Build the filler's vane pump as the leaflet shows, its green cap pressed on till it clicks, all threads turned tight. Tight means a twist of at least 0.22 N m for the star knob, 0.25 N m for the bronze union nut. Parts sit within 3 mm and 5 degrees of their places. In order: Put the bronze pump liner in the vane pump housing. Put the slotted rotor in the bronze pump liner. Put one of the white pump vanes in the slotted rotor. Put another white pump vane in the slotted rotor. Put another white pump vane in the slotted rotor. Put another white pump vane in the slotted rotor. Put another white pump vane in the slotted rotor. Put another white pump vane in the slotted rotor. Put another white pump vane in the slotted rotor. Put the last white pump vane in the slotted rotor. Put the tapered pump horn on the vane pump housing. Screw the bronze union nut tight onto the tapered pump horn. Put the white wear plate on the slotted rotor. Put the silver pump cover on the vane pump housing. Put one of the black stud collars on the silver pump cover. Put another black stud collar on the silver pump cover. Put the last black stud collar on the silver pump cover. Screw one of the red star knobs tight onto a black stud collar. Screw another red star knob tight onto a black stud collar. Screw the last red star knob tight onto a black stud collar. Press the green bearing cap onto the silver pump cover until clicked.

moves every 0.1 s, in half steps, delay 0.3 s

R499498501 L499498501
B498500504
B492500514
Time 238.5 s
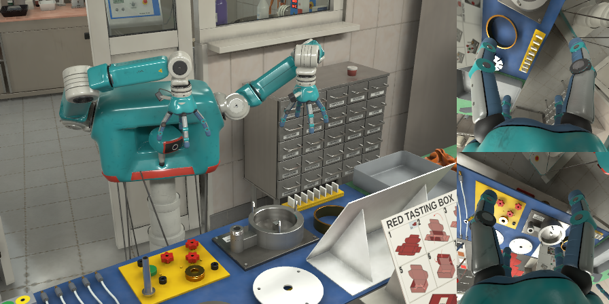C524 R462650615500600500598500520126t500427623i572500623m500572623r428500623e391608614 L557653647501600500402501480126t500573623i573500623m500427623r427500623e565616717

B484500528
R500494511 L500494511 B476500542
B469501554
L500498506 B464501566
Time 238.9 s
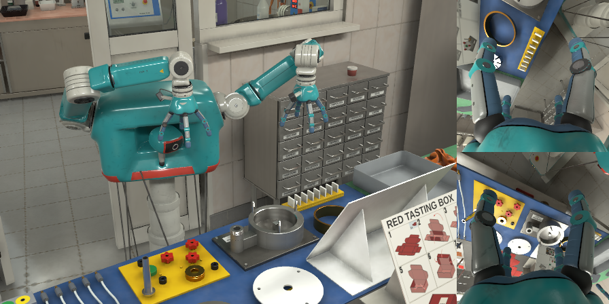C524 R464651617500600501597500522126t500427623i572500623m500572623r428500623e392608615 L557653651501600501403501478126t500573623i573500623m500427623r427500623e564616720

B460502578
R501498502 L500498503 B457502588
B456502594
R499498503 L499496503 B458503599
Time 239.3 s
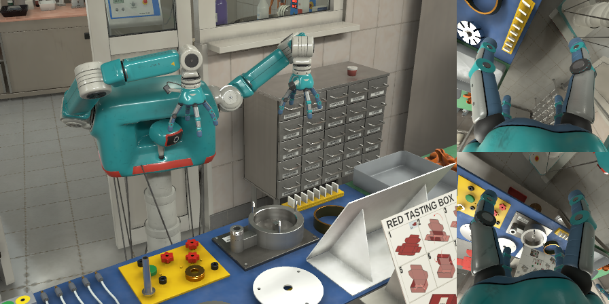C524 R469650640500600501593500537126t500427623i572500623m500572623r428500623e399608626 L556653688501600500407501463126t500573623i573500623m500427623r427500623e553616759

B460504596
B464505592
B469506583
B476507571
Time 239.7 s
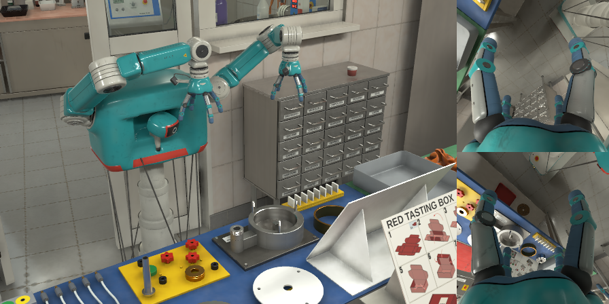C524 R473650664500600500585500552126t500427623i572500623m500572623r428500623e406608636 L551653726501600500415501448126t500573623i573500623m500427623r427500623e538617789

L502500495 B483508558
R503500497 B492508539
B501509527
L501498496 B510509525
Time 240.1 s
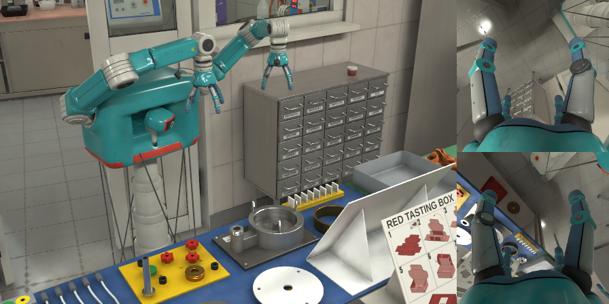C524 R475650683500600500576500565126t500427623i572500623m500572623r428500623e413608646 L542653756501600500424501435126t500573623i573500623m500427623r427500623e518617819

B520509529
B529510532
B535510535
B540510544
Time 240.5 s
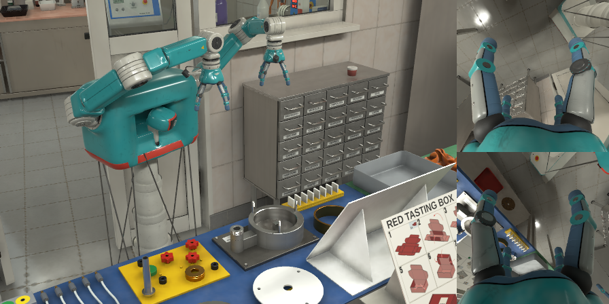C524 R482650689500600500568500573126t500427623i572500623m500572623r428500623e423609647 L540653770501600501432501427126t500573623i573500623m500427623r427500623e509616830

B545512551
B547513552
B546513552
B544514547
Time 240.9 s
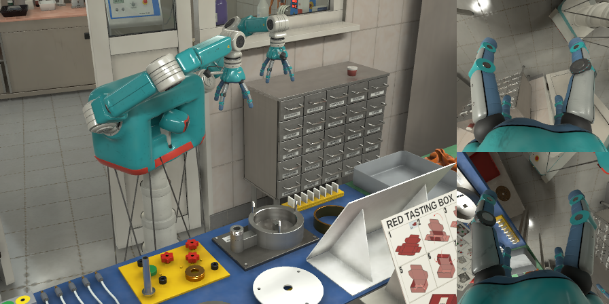C524 R504650692500600500552500585126t500427623i572500623m500572623r428500623e457609639 L545653783501600501448501415126t500573623i573500623m500427623r427500623e500616837

B541516538
B535517528
L502498500 B528518518
B520519504
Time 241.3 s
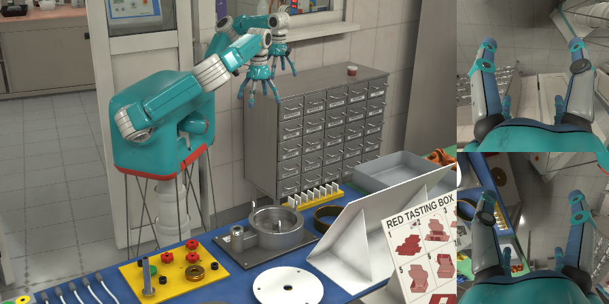C524 R523650699500600500536500593126t500427623i572500623m500572623r428500623e483609638 L546653795501600501464501407126t500573623i573500623m500427623r427500623e493616840

hold
R494496500 L496496501 B505521475
R494496498 B507520476
B511519467
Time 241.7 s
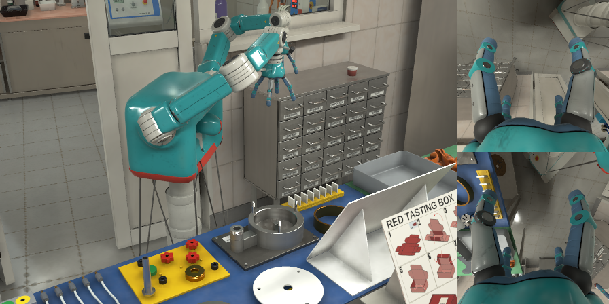C524 R535650703499600500526500597126t500427623i572500623m500572623r428500623e503609639 L548653801500600501474501404126t500573623i573500623m500427623r427500623e489616841

L504500499 B514518448
R503498497 L503500497 B518517428
L501498496 B521516414
R501498496 L503498496 B523514405
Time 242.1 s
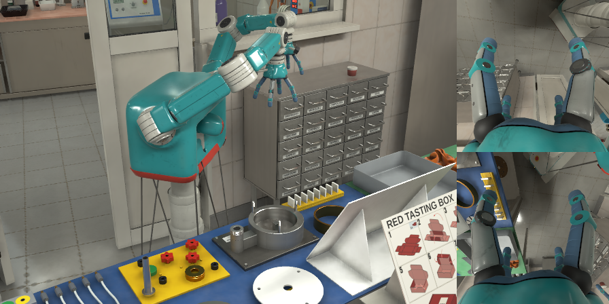C524 R537650698499600500532500595126t500427623i572500623m500572623r428500623e503609635 L557653795500600501468501405126t500573623i573500623m500427623r427500623e501616837

B525512398
L500496498 B527509395
R500498498 L500496498500502500500 B528507394
R500498496500502500500 L500498498 B529504394
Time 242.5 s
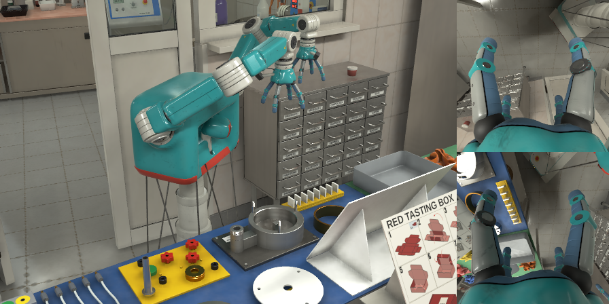C524 R542650681499600500546500589126t500427623i572500623m500572623r428500623e499609627 L577653774500600501454501411126t500573623i573500623m500427623r427500623e523616827

B528502397
B527500406
R498498500 B525497420
R499498502 B523495435
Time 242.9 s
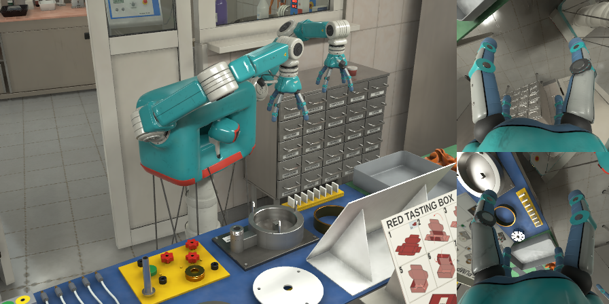C524 R543650657499600500567500574126t500427623i572500623m500572623r428500623e489609615 L599653739501600501433501426126t500573623i573500623m500427623r427500623e559615804

L498498501 B519493452
R499498503500498500500 L497498503500498500500 B515491469
B510490485
R501496506 L499496507 B505489499
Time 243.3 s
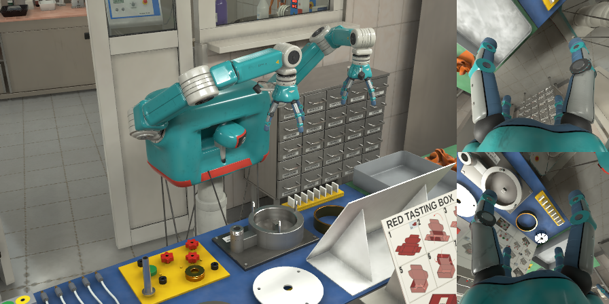C524 R538650634499600500583500556126t500427623i572500623m500572623r428500623e473608605 L613653699501600501417501444126t500573623i573500623m500427623r427500623e594615767

hold
hold
hold
hold
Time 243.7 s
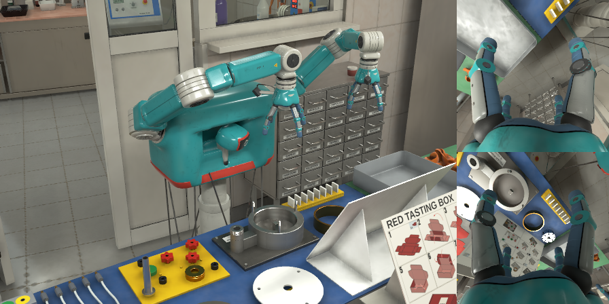C524 R538650630499600500584500554126t500427623i572500623m500572623r428500623e472609604 L615653694501600501416501446126t500573623i573500623m500427623r427500623e598616762

B500500500 E496502
E476511
E445526
E415540
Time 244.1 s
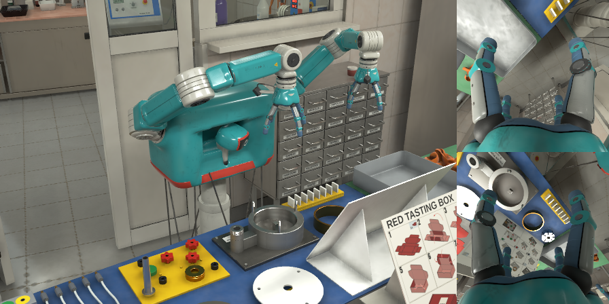C524 R539650630499600500584500554126t500427623i572500623m500572623r428500623e473609604 L615653694501600501416501446126t500573623i573500623m500427623r427500623e598616762

E400547
E405544
E431531
hold
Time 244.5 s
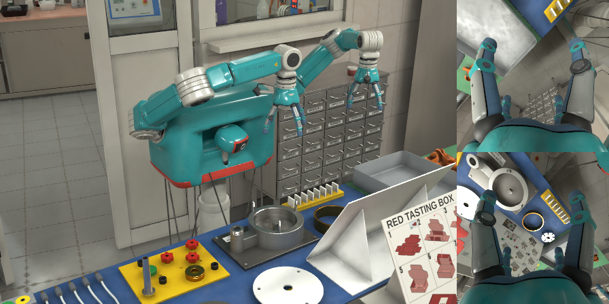C524 R539650631499600500584500554126t500427623i572500623m500572623r428500623e473609604 L615653694501600501416501446126t500573623i573500623m500427623r427500623e598616762

hold
hold
hold
hold
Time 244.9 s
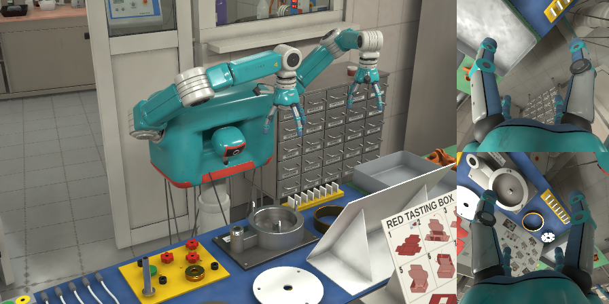C524 R539650631499600500584500554126t500427623i572500623m500572623r428500623e473609604 L615653694501600501416501446126t500573623i573500623m500427623r427500623e598616762

hold
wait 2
R502498497498502496500
R509500489496504491500
R519502481495506485500e488496492 L498498499
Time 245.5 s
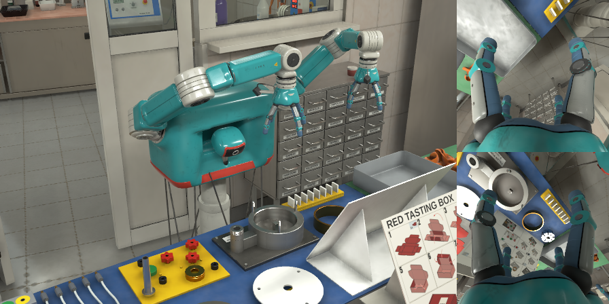C524 R539650631499600500584500554126t500427623i572500623m500572623r428500623e473609604 L615653694501600501416501446126t500573623i573500623m500427623r427500623e598616762

R526502474494506480500e484492492
R530500467493508474500e480490490
R536498459492508469500e475490487 L499496502
R540494452489506462500e471490486
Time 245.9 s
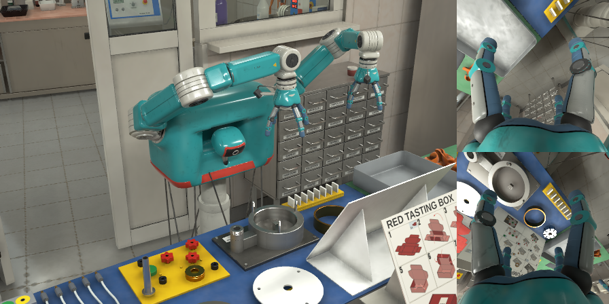C524 R542651627508600497586495551126t500427623i572500623m500572623r428500623e470608602 L615653694501600501416501446126t500573623i573500623m500427623r427500623e598616762

R542488446488506459500e466490486
R540482440486504458500e465488485
R538478441486500455500e461488483
R534474443485494453500e457488482
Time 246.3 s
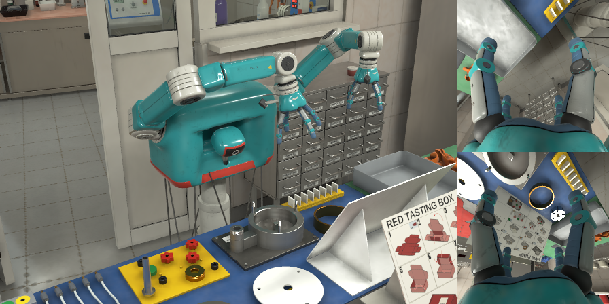C524 R551651617532594489585476548126t500427623i572500623m500572623r428500623e464605599 L615653694501600501416501446126t500573623i573500623m500427623r427500623e597616762

R527468446487490454500e453488484
R518466452487486454500e450488485
R510466461487482456500e449492484
R500466474490478460500e449494484
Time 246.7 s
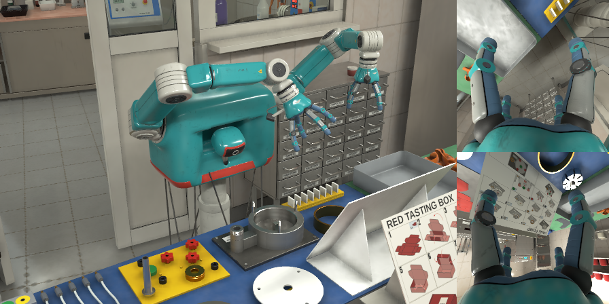C524 R560646604562576481572454553126t500427623i572500623m500572623r428500623e455603596 L615653694501600501416501446126t500573623i573500623m500427623r427500623e598616762

R489470484490474463500e446494487
R479476496493470467500e445494489
R470482507495466471500e447498490
R463486514497466475500e449500491
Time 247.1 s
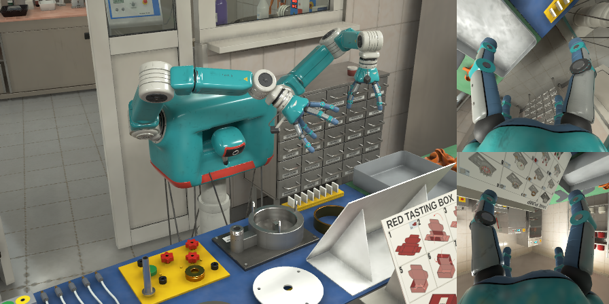C524 R562638596585551487546440566126t500427623i572500623m500572623r428500623e444601593 L615653694501600501416501446126t500573623i573500623m500427623r427500623e598616762

R454492520500466478500e450500492
R448496526502466482500e454500494
R446500530501466487500e458502495
R446506532502468489500e463502498
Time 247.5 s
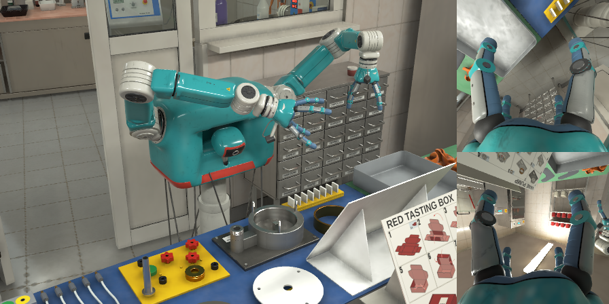C524 R556635597594533505519436575126t500427623i572500623m500572623r428500623e435601591 L615653694501600501416501446126t500573623i573500623m500427623r427500623e597616762

R447506531505470492500e468502499
R451504528504474493500e471502498
R455504526503478495500e477502499
R463504521504482498500
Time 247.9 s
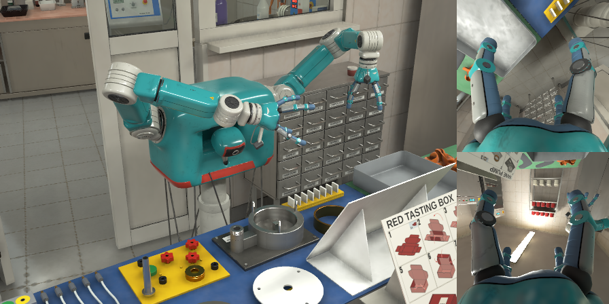C524 R543635605592522532490434574126t500427623i572500623m500572623r428500623e424601590 L615653694501600501416501446126t500573623i573500623m500427623r427500623e598616762

R473502516504486498500 L501498503
R485500509501492498500
L499498502
hold
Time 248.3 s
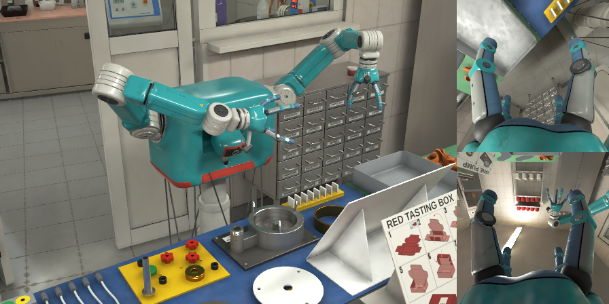C524 R534636610587517547476432570126t500427623i572500623m500572623r428500623e419602590 L615653694501600501416501446126t500573623i573500623m500427623r427500623e598616762

hold
hold
R499498502
hold
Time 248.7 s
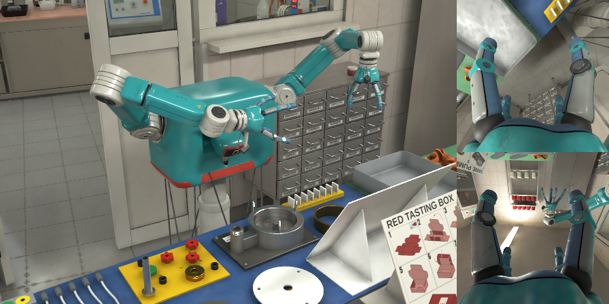C524 R532637611586517549474432569126t500427623i572500623m500572623r428500623e419602590 L615653694501600501416501446126t500573623i573500623m500427623r427500623e598616762

R498496503500498500500
R495494504498494496500
R491492506494490494500
R487492509491488492500e494512491
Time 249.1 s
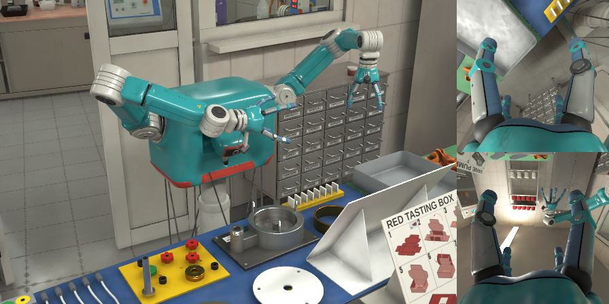C524 R532637611586517549474432569126t500427623i572500623m500572623r428500623e419602590 L615653694501600501416501446126t500573623i573500623m500427623r427500623e598616762

R484492511488484490500e491520487
R478494512486480489500e490522486
R474496512482476487500e490522486
R468500510480472487500e489524484
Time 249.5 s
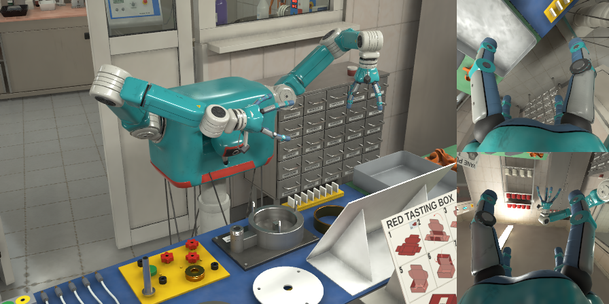C524 R531636612583515554467436569126t500427623i572500623m500572623r428500623e418603589 L615653694501600501416501446126t500573623i573500623m500427623r427500623e598616762

R461506506475472487500e485528483
R458512499471472489500e482530484
R452522493468470491500e482532484
R449530484464470494500e481532485
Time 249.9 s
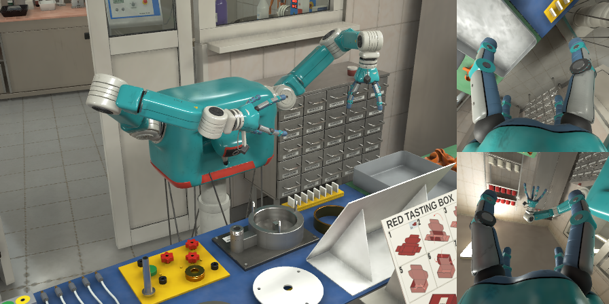C524 R524636615572516568446452569126t500427623i572500623m500572623r428500623e415609585 L615653694501600501416501446126t500573623i573500623m500427623r427500623e598616762

R445540475462472497500e477532488
R444548462460476500500e474534488
R439554450457480504500e473534490
R438560437454484509500e472534492
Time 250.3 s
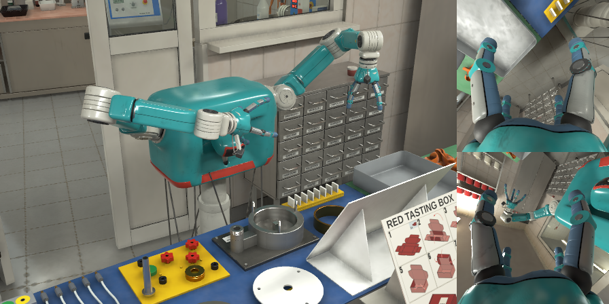C524 R513642613557531576429473564126t500427623i572500623m500572623r428500623e410616582 L615653694501600501416501446126t500573623i573500623m500427623r427500623e598616762

R437562427452488512500e473532495
R436560417453492518500e474530496
R433556408453498522500e475528498
R429552403454502523500e474526500
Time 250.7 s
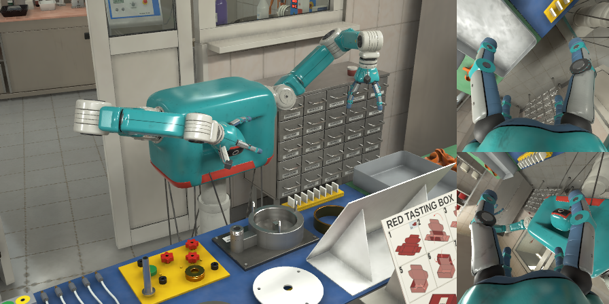C524 R499656600544557569420490559126t500427623i572500623m500572623r428500623e404624580 L615653694501600501416501446126t500573623i573500623m500427623r427500623e598616762

R426544404458506525500e473524502
R423536404460510526500e475522503
R422528410463512529500e479518503
R424520419466514528500e481516504
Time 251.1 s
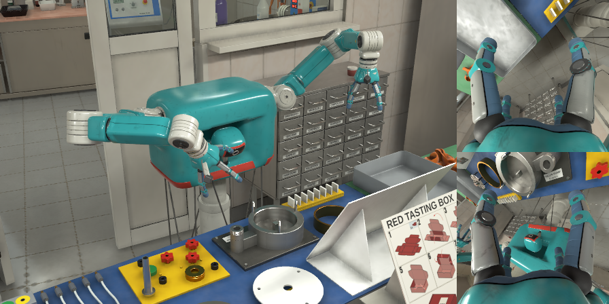C524 R486667582534581549420497560126t500427623i572500623m500572623r428500623e399629580 L615653694501600501416501446126t500573623i573500623m500427623r427500623e598616762

R428514426470514526500e481516504
R434508437476514523500e483514504
R441502448480514520500e485508505
R449500461482512517500e488508504
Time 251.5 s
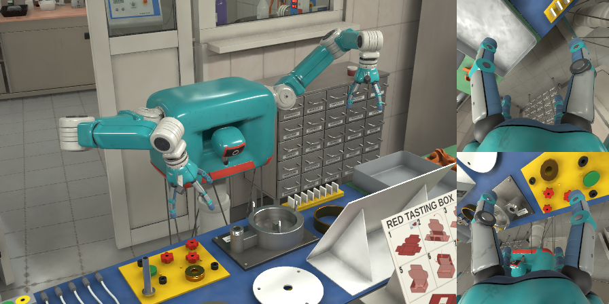C524 R466675559516597518427499568126t500427623i572500623m500572623r428500623e393634581 L615653694501600501416501446126t500573623i573500623m500427623r427500623e598616762

R460498470487510513500
R472498480492508509500
R485498490
hold
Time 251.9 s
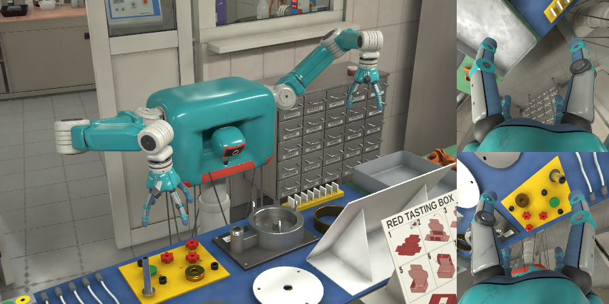C524 R455676548504600504433500574126t500427623i572500623m500572623r428500623e390635582 L615653694501600501416501446126t500573623i573500623m500427623r427500623e598616762

R499498502499500502500
hold
hold
hold
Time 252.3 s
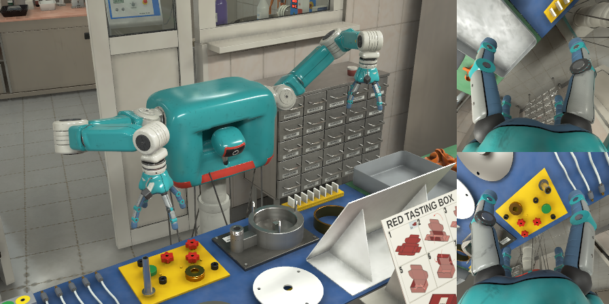C524 R451676545500600500436500577126t500427623i572500623m500572623r428500623e389635582 L615653694501600501416501446126t500573623i573500623m500427623r427500623e598616762

hold
R499496502
R499494502
hold
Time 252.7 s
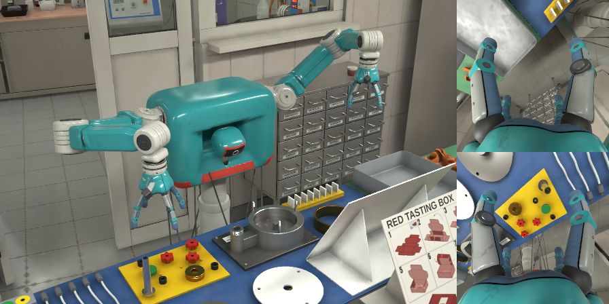C524 R451676545500600500436500577126t500427623i572500623m500572623r428500623e390635582 L615653694501600501416501446126t500573623i573500623m500427623r427500623e598616762

hold
hold
Lt500503499i503500499m500497499r497500499
Lt500512494i512500494m500488494r488500494
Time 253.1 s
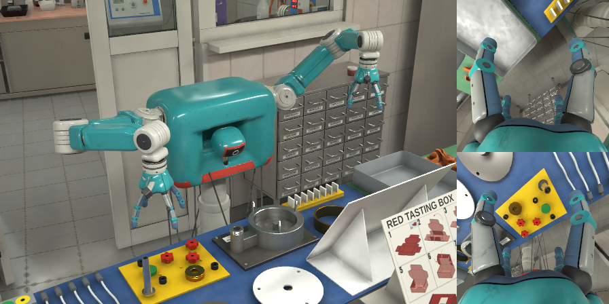C524 R451676545500600500436500577126t500427623i572500623m500572623r428500623e390635582 L615653694501600501416501446126t500573623i573500623m500427623r427500623e598616762

Lt500523485i523500485m500477485r477500485
Lt500526479i527500479m500473479r473500479
Lt500520482i521500481m500479481r479500481
Lr488500488
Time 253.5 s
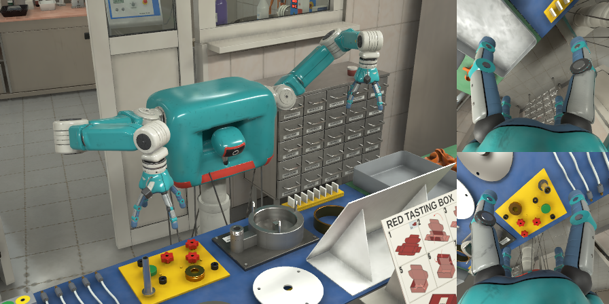C524 R451676545500600500436500577126t500427623i572500623m500572623r428500623e390635582 L615653694501600501416501446126t500581620i580500620m500420620r420500620e598616762

hold
hold
hold
hold
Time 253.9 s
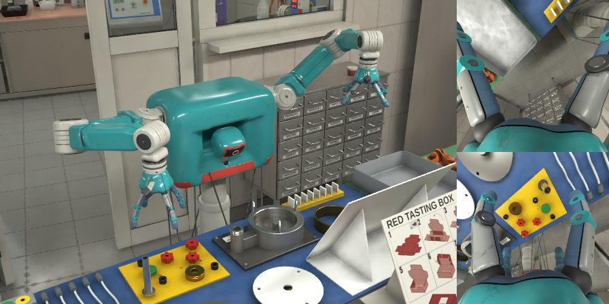C524 R451676545500600500436500577126t500427623i572500623m500572623r428500623e390635582 L615653694501600501416501446126t500602602i601500603m500399603r398500603e598616762

L503504499499496502500
L507514497497492505500
L510524495495486508500e521530501
L512534489494482510500e529542499
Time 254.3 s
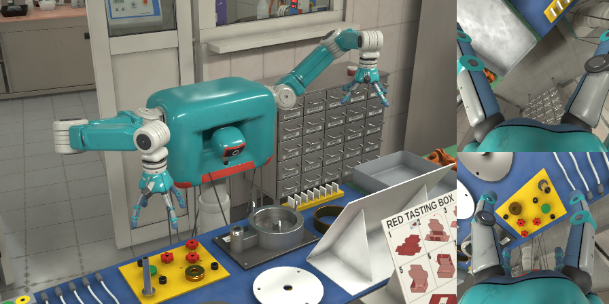C524 R451676545500600500436500577126t500427623i572500623m500572623r428500623e390635582 L615653694501600501416501446126t500605599i602500603m500398603r396500600e598616762

L512544481494478513500e535550494
L510554473495476516500
L505562463497474517500e542564475
L496570450500474519500e545570462
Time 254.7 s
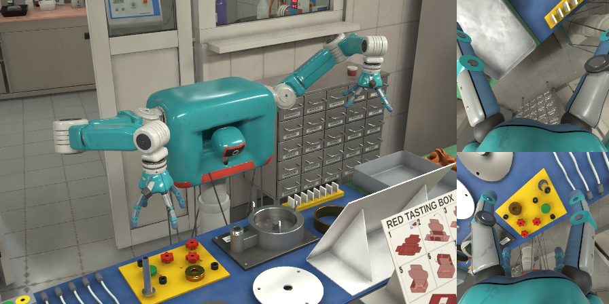C524 R451676545500600500436500577126t500427623i572500623m500572623r428500623e390635582 L617658692495600497422494438126t500605599i602500603m500398603r396500600e602622762

L484574435503476518500e546570446
L473574424505478518500e543566432
L469572411506478513500e538562418
L467568399506476509500e531554406
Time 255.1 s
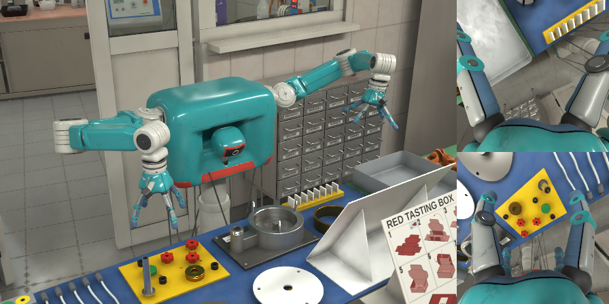C524 R451676546500600500436500577126t500427623i572500623m500572623r428500623e390635582 L617673684483598493437484424126t500605599i602500603m500398603r396500600e611636757

L461562393507478504500e522544398
L453558392507482500500e514532388
L443552395509484494500e503526386
L439546402509486489500e494516390
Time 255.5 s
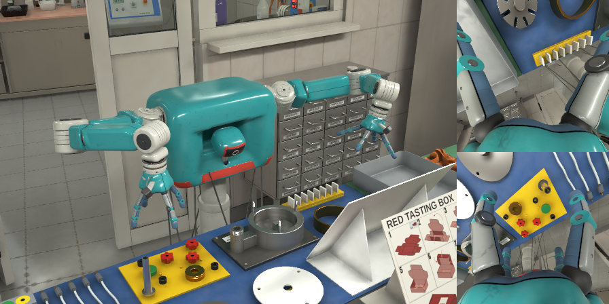C524 R451676545500600500436500577126t500427623i572500623m500572623r428500623e390635582 L611689664474596494453482414126t500605599i602500603m500398603r396500600e620650739

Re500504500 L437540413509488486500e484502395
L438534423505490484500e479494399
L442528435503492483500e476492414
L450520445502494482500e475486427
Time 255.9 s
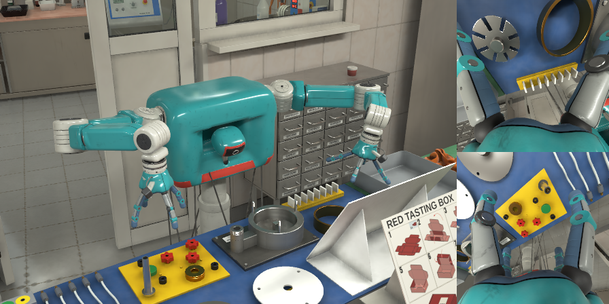C524 R451676545500600500436500577126t500427623i572500623m500572623r428500623e389635582 L599702640478598498463490408126t500605599i602500603m500398603r396500600e621656714

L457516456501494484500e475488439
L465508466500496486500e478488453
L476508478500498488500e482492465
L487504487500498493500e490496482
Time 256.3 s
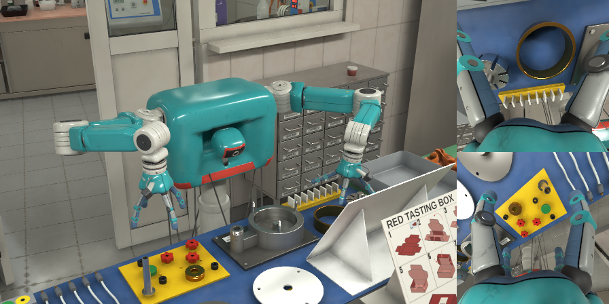C524 R451676545500600500436500577126t500427623i572500623m500572623r428500623e390636582 L586709624493600501469498405126t500605599i602500603m500398603r396500600e614653690

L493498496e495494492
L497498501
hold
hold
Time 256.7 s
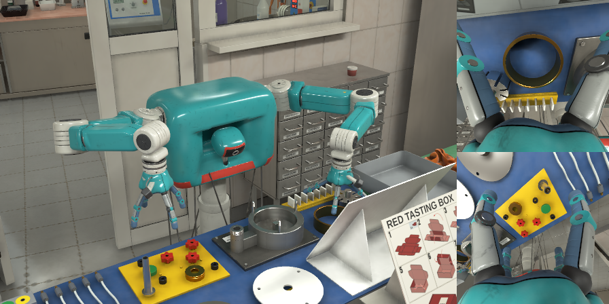C524 R451676545500600500436500577126t500427623i572500623m500572623r428500623e390635582 L581711619500600500471500404126t500605599i602500603m500398603r396500600e611651685

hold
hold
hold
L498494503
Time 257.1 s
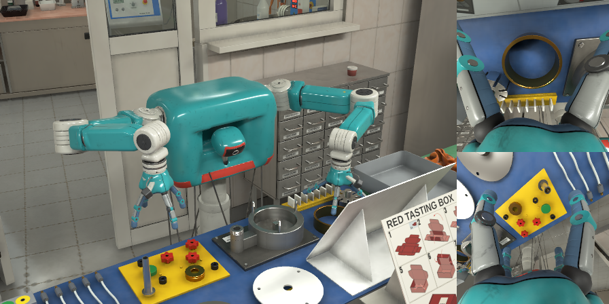C524 R451676545500600500436500577126t500427623i572500623m500572623r428500623e390635582 L581711619500600500470500404126t500605599i602500603m500398603r396500600e611651685

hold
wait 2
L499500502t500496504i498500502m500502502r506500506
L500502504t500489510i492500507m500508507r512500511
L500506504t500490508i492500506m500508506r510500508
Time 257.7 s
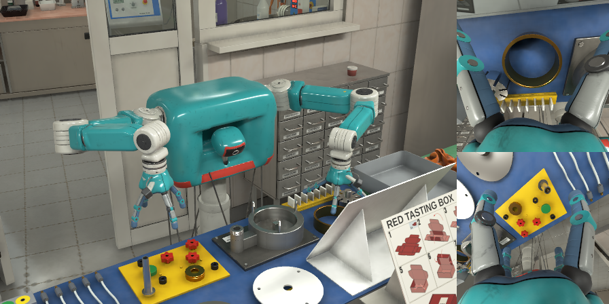C524 R451676545500600500436500577126t500427623i572500623m500572623r428500623e390635582 L581711619500600500470500404126t500605599i602500603m500398603r396500600e611651685

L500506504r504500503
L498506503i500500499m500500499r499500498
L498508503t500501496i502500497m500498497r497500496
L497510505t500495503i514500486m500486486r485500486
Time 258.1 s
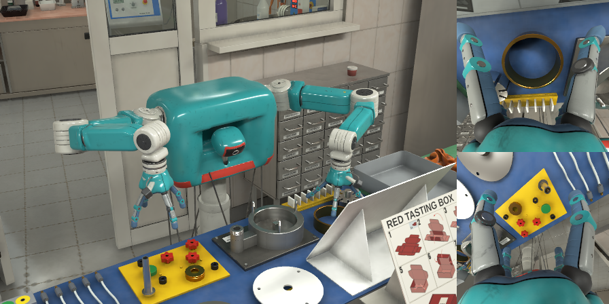C524 R451676545500600500436500577126t500427623i572500623m500572623r428500623e390635582 L581712620500600500470500404126t500589614i592500612m500408612r409500613e611652685

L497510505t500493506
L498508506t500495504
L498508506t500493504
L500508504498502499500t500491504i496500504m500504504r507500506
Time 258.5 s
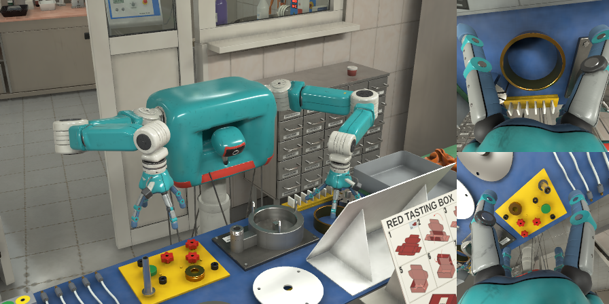C524 R451676545500600500436500577126t500427623i572500623m500572623r428500623e390635582 L581715620500600500470500404126t500588613i598500606m500402606r400500605e612653686

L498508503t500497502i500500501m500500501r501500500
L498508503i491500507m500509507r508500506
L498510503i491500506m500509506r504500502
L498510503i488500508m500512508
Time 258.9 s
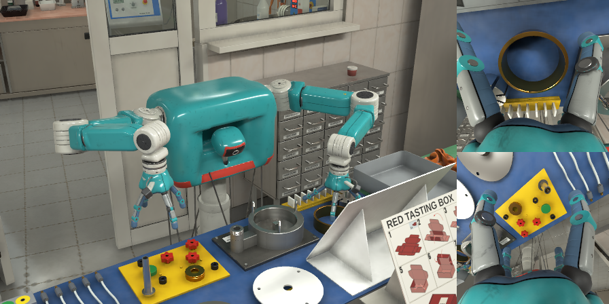C524 R451676545500600500436500577126t500427623i572500623m500572623r428500623e390635582 L581717621500600500469500405126t500580618i599500606m500401606r403500608e612654686

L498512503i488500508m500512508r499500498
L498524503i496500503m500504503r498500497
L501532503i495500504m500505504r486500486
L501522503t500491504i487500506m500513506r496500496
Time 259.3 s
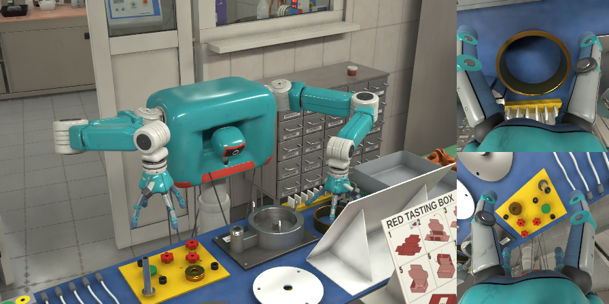C524 R451676545500600500436500577126t500427623i572500623m500572623r428500623e390635582 L581720621500600500469500405126t500582618i589500613m500411613r409500613e612655686

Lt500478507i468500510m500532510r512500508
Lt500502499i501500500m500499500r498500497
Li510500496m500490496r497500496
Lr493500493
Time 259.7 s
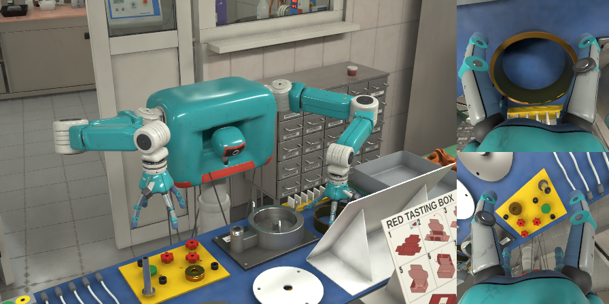C524 R451676545500600500436500577126t500427623i572500623m500572623r428500623e390635582 L581725622500600500469500405126t500573622i572500622m500428622r409500613e612658686

Lr496500496
Lr497500496
Lr494500495
Lt500483507i481500507m500519507r498500499
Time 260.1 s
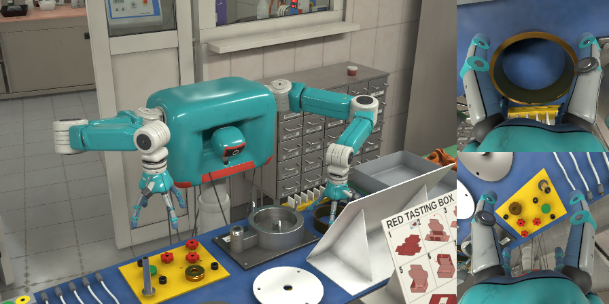C524 R451676545500600500436500577126t500427623i572500623m500572623r428500623e390635582 L580725622500600500469500405126t500582618i581500618m500419618r410500614e612658686

Lt500496503i497500502m500503502r489500489
Lt500491504i492500504m500508504r499500498
Lt500505498i492500501m500508501r506500503
Lt500506497i492500501m500508501r511500507
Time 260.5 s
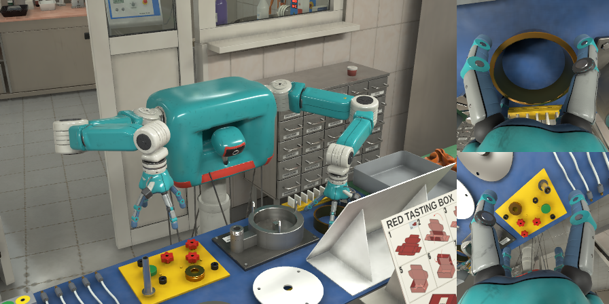C524 R451676545500600500436500577126t500427623i572500623m500572623r428500623e390635582 L581725622500600500469500405126t500574622i574500621m500426621r407500612e612658686

Li499500500m500506500r511500507
Lm500500501r510500507
Li500500501r512500508
Lm500500501r512500507
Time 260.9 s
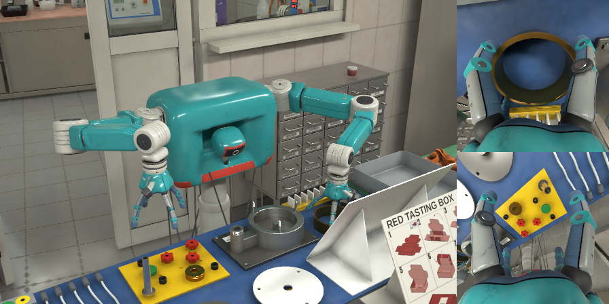C524 R451676545500600500436500577126t500427623i572500623m500572623r428500623e390635582 L581725622500600500469500405126t500578620i569500622m500431622r412500614e612658686

Lr513500505
Lt500494503i494500502m500505502r511500503
Lt500481507i473500504m500526504r522500505
Lt500469508i453500502m500546501r542500505
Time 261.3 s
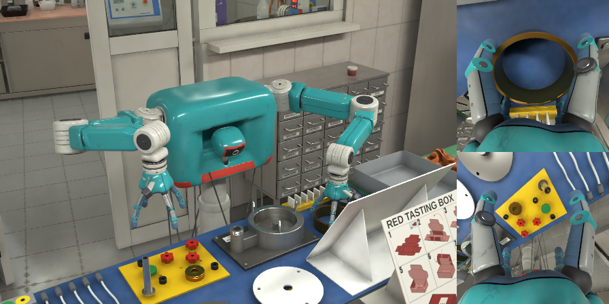C524 R451676545500600500436500577126t500427623i572500623m500572623r428500623e390635582 L581725622500600500469500405126t500580619i571500623m500430623r427500622e612658686

Lt500465505i443500497m500556496r553500501
L500494500i444500496
L500478500r553500500
L500458500
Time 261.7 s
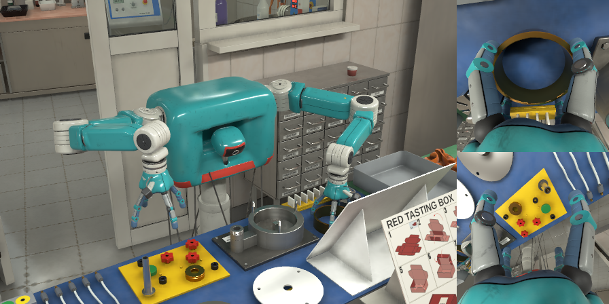C524 R451676545500600500436500577126t500427623i572500623m500572623r428500623e390635582 L581725622500600500469500405125t500572623i568500623m500433624r430500623e612658686

L496432500
L490412501
L478394493
L461388487500498500500
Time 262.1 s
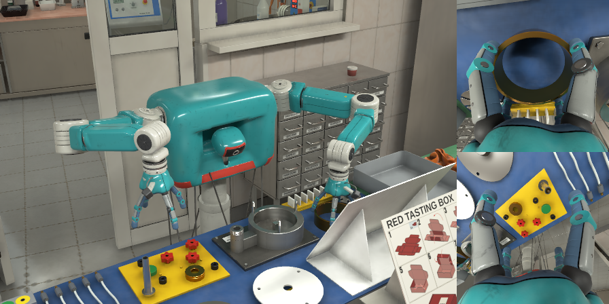C524 R451676545499600500436500577126t500427623i572500623m500572623r428500623e390635582 L581718622500600500470500405125t500572623i568500623m500433624r430500623e612655687

L436394478500496500500
L412408470500496500500
L396430462500494500500
L386452459500494500500
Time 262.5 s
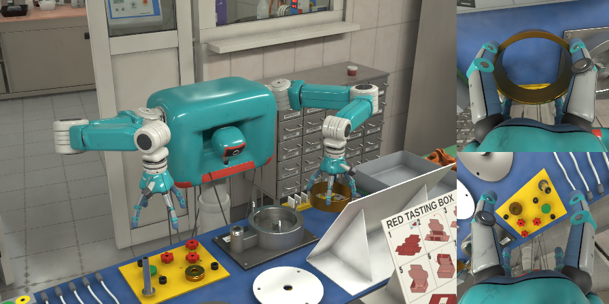C524 R451676545499600500436500577126t500427623i572500623m500572623r428500623e390635582 L575699619500600500471500404125t500572623i568500623m500433624r430500623e610647684

L383474457500494500500
L388490460500494500500
L404506468
L428516476499498502500
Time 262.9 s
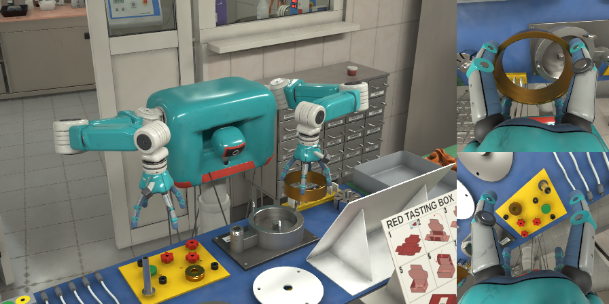C524 R451676545500600500436500577126t500427623i572500623m500572623r428500623e390635582 L548686609500600500476500403125t500572623i568500623m500433624r430500623e594639666

L461526487499498502500
L488528497
L499516502
Lt500467504i444499496m499555495r553499500
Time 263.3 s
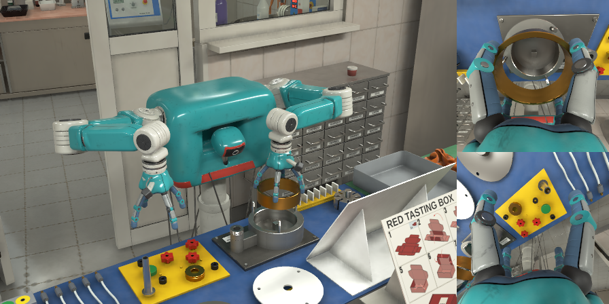C524 R451676545500600500436500577126t500427623i572500623m500572623r428500623e390635582 L532691603500600500478500402125t500572623i568500623m500433624r430500623e582641656

Li444499496m499555495r553499500
Li444499496m499555495r553499500
L500494504i444499496m499555495r553499500
L498500511498500499500i444499496m499555495r553498500
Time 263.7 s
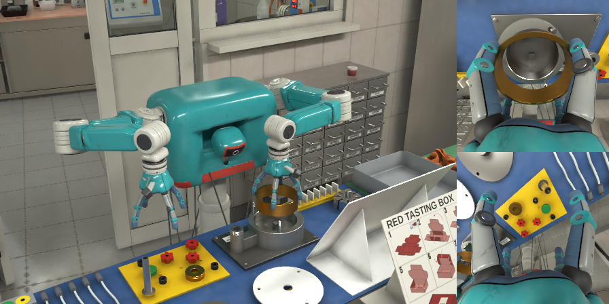C524 R451676545500600500436500577126t500427623i572500623m500572623r428500623e390635582 L532694603500600500478500402125t500572623i568500623m500433624r430500623e582642656

L498508515497500498500t500468504i444499496m499556495r553498500
L497514512i444498496m499556495r553498500
L498518506i444498496m499556495r553498500
L499522502i444498496m499556495r553498500
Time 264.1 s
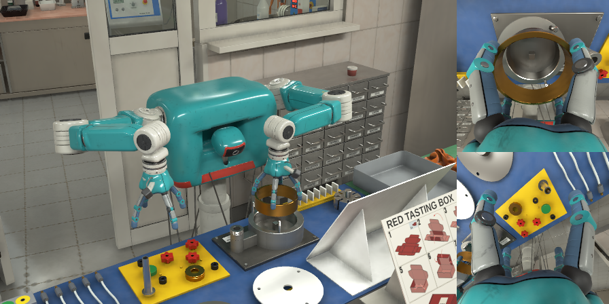C524 R451676545500600500436500577126t500427623i572500623m500572623r428500623e390635582 L532696604501600499478499402125t500572623i568500623m500433624r430500623e583643657

L499526502i444498496m499556495r553498500
L498522503i444498496m499556495r553498500
L498514503i444498496m499556495r553498500
L499502502i444498496m499556495r553498500
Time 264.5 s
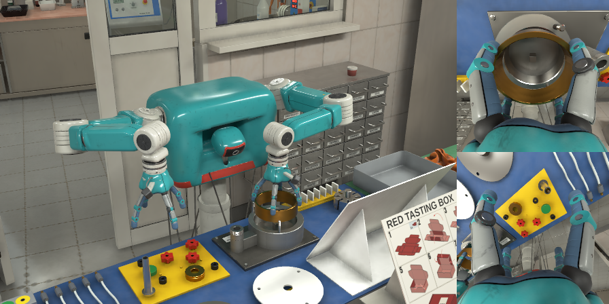C524 R451676545500600500436500577126t500427623i572500623m500572623r428500623e390635582 L532703605501600498478499402125t500572623i568500623m500434624r430500623e583646657

Li444498496m499556495r553498500
Li444498496m499556495r553498500
Li444498496m499556495r553498500
Li444498496m499556495r553498500
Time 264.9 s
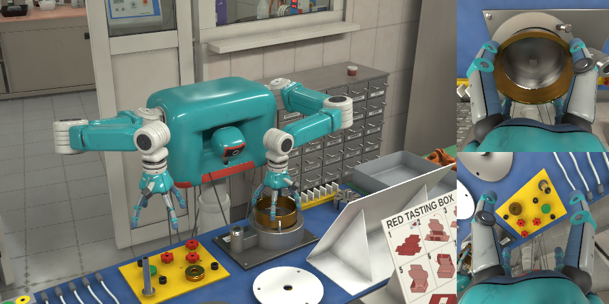C524 R451676545500600500436500577126t500427623i572500623m500572623r428500623e390635582 L532706605501600498478499403125t500572623i568500623m500434624r430500623e583648656

L497494501499500502500i444498496m499556495r553498500
L497496501i444498496m499556495r553498500
L499500502i444498496m499556495r553498500
L498502503i444498496m499556495r553498500
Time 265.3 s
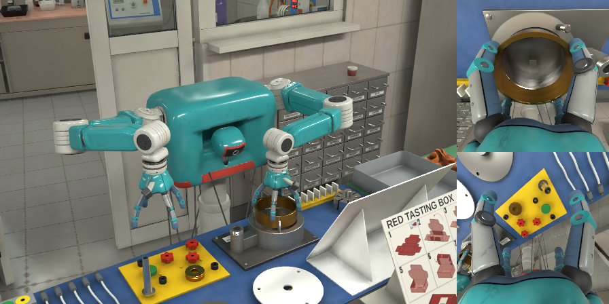C524 R451676545500600500436500577126t500427623i572500623m500572623r428500623e390635582 L532706605500600498478498403125t500572623i568500623m500434624r430500623e584648656

L498502503i444498496m499556495r553498500
L498502503i444498496m498556495r553497500
L499504502i444498496m498556495r553497500
L499504502i444497496m498556495r553497500
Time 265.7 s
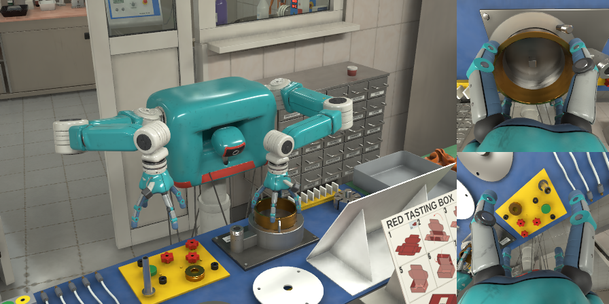C524 R451676545500600500436500577126t500427623i572500623m500572623r428500623e390635582 L532707605500600498478498403125t500572623i568500623m500434624r430500623e584649656

L499504502i444497496m498556495r553497500
L499504502i444497496m498556495r553497500
L499502502i444497496m498556495r553497500
L499502502i444497496m498556495r553497500
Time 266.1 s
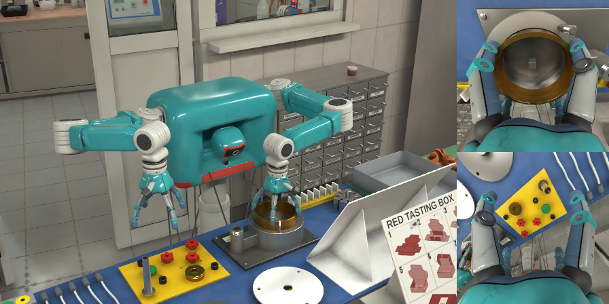C524 R451676545500600500436500577126t500427623i572500623m500572623r428500623e390635582 L532710605500600498478498403125t500572623i568500623m500434624r430500623e584651656

L499504502i444497496m498556495r553497500
L499504502i444497496m498556495r553497501
L499504502i444497496m498556495r553497501
L499502502i444497496m498556495r553497501
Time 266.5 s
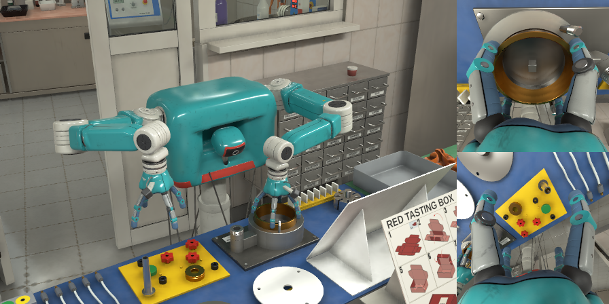C524 R451676545500600500436500577126t500427623i572500623m500572623r428500623e390635582 L532713604500600498478498403125t500572623i568500623m500433624r430500623e583652656

L499492502i444497496m498556495r553497500
Li444497496m498556495r553497500
Li444497496m498556495r553497500
Li444497496m498556495r553497500
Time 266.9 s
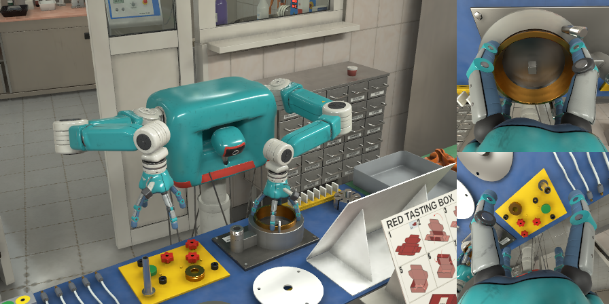C524 R451676545500600500436500577126t500427623i572500623m500572623r428500623e390635582 L532714604500600499478499403125t500572623i568500623m500433624r430500623e583653656

Li444497496m498556495r553497500
Lt499469504i444497496m498556495r553497500
L499496502t500473504i451497499m498549498r545497502
Lt500489503i480499503m499521503r519499504
Lt500501500i501500500m500499500r499500500
L499494502t500502500i502500500m500498500r498500500
L499492502499498502500t500502500i502500501m500497501r498500500
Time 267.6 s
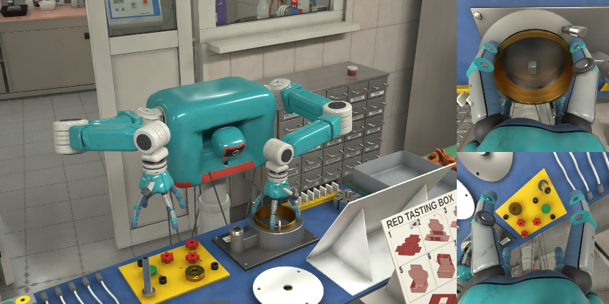C524 R451676545500600500436500577126t500427623i572500623m500572623r428500623e390635582 L532714604500600498478498403125t500572623i568500623m500433624r430500623e583653656

L498492503t500505498i506500499m500494499r495500498
L498494503500500500500t500505497i508500497m500492497r495500497
L501484503
L501470503m500495497r497500498
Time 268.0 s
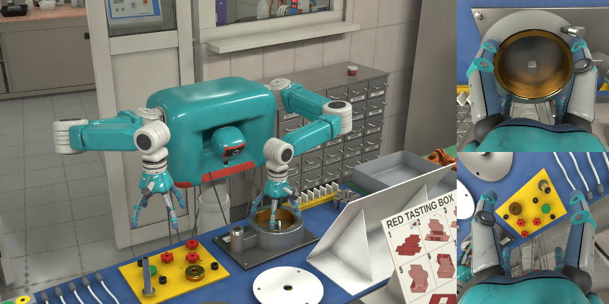C524 R451676545500600500436500577126t500427623i572500623m500572623r428500623e390635582 L531713604499600498478498402126t500575622i571500623m500429624r427500623e583652656

L499458502
L499452502i501500499
L499450502t500499500
L499454502
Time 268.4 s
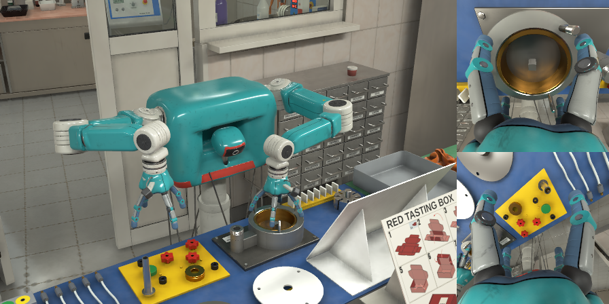C524 R451676545500600500436500577126t500427623i572500623m500572623r428500623e390635582 L531709605500600498478498402126t500579619i578500621m500422621r422500620e584649656

L499470502
hold
hold
hold
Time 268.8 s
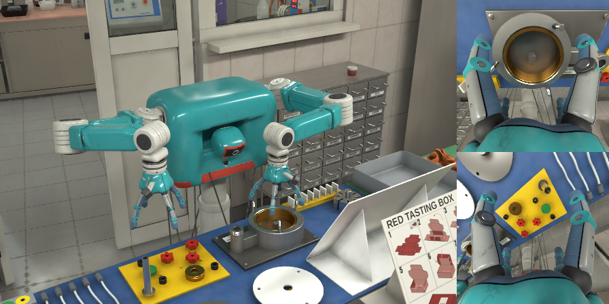C524 R451676545500600500436500577126t500427623i572500623m500572623r428500623e390635582 L531700605500600498478498402126t500579619i578500620m500421620r422500620e583645657

hold
L523498519500498500500t500495503i493500503m500507503r506500503
L552496538500496500500t500489503i488500503m500513503r511500503
L578496556500494500500t500490503i489500503
L595498570500492500500t500493501i489500501m500510501r511500501
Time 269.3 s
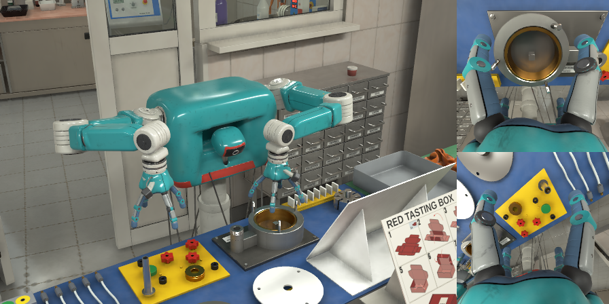C524 R451676545500600500436500577126t500427623i572500623m500572623r428500623e390635582 L531699605500600498478498402126t500578619i579500620m500421620r422500620e583644657

L606500576503490499500i487500501m500513501r514500501
L607500577503490499500i488500500m500512500r513500500
L606502579500492500500t500494500i488500500m500512500r512500500
L606504579500492500500t500490500i489500500m500511500r512500500
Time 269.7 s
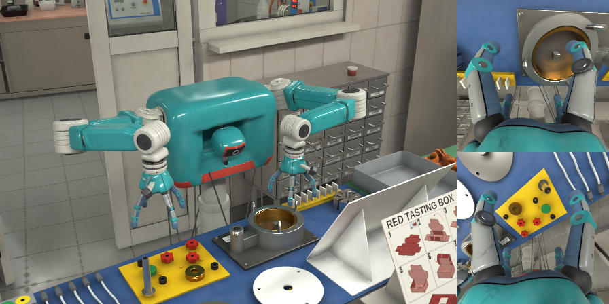C524 R451676545500600500436500577126t500427623i572500623m500572623r428500623e390635582 L550699618500600498484498401117t500567623i564500623m500436623r435500623e603644674

L607508577503490499500t500489500i488500500m500512500r512500500
L606512576503490499500t500490500i488500500m500512500r512500500
L600520570501490498500t500490500i488500500m500512500r512500500
L588528563501492498500t500490500i488500500m500512500r512500500e516496595
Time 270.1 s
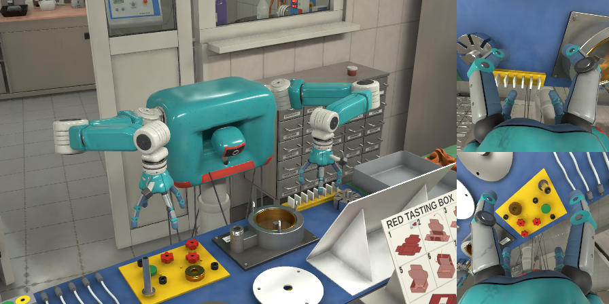C524 R451676545500600500436500577126t500427623i572500623m500572623r428500623e390635582 L575700635500600499491499400094t500559623i550500623m500451623r451500623e617645699

L558536544500496500500t500491500i488500500m500512500r512500500
L528538520500498500500t500490500i495500500m500506500r505500500
L510526506t500488500i495500500m500505500r505500500
Lt500488500
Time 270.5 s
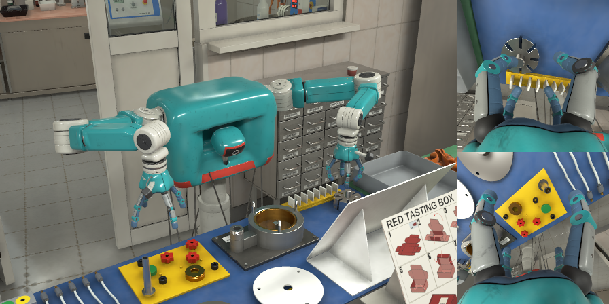C524 R451676545500600500436500577126t500427623i572500623m500572623r428500623e390635582 L595706650500600500497500400067t500546623i536500623m500465623r465500623e621645719

Lt500497499i493500498m500507498r506500498
Lt500489497i480500493m500519493r519500493
Lt500498500i498500500m500502500r502500500
Lt500490498i490500497m500510497r510500497
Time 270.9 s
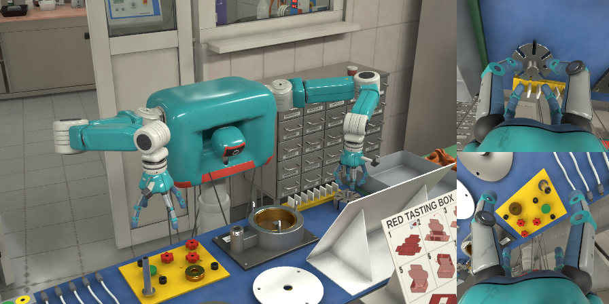C524 R451676545500600500436500577126t500427623i572500623m500572623r428500623e390635582 L598711651500600500498500400049t500534623i530500623m500471623r470500623e621646720

Lt500501501i510500503m500490503r490500503
L498498499t500502501
hold
Lr496500501
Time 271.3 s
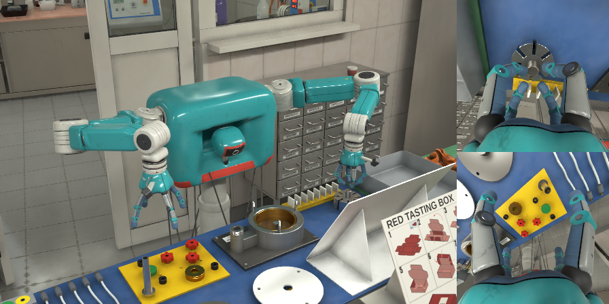C524 R451676545500600500436500577126t500427623i572500623m500572623r428500623e390635582 L598711651500600500498500400030t500525621i519500620m500482620r481500620e621646720

hold
hold
L496518507t500499500i497500500m500503500r502500500
L494538510t500492497i488500496m500512496r511500496
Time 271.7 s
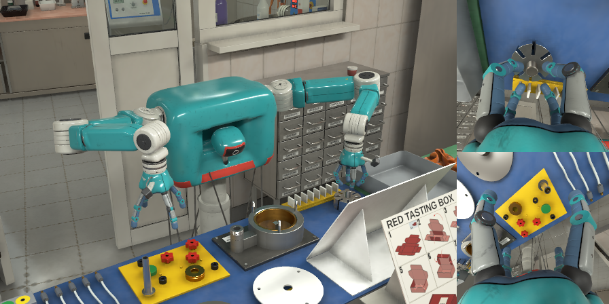C524 R451676545500600500436500577126t500427623i572500623m500572623r428500623e390635582 L597711651500600500498500400043t500529623i528500623m500472623r472500623e621646719

L496544510t500498500i496500499m500504499r504500499
L500538504t500492498i489500496m500511496r512500496
L499522502t500503502i505500502m500494502r495500502
hold
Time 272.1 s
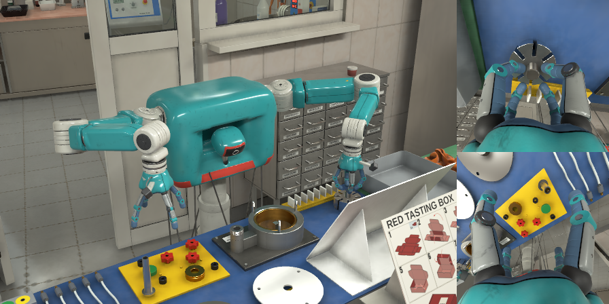C524 R451676545500600500436500577126t500427623i572500623m500572623r428500623e390635582 L597718652500600500498500400032t500524621i521500621m500479621r478500621e621649720

L499498502
hold
Lt500496500i497500501m500503501r503500501
Lt500495500i496500500m500504500
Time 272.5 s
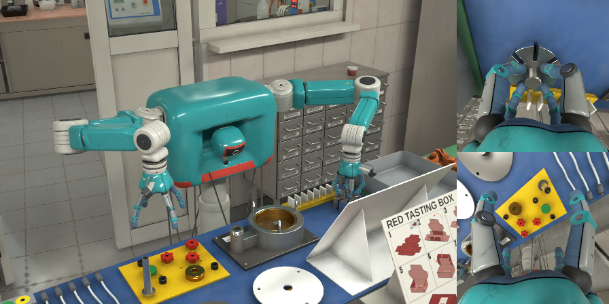C524 R451676545500600500436500577126t500427623i572500623m500572623r428500623e390635582 L597721652500600500498500400037t500526623i524500623m500475622r475500622e621651719

Lt500495500i495500500m500505500r505500500
Lt500495500i494500500m500506500r506500500
Lt500495500i495500500m500505500r506500500
Lt500495500i495500500m500505500r506500500
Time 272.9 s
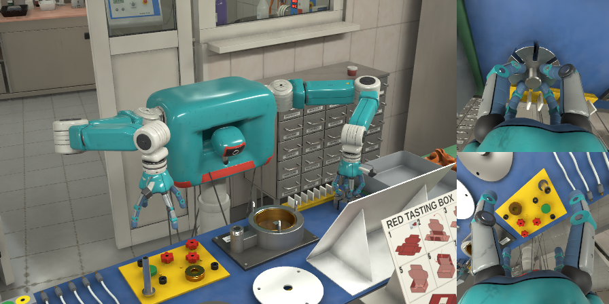C524 R451676545500600500436500577126t500427623i572500623m500572623r428500623e390635582 L597721652500600500498500400032t500522623i522500623m500477623r477500623e621651719

Lt500498500i494500500m500506500r506500500
Lt500500499i499500500m500506500r506500500
L499498502i500500499m500506499r501500499
Lt500491497i488500495m500509496r510500495
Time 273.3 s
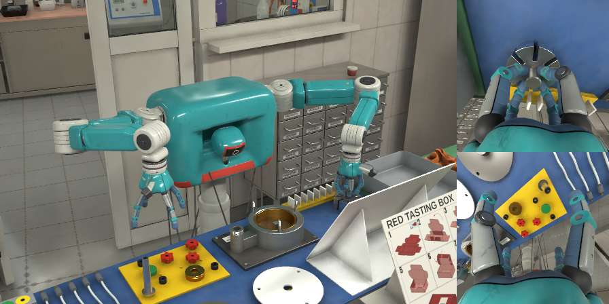C524 R451676545500600500436500577126t500427623i572500623m500572623r428500623e390635582 L597721652500600500498500400023t500518624i518500624m500482623r483500624e621651719

Lt500481491i473500485m500522486r524500485
Lt500477487i468500479m500529479r530500479
Lm500528480
hold
L500494500
L500492500
L500490500
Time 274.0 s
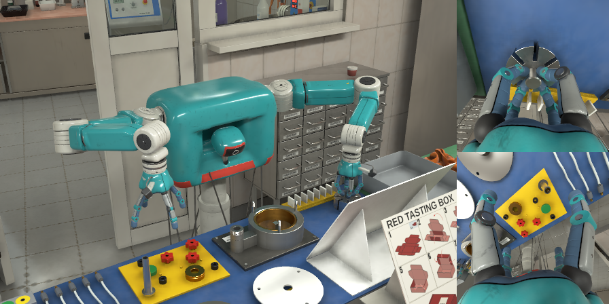C524 R451676545500600500436500577126t500427623i572500623m500572623r428500623e390635582 L597721652500600500498500400017t500517623i516500623m500486623r485500623e621651719

L500488500t500476485i467501476m500530477r532501477
L500486500t500474483i464501472m500533473r535501473
L500482500t500471480i461501468m500536469r537501469
L499476502
L497472501r536501469
L496468500i461501467r536501469
L496454500
L490430496
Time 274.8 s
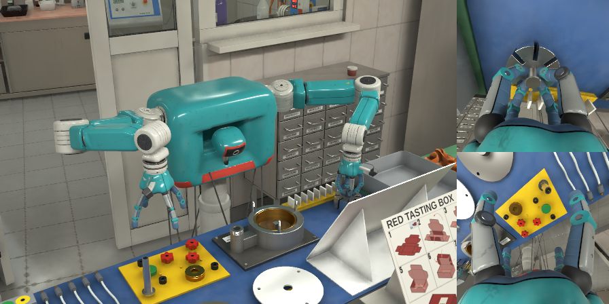C524 R451676545499600500436500577126t500427623i572500623m500572623r428500623e390635582 L597720652500600500498500400017t500517623i516500623m500486623r486500623e621651719

L475418484r537500468
L454418471501502498500
L432424454501504498500
L416428442500504500500e482480413
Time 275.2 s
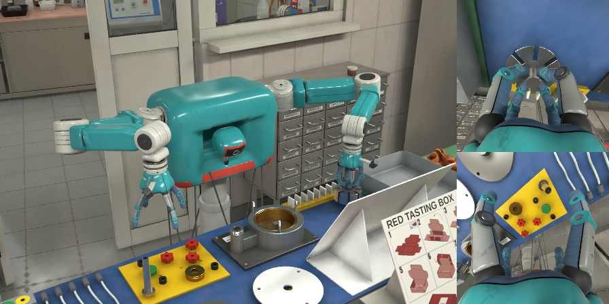C524 R451676545499600500436500577126t500427623i572500623m500572623r428500623e390635582 L595708651500600500498500400017t500517623i516500623m500486623r486500623e621646718

L405434433499504502500e472480399
L399440431498504499500e460478392
L396448429498504499500e450476392
L397454428500504500500e439476395
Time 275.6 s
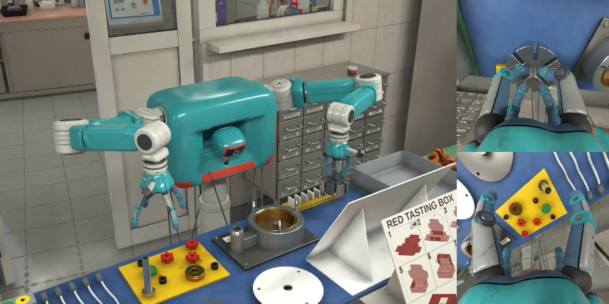C524 R451676545499600500436500577126t500427623i572500623m500572623r428500623e390635582 L578696638500600501495501400017t500517623i516500623m500486623r486500623e617642700

L395460426500506500500e429484398
L395466426e421486405
L397474430497504501500e418488417
L408484437497504501500e417492429
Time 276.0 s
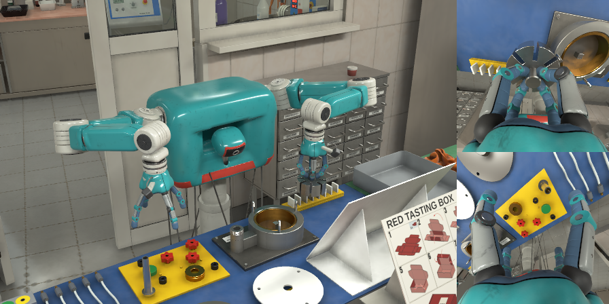C524 R451676545499600500436500577126t500427623i572500623m500572623r428500623e390635582 L555688621500600501491501400017t500517623i516500623m500486623r486500623e603639676

L427500451498504499500e432502447
L449516465e450508463
L474536481e477524481
L493546496499500502500e499528494
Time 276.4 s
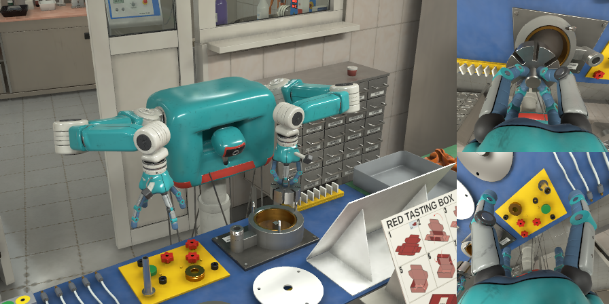C524 R451676545500600500436500577126t500427623i572500623m500572623r428500623e390635582 L537687608500600500489500401017t500517623i516500623m500486623r486500623e589638662

L502542504e504524498
L502526504e504514500
L498506503e503504502
hold
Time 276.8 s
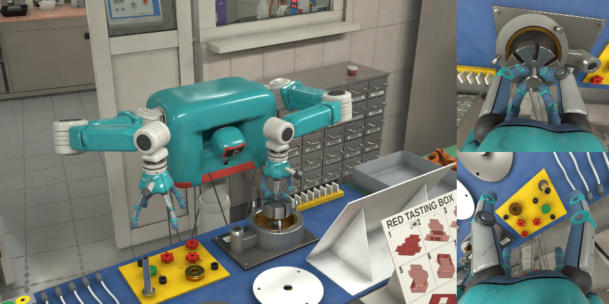C524 R451676545499600500436500577126t500427623i572500623m500572623r428500623e390635582 L532699604500600500488500401017t500517623i516500623m500486623r486500623e583644656

hold
hold
hold
hold
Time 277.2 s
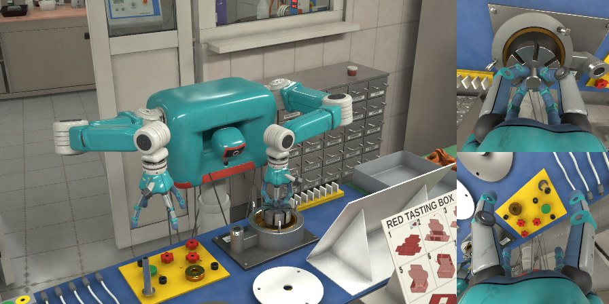C524 R451676545500600500436500577126t500427623i572500623m500572623r428500623e390636582 L532702604500600500488500401017t500517623i516500623m500486623r486500623e583646656

L500486504
L498486506
hold
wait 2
L498488503498500499500
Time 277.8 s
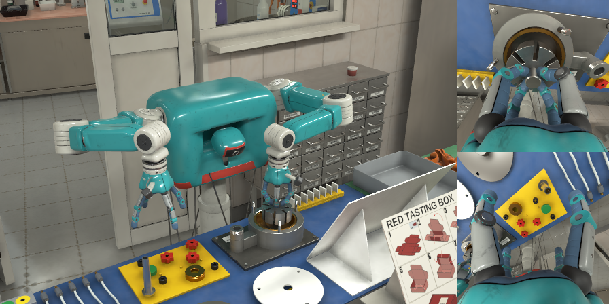C524 R451676545500600500436500577126t500427623i572500623m500572623r428500623e390635582 L532702605500600500488500401017t500517623i516500623m500486623r486500623e583645657

L495492504497498498500
L495496504495496497500
L497498505497496498500
L498498503
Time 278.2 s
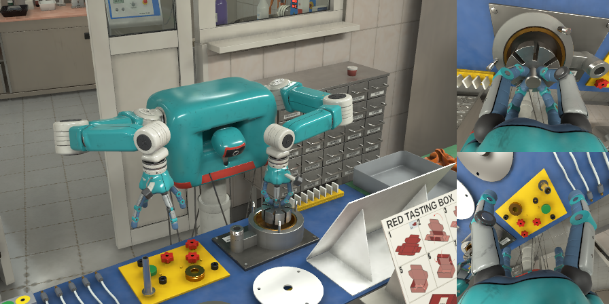C524 R451676545500600500436500577126t500427623i572500623m500572623r428500623e390636582 L532702605500600499488499401017t500517623i516500623m500486623r486500623e583645657

L499496502
L499496502
L498496503
L498494503
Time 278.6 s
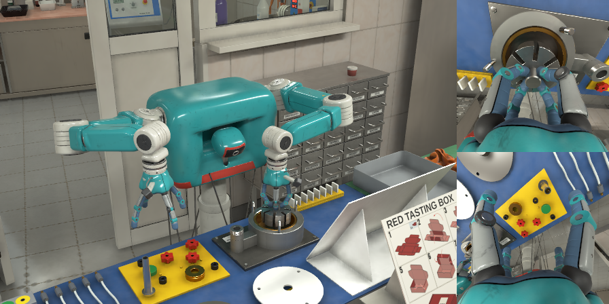C524 R451676545500600500436500577126t500427623i572500623m500572623r428500623e390636582 L531705605501600498490498400017t500517623i516500623m500486623r486500623e583647656

L498492503
L499494502
L499496502
L500496504
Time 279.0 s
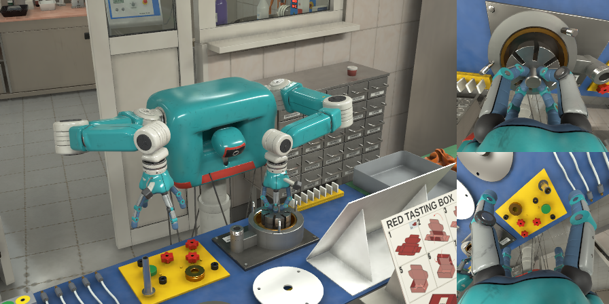C524 R451676545500600500436500577126t500427623i572500623m500572623r428500623e390636582 L531707605501600498490498400017t500517623i516500623m500486623r486500623e583648656

L498498503
L499498502
L499498502
L498496503
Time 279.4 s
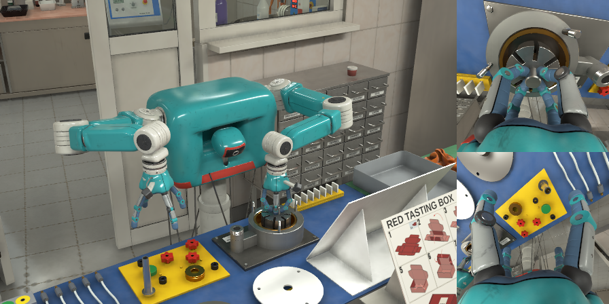C524 R451676545500600500436500577126t500427623i572500623m500572623r428500623e390636582 L531709605501600498490498400017t500517623i516500623m500486623r486500623e583649656

L498496503
L498496503
L498494503
L498494503
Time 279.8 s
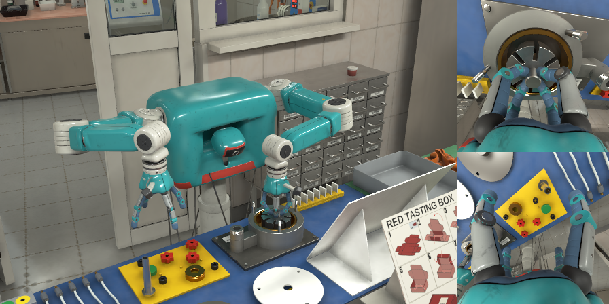C524 R451676545500600500436500577126t500427623i572500623m500572623r428500623e390636582 L531711605501600498490498400017t500517623i516500623m500486623r486500623e583650656

L499494502
L499494502
hold
L499486502
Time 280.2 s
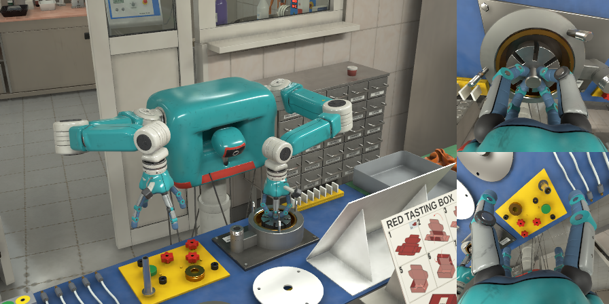C524 R451676545500600500436500577126t500427623i572500623m500572623r428500623e390636582 L531713605501600498490498400017t500517623i516500623m500486623r486500623e583651656

hold
hold
hold
hold
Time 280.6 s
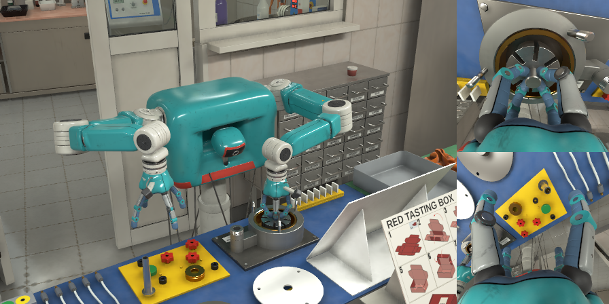C524 R451676545500600500436500577126t500427623i572500623m500572623r428500623e390636582 L531713605501600498490498400017t500517623i516500623m500486623r486500623e583651656

hold
Rt500502500i498500500m500498500r502500500 Lt500475484i465500474m500532475r533500474
Rt500511500i489500500m500489500r511500500 L501494503t500489495i483500492m500515492r516500492
Rt500512500i488500500m500488500r512500500 Lt500501500i501500500m500499500r499500500
Rt500510499i489500499m500489499r510500499 L501490503t500502500i502500500m500498500r498500500
Rt500507499i490500499m500490499r510500499 L499476502t500502499i502500499m500498499r498500499
Rt500506500i489500500m500489500r511500500 L498460503t500503499i503500499m500497499r497500499
Rt500505500i488500500m500488500r512500500 L500450504t500508500i509500500m500489500r489500500
Rt500506500i488500500m500488500r512500500 L502448511500504500500t500506500i508500500m500490500r490500500
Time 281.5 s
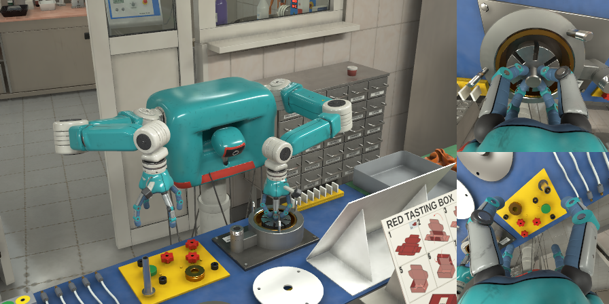C524 R451676545500600500436500577107t500440623i560500623m500560623r440500623e390635582 L531712605501600497490497401022t500519624i519500624m500484624r483500624e583651656

Rt500507500i488500500m500488500r512500500 L512458534500520500500t500504500i505500500r493500500
Rt500508500i494500500m500494500r510500500 L523474562502538501500m500497500
Rt500509500i495500500m500495500r505500500 L534494588503554499500
Rt500509500i496500500m500496500r504500500 L542510605501566498500
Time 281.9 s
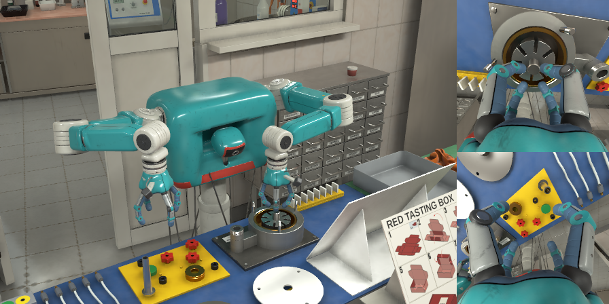C524 R451676545500600500436500577086t500447623i546500623m500546623r453500623e390636582 L532703606501600497489497401036t500526623i525500623m500476623r476500623e584645657

Rt500501500i498500500m500498500 L545524609502570501500
Rt500508499i486500497m500486497r515500497 L543534608502568501500
Rt500503500i499500500m500499500r501500500 L538542597502560501500
Rt500508499i491500498m500491498r508500498 L531548581502550501500
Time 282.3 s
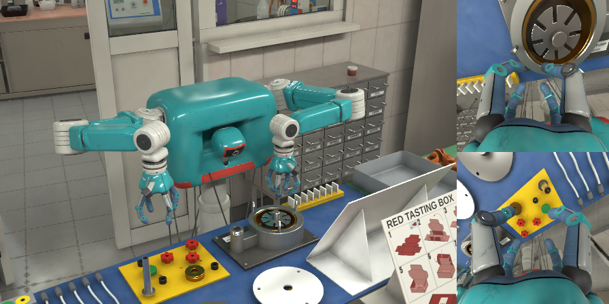C524 R451676545500600500436500577068t500458623i539500623m500539623r462500623e390636582 L539701623501600498452499412039t500527623i527500623m500473623r473500623e597644667

Rt500501500i505500501m500505501r494500501 L519548552503532499500
L507542523501516498500
L501524506
L499506502
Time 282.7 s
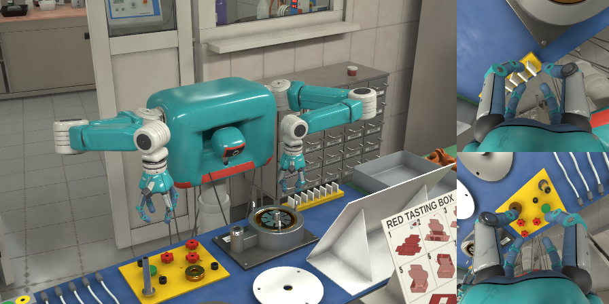C524 R451676545500600500436500577053t500464622i531500622m500531622r470500622e390636582 L548712645500600499417499445039t500527623i527500623m500473623r473500623e610652684

hold
hold
hold
hold
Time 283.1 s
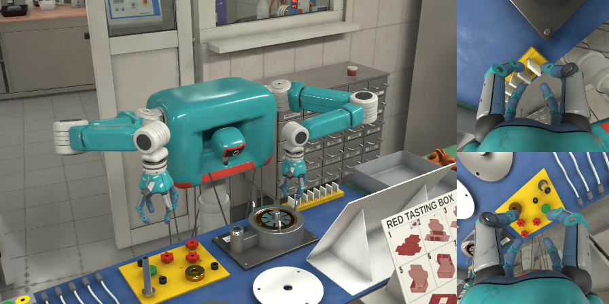C524 R451676545500600500436500577059t500463623i536500623m500536623r464500623e390636582 L549717647500600500414500449039t500527623i527500623m500473623r473500623e611654684

L500498500
L501498498
hold
L499498502
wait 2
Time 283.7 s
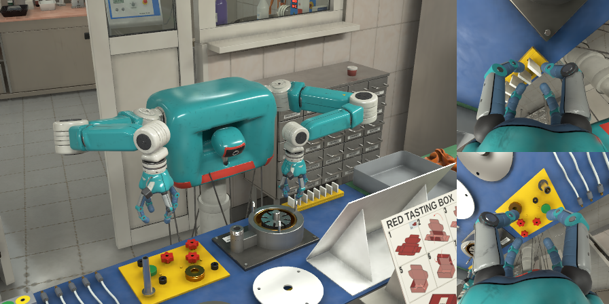C524 R451676545500600500436500577060t500463623i537500623m500537623r464500623e390636582 L549717646500600500414500448039t500527623i527500623m500473623r473500623e611654684

Lt500502501i504500501m500498501r497500501
Lt500513504i516500503m500487504r482500504
Lt500528504i539500501m500470504r454500499
Lt500539500i554500491m500461500r446500491
Lt500530497i548500486m500467496r455500486
Lt500519496
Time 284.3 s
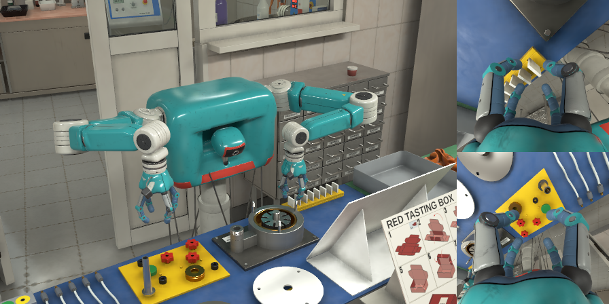C524 R451676545500600500436500577060t500463623i537500623m500537623r464500623e390636582 L549717646500600500414500448066t500540627i543500627m500461627r454500627e611654684

Lt500509497i514500491r488500492
Li509500493r491500493
Lt500501500
Lt500495500m500505500
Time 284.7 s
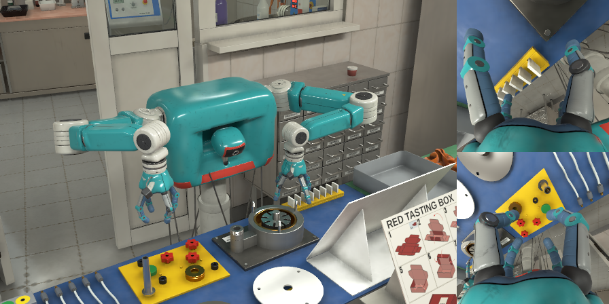C524 R451676545500600500436500577060t500463623i537500623m500537623r464500623e390636582 L549717646500600500414500448126t500571624i589500615m500430624r411500615e611654684

Lt500481505m500518505
Lt500471506i501500499m500518504
Lt500471504m500518503
Lt500471501m500518502
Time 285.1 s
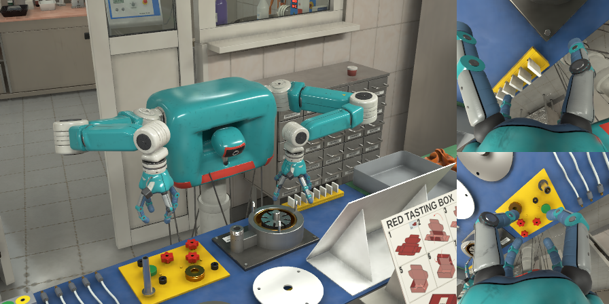C524 R451676545500600500436500577060t500463623i537500623m500537623r464500623e390636582 L549717646500600500414500448118t500566625i595500609m500434624r404500609e611654684

Lt500472497m500518500
Lt500478495m500518499
Lt500485494m500517498
Lm500515498
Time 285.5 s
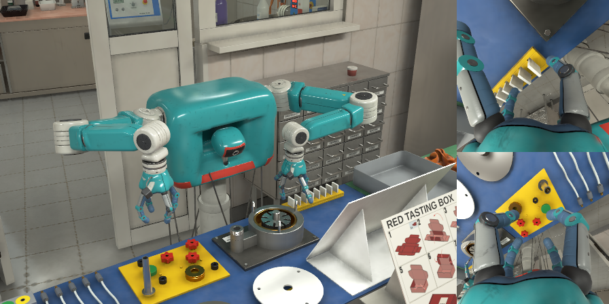C524 R451676545500600500436500577060t500463623i537500623m500537623r464500623e390636582 L549717646500600500414500448058t500528629i596500608m500457628r404500609e611654684

Lm500513498
Lt500499500m500512498
Lm500512498
Lm500510498
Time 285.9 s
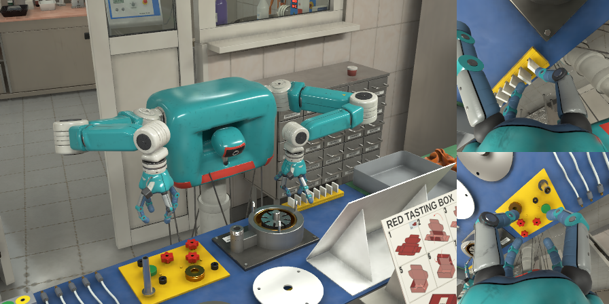C524 R451676545500600500436500577060t500463623i537500623m500537623r464500623e390636582 L549717646500600500414500448027t500514623i596500608m500473626r404500609e611654684

Lm500504498
Lm500501499
hold
hold
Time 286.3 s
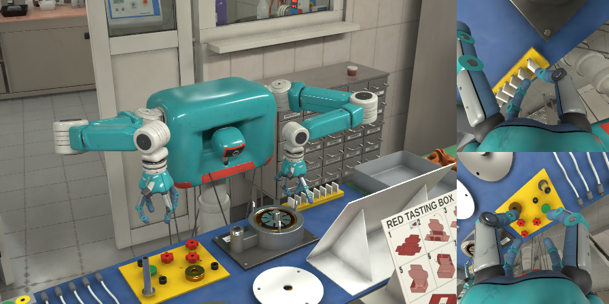C524 R451676545500600500436500577060t500463623i537500623m500537623r464500623e390636582 L549717646500600500414500448013t500513623i596500608m500486624r404500609e611654684

hold
L499496502
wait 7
L500496500
hold
L499496502
hold
hold
hold
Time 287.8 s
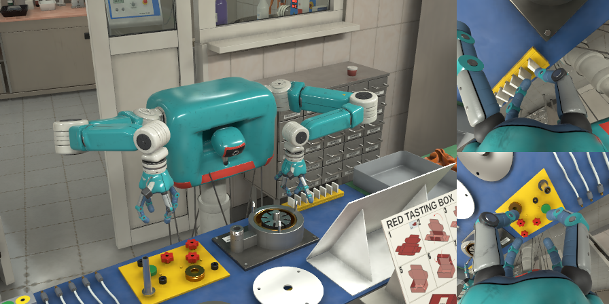C524 R451676545500600500436500577060t500463623i537500623m500537623r464500623e390636582 L549716646500600500414500448013t500513623i596500608m500486623r404500609e611654684

hold
L496504502498500499500
L491516504493498496500
L491524504493498496500
L496524502
L499518502
hold
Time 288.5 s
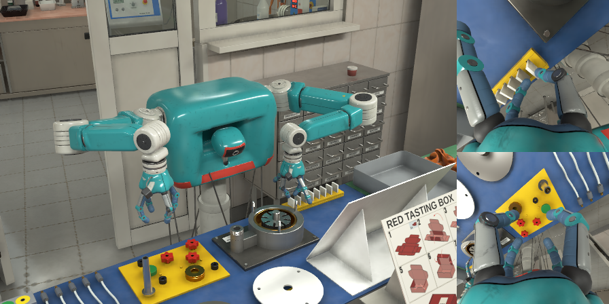C524 R451676545500600500436500577060t500463623i537500623m500537623r464500623e390636582 L547720647502600496415500448013t500513623i596500608m500486623r404500609e610656683

hold
hold
hold
L499498502t500495500m500505500
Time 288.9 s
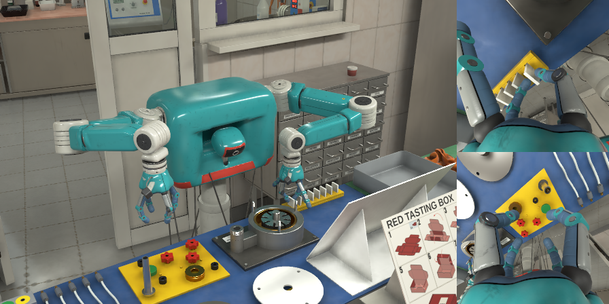C524 R451676545500600500436500577060t500463623i537500623m500537623r464500623e390636582 L547722647502600496415500448013t500513623i596500608m500486623r404500609e610658682

L499500502
Lt500495500m500505500
L499500502t500495500m500505500
Lt500495500
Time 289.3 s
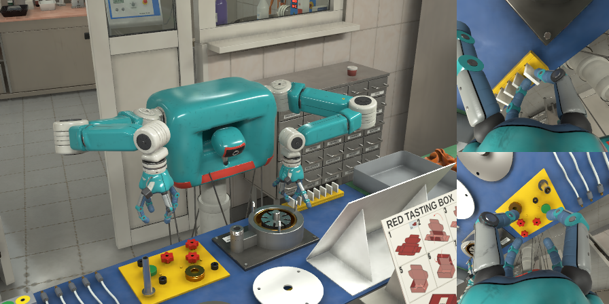C524 R451676545500600500436500577060t500463623i537500623m500537623r464500623e390636582 L547722647502600496415500448007t500510623i596500608m500489623r404500609e610658682

L499494502t500495497i499500501m500508496r501500500
L499476502t500491494i496500503m500515490r504500503e503480502
L500456500t500487491i495500504m500521485r505500504e502464501
L498440499t500487491i495500504r505500504
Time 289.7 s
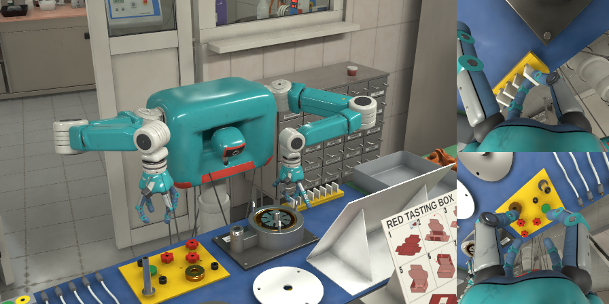C524 R451676545500600500436500577060t500463623i537500623m500537623r464500623e390636582 L547723647502600496415500448002t500507624i596500608m500491625r404500609e610658682

L497432493t500486491i495500504m500520487r505500504
L493424462i495500504r505500504
L486422429502500501500i494500504r506500504
L477436398i494500504r506500504
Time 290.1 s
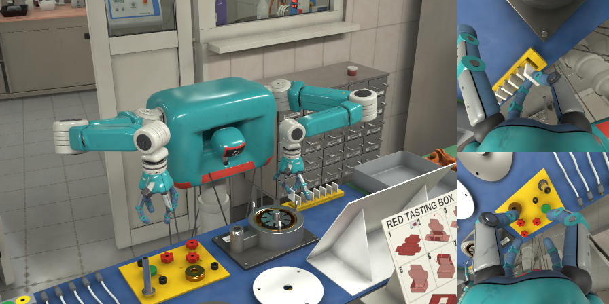C524 R451676545500600500436500577060t500463623i537500623m500537623r464500623e390636582 L547711646502600496415500448000t500506623i590500613m500493623r410500613e610649682

L474454380503500502500i494500503r506500503
L474472370502500504500i494500503r506500503
L474490370501498503500i494500503r506500503
L474510380r505500503
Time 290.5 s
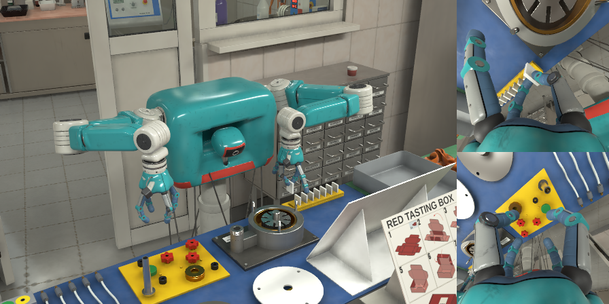C524 R451676545500600500436500577060t500463623i537500623m500537623r464500623e390636582 L543697625501600498415500447000t500506623i584500618m500493623r417500618e600643671

L480526397500500500500i496500502r504500502
L487540438
L496544476
L500528496497498501500
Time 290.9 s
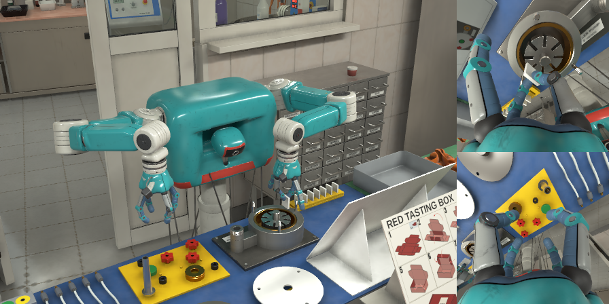C524 R451676545500600500436500577060t500463623i537500623m500537623r464500623e390636582 L538698601500600500415500447000t500506623i578500620m500493623r422500621e587644659

L502508501
hold
hold
L499498502
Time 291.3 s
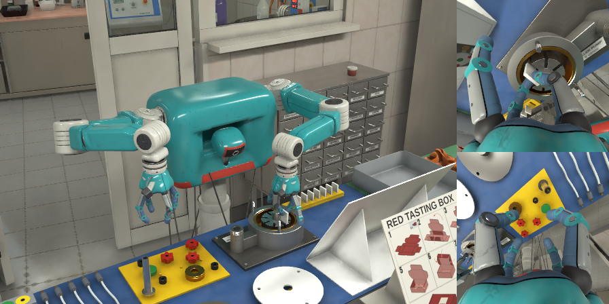C524 R451676545500600500436500577060t500463623i537500623m500537623r464500623e390636582 L537705596500600500416500447000t500506623i576500621m500493623r424500622e580649654

L499502502502500501500
L501506503503500502500
L501508503
L499506502
L499504502
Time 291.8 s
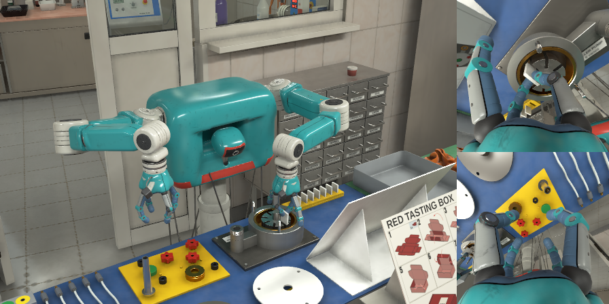C524 R451676545500600500436500577060t500463623i537500623m500537623r464500623e390636582 L537706596499600501416500446000t500506623i576500621m500493623r424500622e580650655

L499506502
L499508502
L499508502
L500508500
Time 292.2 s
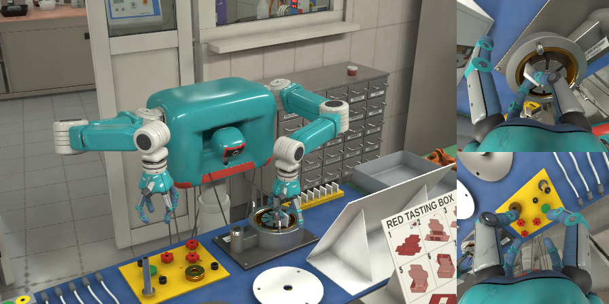C524 R451676545500600500436500577060t500463623i537500623m500537623r464500623e390636582 L537708596499600501416500446000t500506623i576500621m500493623r424500622e580651654

L499510502
L499510502
L499508502
L499506502
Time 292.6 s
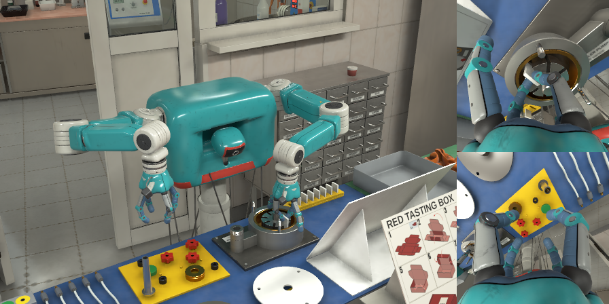C524 R451676545500600500436500577060t500463623i537500623m500537623r464500623e390636582 L537711596499600501416500447000t500506623i576500621m500493623r424500622e580653654

L499506502
hold
hold
hold
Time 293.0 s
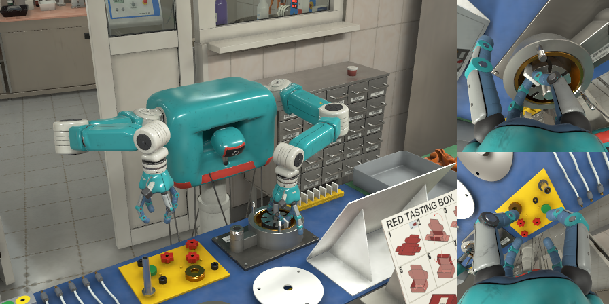C524 R451676545500600500436500577060t500463623i537500623m500537623r464500623e390636582 L537713596499600501416500447000t500506623i576500621m500493623r424500622e580654654

Lt500492495m500512493
Lt500499499m500502499
L499494502t500501500m500499500
L499490502t500502500m500498500
L499474502t500503500m500497500
L501458503t500505500i504500498m500495500r496500498
L505448515i510500495r489500494
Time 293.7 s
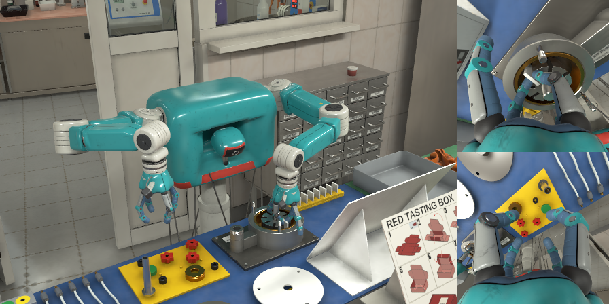C524 R451676545500600500436500577060t500463623i537500623m500537623r464500623e390636582 L537713596499600501416500447004t500508623i576500621m500491623r424500622e580654654

L509448534t500503500i512500493m500497500r488500493
L518462568i513500491r489500493
L530480599i510500493r491500493
L535496617501502498500r493500495
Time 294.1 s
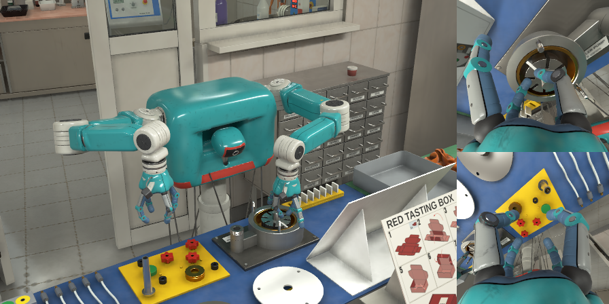C524 R451676545500600500436500577060t500463623i537500623m500537623r464500623e390636582 L538704598499600501416499446013t500513623i583500618m500487623r418500619e583648656

L535508624i504500497
L535518624i502500498r497500498
L536526622500500500500r497500498
L533536613
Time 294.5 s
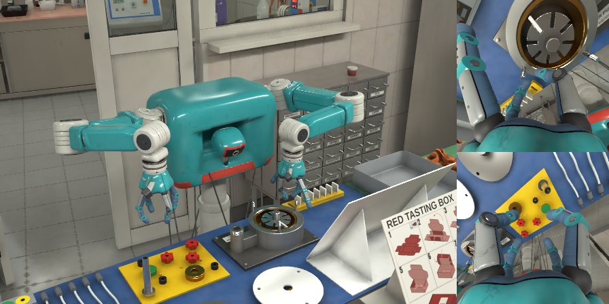C524 R451676545500600500436500577060t500463623i537500623m500537623r464500623e390636582 L545701619499600500415500447014t500514623i594500610m500486623r407500611e600646671

L528546598501502498500
L517548563e524518541
L506544528
L501526510
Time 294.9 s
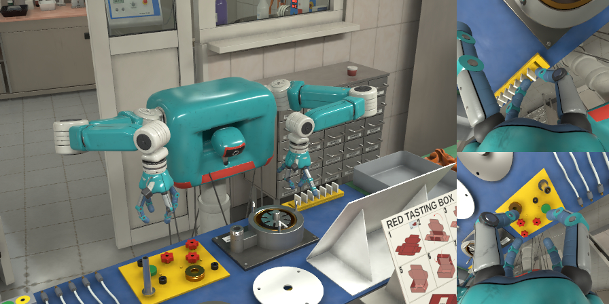C524 R451676545500600500436500577060t500463623i537500623m500537623r464500623e390636582 L552708644499600500415499447014t500514623i596500609m500486623r404500608e613650688

hold
hold
hold
L497510498
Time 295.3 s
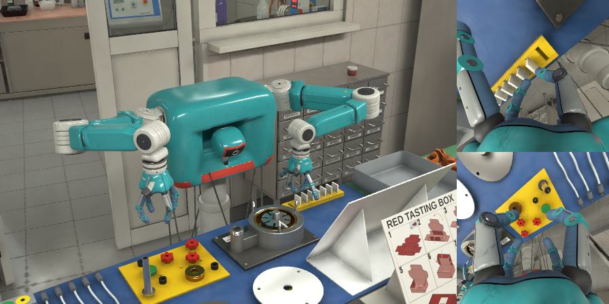C524 R451676545500600500436500577060t500463623i537500623m500537623r464500623e390635582 L554716651500600500415500448014t500514623i596500609m500486623r404500608e614653690

L495524497498498499500
L496526500
L499520502
L499510502
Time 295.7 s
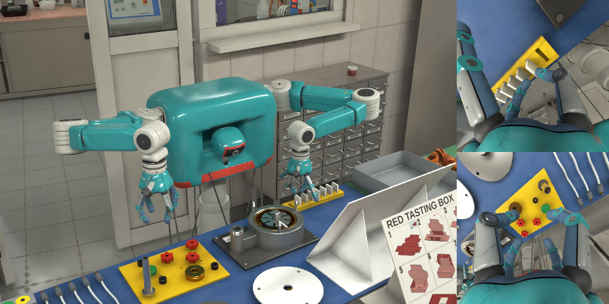C524 R451676545500600500436500577060t500463623i537500623m500537623r464500623e390635582 L553719650500600500415500448014t500514623i596500609m500486623r404500608e614654690

L499502502
hold
hold
hold
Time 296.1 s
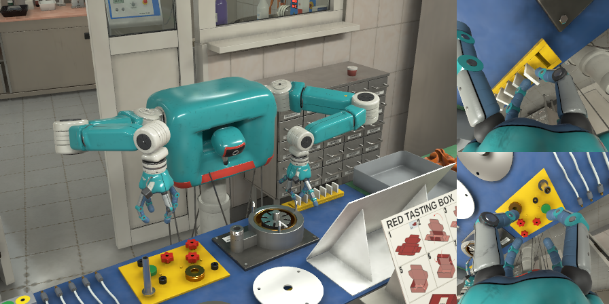C524 R451676545500600500436500577060t500463623i537500623m500537623r464500623e390635582 L553722650500600500415500447014t500514623i596500609m500486623r404500608e613657689

Lt500495500m500504500
L499498502m500505500
L499500502t500495500m500505500
Lt500495500m500506500
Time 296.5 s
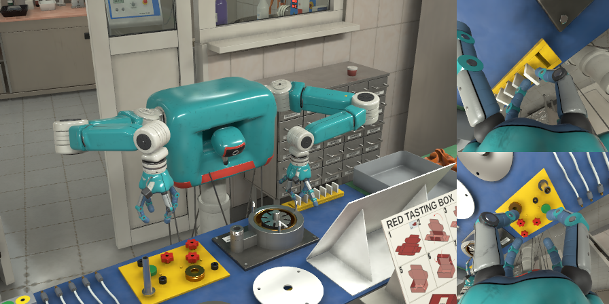C524 R451676545500600500436500577060t500463623i537500623m500537623r464500623e390635582 L553722650500600500415500447014t500514623i596500609m500486623r404500608e613657689

Lt500495500m500506500
L500494500t500499499m500503499
L500478500t500494496i499500502m500510494r501500501
L499460502t500489492i496500503m500517488r504500503
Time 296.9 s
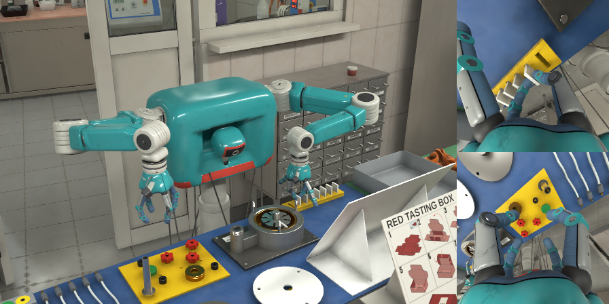C524 R451676545500600500436500577060t500463623i537500623m500537623r464500623e390635582 L553723650500600500415500447003t500508624i596500609m500491624r404500608e613657689

L497448501t500486491i495500504m500520486r507500505
L492444497500494500500i493500506m500519487r505500504
L475444484501474498500i495500504r505500504
L452448467501450498500i497500502r506500504
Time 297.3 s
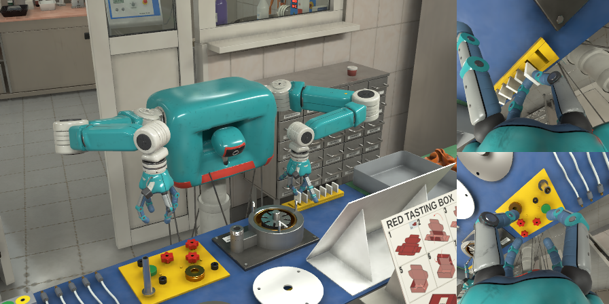C524 R451676545500600500436500577060t500463623i537500623m500537623r464500623e390635582 L553717650500600500415500447001t500507623i593500611m500493623r406500611e614654690

L439456447502428501500i497500502
L439460433502412501500r506500504e444470427
L451466424501406498500i498500501r506500503e443474433
L467472418501404498500r506500503e449482446
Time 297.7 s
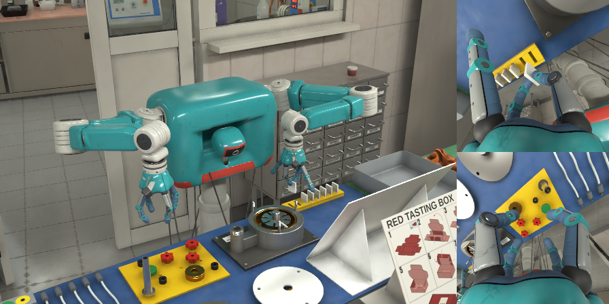C524 R451676545500600500436500577060t500463623i537500623m500537623r464500623e390635582 L546706645501600500432500426000t500507623i586500617m500493623r413500616e610648683

L487480412500404500500i498500501r506500503
L505488411500406500500i497500502r505500502
L516500418500418500500
L519514432498436499500
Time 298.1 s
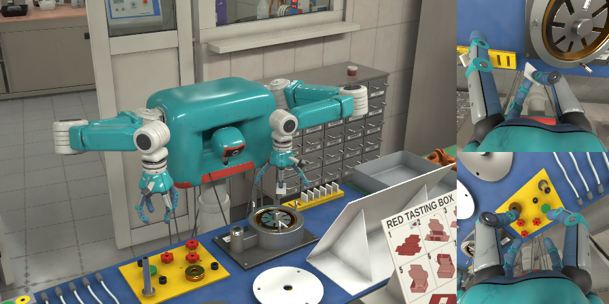C524 R451676545500600500436500577060t500463623i537500623m500537623r464500623e390636582 L537699624500600501507501400000t500507623i583500618m500493623r421500620e596642667

L515528462498462499500
L506534487500486500500
L501522498i501500499
hold
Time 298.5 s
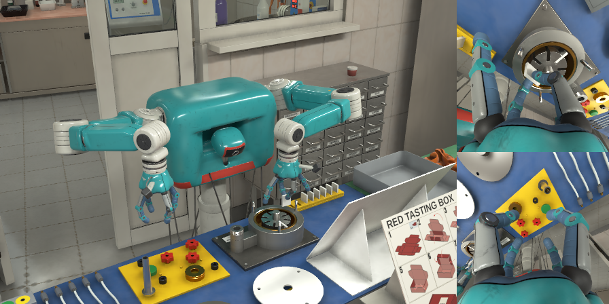C524 R451676545500600500436500577060t500463623i537500623m500537623r464500623e390636582 L541702610500600501553500415000t500507623i581500620m500493623r425500621e591644662

L499498502498500499500
Li498500501
hold
hold
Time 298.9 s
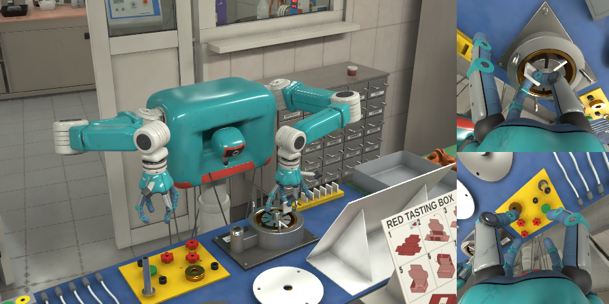C524 R451676545500600500436500577060t500463623i537500623m500537623r464500623e390636582 L541705609500600501553500415000t500507623i581500619m500493623r425500621e591646662

L498500503499500502500
L495504504501498503500
L495506504501498503500
L496504502
L499502502
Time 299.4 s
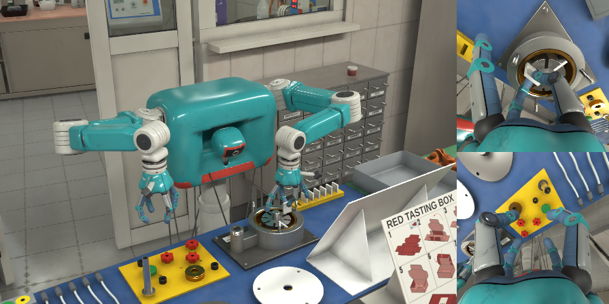C524 R451676545500600500436500577060t500463623i537500623m500537623r464500623e390636582 L541706610500600500554500416000t500507623i580500620m500493623r425500621e591646662

L499502502
L499504502
L500506500
L500508500
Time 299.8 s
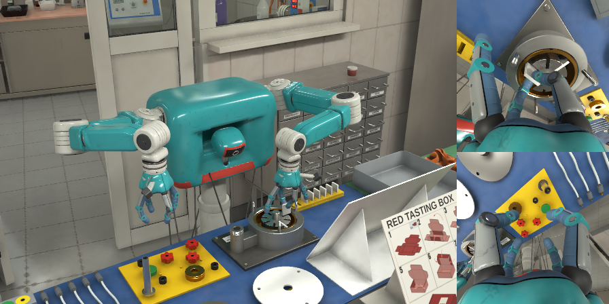C524 R451676545500600500436500577060t500463623i537500623m500537623r464500623e390636582 L540707610499600500554501416000t500507623i579500620m500493623r425500621e591647662

L499510502
L501510503
L501508503
L499508502
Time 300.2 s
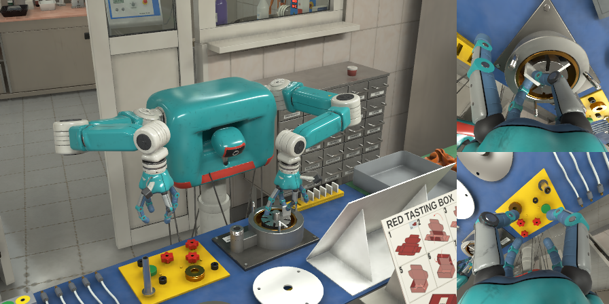C524 R451676545500600500436500577060t500463623i537500623m500537623r464500623e390636582 L540710610499600500554501416000t500507623i579500620m500493623r425500621e591648662

L499508502
L499508502
L499508502
L499504502
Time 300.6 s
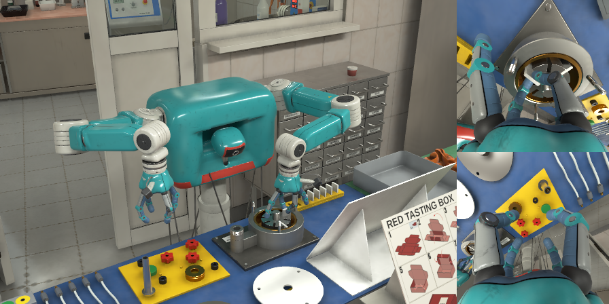C524 R451676545500600500436500577060t500463623i537500623m500537623r464500623e390636582 L540712610499600500554501416000t500507623i579500620m500493623r425500621e591649662

hold
hold
L499496502t500492496i499500500m500512493
Lt500499499i499500500m500502499
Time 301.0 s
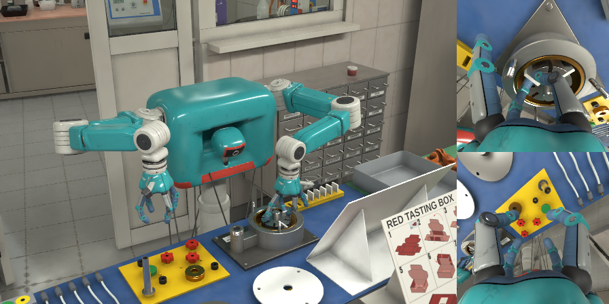C524 R451676545500600500436500577060t500463623i537500623m500537623r464500623e390636582 L540714610499600500554501416001t500507623i579500621m500493623r425500621e591650662

L499494502t500501500i501500500m500499500
L499490502t500502500i501500500m500498500
L499474502t500503500m500497500
L501458503500502500500t500505499i503500498m500495499r496500498
L503450514500512500500t500504500i508500495r488500494
L510452530498528499500t500503500i512500492m500497500r487500493
L524464555497556501500i512500491r486500491
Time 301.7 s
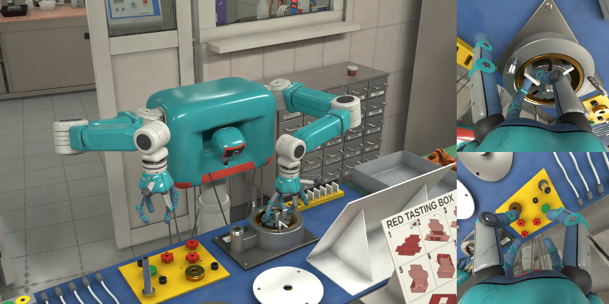C524 R451676545500600500436500577060t500463623i537500623m500537623r464500623e390636582 L540710610499600500554501416007t500510623i580500620m500490623r425500621e591648662

L534484581498582499500r490500493
L538500593498594499500i505500495r493500495
L540508594497598501500i503500497r496500497
L542518595500600500500r498500498
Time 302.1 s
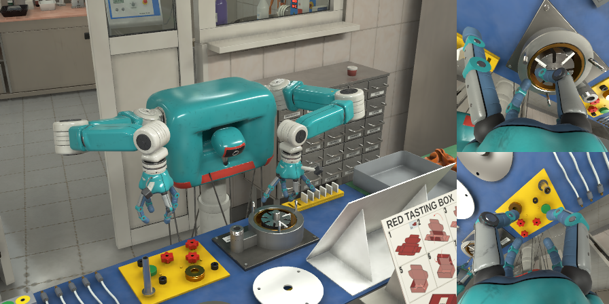C524 R451676545500600500436500577060t500463623i537500623m500537623r464500623e390636582 L544702619499600500525500403014t500514623i592500612m500486623r410500613e600644670

L540526594498598499500e550508579
L536534589498592499500r499500499
L531540579500582500500r497500497
L520544551500554500500
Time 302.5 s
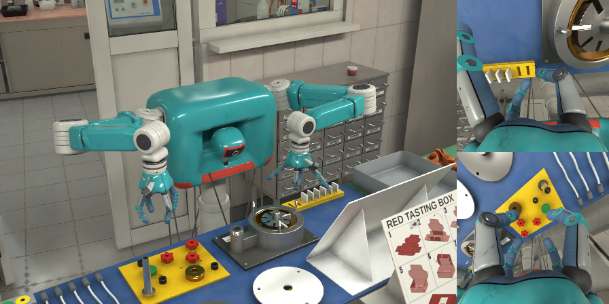C524 R451676545500600500436500577060t500463623i537500623m500537623r464500623e390636582 L553705639500600500452499412014t500514623i595500609m500486623r405500610e612646687

L510542525500524500500
L502526508500508500500
hold
hold
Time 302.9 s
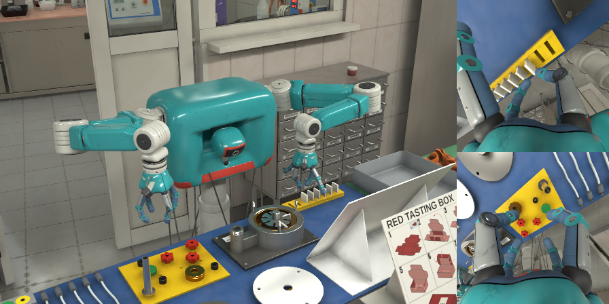C524 R451676546500600500436500577060t500463623i537500623m500537623r464500623e390636582 L559713653500600499417499445014t500514623i595500609m500486623r405500610e616650696

hold
L501510503501500498500r498500498
L501522506
L501524503
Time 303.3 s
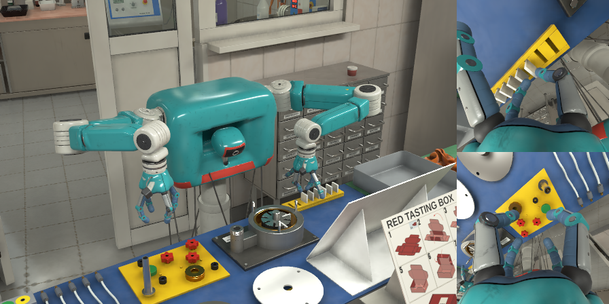C524 R451676545500600500436500577060t500463623i537500623m500537623r464500623e390636582 L559717654500600499415499448014t500514623i595500609m500486623r405500610e617652697

L501518503r498500498
L499510502
hold
hold
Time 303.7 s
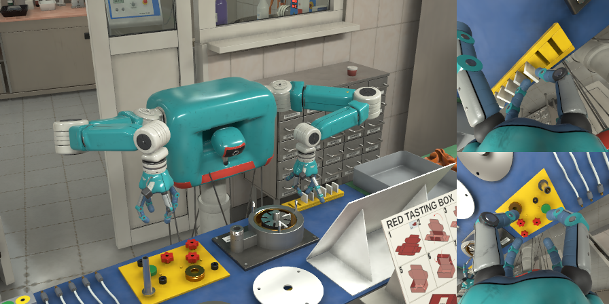C524 R451676545500600500436500577060t500463623i537500623m500537623r464500623e390636582 L559721654500600500415500448014t500514623i595500609m500486623r406500610e617655697

hold
Lt500496500i501500500m500505500
L500500500
Lt500495500m500505500
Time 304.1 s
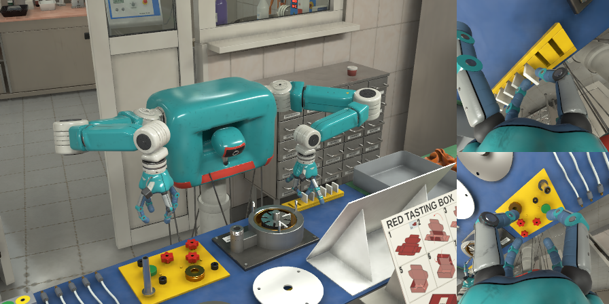C524 R451676545500600500436500577060t500463623i537500623m500537623r464500623e390636582 L559722654500600500415500448014t500514623i595500609m500486623r406500611e617656697

L499500502t500495500m500505500
Lt500495500m500505500
L499494502t500499500m500502499
L499478502t500495497i499500501m500510494r499500499
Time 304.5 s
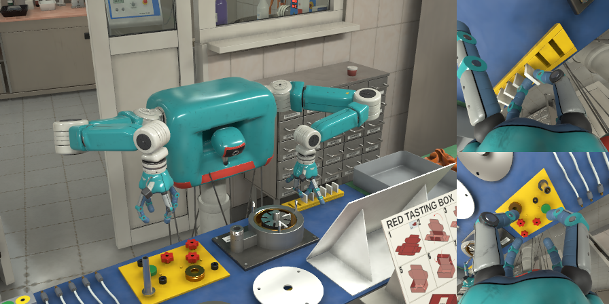C524 R451676545500600500436500577060t500463623i537500623m500537623r464500623e390636582 L559723654500600500415500448005t500509623i597500608m500491623r406500611e617656697

L499460502t500490493i496500503m500517489r501500501
L499448502t500487491i494500505m500519487r504500503
L498442496502496501500i495500504r505500504
L489438472502486501500i495500504m500519487r505500504
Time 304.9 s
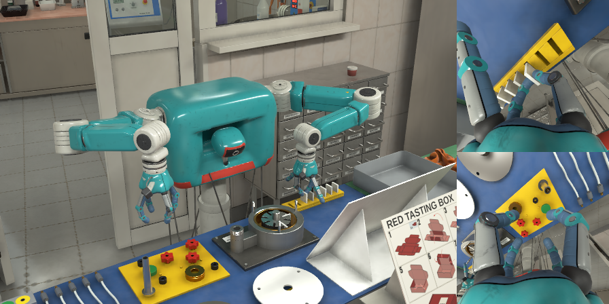C524 R451676545500600500436500577060t500463623i537500623m500537623r464500623e390636582 L559720654500600500415500448002t500508623i596500609m500493623r407500611e617655697

L480434442501476498500i495500504r506500504
L470438417501466498500i494500504m500519488r504500503e462466426
L463444401500456500500e455466422
L460454394500452500500i497500502r502500501
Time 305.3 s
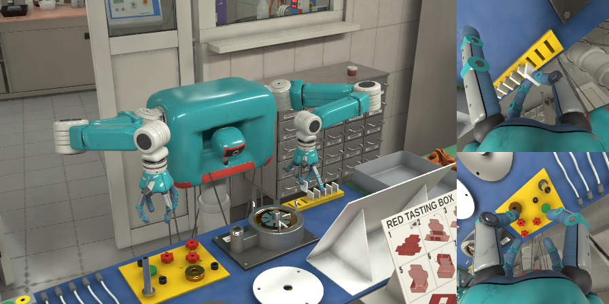C524 R451676545500600500436500577060t500463623i537500623m500537623r464500623e390636582 L557705648500600500420500439000t500507622i589500615m500493623r413500616e614646692

L460464392500452500500i496500502r501500500
L460476387500452500500
L462490388500452500500i497500502r503500502
L466516405498458499500i496500502r505500503
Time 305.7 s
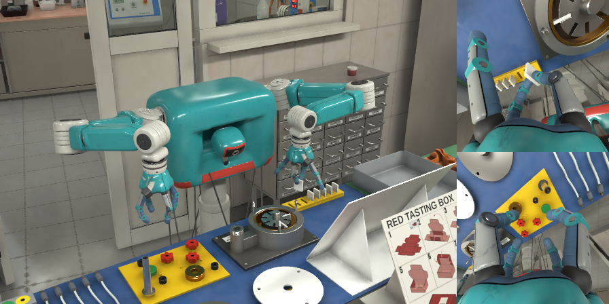C524 R451676545500600500436500577060t500463623i537500623m500537623r464500623e390635582 L549695624500600501446501416000t500507622i584500618m500493623r417500618e602641674

L473542426498468499500
L487550461498482499500i499500500r502500501
L496544488497492501500i499500500r501500500
L500526500i498500501r501500500
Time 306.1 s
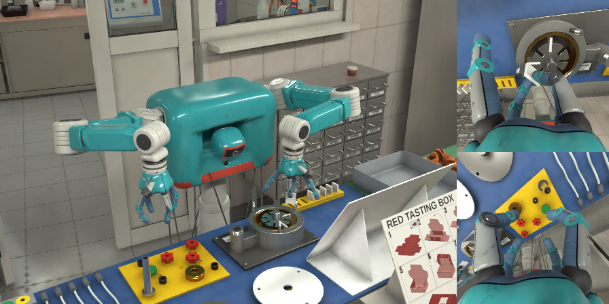C524 R451676545500600500436500577060t500463623i537500623m500537623r464500623e390635582 L542697605500600501472501404000t500507622i579500620m500493623r419500620e590641662

hold
Li498500501r503500501
hold
L501498503
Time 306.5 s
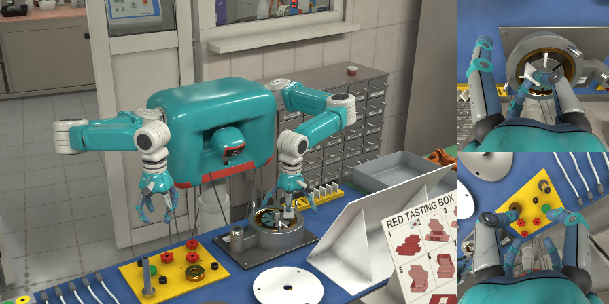C524 R451676545500600500436500577060t500463623i537500623m500537623r464500623e390635582 L541706602500600500478500402000t500507622i577500621m500493623r422500621e586647658

L502500504500502500500
L501504506
L501504506
L501502503
L499502502
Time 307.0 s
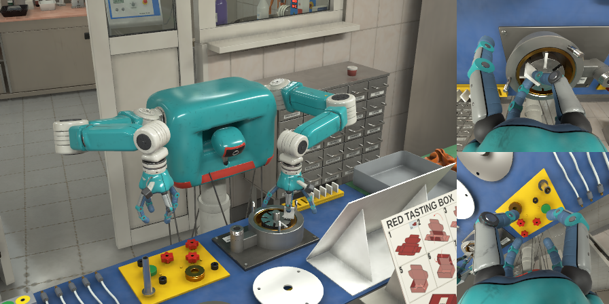C524 R451676545500600500436500577060t500463623i537500623m500537623r464500623e390635582 L541706602500600500477500403000t500507622i576500622m500493623r424500621e587647659

L499504502
L499506502
L499506502
L499508502
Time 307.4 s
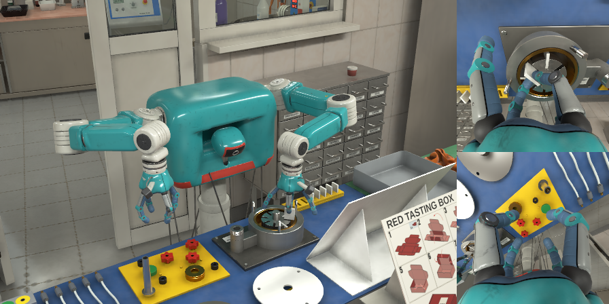C524 R451676545500600500436500577060t500463623i537500623m500537623r464500623e390635582 L542707602500600500477500403000t500507622i576500622m500493623r424500621e587648659

L499508502
L499508502
L499508502502500501500
L499508502
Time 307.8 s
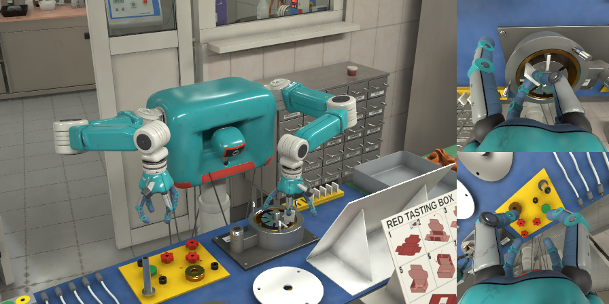C524 R451676545500600500436500577060t500463623i537500623m500537623r464500623e390635582 L542710602500600500477500403000t500507622i576500622m500493623r424500621e587649659

L499508502
L499508502
L499506502
L499502502
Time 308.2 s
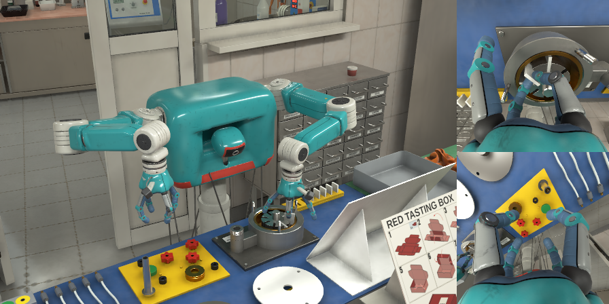C524 R451676545500600500436500577060t500463623i537500623m500537623r464500623e390635582 L542712602499600501477501403000t500507622i576500622m500493623r424500621e587650659

hold
L499498502
hold
Lt500490494m500516490
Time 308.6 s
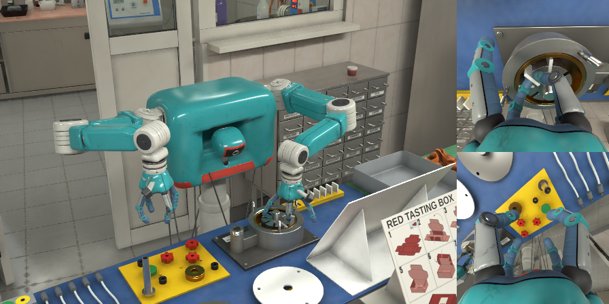C524 R451676545500600500436500577060t500463623i537500623m500537623r464500623e390635582 L542714602499600501477501403000t500507622i576500622m500493623r424500621e587651658

Lt500496498m500506497
L499494502t500501500m500499500
Lt500502500m500498500
L500492500t500503500m500497500
L500476500t500504500m500496500
L501456503i501500499m500496500r499500499
L505446518498506499500i511500494r490500495
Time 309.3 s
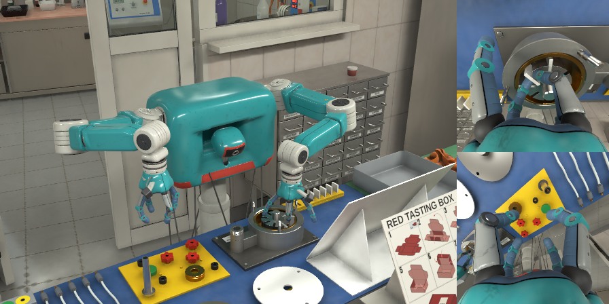C524 R451676545500600500436500577060t500463623i537500623m500537623r464500623e390635582 L542713602499600501477501403004t500509623i576500622m500491623r424500621e587651658

L514446535498514499500t500501500m500498500r488500493
L528460568500526500500t500501500i511500493r486500491
L541480599500540500500i511500492m500499500r488500492
L551496618498546499500i510500493r491500494
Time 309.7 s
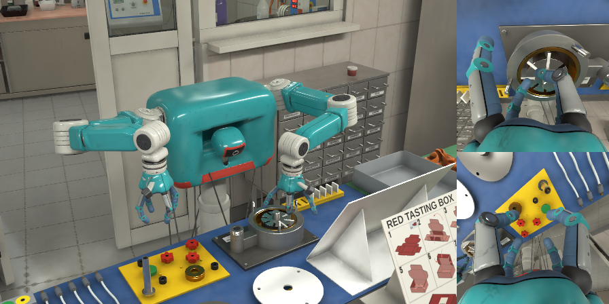C524 R451676545500600500436500577060t500463623i537500623m500537623r464500623e390635582 L543704604500600500474500403012t500513623i581500619m500487623r419500619e590645661

L552506623498548499500r495500496
L551516625500550500500
L551526622500550500500i501500499r499500499
L547536613500546500500
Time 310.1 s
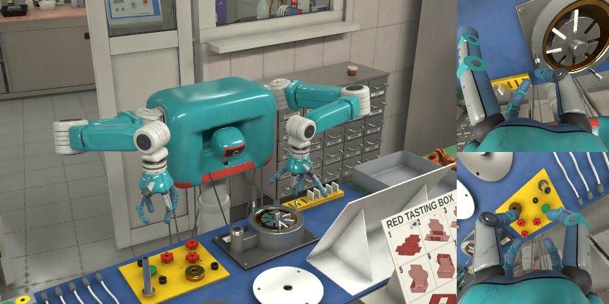C524 R451676545500600500436500577060t500463623i537500623m500537623r464500623e390635582 L552701626500600499447500415014t500514623i594500610m500486623r405500609e607643679

L541544599500540500500i501500499r497500497e537510599
L527548567500526500500
L512546534500512500500
L505530510
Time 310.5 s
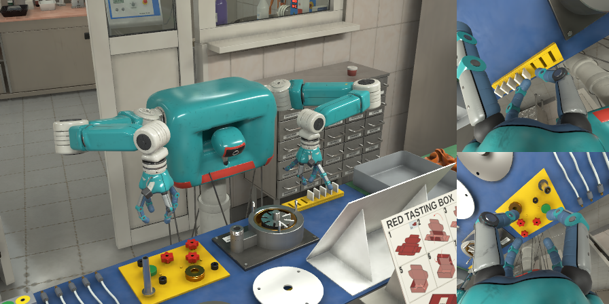C524 R451676545500600500436500577060t500463623i537500623m500537623r464500623e390635582 L562707649500600499422500437014t500514623i595500609m500486623r406500610e616646697

hold
L499498502501500498500
hold
L498498499
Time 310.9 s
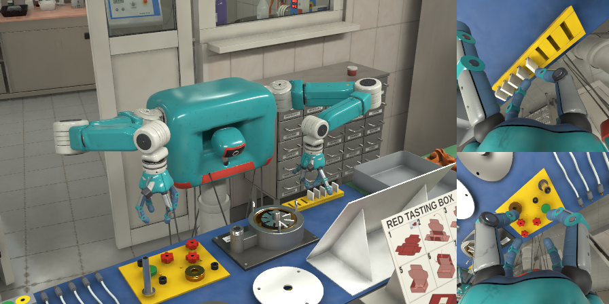C524 R451676545500600500436500577060t500463623i537500623m500537623r464500623e390636582 L566716658500600499415499447014t500514623i596500608m500486623r405500610e619649707

L498510496
L498522496502502501500
L498524499
L500522500
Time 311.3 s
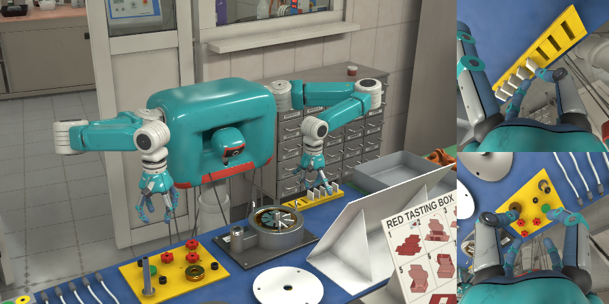C524 R451676545500600500436500577060t500463623i537500623m500537623r464500623e390636582 L566717658501600499415500448014t500514623i596500608m500486623r405500610e619650705

L499512502
L497502501
hold
L499498502
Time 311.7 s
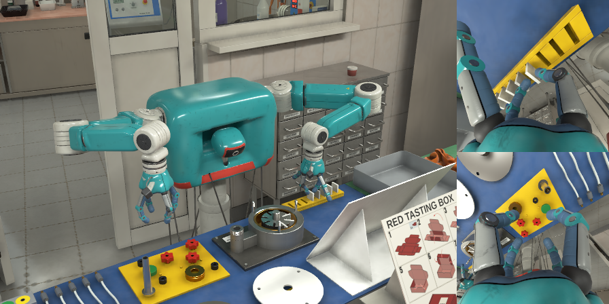C524 R451676545500600500436500577060t500463623i537500623m500537623r464500623e390636582 L566722657500600500414500448014t500514623i596500608m500486623r405500610e619653705

Lt500497500m500503500r498500498
Lt500496500m500505500
L500500500t500496500m500505500
Lt500496500m500505500r498500498
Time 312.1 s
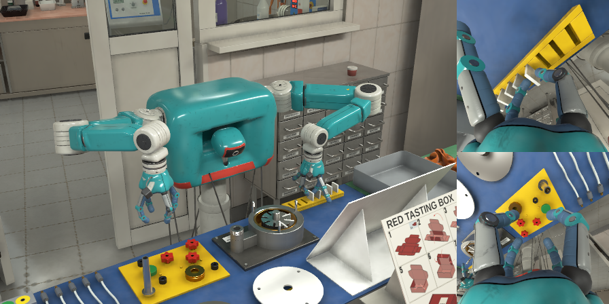C524 R451676545500600500436500577060t500463623i537500623m500537623r464500623e390636582 L566722657500600500414500448014t500514623i596500608m500486623r405500610e619653704

L499500502t500496500m500505500
Lt500496500m500506500
L499494502t500497498i499500501m500507496r498500498
L499478502t500492494i495500504m500514490r501500500
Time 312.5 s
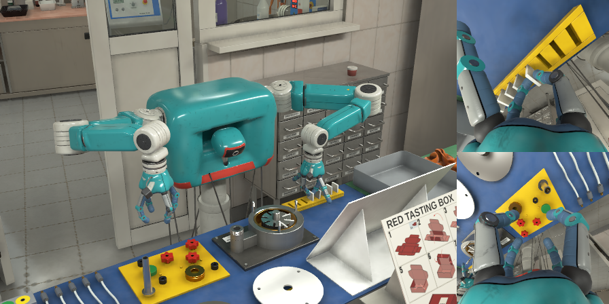C524 R451676545500600500436500577060t500463623i537500623m500537623r464500623e390636582 L566723657500600500414500448003t500508623i596500608m500491624r406500611e619654704

L499458502t500487491m500520485r503500502
L497442498500502500500i495500504m500518487r504500503
L492436490500506500500i495500504m500518488r504500503
L471438463500520500500i495500504
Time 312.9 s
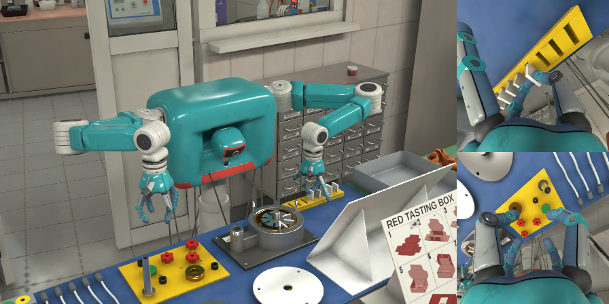C524 R451676545500600500436500577060t500463623i537500623m500537623r464500623e390636582 L566718657500600500414500448001t500508622i593500611m500493623r410500614e619651705

L447442431500536500500i494500504r501500501e469476411
L430452408500546500500i494500504e452478389
L422464399497552501500i494500504
L420474395497556501500i494500503
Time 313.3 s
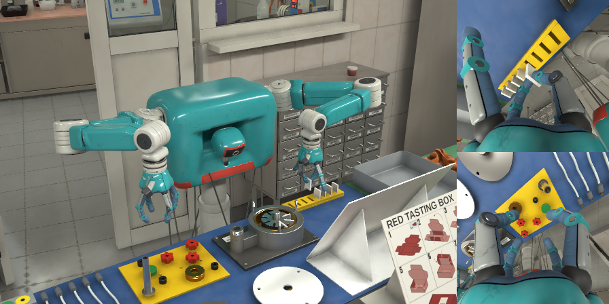C524 R451676546500600500436500577060t500463623i537500623m500537623r464500623e390636582 L560705649500600500408500462001t500507622i587500616m500493623r415500618e615645695

L420480395497556501500
L427494406500550500500
L439506424500540500500i496500502
L465522454497524501500
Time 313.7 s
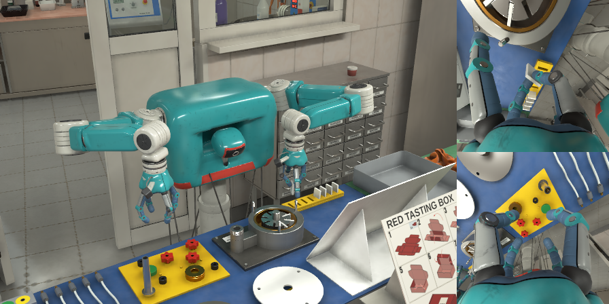C524 R451676545500600500436500577060t500463623i537500623m500537623r464500623e390636582 L544700629500600500400500497001t500507622i581500620m500493623r415500617e604644676

L487532483497510501500
L497524498
hold
hold
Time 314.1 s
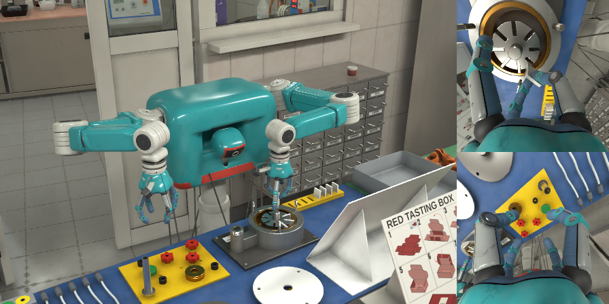C524 R451676545500600500436500577060t500463623i537500623m500537623r464500623e390636582 L534704614500600501403500522001t500507622i576500622m500493623r415500617e589648661

hold
hold
hold
L500500500
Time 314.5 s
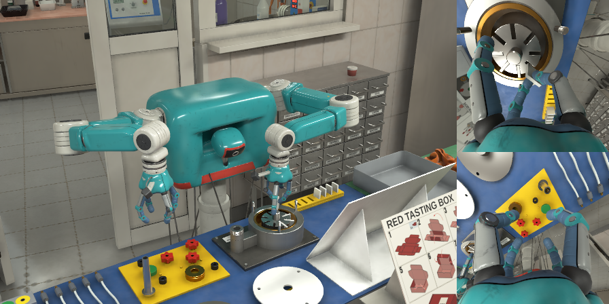C524 R451676545500600500436500577060t500463623i537500623m500537623r464500623e390636582 L533706614500600500403500522001t500507622i576500622m500493623r415500617e589648660

L503504499502500501500
L504506498503498499500
L501506498503498499500
L497504501
L499506502
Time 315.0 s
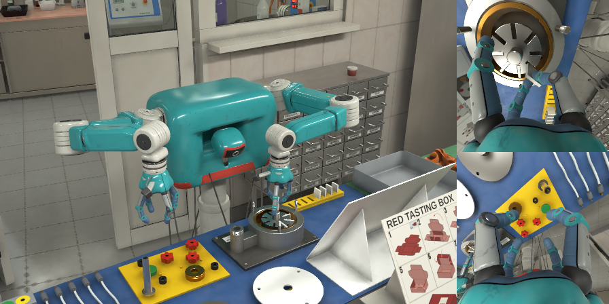C524 R451676545500600500436500577060t500463623i537500623m500537623r464500623e390636582 L534706614500600501403500522001t500507622i576500622m500493623r415500617e590649661

L499508502
L499508502
L499508502
L499508502
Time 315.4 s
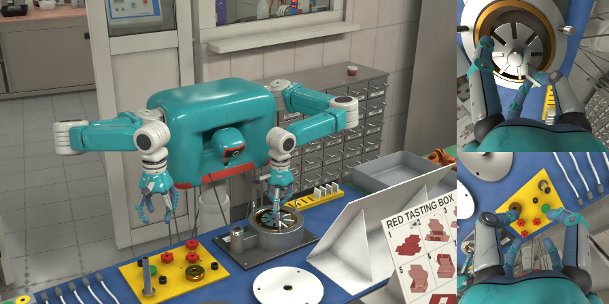C524 R451676545500600500436500577060t500463623i537500623m500537623r464500623e390636582 L534708614500600502402500522001t500507622i576500622m500493623r415500617e589650660

L499508502
L499510502
L499510502
L499506502
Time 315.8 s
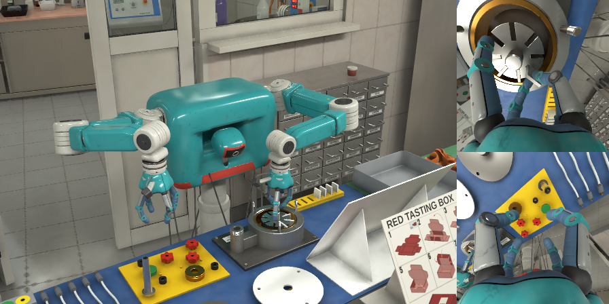C524 R451676545500600500436500577060t500463623i537500623m500537623r464500623e390636582 L534711614500600502402500522001t500507622i576500622m500493623r415500617e589652660

L499504502
hold
hold
Lm500517489
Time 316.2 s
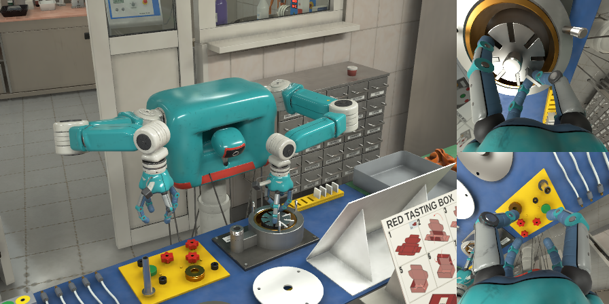C524 R451676545500600500436500577060t500463623i537500623m500537623r464500623e390636582 L534713614500600502402500522001t500507622i576500622m500493623r415500617e589652660

Lt500494497m500508496
Lt500501500m500499500
L500494500t500502500m500499500
L500490500t500503500m500498500
L501474503t500503499m500497499
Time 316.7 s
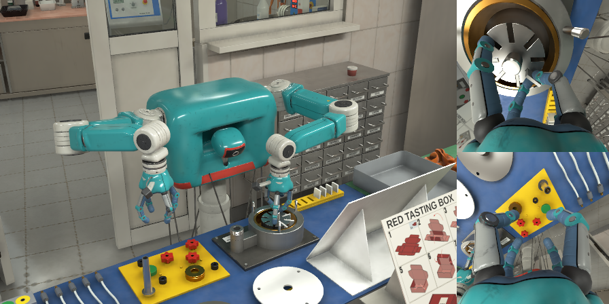C524 R451676545500600500436500577060t500463623i537500623m500537623r464500623e390636582 L534713614500600502402500522001t500508622i576500622m500493623r415500617e589653660

L501456506t500503500
L509446515500494500500i508500496m500496500r496500497
L523446531500486500500t500502501i512500493r493500494
L547462560500472500500i514500491m500497501r492500494
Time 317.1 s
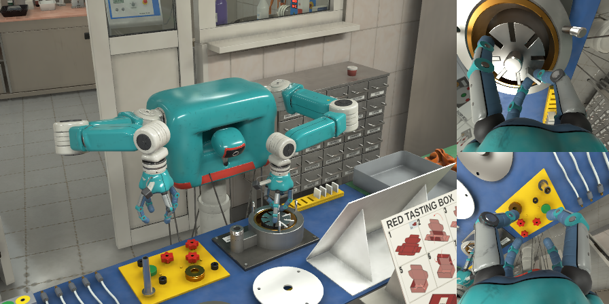C524 R451676545500600500436500577060t500463623i537500623m500537623r464500623e390636582 L534710614500600502402500521007t500511622i576500622m500490623r415500617e589650660

L569480586499460497500i511500492r492500494
L580498602499454497500i509500494
L582508606500452500500i506500496r497500498e579492611
L581518604500452500500i504500497e569494619
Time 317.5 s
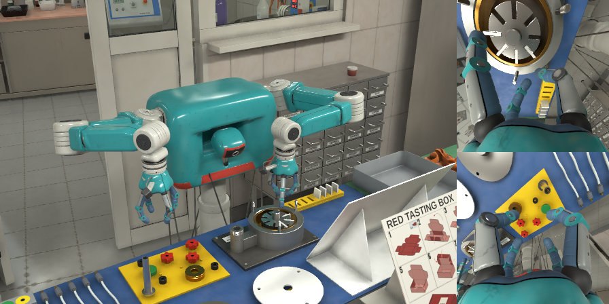C524 R451676545500600500436500577060t500463623i537500623m500537623r464500623e390636582 L542701623500600501400500506013t500513623i588500615m500487623r408500612e601645671

L580526602501454498500
L575536595501458498500
L565544581500462500500
L540548553500474500500
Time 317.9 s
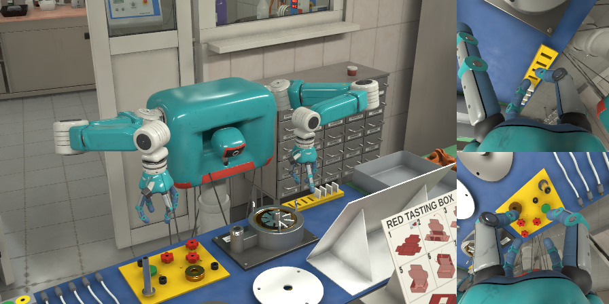C524 R451676545500600500436500577060t500463623i537500623m500537623r464500623e390636582 L560704646500600500405500470014t500514623i596500609m500486623r405500609e616644697

L517546525501488498500
L506528506
L502508501500500500500
hold
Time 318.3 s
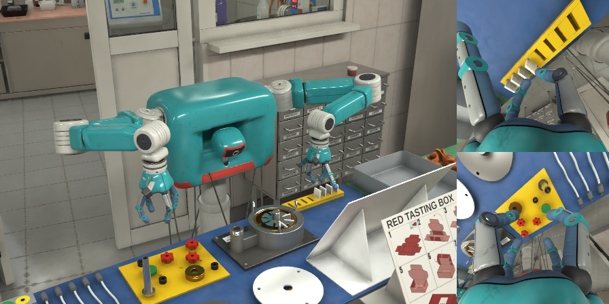C524 R451676546500600500436500577060t500463623i537500623m500537623r464500623e390636582 L572712660500600500414500449014t500514623i596500609m500486623r404500609e620647713

hold
L494508501495500497500
L492520502492500495500
L493524503
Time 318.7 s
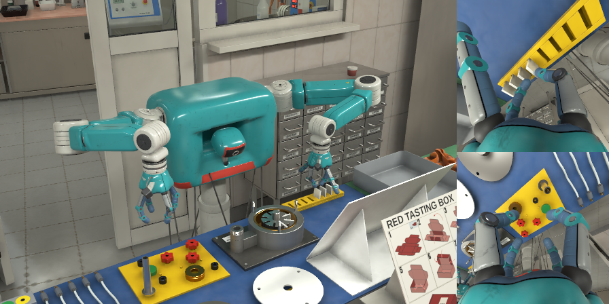C524 R451676545500600500436500577060t500463623i537500623m500537623r464500623e390636582 L572716661500600500415500448014t500514623i596500609m500486623r404500609e620649714

L499522502
L500512500
hold
hold
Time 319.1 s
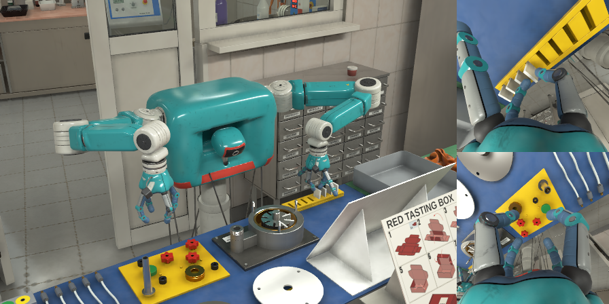C524 R451676545500600500436500577060t500463623i537500623m500537623r464500623e390636582 L571721661503600496415500448014t500514623i596500609m500486623r404500609e621652713

hold
hold
hold
hold
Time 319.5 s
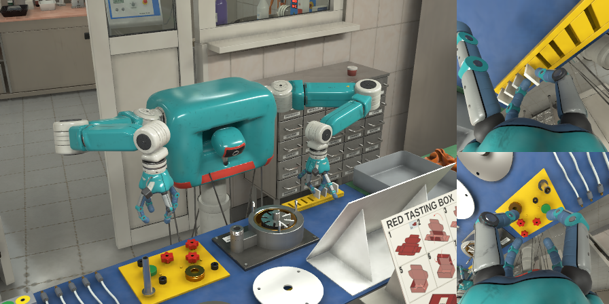C524 R451676545500600500436500577060t500463623i537500623m500537623r464500623e390636582 L571722661503600496415500448014t500514623i596500609m500486623r404500609e621652713

L499498502t500497500m500504500
L499500502t500495500m500505500
Lt500495500m500506500
L499500502t500495500m500506500
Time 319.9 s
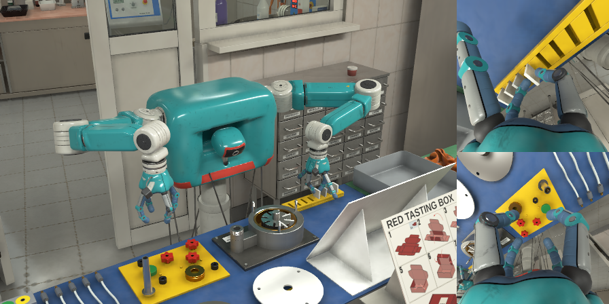C524 R451676545500600500436500577060t500463623i537500623m500537623r464500623e390636582 L572722661503600496415500448014t500514623i596500609m500486623r404500609e621652713

Lt500495500m500506500
L499494502t500498499m500504498
L499476502t500494495i499500501m500512492r502500502
L500458500t500489492i496500503m500519487r505500504
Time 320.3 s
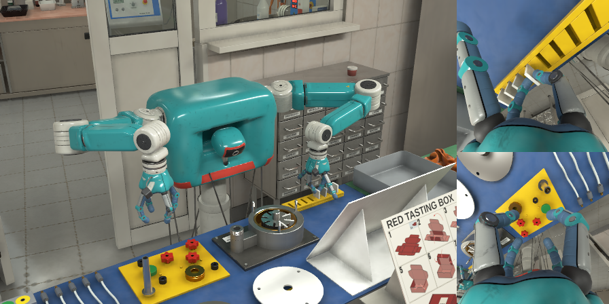C524 R451676545500600500436500577060t500463623i537500623m500537623r464500623e390636582 L572722661503600496415500448004t500509623i596500609m500491624r404500609e621653713

L498444499498502499500t500487491i493500505m500520486e496462502
L494438491500504500500t500487492m500519487r505500504
L476438463502512501500i495500504r505500504
L457440433502522501500i494500504r505500504
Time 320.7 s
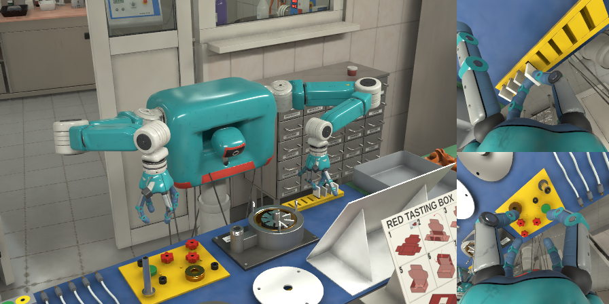C524 R451676545500600500436500577060t500463623i537500623m500537623r464500623e390636582 L572718661503600496415500447001t500508623i594500610m500493623r406500610e621650714

L444444413503530499500r506500504
L437450401501534498500i494500504r506500504
L433458396500536500500i494500503e442488383
L431464392502536501500i494500503r504500502e433490389
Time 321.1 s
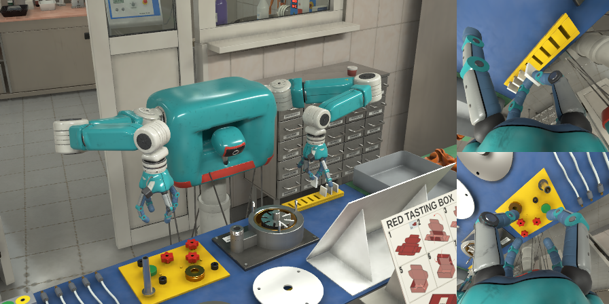C524 R451676545500600500436500577060t500463623i537500623m500537623r464500623e390635582 L565703651502600497409500458000t500507622i586500616m500493623r413500616e616643698

L431472392502536501500e428492400
L429478391501536503500i496500502r502500501
L429486391499538502500r503500502
L431498392499536502500
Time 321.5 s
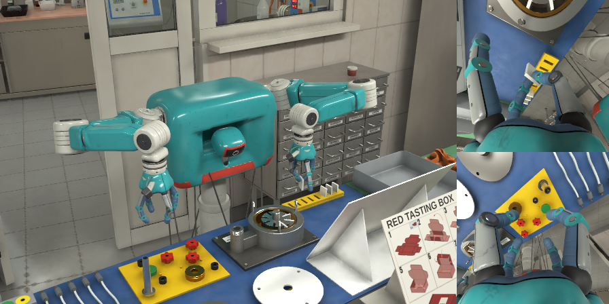C524 R451676545500600500436500577060t500463623i537500623m500537623r464500623e390636582 L550695627501600498401501485000t500507622i579500620m500493623r419500619e602640674

L439522402500532500500
L450542419500528500500r500500499
L472552451497516501500
L492550483r500500499
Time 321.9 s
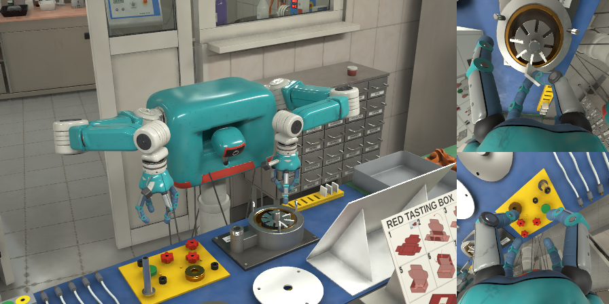C524 R451676545500600500436500577060t500463623i537500623m500537623r464500623e390635582 L535694603500600500401500512000t500507622i576500622m500493623r421500621e581643656

L500528500r503500501
L501508503500500500500
hold
hold
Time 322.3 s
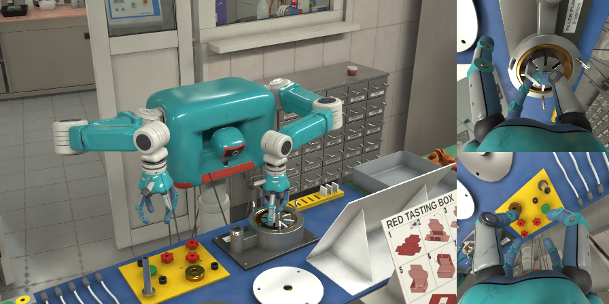C524 R451676545500600500436500577060t500463623i537500623m500537623r464500623e390635582 L530705594500600500403500522000t500507622i576500622m500493623r422500620e574649652

hold
L498500499499496497500
L499504497500494496500
L499504497502496497500
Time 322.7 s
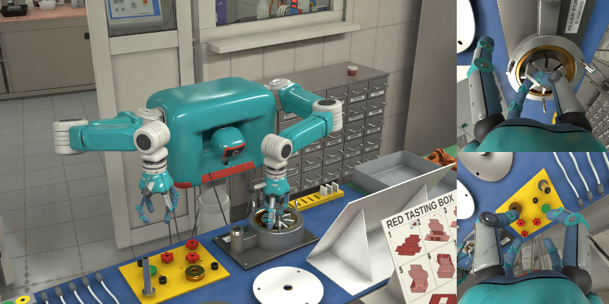C524 R451676545500600500436500577060t500463623i537500623m500537623r464500623e390635582 L530705595500600500403500523000t500507622i576500622m500493623r425500622e574649652

L500504500
L499506502
L499508502
L499508502
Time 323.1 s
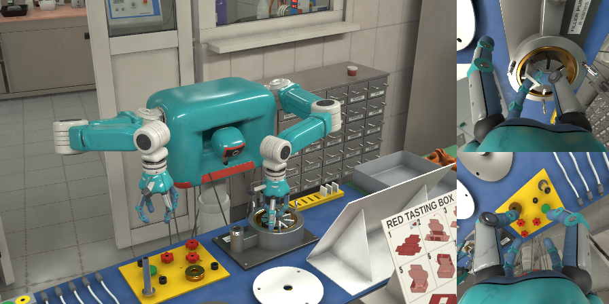C524 R451676545500600500436500577060t500463623i537500623m500537623r464500623e390635582 L530706594502600501402502520000t500507622i576500622m500493623r425500622e573649651

L499508502
L499510502
L499510502
L499508502
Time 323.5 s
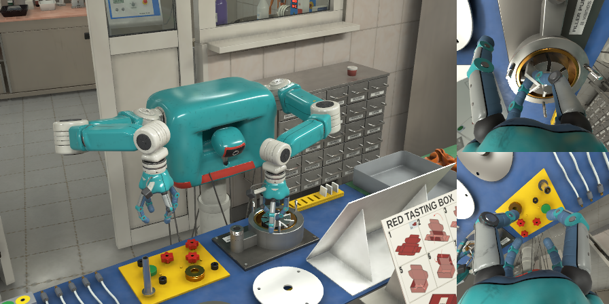C524 R451676545500600500436500577060t500463623i537500623m500537623r464500623e390635582 L530709594502600501402502520000t500507622i576500622m500493623r425500622e573651651

L499508502
L499508502
L499506502
L499502502
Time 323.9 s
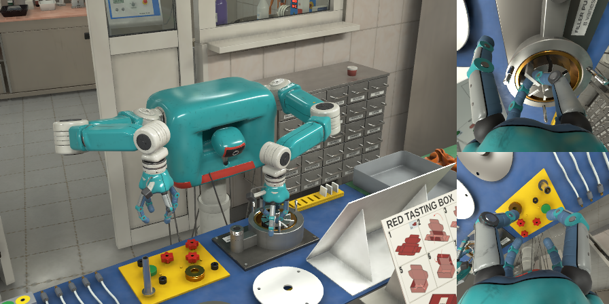C524 R451676545500600500436500577060t500463623i537500623m500537623r464500623e390635582 L530711594502600501402502520000t500507622i576500622m500493623r425500622e573652651

hold
hold
Lt500491495m500514491
L499494502t500497498m500505497
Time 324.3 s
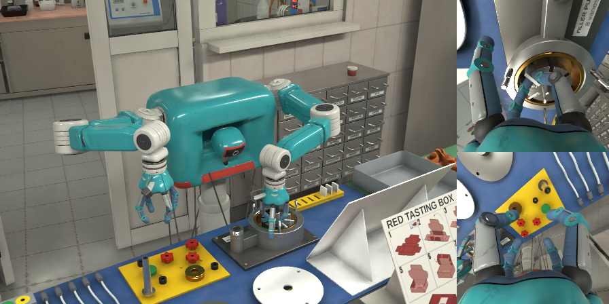C524 R451676545500600500436500577060t500463623i537500623m500537623r464500623e390635582 L530713594502600501402502520000t500507622i576500622m500493623r425500622e573653651

Lt500501500m500499500
L499490502t500502500m500498500
L499474502t500503500m500497500
L502458504t500504500m500496500
L509450513500498500500t500504500i510500495m500495500r491500495
L518450528500492500500i512500493r486500492
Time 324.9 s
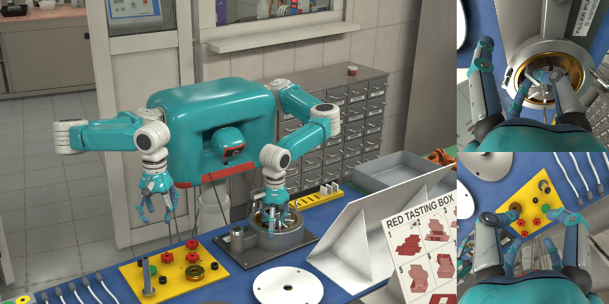C524 R451676545500600500436500577060t500463623i537500623m500537623r464500623e390635582 L529712594502600501402502520005t500510623i576500622m500491623r425500622e573651651

L536462559500482500500i514500491
L556474587500474500500i510500493r488500492
L568488602500470500500i509500493r491500494
L569496608500470500500
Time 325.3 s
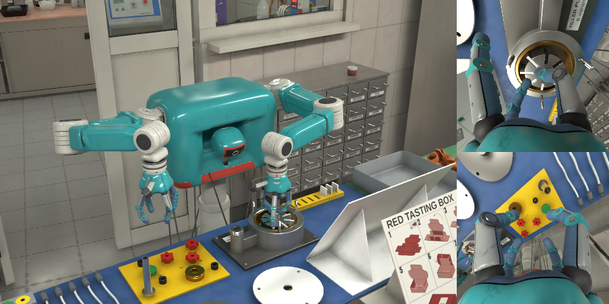C524 R451676545500600500436500577060t500463623i537500623m500537623r464500623e390635582 L532703597502600501401502517013t500513623i583500618m500487623r418500618e576647653

L569502608500468500500r497500497
L571506609502468501500
L571512609502468501500i501500499r499500499
L569516608502468501500
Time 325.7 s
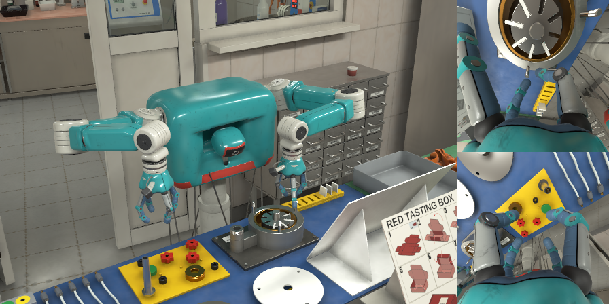C524 R451676545500600500436500577060t500463623i537500623m500537623r464500623e390636582 L547700620502600500400502493014t500514623i595500610m500486623r405500609e602644673

L570518606502468501500
L568522605500468500500e542496628
L564532597500470500500e528494624
L555538585500474500500
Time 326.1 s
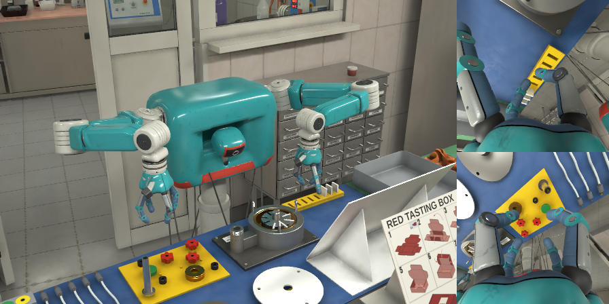C524 R451676545500600500436500577060t500463623i537500623m500537623r464500623e390636582 L561703641501600500404501471014t500514623i596500609m500486623r404500608e614644691

L536542556500484500500
L516542527502492501500
L505524508
L502506501
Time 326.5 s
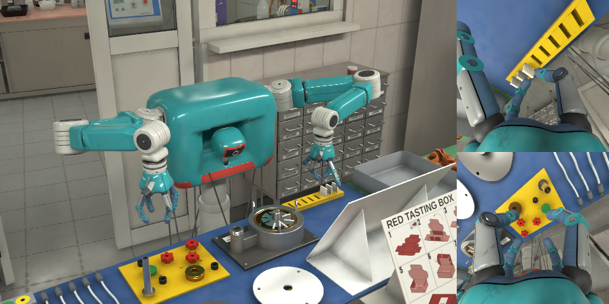C524 R451676545500600500436500577060t500463623i537500623m500537623r464500623e390636582 L576710662500600499413500450014t500514623i596500608m500486623r404500608e620644718

hold
hold
L500510496504500500500m500501499
L500522488508500503500m500501500
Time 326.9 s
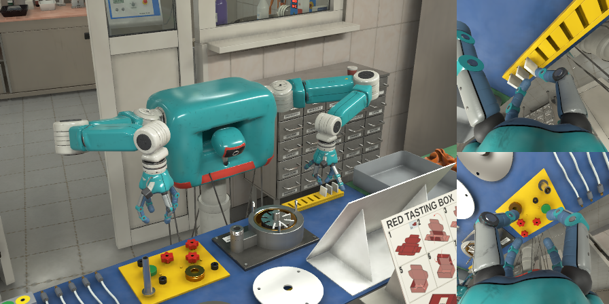C524 R451676545500600500436500577060t500463623i537500623m500537623r464500623e390636582 L578716665499600500415500447014t500514623i596500608m500486623r404500608e621646722

L500524493505500503500
L500522500
L499512502
hold
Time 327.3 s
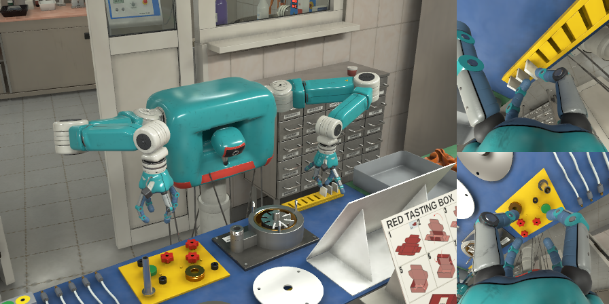C524 R451676545500600500436500577060t500463623i537500623m500537623r464500623e390636582 L578719664498600504415501447014t500514623i596500608m500486623r404500608e621649719

hold
L499498502
Lt500497501m500504500
Lt500496501m500505500
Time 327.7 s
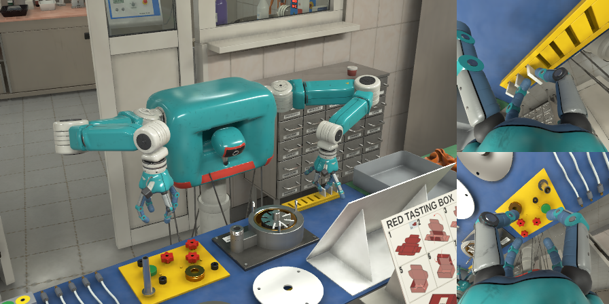C524 R451676545500600500436500577060t500463623i537500623m500537623r464500623e390636582 L578722664498600504415500447014t500514623i596500608m500487623r404500608e621650719

L500500500t500495500m500505500
Lt500494500m500506500
L499500502t500494500m500506500
L499498502t500498499m500504498
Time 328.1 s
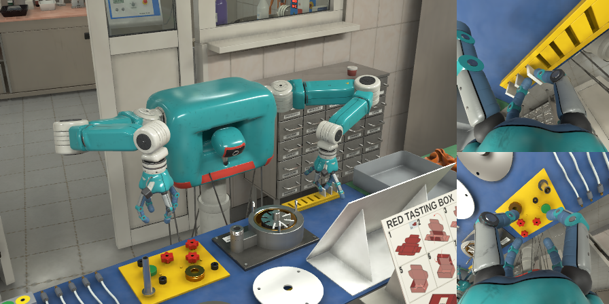C524 R451676545500600500436500577060t500463623i537500623m500537623r464500623e390636582 L578722664498600504415500447006t500510623i596500608m500490624r404500608e621650719

L499494502t500494495i497500502m500512492r503500503
L499478502t500489491i495500504m500519486r505500504
L499460502t500486491i495500504m500519486r505500504
L497448501i495500504m500518488r505500504
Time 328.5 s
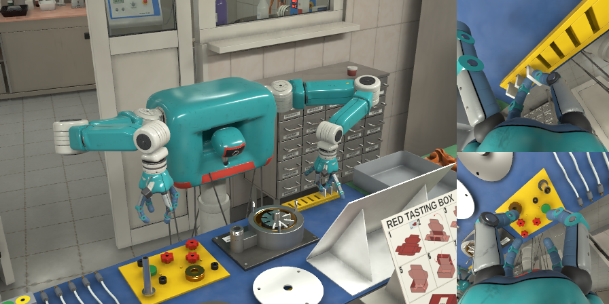C524 R451676545500600500436500577060t500463623i537500623m500537623r464500623e390636582 L578722664498600504415500447002t500508624i596500609m500492624r404500608e621650719

L493442496i495500504r505500504
L474442477i494500504r505500504
L452448453i494500504r506500504e489482427
L430456432498500499500i494500504r506500504e481486396
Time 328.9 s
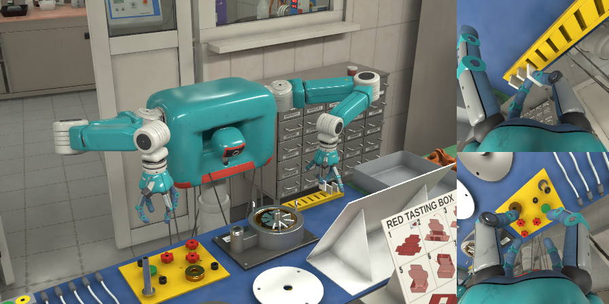C524 R451676545500600500436500577060t500463623i537500623m500537623r464500623e390636582 L577712664498600504415500447000t500507623i589500614m500494623r410500614e621645720

L418464420i494500503e467492377
L413472417498500499500i494500503r504500502
L413476417498500499500i494500503
L411480416497500498500
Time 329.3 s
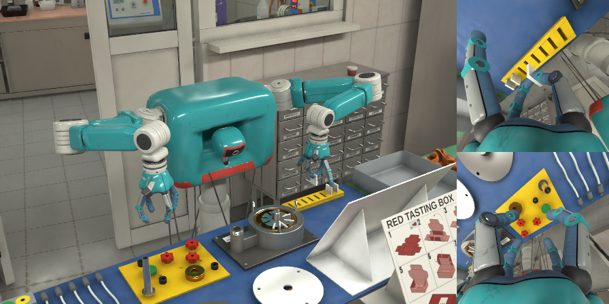C524 R451676545500600500436500577060t500463623i537500623m500537623r464500623e390636582 L564703649499600503415500447000t500507623i582500618m500494623r417500618e616642699

L410486414i496500502r503500501
L411492416
L415496418497500501500r504500502
L426504430496500500500
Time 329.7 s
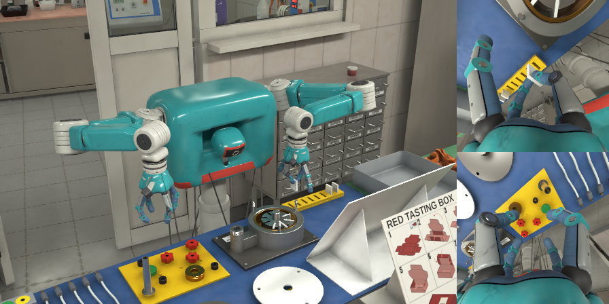C524 R451676545500600500436500577060t500463623i537500623m500537623r464500623e390636582 L546699633500600502415501447000t500507623i577500621m500494623r420500620e606642679

L442514446
L466526471
L488532490
L500520500
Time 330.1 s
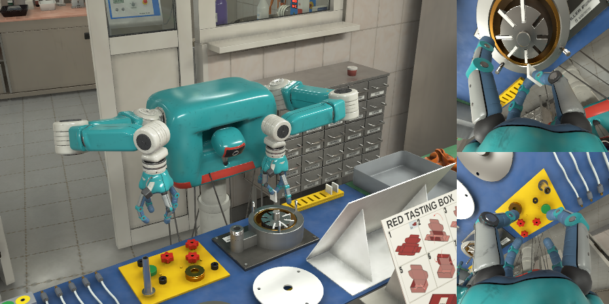C524 R451676545500600500436500577060t500463623i537500623m500537623r464500623e390636582 L529700616500600500415501447000t500507623i575500622m500494623r424500622e589643661

L501504503
hold
hold
L500498500
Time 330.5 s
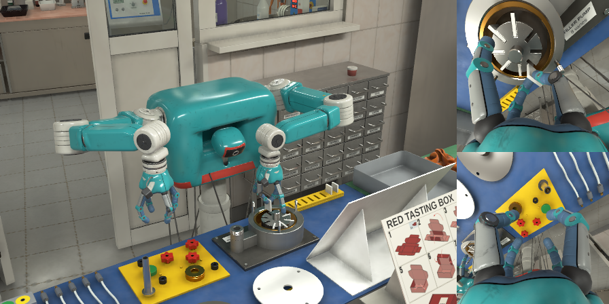C524 R451676545500600500436500577060t500463623i537500623m500537623r464500623e390636582 L526705613500600500415500447000t500507623i575500622m500494623r424500622e584646657

L501502498498496503500
L502504497496494507500
L503504499497496505500
L500502500
L499502502
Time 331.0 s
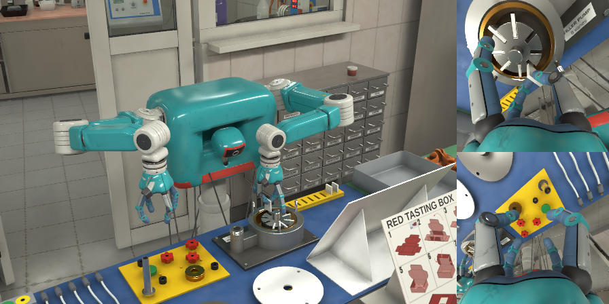C524 R451676545500600500436500577060t500463623i537500623m500537623r464500623e390636582 L526706613499600499416498446000t500507623i575500622m500494623r424500622e585647658

L499502502
L499506502
L499508502
L499508502
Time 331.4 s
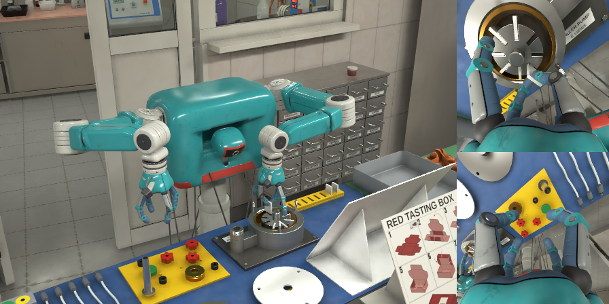C524 R451676545500600500436500577060t500463623i537500623m500537623r464500623e390636582 L527707612497600498417496445000t500507623i575500622m500494623r424500622e586648658

L499508502
L499508502
L499508502
L499508502
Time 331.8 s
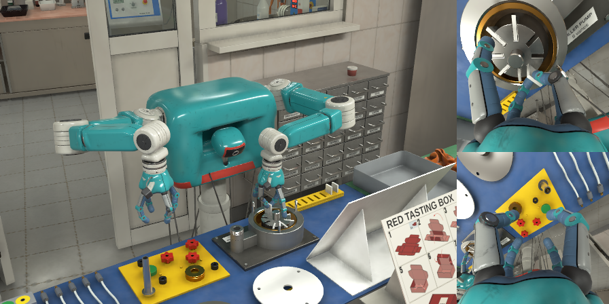C524 R451676545500600500436500577060t500463623i537500623m500537623r464500623e390636582 L527709612497600498417496445000t500507623i575500622m500494623r424500622e586649658

L499508502
L499508502
L499508502
L500504500500498500500
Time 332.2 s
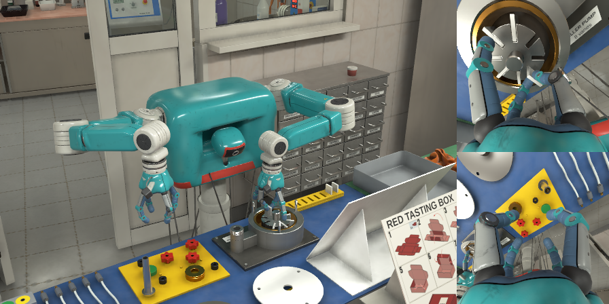C524 R451676545500600500436500577060t500463623i537500623m500537623r464500623e390636582 L527711612497600498417496445000t500507623i575500622m500494623r424500622e586651658

hold
hold
L499496502t500488493m500516490
L499494502t500494497m500508496
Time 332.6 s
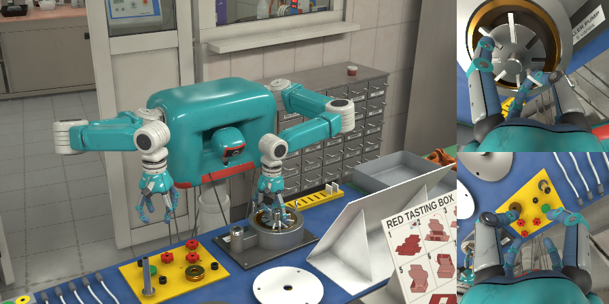C524 R451676545500600500436500577060t500463623i537500623m500537623r464500623e390636582 L527713612497600498417496444000t500507623i575500622m500494623r424500622e586652658

Lt500501500m500499500
L501492503t500502500m500498500
L501476503t500503499m500498499
L501458503t500503499m500497499
L506450509t500504500i508500496m500495500r492500496
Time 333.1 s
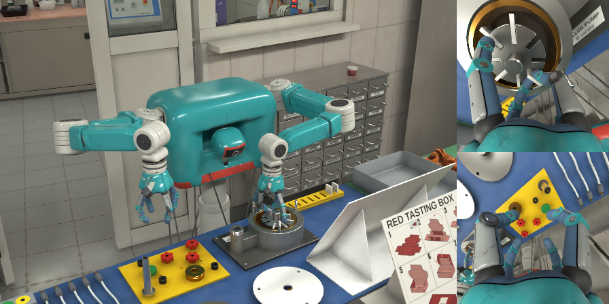C524 R451676545500600500436500577060t500463623i537500623m500537623r464500623e390636582 L527713612497600498417496444002t500508623i575500622m500492623r424500622e586651658

L516450520500502500500i514500492r488500493
L540460545i514500492r487500492
L564474567501502498500i513500491r489500492e565476558
L579488581r491500493
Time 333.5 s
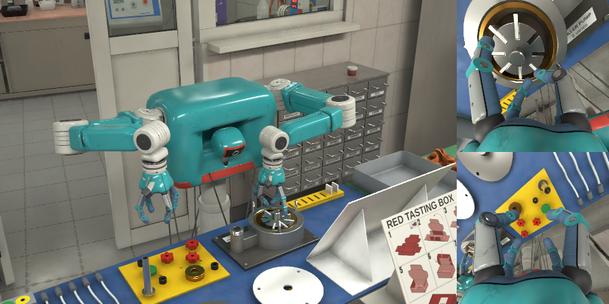C524 R451676545500600500436500577060t500463623i537500623m500537623r464500623e390636582 L528706613497600498417496444009t500512622i577500621m500489622r422500621e587647659

L583496586i506500495r493500495
L585502587501502498500
L585506587
L585510587504502498500
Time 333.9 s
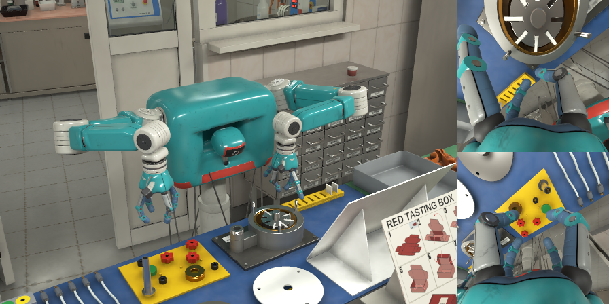C524 R451676545500600500436500577060t500463623i537500623m500537623r464500623e390635582 L540700626497600498416497445014t500514623i593500611m500486623r408500612e600642671

L585514587
L583520586501502498500e537498625
L581524582e524494627
L575532576501502498500e513500617
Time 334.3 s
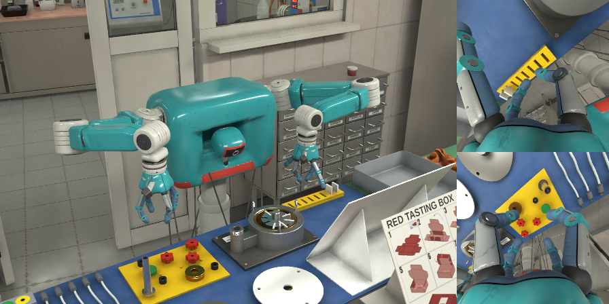C524 R451676545500600500436500577060t500463623i537500623m500537623r464500623e390636582 L562702647498600499416498446014t500514623i596500609m500486623r404500609e617643700

L565538565e503504596
L542542543501500498500e500508557
L518540521
L506524506
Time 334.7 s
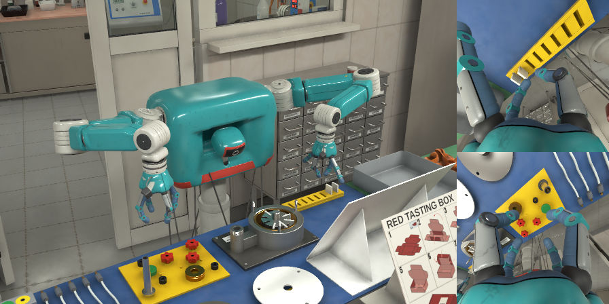C524 R451676545500600500436500577060t500463623i537500623m500537623r464500623e390636582 L578708663499600500415499447014t500514623i596500609m500486623r404500609e620643721

hold
hold
hold
L502508494503500502500
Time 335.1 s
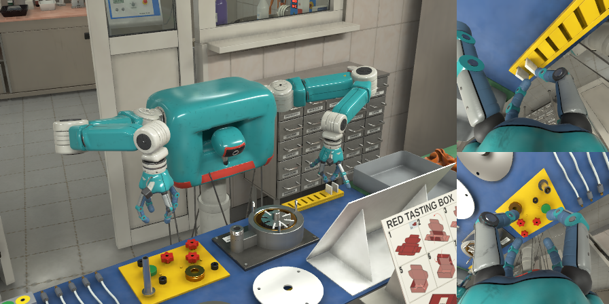C524 R451676545500600500436500577060t500463623i537500623m500537623r464500623e390635582 L584716669500600500415500448014t500514623i596500609m500486623r404500609e620645729

L505520489507500504500
L504526493507498504500
L500522500
L499512502500500500500
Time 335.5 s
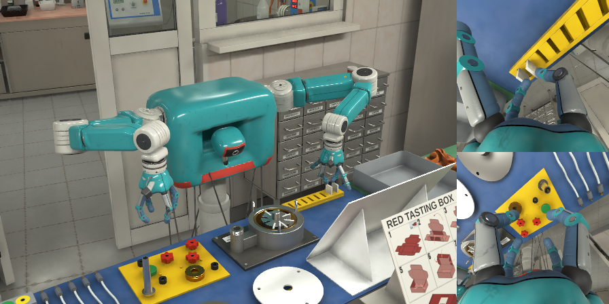C524 R451676545500600500436500577060t500463623i537500623m500537623r464500623e390635582 L584718667498600503415500448014t500514623i596500609m500486623r404500609e621646727

L499502502
hold
hold
L499498502t500497500m500504500
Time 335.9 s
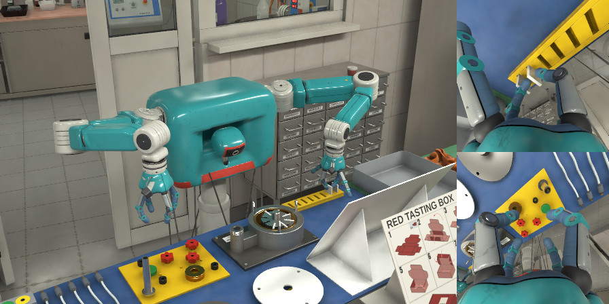C524 R451676545500600500436500577060t500463623i537500623m500537623r464500623e390635582 L584722667497600504415500447014t500514623i596500609m500486623r404500609e621648726

L499500502t500496500
Lt500496500m500505500
L500500500t500496500m500505500
L500498500t500496500m500505500
L499494502t500496500m500505500
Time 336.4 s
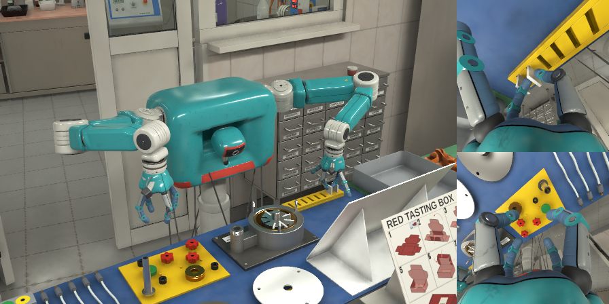C524 R451676545500600500436500577060t500463623i537500623m500537623r464500623e390635582 L584722667497600504415500447007t500510623i596500609m500490623r404500609e621649726

L499476502t500497498m500506496
L499458502t500493495i497500503m500513491r503500502
L498446499t500488491i495500504m500519486r505500504
L493442493500496500500t500487492i495500504r505500504
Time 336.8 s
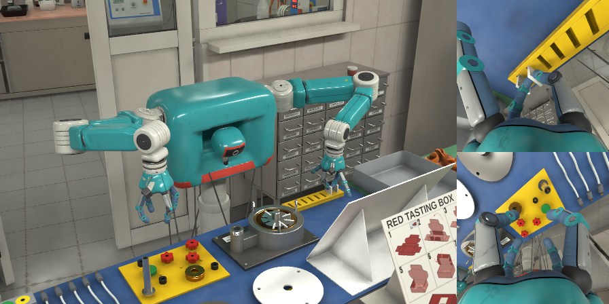C524 R451676545500600500436500577060t500463623i537500623m500537623r464500623e390635582 L584720667497600504415500447003t500508624i596500609m500492624r404500609e621648726

L473442471501480498500i495500504m500517489r505500504
L452448448502464497500i495500504r505500504e496484424
L434454425500452496500i494500504r506500504
L423460413499442497500i494500504r506500504
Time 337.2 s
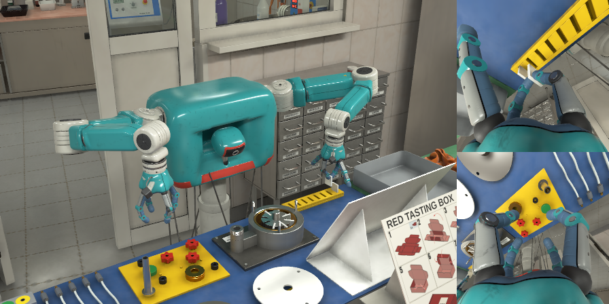C524 R451676545500600500436500577060t500463623i537500623m500537623r464500623e390635582 L583710666497600504417500444001t500508622i591500613m500494622r409500613e620644726

L417466410501438498500i494500504r506500504
L417470407499436497500i494500503r506500503
L417474407499436497500
L415478406499436497500i497500502r504500502e432484391
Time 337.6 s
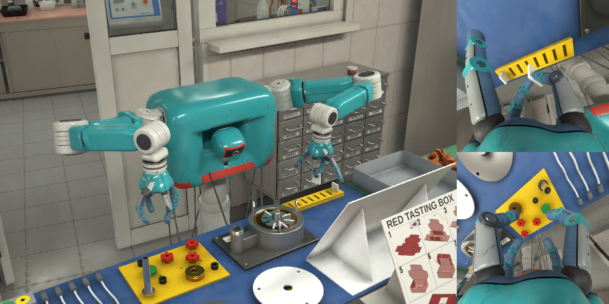C524 R451676545500600500436500577060t500463623i537500623m500537623r464500623e390636582 L566700646498600503449502414001t500508622i584500618m500494622r416500618e616641698

L415482406499436497500i496500502r505500502e422480399
L414486408499436497500
L414492408498436499500i498500501
L417502407498436499500i498500500
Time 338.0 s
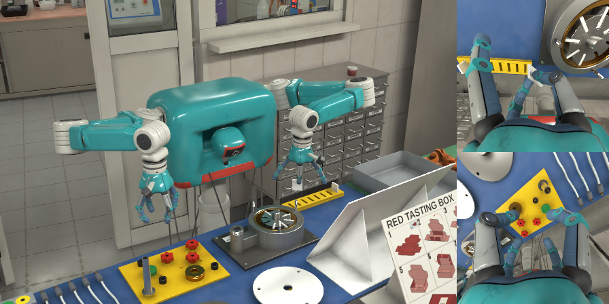C524 R451676545500600500436500577060t500463623i537500623m500537623r464500623e390635582 L549696627499600502490502401001t500507622i580500620m500494622r421500620e605639678

L425516417498442499500
L437528432498452499500
L464540460498472499500
L488542485498490499500
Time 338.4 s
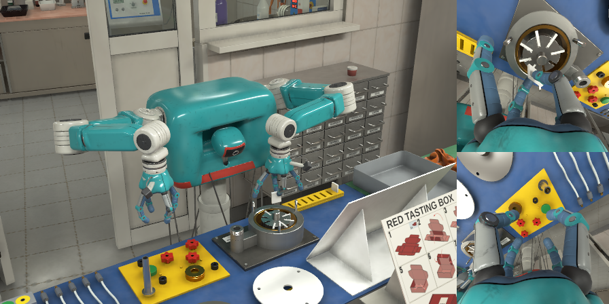C524 R451676545500600500436500577060t500463623i537500623m500537623r464500623e390635582 L529697605500600501542501409001t500507622i575500622m500494622r425500622e580638656

L498526499
hold
hold
hold
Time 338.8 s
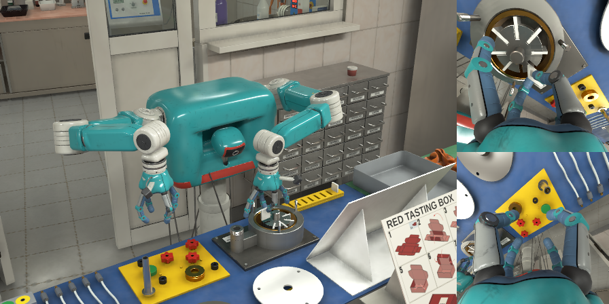C524 R451676545500600500436500577060t500463623i537500623m500537623r464500623e390635582 L524705599500600501553501415001t500507622i575500621m500494622r425500622e573642652

L501498503497500501500
L501502503493498500500
L500506504490496501500
L498506506493496500500
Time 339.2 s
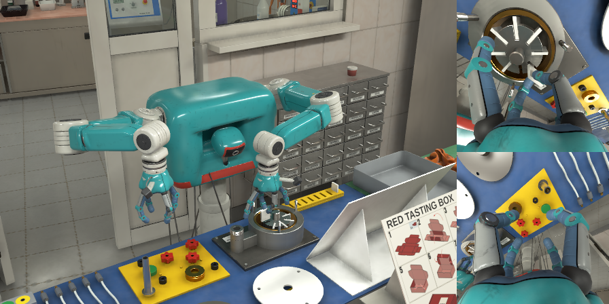C524 R451676545500600500436500577060t500463623i537500623m500537623r464500623e390635582 L524705599500600500553500415001t500507622i575500621m500494622r425500622e573642652

L500504504
L499506502
L499508502
L499508502
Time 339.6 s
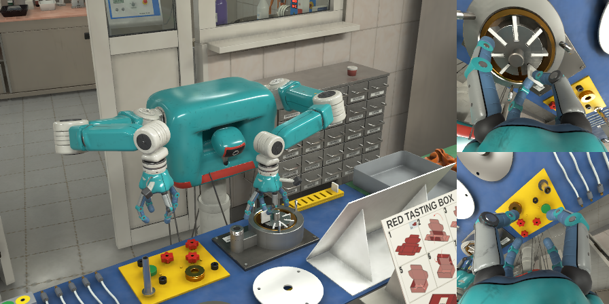C524 R451676545500600500436500577060t500463623i537500623m500537623r464500623e390635582 L524707600500600495555496417001t500507622i575500621m500494622r425500622e576643653

L499508502
L499508502
L499508502
L499510502
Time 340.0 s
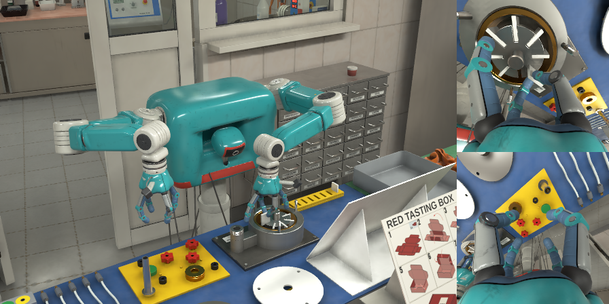C524 R451676545500600500436500577060t500463623i537500623m500537623r464500623e390635582 L524709600500600495555496417001t500507622i575500621m500494622r425500622e576643653

L499510502
L499508502
L500508500
hold
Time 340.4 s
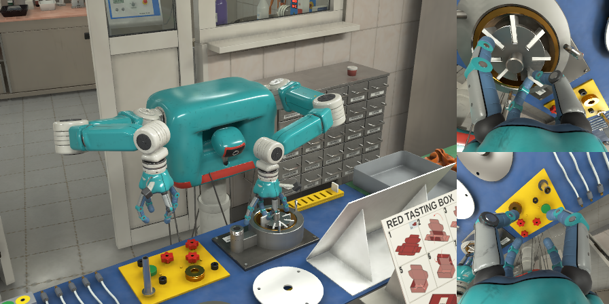C524 R451676545500600500436500577060t500463623i537500623m500537623r464500623e390635582 L524712600500600495555496417001t500507622i575500621m500494622r425500622e576645652

hold
hold
Lt500492496m500511494
L501496503t500499499m500502499
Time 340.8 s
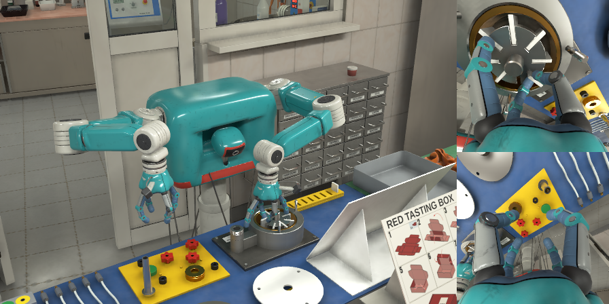C524 R451676545500600500436500577060t500463623i537500623m500537623r464500623e390635582 L524713599500600495555496417001t500507622i575500621m500493622r425500622e575646652

L501494503t500501500m500499500
L499490502t500502500m500498500
L499476502t500503499m500497499
L501458503t500503499m500497499
L507446511500506500500t500503500i506500497m500496500r494500497
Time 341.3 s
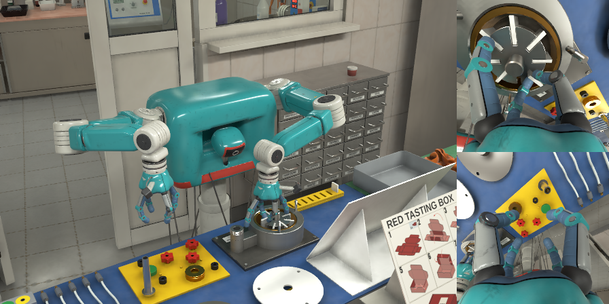C524 R451676545500600500436500577060t500463623i537500623m500537623r464500623e390635582 L524713600500600495555496417004t500509623i575500621m500492623r425500622e576646652

L518444523500514500500t500502501i510500495r489500494
L542454550501530498500i515500492m500497501r485500491
L564468574501546498500t500501501
L580484591501556498500i510500493r492500495
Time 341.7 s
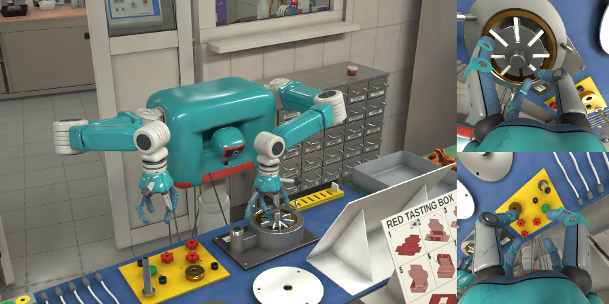C524 R451676545500600500436500577060t500463623i537500623m500537623r464500623e390635582 L525705600500600495553496416010t500512622i576500621m500489622r424500621e577642654

L584492596501558498500i506500495r495500496
L584500596501558498500i505500496r495500496
L582504595502560497500
L582508595502560497500
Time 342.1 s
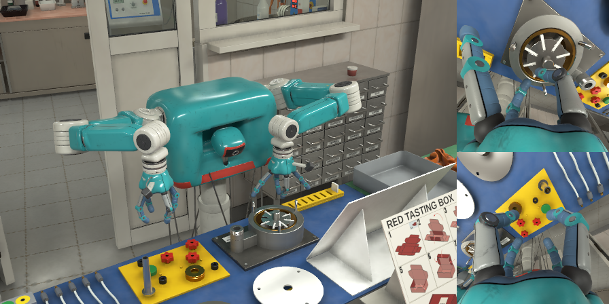C524 R451676545500600500436500577060t500463623i537500623m500537623r464500623e390635582 L540698617500600496519496402014t500514623i592500612m500486623r408500612e598637670

L582510595501560498500e560504611
L582514595503560499500e550500619
L582518595503558499500
L580524594501558498500
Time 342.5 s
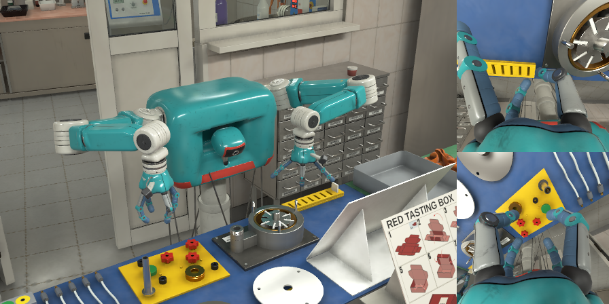C524 R451676545500600500436500577060t500463623i537500623m500537623r464500623e390635582 L559700638500600497474497403014t500514623i596500609m500486623r404500609e613638693

L580526591500558500500
L574532585500554500500
L564538571501546498500
L541542547501530498500
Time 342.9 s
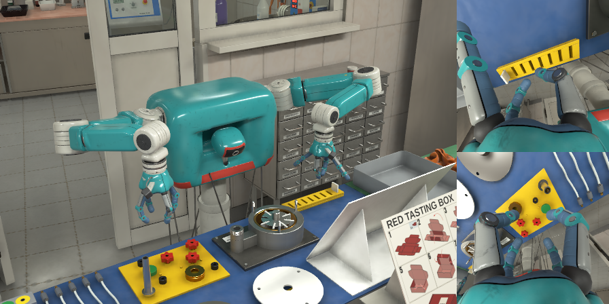C524 R451676545500600500436500577060t500463623i537500623m500537623r464500623e390636582 L577705659500600499435499424014t500514623i596500609m500486623r404500609e620640722

L519540522500516500500
L506524506
hold
hold
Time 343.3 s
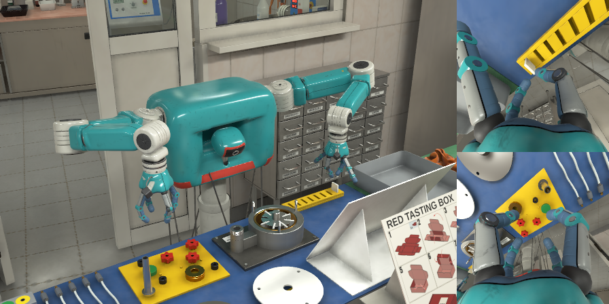C524 R451676546500600500436500577060t500463623i537500623m500537623r464500623e390636582 L589714672500600500416499446014t500514623i596500609m500486623r404500609e619641736

hold
L501510498506500502500
L502522497510500504500
L501524498e503508481
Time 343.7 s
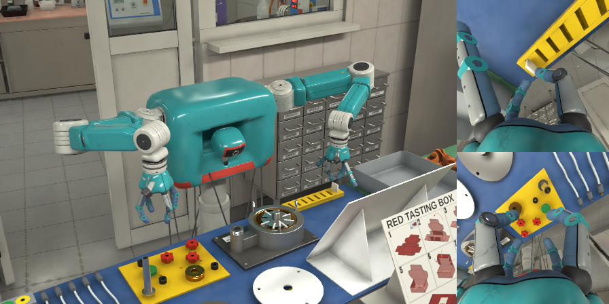C524 R451676545500600500436500577060t500463623i537500623m500537623r464500623e390636582 L590716672499600500415499447014t500514623i596500609m500486623r404500609e619642736

L499520502
L497510501500500500500
hold
hold
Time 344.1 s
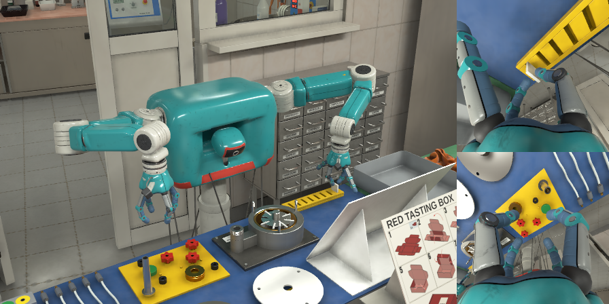C524 R451676545500600500436500577060t500463623i537500623m500537623r464500623e390636582 L590721672498600504415500447014t500514623i596500609m500486623r404500609e620644732

hold
Lt500495500m500504500
L501500503m500505500
Lt500494500m500505500
Lt500494500m500505500
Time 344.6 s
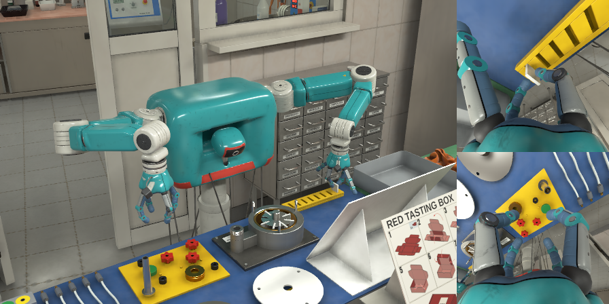C524 R451676545500600500436500577060t500463623i537500623m500537623r464500623e390636582 L590722672498600504415500447014t500514623i596500609m500486623r404500609e620644732

Lt500495500m500505500
L499494502t500497498m500505497
L499478502t500493495i498500502m500513492r503500503
L498458499t500488491i495500504m500519486r505500504
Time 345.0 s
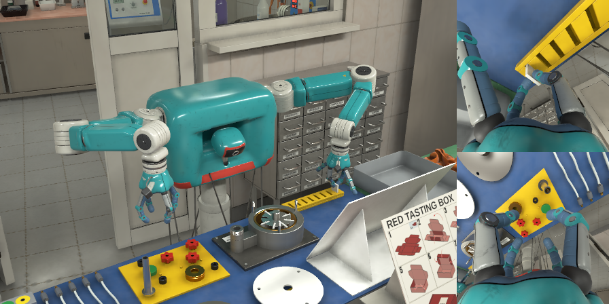C524 R451676545500600500436500577060t500463623i537500623m500537623r464500623e390636582 L590722672498600504415500447003t500507624i596500609m500490624r404500609e620644732

L497444498t500487491i493500505m500519487r505500504
L490436494500496500500t500486491i495500504r505500504
L466436471500488500500i495500504r505500504
L440442445501480498500i494500504r506500504
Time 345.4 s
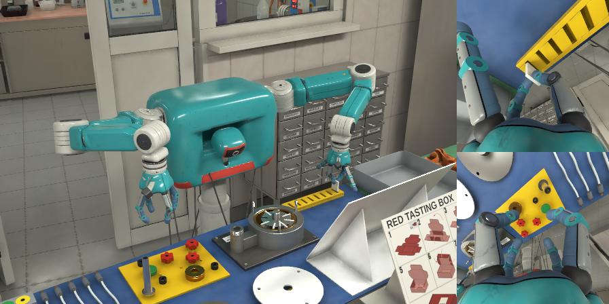C524 R451676545500600500436500577060t500463623i537500623m500537623r464500623e390636582 L590718672498600504415500447001t500507623i594500610m500492623r406500611e620642733

L422452425501476498500r506500504
L413462414499472497500i495500503r506500504e490490370
L408470413499470497500i494500503r506500503e474484365
L407476415499468497500
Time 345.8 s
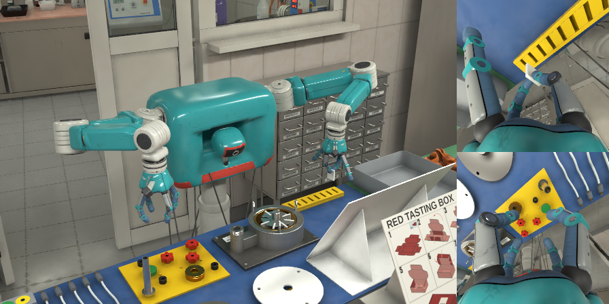C524 R451676546500600500436500577060t500463623i537500623m500537623r464500623e390636582 L583705665498600504420501440000t500506623i587500616m500493622r413500616e620639725

L406480412500468500500i495500503
L406484410498468499500i495500502r504500502
L405488411498468499500
L405492411498468499500
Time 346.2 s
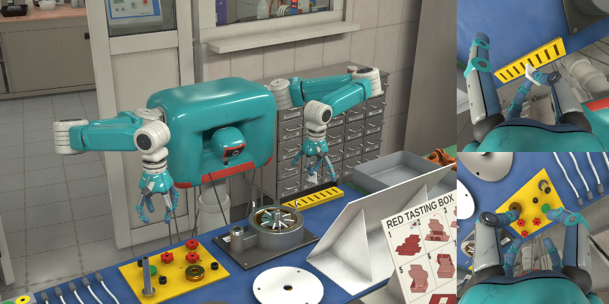C524 R451676545500600500436500577060t500463623i537500623m500537623r464500623e390636582 L563698646499600503436502424000t500506623i580500620m500493622r420500620e614637696

L405496411498468499500
L406504412497470498500
L416514423497474498500
L431524437498478499500
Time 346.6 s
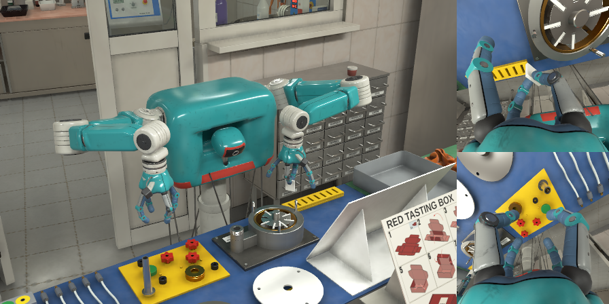C524 R451676545500600500436500577060t500463623i537500623m500537623r464500623e390636582 L542696626499600502456502410000t500506623i575500622m500493622r423500622e598636671

L458534462497486501500
L485538486497494501500
L498524499
hold
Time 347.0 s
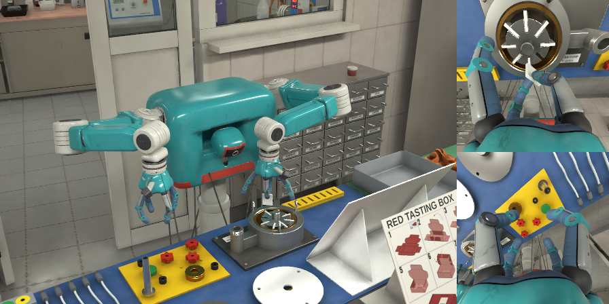C524 R451676545500600500436500577060t500463623i537500623m500537623r464500623e390636582 L524699608501600501476502403000t500506623i575500622m500493622r424500622e578638655

hold
hold
hold
hold
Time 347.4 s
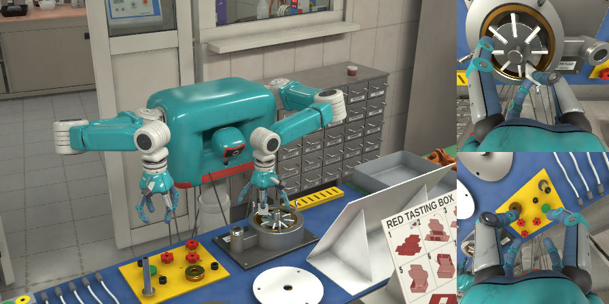C524 R451676545500600500436500577060t500463623i537500623m500537623r464500623e390636582 L522705606500600500478500402000t500506623i575500622m500493622r424500622e576642653

L499500502499500502500
L500506504496496502500
L500508504494496501500
L499506502
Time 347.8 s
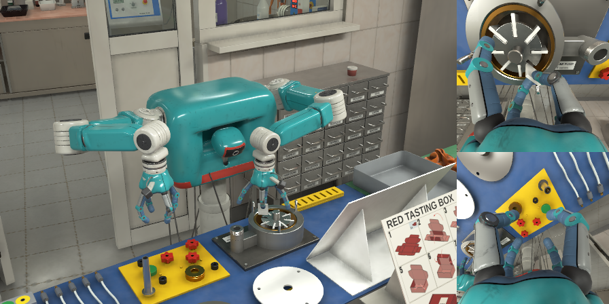C524 R451676545500600500436500577060t500463623i537500623m500537623r464500623e390636582 L522705606500600500478500402000t500506623i575500622m500493622r424500622e577642653

L500506500
L499506502
L499508502
L499510502
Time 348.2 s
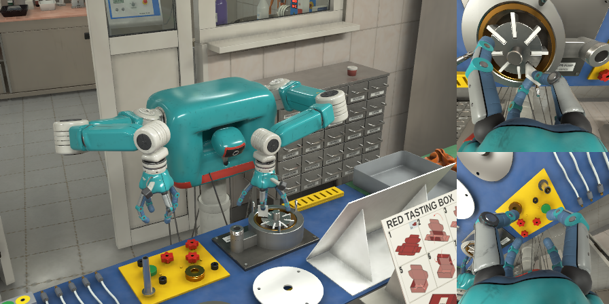C524 R451676545500600500436500577060t500463623i537500623m500537623r464500623e390636582 L522707606499600497480497402000t500506623i575500622m500493622r424500622e578643654

L499510502
L499508502
L499508502
L499508502
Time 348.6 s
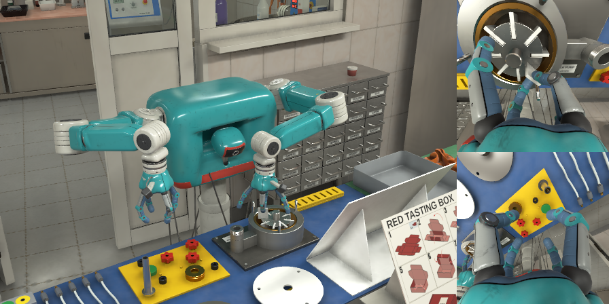C524 R451676545500600500436500577060t500463623i537500623m500537623r464500623e390636582 L522709606499600498480498402000t500506623i575500622m500493622r424500622e578644654

L499508502
L499508502
L500506500
hold
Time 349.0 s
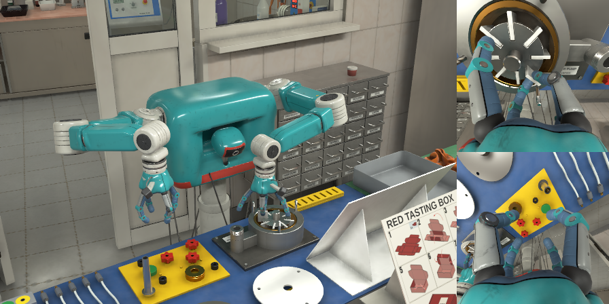C524 R451676545500600500436500577060t500463623i537500623m500537623r464500623e390636582 L522712606499600498480497402000t500506623i575500622m500493622r424500622e578645653

hold
hold
Lt500492495m500511494
L501494503t500499499m500502499
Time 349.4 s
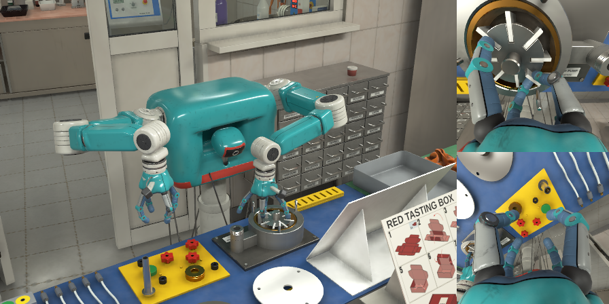C524 R451676545500600500436500577060t500463623i537500623m500537623r464500623e390636582 L522713606499600498480497402000t500506623i575500622m500493622r424500622e577646653

Lt500501500m500499500
L499492502t500502500m500498500
L499478502t500503500m500497500
L499462502t500505500i504500498m500496500r496500498
L504450505i510500495r489500494
L514444511t500503500i515500491m500497500r487500492
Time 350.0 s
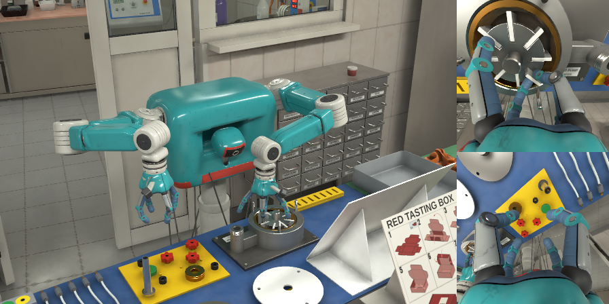C524 R451676545500600500436500577060t500463623i537500623m500537623r464500623e390636582 L522712606499600498480498402005t500509623i575500622m500490623r424500622e578645654

L541446526i514500492r489500493
L566450537i509500494r490500492e558464544
L580458546503502499500i507500495r492500494
L578466545
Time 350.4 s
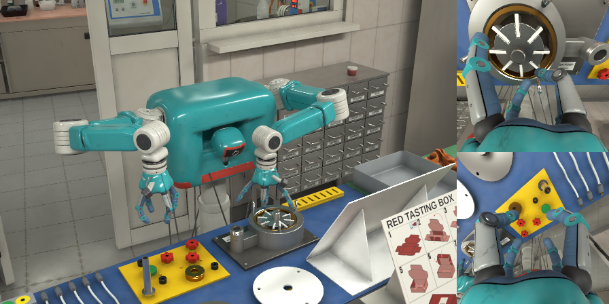C524 R451676545500600500436500577060t500463623i537500623m500537623r464500623e390636582 L525701608499600497480497402013t500514623i586500616m500487623r414500616e582639657

L562476537503502499500i503500497
L545484526
L524492515i501500499
Li502500498
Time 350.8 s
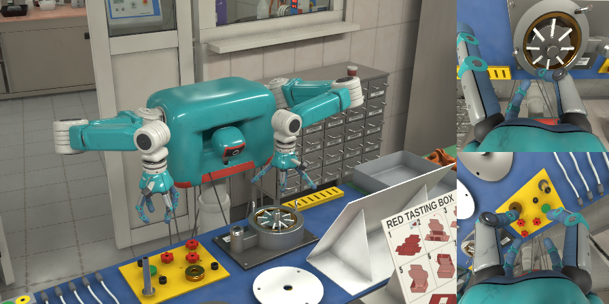C524 R451676545500600500436500577060t500463623i537500623m500537623r464500623e390635582 L541693617499600498479498402014t500514623i595500609m500486623r404500609e595634669

Li502500498
Li503500497
Li503500497
Lt500496500i495500504m500499502r510500508
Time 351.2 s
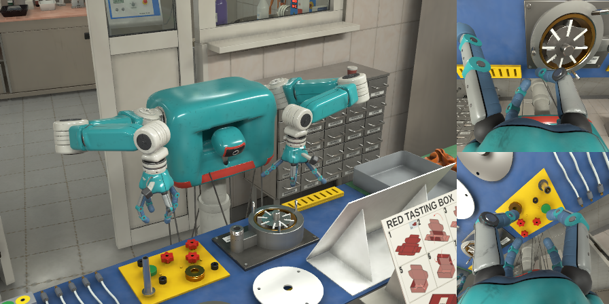C524 R451676545500600500436500577060t500463623i537500623m500537623r464500623e390635582 L546692620499600499478499402014t500514623i594500611m500486623r404500609e598633671

L499496502t500482498i470500517m500497505r534500520
Lt500469491i446500520m500496507r556500522
Lt500468487i439500514m500493506r563500514
Li458500505m500498503r543500506
Lt500491494i482500500m500500501
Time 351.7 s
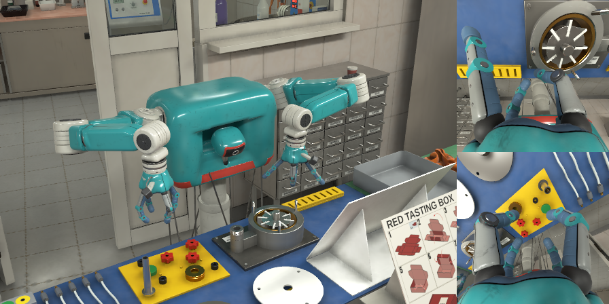C524 R451676545500600500436500577060t500463623i537500623m500537623r464500623e390635582 L546692620500600499479499402010t500508623i585500618m500484625r414500617e598633671

Lt500496497i494500500m500504499r509500499
Lt500499499i490500496m500511495r511500496
Lt500504502i492500488m500511487r510500487
Lt500513507i493500472m500508472r507500471
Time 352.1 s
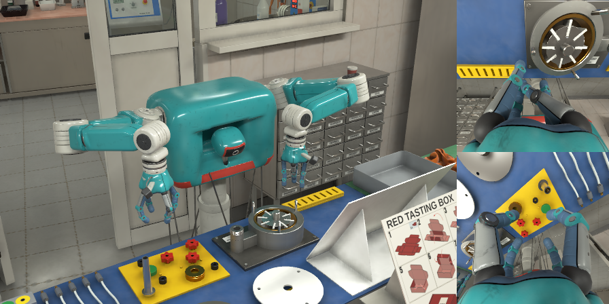C524 R451676545500600500436500577060t500463623i537500623m500537623r464500623e390635582 L546692620500600499479499402000t500482615i524500632m500475632r475500632e598633671

Lt500516508i504500467m500502464r495500467
Lt500515508i508500473m500504471r491500475
Lt500507504i507500485m500504480
Lt500505502m500497496r496500496
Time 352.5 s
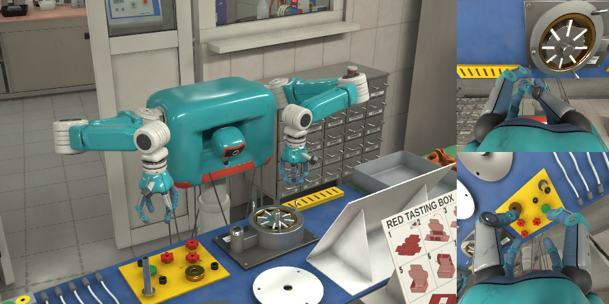C524 R451676545500600500436500577060t500463623i537500623m500537623r464500623e390635582 L546692620500600499479499402000t500485615i510500612m500478619r490500612e598633671

Li502500498m500498497r497500497
L496498500m500498497
L479500492t500501500i501500499r499500498
L457502482501500498500
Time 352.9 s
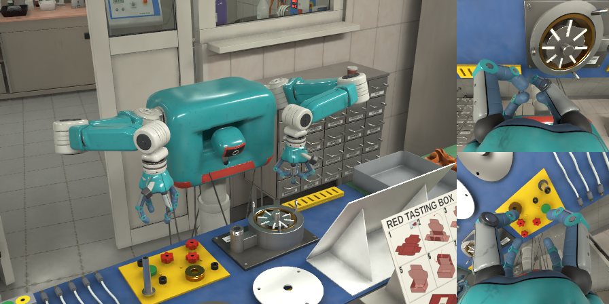C524 R451676545500600500436500577060t500463623i537500623m500537623r464500623e390635582 L546692620500600499479499402003t500498623i518500592m500482594r482500593e598633671

L433508472
L414514464
L409528461
L412540463500502500500
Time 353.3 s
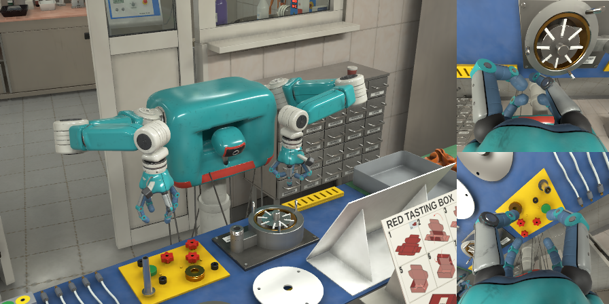C524 R451676545500600500436500577060t500463623i537500623m500537623r464500623e390635582 L540693616500600500479500402006t500500623i519500591m500481591r480500591e591634664

L440554476
L470562488
L490554496
L497540501
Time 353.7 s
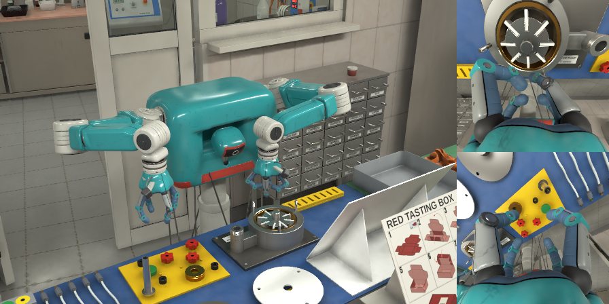C524 R451676545500600500436500577060t500463623i537500623m500537623r464500623e390635582 L522699609500600500478501402006t500500623i519500591m500481591r480500591e578637655

L499520502
hold
hold
hold
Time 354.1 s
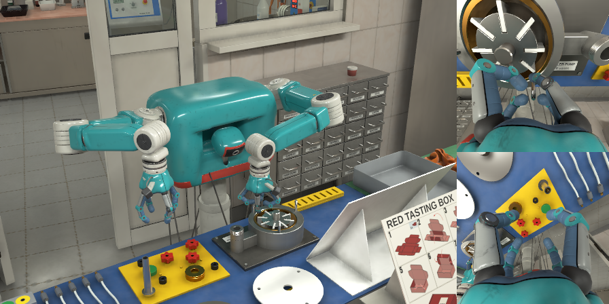C524 R451676545500600500436500577060t500463623i537500623m500537623r464500623e390635582 L518711607500600500477500403006t500500623i519500591m500481591r480500591e574644652

L499498502
L499502502
L499504502
L499504502
L499504502
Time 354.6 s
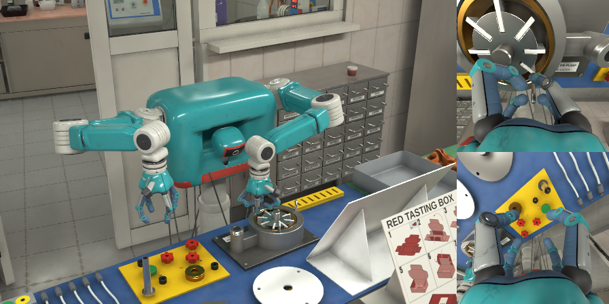C524 R451676545500600500436500577060t500463623i537500623m500537623r464500623e390635582 L518712607500600500478500403006t500500623i519500591m500481591r480500591e574645652

L499504502
L499504502
L499504502
L499496502
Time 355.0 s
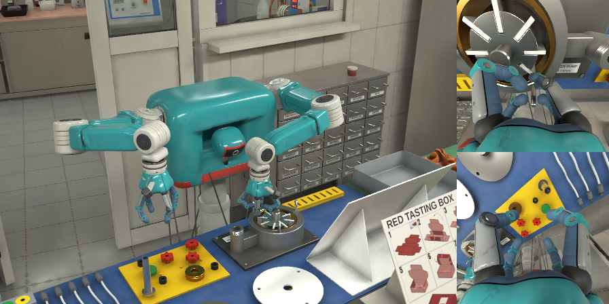C524 R451676545500600500436500577060t500463623i537500623m500537623r464500623e390635582 L518714607500600500477500403006t500500623i519500591m500481591r480500591e574646652

L501496503
Lt500501501
hold
hold
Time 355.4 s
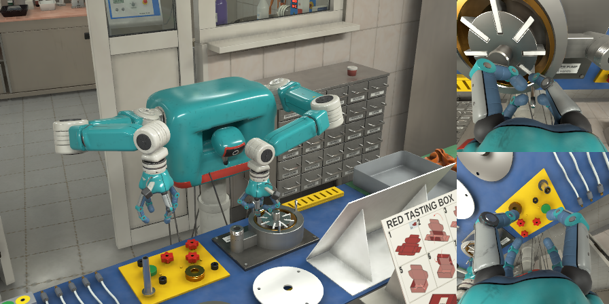C524 R451676545500600500436500577060t500463623i537500623m500537623r464500623e390635582 L518714607500600500477500403005t500499623i519500591m500481591r480500591e574646652

hold
L499500502t500501500
hold
L502500501
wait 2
L502500501
L504500500t500502501
hold
L502498501
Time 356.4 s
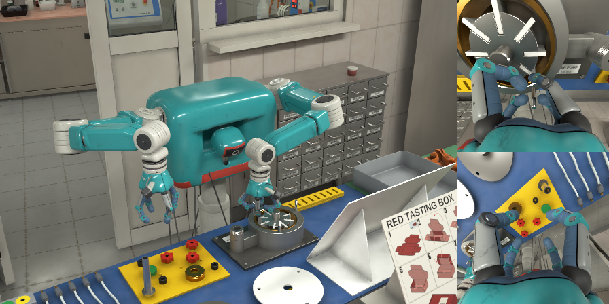C524 R451676545500600500436500577060t500463623i537500623m500537623r464500623e390635582 L519714607500600500477500403005t500499623i519500591m500481591r480500591e574646652

L502498501
L502492501t500502502
L499486502
L497480501
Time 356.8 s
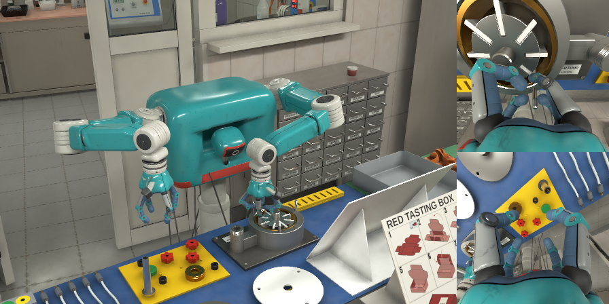C524 R451676545500600500436500577060t500463623i537500623m500537623r464500623e390635582 L519714607500600500478500403005t500500623i519500591m500481591r480500591e575646652

L496478502t500499499
L496484502
L499492502t500499499
hold
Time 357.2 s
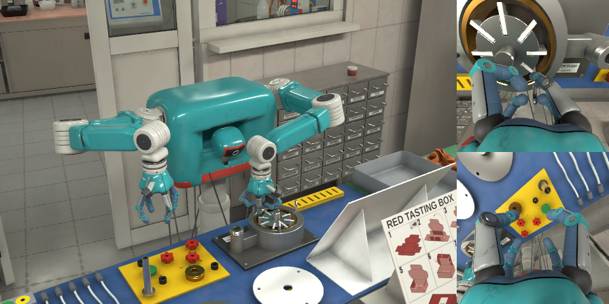C524 R451676545500600500436500577060t500463623i537500623m500537623r464500623e390635582 L519711607500600500477500403007t500501624i519500591m500481591r480500591e575645652

hold
hold
hold
hold
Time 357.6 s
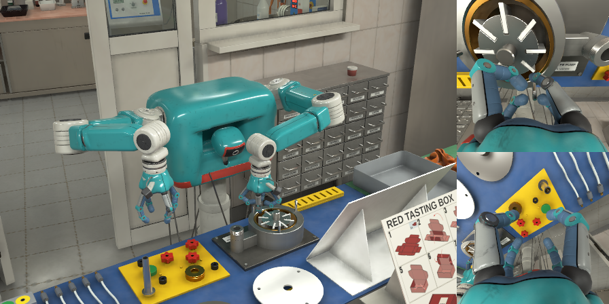C524 R451676545500600500436500577060t500463623i537500623m500537623r464500623e390635582 L519710607500600500478500403006t500500623i519500591m500481591r480500591e575644652

hold
L499476502
L500456504
L508450517
L516458531
L525498539499500502500
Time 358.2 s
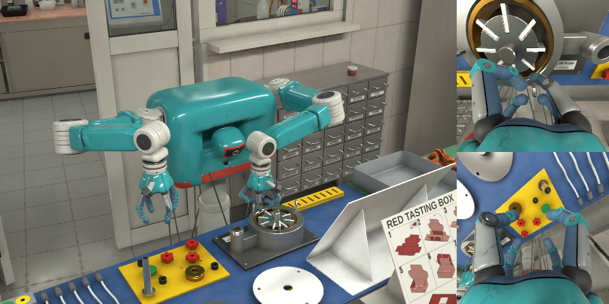C524 R451676545500600500436500577060t500463623i537500623m500537623r464500623e390635582 L519707607500600500478500403006t500500623i519500591m500481591r480500591e575643652

L524540541499502502500
L514554526
L504544509
L499524502
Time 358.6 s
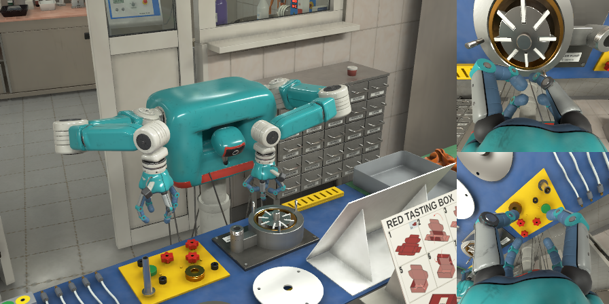C524 R451676545500600500436500577060t500463623i537500623m500537623r464500623e390635582 L524706615499600499477499403006t500500623i519500591m500481591r480500591e583640657

L499506502
hold
hold
hold
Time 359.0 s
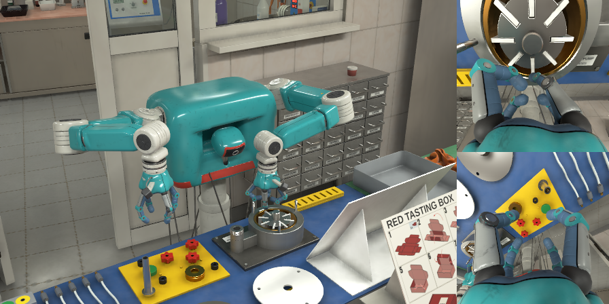C524 R451676545500600500436500577060t500463623i537500623m500537623r464500623e390635582 L524712616499600499477499403006t500500623i519500591m500481591r480500591e583644657

L499502502
L499504502501500498500
L500506500
L500504500
L499504502
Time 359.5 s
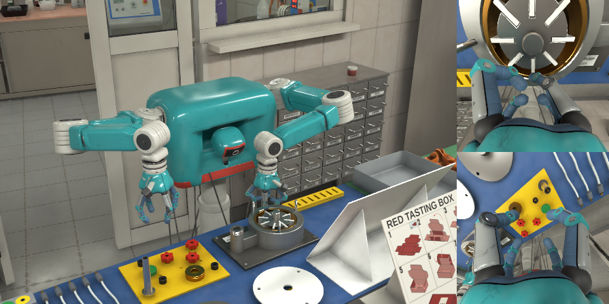C524 R451676545500600500436500577060t500463623i537500623m500537623r464500623e390635582 L524713616500600500477500403006t500500623i519500591m500481591r480500591e583644657

L499504502
L499504502
L499496502
hold
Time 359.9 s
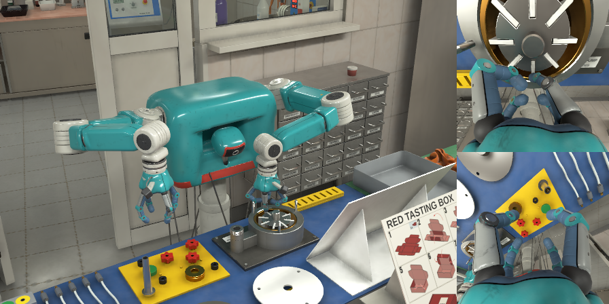C524 R451676545500600500436500577060t500463623i537500623m500537623r464500623e390635582 L525714616500600500477500403005t500500623i519500591m500481591r480500591e583645656

hold
hold
hold
hold
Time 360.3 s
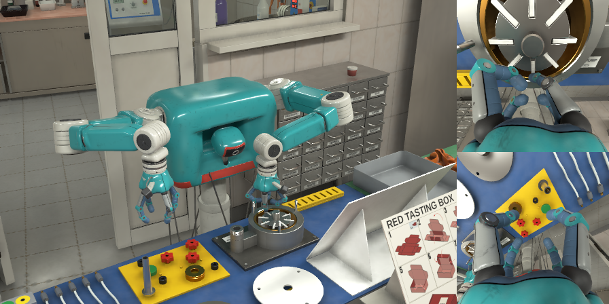C524 R451676545500600500436500577060t500463623i537500623m500537623r464500623e390635582 L524714616500600500477500403006t500500623i519500591m500481591r480500591e583645656

L499498502
L499500502
L500500500
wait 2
L501500498
hold
Lt500502501
L500498500
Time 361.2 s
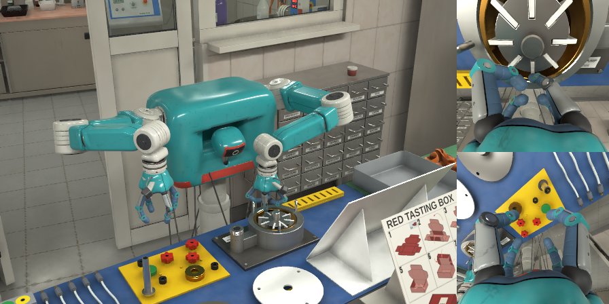C524 R451676545500600500436500577060t500463623i537500623m500537623r464500623e390635582 L525714615500600500477500403005t500499623i519500591m500481591r480500591e583645656

Lt500503502
L500492500
L500486500t500503502
L499480502t500501501
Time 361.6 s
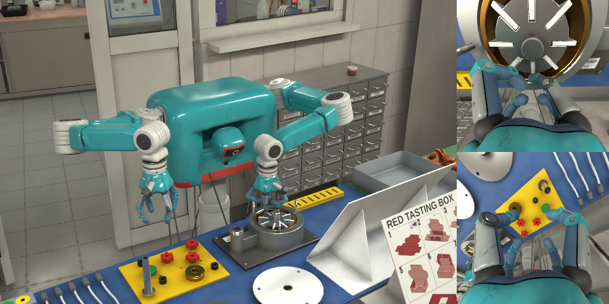C524 R451676545500600500436500577060t500463623i537500623m500537623r464500623e390635582 L525714615500600500477500403005t500499622i519500591m500481591r480500591e583645656

L500478504t500499499
L500484504
hold
hold
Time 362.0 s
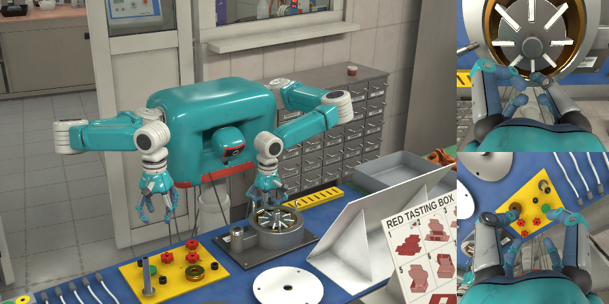C524 R451676545500600500436500577060t500463623i537500623m500537623r464500623e390635582 L525711615500600500477500403007t500501624i519500591m500481591r480500591e583643657

hold
L497476501
L501456503
L514444504
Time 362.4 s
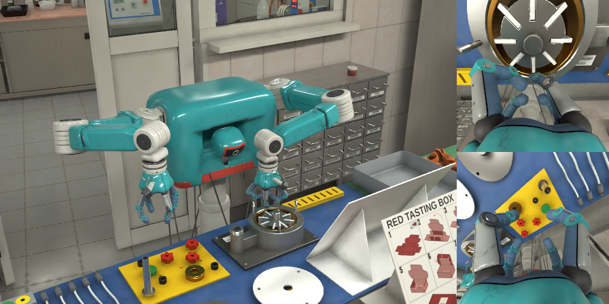C524 R451676545500600500436500577060t500463623i537500623m500537623r464500623e390635582 L525710615500600500477500403006t500500623i519500591m500481591r480500591e583643657

L531442508
L561446512498498499500
L584458517
L581470518
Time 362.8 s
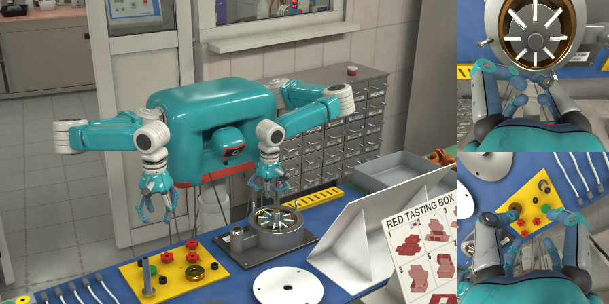C524 R451676545500600500436500577060t500463623i537500623m500537623r464500623e390635582 L527701615500600500477500403006t500500623i519500591m500481591r480500591e584639658

L561482515
L531490508500500500500
L508496503
hold
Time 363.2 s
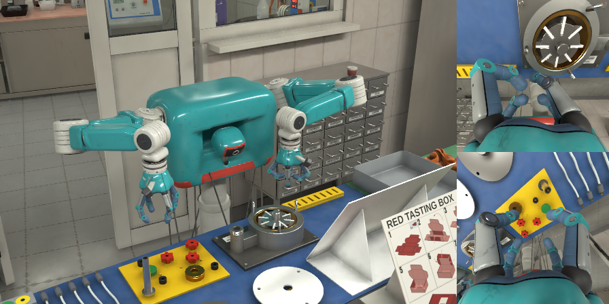C524 R451676545500600500436500577060t500463623i537500623m500537623r464500623e390635582 L545693619500600499478499403006t500500623i519500591m500481591r480500591e597634670

hold
hold
B501500500
B509500500
B522500500
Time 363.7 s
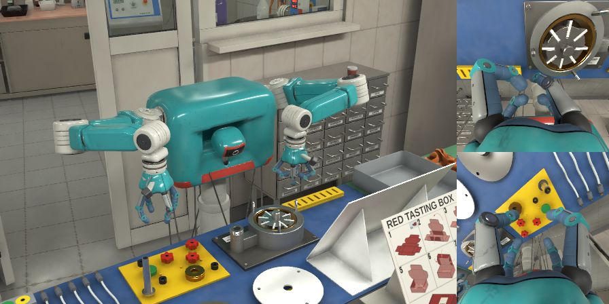C524 R451676545500600500436500577060t500463623i537500623m500537623r464500623e390635582 L546693619500600499478499402006t500500623i519500591m500481591r480500591e598634671

B529500500
B526500500
B514500500
hold
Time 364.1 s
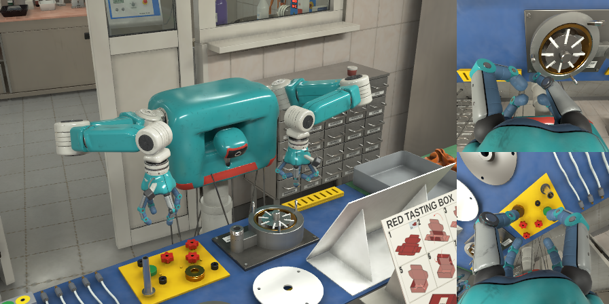C524 R455676538500600500436500577060t500463623i537500623m500537623r464500623e394635575 L550693612500600499478499402006t500500623i519500591m500481591r480500591e602634664

hold
hold
hold
hold
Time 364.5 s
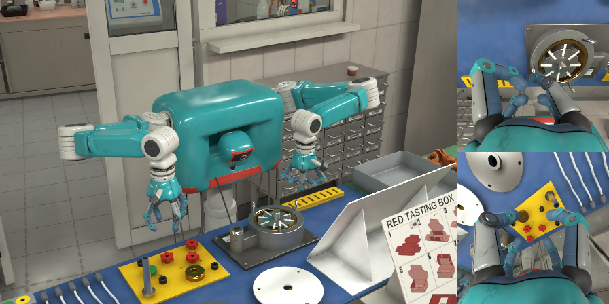C524 R456675536500600500436500577060t500463623i537500623m500537623r464500623e396635572 L552692610501600499478499403006t500500623i519500591m500481591r480500591e604634661

B498500500
B492500500
B489500500
hold
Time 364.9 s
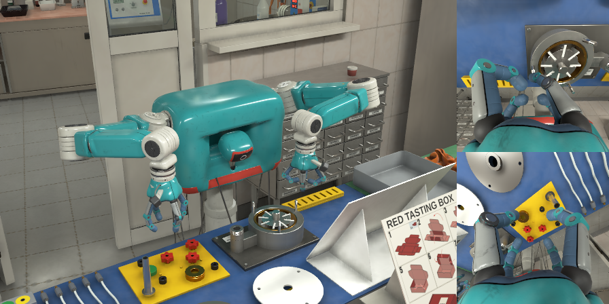C524 R457676536500600500436500577060t500463623i537500623m500537623r464500623e396635572 L552693609500600499478499402006t500500623i519500591m500481591r480500591e604634661

hold
hold
hold
hold
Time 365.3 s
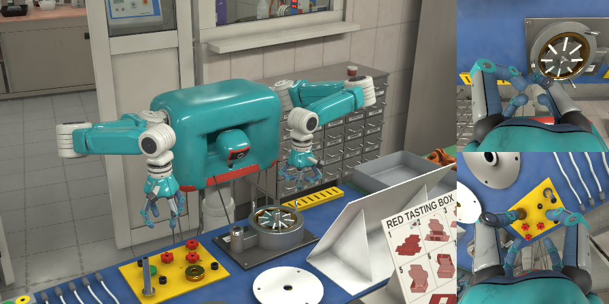C524 R455676538500600500436500577060t500463623i537500623m500537623r464500623e394635575 L550692612500600499478499403006t500500623i519500591m500481591r480500591e602634663

hold
hold
hold
hold
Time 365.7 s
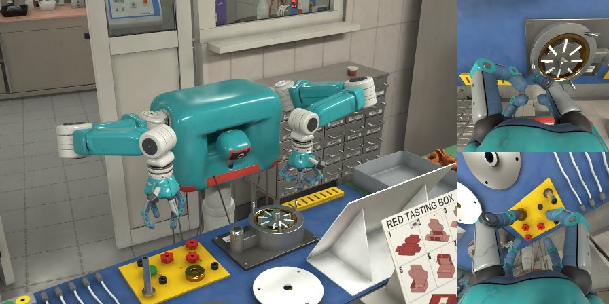C524 R455676538500600500436500577060t500463623i537500623m500537623r464500623e394635575 L550693612500600499478499402006t500500623i519500591m500481591r480500591e602634663

hold
hold
hold
hold
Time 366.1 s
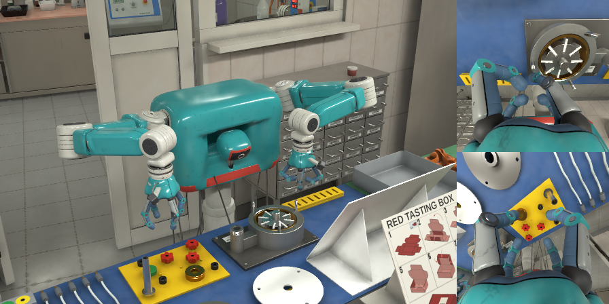C524 R455676538500600500436500577060t500463623i537500623m500537623r464500623e394635575 L551693612500600499478499402006t500500623i519500591m500481591r480500591e602634663

hold
hold
B498500500
B496500500
B495500500
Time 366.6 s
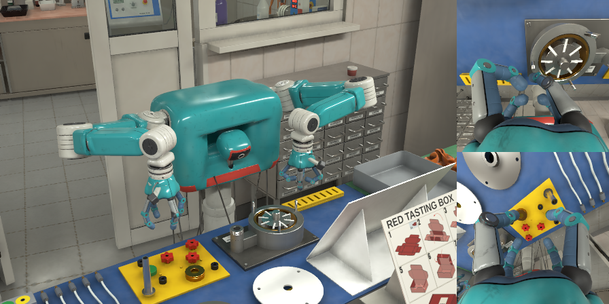C524 R455676538500600500436500577060t500463623i537500623m500537623r464500623e394635575 L551693612500600499478499402006t500500623i519500591m500481591r480500591e602634663

B496500500
R497498501t500502500i497500500m500497500r503500500 B501500500
R488510497500510500500t500511500i488500500m500488500r511500500
R477526492500520500500r511500500
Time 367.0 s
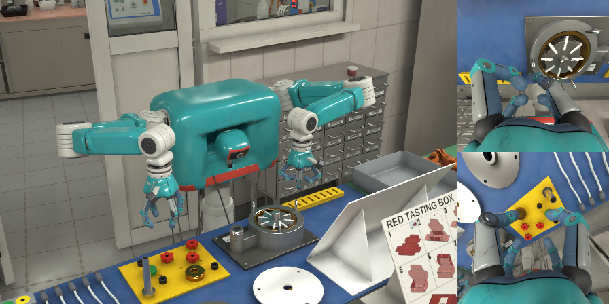C524 R454676540500600500436500577060t500463623i537500623m500537623r464500623e393635576 L550693613500600499478499402006t500500623i519500591m500481591r480500591e601634665

R458538495500532500500t500503500i495500499m500495499r505500499
R446550496498540499500t500512496i482500493m500482493r519500493
R449560491499540497500t500501500i497500499m500497499r503500499
R459560490501534498500t500510497i486500495m500486495r514500495
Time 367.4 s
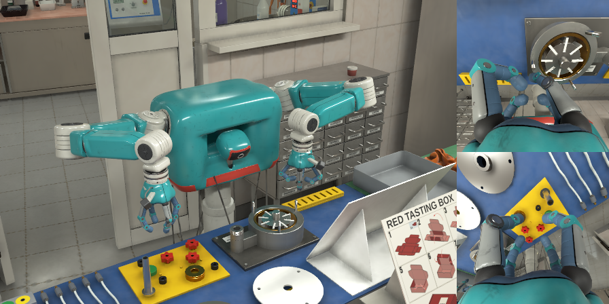C524 R451680538499600500444500583041t500473623i527500623m500527623r473500623e391636577 L550693613500600500478500402006t500500623i519500591m500481591r480500591e601634664

R474550496500520500500t500497502i506500503m500506503r494500503
R488538500500508500500t500503499i496500499m500496499r504500499
R496522502t500496502i508500503m500508503r492500503
Ri506500502m500506502r494500502
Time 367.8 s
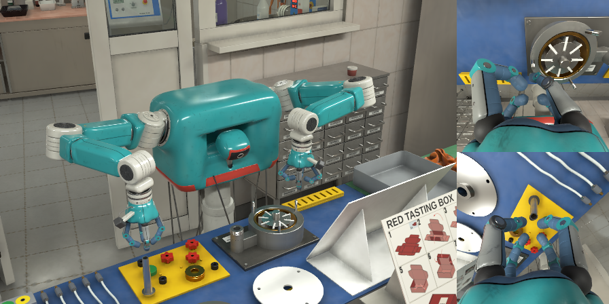C524 R441694536500600500470500595023t500480621i517500620m500517620r484500620e383639581 L550693613500600499478500402006t500500623i519500591m500481591r480500591e601634664

R499498502
hold
R499498502
R500512500t500503499i495500499m500495499r505500499
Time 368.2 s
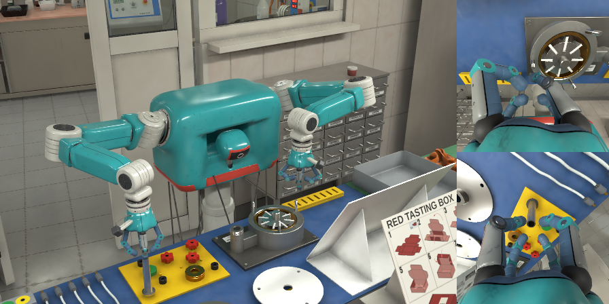C524 R440698536500600500470500596034t500476623i523500622m500523622r477500622e383640581 L550693613500600499478500402006t500500623i519500591m500481591r480500591e601634664

R502528501t500500501i499500500m500499500r500500501
R502536501t500503499i496500499m500496499r504500499
R502540501t500499501i502500501m500502501r498500501
R502538501t500499500
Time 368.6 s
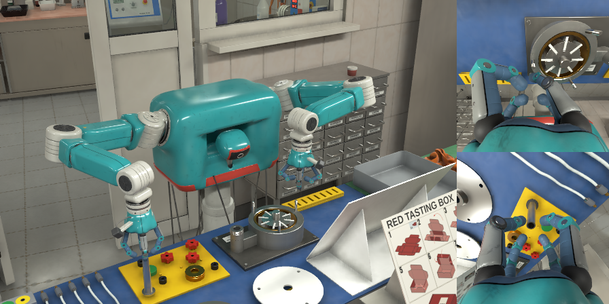C524 R440701536500600500470500596031t500477623i522500622m500522622r478500623e383641581 L550693613500600499478499402006t500500623i519500591m500481591r480500591e601634664

R502530501i502500501m500502501
R499516502r499500500
R499502502497500501500
hold
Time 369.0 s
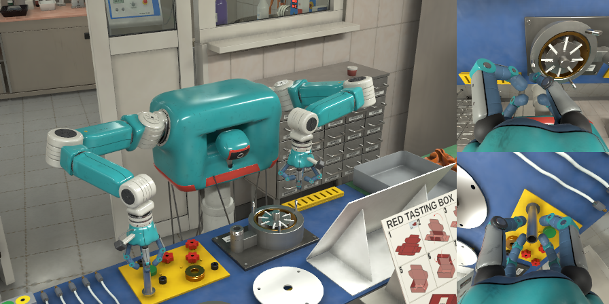C524 R441709536500600500470500596033t500477623i523500623m500523623r477500623e384644580 L550693613500600499478500402006t500500623i519500591m500481591r480500591e601634664

hold
R500498500t500503500i497500500m500497500r503500500 L522492518500496500500
R500500500t500505500i495500500m500495500r505500500 L546486539500490500500
R501500503i495500500m500495500r505500500 L573482560500484500500
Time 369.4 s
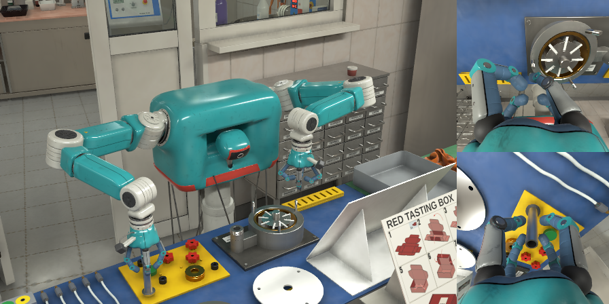C524 R441710536500600499471501596034t500476623i523500623m500523623r476500623e384644580 L550693613500600499478499402006t500500623i519500591m500481591r480500591e601634664

Rt500505500i495500500m500495500r505500500 L589478576500480500500
Rt500505500i495500500m500495500r505500500 L596476580500478500500
R499496502t500505500i495500500m500495500r505500500 L600474582500478500500
Rt500505500i495500500m500495500r505500500 L600474582502478501500
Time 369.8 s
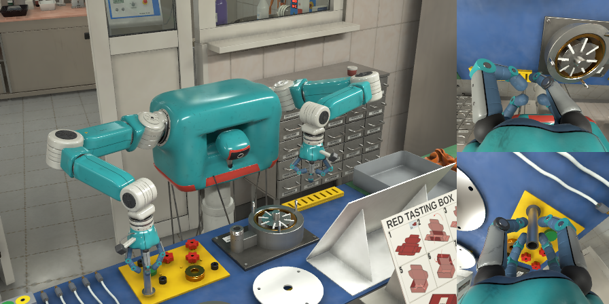C524 R441711536500600499470501596023t500482623i519500623m500519623r481500623e384644580 L565689625500600499489499401006t500500623i519500591m500481591r480500591e612632680

R499498502t500505500i494500500m500494500r506500500 L600474582503478499500e523490624
R499498502t500499500i498500500m500499500r506500500 L599476579501478498500e511490621
Rt500505497i492500496m500492496r508500496 L592476575500480500500e500492612
Rt500514492i480500488m500480488r519500488 L573480560500484500500
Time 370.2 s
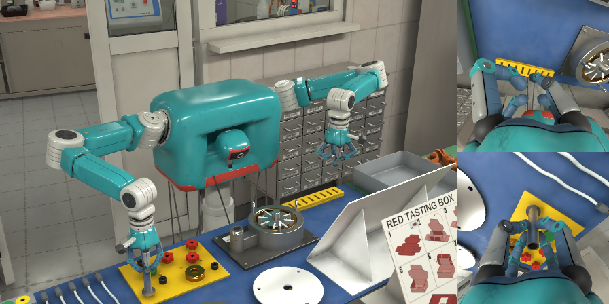C524 R441711536500600499470501596014t500486624i514500624m500514624r486500624e384644580 L587684643500600500506500400006t500500623i519500591m500481591r480500591e621630708

R499496502t500520488i472500480m500473481r526500480 L553486543501488498500
R499482502t500515491i477500485m500478485r522500485 L528492523
R500462500m500478486r521500486
R500450500t500516490i476500484m500477485r522500485 L500496500500500500500
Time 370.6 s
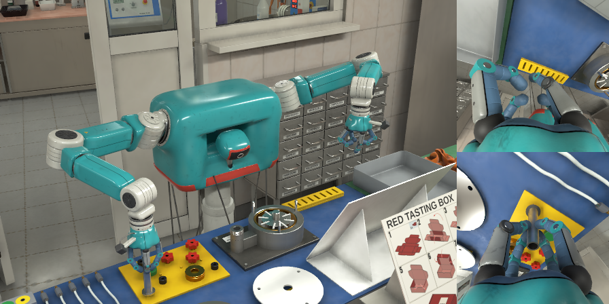C524 R441711536500600499470501596011t500488623i513500623m500513623r488500623e384644580 L604680656500600500519500402006t500500623i519500591m500481591r480500591e620629727

R499446502i475500483m500476484r524500484
R499446502t500518488i473500480m500473481r526500481
R504446505500502500500t500520486i470500477m500471478r529500478 L499498502
R524450522500504500500i470500478
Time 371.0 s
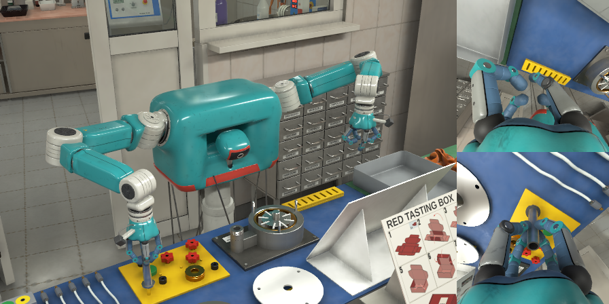C524 R441703536500600499470501596011t500488623i513500623m500512623r488500623e384642580 L605680657500600500519500402006t500500623i519500591m500481591r480500591e620629728

R548456540500506500500t500520487e517484492
R575460562501510498500e530486483
R593462578501514498500e542492475
R600468585500516500500e555492469
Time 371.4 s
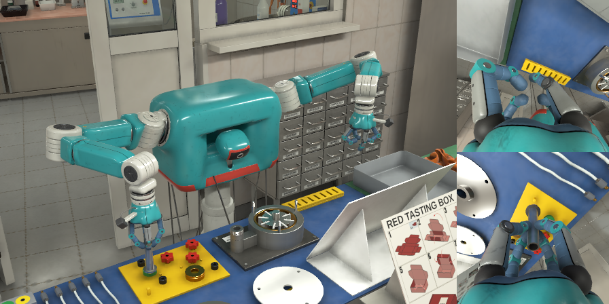C524 R446692541500600499473501596011t500488622i512500623m500512623r488500623e385638580 L605680657500600500519500402006t500500623i519500591m500481591r480500591e620629728

R603472584500516500500
R604476587501514498500
R604480587501514498500
R604484587501516498500
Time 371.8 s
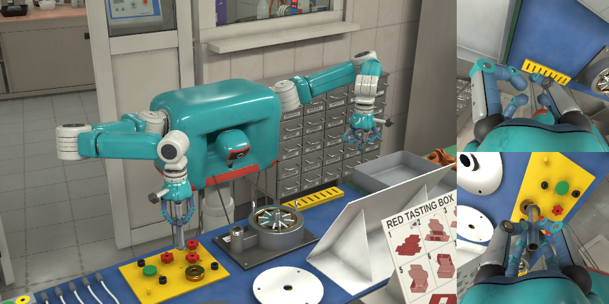C524 R465686556500600499483501598011t500488622i512500623m500512623r488500623e393637576 L605680657500600500519500402006t500500623i519500591m500481591r480500591e620629728

R602488586501516498500
R589496576500514500500
R571508559498512499500
R541522536
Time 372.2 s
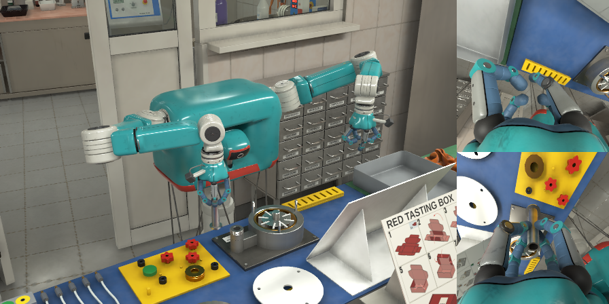C524 R488682574500600498493502600011t500488622i512500623m500512623r488500623e413636568 L605680657500600500519500402006t500500623i519500591m500481591r480500591e620629728

R515530514501502498500
R501522503
Re497498501
hold
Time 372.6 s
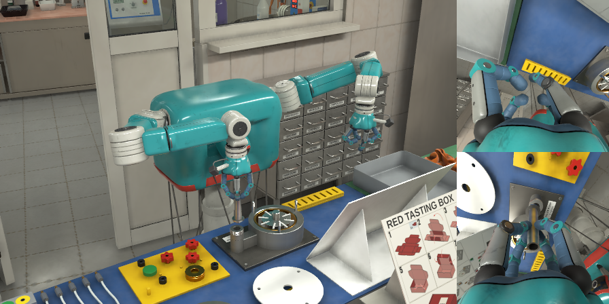C524 R501686585500600497500503600011t500488622i512500623m500512623r488500623e431636566 L605680657500600500519500402006t500500623i519500591m500481591r480500591e620629728

hold
hold
R499496502
R498496503
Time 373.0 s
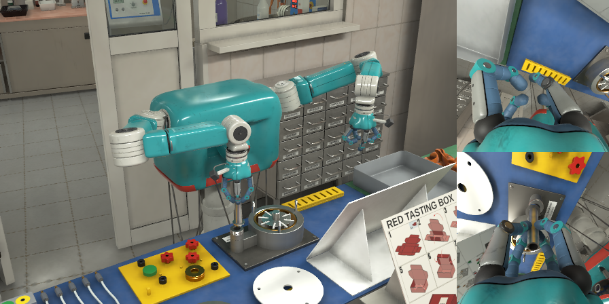C524 R501688585500600498500502600011t500488622i512500623m500512623r488500623e431637566 L605680657500600500519500402006t500500623i519500591m500481591r480500591e620629728

R493498507503500502500
R490502508
R493508503
R497508501
R499504502
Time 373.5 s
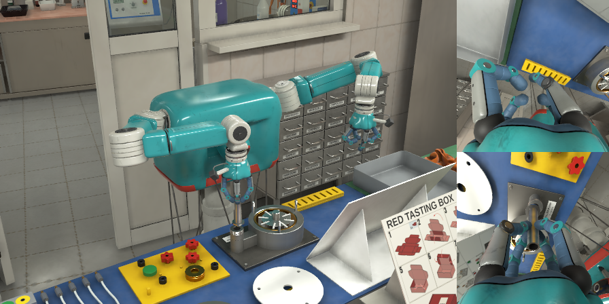C524 R501688586500600499500501600011t500488622i512500623m500512623r488500623e431637566 L605680657500600500519500402006t500500623i519500591m500481591r480500591e620629728

hold
hold
hold
hold
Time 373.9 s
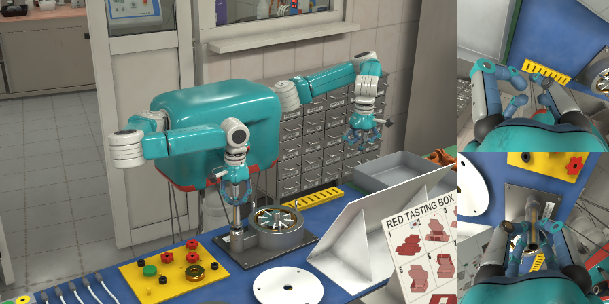C524 R500690586499600500500500600011t500488622i512500623m500512623r488500623e430638566 L605680657500600500519500402006t500500623i519500591m500481591r480500591e620629728

R498496499
R499498497502500501500
R500500500
R499502502
R499504502
R499504502
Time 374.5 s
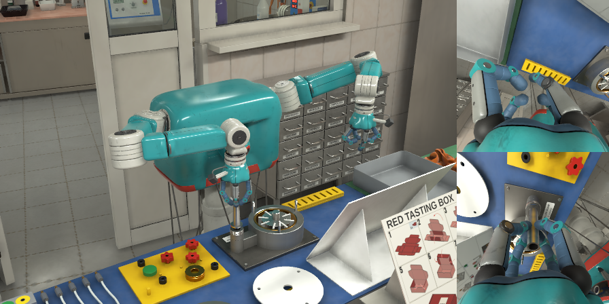C524 R500691585499600500500500600011t500488622i512500623m500512623r488500623e431638566 L605680657500600500519500402006t500500623i519500591m500481591r480500591e620629728

R499504502
R499504502
R499504502
R499504502
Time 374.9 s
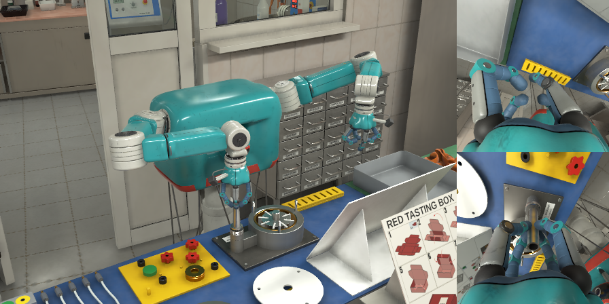C524 R500692586499600500500500600011t500488622i512500623m500512623r488500623e431639566 L605680657500600500519500402006t500500623i519500591m500481591r480500591e620629728

R499502502
R499502502
R499496502
hold
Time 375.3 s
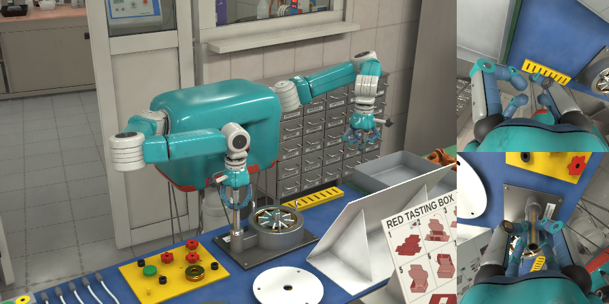C524 R500693586499600500500500600010t500488622i512500623m500512623r488500623e431640566 L605680657500600500519500402006t500500623i519500591m500481591r480500591e620629728

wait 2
Rt500519488m501471479
hold
Rt500510495i483500491m501484491r516500491
Rt500501500i499500500m500499500r501500500
R499496502t500499500i501500500m500501500r499500500
R497494501t500498499i502500499m500502499r498500499
R497486501t500497499i503500499m500503499r497500499
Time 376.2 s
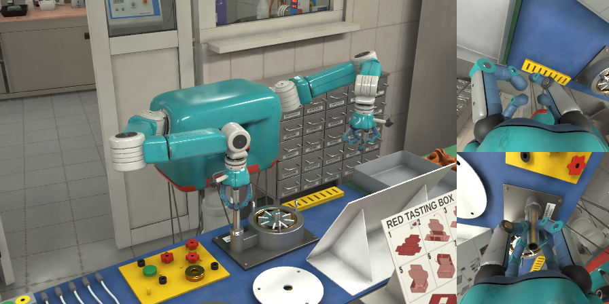C524 R500693586499600500500500600012t500487623i513500623m500513623r487500623e431640566 L605680657500600500519500402006t500500623i519500591m500481591r480500591e620629728

R499468502t500492500i508500500m500508500r492500500
R499454502t500484501i516500500m500516500r483500500
R499446502t500477500i522500500m500522500r477500500
R486452489500494500500t500481500i520500500m500520500r480500500
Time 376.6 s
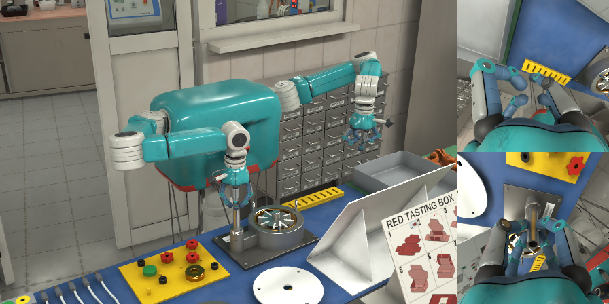C524 R500691586499600501500499600018t500484622i516500623m500516623r484500623e430639566 L605680657500600500519500402006t500500623i519500591m500481591r480500591e620629728

R465470469498484499500
R444496450498476499500
R427522435500468500500
R422544429500464500500
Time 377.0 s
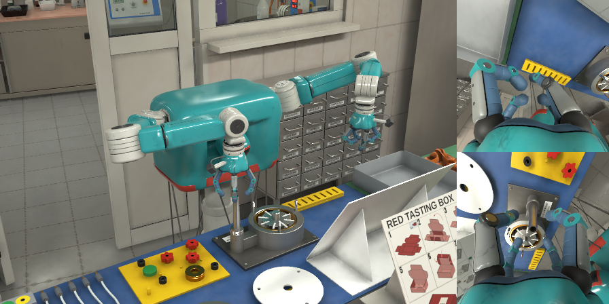C524 R496681582499600500495500600065t500460623i539500623m500539623r461500623e426634567 L605680657500600500519500402006t500500623i519500591m500481591r480500591e620629728

R423560430498466499500
R431572437498468499500
R440584445498472499500
R451594457498478499500
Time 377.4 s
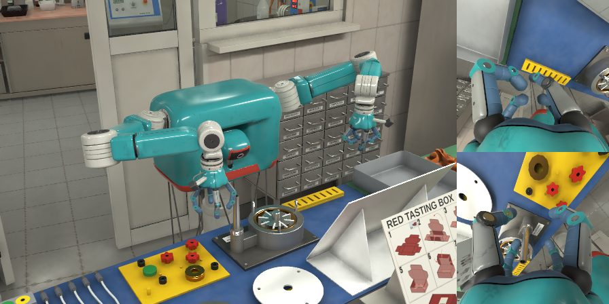C524 R482688569500600500473500596069t500459623i541500623m500541623r459500623e412639568 L605680657500600500519500402006t500500623i519500591m500481591r480500591e620629728

R465598469499484502500e475532506
R478586482499490502500
R492566495
R497540501
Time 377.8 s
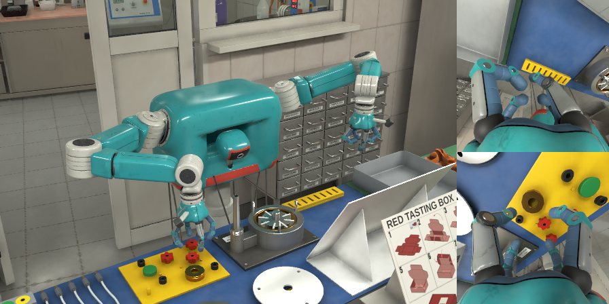C524 R469711557500600500454500589069t500459623i541500623m500541623r459500623e399648571 L605680657500600500519500402006t500500623i519500591m500481591r480500591e620630728

R499516502
hold
hold
hold
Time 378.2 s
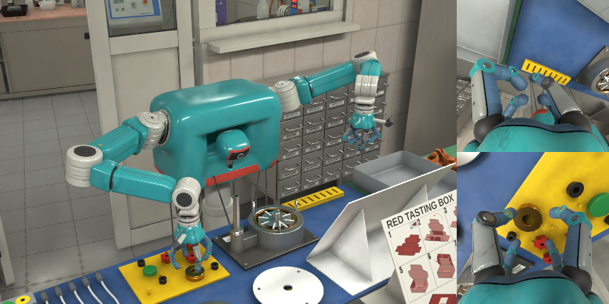C524 R468721557500600500453500588069t500459623i541500623m500541623r459500623e399652571 L605680657500600500519500402006t500500623i519500591m500481591r480500591e620630728

R508508495498512499500
R514520492498524499500
R509530496500518500500
R503530499
R499518502
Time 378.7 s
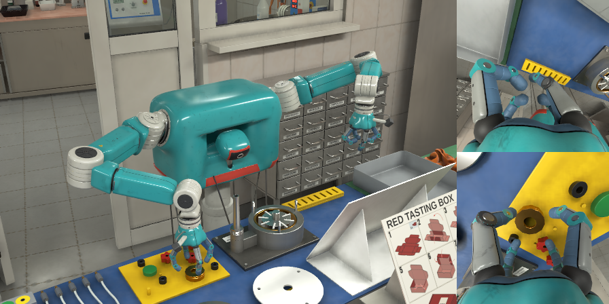C524 R470724556500600499461501592069t500459623i541500623m500541623r459500623e400654570 L605680657500600500519500402006t500500623i519500591m500481591r480500591e620630728

hold
hold
R499500502t500504500i496500500m500496500r504500500
R500500500t500505500i495500500m500495500r505500500
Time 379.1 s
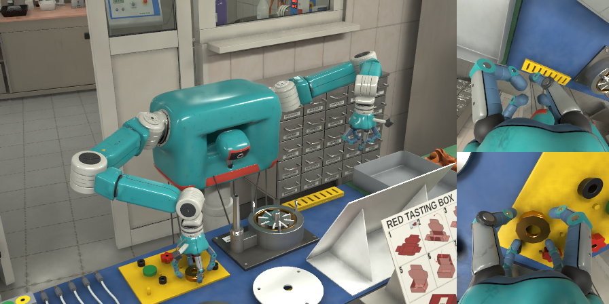C524 R470728555500600500463500593069t500459623i541500623m500541623r459500623e401657570 L605680657500600500519500402006t500500623i519500591m500481591r480500591e620630728

R500500500t500505500i495500500m500495500r505500500
R499500502t500505500i495500500m500495500r505500500
R499498502t500505500i495500500m500495500r505500500
Rt500505500i495500500m500495500r505500500
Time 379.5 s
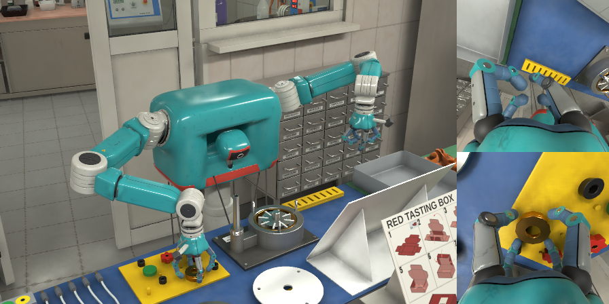C524 R471729555500600500463501593061t500463623i537500623m500537623r463500623e401657570 L605680657500600500519500402006t500500623i519500591m500481591r480500591e620630728

Rt500505500i495500500m500495500r505500500
Rt500499500i499500500m500495500r505500500
Rt500502499i497500499m500497499r503500499
R499492502t500507498i490500497m500491497r509500497
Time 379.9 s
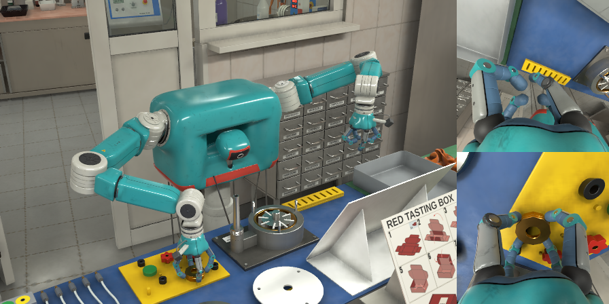C524 R471729555500600500463501593052t500467623i533500623m500533623r468500623e401657570 L605680657500600500519500402006t500500623i519500591m500481591r480500591e620630728

R499476502t500513496i483500495m500485495r515500495
R500456504500494500500t500513496i482500494m500483494r517500494
R501442522500470500500
R501434539500444500500
R506430551500422500500m500484495
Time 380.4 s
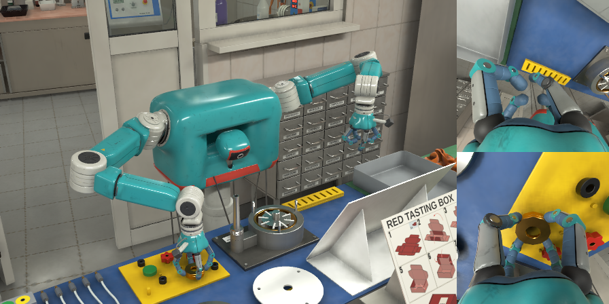C524 R470726556500600500462500593049t500469623i532500623m500531623r469500623e401656570 L605680657500600500519500402006t500500623i519500591m500481591r480500591e620630728

R510426556500410500500
R514428556499404502500e507466500
R518432554499402502500e514470497
R521436549499404502500e525476494
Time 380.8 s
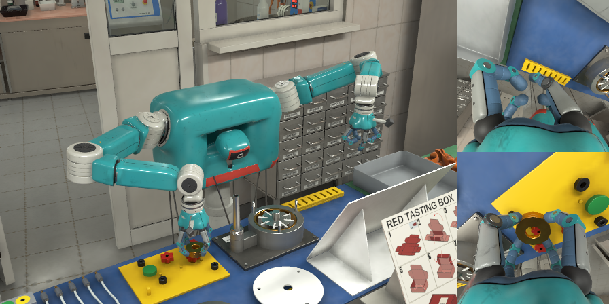C524 R471712564500600500424500566049t500469623i532500623m500531623r469500623e399650571 L605680657500600500519500402006t500500623i519500591m500481591r480500591e620630728

R527436543500404500500
R532438539500404500500
R534440536500404500500
R539440532500402500500
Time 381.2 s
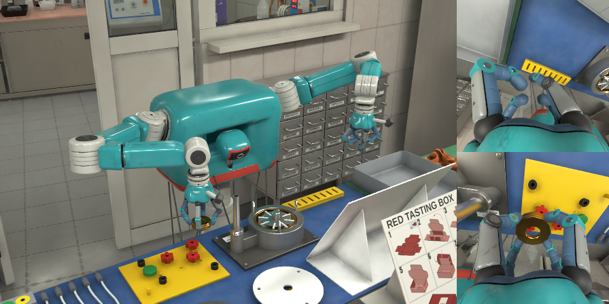C524 R477696576500600500401500488049t500469623i532500623m500531623r469500623e404643570 L605680657500600500519500402006t500500623i519500591m500481591r480500591e620629728

R544442528500402500500
R547448523500404500500e562486492
R552452519500404500500e564488493
R554462515498406499500e567494495
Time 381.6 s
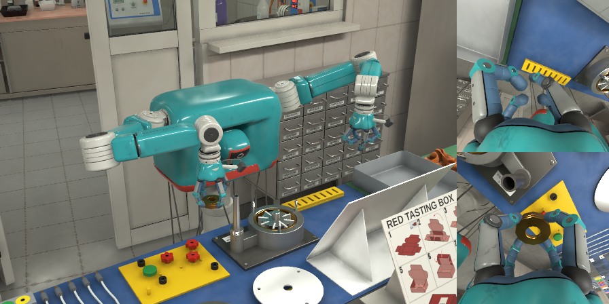C524 R484685582500600500428500431049t500469623i532500623m500531623r469500623e412640568 L605680657500600500519500402006t500500623i519500591m500481591r480500591e620629728

R553474510498414499500
R535500505500444500500
R515522502500472500500
R503520502
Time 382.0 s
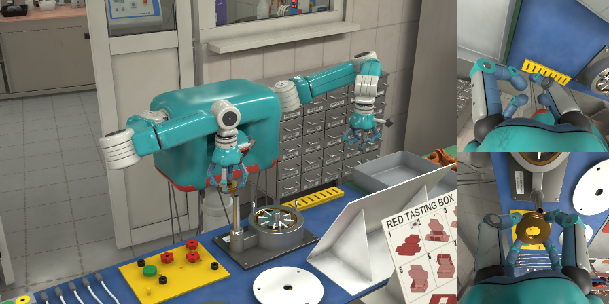C524 R496676586500600501492501400049t500469623i532500623m500531623r469500623e426638566 L605680657500600500519500402006t500500623i519500591m500481591r480500591e620629728

hold
hold
hold
R500506500502500501500
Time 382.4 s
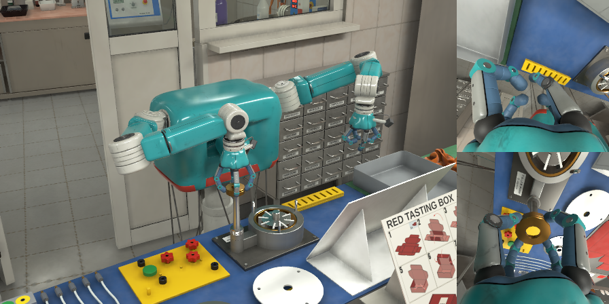C524 R499680586500600501512501401049t500469623i532500623m500531623r469500623e432641566 L605680657500600500519500402006t500500623i519500591m500481591r480500591e620630728

R501516498503500502500
R500522500
R500528500
R499540502
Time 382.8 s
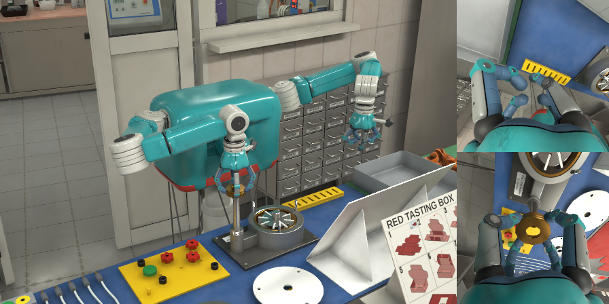C524 R500682586499600502512502401049t500469623i532500623m500531623r469500623e432642565 L605680657500600500519500402006t500500623i519500591m500481591r480500591e620630728

R499552502
R499558502
R499558502
R499550502
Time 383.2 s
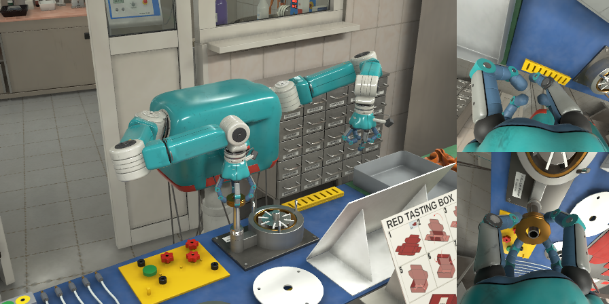C524 R499691586499600502511503401049t500469623i532500623m500531623r469500623e431648565 L605680657500600500519500402006t500500623i519500591m500481591r480500591e620630728

R500538500
R499520502
hold
hold
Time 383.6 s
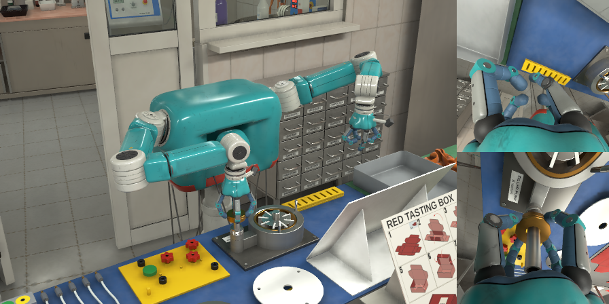C524 R500703586499600502512503401049t500469623i532500623m500531623r469500623e431654564 L605680657500600500519500402006t500500623i519500591m500481591r480500591e620630728

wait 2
Rt500509497i487499496m501488496r512499496
R500494500t500503499i496500499m500496499r504500499
Rt500499500i501500500m500501500r499500500
R500494500501500503500t500498500i502500500m500502500r498500500
R511494493506500509500t500497500i503500500m500503500r497500500
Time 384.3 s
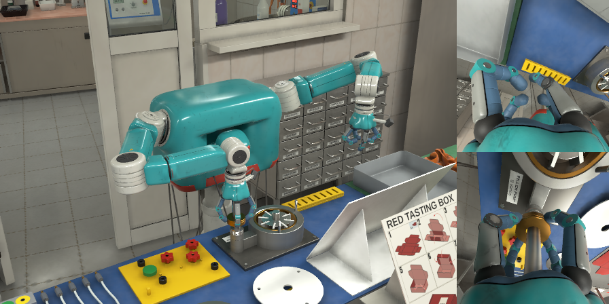C524 R500704586499600502511503401050t500468623i532500623m500532623r469500623e431655564 L605680657500600500519500402006t500500623i519500591m500481591r480500591e620630728

R522498483513498517500t500496500i504500500m500504500r496500500
R532504475519498526500t500488500i512500500m500512500r487500500
R535510475521498527500t500481500i519500500m500519500r480500500e572494510
R523524482514498519500e551490509
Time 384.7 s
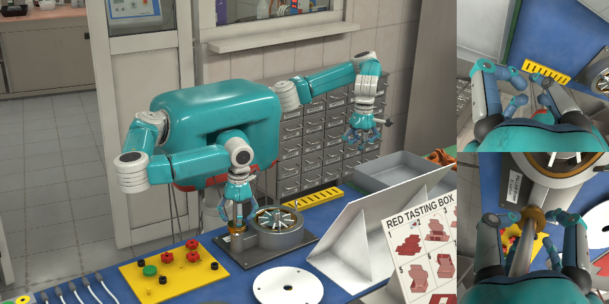C524 R502703584492599507512508401056t500465623i535500623m500535623r466500623e436655565 L605680657500600500519500402006t500500623i519500591m500481591r480500591e620630728

R507538493506500509500e526504504
R496540502501500503500
R494530506m500502500
R495516504
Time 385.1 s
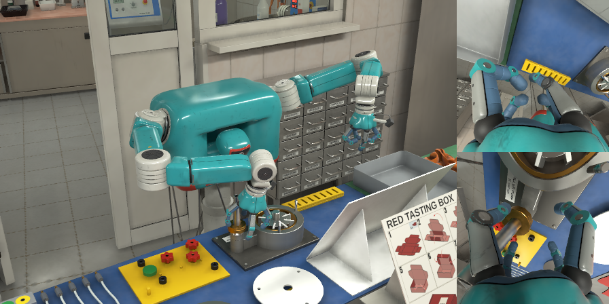C524 R507709580477596518510521403092t500447623i553500623m500552623r447500623e447654566 L605681657500600500519500402006t500500623i519500591m500481591r480500591e620629728

hold
hold
R499498502500504500500t500505500i496500500m500495500r505500500
R499498502500508500500t500513500i488500500m500488500r513500500
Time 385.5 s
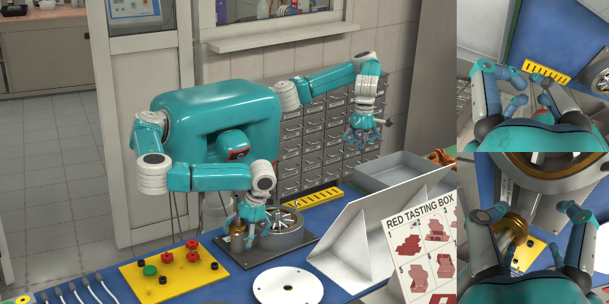C524 R506713580477596518510521403094t500446623i554500623m500554623r446500623e446657566 L605680657500600500519500402006t500500623i519500591m500481591r480500591e620629728

R497496501500508500500i488500500m500488500
R496496500500508500500t500496500i488500500m500488500r512500500
R497498498500510500500i488500500m500488500r499500500
R497498498500512500500t500497500m500492500r501500500
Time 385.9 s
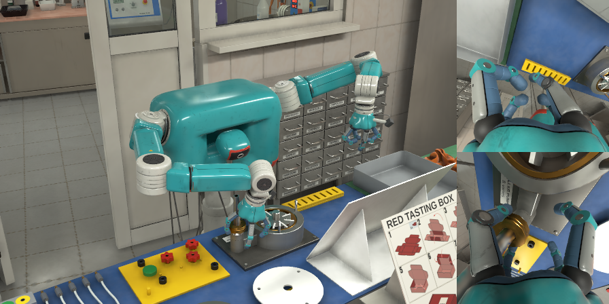C524 R506713581477596519506521402078t500454623i545500623m500545623r454500623e446657566 L605680657500600500519500402006t500500623i519500591m500481591r480500591e620629728

R493498496500528500500t500504500i497500499m500497499r507500499
R486496491500548500500t500510500i494500498m500494498r514500498
R476496489501578498500t500511499i491500497m500490497r517500497
R469496490501602498500t500510499r513500498
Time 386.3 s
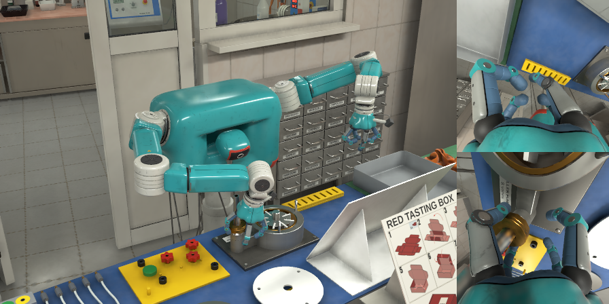C524 R505714580479596521497521402073t500449623i535500623m500535623r455500623e445657566 L605680657500600500519500402006t500500623i519500591m500481591r480500591e620630728

R465498495501612498500t500515498i490500498m500490498r516500497
R464496501501616498500t500514499i494500499m500494499
R464496505503618499500
R466496512503616499500e413476514
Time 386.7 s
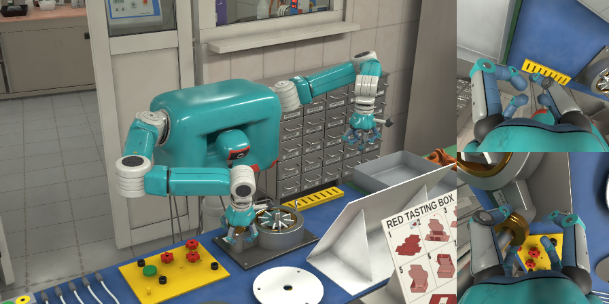C524 R499714578499596529432521430059t500452623i526500620m500525620r461500622e428657564 L605680657500600500519500402006t500500623i519500591m500481591r480500591e620630728

R472496518500608500500
R474496522500604500500
R481496523501600498500
R487496525501596498500
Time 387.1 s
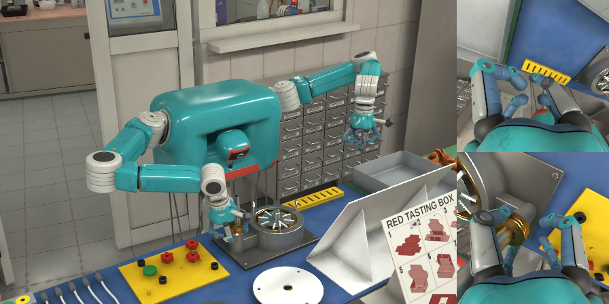C524 R494714580520596522402521497056t500452623i522500620m500522620r460500623e413655566 L605680657500600500519500402006t500500623i519500591m500481591r480500591e620630728

R492498528502592501500
R497498527502592501500t500513498r518499496
R502498527501594498500
R507498526500596500500
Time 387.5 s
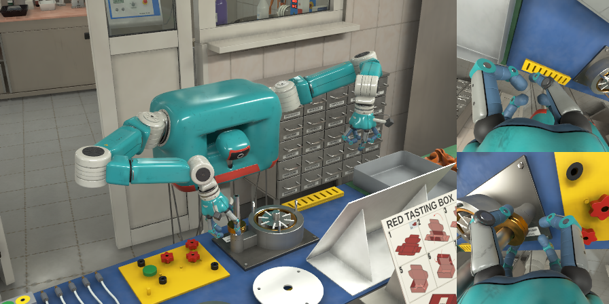C524 R491714586529596501431521570055t500453623i522500620m500521620r459500623e406652568 L605680657500600500519500402006t500500623i519500591m500481591r480500591e620630728

R513498525502600501500
R518498523502606501500
R523498519500612500500
R522498514500594500500
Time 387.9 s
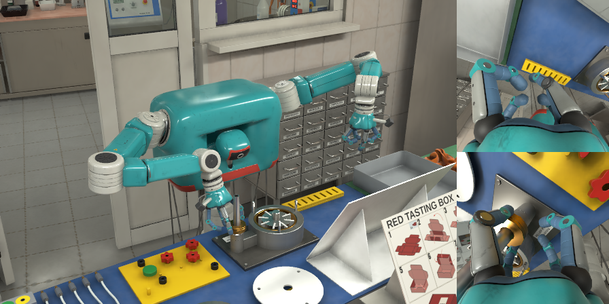C524 R493714592522596481494520598054t500454623i522500620m500521620r459500623e419657565 L605680657500600500519500402006t500500623i519500591m500481591r480500591e620630728

R507498507500550500500
hold
hold
hold
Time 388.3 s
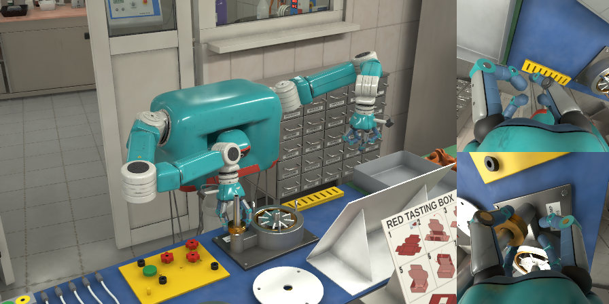C524 R498714594508596472551520583054t500454623i522500620m500521620r458500623e435662565 L606680657500600500519500402006t500500623i519500591m500481591r480500591e620630728

R496496500499502502500t500506500r511500499
R496496495498498503500t500501500r501500500
R490496494497480501500t500499500i501500500m500501500r499500500
R484498492497456501500t500497500i503500500m500503500r498500500e456488495
R478498486497426501500t500496500i505500501m500505501r498500500e428478497
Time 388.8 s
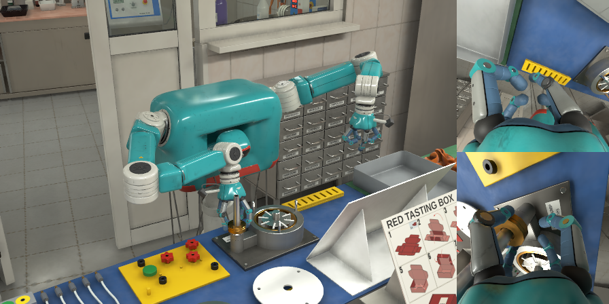C524 R498714594507596472553520582054t500454623i522500620m500521620r458500623e437662565 L605680657500600500519500402006t500500623i519500591m500481591r480500591e620630728

R475498484497404501500t500493500i512500502m500512502r496500500e405474501
R475498479497398501500t500489500i526500503m500526503r489500499e402472509
R480496475497400501500t500493500i525500502m500525502e413464514
R488496474498402499500t500499500i518500501m500519501r496500499e431468515
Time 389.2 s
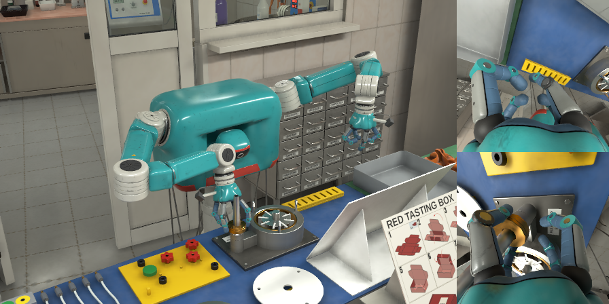C524 R496714593515596475524521595059t500451623i524500620m500524620r453500624e428659564 L605680657500600500519500402006t500500623i519500591m500481591r480500591e620629728

R494496472498406499500t500503500i509500500r501500500
R496498473497408501500t500503500
R502498475497408501500m500502500
R507496474497406501500i501500500r501500500
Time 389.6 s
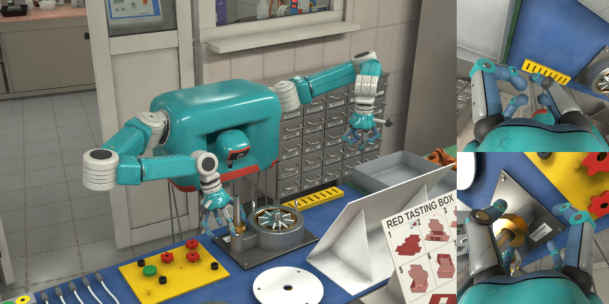C524 R492714587529595495445521581093t500444623i551500623m500550623r444500623e407652568 L605680657500600500519500402006t500500623i519500591m500481591r480500591e620629728

R513496475499404502500
R517498477499400502500
R522498481498396499500
R526498486498394499500
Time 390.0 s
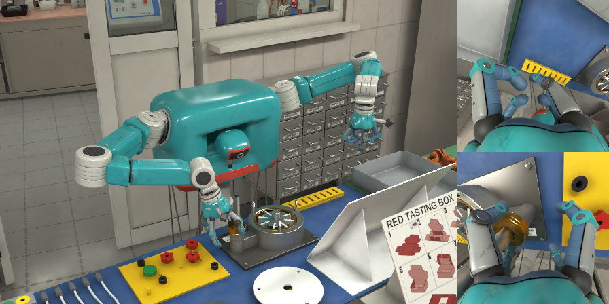C524 R492714582526596515406521526094t500446623i553500623m500553623r446500623e408652567 L605680657500600500519500402006t500500623i519500591m500481591r480500591e620629728

R529498492498394499500
R530498498497394501500
R530498505497396501500e584500499
R529498511498394499500e583486503
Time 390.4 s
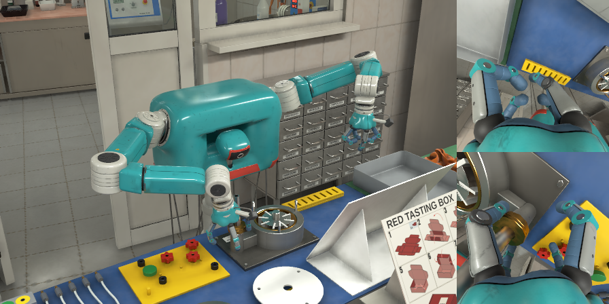C524 R496714578511595528410521461094t500446623i553500623m500553623r446500623e419655565 L605680657500600500519500402006t500500623i519500591m500481591r480500591e620629728

R526498514498394499500
R521498516497408501500
R510498511500450500500
R502496504500484500500
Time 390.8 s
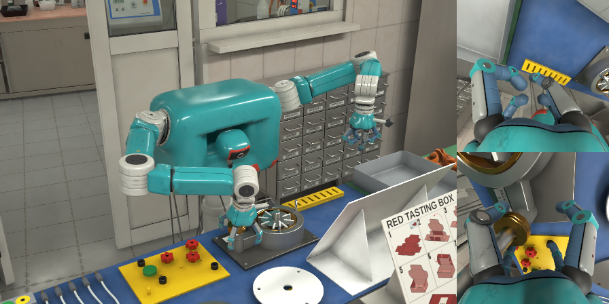C524 R503714579485595526476522405094t500446623i553500623m500553623r446500623e441655565 L605680657500600500519500402006t500500623i519500591m500481591r480500591e620629728

hold
hold
R502498501498504499500t500506500i494500500m500494500r506500500
R502498501498508499500t500512500i488500500m500488500r512500500
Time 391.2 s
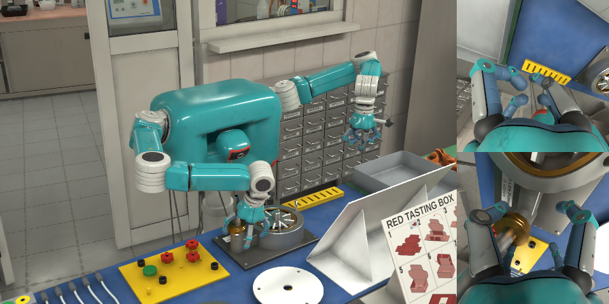C524 R505714581477595520508522403094t500446623i553500623m500553623r446500623e445655566 L605680657500600500519500402006t500500623i519500591m500481591r480500591e620629728

R500498500498510499500t500511500i488500500m500488500r512500500
R498498499500508500500t500499500i488500500m500488500r512500500
R497498498500508500500t500494500i488500500m500488500r499500500
R497498498500514500500t500498500i498500500m500498500r502500500
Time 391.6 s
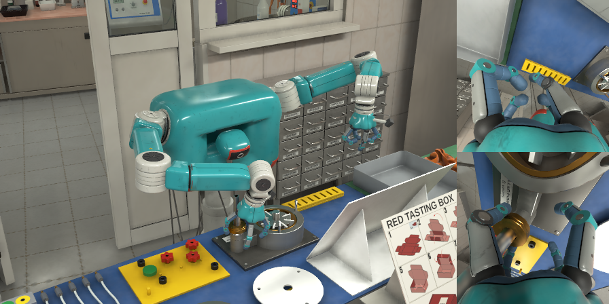C524 R506714581478596519504521402079t500453623i546500623m500546623r453500623e445655566 L605680657500600500519500402006t500500623i519500591m500481591r480500591e620629728

R495498497501528498500t500504500i495500499m500495499r509500499
R487496494501548498500t500510499i491500497m500491497r515500497
R477496492500578500500t500510499i489500497m500489497r516500497
R471496493500602500500t500514498i488500497m500488497r518500497
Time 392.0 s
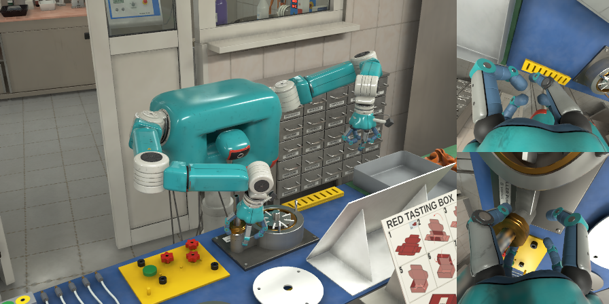C524 R505714580480596521494521402072t500450623i536500623m500536623r456500623e443655565 L605680657500600500519500402006t500500623i519500591m500481591r480500591e620629728

R469496497501612498500e414490498
R467496503501616498500e408482503
R468496510501616498500i498500500m500498500r518500497
R470496517503614499500
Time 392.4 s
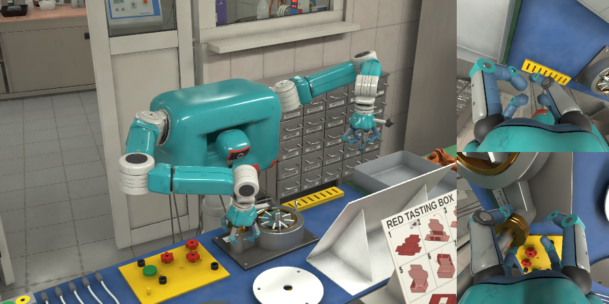C524 R501714578493596528446520418059t500453623i526500620m500526620r459500623e432655564 L605680657500600500519500402006t500500623i519500591m500481591r480500591e620629728

R477496521503608499500
R483496523501600498500
R488496523501596498500
R493496526503594499500
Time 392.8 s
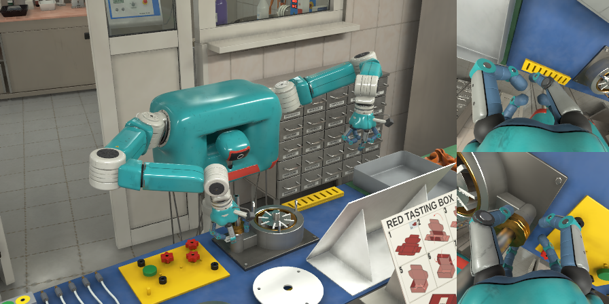C524 R494714581520596521402521498054t500454623i521500620m500521620r459500623e411651567 L605680657500600500519500402006t500500623i519500591m500481591r480500591e620630728

R497496527503594499500
R502496527502594501500e521532492 Le501500498
R506496528500596500500e539546487
R512496526501600498500e565532487
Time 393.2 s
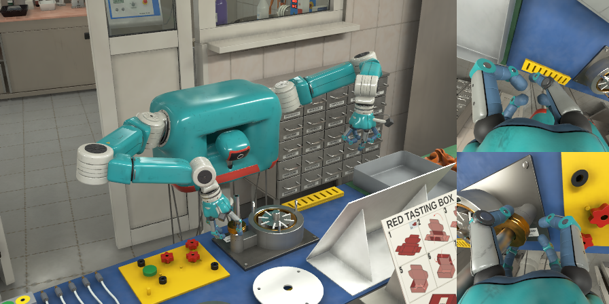C524 R492714586529596503425521563054t500454623i521500620m500521620r459500623e408650568 L605680657500600500519500402006t500500623i519500591m500481591r480500591e620630728

R517496525501602498500e584524487
R522498521501604498500e594524491
R527498517503610499500e601526498
R523496512503592499500e585518504
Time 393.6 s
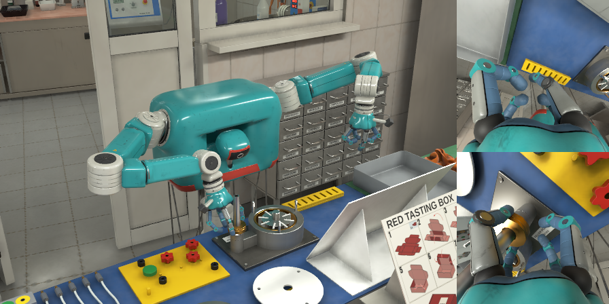C524 R494714591523596483487521597054t500454623i521500620m500521620r459500623e421658565 L605680657500600500519500402006t500500623i519500591m500481591r480500591e620630728

R513498506500548500500
hold
R498496503500502500500
hold
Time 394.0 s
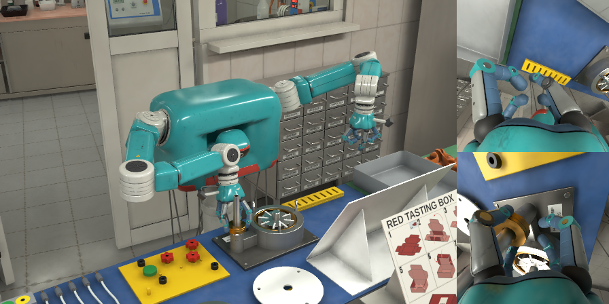C524 R499714594507596472552521583055t500453623i521500620m500521620r460500623e437661565 L605680657500600500519500402006t500500623i519500591m500481591r480500591e620630728

hold
Rt500507500r510500499
R496494502498496499500t500501500r501500500
R491496499498478499500t500499500i501500500m500501500r499500500
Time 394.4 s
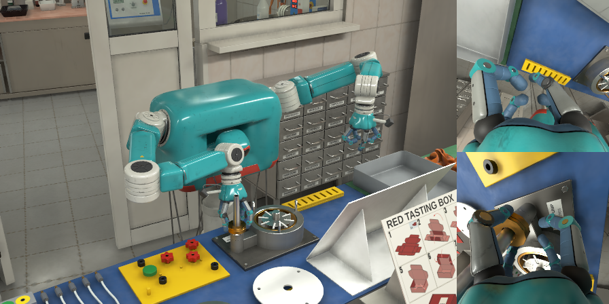C524 R499714594506596472554521582055t500453623i521500620m500521620r460500623e438661565 L605680657500600500519500402006t500500623i519500591m500481591r480500591e620630728

R484498495498454499500t500498499i503500500m500503500r498500499
R478498491498426499500t500496500i505500501m500505501r497500500
R474498486498406499500t500493500i512500502m500512502r495500500
R477496481498400499500t500488500i527500503m500527503r488500500e402472509
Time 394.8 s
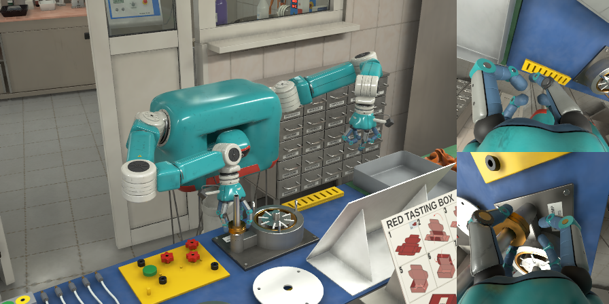C524 R497714593512596473539521590057t500451623i522500620m500522620r456500623e433661565 L605680657500600500519500402006t500500623i519500591m500481591r480500591e620630728

R481496478499400502500t500493500i525500502m500525502r488500499e414462512
R487496475497402501500t500499500i519500501m500519501r495500499e437464514
R491498473497406501500t500505500e454476513 Le500500500
R497498472497408501500t500505500r502500500
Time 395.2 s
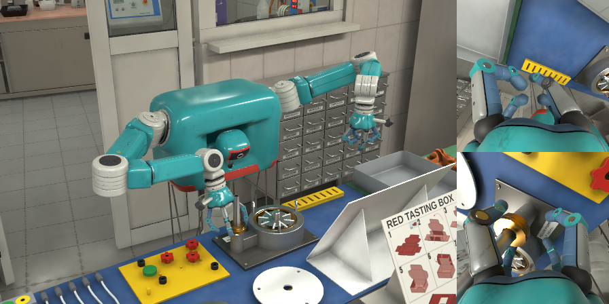C524 R493714590526595486478520595084t500442623i540500623m500540623r448500624e417657565 L605680657500600500519500402006t500500623i519500591m500481591r480500591e620630728

R503498473500408500500i502500500m500502500
R507498474500406500500
R512496474497402501500
R517496477497398501500
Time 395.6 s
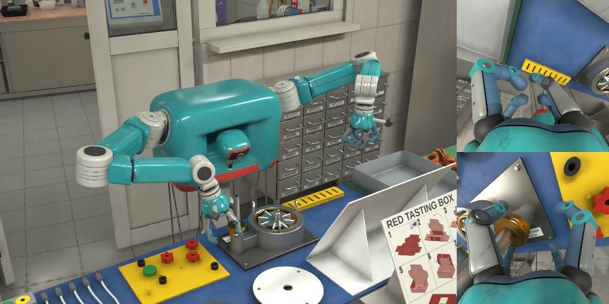C524 R492714584528596509416520551094t500446623i553500623m500553623r446500623e406651568 L605680657500600500519500402006t500500623i519500591m500481591r480500591e620630728

R522498483497396501500
R525498487498394499500
R527498491498394499500
R530498498498394499500
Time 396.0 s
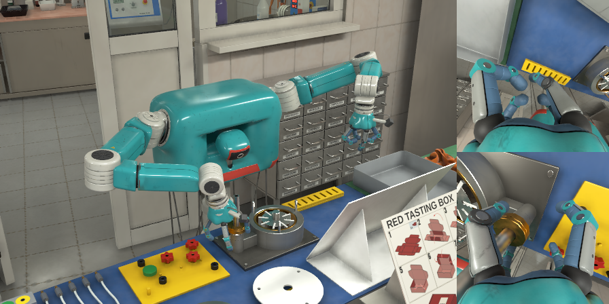C524 R496714579515596526404520479094t500446623i553500623m500553623r446500623e416655566 L605680657500600500519500402006t500500623i519500591m500481591r480500591e620630728

R531498503497394501500e585494500
R530498509497394501500e585484504
R527496517498396499500
R522498518498408499500
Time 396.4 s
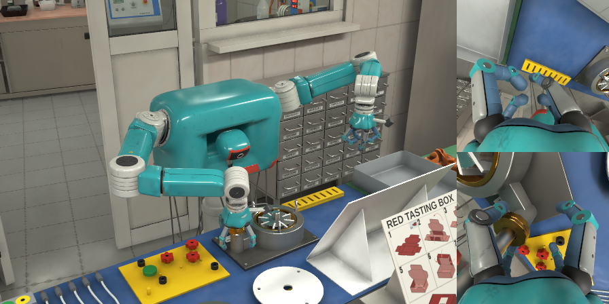C524 R502714578492595529449521417094t500446623i553500623m500553623r446500623e434656564 L605680657500600500519500402006t500500623i519500591m500481591r480500591e620630728

R511498509500448500500
R502498504500484500500
hold
hold
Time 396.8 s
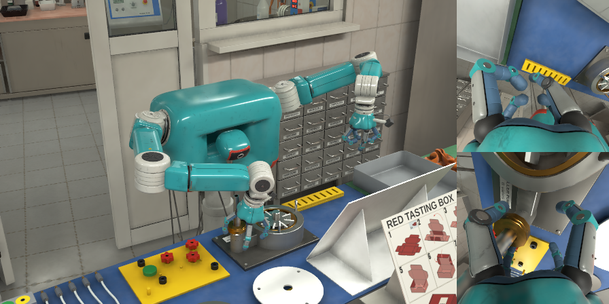C524 R506714581477595519507521403094t500446623i553500623m500553623r446500623e446655566 L605680657500600500519500402006t500500623i519500591m500481591r480500591e620630728

R500496500500504500500t500506500i494500500m500494500r506500500
R498496499498508499500t500513500i488500500m500488500r513500500
R496496500499508497500i488500500m500488500
R496498500501508498500t500503500i488500500m500488500r512500500
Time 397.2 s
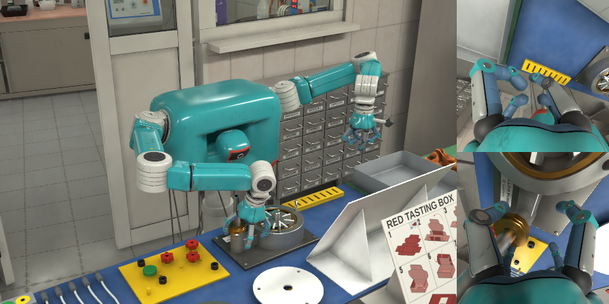C524 R506714581477595519507521402091t500447623i552500623m500552623r447500623e446655566 L605680657500600500519500402006t500500623i519500591m500481591r480500591e620630728

R497498498500510500500t500494500i488500500m500488500r499500500
R497498498500514500500t500497500i498500500m500498500r502500500
R493498496500528500500t500504500i495500499m500495499r508500499
R487498494500548500500t500510500i491500497m500491497r516500498
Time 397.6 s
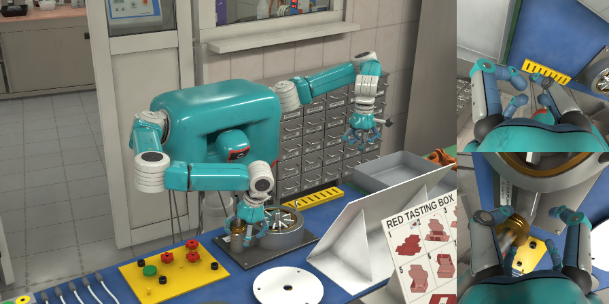C524 R505714580479596520501521402072t500452623i538500623m500537623r456500623e445655566 L605680657500600500519500402006t500500623i519500591m500481591r480500591e620630728

R479498492500576500500t500510500i489500497m500489497r516500498
R472498492501602498500t500514499i488500497m500488497r519500497
R467498496501614498500
R466496502501616498500t500513498e408482503
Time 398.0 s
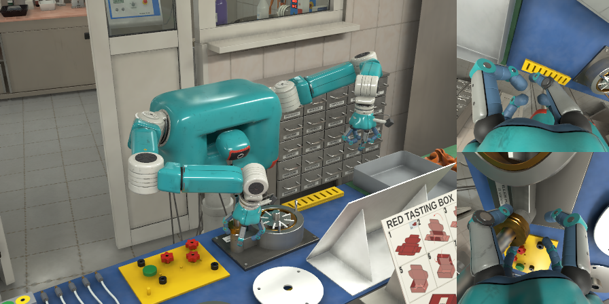C524 R504714579485596525474520406065t500452623i531500622m500531622r459500623e441655565 L605680657500600500519500402006t500500623i519500591m500481591r480500591e620630728

R469496508501616498500i498500500m500499500
R471498515501614498500
R475496520501608498500
R482496522503600499500
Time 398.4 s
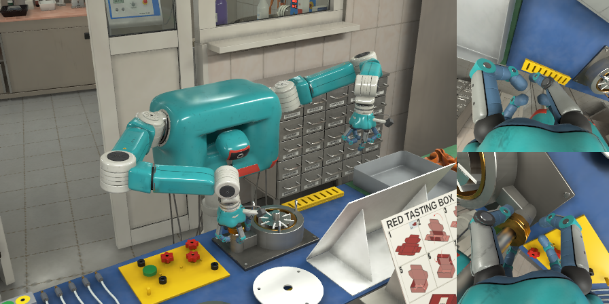C524 R496714579512596526408520467054t500454623i522500620m500522619r459500623e418653565 L605680657500600500519500402006t500500623i519500591m500481591r480500591e620630728

R488496523503596499500
R491496525500594500500
R497496527500594500500
R502496527501594498500e521532492 Le500500500
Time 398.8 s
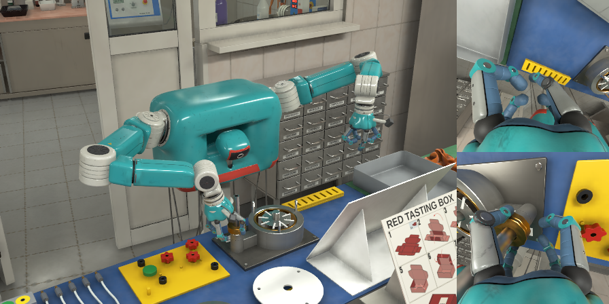C524 R492714584527596511411520542054t500454623i521500620m500522620r458500623e407650568 L605680657500600500519500402006t500500623i519500591m500481591r480500591e620630728

R506496528501596498500e538542489
R512498526503600499500
R517498525503602499500
R521498523501604498500
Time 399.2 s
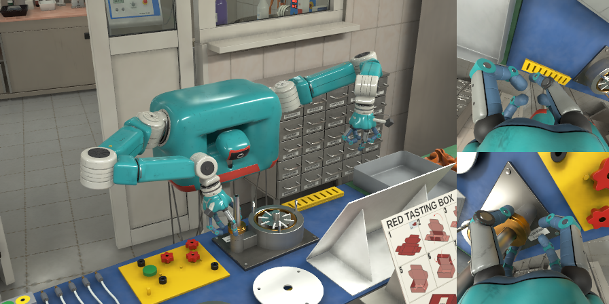C524 R492714588528596493452520585055t500454623i521500620m500522620r459500623e409652567 L605680657500600500519500402006t500500623i519500591m500481591r480500591e620630728

R526498519500610500500e606522496
R523498512502592501500
R510498506500548500500
R501498503
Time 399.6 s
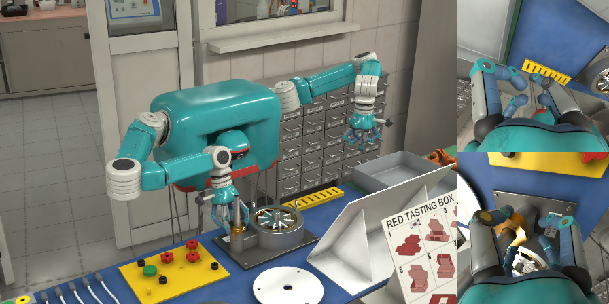C524 R496714593515596475525521595055t500453623i521500620m500522620r459500623e426660564 L605680657500600500519500402006t500500623i519500591m500481591r480500591e620630728

hold
hold
R496496502t500507500r510500498
R495496504500496500500t500501500r501500500
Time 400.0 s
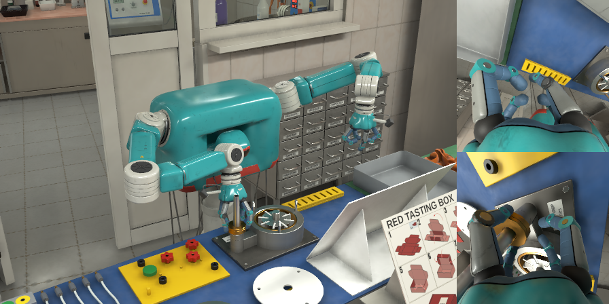C524 R499714594507595471554521582055t500453623i521500620m500522620r459500623e438662565 L605680657500600500519500402006t500500623i519500591m500481591r480500591e620630728

R490498501500478500500t500499500i501500500m500501500r499500500
R484498499500456500500t500497500i503500500m500503500r498500500
R477498492500428500500t500496500i505500500m500505500r498500500
R475498484500406500500t500493500i512500502m500512502r495500500
R478496479498398499500t500490500i527500503m500526503r489500499e400470508
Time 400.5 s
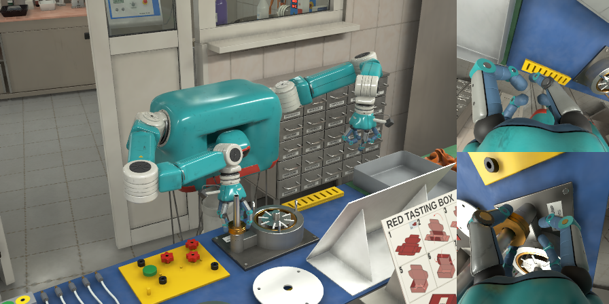C524 R498714594509596472548521585057t500452623i521500620m500522620r457500624e436661565 L605680657500600500519500402006t500500623i519500591m500481591r480500591e620630728

R481496478497398501500t500494500i525500503m500525503r489500499e414462512
R487498475497402501500t500499500i519500501m500518501r495500499e435464513
R493498474497406501500t500504500m500509500e453476511
R497496472498408499500t500504500
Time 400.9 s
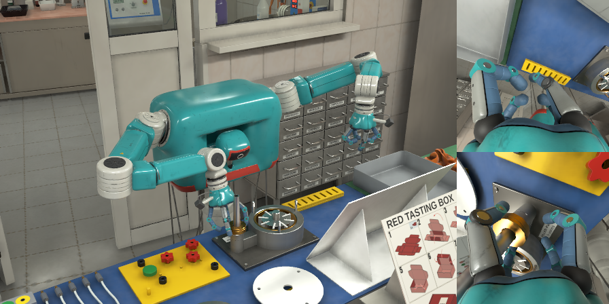C524 R494715591524596483487520597077t500444623i534500622m500535622r451500624e417657565 L605680657500600500519500402006t500500623i519500591m500481591r480500591e620630728

R501498472498408499500t500503500i502500500r501500500
R506498475497406501500
R512496477497404501500m500501500
R517496477497400501500
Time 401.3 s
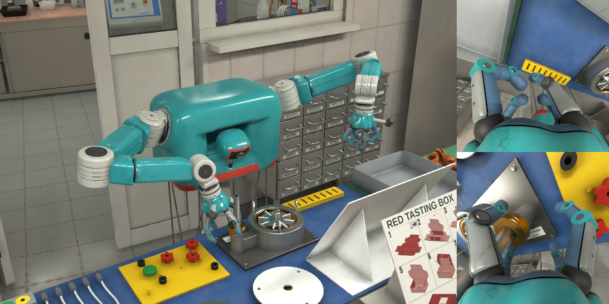C524 R492714586529596503426520564094t500445623i552500623m500552623r446500623e407651568 L605680657500600500519500402006t500500623i519500591m500481591r480500591e620629728

R522498481497396501500
R526498486499394502500
R529498492499394502500
R530498498498394499500
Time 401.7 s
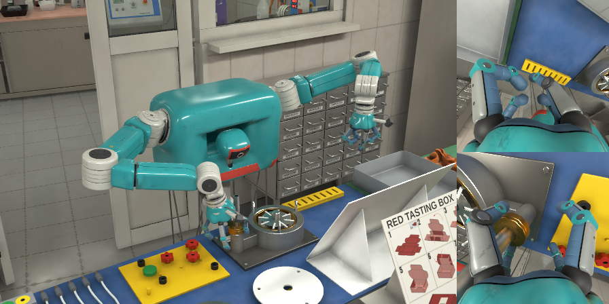C524 R494714580520596521402521499094t500446623i553500623m500553623r446500623e412653566 L605680657500600500519500402006t500500623i519500591m500481591r480500591e620629728

R530498505498394499500e581500499
R529498511498394499500e581490504
R526498514498394499500e576490508
R521498516497408501500
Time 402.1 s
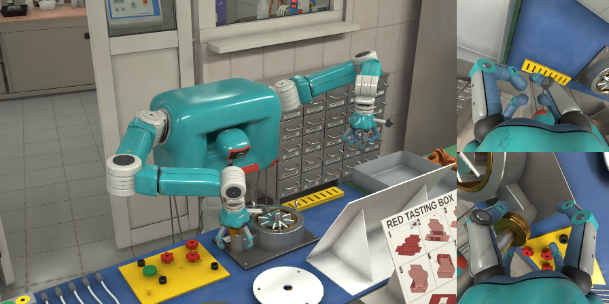C524 R501715578495596529441521422094t500446623i553500623m500553623r446500623e433656564 L605680657500600500519500402006t500500623i519500591m500481591r480500591e620630728

R510498511499448502500
R502496504
hold
hold
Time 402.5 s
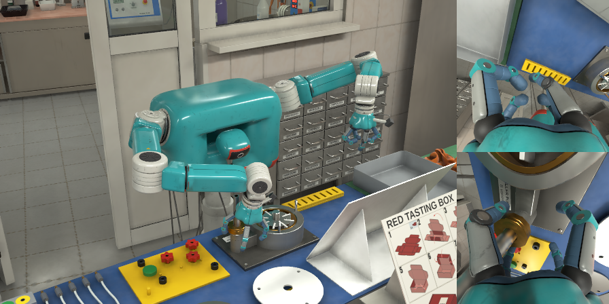C524 R505715581478596520501521402094t500446623i553500623m500553623r446500623e445655566 L605680657500600500519500402006t500500623i519500591m500481591r480500591e620629728

R500496500499504497500t500506500i494500500m500494500r507500500
R501496498499508497500t500512500i488500500m500488500r513500500
R499498497501508498500t500511500i488500500m500488500r513500500
R498498499500508500500t500503500i488500500m500488500r512500500
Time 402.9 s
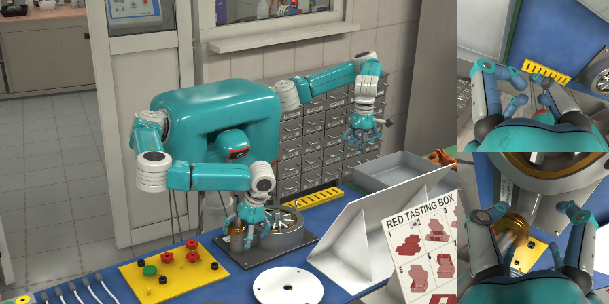C524 R506715581477595518508521403094t500446623i553500623m500553623r446500623e446655566 L605680657500600500519500402006t500500623i519500591m500481591r480500591e620629728

R498498499500510500500t500494500i488500500m500488500r499500500
R497498498500514500500t500497500i498500500m500498500r502500500
R493498496500528500500t500504500i496500499m500496499r508500500
R487496494500548500500t500510499i491500497m500491497r516500498
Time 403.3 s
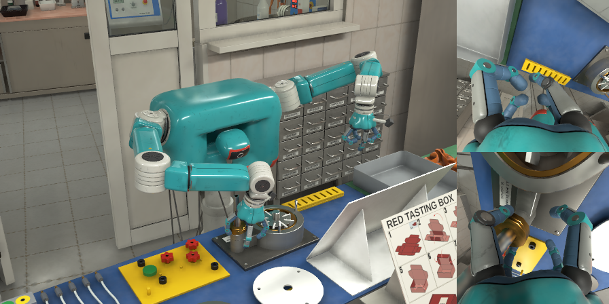C524 R506714580479596520502521402073t500453623i539500623m500540623r456500623e445655566 L605680657500600500519500402006t500500623i519500591m500481591r480500591e620629728

R478496493501578498500t500510499i488500497m500489497r517500497
R471498493501602498500i492500498
R466498497501614498500
R467496503501616498500e408486503
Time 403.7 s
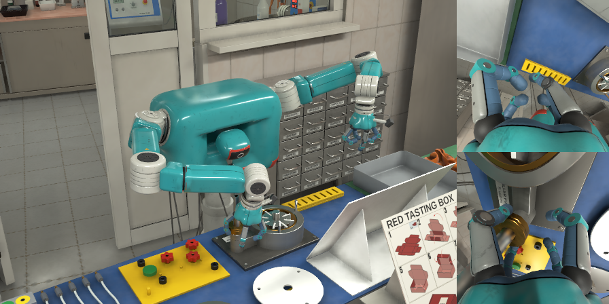C524 R504714579483596524481521404068t500452623i533500622m500534622r458500623e441655565 L605680657500600500519500402006t500500623i519500591m500481591r480500591e620629728

R469496511501616498500e419480508
R473496516501614498500e426478512
R478496519501608498500
R483496523501600498500
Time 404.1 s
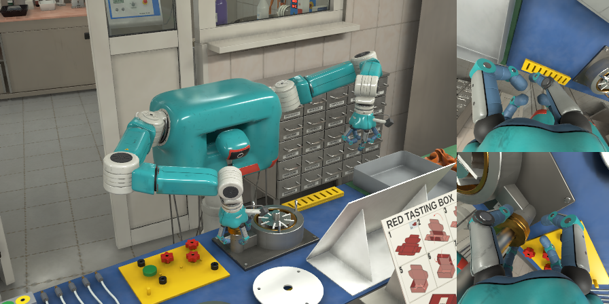C524 R498715578506596528417521448060t500453623i526500620m500526620r459500623e422654565 L605680657500600500519500402006t500500623i519500591m500481591r480500591e620629728

R489496524503596499500
R494496525503594499500
R497496527500594500500
R503496528500594500500e523534491 Le500500500
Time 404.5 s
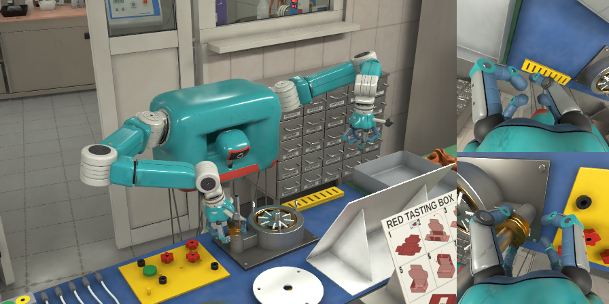C524 R493715582525596515405521525060t500453623i526500620m500526620r459500623e409650567 L605680657500600500519500402006t500500623i519500591m500481591r480500591e620630728

R509496527500596500500e544546487
R513496525501600498500
R518496523501600498500
R522498521500604500500
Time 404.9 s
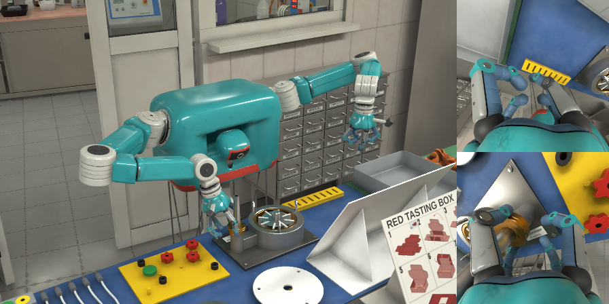C524 R492715589527596493452520585060t500452623i526500620m500526620r460500623e412655566 L605680657500600500519500402006t500500623i519500591m500481591r480500591e620630728

R527498517502610501500r512499498e605524498
R523496512501594498500e585514504
R511498505500548500500
R501498503500514500500
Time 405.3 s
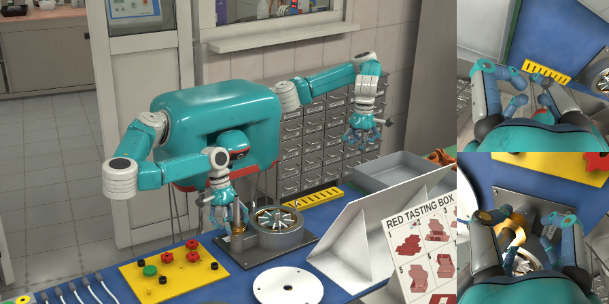C524 R496715593514596475525521595060t500452623i526500620m500526620r460500623e432661565 L605680657500600500519500402006t500500623i519500591m500481591r480500591e620630728

hold
Rt500510499r512499498
Rt500506500r507499499
R494496501t500501500r501500500
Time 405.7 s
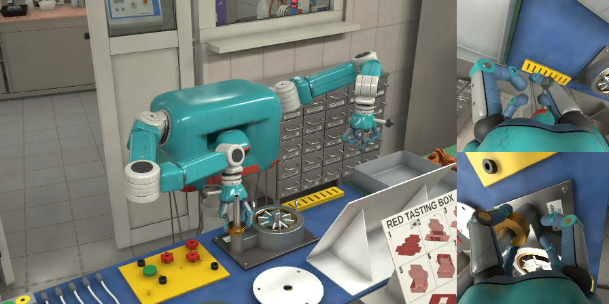C524 R499715594506596472554521582061t500452623i526500620m500526620r460500623e438662565 L605680657500600500519500402006t500500623i519500591m500481591r480500591e620630728

R493496500499490497500t500498500i501500500m500501500r499500500
R488496497499468497500t500497500i503500500m500503500r499500500
R481498493498444499500t500496500i505500500m500505500r498500500
R474498488497418501500t500493500i512500501m500512501r494500500
R475498484499402502500t500492500i523500502m500523502r489500499
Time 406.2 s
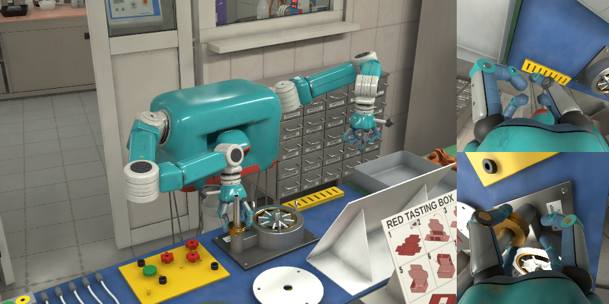C524 R498715594509596472548520585062t500450623i526500620m500526620r457500623e434661565 L605680657500600500519500402006t500500623i519500591m500481591r480500591e620630728

R478496479500398500500t500496500i521500502m500521502r489500499e407472512
R484496476498400499500t500501500i515500501m500515501r494500499e420458513
R490498475498404499500t500504500r499500500e442464513
R493496474497408501500i504500500m500504500
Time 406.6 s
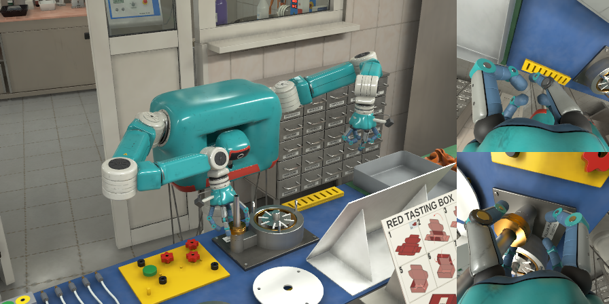C524 R494715591523596483488520597086t500443623i542500622m500542622r448500623e415657566 L605680657500600500519500402006t500500623i519500591m500481591r480500591e620630728

R498498473497408501500
R503498473498408499500r501500500
R509498475497404501500
R515498476497400501500
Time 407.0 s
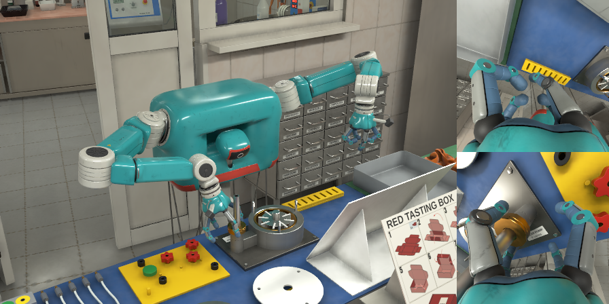C524 R492715586529596500433520571093t500445623i552500623m500552623r445500623e407651568 L605680657500600500519500402006t500500623i519500591m500481591r480500591e620629728

R520496480499398502500
R523496482497396501500
R526498488498394499500
R529498495500394500500
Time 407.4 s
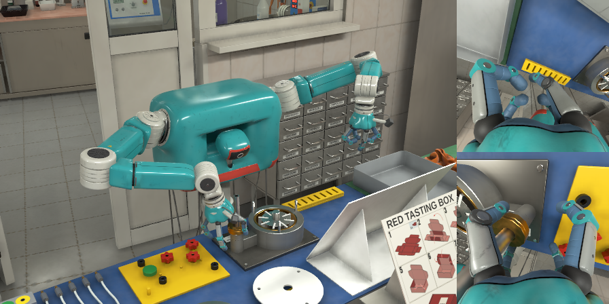C524 R494715580520596522402520500094t500446623i553500623m500554623r446500623e413654566 L605680657500600500519500402006t500500623i519500591m500481591r480500591e620629728

R531498500498394499500
R529498507497394501500e584490501
R527498513497394501500e584484506
R527496517498396499500
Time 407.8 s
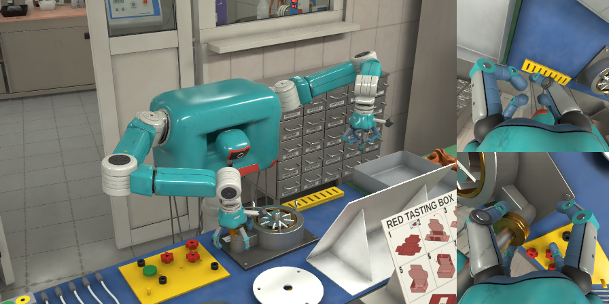C524 R500715578499595530432521430094t500446623i554500623m500554623r446500623e430657564 L605680657500600500519500402006t500500623i519500591m500481591r480500591e620629728

R518498513498422499500
R507498507500466500500
hold
R497498501500500500500
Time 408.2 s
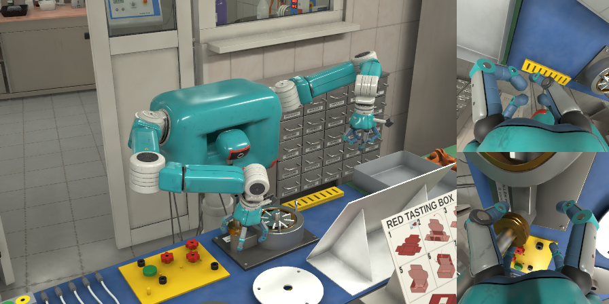C524 R505715580478595520500521402094t500446623i554500623m500554623r446500623e446655566 L605680657500600500519500402006t500500623i519500591m500481591r480500591e620630728

Rt500501500i499500500m500498500r502500500
R499498502498502499500t500510500i490500500m500490500r510500500
R499496502499506497500t500512500i488500500m500487500r513500500
R497496501501508498500t500510500i488500500m500487500r513500500
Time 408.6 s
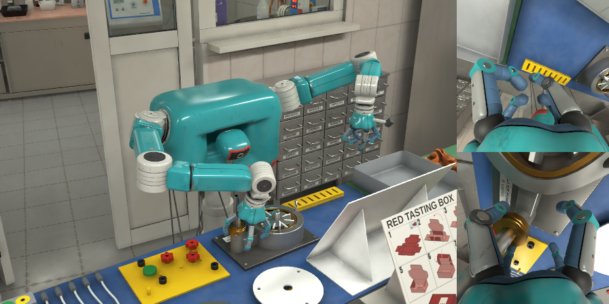C524 R506715580477595518508521403094t500446623i553500623m500553623r446500623e446655566 L605680657500600500519500402006t500500623i519500591m500481591r480500591e620630728

R498496499500508500500t500494500i488500500m500488500r512500500
R498498499500508500500t500494500i488500500m500489500r499500500
R498498499500510500500t500501500i498500500m500498500r504500500
R496498500500522500500t500507500i495500499m500495499r510500499
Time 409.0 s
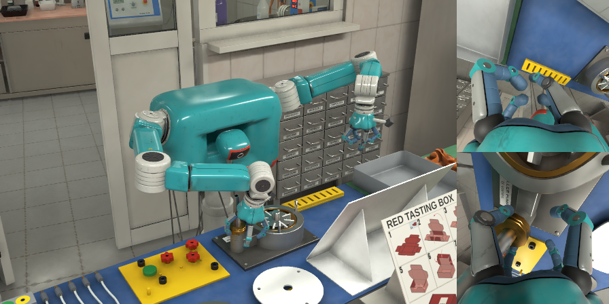C524 R506715581478596519504521402074t500453623i542500623m500541623r456500623e445655566 L605680657500600500519500402006t500500623i519500591m500481591r480500591e620630728

R490496496500540500500t500512499i491500497m500490497r517500497
R481496493501566498500i490500497
R473496490501594498500i494500498m500494498
R468496494500610500500
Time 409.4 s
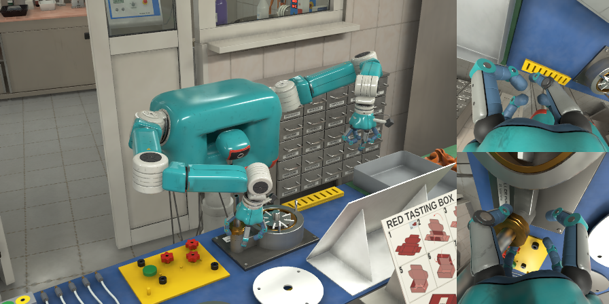C524 R504715579482596523486520403065t500452623i532500622m500531622r458500623e442655565 L605680657500600500519500402006t500500623i519500591m500481591r480500591e620630728

R467496500500616500500e412486501
R468496506501616498500e409480506
R468496513501616498500
R475496517503610499500
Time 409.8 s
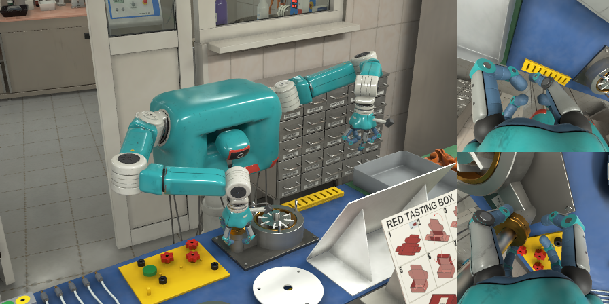C524 R498715578503596528422520441059t500452623i526500620m500525620r459500623e425654564 L605680657500600500519500402006t500500623i519500591m500481591r480500591e620629728

R480496520503602499500
R485494524501598498500
R489494524500596500500
R494496525501594498500
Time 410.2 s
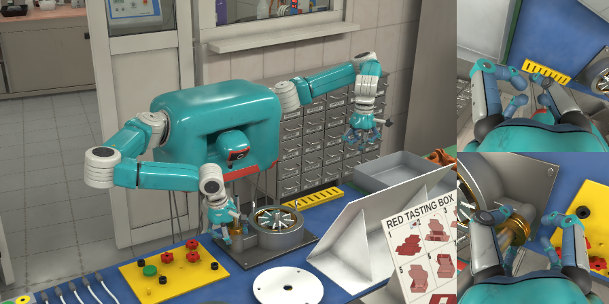C524 R493715582523596517404520517059t500452623i526500620m500525620r459500623e410651567 L605680657500600500519500402006t500500623i519500591m500481591r480500591e620630728

R499496528501594498500e512522496 Le501500498
R504496527500596500500e531540489
R507496526501598498500
R513496525501600498500
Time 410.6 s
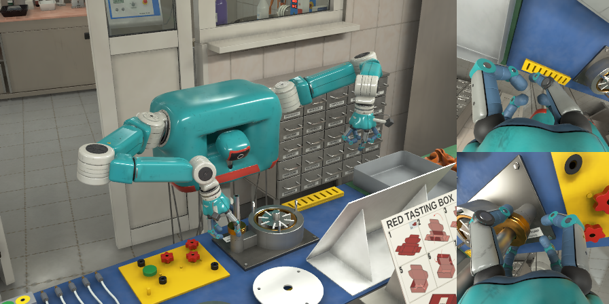C524 R492715587529596498439520576059t500452623i526500620m500525620r459500623e409652567 L605680657500600500519500402006t500500623i519500591m500481591r480500591e620630728

R518496523503602499500
R523496519503608499500e600522495
R525496516501606498500e600516502
R515496510500568500500e560510502
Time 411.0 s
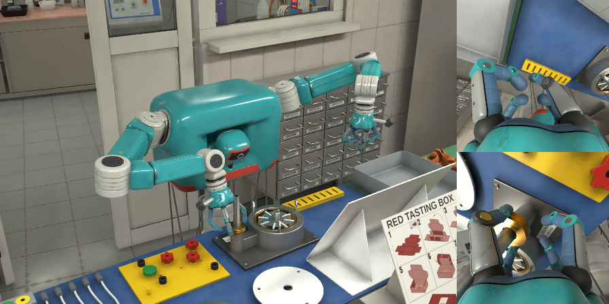C524 R495715592519596479507520598059t500452623i526500620m500525620r459500623e424659565 L605680657500600500519500402006t500500623i519500591m500481591r480500591e620630728

Re519506503
hold
hold
R496494502498500499500t500507499r510499498
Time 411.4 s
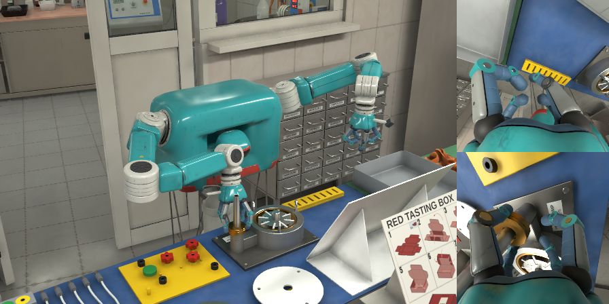C524 R499715594506596472553521582060t500452623i526500620m500525620r460500623e437662565 L606680657500600500519500402006t500500623i519500591m500481591r480500591e620630728

R493492503498496499500t500502500r503500500
R487494501498478499500t500499500i501500500m500501500r499500500
R482496498498456499500t500498500i502500500m500502500r499500500
R478498491498428499500t500496500i504500500m500504500r498500499
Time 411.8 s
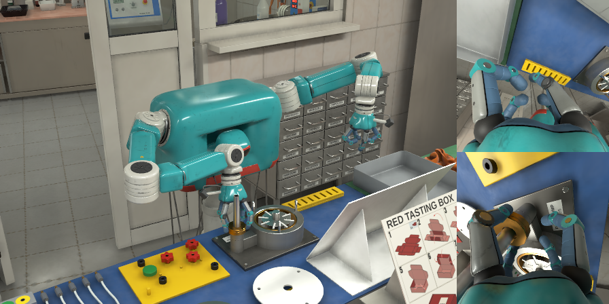C524 R499715594507596472553521582060t500452623i526500620m500525620r459500623e437662565 L605680657500600500519500402006t500500623i519500591m500481591r480500591e620630728

R475498484498406499500t500495500i505500501m500505501r498500500
R475496479498398499500t500490500i521500503m500522503r490500500e398468508
R479496477498398499500t500494500i522500503m500523503r490500500e410458514
R487496475497402501500t500499500i518500501m500519501e435464513
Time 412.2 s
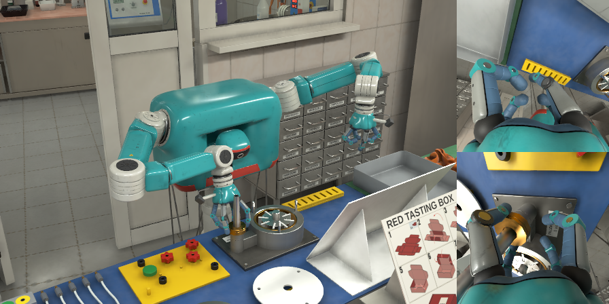C524 R495715592518596477515521597065t500449623i529500620m500528620r455500623e428660564 L605680657500600500519500402006t500500623i519500591m500481591r480500591e620630728

R493498474497406501500t500504500i510500500m500510500r498500500e456478513 Le500500500
R498498473499408502500
R501498472499408502500
R507496474498408499500r501500500
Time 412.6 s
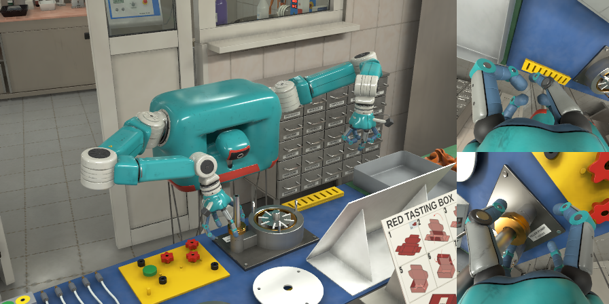C524 R492715587530595498438521575094t500444623i551500623m500551623r445500623e407651568 L605680657500600500519500402006t500500623i519500591m500481591r480500591e620630728

R512498477498404499500m500501500
R516498479497398501500
R522498481497396501500
R526498486498396499500
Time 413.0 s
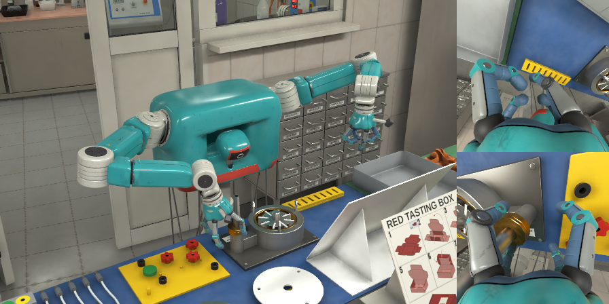C524 R493715582524595518404521517093t500446623i553500623m500553623r446500623e409652567 L605680657500600500519500402006t500500623i519500591m500481591r480500591e620630728

R529498492498394499500
R530496498497394501500
R530498505497394501500e588498499
R530498509497396501500e583486503 Le499496502
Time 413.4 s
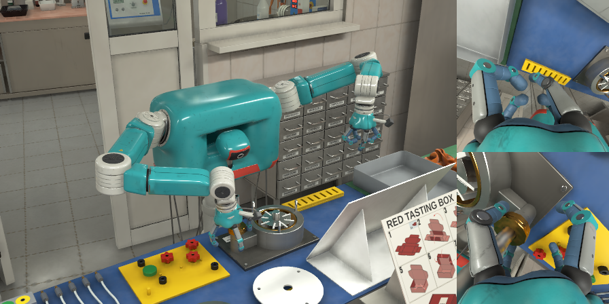C524 R497715578507595529415521452094t500446623i553500623m500553623r446500623e419655565 L605680657500600500519500402006t500500623i519500591m500481591r480500591e620630728

R528496515498396499500e577490509
R522496518500408500500e560496510
R510500511500448500500
R502498504500484500500
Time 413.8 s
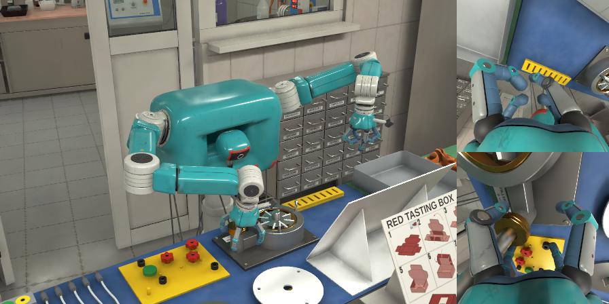C524 R504714580482595523485521403094t500446623i553500623m500553623r446500623e442655565 L605680657500600500519500402006t500500623i519500591m500481591r480500591e620629728

hold
hold
R500498500498504499500t500506500i495500500m500494500r506500500
R499500497499508497500t500512500i488500500m500488500r512500500
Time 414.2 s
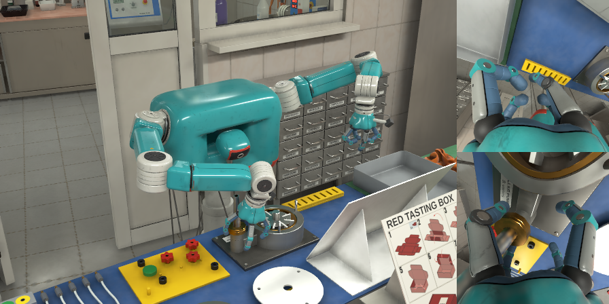C524 R506715581476595519508521403094t500446623i553500623m500553623r446500623e446655566 L605680657500600500519500402006t500500623i519500591m500481591r480500591e620629728

R498498499499508497500t500511500m500488500r512500500
R497498501498508499500t500503500i488500500m500488500r512500500
R497498498500510500500t500494500i488500500m500488500r499500500
R497498498500514500500t500500499i494500499m500494499r506500499
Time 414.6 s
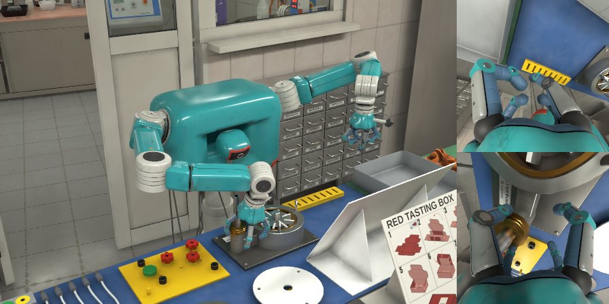C524 R506715581478596520504521402077t500454623i544500623m500544623r455500623e445655566 L605680657500600500519500402006t500500623i519500591m500481591r480500591e620629728

R493498496500528500500t500514498i482500495m500483495r521500496
R487496494500548500500t500525495i472500488m500472488r535500488
R479496492501578498500t500527494i471500486m500471486r538500485
R473496490501604498500t500532492i477500489m500477489r541500483
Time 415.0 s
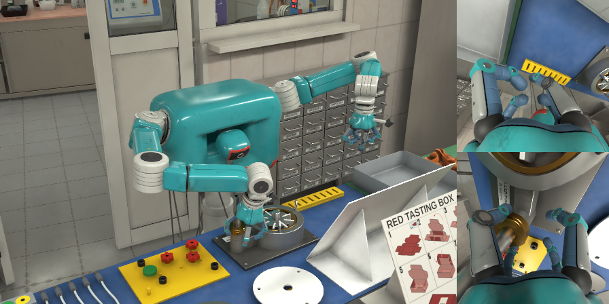C524 R505715580481596522491520403066t500452623i532500622m500532622r458500623e443655565 L605680657500600500519500402006t500500623i519500591m500481591r480500591e620629728

R468496494501614498500i490500496m500490496
R468496501501612498500i497500501m500497501e415484503
R476496504500590500500m500497500
R483494504500564500500t500532491i496500498m500496499
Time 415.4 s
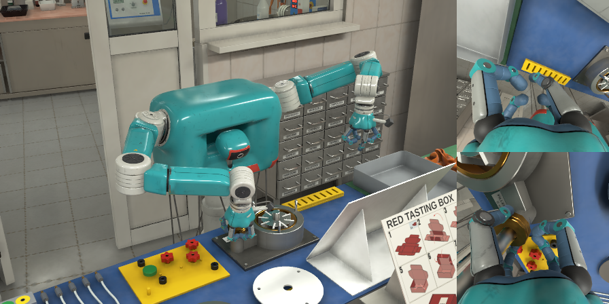C524 R500715578496596529438520424039t500454623i507500612m500506611r460500622e433655564 L605680657500600500519500402006t500500623i519500591m500481591r480500591e620629728

R489494502501552498500
R504498498500490500500
hold
hold
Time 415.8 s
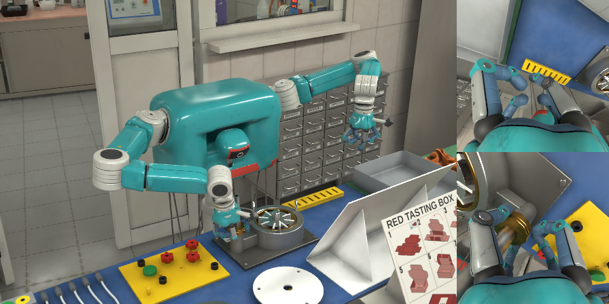C524 R495715580513596525405520477042t500450623i507500614m500506613r465500622e416652566 L605680657500600500519500402006t500500623i519500591m500481591r480500591e620629728

Rt500531492i495500497m500496497r539500483
hold
R499498502498504499500
R494496501499524497500
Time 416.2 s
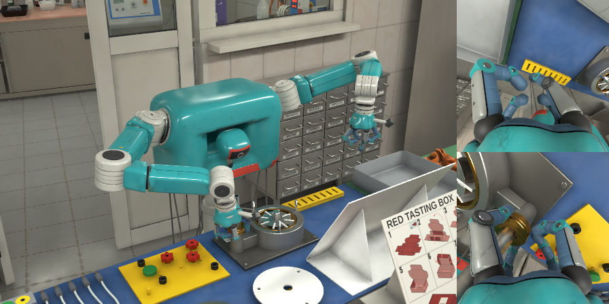C524 R496715579510596527408519465040t500453623i507500614m500506613r462500623e419653565 L605680657500600500519500402006t500500623i519500591m500481591r480500591e620629728

R492496502500538496500
R498496499500528496500t500534492
R503494495499514497500
hold
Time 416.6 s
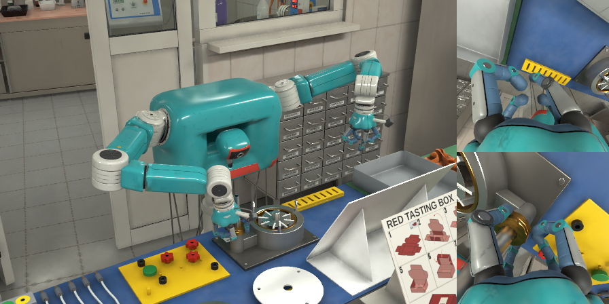C524 R495715580514596525405520478043t500450623i507500614m500506613r466500622e416653566 L605680657500600500519500402006t500500623i519500591m500481591r480500591e620629728

hold
Rt500536492i496500498m500497499r532500486
Rt500527496i508500504m500509505r520500494
R505492492t500509500i531500509m500532510r497500501
R506490494t500499501i544500509m500545509r481500502
R506490494t500498501i538500505m500538505r479500501
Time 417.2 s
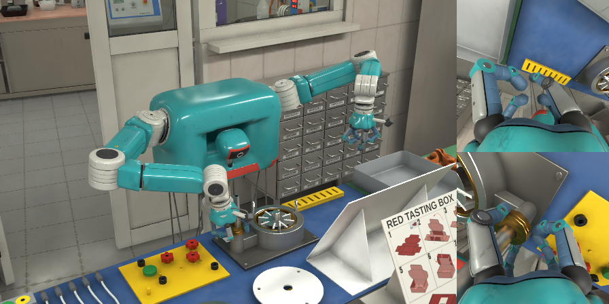C524 R494715580515596525404520481044t500449623i507500614m500507614r467500622e415653566 L605680657500600500519500402006t500500623i519500591m500481591r480500591e620629728

R506490502t500496500m500522500r481500499
R501482503r490500499
R498468503r498500499
R497452501r502500500
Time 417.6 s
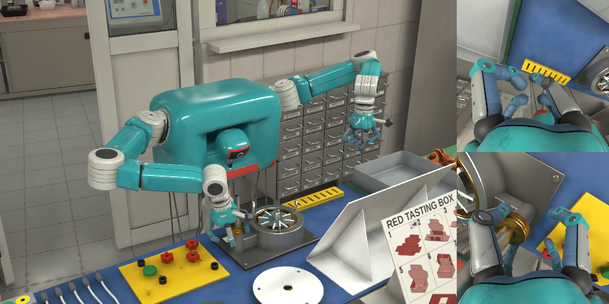C524 R495714579516596524404521483087t500447624i548500624m500548624r449500624e415652566 L605680657500600500519500402006t500500623i519500591m500481591r480500591e620629728

R499442502r503500500
R501436503
R499434502
R497434501e497464505
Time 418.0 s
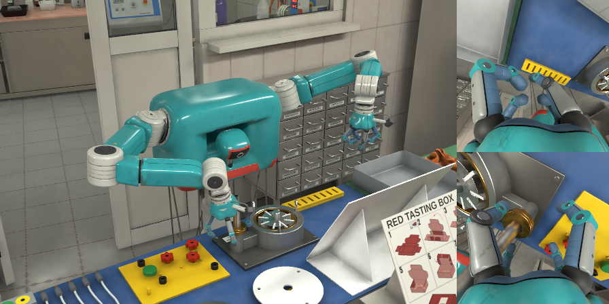C524 R495706579517596524404521483094t500446623i553500623m500553623r445500623e414648566 L605680657500600500519500402006t500500623i519500591m500481591r480500591e620629728

R499434502
R500432500500498500500
R504434498497490498500
R522448481490464494500
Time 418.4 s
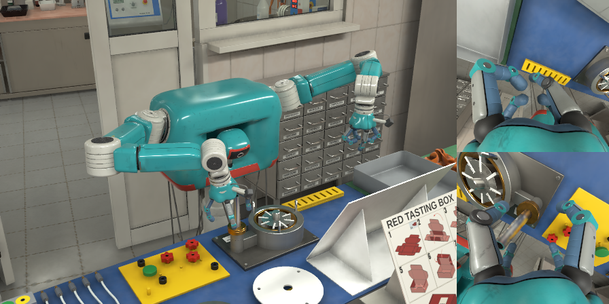C524 R495694579517596524404521483094t500446623i554500623m500553623r446500623e414642567 L605680657500600500519500402006t500500623i519500591m500481591r480500591e620629728

R540472464482434491500
R550510451476414489500
R556540445474402488500
R557560444475398491500
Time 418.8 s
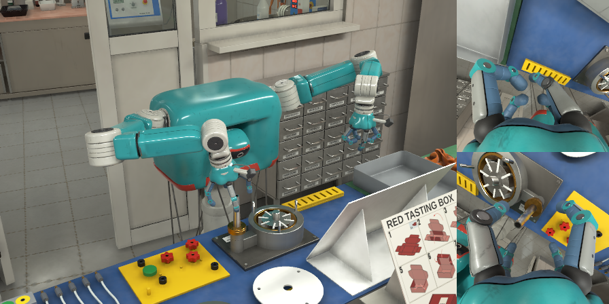C524 R499680576516596522410523464094t500446623i554500623m500553623r446500623e420638567 L605680657500600500519500402006t500500623i519500591m500481591r480500591e620629728

R557570444475398494500e572536498
R556580445479398496500e579536503
R556584445479398499500
R554586449481404500500
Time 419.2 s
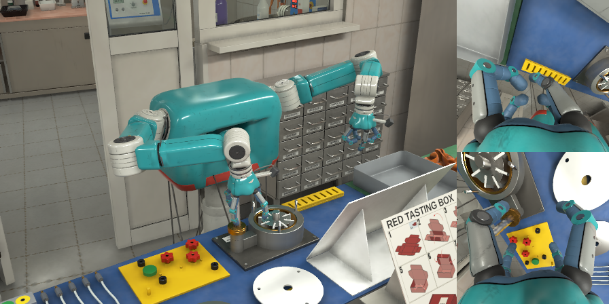C524 R511691564509599514460517410094t500446623i554500623m500553623r446500623e436646565 L605680657500600500519500402006t500500623i519500591m500481591r480500591e620629728

R547584456485416502500
R530572472489442502500
R514552485494468501500
R503526495
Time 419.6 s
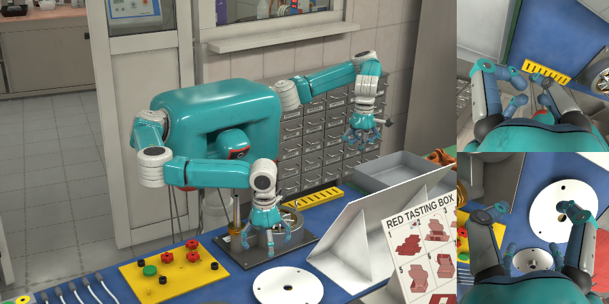C524 R522707553503600507524506403094t500446623i554500623m500553623r446500623e450653567 L605680657500600500519500402006t500500623i519500591m500481591r480500591e620629728

R500506500498498499500
hold
hold
hold
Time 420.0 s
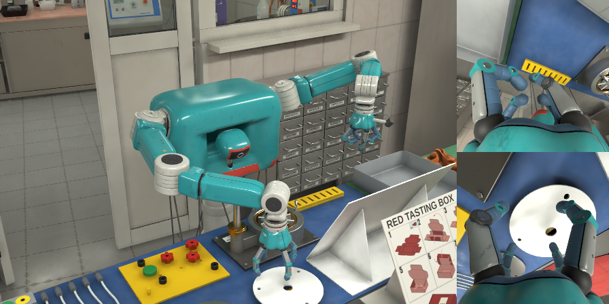C524 R526720548500600503551503414094t500446623i554500623m500553623r446500623e457659570 L605680657500600500519500402006t500500623i519500591m500481591r480500591e620629728

Rt500498501i507500500m500503501r494500500
Rt500491501i517500498m500509501r482500498
Rt500486500i534500490m500515500r471500494
Rt500486499i533500487m500515499r467500488
Rt500492499i522500489r475500487
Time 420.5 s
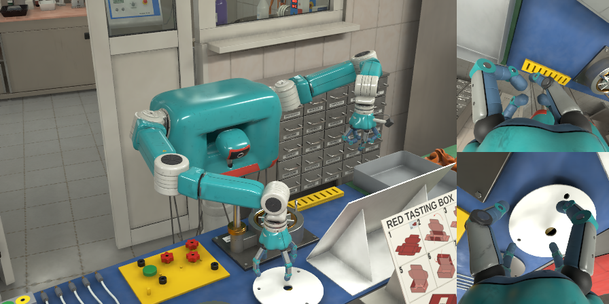C524 R526720548500600503551502414098t500444624i557500624m500556624r443500623e457659569 L605680657500600500519500402006t500500623i519500591m500481591r480500591e620629728

Rt500495499i510500494
Rt500498500i505500497
Ri504500497r497500497
Rt500505500m500495500
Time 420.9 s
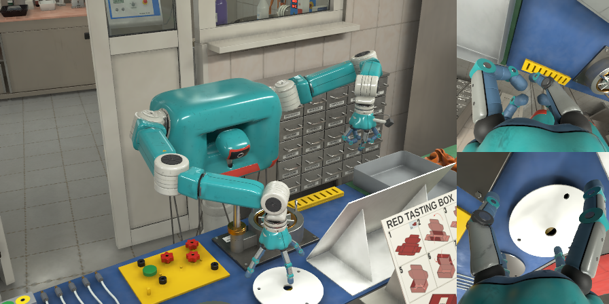C524 R526720548500600503551502414126t500429623i590500613m500571623r409500613e457659569 L605680657500600500519500402006t500500623i519500591m500481591r480500591e620629728

R499498502t500512500m500487500
R499500502500498500500t500512500m500488500
R501504503t500510500m500489500
R501504503t500507500m500490500
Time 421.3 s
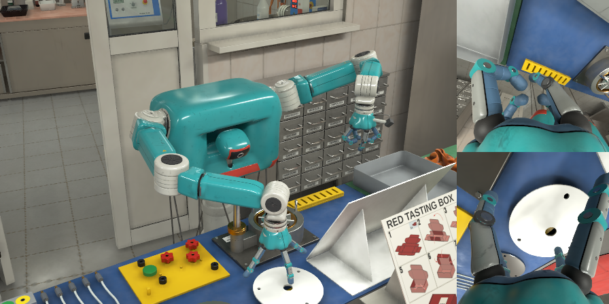C524 R526720548500600503551502414119t500433623i596500609m500566623r407500611e457659569 L605680657500600500519500402006t500500623i519500591m500481591r480500591e620629728

R501502503497498501500t500505500m500495500
R501502503t500505500m500496500
R501504503498498499500t500499500m500496500r497500497
R499506502t500506501i498500502m500481499r498500499
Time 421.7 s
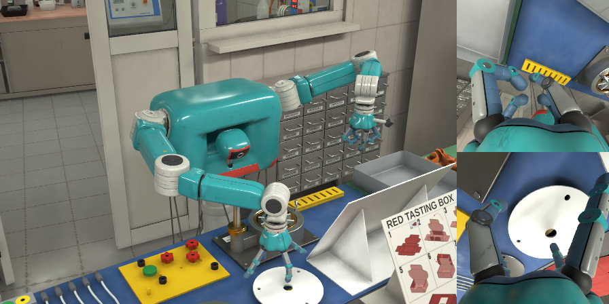C524 R526721549500600502552502415096t500445624i596500609m500554623r407500611e457659570 L605680657500600500519500402006t500500623i519500591m500481591r480500591e620629728

R499506502500498500500t500502500i500500499m500499500r497500497
R501504503499498502500t500507500i499500500m500493500
R501504503497498501500t500500499i501500499m500508500
R499506502
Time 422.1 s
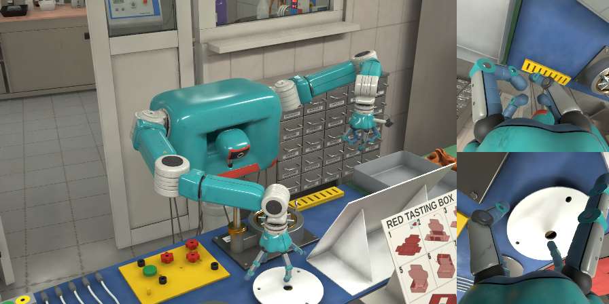C524 R526723549500600501553501416081t500449624i595500610m500543623r406500611e457660570 L605680657500600500519500402006t500500623i519500591m500481591r480500591e620629728

R498506503i502500498
R499508502500498500500i503500497
R501522503
R501532503i502500498
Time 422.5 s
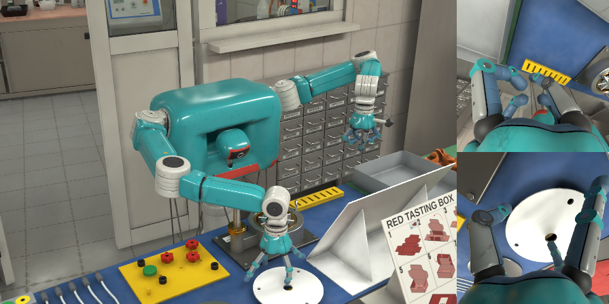C524 R527725549500600500554500416087t500449623i594500611m500550623r404500609e458661570 L605680657500600500519500402006t500500623i519500591m500481591r480500591e620629728

R499522502
hold
Ri502500498
hold
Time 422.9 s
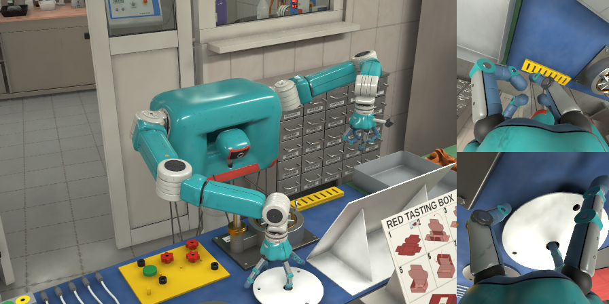C524 R527730549500600501555501416088t500449623i593500612m500551623r404500609e458663570 L605680657500600500519500402006t500500623i519500591m500481591r480500591e620629728

Rt500504500i504500496m500496500
Rt500511500m500488500
Rt500511500m500488500
Rt500501500m500488500
Rt500501500m500496500
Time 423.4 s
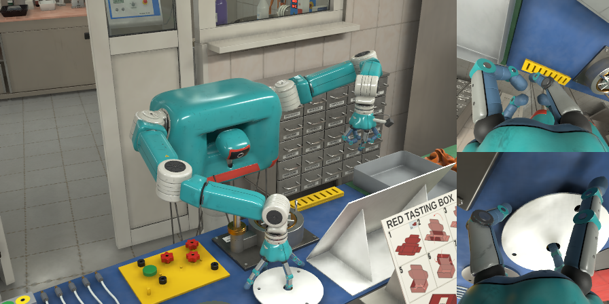C524 R527730549500600500555500416080t500453623i592500612m500547623r404500609e458664570 L605680657500600500519500402006t500500623i519500591m500481591r480500591e620629728

Rt500506499i502500499m500491499r503500502
Rt500509499i498500501r505500504
R499494502t500510499i496500503m500490498r505500504
R499488502i495500504m500489498r505500504
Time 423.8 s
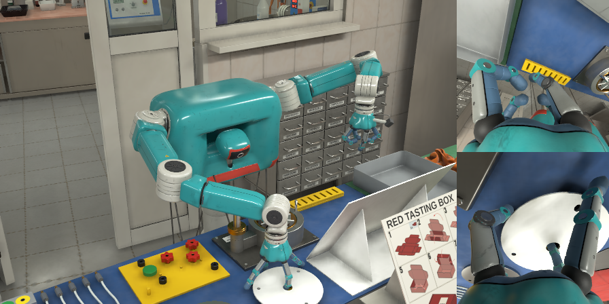C524 R527730549500600500555500416077t500454623i592500612m500544624r405500609e458664570 L605680657500600500519500402006t500500623i519500591m500481591r480500591e620629728

R499470502i494500504r505500504
R499448502t500508499i494500504m500488498r506500504
R500422507r506500504
R501402517498502499500i495500503r506500503
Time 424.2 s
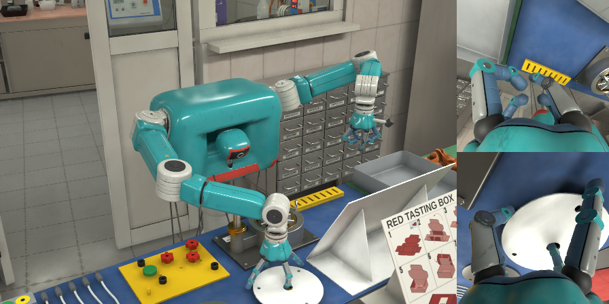C524 R527728549500600501555501417076t500455623i588500616m500545623r411500614e458663570 L605680657500600500519500402006t500500623i519500591m500481591r480500591e620629728

R501386536498508499500r506500503
R501382558500514500500
R502392582500518500500
R502406601500522500500
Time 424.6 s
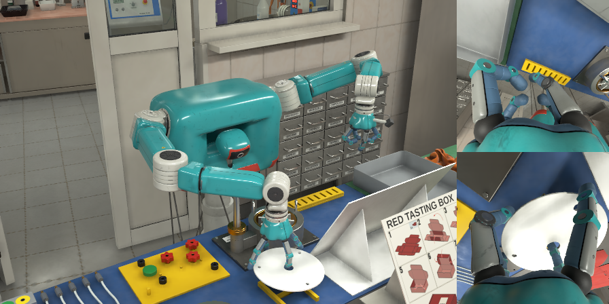C524 R527708553500600500553500415076t500455623i583500619m500545623r416500617e456652569 L605680657500600500519500402006t500500623i519500591m500481591r480500591e620629728

R502426613500524500500
R503444625501528498500
R505464634503530499500
R505482634502530501500
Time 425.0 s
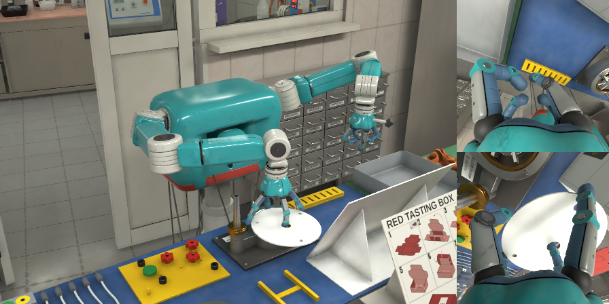C524 R528688573500600499539500408076t500455623i582500619m500545623r417500617e455641570 L605680657500600500519500402006t500500623i519500591m500481591r480500591e620629728

R505508631500530500500
R505530626500528500500
R502552601502524501500
R503566570501518498500
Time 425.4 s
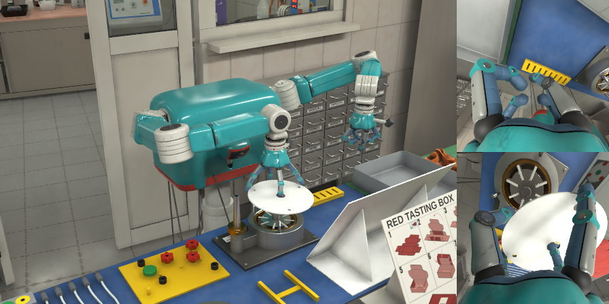C524 R529685602500600500517500401076t500455623i582500619m500545623r417500617e463637573 L605680657500600500519500402006t500500623i519500591m500481591r480500591e620629728

R501564536
R499550513500502500500
R498526503
R499506502
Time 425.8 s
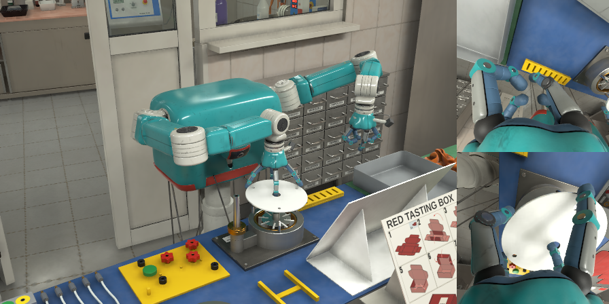C524 R529697618500600500505500400076t500455623i582500619m500545623r417500617e469641576 L605680657500600500519500402006t500500623i519500591m500481591r480500591e620629728

hold
hold
R497498501498500496500
R496502502494498491500
R494506501491496487500
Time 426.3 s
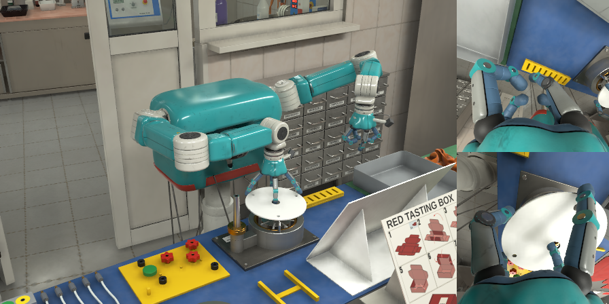C524 R529702619500600500504500400076t500455623i582500619m500545623r417500617e471645576 L605680657500600500519500402006t500500623i519500591m500481591r480500591e620629728

R496506500492496490500
R497506501
R499504502
R499502502
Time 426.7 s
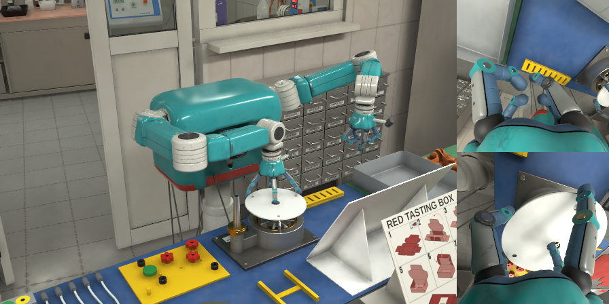C524 R529704619507600496506496400076t500455623i582500619m500545623r417500617e469645575 L605680657500600500519500402006t500500623i519500591m500481591r480500591e620629728

R499502502
R499504502
R499504502
R499506502
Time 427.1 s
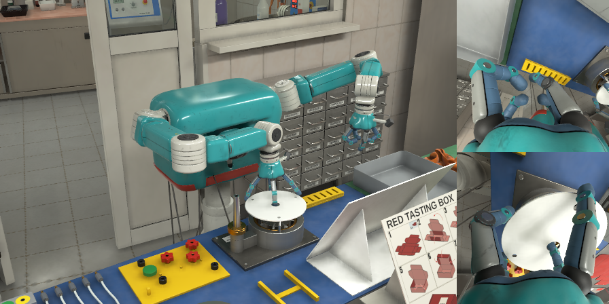C524 R529705619507600495506495400076t500455623i582500619m500545623r417500617e469646575 L605680657500600500519500402006t500500623i519500591m500481591r480500591e620629728

R499506502
R497506501
R497506501
R499504502
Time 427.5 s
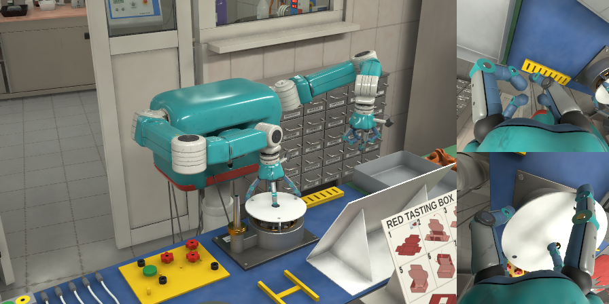C524 R529707619507600495506495400076t500456623i582500619m500545623r417500617e469647575 L605680657500600500519500402006t500500623i519500591m500481591r480500591e620629728

R499502502
hold
hold
Rt500504500m500492500r502500501
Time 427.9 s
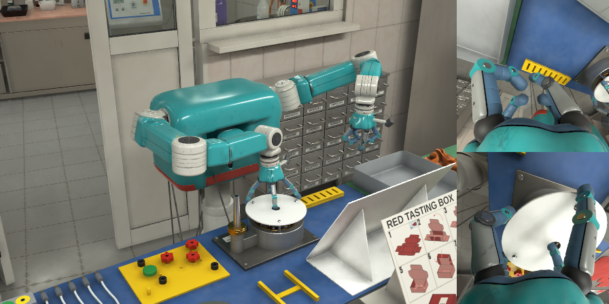C524 R529708619507600495506495400076t500456623i582500619m500545623r417500617e469648575 L605680657500600500519500402006t500500623i519500591m500481591r480500591e620629728

Rt500501500i499500500m500499500r501500500
R497496501t500499500i500500501m500501500r501500500
R497494501t500497500m500503500r500500501
R499478502t500496500m500503500
R499462502t500494500i505500497m500505500r496500498
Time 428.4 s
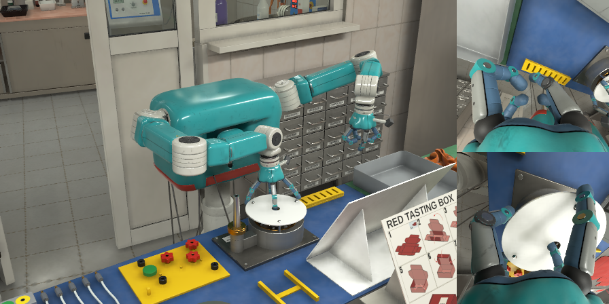C524 R529708619507600495506494400078t500455623i581500619m500547623r417500617e469648575 L605680657500600500519500402006t500500623i519500591m500481591r480500591e620629728

R499454502i509500493r492500495
R499458502i509500493r490500493
R499472502r492500494
Ri505500496r495500496
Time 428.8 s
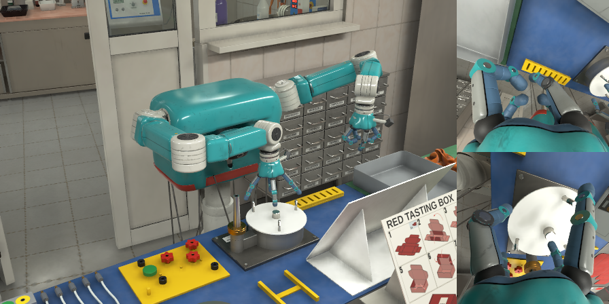C524 R528703619507600495506494400086t500450623i585500618m500550623r415500617e469645575 L605680657500600500519500402006t500500623i519500591m500481591r480500591e620629728

Rr497500497
R500498500r498500498
Ri506500495
Rt500496501i502500498m500504501r502500502
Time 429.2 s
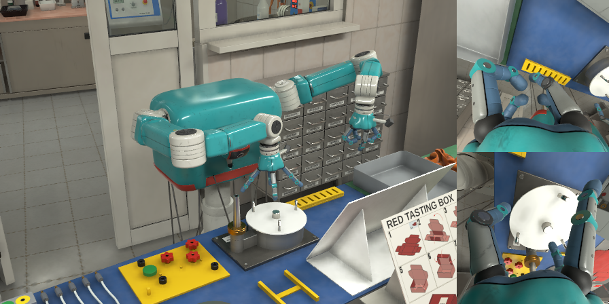C524 R528699619507600495506494400089t500449623i589500615m500551623r405500610e469642575 L605680657500600500519500402006t500500623i519500591m500481591r480500591e620629728

Rt500490502i495500504m500510502r510500508
Rt500486501i486500508m500516500r518500512
Rt500484499i484500508m500516499r520500512
hold
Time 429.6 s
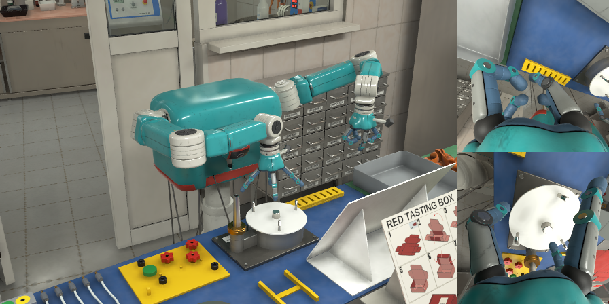C524 R529699619507600495506494400099t500444624i589500615m500556624r407500611e469642575 L605680657500600500519500402006t500500623i519500591m500481591r480500591e620629728

Rt500494499m500506499
Ri498500501
hold
R499498497500502500500t500505500i494500501m500496500r505500500
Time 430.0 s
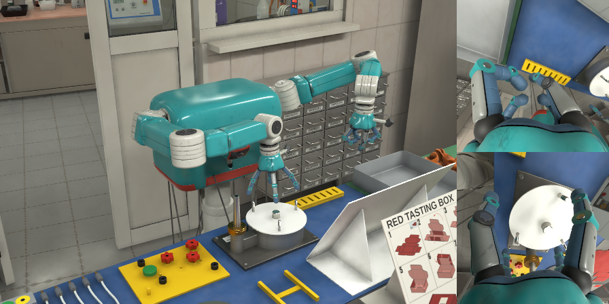C524 R529699619507600495506494400126t500428623i574500622m500571623r425500622e469642575 L605680657500600500519500402006t500500623i519500591m500481591r480500591e620629728

R503498476502508501500t500512500i487500500m500488500r513500500
R508498446503514499500t500511500i488500500m500488500
R511500415503520499500t500509499i489500499m500489499r510500499
R509502392503526499500t500506500i489500500m500489500r511500500e466502483
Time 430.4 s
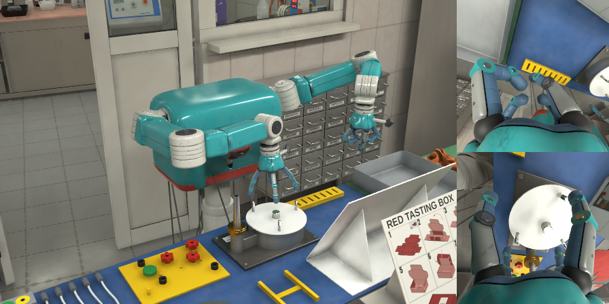C524 R529699616507600495504495400120t500433624i567500624m500567624r433500624e468643575 L605680657500600500519500402006t500500623i519500591m500481591r480500591e620629728

R505502380502532501500t500505500i488500500m500489500r512500500
R500502377502534501500t500505500i488500500m500488500r512500500
R491502376503534499500t500506500i488500500m500488500r512500500
R483502378503534499500t500508500i488500500m500488500r512500500
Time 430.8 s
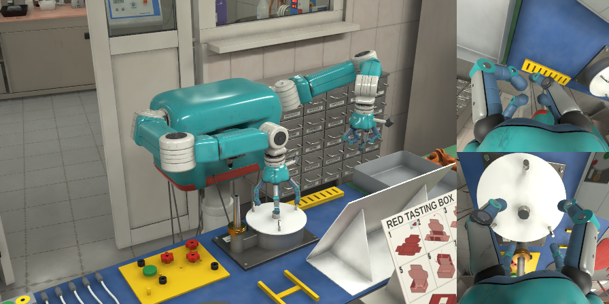C524 R531700594506600496484497401096t500443623i552500623m500553623r447500623e460643571 L605680657500600500519500402006t500500623i519500591m500481591r480500591e620629728

R474504380502534501500t500509500i489500500m500489500r511500500
R466506381502534501500t500509500i495500500m500495500r505500500
R456508382502536501500t500508500i496500500m500496500r504500500
R449508387502536501500t500504500i498500500r502500500
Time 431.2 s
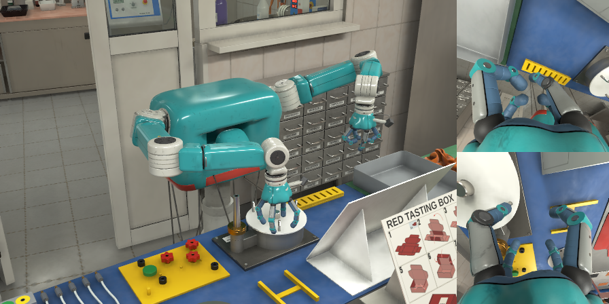C524 R528701567504600497459499409073t500452623i538500623m500539623r461500623e453646568 L605680657500600500519500402006t500500623i519500591m500481591r480500591e620629728

R439508390502536501500t500503499i492500498m500491498r509500498
R433510396502534501500t500504500i499500500m500499500r501500500
R426512401502534501500t500505500
R420516406502534501500t500501500i501500500m500501500r499500500
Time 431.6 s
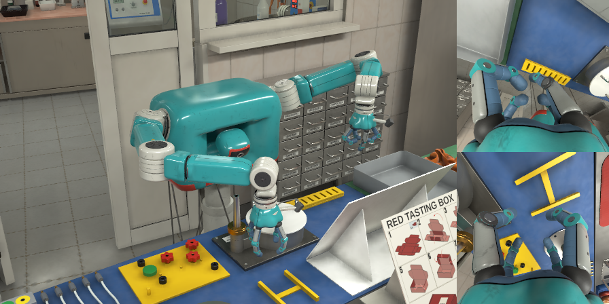C524 R517704541503600499436501423061t500460623i534500623m500534623r466500623e447648567 L605680657500600500519500402006t500500623i519500591m500481591r480500591e620629728

R414518412501534503500t500503500i502500500m500501500r499500500
R411520420501532503500t500502500i501500500m500501500
R413528428501528503500
R422536441499524502500
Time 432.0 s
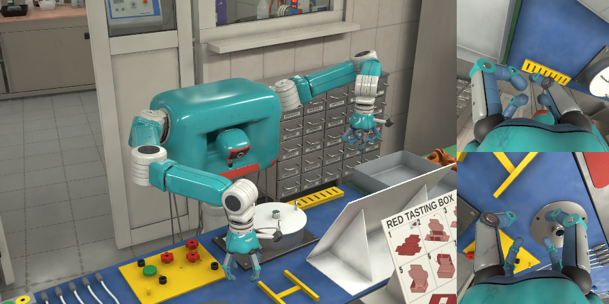C524 R502707522502600500420501440057t500463623i533500623m500534623r466500623e443650566 L605680657500600500519500402006t500500623i519500591m500481591r480500591e620629728

R448542462500516500500
R476538482500508500500
R493522496
R499504502
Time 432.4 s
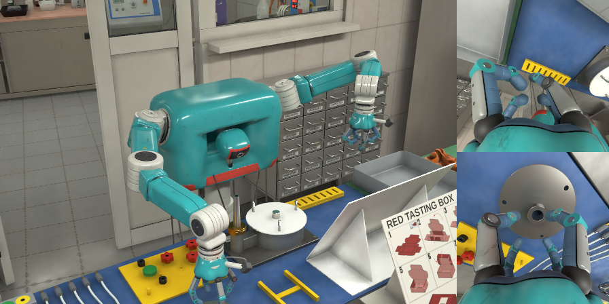C524 R484716507500600501409501458056t500465623i534500623m500534623r466500623e441656565 L605680657500600500519500402006t500500623i519500591m500481591r480500591e620629728

hold
hold
R506520502t500501500i499500500m500499500r501500500
R512540503497500501500
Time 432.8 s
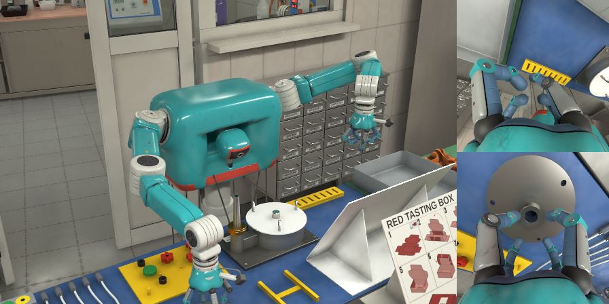C524 R483719506500600501409500459056t500465623i534500623m500534623r466500623e441657565 L605680657500600500519500402006t500500623i519500591m500481591r480500591e620629728

R510546504
R503540502
R499524502
hold
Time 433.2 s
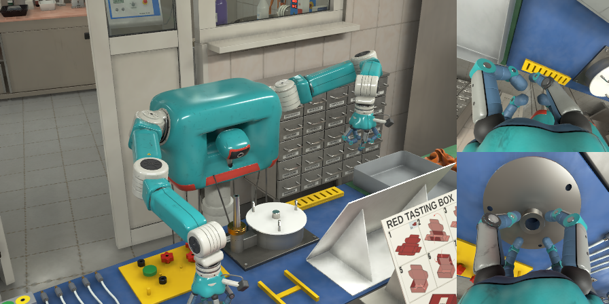C524 R485725507500600500409500459054t500466623i534500623m500534623r466500623e443660566 L605680657500600500519500402006t500500623i519500591m500481591r480500591e620629728

hold
Rt500504500i496500500m500496500r503500500
R499500502t500505500m500495500r504500500
Rt500505500i496500500r504500500
Rt500505500i496500500m500495500r504500500
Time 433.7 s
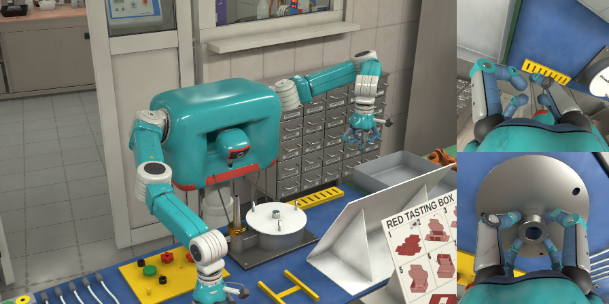C524 R485730507500600499409500459054t500466623i533500623m500534623r466500623e445663566 L605680657500600500519500402006t500500623i519500591m500481591r480500591e620629728

Rt500505500i495500500m500495500r504500500
Rt500501500i501500500
Rt500499500i501500500m500500501r504500501
R498502499r504500501
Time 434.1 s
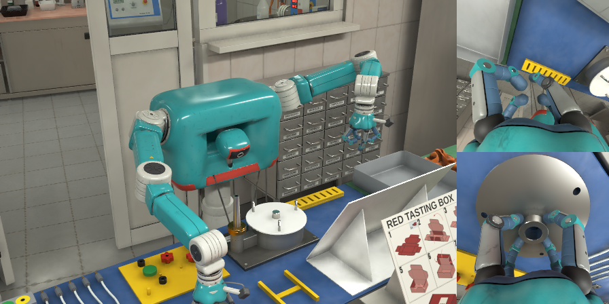C524 R485730507500600499409500459043t500472623i530500623m500529623r470500623e445663566 L605680657500600500519500402006t500500623i519500591m500481591r480500591e620629728

R498500499m500501500r504500501
Rr505500500
R500498500r506500500
R500496500t500508497i490500497m500489496r510500496
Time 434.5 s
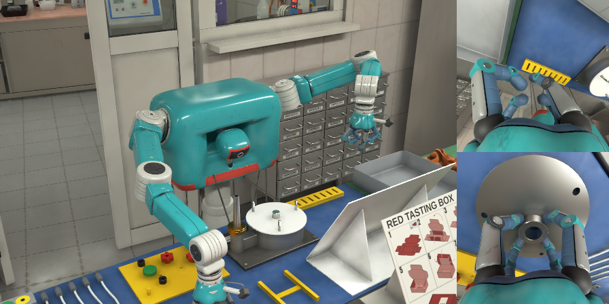C524 R485729507500600499409500459042t500471624i530500623m500527624r474500623e445663567 L605680657500600500519500402006t500500623i519500591m500481591r480500591e620629728

R500494500t500519492i474500489m500473488r525500487
R500492500t500528485i462500477m500463476r537500474
R500486500t500529484i460500475m500462474r539500472
R500482500i461500475m500463475r538500473
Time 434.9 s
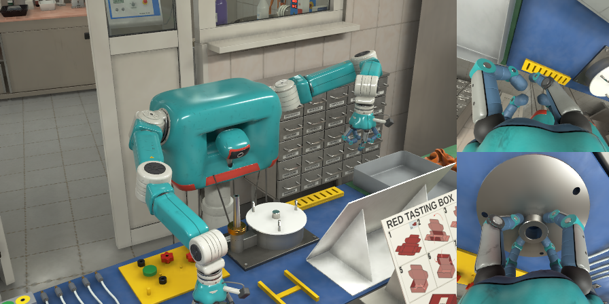C524 R485729507500600500409500459040t500472623i530500623m500526623r475500624e445663566 L605680657500600500519500402006t500500623i519500591m500481591r480500591e620629728

R501476498t500529483r537500473
R502466501
R506450506
R512436510
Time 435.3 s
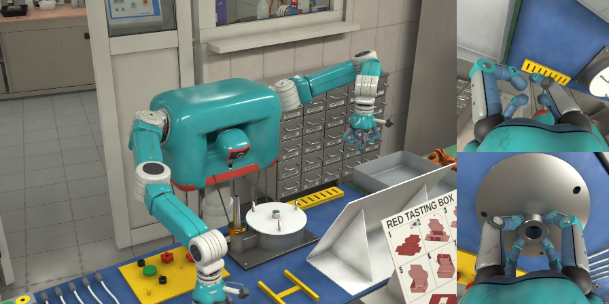C524 R484729507500600500409500459036t500474623i528500623m500523622r478500622e444663566 L605680657500600500519500402006t500500623i519500591m500481591r480500591e620629728

R533420523498504499500
R559420537499506497500
R582426557501508498500
R592432572500510500500
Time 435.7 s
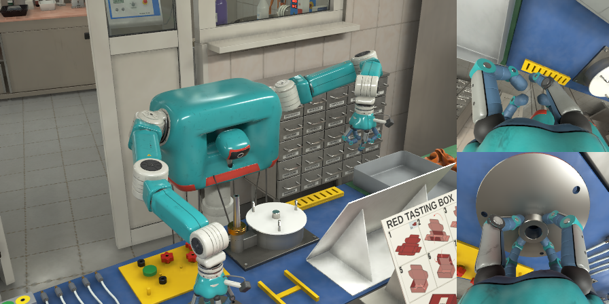C524 R486722508499600500408499460036t500474623i528500623m500523622r478500622e443657566 L605680656500600500519500402006t500500623i519500591m500481591r480500591e620629728

R592432582498510499500
R588434589498510499500
R584440598501512498500
R577442606501512498500
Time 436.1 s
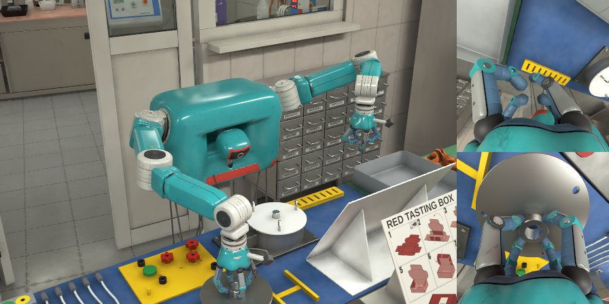C524 R504709520500600500406499466036t500474623i528500623m500523622r478500622e449651567 L605680656500600500519500402006t500500623i519500591m500481591r480500591e620629728

R567446611499512497500
R555448618499514497500
R544454625500514500500
R535456628500512500500
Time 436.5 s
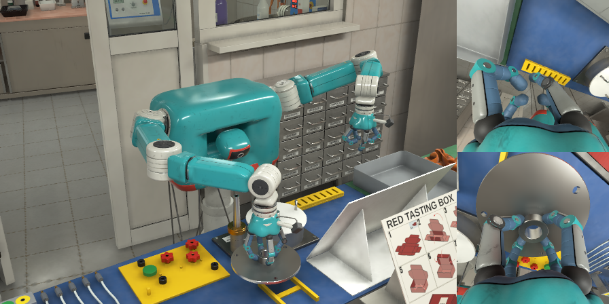C524 R522699541500600500403500474036t500474623i528500623m500523622r478500622e455645569 L605680656500600500519500402006t500500623i519500591m500481591r480500591e620629728

R522462633501512498500
R511468635501514498500e517476511
R499478632500514500500e519478512
R493488626500512500500e519484512
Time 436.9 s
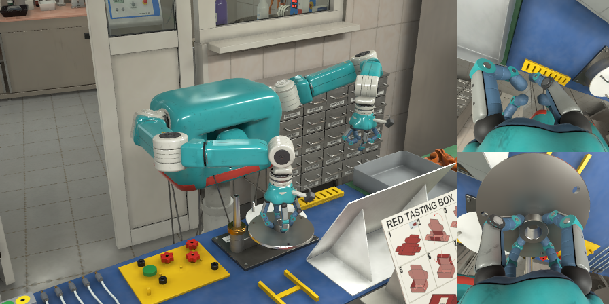C524 R531693568500600499401500483036t500474623i528500623m500523622r478500622e459640571 L605680657500600500519500402006t500500623i519500591m500481591r480500591e620629728

R489504607501508498500e520494510
R487516584501506498500e513502506
R491524548500506500500e512514503
R494526520e509518501
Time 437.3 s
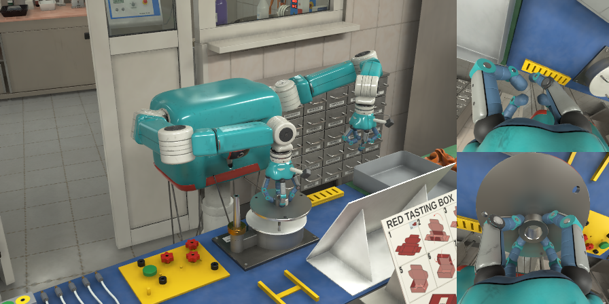C524 R532691593500600499400500491036t500474623i528500623m500523622r478500622e462638573 L605680657500600500519500402006t500500623i519500591m500481591r480500591e620629728

R498512503e503510499
Re500500500
R498486503
hold
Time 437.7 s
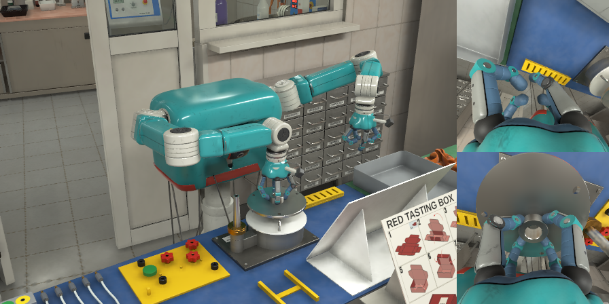C524 R530698605500600499400500495036t500474623i528500623m500523622r478500622e465641574 L605680657500600500519500402006t500500623i519500591m500481591r480500591e620629728

hold
hold
hold
hold
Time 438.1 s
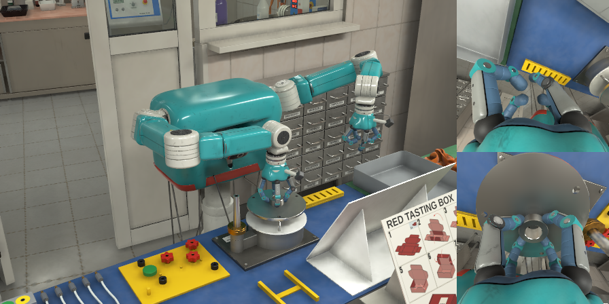C524 R530700605500600499400500495036t500474623i528500623m500523622r478500622e465642574 L605680657500600500519500402006t500500623i519500591m500481591r480500591e620629728

hold
R498488503
R497490505
R498492506497500501500
R500492504
R498492503498500499500e502498501
R498494503e500498500
R498494503e502498501
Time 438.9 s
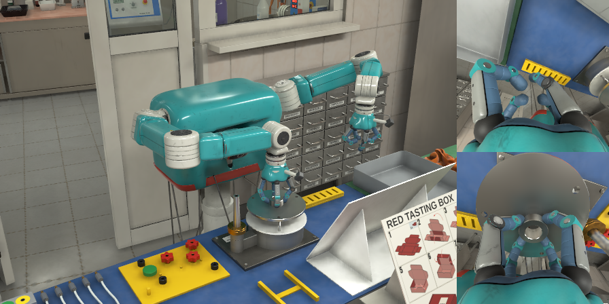C524 R530701605499600498400499495036t500474623i528500623m500523622r478500622e465642574 L605680657500600500519500402006t500500623i519500591m500481591r480500591e620629728

R499496502e502500501
R499498502
R499502502
R499488502
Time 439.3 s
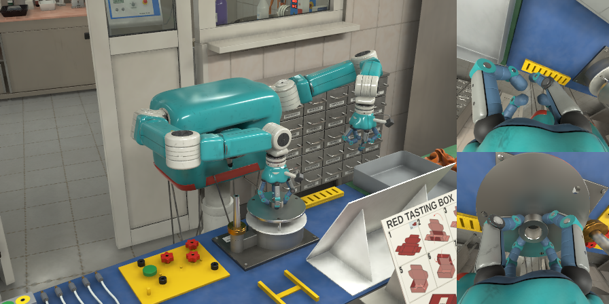C524 R530702605500600498400500495036t500474622i528500623m500523622r478500622e465642574 L605680657500600500519500402006t500500623i519500591m500481591r480500591e620629728

hold
L499498502
hold
R499488502
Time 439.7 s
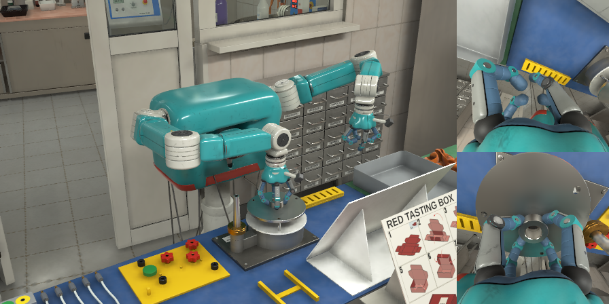C524 R530702605500600498400499495036t500474622i528500623m500523622r478500622e465642574 L605680657500600500519500402006t500500623i519500591m500481591r480500591e620629728

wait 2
R499482502
R499474502
R498474503
R498480503
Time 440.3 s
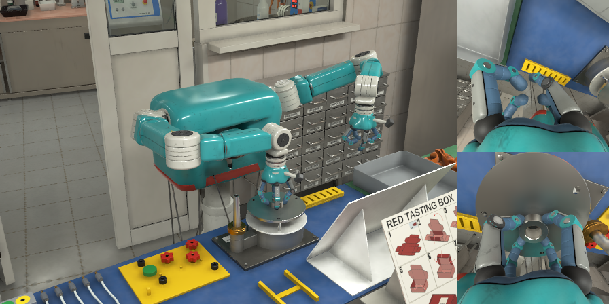C524 R530702605500600498400500495036t500474622i528500623m500523622r478500622e465642574 L605680657500600500519500402006t500500623i519500591m500481591r480500591e620629728

hold
hold
hold
R498486506
R499488509497500501500
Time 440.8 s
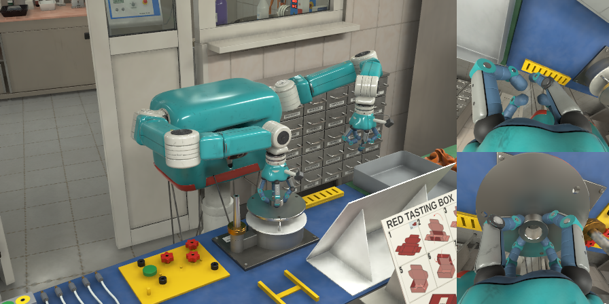C524 R530700605500600498400500495036t500474622i528500623m500523622r478500622e465641574 L605680657500600500519500402006t500500623i519500591m500481591r480500591e620629728

R500490507
R500490504
R499492502t500528484m500463474
R498494503
R498496503
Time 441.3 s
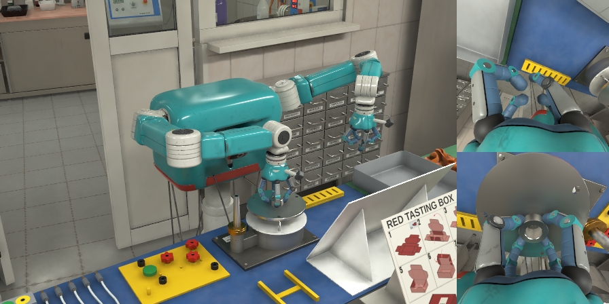C524 R530701606499600497400499495036t500474622i528500623m500523622r478500622e466641574 L605680657500600500519500402006t500500623i519500591m500481591r480500591e620629728

R498496503
R498496503
R499498502
R499500502
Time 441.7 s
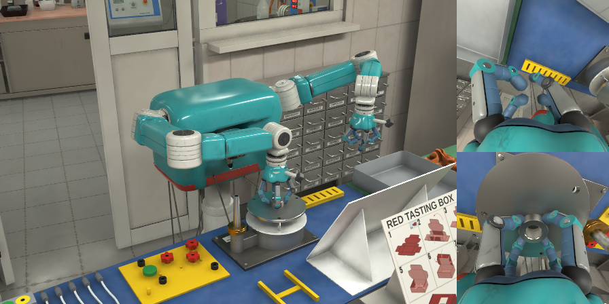C524 R530702606499600497400499495036t500474622i528500623m500523622r478500622e466642574 L605680657500600500519500402006t500500623i519500591m500481591r480500591e620629728

R499498502
R499498502
R499498502
R499498502
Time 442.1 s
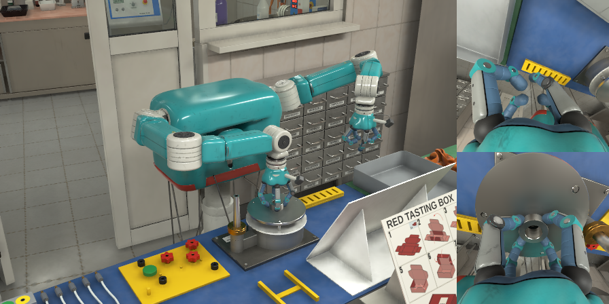C524 R530705606499600498400499495036t500474622i528500623m500523622r478500622e466644574 L605680657500600500519500402006t500500623i519500591m500481591r480500591e620629728

R498498503
R498500503
R499500502
R499496502
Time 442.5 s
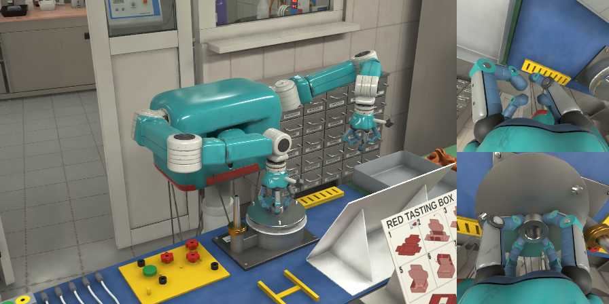C524 R530707606499600498400499495036t500474622i528500623m500523622r478500622e466645574 L605680657500600500519500402006t500500623i519500591m500481591r480500591e620629728

R499496502
R499496502
R499496502
R499494502
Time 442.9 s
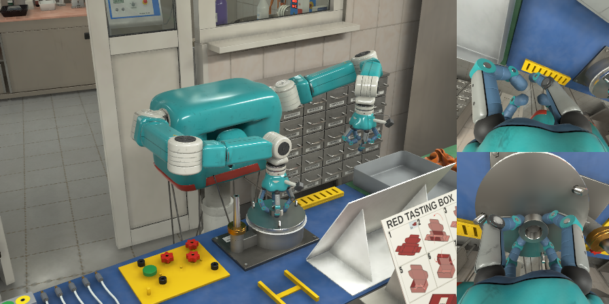C524 R530710606499600498400499495036t500474622i528500623m500523622r478500622e466647574 L605680657500600500519500402006t500500623i519500591m500481591r480500591e620629728

hold
hold
R499500502500500500500t500518492i473500488m500475487r525500487
R499498502t500503499i495500499m500495499r505500499
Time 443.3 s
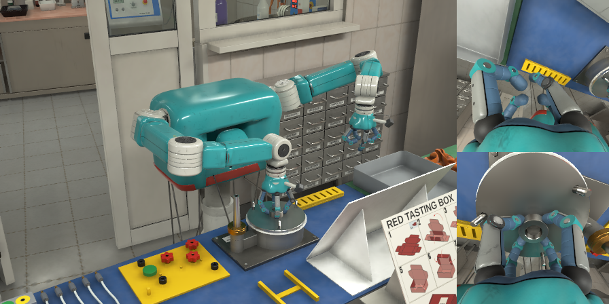C524 R530711606499600497400499495036t500474622i528500623m500523622r478500622e467647574 L605680657500600500519500402006t500500623i519500591m500481591r480500591e620629728

Rt500499500i501500500m500501500r499500500
R499494502t500498500i502500500m500502500r498500500
R498476503t500497500i503500500m500503500r497500500
R498456499t500495500i504500500m500507500r493500500
R498448477500504500500i504500500m500507500r492500500
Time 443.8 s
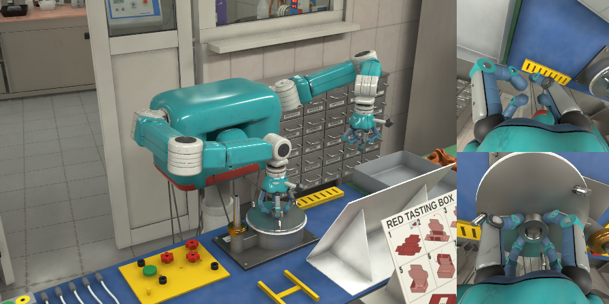C524 R530710606499600497400499495040t500471623i530500623m500525623r476500623e467647574 L605680657500600500519500402006t500500623i519500591m500481591r480500591e620629728

R499452450500510500500t500498500i501500500
R496468412501518498500r496500500
R487486385501526498500
R468504378501530498500m500501500
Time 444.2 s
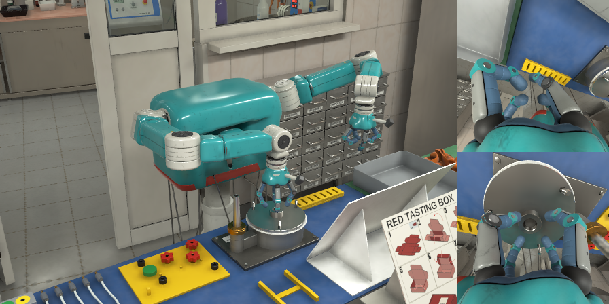C524 R530701601499600497400499498052t500467623i534500623m500532623r468500623e464642573 L605680657500600500519500402006t500500623i519500591m500481591r480500591e620629728

R448516384500532500500
R423528404500536500500
R402534426501536498500
R388540453501532498500
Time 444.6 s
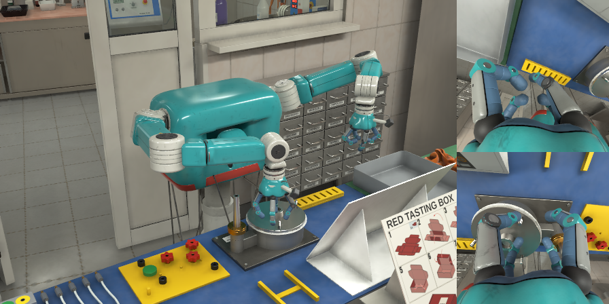C524 R524701575500600498402500520053t500467623i534500623m500533623r467500623e452643568 L605680657500600500519500402006t500500623i519500591m500481591r480500591e620629728

R381544474500530500500
R387548492502526501500
R398550504502522501500
R432548507500514500500
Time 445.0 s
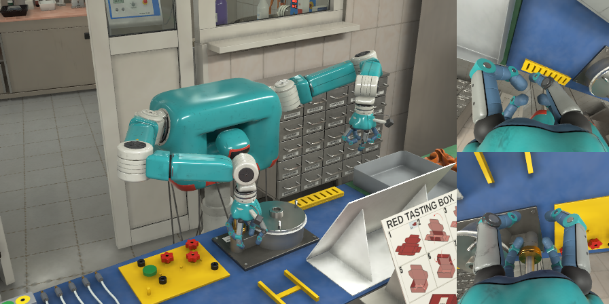C524 R500710563500600499410501545053t500467623i534500623m500533623r467500623e428647565 L605680657500600500519500402006t500500623i519500591m500481591r480500591e620629728

R466544505e476512504
R491526504
hold
R499498502
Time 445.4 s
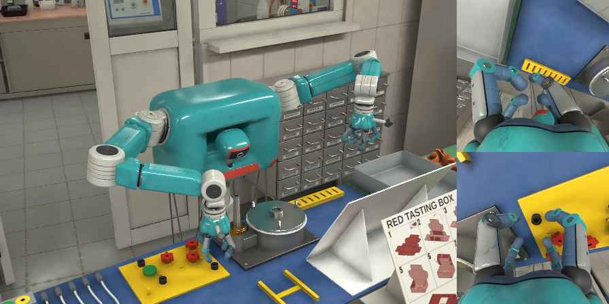C524 R485720564500600500416500554053t500467623i534500623m500533623r467500623e415650566 L605680657500600500519500402006t500500623i519500591m500481591r480500591e620629728

hold
R499498502t500504500i495500500m500497500r504500500
R496510502t500510500m500490500r505500500
R495522504t500504500i494500500m500494500r505500500
R495526504t500505500i494500500m500496500r505500500
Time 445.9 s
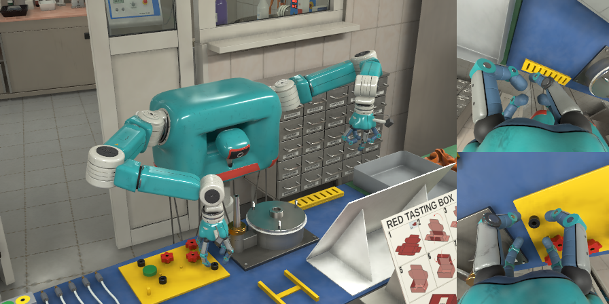C524 R484723564500600500416500554052t500468623i533500623m500533623r467500623e414651566 L605680657500600500519500402006t500500623i519500591m500481591r480500591e620629728

R498522503t500503500i495500500m500497500r505500500
R499514502t500503499i495500498m500495499r505500498
Rt500511496i484500494m500483494r516500494
Rt500502499i496500499m500497499r504500499
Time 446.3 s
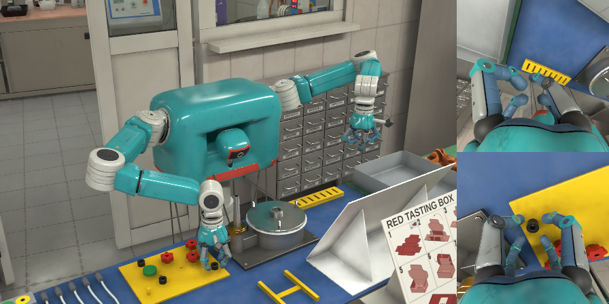C524 R484728565500600500416500554038t500475623i526500623m500526623r473500623e414653566 L605680657500600500519500402006t500500623i519500591m500481591r480500591e620629728

Rt500507498i490500497m500491497r510500497
Rt500495502i507500503m500507503r494500503
Rt500499503i502500503m500502503r498500503
Rt500500503i505500503m500501503r494500503
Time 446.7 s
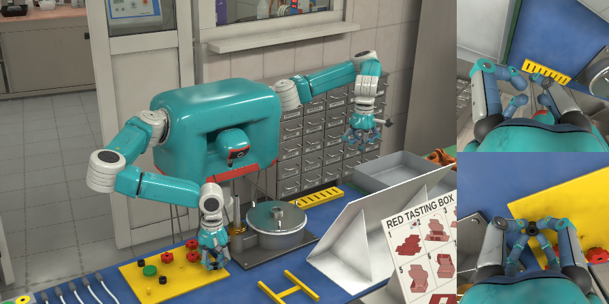C524 R484729564500600500416500554022t500481621i517500621m500517620r483500620e414654566 L605680657500600500519500402006t500500623i519500591m500481591r480500591e620629728

R499498502t500503501i502500501m500497501r497500501
R499500502t500506500m500495500
Rt500506500m500495500
Rt500506500m500495500
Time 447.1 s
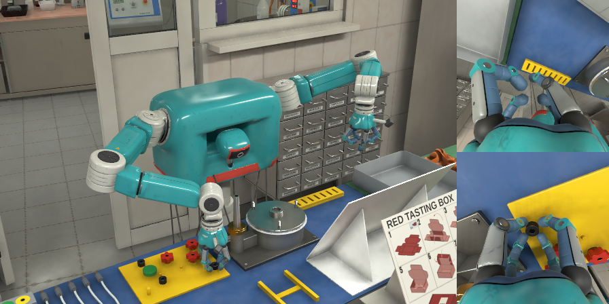C524 R484729564500600500416500554025t500481624i520500623m500519623r479500623e414654566 L605680657500600500519500402006t500500623i519500591m500481591r480500591e620629728

Rt500502499i497500499m500497499r503500499
Rt500506496i490500496m500490495r510500496
R500496500t500510493i484500493m500484491r515500493
R500478500t500512493i485500493m500483490r514500493
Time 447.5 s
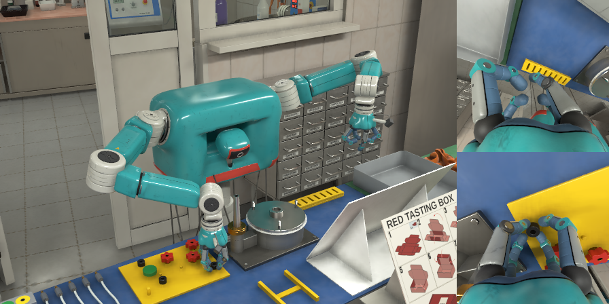C524 R484729564500600500416500554017t500485624i521500623m500516624r478500623e414654566 L605680657500600500519500402006t500500623i519500591m500481591r480500591e620629728

R503454499i490500495r509500496
R520432498
R545420496
R574422495
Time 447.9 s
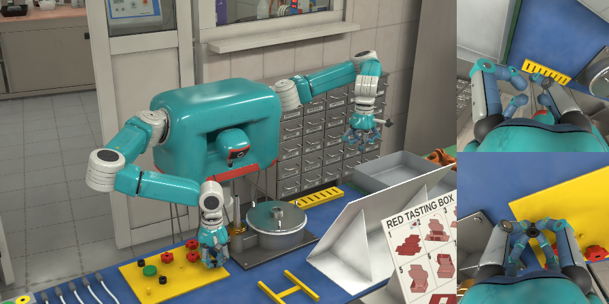C524 R484726564500600500416500554015t500486623i514500621m500515623r485500620e414653566 L605680657500600500519500402006t500500623i519500591m500481591r480500591e620629728

R596426502
R608436516502502501500
R611444535
R604456556e599478515
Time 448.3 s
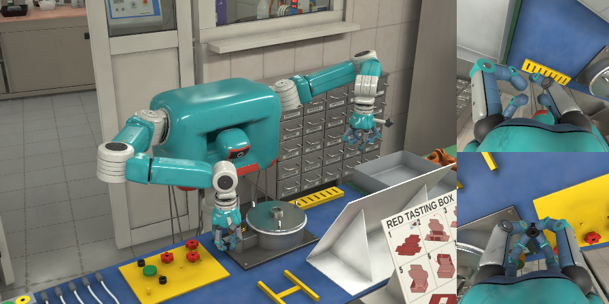C524 R499709563500600500416500554015t500486623i514500621m500515623r485500620e427646565 L605680657500600500519500402006t500500623i519500591m500481591r480500591e620629728

R593464573499500497500
R575478580
R554494575
R533510549500500500500
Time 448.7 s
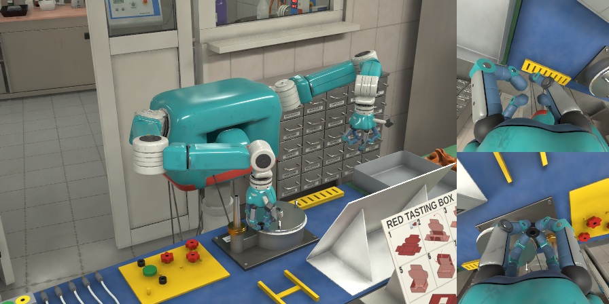C524 R522699574500600500416500555015t500486623i514500621m500514623r485500620e450642568 L605680657500600500519500402006t500500623i519500591m500481591r480500591e620629728

R513522525
R502518508
hold
R499498502
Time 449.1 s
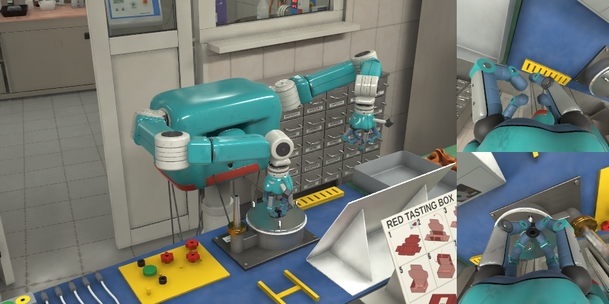C524 R530700585500600500416500555015t500486623i514500621m500514623r485500620e459642571 L605680657500600500519500402006t500500623i519500591m500481591r480500591e620629728

hold
R499498502
R501502503
R502506504502500501500
R504506505
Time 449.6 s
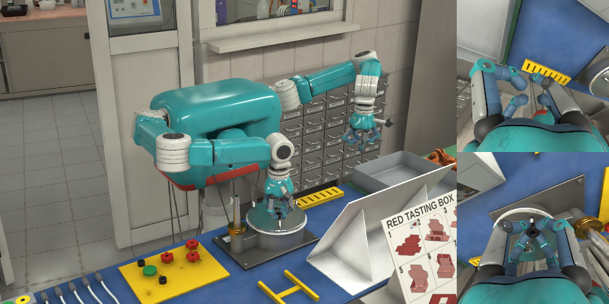C524 R530702586500600500416500555015t500486623i514500621m500514623r485500620e460643571 L605680657500600500519500402006t500500623i519500591m500481591r480500591e620629728

R501506506502500501500
R500506504502500501500
R501504503
R502504501
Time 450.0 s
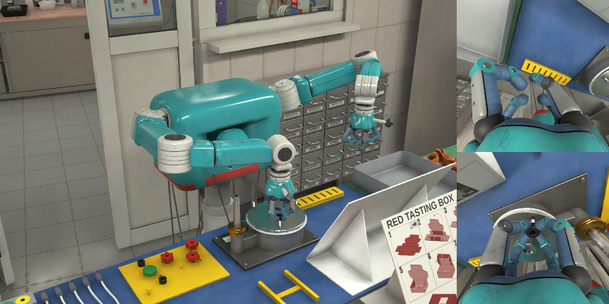C524 R531704586499600501416499555015t500486623i514500621m500514623r485500620e461644571 L605680657500600500519500402006t500500623i519500591m500481591r480500591e620629728

R500508500
R499510502
R499496502t500510495
R500496500
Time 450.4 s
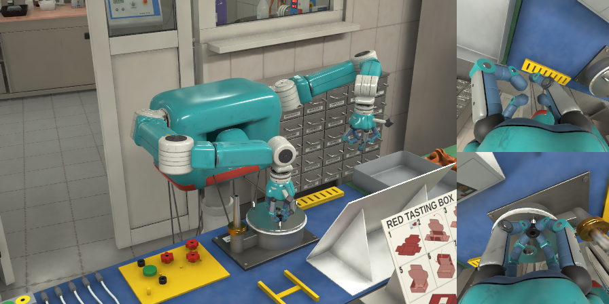C524 R531704587499600502416498555015t500486622i514500620m500515622r485500620e461645571 L605680657500600500519500402006t500500623i519500591m500481591r480500591e620629728

hold
hold
hold
hold
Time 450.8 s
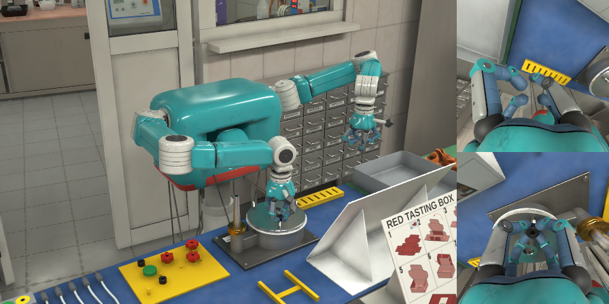C524 R532704587499600502416498555015t500486623i514500620m500515622r485500620e461645571 L605680657500600500519500402006t500500623i519500591m500481591r480500591e620629728

R497494501
R497492501
R499492502
hold
hold
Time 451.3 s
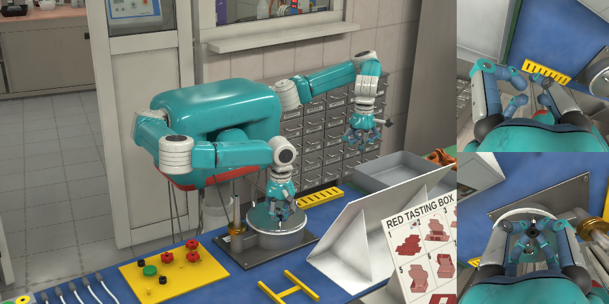C524 R531704587499600502416498555015t500486623i514500620m500515622r485500620e461645571 L605680657500600500519500402006t500500623i519500591m500481591r480500591e620629728

hold
R499498502501500498500
R497502501504500498500
R498504499504500498500
R498504499
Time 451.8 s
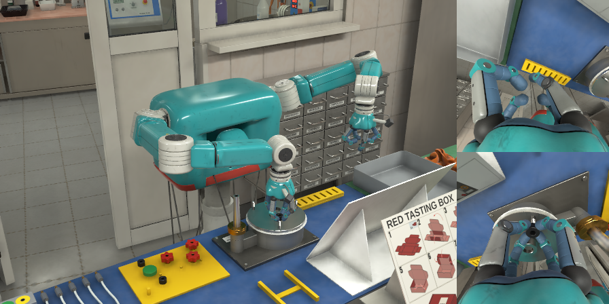C524 R531704587499600502416498555015t500486623i514500620m500515622r485500620e461645571 L605680657500600500519500402006t500500623i519500591m500481591r480500591e620629728

R499504502
R499508502
R499512502
R499498502
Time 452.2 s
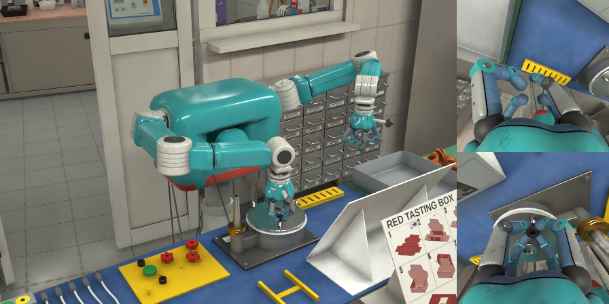C524 R531704586500600504416498554015t500486623i514500620m500515622r485500620e460646571 L605680657500600500519500402006t500500623i519500591m500481591r480500591e620629728

Ri492501497r509501496
hold
hold
hold
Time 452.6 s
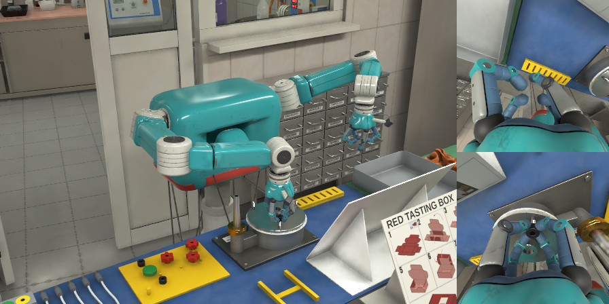C524 R531704587501600504416498555015t500486623i514500620m500515622r485500620e460645571 L605680657500600500519500402006t500500623i519500591m500481591r480500591e620629728

hold
R497496501
R497492501
Ri491501496r509501496
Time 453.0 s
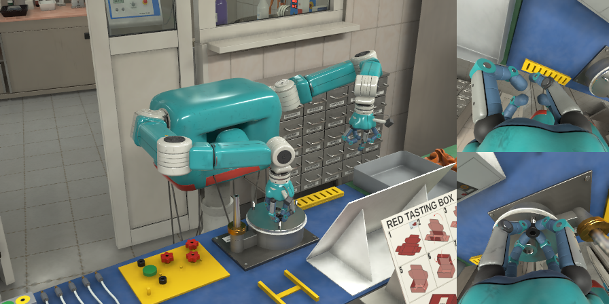C524 R531704587500600504416498555015t500486623i514500621m500514622r485500620e460646571 L605680657500600500519500402006t500500623i519500591m500481591r480500591e620629728

hold
hold
R499496502498500499500
R501498503494500498500
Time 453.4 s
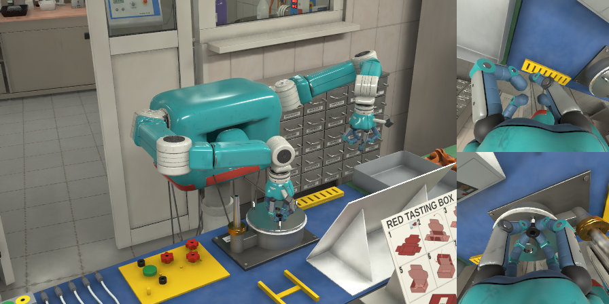C524 R531704586500600504416498555015t500486623i514500621m500514622r485500620e460645571 L605680657500600500519500402006t500500623i519500591m500481591r480500591e620629728

R501500503
R501502503
R500504500
R499504502
R499508502
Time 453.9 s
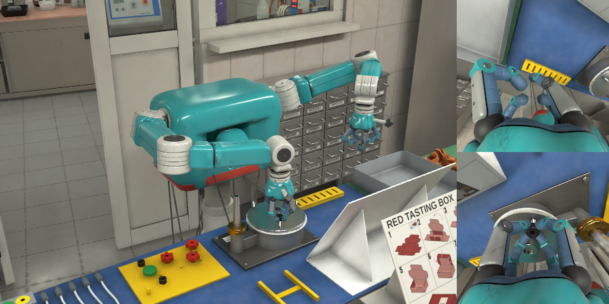C524 R531704587501600501416500555015t500486623i514500621m500514622r485500620e460645571 L605680657500600500519500402006t500500623i519500591m500481591r480500591e620629728

R497512501
R500498500
R500496500
hold
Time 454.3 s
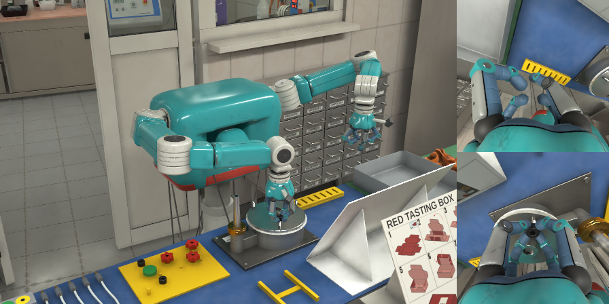C524 R532705587501600501416500555015t500486623i514500621m500514622r485500620e460645571 L605680657500600500519500402006t500500623i519500591m500481591r480500591e620629728

hold
hold
hold
R497494501
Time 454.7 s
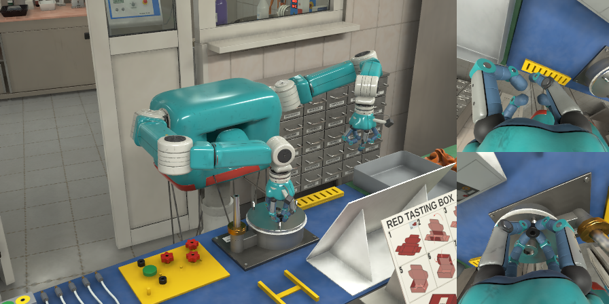C524 R532704586501600501416500555015t500486623i514500621m500514622r485500621e460645571 L605680657500600500519500402006t500500623i519500591m500481591r480500591e620629728

R497490501
Ri490501495r509501495
R499494502
hold
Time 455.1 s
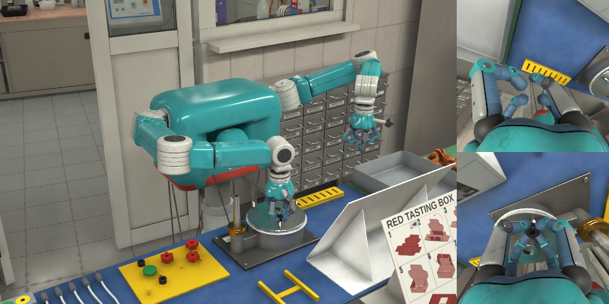C524 R531704586501600501416500555015t500486623i514500621m500514622r485500621e460645571 L605680657500600500519500402006t500500623i519500591m500481591r480500591e620629728

hold
hold
R500498500
R499498497497500501500
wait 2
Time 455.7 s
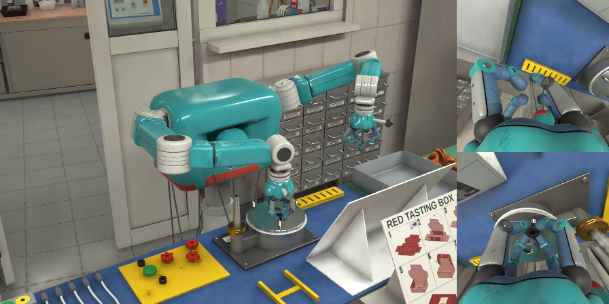C524 R531703586501600501416500555015t500486623i514500621m500514622r485500620e460644571 L605680657500600500519500402006t500500623i519500591m500481591r480500591e620629728

R499500502
R499502502
R499504502
R499504502
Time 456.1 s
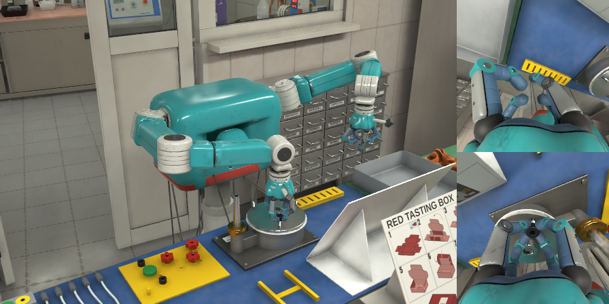C524 R531704586500600500416500555015t500486623i514500621m500514622r485500620e460644571 L605680657500600500519500402006t500500623i519500591m500481591r480500591e620629728

R499506502
R499506502
R499506502
R499506502
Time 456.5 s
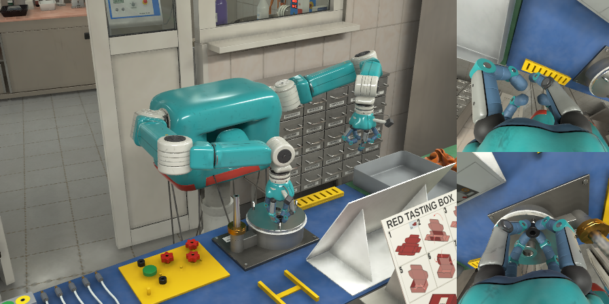C524 R531705586500600500416500555015t500486623i514500621m500514622r485500620e460645571 L605680657500600500519500402006t500500623i519500591m500481591r480500591e620629728

R499504502
hold
hold
hold
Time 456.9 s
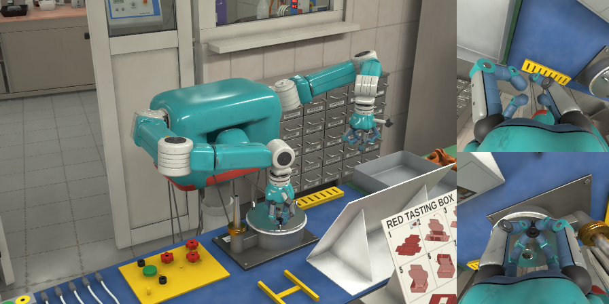C524 R531707586500600500416500554015t500486623i514500621m500514622r485500620e460646571 L605680657500600500519500402006t500500623i519500591m500481591r480500591e620629728

R499498502
R499500502i490501495r509501496
R499504502
R499508502
R500510500
R500508500
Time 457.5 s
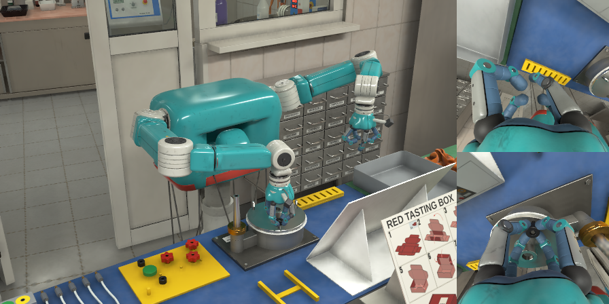C524 R531707586500600500416500555015t500486623i514500621m500514622r485500620e460646571 L605680657500600500519500402006t500500623i519500591m500481591r480500591e620629728

R499506502
hold
hold
hold
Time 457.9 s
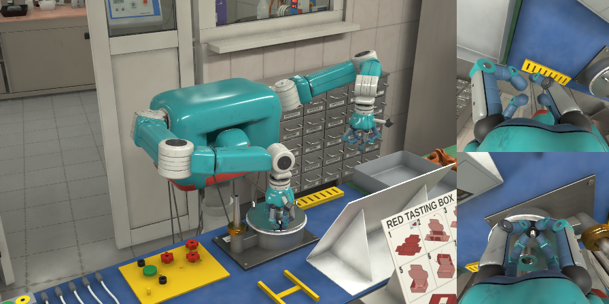C524 R531710586500600500416500555015t500486623i514500621m500514622r485500620e461648571 L605680657500600500519500402006t500500623i519500591m500481591r480500591e620629728

R499496502t500505497i495501497m500492496r505501498
R499494502t500501500i499500500m500499500r501500500
Rt500499500i501500500m500501500r499500500
R497490501t500497500i503500500m500502500r497500500
R497472501t500496500i504500500m500503500r496500500
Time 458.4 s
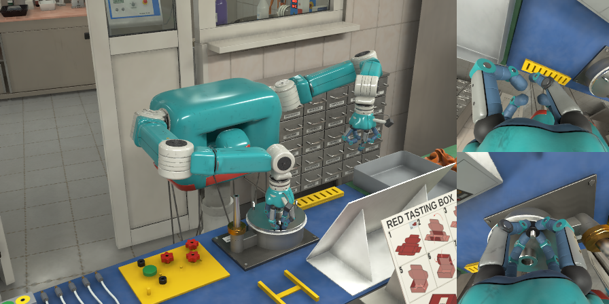C524 R531710586500600500416500555016t500485623i515500621m500515622r485500621e461648571 L605680657500600500519500402006t500500623i519500591m500481591r480500591e620629728

R497456498t500493500i506500501m500506500r493500501
R484452485500496500500m500506500
R465460466500494500500t500496500i504500501r497500501
R438474442500490500500r499500501
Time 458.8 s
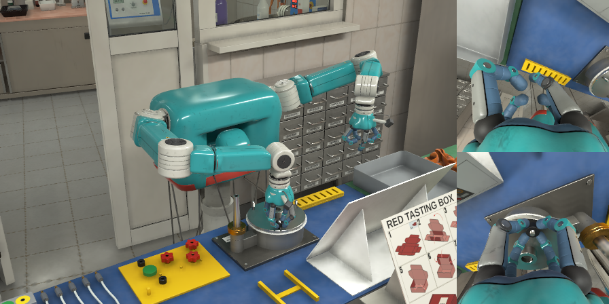C524 R531706586501600500416500554023t500482623i518500621m500518623r481500621e460645571 L605680657500600500519500402006t500500623i519500591m500481591r480500591e620629728

R412490425500486500500i502500501
R397502420500484500500
R390510423500484500500r500500501
R386514433499482502500m500501500
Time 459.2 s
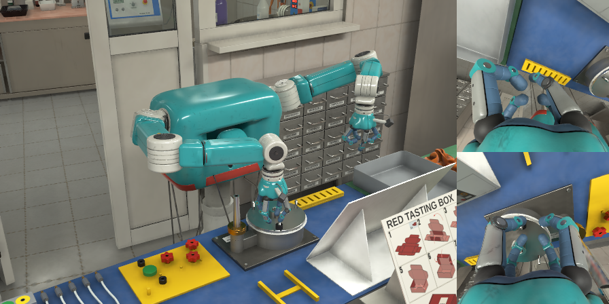C524 R524700578501600500414500551032t500477623i522500622m500523623r477500622e451643568 L605680657500600500519500402006t500500623i519500591m500481591r480500591e620629728

R381518441499482502500
R377524451500484500500
R375526459500484500500
R374530467499482502500e395496531
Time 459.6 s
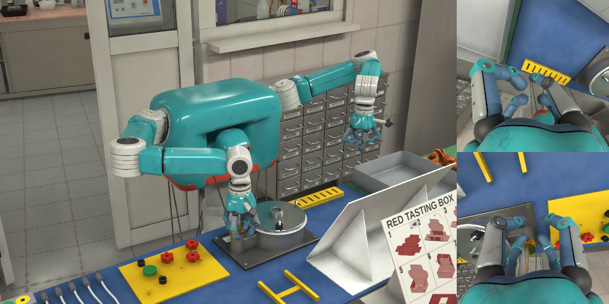C524 R497702560500600501407500537033t500477623i523500623m500523623r477500623e421644565 L605680657500600500519500402006t500500623i519500591m500481591r480500591e620629728

R376534476499484502500e403492538
R382540484499486502500
R394546492499486502500
R428546497500490500500
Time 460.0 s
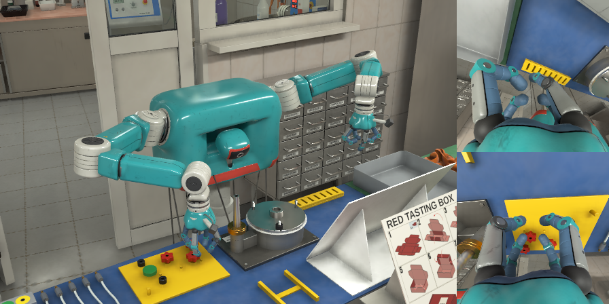C524 R469709551500600501403500525034t500477623i523500623m500524623r477500623e398644572 L605680657500600500519500402006t500500623i519500591m500481591r480500591e620629728

R465544499
R490526501
R497508501
R499498502
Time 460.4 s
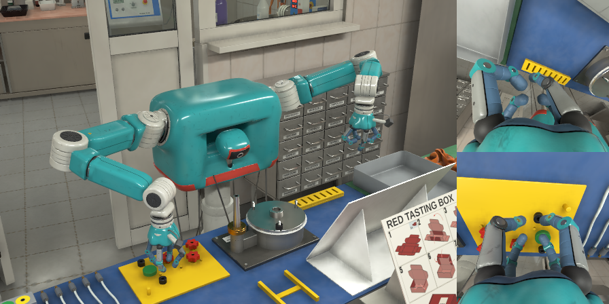C524 R450720549500600501401500517034t500477623i523500623m500524623r477500623e387645578 L605680657500600500519500402006t500500623i519500591m500481591r480500591e620629728

hold
hold
hold
R500498500
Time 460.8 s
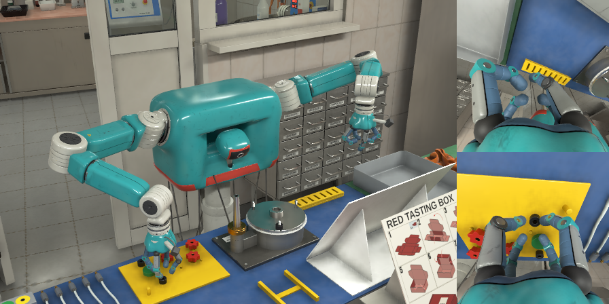C524 R449722549500600501402500517034t500477623i523500623m500524623r477500623e386645578 L605680657500600500519500402006t500500623i519500591m500481591r480500591e620629728

hold
R500498500
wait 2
R497512501497510501500
R494526498497518501500
R496530500500514500500
R497526501500506500500
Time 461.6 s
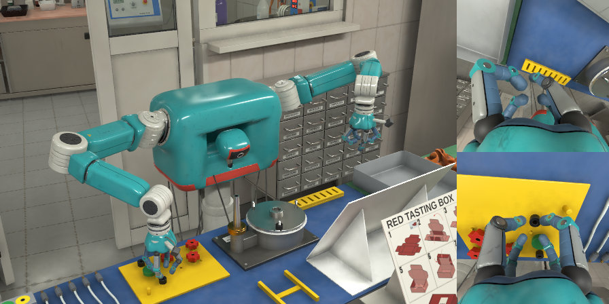C524 R449722549500600500402500518034t500477623i523500623m500524623r477500623e387646578 L605680657500600500519500402006t500500623i519500591m500481591r480500591e620629728

R499516502
hold
hold
hold
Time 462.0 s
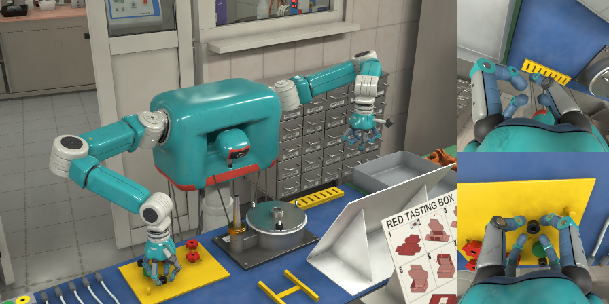C524 R449729549500600500404500527034t500477623i523500623m500524623r477500623e387649577 L605680657500600500519500402006t500500623i519500591m500481591r480500591e620629728

Rt500505500i495500500m500496500r505500500
R499498502
R499500502t500505500i495500500m500496500r506500500
Rt500505500i495500500m500496500r506500500
Rt500505500i495500500m500496500r506500500
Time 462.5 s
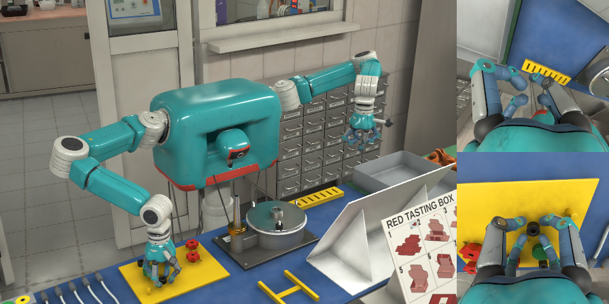C524 R449729549500600500404500527030t500479623i521500623m500522623r479500623e387649577 L605680657500600500519500402006t500500623i519500591m500481591r480500591e620629728

Rt500505500i495500500m500496500r506500499
Rt500505500i495500500m500495500r507500499
R498498499t500502499i497500498m500497499r505500498
R498480499t500506497i491500495m500491496r511500495
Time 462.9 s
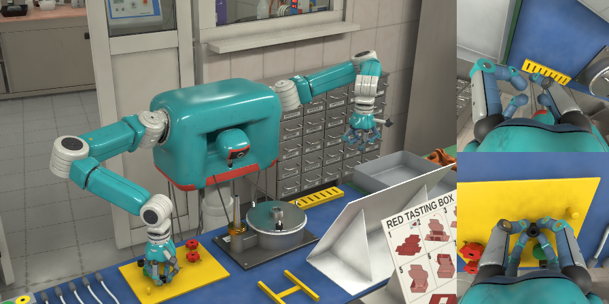C524 R449729549500600500404500527019t500485624i516500624m500518623r483500624e387649577 L605680657500600500519500402006t500500623i519500591m500481591r480500591e620629728

R499458502t500510494i485500491m500485492r517500491
R505430515t500511493i483500491m500484491r518500490
R512414534
R525410558t500510494
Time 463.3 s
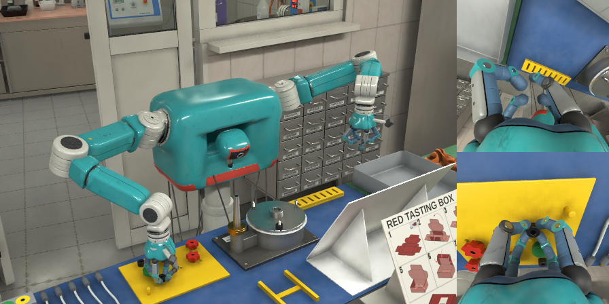C524 R449725549500600500404500527016t500487623i514500623m500516623r485500624e386647578 L605680657500600500519500402006t500500623i519500591m500481591r480500591e620629728

R537418580e504464505
R548430592
R557442597
R566454598
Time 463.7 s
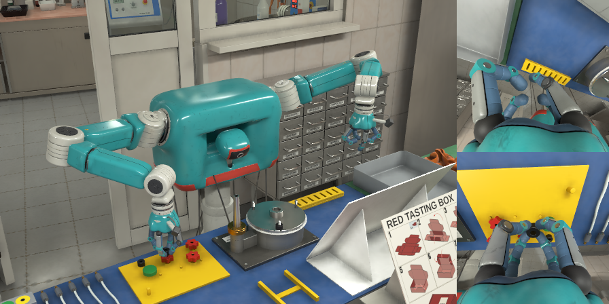C524 R454707561500600499404500527015t500487622i514500623m500516622r485500623e385639580 L605680657500600500519500402006t500500623i519500591m500481591r480500591e620629728

R573460598
R579468595503502499500
R584474591e610488461
R590480586501500498500e626486469
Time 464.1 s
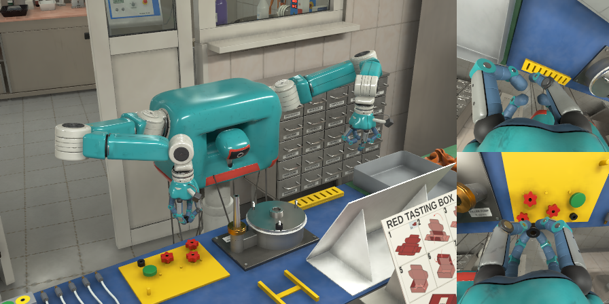C524 R468696582499600499404500526015t500487622i514500623m500516622r485500623e396637574 L605680657500600500519500402006t500500623i519500591m500481591r480500591e620629728

R598486581e637490478
R602494574
R605502566
R601516557
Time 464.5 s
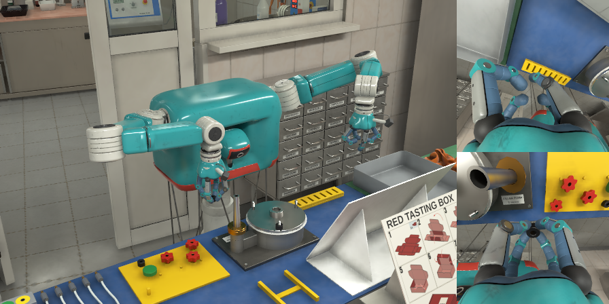C524 R488692601500600499404500527015t500487622i514500623m500516622r485500623e424634567 L605680657500600500519500402006t500500623i519500591m500481591r480500591e620629728

R590528548
R559536530501500498500
R525538513
R505524503
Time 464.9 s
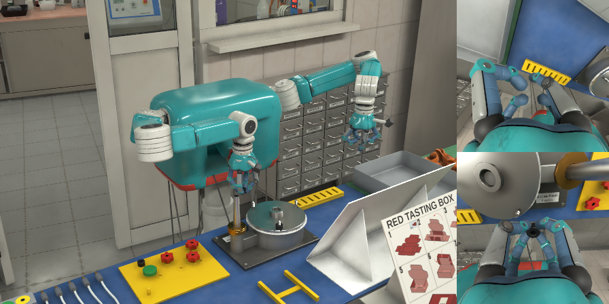C524 R508695612499600499404500527015t500487622i514500623m500516622r485500623e447635568 L605680657500600500519500402006t500500623i519500591m500481591r480500591e620629728

R499508502
hold
hold
hold
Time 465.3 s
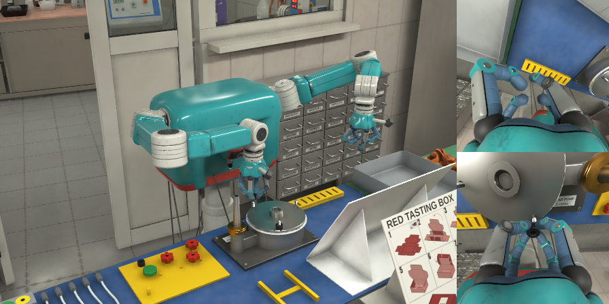C524 R513701615500600499404500527015t500487622i514500623m500516622r485500623e457640570 L605680657500600500519500402006t500500623i519500591m500481591r480500591e620629728

hold
R500498500502500501500
R499502494503500502500
R497504493503500502500
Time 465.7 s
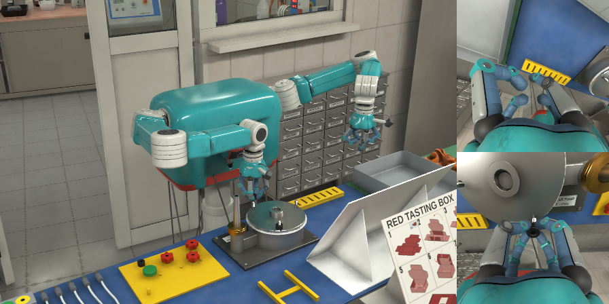C524 R513702615500600499404500527015t500487622i514500623m500516622r485500623e457640570 L605680657500600500519500402006t500500623i519500591m500481591r480500591e620629728

R498504496
R500504500
R501506503
R499508502
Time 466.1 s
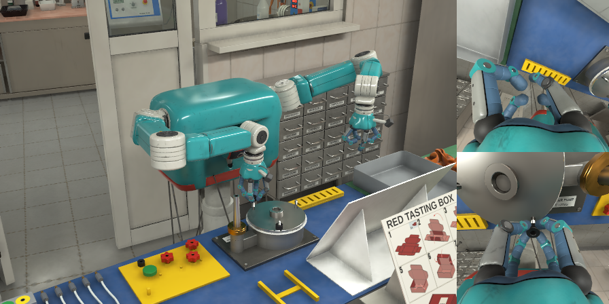C524 R513703614499600501404498527015t500487622i514500623m500516622r485500623e456641570 L605680657500600500519500402006t500500623i519500591m500481591r480500591e620629728

R499508502
R499508502
R499508502
R497506501
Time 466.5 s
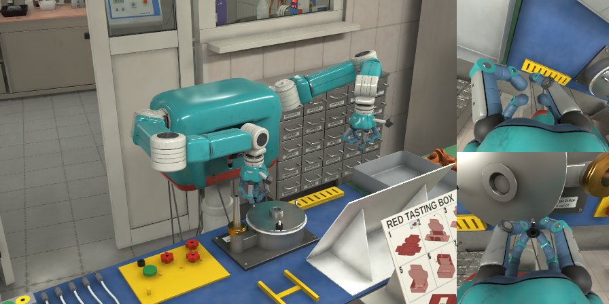C524 R513704614499600502404498527015t500487622i514500623m500516622r485500623e456642570 L605680657500600500519500402006t500500623i519500591m500481591r480500591e620629728

hold
hold
hold
R501500503
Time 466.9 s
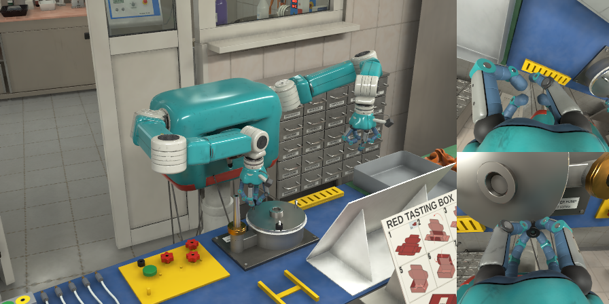C524 R513706614499600502404498527015t500487622i514500623m500516622r485500623e456644570 L605680657500600500519500402006t500500623i519500591m500481591r480500591e620629728

R501502503
R501506503
R499508502
R499508502
R499508502
R499506502
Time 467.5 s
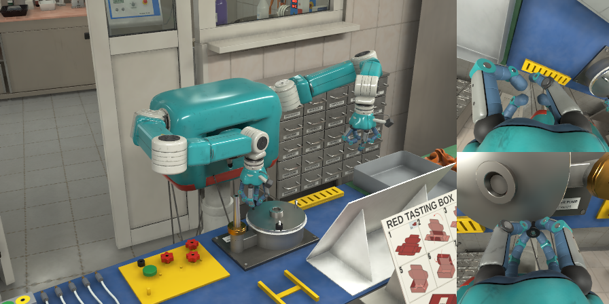C524 R513708614499600501404498527015t500487622i514500623m500516622r485500623e457645570 L605680657500600500519500402006t500500623i519500591m500481591r480500591e620629728

hold
hold
hold
hold
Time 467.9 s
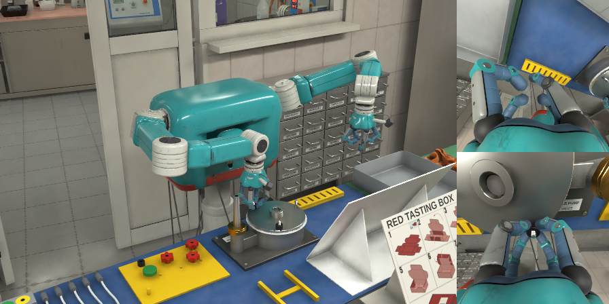C524 R513710614499600501404498527015t500487622i514500623m500516622r485500623e457646570 L605680657500600500519500402006t500500623i519500591m500481591r480500591e620629728

hold
R498498503
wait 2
R499496502t500509496i486499493m501486493r516499492
R499494502t500504498i494500497m501494497r507500496
Rt500499500i501500500m500501500r499500500
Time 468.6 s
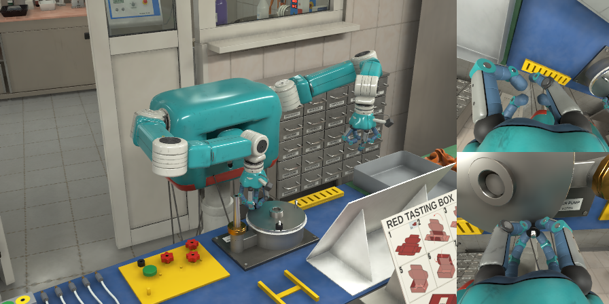C524 R513710614499600501404499527015t500487622i514500623m500516622r485500623e457646570 L605680657500600500519500402006t500500623i519500591m500481591r480500591e620629728

R499492502t500498500i502500500m500502500r498500500
R499476502t500497500i502500500m500503500r497500500
R497456501t500497500i503500500m500503500r497500500
R489440495t500493500i507500500m500506500r493500500
R473432487m500504500
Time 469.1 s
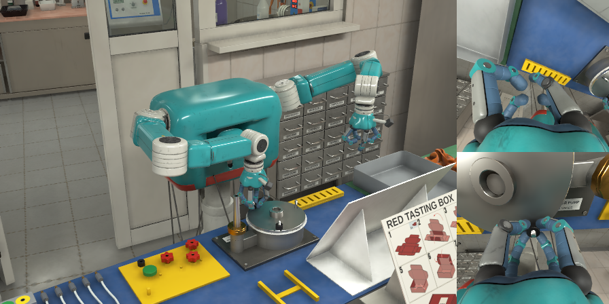C524 R513708614499600501404498527020t500485623i516500623m500518623r483500624e457644570 L605680657500600500519500402006t500500623i519500591m500481591r480500591e620629728

R441444470500498500500t500495500e426464486
R410462452500496500500e389474482
R394482443500496500500e368492485
R391500440500496500500e360500497
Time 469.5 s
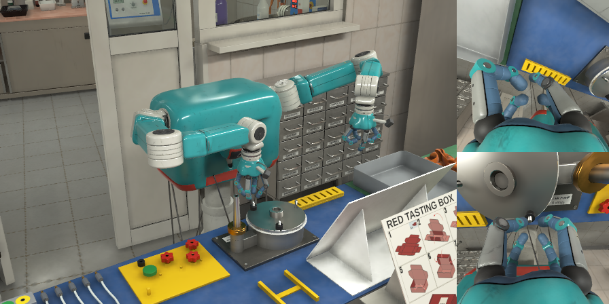C524 R509696612499600501404499527031t500478623i522500623m500523623r477500624e448636568 L605680657500600500519500402006t500500623i519500591m500481591r480500591e620629728

R391514440500496500500m500501500e360508511
R393520441497496501500
R393524441497496501500
R393530441
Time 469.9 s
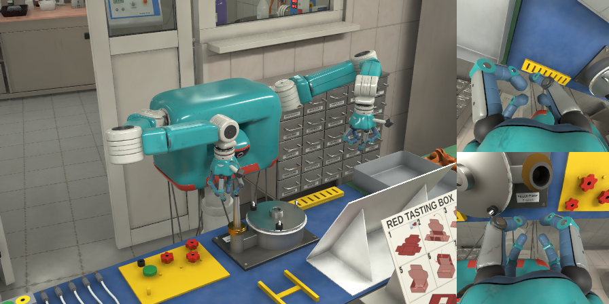C524 R486694599500600502403499524033t500476623i523500623m500523623r476500624e417636567 L605680657500600500519500402006t500500623i519500591m500481591r480500591e620629728

R394534443498496499500
R394538443497496501500
R396542444499496502500
R399546446499496502500
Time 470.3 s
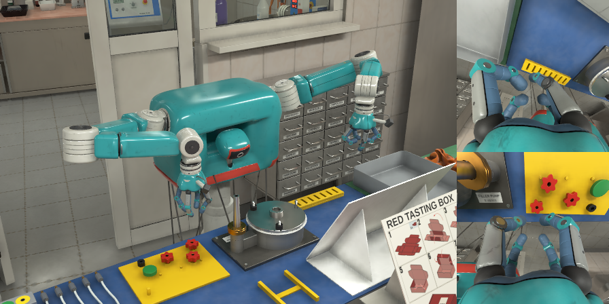C524 R465699588500600501402500522034t500476623i523500623m500524623r476500624e395637575 L605680657500600500519500402006t500500623i519500591m500481591r480500591e620629728

R407552448497496501500
R419554456
R449552472
R477544488500498500500
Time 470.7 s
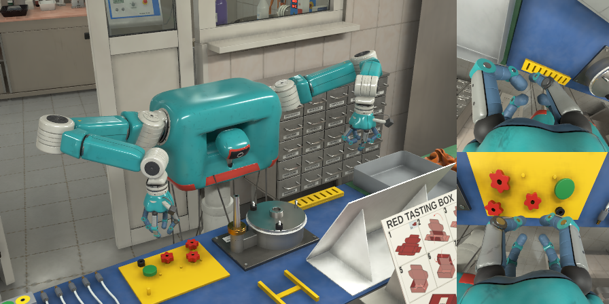C524 R440711574500600501402500518034t500476623i523500623m500524623r476500624e372635593 L605680657500600500519500402006t500500623i519500591m500481591r480500591e620629728

R493524496
R497506501
hold
hold
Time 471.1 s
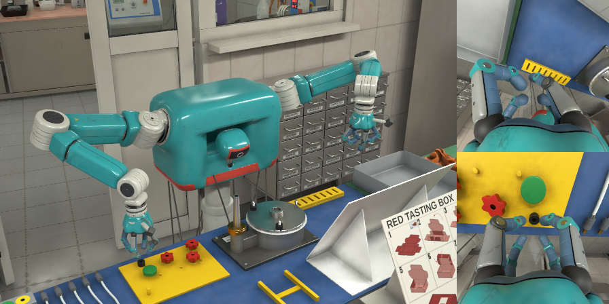C524 R431722569500600501401500517034t500476623i523500623m500524623r476500624e371636594 L605680657500600500519500402006t500500623i519500591m500481591r480500591e620629728

R500512500
R500526500497500501500
R499530502
R500526504
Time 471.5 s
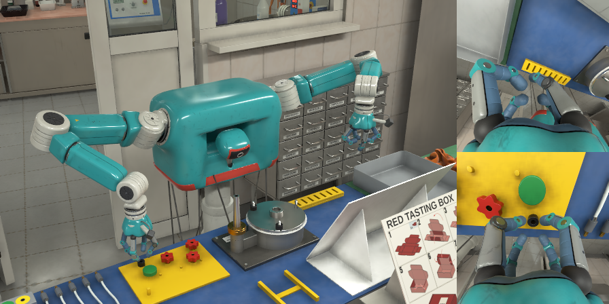C524 R431722569500600501401500517034t500476623i523500623m500524623r476500624e371636594 L605680657500600500519500402006t500500623i519500591m500481591r480500591e620629728

R499514502
hold
hold
hold
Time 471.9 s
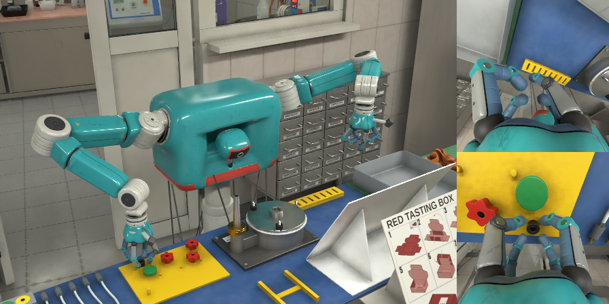C524 R431728569500600500401500517034t500476623i523500623m500524623r476500624e372639592 L605680657500600500519500402006t500500623i519500591m500481591r480500591e620629728

R501498503t500505500i495500500m500496500r506500499
R499500502
R500500500t500505500i495500500m500496500r506500499
R500500500t500505500i495500500m500496500r505500500
Rt500505500i495500500m500496500r504500500
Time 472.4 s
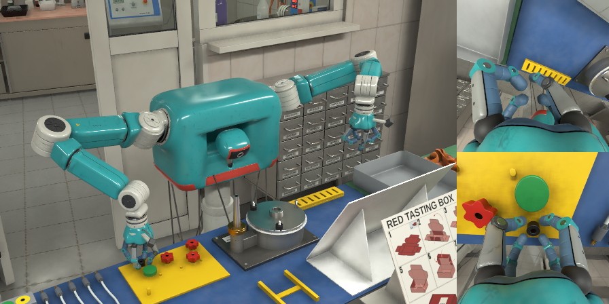C524 R430729569500600500401500517028t500480623i521500623m500522623r480500623e372639592 L605680657500600500519500402006t500500623i519500591m500481591r480500591e620629728

R499496502t500505500i495500500m500496500r504500500
Rt500505500i495500500m500496500r505500500
R500496500t500501499i498500499m500499499r501500499
R500476500t500505497i492500496m500493497r508500496
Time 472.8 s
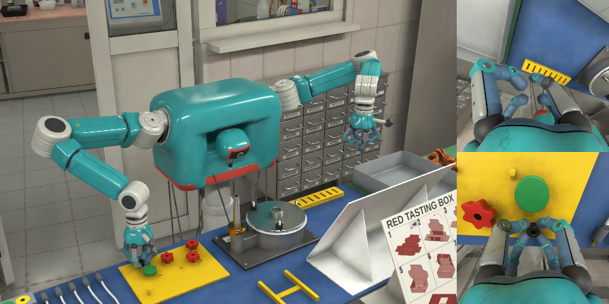C524 R431729569500600500401500517019t500485623i516500624m500518623r484500623e372639592 L605680657500600500519500402006t500500623i519500591m500481591r480500591e620629728

R506454499t500509495i486500492m500487493r514500492
R535446489t500511494i483500491m500484492r517500491
R566446478e537504460
R598452469
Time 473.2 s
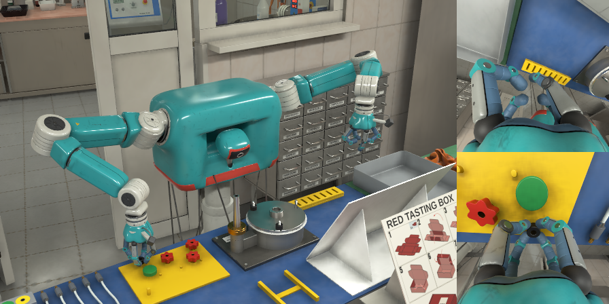C524 R431724569500600499401500517016t500486623i515500623m500516623r485500623e371638593 L605680657500600500519500402006t500500623i519500591m500481591r480500591e620629728

R617456468i484500491
R628460474
R631462481
R633466492
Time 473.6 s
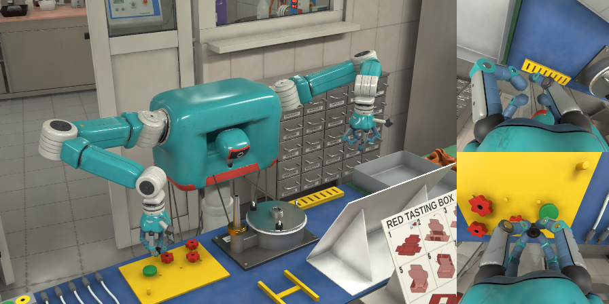C524 R451714563499600500401500517015t500487622i514500623m500516622r486500622e384641581 L605680657500600500519500402006t500500623i519500591m500481591r480500591e620629728

R631468503501502498500
R631470517e620500467
R628472529
R626474544
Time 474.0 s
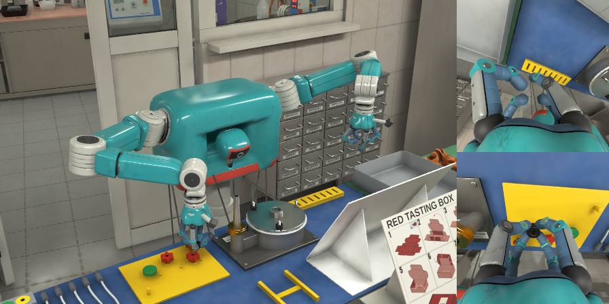C524 R480707560499600500402499517015t500487622i514500623m500516622r485500622e409645568 L605680657500600500519500402006t500500623i519500591m500481591r480500591e620629728

R620474557
R614476570
R607478582
R598482593
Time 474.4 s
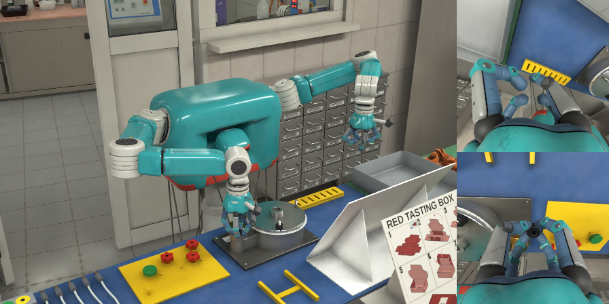C524 R508702569499600500402499518015t500487622i514500623m500516622r485500622e436644565 L605680657500600500519500402006t500500623i519500591m500481591r480500591e620629728

R589484602
R582488609
R574490611
R562494608501498498500
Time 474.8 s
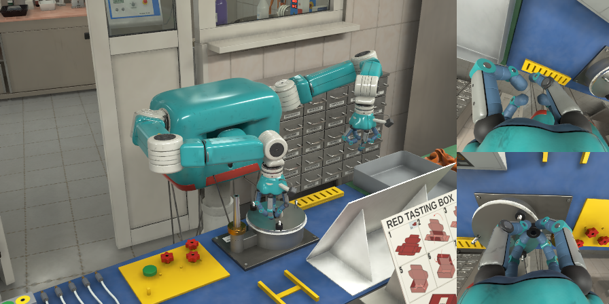C524 R530698588499600499402499518015t500487622i514500623m500516622r485500622e460643571 L605680657500600500519500402006t500500623i519500591m500481591r480500591e620629728

R550502596
R530514564
R513522532
R502516511
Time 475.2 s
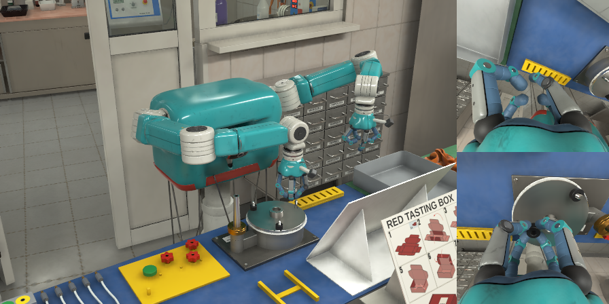C524 R543697609500600499401500517015t500487622i514500623m500516622r485500622e475642580 L605680657500600500519500402006t500500623i519500591m500481591r480500591e620629728

R501506503
hold
hold
hold
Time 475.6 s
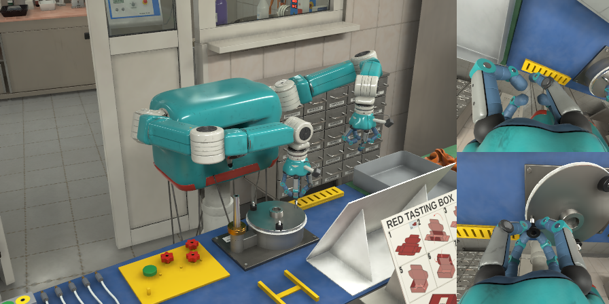C524 R547701615500600499401500517015t500487622i514500623m500516622r485500622e481644584 L605680657500600500519500402006t500500623i519500591m500481591r480500591e620629728

R499502502
R501506503
R500506504
R501504503
R499504502
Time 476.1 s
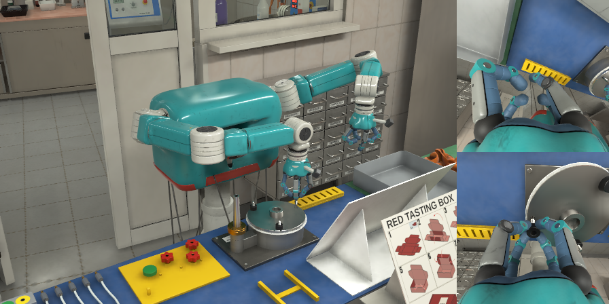C524 R547702616500600499401500517015t500487622i514500623m500516622r485500622e482644584 L605680657500600500519500402006t500500623i519500591m500481591r480500591e620629728

R499506502
R499508502
R499508502502502501500
R499508502
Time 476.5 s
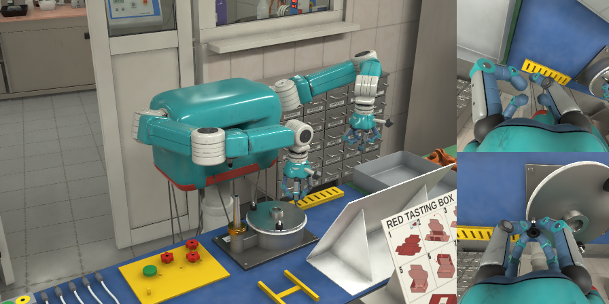C524 R547703616500600499401500517015t500487622i514500623m500516622r485500622e482645585 L605680657500600500519500402006t500500623i519500591m500481591r480500591e620629728

R500508500500500500500
R500504500
R499500502
hold
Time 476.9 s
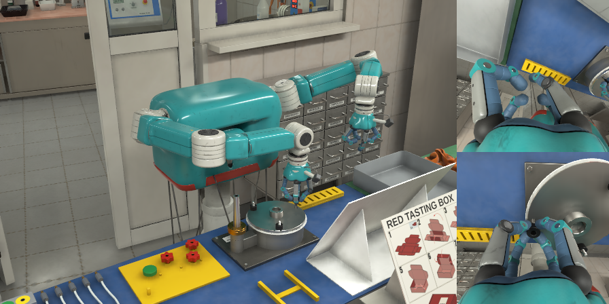C524 R547706616499600500402499518015t500487622i514500623m500516622r485500622e482647585 L605680657500600500519500402006t500500623i519500591m500481591r480500591e620629728

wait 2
R499500502
R498504503
R498506503
R499508502
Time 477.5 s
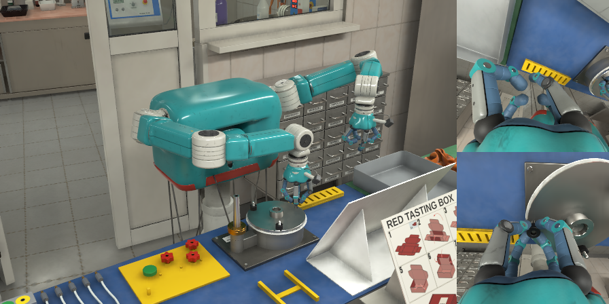C524 R547707616500600500402500517015t500487622i514500623m500516622r485500622e482647585 L605680657500600500519500402006t500500623i519500591m500481591r480500591e620629728

R499508502
R499510502
R499512502
R499496502
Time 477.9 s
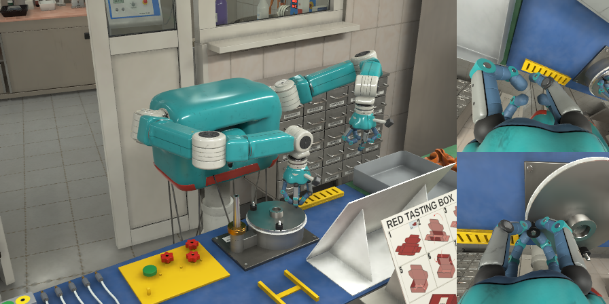C524 R547708616500600500402500517015t500487622i514500623m500516622r485500622e482648585 L605680657500600500519500402006t500500623i519500591m500481591r480500591e620629728

hold
hold
hold
hold
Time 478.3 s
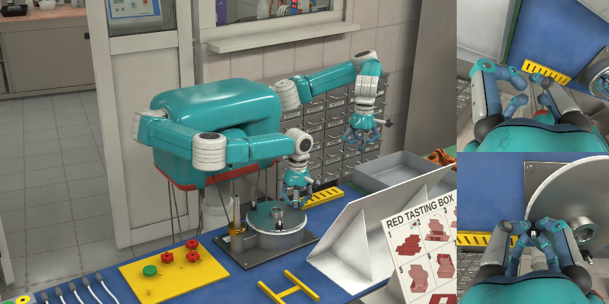C524 R547710616500600500402500517015t500487622i514500623m500516622r485500622e482648585 L605681657500600500519500402006t500500623i519500591m500481591r480500591e620629728

hold
R499492502
R499486502
hold
hold
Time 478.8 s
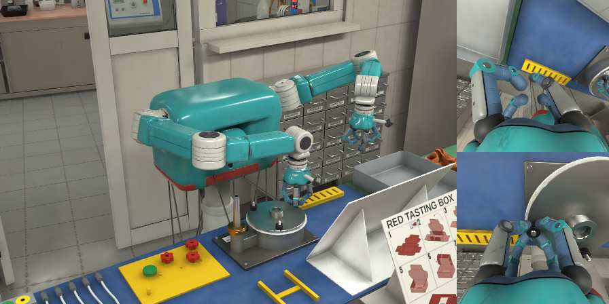C524 R547709616500600500402500517015t500487622i514500623m500516622r486500622e482648585 L605680657500600500519500402006t500500623i519500591m500481591r480500591e620629728

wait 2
R498500499
R498504499
R500508500
R500508500
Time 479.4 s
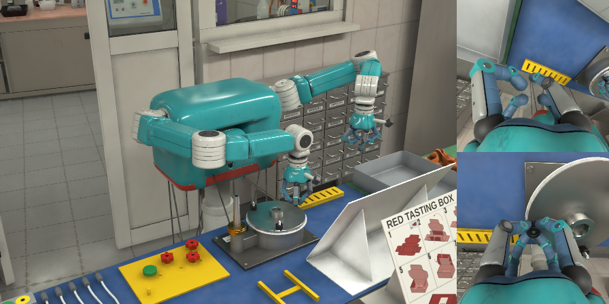C524 R547707616500600500402500517015t500487622i514500623m500516622r485500622e482647584 L605680657500600500519500402006t500500623i519500591m500481591r480500591e620629728

R499508502
R499506502
hold
hold
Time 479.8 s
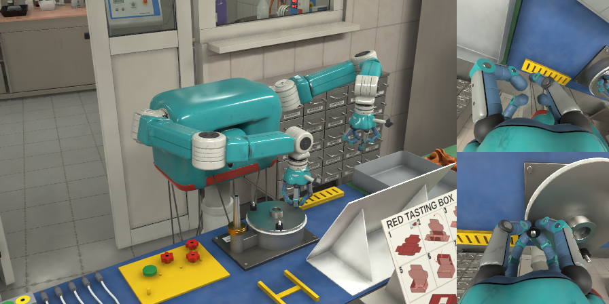C524 R547709616500600500402500517015t500487622i514500623m500516622r485500622e482649584 L605680657500600500519500402006t500500623i519500591m500481591r480500591e620629728

hold
R499496502t500505498i492500497m500492497r508500497
Rt500501500i499500500m500499500r501500500
R499494502t500499500i501500500m500501500r499500500
R499490502t500497499i502500499m500503499r498500499
R499474502t500496499i503500499m500503499r497500499
R496458502500498500500t500491500i508500500m500508500r492500500
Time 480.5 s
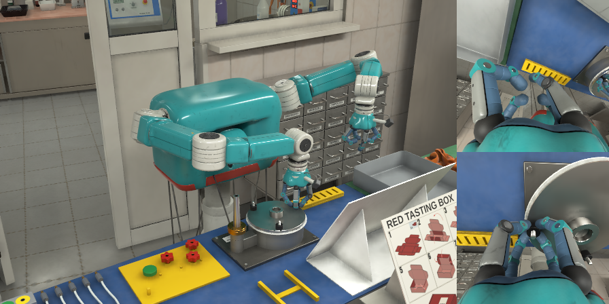C524 R547710616500600500402500517017t500486623i515500623m500517623r484500623e482649584 L605680657500600500519500402006t500500623i519500591m500481591r480500591e620629728

R479448503499492502500t500484501i516500501m500516501r484500501
R456448505500484500500m500512501
R420462506500470500500t500491500i510500500
R390480506500458500500m500503500
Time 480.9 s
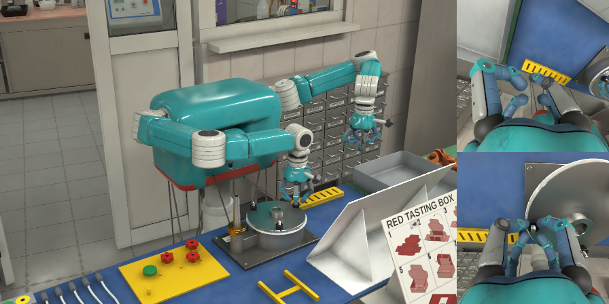C524 R547705616500600500401500517026t500481622i519500623m500521622r481500622e482646584 L605680657500600500519500402006t500500623i519500591m500481591r480500591e620629728

R375496499500452500500
R372506490500450500500
R374512479500448500500
R376518471499448502500
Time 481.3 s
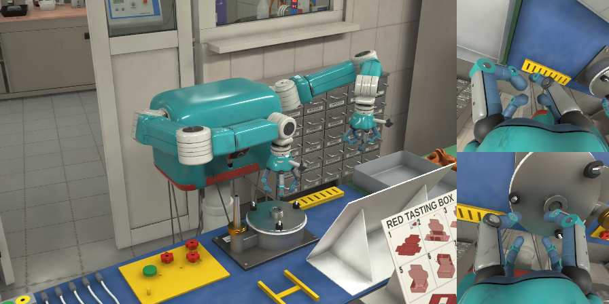C524 R527697617500600500400500491052t500467623i533500623m500532623r467500624e465641574 L605680657500600500519500402006t500500623i519500591m500481591r480500591e620629728

R380524462499448502500
R383528452499448502500
R389532444499450502500
R395534438497452501500e354506514
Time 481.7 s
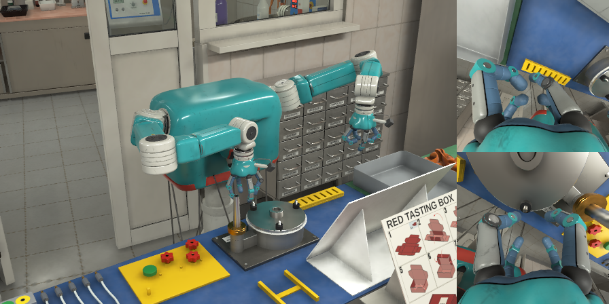C524 R500701611500600499412500453053t500467623i533500623m500533623r467500624e439645565 L605680657500600500519500402006t500500623i519500591m500481591r480500591e620629728

R406540436498456499500e361504528
R420546440499462502500e387506533
R447548460499474502500
R477542481499486502500
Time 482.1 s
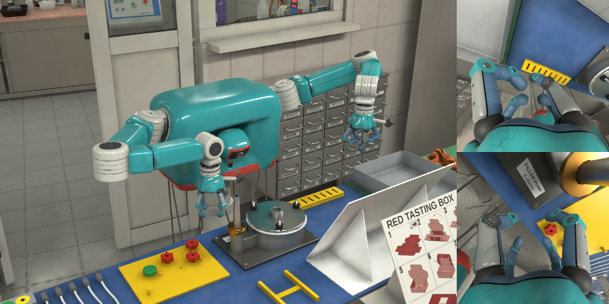C524 R478707600501600499432500427053t500467623i533500623m500533623r467500624e415647566 L605680657500600500519500402006t500500623i519500591m500481591r480500591e620629728

R493524493
hold
hold
hold
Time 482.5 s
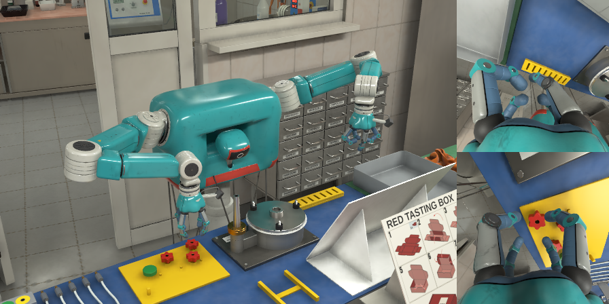C524 R466719591500600500448500414053t500467623i533500623m500533623r467500624e398650571 L605680657500600500519500402006t500500623i519500591m500481591r480500591e620629728

R497516493500498500500
R496534488501496498500
R495538492
R497534498500498500500
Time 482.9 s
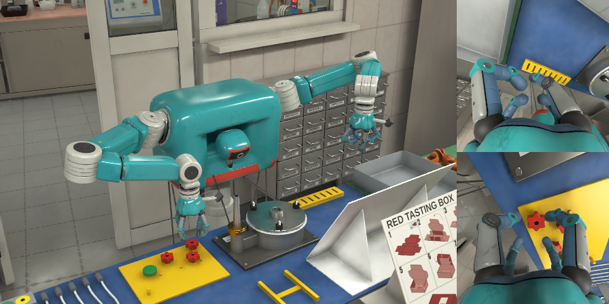C524 R466719591500600499449500414053t500467623i533500623m500533623r467500624e398650571 L605680657500600500519500402006t500500623i519500591m500481591r480500591e620629728

R500520500
R500504500
hold
hold
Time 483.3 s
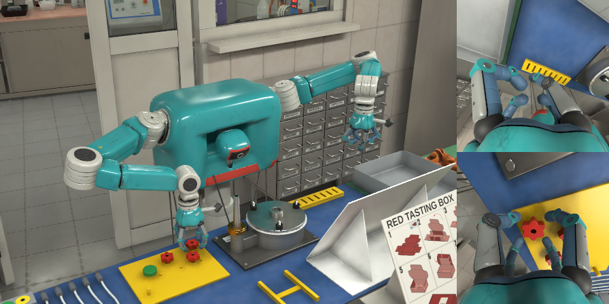C524 R465728589500600500451501413053t500467623i533500623m500533623r467500624e397654571 L605680657500600500519500402006t500500623i519500591m500481591r480500591e620629728

R499498502t500504500i495500500m500495500r506500500
hold
R499500502t500504500i495500500m500495500r506500500
R500500500t500504500i495500500m500495500r506500499
Rt500504500i495500500m500495500r506500499
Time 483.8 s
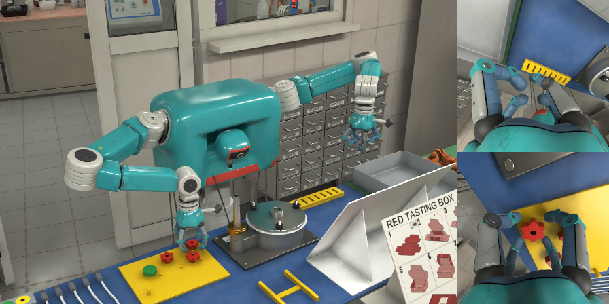C524 R466728589501600500451500413047t500470623i530500623m500530623r471500624e398655571 L605680657500600500519500402006t500500623i519500591m500481591r480500591e620629728

Rt500504500i495500500m500495500r506500500
Rt500504500i495500500m500495500
R499498502t500504500i499500500m500495500r499500500
Rt500502500i496500499m500497499r504500499
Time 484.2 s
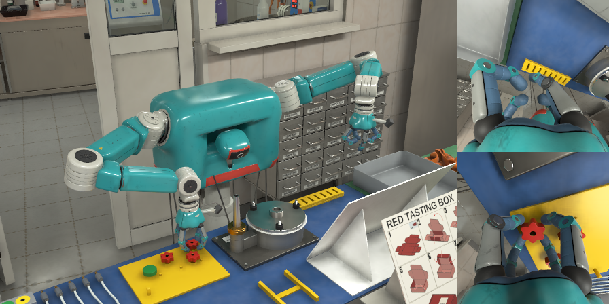C524 R466728589500600500451500413038t500474623i525500623m500525623r476500623e398655571 L605680657500600500519500402006t500500623i519500591m500481591r480500591e620629728

R499494502t500506497i488500495m500489495r512500495
R499474502t500512494i481500491m500482491r520500491
R501452503t500513494i479500490m500481490r521500490
R507428511500494500500i480500491m500481491
R519408522500484500500
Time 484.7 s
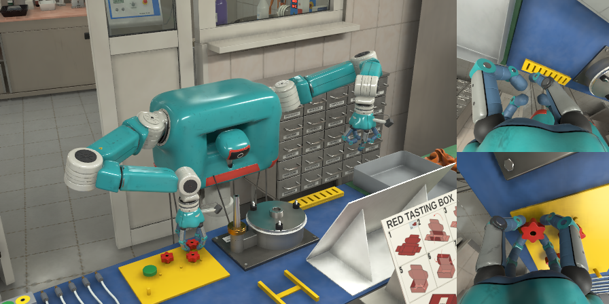C524 R466728589500600500451500413033t500476623i524500623m500523623r478500623e398655571 L605680657500600500519500402006t500500623i519500591m500481591r480500591e620629728

R541404540500468500500e550454484
R561410557500452500500
R578424564500438500500
R592440561500426500500
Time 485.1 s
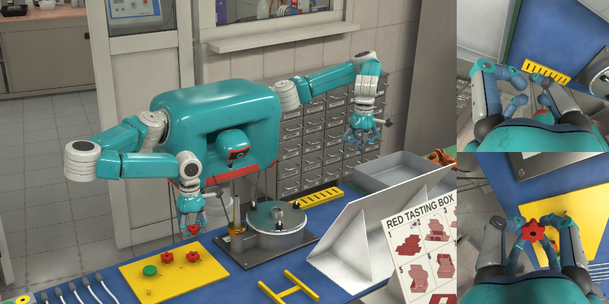C524 R468713591501600500455500410031t500477622i523500623m500522622r479500623e399648571 L605680657500600500519500402006t500500623i519500591m500481591r480500591e620629728

R605454548499416502500
R614464530499408502500
R617476503498404499500e610500510
R615488476499402497500
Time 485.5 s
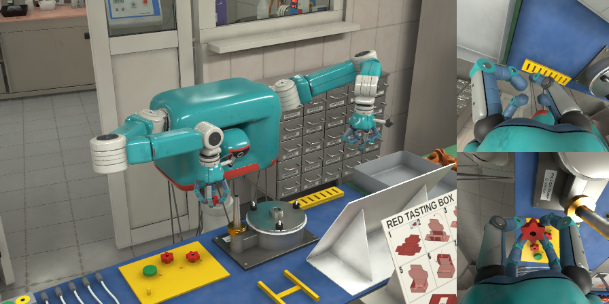C524 R484697604501600500500500400031t500477622i523500623m500522622r479500623e422641566 L605680657500600500519500402006t500500623i519500591m500481591r480500591e620629728

R608500450498406499500
R598508432498414499500
R580516425500428500500
R561522430498444499500
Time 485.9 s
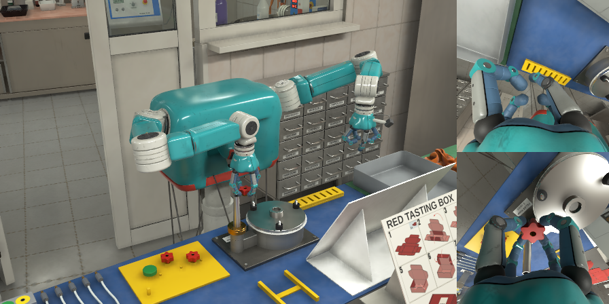C524 R510692605500600500566500425031t500477622i523500623m500522622r479500623e447642567 L605680657500600500519500402006t500500623i519500591m500481591r480500591e620629728

R536528454498466499500
R517530477498484499500
R505518492498494499500
R498504499
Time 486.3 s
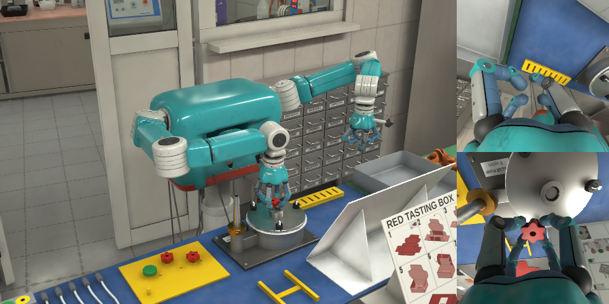C524 R529697588499600501596501473031t500477622i523500623m500522622r479500623e460648571 L605680657500600500519500402006t500500623i519500591m500481591r480500591e620629728

hold
hold
R500498500
R501502498498500499500
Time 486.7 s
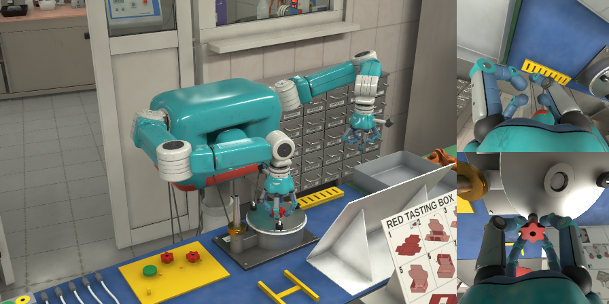C524 R531700587499600501598501478031t500477622i523500623m500522622r479500623e460649571 L605680657500600500519500402006t500500623i519500591m500481591r480500591e620629728

R503506499
R503506499
R501506498
R500504500
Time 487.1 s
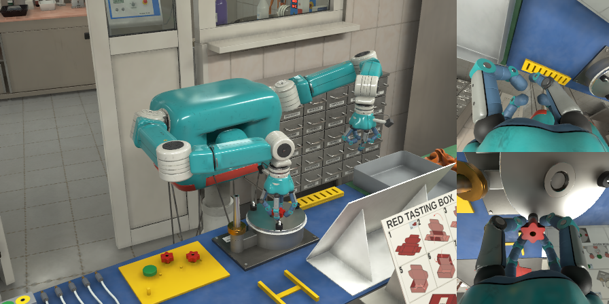C524 R531701586500600500597500478031t500477622i523500623m500522622r479500623e460650571 L605680657500600500519500402006t500500623i519500591m500481591r480500591e620629728

R499504502
R499506502
R499508502
R499508502
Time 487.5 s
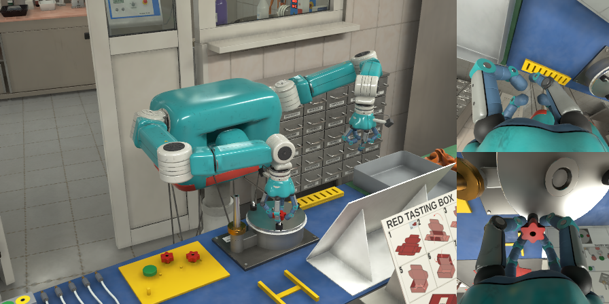C524 R531703586500600500597500478031t500477622i523500623m500522622r479500623e460651571 L605680657500600500519500402006t500500623i519500591m500481591r480500591e620629728

R499506502
R499506502
hold
R499496502
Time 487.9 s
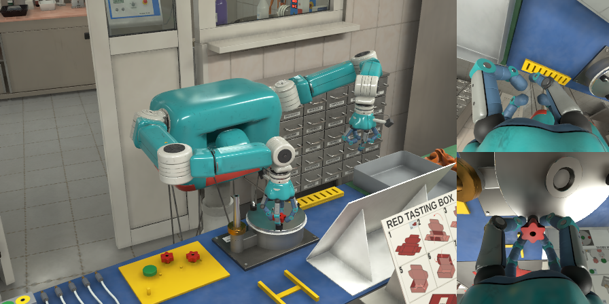C524 R531705586500600500597500478031t500477622i523500623m500522622r479500623e460652571 L605680657500600500519500402006t500500623i519500591m500481591r480500591e620629728

hold
hold
hold
hold
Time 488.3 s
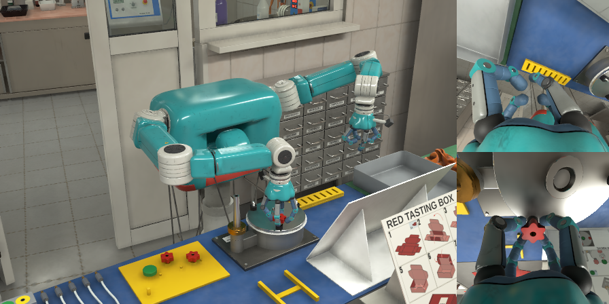C524 R531705586500600500597500478031t500477622i523500623m500522623r479500623e461652571 L605680657500600500519500402006t500500623i519500591m500481591r480500591e620629728

hold
R499498502501540498500
R499498502501582498500
R499498502500600500500
R499498502500606500500
R499498502501608498500
R499498502501602498500
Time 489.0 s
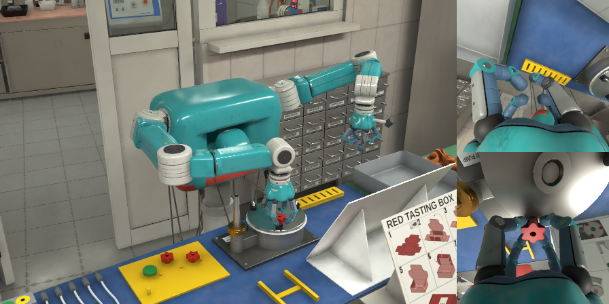C524 R531705586500600500581500442031t500477622i523500623m500522623r479500623e460652571 L605680657500600500519500402006t500500623i519500591m500481591r480500591e620629728

R499498502500564500500
hold
hold
hold
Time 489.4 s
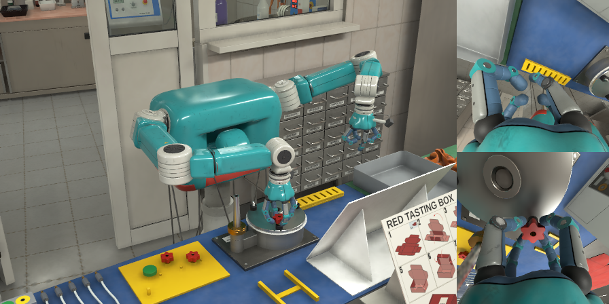C524 R531705586500600500525500403031t500477622i523500623m500522623r479500623e460652571 L605680657500600500519500402006t500500623i519500591m500481591r480500591e620629728

R501496503500500500500t500506498i490500497m500491497r510500496
R502494501t500501500i499500500m500499500r501500500
R504494498501500498500t500498500i501500500m500501500r499500500
R508496491t500497500i503500500m500502500r498500500
R511496486t500497499i504500499m500504499r497500499
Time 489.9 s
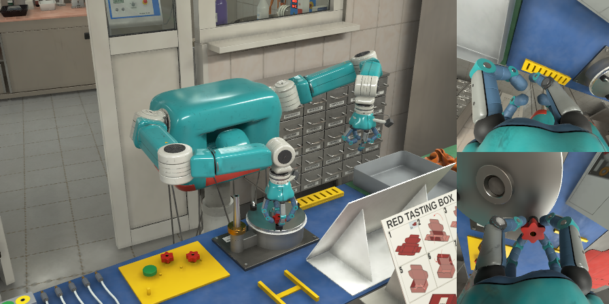C524 R531705586500600500516500401032t500477623i523500623m500522623r478500623e461652571 L605680657500600500519500402006t500500623i519500591m500481591r480500591e620629728

R515496484t500494499i508500500m500509500r491500499
R519498481t500488499i513500500m500514500r485500499
R522498476t500489499r485500498
R521498471t500492499r492500499
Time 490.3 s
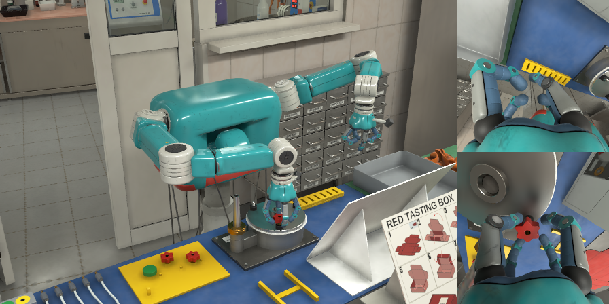C524 R534705584500600500516500401046t500468623i528500623m500527623r471500623e462652571 L605680657500600500519500402006t500500623i519500591m500481591r480500591e620629728

R517498466t500497500r499500500
R506498464t500501500m500502500r502500501
R494498465t500502500
R477498469t500505500
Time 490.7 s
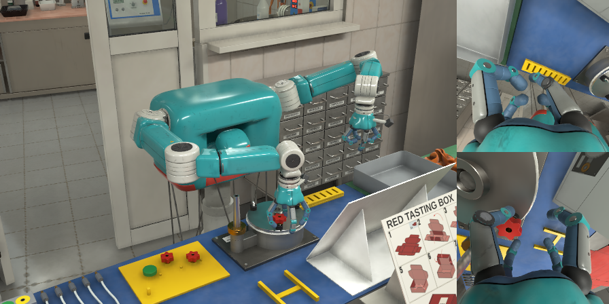C524 R538705578500600500516500401069t500455622i538500623m500537623r459500622e465652573 L605680657500600500519500402006t500500623i519500591m500481591r480500591e620629728

R461498475t500506500
R450498492t500503501
R453498511
R465498525t500497501
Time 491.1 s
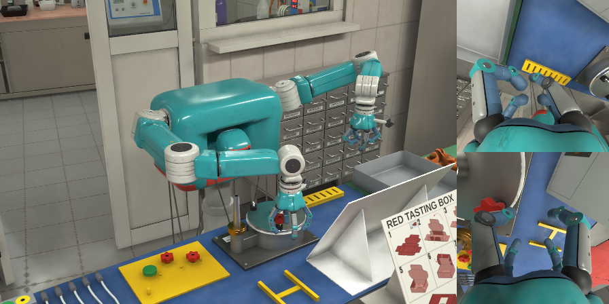C524 R537705571501600500515500401065t500460622i539500623m500539623r461500623e464652572 L606681657500600500519500402006t500500623i519500591m500481591r480500591e620629728

R476500534
R491500540t500494501
R507498542t500493501
R523498538
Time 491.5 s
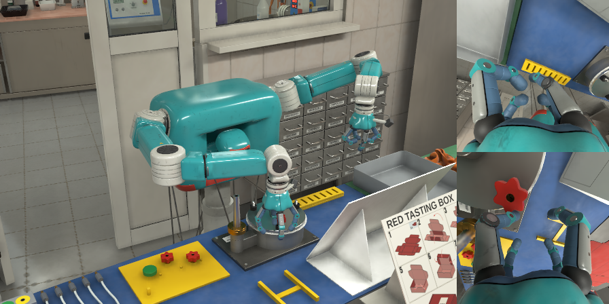C524 R528705573500600500515500401061t500464623i539500623m500539623r461500623e455651569 L605680657500600500519500402006t500500623i519500591m500481591r480500591e620629728

R536498530t500495500
R543498511t500499500
R543496496t500502500
R532496483t500504500
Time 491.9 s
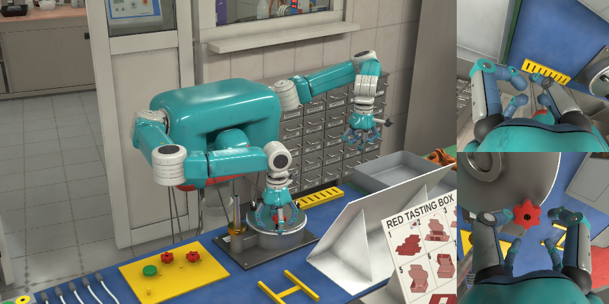C524 R531705581500600500516500401070t500456624i539500623m500539623r461500623e459652570 L605680657500600500519500402006t500500623i519500591m500481591r480500591e620629728

R523498472t500506500
R508498465t500507499
R492498464t500508499
R475498468t500507499
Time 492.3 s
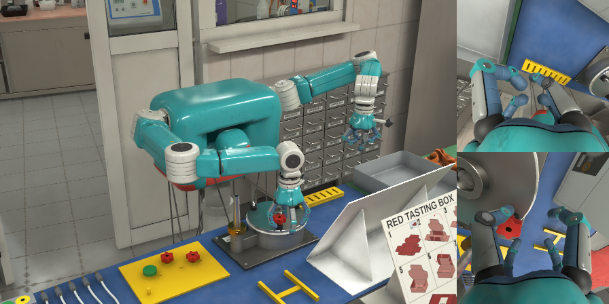C524 R538705578500600500516500401071t500454624i539500623m500539623r461500623e465652573 L605680657500600500519500402006t500500623i519500591m500481591r480500591e620629728

R462498478
R457498494t500502500
R457498508t500499500
R464498522t500497501
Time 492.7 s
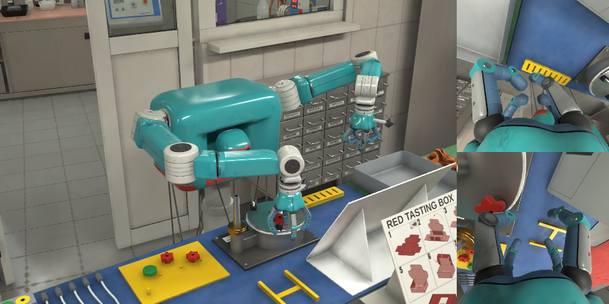C524 R535705570501600500515500401061t500464622i539500623m500539623r461500623e462652571 L605680657500600500519500402006t500500623i519500591m500481591r480500591e620629728

R474498533t500495501
R490498539t500493501
R508498540t500493501
R524498537t500493501
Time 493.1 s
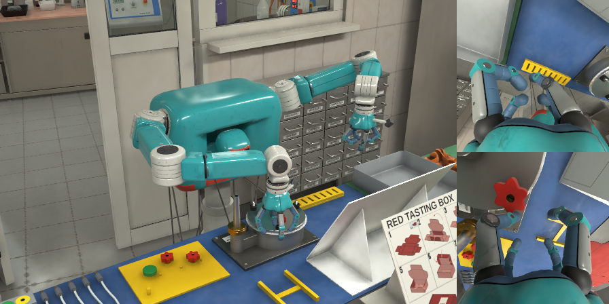C524 R528705574500600500516500401059t500466622i539500623m500539623r461500623e455652569 L605680657500600500519500402006t500500623i519500591m500481591r480500591e620629728

R537498528t500494501
R545498512
R543498496t500501500
R533496481t500504499
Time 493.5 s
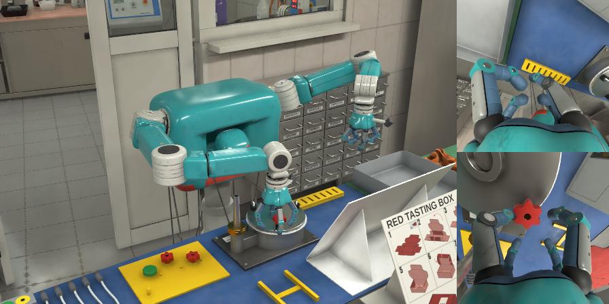C524 R531706581500600500516500401069t500456624i539500623m500539623r461500623e459652570 L605680657500600500519500402006t500500623i519500591m500481591r480500591e620629728

R523496472t500506499
R508498465t500507499
R493498462t500507499
R475498468t500507499
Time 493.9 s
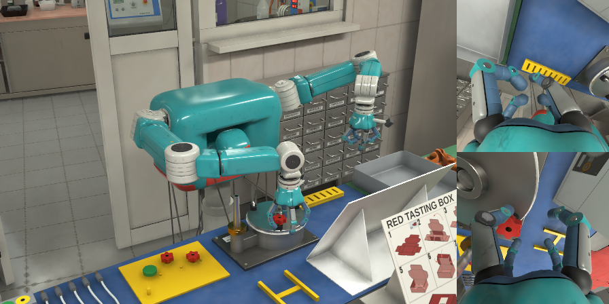C524 R538706578500600500516500401071t500454624i539500623m500539623r461500623e465652573 L605680657500600500519500402006t500500623i519500591m500481591r480500591e620629728

R462498478
R457498494t500502500
R457498508t500499501
R464498522t500497501
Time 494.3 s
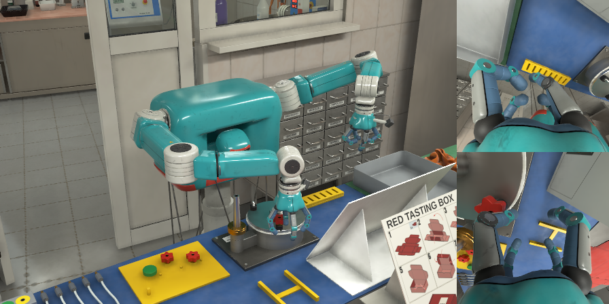C524 R535706570501600500515500401061t500464622i539500623m500539623r461500623e462652571 L605680657500600500519500402006t500500623i519500591m500481591r480500591e620629728

R475498532t500495501
R490498539t500493501
R507498542t500493501
R524498537t500493501
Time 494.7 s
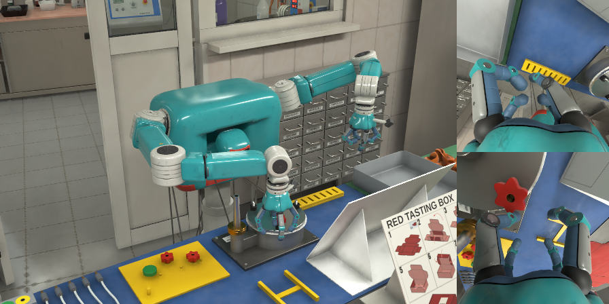C524 R528706573500600500515500401059t500466622i539500623m500539623r461500623e456652569 L605680657500600500519500402006t500500623i519500591m500481591r480500591e620629728

R537498528t500494501
R545498512
R544498495t500501500
R533498481t500504500
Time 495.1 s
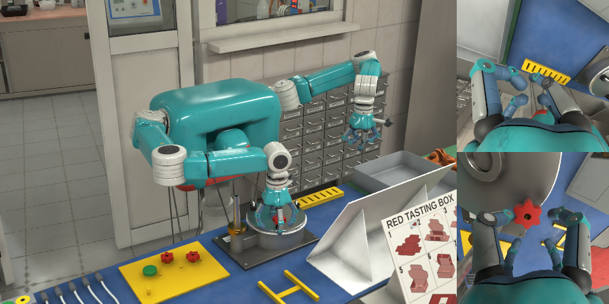C524 R531706581500600500516500401069t500456624i539500623m500539623r461500623e459652570 L605680657500600500519500402006t500500623i519500591m500481591r480500591e620629728

R523498472t500505499
R507496467t500507499
R492496464t500507499
R475498468t500507499
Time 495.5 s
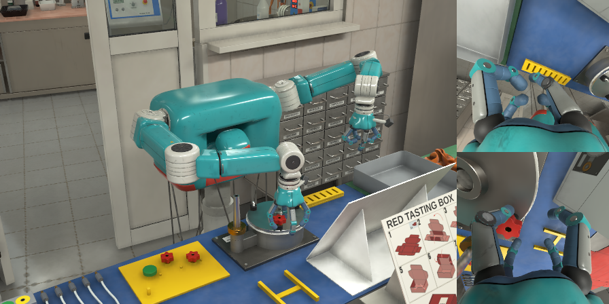C524 R538706578500600500516500401071t500454624i539500623m500539623r461500623e465652573 L605680657500600500519500402006t500500623i519500591m500481591r480500591e620629728

R463498476
R457498494t500502500
R457498508t500499501
R464498522t500497501
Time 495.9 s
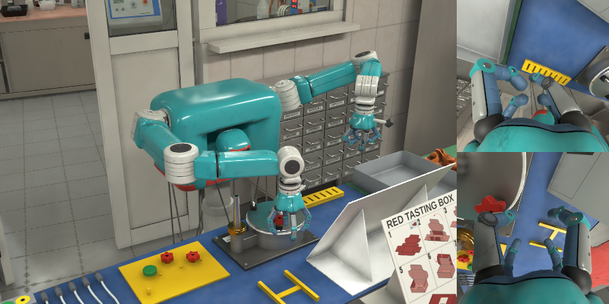C524 R536706571500600500515500401062t500463622i539500623m500539623r461500623e464652572 L605680657500600500519500402006t500500623i519500591m500481591r480500591e620629728

R474498533t500495501
R491498540t500493501
R508498540t500493501
R524498537t500493501
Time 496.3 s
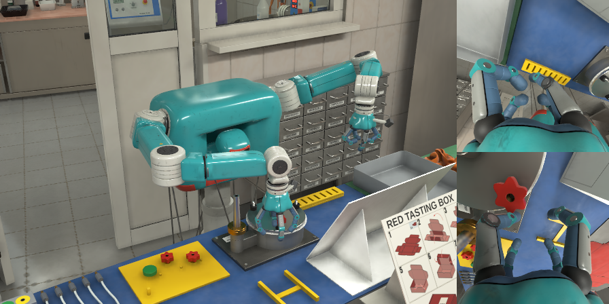C524 R528706573500600500515500401059t500466622i539500623m500539623r461500623e456652569 L605680657500600500519500402006t500500623i519500591m500481591r480500591e620629728

R537498528t500494500
R545498512t500498500
R543498496t500501500
R533496481t500504500
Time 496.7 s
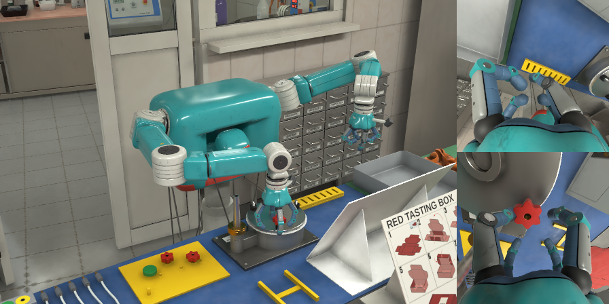C524 R531706581500600500516500401069t500456624i539500623m500539623r461500623e459652570 L605680657500600500519500402006t500500623i519500591m500481591r480500591e620629728

R523494474t500506500
R512482481t500507499
R497470501500492500500
R469476537500454500500t500504499
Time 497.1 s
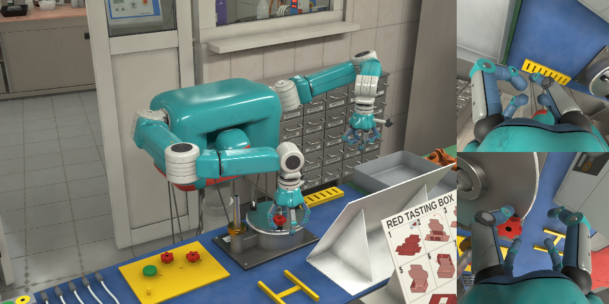C524 R539706577500600500516500401068t500457624i539500623m500539623r461500623e466652573 L605680657500600500519500402006t500500623i519500591m500481591r480500591e620629728

R447496566498414499500
R456514550498396499500
R485520519499400502500t500500501
R500516504499438502500
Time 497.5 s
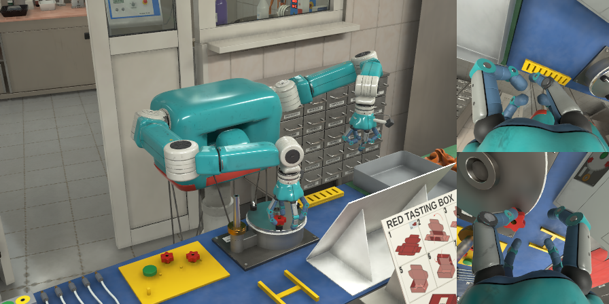C524 R533703584500600500547500412063t500462622i539500623m500539623r461500623e461650571 L605680657500600500519500402006t500500623i519500591m500481591r480500591e620629728

R501504503500478500500
R497498501t500499500
hold
Rt500505500i496500500m500496500r504500500
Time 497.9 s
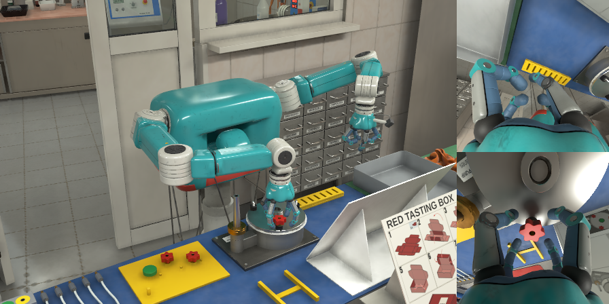C524 R531706586500600500583500444063t500462623i539500623m500539623r461500623e460652571 L605680657500600500519500402006t500500623i519500591m500481591r480500591e620629728

R500496500500504500500i495500500m500495500r505500500
R500496500500508500500t500505500r505500500
R499496502499510502500t500506500i495500500m500495500r505500500
R499498502499510502500t500505500i495500500m500495500r505500500
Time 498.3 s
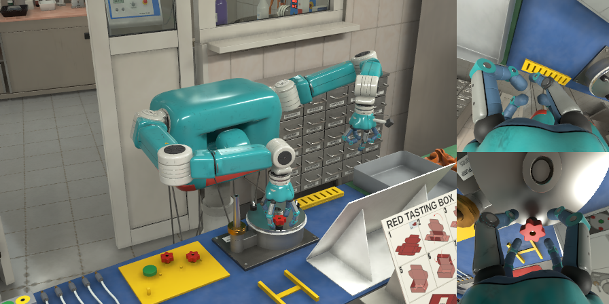C524 R531706586500600500583500444060t500464623i537500623m500537623r463500623e460652571 L605680657500600500519500402006t500500623i519500591m500481591r480500591e620629728

R499498502500508500500t500506500i495500500m500495500r505500500
R499498502501508498500t500506500i495500500m500495500r505500500
R499496502500510500500t500505500i495500500m500495500r505500500
R499496502500512500500t500506500i495500500m500495500r505500500
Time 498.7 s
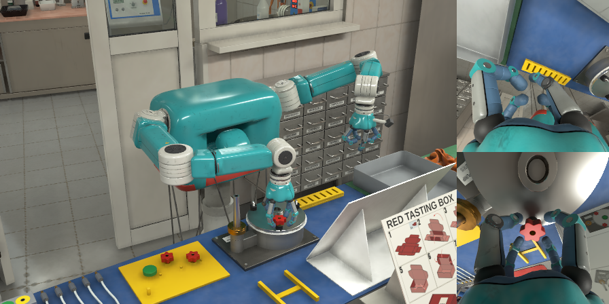C524 R531706586499600500578500438046t500471623i531500623m500531623r469500623e461652571 L605680657500600500519500402006t500500623i519500591m500481591r480500591e620629728

R499498502500528500500t500506500i495500500m500495500r505500500
R500498500500548500500t500500499i495500500m500495500r505500500
R502498501500572500500i495500500m500498500r505500500
R502498501500594500500t500500499i500500499m500501500r505500500
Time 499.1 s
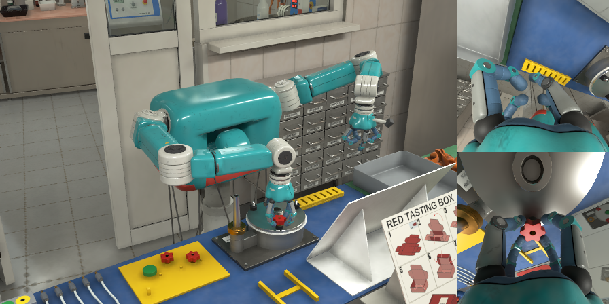C524 R531706586500600500572500431036t500476624i526500623m500526623r474500623e461652571 L605680657500600500519500402006t500500623i519500591m500481591r480500591e620629728

R499498502501604498500t500509497i493500497m500492497r508500497
R499498502501606498500t500520492i479500490m500477489r522500488
R500498500500606500500t500528485i468500480m500465478r533500477
R500496500500604500500t500528484i466500477m500464476r535500475
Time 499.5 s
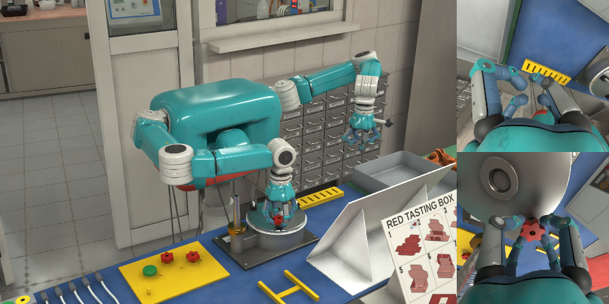C524 R531706586499600500521500402038t500474624i523500623m500525624r477500624e461652571 L605680657500600500519500402006t500500623i519500591m500481591r480500591e620629728

R500496500501592498500i467500478m500465477
R500496500501580498500
R500496500500574500500
R500496500502568501500
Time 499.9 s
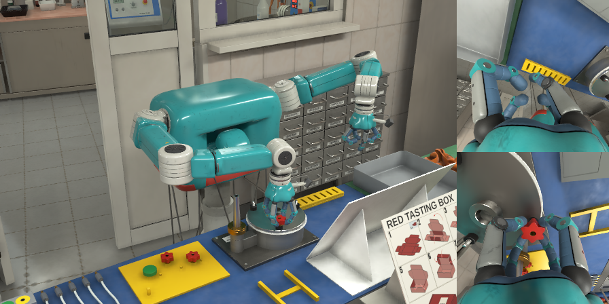C524 R531706586500600500447500416031t500478623i521500622m500522622r478500623e461652571 L605680657500600500519500402006t500500623i519500591m500481591r480500591e620629728

R500496500500552500500
R500496500500536500500
R499498502500496500500
hold
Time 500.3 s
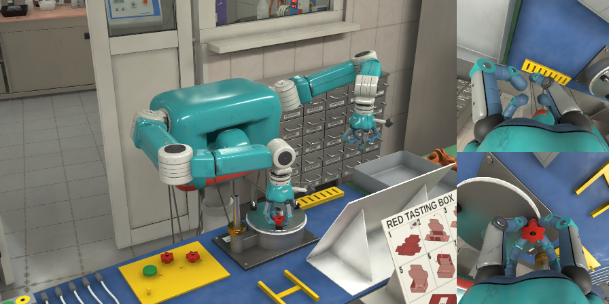C524 R531706586500600500410500455030t500478623i521500622m500522622r478500623e461652571 L605680657500600500519500402006t500500623i519500591m500481591r480500591e620629728

hold
hold
hold
R499498502500518500500
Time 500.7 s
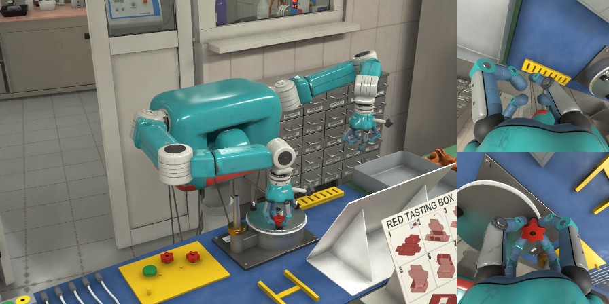C524 R531706586500600500411500454031t500478623i521500622m500522622r479500623e461652571 L605680657500600500519500402006t500500623i519500591m500481591r480500591e620629728

R499498502500534500500
R499498502500526500500t500524487i470500482m499469481r532500479
Rt500526485i467500479m499466478r535500476
hold
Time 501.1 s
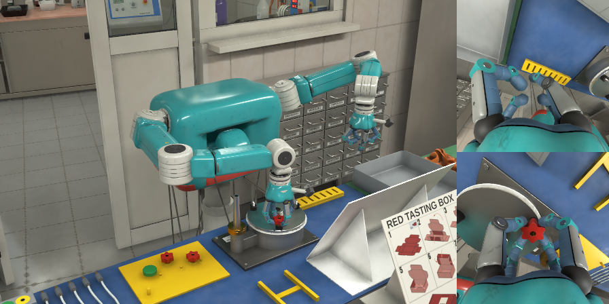C524 R531706586500600500408500462030t500478623i521500622m500522622r478500623e461652571 L605680657500600500519500402006t500500623i519500591m500481591r480500591e620629728

hold
R500496500t500514493i481500491m500481491r520500490
R500494500t500500501i499500500m500499500r501500500
Rt500499500i501500500m500501500r499500500
R499490502t500498500i502500500m500502500r498500500
R499472502t500497499i503500499m500503499r498500499
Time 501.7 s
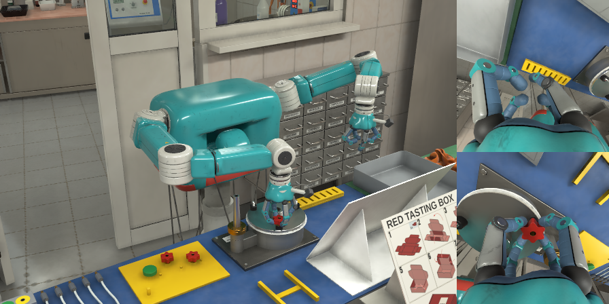C524 R531706586500600500406500467030t500478623i522500622m500522622r478500623e461652571 L605680657500600500519500402006t500500623i519500591m500481591r480500591e620629728

R497456498t500492500i508500500m500508500r493500500
R484456476500494500500t500492500i509500500m500508500r491500499
R470464450500488500500t500494500i506500501r493500500
R447480424500480500500r497500500
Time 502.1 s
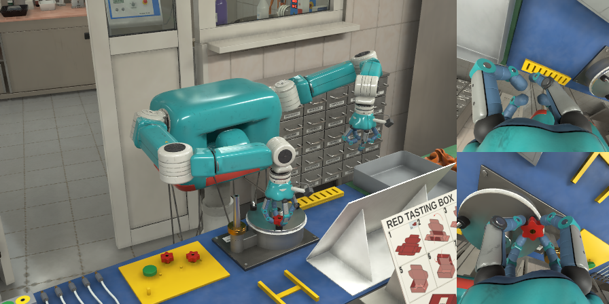C524 R531702586500600500405500469038t500474623i525500622m500526622r474500623e460649571 L605680657500600500519500402006t500500623i519500591m500481591r480500591e620629728

R425496410500472500500i501500500
R405508414500466500500i501500500
R393518430500464500500
R384526459498462499500
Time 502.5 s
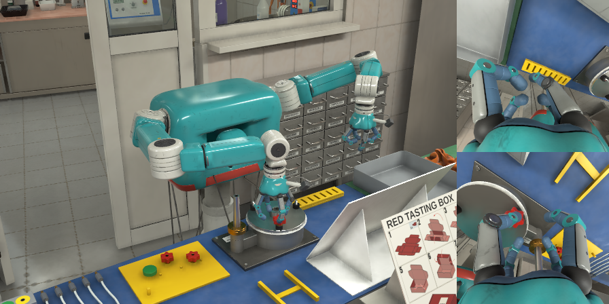C524 R523697573500600500409500458052t500467623i533500623m500533623r467500623e448647567 L605680657500600500519500402006t500500623i519500591m500481591r480500591e620629728

R378532487497460501500
R378536517499462502500
R384540540500468500500
R396544552500472500500
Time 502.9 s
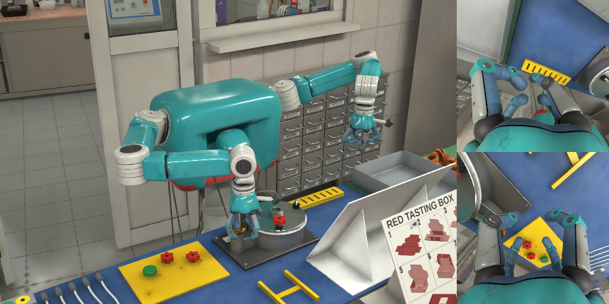C524 R499702560500600500424500435052t500467623i533500623m500533623r467500623e423650565 L605680657500600500519500402006t500500623i519500591m500481591r480500591e620629728

R414546554501476503500
R444548540501484503500
R474544522
R492526509500498500500
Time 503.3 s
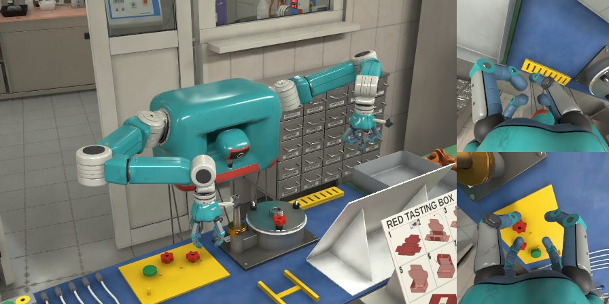C524 R474711569500600500442500418052t500467623i533500623m500533623r467500623e400651570 L605680657500600500519500402006t500500623i519500591m500481591r480500591e620629728

hold
hold
hold
R493510500500476500500
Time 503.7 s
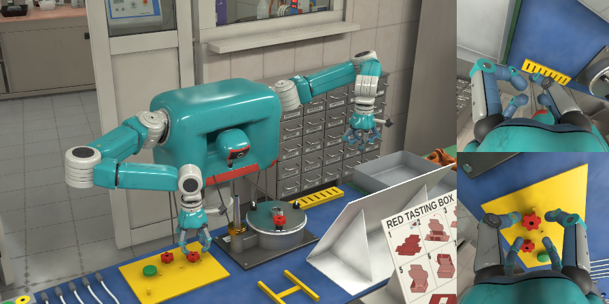C524 R469719573500600500447500415052t500467623i533500623m500533623r467500623e398654571 L605680657500600500519500402006t500500623i519500591m500481591r480500591e620629728

R487526501500456500500
R489536502500468500500
R496538502e498514499
R499526502e501508498
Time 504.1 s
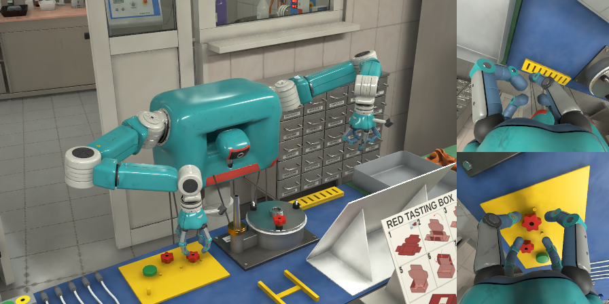C524 R468721573500600500457500410052t500467623i533500623m500533623r467500623e397655572 L605680657500600500519500402006t500500623i519500591m500481591r480500591e620629728

hold
hold
hold
Rt500504500i496500500m500497500r504500500
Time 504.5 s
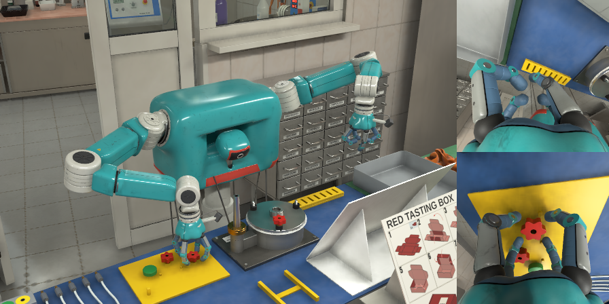C524 R467728573500600501466500406052t500467623i533500623m500533623r467500623e397657571 L605680657500600500519500402006t500500623i519500591m500481591r480500591e620630728

R500500500t500505500i495500500m500496500r505500500
Rt500505500m500496500r505500500
R499500502t500505500i495500500m500496500r505500500
R499498502t500505500i495500500m500496500r505500500
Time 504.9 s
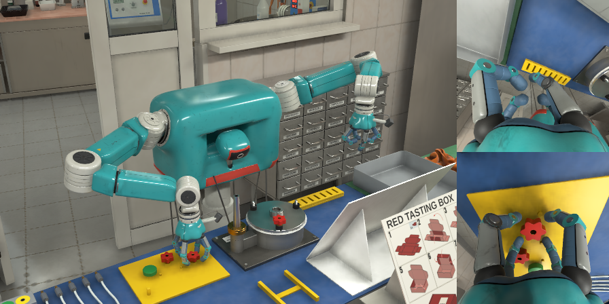C524 R467728573500600500466500406047t500470623i531500623m500531623r470500623e397657571 L605680657500600500519500402006t500500623i519500591m500481591r480500591e620630728

Rt500505500i495500500m500496500r505500500
Rt500505500i495500500m500496500r505500500
Rt500500499i501500500m500496500r505500500
Rt500499500i501500500m500496501r505500500
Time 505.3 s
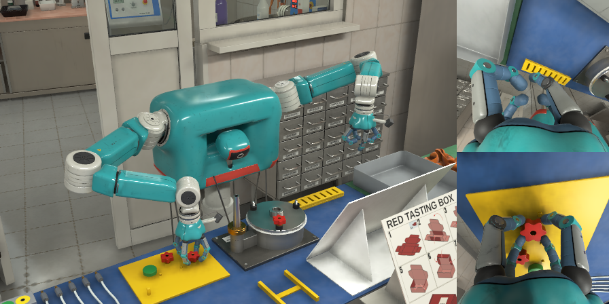C524 R467728573500600500466500406037t500476623i526500623m500526623r475500623e397657571 L605680657500600500519500402006t500500623i519500591m500481591r480500591e620630728

R500494500t500505498i494500498m500496499r504500498
R499476502t500510497i486500495m500490496r511500495
R501454503498498499500t500512496i483500494m500486494r514500494
R501430510500492500500i485500494r514500494
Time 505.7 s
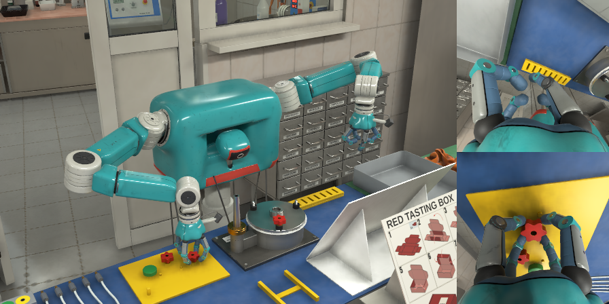C524 R467728573500600500466500406034t500476623i526500623m500524624r478500624e397657571 L605680657500600500519500402006t500500623i519500591m500481591r480500591e620630728

R504412519500486500500m500487494
R515404540500468500500
R523404562500448500500
R533416578500430500500t500511495i484500493m500487494
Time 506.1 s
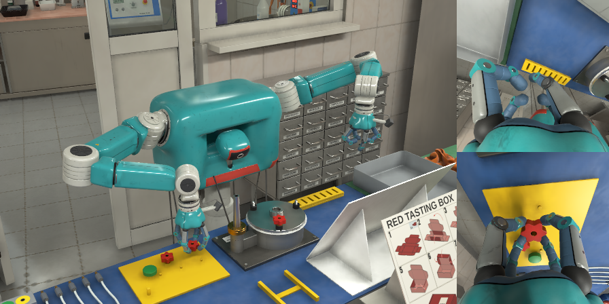C524 R468714575500600500471500404032t500478623i524500623m500523623r479500623e396650572 L605680657500600500519500402006t500500623i519500591m500481591r480500591e620630728

R545430586500416500500t500512494i482500492m500485493r516500492e569474477
R557448586500410500500t500514494i481501491m500483492r518501491e593482473
R566464579500408500500i480501491m499482492r519501491e612494476
R574478570499406502500t500514494i480501491m499482492r518501491e621500482
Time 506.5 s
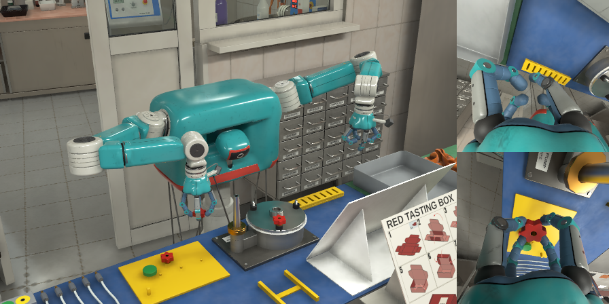C524 R474698588500600500513500401032t500478623i524500623m500523622r479500623e401645570 L605680657500600500519500402006t500500623i519500591m500481591r480500591e620630728

R579486562500406500500t500510496i486501495m499488496r512501495
R586496555500406500500i486501495r512501495
R592506546498408499500i485501494m499488495r513501495
R592518534498416499500i485501494m499487495r513501495
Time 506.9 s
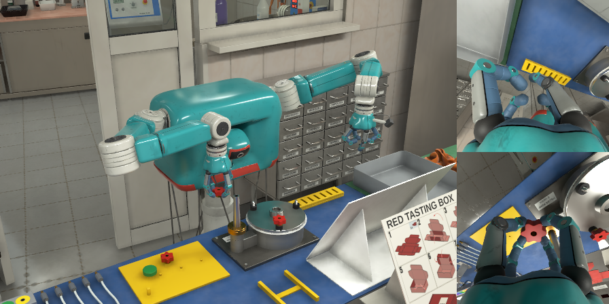C524 R491691606500600500581500441031t500478623i524500623m500523622r479500623e431643565 L605681657500600500519500402006t500500623i519500591m500481591r480500591e620629728

R582530524500428500500i485501494m499487495r513501495
R551538513500454500500t500511495i484501493m499486494r514501493
R522538507501480498500t500512494i482501492m499485493r516501492
R505522503499494497500t500513494i481501492m499484493r517501492
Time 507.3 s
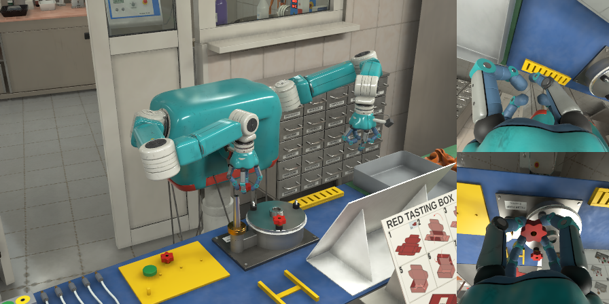C524 R511695614499600500600501501032t500478623i524500623m500523623r479500623e455648569 L605680657500600500519500402006t500500623i519500591m500481591r480500591e620629728

R500506500498498499500t500511495i484502493m499487494r513502494
R499498502t500510496i485502494m499488495r512502495
Ri485502494m499488495r512502495
Ri485502494m499488495r512502495
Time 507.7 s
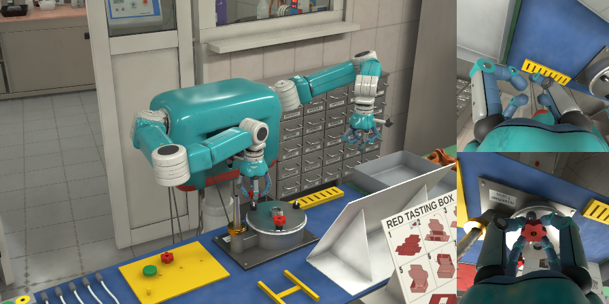C524 R514701614500600500599500510031t500478623i524500623m500523622r479500623e457652569 L605680657500600500519500402006t500500623i519500591m500481591r480500591e620629728

R496500500499500497500i485502494m499488495r512502495
R492504497499500494500i485502494m498488496r512502495
R492504497i485502494m498488496r512502495
R497504498i485502494m498488495r513502495
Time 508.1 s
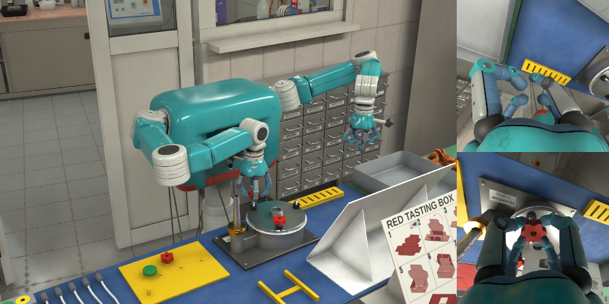C524 R514701614501600500599500510032t500478623i524500623m500523622r479500623e457652569 L605680657500600500519500402006t500500623i519500591m500481591r480500591e620629728

R500506500i485502494m498488495r513502495
R499506502i485502494m498488495r513502495
R499506502i485502494m498488495r513502494
R499508502i485502494m498488495r513502494
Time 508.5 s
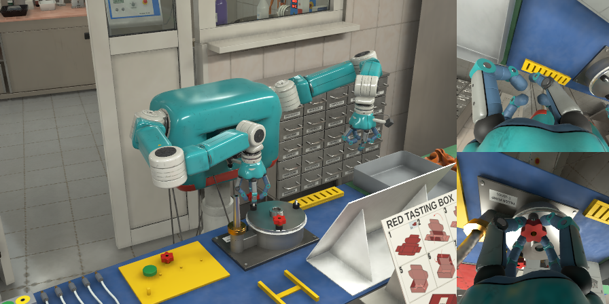C524 R513703614502600499599498510032t500478623i524500623m500523623r479500623e455653569 L605680657500600500519500402006t500500623i519500591m500481591r480500591e620629728

R499508502i485502494m498488495r513502494
R499506502i485502494m498488495r513502495
R499504502i485502494m498488495r513502495
Rt500512495i483503493m498485494r515503493
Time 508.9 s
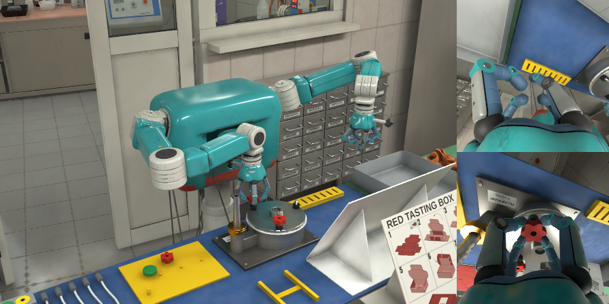C524 R513705614502600499599498510032t500478623i524500623m500523623r479500623e455654569 L605680657500600500519500402006t500500623i519500591m500481591r480500591e620629728

R499498502t500514494i481503492m498483493r517503492
Ri481503491m498483492r518503491
Ri481503491m498483492r518503491
Ri481503492m498483493r518503492
Ri481503492m498483493r518503492
Ri481503492m498483493r518503492
R499498502498512499500i481503491m498483492r518503491
R497498501500550500500i481503491m497482492r518503491
R499498502501586498500i481503492m497482492r518503491
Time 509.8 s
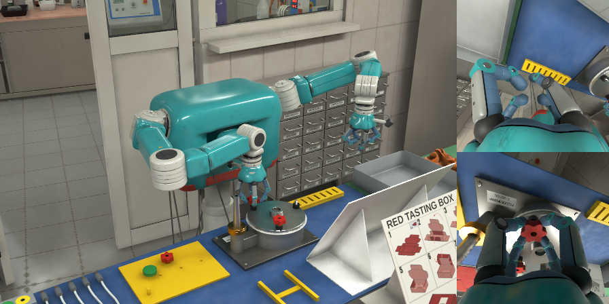C524 R513705614502600500599498510031t500478623i524500623m500523623r479500623e456655569 L605680657500600500519500402006t500500623i519500591m500481591r480500591e620629728

R499498502501604498500i480503491m497482491r518503491
R499498502500608500500t500514493i480503491m497482491r519503491
R499498502500610500500i480503491m497481491r518503491
R499498502500598500500i480503491m497482492r519503491
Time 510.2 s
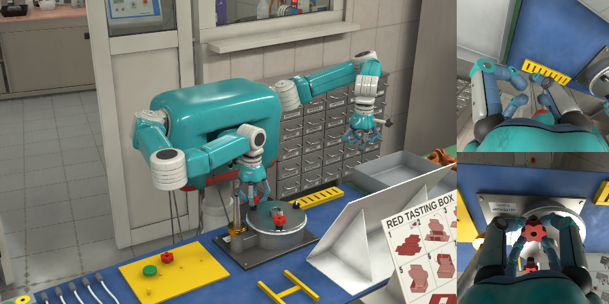C524 R513705614502600499597498475031t500478623i524500623m500523623r479500623e456655569 L605680657500600500519500402006t500500623i519500591m500481591r480500591e620629728

R499498502500556500500i480503491m497482492r519503491
Ri480504491m497482492r519504491
Ri480504491m497482492r519504491
Ri480504491m497481492r519504491
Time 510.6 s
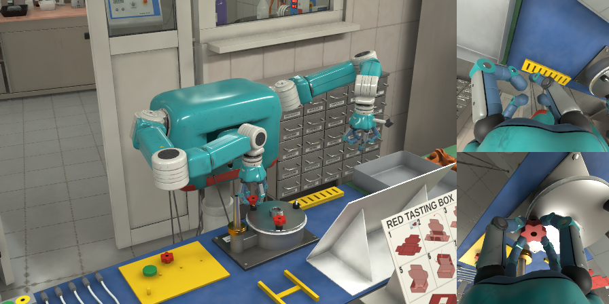C524 R513705614500600497546498411031t500478623i524500623m500523623r479500623e457655569 L605680657500600500519500402006t500500623i519500591m500481591r480500591e620629728

R500498500501500498500t500509496i487503495m498488495r513502495
R502496501503500499500t500502499i497501499m500497499r503501499
R503496499504500500500t500499500i501500500m500501500r499500500
R499496494503500499500t500498500i502500500m500502500r498500500
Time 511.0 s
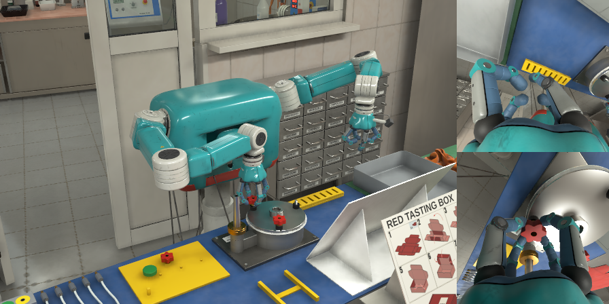C524 R513705614500600498544498410031t500478623i524500623m500523623r479500623e457655569 L605680657500600500519500402006t500500623i519500591m500481591r480500591e620629728

R493496489t500497500i503500500m500503500r497500500
R489498484t500496500i505500500m500506500r494500500
R487498480t500487499i514500499m500514500r485500500
R486498477t500485499i513500499m500512500
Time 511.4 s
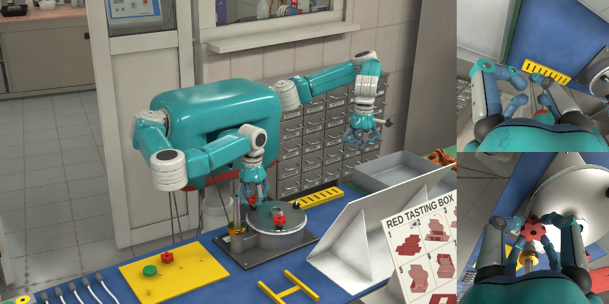C524 R512705613500600500544500410038t500474623i527500623m500525623r477500623e455655569 L605680657500600500519500402006t500500623i519500591m500481591r480500591e620629728

R482498472t500490499i511500499
R476498471t500498500i507500499
R471498475
R466498486i497500500
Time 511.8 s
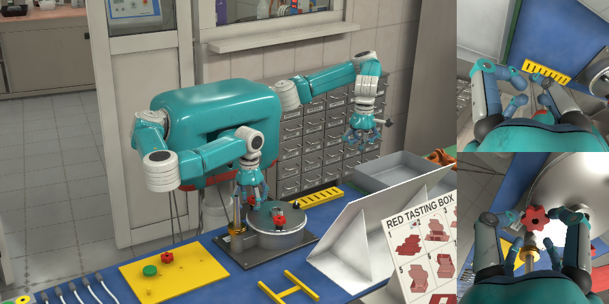C524 R509705608500600500544500410064t500459623i543500623m500537623r463500623e449655567 L605680657500600500519500402006t500500623i519500591m500481591r480500591e620629728

R464498501i494500501
R463498517i492500501
R468498532i492500500
R478500545i495500500
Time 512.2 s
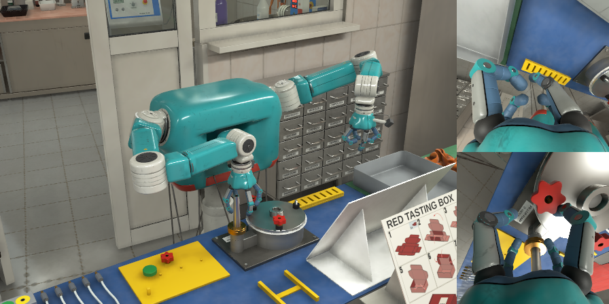C524 R504705604501600500544500410064t500461623i546500622m500539623r462500623e443655565 L605680657500600500519500402006t500500623i519500591m500481591r480500591e620629728

R495500549i501500501
R513502544i505500501
R526502533i508500502
R536502518i510500502
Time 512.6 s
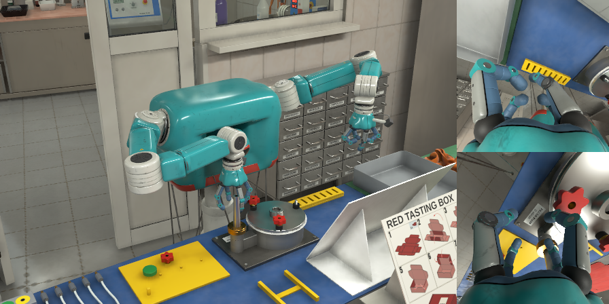C524 R498705611501600500543500410064t500461623i531500622m500539623r462500623e441655565 L605680657500600500519500402006t500500623i519500591m500481591r480500591e620629728

R539500501i511500502
R538498484i510500501
R535498468i510500501
R521500456
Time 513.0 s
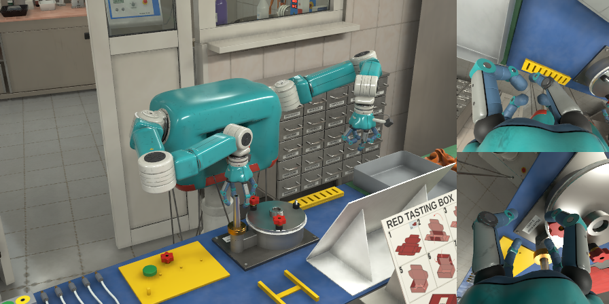C524 R503705615500600500545500410064t500461623i534500623m500539623r462500623e448656567 L605680657500600500519500402006t500500623i519500591m500481591r480500591e620629728

R503498457i498500499
R488496466i495500499
R477498476i495500499
R468498487i494500499
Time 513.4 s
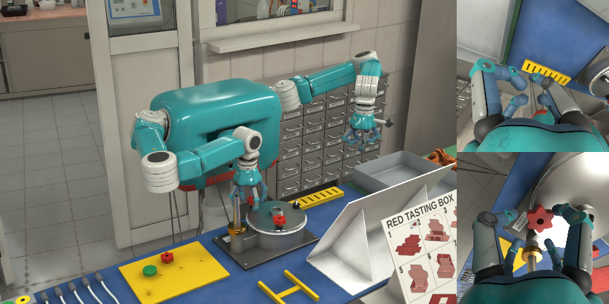C524 R509705609500600500544500410064t500461623i546500624m500539623r462500623e450656567 L605680657500600500519500402006t500500623i519500591m500481591r480500591e620629728

R462498500i492500499
R463498517i491500499
R468498532i492500500
R481500545
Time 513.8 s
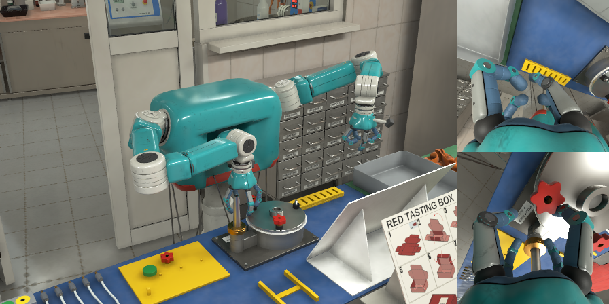C524 R503705604500600500543500410064t500461623i543500623m500539623r462500623e441655565 L605680657500600500519500402006t500500623i519500591m500481591r480500591e620629728

R496502547i502500501
R511502542i506500501
R525502532i508500502
R536502518i510500502
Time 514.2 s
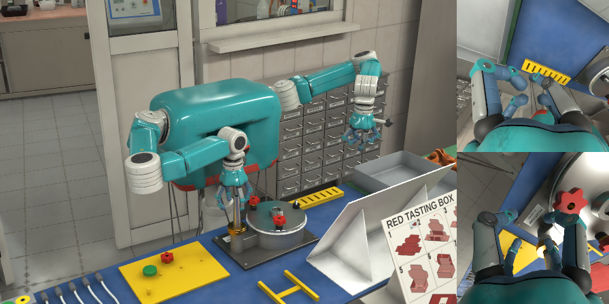C524 R498705610501600500543500410064t500461623i530500622m500539623r462500623e440655565 L605680657500600500519500402006t500500623i519500591m500481591r480500591e620629728

R541500502i512500502
R538498484i511500501
R536498466i511500501
R521500456i504500500
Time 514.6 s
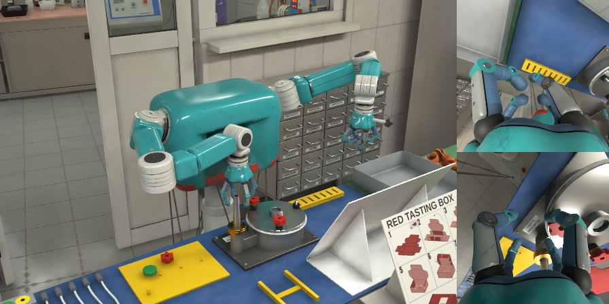C524 R504705616500600501545501411064t500461623i533500623m500539623r462500623e450656567 L605680657500600500519500402006t500500623i519500591m500481591r480500591e620629728

R504498460i499500500
R488496466i496500499
R478498474i494500499
R469498485i493500499
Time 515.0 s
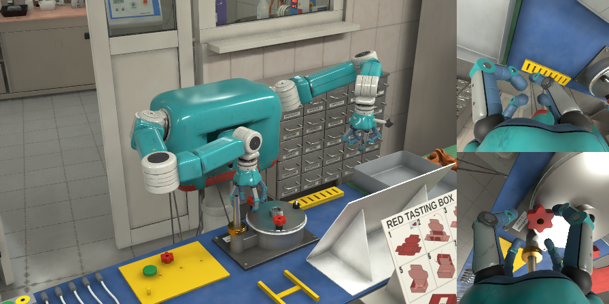C524 R509706609500600500544500410064t500461623i546500624m500539623r462500623e450656567 L605680657500600500519500402006t500500623i519500591m500481591r480500591e620629728

R462498500i491500499
R462498516i491500499
R468498532i492500500
R481500545
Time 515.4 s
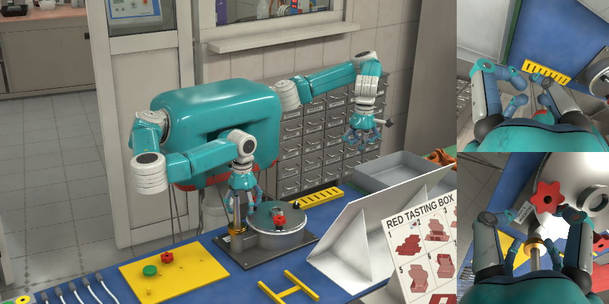C524 R503706604500600500543500410064t500461623i543500623m500539623r462500623e441656565 L605680657500600500519500402006t500500623i519500591m500481591r480500591e620629728

R496500547i502500501e527498503
R511502542i506500501e539496506
R525502532i508500502
R536502518i510500502
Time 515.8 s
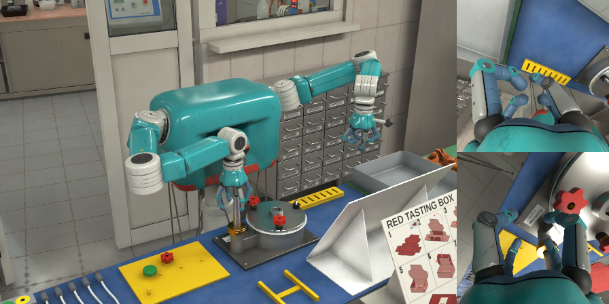C524 R498705610501600500543500410064t500461623i530500622m500539623r462500623e440656565 L605680657500600500519500402006t500500623i519500591m500481591r480500591e620629728

R541502502i512500502
R540500485i511500501
R538498467i512500501
R523498456
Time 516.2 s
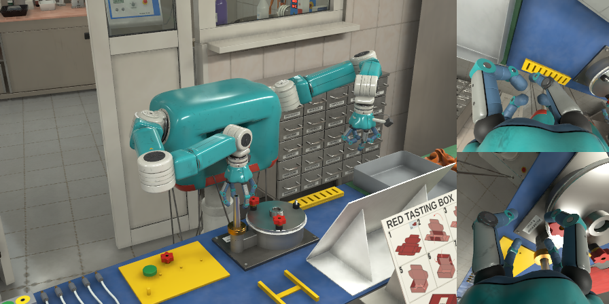C524 R503706615500600500545500410064t500461623i533500623m500539623r462500623e448655567 L605680657500600500519500402006t500500623i519500591m500481591r480500591e620629728

R505498458i499500500
R488498466i495500500
R478496474i494500499
R469498485i493500499
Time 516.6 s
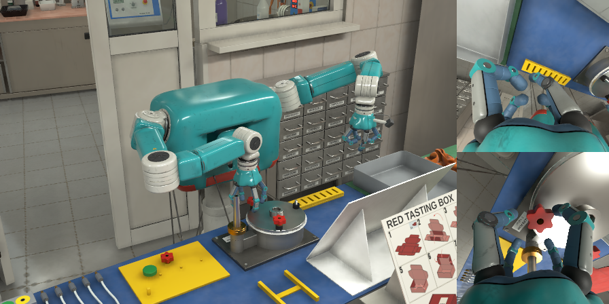C524 R509706608500600500544500410064t500461623i546500624m500539623r462500623e449655567 L605680657500600500519500402006t500500623i519500591m500481591r480500591e620629728

R462498500i492500499
R462498519i492500499
R467498534i493500499
R479498544
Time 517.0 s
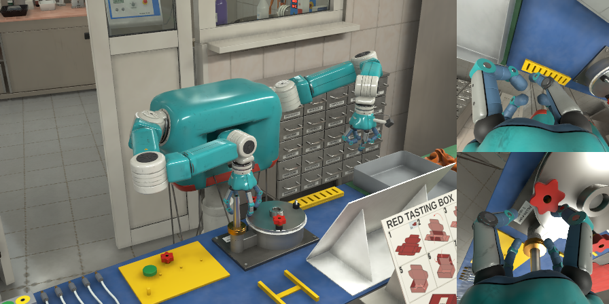C524 R503706603500600500543500410064t500461623i542500623m500539623r462500623e441655565 L605680657500600500519500402006t500500623i519500591m500481591r480500591e620629728

R496500547i502500501
R513502544i506500502
R525502532i508500502
R534502517i510500502
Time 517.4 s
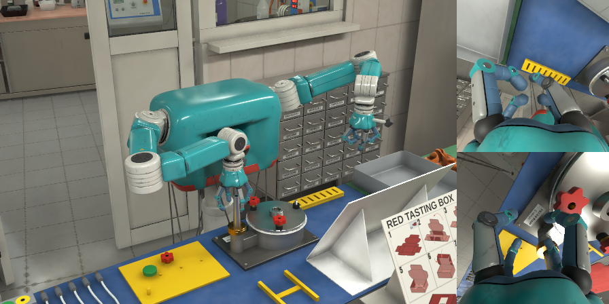C524 R498705609501600500543500410064t500461623i531500621m500539623r462500623e440655565 L605680657500600500519500402006t500500623i519500591m500481591r480500591e620629728

R541500502i511500502
R540498485i511500501
R536498466i512500501
R521500456i505500500
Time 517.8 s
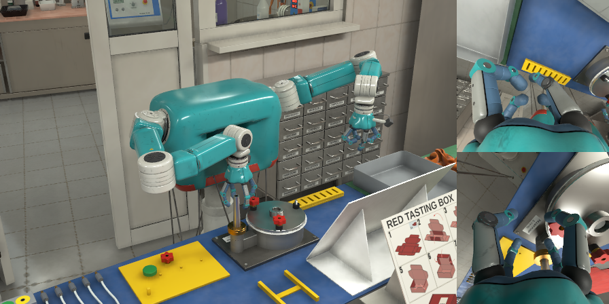C524 R504706616500600501545501411064t500461623i533500622m500539623r462500623e450656567 L605680657500600500519500402006t500500623i519500591m500481591r480500591e620629728

R505498458i499500500
R489496465i495500500
R483492475i494500500
R487478487i494500499
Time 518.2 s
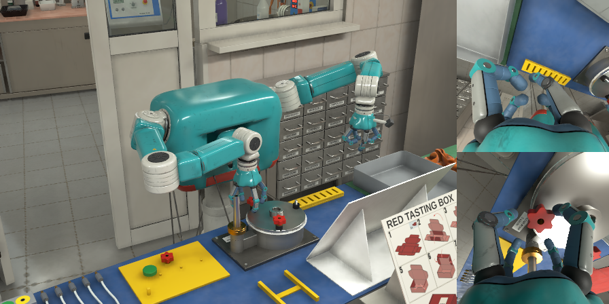C524 R509706607500600500544500410064t500461623i546500624m500539623r462500623e449656567 L605680657500600500519500402006t500500623i519500591m500481591r480500591e620629728

R502470511500486500500i493500499
R533482549498446499500
R547502572500408500500i499500500
R524518560501390503500i501500501
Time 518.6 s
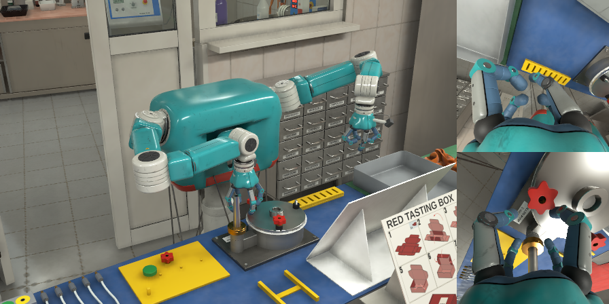C524 R506703604500600500545500411064t500461623i541500623m500539623r462500623e445655566 L605680657500600500519500402006t500500623i519500591m500481591r480500591e620629728

R504520519498404499500
R497514501498446499500
hold
R501496503500498500500
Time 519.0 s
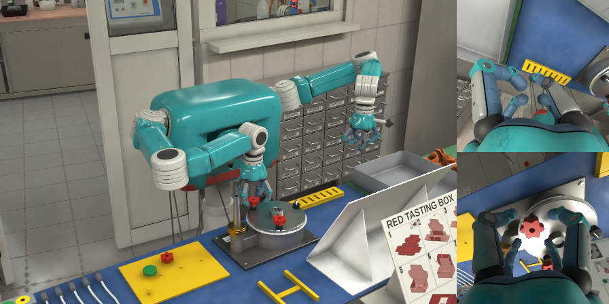C524 R513705614500600500593500464064t500461623i538500623m500539623r462500623e456656569 L605680657500600500519500402006t500500623i519500591m500481591r480500591e620629728

R501496503
hold
R500498500500502500500t500505500i494500500m500495500r505500500
R499498502500506500500
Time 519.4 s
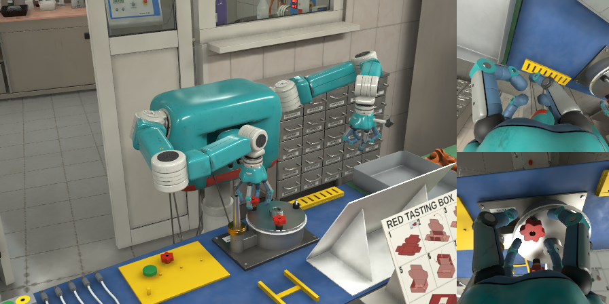C524 R513706614500600500596500471064t500461623i538500623m500539623r462500623e456656569 L605680657500600500519500402006t500500623i519500591m500481591r480500591e620629728

R497498501499508502500i494500500r505500500
R497498501499508502500t500504500i494500500m500495500r505500500
R499496502500510500500t500504500i494500500m500495500r505500500
R499496502500510500500t500504500i494500500r505500500
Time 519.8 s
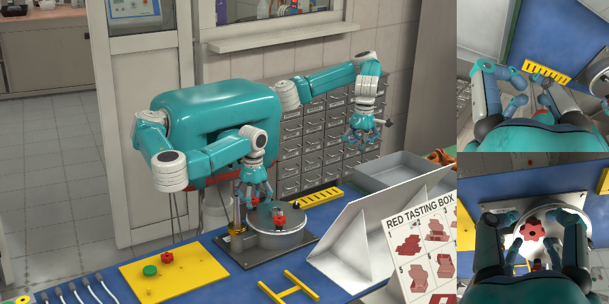C524 R513706614500600500595500468056t500465623i533500624m500535623r466500623e456656569 L605680657500600500519500402006t500500623i519500591m500481591r480500591e620629728

R499498502500508500500t500504500i494500500m500496500r505500500
R499498502500508500500t500504500i494500500m500496500r505500500
R500498500500514500500t500504500i494500500m500496500r505500500
R500498500500532500500t500504500i496500499m500496500r505500500
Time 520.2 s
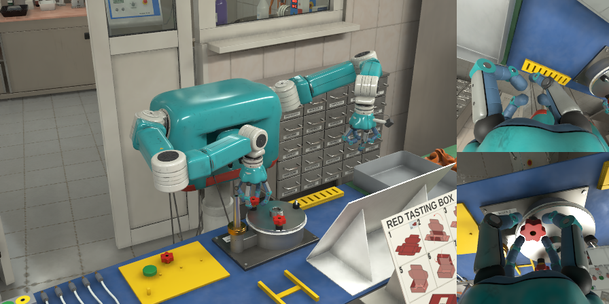C524 R513706614500600500592500461046t500470623i526500624m500530623r471500623e457656569 L605680657500600500519500402006t500500623i519500591m500481591r480500591e620629728

R499498502500554500500t500504500i499500499m500496500r505500500
R499498502501578498500t500502500m500496500r505500500
R500498500501596498500t500499500m500498500r501500499
R500498500502604501500t500508497i487500495m500489496r512500495
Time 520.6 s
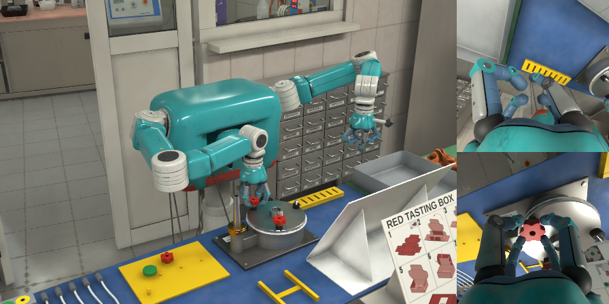C524 R513706614500600500580500440038t500474623i524500624m500525623r477500623e457656569 L605680657500600500519500402006t500500623i519500591m500481591r480500591e620629728

R501498503502606501500t500519492i473500487m500476488r525500487
R501496503501606498500t500527485i464500476m500466478r535500476
R499496502501600498500t500526485i465500476r535500476
R502496501500588500500
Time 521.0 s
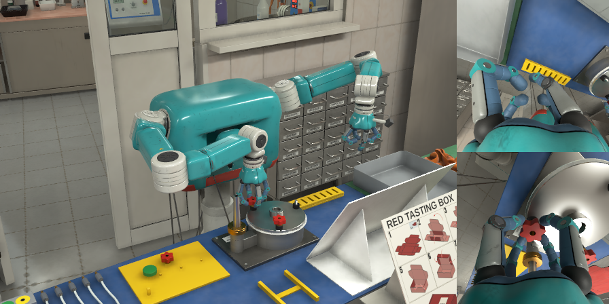C524 R513706614499600500526500404035t500475623i522500623m500523623r478500623e456656569 L605680657500600500519500402006t500500623i519500591m500481591r480500591e620629728

R502496501500578500500t500522488i469500481m500472483r530500481
R502496501501572498500t500520490i472500484m500474485r528500483
R502496501501570498500t500522488i469500480m500471482r532500480
R502496501500570500500t500525486i466500477m500468479r534500476
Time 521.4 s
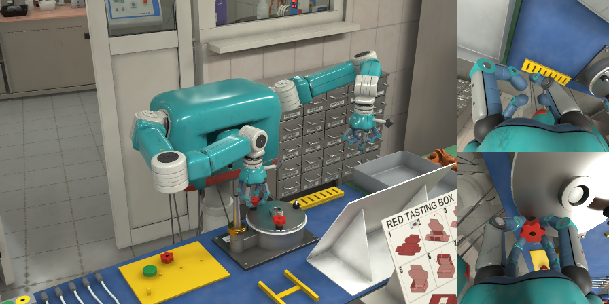C524 R513706614500600500451500413032t500476622i521500622m500522622r479500623e457657569 L605680657500600500519500402006t500500623i519500591m500481591r480500591e620629728

R502496501500572500500i465500477m500467479r535500476e502494501
R502496501501572498500
R503496499501570498500
R503496499500570500500
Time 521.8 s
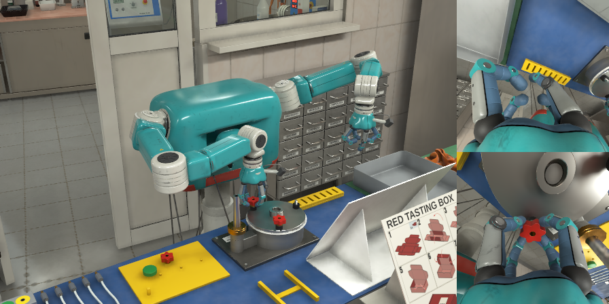C524 R513706614500600500413500451032t500477622i521500622m500522622r479500622e457657569 L605680657500600500519500402006t500500623i519500591m500481591r480500591e620629728

R503496499500572500500
R501496498501572498500
R501496498501572498500
R501496498500572500500
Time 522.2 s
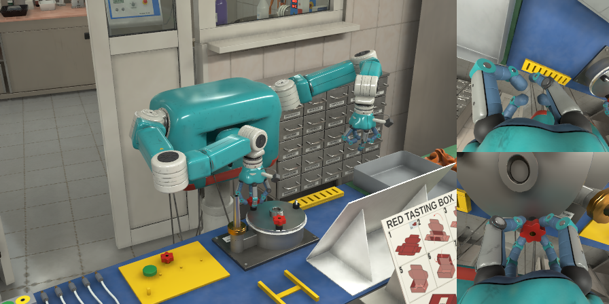C524 R513706614500600500400500495032t500477622i521500622m500522622r479500622e457657569 L605680657500600500519500402006t500500623i519500591m500481591r480500591e620629728

R501496498500572500500
R501496498501570498500
R501496498501570498500
R501496498500572500500
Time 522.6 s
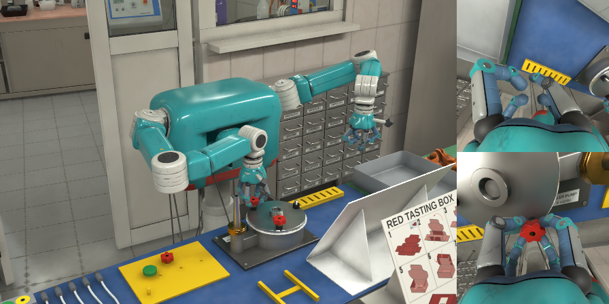C524 R513706614500600500416500554032t500477622i521500622m500522622r479500623e457657569 L605680657500600500519500402006t500500623i519500591m500481591r480500591e620629728

R501496498500572500500e502494501
R501494498501572498500
R499496497501572498500
R499496497500572500500
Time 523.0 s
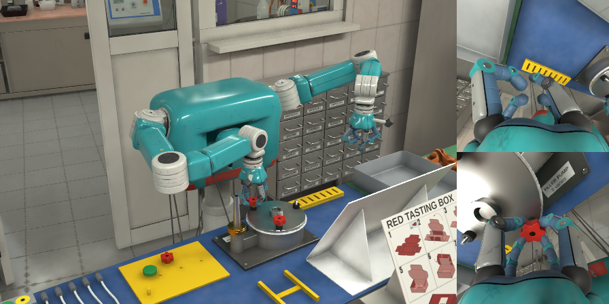C524 R513706614500600500449500586032t500477622i521500622m500522622r479500622e457657569 L605680657500600500519500402006t500500623i519500591m500481591r480500591e620629728

R499496497500570500500
R499496497500570500500
R499494497501570498500
R499494497501564498500
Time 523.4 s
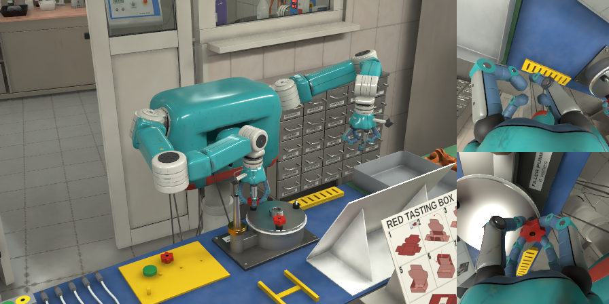C524 R513706614500600500501500600032t500477622i521500622m500522622r479500623e457657569 L605680657500600500519500402006t500500623i519500591m500481591r480500591e620628728

R499496497500552500500
R498496499500528500500i466499477m500467478r535499476
Ri466499477r534499476
R498494499500502500500i466499477r535499476
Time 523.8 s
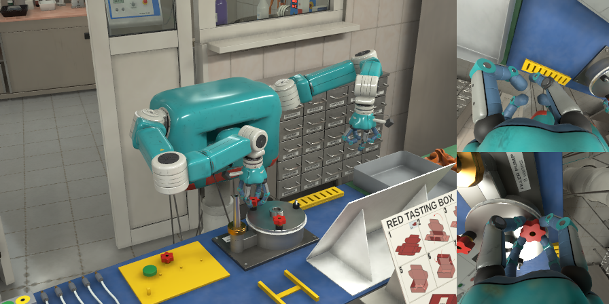C524 R513706614500600500548500588032t500477622i521500622m500522622r479500622e457658569 L605680657500600500519500402006t500500623i519500591m500481591r480500591e620628728

Ri466499477r534499476
Ri466499477r535499476
Rt500517492i476499488m500477488r525499487
R499494497499496497500t500504499i494500498m500494498r506500498
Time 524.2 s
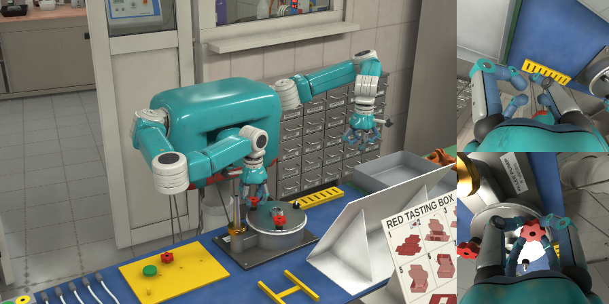C524 R513706614499600500555500584032t500477622i521500622m500522622r479500622e457658569 L605680657500600500519500402006t500500623i519500591m500481591r480500591e620628728

R498494496499494497500t500499500i501500500m500501500r499500500
R497496498498494499500t500498500i502500500m500502500r498500500
R498496499498482499500t500497499i502500499m500502499r497500499
R498498499498444499500t500495500i506500500m500504500r494500500
R500498500500412500500i507500500m500505500r493500500
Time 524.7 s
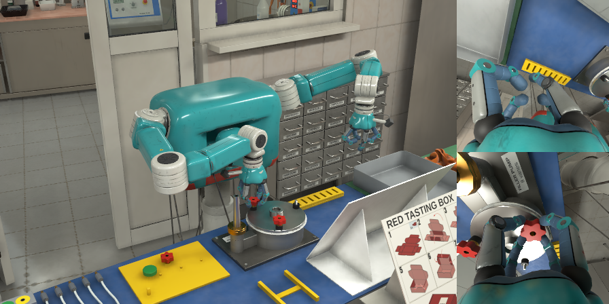C524 R513706614500600500553500585037t500475623i524500623m500525623r477500623e456658569 L605680657500600500519500402006t500500623i519500591m500481591r480500591e620628728

R499498502500400500500i507500500
R499498502498396499500t500498500i503500500
R499498502498396499500
R499496502497396501500r499500500
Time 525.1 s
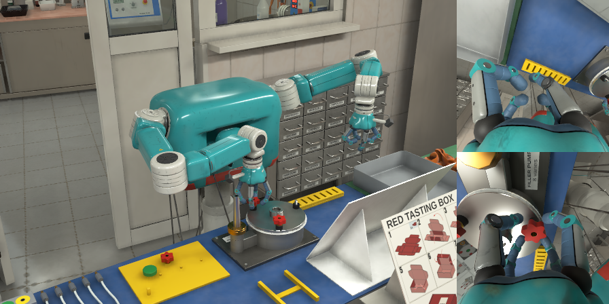C524 R513706614501600501498499600046t500470623i531500623m500530623r471500623e456657569 L605680657500600500519500402006t500500623i519500591m500481591r480500591e620628728

R499496502497396501500
R499498502498396499500
R499498502500396500500
R499498502500396500500
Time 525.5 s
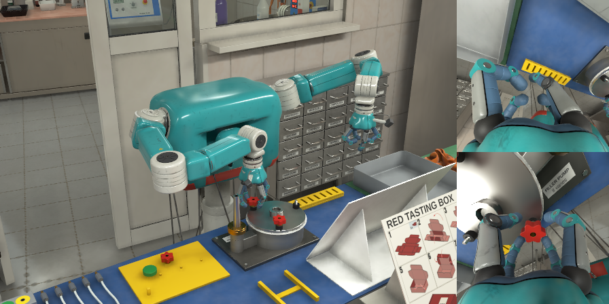C524 R513706614500600500428500569049t500469623i532500623m500531623r469500623e456656569 L605680657500600500519500402006t500500623i519500591m500481591r480500591e620628728

R499498502498396499500
R499498502498410499500
R500496500498450499500
R500498500500484500500
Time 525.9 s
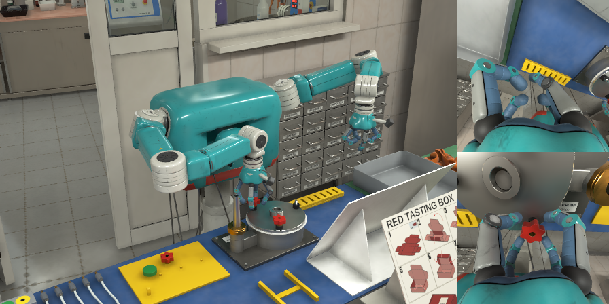C524 R513706614500600501400500497049t500469623i532500623m500531623r469500623e456656569 L605680657500600500519500402006t500500623i519500591m500481591r480500591e620628728

R499498502
hold
Rt500504500i495500500m500496500r505500500
R498498503498506499500
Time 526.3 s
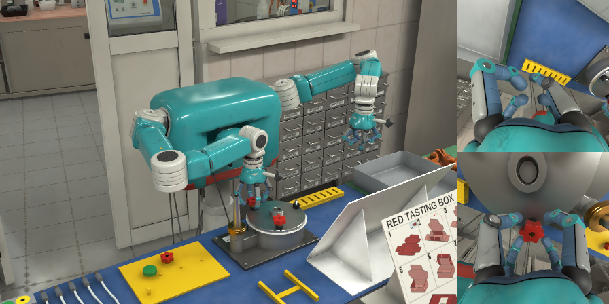C524 R513706614500600501403500475049t500469623i532500623m500531623r469500623e456656569 L605680657500600500519500402006t500500623i519500591m500481591r480500591e620628728

R498498503498508499500i495500500m500496500r505500500
R498496503498508499500t500504500i495500500m500496500r505500500
R499496502500516500500i495500500m500496500r505500500
R499498502500532500500t500503501i495500500m500496500r505500500
R499498502500548500500t500503501i495500500m500496500r500500499
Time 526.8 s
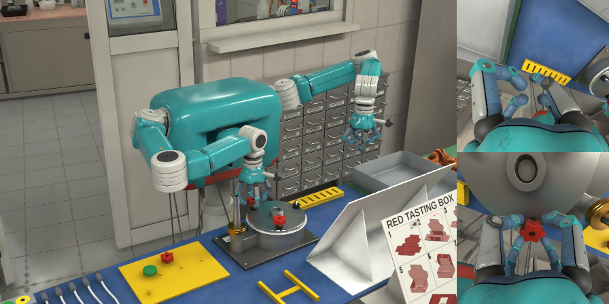C524 R513706614500600500402500478042t500473623i527500623m500528623r473500623e456656569 L605680657500600500519500402006t500500623i519500591m500481591r480500591e620628728

R499498502502560501500t500499500i500500499m500495500
R499498502502568501500t500507497i489500496m500489496r512500496
R499498502500570500500t500518491i475500487m500476487r526500488
R500498500500570500500t500527485i466500478m500466477r535500478
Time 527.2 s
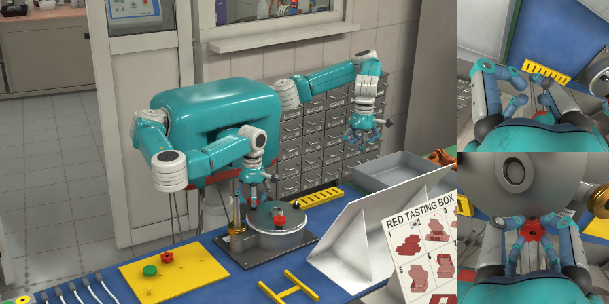C524 R513706614500600500400500501035t500475624i524500624m500524623r476500623e456656569 L605680657500600500519500402006t500500623i519500591m500481591r480500591e620628728

R500498500500572500500t500527484i466500477m500465476r535500476
R500496500500572500500t500526485m500466477r534500477
R499496502500572500500
R499496502500566500500i467500478
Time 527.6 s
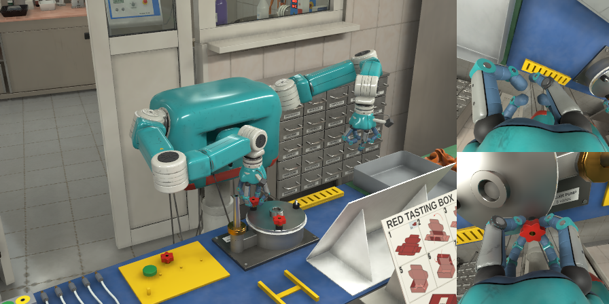C524 R513706614500600500417500556032t500477623i521500622m500522623r479500622e456657569 L605680657500600500519500402006t500500623i519500591m500481591r480500591e620628728

R500496500501548498500t500525486r534500477
R500496500501532498500
R500496500500528500500
R500496500502526501500
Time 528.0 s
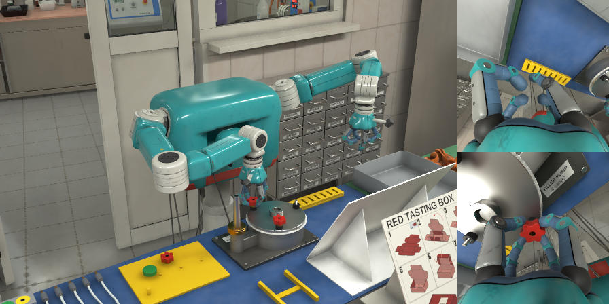C524 R513706614500600500454500589032t500477622i521500622m500522623r479500622e456657569 L605680657500600500519500402006t500500623i519500591m500481591r480500591e620628728

R500496500500526500500
R499496502500526500500
R499496502500526500500
R499498502500494500500
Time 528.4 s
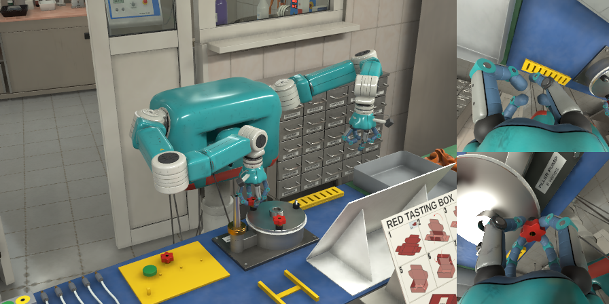C524 R513706614500600500469500595032t500477622i521500622m500522623r479500622e456657569 L605680657500600500519500402006t500500623i519500591m500481591r480500591e620628728

hold
hold
hold
hold
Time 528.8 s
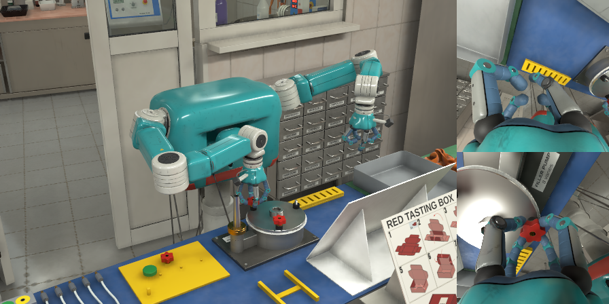C524 R513706614500600500477500597032t500477622i521500622m500522622r479500622e457657569 L605680657500600500519500402006t500500623i519500591m500481591r480500591e620628728

R499498502500518500500
R499498502500534500500
R499498502500526500500
hold
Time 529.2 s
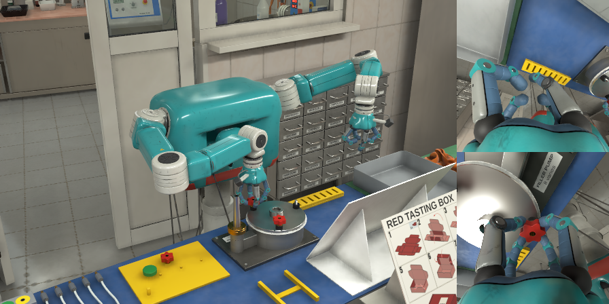C524 R513706614500600500477500597032t500477622i521500622m500522622r479500622e457657569 L605680657500600500519500402006t500500623i519500591m500481591r480500591e620628728

hold
R499496502t500520490i474499485m500473484r527499484
Rt500507497i490500496m500490496r510500496
R499494502t500499500i501500500m500501500r499500500
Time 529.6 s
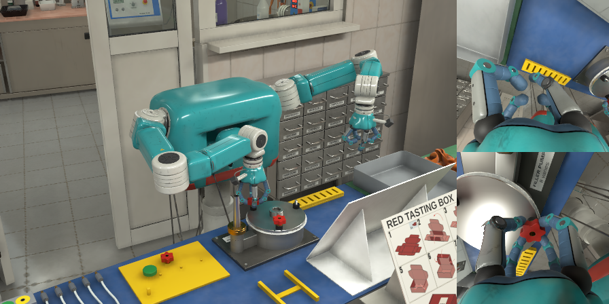C524 R513706614500600500490500600032t500477622i521500622m500522622r479500622e457657569 L605680657500600500519500402006t500500623i519500591m500481591r480500591e620628728

R499490502t500498500i502500500m500502500r498500500
R499470502t500497500i503500500m500503500r498500500
R497448501500498500500t500497500i503500500m500503500r497500500
R487424494500488500500t500493500i508500500m500508500r491500500
R473408483500470500500t500495500i508500500
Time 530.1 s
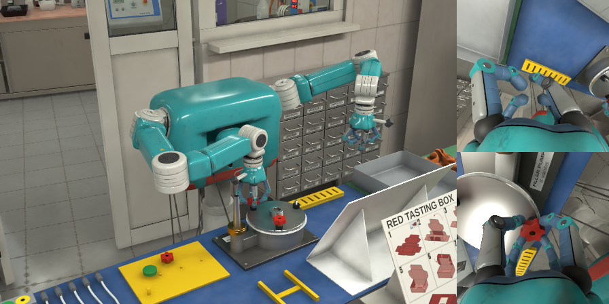C524 R513705614500600500491500600038t500474623i524500623m500525623r476500623e457656569 L605680657500600500519500402006t500500623i519500591m500481591r480500591e620628728

R444422465500438500500e434446484
R419450449500412500500t500499500e397460480
R407482441500398500500
R405506440499394502500
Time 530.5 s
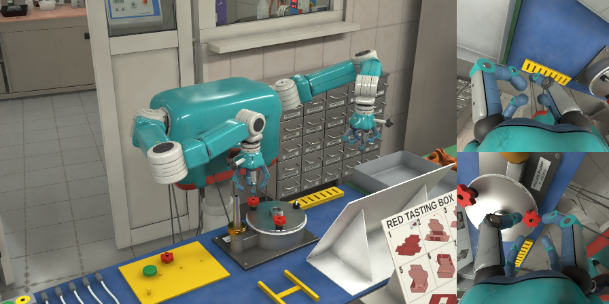C524 R509688611500600500474500597051t500468623i531500623m500532623r469500623e449645567 L605680657500600500519500402006t500500623i519500591m500481591r480500591e620628728

R408522439497396501500
R410532443497398501500
R414540445497400501500
R417544448499404502500
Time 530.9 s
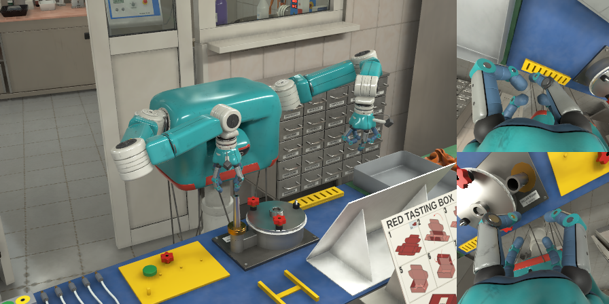C524 R489686598500600501415500552053t500467623i533500623m500533623r467500623e423648565 L605680657500600500519500402006t500500623i519500591m500481591r480500591e620629728

R420550447499406502500
R420554447497406501500
R419562449497408501500
R422570451499412502500
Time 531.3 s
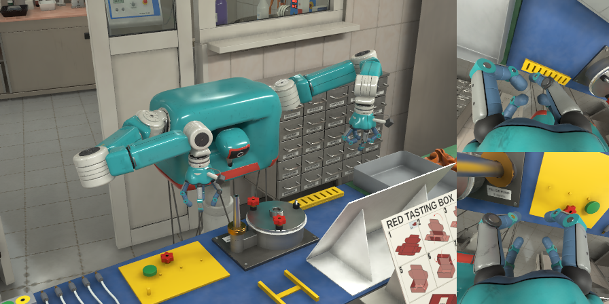C524 R472694588499600500401499490053t500467623i533500623m500533623r467500623e404652569 L605680657500600500519500402006t500500623i519500591m500481591r480500591e620629728

R435570457499426502500
R461562473500452500500
R483546489500478500500
R496522500498492499500
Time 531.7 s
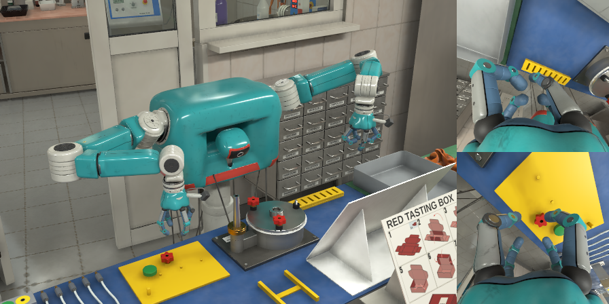C524 R453711575499600500434500425053t500467623i533500623m500533623r467500623e380653582 L605680657500600500519500402006t500500623i519500591m500481591r480500591e620629728

R499504502
hold
hold
R497516501500498500500
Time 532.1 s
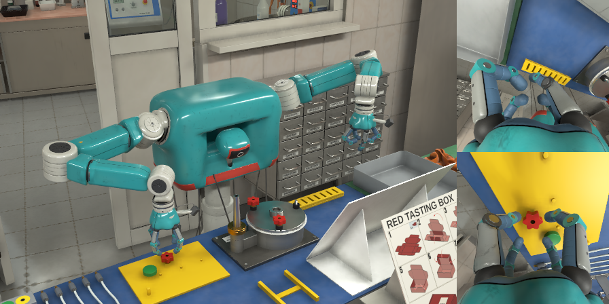C524 R449719573500600500447500415053t500467623i533500623m500533623r467500623e378654583 L605680657500600500519500402006t500500623i519500591m500481591r480500591e620629728

R496534502
R496538502500498500500
R497534501
R499520502
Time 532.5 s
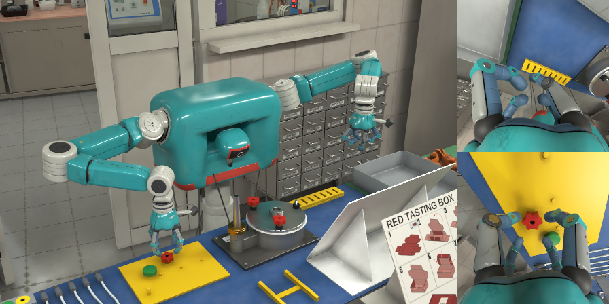C524 R449722573500600500448500415053t500467623i533500623m500533623r467500623e378656583 L605680657500600500519500402006t500500623i519500591m500481591r480500591e620629728

hold
hold
R500498500t500504500i497500500m500496500r503500500
Ri496500500m500495500r504500500
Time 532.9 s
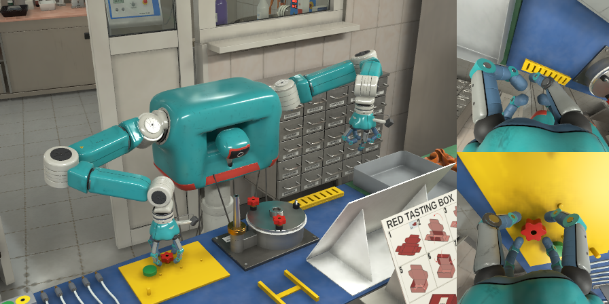C524 R449728573500600500448500414053t500467623i533500623m500533623r467500623e379659583 L605680657500600500519500402006t500500623i519500591m500481591r480500591e620629728

R500500500t500504500i496500500r504500500
R499500502t500504500i496500500m500495500r504500500
Rt500504500i496500500m500495500r504500500
R499496502t500504500i496500500m500495500r504500500
Rt500504500i496500500m500495500r504500500
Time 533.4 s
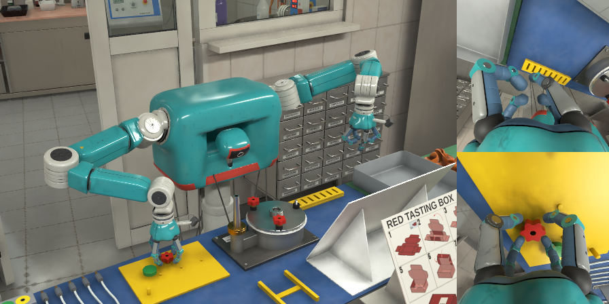C524 R449728572500600500448500414045t500471623i530500623m500529623r470500623e379659583 L605680657500600500519500402006t500500623i519500591m500481591r480500591e620629728

R500498500t500504500i496500500m500495500r504500500
Rt500501500i496500500m500499500r504500500
R499494502t500499500i501500500r504500500
R499474502t500504499i496500499m500494498r504500499
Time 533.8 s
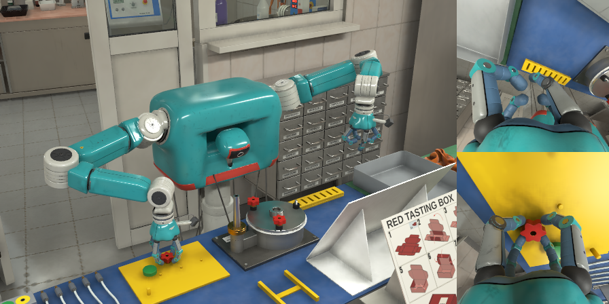C524 R449728573500600500448500414035t500476623i525500623m500524623r475500623e379659583 L605680657500600500519500402006t500500623i519500591m500481591r480500591e620629728

R501448503500498500500t500510496i488500495m500486494r511500495
R506418509500494500500t500513494i482500492m500481491r516500492
R515398517500490500500t500510496i486500494m500485494r513500494
R534390533500478500500r512500495
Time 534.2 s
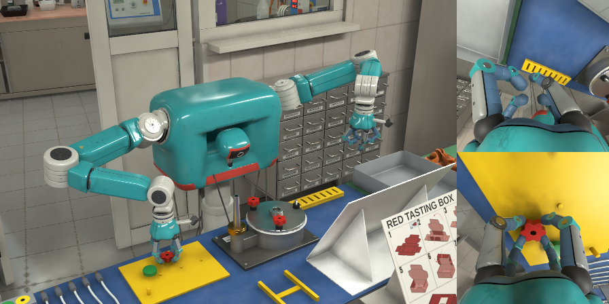C524 R449726573500600500448500414034t500476623i525500623m500524623r477500623e379658583 L605680657500600500519500402006t500500623i519500591m500481591r480500591e620629728

R553394548500466500500t500511496i485500494m500484493r514500494
R573410560502454501500t500512495i483500493m500482492r516500493
R586428569502446501500t500513494i481500492m500480491r518500492
R596446573500440500500e634502438
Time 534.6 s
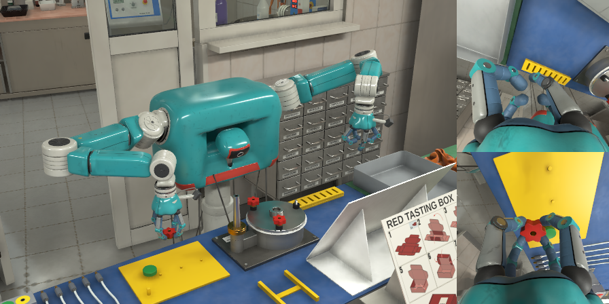C524 R454703578500600500460500408031t500477623i523500623m500522623r478500622e384650579 L605680657500600500519500402006t500500623i519500591m500481591r480500591e620629728

R603462573500436500500e646482453 Le500498500
R613474569500434500500e648466468
R616484564501434498500e651476487
R620492557501432498500e645478502
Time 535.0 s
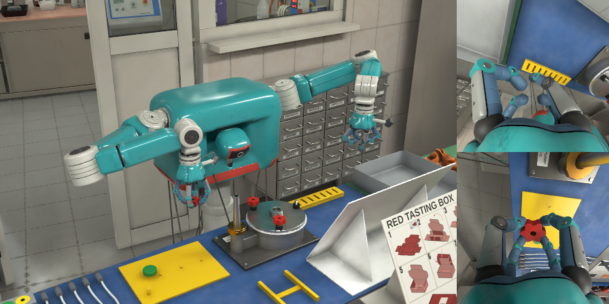C524 R471690590500600500496500400031t500478623i523500623m500522623r478500622e404651569 L605680657500600500519500402006t500500623i519500591m500481591r480500591e620628728

R622500551500432500500e635478515
R623508545498432499500
R625512539499434497500
R626518533499434497500
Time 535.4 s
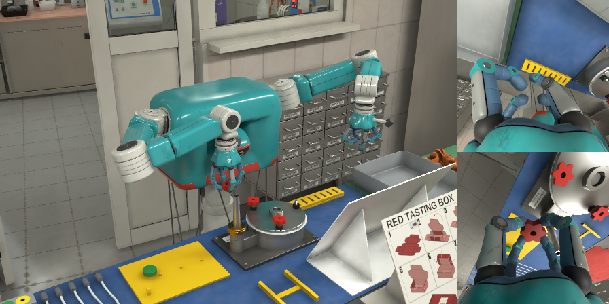C524 R497686604500600500546500411031t500478623i523500623m500522623r478500622e437645565 L605680657500600500519500402006t500500623i519500591m500481591r480500591e620628728

R623524526499436497500
R614528518498442499500
R599534513500450500500
R564536507501466498500
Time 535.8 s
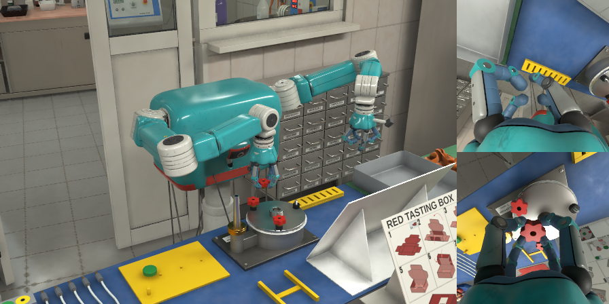C524 R528690613500600500587500450031t500478623i523500623m500522623r478500622e470647576 L605680657500600500519500402006t500500623i519500591m500481591r480500591e620629728

R532534501499484497500
R510522499
hold
R497498501501500498500
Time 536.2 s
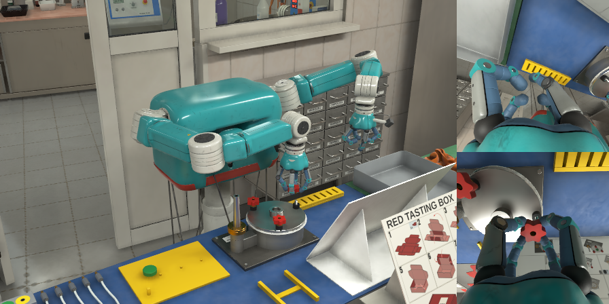C524 R546698616499600500598501480031t500478623i523500623m500522623r478500622e482651584 L605680657500600500519500402006t500500623i519500591m500481591r480500591e620629728

hold
hold
R499500502501500498500
R498504503504500498500
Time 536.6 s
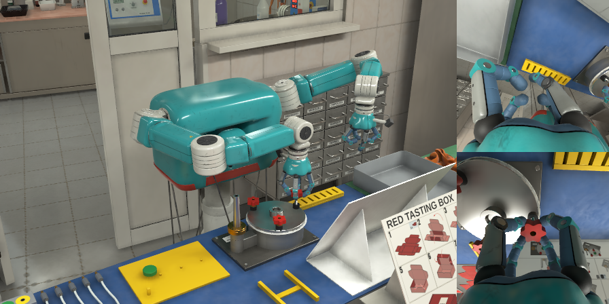C524 R547701616500600500598500481031t500478623i523500623m500522623r478500622e482652584 L605680657500600500519500402006t500500623i519500591m500481591r480500591e620629728

R497506501
R497506501501500498500
R499506502
R499506502
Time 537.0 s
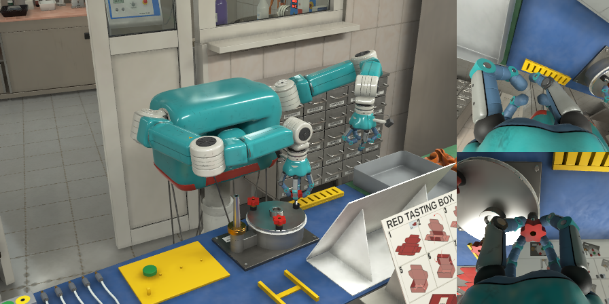C524 R547701616501600501598499481031t500478623i523500623m500522623r478500622e481652583 L605680657500600500519500402006t500500623i519500591m500481591r480500591e620629728

R499506502
R499508502
R499508502
R499506502
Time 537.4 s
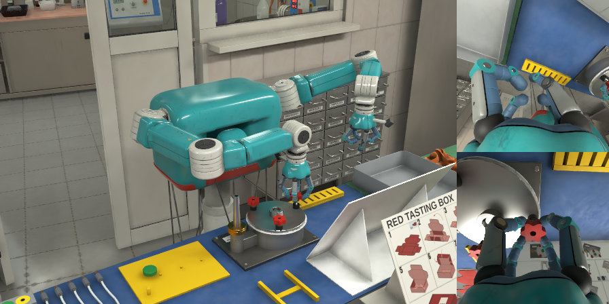C524 R547703616502600502598498481031t500478623i523500623m500522623r478500622e480654583 L605680657500600500519500402006t500500623i519500591m500481591r480500591e620629728

hold
hold
R497500501500542500500
R497500501500584500500t500513494i481501491m499480490r517501492
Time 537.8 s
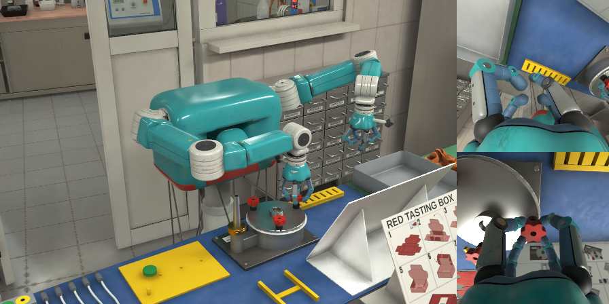C524 R547705616502600502598498481031t500478622i523500623m500522623r478500622e481655583 L605680657500600500519500402006t500500623i519500591m500481591r480500591e620629728

R497502501502604501500
R497502501502610501500
R499500502500614500500
R499500502500606500500
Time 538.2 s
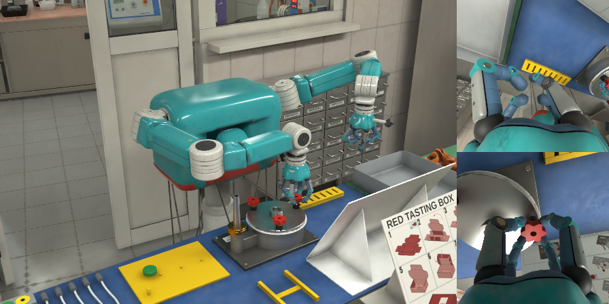C524 R547705616502600501583498444031t500478622i523500623m500522623r478500622e481655583 L605680657500600500519500402006t500500623i519500591m500481591r480500591e620629728

R499502502501566498500
R500500500500524500500
Ri481501491m499480491r516501493
hold
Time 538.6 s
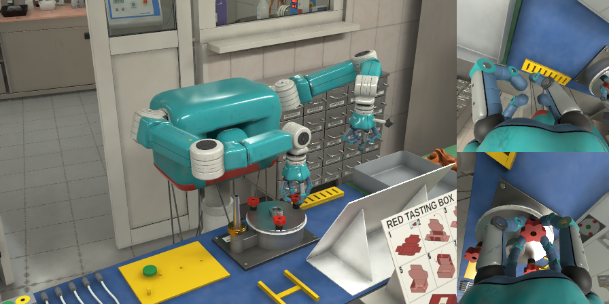C524 R547705616502600499526499403031t500478622i523500623m500522623r478500622e481654583 L605680657500600500519500402006t500500623i519500591m500481591r480500591e620629728

Rt500510496i485501494m499485494r513501495
Rt500503498i495500498m500495498r504500498
R500500500502500501500t500499500i501500500m500501500r499500500
R497500505t500498500i502500500m500502500r498500500
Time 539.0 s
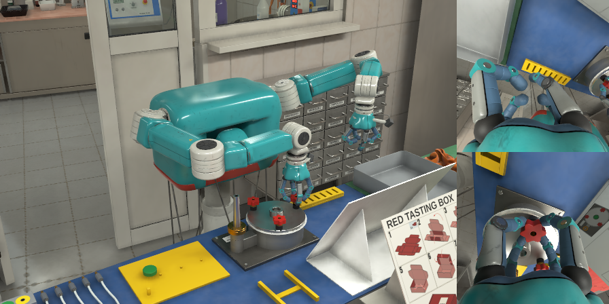C524 R547705616502600499516499401031t500478623i523500623m500522623r478500622e481654583 L605680657500600500519500402006t500500623i519500591m500481591r480500591e620629728

R494500510t500497500i503500500m500503500r497500500
R488500516t500496500i504500500m500503500r496500500
R483498520t500488501i512500500m500512500r488500501
R478498524t500488501i514500500m500513499r487500501
R474498526t500491500i510500499m500511498
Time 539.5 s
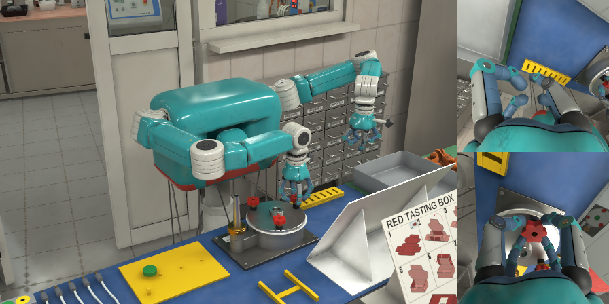C524 R546705616501600500516499401038t500475623i527500623m500526623r476500622e481655583 L605680657500600500519500402006t500500623i519500591m500481591r480500591e620629728

R475498532i503500500e497508498
R480498535m500501499e504512505
R493498538m500497500e511504509
R504498538m500494501r499500500e522500518
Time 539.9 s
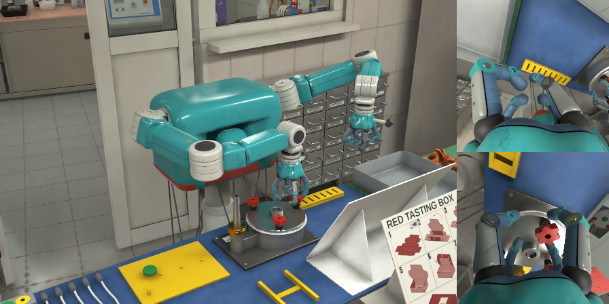C524 R541706622501600500516499401066t500462623i540500623m500542623r463500623e480656582 L605680657500600500519500402006t500500623i519500591m500481591r480500591e620629728

R521498534502500501500m500492501
R536496525m500491501
R552498514501496498500m500492500
R554504494
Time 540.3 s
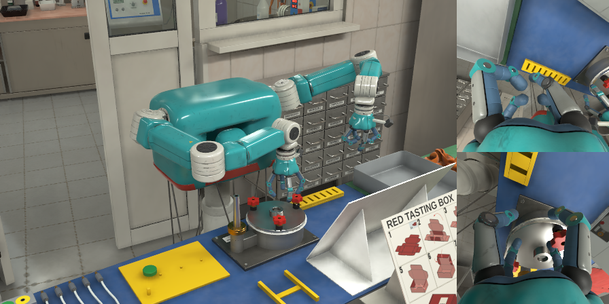C524 R539706628501600499515499401070t500462623i539500623m500545622r462500623e482656584 L605680657500600500519500402006t500500623i519500591m500481591r480500591e620629728

R537506476m500504501
R521506466m500506501
R507506462m500508502
R492504460m500511502
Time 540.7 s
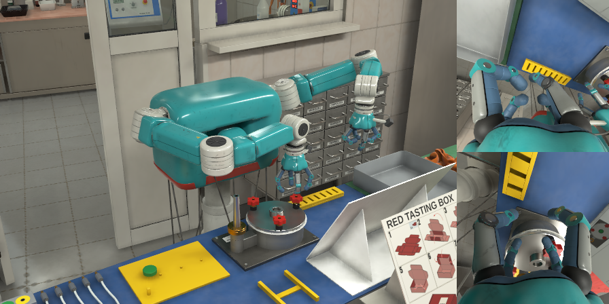C524 R549705631501600499515499401056t500462623i539500623m500531622r462500623e488655591 L606681657500600500519500402006t500500623i519500591m500481591r480500591e620628728

R475500465m500510501
R461500473m500510501
R450500490m500505500
R455498504
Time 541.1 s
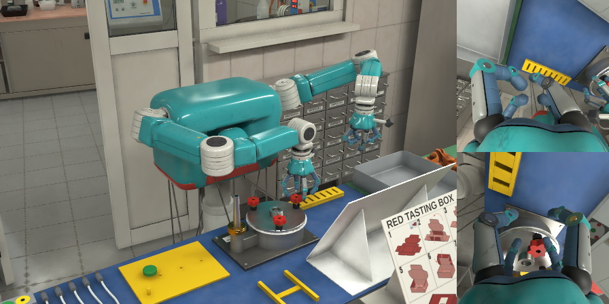C524 R551705624502600500516500401059t500462623i539500623m500534623r462500623e485655588 L606681657500600500519500402006t500500623i519500591m500481591r480500591e620628728

R467498519m500496500
R479498529m500495499
R492498535m500495499
R506498539m500493499
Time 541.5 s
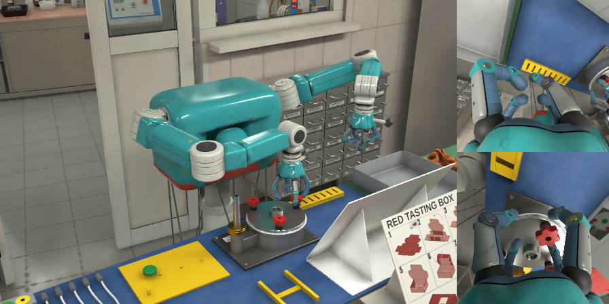C524 R541706622501600500516500401070t500462623i539500623m500545624r462500623e480656583 L605680657500600500519500402006t500500623i519500591m500481591r480500591e620628728

R522496536m500492499
R536496525m500491499
R551498513m500493500
R551504494m500500501
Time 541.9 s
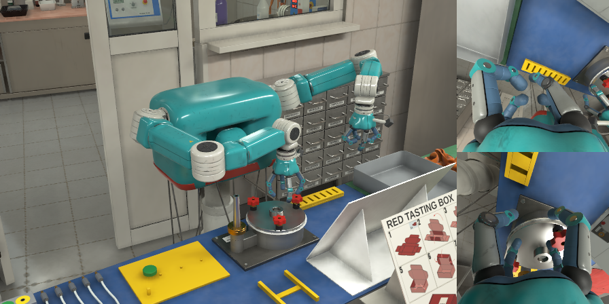C524 R540706629500600500514500401069t500462623i539500623m500544623r462500623e483656586 L605680657500600500519500402006t500500623i519500591m500481591r480500591e620628728

R537504476m500504501
R523506467m500506502
R509506460m500509502
R493504458m500511502
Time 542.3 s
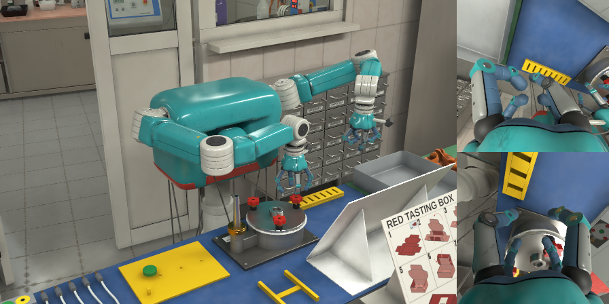C524 R549705631501600499515499401056t500462623i539500623m500531622r462500623e488654591 L605680657500600500519500402006t500500623i519500591m500481591r480500591e620628728

R476502463m500511501
R459500472m500512501
R448500488
R456498505
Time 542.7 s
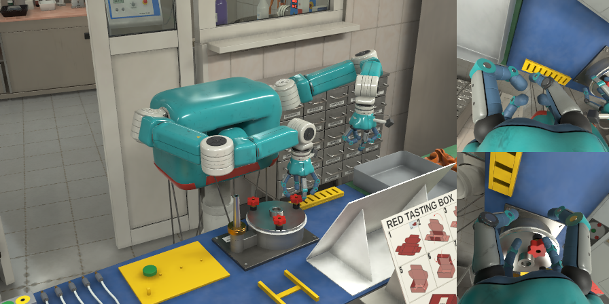C524 R551706624502600500516500401058t500462623i539500623m500533623r462500623e485655588 L606681657500600500519500402006t500500623i519500591m500481591r480500591e620628728

R468498520m500497500
R478498527m500495500
R490498534m500494499e509508508
R506498539m500491499e520506517
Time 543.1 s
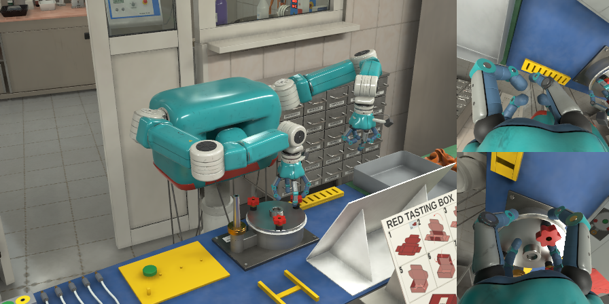C524 R542706622501600500516500401070t500462623i539500623m500545624r462500623e481655583 L605680657500600500519500402006t500500623i519500591m500481591r480500591e620628728

R524496537m500491499e527500524
R539496527m500490499e530498528
R552498512m500495500e530500531
R548502492m500502501
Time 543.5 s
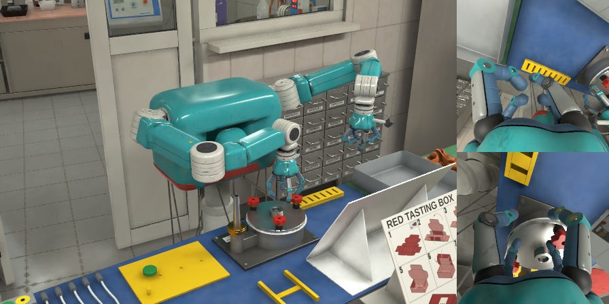C524 R539706629500600500514500401068t500462623i539500623m500543623r462500623e483656585 L605680657500600500519500402006t500500623i519500591m500481591r480500591e620629728

R534502476m500506501
R523504467m500508502
R509504460m500511502
R493504458m500512502
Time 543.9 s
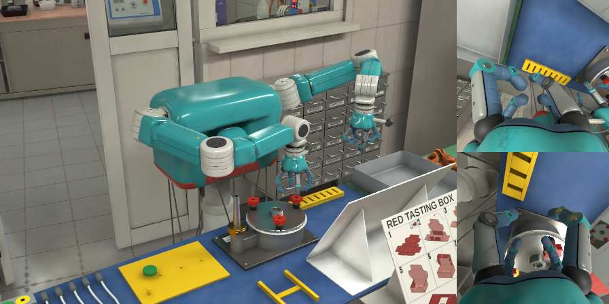C524 R548706631501600499515499401055t500462623i539500623m500530622r462500623e488655590 L605680657500600500519500402006t500500623i519500591m500481591r480500591e620628728

R476502463m500511501
R461500473m500511501
R452500491m500505500
R456498505
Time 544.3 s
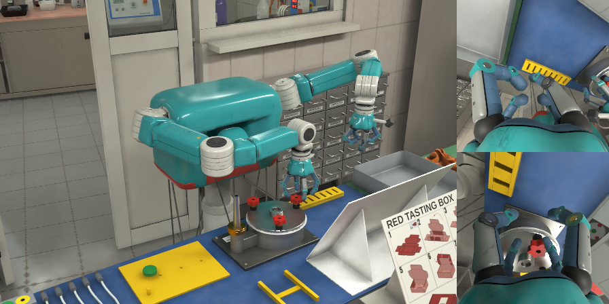C524 R551706625501600500516500401058t500462623i539500623m500533623r462500623e487655589 L606681657500600500519500402006t500500623i519500591m500481591r480500591e620628728

R467498519m500496500
R477498528m500495500
R492498535m500494500
R506498539m500492499
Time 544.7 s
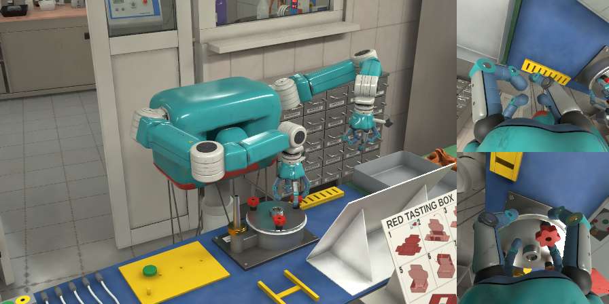C524 R541706622501600500516500401070t500462623i539500623m500545624r462500623e480656583 L605680657500600500519500402006t500500623i519500591m500481591r480500591e620628728

R522496536m500491499
R536496525m500492499
R552498512m500494499
R551504494
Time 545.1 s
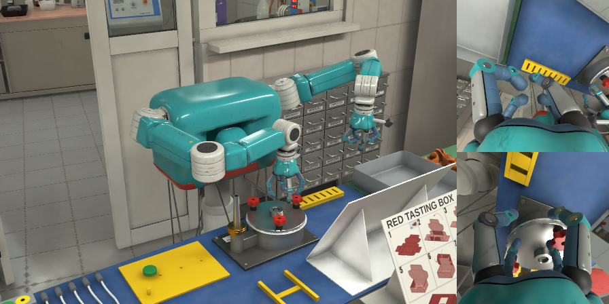C524 R540707629500600500514500401068t500462623i539500623m500543623r462500623e483656586 L605680657500600500519500402006t500500623i519500591m500481591r480500591e620628728

R536506478m500504501
R521504466m500506502
R509504460m500509502
R495504456m500512503
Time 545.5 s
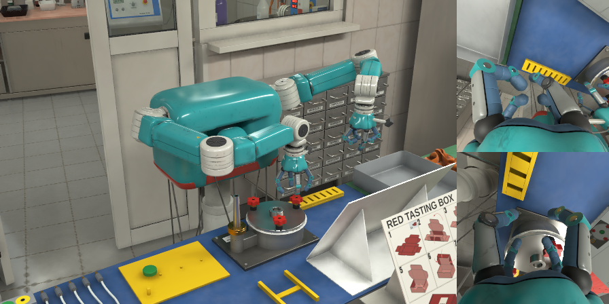C524 R548706631501600499514499401056t500462623i539500623m500531621r462500623e488655590 L605680657500600500519500402006t500500623i519500591m500481591r480500591e620628728

R476502463m500511502
R462502471m500512502
R448502488m500507500
R454498506m500501500
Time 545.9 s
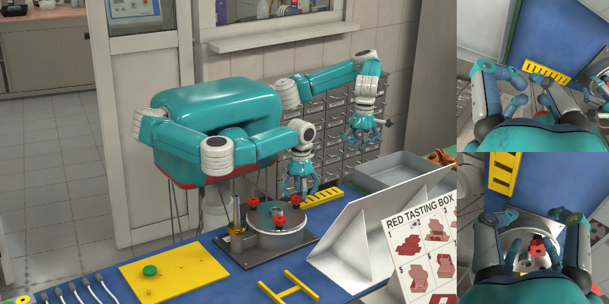C524 R551706624502600500516500401058t500462623i539500623m500533623r462500623e485655588 L606681657500600500519500402006t500500623i519500591m500481591r480500591e620628728

R468498520m500497500
R479494525m500495499
R487482518m500494499
R500468504500494500500m500492499
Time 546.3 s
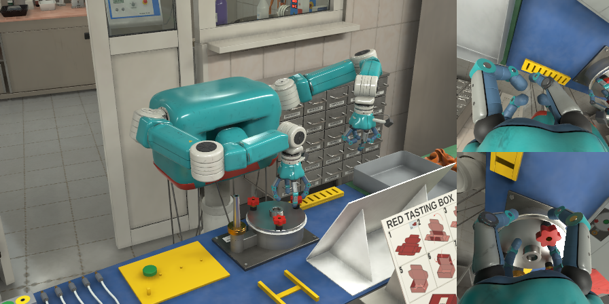C524 R542707622501600500516500401070t500462623i539500623m500545624r462500623e480656583 L605680657500600500519500402006t500500623i519500591m500481591r480500591e620628728

R525478471498460499500m500494499
R549494441498424499500m500497500
R552510452501402498500e511510509
R523524479499396502500
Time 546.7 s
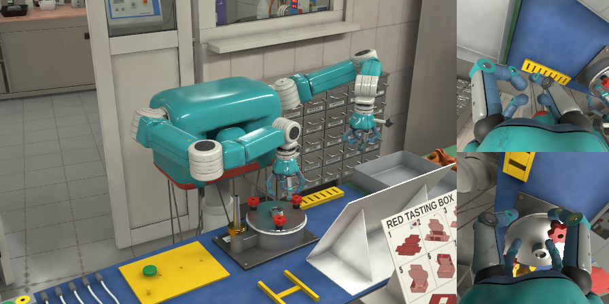C524 R539703624500600500521500402063t500462623i539500623m500539623r462500623e480653583 L605680657500600500519500402006t500500623i519500591m500481591r480500591e620628728

R500518496498426499500m500501500
R496504500498468499500
hold
hold
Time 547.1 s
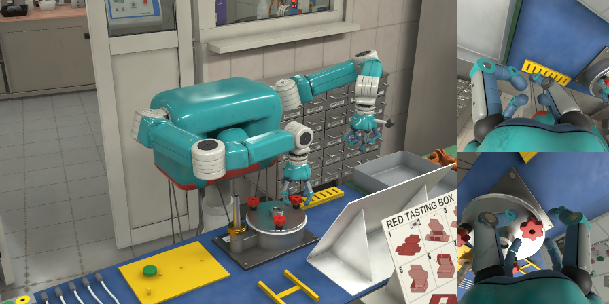C524 R547706616500600501578500438062t500462623i539500623m500537623r462500623e481655584 L606681657500600500519500402006t500500623i519500591m500481591r480500591e620628728

R499498502500504500500t500501500i498500500m500499500r502500500
R499496502498508499500t500505500i495500500m500495500r505500500
R501498503498510499500i495500500r505500500
R501498503500510500500t500505500i495500500m500495500r505500500
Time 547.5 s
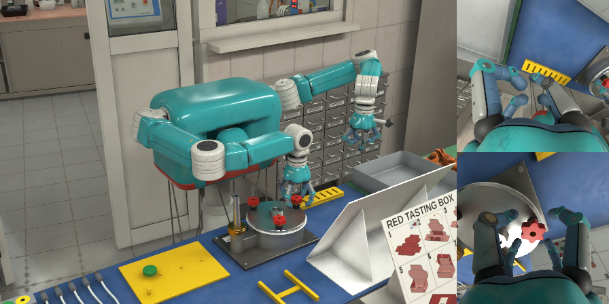C524 R547706616500600500583500444063t500462623i539500623m500538623r462500623e481655584 L605680657500600500519500402006t500500623i519500591m500481591r480500591e620628728

R499498502500508500500t500505500i495500500m500495500r505500500
R497496501500508500500t500505500i495500500m500495500r505500500
R499498502500510500500t500505500i495500500m500495500r505500500
R500498500500514500500t500505500i495500500m500495500r505500500
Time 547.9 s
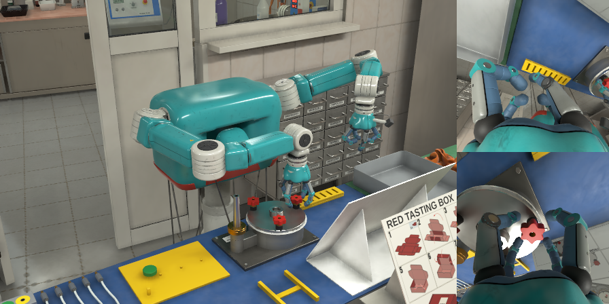C524 R547706616500600500578500438053t500467623i534500623m500533623r467500623e482655584 L605680657500600500519500402006t500500623i519500591m500481591r480500591e620628728

R500498500500528500500t500504500i495500500m500495500r505500500
R499496502500546500500t500504500i495500500m500495500r505500500
R499496502500572500500t500505500i495500500m500495500r505500500
R499498502503594499500i499500500m500495500r501500500
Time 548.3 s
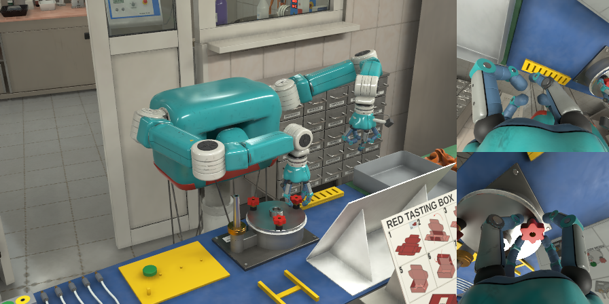C524 R547706616500600500572499430040t500474623i528500623m500528623r473500623e482655584 L605680657500600500519500402006t500500623i519500591m500481591r480500591e620628728

R499498502503604499500t500499500m500495500
R500498500500606500500t500505498i492500497m500494498r508500497
R500498500500606500500t500516493i478500490m500480490r522500490e502508501
R499498502500604500500t500526486i467500480m500469480r534500480
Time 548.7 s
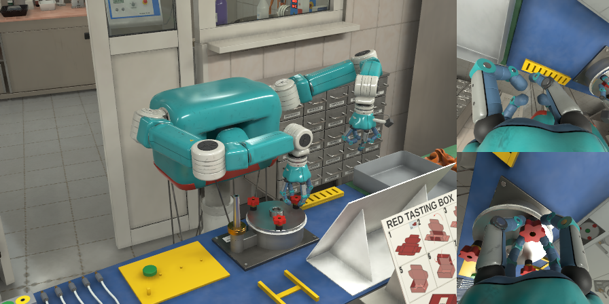C524 R547706616500600500530500405034t500476624i525500624m500523623r475500624e482655584 L605680657500600500519500402006t500500623i519500591m500481591r480500591e620628728

R499496502502590501500t500528484i466500477m500466476r536500476
R500496500500578500500t500525486i469500481m500469480r533500480
R500496500500572500500t500519490i476500487m500475486r526500486
R500496500500572500500t500522488i472500484m500472483r530500483
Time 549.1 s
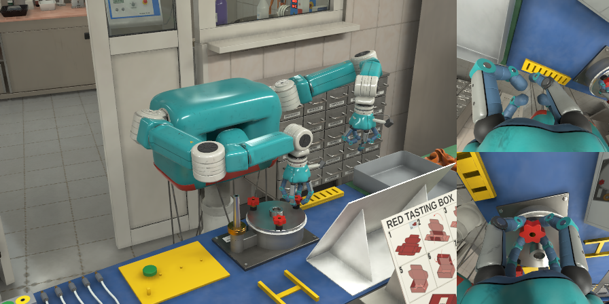C524 R547707616500600499446499416030t500477623i521500622m500521622r478500623e482657584 L605680657500600500519500402006t500500623i519500591m500481591r480500591e620629728

R500496500501572498500t500524486i469500481m500469480r533500480
R500496500501570498500t500527484i467500478m500466477r535500476e500508500
R500496500500570500500
R502496501500572500500
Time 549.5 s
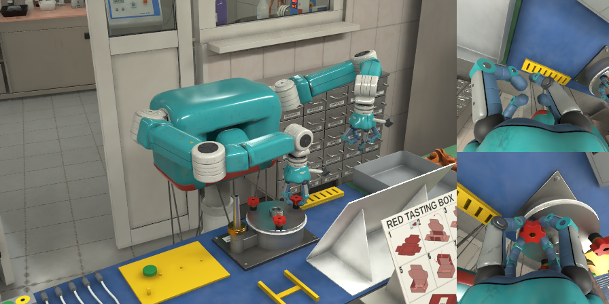C524 R547707616499600500410499457030t500477623i521500622m500521622r478500623e482657584 L605680657500600500519500402006t500500623i519500591m500481591r480500591e620629728

R500496500500572500500
R500496500500570500500
R500496500500570500500
R501496498501572498500e497512501
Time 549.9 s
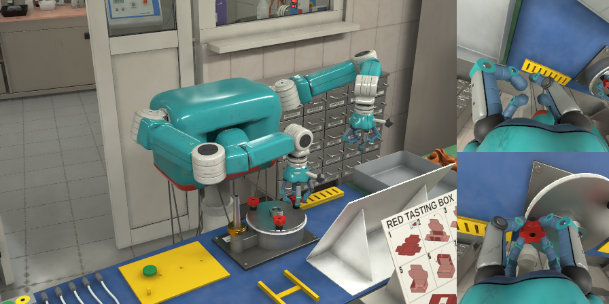C524 R547707616499600500400499510030t500478623i521500622m500521622r478500623e482658584 L605680657500600500519500402006t500500623i519500591m500481591r480500591e620629728

R501496498501572498500
R501496498500570500500
R501496498502572501500
R501496498502572501500
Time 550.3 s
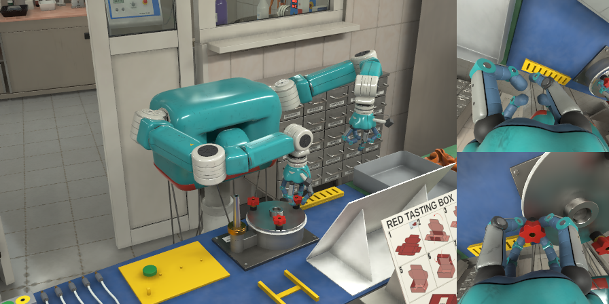C524 R547707616500600500419500559030t500478623i521500622m500521622r478500623e482660585 L605680657500600500519500402006t500500623i519500591m500481591r480500591e620628728

R501496498500572500500
R501496498500570500500
R501496498501570498500
R501496498501572498500
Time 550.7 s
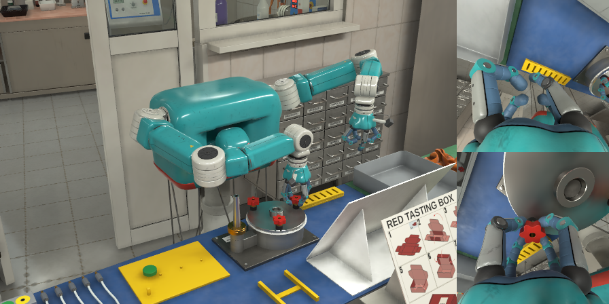C524 R547707616499600501455499589030t500478623i521500622m500521622r478500623e482661585 L605680657500600500519500402006t500500623i519500591m500481591r480500591e620628728

R499496497500572500500
R499496497500572500500
R499496497500572500500
R499496497500568500500
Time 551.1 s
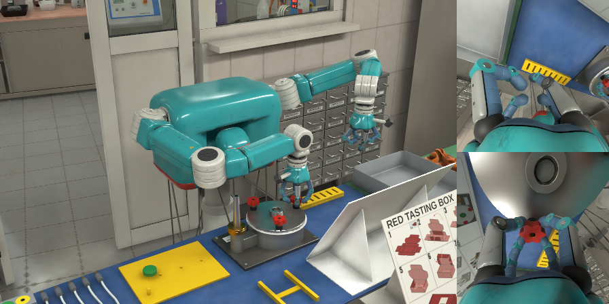C524 R547707616500600501514499599030t500478623i521500622m500521622r478500623e482662585 L605680657500600500519500402006t500500623i519500591m500481591r480500591e620628728

R499496497500556500500
R499496497501540498500e500510500
R499496497501520498500
hold
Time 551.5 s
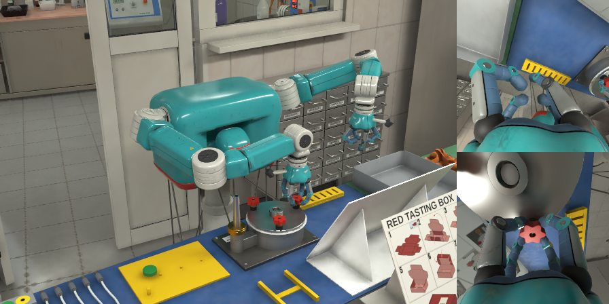C524 R547707616500600501561500579030t500478623i521500622m500521622r478500623e482663585 L605680657500600500519500402006t500500623i519500591m500481591r480500591e620628728

Ri467499478r535499477
R498496499498500499500
hold
hold
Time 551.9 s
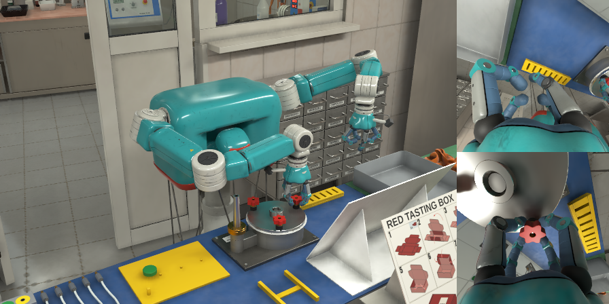C524 R547707616500600501571499570030t500478623i521500622m500521622r478500623e482664585 L605680657500600500519500402006t500500623i519500591m500481591r480500591e620628728

R499494497498498499500t500520489i473499485m500473484r528499484
R498494496498494499500t500507497i490500496m500490496r510500496
R498494496498494499500t500499500i501500500m500501500r499500500
R498496496500488500500t500498500i502500500m500502500r498500500
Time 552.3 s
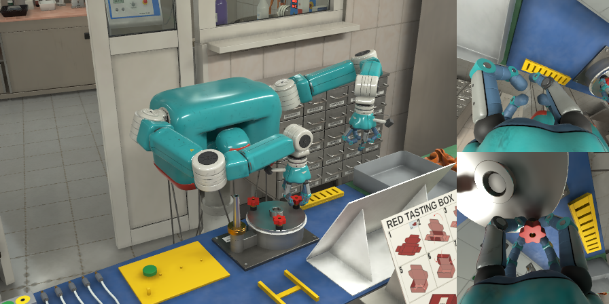C524 R547707616500600500571500570030t500478623i522500622m500521622r478500623e482664585 L605680657500600500519500402006t500500623i519500591m500481591r480500591e620628728

R498498496498452499500t500497500i502500500m500502500r497500500
R499498497498414499500t500496500i503500500m500503500r497500500
R500498500498396499500t500494500i505500500m500506500r494500500
R500498500498394499500i505500500m500507500
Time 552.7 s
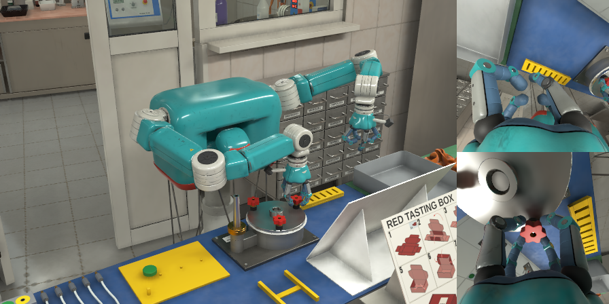C524 R547707616500600500559500581036t500475623i526500623m500525623r475500623e482663585 L605680657500600500519500402006t500500623i519500591m500481591r480500591e620628728

R499496502498396499500i504500500m500504500
R499496502497396501500r498500500
R499498502499396502500
R499498502500396500500e500500500
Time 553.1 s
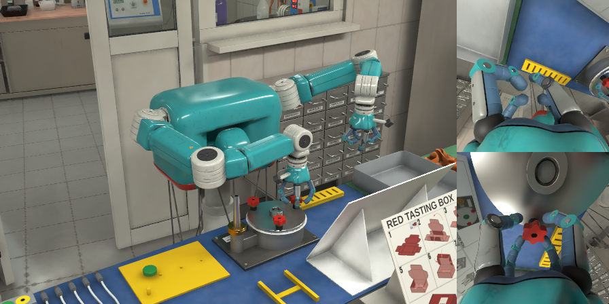C524 R547707615501600500494500600047t500470623i530500623m500530623r470500623e481661584 L605680657500600500519500402006t500500623i519500591m500481591r480500591e620628728

R499498502498396499500
R499498502498394499500
R499496502498396499500
R499496502498396499500
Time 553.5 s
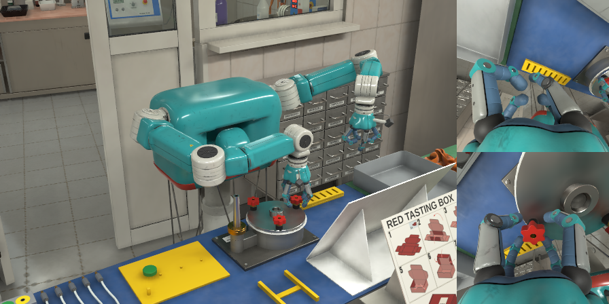C524 R547707615500600501425500566048t500469623i531500623m500531623r469500623e482660584 L605680657500600500519500402006t500500623i519500591m500481591r480500591e620628728

R499498502500394500500
R499498502499396502500
R499496502498396499500
R499496502498396499500e500502500
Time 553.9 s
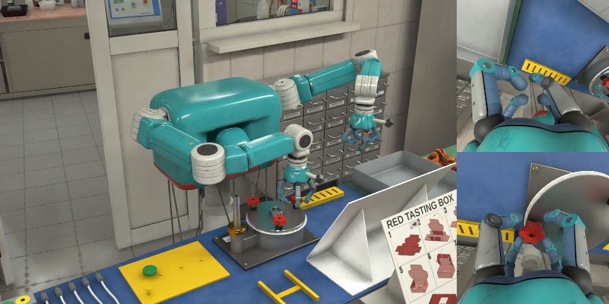C524 R547707615500600501402500482048t500469623i531500623m500531623r469500623e482658584 L605680657500600500519500402006t500500623i519500591m500481591r480500591e620628728

R497498501498396499500
R499498502500396500500
R499496502498396499500
R499498502498396499500
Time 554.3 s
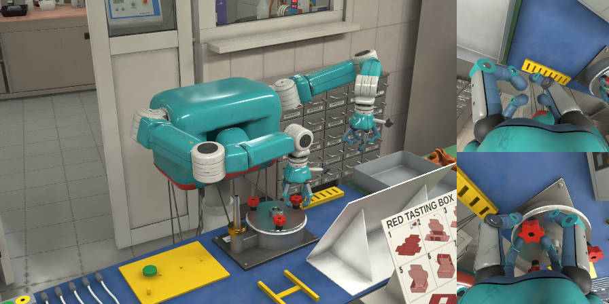C524 R547707615500600500444500417048t500469623i531500623m500531623r469500623e482657584 L605680657500600500519500402006t500500623i519500591m500481591r480500591e620628728

R499498502497394501500
R500496500497402501500
R500496500500440500500
R499498502500480500500
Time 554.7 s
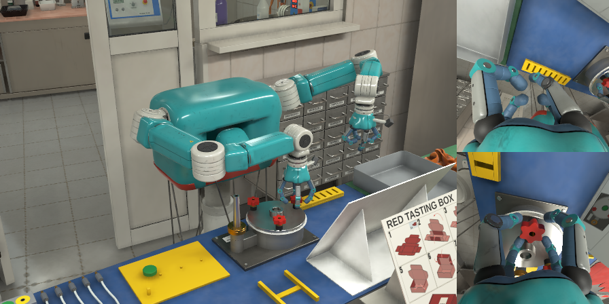C524 R547707615500600500509500400048t500469623i531500623m500531623r469500623e482656584 L605680657500600500519500402006t500500623i519500591m500481591r480500591e620628728

R499498502
R499498502500500500500
hold
Rt500503500i496500500m500496500r504500500
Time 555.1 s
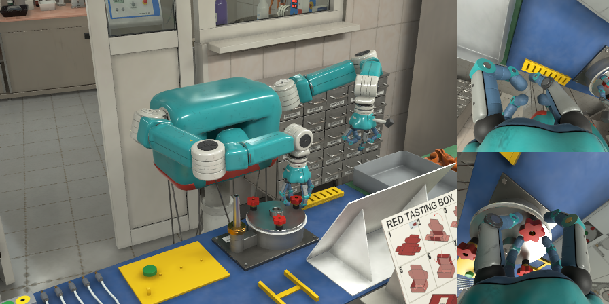C524 R547707615500600500545500411048t500469623i531500623m500531623r469500623e482655584 L605680657500600500519500402006t500500623i519500591m500481591r480500591e620628728

R499496502500504500500t500504500i495500500m500495500r505500500
R500496504501508498500t500504500i495500500m500495500r505500500
R500498504501510498500t500504500i495500500m500495500r505500500
R499498502500512500500t500504500i495500500m500495500r505500500
R499498502500528500500t500504500i495500500m500495500r505500500
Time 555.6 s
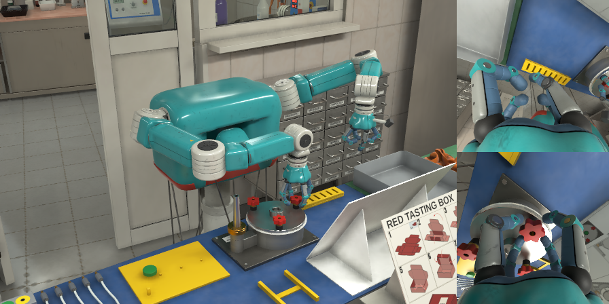C524 R547707616500600500543500410042t500472623i528500623m500528623r472500623e482655584 L605680657500600500519500402006t500500623i519500591m500481591r480500591e620628728

R499498502500544500500t500500501i495500500m500495500r500500499
R500498500500558500500t500504498i494500497m500493497r507500497
R500498500500568500500t500515493i480500490m500479489r522500489
R499498502500570500500t500520490i474500485m500473484r529500485e502508501
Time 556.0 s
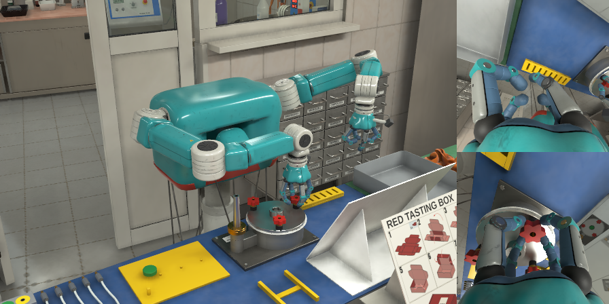C524 R547707616500600500522500403034t500476623i524500624m500523624r476500624e482655584 L605680657500600500519500402006t500500623i519500591m500481591r480500591e620628728

R499496502501570498500i475500487m500474486r527500486
R499496502503572499500i476500487m500475486
R499496502502572501500t500521489i473500484m500472483r529500483
R499496502500572500500t500523487i470500481m500469480r532500480
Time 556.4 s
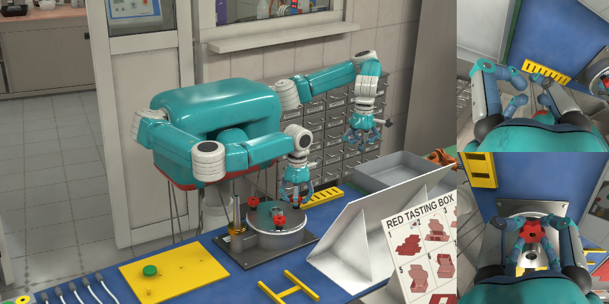C524 R547707616500600500471500404031t500477623i521500622m500521622r478500622e482657584 L605680657500600500519500402006t500500623i519500591m500481591r480500591e620629728

R499496502500572500500t500526485i467500478m500466477r535500477
R499496502500572500500
R500496500500568500500e501510503
R500494500500552500500
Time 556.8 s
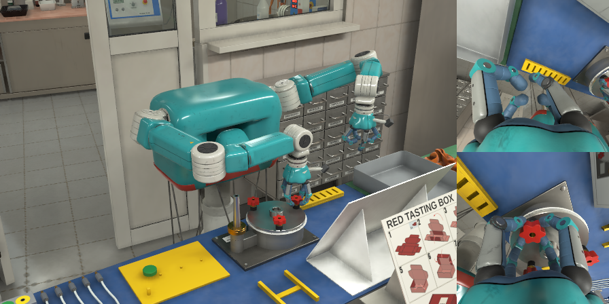C524 R547707616500600500426500433031t500477622i521500622m500521622r478500622e482657584 L605680657500600500519500402006t500500623i519500591m500481591r480500591e620629728

R500496500501536498500
R499498502500492500500 L499496502
hold
hold
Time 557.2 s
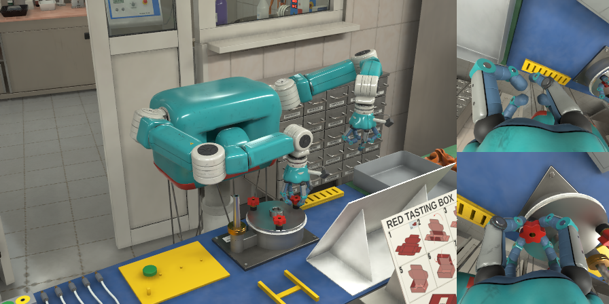C524 R547707616500600500407500463031t500477622i521500622m500521622r478500622e482658584 L605680657500600500519500402006t500500623i519500591m500481591r480500591e620628728

hold
hold
R499496502500518500500
R499496502500534500500
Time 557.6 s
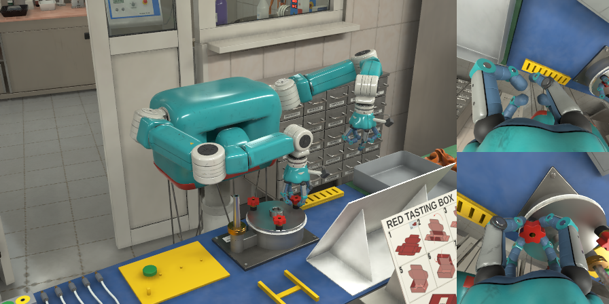C524 R547707616500600500410500457030t500477622i521500622m500521622r478500622e482658584 L605680657500600500519500402006t500500623i519500591m500481591r480500591e620628728

R499496502500526500500
L499498502
hold
hold
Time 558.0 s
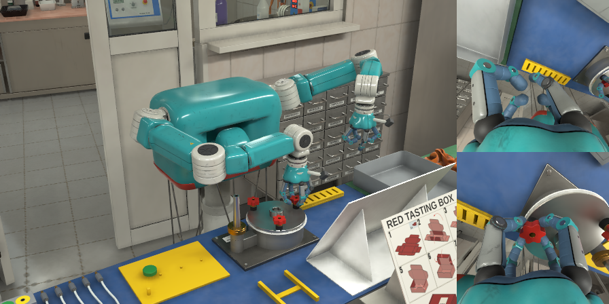C524 R547707616500600500404500471031t500477622i521500622m500521622r478500622e482658584 L605680657500600500519500402006t500500623i519500591m500481591r480500591e620628728

Rt500514494i482500492m500481491r519500492
R499494502t500499500i499500500m500499500r501500500
Rt500499500i501500500m500501500r499500500
R499490502t500498500i502500500m500502500r498500500
R499472502t500497499i503500499m500503499r497500499
R496450500t500493500i509500500m500508500r492500500
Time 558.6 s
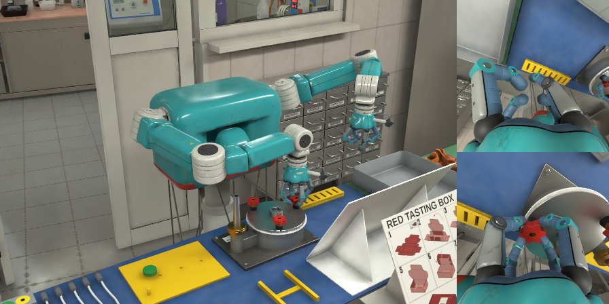C524 R547707616500600500404499472034t500475623i522500623m500523623r477500623e482658584 L605680657500600500519500402006t500500623i519500591m500481591r480500591e620628728

R481430493t500492500i509500500m500510500r492500500
R461414483t500495500m500507500r493500500e468446472
R432418466500498500500t500498500e441442458
R405430452500496500500m500501500r498500500e413444447
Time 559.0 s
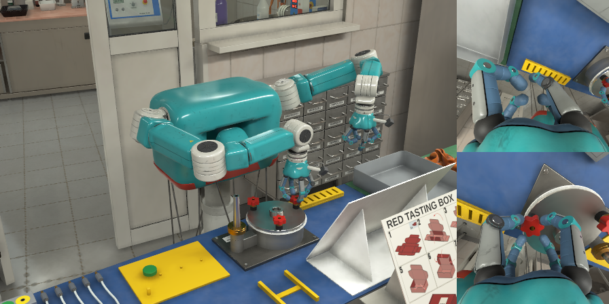C524 R546701616500600500404500473042t500471623i526500622m500527623r473500623e482655584 L605680657500600500519500402006t500500623i519500591m500481591r480500591e620628728

R389448444e391452445
R383466442500498500500e382474451
R384476441500496500500e376490460
R382486439e370498470
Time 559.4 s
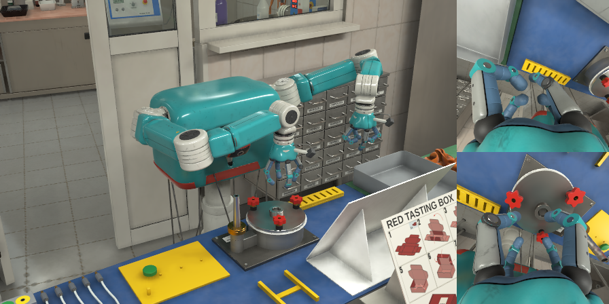C524 R533684608500600499404500472054t500466623i533500623m500533623r467500623e469643576 L605680657500600500519500402006t500500623i519500591m500481591r480500591e620628728

R380494438501496503500
R380500438
R382506439500498500500
R382514439500496500500
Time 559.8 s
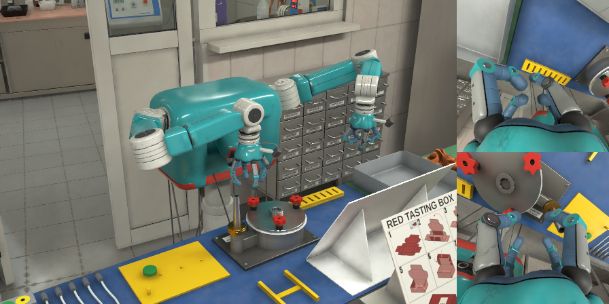C524 R504679593501600500405501470054t500466623i533500623m500534623r467500623e434639566 L605680657500600500519500402006t500500623i519500591m500481591r480500591e620628728

R382524439
R385532439499498502500
R388540441497498501500
R392550443497496501500
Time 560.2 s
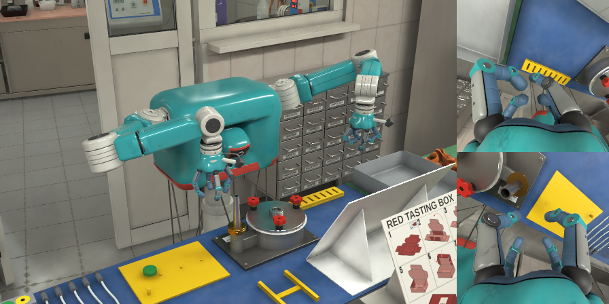C524 R481681581501600501406501467054t500466623i533500623m500534623r467500623e410641568 L605680657500600500519500402006t500500623i519500591m500481591r480500591e620628728

R398564447
R410578452
R429594462499498502500
R449602472
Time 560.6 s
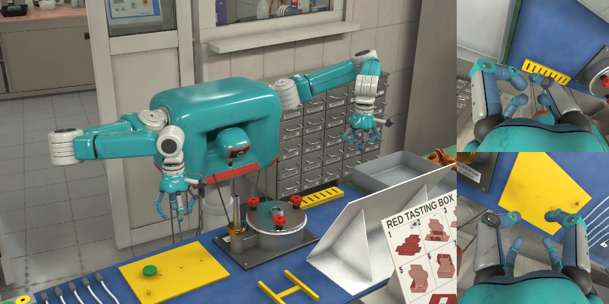C524 R453692567501600500406500465054t500466623i533500623m500534623r467500623e380641583 L605680657500600500519500402006t500500623i519500591m500481591r480500591e620628728

R472588485500498500500
R489564495
R497534501
hold
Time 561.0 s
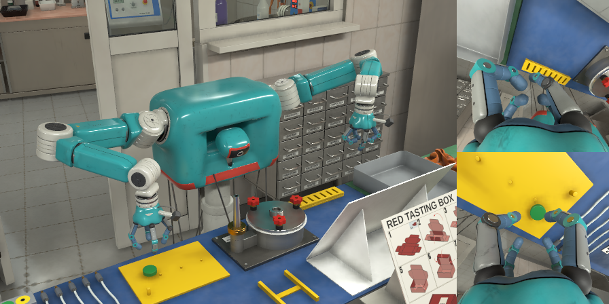C524 R440711560500600500407500464054t500466623i533500623m500534623r467500623e375642588 L605680657500600500519500402006t500500623i519500591m500481591r480500591e620628728

hold
hold
hold
R500510500
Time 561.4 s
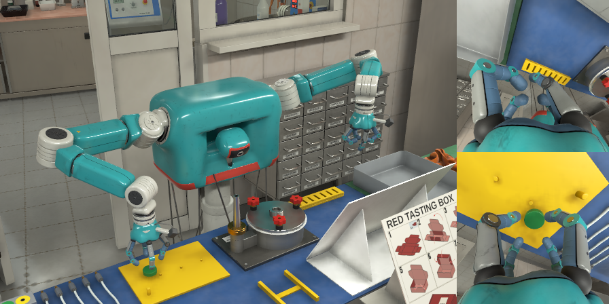C524 R438720559500600500407500464054t500466623i533500623m500534623r467500623e375646587 L605680657500600500519500402006t500500623i519500591m500481591r480500591e620628728

R499524497
R499528497
R498524499
R497514501
hold
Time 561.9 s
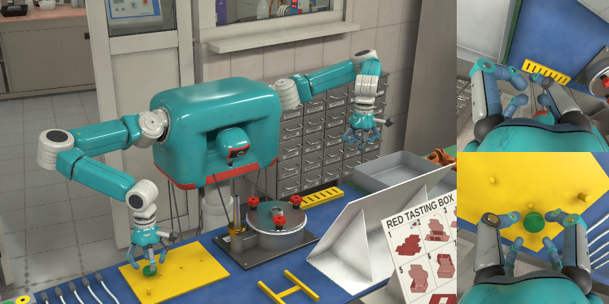C524 R439725558500600500407500464054t500466623i533500623m500534623r467500623e375648586 L605680657500600500519500402006t500500623i519500591m500481591r480500591e620628728

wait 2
R500498500t500504500i496500500m500495500r504500500
hold
R502500501t500504500r504500500
Rt500504500i496500500m500495500r504500500
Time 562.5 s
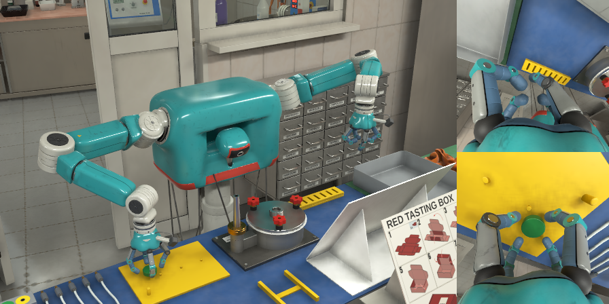C524 R438727558500600500407500464054t500466623i533500623m500534623r467500623e376649586 L605680657500600500519500402006t500500623i519500591m500481591r480500591e620628728

Rt500504500i496500500r504500500
R497496501t500504500m500496500r504500500
Rt500504500i496500500m500495500r504500500
R499498502t500504500i496500500r504500500
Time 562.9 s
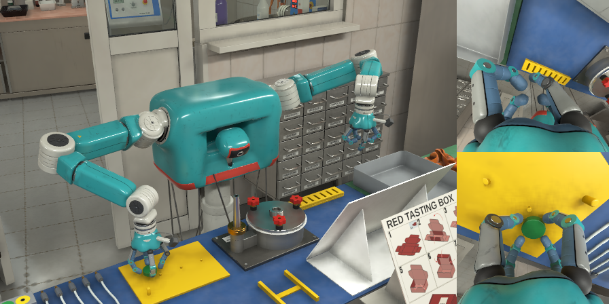C524 R439727558500600500407500464044t500471623i529500623m500528623r471500623e376649586 L605680657500600500519500402006t500500623i519500591m500481591r480500591e620628728

Rt500499500m500498500r504500500
R500494500i501500500m500501500r504500500
R500474500t500509497i488500496m500487495r512500496
R506452499t500519492i475500488m500474487r524500487
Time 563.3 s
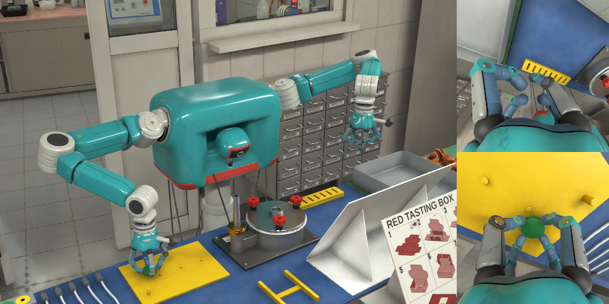C524 R438727558500600500407500464035t500476623i525500623m500524623r476500623e376649586 L605680657500600500519500402006t500500623i519500591m500481591r480500591e620628728

R534444491t500519492i473500487m500473486r525500486
R568444479500502500500t500516492i476500487m500476487r523500487
R598450469i478500488m500479489r520500489
R616454470500502500500r520500490e594528434
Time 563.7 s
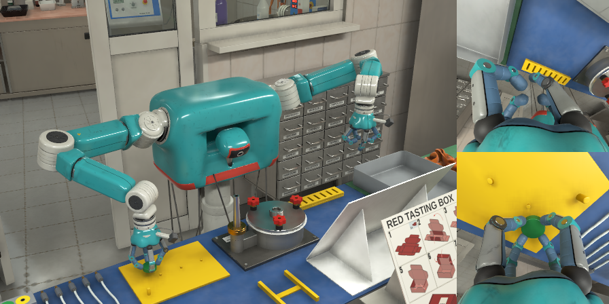C524 R439722558500600500407500464032t500477622i524500623m500523623r478500623e375647586 L605680657500600500519500402006t500500623i519500591m500481591r480500591e620628728

R627456476
R629460487500502500500
R630464504500504500500
R629466518
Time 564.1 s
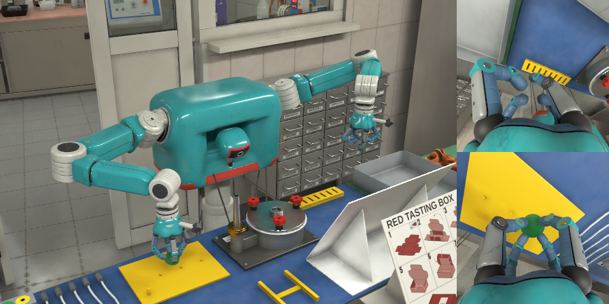C524 R459711552500600500406500465026t500480622i522500623m500520621r480500621e390652575 L605680657500600500519500402006t500500623i519500591m500481591r480500591e620628728

R626466537498504499500
R619468554
R608472573500502500500
R598474588501504498500
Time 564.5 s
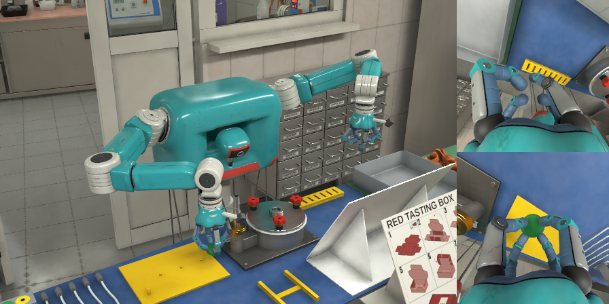C524 R491703553500600500406500467026t500480622i522500623m500520621r480500621e423655565 L605680657500600500519500402006t500500623i519500591m500481591r480500591e620628728

R587478602
R573482613
R561486621500502500500
R552490623
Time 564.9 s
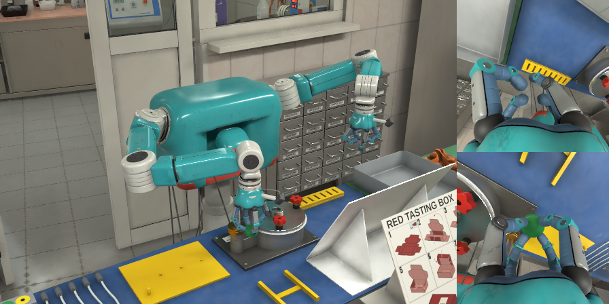C524 R512698567500600500405500469026t500480622i522500623m500520621r480500621e440654565 L605680657500600500519500402006t500500623i519500591m500481591r480500591e620628728

R540498613501502498500
R527506593501502498500
R513520554
R505530522
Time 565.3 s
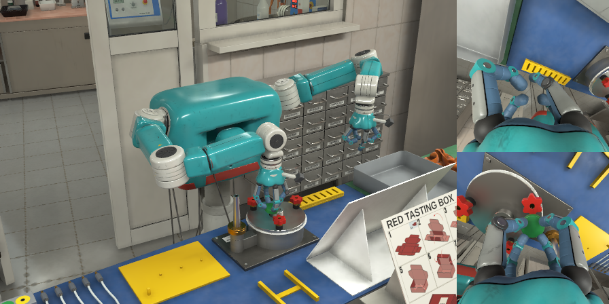C524 R528695595500600499404500470026t500480622i522500623m500520621r480500621e462653571 L605680657500600500519500402006t500500623i519500591m500481591r480500591e620628728

R500522504
hold
hold
hold
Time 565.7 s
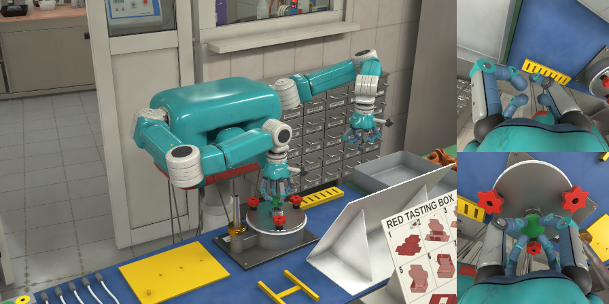C524 R531700606500600500404500471026t500480622i522500623m500520621r480500621e466656573 L605680657500600500519500402006t500500623i519500591m500481591r480500591e620628728

R496498502495500492500
R495500504491500485500t500514493i477499488r519499491
R492500505488500481500
R492500505488500481500
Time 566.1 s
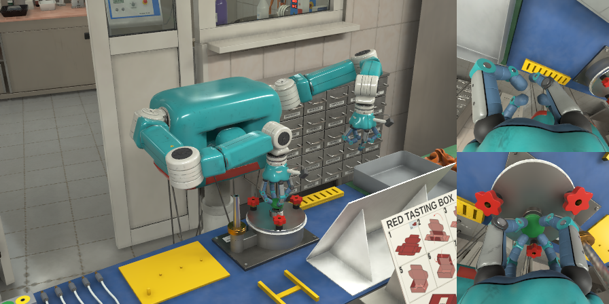C524 R530700605503600498404502471026t500480622i522500623m500520621r480500621e465656573 L605680657500600500519500402006t500500623i519500591m500481591r480500591e620628728

R493500503489500484500
R496500502491502487500
R498500503495500492500
R498498503
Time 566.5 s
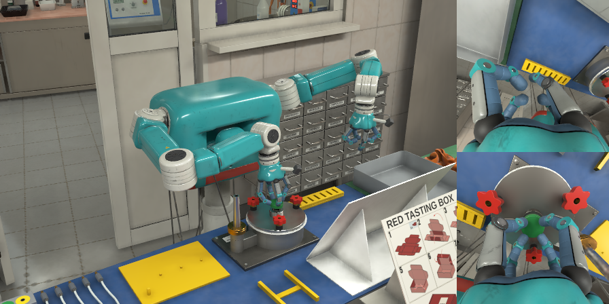C524 R530701606515598491405512471026t500480622i522500623m500520621r480500622e462656571 L605680657500600500519500402006t500500623i519500591m500481591r480500591e620628728

R499496502500500500500
hold
R499498502i477499487m501480490r519499491
R499502502
R499506502
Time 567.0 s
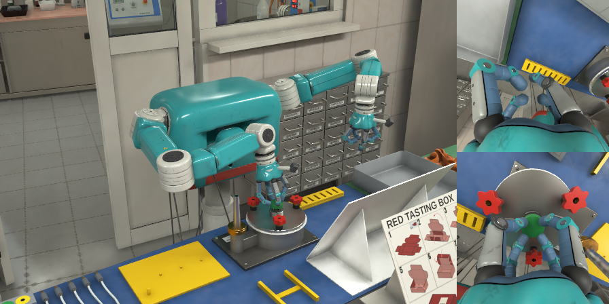C524 R529701606520597488406515471026t500480622i522500623m500520621r480500622e460657571 L605680657500600500519500402006t500500623i519500591m500481591r480500591e620628728

R499506502
R499508502
R499510502
R500510500
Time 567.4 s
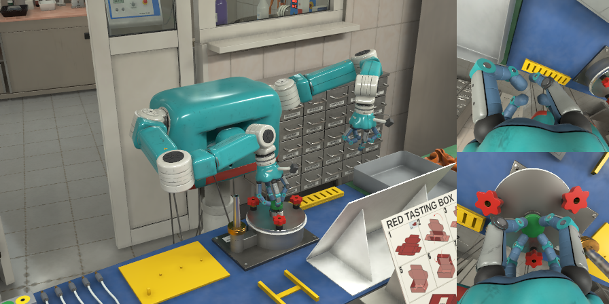C524 R529702606520597488406515471026t500480622i522500623m500520622r480500622e460657571 L605680657500600500519500402006t500500623i519500591m500481591r480500591e620628728

R500508500
R499512502t500516491i474499484m501477487r522499488
R499516502t500519489i471499482m501474485r525499486
R497518501t500521487i468499478m501471482r528499483
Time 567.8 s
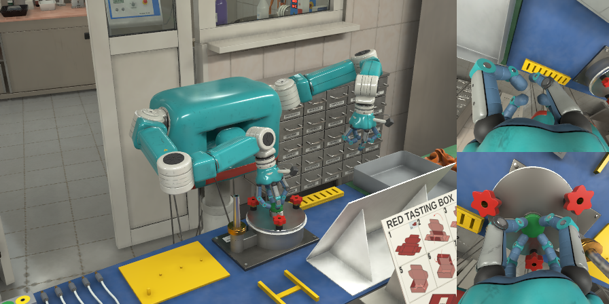C524 R529704606520597488406516471026t500480622i522500622m500520622r480500622e460658571 L605680657500600500519500402006t500500623i519500591m500481591r480500591e620628728

Rt500520488i469500480m500471481r529500481
hold
Rr529500482
R500516500
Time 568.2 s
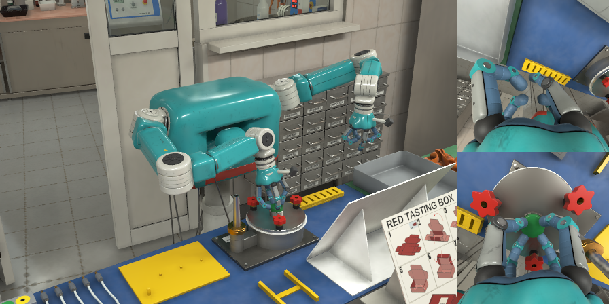C524 R529704606521597487406517471026t500480622i522500622m500520621r480500621e460659571 L605680657500600500519500402006t500500623i519500591m500481591r480500591e620628728

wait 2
R500508500
R499502502
R499498502
R499494502
hold
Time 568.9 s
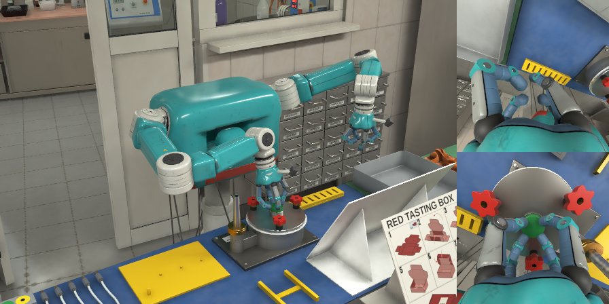C524 R529704606520597487406516471026t500480622i522500622m500519621r480500621e460659571 L605680657500600500519500402006t500500623i519500591m500481591r480500591e620628728

hold
R499494502t500511495i483500492m500484492r516500492
R499492502t500499500i499500500m500499500r501500500
Rt500498500i502500500m500501500r499500500
R500492500t500496500i503500500m500502500r498500500
R500492500t500495501i505500500m500503500r497500500
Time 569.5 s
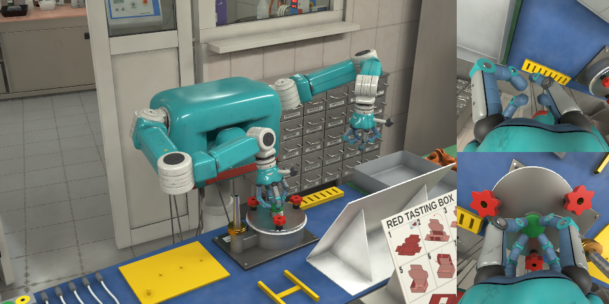C524 R529704606519597488406515471026t500480622i522500622m500520621r480500621e460658571 L605680657500600500519500402006t500500623i519500591m500481591r480500591e620628728

R499492502t500491500i509500500m500509500r491500500
R499474502t500488501i511500500m500513501r487500501
R497454501t500490501i509500501m500512501
R487436499501500503500t500494501i506500501r493500501
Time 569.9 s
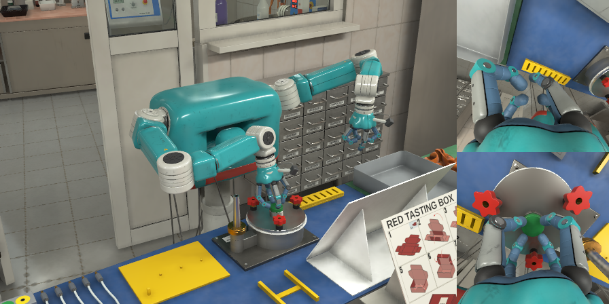C524 R529703606520597488406515471034t500476622i526500622m500523622r477500622e460658571 L605680657500600500519500402006t500500623i519500591m500481591r480500591e620628728

R471422493503500507500
R449410484507500511500r498500500
R428400476509500515500t500499500e444424488
R418398472511500516500m500501500r499500500e424402492
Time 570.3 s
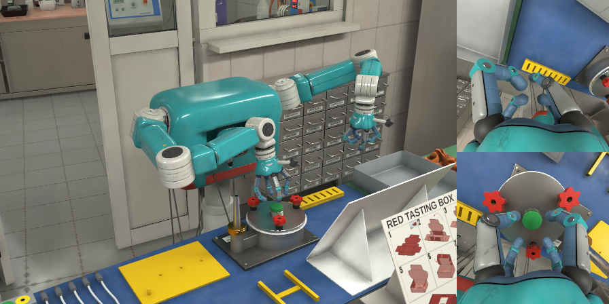C524 R528694606519597488406515471056t500465623i535500623m500535623r466500623e460653570 L605680657500600500519500402006t500500623i519500591m500481591r480500591e620628728

R419406475513500517500e429416500
R435426480509500515500e442434506
R453448484507500511500e457452508
R474470493
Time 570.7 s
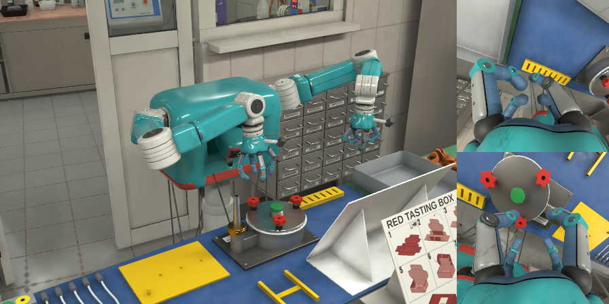C524 R514674600509599494404507471059t500464623i536500623m500536623r464500623e448636568 L605680657500600500519500402006t500500623i519500591m500481591r480500591e620628728

hold
hold
hold
hold
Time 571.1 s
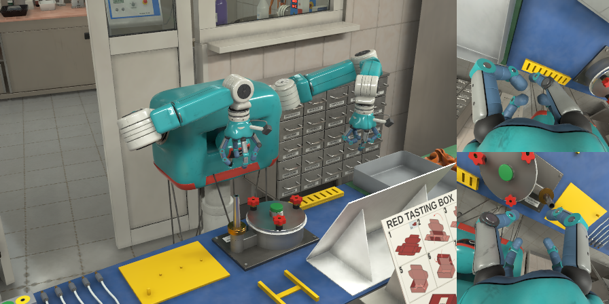C524 R503662597501600500404500472060t500463623i536500623m500536623r464500623e438626569 L605680657500600500519500402006t500500623i519500591m500481591r480500591e620628728

hold
hold
hold
hold
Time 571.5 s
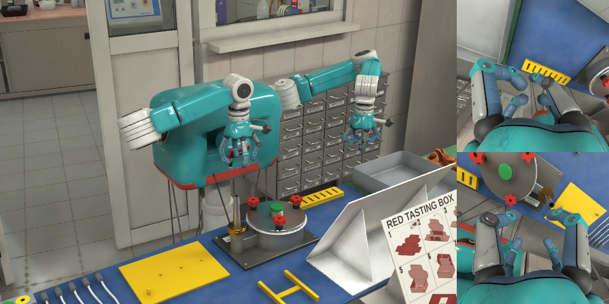C524 R503662597500600500404500472060t500463623i536500623m500536623r464500623e438626569 L605680657500600500519500402006t500500623i519500591m500481591r480500591e620628728

hold
hold
hold
hold
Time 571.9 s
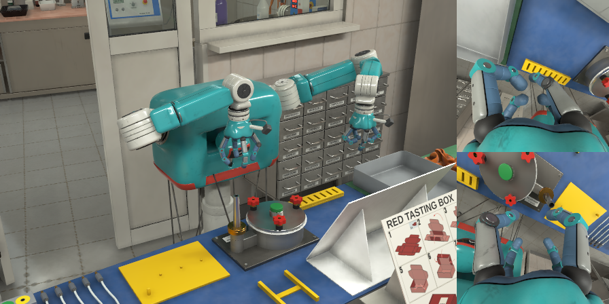C524 R503662597500600500404500472060t500463623i536500623m500536623r464500623e438626569 L605680657500600500519500402006t500500623i519500591m500481591r480500591e620628728

hold
hold
hold
hold
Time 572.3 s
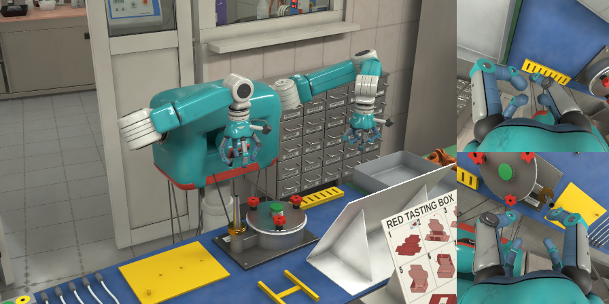C524 R503662597500600500404500472060t500463623i536500623m500536623r464500623e438626569 L605680657500600500519500402006t500500623i519500591m500481591r480500591e620628728

done
